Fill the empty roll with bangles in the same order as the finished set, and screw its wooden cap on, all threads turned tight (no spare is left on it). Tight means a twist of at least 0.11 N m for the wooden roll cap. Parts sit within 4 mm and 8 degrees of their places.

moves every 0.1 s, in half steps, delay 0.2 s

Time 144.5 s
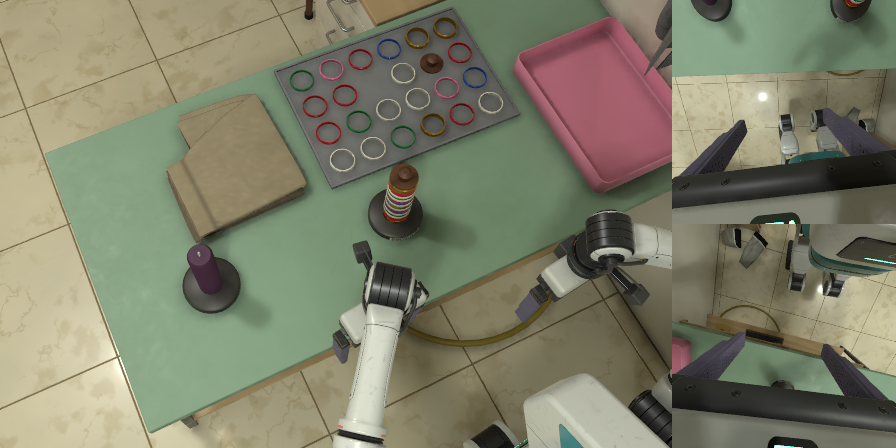C567 R602805348500600500415500447128e672763341 L525811331500600500585500553128e513759259

hold
R500496500 L500496500
R500484500e500484500 L500484500e500484500
R500468500e500466500 L500468500e500466500
R500456500e500458500 L500456500e500458500
R500450500e497458499 L500450500e503458501
R500452500e497458499 L500452500e503460501
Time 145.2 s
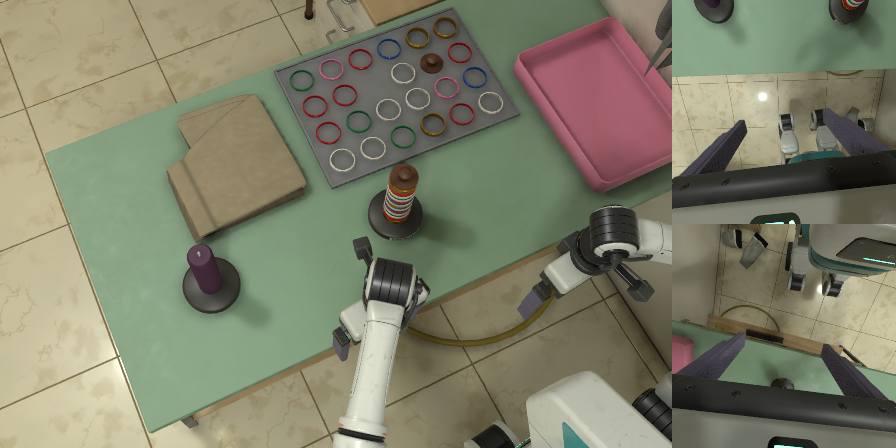C567 R602800348500600500415500447128e672760341 L525805331500600500585500553128e513755259

R500460500e500460500 L500458500e500460500
R500462500e500460500 L500462500e500460500
R500462500e500460500 L500462500e500460500
R500460500e500460500 L500460500e500460500
R500462500e500460500 L500462500e500460500
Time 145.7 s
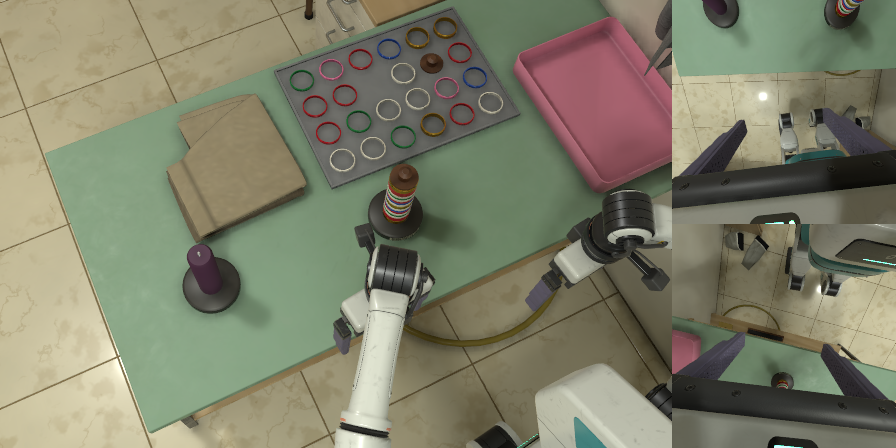C567 R602787348500600500415500447128e671748340 L525793331500600500585500553128e513744259

R500470500e504462502 L500472500e496462498
R500486500e504476502 L500486500e496474498
hold
hold
hold
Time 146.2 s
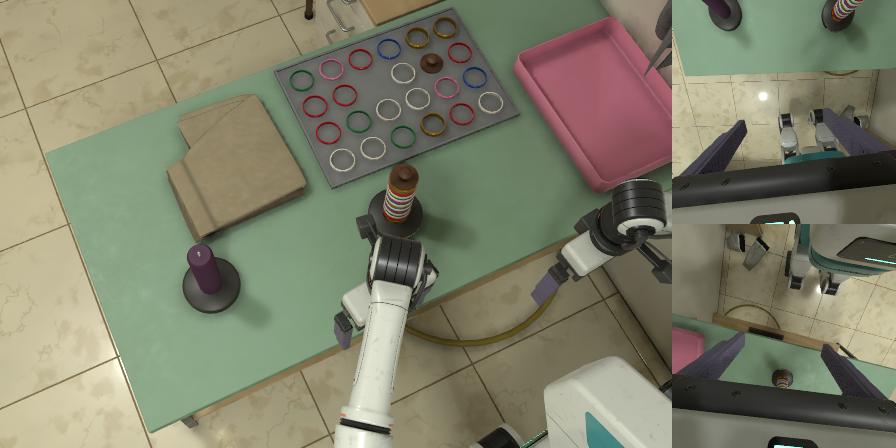C567 R602780348500600500415500447128e672738341 L525786331500600500585500553128e513734259

hold
hold
B505500503
B515500510
B527500519
B538501527
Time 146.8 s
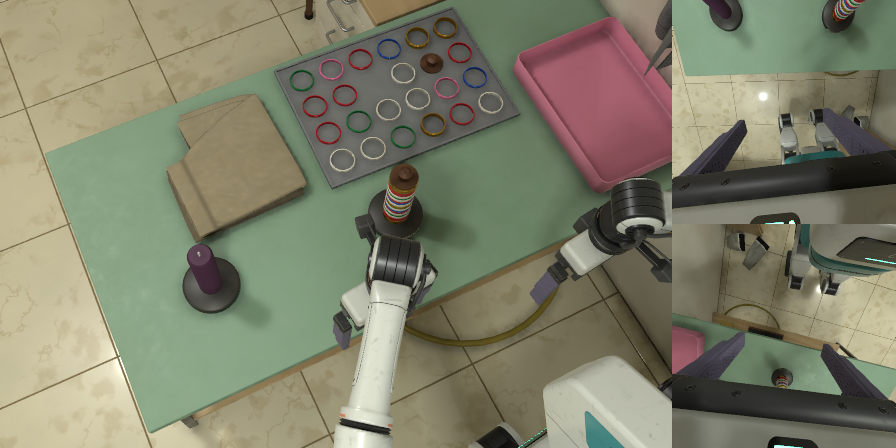C567 R601780349500600500416500446128e671738342 L524785331500600500584500554128e512734259

L497502502 B547502533
B555502539
B560502543
R497500502 B563502544
B563503544
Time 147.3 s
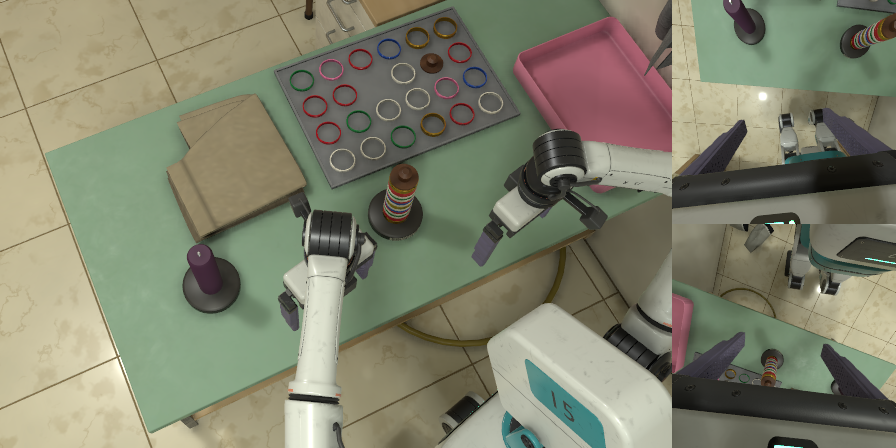C567 R575780368500600500423500436128e649738366 L500786341500600500577500564128e500734267

R499500498 B561503543
B556502540
B550502536
B541501530
B531501522
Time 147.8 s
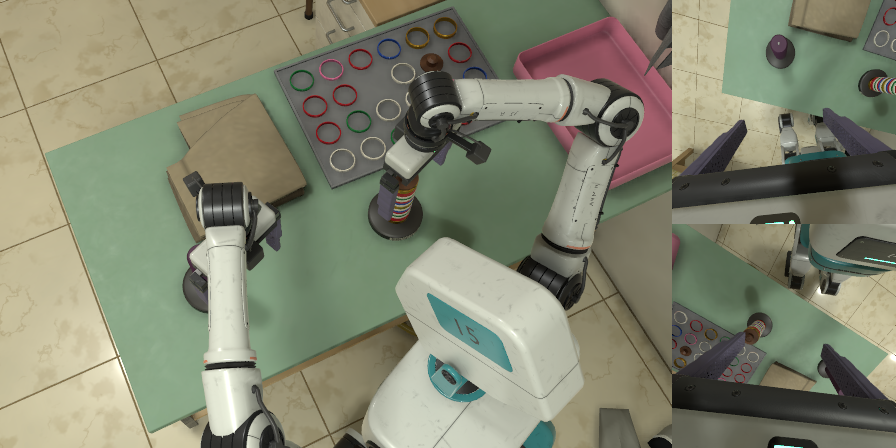C567 R536780389500600500435500424128e609738399 L467786350501600500565500576128e479734276

B520500514
R506498499 L504498500 B509500506
hold
hold
hold
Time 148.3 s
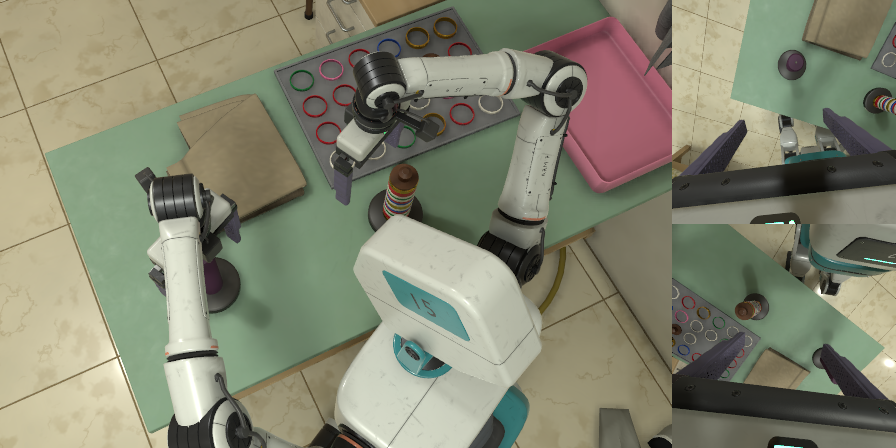C567 R521780395500600500439500420128e589738412 L455786352501600500561500580128e469734279

hold
hold
R500500500
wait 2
L485508479e479512480
L467518457e464518459
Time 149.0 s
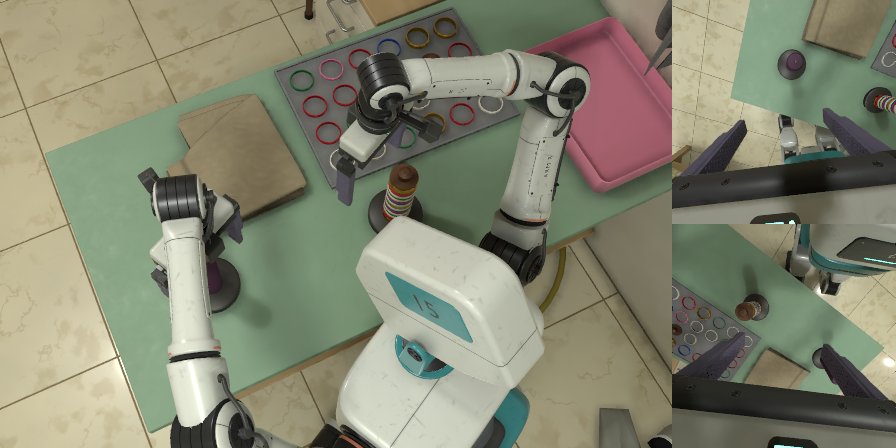C567 R521780394500600500439500421128e590738412 L455786352500600500561500579128e469734279

L451526438
L445530428
L442532423e459536429
L441532421
L440532419
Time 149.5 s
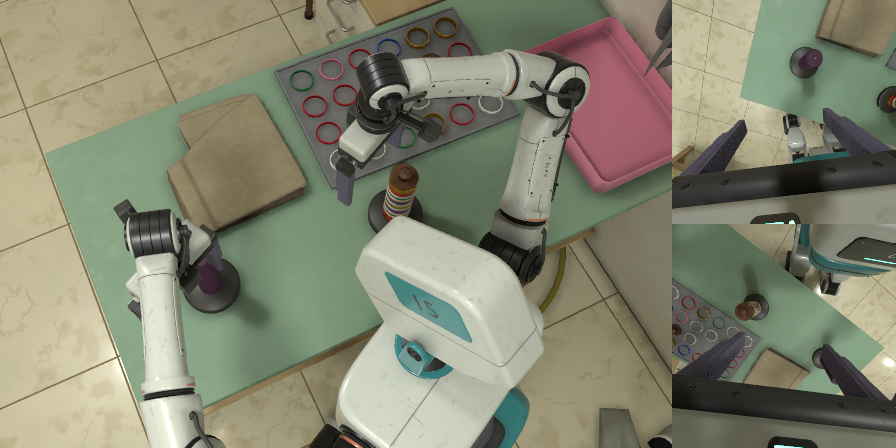C567 R521780395500600500439500421128e590738412 L446791339500600500561499579128e461739267

L443530425498500501500
L454526439
L467520457e483532468
L482510478e486522485
L494502494
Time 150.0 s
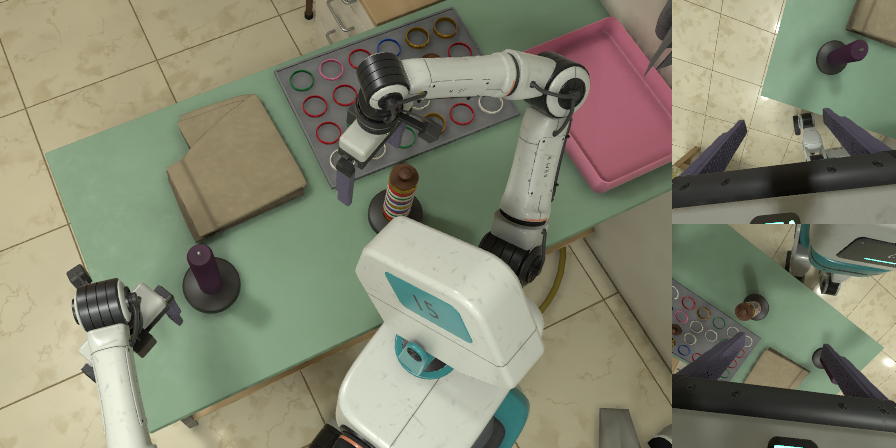C567 R521780394500600500439500421128e590738412 L430799319500600501561499579128e453749249

L500498500
hold
hold
R499502503498502501500
R495506510498508504500
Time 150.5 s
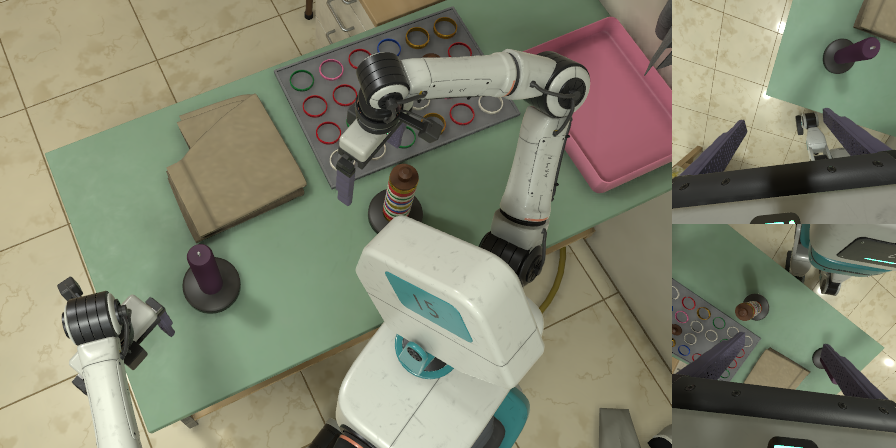C567 R521780395500600500439500421128e590738412 L428801316500600500561500579128e451752247

R488512519494516506500e504516519
R482520527492522510500e505528532
R479526538488530512500e511538538
R475534548485540514500e517548544
R471542557481548516500e522558548
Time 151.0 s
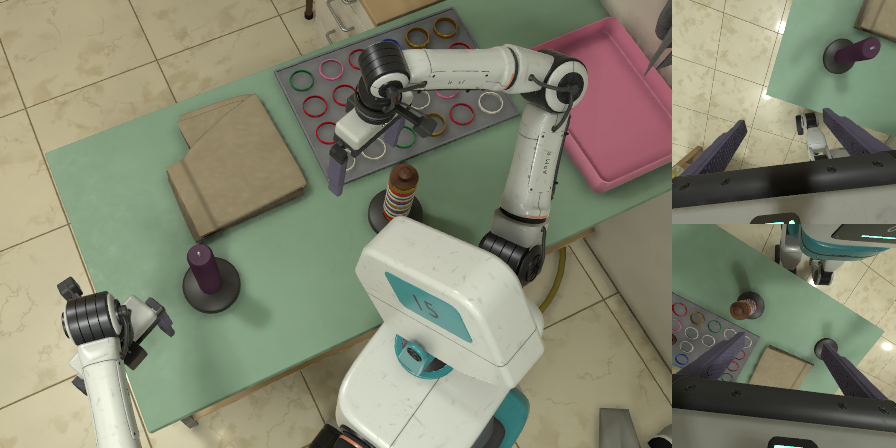C567 R518783400494600495429492430128e591742416 L428801316500600500561500579128e451752247

R470550567477556516500e527566549
R473558575474564515500e533576548
R478566583474570515500e541584541
R485574591472574515500e548590534
R493580597468580512500e555596525
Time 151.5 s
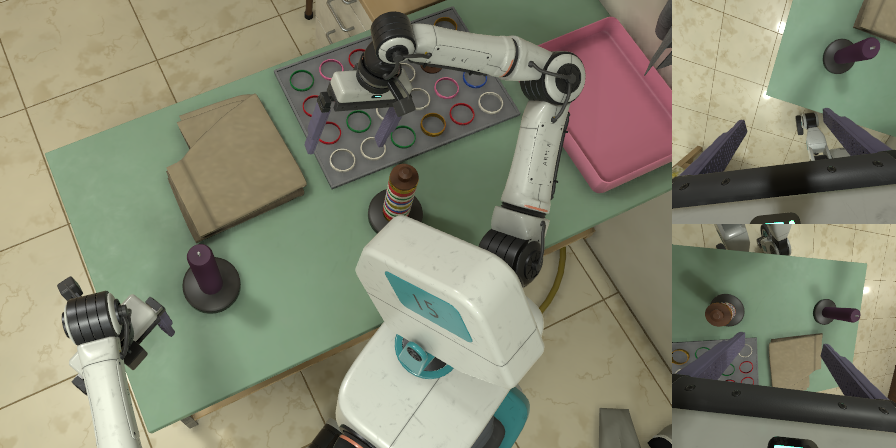C567 R511797418474595483407470480128e597759429 L428801316500600500561500579128e451752247

R507590601467584511500e561594512
R521596602468586510500e567592499
R536598602467588508500e573586486
R553600599467588508500e575578473
R568600594471586506500
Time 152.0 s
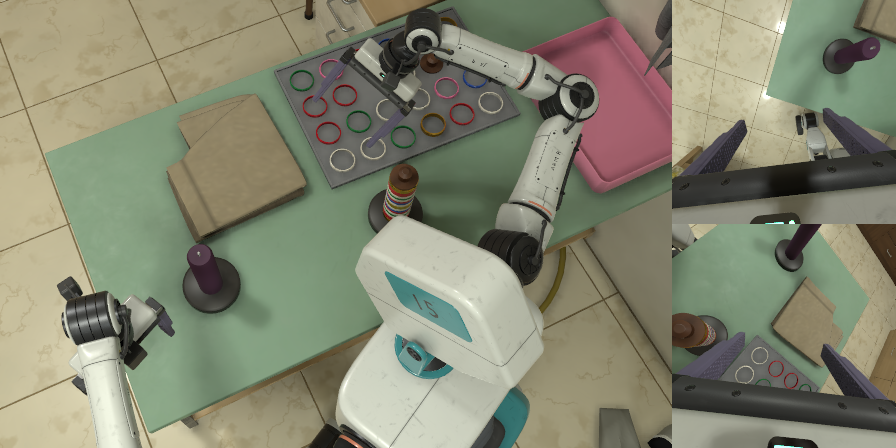C567 R512822445450585486428468561128e613785434 L428801316500600500561500579128e451752247

R582596586474584504500
R592590575476580503500e570548449
R600582566479574503500e565530445
R603572555485566502500
R600560545489560502500
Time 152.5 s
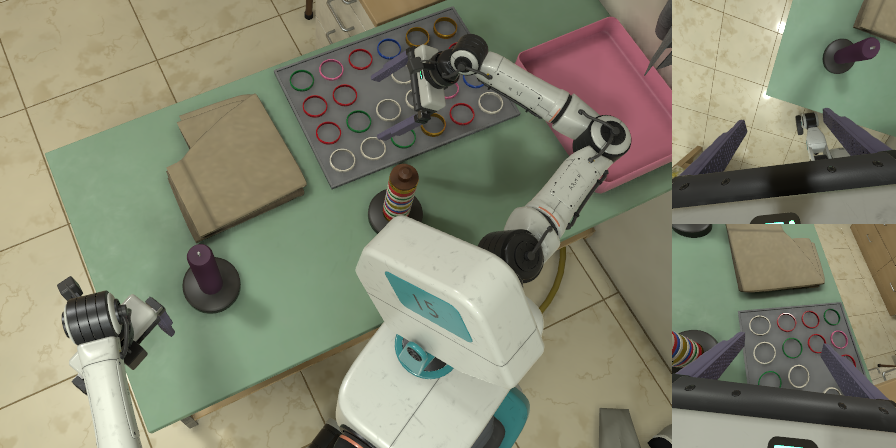C567 R534849469442581508498489599128e633803423 L428801316500600500561500579128e451752247

R592548536490552503500
R583538525492542502500
R570528519496534500500
R552520513497526499500
R533512508497516499500
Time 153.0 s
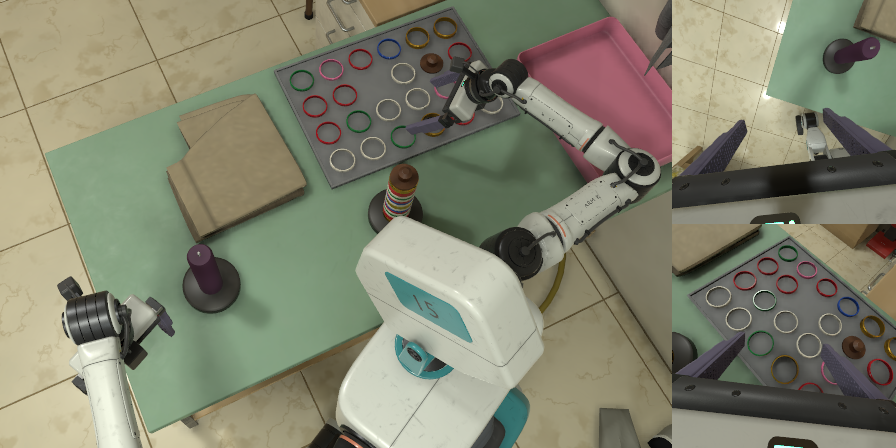C567 R560863479449581528547499589128e646807408 L428801316500600500561500579128e452752247

R515506502
hold
R500500500
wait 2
R498500501500502500460
R498502501502502499460
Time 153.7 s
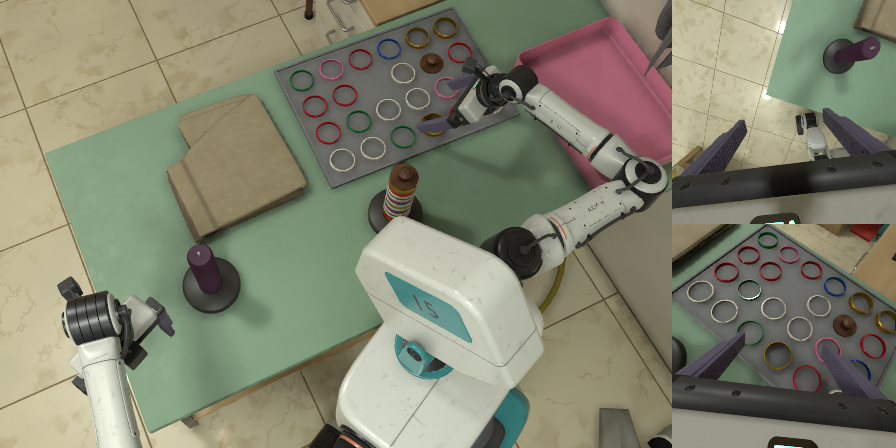C567 R566865481452582531555500583128e649807404 L428801316500600500561500579128e452752247

R498518497502500499460
R498538492500500500460
R498550492500500500463
R497550495
R498546497
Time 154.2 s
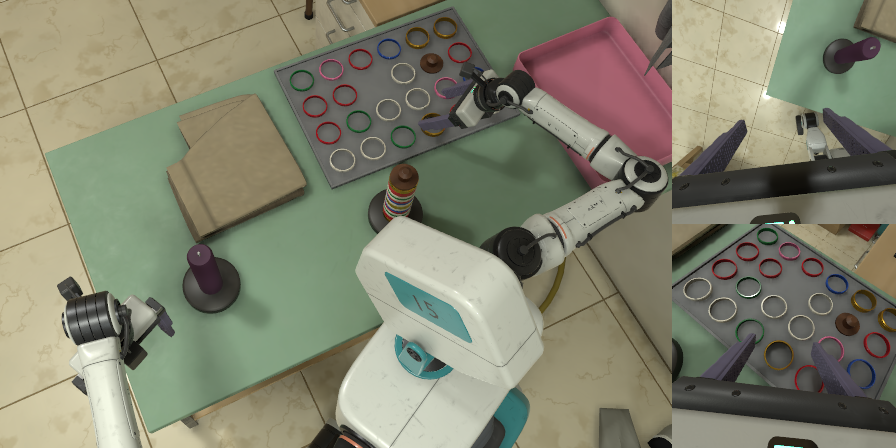C567 R566869480453582532556500583088e649807404 L428801316500600500561500579128e452752247

R499538498
R500522500
hold
hold
R502500499500500500482
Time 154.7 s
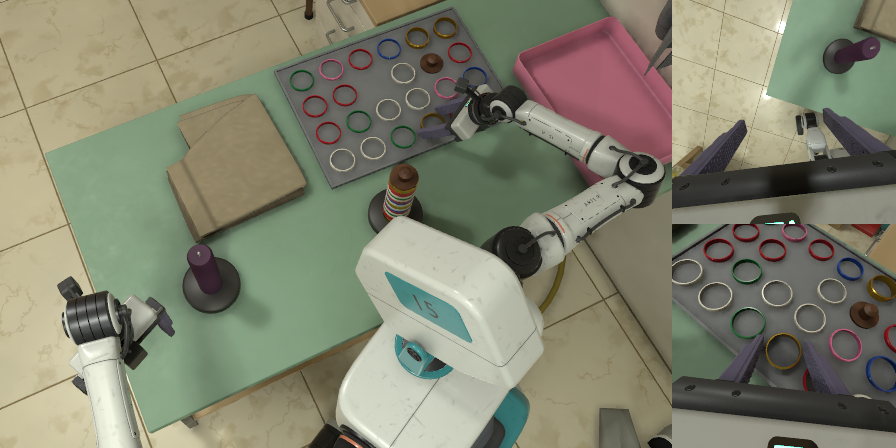C567 R565880479453582532556499583067e648806405 L428801316500600500561500579128e452752247

hold
R500500500
hold
hold
hold
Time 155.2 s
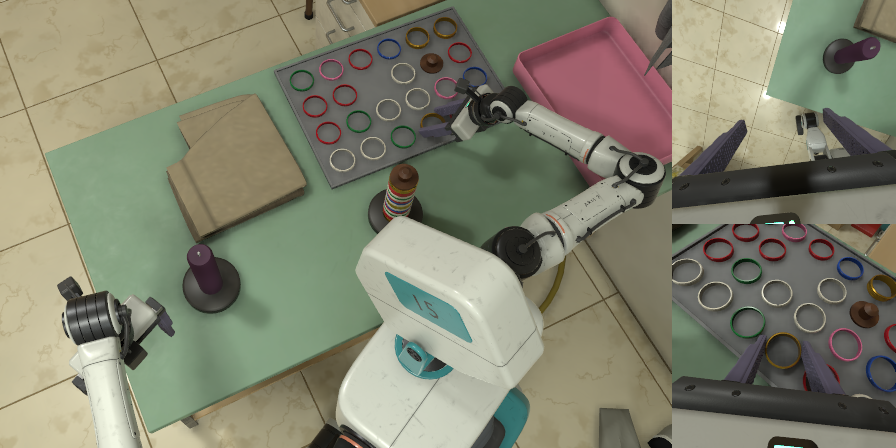C567 R565880479453582532556499583058e648806405 L428801316500600500561500579128e452752247

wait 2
R500474500
R500444500
R499420498e505504490
R496404498e503506493
R487402489498496501500e500500500
R471410475498494501500e493496511
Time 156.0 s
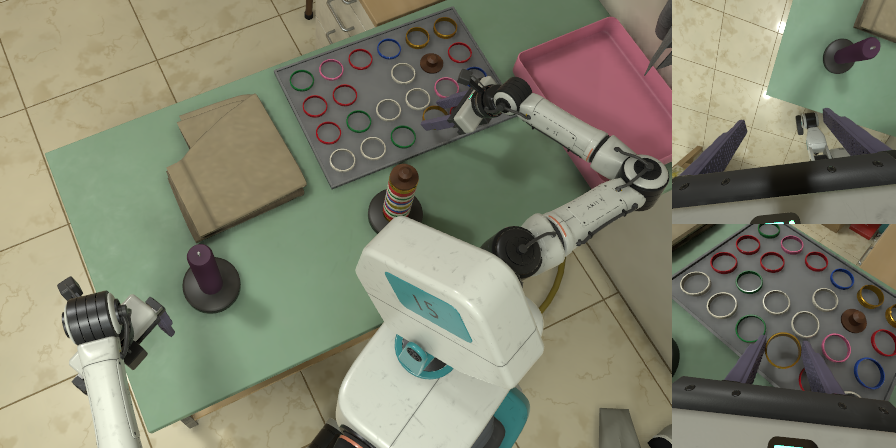C567 R565869479453582533556499583058e649806404 L428801316500600500561500579128e452752247

R447432459500488500500e490496518
R429458445500484500500e483492526
R420474436500482500500e479490531
R418482433500480500500e477494532
R418482433500480500500
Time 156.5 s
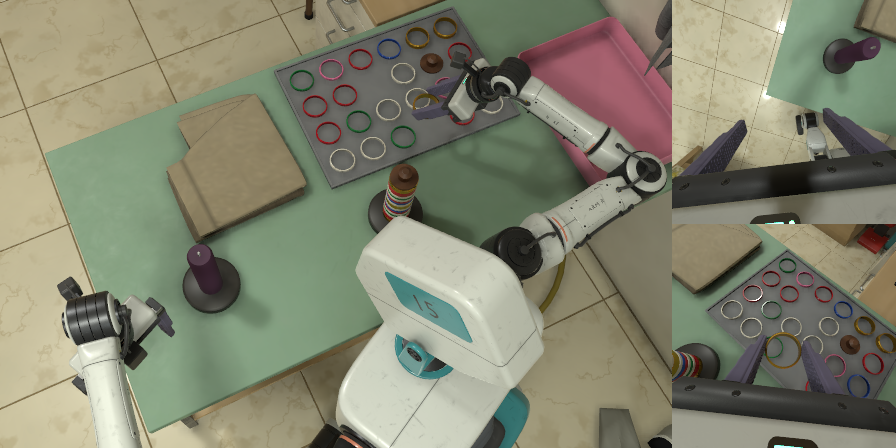C567 R554848470450582528549500587058e647805407 L428801316500600500561500579128e451752247

R419482435498480501500
R418486433498480501500
R418484433499482503500
R419482435501482502500
R419482432500480500500
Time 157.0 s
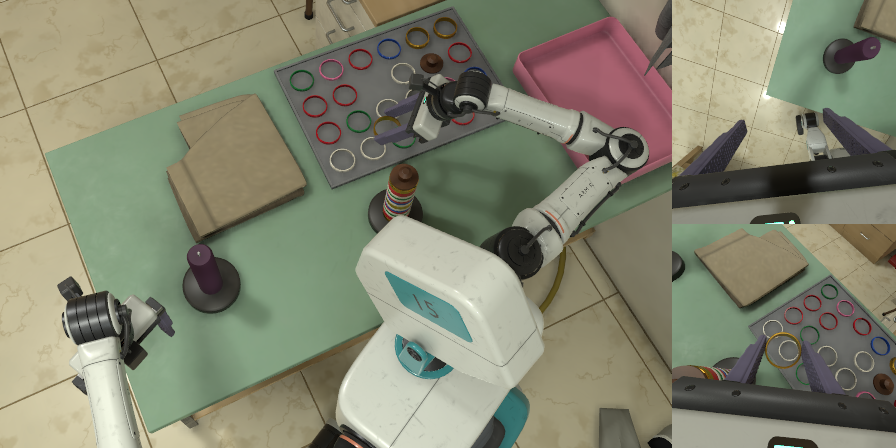C567 R532843452446582518532500595058e639802418 L428801316500600500561500579128e451752247

R419482432498480501500
R420484434498482501500
R419482435500482500500
R419482435500480500500e415472537
R420484434501480502500
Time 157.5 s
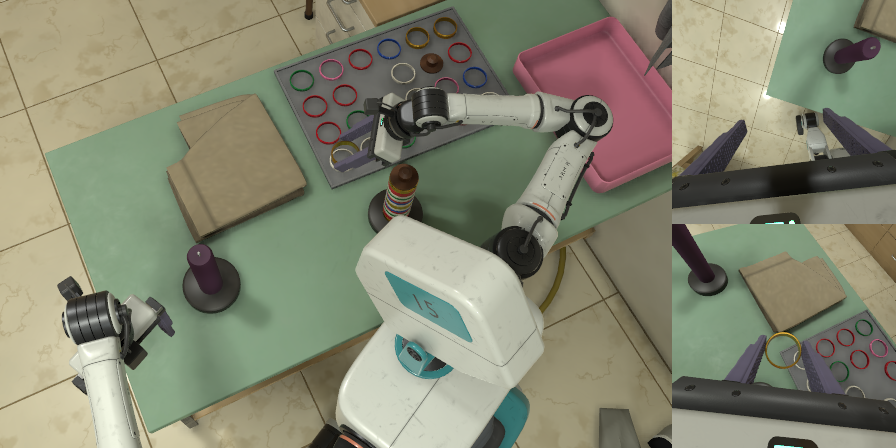C567 R509839433444582509515500599058e621796431 L428801316500600500561500579128e451752247

R420482434499482503500
R419482432498482501500
R420482434500480500500
R420482434501480502500e406472503
R420482434499482503500
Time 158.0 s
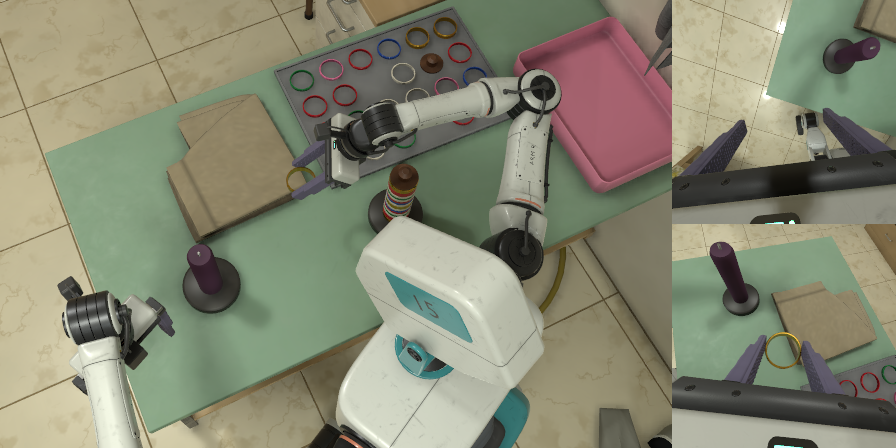C567 R486834415443582498497500600058e595789440 L428801316500600500561500579128e452752247

R420484434499482503500
R420486434498482501500
R420488434500482500500
R420492434501480502500
R420498434499480503500e415494467
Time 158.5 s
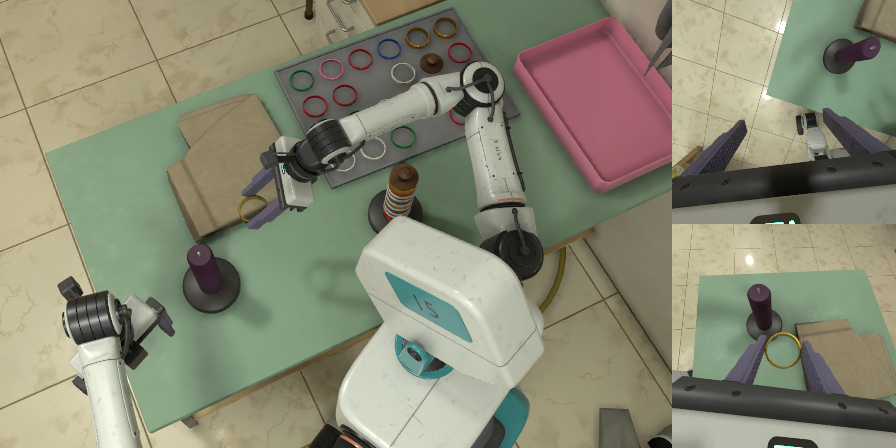C567 R464830396445582488478500598058e568783438 L428801316500600500561500579128e452752247

R424500436499482503500
R439502448501486502500
R455502464501490502500
R475500482
hold
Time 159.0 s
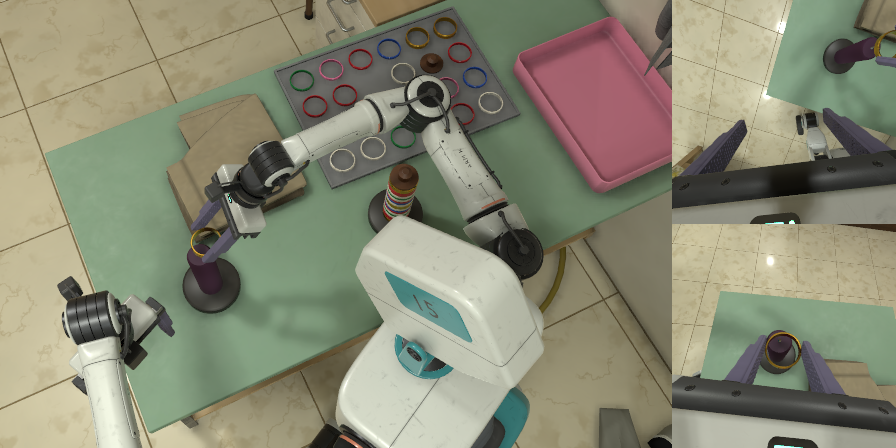C567 R443829378448583478462500592058e544782429 L428801316500600500561500579128e451752247

hold
hold
hold
hold
R502516499
R502534499
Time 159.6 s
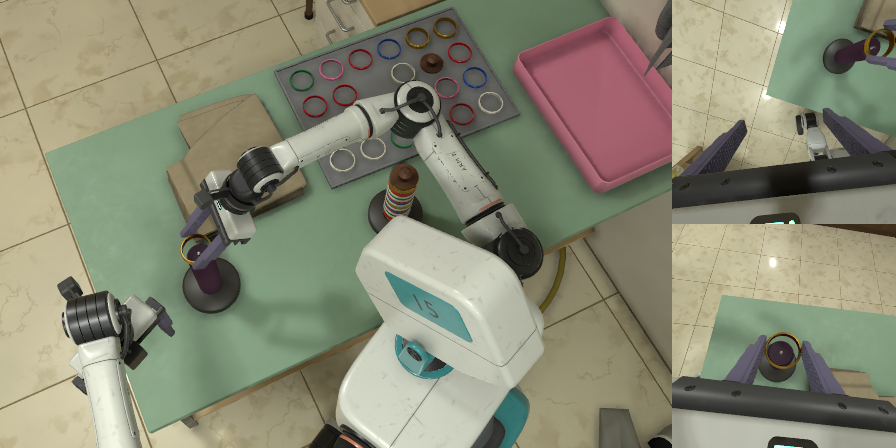C567 R440829376448582477460500592058e541782427 L428801316500600500561500579128e451752247

R500546500498498501500
R500550500
R501568502500500500500
R498584501
R498592501
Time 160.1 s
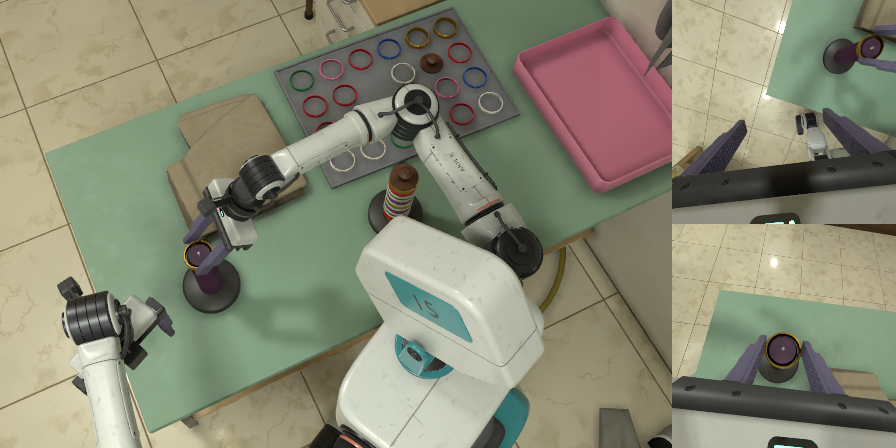C567 R440839376448582477459500591058e541787428 L428801316500600500561500579128e451752247

R501596502
R501596502e496538500
R498592501e495540496
R498576501e495536496
R501556502500500500517e498528497
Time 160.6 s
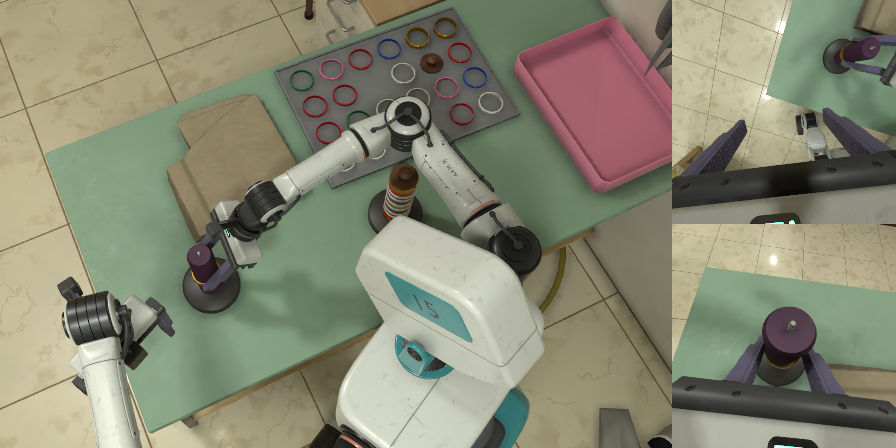C567 R440864376448582477459500591058e540799429 L428801316500600500561500579128e451752247

R501530502
hold
hold
hold
hold
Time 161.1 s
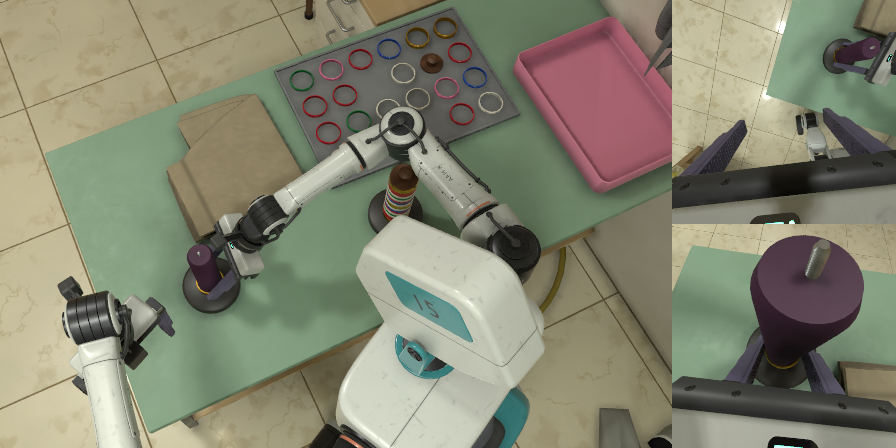C567 R440877376448582477459500591062e540805428 L428801316500600500561500579128e451752247

hold
hold
R521488508
R545476520
R563466535500502500500
R574466546499504498500
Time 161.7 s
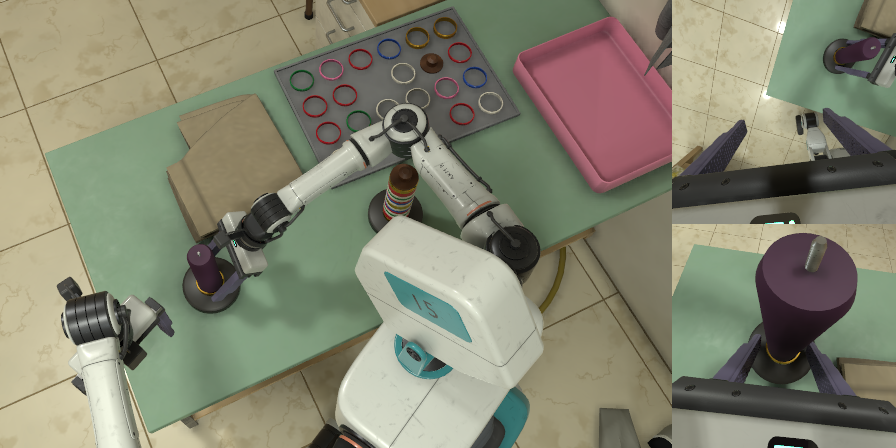C567 R443875378448582477459500591075e541805429 L428801316500600500561500579128e451752247

R568478566499506498500
R557492583500510500500
R553500592500514500500e582490523
R551502593499514498497
R548498592499514498500
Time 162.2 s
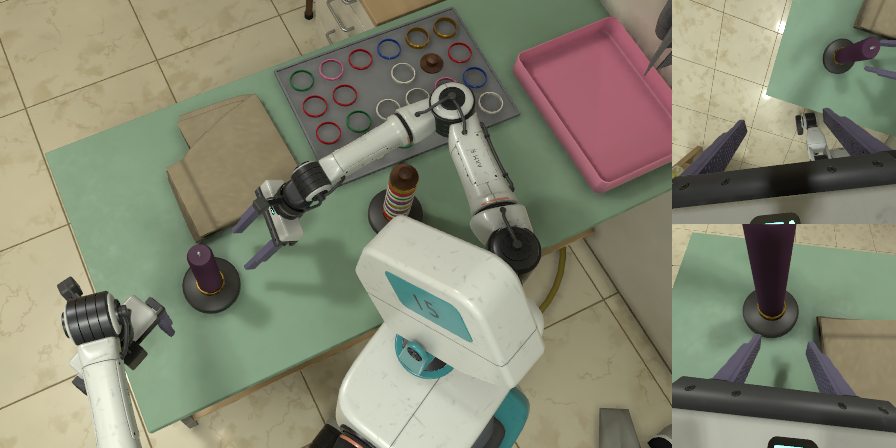C567 R461869395446582481466500594075e563801439 L428801316500600500561500579128e451752247

R548500592500514500500
R550502594502514499500
R550502594502516499500
R548500592500516500500e559492497
R547500593500514500500e557494494
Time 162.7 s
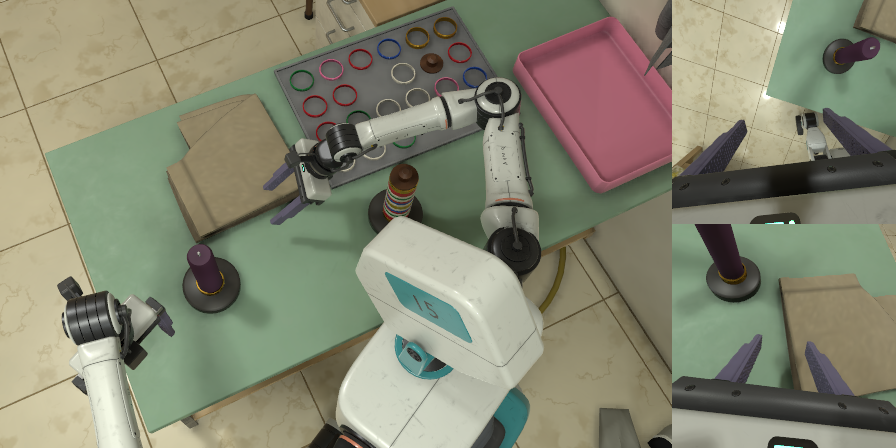C567 R475869421444582488479500598072e584800441 L428801316500600500561500579128e452752247

R548500595500514500500e551500492
R550502594499514498497
R550500594502514499500
R550500594502516499500
R550500591500516500500
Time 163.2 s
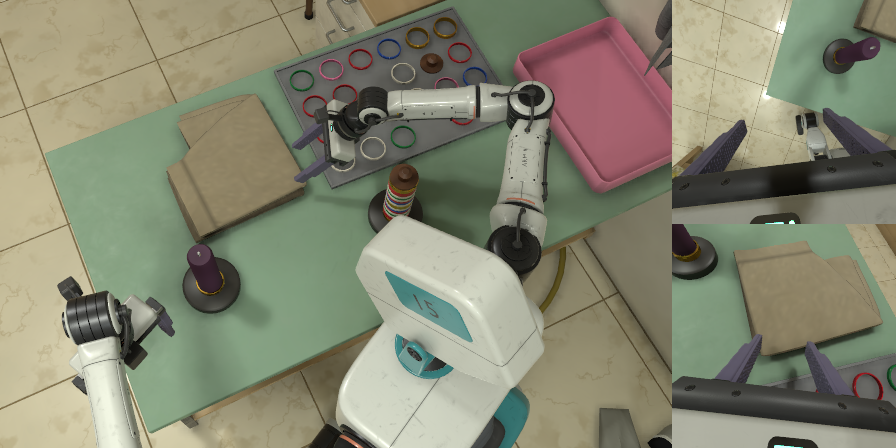C567 R489869447443582495493501600072e600800440 L428801316500600500561500579128e451752247

R548500588500514500500
R539500572502512499500
R528500553502508499500
R515500528500504500500
R505500509500502500500
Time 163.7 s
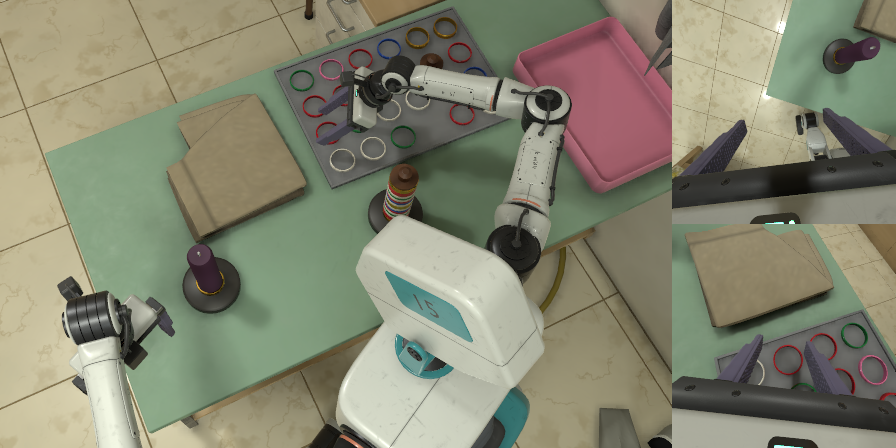C567 R501869470443582503505500600069e607801437 L428801316500600500561500579128e451752247

hold
hold
R500524500
R500546500
R500554500
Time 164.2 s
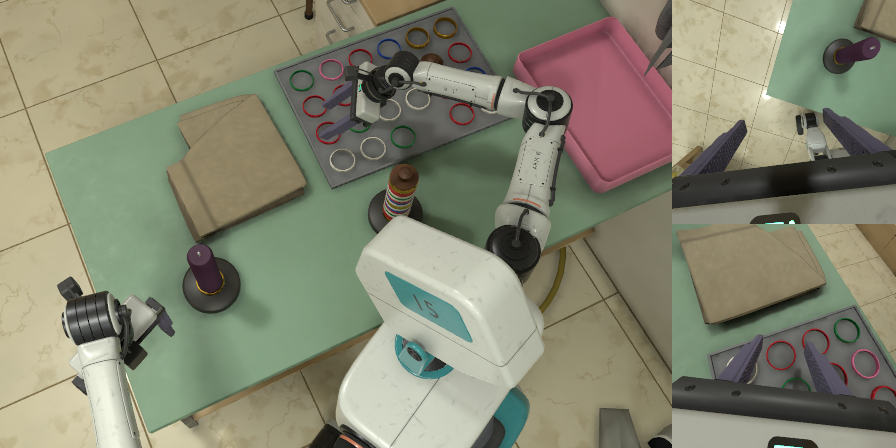C567 R502869472443582504507500600069e608801437 L428801316500600500561500579128e451752247

R500546500
R501528497
hold
hold
R501500502500500500480
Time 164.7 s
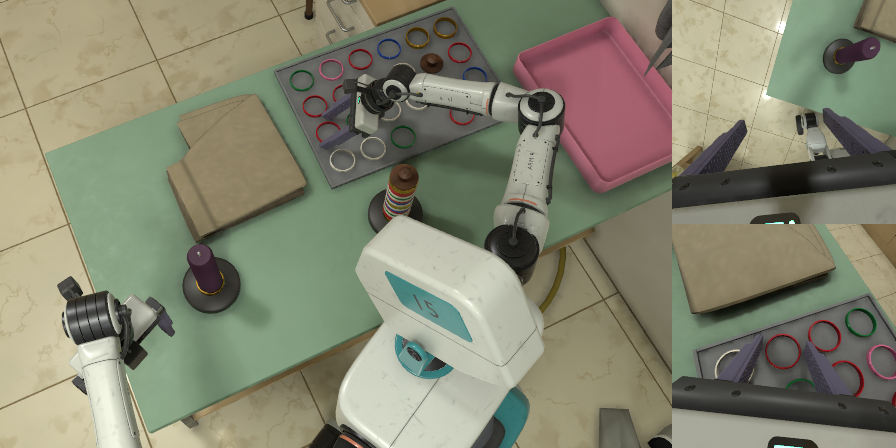C567 R503880472443582504506500600069e606804438 L428801316500600500561500579128e451752247

hold
hold
hold
hold
hold
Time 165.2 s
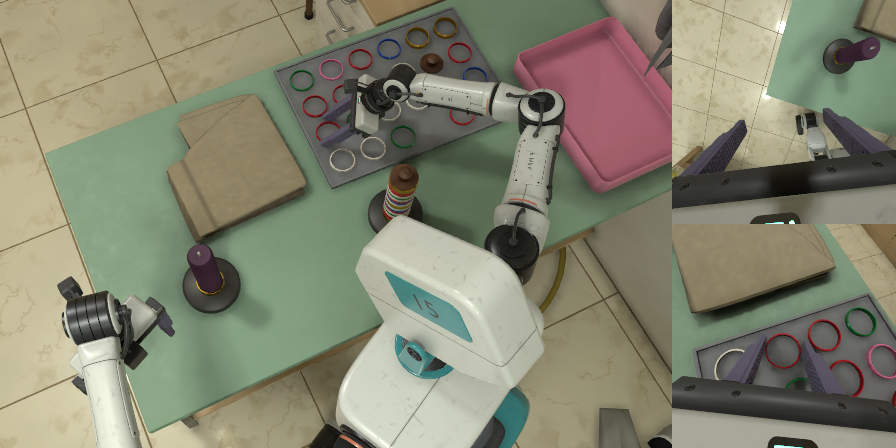C567 R503881472443582504506500600059e606804438 L428801316500600500561500579128e451752247

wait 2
R499472498
R495446491500498500500e507478500
R479436468500490500500e498478501
R464436444500484500500
R452444428499478498500
R447450420499476498500
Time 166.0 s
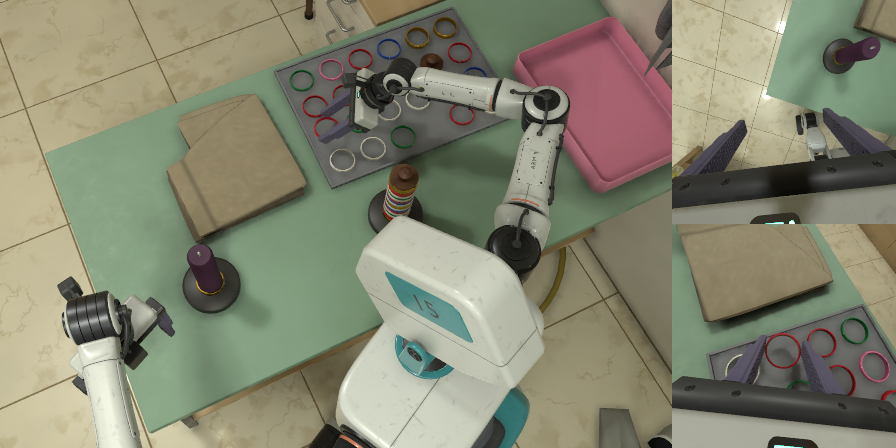C567 R501871469442582502503500600058e607801438 L428801316500600500561500579128e451752247

R445454416500476500500
R448456417498474501500
R448456417498474501500
R448454417500474500500e450480507
R448454417500476500500
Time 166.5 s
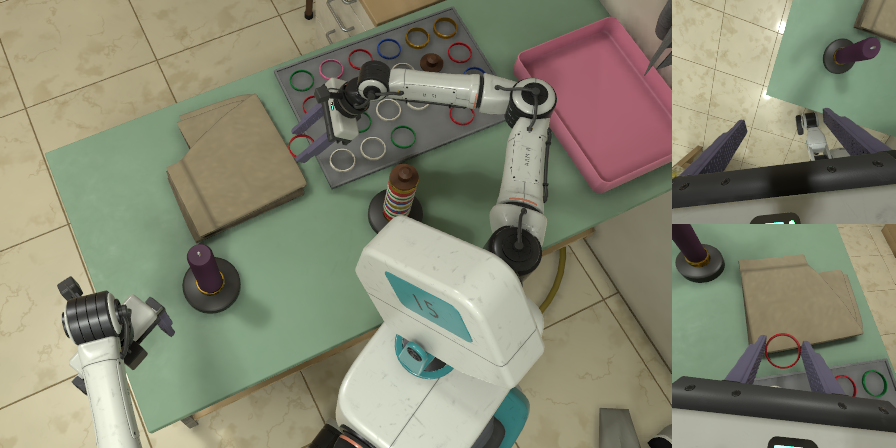C567 R487857447444582489481500598058e598798440 L428801316500600500561500579128e451752247

R446454418498476501500
R447456420498474501500
R449456419500474500500
R449454419500476500500
R449454419501476502500e430476488
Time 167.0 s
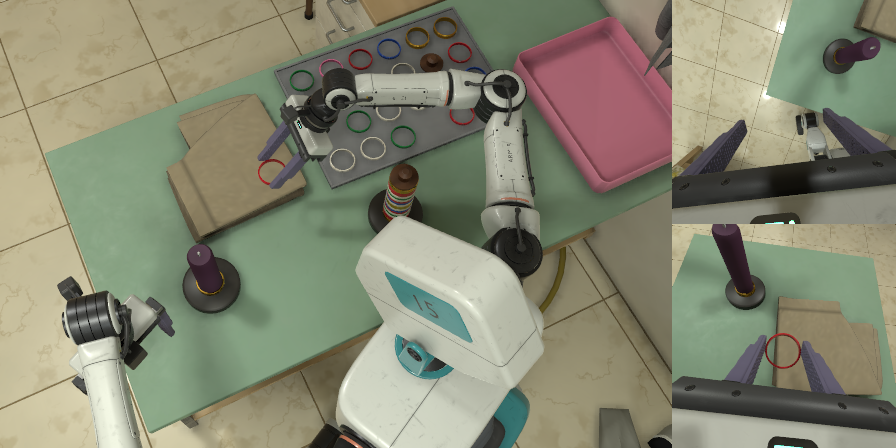C567 R472844424448582476458500591058e582793441 L428801316500600500561500579128e451752247

R448456417499476503500e427474483
R448462417498476501500
R447468415500474500500
R446476414500474500500
R445488412500474500500
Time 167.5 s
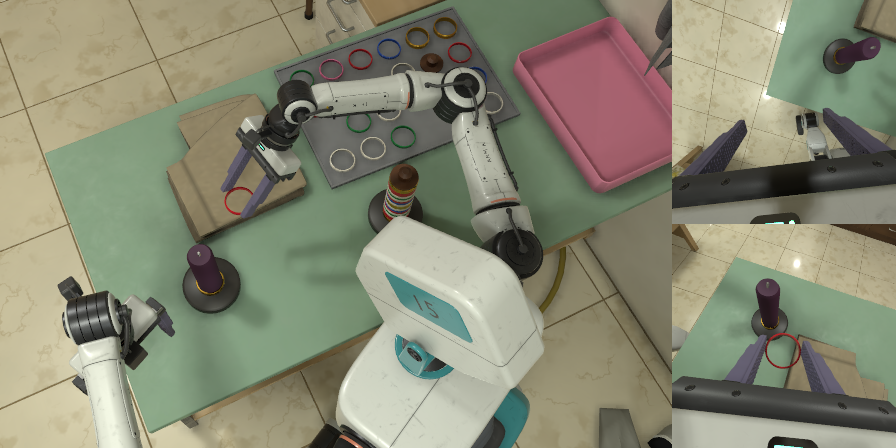C567 R457832401455582464438500578058e561787437 L428801316500600500561500579128e451752247

R447498415499474503500
R456500431499480503500
R469500449501486502500
R484500473500492500500
hold
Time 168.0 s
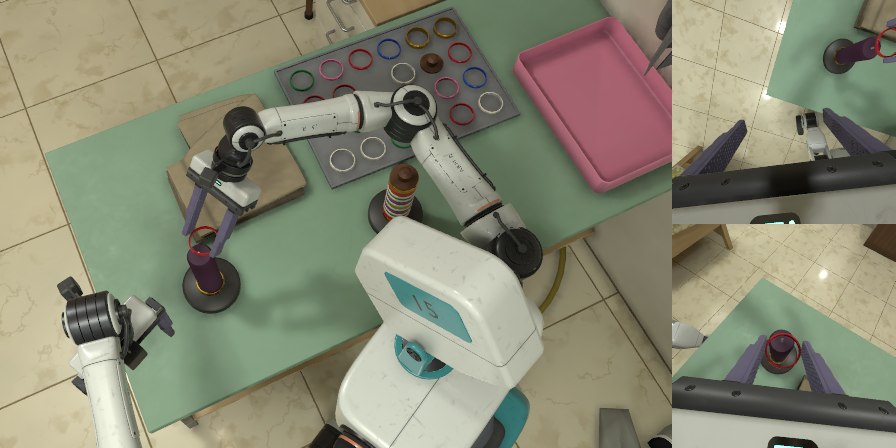C567 R443829378465582454421500561058e539786426 L428801316500600500561500579128e452752247

hold
hold
R501516502
R501534502
R500542500
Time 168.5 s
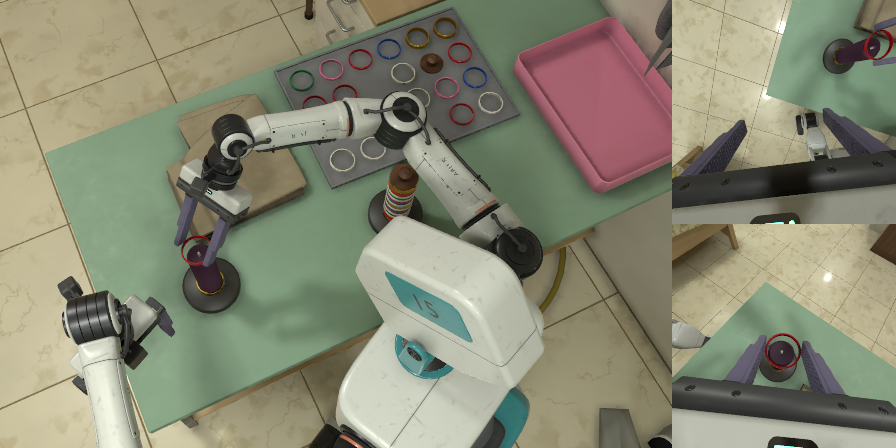C567 R441829375467582453418500558058e535787424 L428801316500600500561500579128e451752247

R500546500
R500562500e503522505
R500578500
R500586500
R500588500
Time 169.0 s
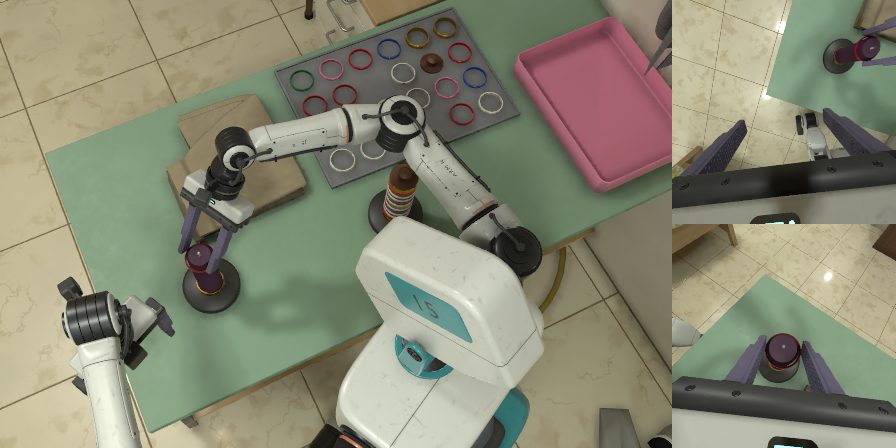C567 R441842375467582453418500558058e536792425 L428801316500600500561500579128e451752247

R501590502501500502500
R498586501
R498572501
R500552500500500500517
R500528500
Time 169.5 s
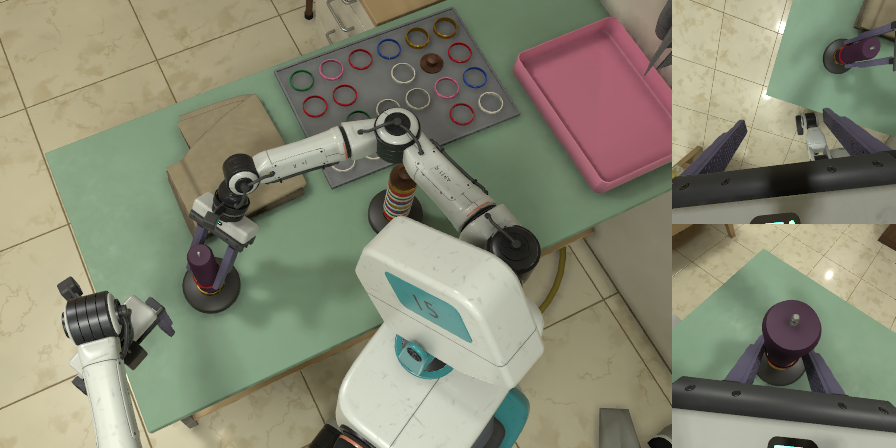C567 R441866375467582453418500558058e536804425 L428801316500600500561500579128e452752247

R500508500
hold
hold
hold
hold
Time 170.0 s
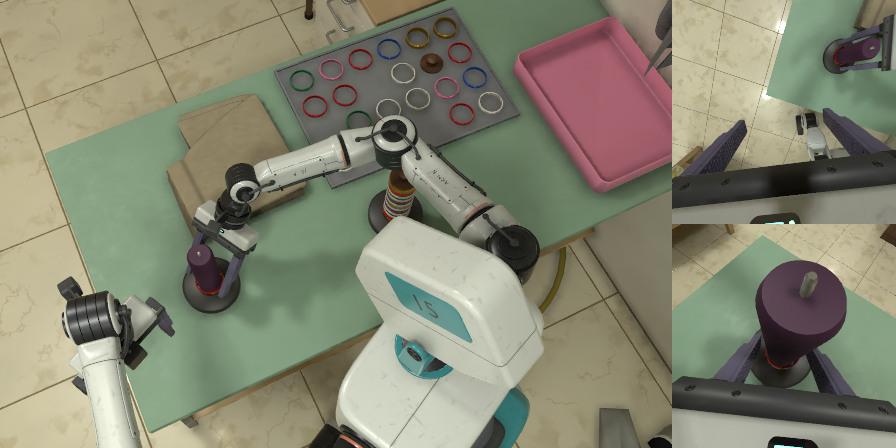C567 R441873375467582453418500558075e536808425 L428801316500600500561500579128e452752247

hold
R516492523
R534484549500502500500
R547478570500504500500
R552480586500508500500
R549488597500518500500
R546496600499526498497e576486534
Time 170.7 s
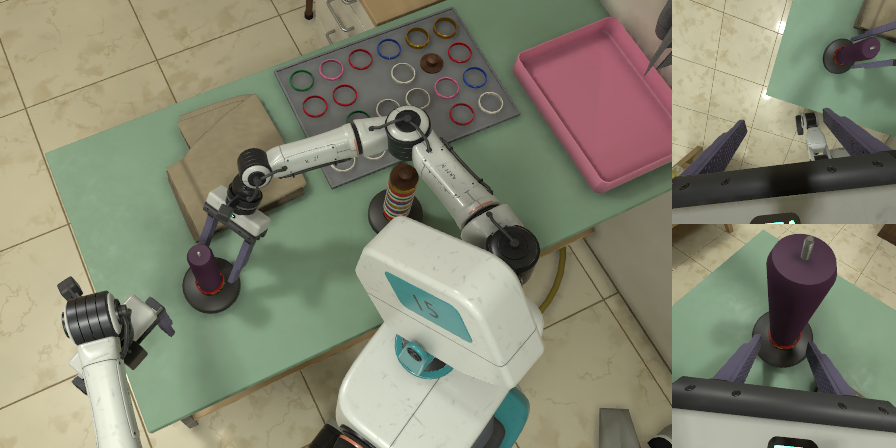C567 R448870385466582454419500559075e544807430 L428801316500600500561500579128e451752247

R545500601499528498500
R543500603500528500500
R543500603500530500500
R543502603500530500500
R543502603500530500500
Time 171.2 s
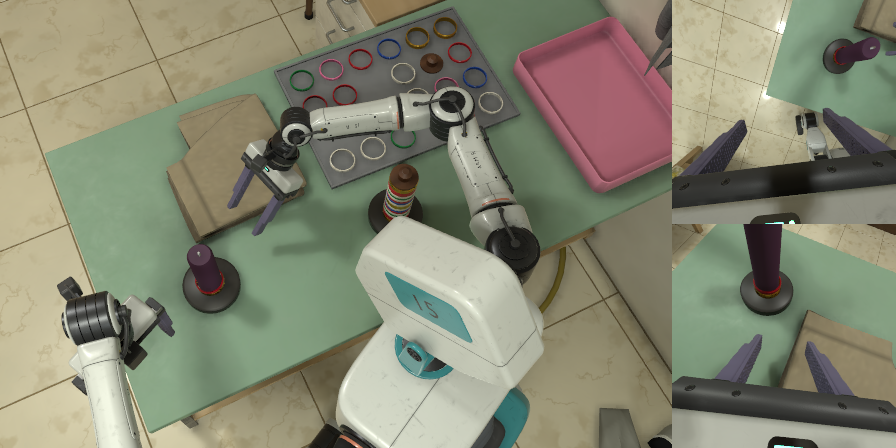C567 R461869412456582463435500576072e565804439 L428801316500600500561500579128e451752247

R544500604500530500500
R544500604499530498500e550492502
R544500604501530497497e540490501
R544500604502528499500e539492500
R546502603500528500500
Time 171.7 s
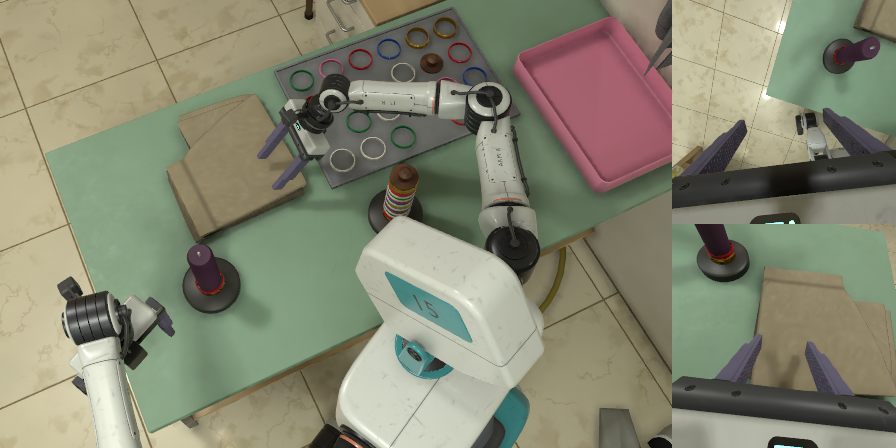C567 R473869441447582477460500592072e581804441 L428801316500600500561500579128e451752247

R547500605500530500500
R546500603502530499500
R546500603502530499500
R544500600500530500500
R536500583500524500500
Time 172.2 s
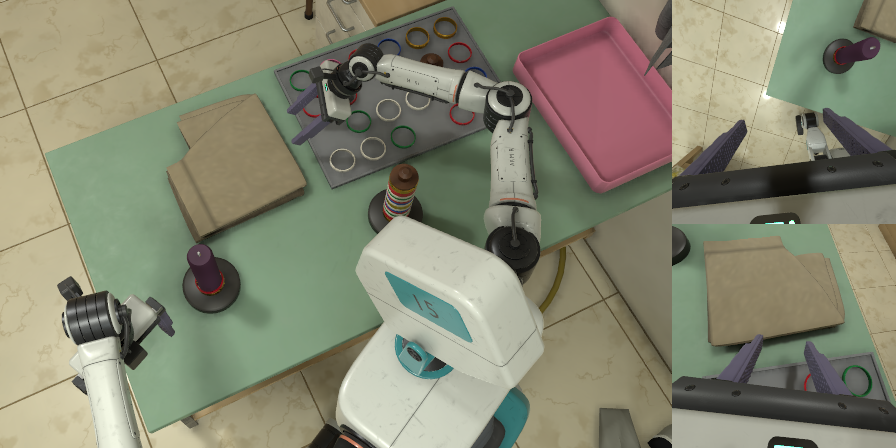C567 R486869470443582492487500599069e590803441 L428801316500600500561500579128e451752247

R527500561502518499500
R512500532
R504500511
hold
hold
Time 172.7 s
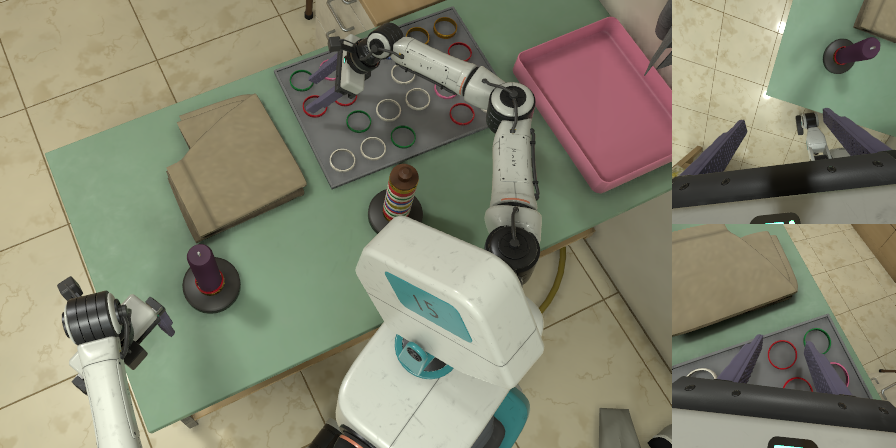C567 R495869490443582503506500600069e591804441 L428801316500600500561500579128e451752247

R500522500
R500546500
R500554500
R498546501501502502500
R497528499
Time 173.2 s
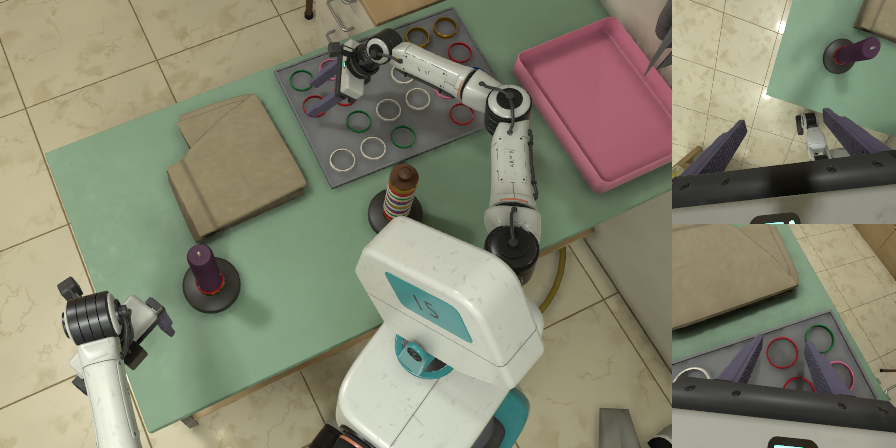C567 R495875490443582504506500600069e590805441 L428801316500600500561500579128e451752247

R500510500500500500500
hold
R500498500500500500480
R500500500
hold
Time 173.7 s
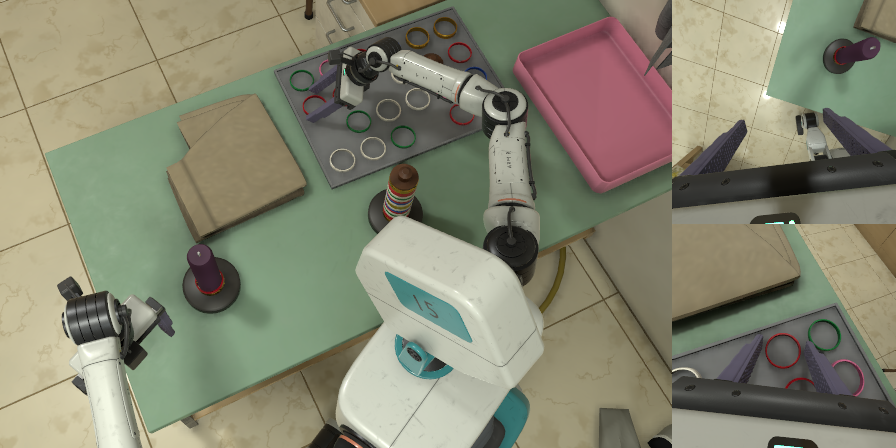C567 R495880490443582504507500600069e590808441 L428801316500600500561500579128e451752247

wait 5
R502502499
hold
hold
R500502500
hold
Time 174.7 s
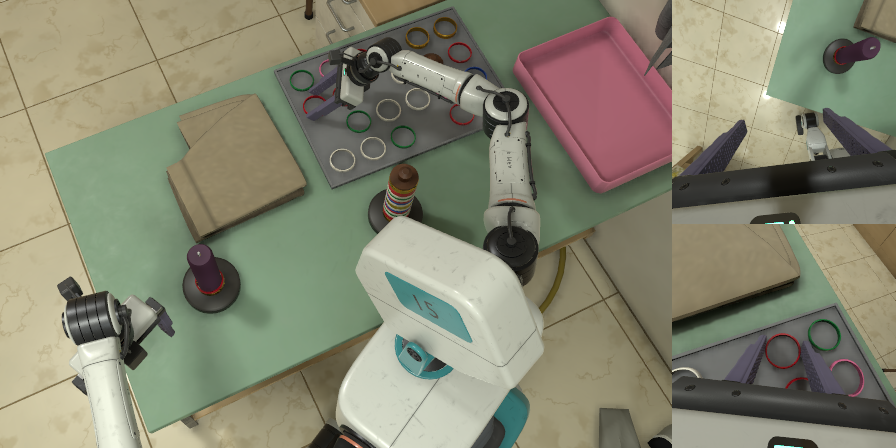C567 R495880490443582504507500600058e590808440 L428801316500600500561500579128e451752247

R500498500
R499476498
R496450493500498500500e508476502
R482436466500490500500e505468501
R470436439500484500500
R463446422500480500500
R460458414500478500500
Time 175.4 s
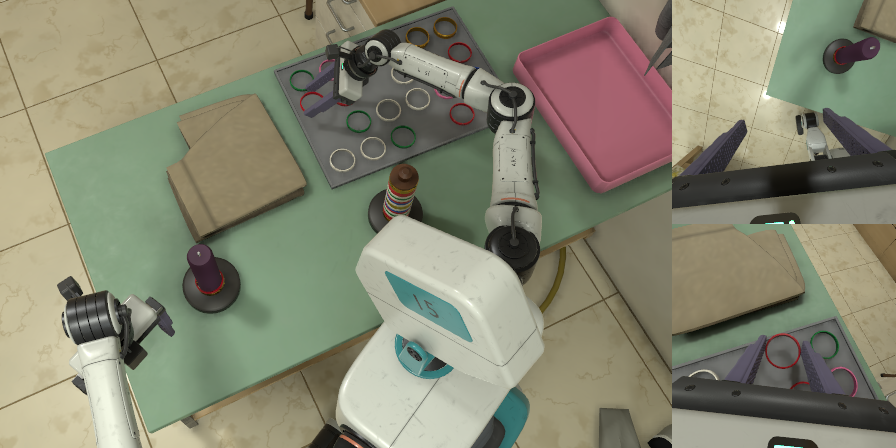C567 R492869485442582502502499600058e591804441 L428800316500600500561500579128e451752247

R457458409498478501500
R457458409498476501500
R457458409499476498500
R458458411499476498500
R458460411498476501500e468480501 Le501500502
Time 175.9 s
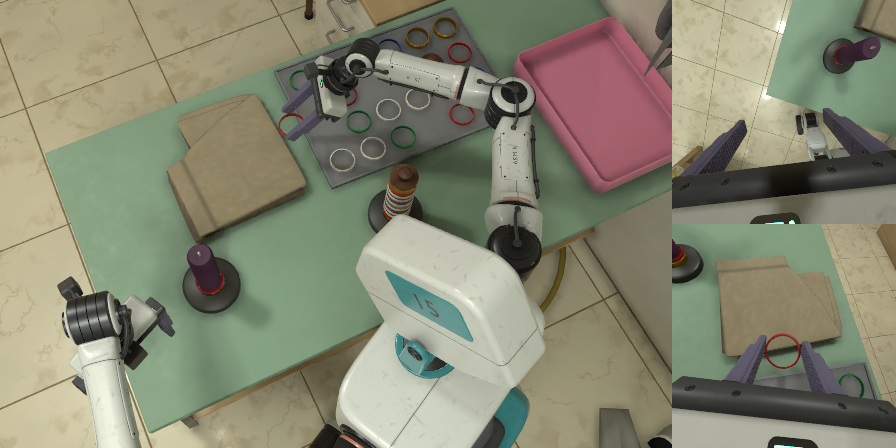C567 R481857461443582490481499598058e590800441 L428801316500600500561500579128e451751247

R458460411498478501500
R460458410500478500500
R458458411500476500500
R458460411498476501500
R461460412498478501500
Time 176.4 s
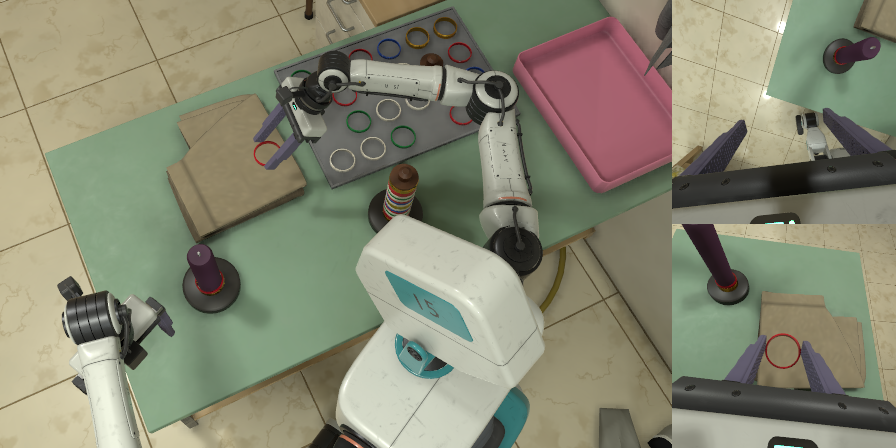C567 R469846436447582478460499592058e580795441 L428801316500600500561500579128e451751247

R461458412500478500500
R461460412500476500500
R458462411500476500500e435478481
R457464409500478500500e434476476
R459472408500478500500e432484473
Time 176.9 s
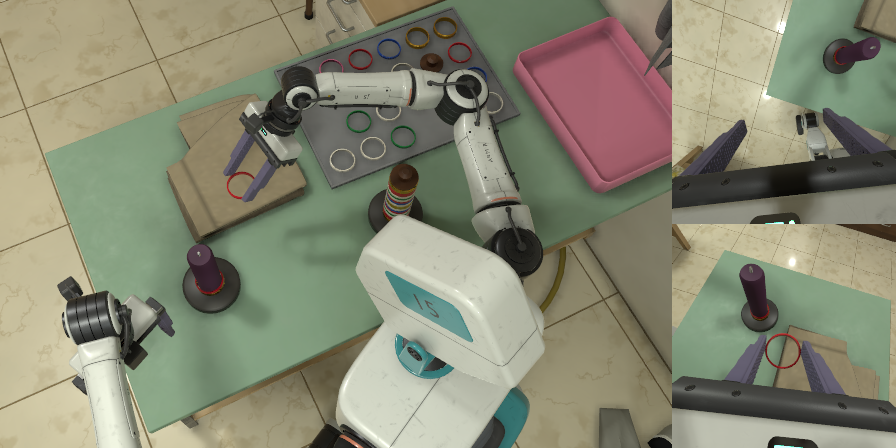C567 R458834411454582466440500580058e565791439 L428801316500600500561500579128e451751247

R458480406498476501500e432488469
R458490406498476501500
R458496411501478502500
R466500425501482502500
R477502446498486501500
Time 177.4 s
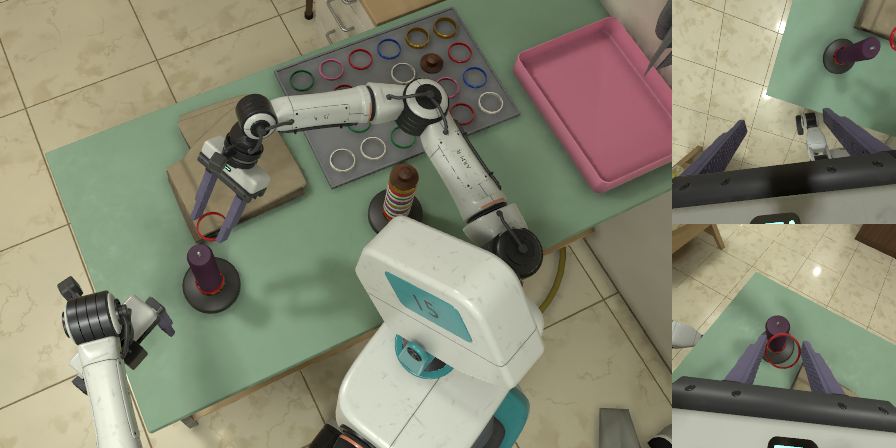C567 R446829385463582456424500565058e545786430 L428801316500600500561500579128e452752247

R486502473498492501500
hold
R500500500
hold
R500502500
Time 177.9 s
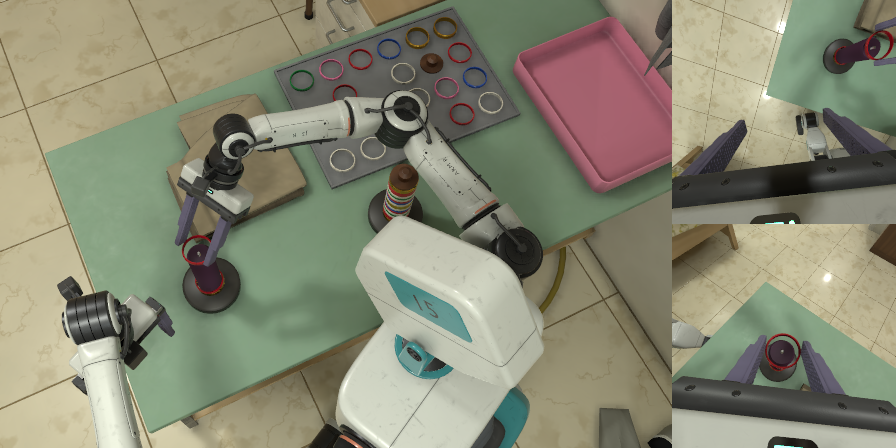C567 R441829375467582453418500558058e536786424 L428801316500600500561500579128e452752247

R500514500
R499530498
R499538498
R500542500
R501558502
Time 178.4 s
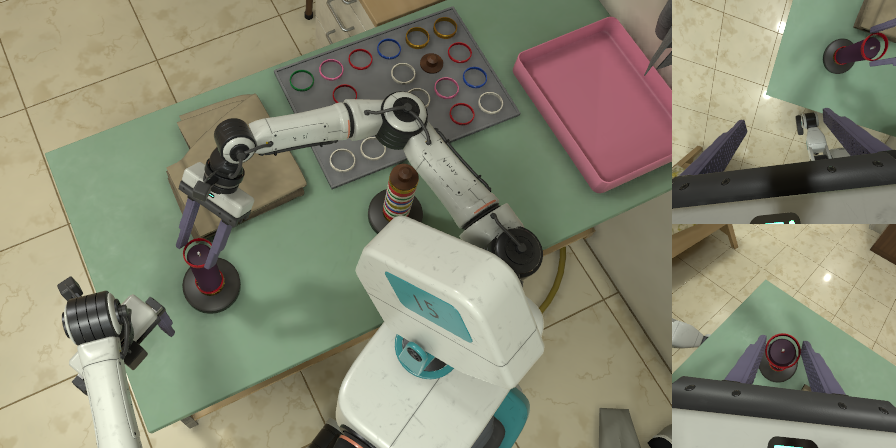C567 R441833375467582453418500558058e536788425 L428801316500600500561500579128e452752247

R499574503
R498582501
R500586500
R502588499
R500584500
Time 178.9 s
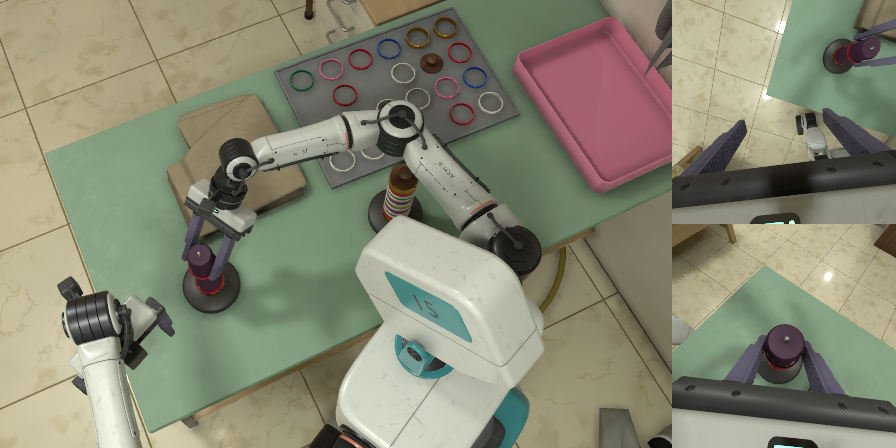C567 R441852375467582453418500558058e536797426 L428801316500600500561500579128e452752247

R500570500
R500550500500500500517e498518497
R500526500
hold
hold
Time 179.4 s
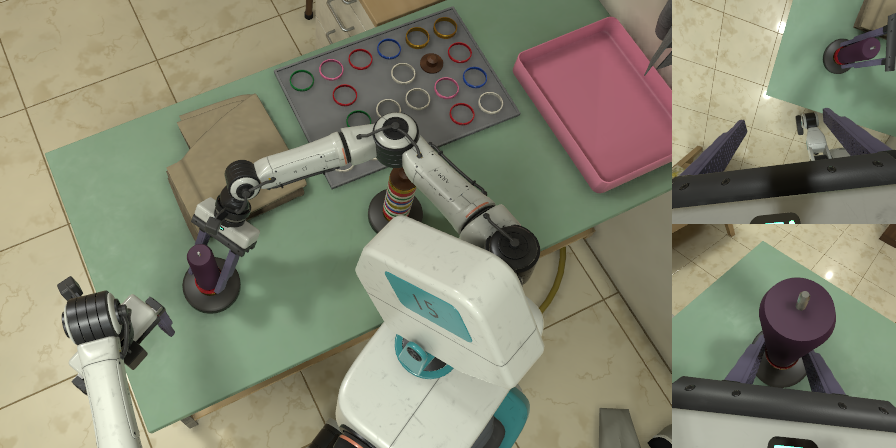C567 R441871375467582453418500558058e536807425 L428801316500600500561500579128e452752247

hold
hold
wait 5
R498498501
hold
hold
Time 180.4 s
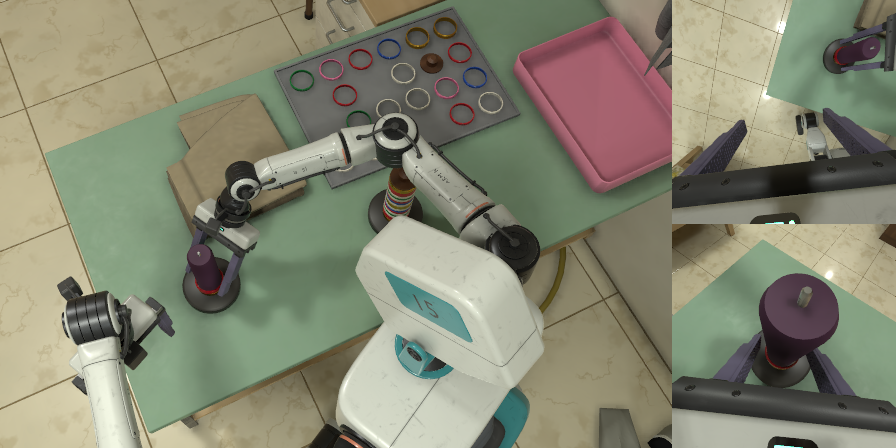C567 R441871375467582453418500558075e536807425 L428801316500600500561500579128e452752247

hold
R517496520
R533490543
R547484563
R558484573
R565492577
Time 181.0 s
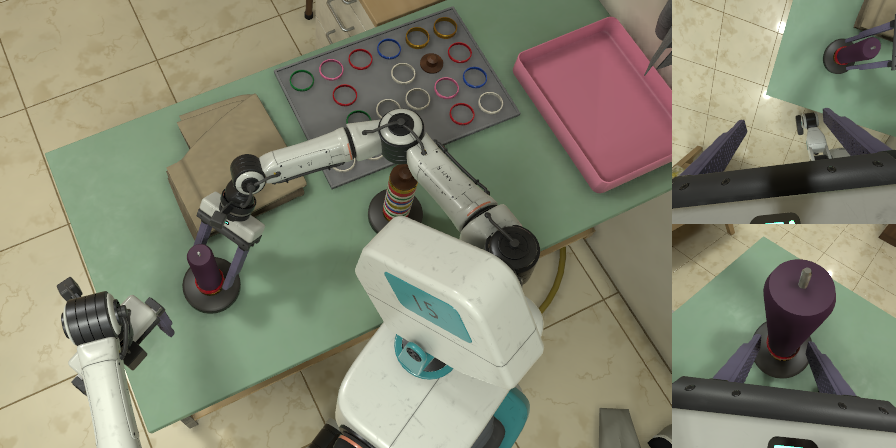C567 R445870380466582453419500558075e540807428 L428801316500600500561500579128e452752247

R569498575502498499497
R570502574502498499497
R572502573
R572502573
R570502574e567494514
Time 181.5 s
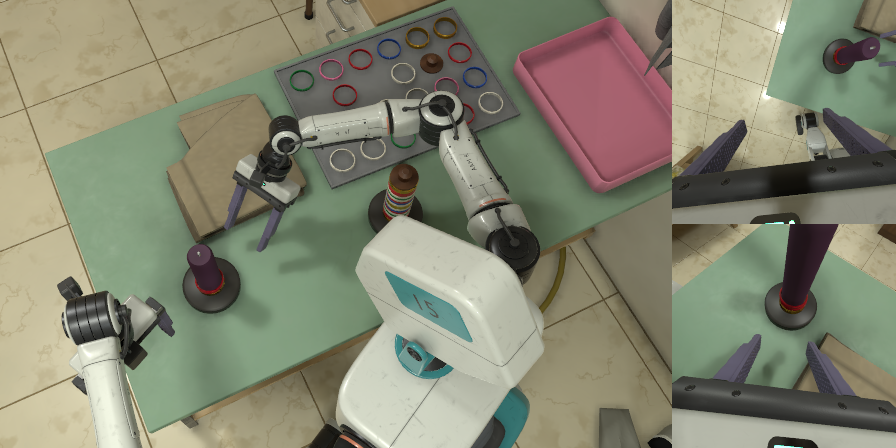C567 R463868401466582454418499558072e560806438 L428801316500600500561500579128e452752247

R570502574499498498500e562492510
R570502574
R570502574499498498497
R572502573
R572502573
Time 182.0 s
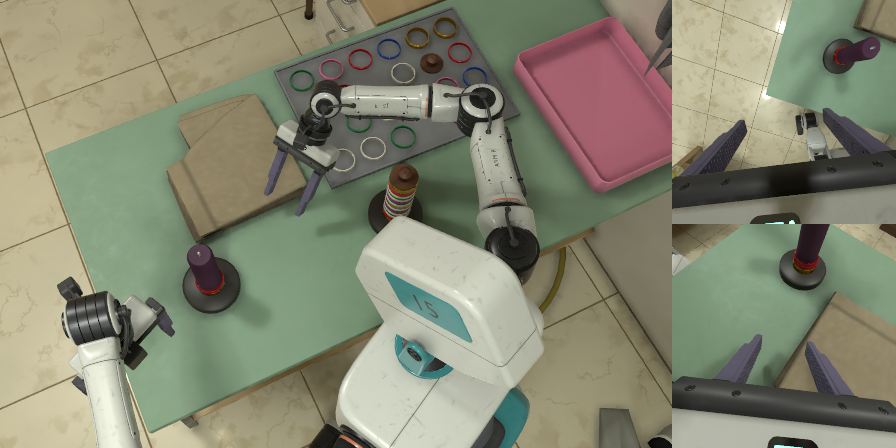C567 R483868421467582453418499557072e579805441 L428801316500600500561500579128e452752247

R570502574500500500496
R570502574
R568502571502498499500
R554502559
R538502540
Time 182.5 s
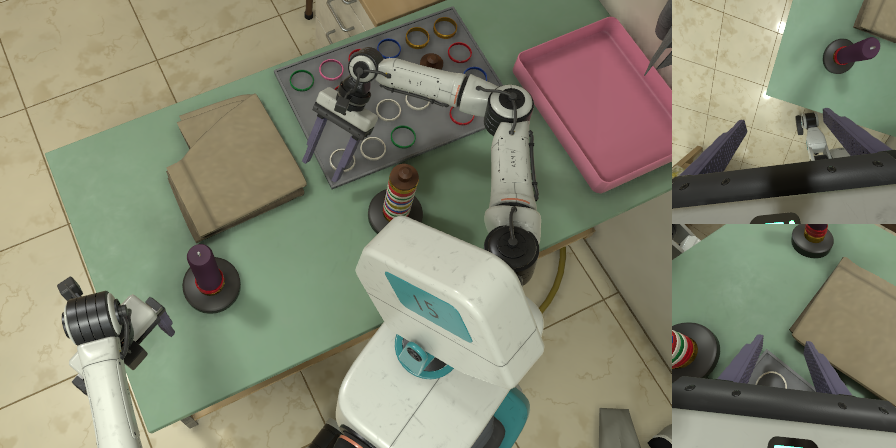C567 R503868442467582452417500556068e592806441 L428801316500600500561500579128e452752247

R520502521
R507500508
R500500500
hold
hold
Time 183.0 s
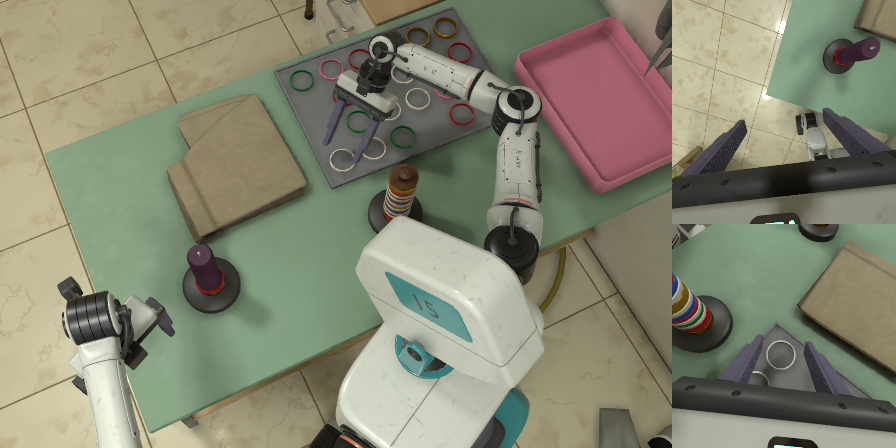C567 R512869452468582453417500556068e595806440 L428801316500600500561500579128e452752247

hold
R500524500e494502501
R500546500e491510501
R502554499e491516501
R503548501500500500500e493516500
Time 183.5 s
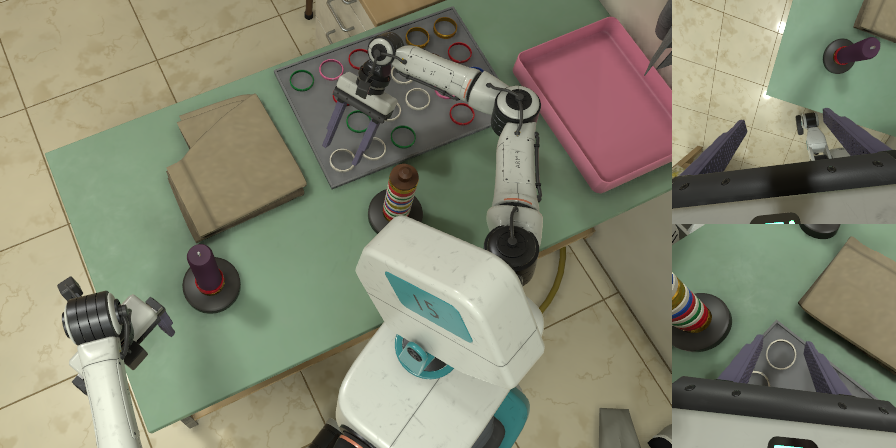C567 R512872451468582453417500556068e594806440 L428801316500600500561500579128e452752247

R503528501e494510501
hold
hold
R500498500500500500481
hold
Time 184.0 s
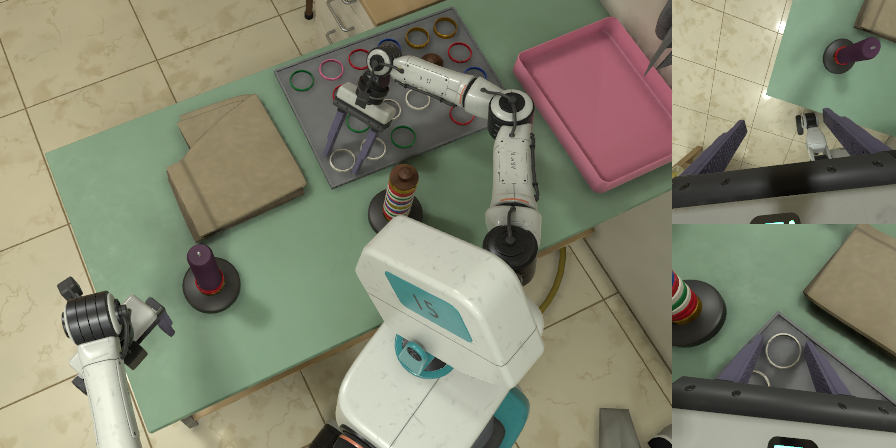C567 R512880451468582452417500555068e593809440 L428801316500600500561500579128e452752247

hold
hold
hold
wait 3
R499472498
R493444492
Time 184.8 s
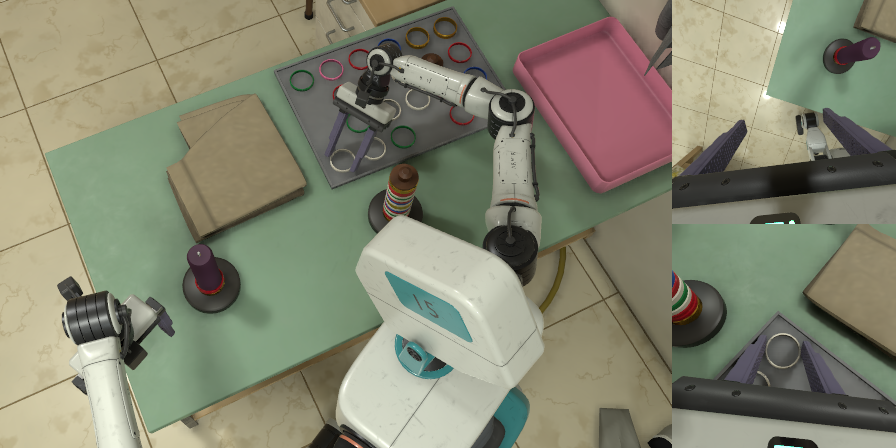C567 R512880451468582452417500555058e593809440 L428801316500600500561500579128e452752247

R475432473
R456432450
R441438437
R435446431498502501500
R433450428e470478504
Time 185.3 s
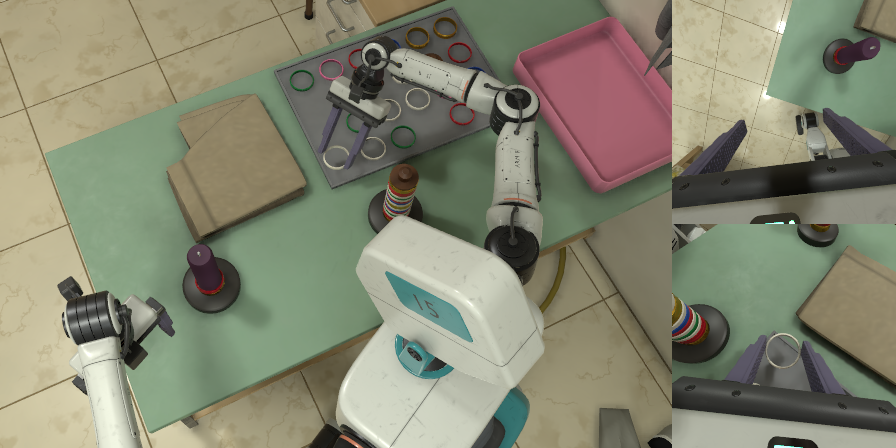C567 R507867445468582453417500555058e593805440 L428801316500600500561500579128e452752247

R436448429e464478503
R436448429500500500500
R434448430
R434450430
R434448430
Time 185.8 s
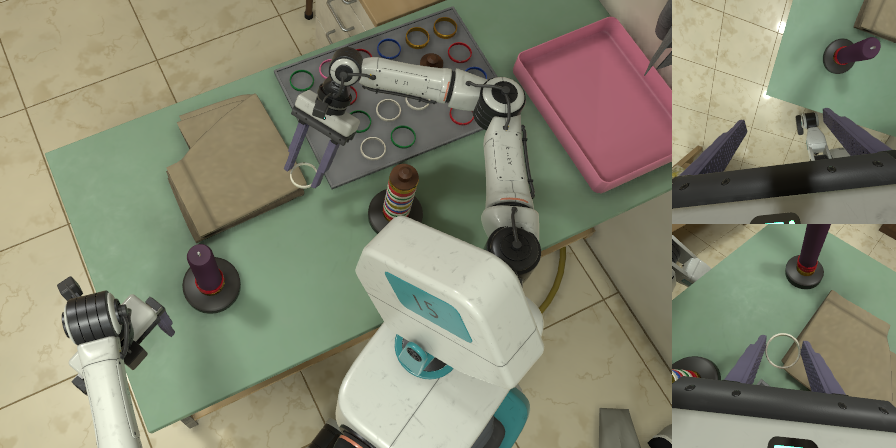C567 R489852426468582453417500556058e583800441 L428801316500600500561500579128e452752247

R436448429
R436450429498502501500e439472488
R434452430e439468483
R433454428501502502500
R431462425
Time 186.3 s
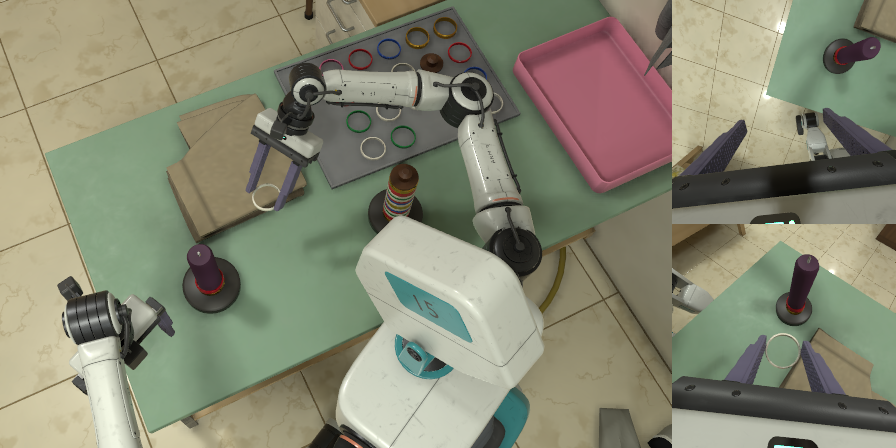C567 R471838406468582453418501557058e566793439 L428801316500600500561500579128e452752247

R429470424
R428484422
R429494424
R441500437
R459502455
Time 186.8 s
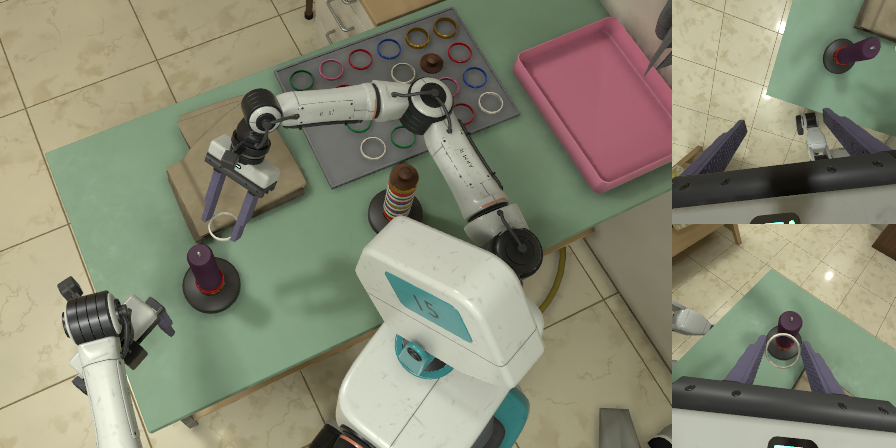C567 R451828385468582453418500557058e545787431 L428801316500600500561500579128e452752247

R478500478498502501500
R494500494
hold
hold
R500520500
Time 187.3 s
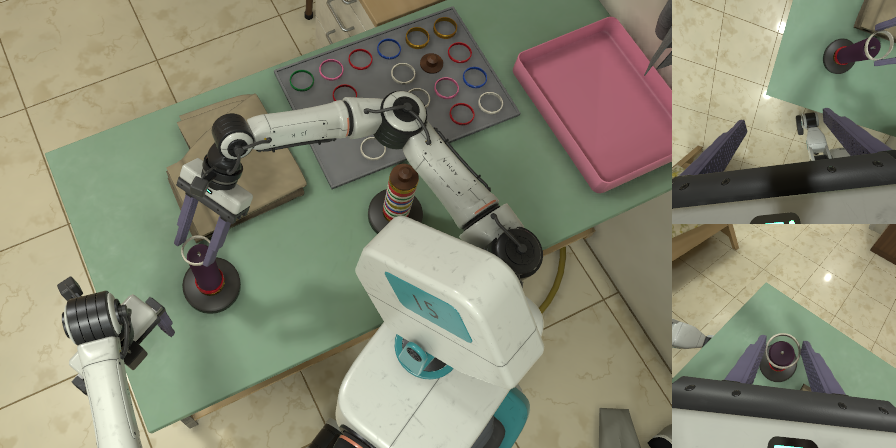C567 R441828375467582453418500558058e535786424 L428801316500600500561500579128e452752247

R500540500
R498550501
R498556501
R501576502e504530507
R501594502
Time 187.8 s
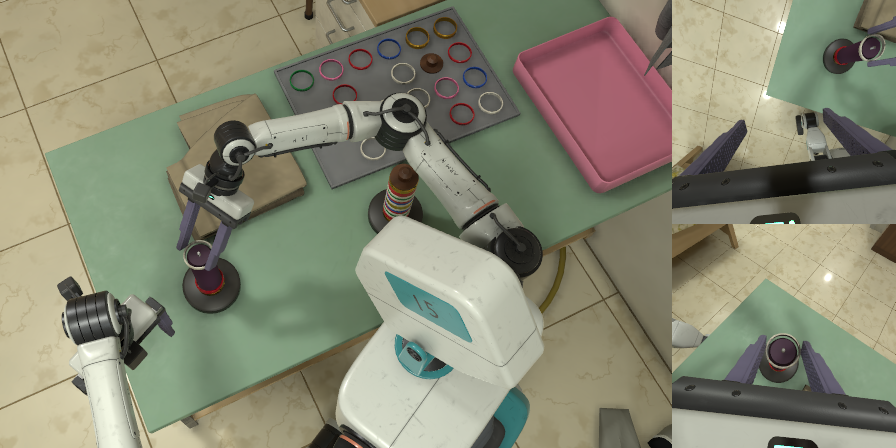C567 R441836375467582453418500558058e536790425 L428801316500600500561500579128e452752247

R500600500
R500598500
R500582500
R500562500501500502517
R501534502
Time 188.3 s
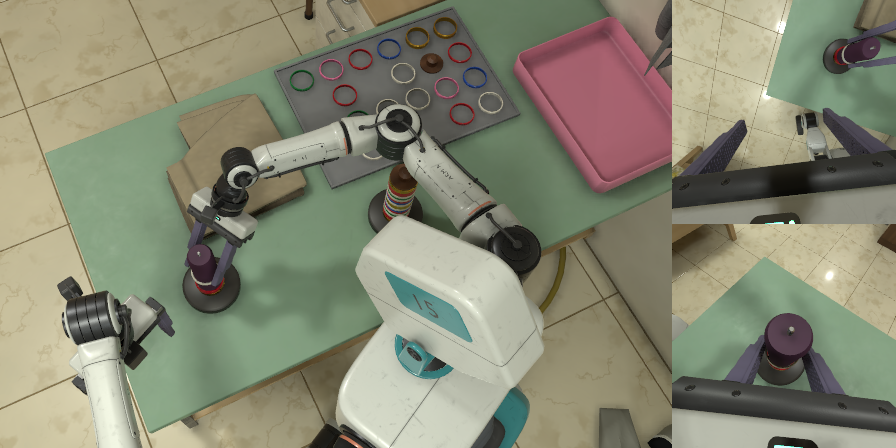C567 R441860375467582453418501558058e536802426 L428801316500600500561500579128e452752247

hold
R500500500
hold
R500500500
hold
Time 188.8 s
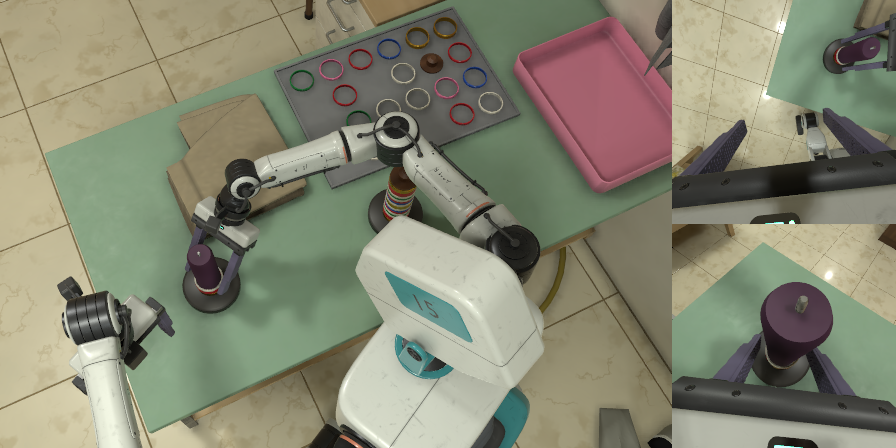C567 R441869375467582453418500558075e536806425 L428801316500600500561500579128e452752247

hold
R515494521
R532488546
R546484565500504500500
R555484576500508500500
R559492583499514498500
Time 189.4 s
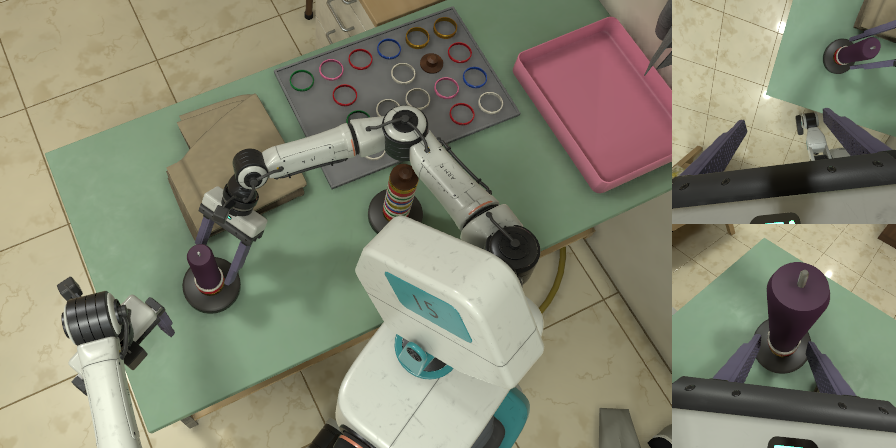C567 R446867382466582453419500558075e540806428 L428801316500600500561500579128e452752247

R562500584499522498500e587490536
R564502583500526500500e594486532
R562502584500526500497
R562504584499526498500
R565504585499526498500
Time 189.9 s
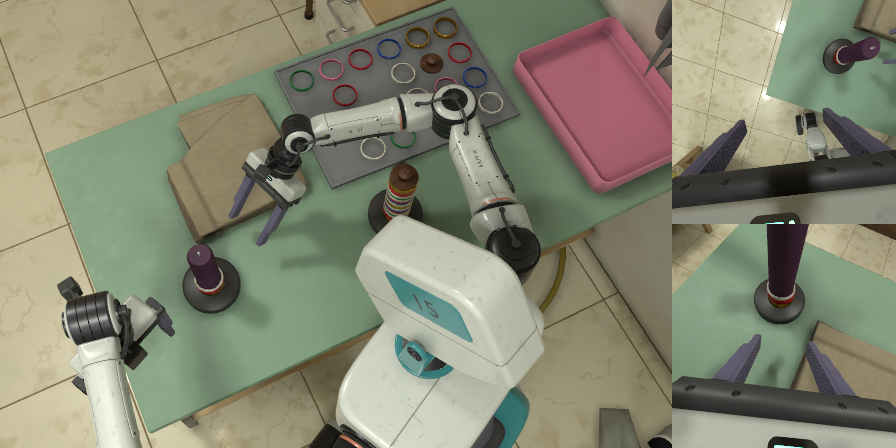C567 R463866405458582461431499573075e563803439 L428801316500600500561500579128e452752247

R565502585502526499500
R562502584502526499500
R562504584499526498500
R563504586499526498500
R565504585500528500497
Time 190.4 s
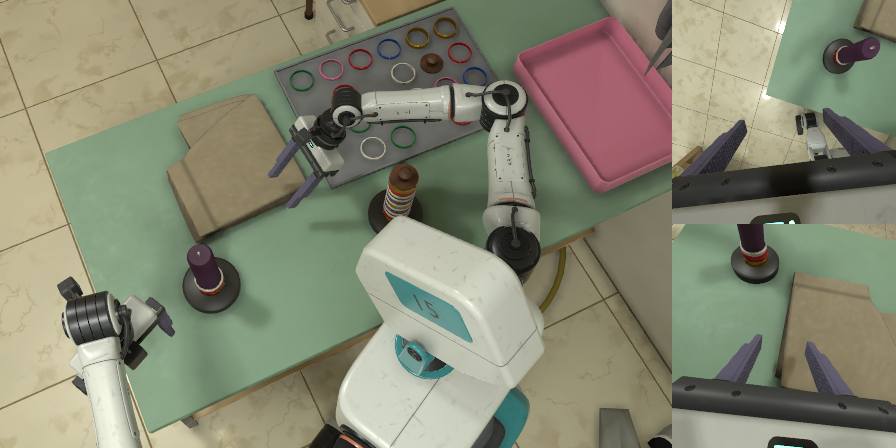C567 R481867428449582473452500588072e587802441 L428801316500600500561500579128e452752247

R565504585500528500500e563490488
R565504585500526500500
R563502586500526500500
R565504585502526499500
R566502586502528499500
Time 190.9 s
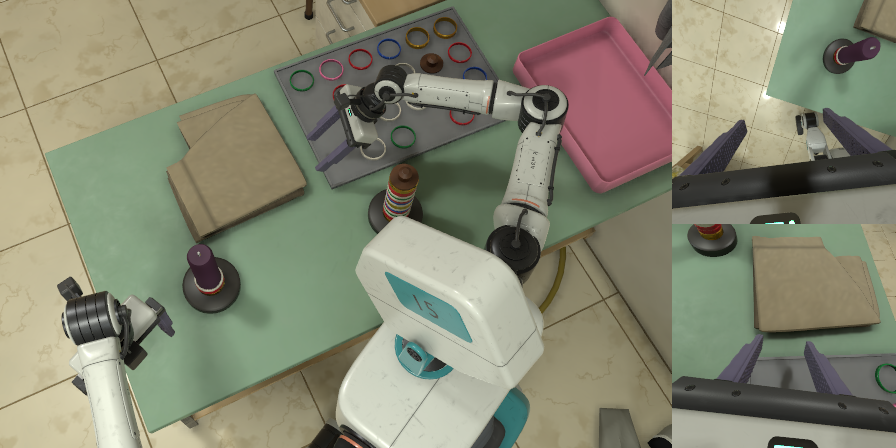C567 R499868452444582486476500597069e606801438 L428801316500600500561500579128e452752247

R566502586500528500500
R563504581499526498500
R552504567500520500500
R537502550502516499500
R518500526
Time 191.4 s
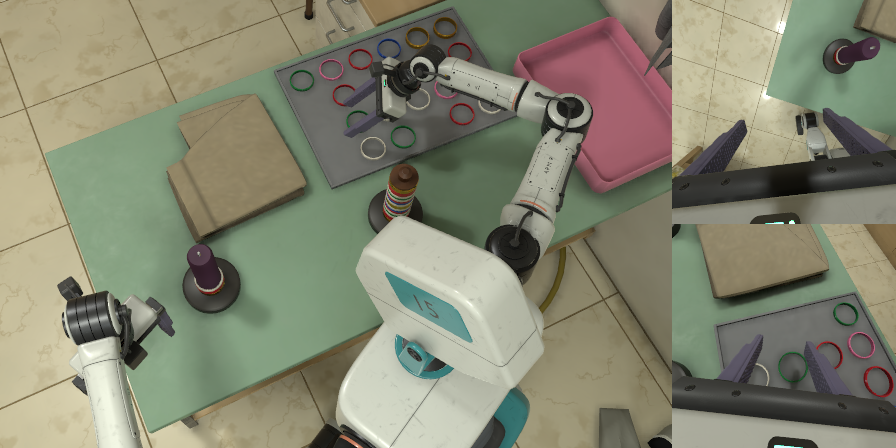C567 R517868475443582500501500600069e617801434 L428801316500600500561500579128e452752247

R504500507
R500500500500500500500
hold
hold
R500524500
R501548502
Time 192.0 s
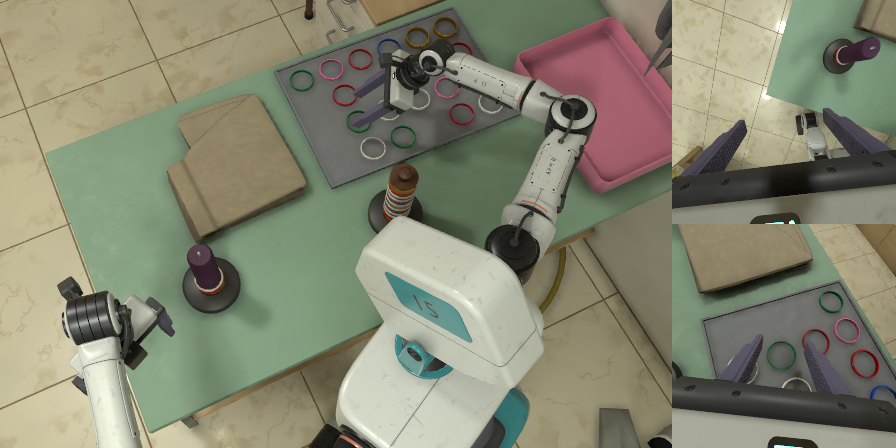C567 R521868480443582504506500600069e618801433 L428801316500600500561500579128e452752247

R501554502
R499546498
R502528499
hold
hold
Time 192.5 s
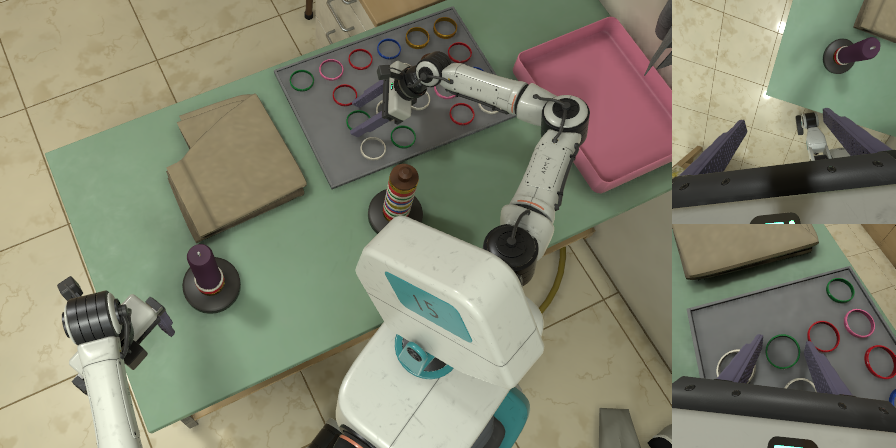C567 R521880480443582504506500600069e617803434 L428801316500600500561500579128e452752247

R499500498500500500480
hold
hold
hold
hold
hold
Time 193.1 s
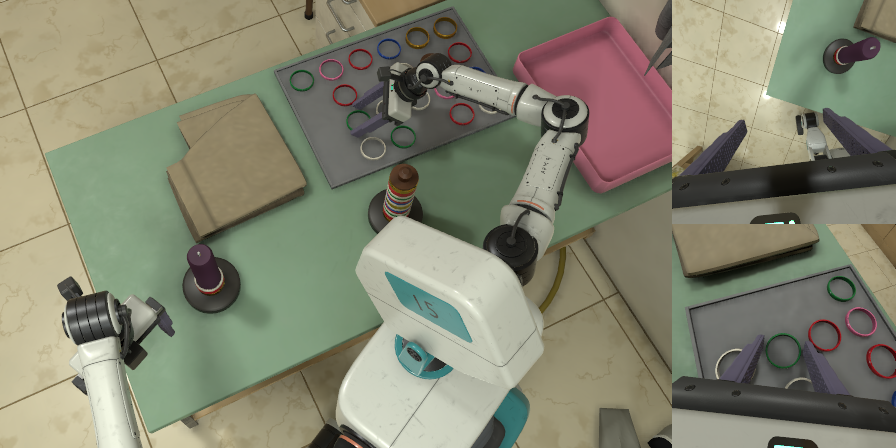C567 R521880480443582504506500600059e617803434 L428801316500600500561500579128e452752247

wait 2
R499472498
R493444492500498500500
R477436470500492500500
R454440443500484500500
R441448426500480500500e483490510
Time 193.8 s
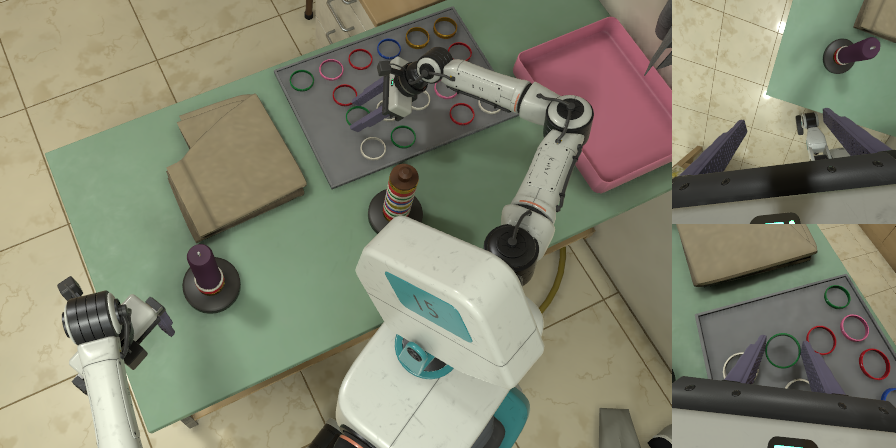C567 R520872478443582503505500600058e618802433 L428801316500600500561500579128e452752247

R437456419500478500500e473490514
R439460418500476500500e468492517
R439460418497476499500e463492515
R437460419498478501500
R437460419498478501500
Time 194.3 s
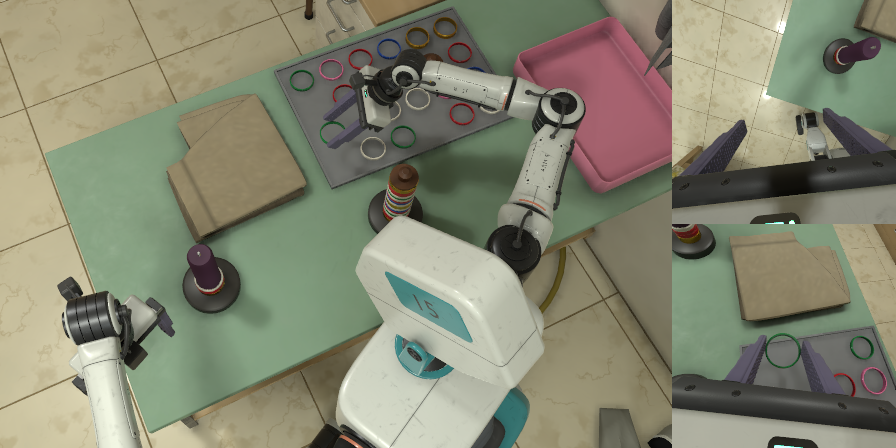C567 R503859457444582492485499599058e613800435 L428801316500600500561500579128e452752247

R439460418500476500500
R439460418500476500500
R437460419498478501500e435482511
R439460418498478501500
R440458419500476500500
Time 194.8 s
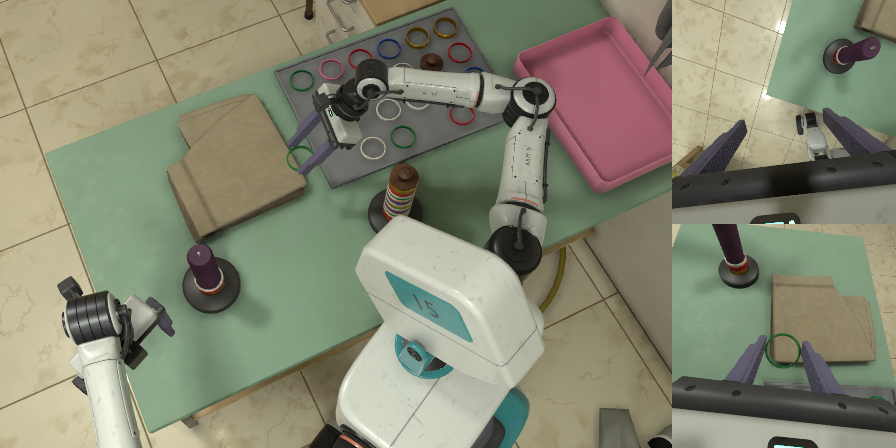C567 R486848434447582479464500593058e598797440 L428801316500600500561500579128e452752247

R440460419500476500500
R438460421499478503500
R437460419499478503500
R439460418500478500500
R439464418500478500500e412474478
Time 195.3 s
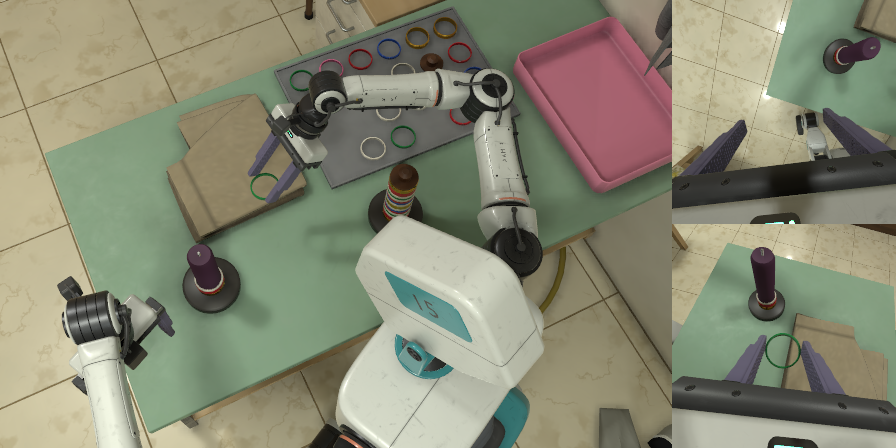C567 R469837412452582468444500583058e577793441 L428801316500600500561500579128e452752247

R438470416501478502500
R438478416501476502500
R436490417498476501500
R437498419498478501500
R450500432499482503500
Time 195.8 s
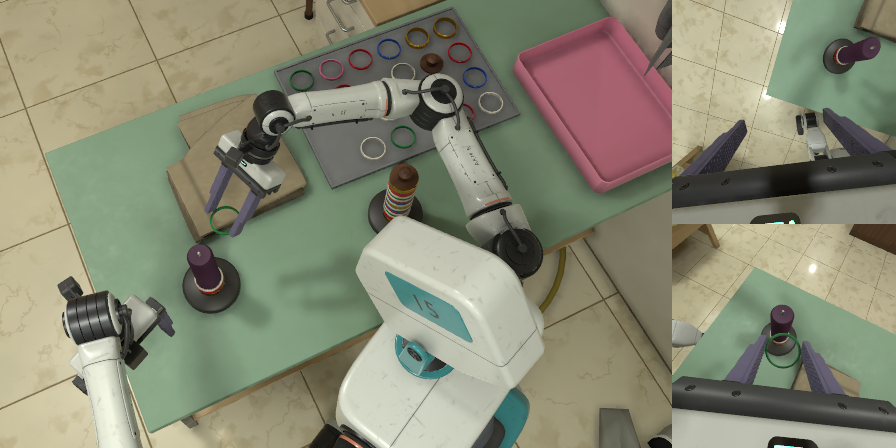C567 R452828389461582458427500568058e552787434 L428801316500600500561500579128e452752247

R464500452501486502500
R480500475
hold
hold
R501500502
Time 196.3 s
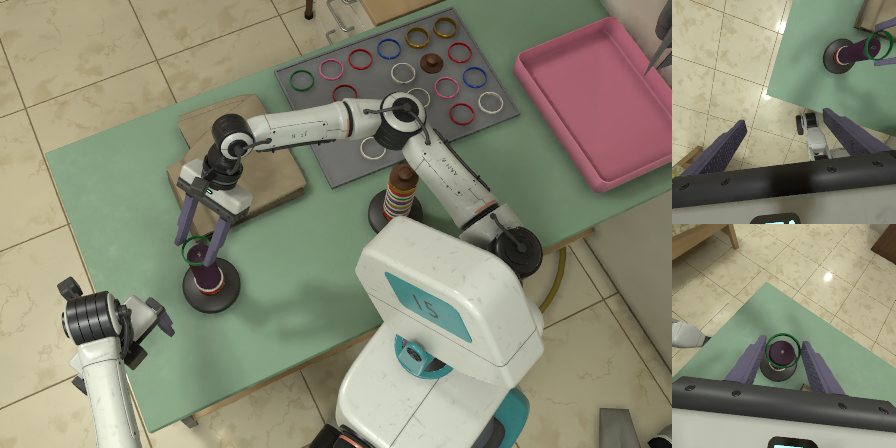C567 R441829375467582453418500558058e535787424 L428801316500600500561500579128e452752247

R500504500
R500518500
R501534502
R501546502
R500554500
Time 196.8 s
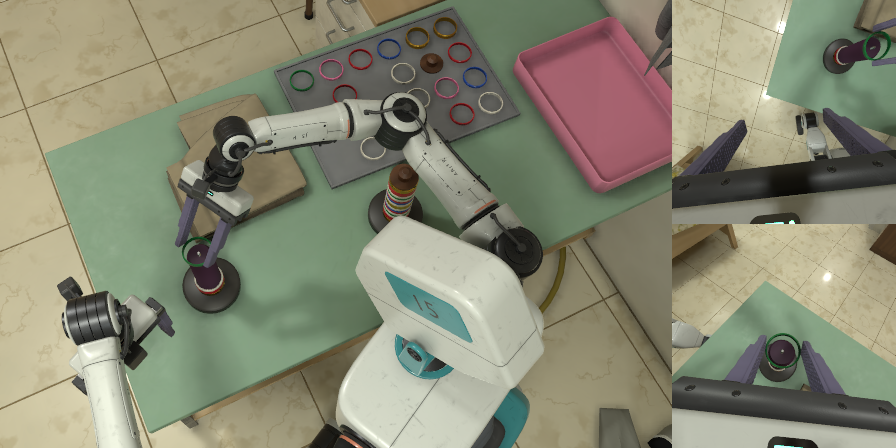C567 R441831375467582454419500558058e535788424 L428801316500600500561500579128e452752247

R500572500
R500588500e503538505
R498596501e501542502
R499594503e500544500
R500580500
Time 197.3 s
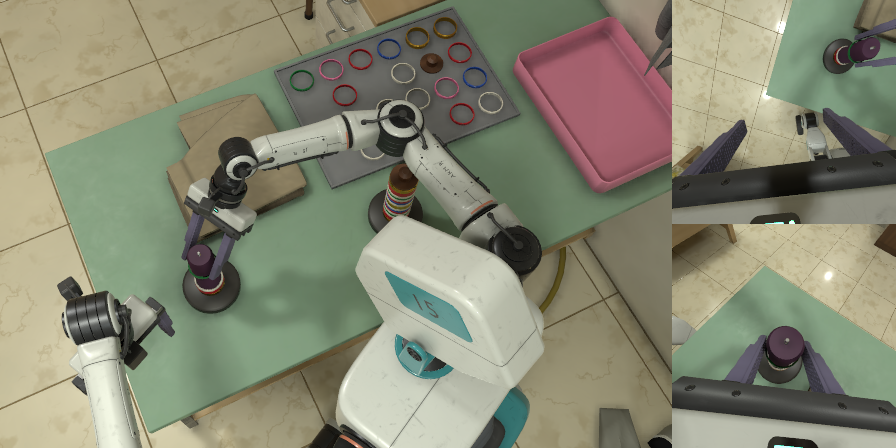C567 R441851375467582453418500558058e536797426 L428801316500600500561500579128e452752247

R500558500500500500517
R502532499
R500510500
hold
hold
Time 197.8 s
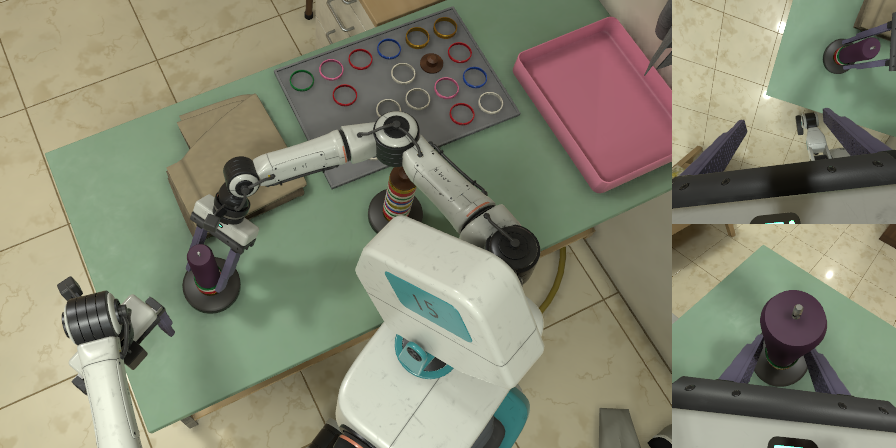C567 R441867375467582453418500558075e536806425 L428801316500600500561500579128e452752247

hold
R516492523
R536486548
R552484567
R563488577500502500500
R572494578500504500500
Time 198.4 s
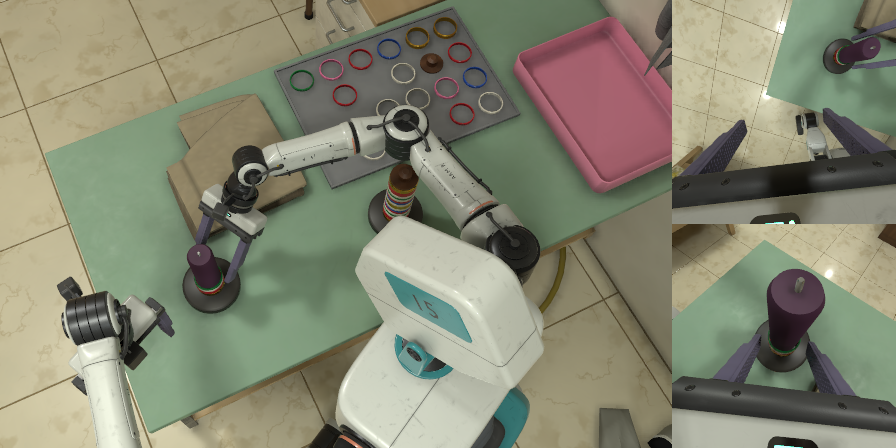C567 R447865382467582453418500558075e541805428 L428801316500600500561500579128e452752247

R578502575500504500497
R579506574499504498500
R579506574499504498500e588498522
R581506573500504500500e585494517
R581506573499504498500e583494511
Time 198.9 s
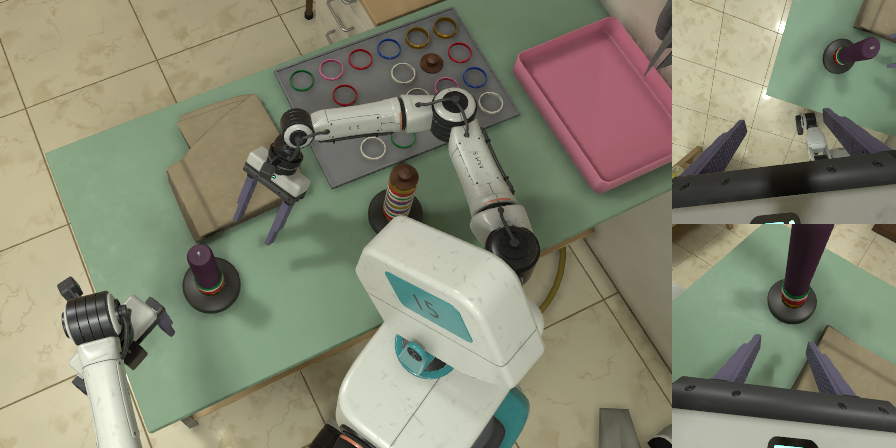C567 R467865404465582455421500561075e564806439 L428801316500600500561500579128e452752247

R579506574499504498500
R579506574499506498500
R581506573
R579506574502504499497
R578506572502506499500
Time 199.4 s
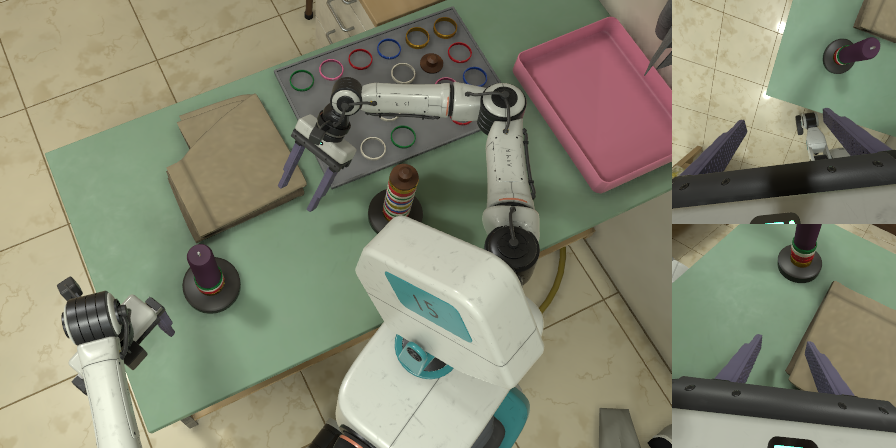C567 R490866424462582456424500565072e587805441 L428801316500600500561500579128e452752247

R579506574499506498500
R579504574500504500500
R579506574500504500500
R579506574499506498500
R576506571501506497500
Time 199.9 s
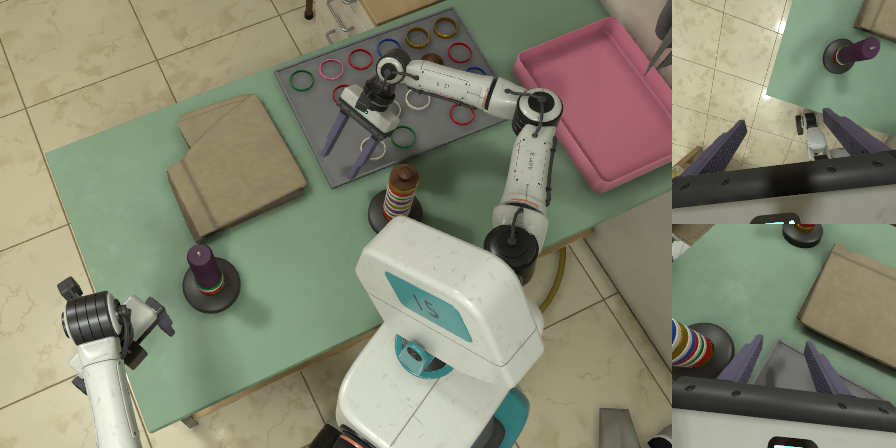C567 R512868444460582458427499569069e604804438 L428801316500600500561500579128e452752247

R563506558502504499500
R546504542
R525502522500502500500
hold
hold
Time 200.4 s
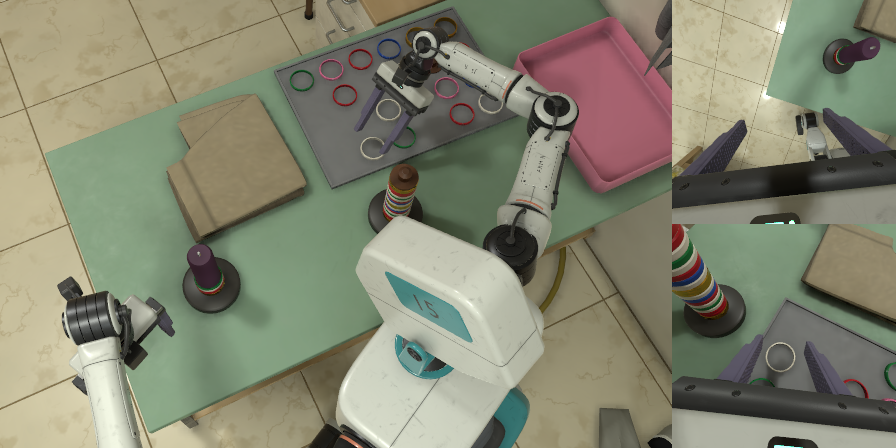C567 R529869460459582460430500571069e611804436 L428801316500600500561500579128e452752247

hold
hold
R500524500
R500546500e494504501
R502552499e492506502
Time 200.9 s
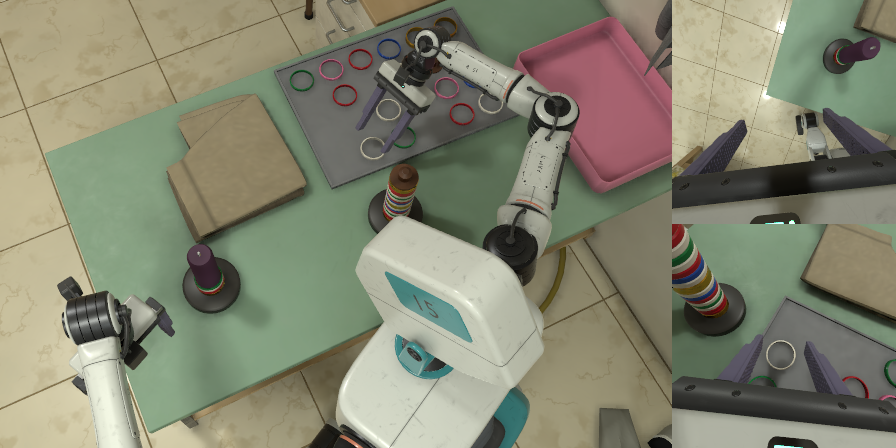C567 R529869460458582460430500572069e611804436 L428801316500600500561500579128e452752247

R502546499502500499500e494508501
R502528499e495506503
R500510500
hold
R501498502500500500480
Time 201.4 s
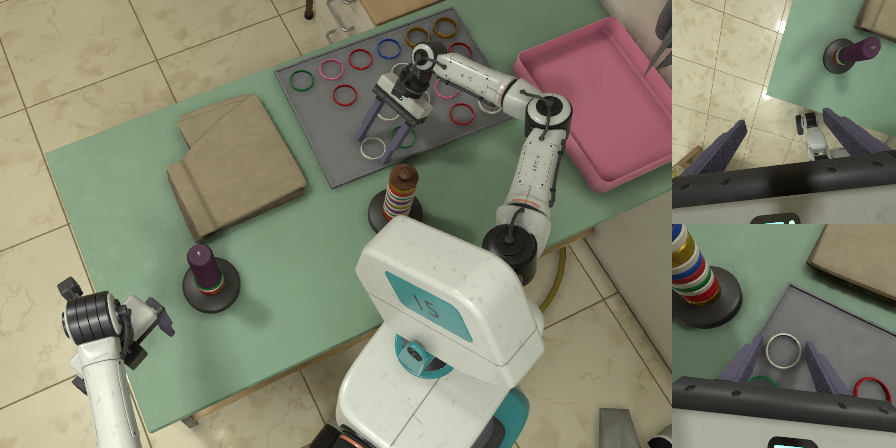C567 R530880460459582460430500572069e610806436 L428801316500600500561500579128e451752247

R501500502
hold
hold
hold
hold
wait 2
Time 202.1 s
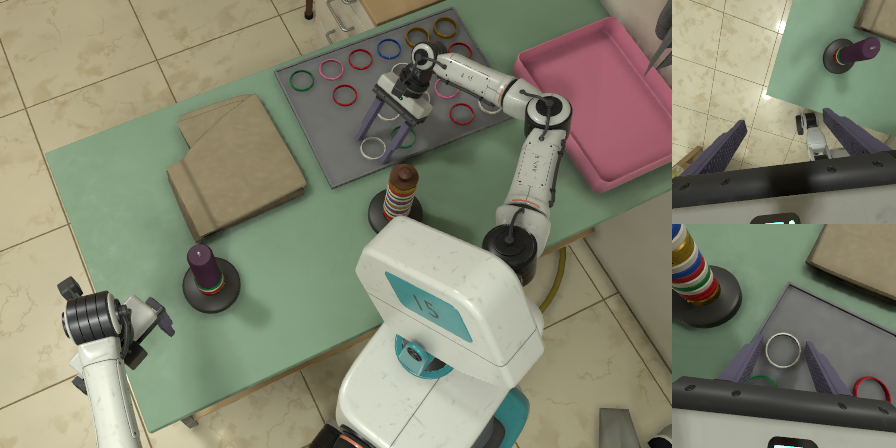C567 R530880460459582460430500572069e610806436 L428801316500600500561500579128e452752247

hold
hold
R500500500500500500492
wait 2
R499474498
R494446494
R476436475500498500500
R454438455
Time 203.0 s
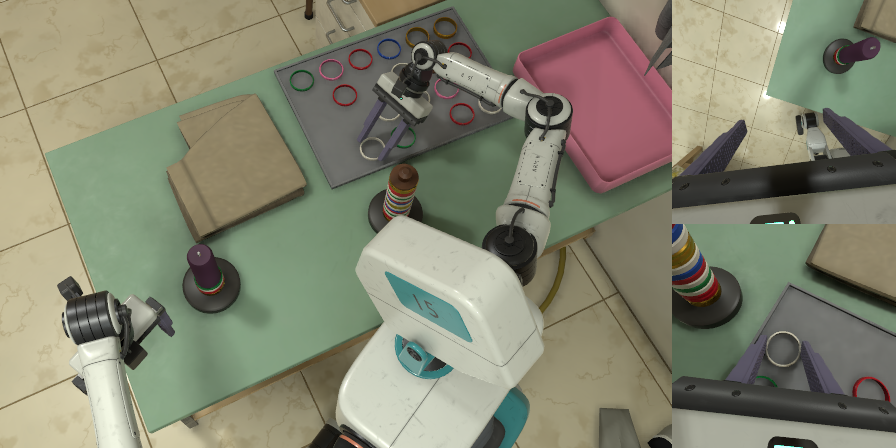C567 R530878460459582460430500572057e610805436 L428801316500600500561500579128e452752247

R439448441499496498500
R433456435500494500500
R432458434498496501500
R432458434498496501500
R432460434498496501500e459488513
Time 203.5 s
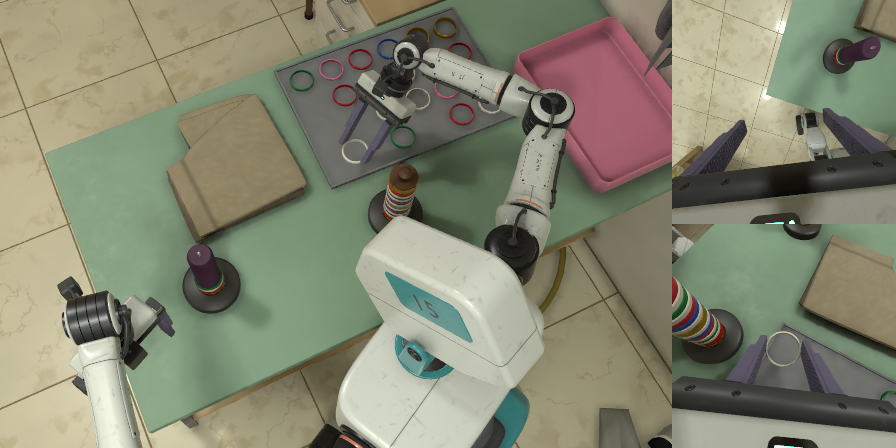C567 R517863448461583459428500570057e608803437 L428801316500600500561500579128e452752247

R430460435498496501500
R430458435500496500500
R432460434500496500500
R432460434499496503500
R432458434499496503500
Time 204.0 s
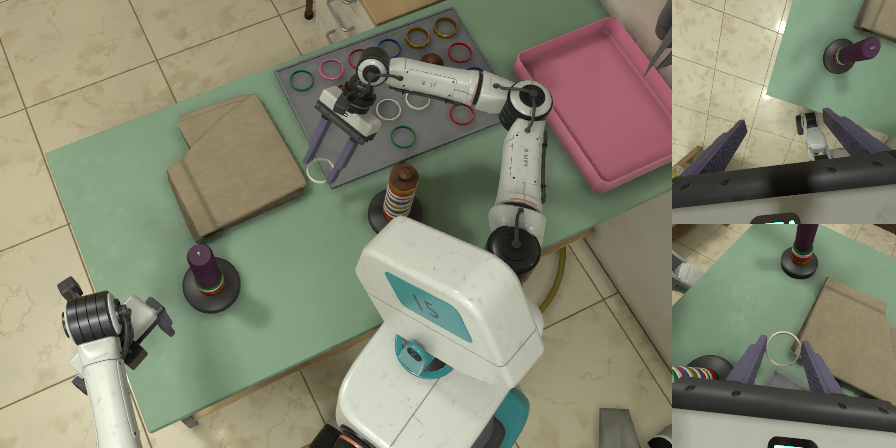C567 R498851429462582457426501567057e596800440 L428801316500600500561500579128e452752247

R433458435500496500500
R433460435500496500500e431476497
R430460435
R430460435500496500500
R432460434
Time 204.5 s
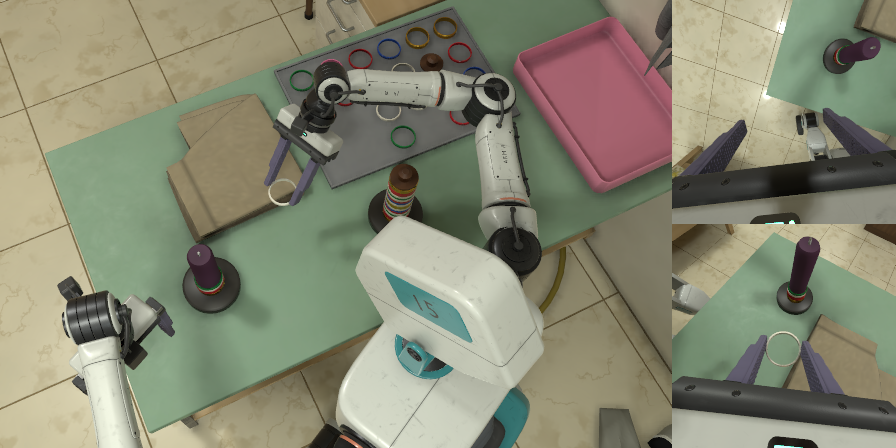C567 R479840411464582456423500564057e577796441 L428801316500600500561500579128e452752247

R431464432499496503500
R429472433499496503500
R427480432499496503500
R427490429501496502500
R430498430500496500500
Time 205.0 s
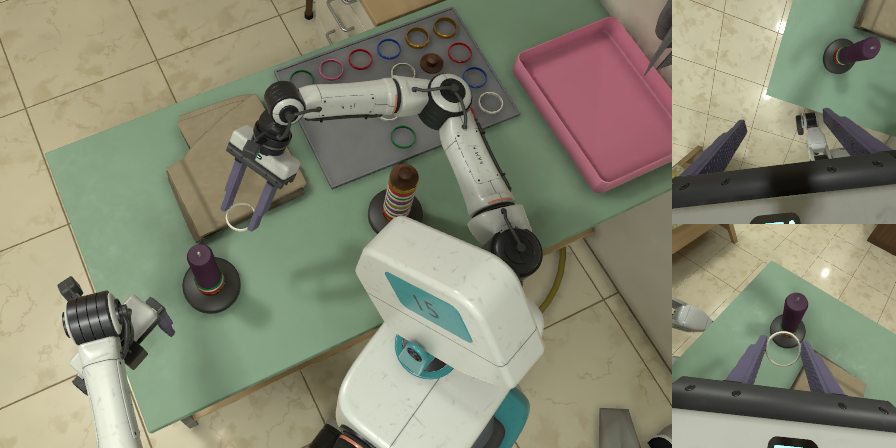C567 R459830392466582454420501561057e555790435 L428801316500600500561500579128e452752247

R441502445e444490461
R458502462
R480500482499500503500
R494500494
hold
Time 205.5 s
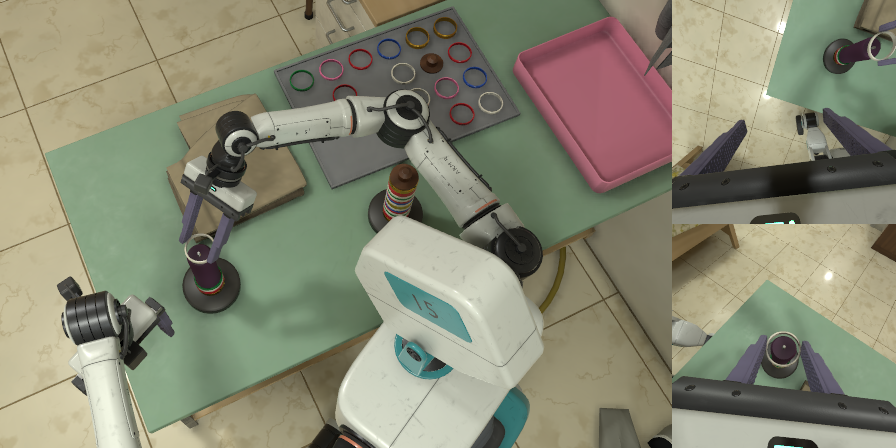C567 R442829376468582453419501558057e536787425 L428801316500600500561500579128e452752247

hold
R501516502
R502534503
R502544503
R501550502
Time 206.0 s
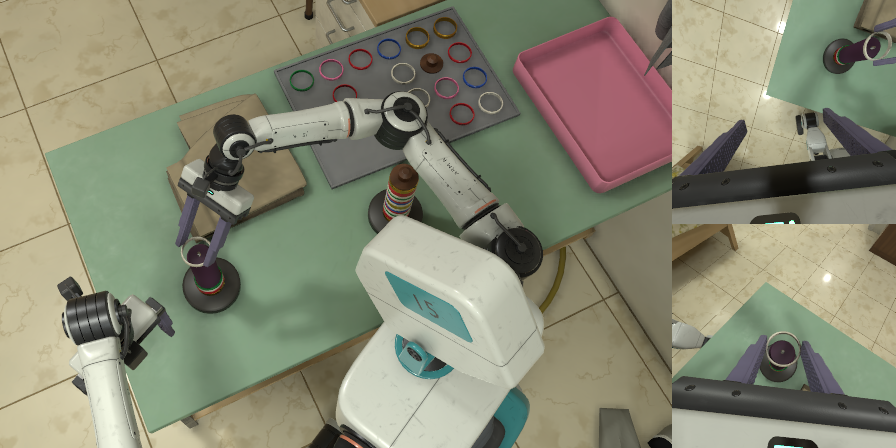C567 R441830375467582453419500558057e536788424 L428801316500600500561500579128e452752247

R501566502
R498584501
R500592500
R500592500
R501578502
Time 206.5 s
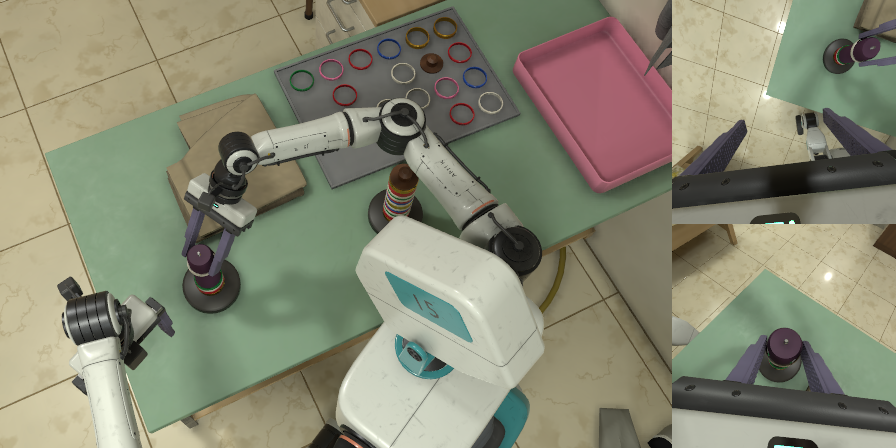C567 R442847376467582453419500558057e537797426 L428801316500600500561500579128e452752247

R500558500502500499519
R500532500
hold
hold
hold
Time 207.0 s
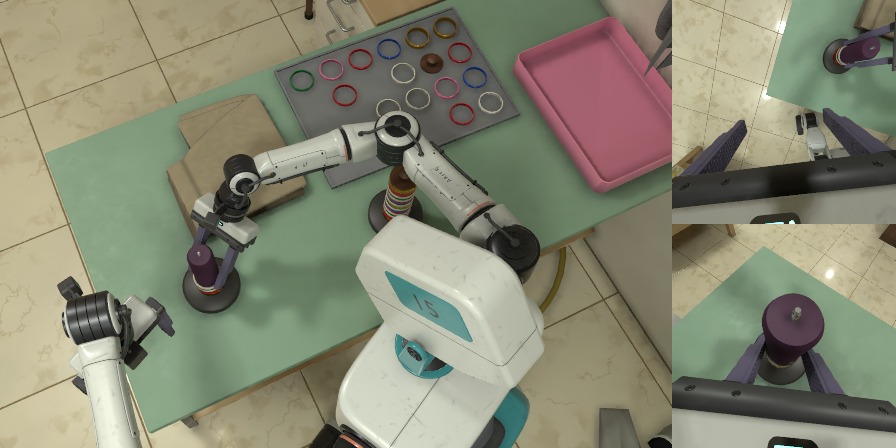C567 R442866375467582453418501558067e536806425 L428801316500600500561500579128e452752247

hold
R515494521
R531488544
R545484566499502503500
R552486578498506501500e566488540
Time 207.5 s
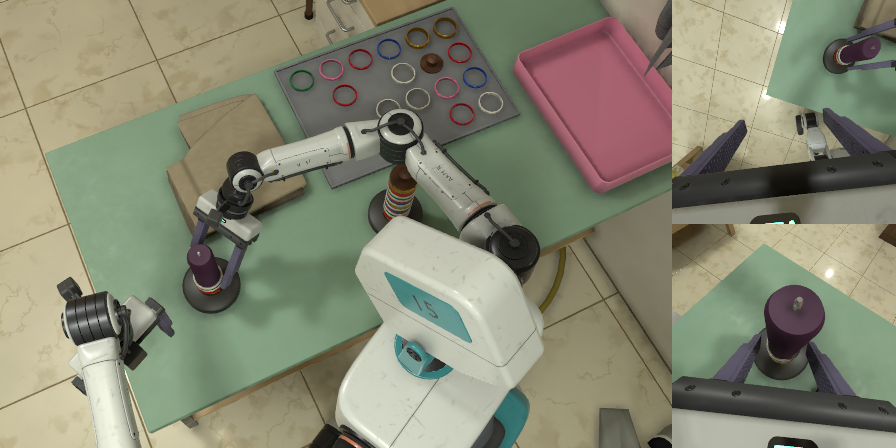C567 R444865379467582454419500558076e538806427 L428801316500600500561500579128e452752247

R553494587500512500500
R552500590500520500500
R550504591499524498500
R550506591499524498497
R549506589500524500500
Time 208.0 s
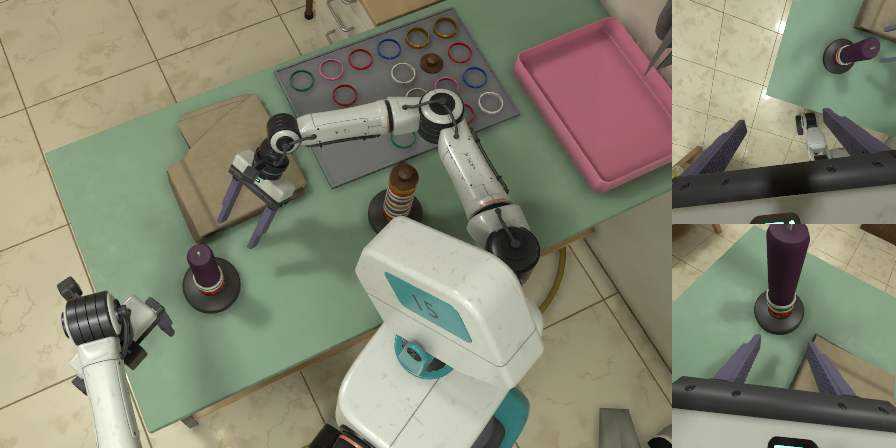C567 R458863402461582458426499568076e557804437 L428801316500600500561500579128e452752247

R550506591500524500500
R550506591501524497500
R550508591501524497496
R550506591500524500500
R551506593500524500500e554490500
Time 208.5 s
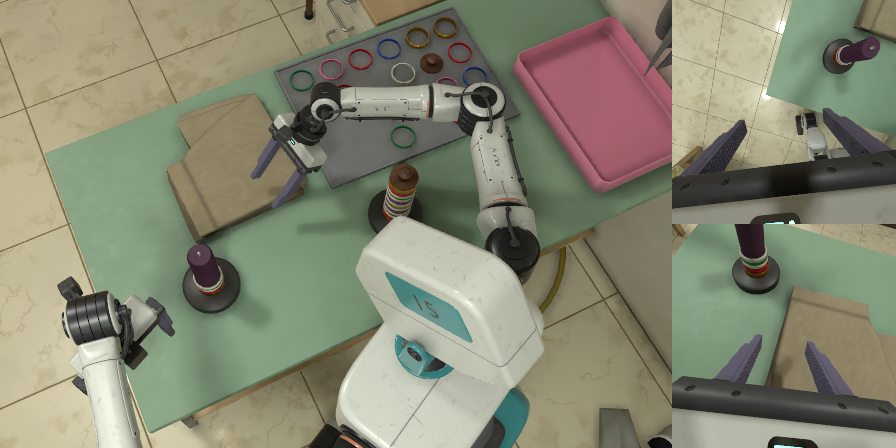C567 R472864427452582468444500583072e577804441 L428801316500600500561500579128e452752247

R551506593500524500500e550490498
R550504594500524500500
R552506590500524500500
R551506593502526499497
R551506593502526499500
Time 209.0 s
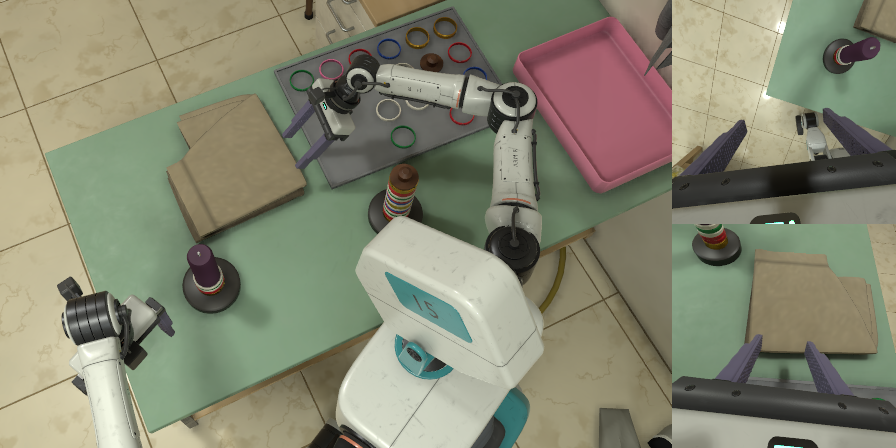C567 R486866453446582480465500594072e592803441 L428801316500600500561500579128e452752247

R553506592500524500500
R553506592500524500500
R551506593500524500500
R550506591502524499500
R549506589502524499500
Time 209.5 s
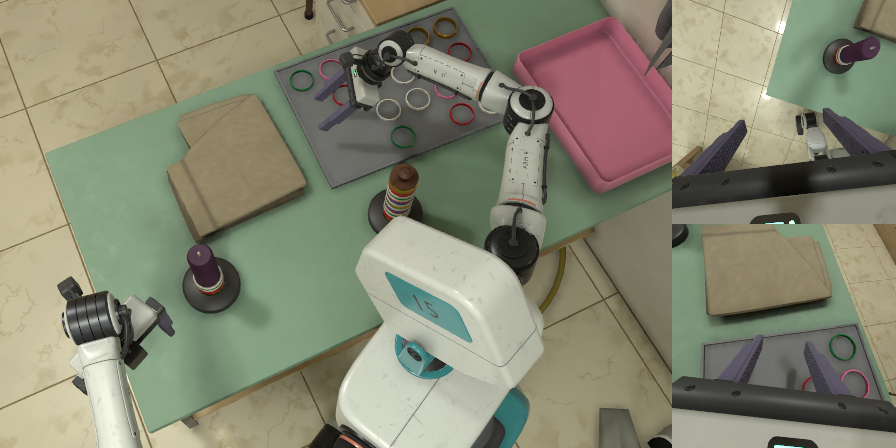C567 R501867479443582493488500599069e600804439 L428801316500600500561500579128e452752247

R542504573500520500500
R529504552500514500500
R514502527502508499500
R504500507
hold
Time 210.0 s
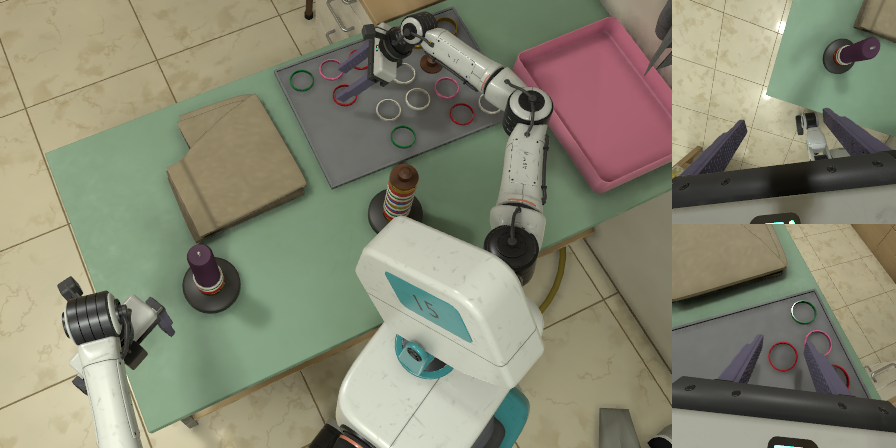C567 R512869498442582503506501600069e600805439 L428801316500600500561500579128e452752247

hold
R500524500
R500548500e495508499
R498554501
R498546501
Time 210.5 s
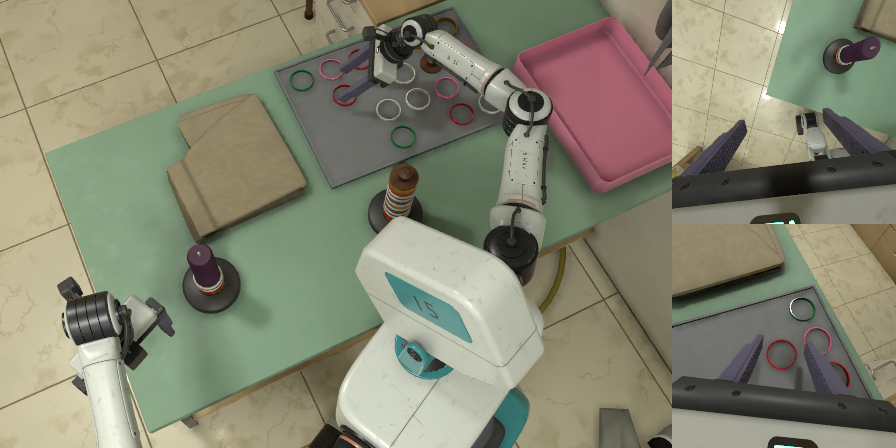C567 R512872498443582504506500600069e600806439 L428801316500600500561500579128e452752247

R500528500
hold
R502500499
R502500499500500500481
hold
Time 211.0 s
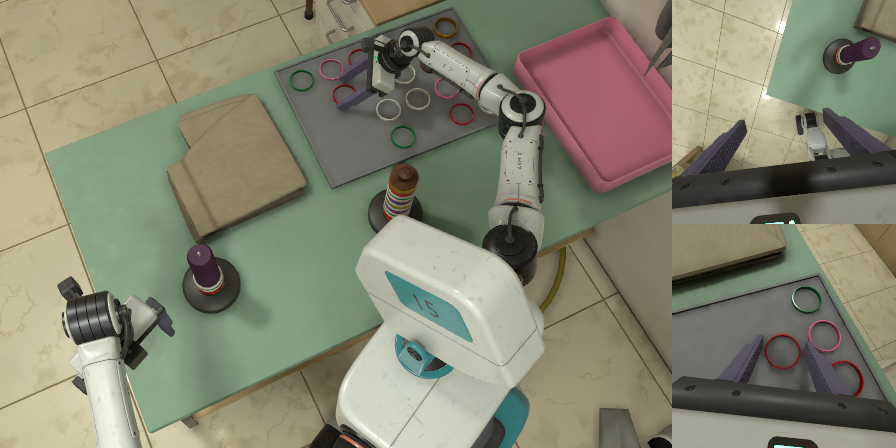C567 R512880498443582504506500600069e598808439 L428801316500600500561500579128e451752247

hold
R498500501
hold
hold
hold
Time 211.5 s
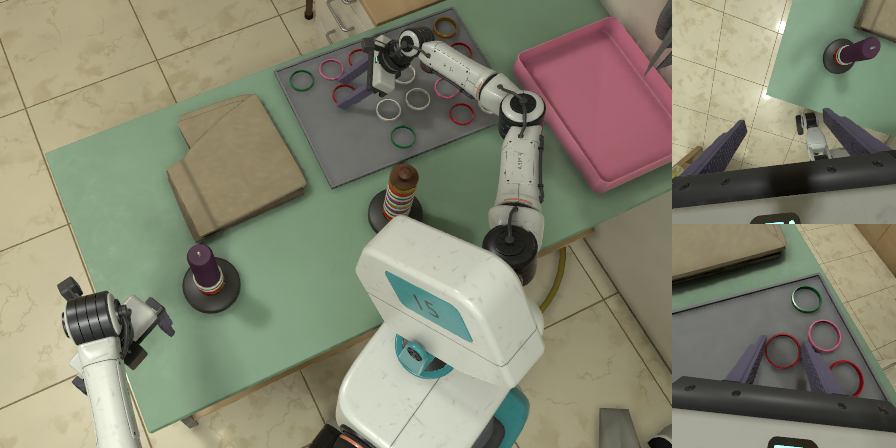C567 R512880498443582504506500600058e598808439 L428801316500600500561500579128e451752247

hold
R499474498
R495446491500498500500
R481436465500492500500
R465442437500486500500
R454452420500482500500
R450460413499478498500
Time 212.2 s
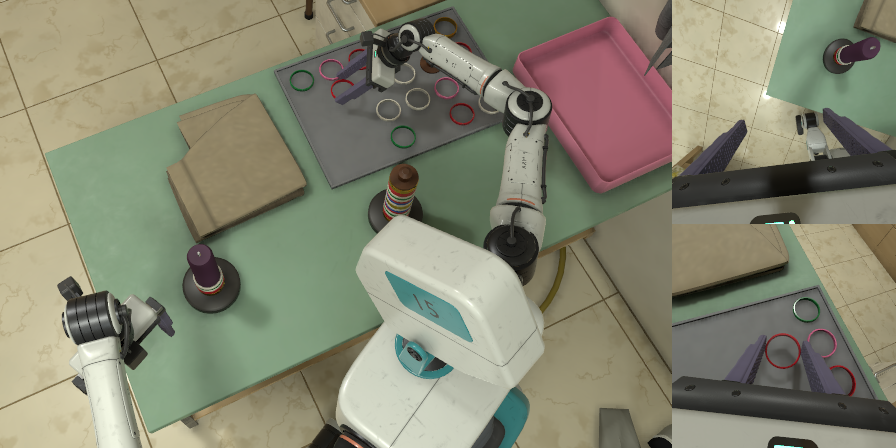C567 R510871495442582502504500600058e600805439 L428801316500600500561500579128e452752247

R446462411497478499500
R446462411498478501500
R449464412500478500500e484484505
R450464409500478500500
R448462410498478501500
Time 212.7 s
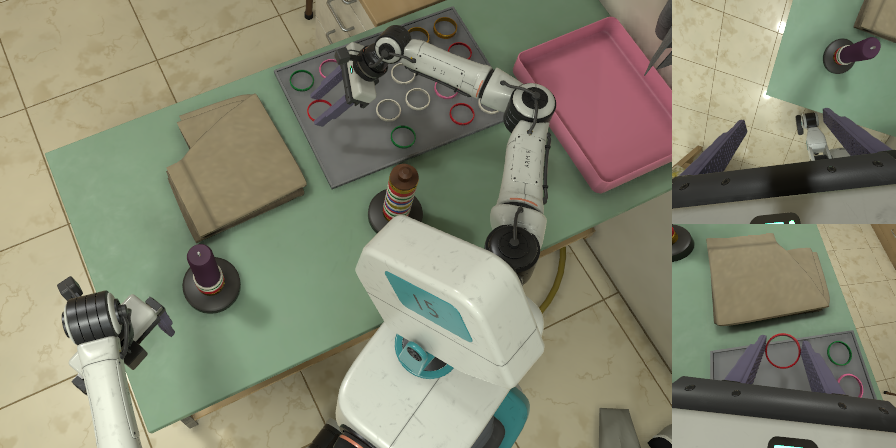C567 R496859471443582492485499599058e600802439 L428801316500600500561500579128e452752247

R449464412498480501500
R449464412498480501500
R449464412500478500500
R449464412500478500500
R450462413500478500500e444482501
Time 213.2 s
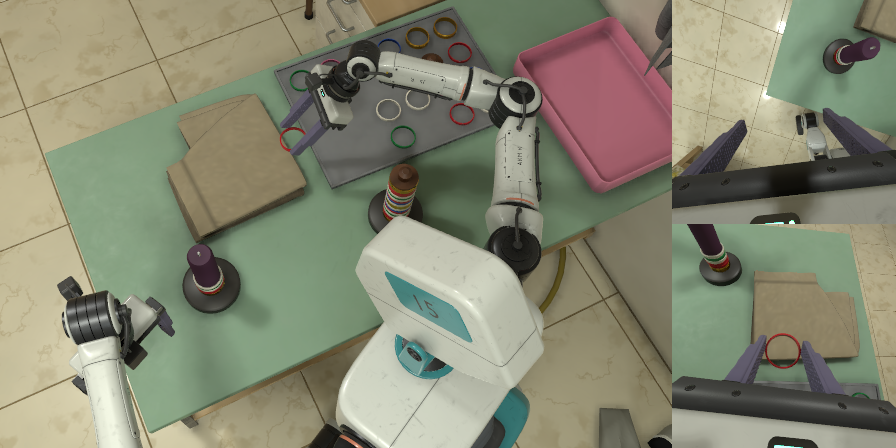C567 R482849446446582480465500594058e591799441 L428801316500600500561500579128e452752247

R449462412498478501500e441480498
R449464412498480501500e439482495
R449464412498480501500
R450464413500478500500
R450464413500478500500
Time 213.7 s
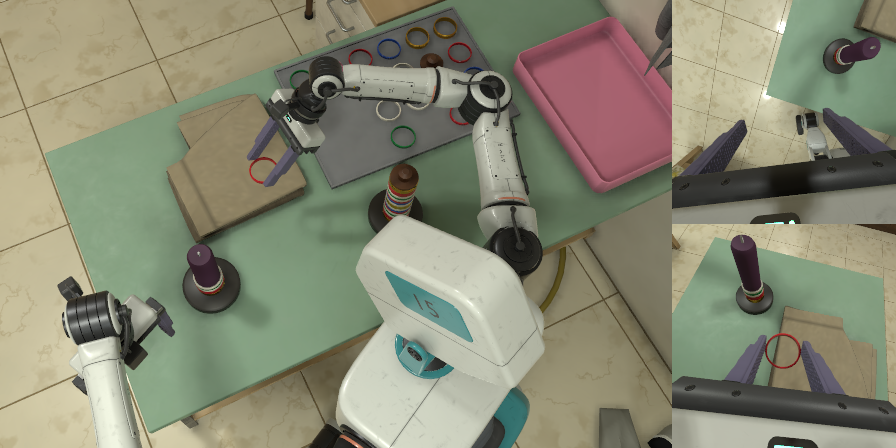C567 R468839422451582470447500585058e575794441 L428801316500600500561500579128e451752247

R451468411500480500500
R450474409500480500500
R447482408499478503500
R447492408499478503500
R450498413500480500500e428492457
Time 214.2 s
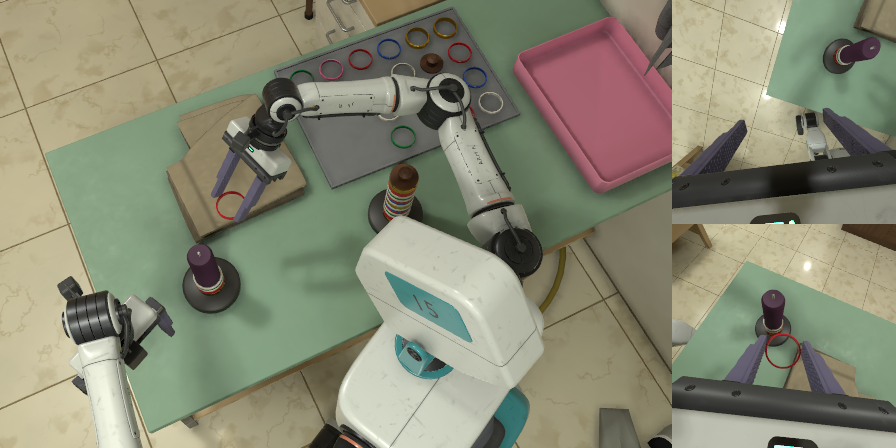C567 R454830397459582460430500572058e554790435 L428801316500600500561500579128e452752247

R459500429500484500500e441492461
R471502448499488503500e459496471
R485502472499494503500e476500484
hold
R500498500
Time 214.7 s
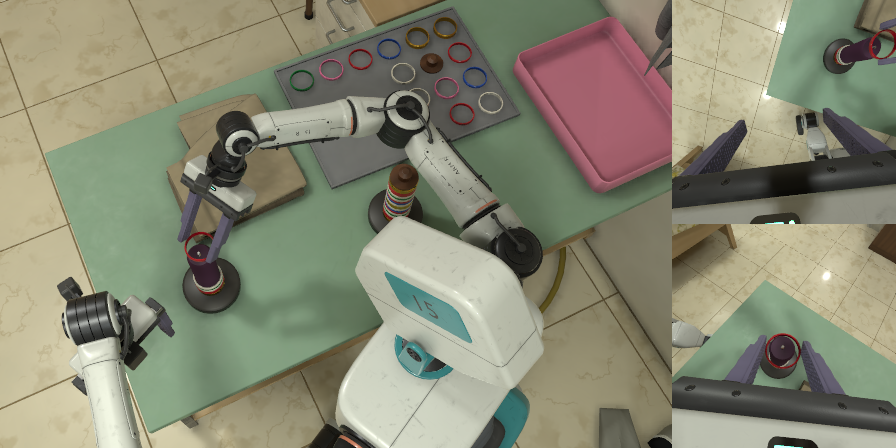C567 R442829376467582453419500558058e536788425 L428801316500600500561500579128e452752247

hold
R500504500
R501518502
R501532502
R501540502499500498500
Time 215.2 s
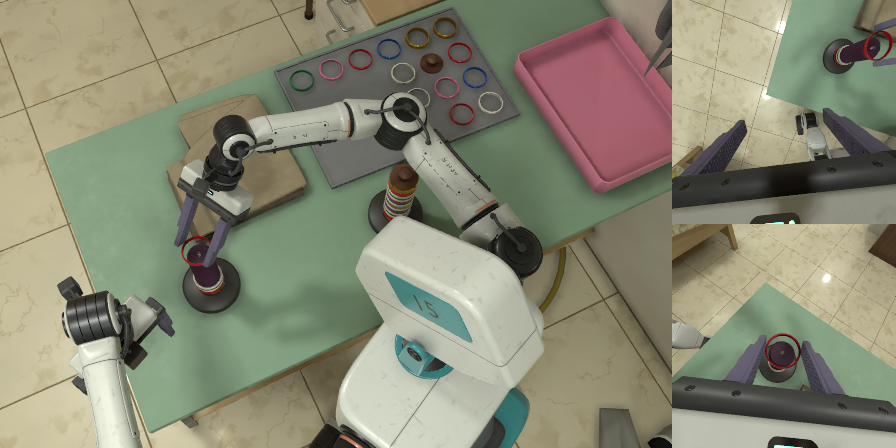C567 R441829375466582453418499558058e535788424 L428801316500600500561500579128e452752247

R499546503
R498562501
R500578500
R500588500
R501586502
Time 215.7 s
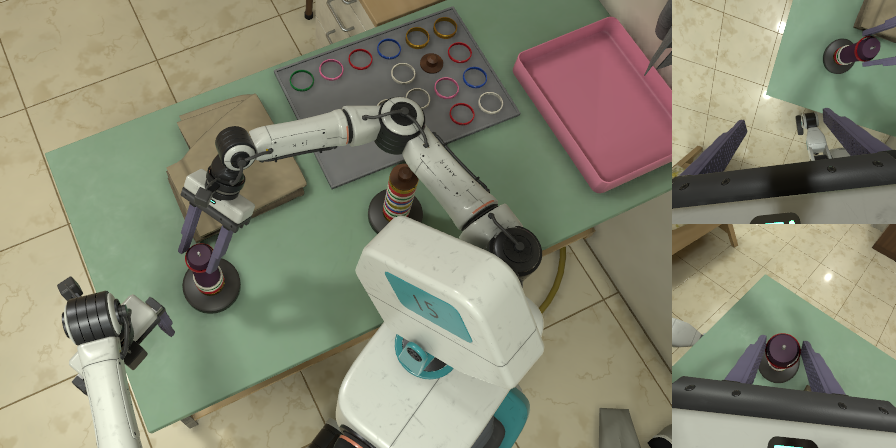C567 R441841375467582453418500558058e536795425 L428801316500600500561500579128e452752247

R501572502
R500552500500500500517
R500528500
hold
hold
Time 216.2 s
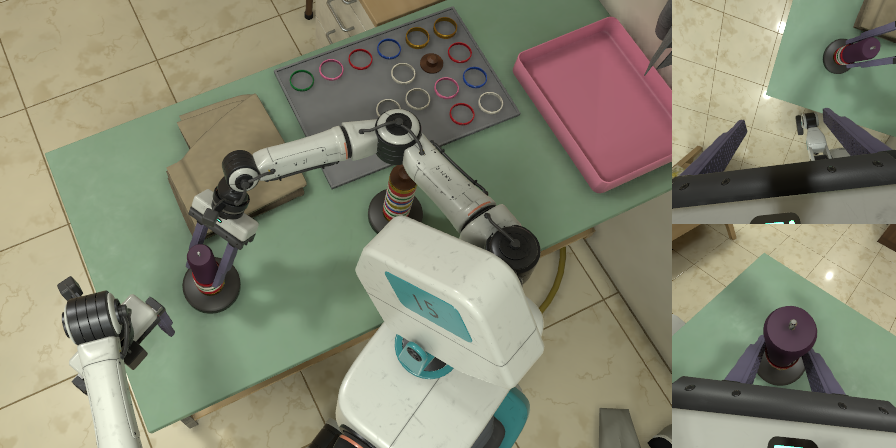C567 R441862375467582453418501558058e536805425 L428801316500600500561500579128e452752247

R500500500
hold
hold
hold
R515494521
R532486546
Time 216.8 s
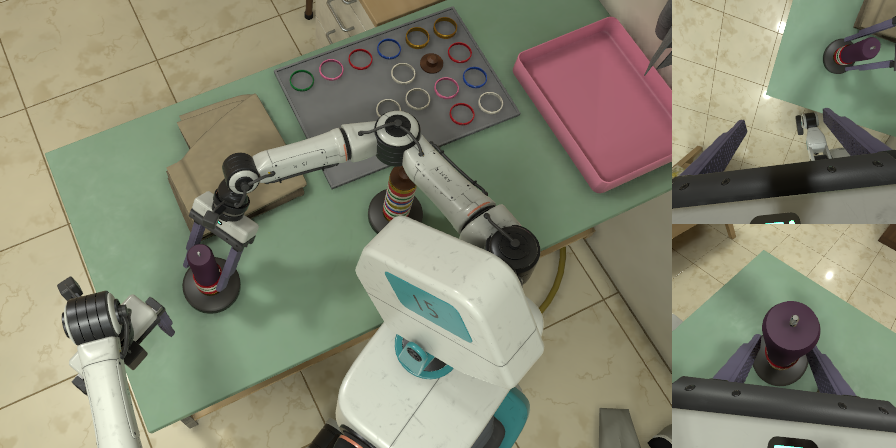C567 R441863375467582453418500558075e536806425 L428801316500600500561500579128e452752247

R547484570501506502500
R554486582500516500500e575486543
R555494591500532500500e587482543
R552502595500544500500
R552506597499550498500
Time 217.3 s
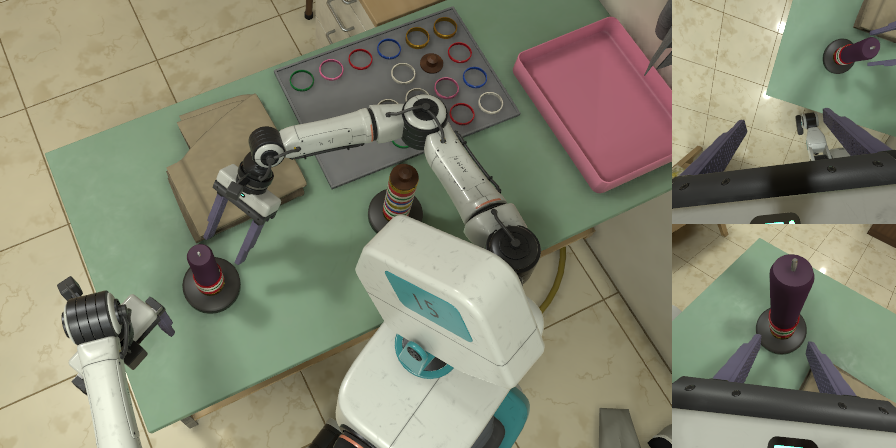C567 R452860392462582457424500565075e549804433 L428801316500600500561500579128e451752247

R552504597499552498500
R553506596500552500500
R552506597500552500497
R554506598499552498500
R554506598501552497500
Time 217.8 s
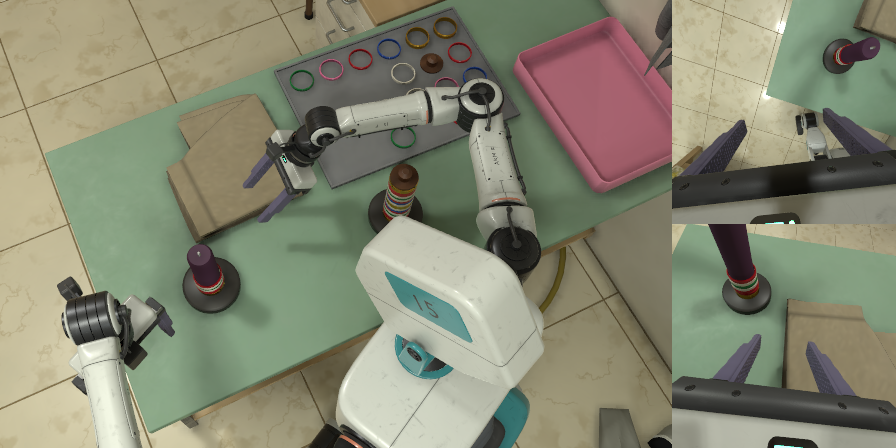C567 R467862419446582479464500593075e576801441 L428801316500600500561500579128e452752247

R555506600502552499500
R557506599500552500500e558492495
R559508598500552500500e550490493
R557506599500552500500
R559506598500552500500
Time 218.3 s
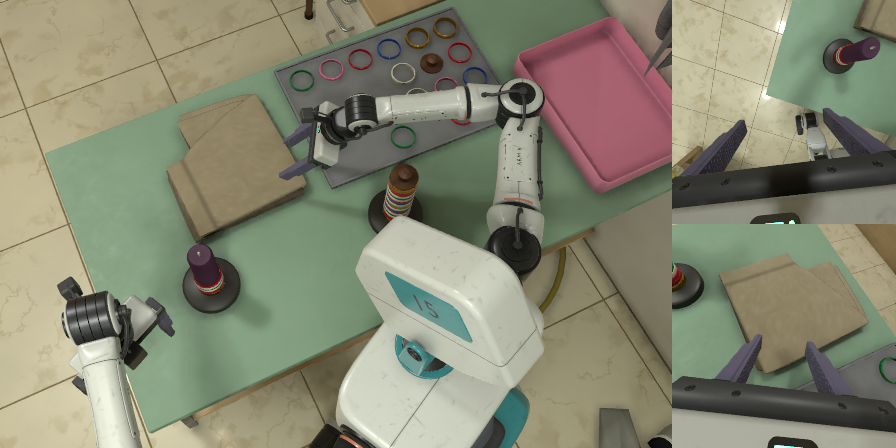C567 R483863446443582508514500599072e594800440 L428801316500600500561500579128e452752247

R560506599502552499500
R562506598501552497500
R563506597500552500500
R563506597500552500500
R563506597500554500497
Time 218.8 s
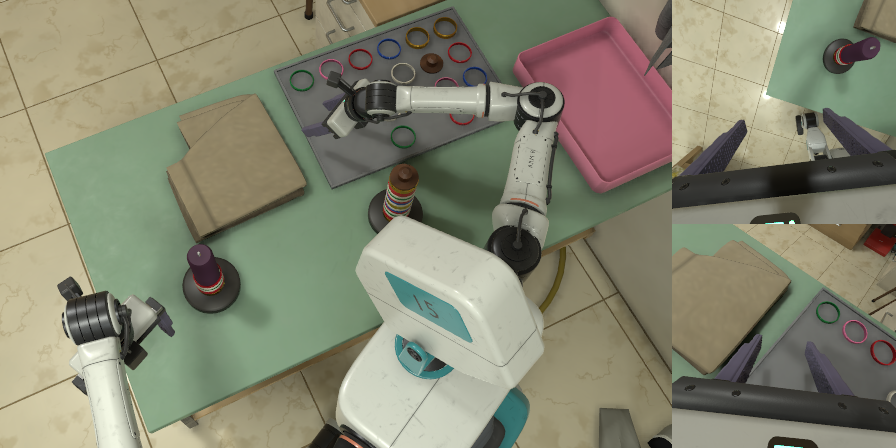C567 R499865474454582534560500580072e604800439 L428801316500600500561500579128e452752247

R564506595502554499500e493494504
R564504595502552499500
R564504595502552499500
R565506592500552500496
R565506592500552500500
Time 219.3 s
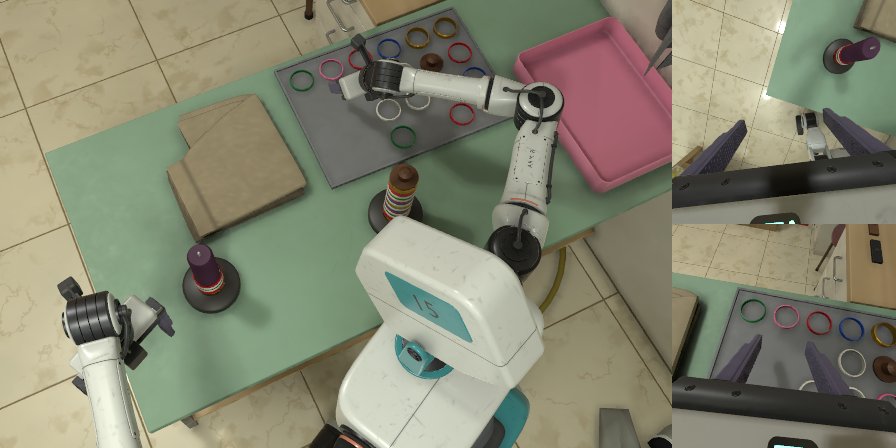C567 R518866500476582552591500541072e604800439 L428801316500600500561500579128e452752247

R566506591502552499500
R565506589502552499500
R560504585502550499500
R548504569502540499500
R536504548502530499500
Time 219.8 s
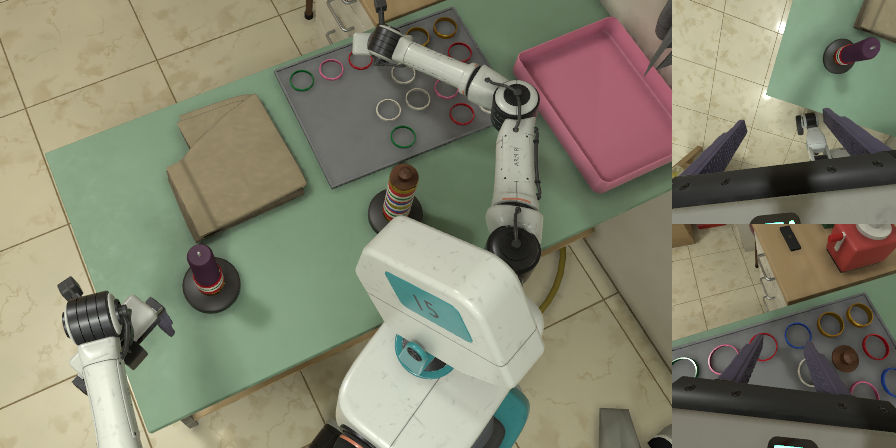C567 R536868526505582557600500491068e593802441 L428801316500600500561500579128e452752247

R518502526502516499500
R505500509
hold
hold
hold
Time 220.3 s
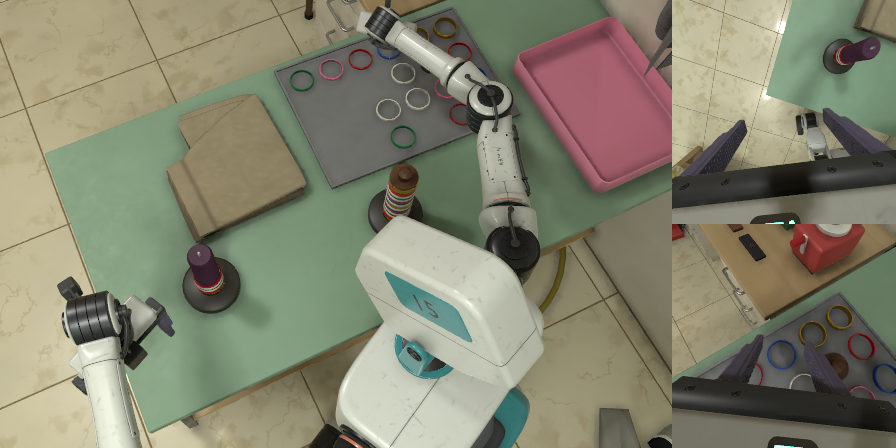C567 R543868535516582555596500473068e581803441 L428801316500600500561500579128e452752247

hold
R498522501
R501546502
R500556500498500501500
R500548500
R500526500
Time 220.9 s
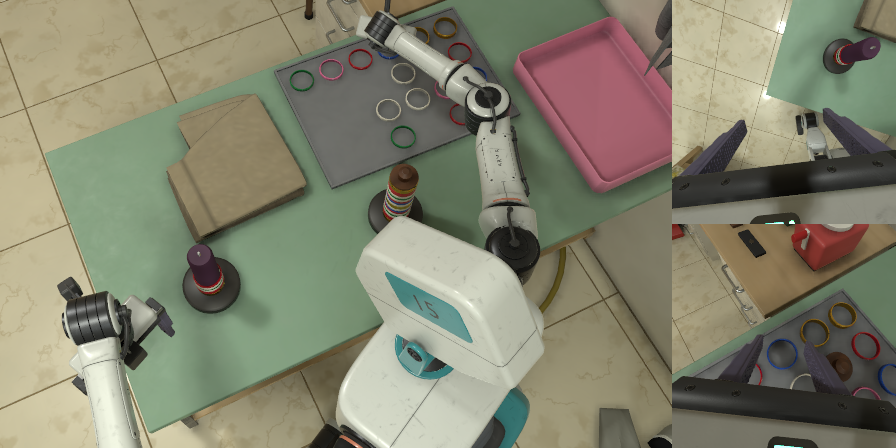C567 R543873535516582556596500473068e580805441 L428801316500600500561500579128e452752247

R500508500
hold
R500500500500500500481
hold
R500500500
hold
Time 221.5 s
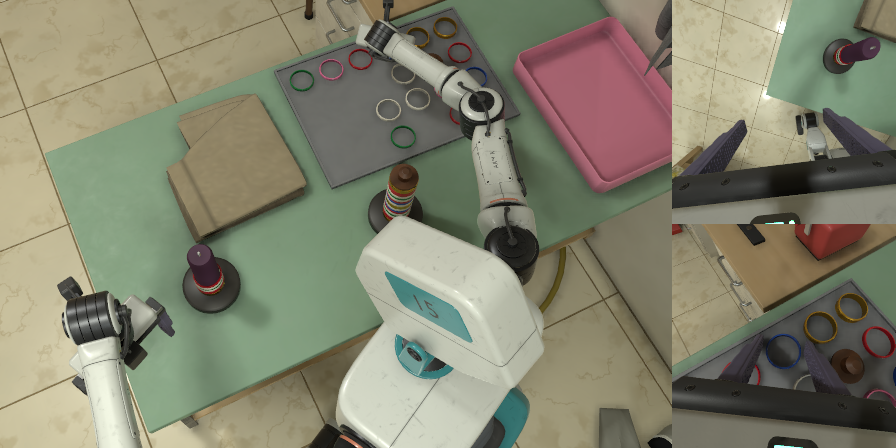C567 R543880535515582555596500473068e579808441 L428801316500600500561500579128e452752247

hold
hold
R499472498500500500492e508482502
R493446492500496500500e523468503
R477440465500484500500e550464502
R455448436500470500500
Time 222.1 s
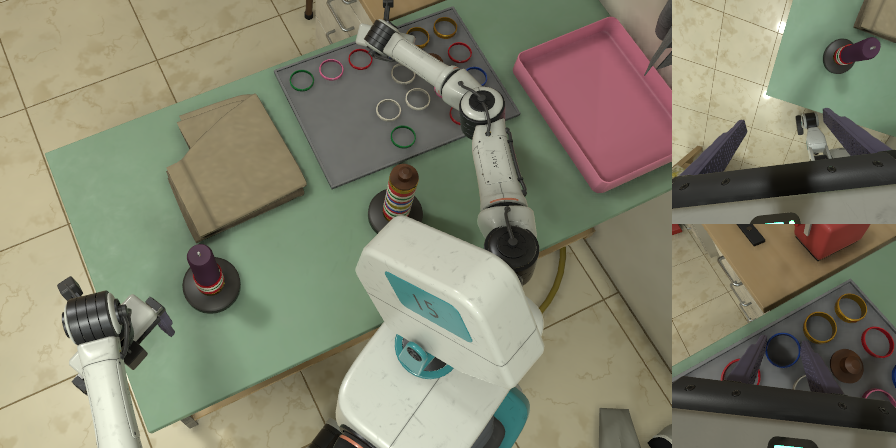C567 R543878535515582555596500473056e579807441 L428801316500600500561500579128e452752247

R445460421500462500500
R440468415499458498500
R436472413497458499500
R435472411498458501500
R436472410498458501500
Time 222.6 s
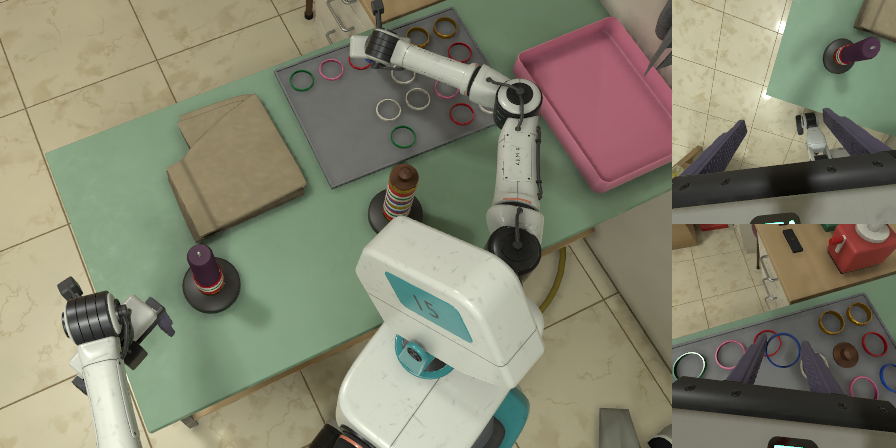C567 R531865518499581558600500501056e595800440 L428801316500600500561500579128e452752247

R436472410499456498500
R435472408499456498500
R435472408498458501500e505488497
R437472407498458501500e502484499
R437472407498456501500
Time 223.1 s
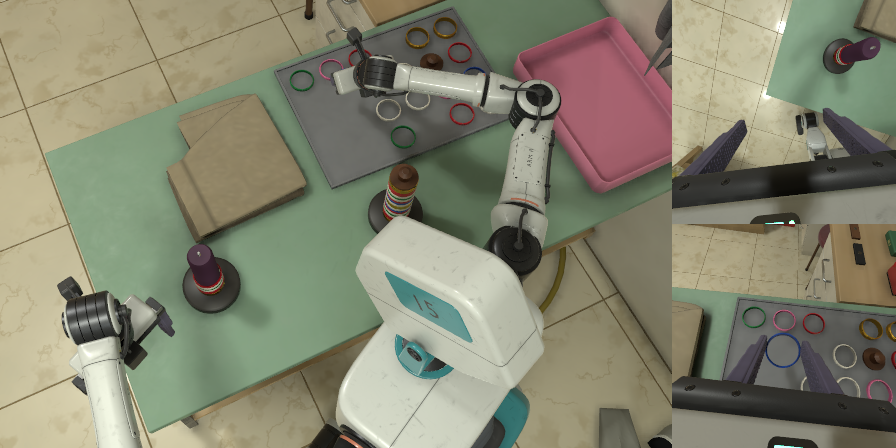C567 R513856493477581553591499541056e602798439 L428801316500600500561500579128e452752247

R437474407497458499500
R437472407500458500500
R440470408500458500500
R440472408498456501500
R439472406498456501500
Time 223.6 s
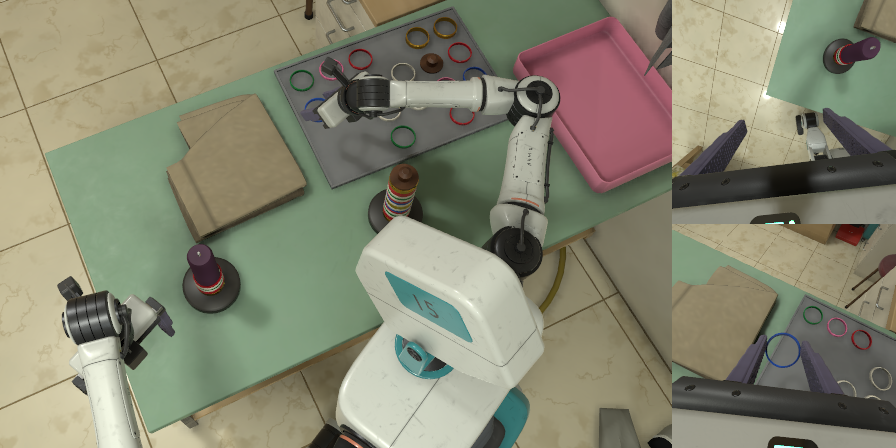C567 R496849467458582539568499574056e599796440 L428801316500600500561500579128e452752247

R441472405500458500500e458484504
R442472407500458500500e453480503
R443472406500458500500e454482502
R443472406498458501500
R443472406498458501500
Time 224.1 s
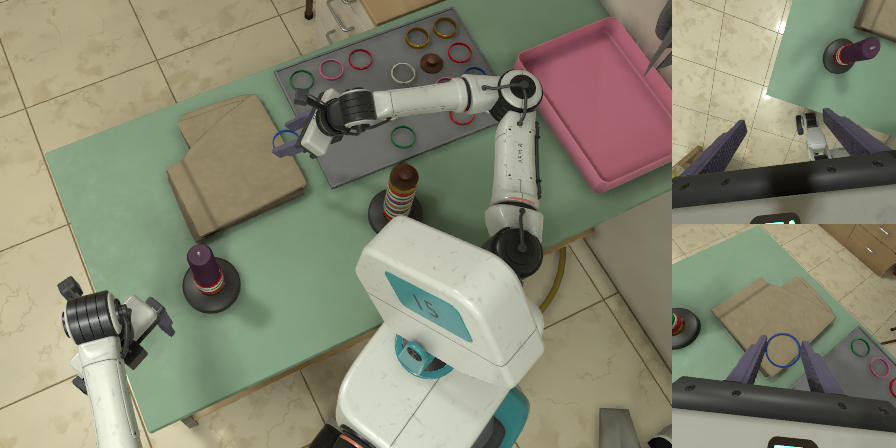C567 R479841441446582519533499595056e589792441 L428801316500600500561500579128e452752247

R443472406500458500500
R443472406500458500500
R445472405498458501500
R445474405498458501500
R445480405500458500500e424488478
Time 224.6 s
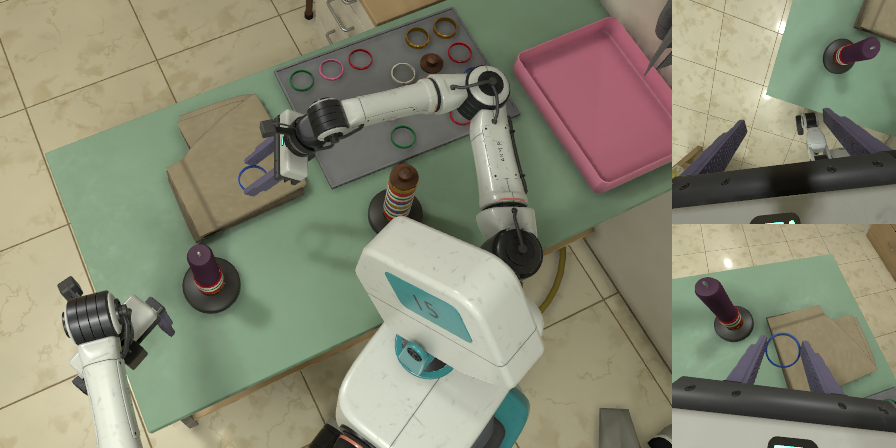C567 R463833415443582496492499600056e572789440 L428801316500600500561500579128e452752247

R444486403500456500500
R447492404499456503500
R449500407499460503500
R457502425500466500500
R470502446500476500500
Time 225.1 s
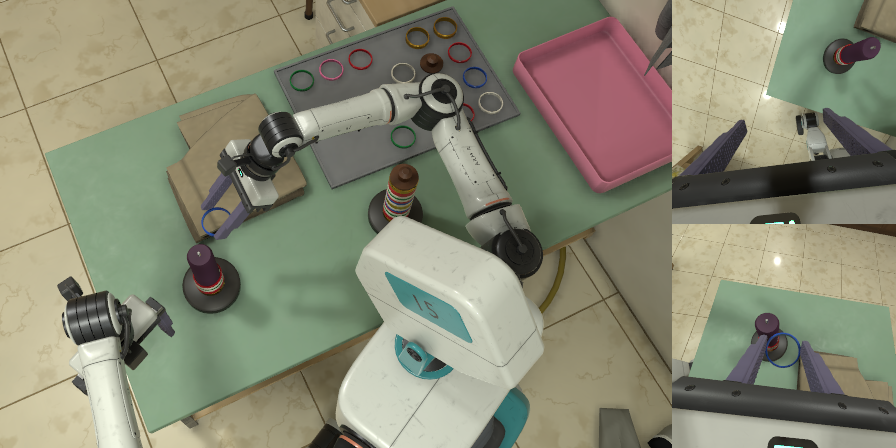C567 R448828388450582473452500588056e550787433 L428801316500600500561500579128e452752247

R485500472499488503500
R495500491
R500500500
hold
hold
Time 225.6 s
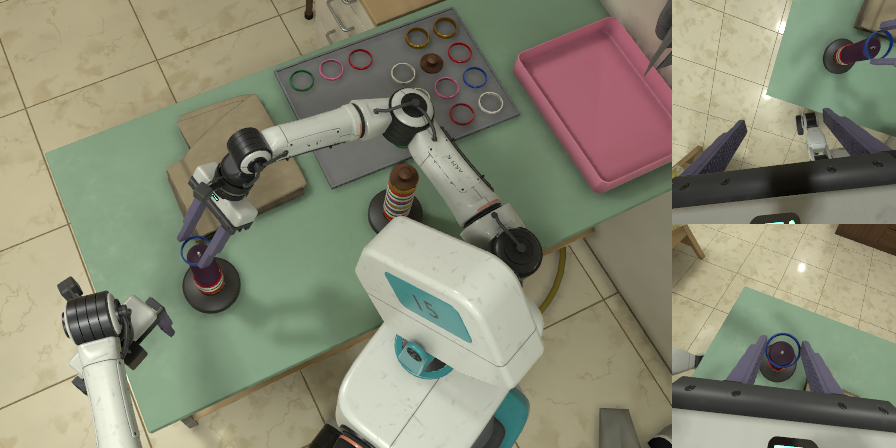C567 R441828375456582464436500577056e539789427 L428801316500600500561500579128e452752247

hold
R501516502
R501532502
R501540502
R501542502
R500556500
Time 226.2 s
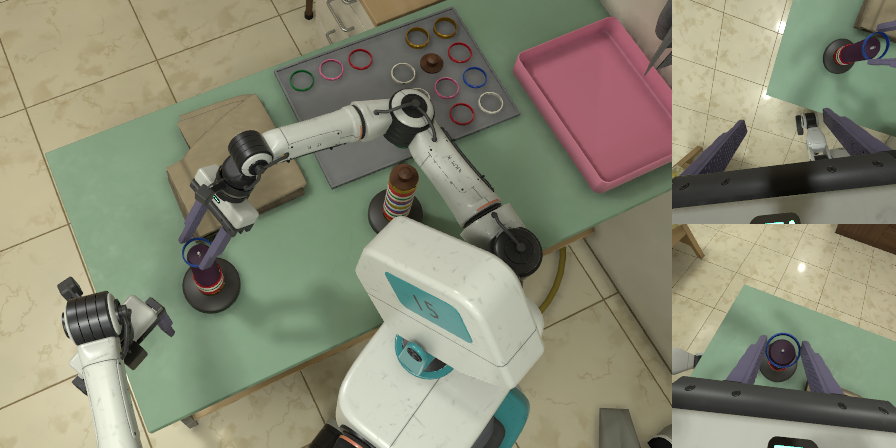C567 R441832375456582464436500577056e539791427 L428801316500600500561500579128e452752247

R500572500
R500584500
R501584502
R500570500
R500550500500500500519
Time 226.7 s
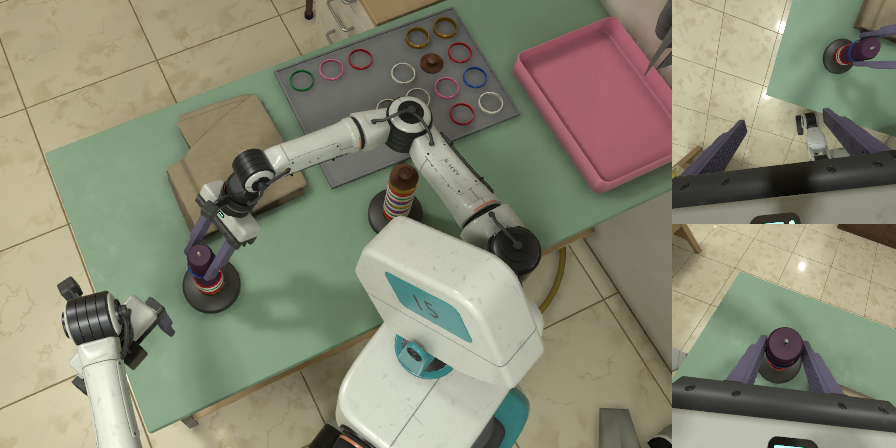C567 R441849376456582464436500577056e540799429 L428801316500600500561500579128e452752247

R500528500
hold
hold
hold
hold
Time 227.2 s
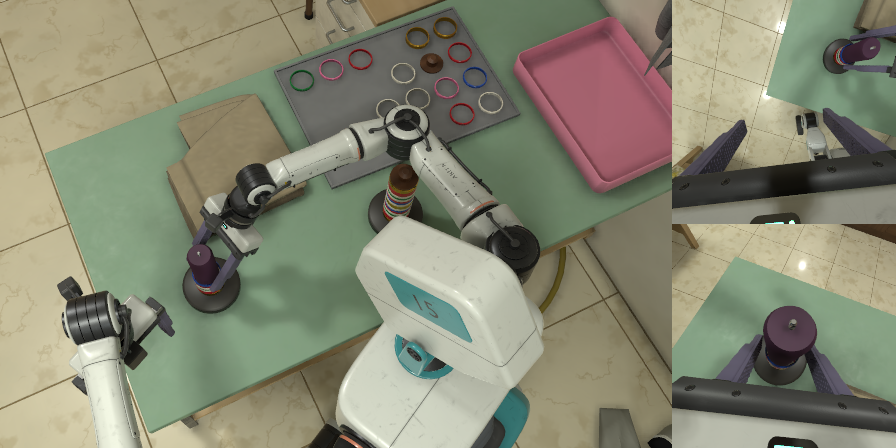C567 R441861376456582463436500577075e541805428 L428801316500600500561500579128e452752247

R522494517e520488514
R546486538
R565484557
R575488570499504498500
R573496579499510498500
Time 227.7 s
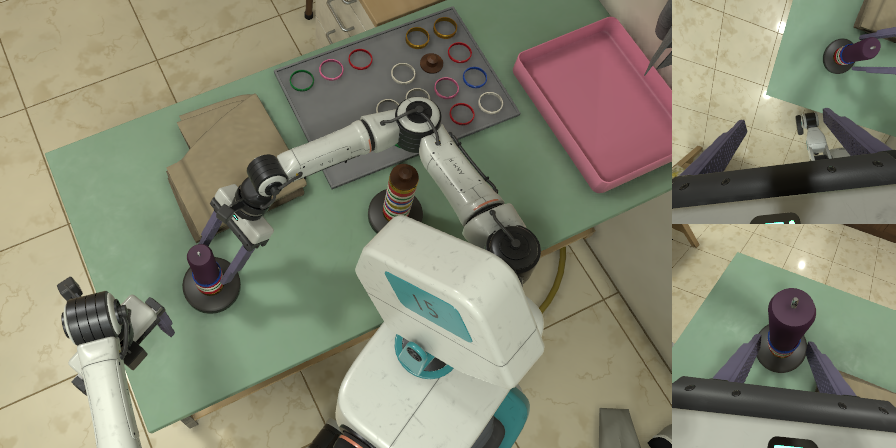C567 R448859381455582464436500577075e546804432 L428801316500600500561500579128e451752247

R571506583500512500500
R571510583500514500500
R569510584499516498497
R569510584499516498500
R569510584501514497500
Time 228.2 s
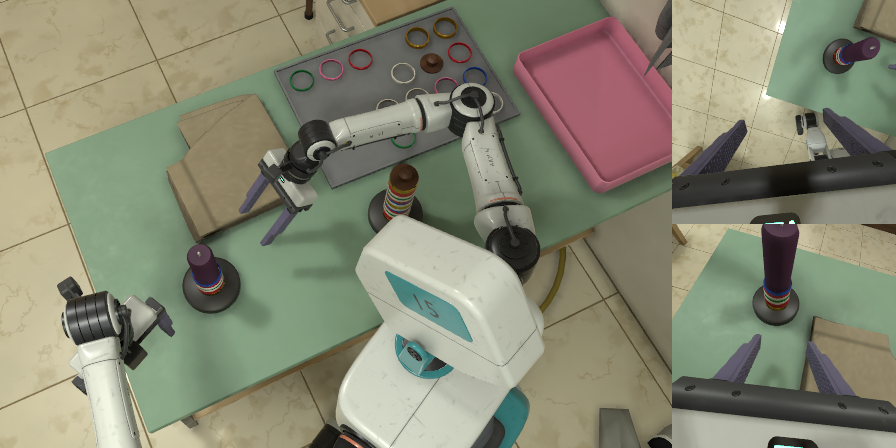C567 R468859404451582469445500584075e572804440 L428801316500600500561500579128e451752247

R569510584502514499500
R569510584500516500500
R570510586499516498500e573490489
R569508587499516498500e566488486
R568508585500516500500
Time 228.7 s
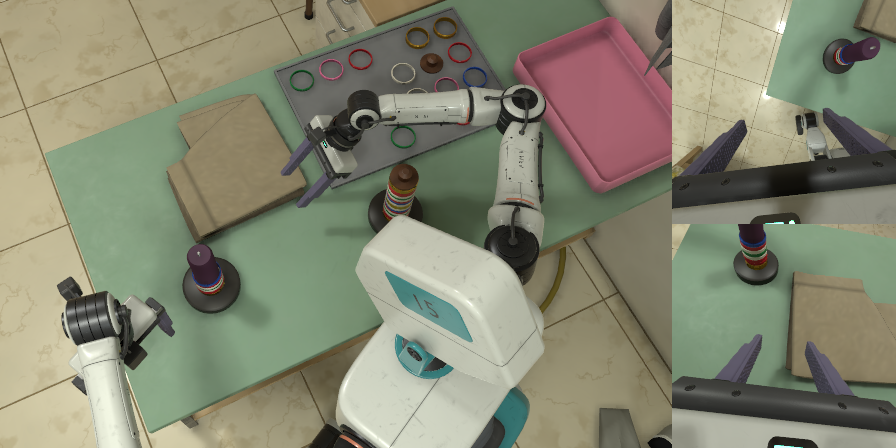C567 R488862427448582476459500591072e596804440 L428801316500600500561500579128e451752247

R569510584502514499497
R570510586502514499497
R569510584500516500500
R571510583500516500500
R570510586500516500500
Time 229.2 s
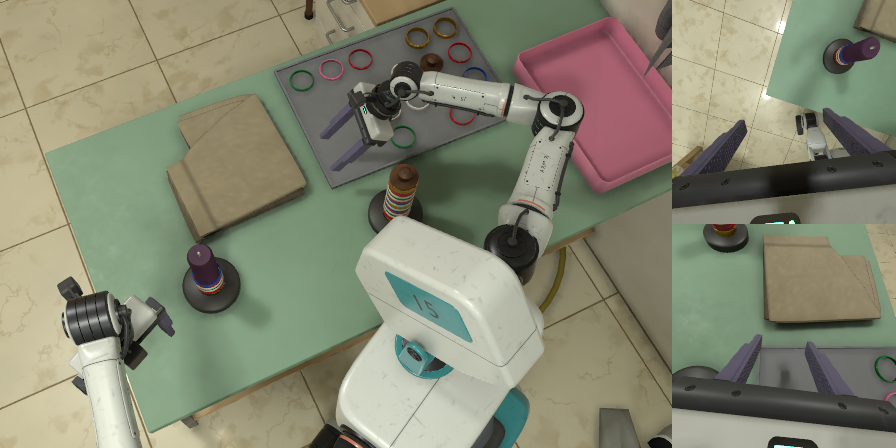C567 R507864451445582484472500596072e613802435 L428801316500600500561500579128e452752247

R570510586499516498500
R569510584501516497500
R569510584502516499500
R568508583500516500500
R557508568500512500500
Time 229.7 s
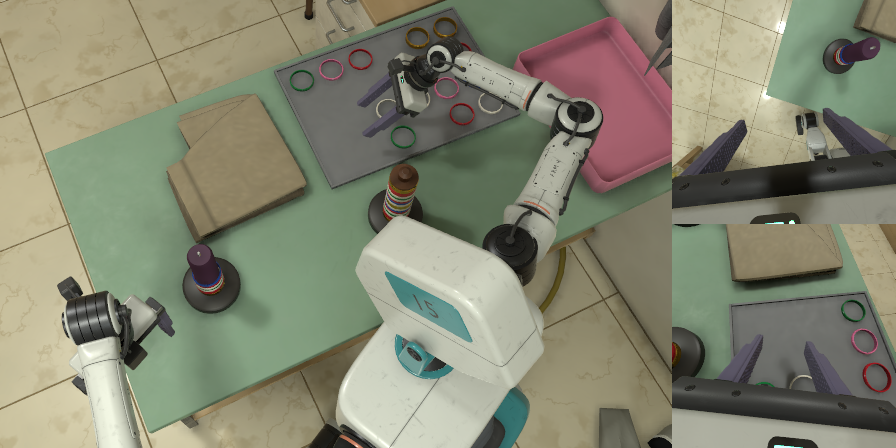C567 R527867474443582492487500599069e621801431 L428801316500600500561500579128e452752247

R541506548502508499500
R520502525502506499500
hold
R501502502
hold
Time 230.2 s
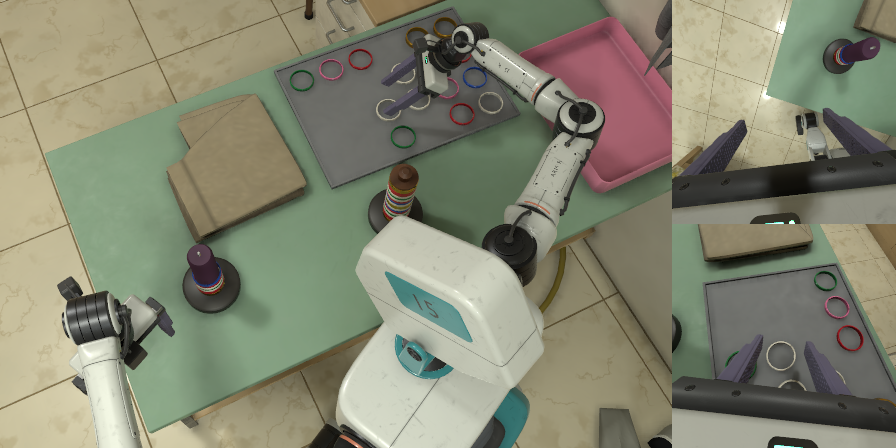C567 R538868488442582497496500600069e622801431 L428801316500600500561500579128e452752247

R500504500
R500522500
R502544499
R502552499
R502546499
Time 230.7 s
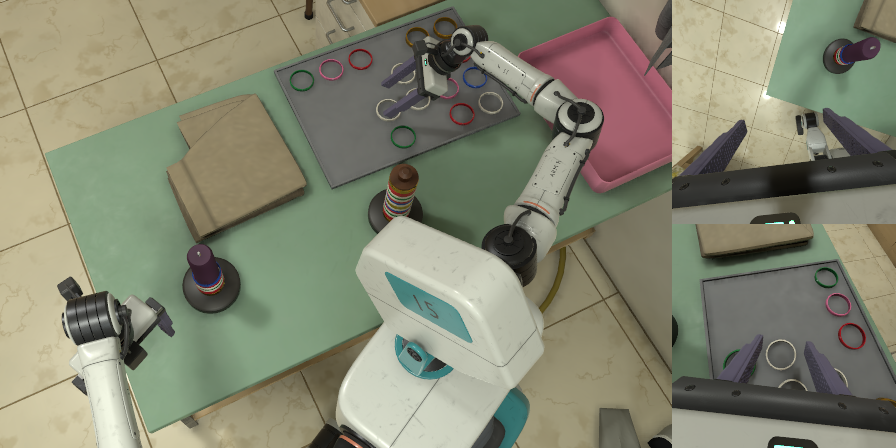C567 R538872488443582498496500600069e622802431 L428801316500600500561500579128e452752247

R500528500
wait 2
R500498500500500500480
hold
R500500500
hold
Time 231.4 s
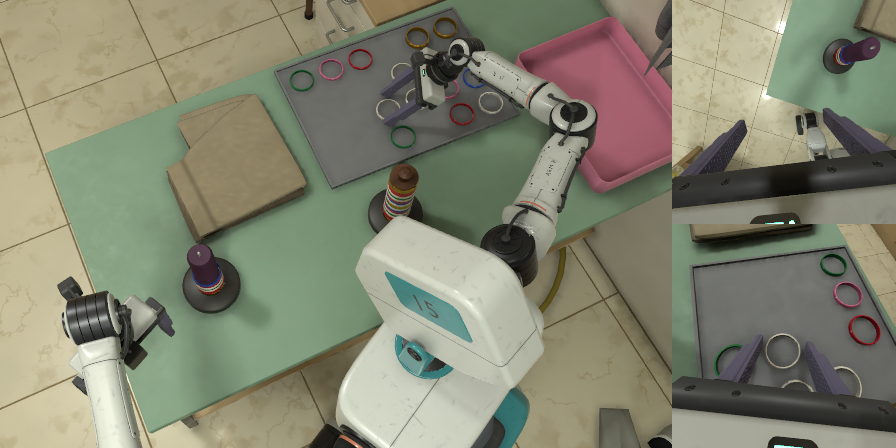C567 R539880488443582498496500600069e620803432 L428801316500600500561500579128e452752247

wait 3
R500500500500500500492
hold
hold
R499474498
R494448494
R476438472
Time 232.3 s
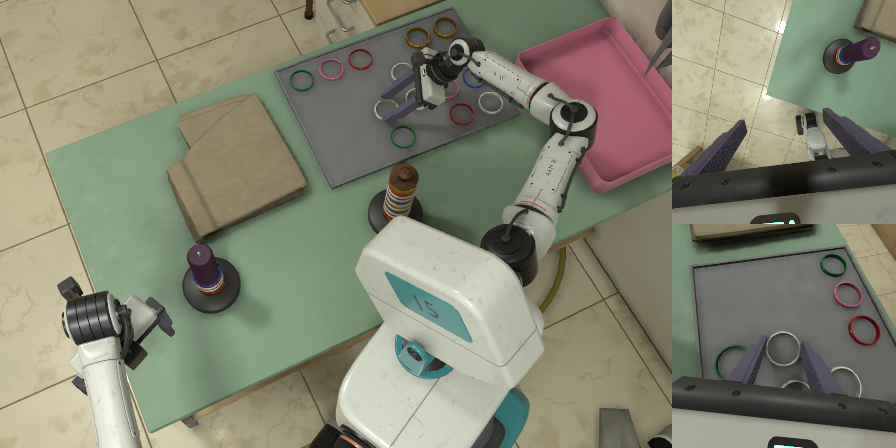C567 R539880488443582498496500600056e620803432 L428801316500600500561500579128e452752247

R455444448500498500500
R441454433500496500500
R438462428
R436466424
R434466425498496501500
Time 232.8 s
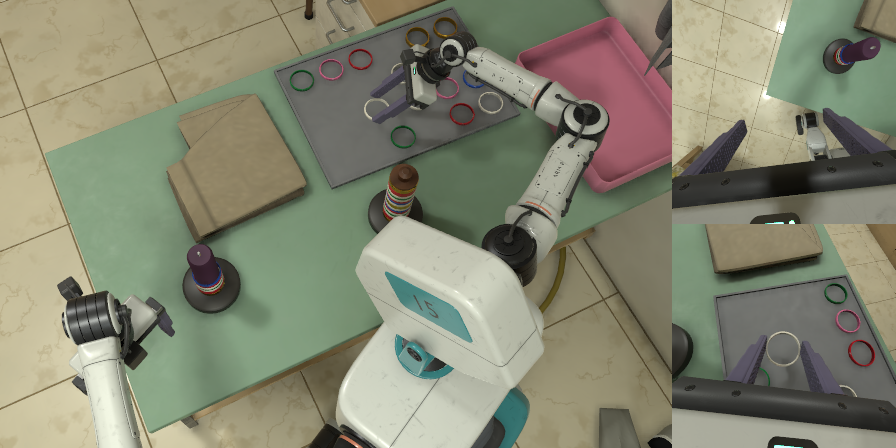C567 R530866478443582498495499600056e624800430 L428801316500600500561500579128e452752247

R434466425
R434466425500496500500e474496515 Le500500500
R434466425
R435464427498498501500
R437470426498496501500
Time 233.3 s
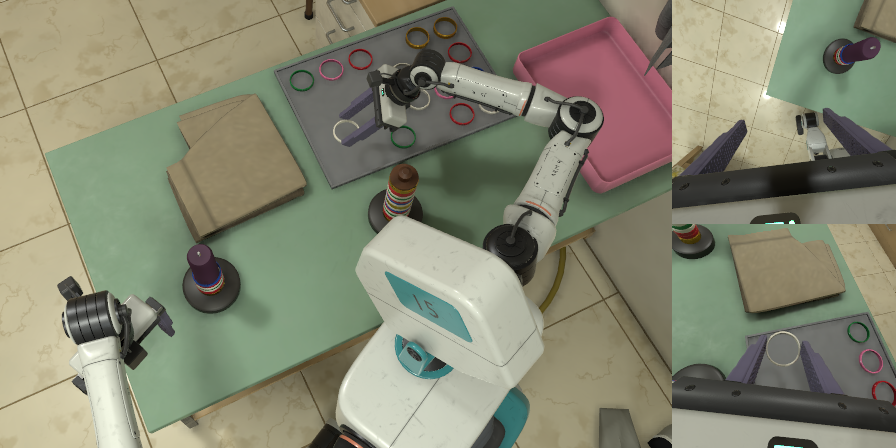C567 R512856457443582496492500600056e620800432 L428801316500600500561500579128e452752247

R435466427
R436466424500498500500
R434466425500496500500
R434466425e428488520
R436468424498498501500e424484513
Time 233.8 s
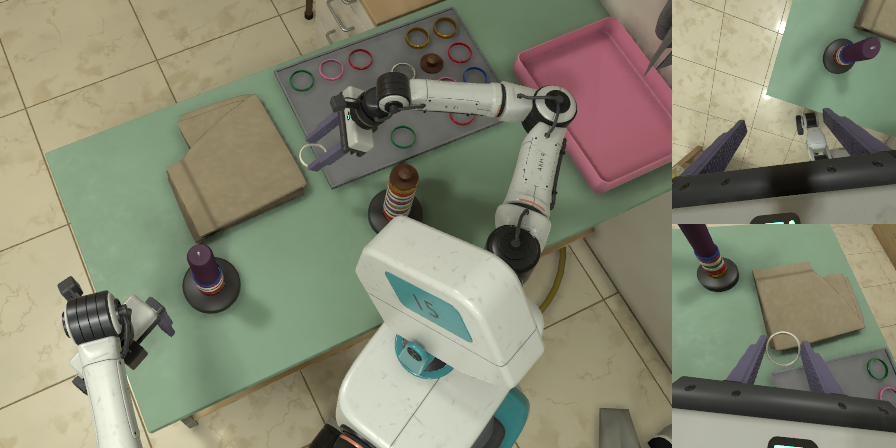C567 R494847437443582495490500600056e607800438 L428801316500600500561500579128e452752247

R435468427498498501500e422482510
R435468427500496500500
R435464427
R436466424501498502500
R436468424499498503500
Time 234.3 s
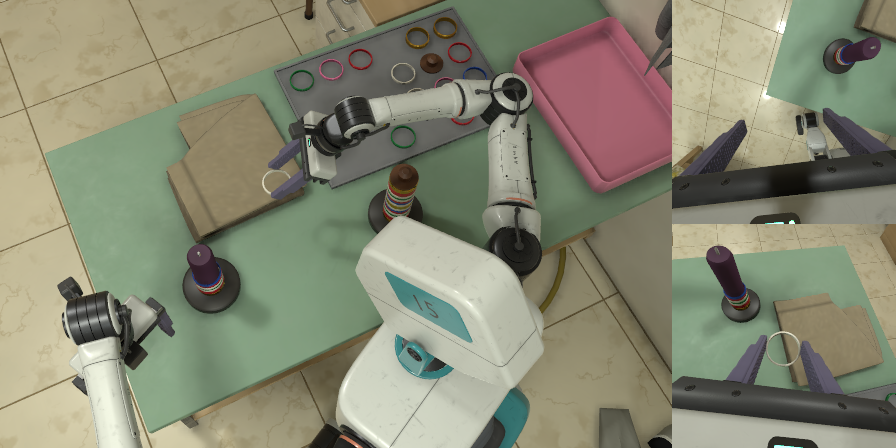C567 R475838416444582493487500599056e584796441 L428801316500600500561500579128e452752247

R434470425498498501500
R433476424500496500500
R433484424e412474466
R433492424499498503500
R434498425499496503500
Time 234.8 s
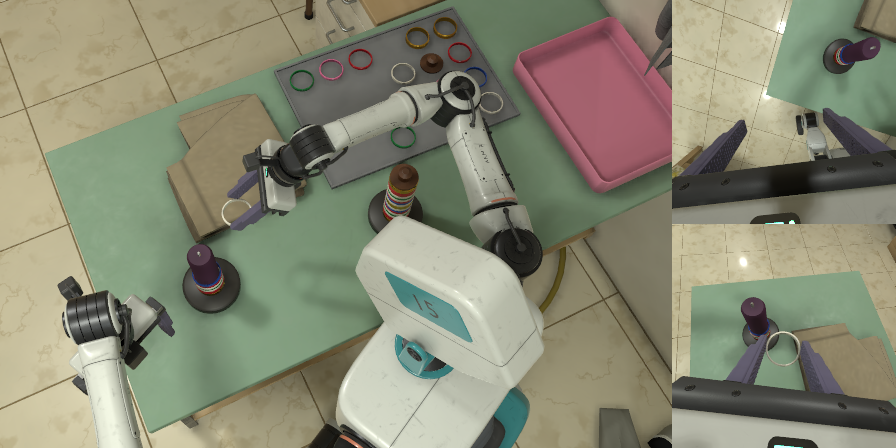C567 R457829395444582491485500599056e558790437 L428801316500600500561500579128e452752247

R447502439
R463502457
R480500479
R494500494
R500500500
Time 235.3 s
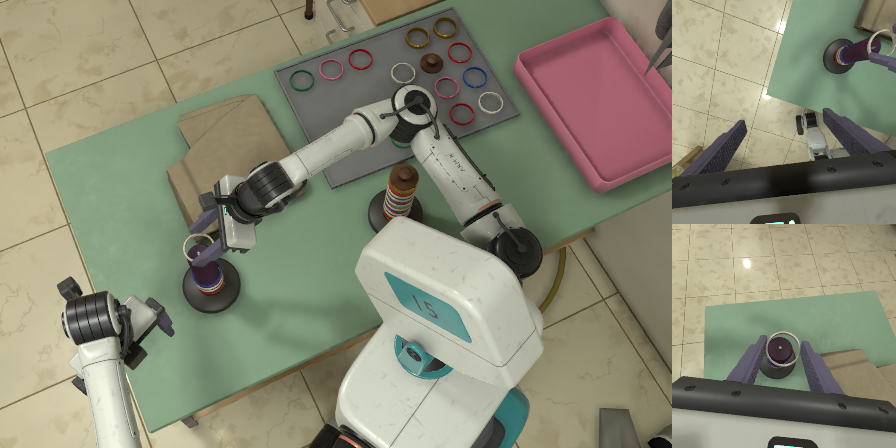C567 R441829377444582491483500599056e539787427 L428801316500600500561500579128e452752247

hold
R500502500
R504514502
R507526503
R505534501
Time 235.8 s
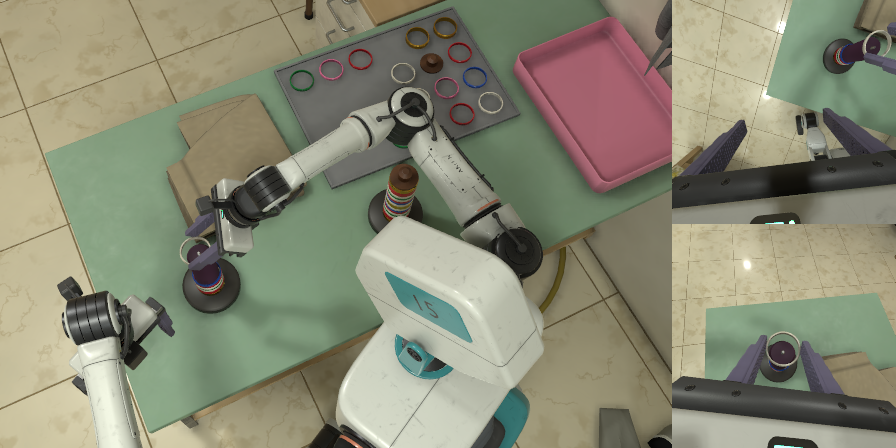C567 R440829376443582490483500599056e538787426 L428801316500600500561500579128e452752247

R503540501
R500554500
R500568500
R500578500
R500578500
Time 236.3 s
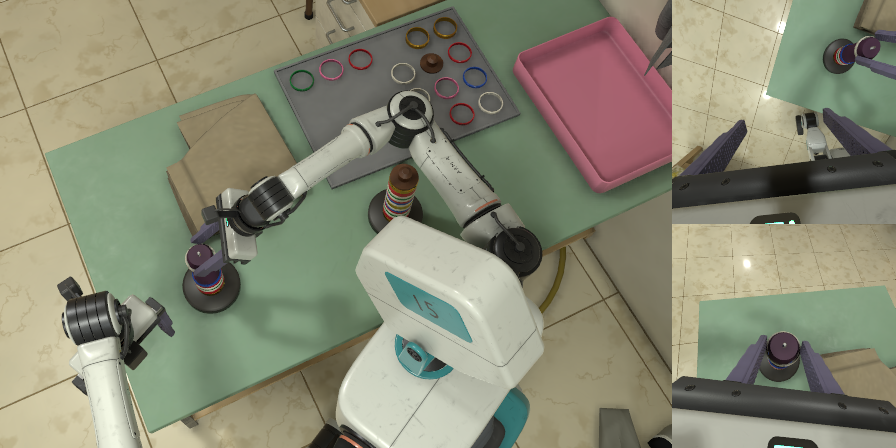C567 R441841377443582490483500599056e539792428 L428801316500600500561500579128e452752247

R500566500
R500548500500500500519e500516500
R501526502
R500508500
hold
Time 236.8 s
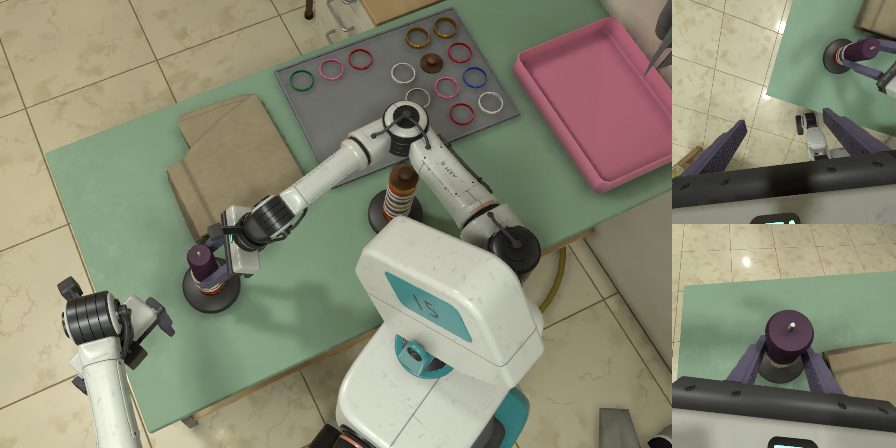C567 R441859377443582490483500599056e540801428 L428801316500600500561500579128e452752247

hold
hold
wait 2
R526494505
R556486511
R575484525500506500500
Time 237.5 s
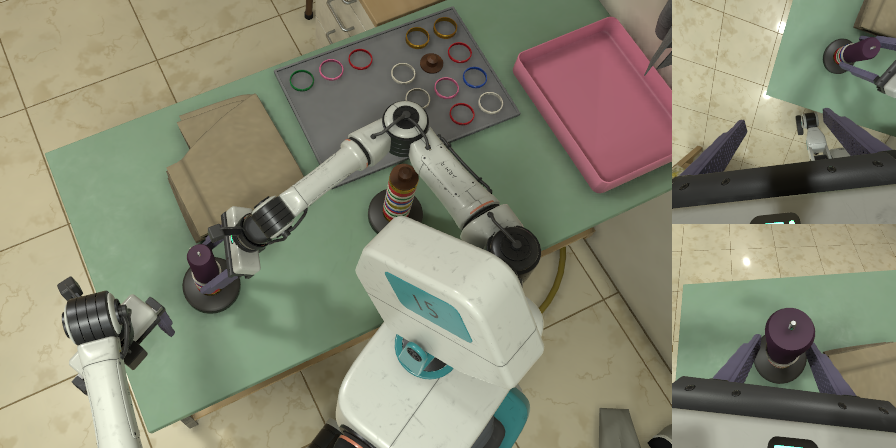C567 R441859377443582490483500599075e540801428 L428801316500600500561500579128e452752247

R584486543499510498500
R575496567499520498500
R563504586500528500500
R557508594502532499500e576496522
R555508595501532497500e572494515
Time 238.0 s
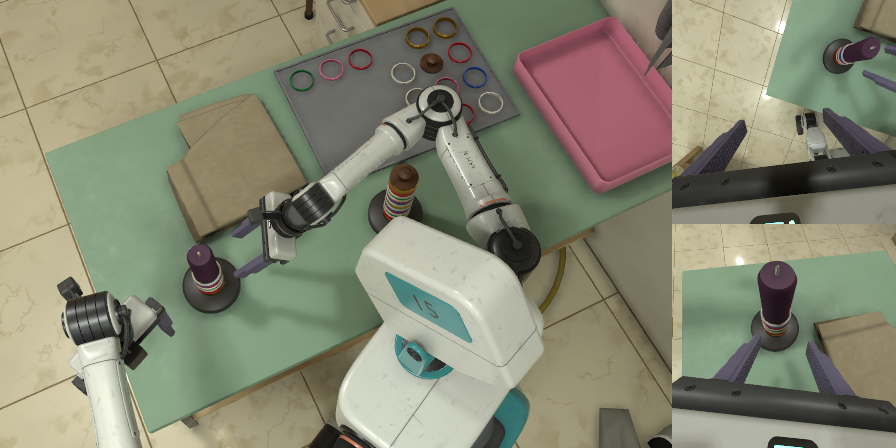C567 R460856386443582495492500600075e558800437 L428801316500600500561500579128e452752247

R557508594499534498500e574502511
R558508596500534500500e574504507
R558510596500532500500e571502502
R555508595502532499497e568496501
R557506594501534497500
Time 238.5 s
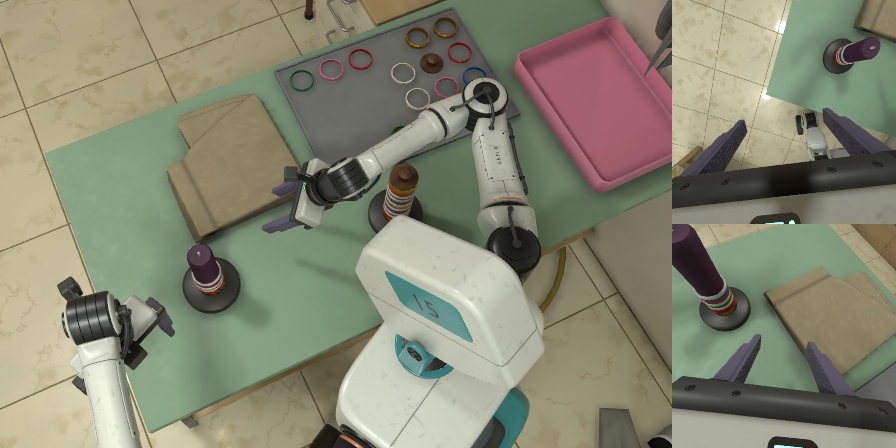C567 R476858413444582513523500597075e579801441 L428801316500600500561500579128e452752247

R557508594499534498500
R558508596500532500500
R559508595502532499500
R558506593502534499500
R557508594500534500500
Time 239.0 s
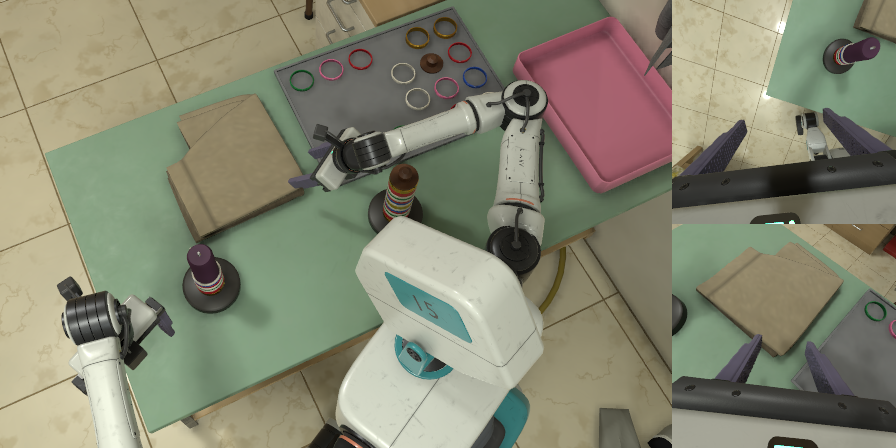C567 R492860439451582529552501585072e598801440 L428801316500600500561500579128e452752247

R559508595500534500500
R559508595502532499500e530494491
R558506593502532499500e525492492
R558506593502534499500
R562508591500534500500
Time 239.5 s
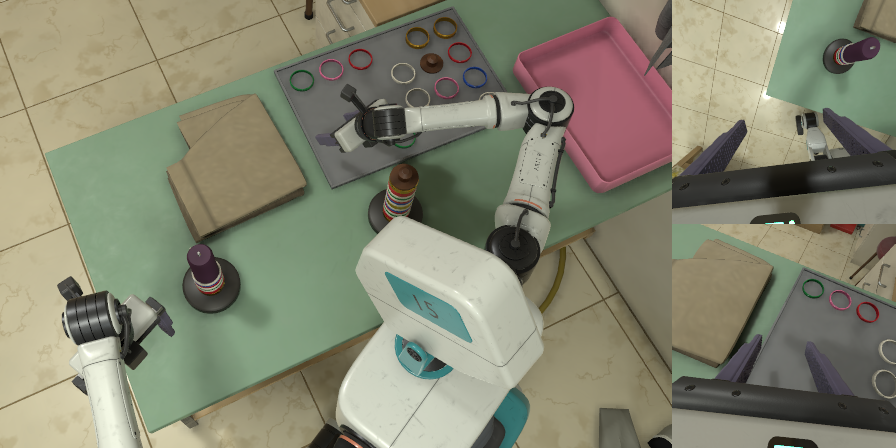C567 R509862466463582543576500565072e609801437 L428801316500600500561500579128e452752247

R560508592500532500497
R560506592502532499500
R560506592502534499500
R560508592502534499500
R561508589503532501500
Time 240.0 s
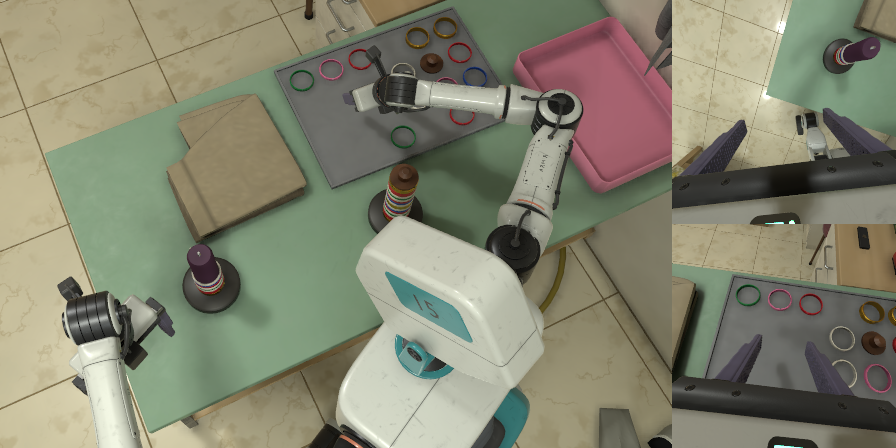C567 R526864491479582553593500538069e612801436 L428801316500600500561500579128e452752247

R561506589503532501500e482496509
R559506590500534500500
R559504590500534500500
R558508589502532499500
R558508589502532499500
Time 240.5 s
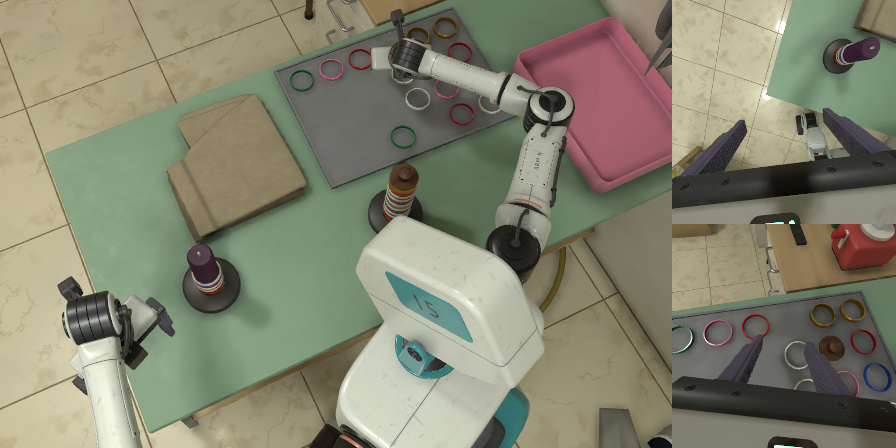C567 R543866517497582557600500506069e607801437 L428801316500600500561500579128e452752247

R555506584503530501500
R544504569503524501500
R533502550502518499500
R516502527502510499500
hold
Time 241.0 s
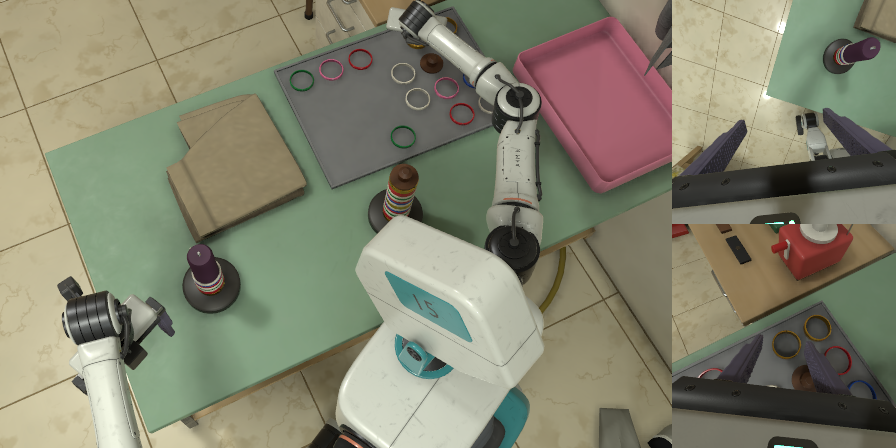C567 R559868540513582555597500477069e592804441 L428801316500600500561500579128e452752247

hold
hold
hold
hold
R500522500
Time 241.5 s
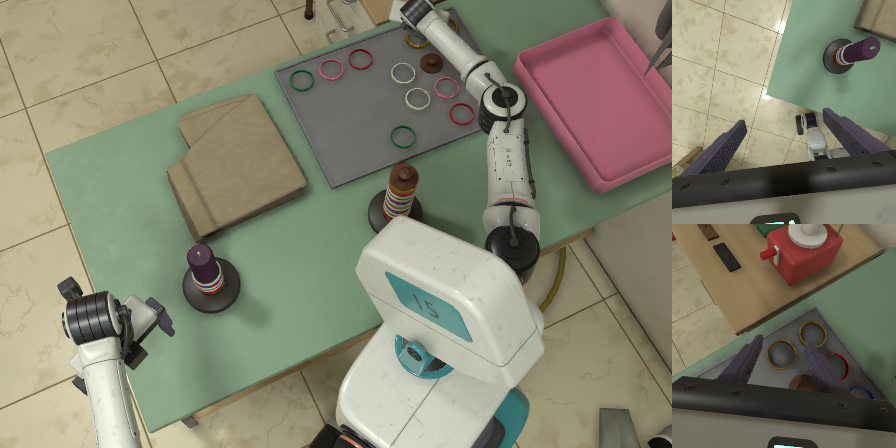C567 R561869543516582555596500473069e588804441 L428801316500600500561500579128e452752247

R500546500
R500552500
R500546500
R500526500
R499508498
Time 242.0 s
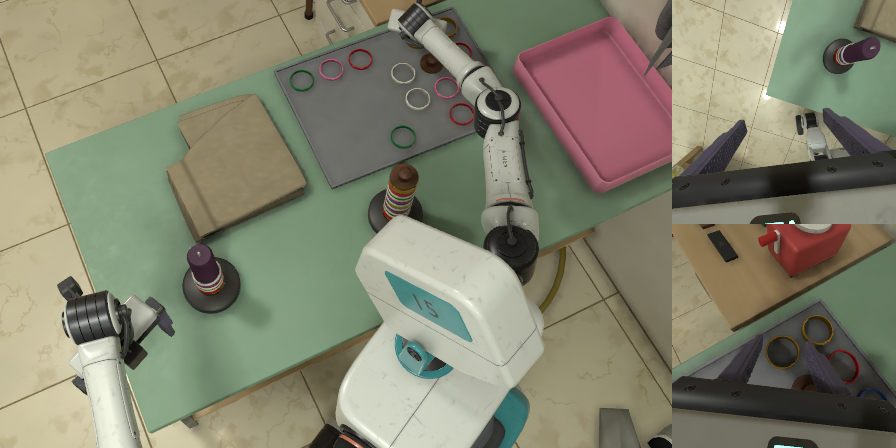C567 R561878543516582555596500473069e586808441 L428801316500600500561500579128e452752247

hold
R500500500500500500480
hold
hold
hold
hold
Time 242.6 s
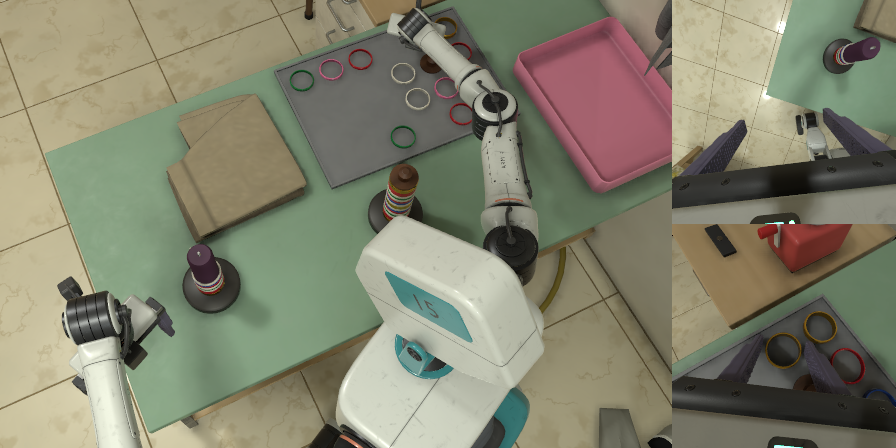C567 R561880543515582555596500473069e585809441 L428801316500600500561500579128e452752247

hold
hold
hold
R499472498500500500490
R493444492500496500500
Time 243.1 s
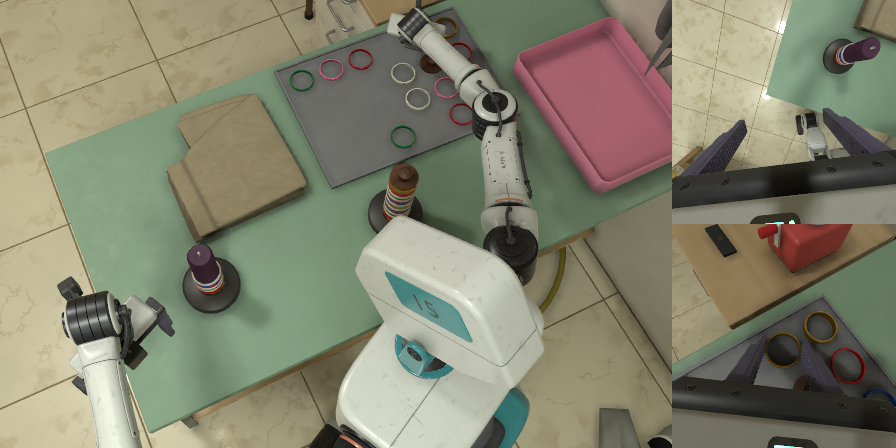C567 R561880543515582555596500473057e585809441 L428801316500600500561500579128e452752247

R475442466500486500500
R456452442500478500500
R444462426500470500500
R435470415497466499500
R433476412497464499500
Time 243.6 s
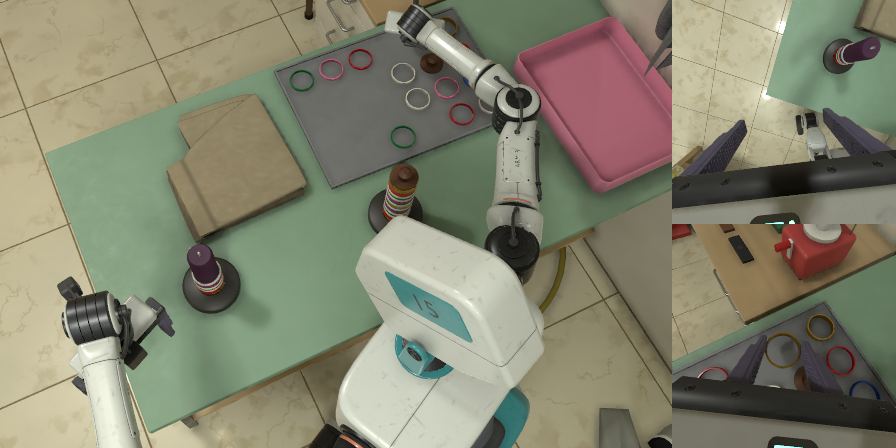C567 R555868536510581557598500483057e596804440 L428801316500600500561500579128e452752247

R430476411498464501500e534486491
R430476411498464501500e526486493
R430476411497464499500
R432476410497464499500
R431476409497464499500
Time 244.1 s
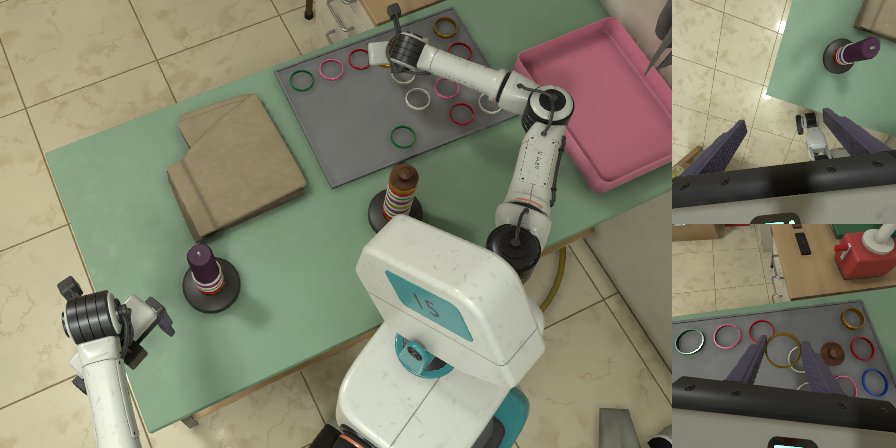C567 R537860512491581558599500516057e608800437 L428801316500600500561500579128e451751247

R431476409498464501500
R429476410498464501500
R432474410500464500500
R434474409500464500500e483490506 Le501500502
R431474409498464501500e476488507
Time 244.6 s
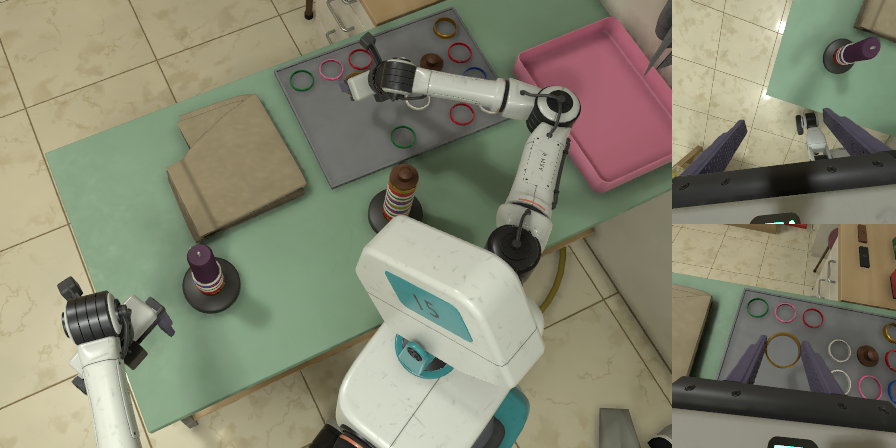C567 R518853487472582551588500548057e610799437 L428801316500600500561500579128e452752247

R431474409497464499500
R434476409499464498500
R434474409500464500500
R435474408498464501500
R435474408498464501500e456488508
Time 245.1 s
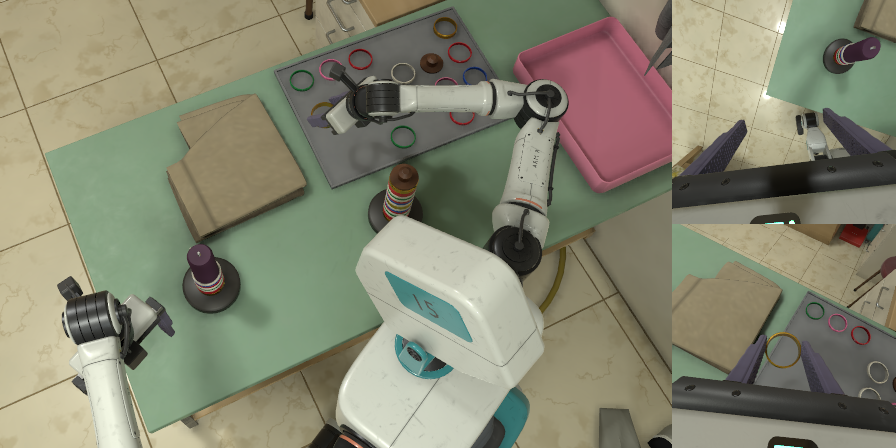C567 R499846462457582538566499575057e603797439 L428801316500600500561500579128e452752247

R434474406498464501500e450482507
R435474408500464500500
R435474408500464500500
R437474407498464501500
R437474407498466501500
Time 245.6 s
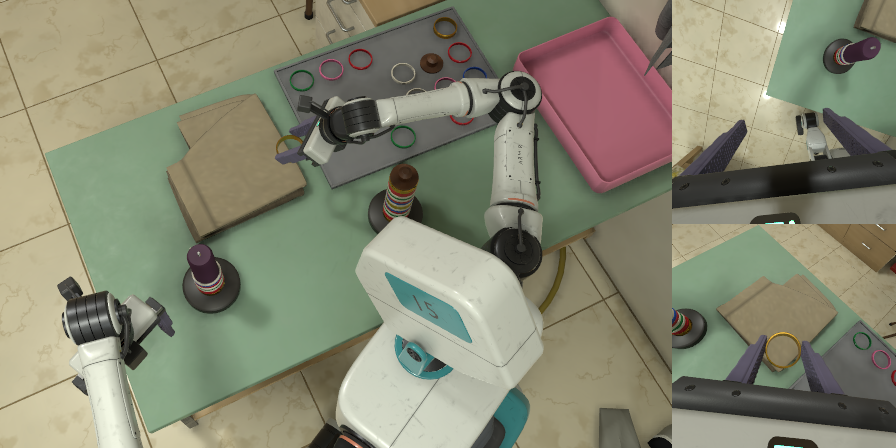C567 R481839436447582521536499593057e589794441 L428801316500600500561500579128e452752247

R437474407500466500500
R437474407500464500500e428484489
R439476406499464503500e427484483
R439480406499464503500e424488478
R439486406500464500500
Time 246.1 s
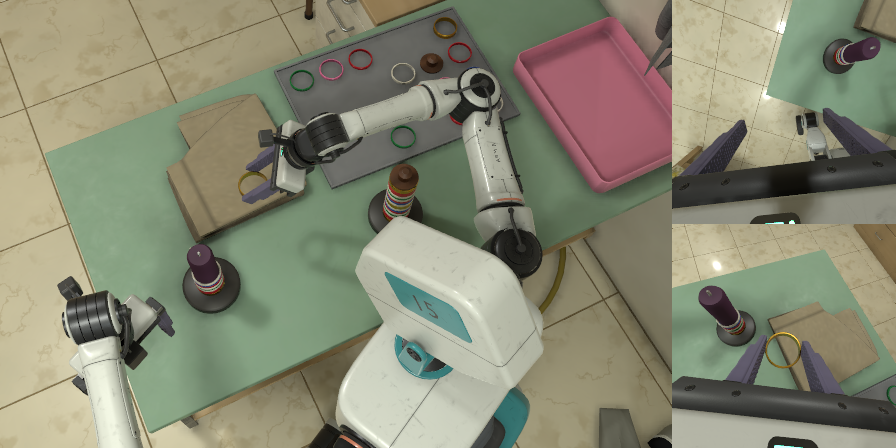C567 R463832410444583502503500600057e568790439 L428801316500600500561500579128e452752247

R436490405498464501500
R439498406498464501500
R450500420499470503500
R462502441499478503500
R479502468501488502500
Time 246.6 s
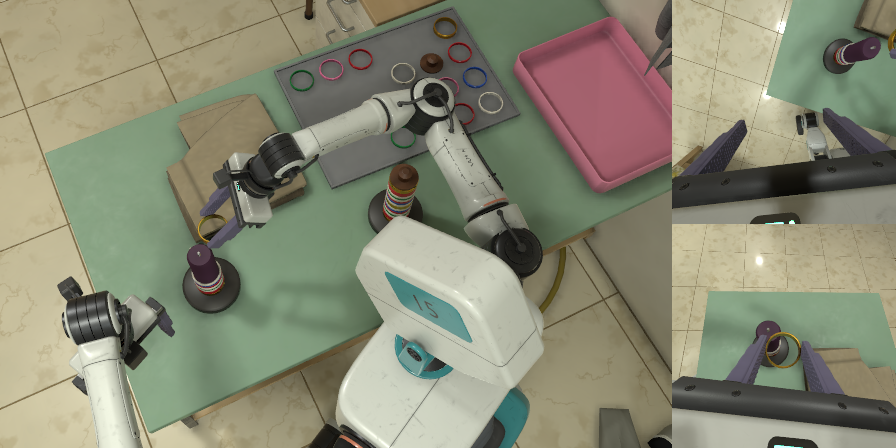C567 R446828384447583482468500595057e546789431 L428801316500600500561500579128e452752247

R494500490500496500500
R500498500
hold
hold
hold
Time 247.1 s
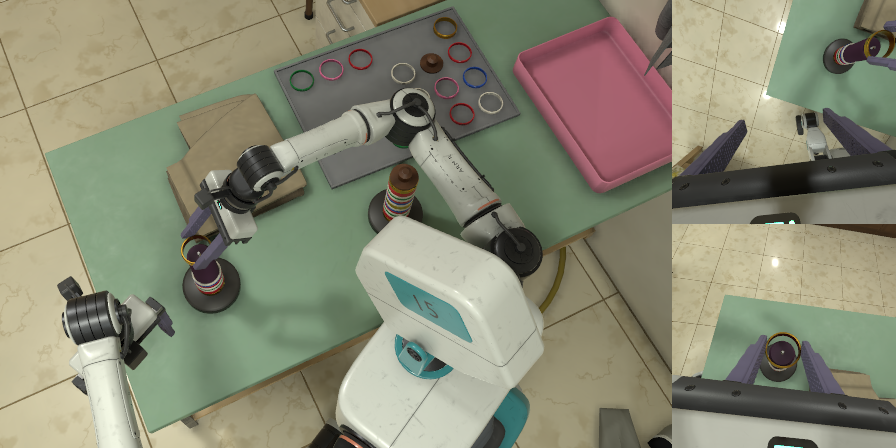C567 R441828376448582476458500591057e540790427 L428801316500600500561500579128e452752247

R500518500
R500538500
R501550502
R501556502
R500574500
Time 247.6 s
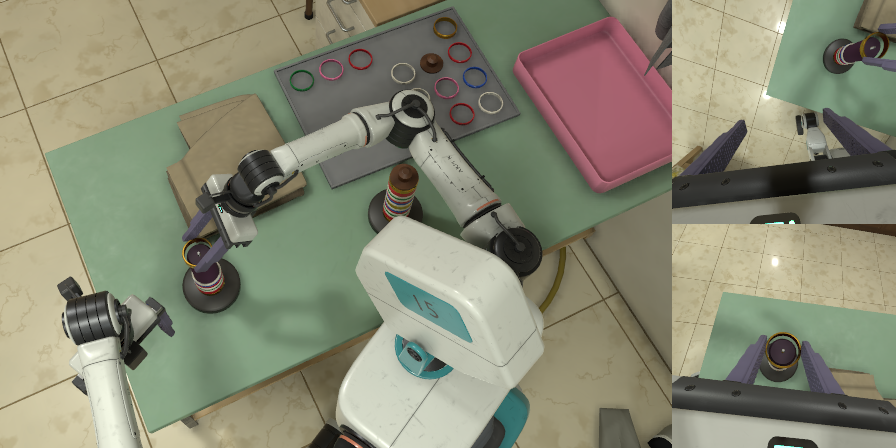C567 R440834376448582476458500591057e540792428 L428801316500600500561500579128e452752247

R500588500
R500580500e504534502
R500560500501500502519e507524503
R502532499
R500510500500500500500
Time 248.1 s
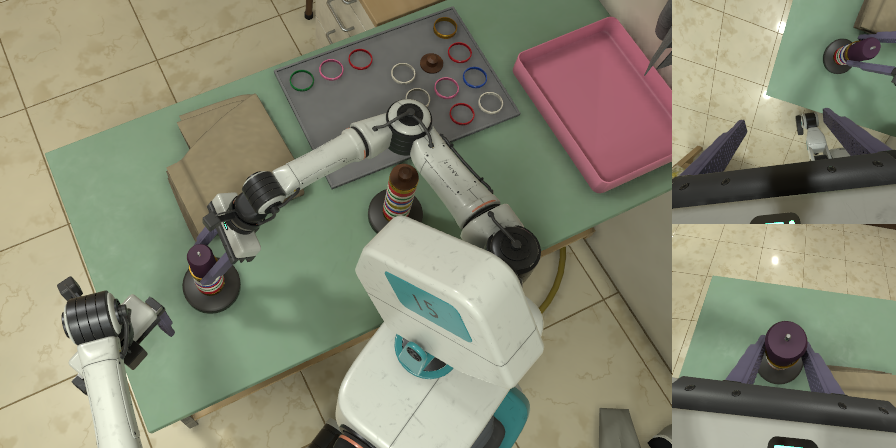C567 R440854376448582476458500591057e541801429 L428801316500600500561500579128e452752247

hold
R500500500
hold
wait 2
R525494511
R549486527
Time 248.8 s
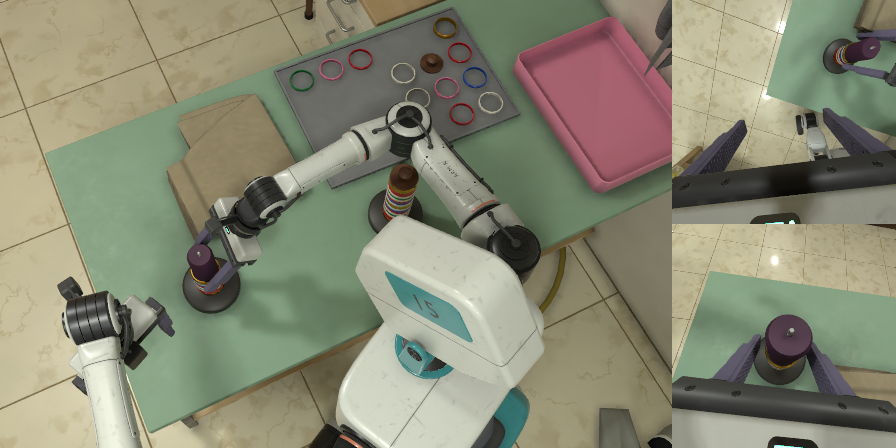C567 R441857376448582476458500591076e541803429 L428801316500600500561500579128e452752247

R556482550500502500500
R549486571499506498500
R518492587499510498500
R485498600500512500497
R482504606500514500500
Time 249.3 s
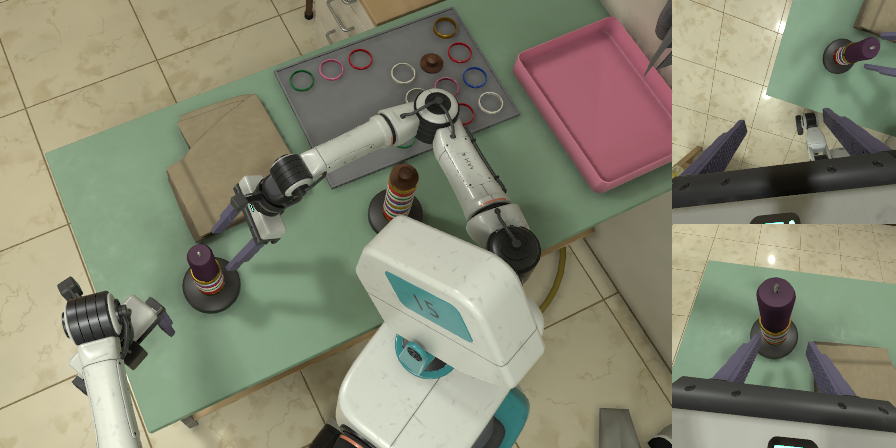C567 R452853389447582478462500592076e554802436 L428801316500600500561500579128e452752247

R497506607500514500500
R523506600500514500500
R550508591500512500500e564494517
R569510580501510502500e580494517
R580510571501510502500e589506512
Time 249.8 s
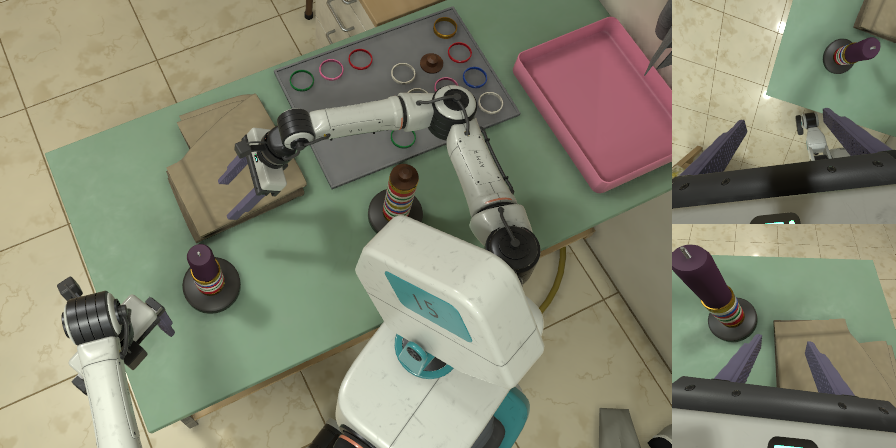C567 R453855417445582484473501596073e563804438 L428801316500600500561500579128e452752247

R586512565502508499500e590504506
R585512563502508499500
R583512564499508498500
R585512563499508498497
R585512563500508500497
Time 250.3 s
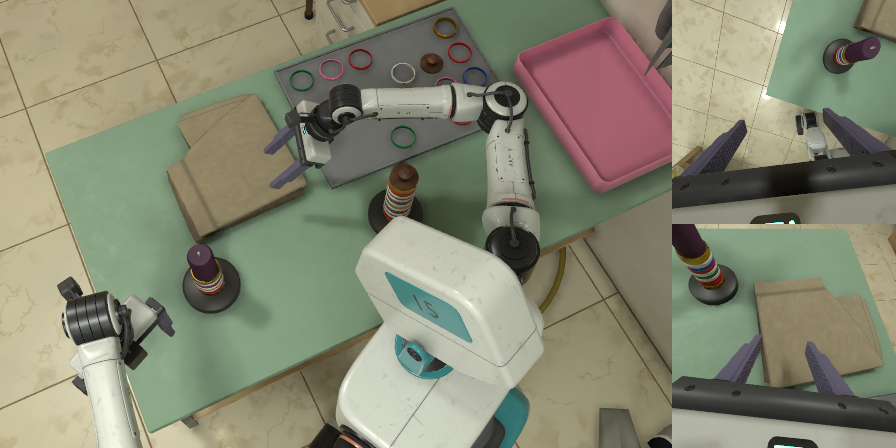C567 R476858436443582490482499598073e587803441 L428801316500600500561500579128e452752247

R585512563500506500500
R585514563499506498500
R586512565499508498500
R586512565500508500500
R586512565500508500500
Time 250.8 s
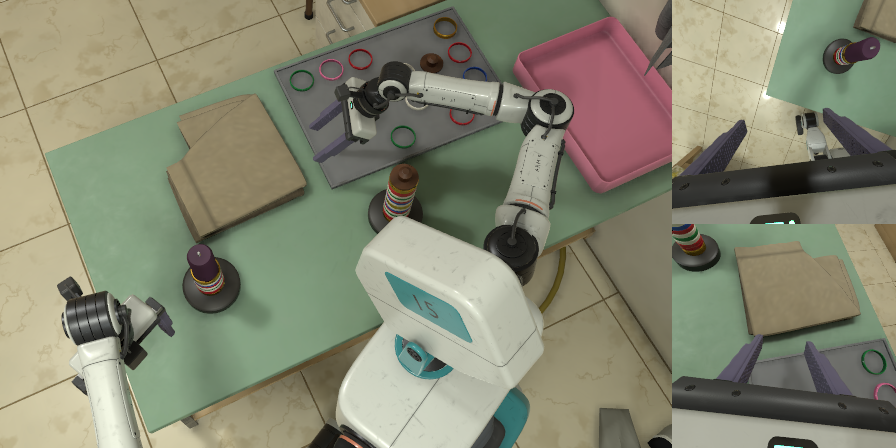C567 R500861454443582493489500599070e608803437 L428801316500600500561500579128e452752247

R585512563499508498500
R585512563501508497500
R585512563502508499500
R586514565500508500500
R586514565500508500500
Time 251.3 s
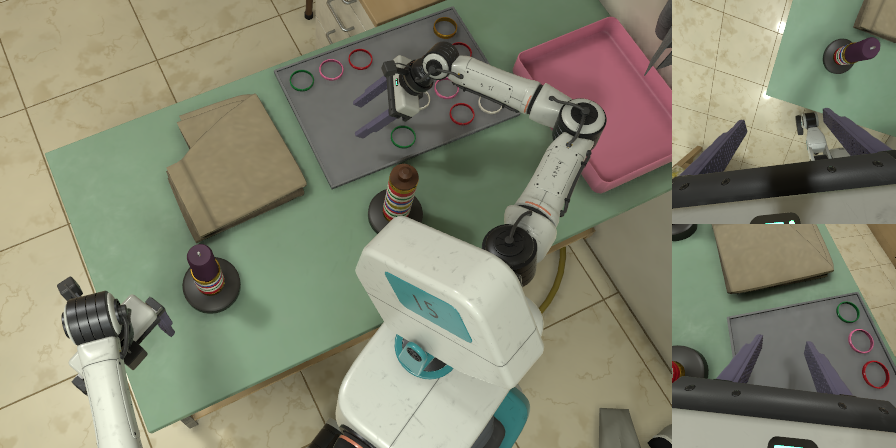C567 R524864472443582498496500600070e622801431 L428801316500600500561500579128e452752247

R586512565500508500497
R583512564500508500500
R580512559501508497500
R565510550501506497500
R548506537500504500500
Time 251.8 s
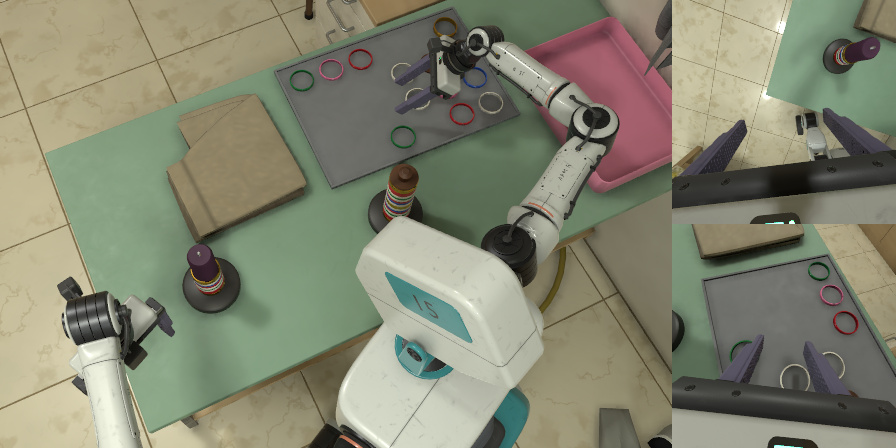C567 R548868490442582502504500600067e628799427 L428801316500600500561500579128e452752247

R526504520
R509502507502502499500
hold
hold
R500522500
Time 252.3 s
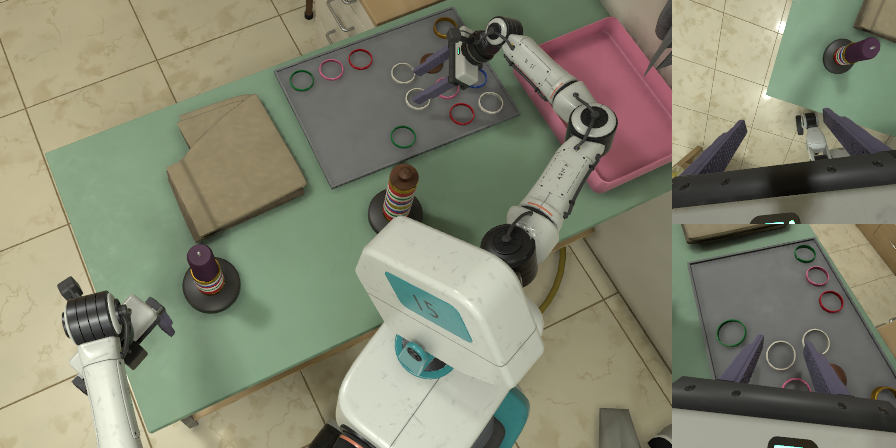C567 R556869496443582504506500600067e627800428 L428801316500600500561500579128e452752247

R500544500
R500552500
R502546499
R502528499
hold
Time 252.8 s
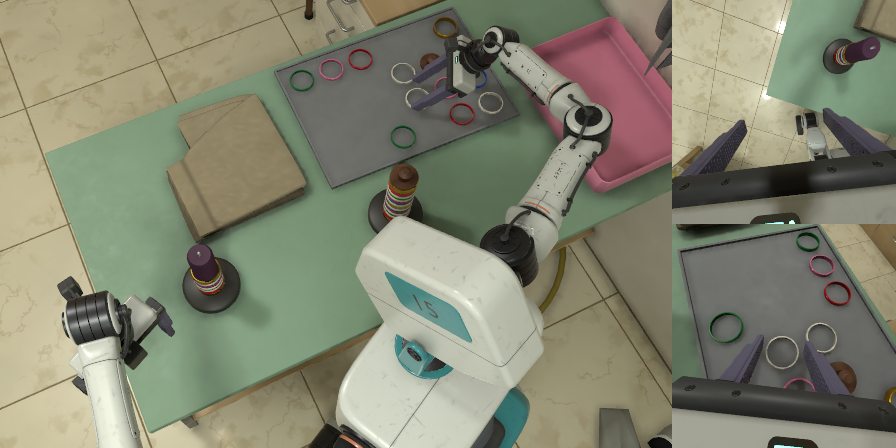C567 R557878496443582504506500600067e626801428 L428801316500600500561500579128e452752247

hold
R500500500500500500483
hold
hold
hold
hold
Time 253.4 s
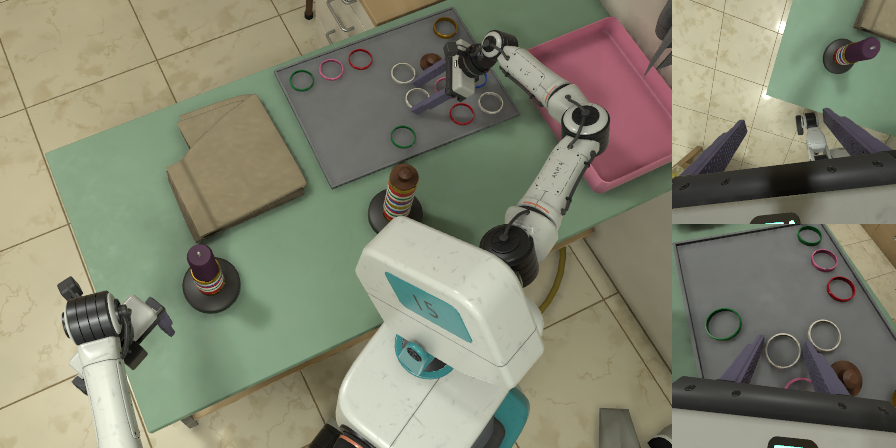C567 R557880496443582504506500600059e625802429 L428801316500600500561500579128e452752247

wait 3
R497472499
R493444492
R473438470
R449446447
R434456433
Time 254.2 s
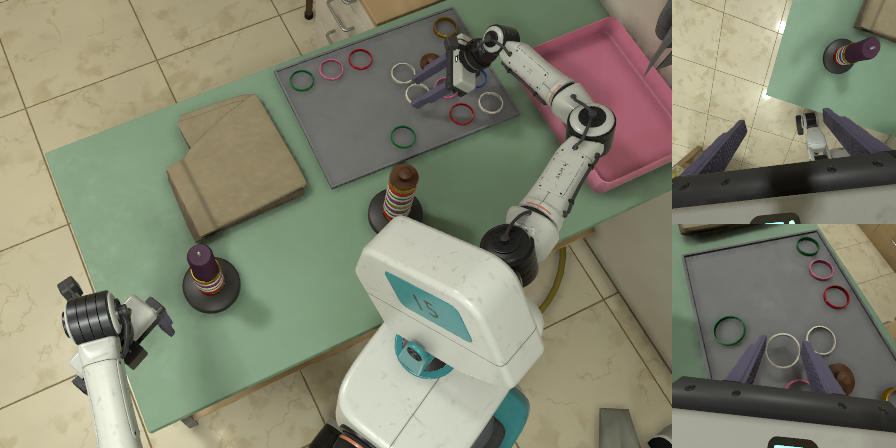C567 R555872495443582504507500600058e627800428 L428801316500600500561500579128e452752247

R429464428
R428470427498500501500
R427472425
R428470427
R428468427
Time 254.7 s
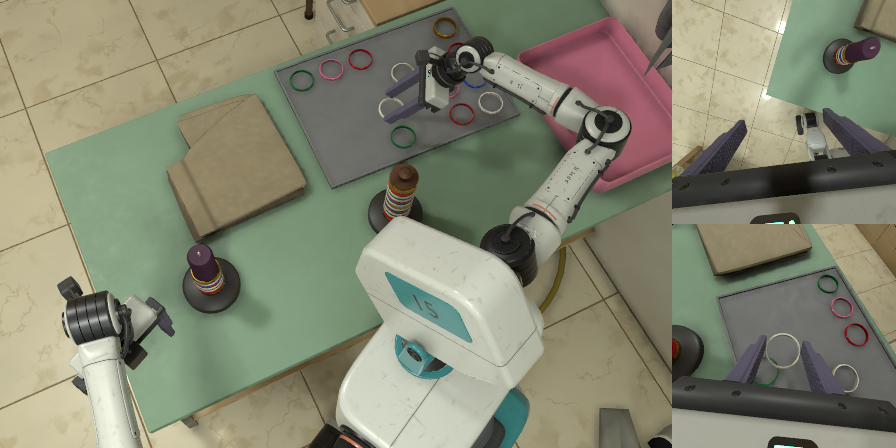C567 R537862476443582504507500600058e632797424 L428801316500600500561500579128e452752247

R429470424
R430470426
R428470427500502500500
R428470427
R428470427498500501500
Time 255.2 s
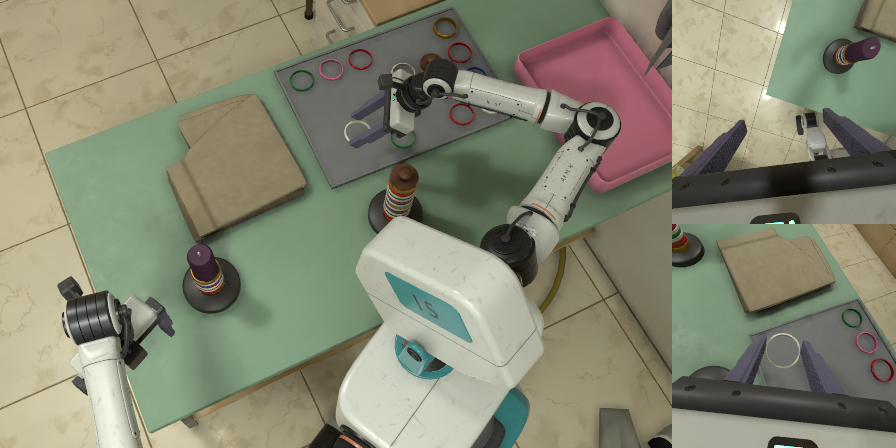C567 R517853455443582504507500600058e627799427 L428801316500600500561500579128e452752247

R430470426e438512533
R430470426e428508532
R428468427e418508531
R428470427e409506527
R430470426
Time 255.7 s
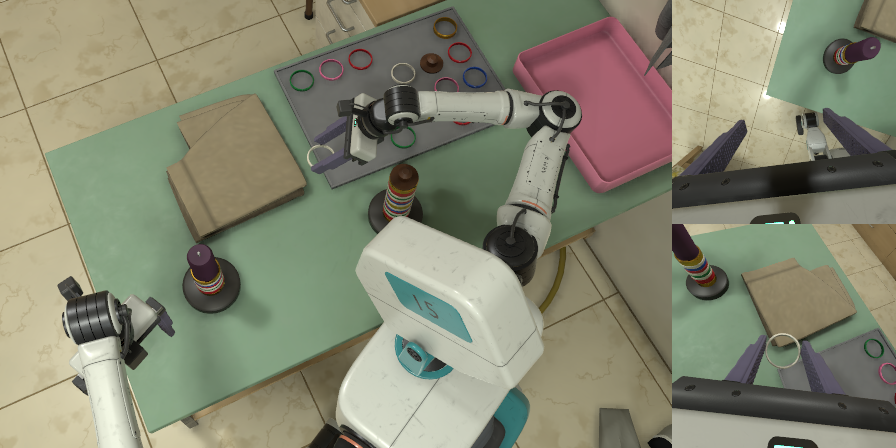C567 R497844435443582504508500600058e611803436 L428801316500600500561500579128e452752247

R429470424
R427470425
R428470427
R430470426
R430470426501502502500e395474484
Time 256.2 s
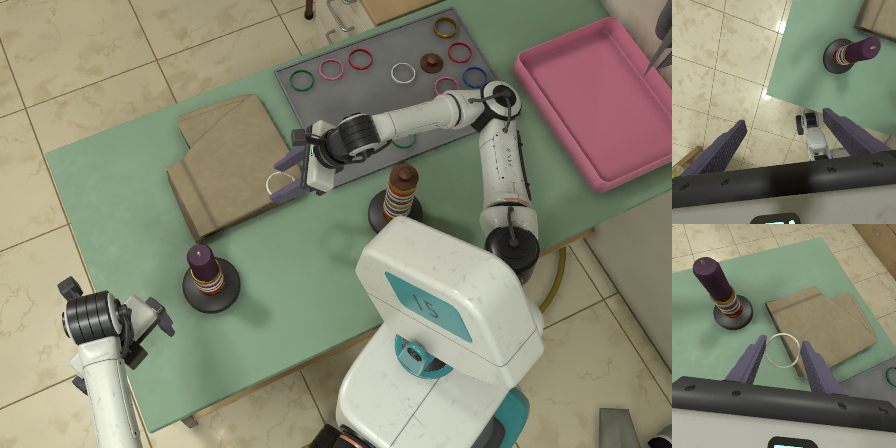C567 R476836414443582504508500600058e583803441 L428801316500600500561500579128e452752247

R428472427
R427478425
R427486425498500501500
R427492425
R430496426
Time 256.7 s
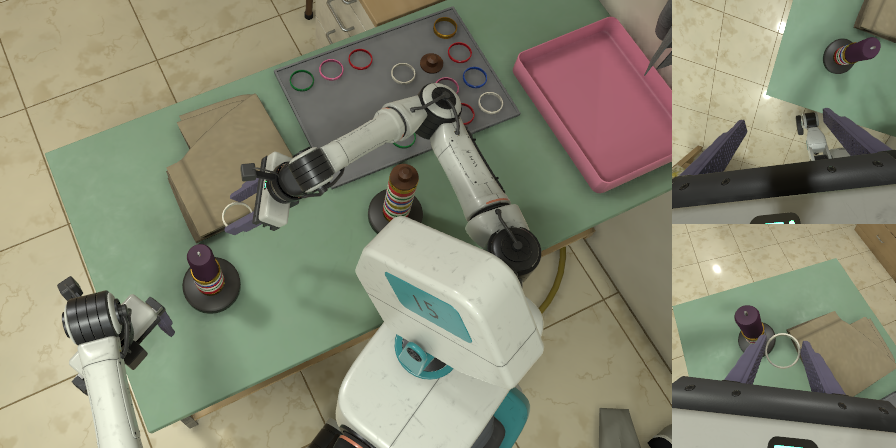C567 R456829393443582505509500600058e553797435 L428801316500600500561500579128e452752247

R442500439
R457502456
R478502478
R494500494
R500500500
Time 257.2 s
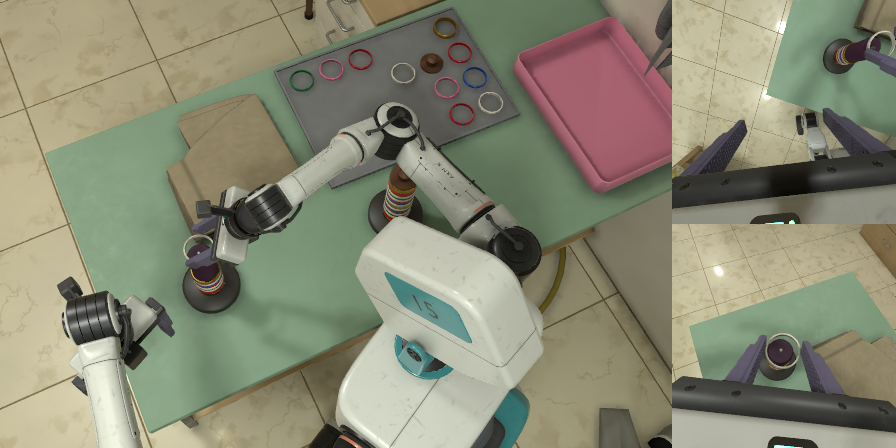C567 R441829377443582505509500600058e533795423 L428801316500600500561500579128e452752247

hold
R500504500
R501516502
R499532503
R499542503
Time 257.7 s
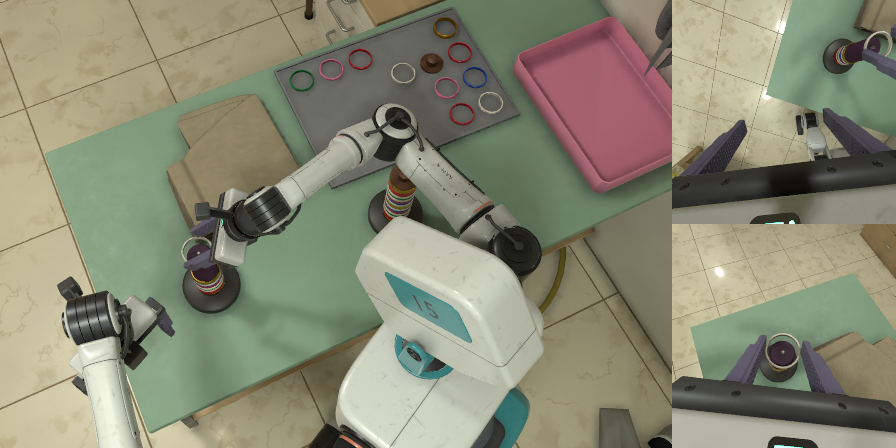C567 R440829377443582505509500600058e532795422 L428801316500600500561500579128e452752247

R500548500
R500564500
R500578500
R500572500
R502554499500500500517
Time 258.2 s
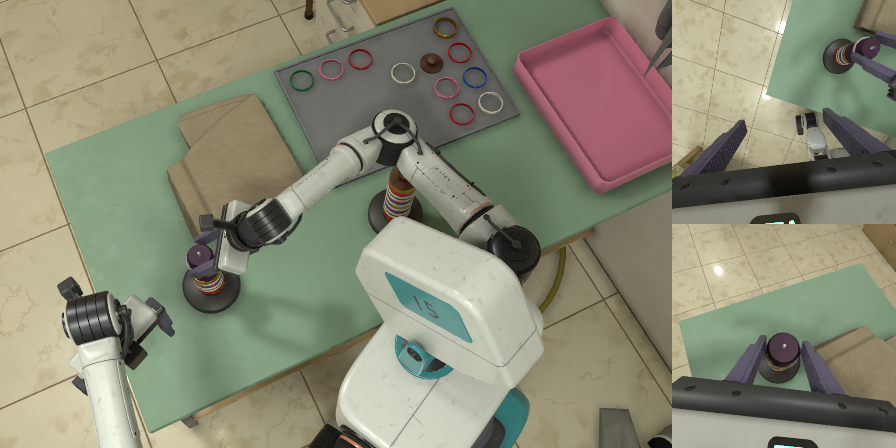C567 R440844377443582505509500600058e533802423 L428801316500600500561500579128e452752247

R502528499
R500508500
hold
hold
hold
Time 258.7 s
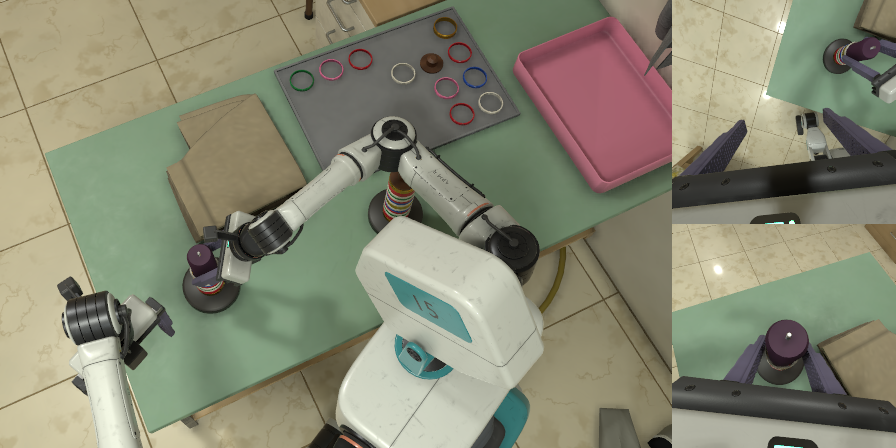C567 R440854377443582505509500600071e534808424 L428801316500600500561500579128e452752247

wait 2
R513474499
R528446497
R539424495
R546412495e513446513
R553406499501502497500
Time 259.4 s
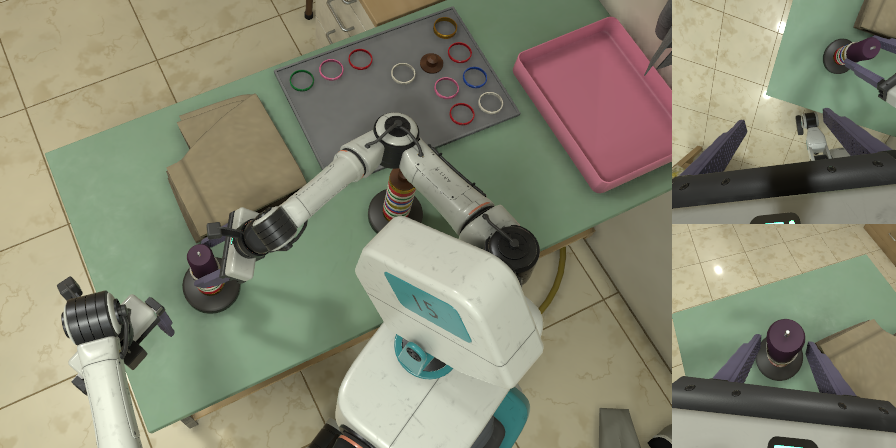C567 R443848377443582505509500600075e536805425 L428801316500600500561500579128e452752247

R558412507
R566442533499504498500
R576474560499506498500
R579492576500506496500
R578498579500506496500
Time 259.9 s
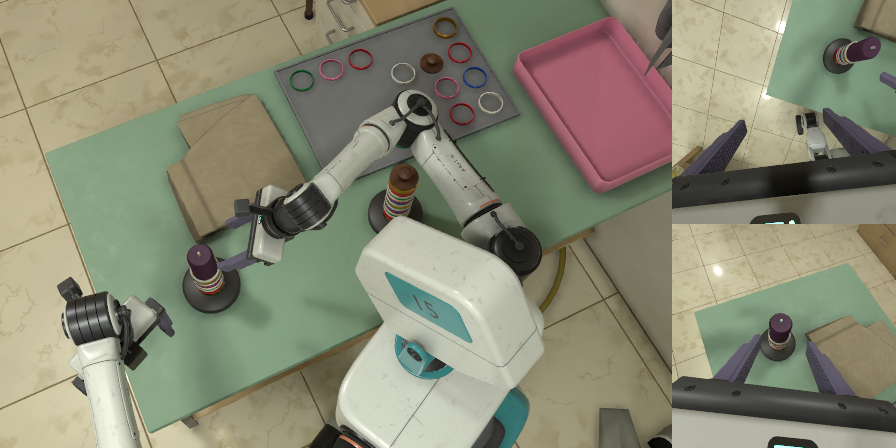C567 R459826379443582506511500599075e543793430 L428801316500600500561500579128e452752247

R578502579500506496500
R578504579500506496500
R578502579500506496500
R578500579500508496500
R578502579501508497500
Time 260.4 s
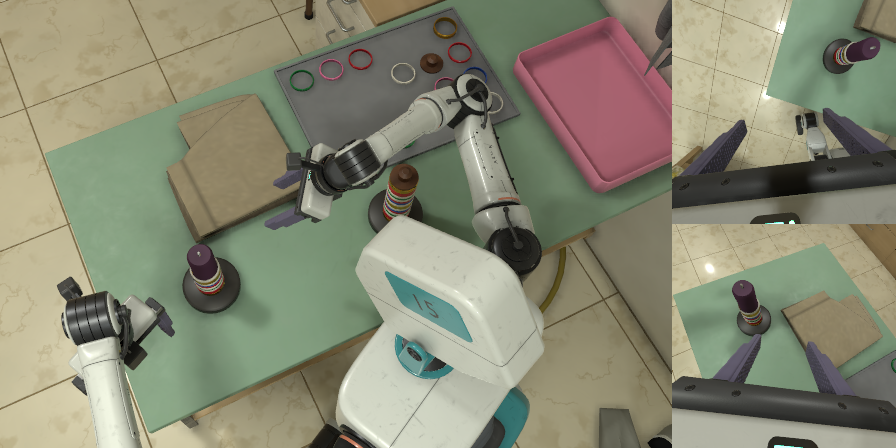C567 R481824401445583509516500599075e570796440 L428801316500600500561500579128e452752247

R578502579501506497497
R578500579500506496500
R578500579500508496500
R577502577500508496500
R577504577498506497500
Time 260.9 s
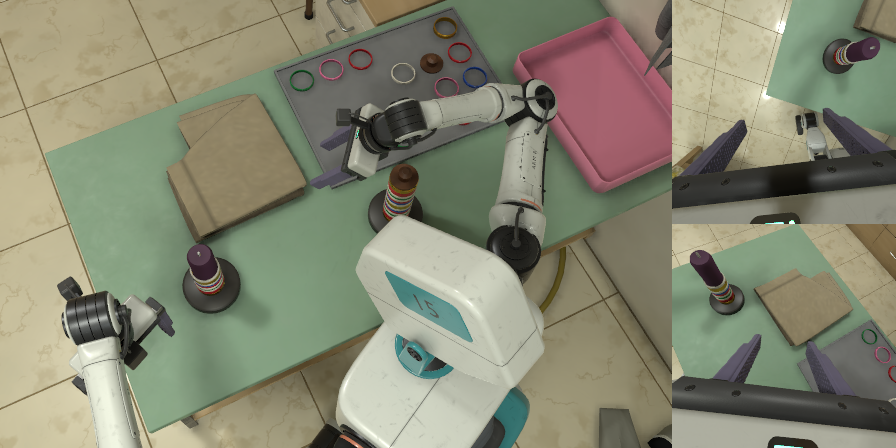C567 R502824422448584512522500598075e602798439 L428801316500600500561500579128e452752247

R577510577499506498500
R577516577501508497500
R576524576501508497500e566494458
R573532575501506497500e556498457
R572538573501506497500
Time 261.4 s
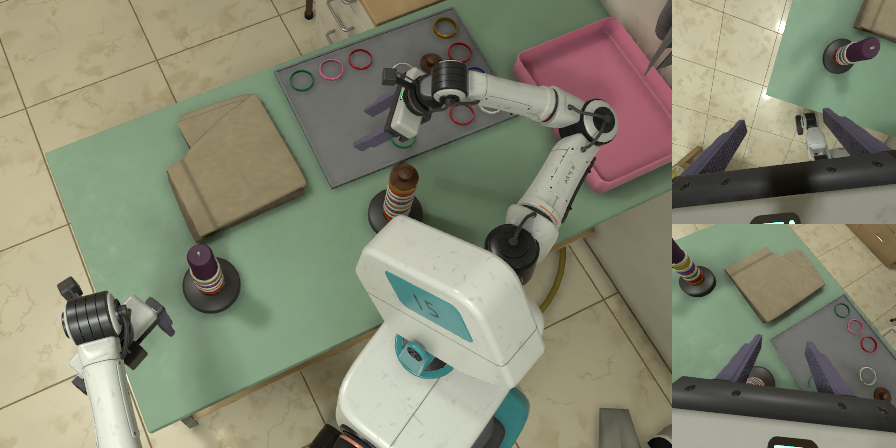C567 R524827444450586515529500596072e627797428 L428801316500600500561500579128e452752247

R571542572501506497500
R571546572499506498500
R571546572499506498497
R571546572501508497500
R571544572501508497500
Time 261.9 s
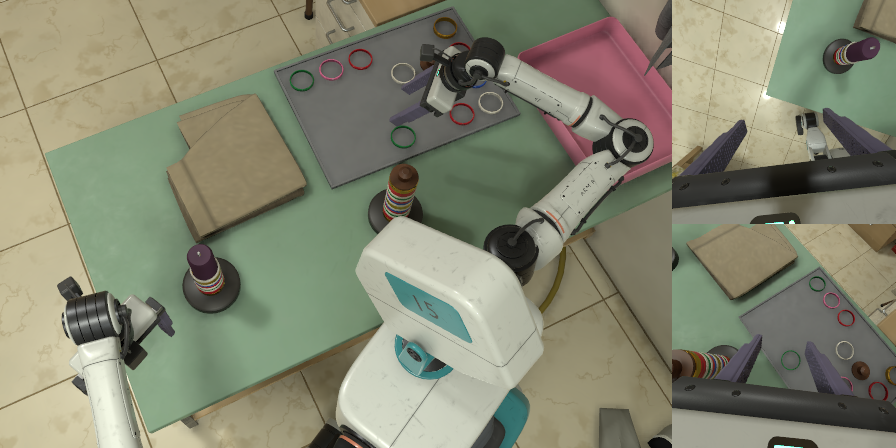C567 R544837464453587516533500594072e640795417 L428801316500600500561500579128e452752247

R571544572500506496500e506502494
R570544570501506497500e498506504
R568546571501506497500e493508509
R570546570501506497500
R571544572501506497500
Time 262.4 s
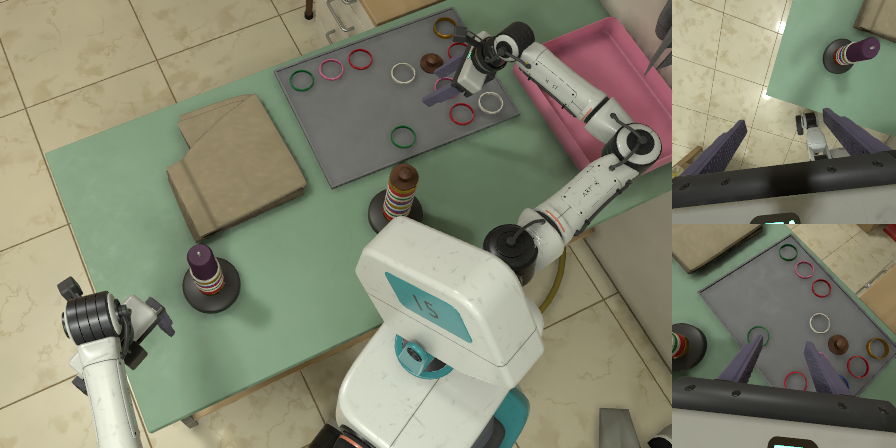C567 R564850484456588518539500592069e642794414 L428801316500600500561500579128e452752247

R571546572501508497500
R570546570501508497500
R566542567501506497500
R555536556501506497500
R541526541
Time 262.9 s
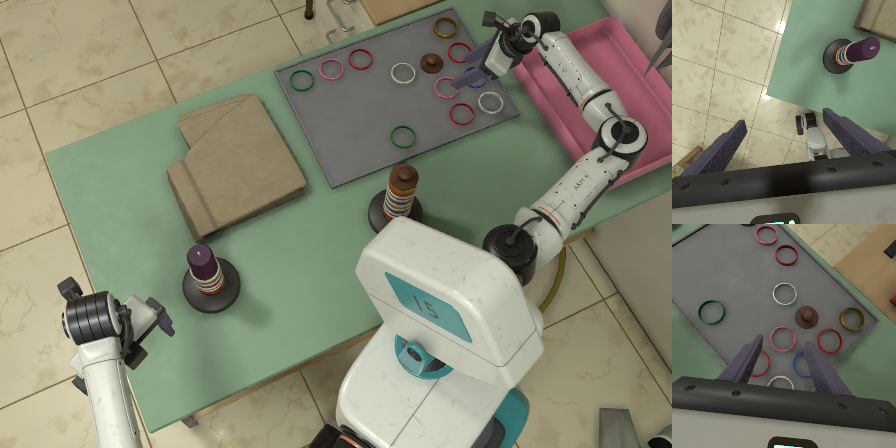C567 R584863504458589520544500590069e637796419 L428801316500600500561500579128e452752247

R522512522501502497500
R507504508
hold
hold
R500524500
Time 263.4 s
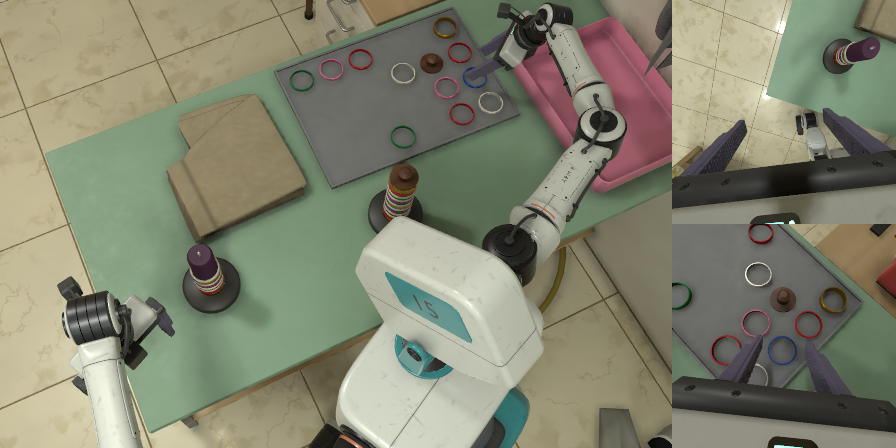C567 R593869513460589521546500589069e631799425 L428801316500600500561500579128e452752247

R500546500
R498552501
R500546500
R500526500
R501508502
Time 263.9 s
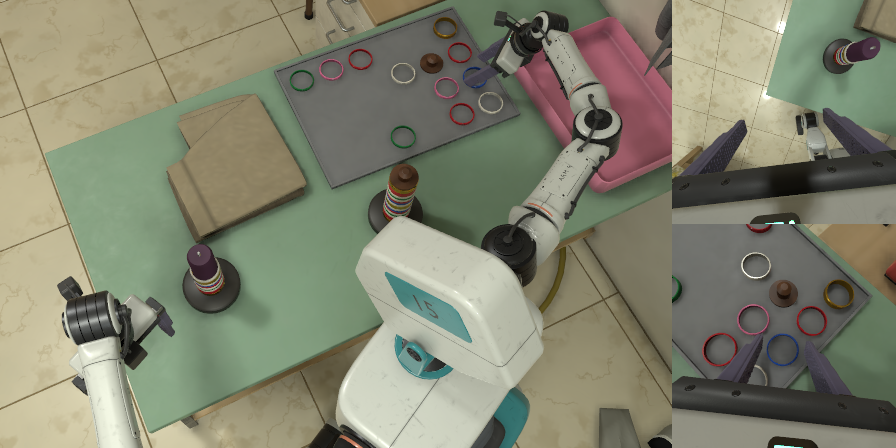C567 R593876513460589521546500589069e629800426 L428801316500600500561500579128e452752247

hold
R500500500500500500480
hold
hold
hold
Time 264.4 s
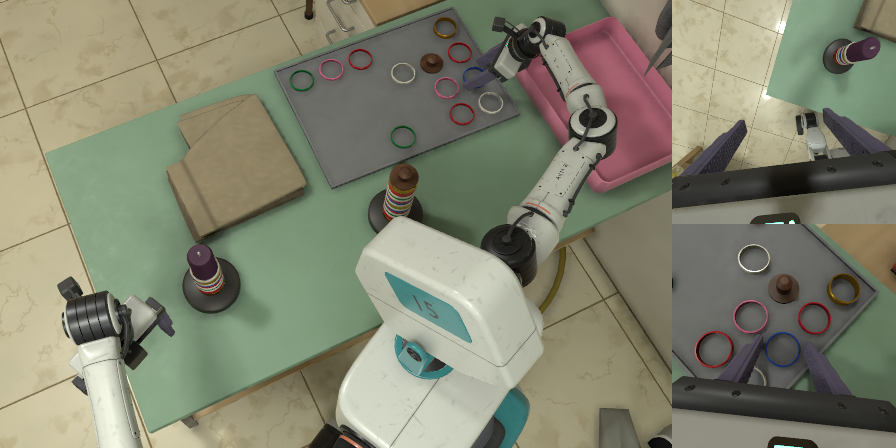C567 R593880513460589521547500589069e628800427 L428801316500600500561500579128e452752247

hold
hold
R499474498500500500492
R491446493
R468440470500496500500
R443450448498492501500
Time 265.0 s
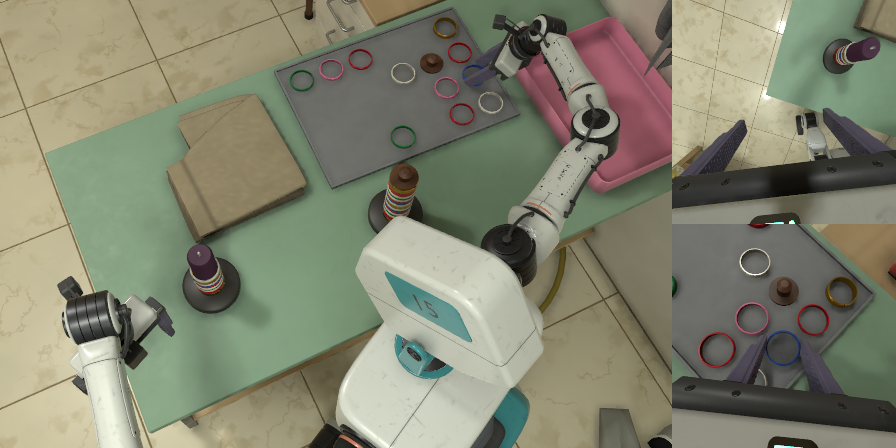C567 R593876513460589522547499588056e629800426 L428801316500600500561500579128e452752247

R427462437498492501500
R421472431498490501500e526496477
R420476429498490501500
R421474431498490501500
R423476430498490501500
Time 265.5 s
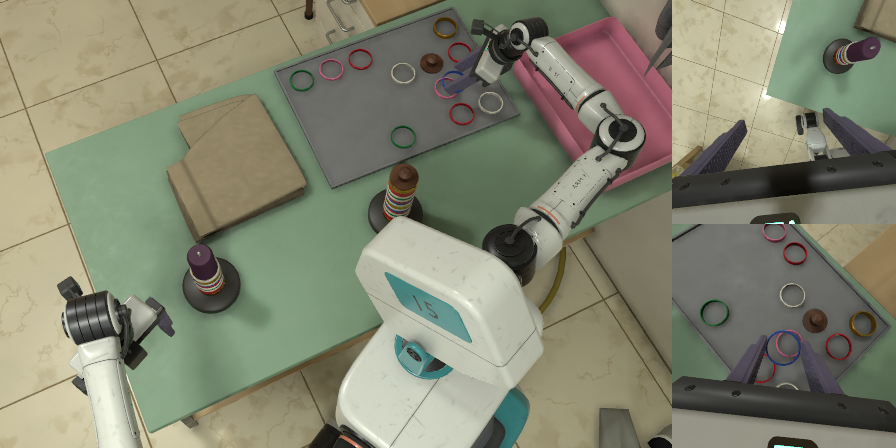C567 R575864498459589519540499591056e637796419 L428801316500600500561500579128e452752247

R422476428498488501500
R422476428498488501500
R420476429498490501500
R421476431500490500500
R423476430500490500500
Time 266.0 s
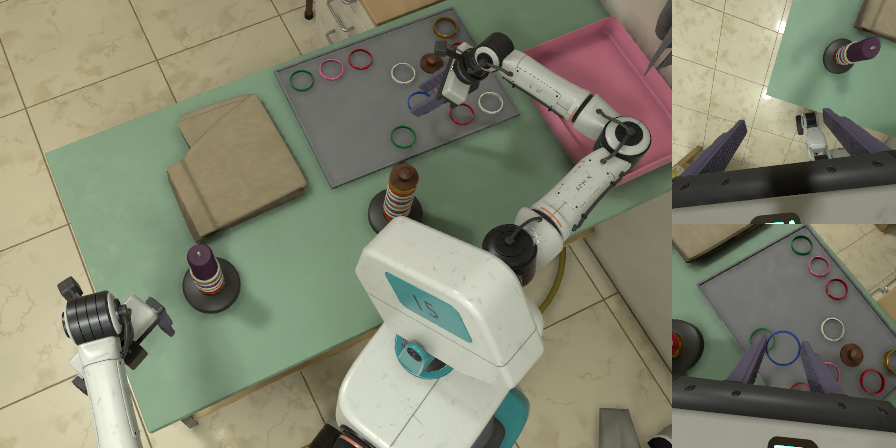C567 R554858478457589515532499595056e639795418 L428801316500600500561500579128e452752247

R423476430498490501500
R423476430498490501500
R420476429498490501500
R420474429500490500500
R423474430500490500500
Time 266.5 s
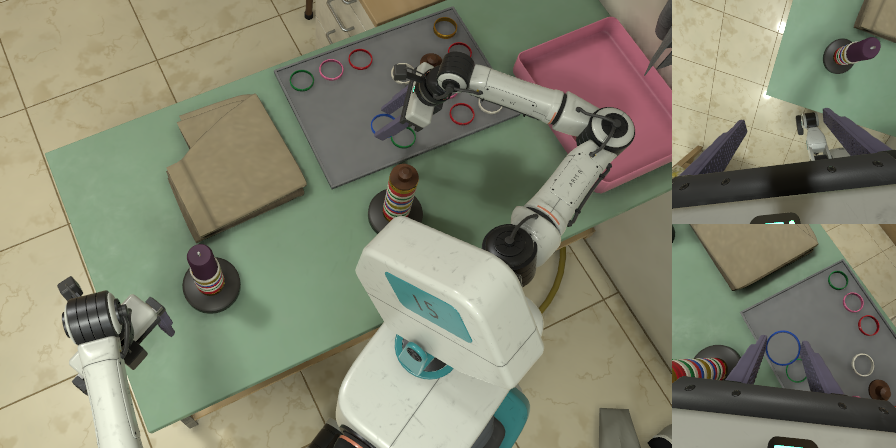C567 R532851459456589511523500597056e632797424 L428801316500600500561500579128e452752247

R423476430498490501500
R421476431498490501500e431504537 Le498500501
R421476431501490502500
R421474431501490502500
R423476430498488501500
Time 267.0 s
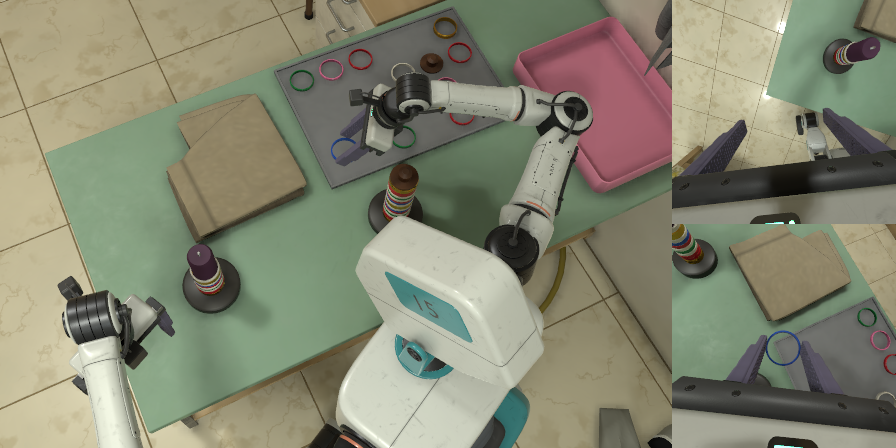C567 R510844439456589506514500599056e615800434 L428801316500600500561500579128e452752247

R423474430498490501500
R423476430500490500500
R423476430500490500500
R423476430499490503500e400482500 Le500500500
R423476430499490503500
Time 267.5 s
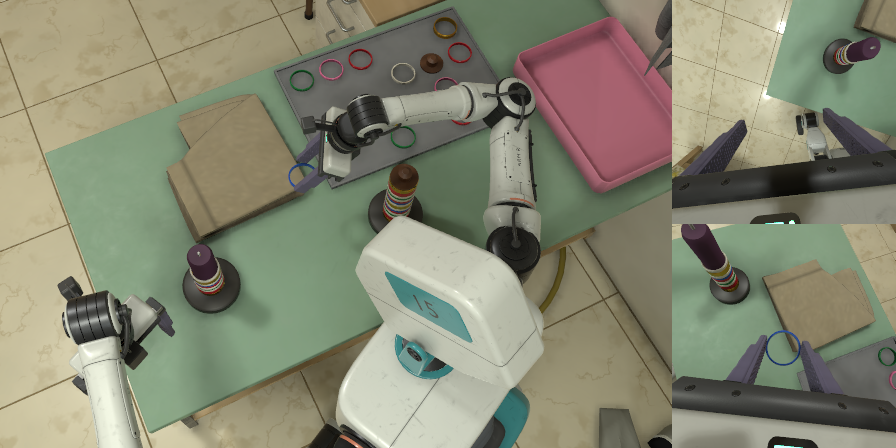C567 R488837420455589502504500600056e589800441 L428801316500600500561500579128e452752247

R423474430501490502500
R423476430500490500500
R420478429498490501500
R420484429499490503500
R422488428501490502500
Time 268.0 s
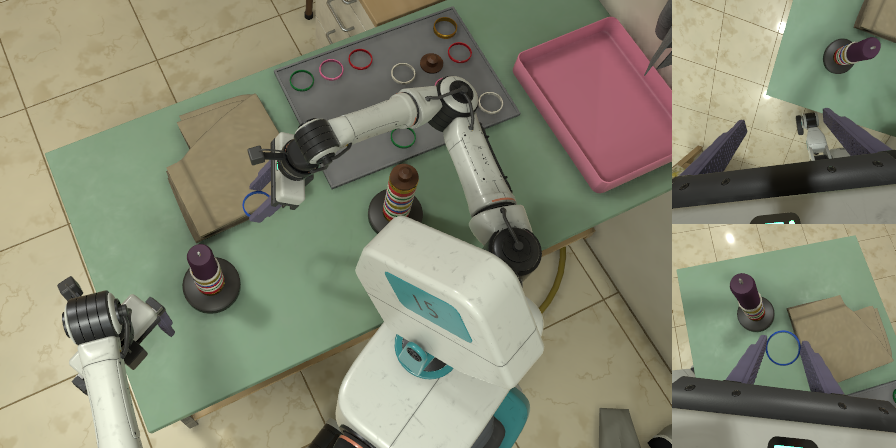C567 R466830400456590497494500600056e561795438 L428801316500600500561500579128e452752247

R422494428501490502500
R424498431499492503500
R436500445499492503500
R455502460
R476502479499498503500
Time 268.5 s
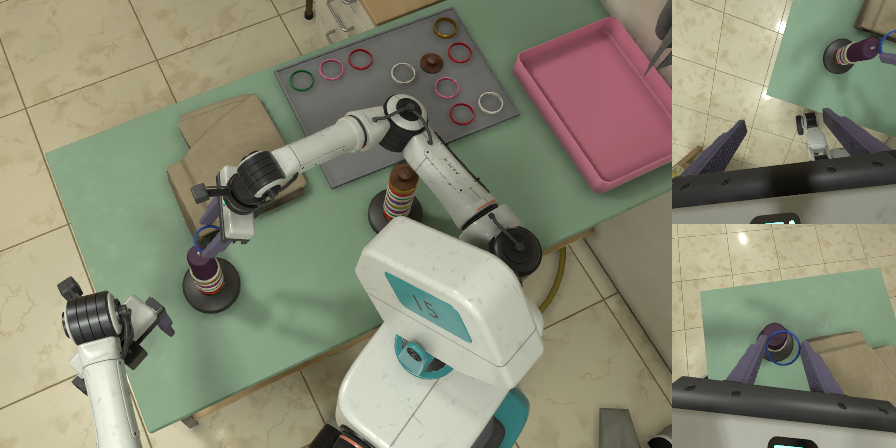C567 R445828380456590493485500599056e536792425 L428801316500600500561500579128e452752247

hold
hold
hold
R503514501
R505530501
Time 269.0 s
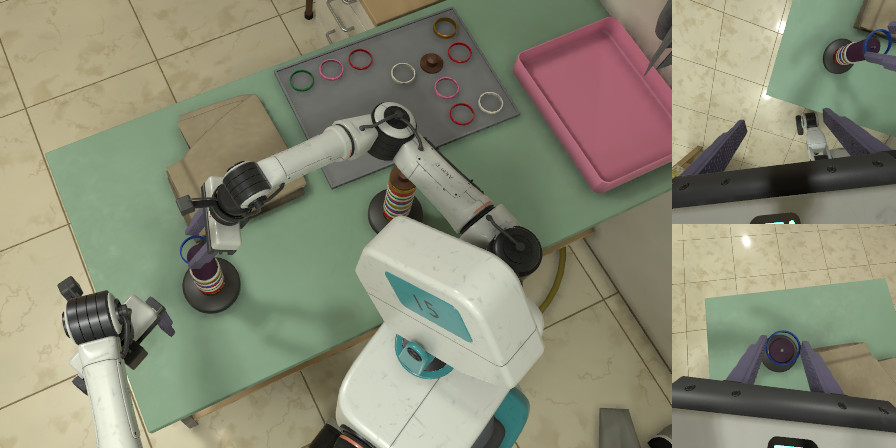C567 R440829377455589492484500599056e531791421 L428801316500600500561500579128e452752247

R504540502
R502544499
R500558500
R501572502
R500566500
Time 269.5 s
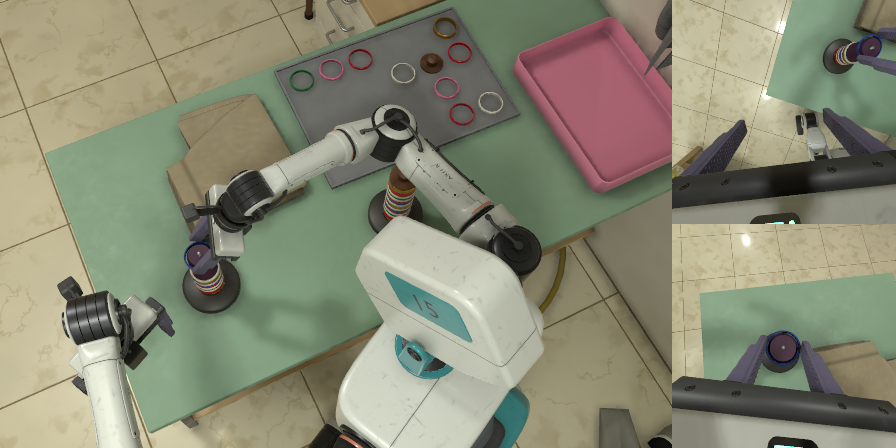C567 R441838377455589492484500599056e532796422 L428801316500600500561500579128e452752247

R500550500502500499519
R500526500
R500508500
hold
hold
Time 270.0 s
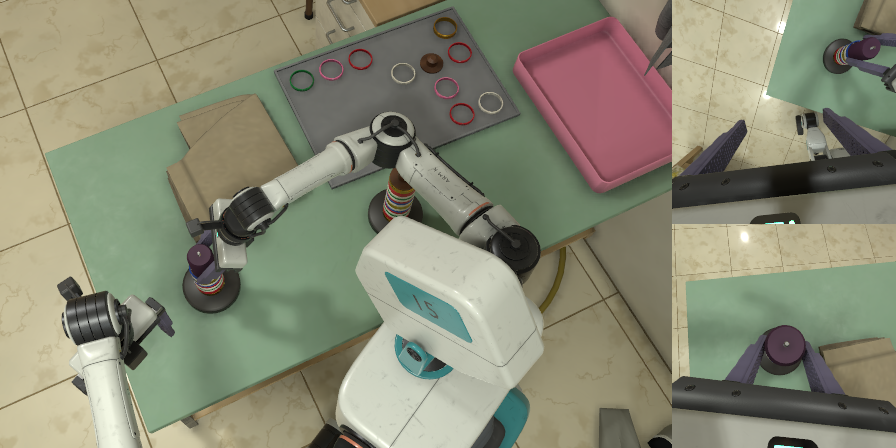C567 R441851377455589493484499599069e533803423 L428801316500600500561500579128e452752247

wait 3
R528494504
R558488512498500501500
R577486531498502501500
R583490548500504500500e578496549
R569500573500510500500e586496546
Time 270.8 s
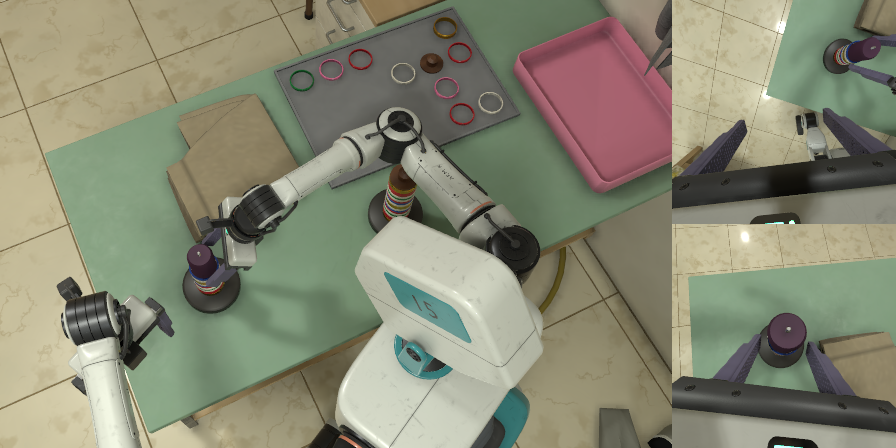C567 R447850378455589493484500599075e538803427 L428801316500600500561500579128e452752247

R554510594498514501500
R547516602498514501500
R545516601499514503497
R545514601501516502497
R545514601501516502500
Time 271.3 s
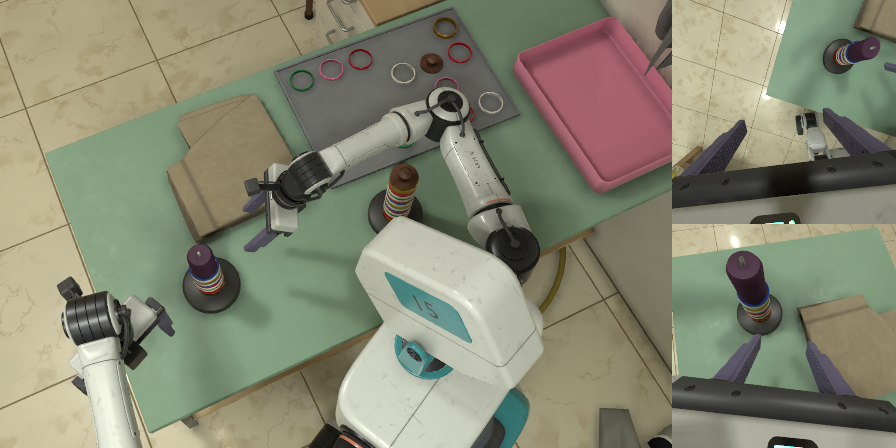C567 R465851399453588496493500600075e561804438 L428801316500600500561500579128e452752247

R545514601501516502500
R543514603501516502500
R545516601501514502500
R545516601501514502500e563494497
R545514601499516503500
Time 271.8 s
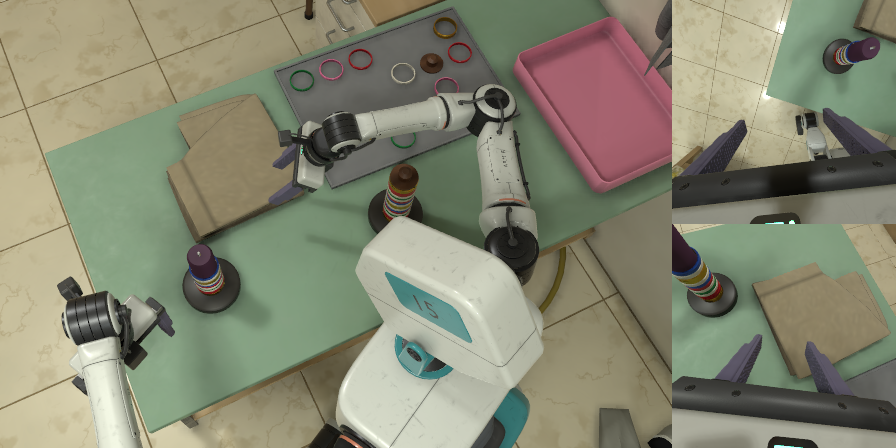C567 R478855427451587504508500600072e584806441 L428801316500600500561500579128e452752247

R545512601500516504500
R546516603502516503500
R546514603501516502497
R545514601501516502500
R545514601502516503500
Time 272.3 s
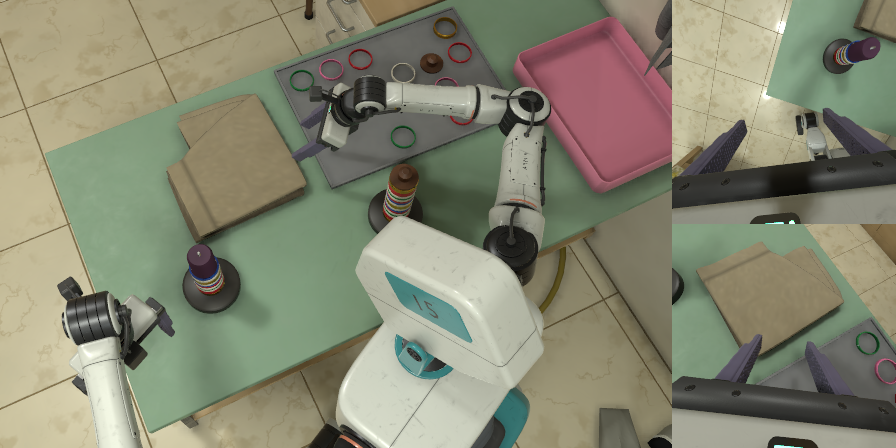C567 R491859456449585511522501598072e599806439 L428801316500600500561500579128e452752247

R546516600504516502500
R546514600503516501500
R545514601501516502500
R545514601502516503500
R546514600502514503500e490500503
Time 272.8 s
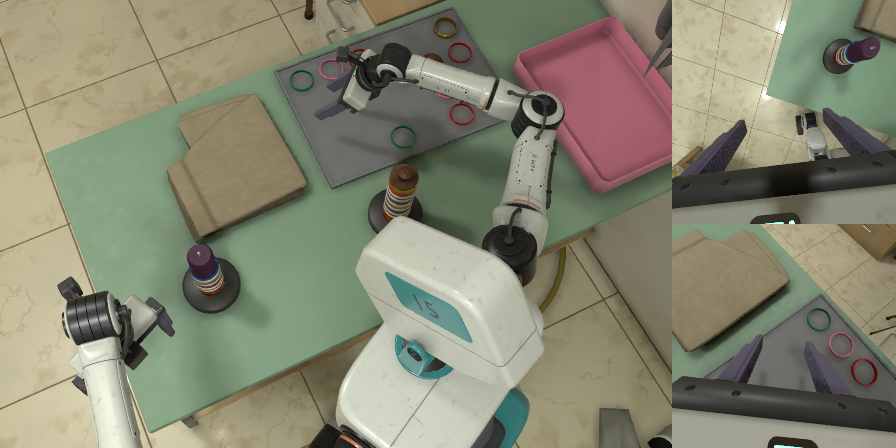C567 R504863484450584519536500593069e605806438 L428801316500600500561500579128e452752247

R545514601504514502500
R545512601504516502500
R544514597501516502500
R537512581503514501500
R526508559503510501500
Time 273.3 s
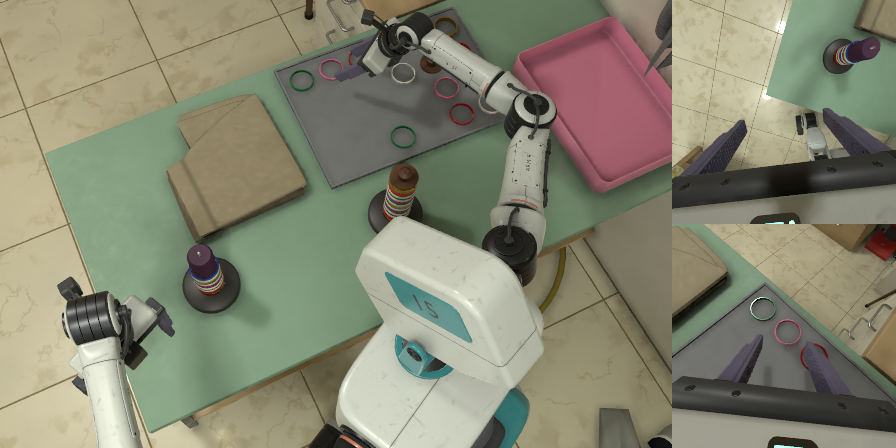C567 R516867512451583527549500587069e601808439 L428801316500600500561500579128e452752247

R515504533
hold
hold
hold
R498522501
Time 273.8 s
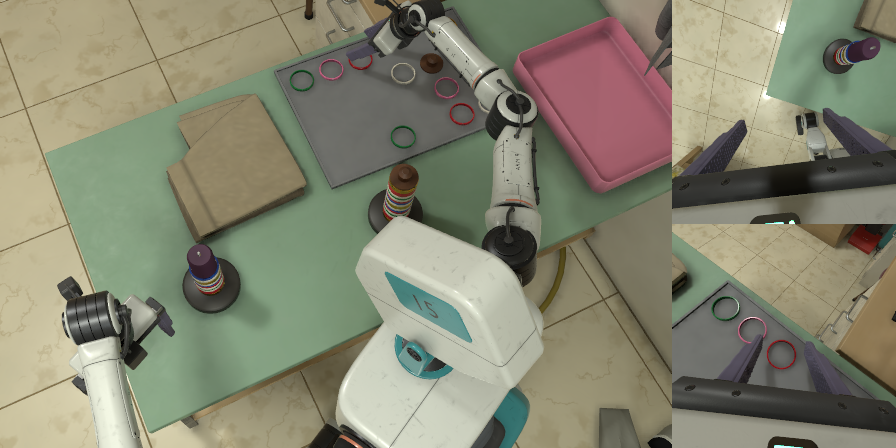C567 R523869526452582531555500584069e593809440 L428801316500600500561500579128e452752247

R498544501500502500500
R498552501
R501544502
R500526500
hold
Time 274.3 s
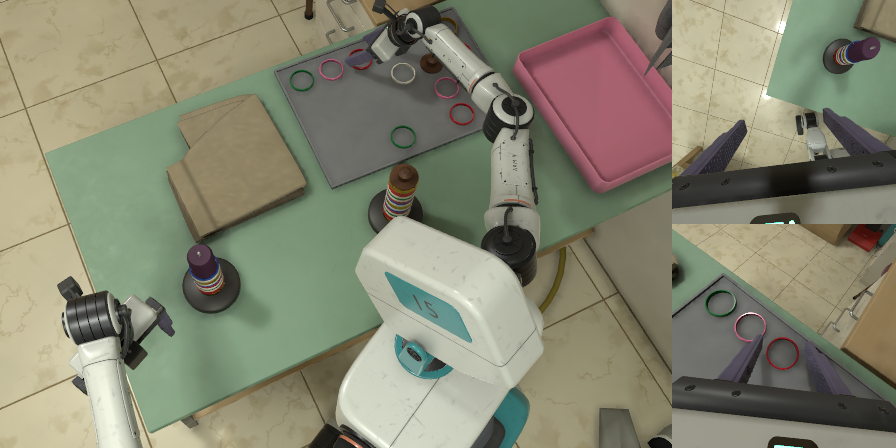C567 R522876526452582532556500583069e592812440 L428801316500600500561500579128e452752247

hold
R503500501502500499480
hold
hold
hold
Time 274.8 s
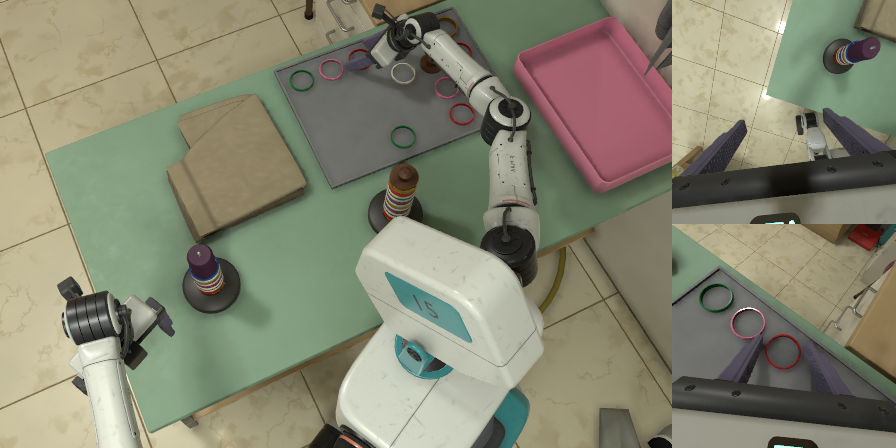C567 R522880526453582532556500583069e591814440 L428801316500600500561500579128e452752247

hold
hold
hold
hold
R498472497
R494444490500498500500
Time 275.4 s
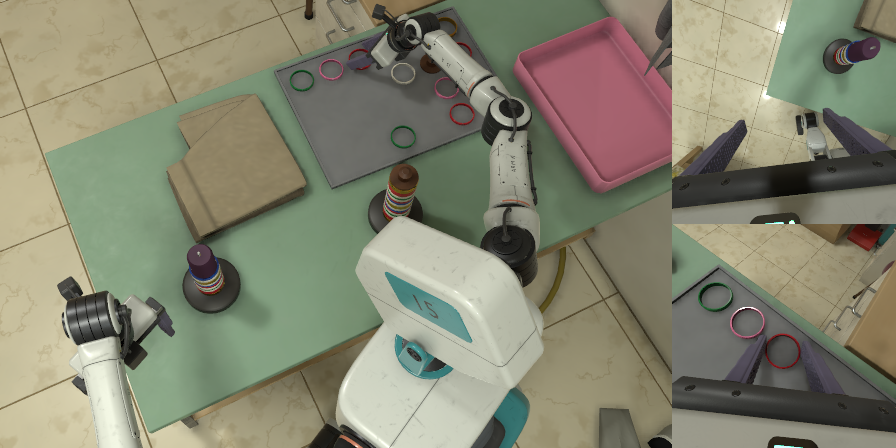C567 R523880526453582532556499583058e592814440 L428801316500600500561500579128e452752247

R481438465500494500500
R463446434498490501500
R454458416498488501500
R450466409498486501500
R449470407500486500500
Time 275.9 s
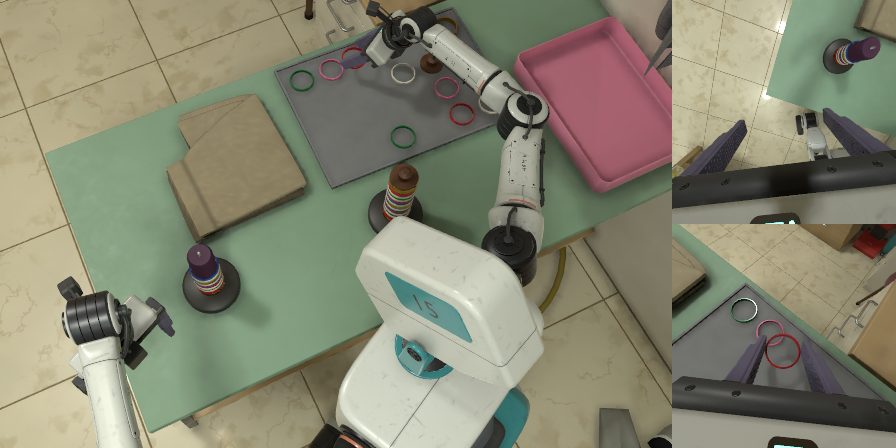C567 R516866515451582530552499586058e598809439 L428801316500600500561500579128e452752247

R450472409499486498500
R447470408497486499500e504484500
R447470408498486501500e497488502
R449470407498486501500e492496502
R449472407497484499500e486496504
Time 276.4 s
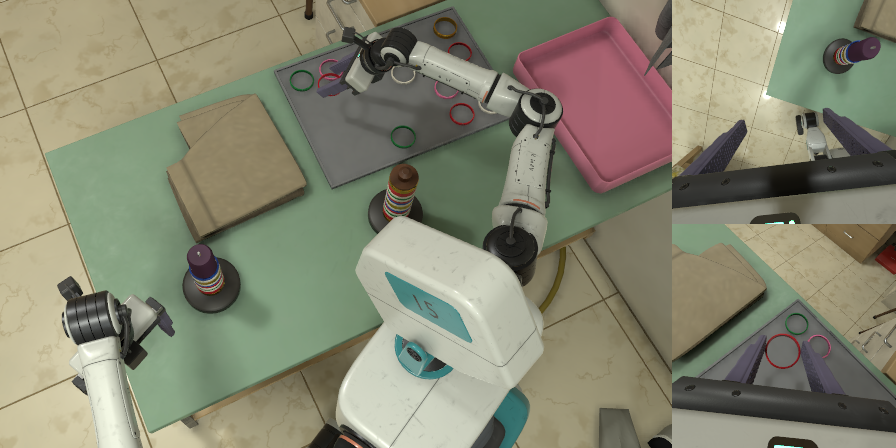C567 R502858490448582524540499591058e604805438 L428801316500600500561500579128e452752247

R448468410500484500500
R449470407500486500500
R449470407498486501500
R449470407498486501500
R449470407500486500500
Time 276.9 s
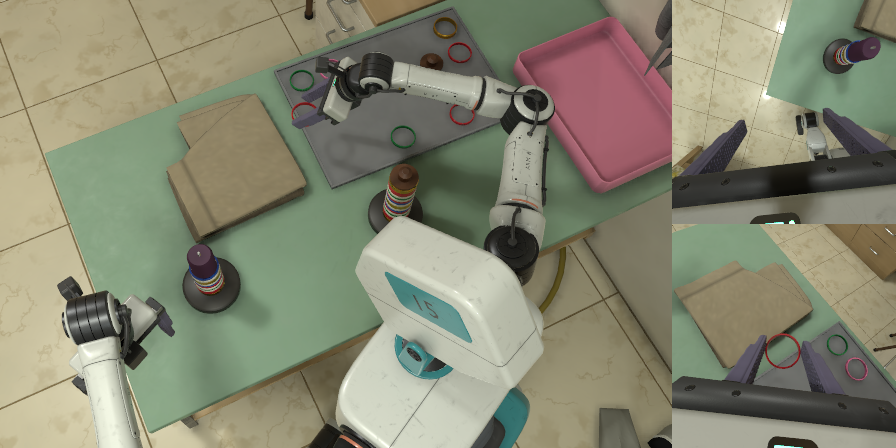C567 R488849464445582516528499596058e599804439 L428801316500600500561500579128e452752247

R450470409500486500500
R450470409497486499500e449488505
R449470407497486499500
R449470407500486500500
R450470409500486500500
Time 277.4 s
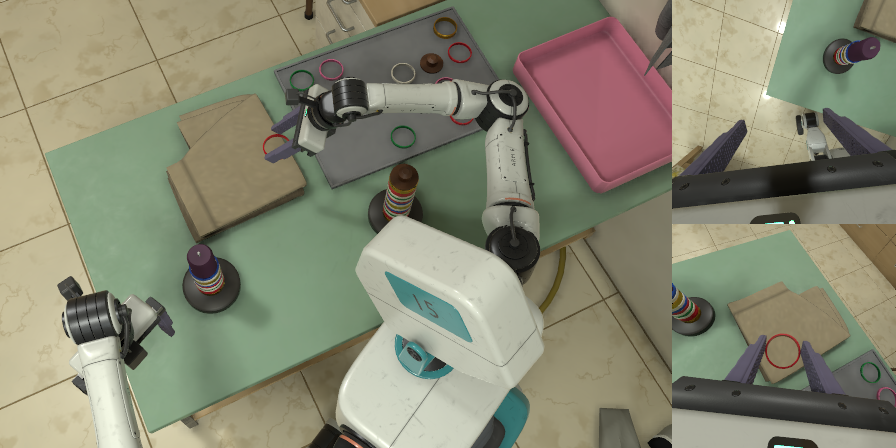C567 R474841439444582508515500599058e587802441 L428801316500600500561500579128e452752247

R450468409500486500500
R450470409500486500500
R449472407499486503500e430480484
R449474407499486503500
R450478406500486500500
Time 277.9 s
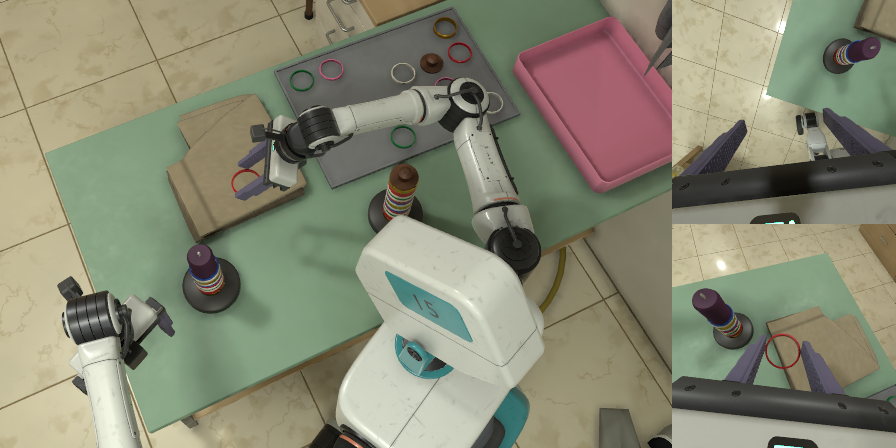C567 R459833413443582501501500600058e567799440 L428801316500600500561500579128e452752247

R449484404500486500500
R448492405500486500500
R450498409498486501500
R459500424499490503500
R471502445499492503500
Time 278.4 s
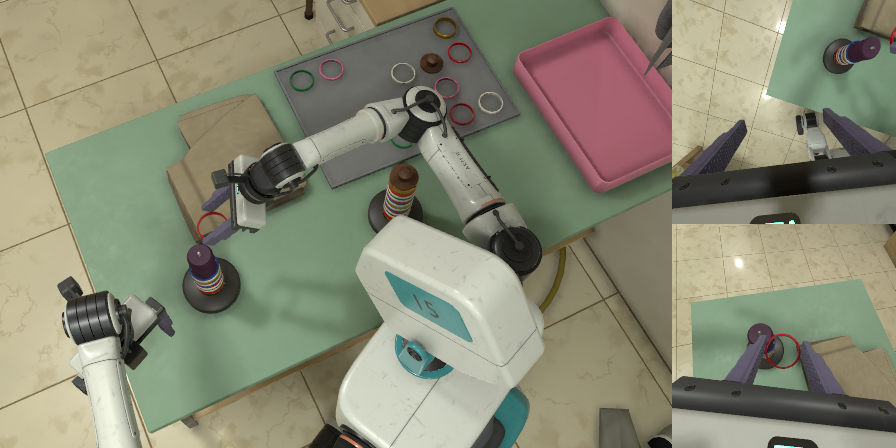C567 R445828386444583493488500599058e545794432 L428801316500600500561500579128e452752247

R485500472
R496500493
R500500500500500500500
hold
R500502500
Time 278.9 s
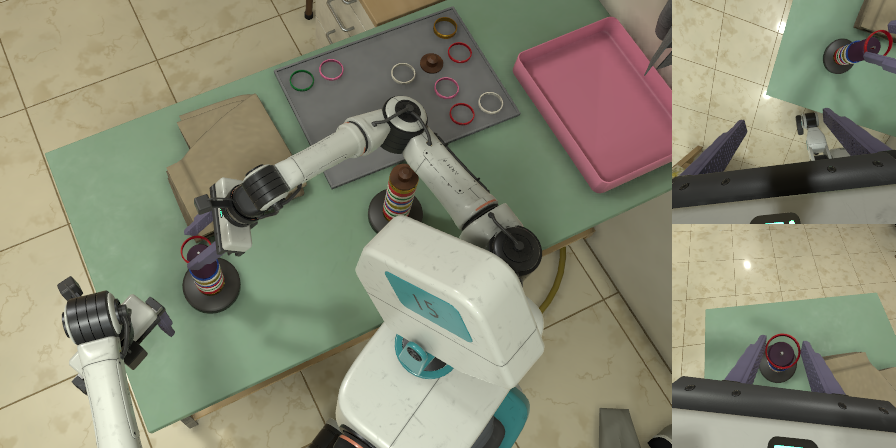C567 R440829376443582490483500599058e537794426 L428801316500600500561500579128e452752247

R500514500
R503528501
R501536502
R500542500
R500554500
R500564500
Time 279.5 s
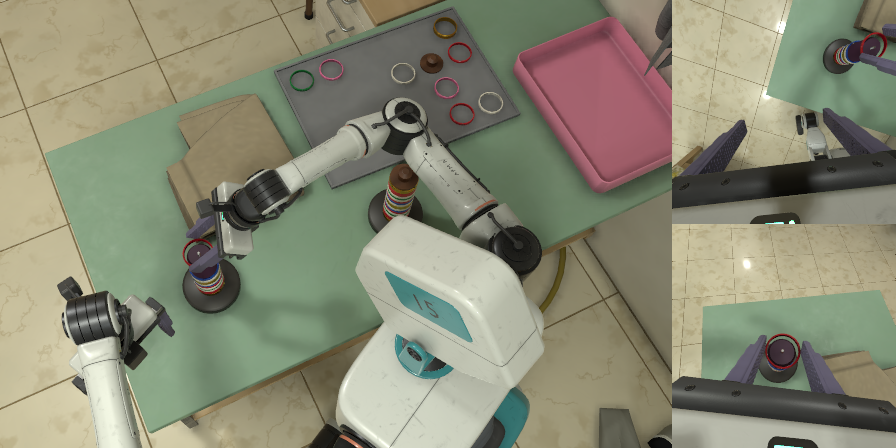C567 R440834377443582490483500599058e537796426 L428801316500600500561500579128e452752247

R501558502
R501544502500500500517
R500524500
R500508500
hold
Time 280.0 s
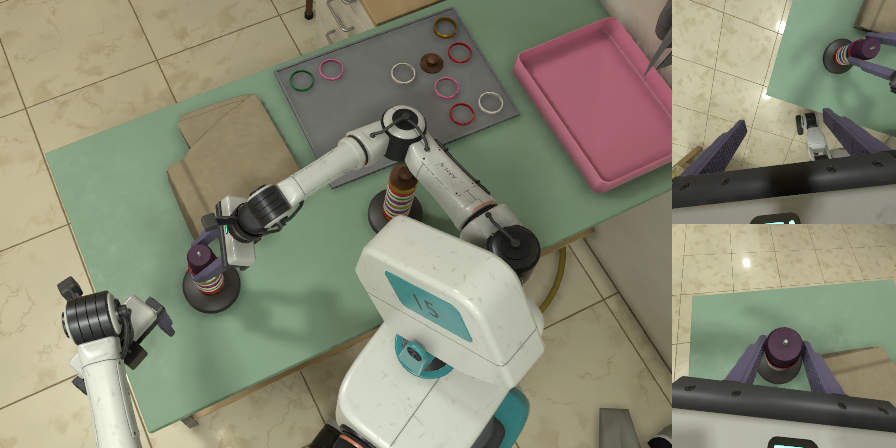C567 R440849377444582490483500599058e538804427 L428801316500600500561500579128e452752247

hold
hold
R525492503e517486513
R556486511e544486530
R578486525500502500500
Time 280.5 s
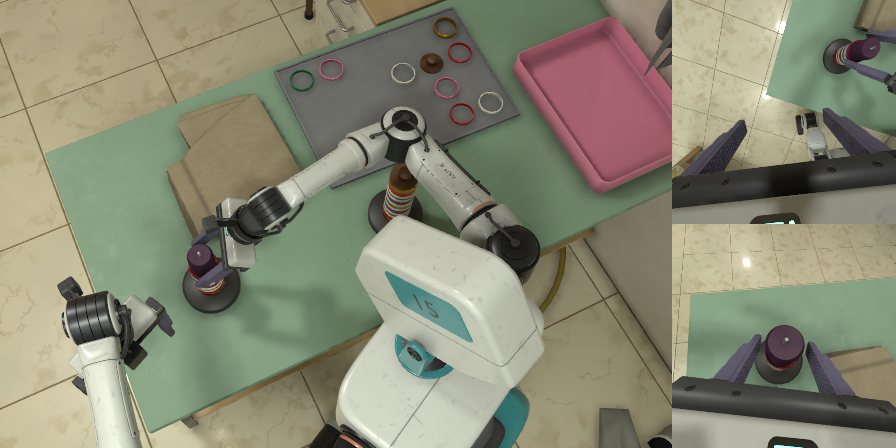C567 R441850377444582490483500599075e538805427 L428801316500600500561500579128e452752247

R586490539500504500500
R578500560500506500500
R566510579499508498500
R560514588499510498500
R561516589501510497500
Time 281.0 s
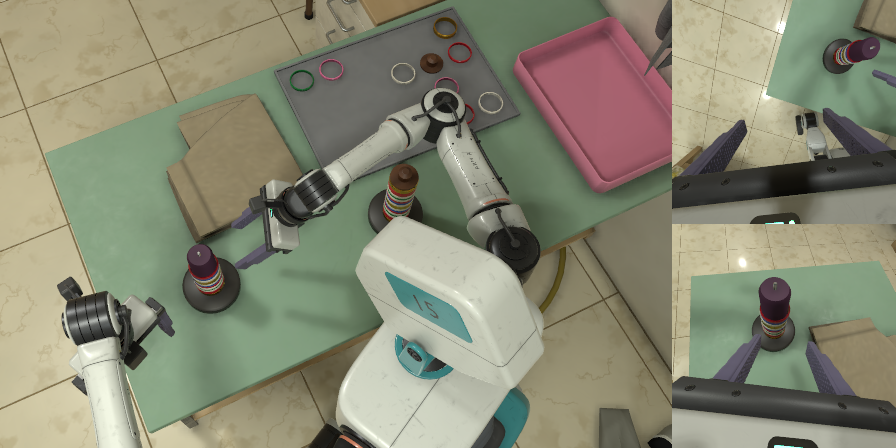C567 R462847388443582493487500599075e557803437 L428801316500600500561500579128e452752247

R561514589502510499500
R560516588500510500497
R560516588499510498500e591492499
R558514589499510498500
R558514589500510500500
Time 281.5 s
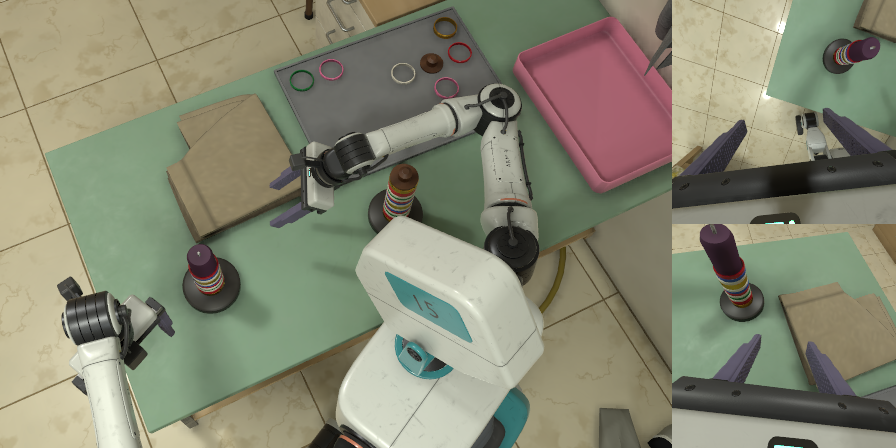C567 R478852413442582498496500600075e584805441 L428801316500600500561500579128e452752247

R561514589502510499500
R561516589502512499500
R558514589500512500500
R560516588500510500500
R560514588500510500500
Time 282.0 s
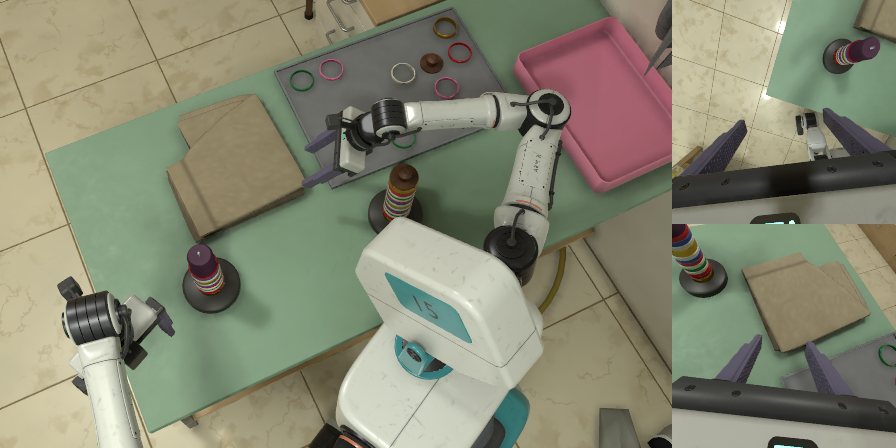C567 R495856437443582504507500600072e607804437 L428801316500600500561500579128e452752247

R560514588502510499500
R560514588502510499500
R558516589500512500500
R561516589500512500497
R561514589502510499500
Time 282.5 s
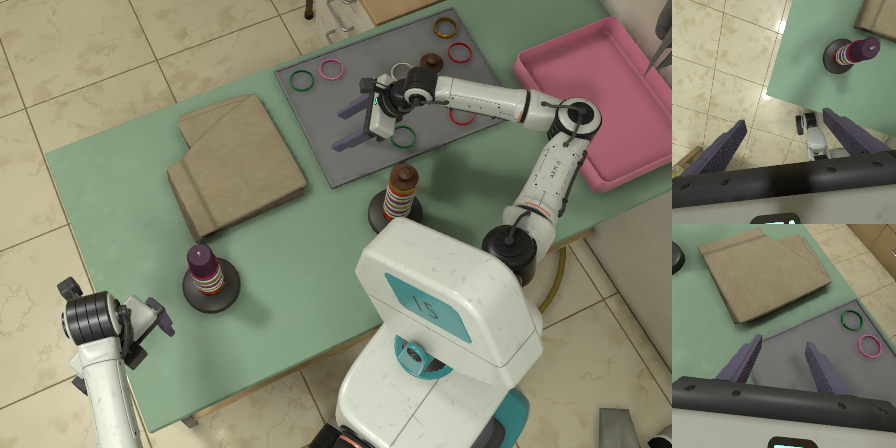C567 R512859462443582509516500599072e620802432 L428801316500600500561500579128e452752247

R560514588502510499500
R560516588500510500500
R560516588500512500500
R560514588502512499500
R560514588502510499500
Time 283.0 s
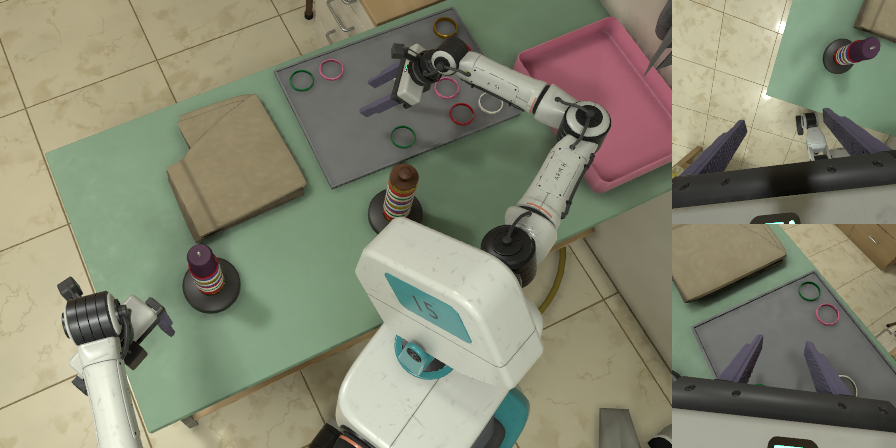C567 R529864487444582515526500597069e624801429 L428801316500600500561500579128e452752247

R560514588500510500500e481504511
R558514584500512500500e474504515
R547512570502510499500e476504514
R535510551502506499500
R518504526502504499500
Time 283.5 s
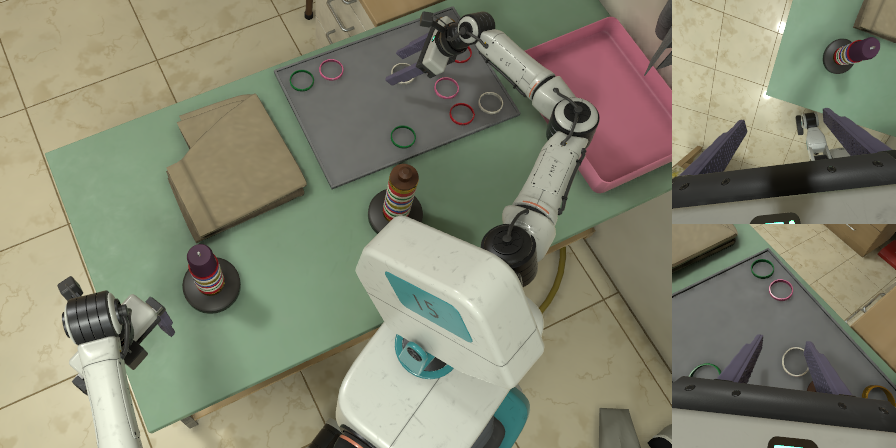C567 R545868510446582520535501594069e620802432 L428801316500600500561500579128e452752247

R505502509
R501500502
hold
R500504500
R500522500
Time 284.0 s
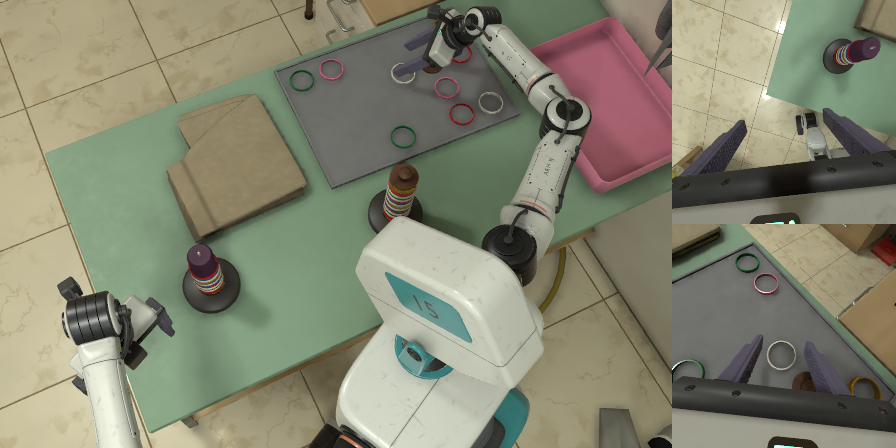C567 R548868515447582521537500593069e617803433 L428801316500600500561500579128e452752247

R500542500
R501550502
R500546500
R502526499
R502508499
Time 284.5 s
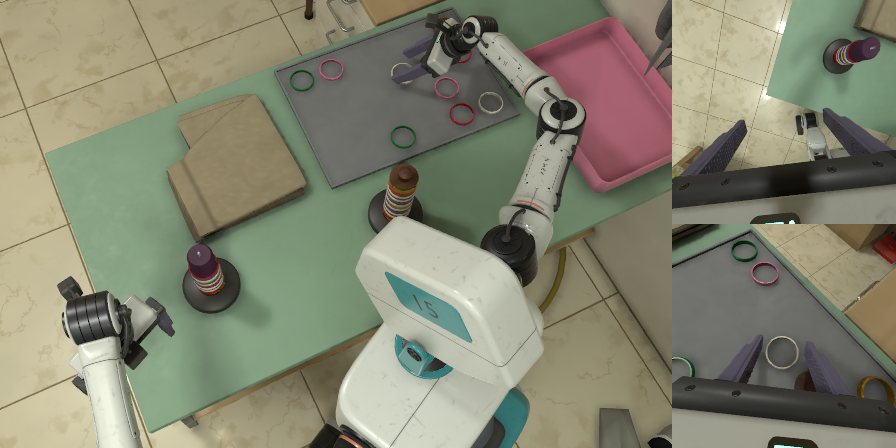C567 R549877515447582521537500593069e615805434 L428801316500600500561500579128e452752247

hold
R500500500499500498480
hold
hold
hold
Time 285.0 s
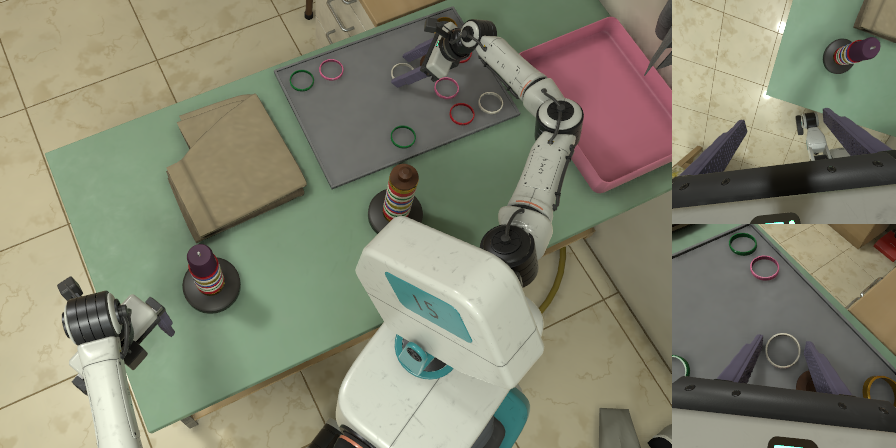C567 R549880515447582521537500593069e615806434 L428801316500600500561500579128e452752247

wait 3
R500500500500500500492
hold
hold
R497474499
R493448492
R479440468500498500500
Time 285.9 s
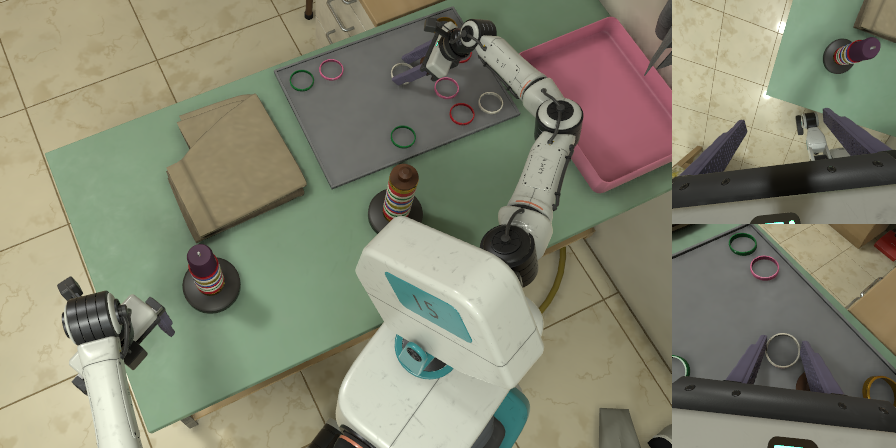C567 R549880515447582521537500593056e615806434 L428801316500600500561500579128e452752247

R456446442500496500500
R443458429500496500500
R439466422498494501500
R437470419498494501500
R437472419498494501500
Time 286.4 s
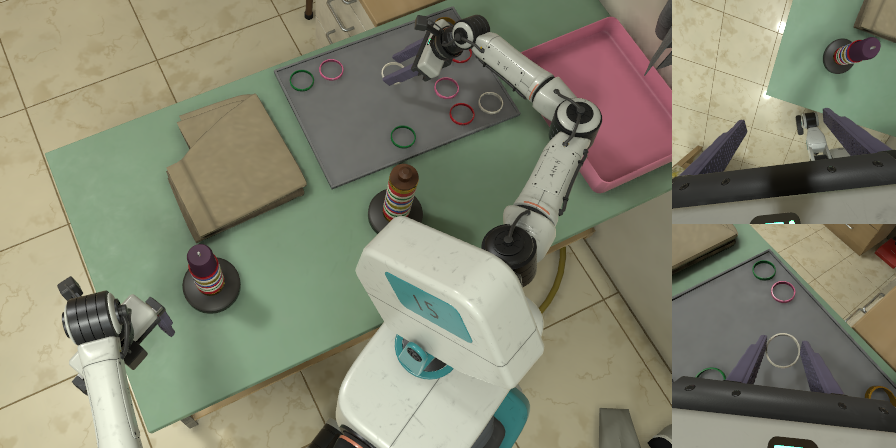C567 R540866504447582521536499593056e621802431 L428801316500600500561500579128e452752247

R438472421498494501500
R436472422498494501500
R435474420500494500500
R437472419500494500500
R437472419
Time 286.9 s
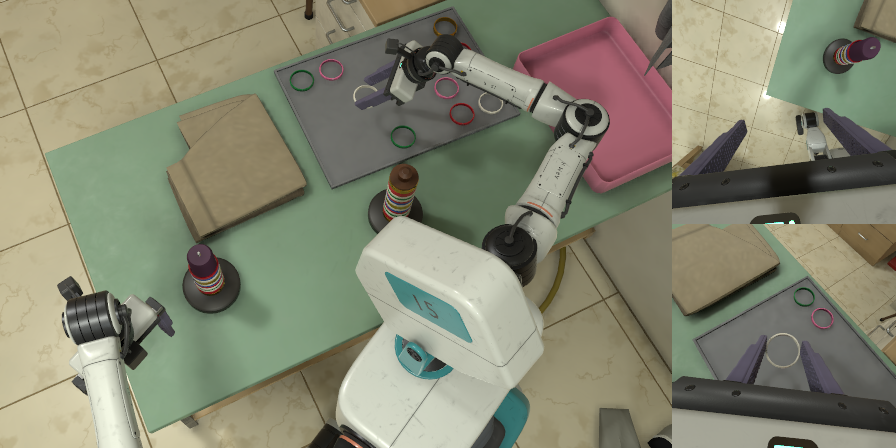C567 R523858482446582518531500595056e623800430 L428801316500600500561500579128e452752247

R437472419498496501500
R437472419498494501500e461498521
R438472421500494500500e454496521
R438472421500494500500e448498522
R437472419498494501500
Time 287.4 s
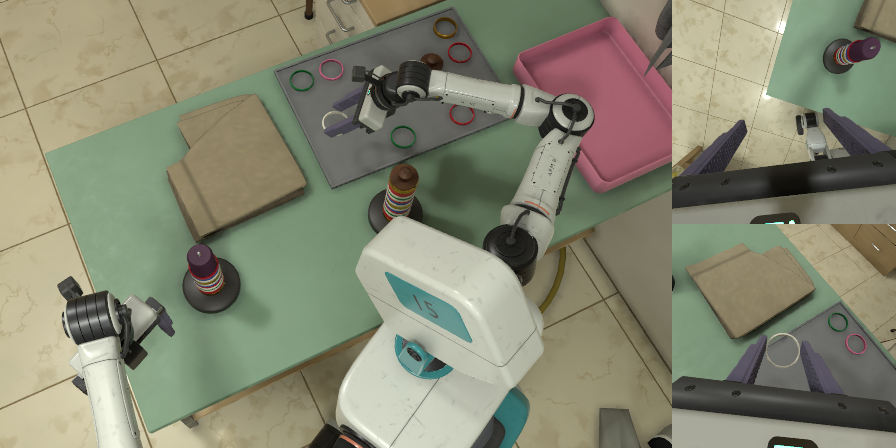C567 R505850459445582515527500596056e616801434 L428801316500600500561500579128e452752247

R437472419498494501500
R438472421500494500500
R438472421500494500500
R437470419
R437472419500496500500
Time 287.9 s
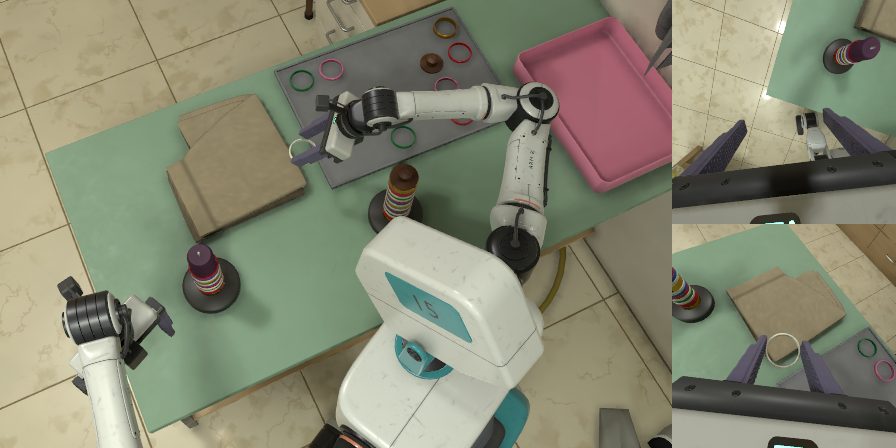C567 R488842437444582513522500598056e598801440 L428801316500600500561500579128e452752247

R438472421500494500500e411484500
R436472422498494501500e409478492
R438472421498494501500e410478486
R437474419
R437474419501496502500
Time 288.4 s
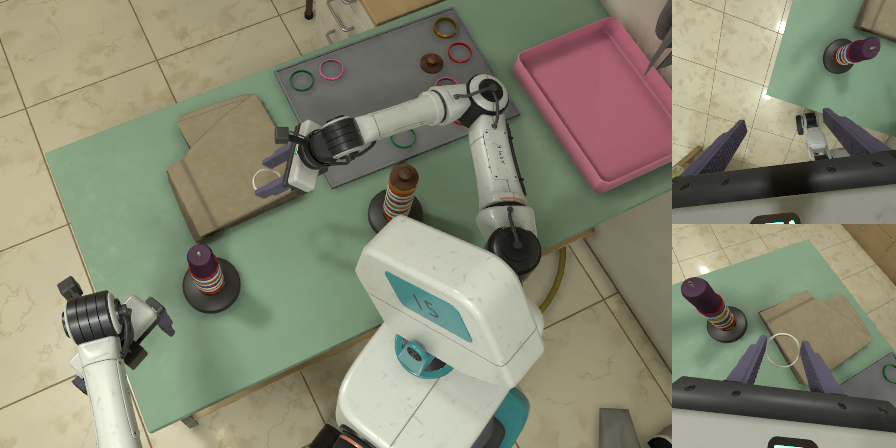C567 R470834415444582510517500599056e573797441 L428801316500600500561500579128e452752247

R437480419501494502500
R437488419501494502500
R437494419500494500500
R438498421498494501500
R449500435
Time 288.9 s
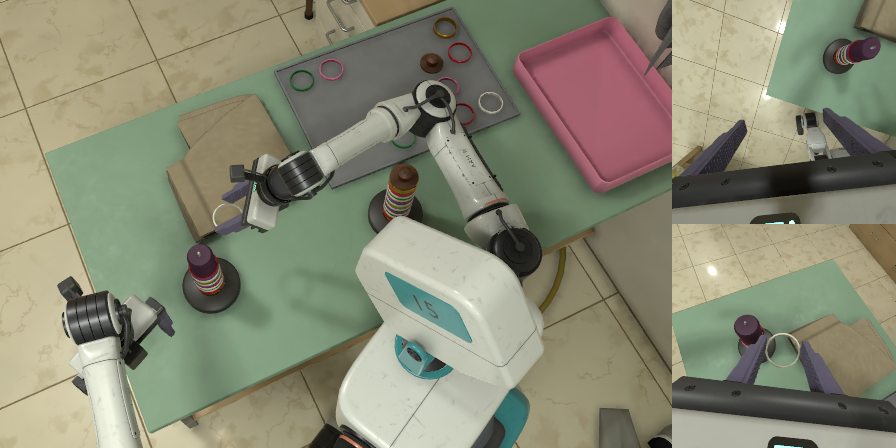C567 R452828392444582507512500599056e547792432 L428801316500600500561500579128e452752247

R462502453499498503500
R481502476
R496500493
hold
hold
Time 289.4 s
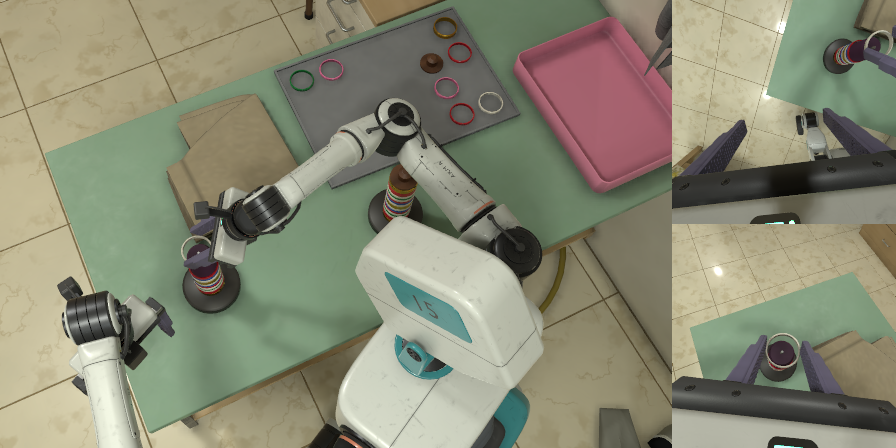C567 R440828377443582506510500600056e533791422 L428801316500600500561500579128e452752247

R500514500
R501530502
R501536502
R498536501
R500546500e501514502
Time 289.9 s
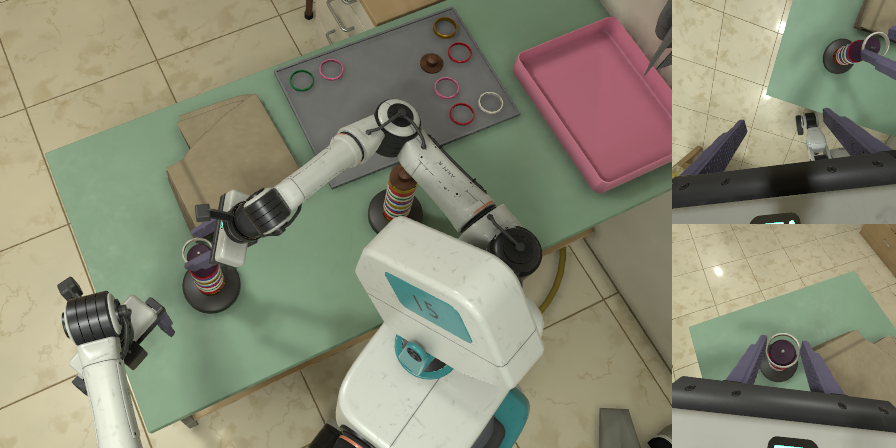C567 R441832377443582505509500600056e533792423 L428801316500600500561500579128e452752247

R500556500e501518502
R500552500e502528503
R501540502500500500519e501524502
R501522502
R500508500
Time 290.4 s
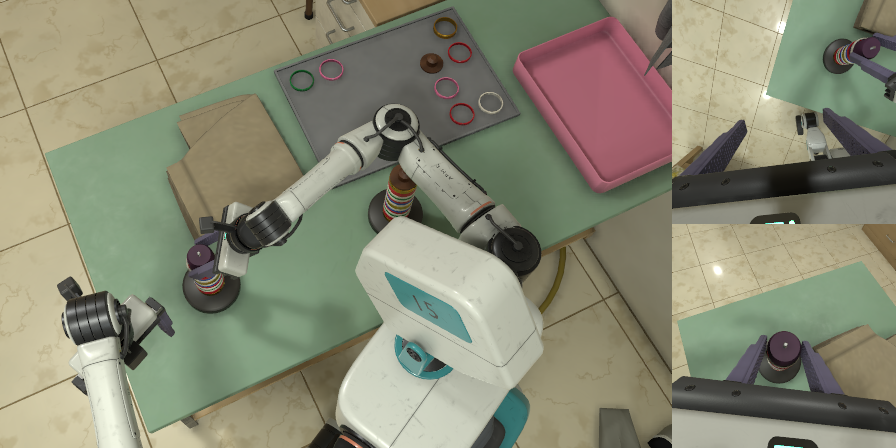C567 R440844377443582505509500600056e534798424 L428801316500600500561500579128e452752247

hold
hold
hold
R527492498
R555486498
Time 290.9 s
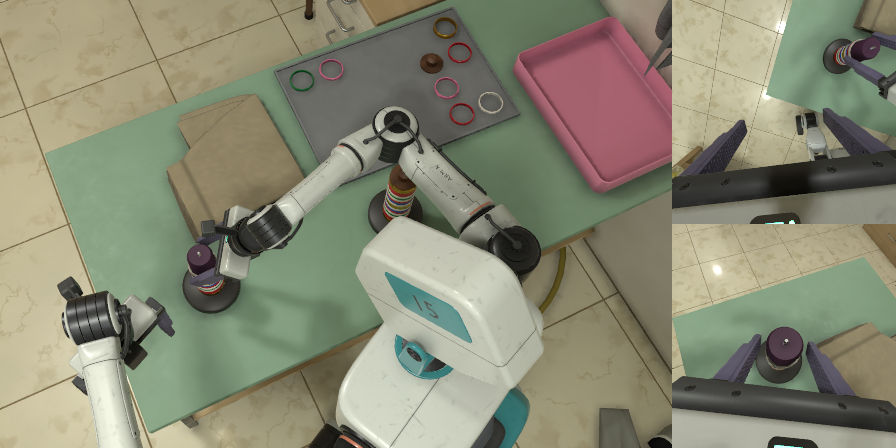C567 R440847377443582505510500600075e534800424 L428801316500600500561500579128e452752247

R572486511
R579492530
R560504562501504497500
R535516589501506497500
R523520600499506498500
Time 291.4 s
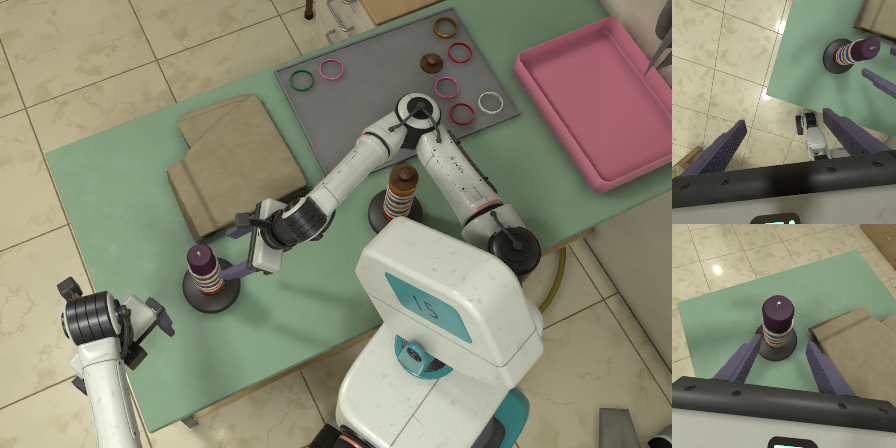C567 R457845382443582506510500600075e544799431 L428801316500600500561500579128e452752247

R524520602500508500497e578504528
R524518602500508500500e571502520
R521518602500506500500
R521520602500506500500
R523518600500506500500
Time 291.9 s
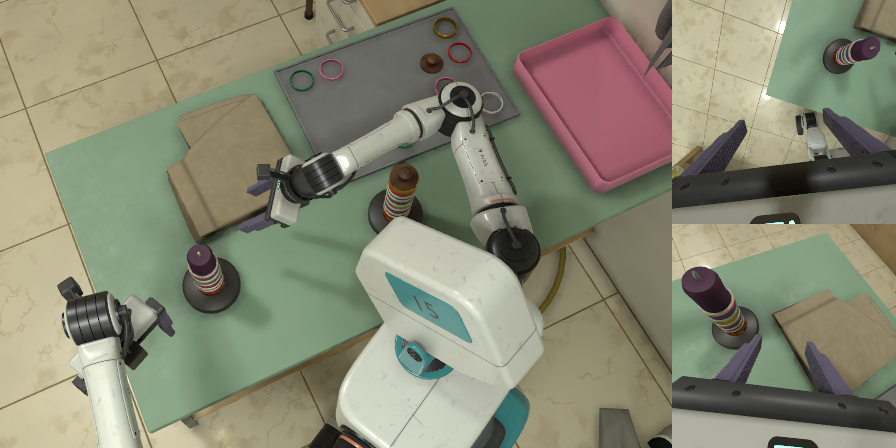C567 R464850409444582509516500599072e565801439 L428801316500600500561500579128e452752247

R523518600502506499500
R523518600502508499500
R523518600500508500500
R523518600500506500500e535500500
R523520600500506500500e528498500
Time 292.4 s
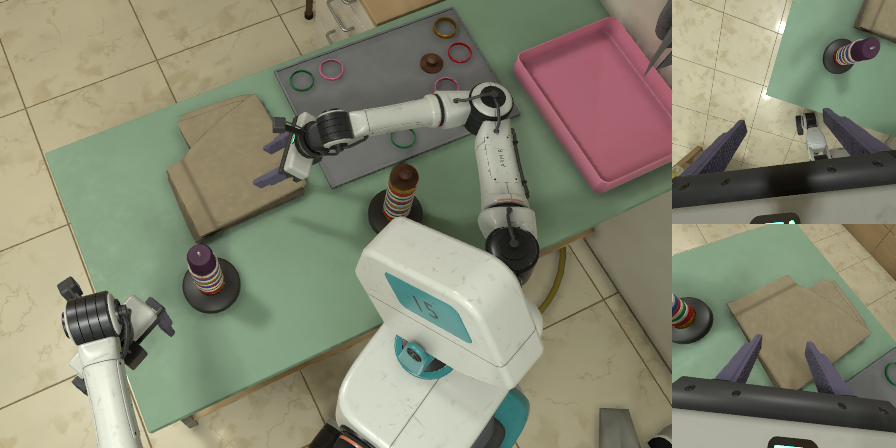C567 R470855437445582513522500597072e580804441 L428801316500600500561500579128e452752247

R523520600501508502497
R521518602503508501500
R521516602502506499500
R522518599500506500500
R522520599500506500500
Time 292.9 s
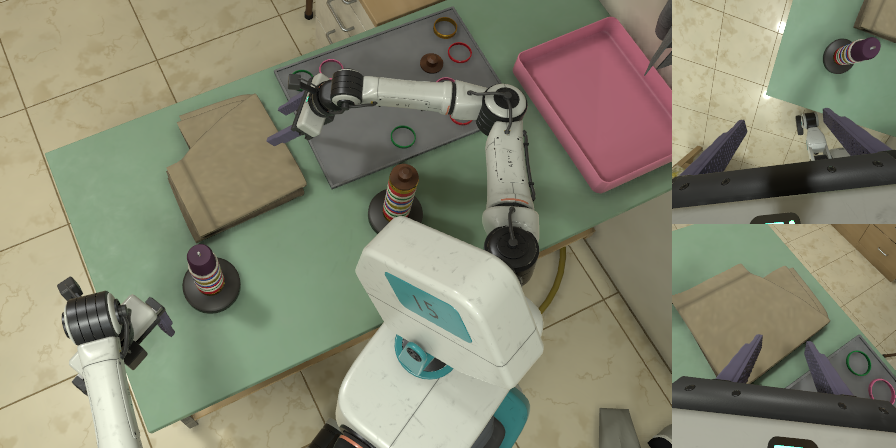C567 R476860465445582516528500596069e587805441 L428801316500600500561500579128e452752247

R523518600502508499500
R523518600503508501500
R522518599503506501500
R521516597500506500500
R517514579500506500500
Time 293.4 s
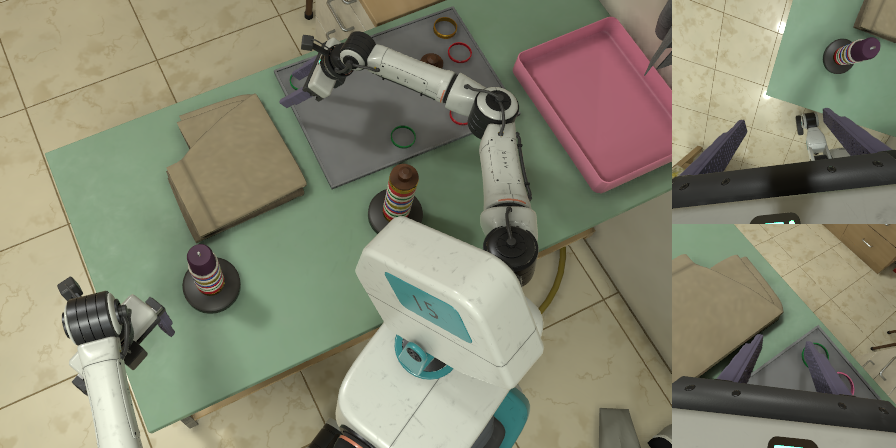C567 R483866493446582519533500594069e584808441 L428801316500600500561500579128e452752247

R513512557
R507506531503504501500
hold
hold
R500522500
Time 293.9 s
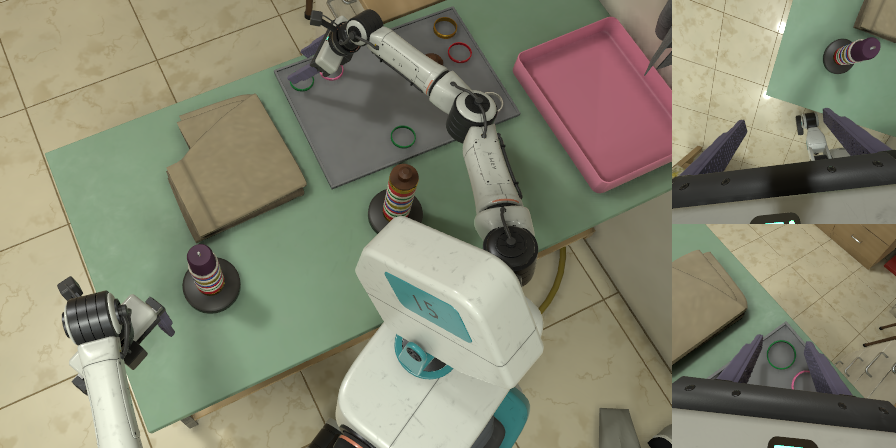C567 R486868509446582521537500593069e574810440 L428801316500600500561500579128e452752247

R501546502
R500552500
R499544498
R500526500502500499500
hold
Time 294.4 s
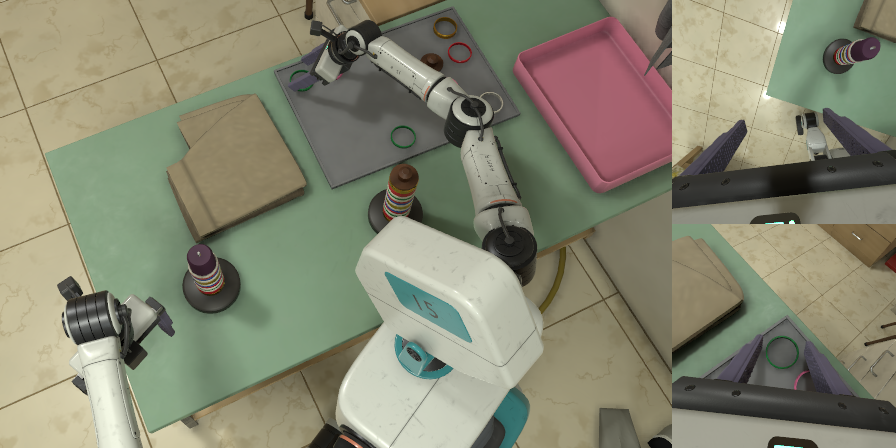C567 R486877509447582521537500593069e573813439 L428801316500600500561500579128e452752247

hold
R500498500500500500480
hold
R498500501
hold
hold
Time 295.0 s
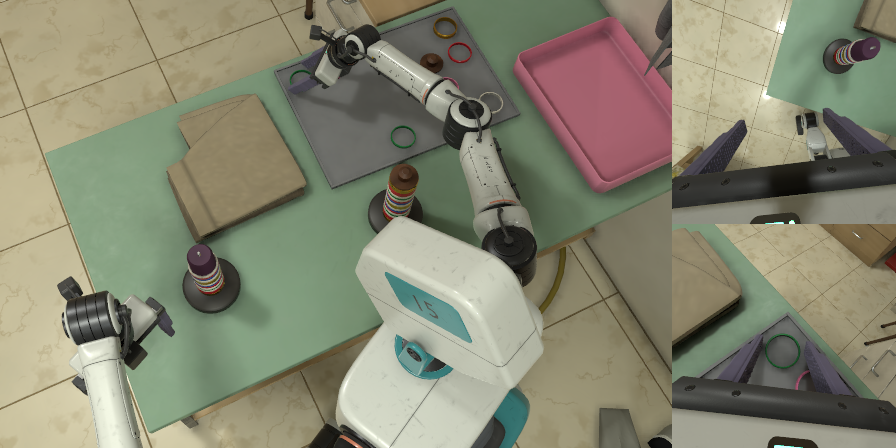C567 R486880509447582522537499593063e572815439 L428801316500600500561500579128e452752247

hold
R500500500500500500492
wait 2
R501474497
R498446492
R487436463500498500500
R477442435500496500500
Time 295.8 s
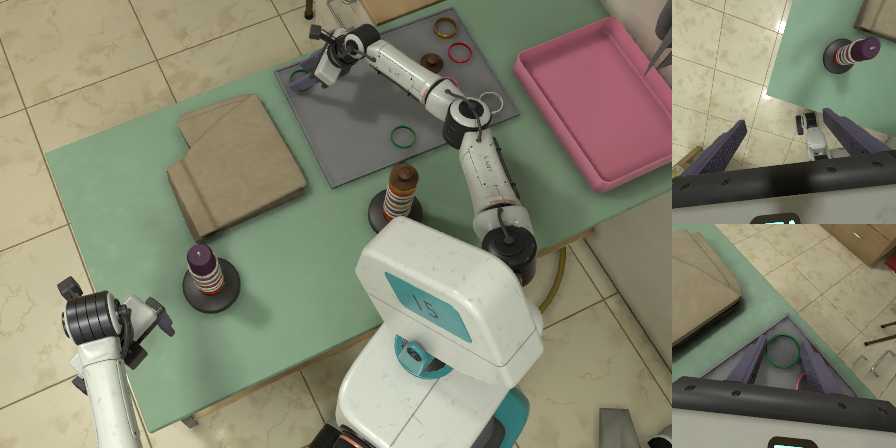C567 R486877509447582522537499593056e573814439 L428801316500600500561500579128e452752247

R473452416499494498500e534474505
R468460407497494499500e527472502
R466464404498494501500e515482502
R468464405498492501500e508486502
R468466405497492499500
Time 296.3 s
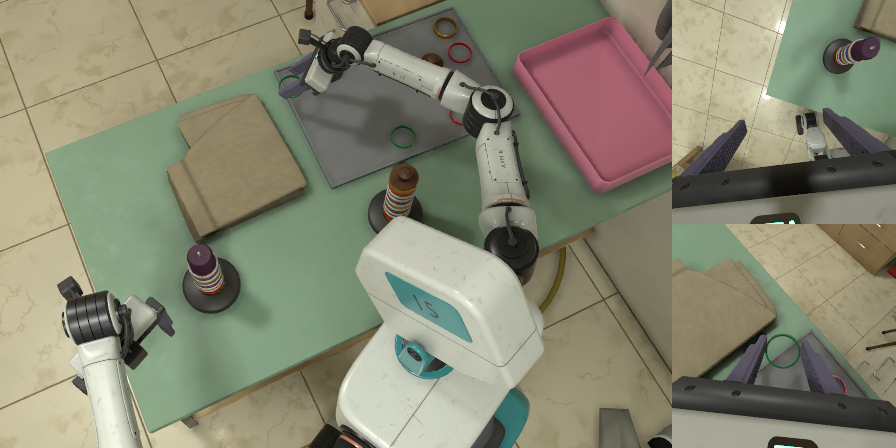C567 R480862491447582520534499594056e582806441 L428801316500600500561500579128e452752247

R467464406499494498500
R466464404499494498500
R466464404498492501500
R467464406498492501500
R468464407500494500500
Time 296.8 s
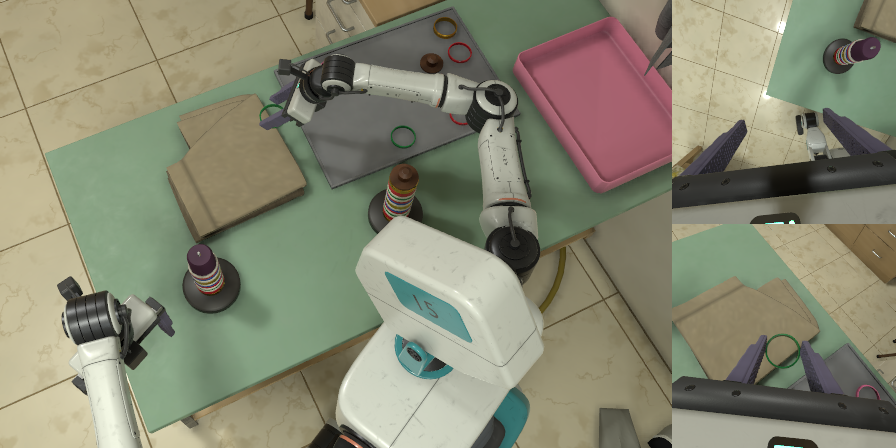C567 R471852465446582517528499596056e581802441 L428801316500600500561500579128e452752247

R467464406500494500500
R467464406500494500500
R468464405499494498500e451476492
R467462406497494499500e450476490
R467464406498494501500e445476486
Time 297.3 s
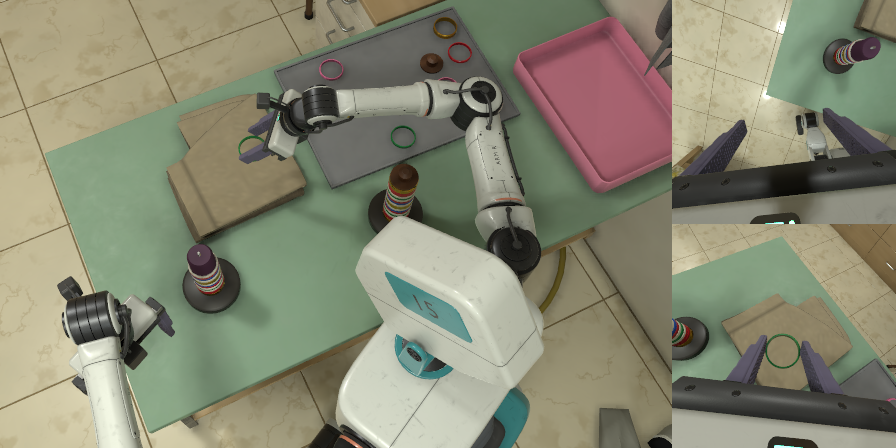C567 R461842438444582514523499597056e572799441 L428801316500600500561500579128e452752247

R467466406500492500500
R468466405500492500500
R467468403500494500500
R465474402500494500500
R465482402498494501500
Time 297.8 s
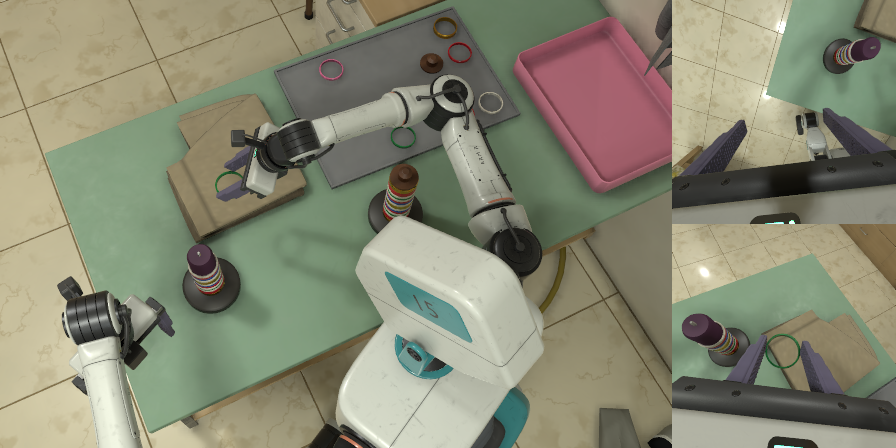C567 R452832412444582510517500599056e557792436 L428801316500600500561500579128e452752247

R466490401498494501500
R468498405500494500500
R473502420500494500500
R479502442
R490500471499498503500
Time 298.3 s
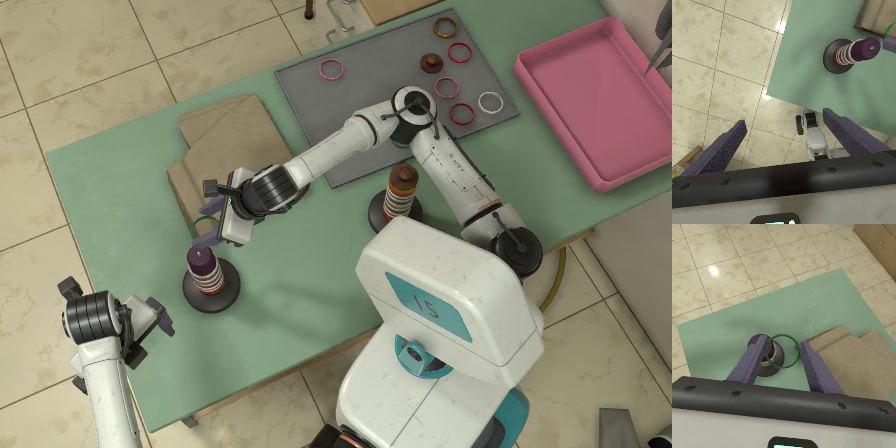C567 R443828385444582507511500599056e538788426 L428801316500600500561500579128e452752247

hold
hold
hold
R500518500e500502500
R500536500e502510503
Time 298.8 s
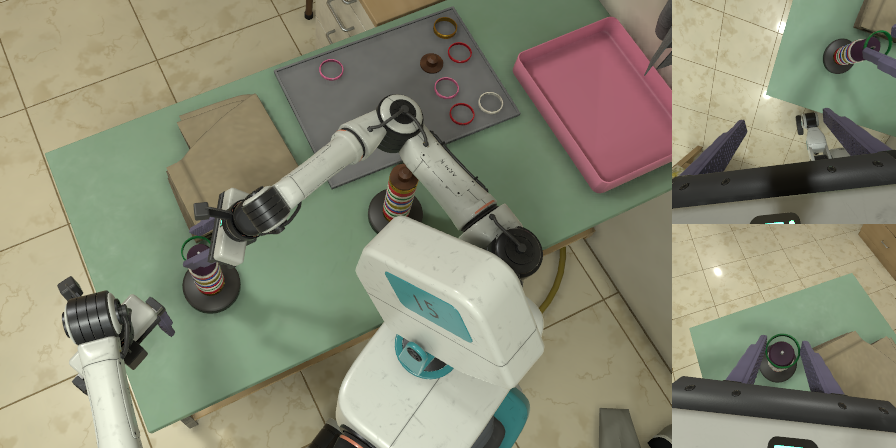C567 R440828377443582506509500600056e534787422 L428801316500600500561500579128e452752247

R501548502
R501552502
R503556501
R502552499499500498519
R500532500
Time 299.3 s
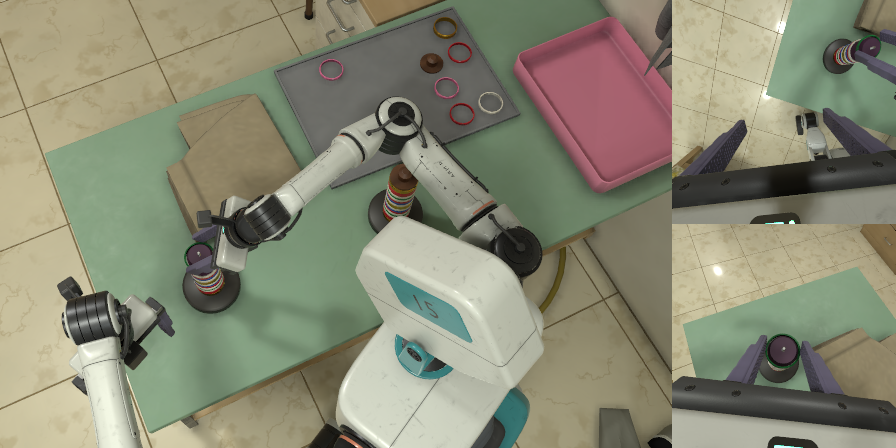C567 R440838377443582506509500600056e534791423 L428801316500600500561500579128e452752247

hold
R500502500
hold
hold
hold
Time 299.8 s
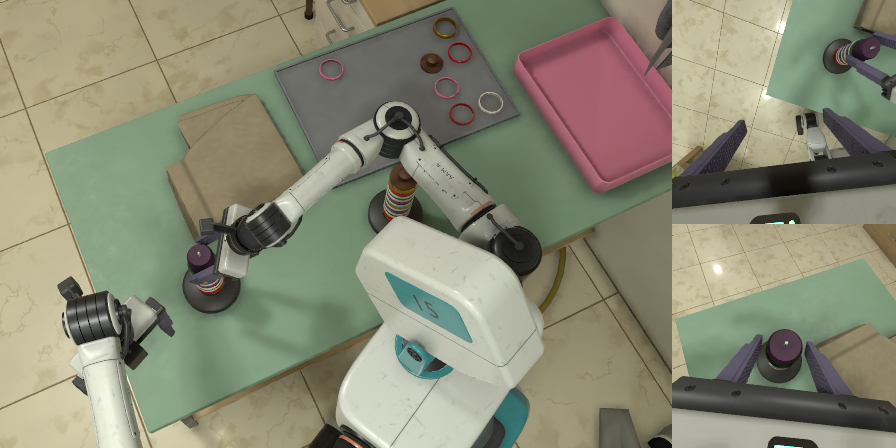C567 R440845377443582505509500600075e534795424 L428801316500600500561500579128e452752247

hold
R500470500
R501440502501500502500
R509420507
R521416515
R547444535
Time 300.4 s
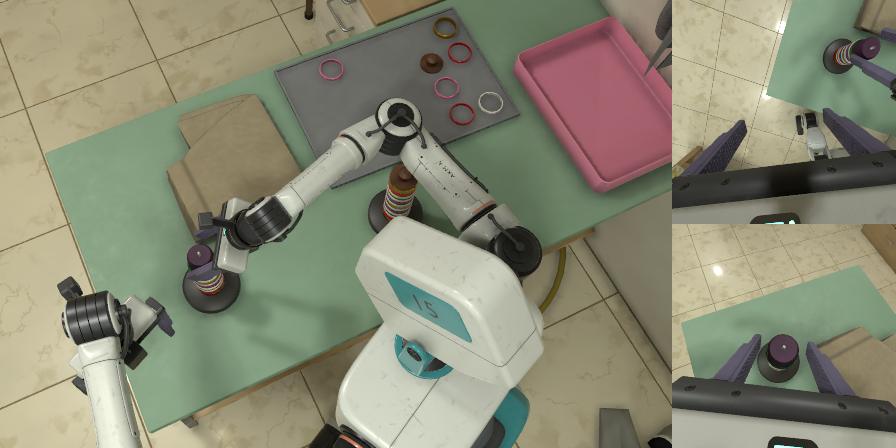C567 R441837377443582506509500600075e534792424 L428801316500600500561500579128e452752247

R571480553499502498500
R584496562500504500500
R588502564e593506547
R585502563501502497500e599502541
R585502563499504498500
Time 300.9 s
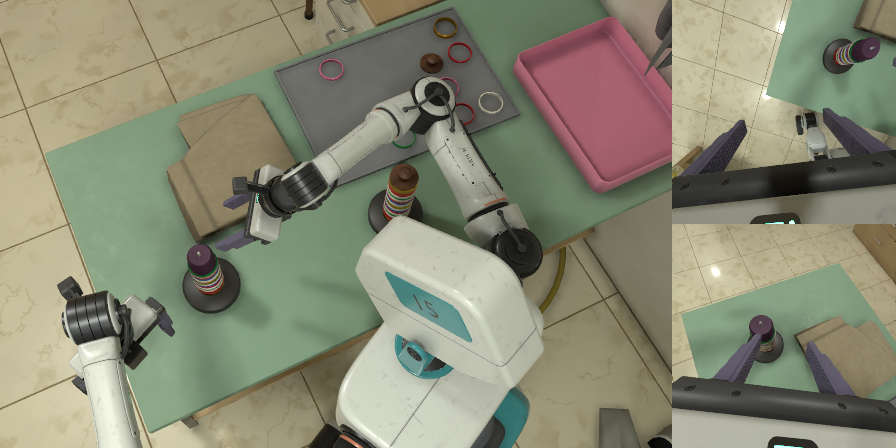C567 R457827390442581507511500599075e549788432 L428801316500600500561500579128e452752247

R587504562499504498500
R588504564501502497497
R586502565501502497500
R585502563499504498500
R587502562
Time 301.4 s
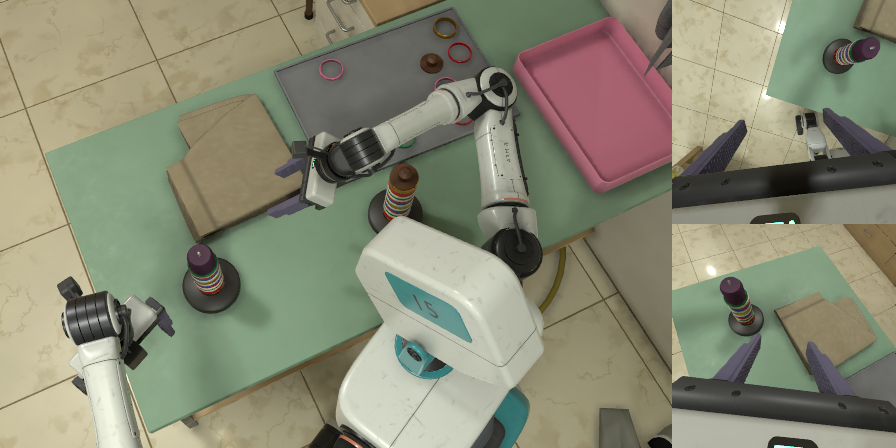C567 R481827407443582508513500599075e578791441 L428801316500600500561500579128e452752247

R587504562501502497500
R585502563501504497500
R585502563
R585502563500502500500
R585500563500504500500
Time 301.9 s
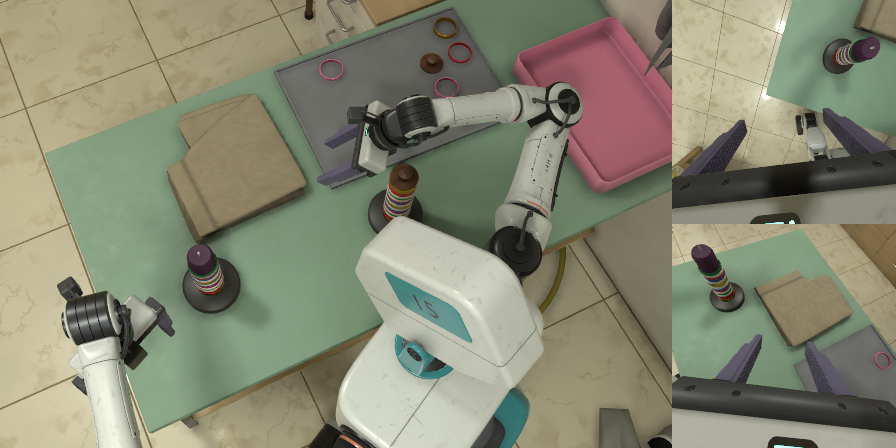C567 R505827425443582510516500599072e609796437 L428801316500600500561500579128e452752247

R585500563
R585502563501504497500
R585504563e561510450
R584506562500502500497e551512453
R582514563500504500497e546510452
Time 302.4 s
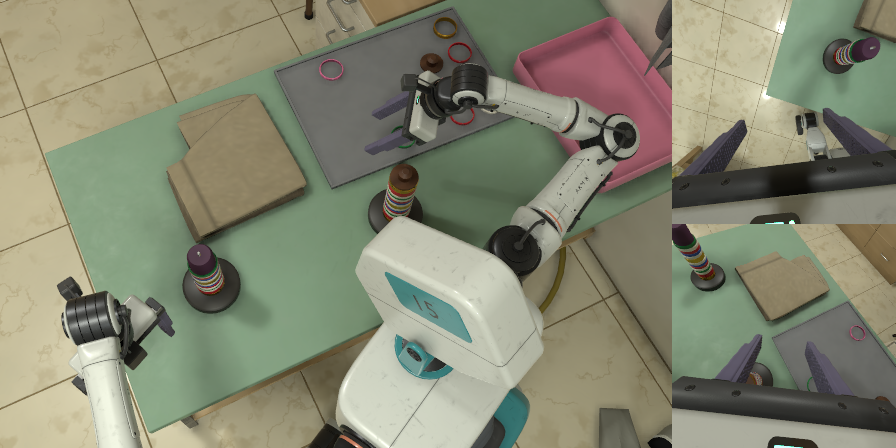C567 R529827442444582511519500598072e634798422 L428801316500600500561500579128e452752247

R582524563e535506453
R580534559e529508459
R579540558502504499500e523506465
R576548557e519504470
R575552555e513504478
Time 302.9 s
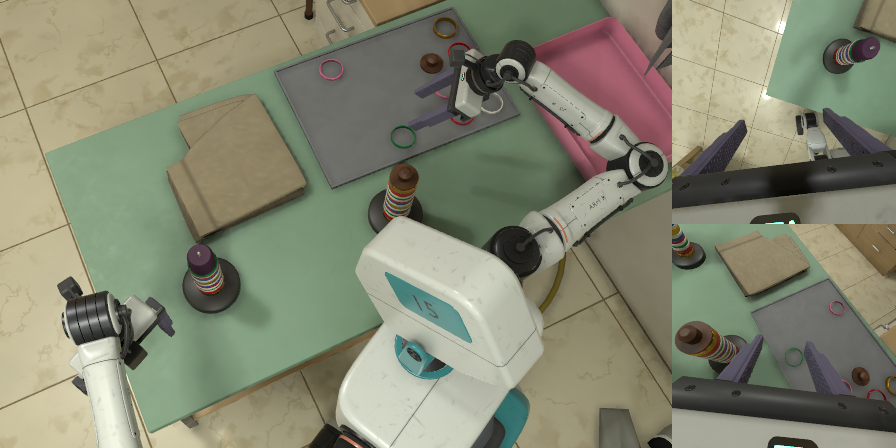C567 R552833459444582512521500598069e646801409 L428801316500600500561500579128e452752247

R572554554499504498500e510508482
R572554554
R575554555502504499500
R574554553
R572552554
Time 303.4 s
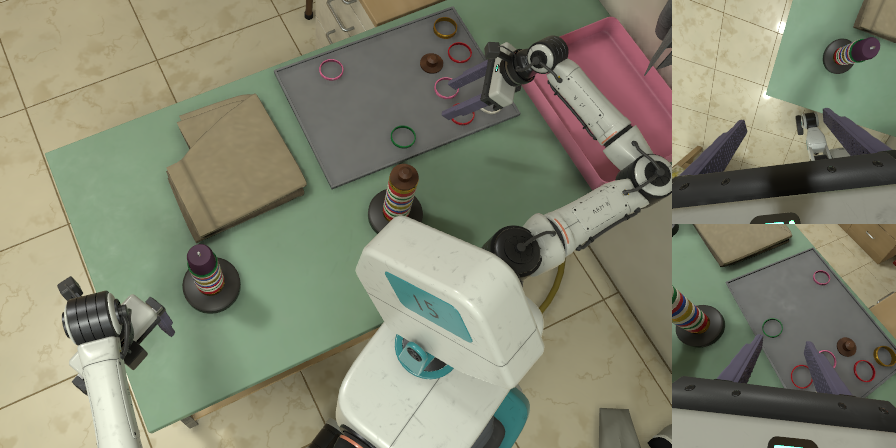C567 R573848474444582513524501597069e650802403 L428801316500600500561500579128e452752247

R572552554502502499500e490510515
R572552554502504499500e488510519
R569550552e484508524
R558542542501504497500
R542530531
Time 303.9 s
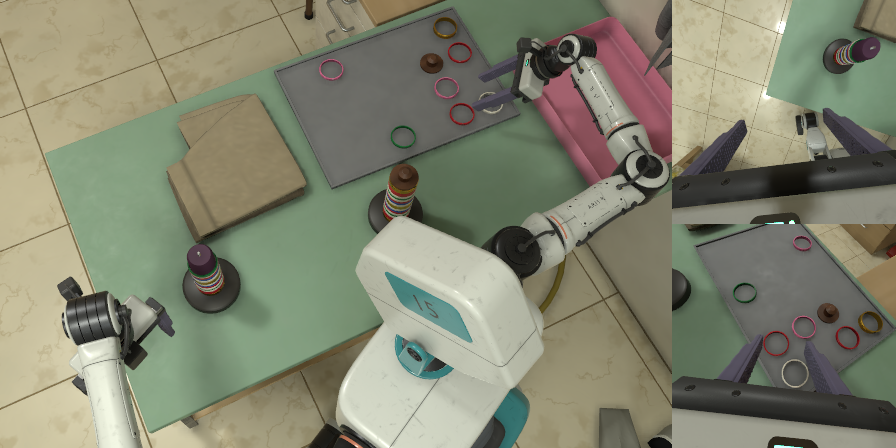C567 R593863489444582515526500597069e648804405 L428801316500600500561500579128e452752247

R522516517
hold
hold
hold
R502522499
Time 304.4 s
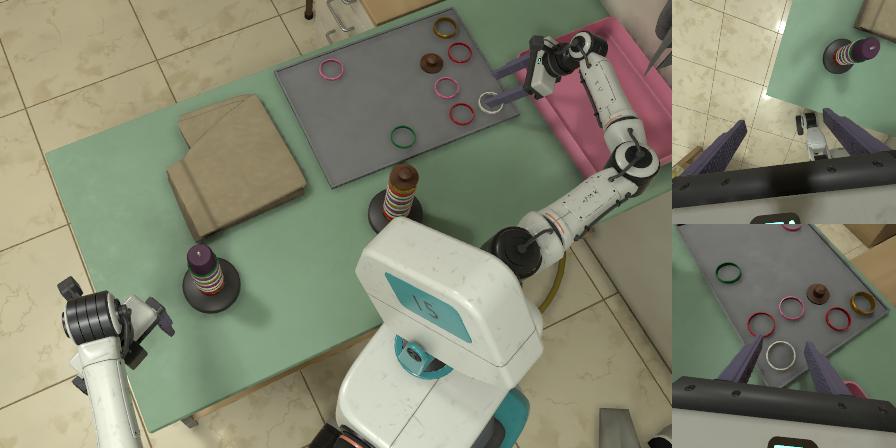C567 R601868495445582516527499596069e645805410 L428801316500600500561500579128e452752247

R502546499
R501552502498500501500
R501544502
R500526500
hold
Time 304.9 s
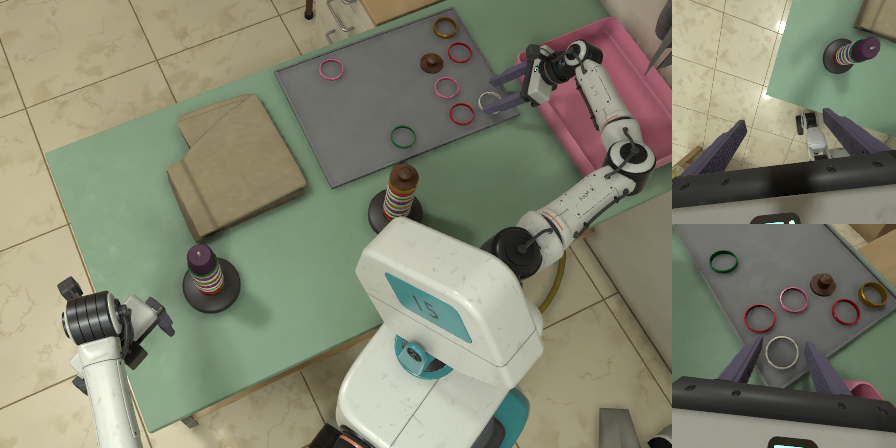C567 R601877495445582515527500596069e644805411 L428801316500600500561500579128e452752247

hold
R500500500502500499480
hold
R500500500500500500500
hold
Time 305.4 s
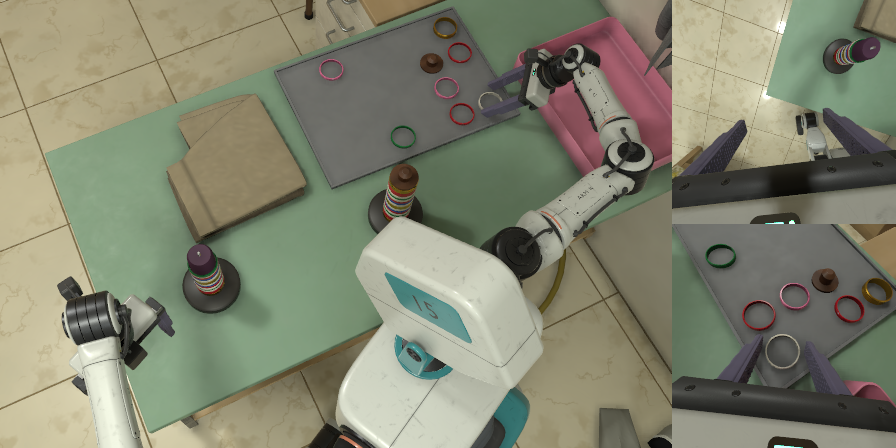C567 R601879495445582516527499596069e644805412 L428801316500600500561500579128e452752247

R500500500
hold
R500500500500500500492
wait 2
R499474498
R491448493
R468442475500494500500e515496479
R441450456498488501500e517500474
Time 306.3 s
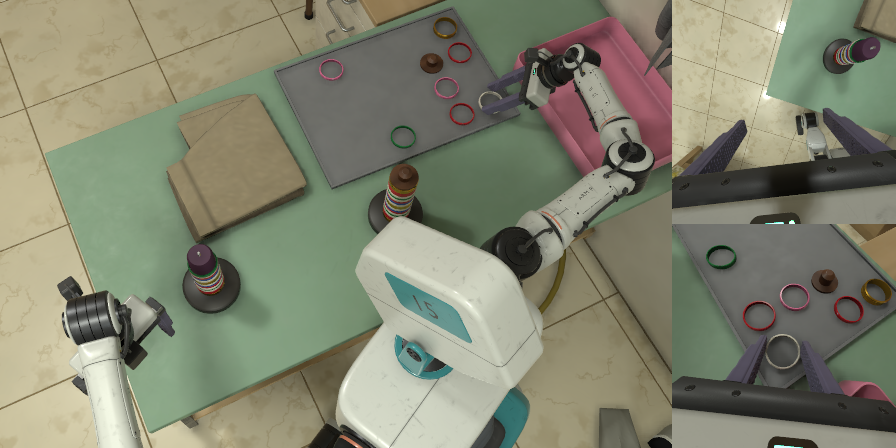C567 R601877495445582516527500596057e644805411 L428801316500600500561500579128e452752247

R425462445498488501500e513498483
R419472439498486501500e512498481
R416472438501484502500e507496491
R416476438498484501500e502496496
R418476437498486501500e498498504
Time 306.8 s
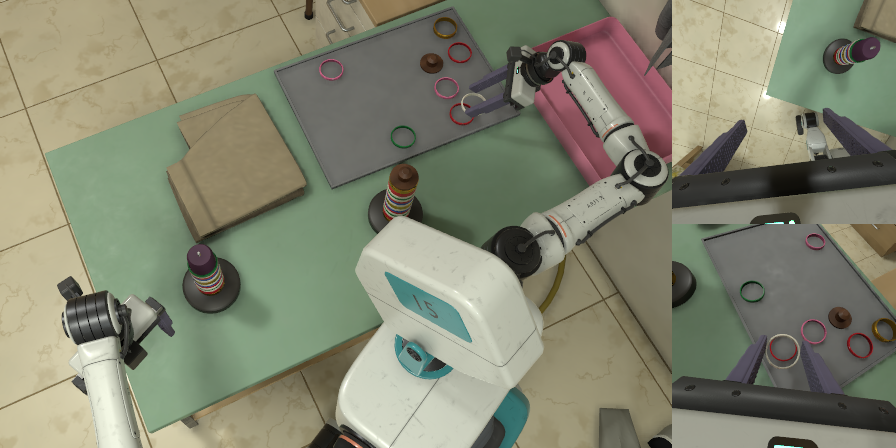C567 R585865483444582511518499598057e648804405 L428801316500600500561500579128e452752247

R418474437498486501500
R418474437500484500500
R416476438498484501500
R416476438498486501500
R419474439499486503500e480500526
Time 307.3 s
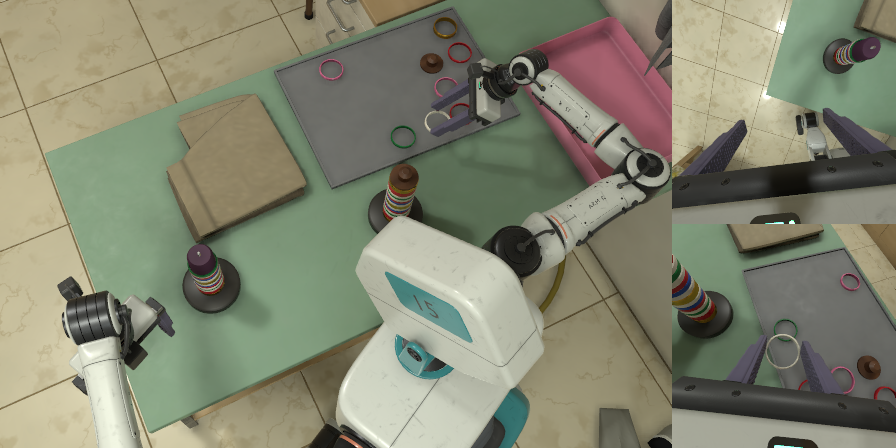C567 R562858466443582503504499600057e648802406 L428801316500600500561500579128e452752247

R419474439501484502500e476504531
R416474438500484500500
R416476438498486501500
R418476437498486501500
R419474439500486500500
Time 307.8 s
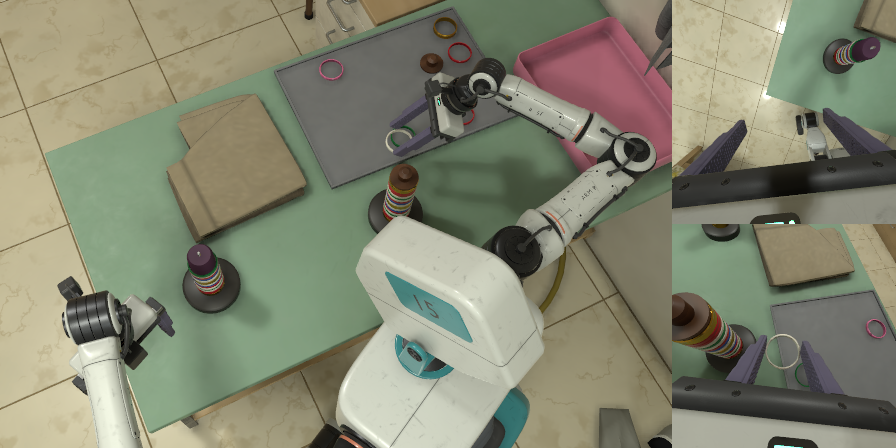C567 R539851449444582495490499599057e641801415 L428801316500600500561500579128e452752247

R419474439501486502500
R418476437499486503500
R418476437498486501500
R419474439500484500500
R419474439500486500500
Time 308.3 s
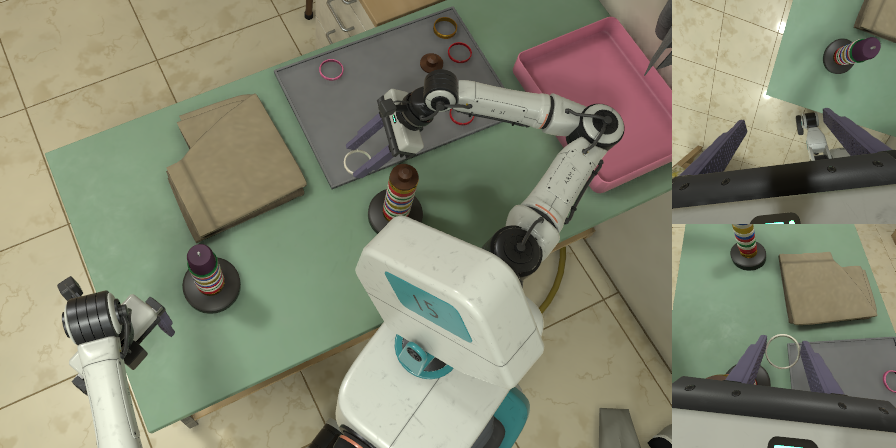C567 R516844431445582487477500597057e627798428 L428801316500600500561500579128e452752247

R417474440499486503500e415478533
R419474439499486503500
R419474439501486502500
R419476439500486500500
R419476439498486501500
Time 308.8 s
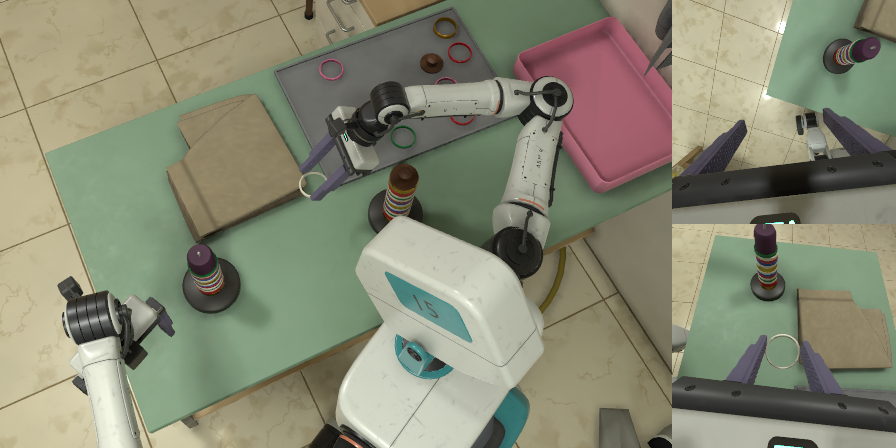C567 R493837414447582479463500593057e602793439 L428801316500600500561500579128e452752247

R419476439499486503500
R419476439501486502500e403476491
R418476437501486502500e404476483
R418482437499486503500e405486478
R416490438499486503500e405490471
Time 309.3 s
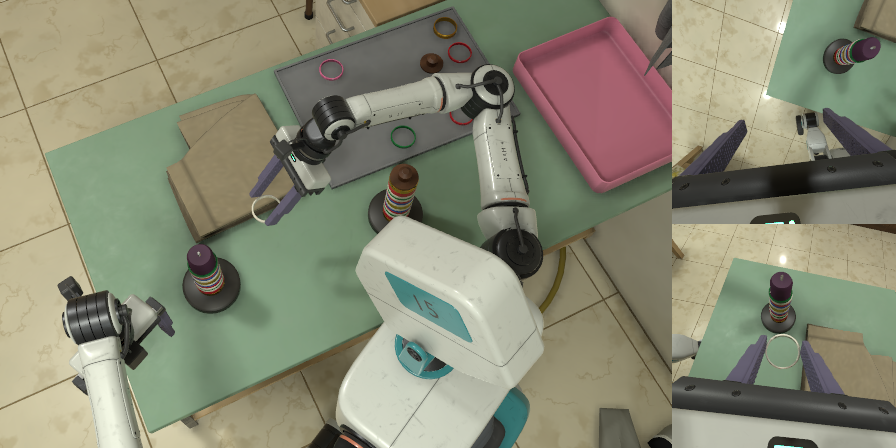C567 R470830397451582472451500587057e573788440 L428801316500600500561500579128e452752247

R417496440501486502500
R420500441501486502500
R435502450498490501500
R453502465498494501500
R476500484499496503500
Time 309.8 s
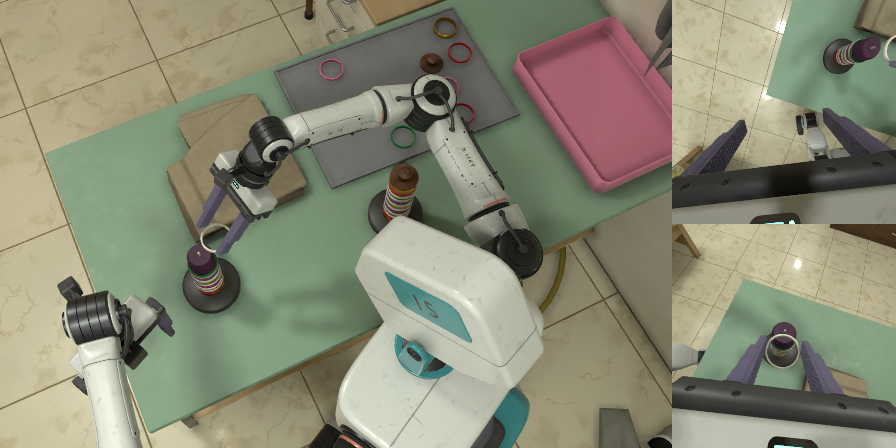C567 R447828380455582465439500579057e546785431 L428801316500600500561500579128e452752247

hold
hold
hold
hold
R500516500
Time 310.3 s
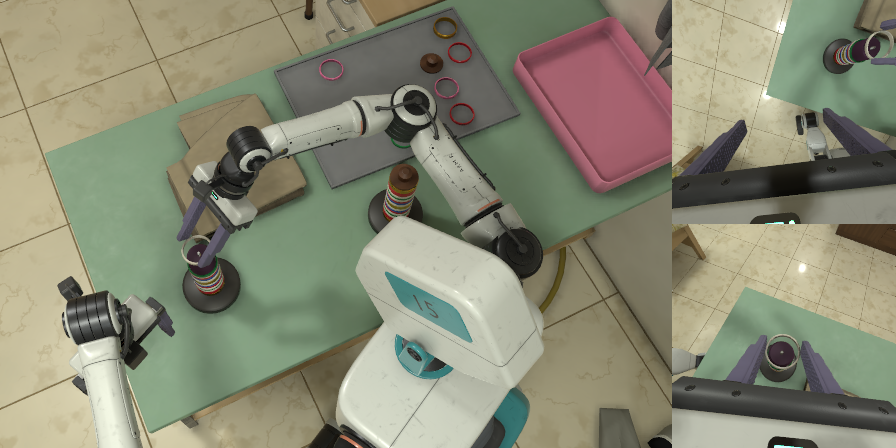C567 R441828375456582463436500577057e540785427 L428801316500600500561500579128e452752247

R500534500
R500544500
R500546500
R500548500
R500546500502500499519
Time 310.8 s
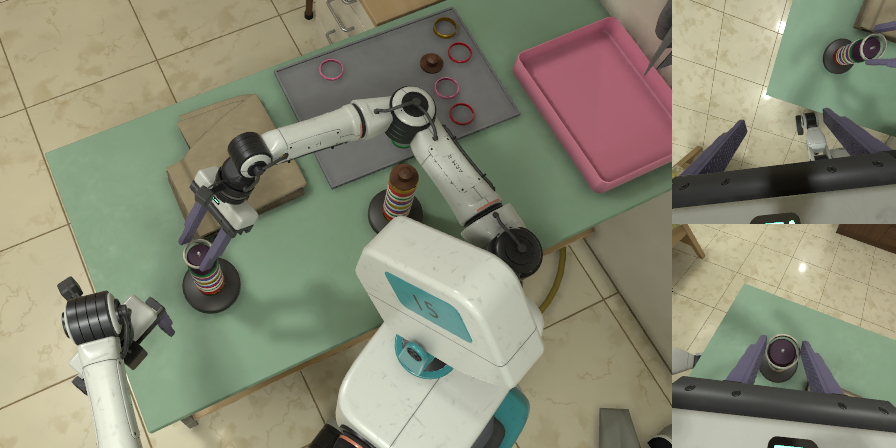C567 R441834375456582463436500577057e540788427 L428801316500600500561500579128e452752247

R500528500
R500510500500500500500
hold
hold
hold
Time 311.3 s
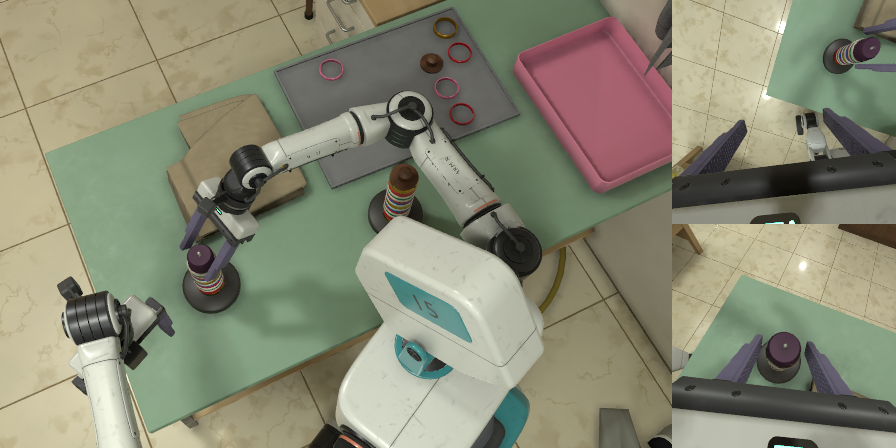C567 R441843375456582463436500577076e540793428 L428801316500600500561500579128e452752247

R514478512
R532452525
R545432536
R552426543
R563440551500506500500e568470527
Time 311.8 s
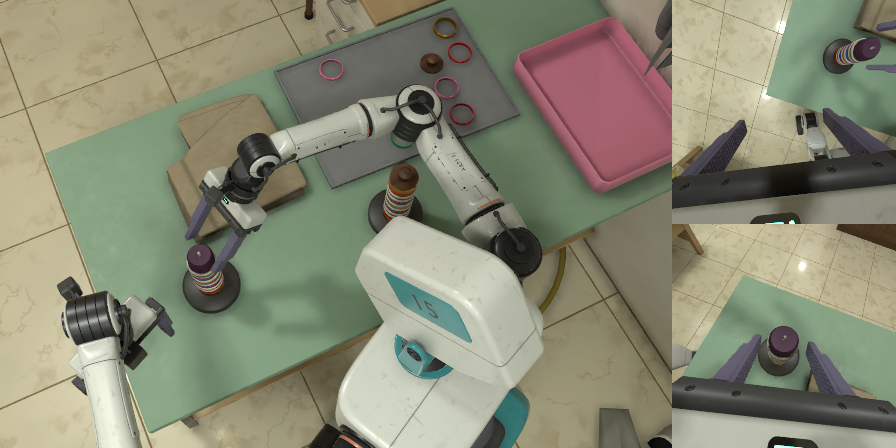C567 R445836379456582464436500577076e543791430 L428801316500600500561500579128e452752247

R575462558500512500500
R583482564499514498500
R585496568499516498500
R586502570499518498500
R588502568499518498497
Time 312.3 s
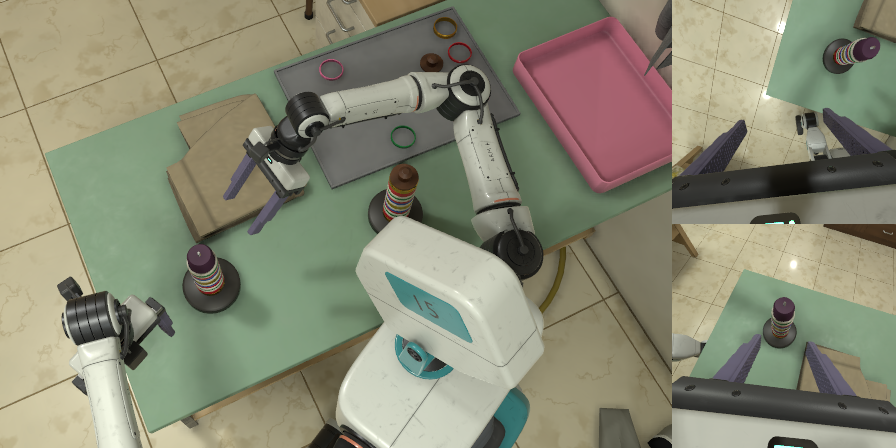C567 R465824395452582468444500583076e564785438 L428801316500600500561500579128e452752247

R587500567499518498500
R585502568501518497500
R586502570501518497500
R588500568500518500500
R588502568499518498500
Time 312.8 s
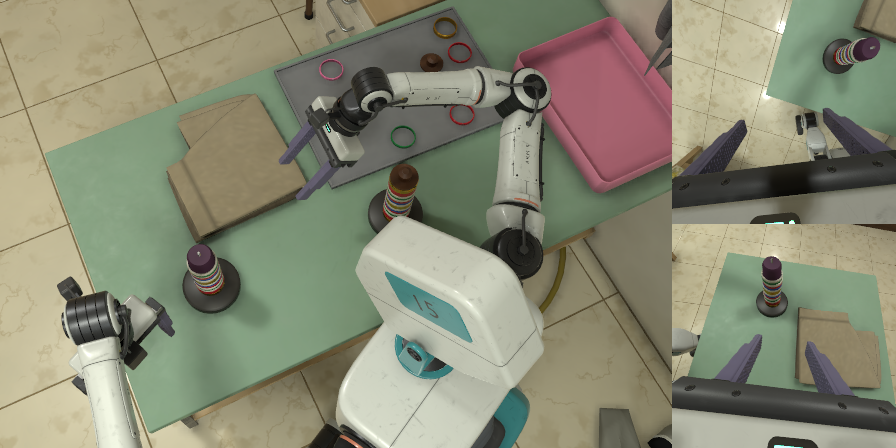C567 R489824414447582477459500591073e593790440 L428801316500600500561500579128e452752247

R585504568501520497500
R585510568501518497500
R585518568500518500500
R584526566500518500500
R583534564501518497500
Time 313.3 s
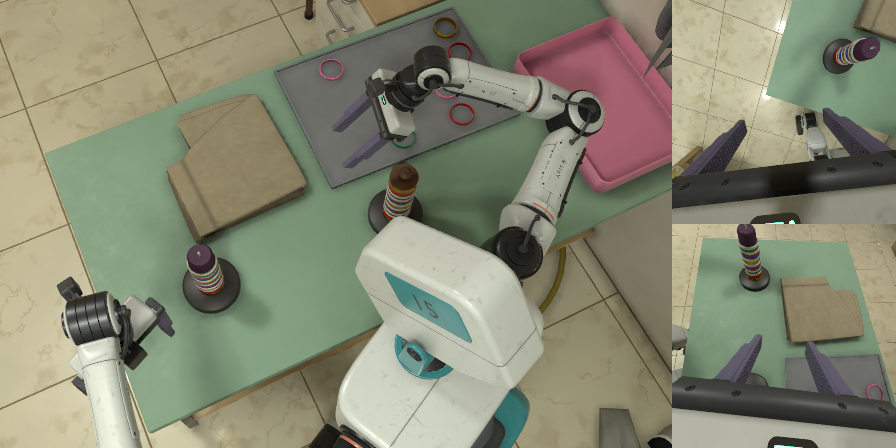C567 R513826433444582487476500597073e619796432 L428801316500600500561500579128e452752247

R579544562501518497500e557520454 Le500500500
R577550561500516500497e550520456
R577550561500516500500e543520455
R578552560501516497500e540514457
R576552560502516499500
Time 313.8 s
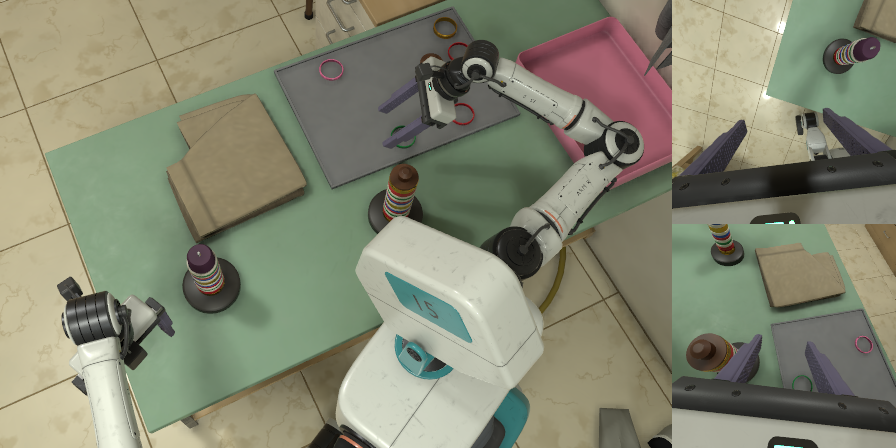C567 R536837450442582496493500600073e637801419 L428801316500600500561500579128e452752247

R577554561500518500500
R578552560499518498500
R578552560501516497500
R577552561502516499500e514506480
R578552560500518500500e510510485
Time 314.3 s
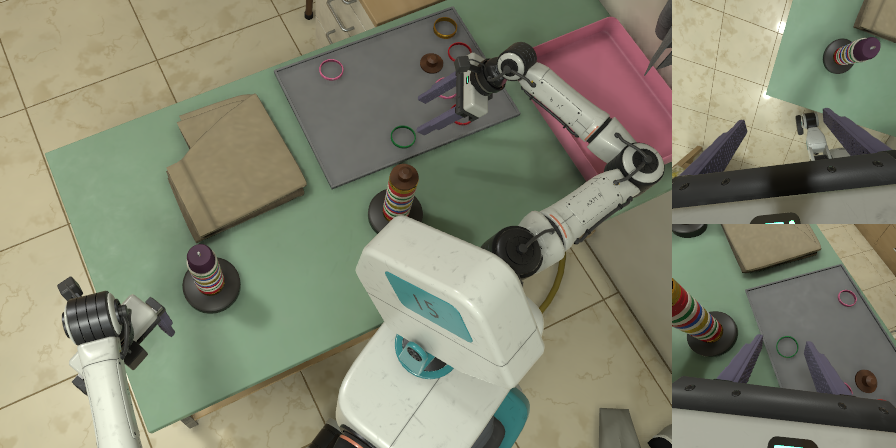C567 R558852467443582505509500600070e646803409 L428801316500600500561500579128e452752247

R578550560500518500500e505508492
R575548558502516499497e501508497
R561542547501514497497
R544530534502510499497
R523516519502506499497
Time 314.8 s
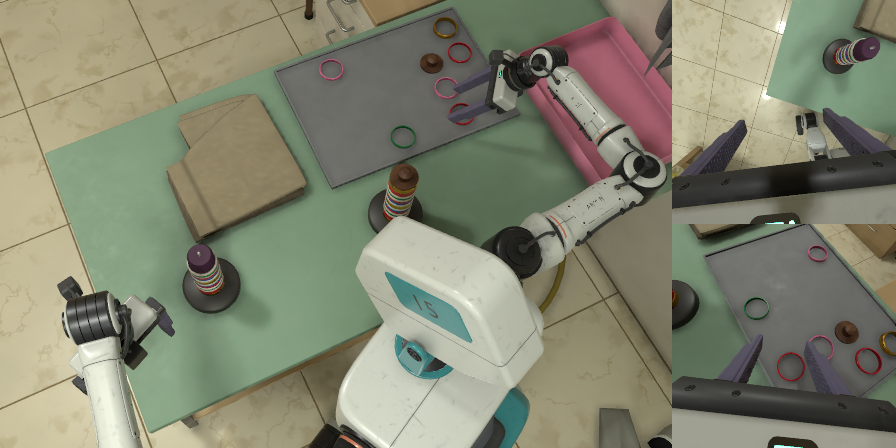C567 R579865483444582514524500597070e648805406 L428800316500600500561500579128e452752247

R506504506
hold
hold
hold
hold
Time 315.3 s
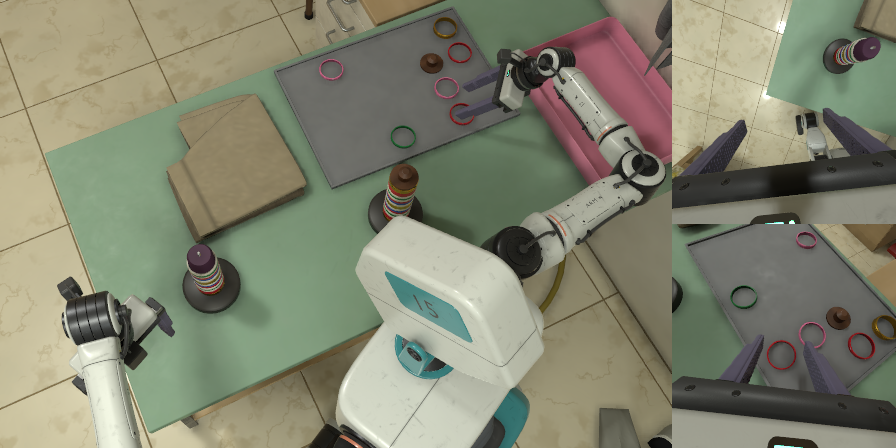C567 R583869486445582516527500596067e648805406 L428801316500600500561500579128e452752247

R500522500
R500544500
R501550502
R501544502
R500526500500500500500
R500508500
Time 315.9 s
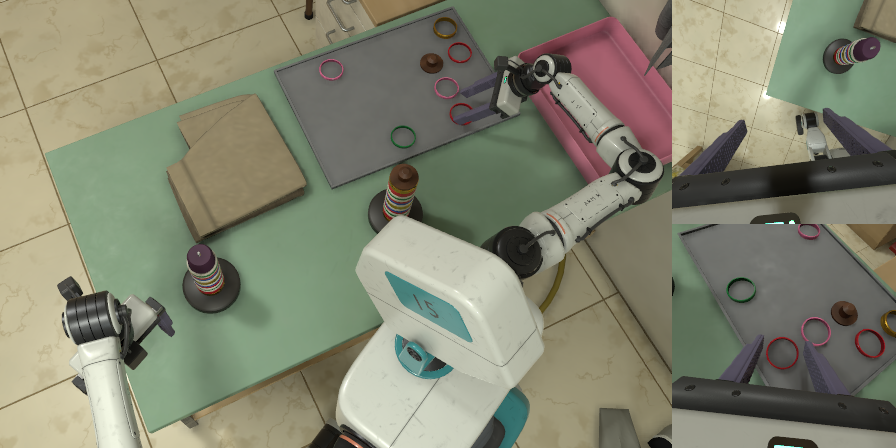C567 R583876487445582516527500596067e647806407 L428801316500600500561500579128e452752247

hold
R500500500500500500483
hold
hold
hold
hold
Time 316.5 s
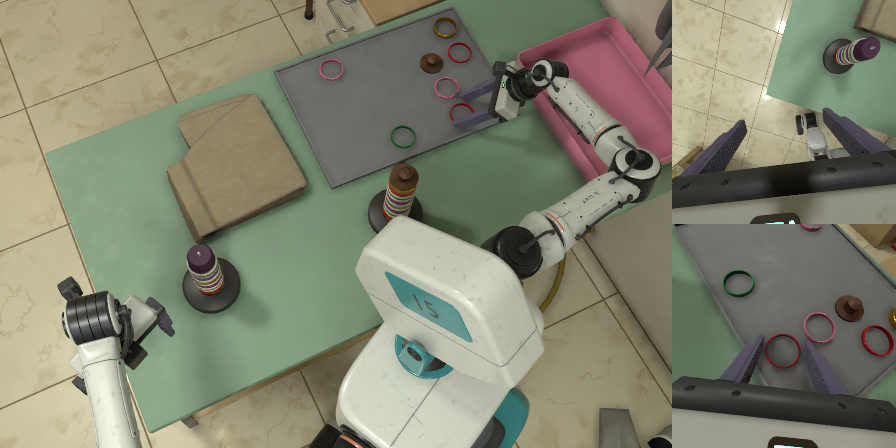C567 R583880487445582516527500596067e646806408 L428801316500600500561500579128e452752247

hold
R500500500500500500492
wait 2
R500472500
R500440500e507500491
R499416498e507498491
R496402498e504496495
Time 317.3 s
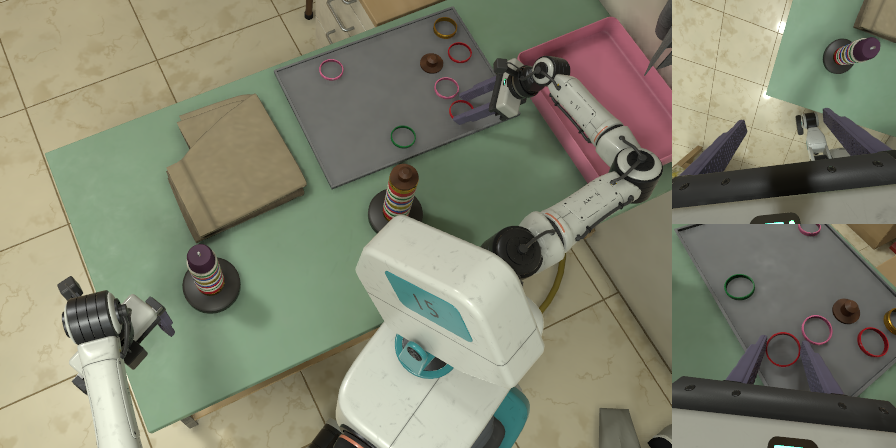C567 R583875487445582516527500596056e647806407 L428801316500600500561500579128e452752247

R482402485500498500500
R465410472500496500500
R443436455498494501500
R423464441498492501500
R417478436500492500500e498498504
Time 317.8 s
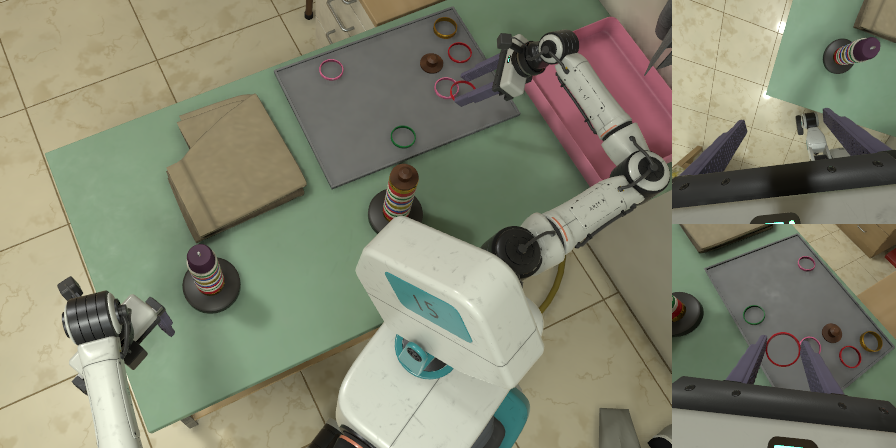C567 R577850482445582516526499597056e648804405 L428801316500600500561500579128e452752247

R416482434498492501500e495502508
R413484433498492501500e490498515
R413484433499490503500e486496520
R416486434498490501500e484498524
R414484435498492501500
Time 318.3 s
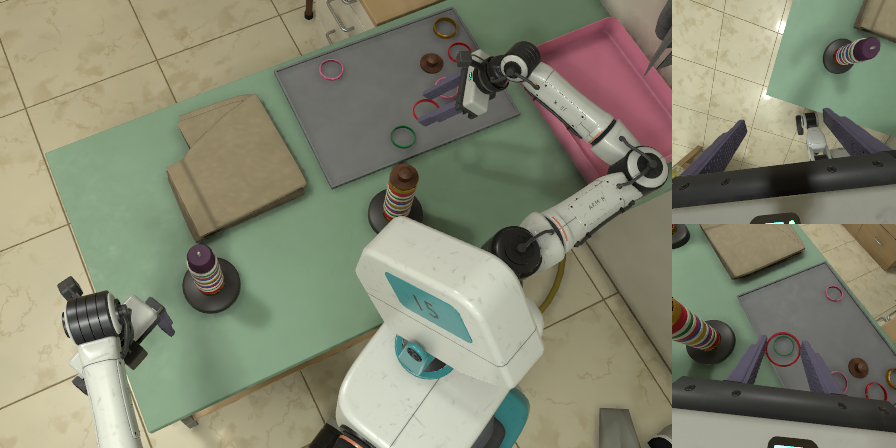C567 R554844464444582511519500598056e647803407 L428801316500600500561500579128e452752247

R414484435500492500500
R415486432500492500500
R415484432499492503500
R416484434499492503500
R416484434500492500500
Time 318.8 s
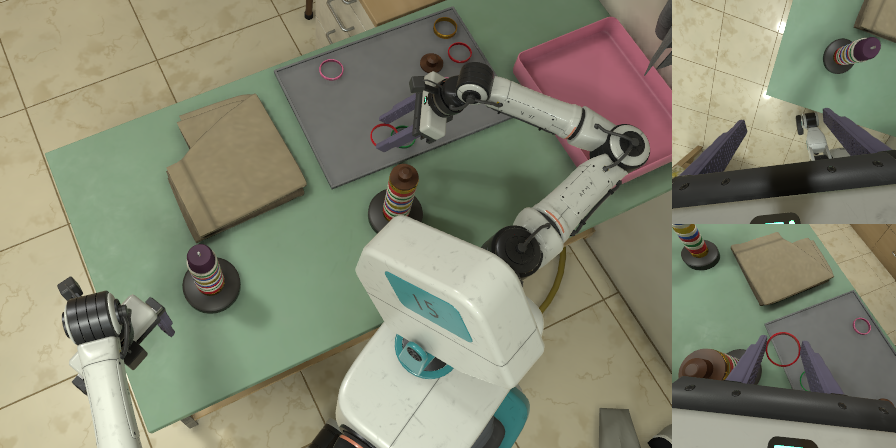C567 R530840446444582507511500599056e639800417 L428801316500600500561500579128e452752247

R416484434500492500500
R416484434500492500500
R416484434499492503500
R414484435499492503500
R414484435500492500500e400476535
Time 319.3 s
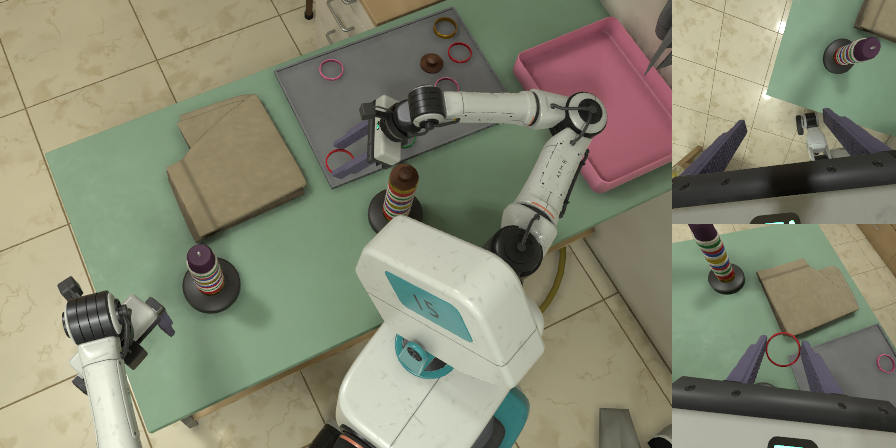C567 R507836427443582502504500600056e620797432 L428801316500600500561500579128e452752247

R416484434500492500500
R416482434501492502500
R415484432499492503500
R416484434499492503500
R416484434499492503500
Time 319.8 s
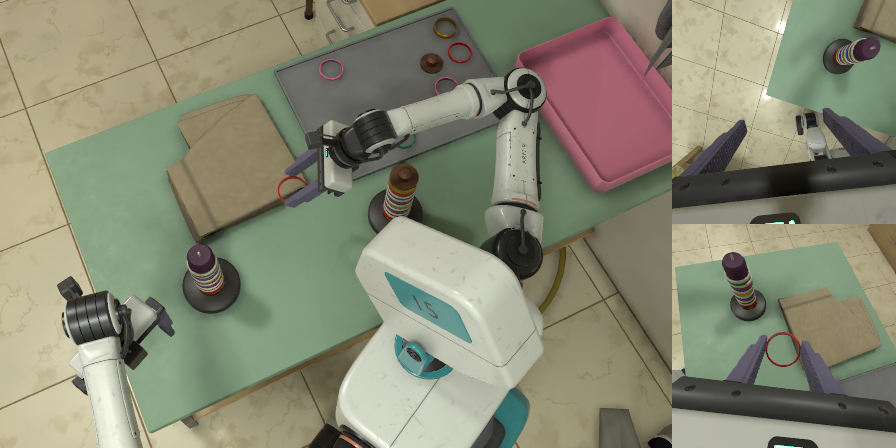C567 R483831409443582498496500600056e591791440 L428801316500600500561500579128e452752247

R416486434501492502500
R416490434500492500500e401478475
R414492435498492501500
R414496435499492503500
R420502436501492502500
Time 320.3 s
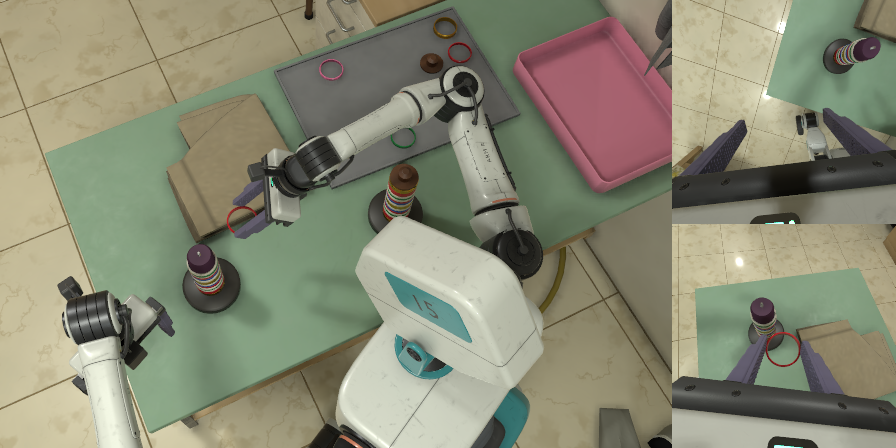C567 R459828390444583493489500599056e561785437 L428801316500600500561500579128e452752247

R434502449501494502500
R451502464499496503500
R474502483
R492500495
hold
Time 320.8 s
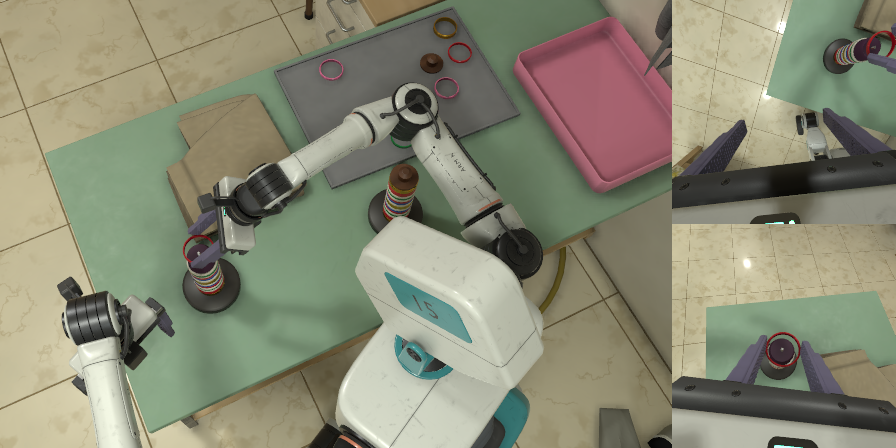C567 R441828376444582490483500599056e540784427 L428801316500600500561500579128e452752247

hold
R501516502
R504532502
R504538502
R501538502
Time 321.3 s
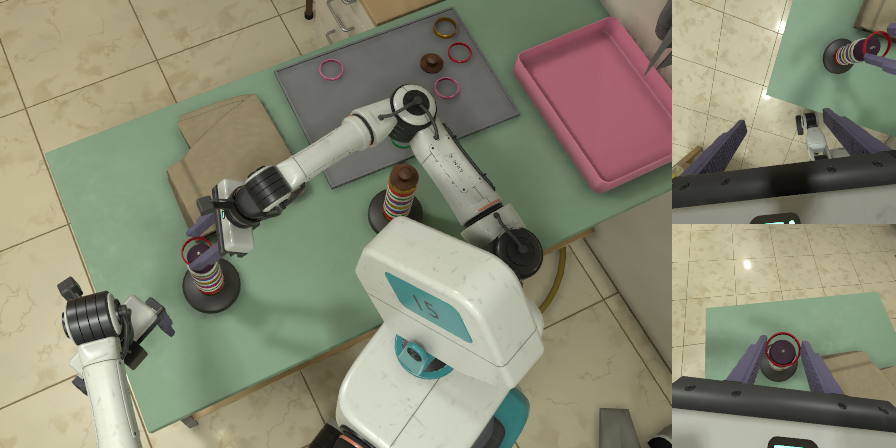C567 R441830376443582490483500599056e539785426 L428801316500600500561500579128e452752247

R500542500
R500542500502500499519
R500524500
hold
hold
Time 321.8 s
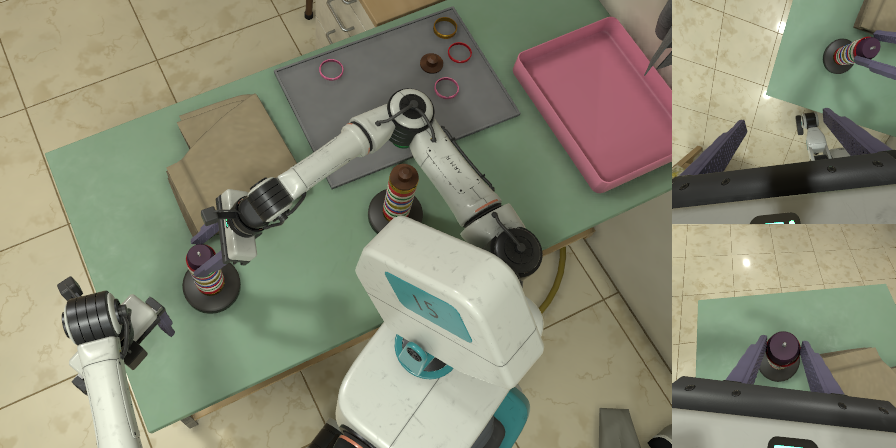C567 R441841377444582491483500599056e540790427 L428801316500600500561500579128e452752247

R500500500
hold
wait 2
R528494504e522490513
R557488513498502501500e546484526
R568484536498510501500e563492535
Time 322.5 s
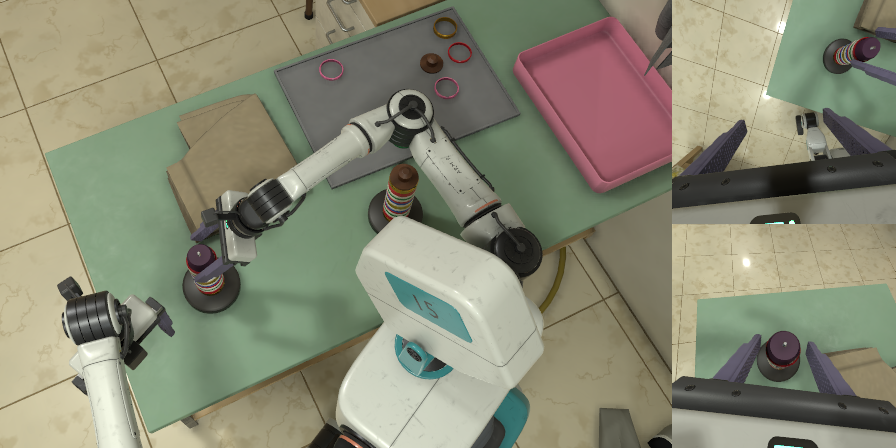C567 R441841377444582491483500599075e539790427 L428801316500600500561500579128e452752247

R564486560500520500500e566494533
R536492588499534498500e550494521
R511498608499544498500e532492511
R508504614501548497500
R519506612502546499497
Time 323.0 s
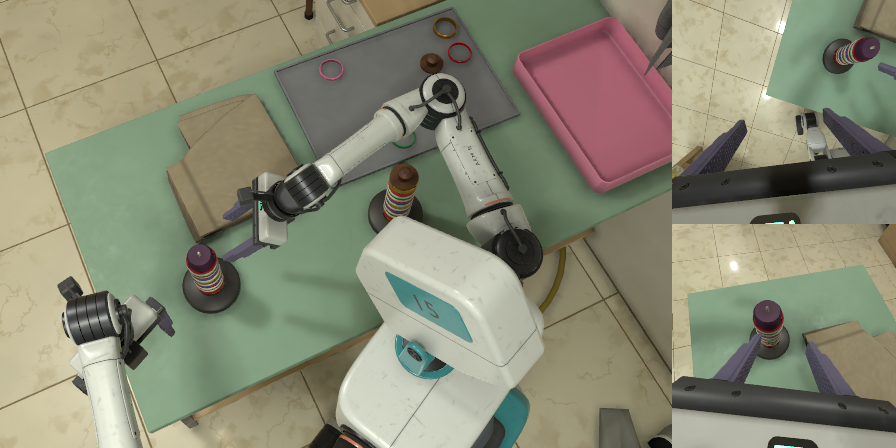C567 R456838389442582499499500600075e555788435 L428801316500600500561500579128e452752247

R535508609500542500500
R551512600500536500500
R565516589502528499500
R575518581502524499500e575506513
R579518576500522500500
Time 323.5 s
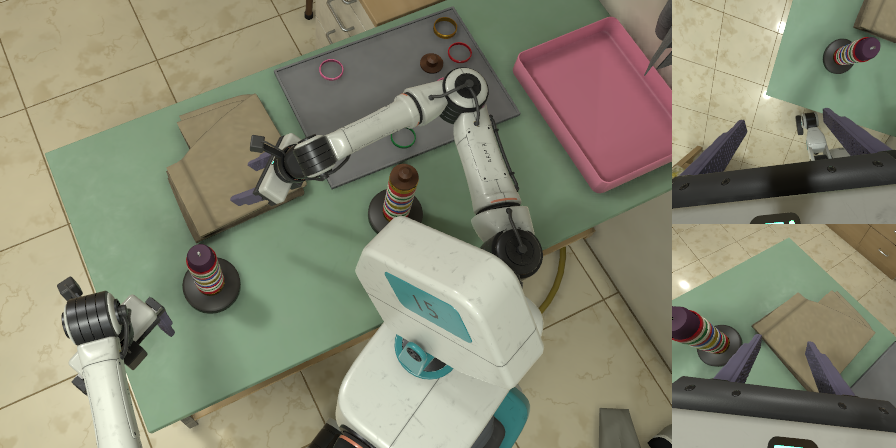C567 R463840420447582522539501592072e566789439 L428801316500600500561500579128e452752247

R579518574500522500500
R579520574502522499500
R579520574502522499500
R580520575499522498500
R580518575499520498500
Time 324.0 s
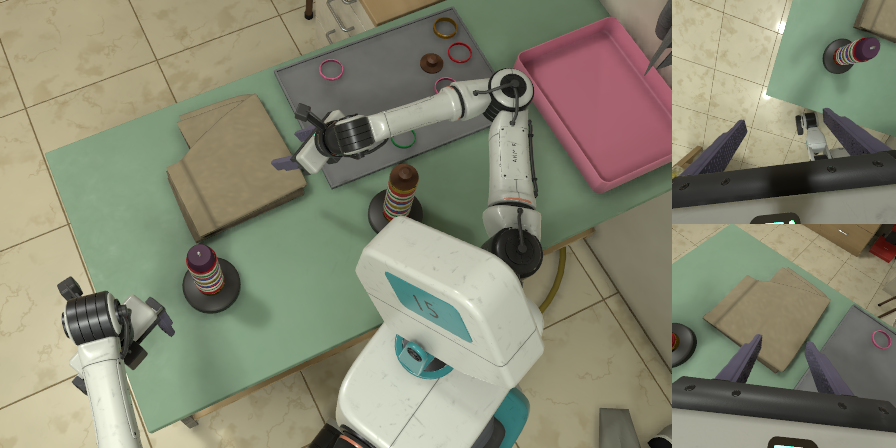C567 R485845441453582533558500582072e589793441 L428801316500600500561500579128e452752247

R580520575500520500500
R579520574500522500500
R579518574502522499500
R580518575502522499500
R582520574500522500500
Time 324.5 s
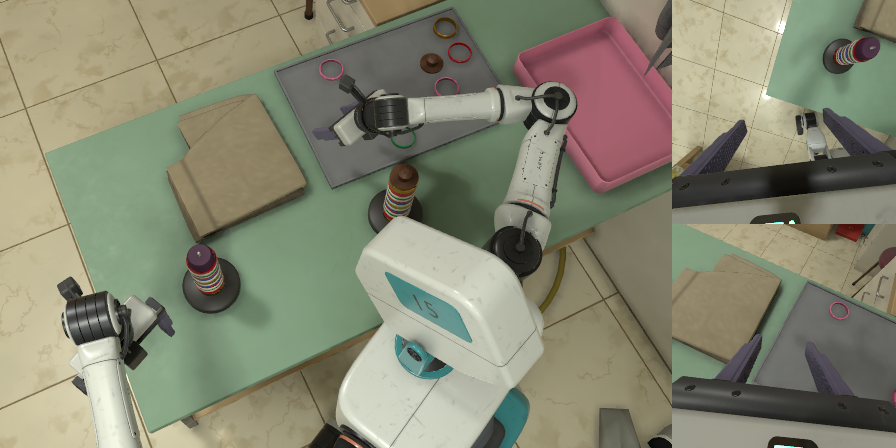C567 R508851462460582541573501568072e609797437 L428801316500600500561500579128e452752247

R582520574500522500497
R579518574502522499500
R579518574501520497500
R582518574500520500500
R582518574500522500500
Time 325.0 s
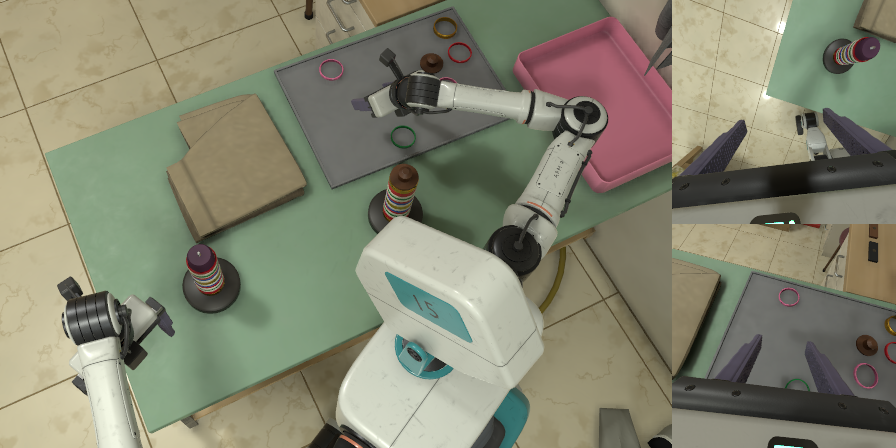C567 R530856483470582549586500552072e623799430 L428801316500600500561500579128e452752247

R581518573500522500500
R581520573500522500500
R581518573502522499500
R581518573502522499500
R581518573502522499500
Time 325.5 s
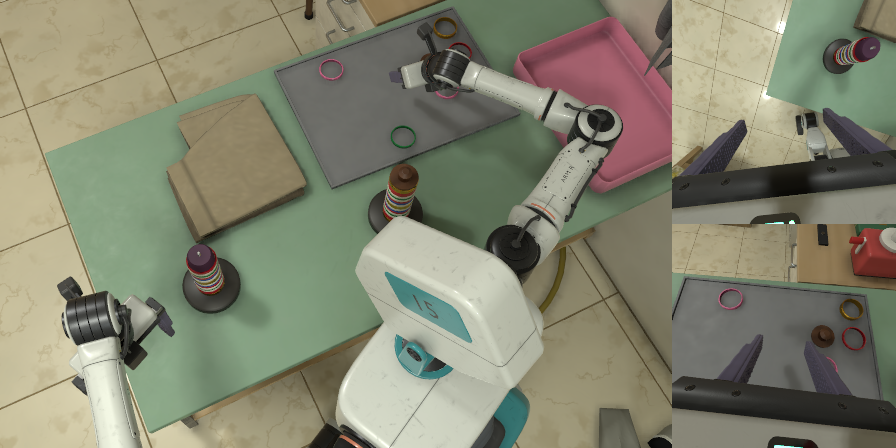C567 R553861503481582553594501533069e629799426 L428801316500600500561500579128e452752247

R581518573500520500500
R580518571500520500500
R575518567502520499500
R562514556502516499500
R546510542502512499500
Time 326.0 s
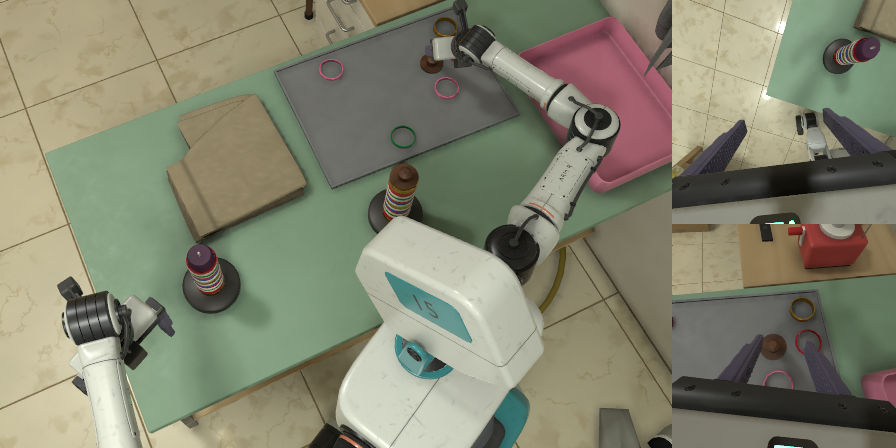C567 R576866523492582556599500514069e628800427 L428801316500600500561500579128e452752247

R524506521502508499500
hold
hold
R498500501500500500500
hold
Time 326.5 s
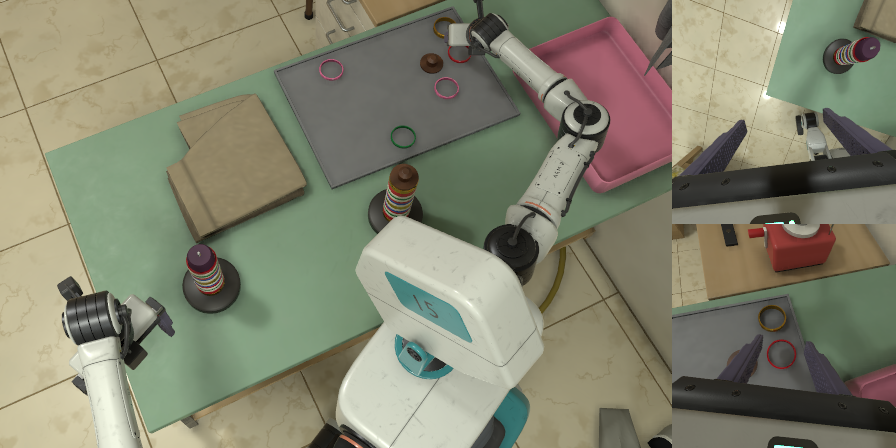C567 R586869533498582557600500504069e624801429 L428801316500600500561500579128e452752247

hold
R500520500
R500542500
R501552502
R501546502
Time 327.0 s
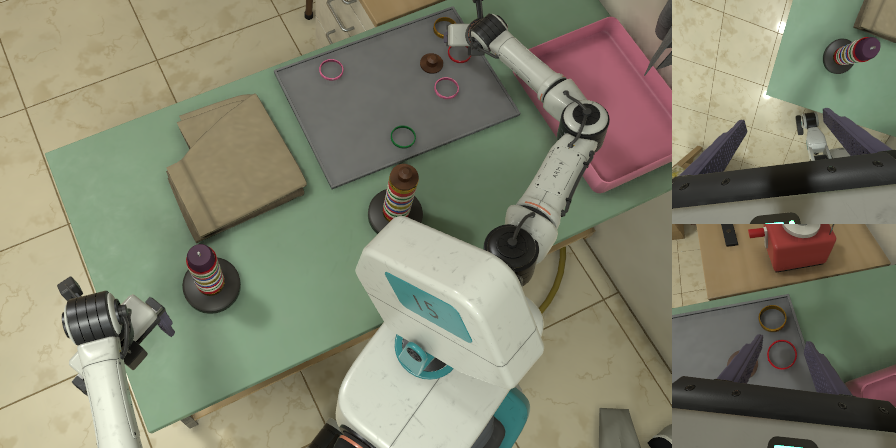C567 R586870533498582557600500504069e624801430 L428801316500600500561500579128e452752247

R502526499
hold
R500500500
R500500500500500500480
hold
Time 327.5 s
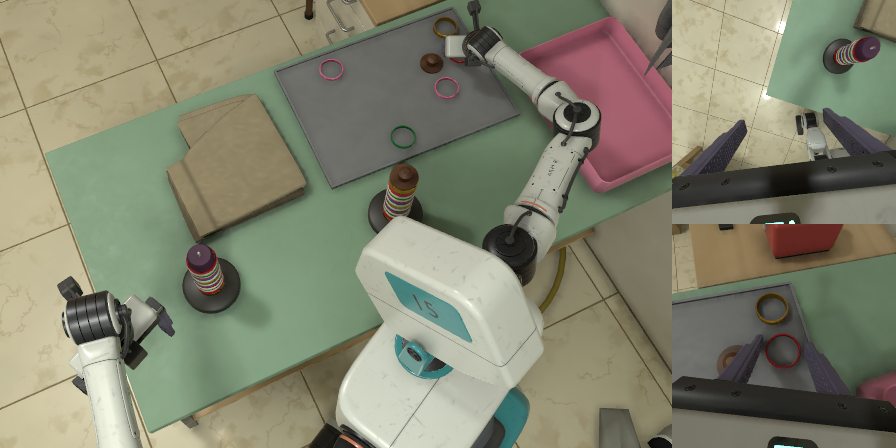C567 R587880533498582557600500504069e622802431 L428801316500600500561500579128e452752247

R500500500
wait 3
R500500500500500500492
hold
hold
R497472499
R491444493500498500500
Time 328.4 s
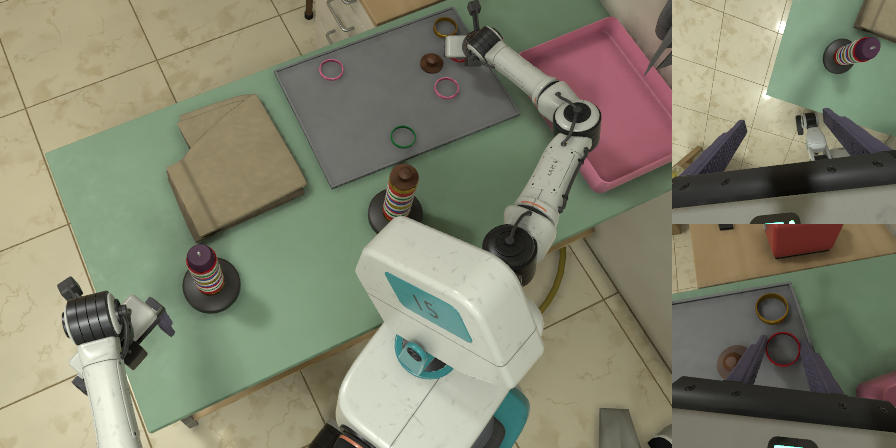C567 R586880533498582557600500504056e622802431 L428801316500600500561500579128e452752247

R470440466500492500500
R446452441500486500500
R432464429500484500500
R426472423498484501500
R424476420498482501500
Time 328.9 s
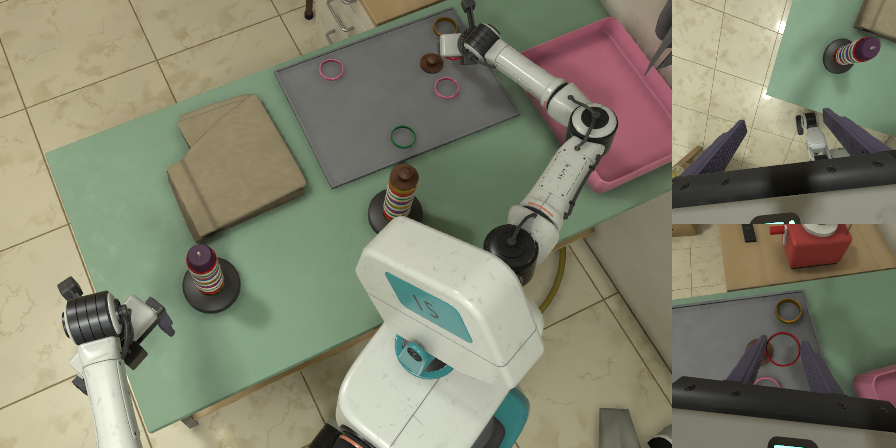C567 R578867524494582558599500511056e627800427 L428801316500600500561500579128e452752247

R424478420498482501500
R424478420498482501500
R424478420497482499500
R425476422499482498500
R424476420500482500500
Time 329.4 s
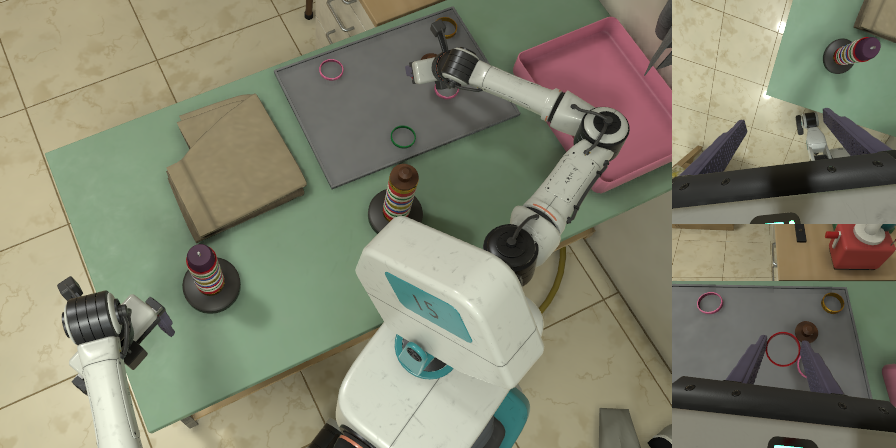C567 R557860502484582556596500527056e631798425 L428801316500600500561500579128e452752247

R424478420498484501500
R425478422498484501500
R425476422500482500500
R425476422500482500500
R424476420497482499500e454500528 Le500500500
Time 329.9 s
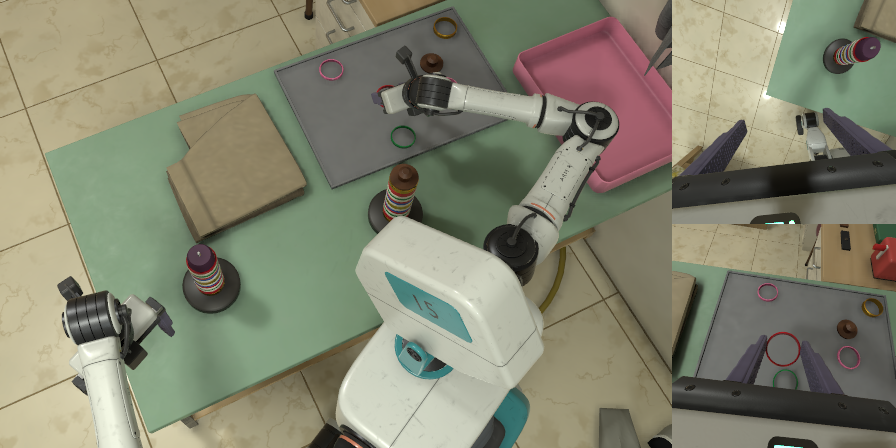C567 R536853480475582552590500543056e627799428 L428801316500600500561500579128e452752247

R424476420497482499500e447496528
R425474422500482500500e442496528
R427478421500482500500e435498528
R427476421500482500500e426496524
R425476419498482501500e419494521
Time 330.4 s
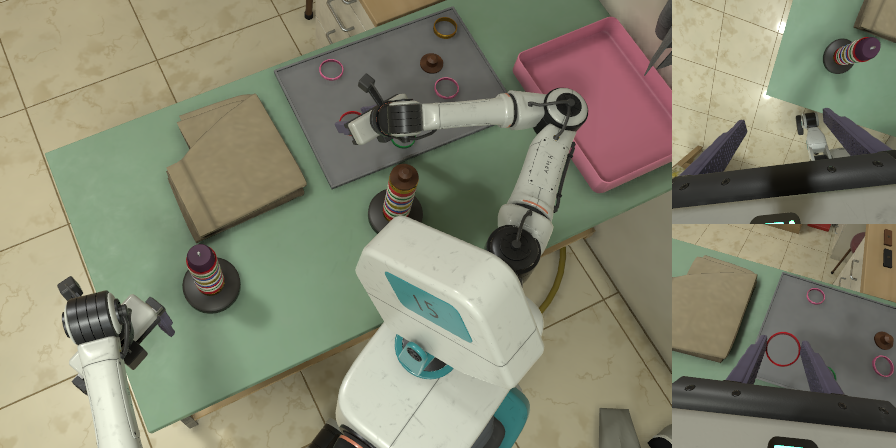C567 R515846458467582547582500558056e613799435 L428801316500600500561500579128e452752247

R425476419498484501500e415492518
R427476421500484500500e412484513
R427476421500482500500e408482506
R425476422498482501500
R425476419498482501500
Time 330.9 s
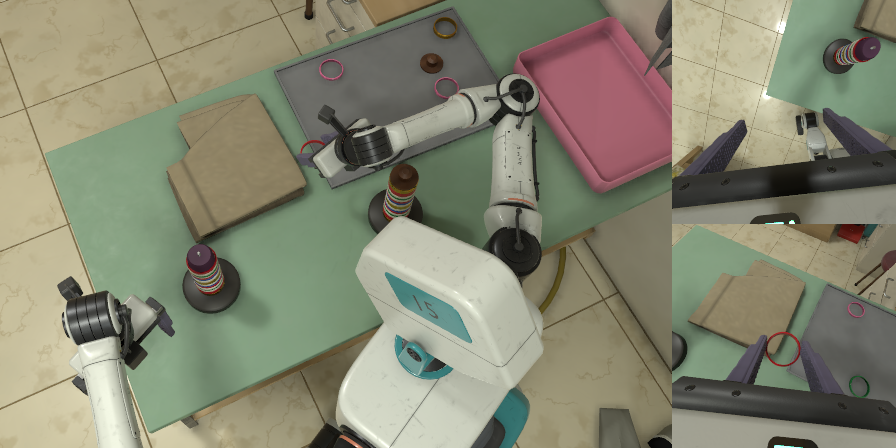C567 R494839436460582541571499570056e590797441 L428801316500600500561500579128e452752247

R425476419500482500500
R427476421500482500500
R427474421499482503500
R425476419499482503500
R425478419500482500500e416478462
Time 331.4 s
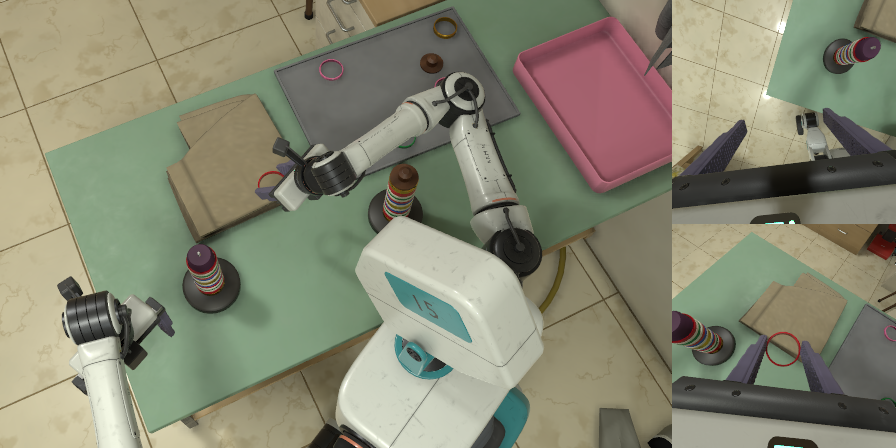C567 R473833413454582533558500581056e563793439 L428801316500600500561500579128e452752247

R425482419500482500500e424476459
R427486418499482503500
R427494418499482503500
R428500419501482502500
R439502434501484502500
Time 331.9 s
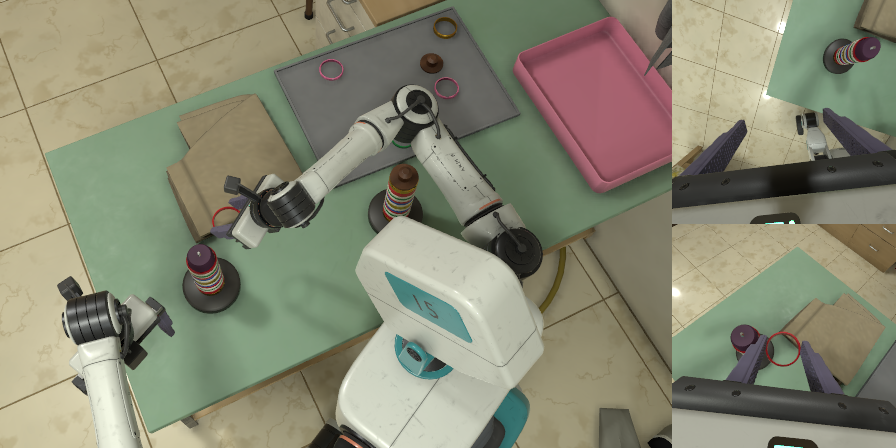C567 R453828390449582525544500590056e540787428 L428801316500600500561500579128e452752247

R456502454499488503500
R477500477
hold
hold
hold
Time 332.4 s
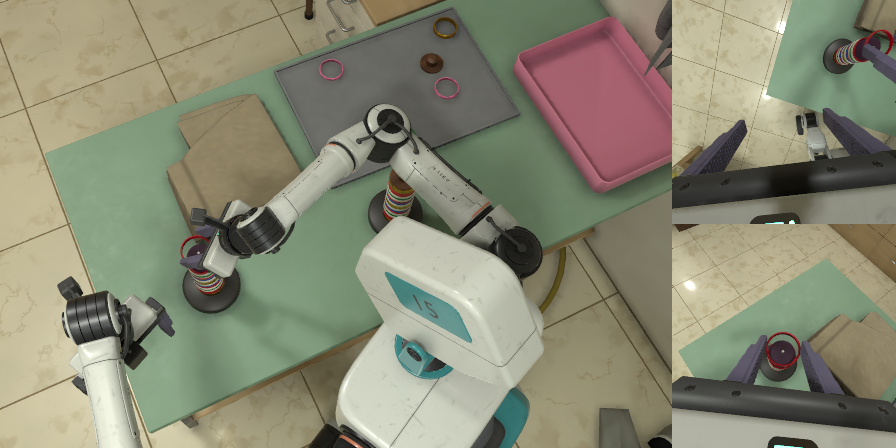C567 R441828377446582520535500594056e528787417 L428801316500600500561500579128e452752247

R503514501
R504530500
R504536500
R502534499
R500534500
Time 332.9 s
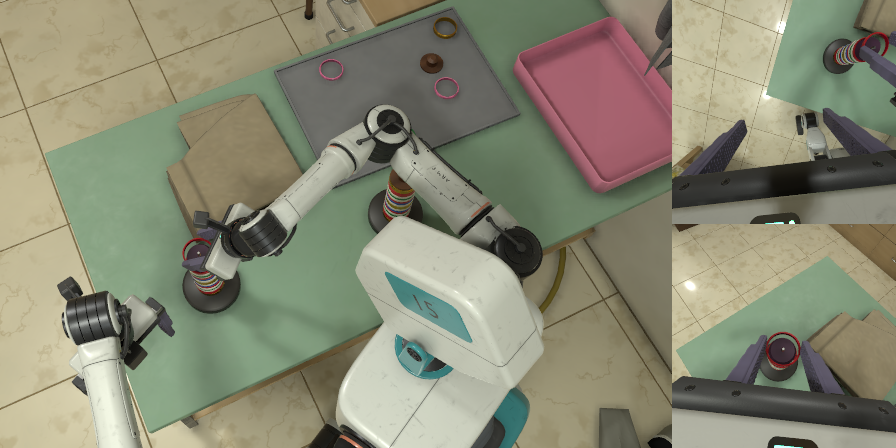C567 R441832377446582520535500594056e528789418 L428801316500600500561500579128e452752247

R500530500499500498519
R500518500
hold
R500502500
hold
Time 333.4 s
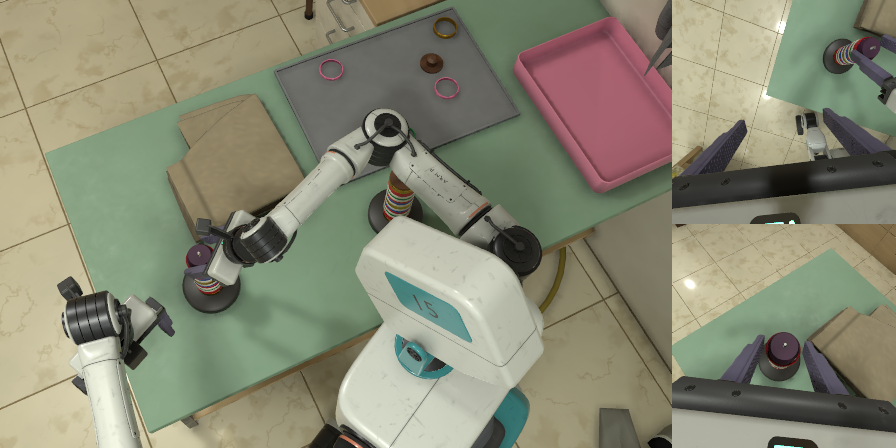C567 R441839377446582519535500594074e528793419 L428801316500600500561500579128e452752247

hold
hold
R500472500
R503444505503500501500
R521440527503506501500
R542454554501512502500
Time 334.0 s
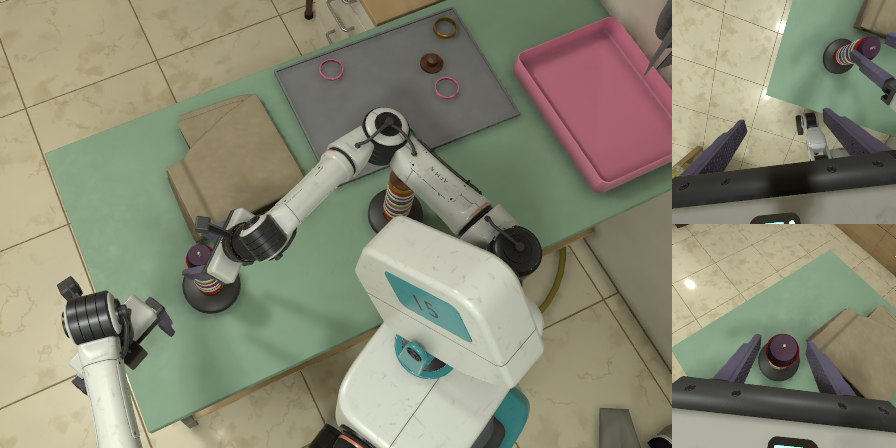C567 R441835377446582520535500594075e528792418 L428801316500600500561500579128e452752247

R557478575499516503500
R563500586500518500500
R564512587500518500500
R566518586501518502500
R567520588503520501500e578508540
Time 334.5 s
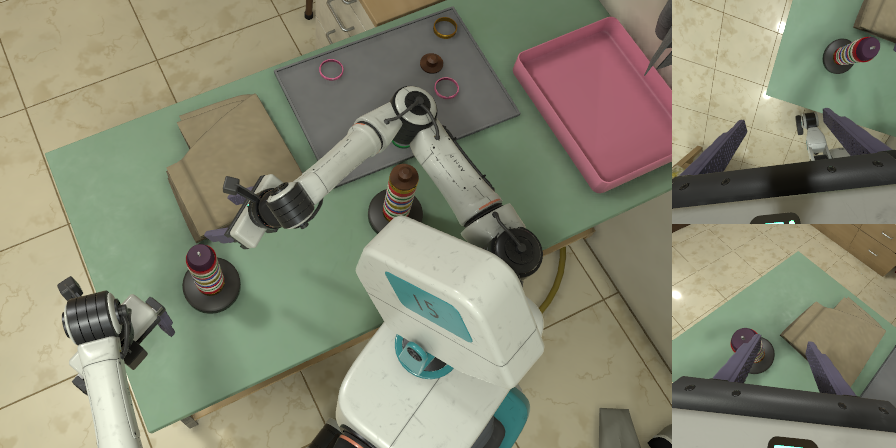C567 R455828395448581527546500589075e540788427 L428801316500600500561500579128e452752247

R567520588502520499500
R566522586500518500500
R565524585501518502497
R566522586503518501500
R566522586502518499500
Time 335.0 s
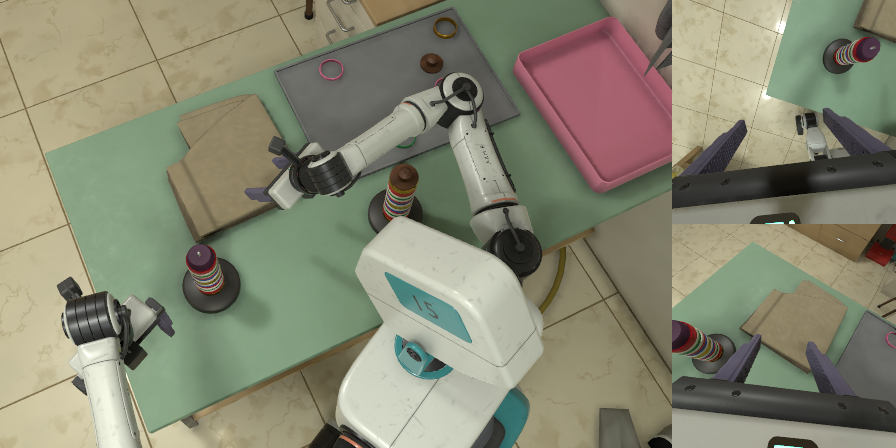C567 R474834419452580537561500579075e563792438 L428801316500600500561500579128e452752247

R566522586502520499500
R566522586503518501500
R565522585501518502500e584504496
R566522586501520502500
R568520585503518501500
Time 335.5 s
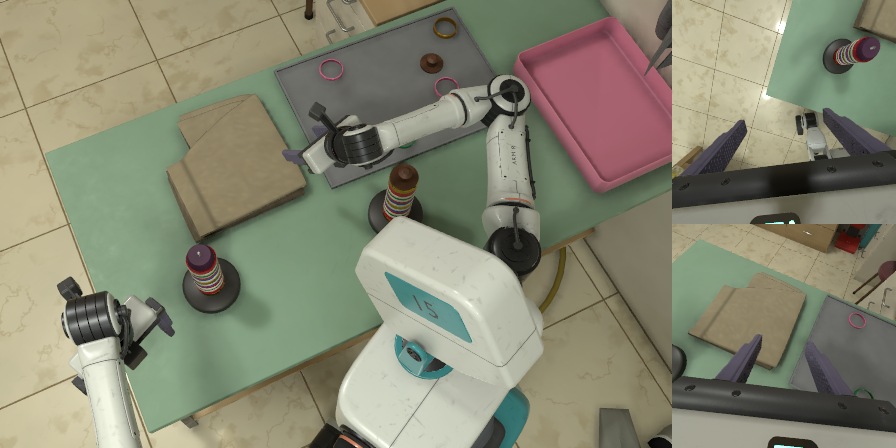C567 R492840443458579546574500567072e586798441 L428801316500600500561500579128e452752247

R568522585503518501500
R566522586503518501500
R566522586503518501500
R568522585500520500500
R568522585501520502497
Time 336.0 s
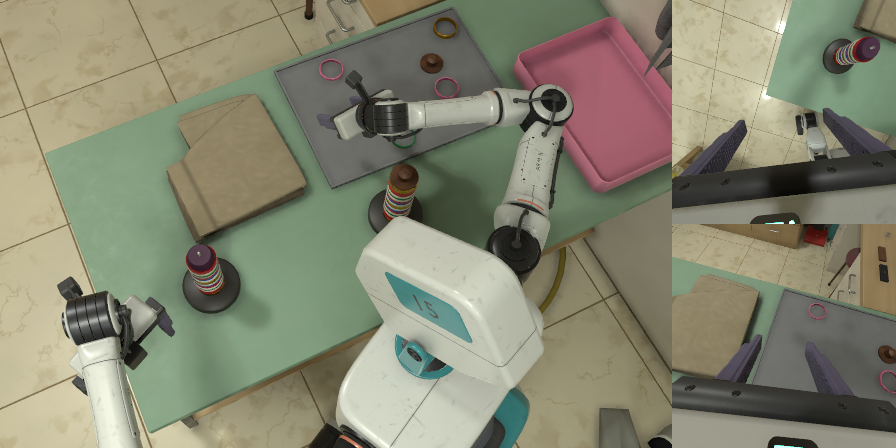C567 R511846467466577554584500554072e607800438 L428801316500600500561500579128e452752247

R568522585503518501500
R567522584503518501497
R567520584503518501497
R568520585503518501500
R568520585503518501500
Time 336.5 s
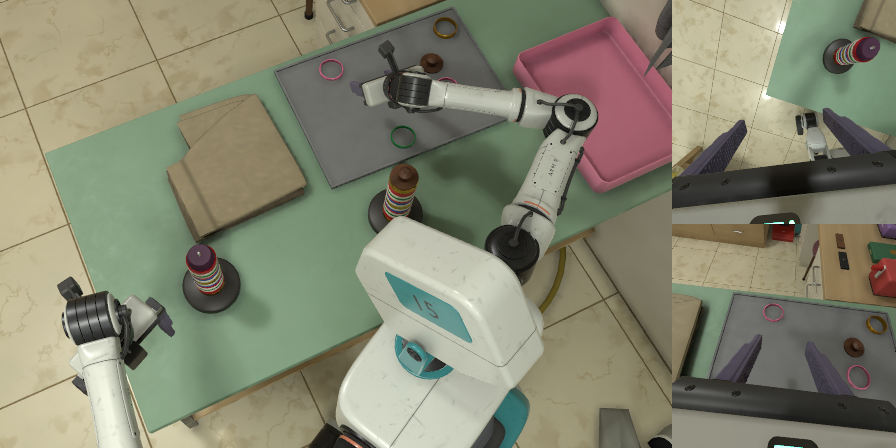C567 R530852491476576560593500537069e618801433 L428801316500600500561500579128e452752247

R567522584503518501500
R567522584503518501500
R567522584503518501500
R567522584503518501500
R567520584503518501500
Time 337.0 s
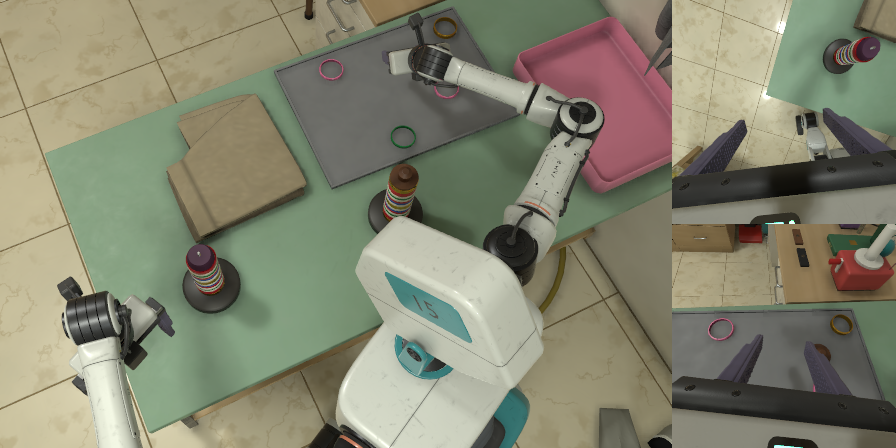C567 R549858515486575564598500521069e621801431 L428801316500600500561500579128e452752247

R567520584503518501500e478502513
R567522584504518500500e469502519
R565520580504518500500
R560520576502518499500
R551518565502514499500
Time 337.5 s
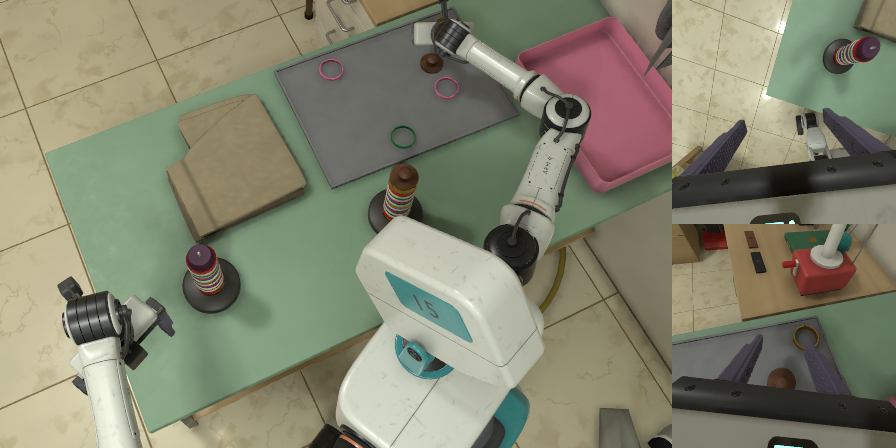C567 R568865538498574567600500504069e616802434 L428801316500600500561500579128e452752247

R539512549503510501500
R521506527503506501500
R502502508502502499500
hold
hold
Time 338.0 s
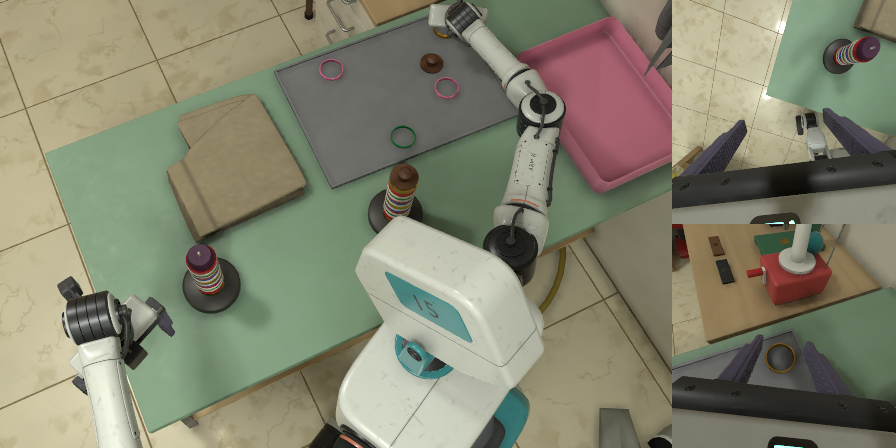C567 R579868551504573568600500494069e606805438 L428801316500600500561500579128e452752247

R500522500
R500544500
R500552500
R500544500
R500526500
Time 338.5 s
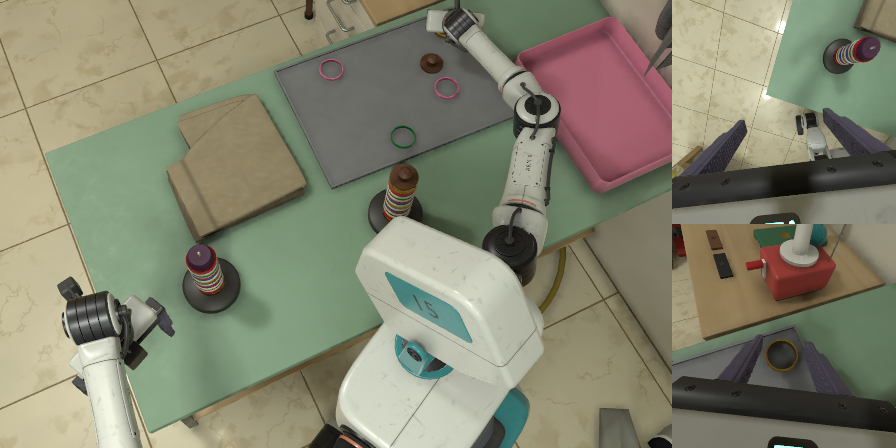C567 R579874551505573568600500494069e605807438 L428801316500600500561500579128e452752247

hold
hold
R500500500500500500480
hold
hold
hold
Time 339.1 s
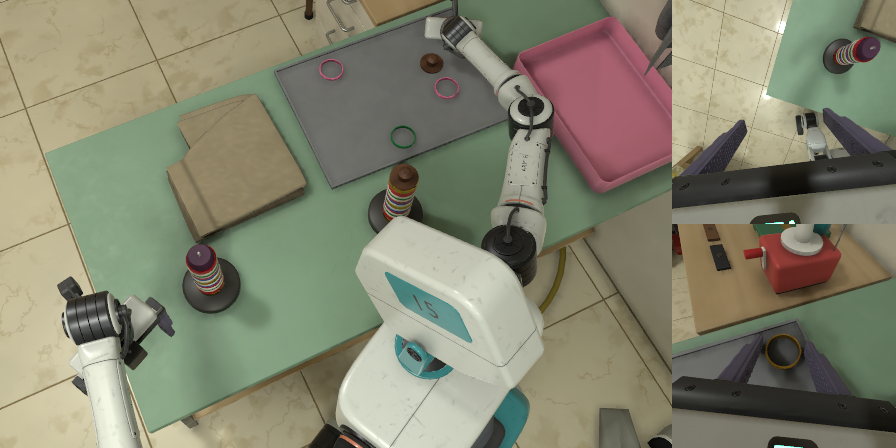C567 R579879551504573568600500494069e603809438 L428801316500600500561500579128e452752247

hold
hold
R498472497
R492446491500498500500
R473442467500492500500
R451452441500488500500
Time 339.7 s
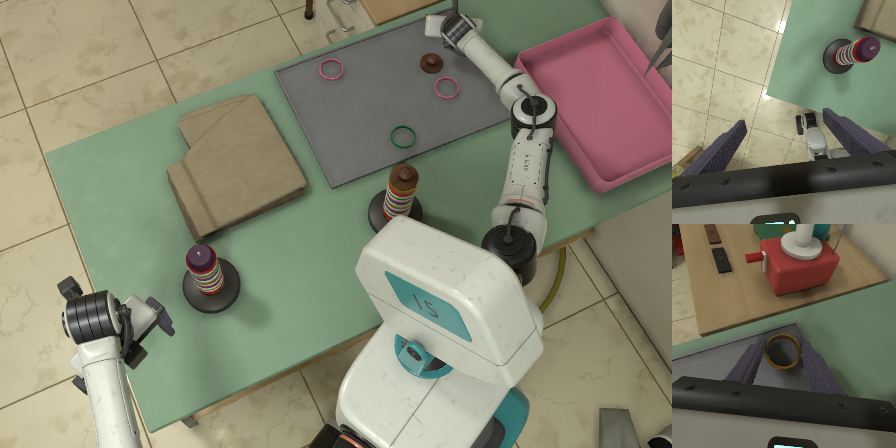C567 R578875551504573568600500494058e604808438 L428801316500600500561500579128e452752247

R439462425498484501500
R434472418498482501500
R432478417500482500500
R432478417500482500500
R432478417498482501500
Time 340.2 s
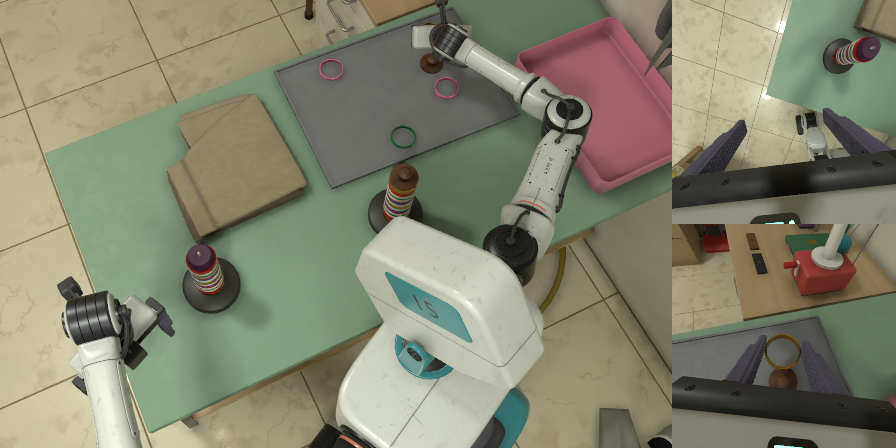C567 R563864533495572569600500507058e617803433 L428801316500600500561500579128e452752247

R431478416497482499500
R431478416497482499500
R431478416498480501500
R431478416498480501500
R431478416500482500500
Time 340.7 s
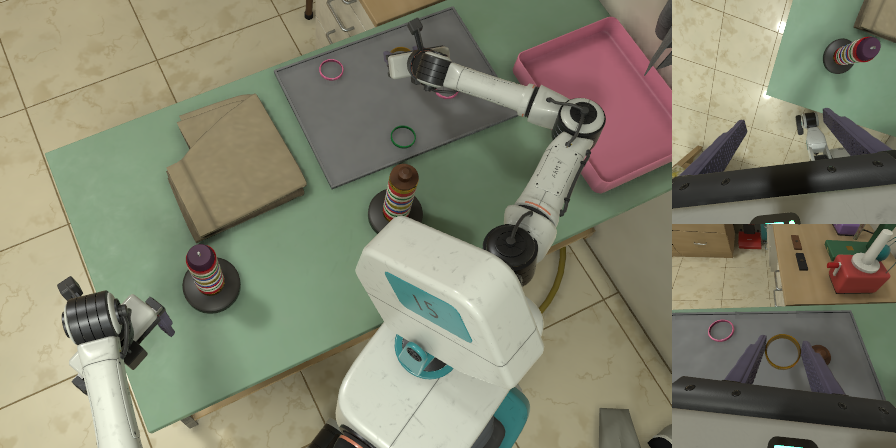C567 R545857510484573567597500524058e622801431 L428801316500600500561500579128e452752247

R431478416500482500500
R431478416498482501500
R432478417498482501500e473496516
R431478416500482500500e466494518
R432478415499482498500e463498520
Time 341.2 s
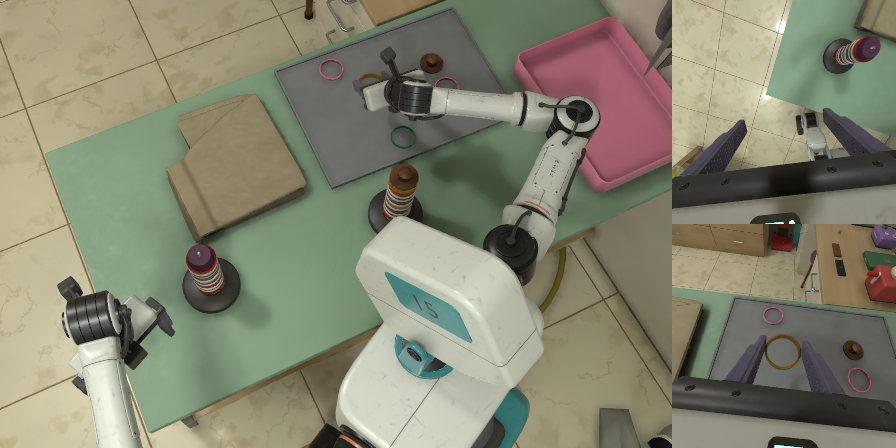C567 R526851486472573563591500541058e620801432 L428801316500600500561500579128e452752247

R433480416497482499500e456498520
R433478416498482501500e450498518
R432476415500482500500e444498520
R432476415500480500500e434494519
R433478416500482500500e432492515
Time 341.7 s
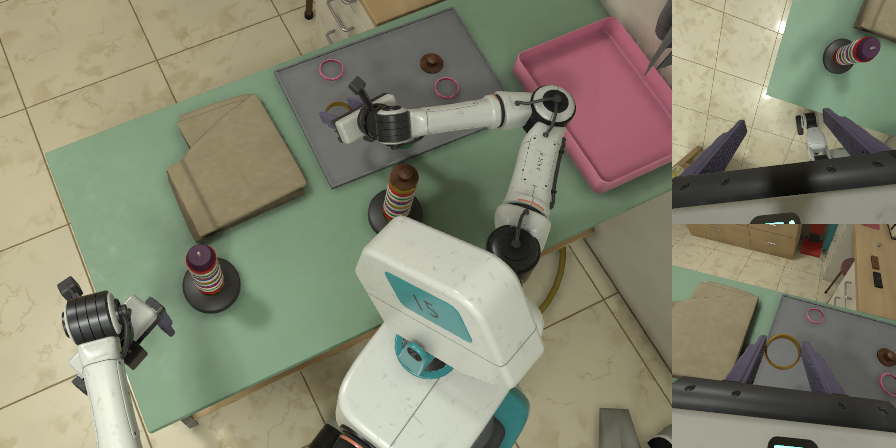C567 R507844463462573557583500556058e608800437 L428801316500600500561500579128e452752247

R433478416500482500500e426494512
R432476415500482500500e422492510
R432476415498482501500e418488503
R433478416498482501500e420484499
R433478416500482500500
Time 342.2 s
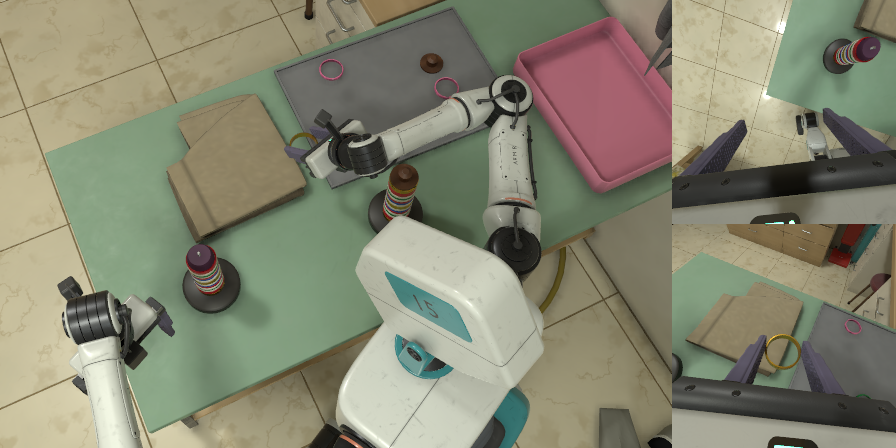C567 R488838439453573550572499569058e588798441 L428801316500600500561500579128e452752247

R432476415500482500500
R434476414500480500500
R435476415498480501500
R435478415499482503500
R434480414501482502500e421482466
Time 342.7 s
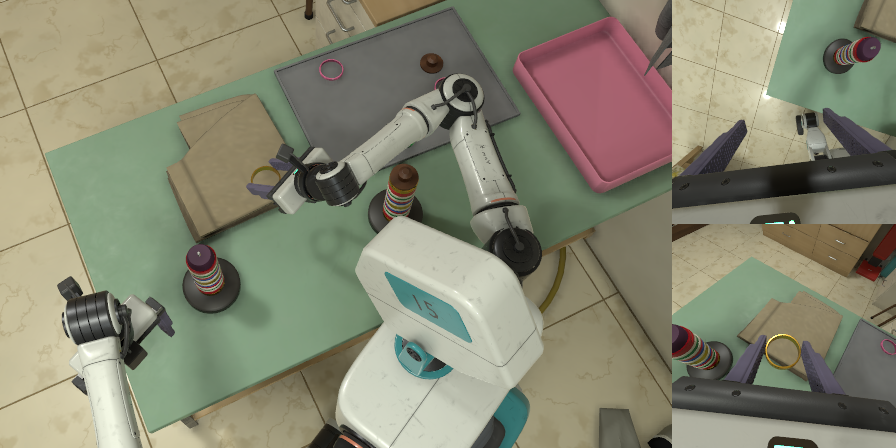C567 R469832415445573540559499581058e563794439 L428801316500600500561500579128e452752247

R434484414500482500500e426480463
R434488414498480501500
R433494412499480503500
R435498415501482502500
R447502431500486500500
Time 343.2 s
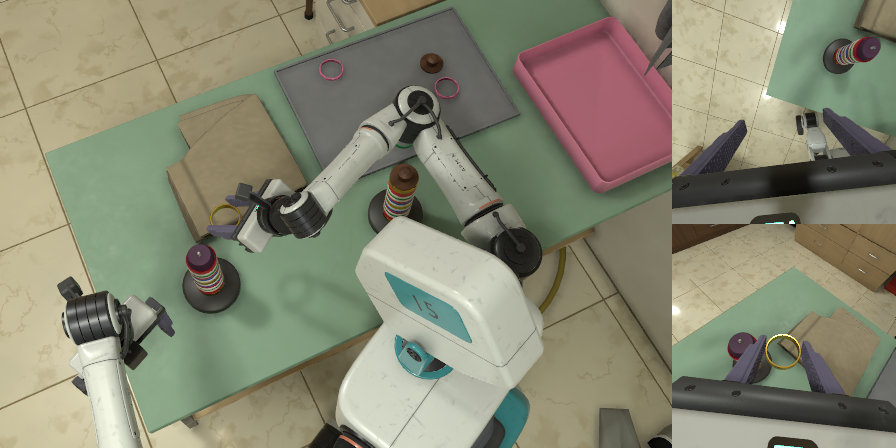C567 R451827391439573530544500590058e542790429 L428801316500600500561500579128e452752247

R463502450498488501500
R482502474
hold
hold
hold
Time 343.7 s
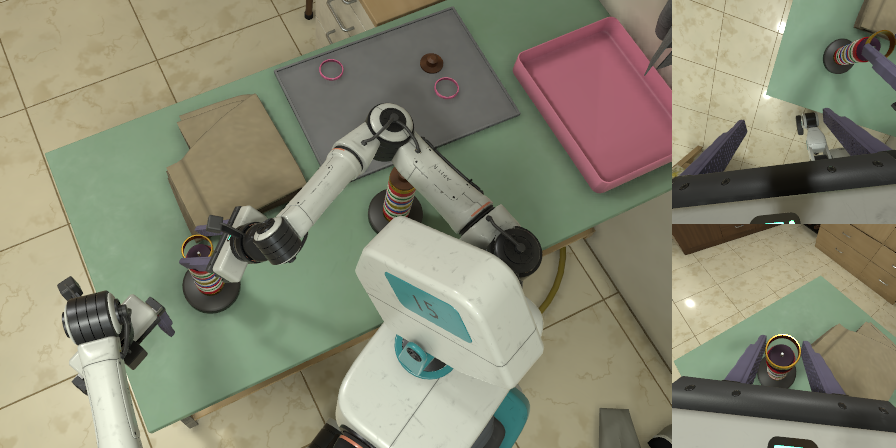C567 R440828377436573524535500594058e530790419 L428801316500600500561500579128e452752247

hold
R500510500
R500522500
R500528500
R501530502
R500528500
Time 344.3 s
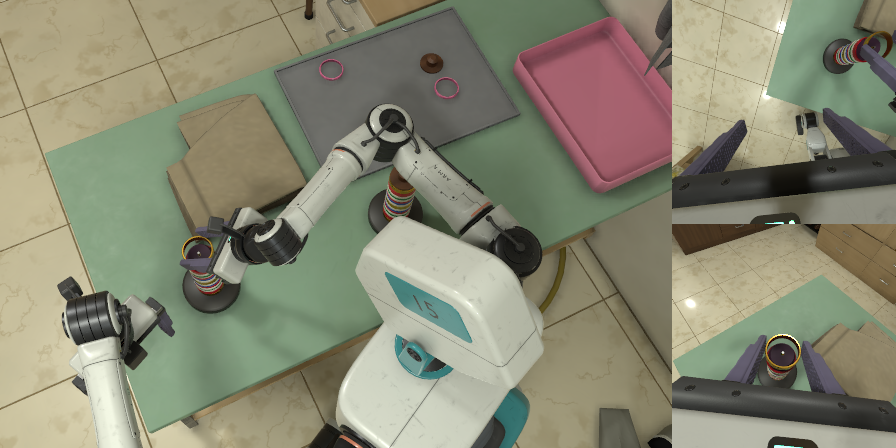C567 R440830377436573524535500594058e530791420 L428801316500600500561500579128e452752247

R500524500500500500517
R500514500
hold
R500500500
hold
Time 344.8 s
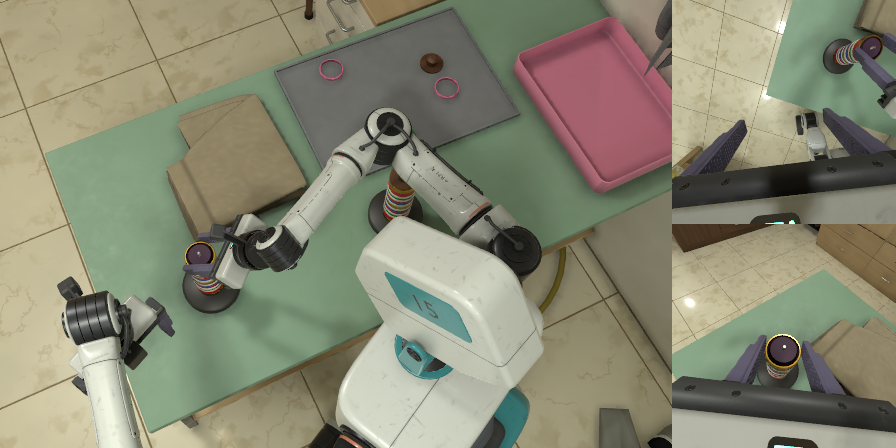C567 R440837377436573524535500594058e530795420 L428801316500600500561500579128e452752247

hold
hold
hold
R501472502
R504446507
R526450531500502500500e531468524
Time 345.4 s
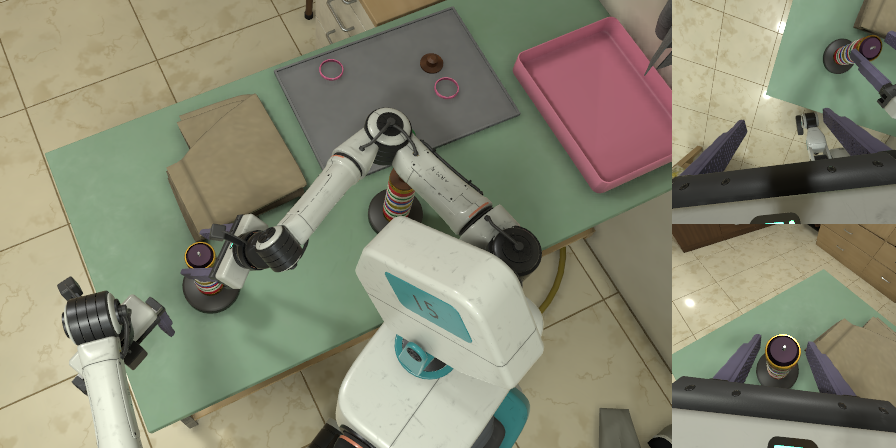C567 R440836378436573524535500594075e530795420 L428801316500600500561500579128e452752247

R552468560501502497497
R564490576500504496500
R569508580498504497500
R570516582498504497500
R570520582500504496496
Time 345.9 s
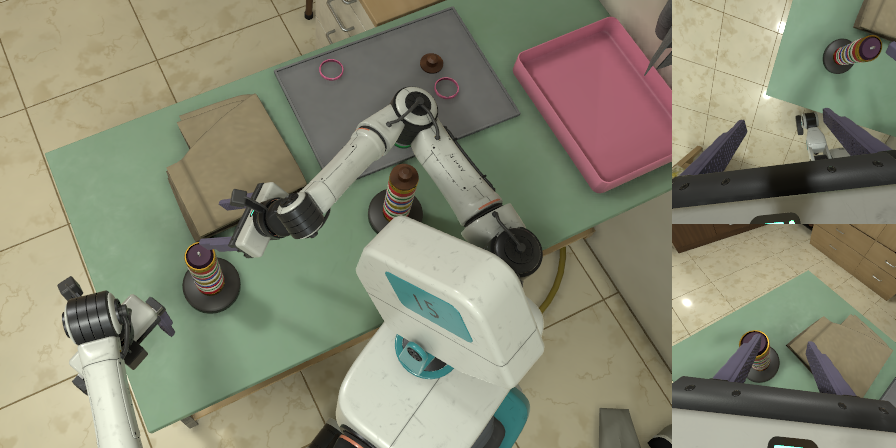C567 R452827391438574525536500593075e541790428 L428801316500600500561500579128e452752247

R569524580499504494500
R569524580499504494500
R569524580500504496500
R568526578498504497496e606512513
R567526581498504497500e605508504
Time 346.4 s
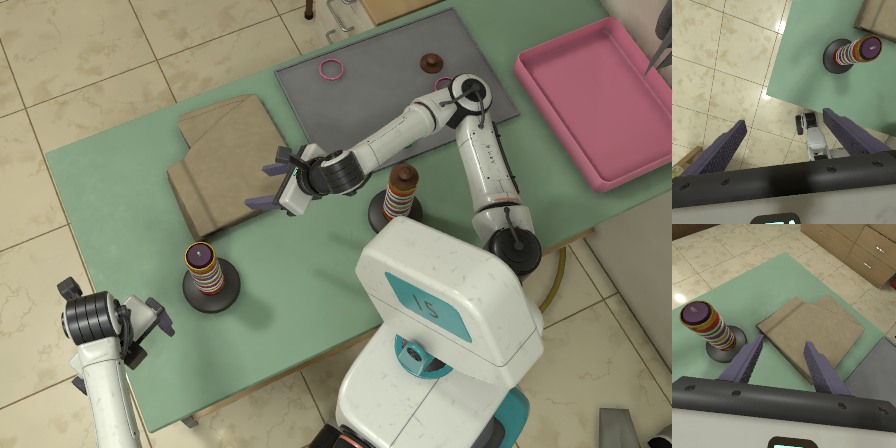C567 R471833413441577526539500592068e567796440 L428801316500600500561500579128e452752247

R567524581500504496500e601508497
R569524580500504496500
R569524580498504497496
R569524580498504497500
R569526580498504497500
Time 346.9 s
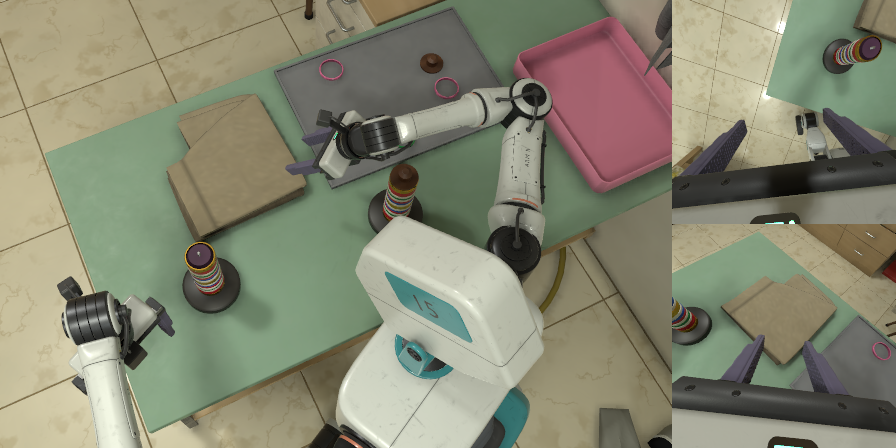C567 R491840436444579526543500591060e597799440 L428801316500600500561500579128e452752247

R569526580500504496500
R569524580500504496496
R569524580498504497500
R569524580498504497500
R569524580500504496500
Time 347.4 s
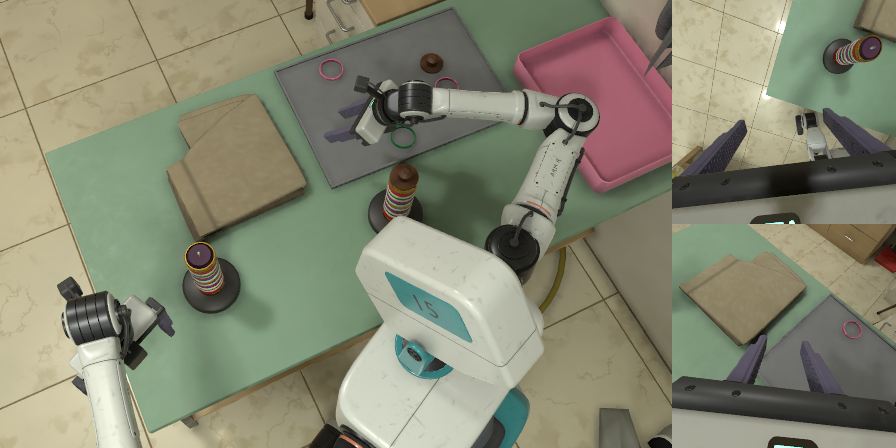C567 R510847458448581527546500589056e618800433 L428801316500600500561500579128e452752247

R569524580500504496496
R569524580498504497500
R569526580498504497500
R569524580500504496500
R569524580500504496496
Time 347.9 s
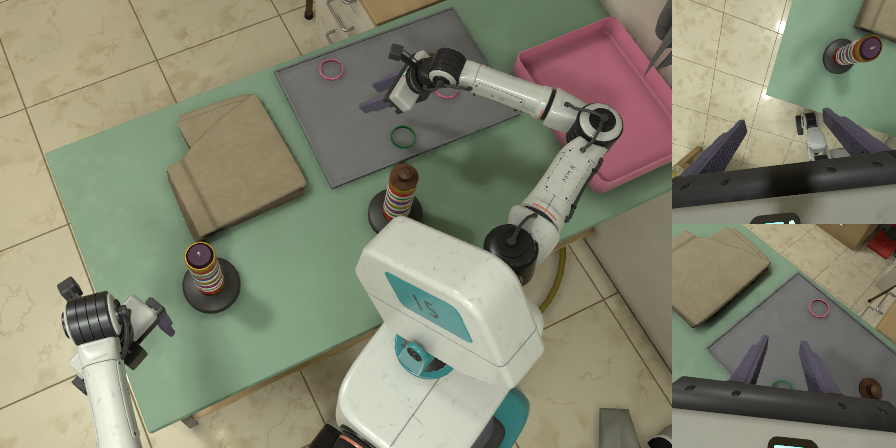C567 R529854480451583527548500588052e628798427 L428801316500600500561500579128e452752247

R569524580499504498500
R568526578498504497500
R569526580500504496500
R566524579500504496497
R568524578500504496500
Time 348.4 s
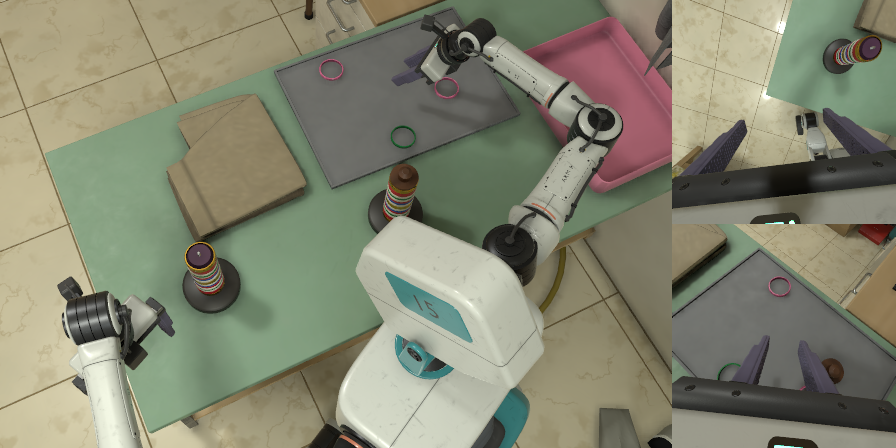C567 R549860502454585527551501586048e628799427 L428801316500600500561500579128e452752247

R564522576500504496500
R554518563501504497500
R540514546
R522508524501502497500e483500510
Re495494503
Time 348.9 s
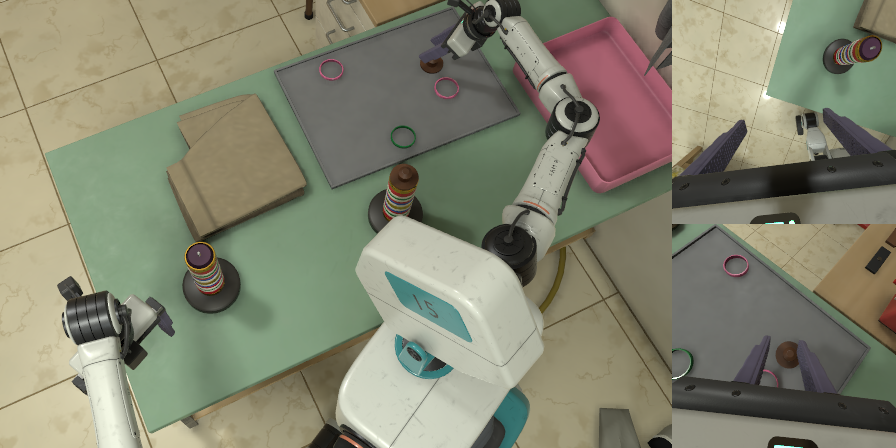C567 R566866522457586527553500584045e620802432 L428801316500600500561500579128e452752247

hold
hold
hold
hold
R500524500
R501546502
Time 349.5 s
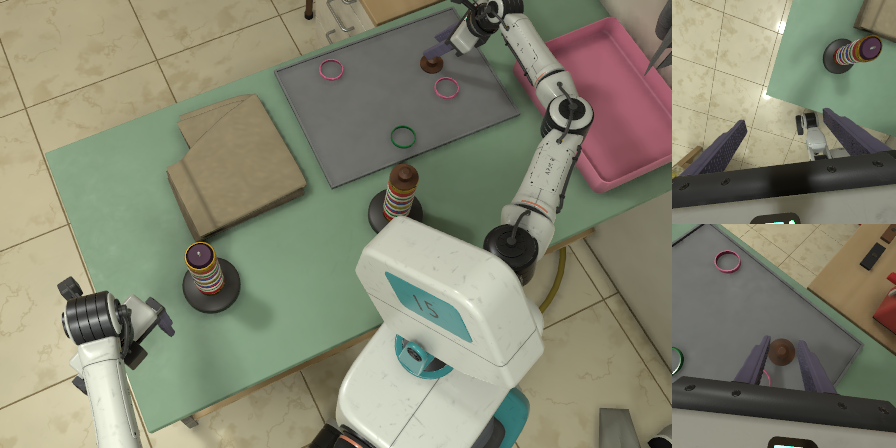C567 R567867523458587527554500584045e617802433 L428801316500600500561500579128e452752247

R501554502
R500546500
R499528498
hold
hold
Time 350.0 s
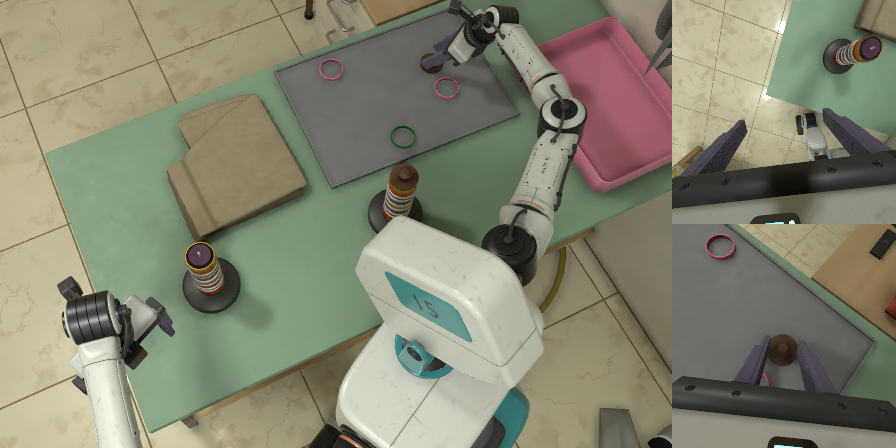C567 R567877523458587527554500584045e615804434 L428801316500600500561500579128e452752247

R501498502500502500474
hold
R500500500
hold
hold
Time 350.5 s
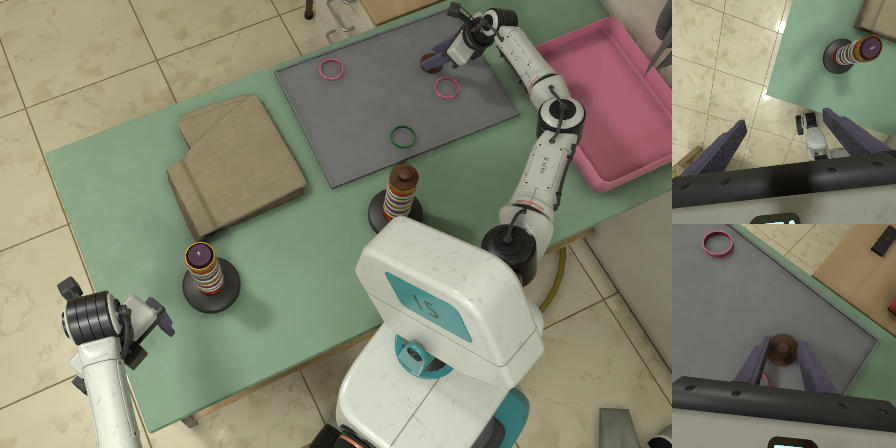C567 R567879524458587528555500584045e615805434 L428801316500600500561500579128e452752247

hold
hold
hold
R499474498500498500492 L505526516506510506495
R493448492 L510554532511520514487
R473440467500494500500 L511574542517528520500
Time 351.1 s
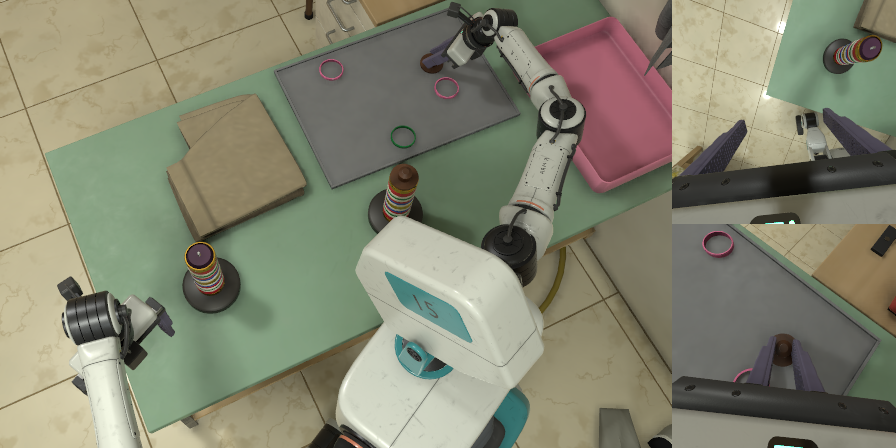C567 R567878524458587528555500584026e615805434 L428801316500600500561500579128e452752247

R452446443500488500500 L513588553522534522479e489536469
R439456429498484501500 L517594560527536521500e486540469
R433466424498482501500 L520592560530538519490e484546470
R429472421498482501500 L521592562531538516500
R431472420498482501500 L523594561531538516491
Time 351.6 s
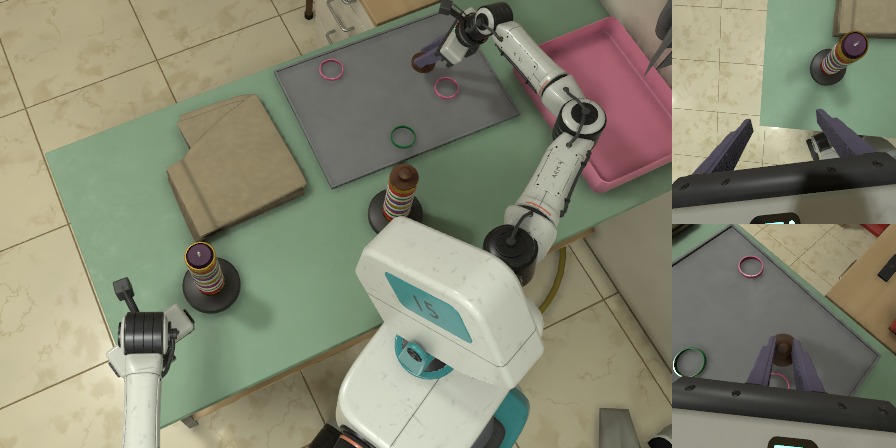C567 R558865513456587524548499588026e623800430 L431822328485597519580501560107e448760241

R432472422498482501500 L524592560532536514500
R432472422498480501500 L526590559534536510492e478574487
R431472420498480501500 L525590562536538509500e478578490
R431470420498482501500 L525586557535536507496e481568500
R432472422500482500500 L524572544528530504500
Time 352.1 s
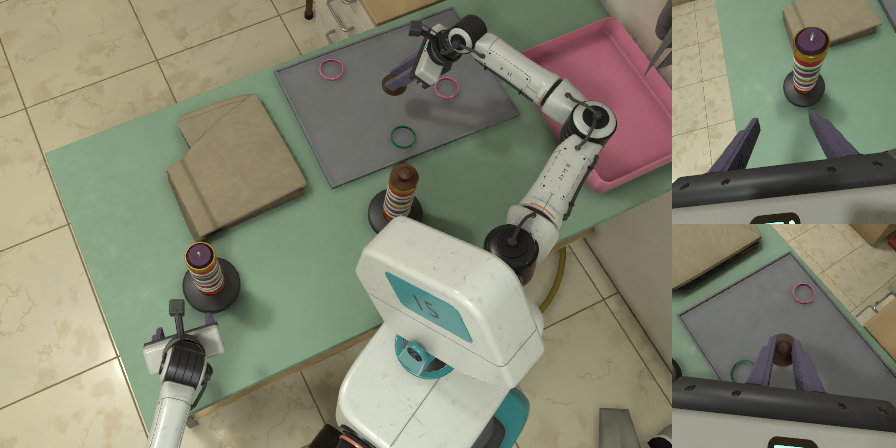C567 R539857491453587516532499595026e626799429 L438847345484584552596500529082e442776237

R434472421500482500500 L519554531520522502500
R433470419498482501500 L508528516512512500500
R434472421498482501500 L500510504
R432472422498482501500e460496519 Le501502502
R432472422500482500500
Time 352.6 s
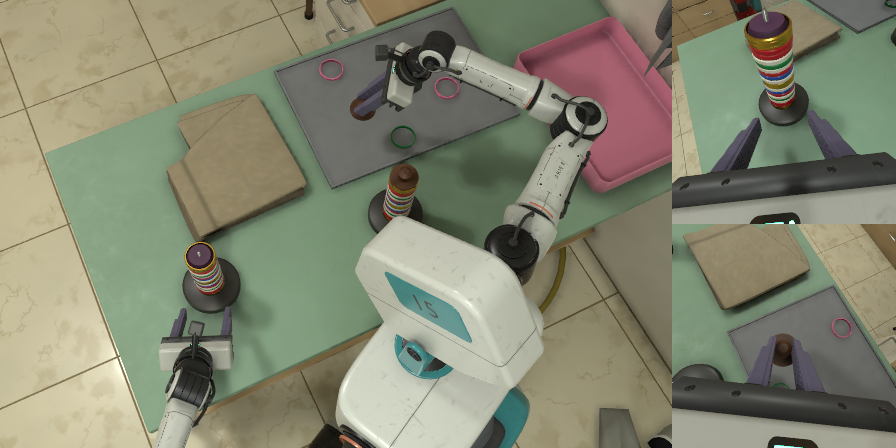C567 R520849469451587508515499599026e621799431 L444864356497570571600500504078e439788239

R432470422500482500500
R434472421500482500500
R434472421500482500500
R434470421498482501500
R434472421498482501500
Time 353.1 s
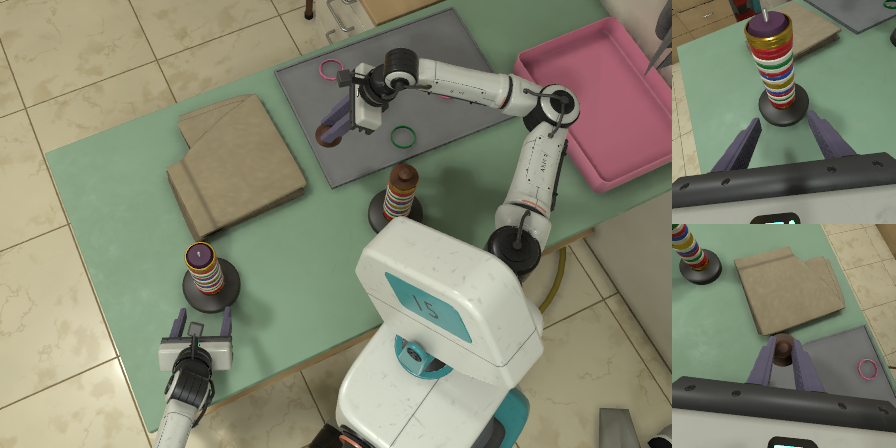C567 R501841447450587500498499600026e607798437 L443864356497570572600500504078e439789239

R434472421498482501500e425480510
R432470422500482500500
R434470421500484500500
R434474421499484503500
R434476421499482503500
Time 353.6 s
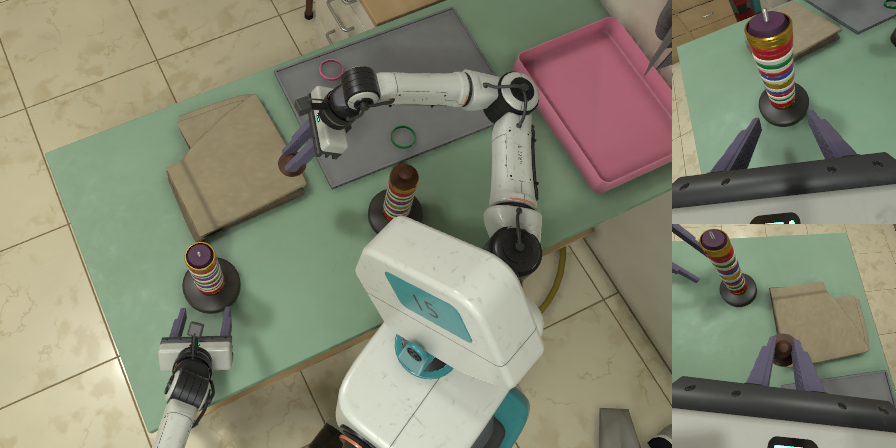C567 R482833425451587491481500598026e587795441 L443864356497570572600500504078e439788239

R432480422500482500500
R431486420500482500500
R433492419501482502500
R435498423499484503500
R447502436499486503500
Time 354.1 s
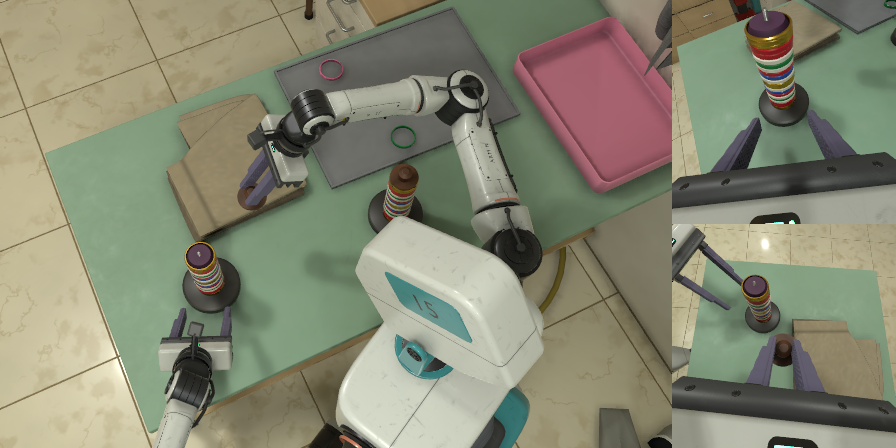C567 R463827403454587483465500594026e562791438 L443864356497570571600500504078e439788239

R463502454500490500500
R479500477
R493500492499498503500
hold
R501500502500500500500
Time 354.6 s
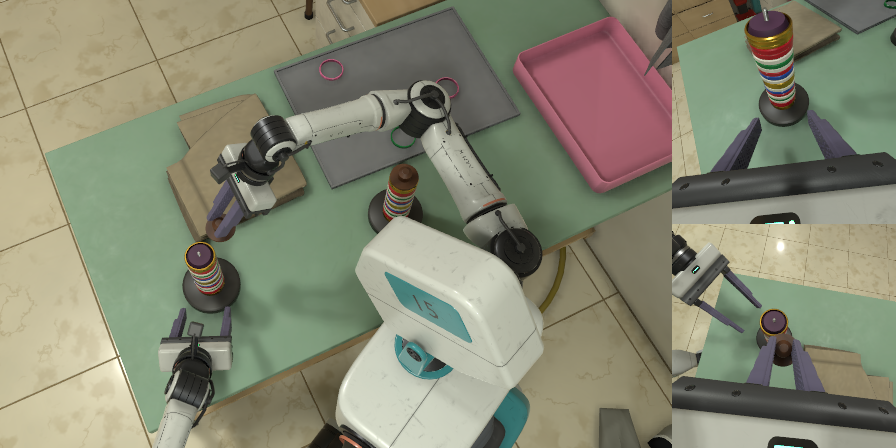C567 R451827387456587478455500589026e546790432 L443864356497570572600500504078e439788239

hold
R498500497 L498500504
R485500483 L497508523
R471500468e470488481 L498516543
R464500459 L497524558
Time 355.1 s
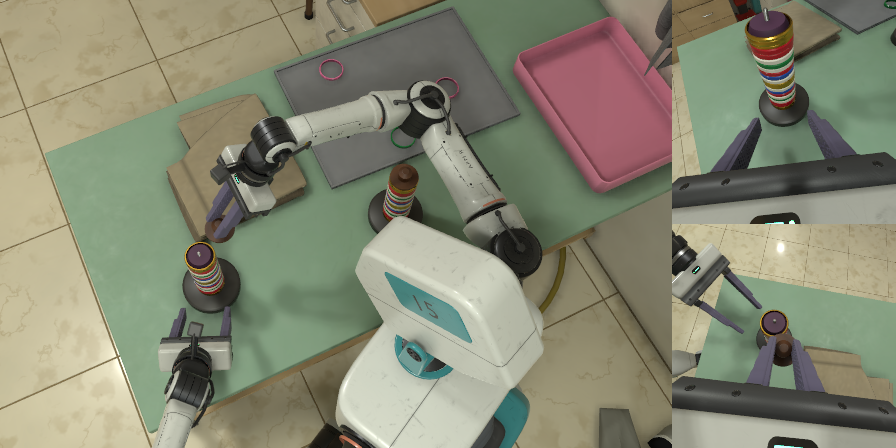C567 R451827387455587477454500589026e547790432 L443864356497570572600500504078e438788239

R463500457 L497526565
R470506466 L496524568
R482508478 L497522560
R492512491 L498520543
R498516497 L498516524
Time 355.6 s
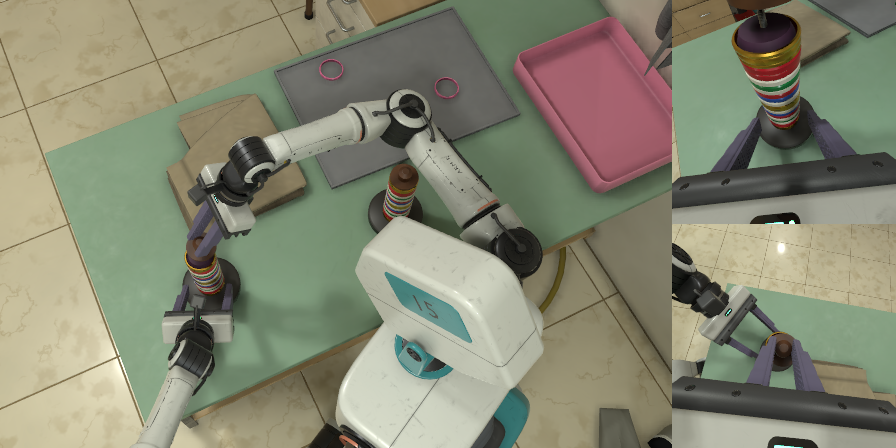C567 R442827377456587478454500589026e537788425 L443870372497570571600500504078e433792257

R500518500 L499516510
R501518502 L499518503
L498518501
L500518500
hold
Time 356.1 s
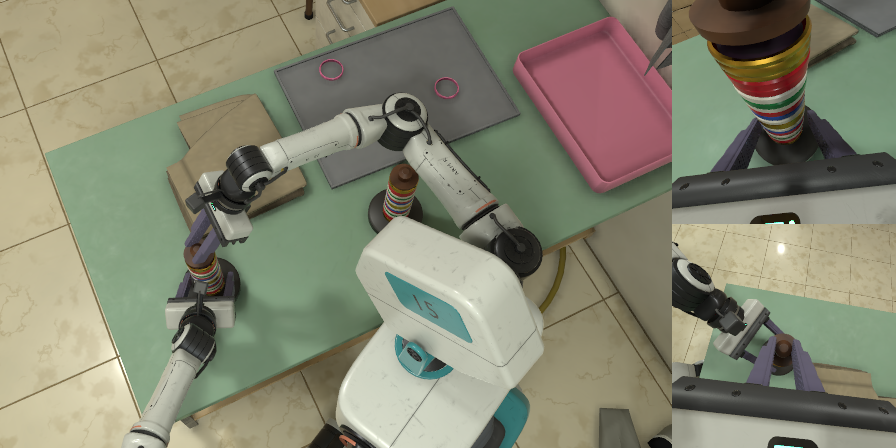C567 R441831376455587477454500589026e536790425 L442875379497570571600500504078e432796264

L500508500
hold
hold
R499504503500500500515
hold
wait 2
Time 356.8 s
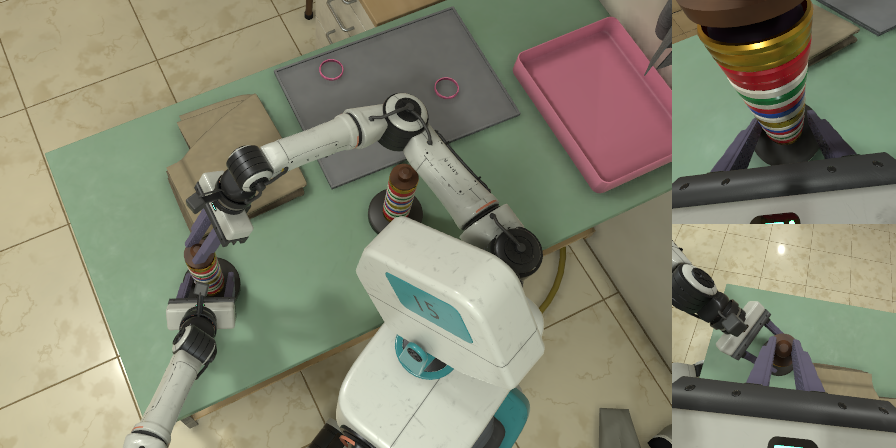C567 R441831376455586477454500589026e536790425 L442877379497569572600500504078e432798264

hold
hold
R499498498502496499500
R501498497504474495500
R504498495507450491500
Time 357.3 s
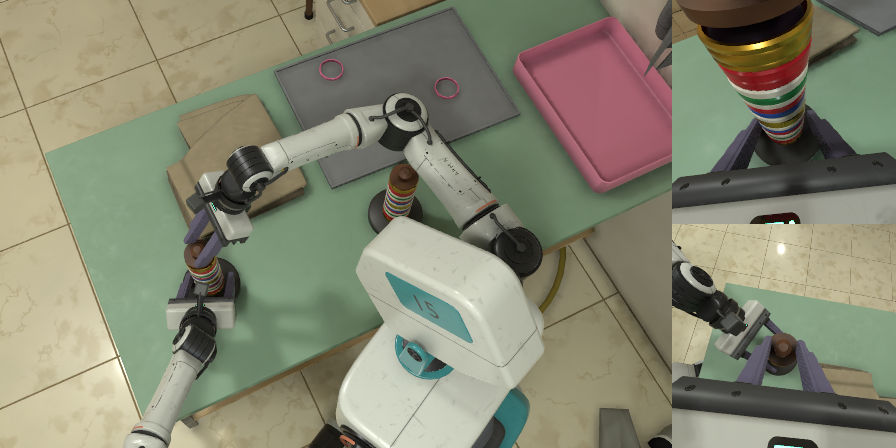C567 R441832376456587477454500589041e536790425 L442877379497569572600500504078e432798264

R506500494509434488500
R506498494513426487500
R507498496517420490500
R506500499517420494500
R505500501519420496500
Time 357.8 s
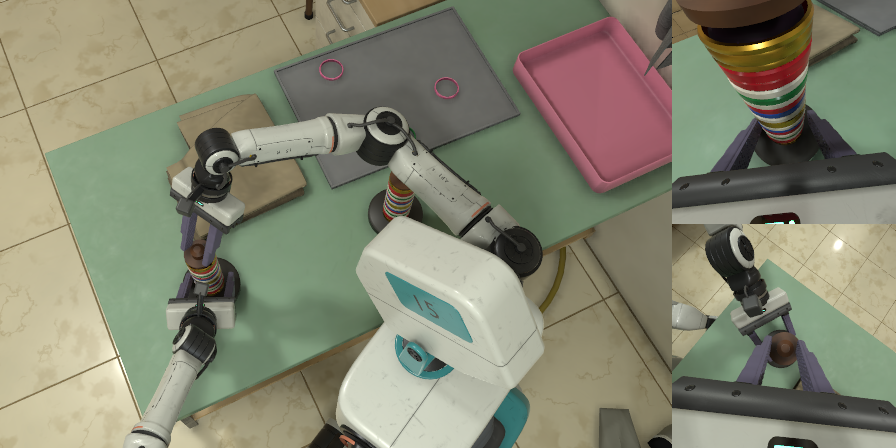C567 R442831375480592467414500551041e527789417 L442877379497569572600500504078e432798264

R505502504520420498500
R503502505519420500500
R501504506521420504500
R497504507520420506500
R496504505517420509500
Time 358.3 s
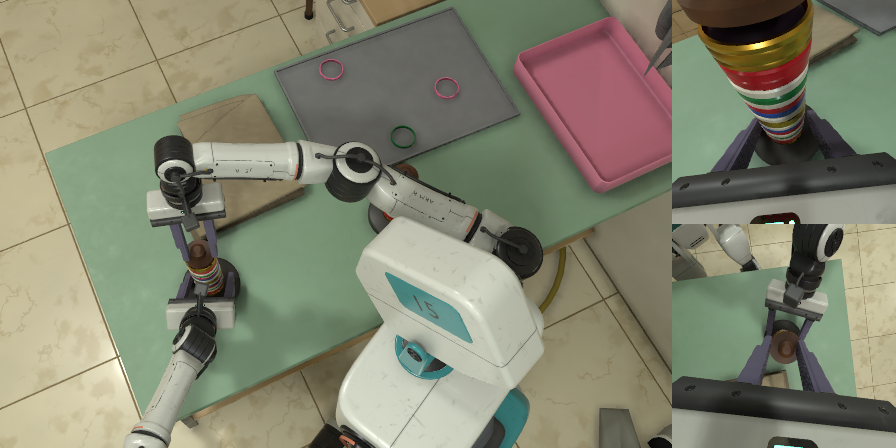C567 R444831375505597478403500476041e514784396 L442877379497569572600500504078e432798264

R496504505514420512500
R494504506513422513500
R494502506510432513500
R494502501506446510500
R497502502504470507500
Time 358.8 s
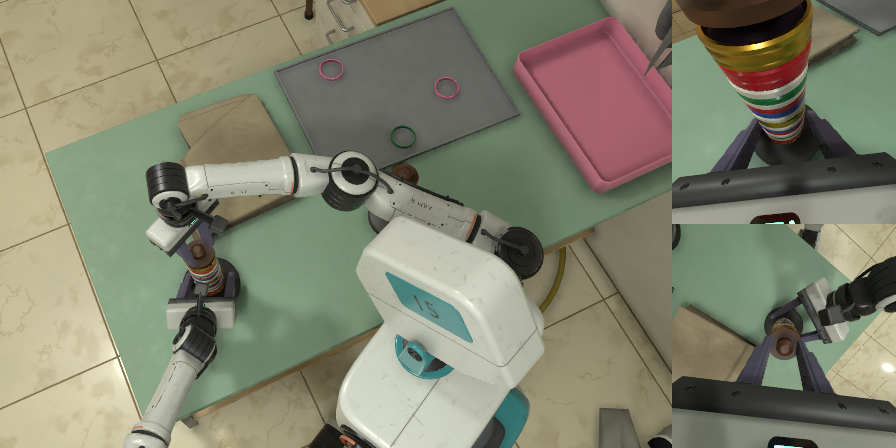C567 R443832377504600497445500416041e512782391 L442877379497569572600500504078e432798264

R497502499501490502500
hold
R500500500
hold
R503502501
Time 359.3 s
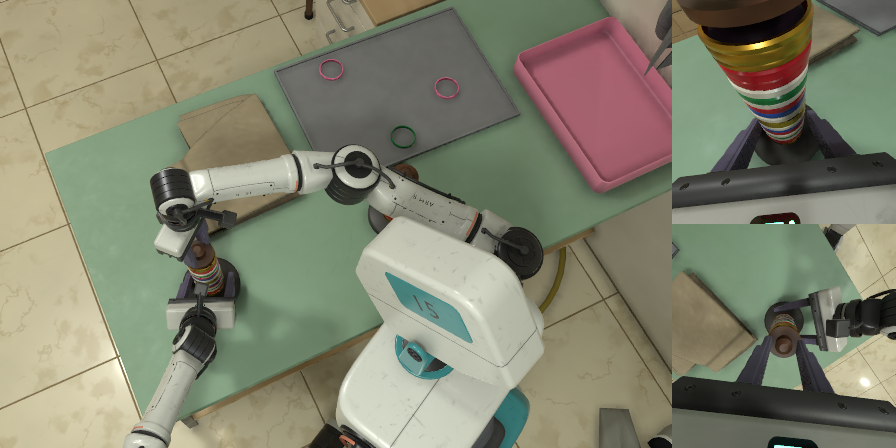C567 R442832377500600500463500407041e513782394 L442877379497569572600500504078e432798264

R502504499500500500478
hold
hold
hold
hold
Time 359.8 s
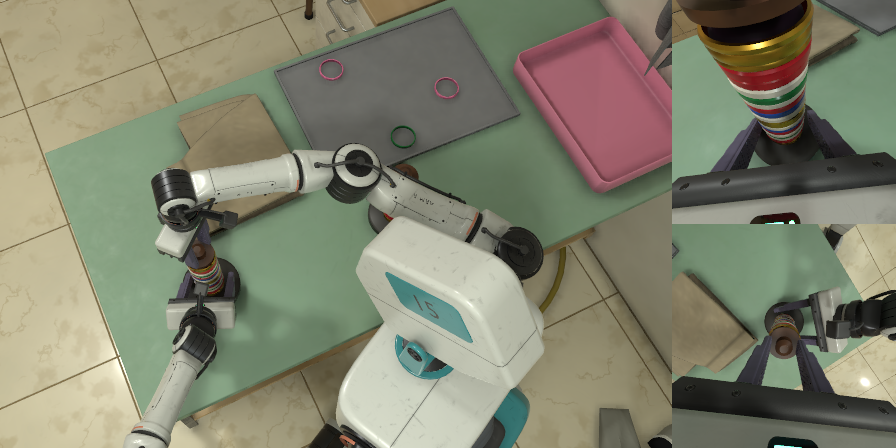C567 R443833377500600500463500407037e514782394 L442877379497569572600500504078e432798264

hold
R501500502500506500492
R501500502500534500500
R500500500500566500500
R500502500500590500500
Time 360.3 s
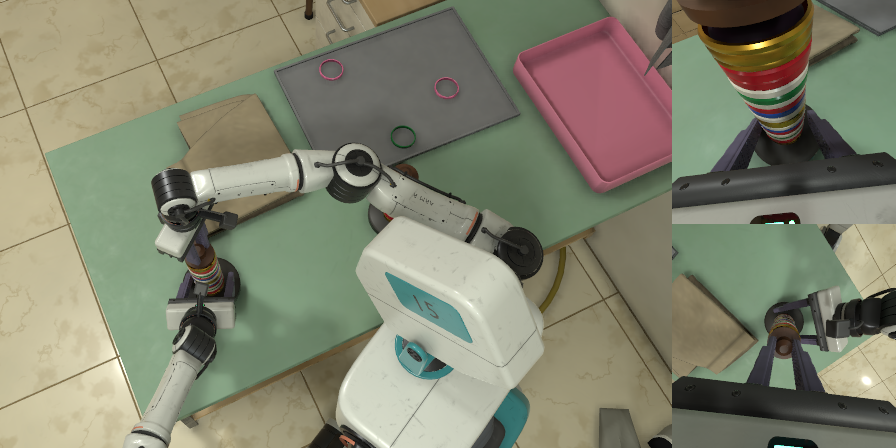C567 R443833377500600500458500409026e514782394 L442877379497569572600500504078e432798264

R501502502500606500500
R501502502500612500500
R501502502500612500500
R501502502500612500500
R501502502500612500500
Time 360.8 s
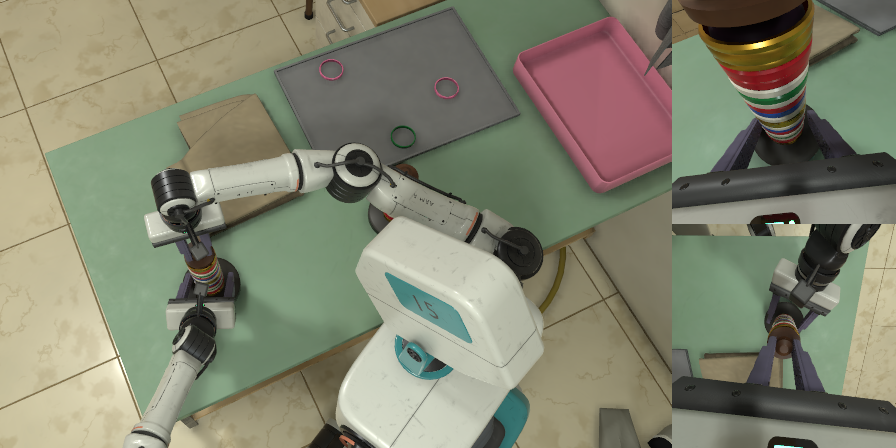C567 R443833377500600500402500480026e514781394 L442877379497569572600500504078e432798264

R501502502500612500500
R501502502500612500500
R503502501500612500500
R503502501500614500500
R503502501500614500500
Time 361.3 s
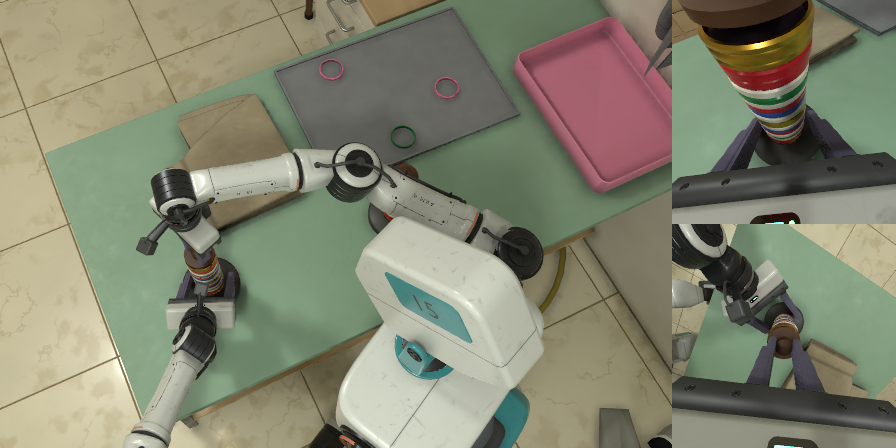C567 R443833377500600500436500577026e514781394 L442877379497569572600500504078e432798264

R503502501500612500500
R503502501499612498500
R503502501499612498500
R503502501499612498500
R503502501499612498500
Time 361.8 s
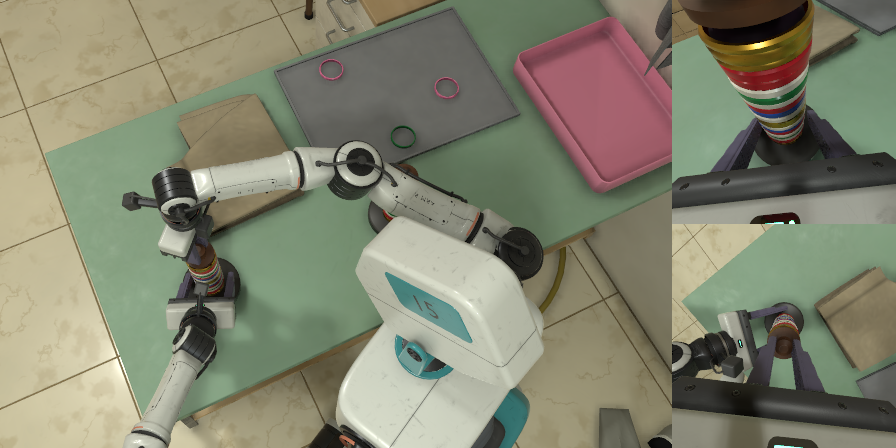C567 R442833377499600500538500593026e514780395 L442877379497569572600500504078e432798264

R502502499499612498500
R502502499500612500500
R502502499500612500500
R502504499499612498500
R502504499499612498500
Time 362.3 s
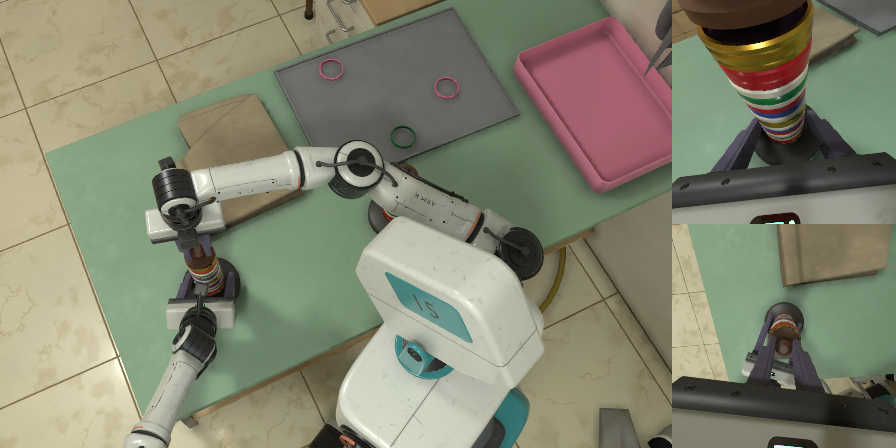C567 R443833377500600500599500510026e515779394 L442877379497569572600500504078e432798264

R502504499500610500500
R502504499500594500500
R502504499499574498500
R502504499499542498500
hold
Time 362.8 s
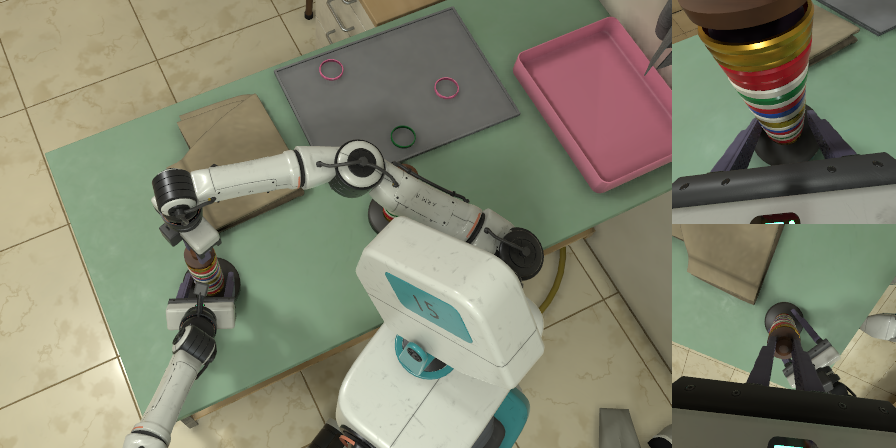C567 R443833377500600500564500423026e515778394 L442877379497569572600500504078e432798264

hold
R500504500500500500510
hold
hold
R500504500499498498500
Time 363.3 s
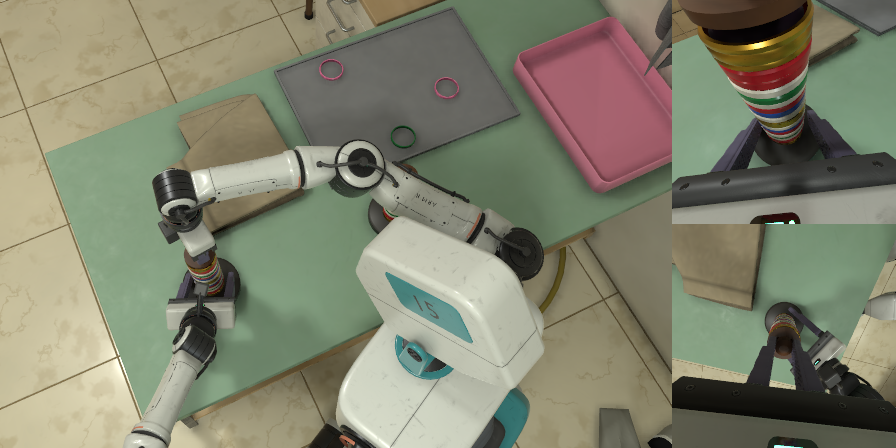C567 R443833377500600501554501416026e515777394 L442877379497569572600500504078e432798264

hold
hold
R500500500500494500500
R500500500500466500500
R500500500500434500500
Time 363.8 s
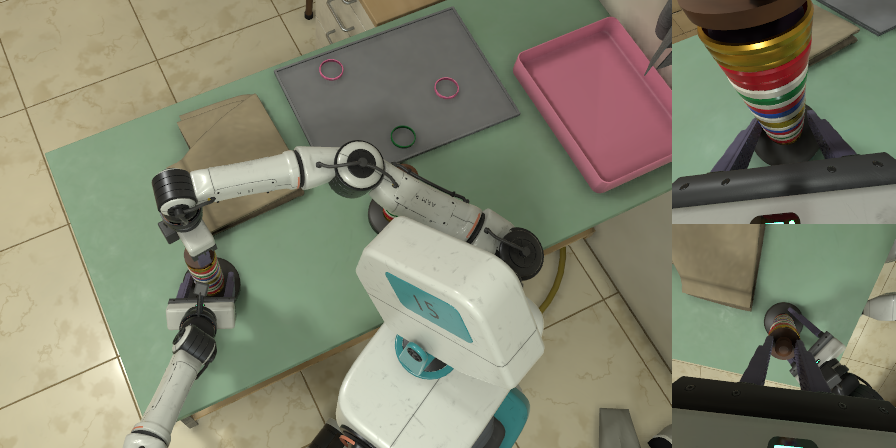C567 R443833377500600500554500416036e515778394 L442877379497569572600500504078e432798264

R500500500500410500500
R498500501500396500500
R498500501500392500500
R499500498500390500500
R500500500500390500500
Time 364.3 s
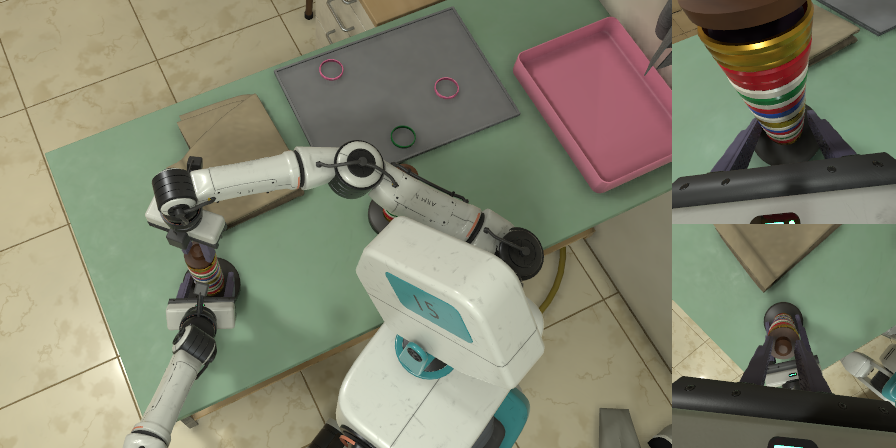C567 R443833377500600500597500476036e515778394 L442877379497569572600500504078e432798264

R498500501500390500500
R498500501500390500500
R500500500500392500500
R500500500500392500500
R498500501500390500500
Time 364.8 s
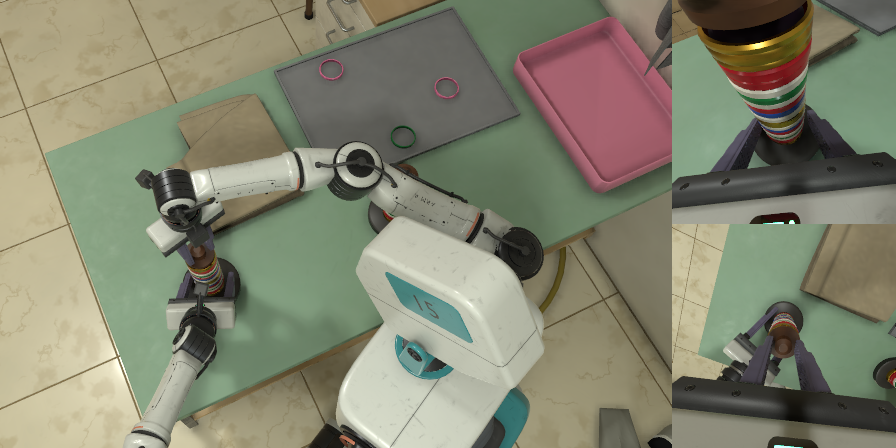C567 R443833377500600500568500573036e514779394 L442877379497569572600500504078e432798264

R498502501500390500500
R500502500500390500500
R500500500500390500500
R500500500500390500500
R498500501500390500500
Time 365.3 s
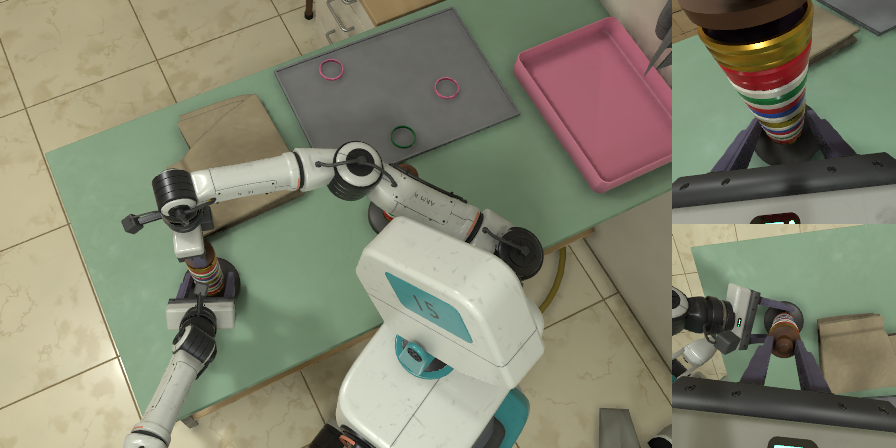C567 R443833377500600500470500595036e514780395 L442877379497569572600500504078e432798264

R498500501499392498500
R500500500499392498500
R500500500500390500500
R498500501500390500500
R498500501500394500500
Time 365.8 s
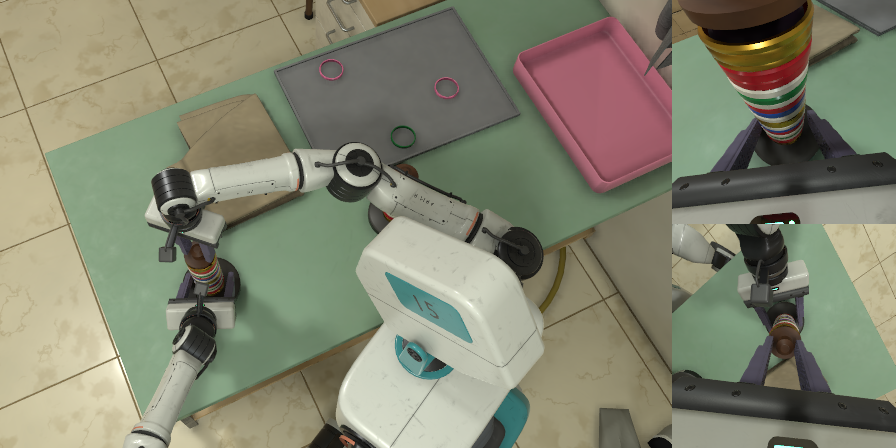C567 R443833377500600500402500522036e514781394 L442877379497569572600500504078e432798264

R500500500500406500500
R500500500500426500483
R500502500500458500500
R500502500500486500500
hold
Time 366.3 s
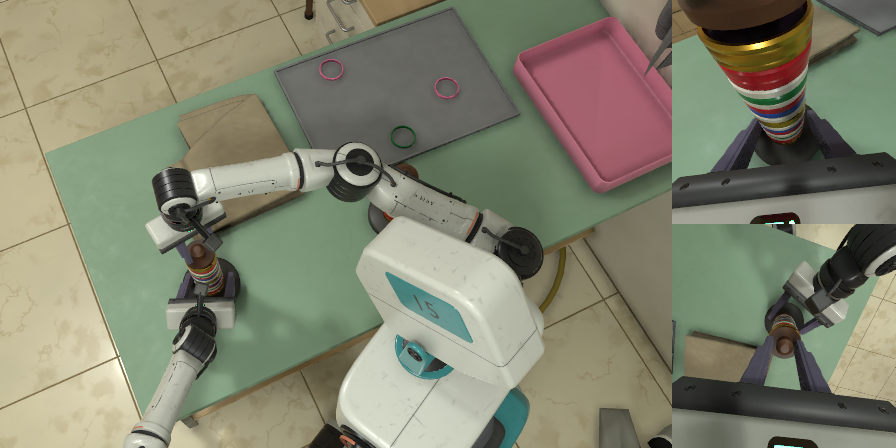C567 R443833377500600500419500441036e514781395 L442877379497569572600500504078e432798264

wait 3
R501500502500500500492
hold
hold
R501500502500534500500
R501500502500570500500
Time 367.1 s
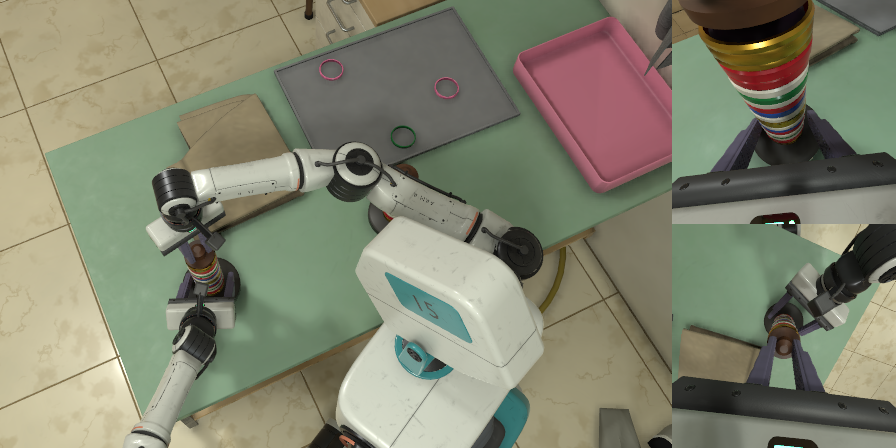C567 R443833377500600500421500439026e514782395 L442877379497569572600500504078e432798264

R501502502500592500500
R501502502500604500500
R501502502500610500500
R501502502500610500500
R501502502500610500500
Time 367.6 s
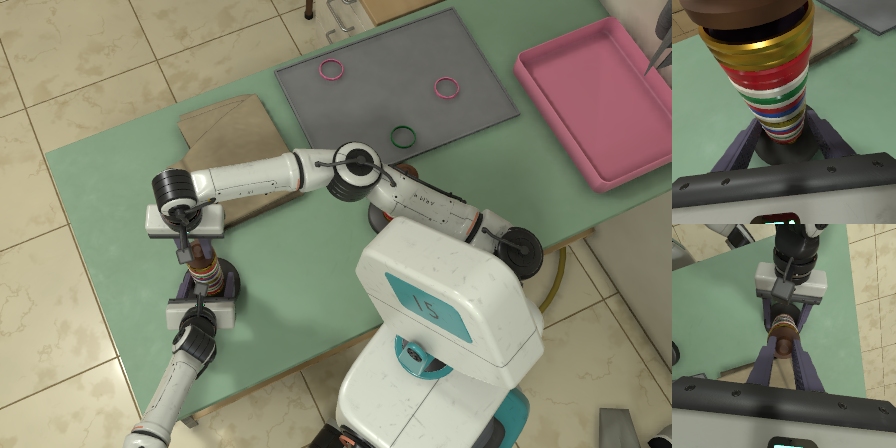C567 R443833377500600500400500509026e514781395 L442877379497569572600500504078e432798264

R501502502500612500500
R501502502500612500500
R503502501500612500500
R503502501500610500500
R503502501499610498500
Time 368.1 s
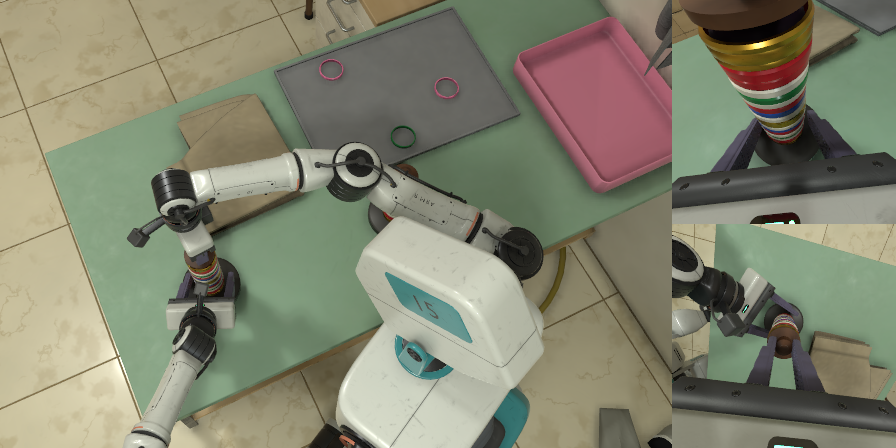C567 R442833377500600500458500591026e514780394 L442877379497569572600500504078e432798264

R503502501499612498500
R503502501500612500500
R503502501500610500500
R503504501499610498500
R502504499499612498500
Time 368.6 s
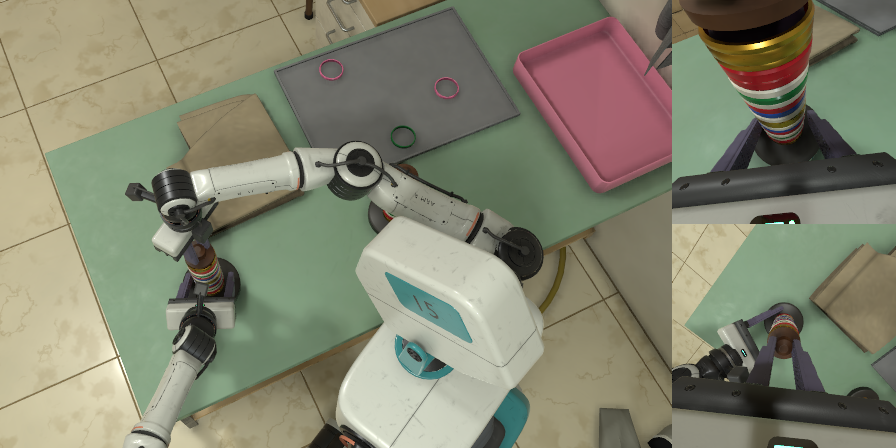C567 R442833377499600501558500582026e514780394 L442877379497569572600500504078e432798264

R502504499500612500500
R502504499498610501500
R502504499497610499500
R502504499499612498500
R502504499500608500500
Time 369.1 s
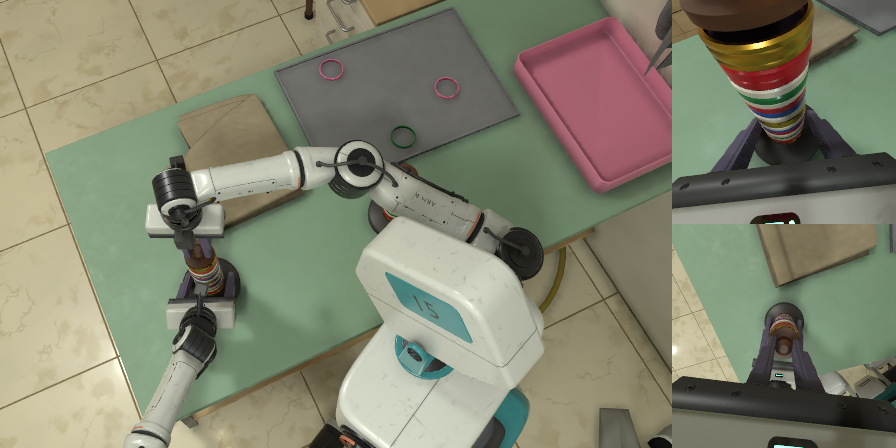C567 R443833377500600500600501491026e515779394 L442877379497569572600500504078e432798264

R502504499500594500500
R500504500499576498500
R500504500499544498500
R500504500500516500500
hold
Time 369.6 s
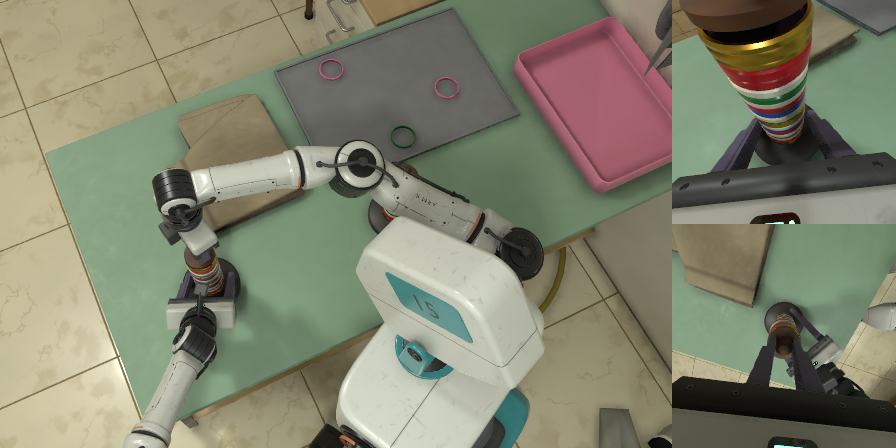C567 R443833377500600500559500419026e515778394 L442877379497569572600500504078e432798264

hold
R500504500499500498510
hold
hold
hold
R500502500500496500500
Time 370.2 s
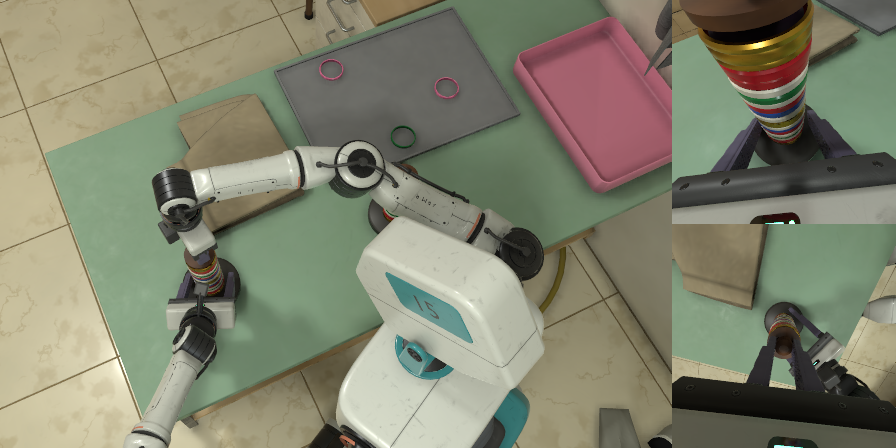C567 R443833377500600500556500417030e515778394 L442877379497569572600500504078e432798264

R500500500500468500500
R498500501500436500500
R498500501500412500500
R500500500500396500500
R500500500500392500500
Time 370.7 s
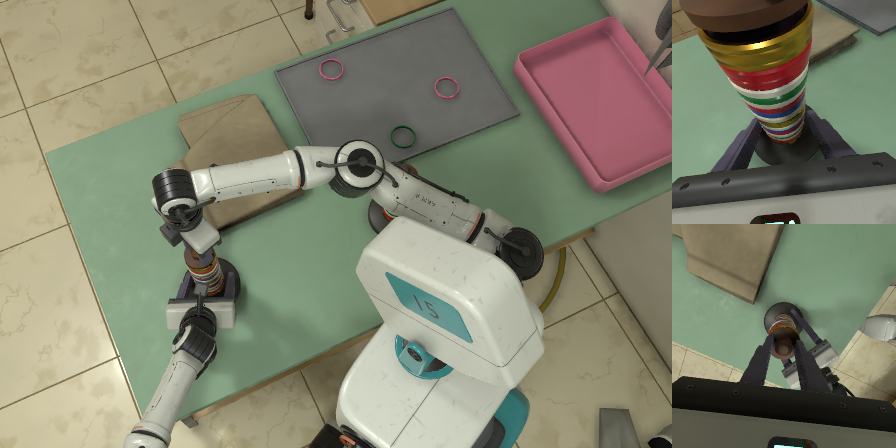C567 R443833377500600500575500434036e515778394 L442877379497569572600500504078e432798264

R500500500500392500500
R500500500500390500500
R499500498500390500500
R498500501500392500500
R498500501500392500500
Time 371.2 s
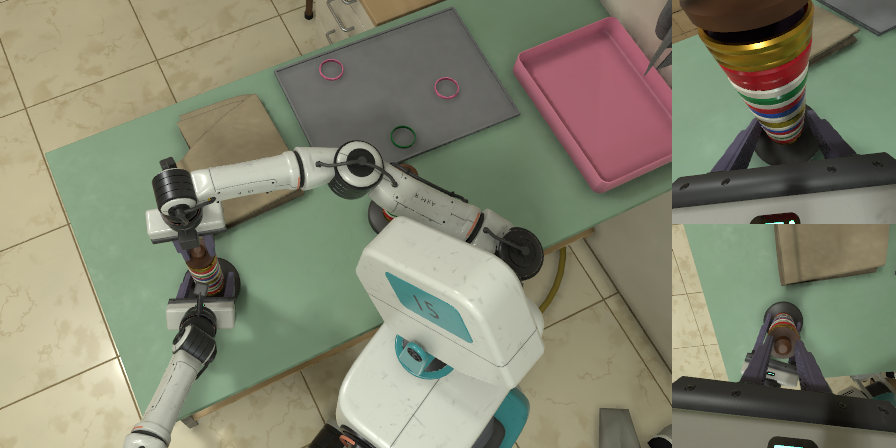C567 R443833377500600500595500530036e515779395 L442877379497569572600500504078e432798264

R498500501500390500500
R500502500500390500500
R500502500500392500500
R498500501500392500500
R498500501500392500500
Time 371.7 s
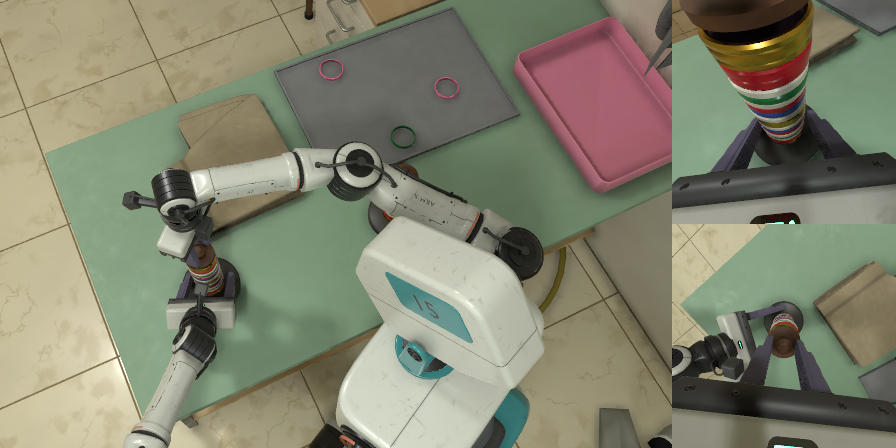C567 R443833377500600500522500598036e514780394 L442877379497569572600500504078e432798264

R500500500500392500500
R500500500500390500500
R500500500500390500500
R500500500500392500500
R498500501500392500500
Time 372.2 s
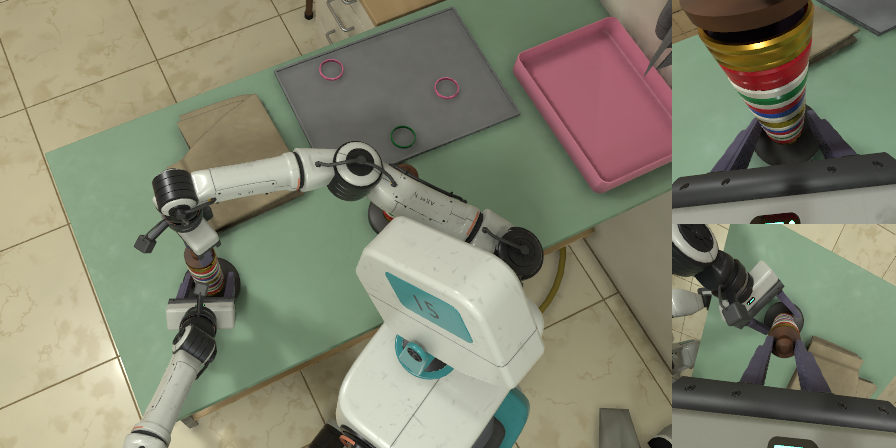C567 R443833377500600500426500568036e514781395 L442877379497569572600500504078e432798264

R498500501499390498500
R500500500499394498500
R500500500500408500500
R500500500500426500483
R500502500500458500500
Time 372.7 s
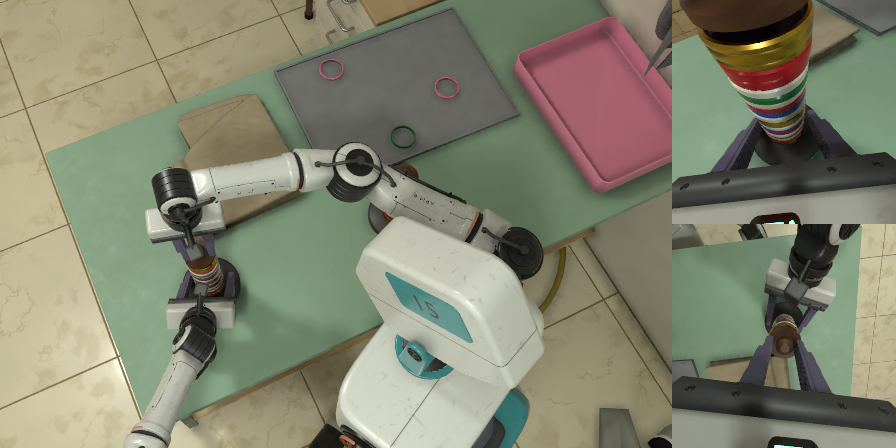C567 R443833377500600500404500471036e514781395 L442877379497569572600500504078e432798264

R498502501500486500500
hold
hold
hold
hold
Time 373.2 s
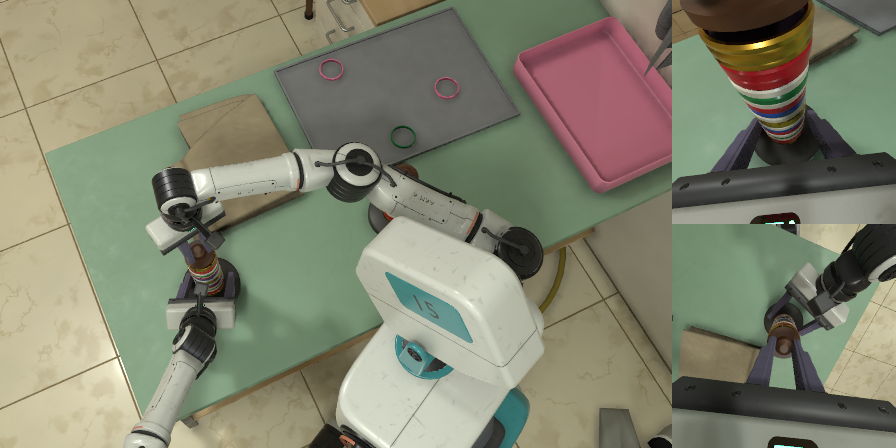C567 R443833377500600500421500439027e514782395 L442877379497569572600500504078e432798264

R501500502502500499492
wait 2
R501502502500534500500
R501502502500570500500
R501502502500590500500
R501502502500604500500
R501502502500610500500
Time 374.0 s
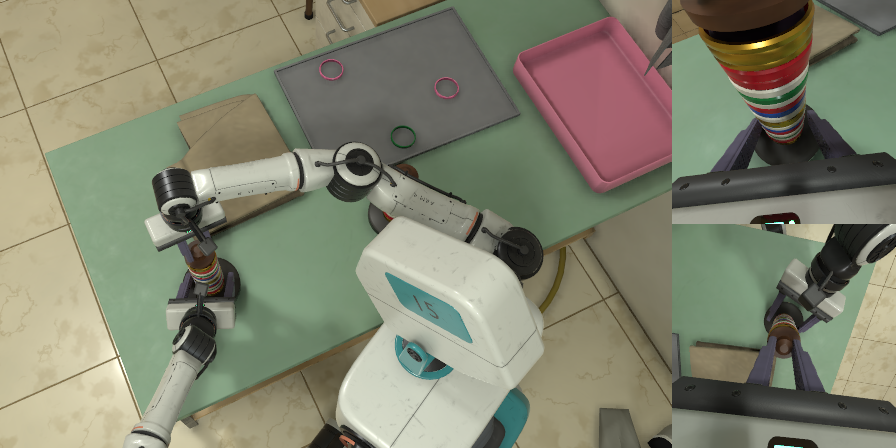C567 R443833377500600500408500461026e514782395 L442877379497569572600500504078e432798264

R501502502500610500500
R501502502500610500500
R501502502500610500500
R501502502499610498500
R501502502499612498500
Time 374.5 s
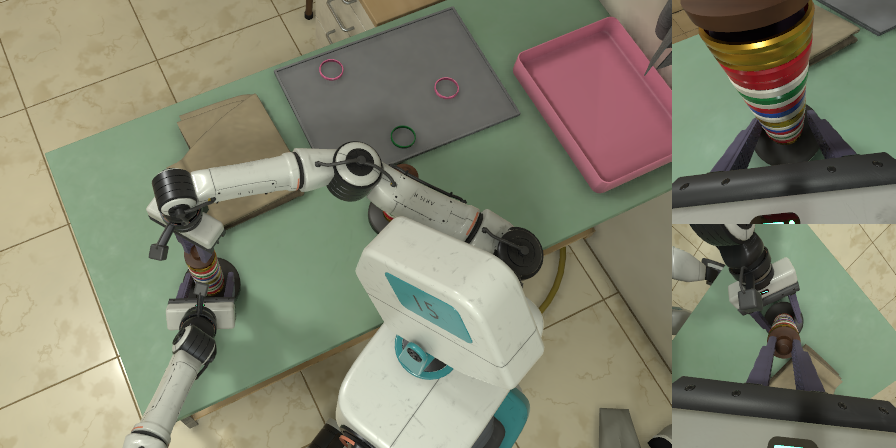C567 R443833377500600500419500558026e514781395 L442877379497569572600500504078e432798264

R503502501500612500500
R503502501500610500500
R501502502499610498500
R501504502499610498500
R503504501500610500500
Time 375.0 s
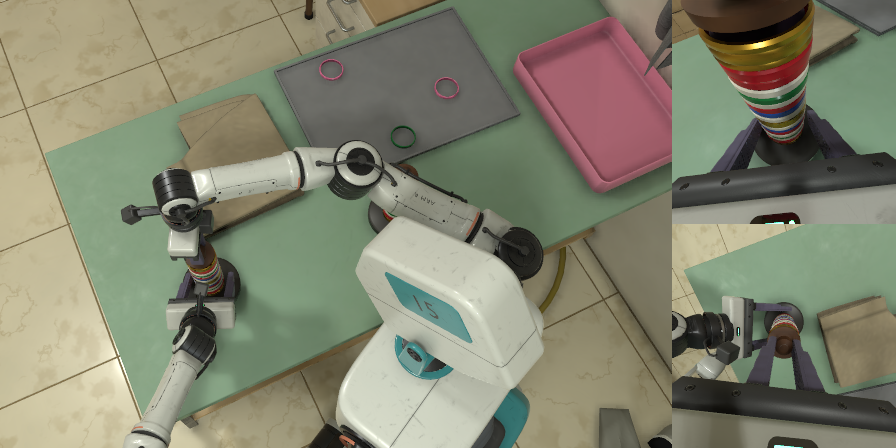C567 R443833377499600500510500599026e515780395 L442877379497569572600500504078e432798264

R503504501500610500500
R501504502499610498500
R500504500499610498500
R501504502499610498500
R501504502500610500500
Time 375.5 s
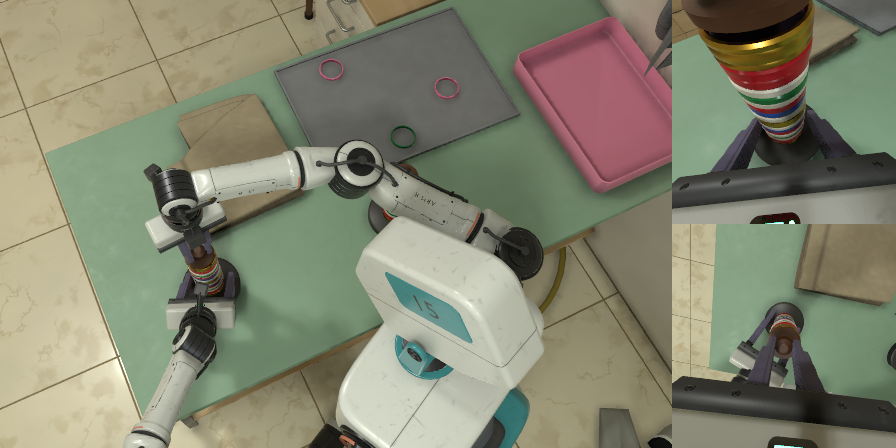C567 R443833377500600500591500541026e515779395 L442877379497569572600500504078e432798264

R501504502500610500500
R501504502499608498500
R501504502500596500500
R501504502500576500500
R501504502499542498500
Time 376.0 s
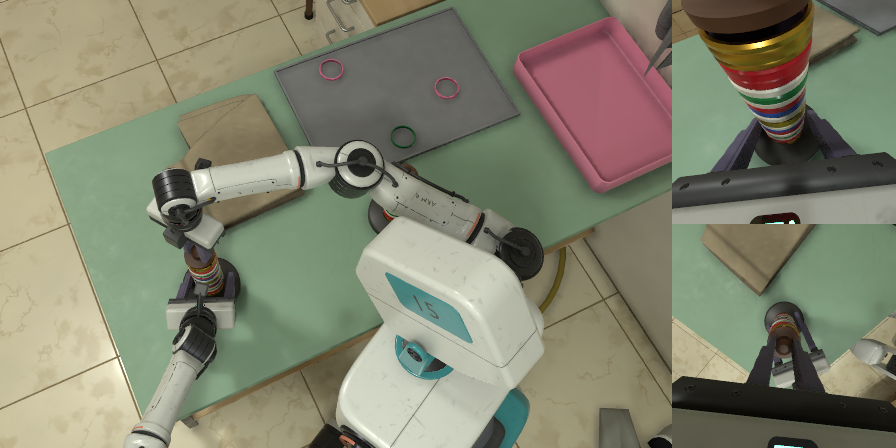C567 R443833377500600500581500442026e515778394 L442877379497569572600500504078e432798264

R501504502499514498500
hold
hold
R501504502502500499510
hold
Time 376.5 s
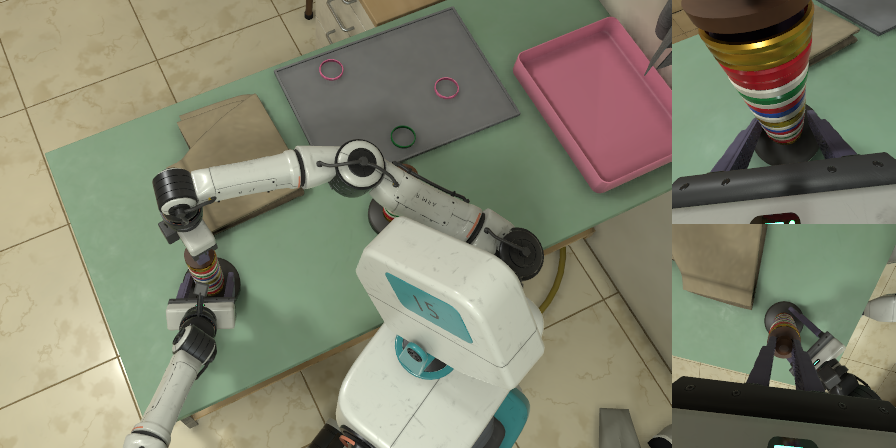C567 R443833377499600500556500417026e515778395 L442877379497569572600500504078e432798264

R501504502499500498500
hold
R500502500
hold
R499500498500482500500
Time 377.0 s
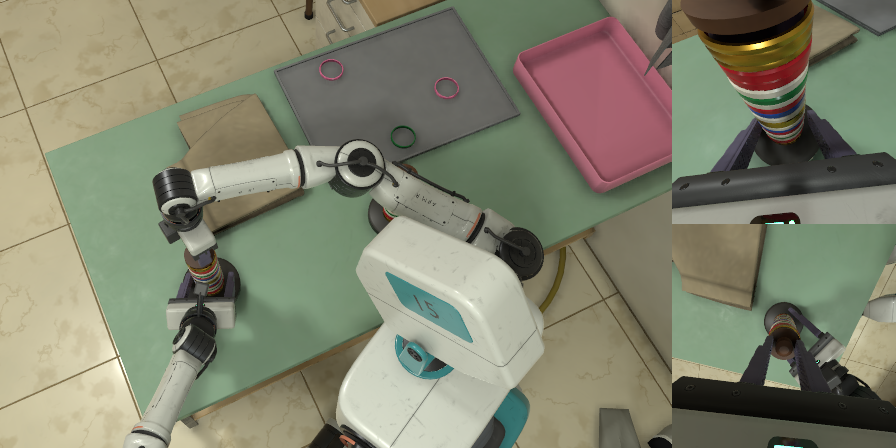C567 R443834377500600500555500417036e515778395 L442877379497569572600500504078e432798264

R499500498500450500500
R500502500500422500500
R498502501500404500500
R498500501500394500500
R500500500500392500500
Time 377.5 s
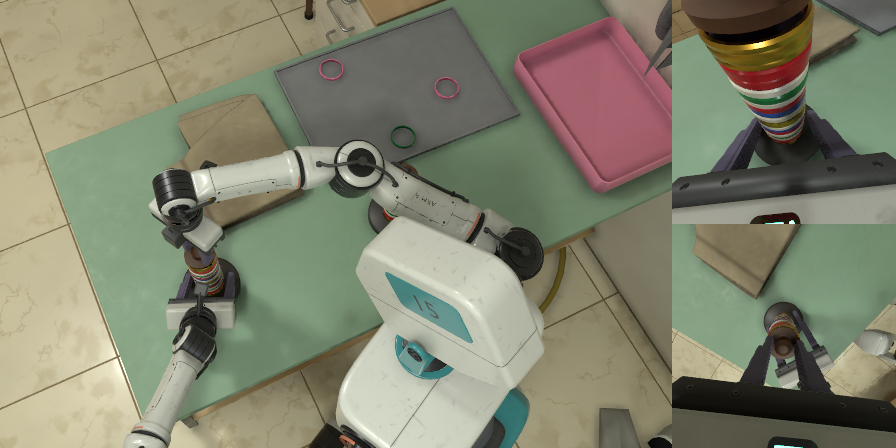C567 R443834377500600500586500449036e515778395 L442877379497569572600500504078e432798264

R500500500501392502500
R498500501501390502500
R498500501500390500500
R500500500500392500500
R500500500500392500500
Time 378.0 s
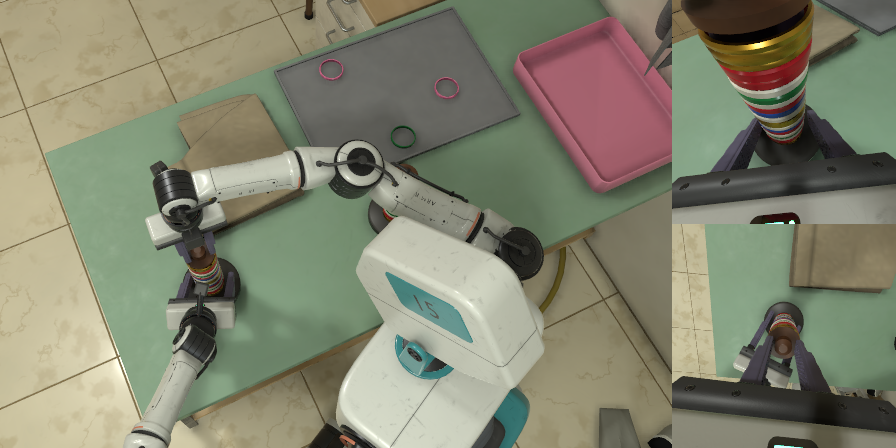C567 R443834377500600500587500548036e515779395 L442877379497569572600500504078e432798264

R498500501500390500500
R497500499500390500500
R500500500500392500500
R500500500500392500500
R500502500500392500500
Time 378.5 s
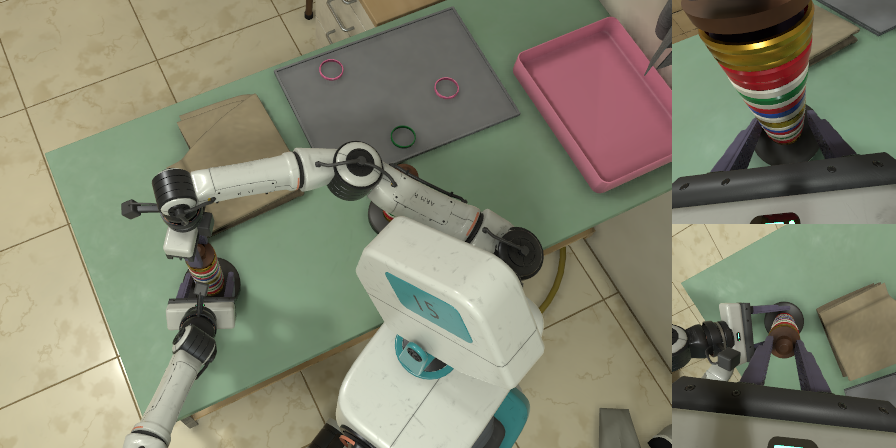C567 R443833377500600500502500600036e514780395 L442877379497569572600500504078e432798264

R500502500500392500500
R498500501500390500500
R498498501500390500500
R500500500500392500500
R500500500500392500500
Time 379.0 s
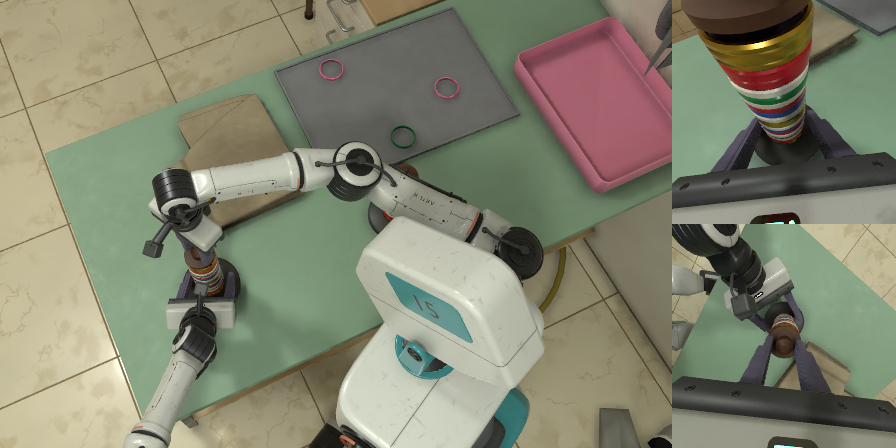C567 R443833377500600500414500551036e514781395 L442877379497569572600500504078e432798264

R498500501500392500500
R498500501500400500500
R500502500500414500500
R500502500500440500483
R500500500500474500500
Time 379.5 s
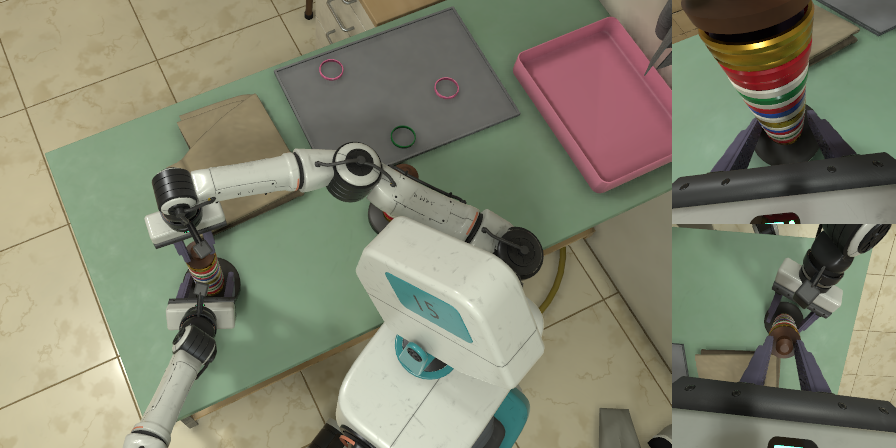C567 R443833377500600500410500456036e514782395 L442877379497569572600500504078e432798264

hold
hold
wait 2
R501502502502500499492
hold
hold
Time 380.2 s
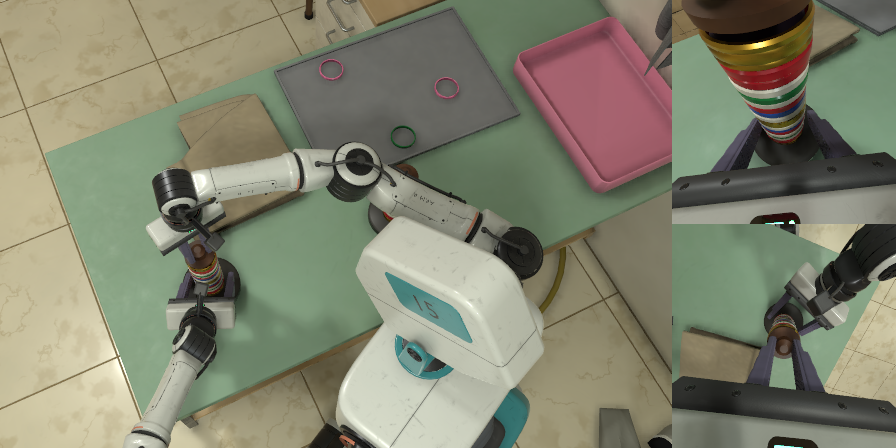C567 R443833377500600500420500440027e514782395 L442877379497569572600500504078e432798264

R501502502500538500500
R501502502500576500500
R501502502499598498500
R501502502499610498500
R501502502500614500500
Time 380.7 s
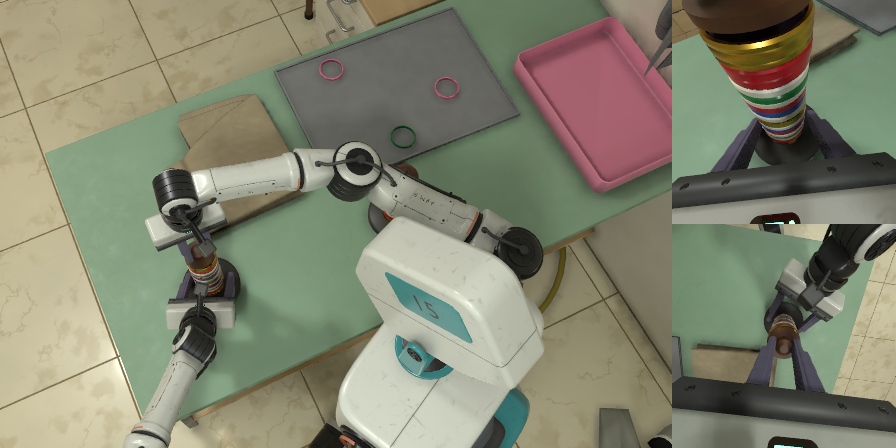C567 R443833377499600500406500465027e514782395 L442877379497569572600500504078e432798264

R501502502500614500500
R501502502499614498500
R501502502499614498500
R501502502500616500500
R501502502499616498500
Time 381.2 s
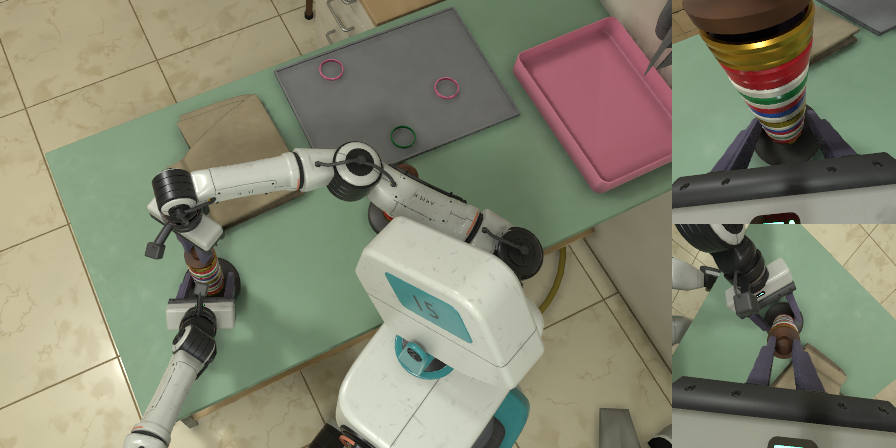C567 R443833377500600500424500565027e514781395 L442877379497569572600500504078e432798264

R503502501499614498500
R503502501500614500500
R503504501499616498500
R503504501499616498500
R502504499499614498500
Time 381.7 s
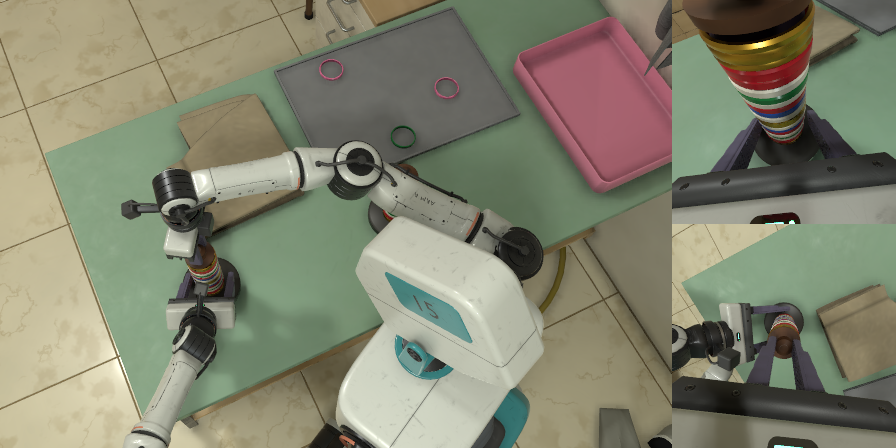C567 R442833377499600500522500598027e515780395 L442877379497569572600500504078e432798264

R502504499499614498500
R502504499499614498500
R502504499499612498500
R502504499500596500500
R502504499500580500500
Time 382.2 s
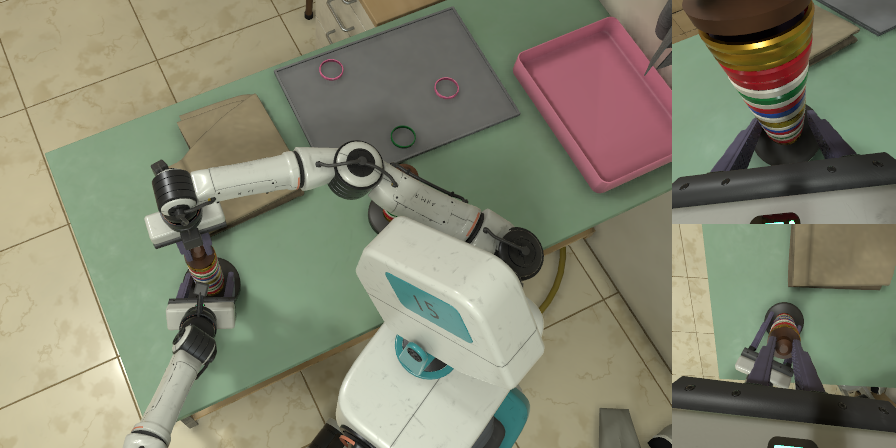C567 R443833377500600500597500525027e515779394 L442877379497569572600500504078e432798264

R500504500499570498500
R500504500499566498500
R500504500500568500500
R501504502500568500500
R501504502499560498500
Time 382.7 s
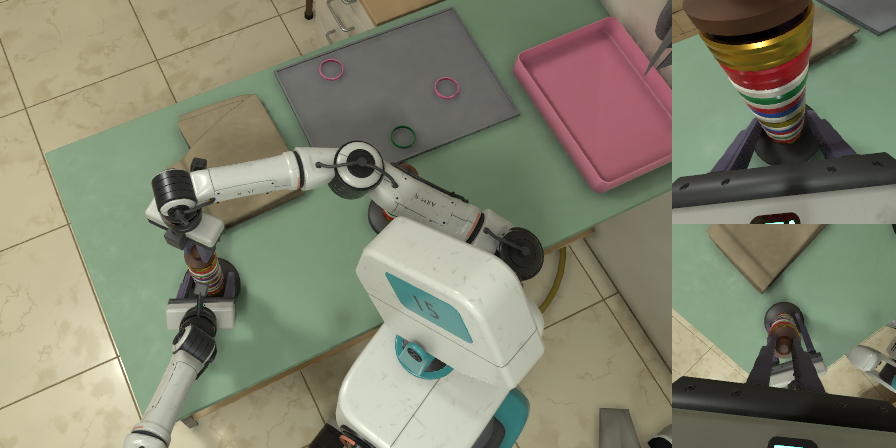C567 R443833377500600500588500453027e515778394 L442877379497569572600500504078e432798264

R500504500499548498500
R499502498500530500500
hold
R500502500
hold
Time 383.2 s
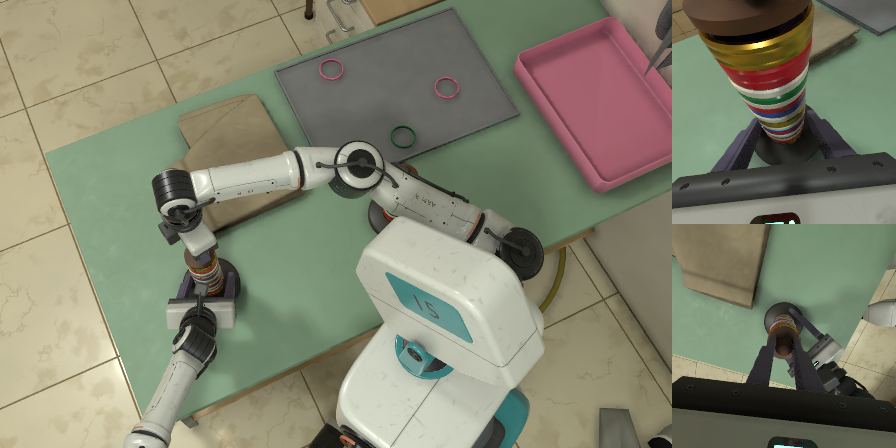C567 R443834377500600500558500418027e515778394 L442877379497569572600500504078e432798264

R500502500500502500523
hold
hold
hold
R498498501 L500504496
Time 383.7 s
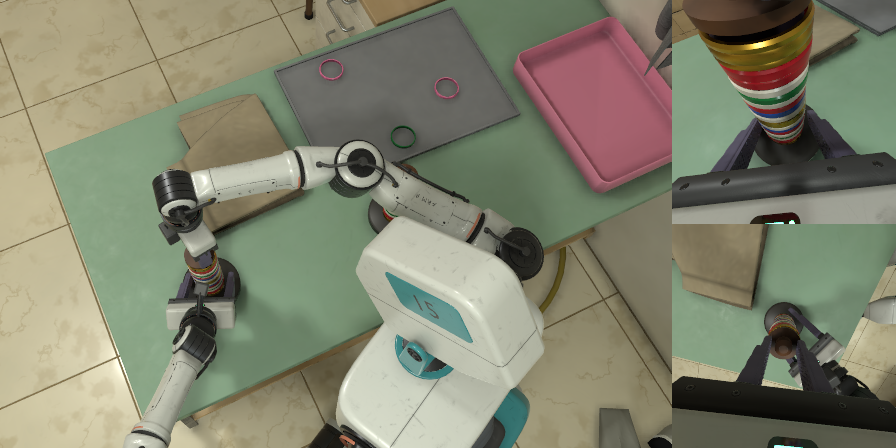C567 R443834377500600500556500417050e515778394 L442877379497569572600500504078e432798264

R498478501 L500490488
R499456498 L500472481
R502438499 L500464465
R500432500 L503466447501500502500
R499440498 L503466428e517474424
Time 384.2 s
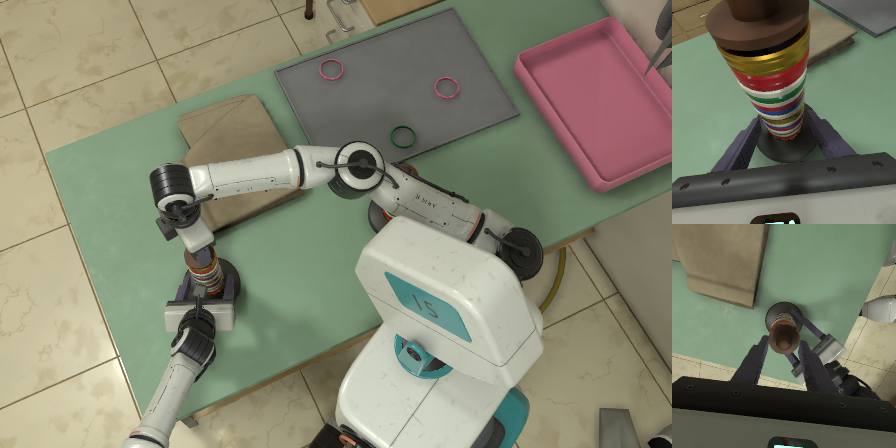C567 R443827377500600500556500417050e515776392 L442873376497570572600500504078e432795261

R501456497 L504466418
R501476502 L504470430499500498500
L502480450
L502492476
R500502500 L503498493
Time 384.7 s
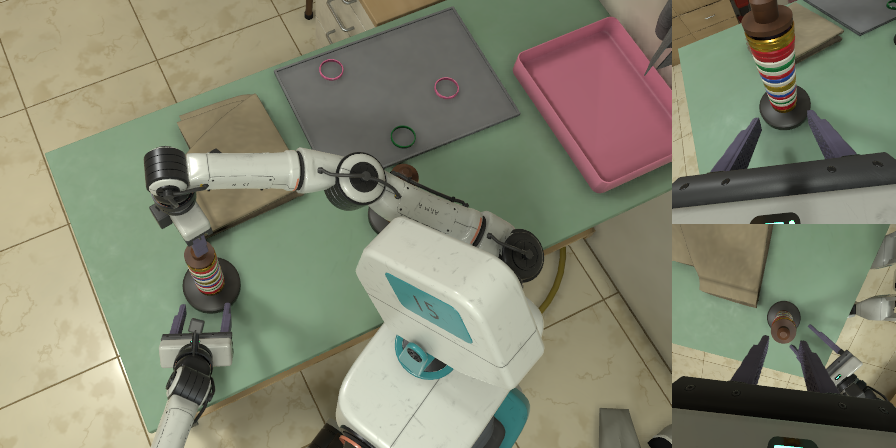C567 R443815377500600500556500417050e514770385 L443864357496569572600500505078e438789241

L500500500
hold
hold
hold
hold
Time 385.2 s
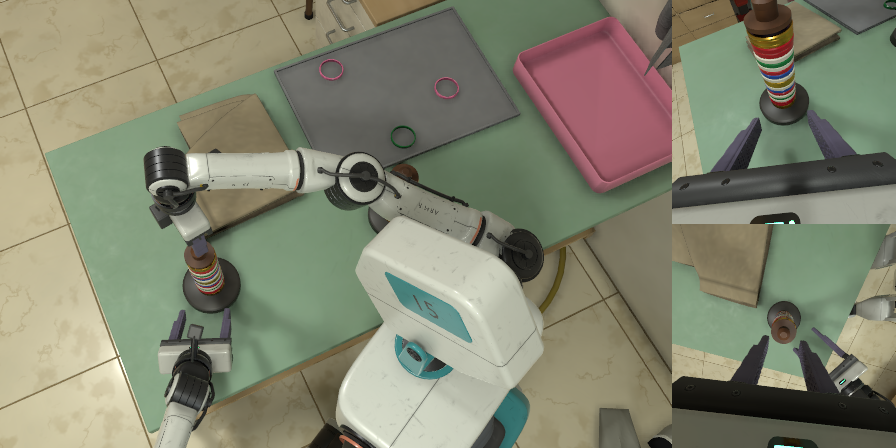C567 R443815377500600500556500417050e514770385 L443863355497570572600500505078e439788237

hold
hold
hold
hold
hold
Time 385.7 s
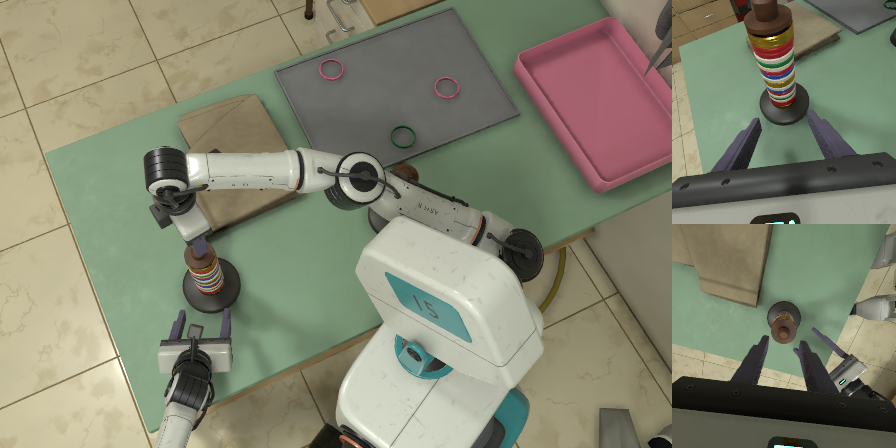C567 R443815377500600500556500417050e514770385 L443863355497570572600500505078e439788237

hold
hold
hold
hold
hold
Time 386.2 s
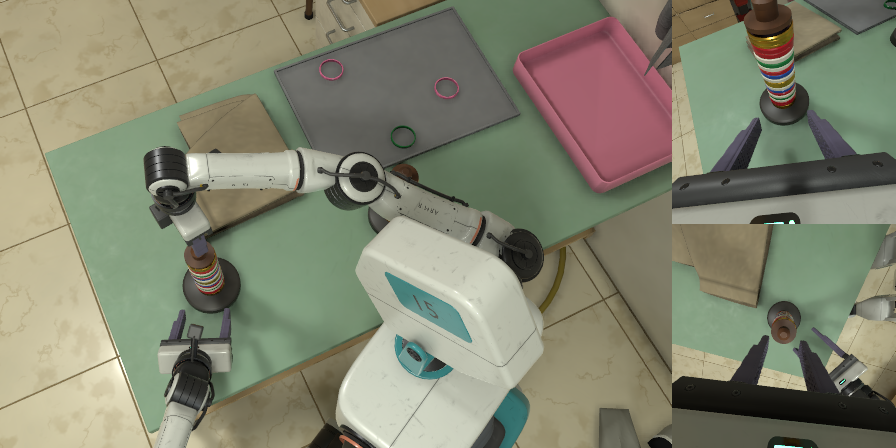C567 R443815377500600500556500417050e514770385 L443863355497570572600500505078e439788237

done
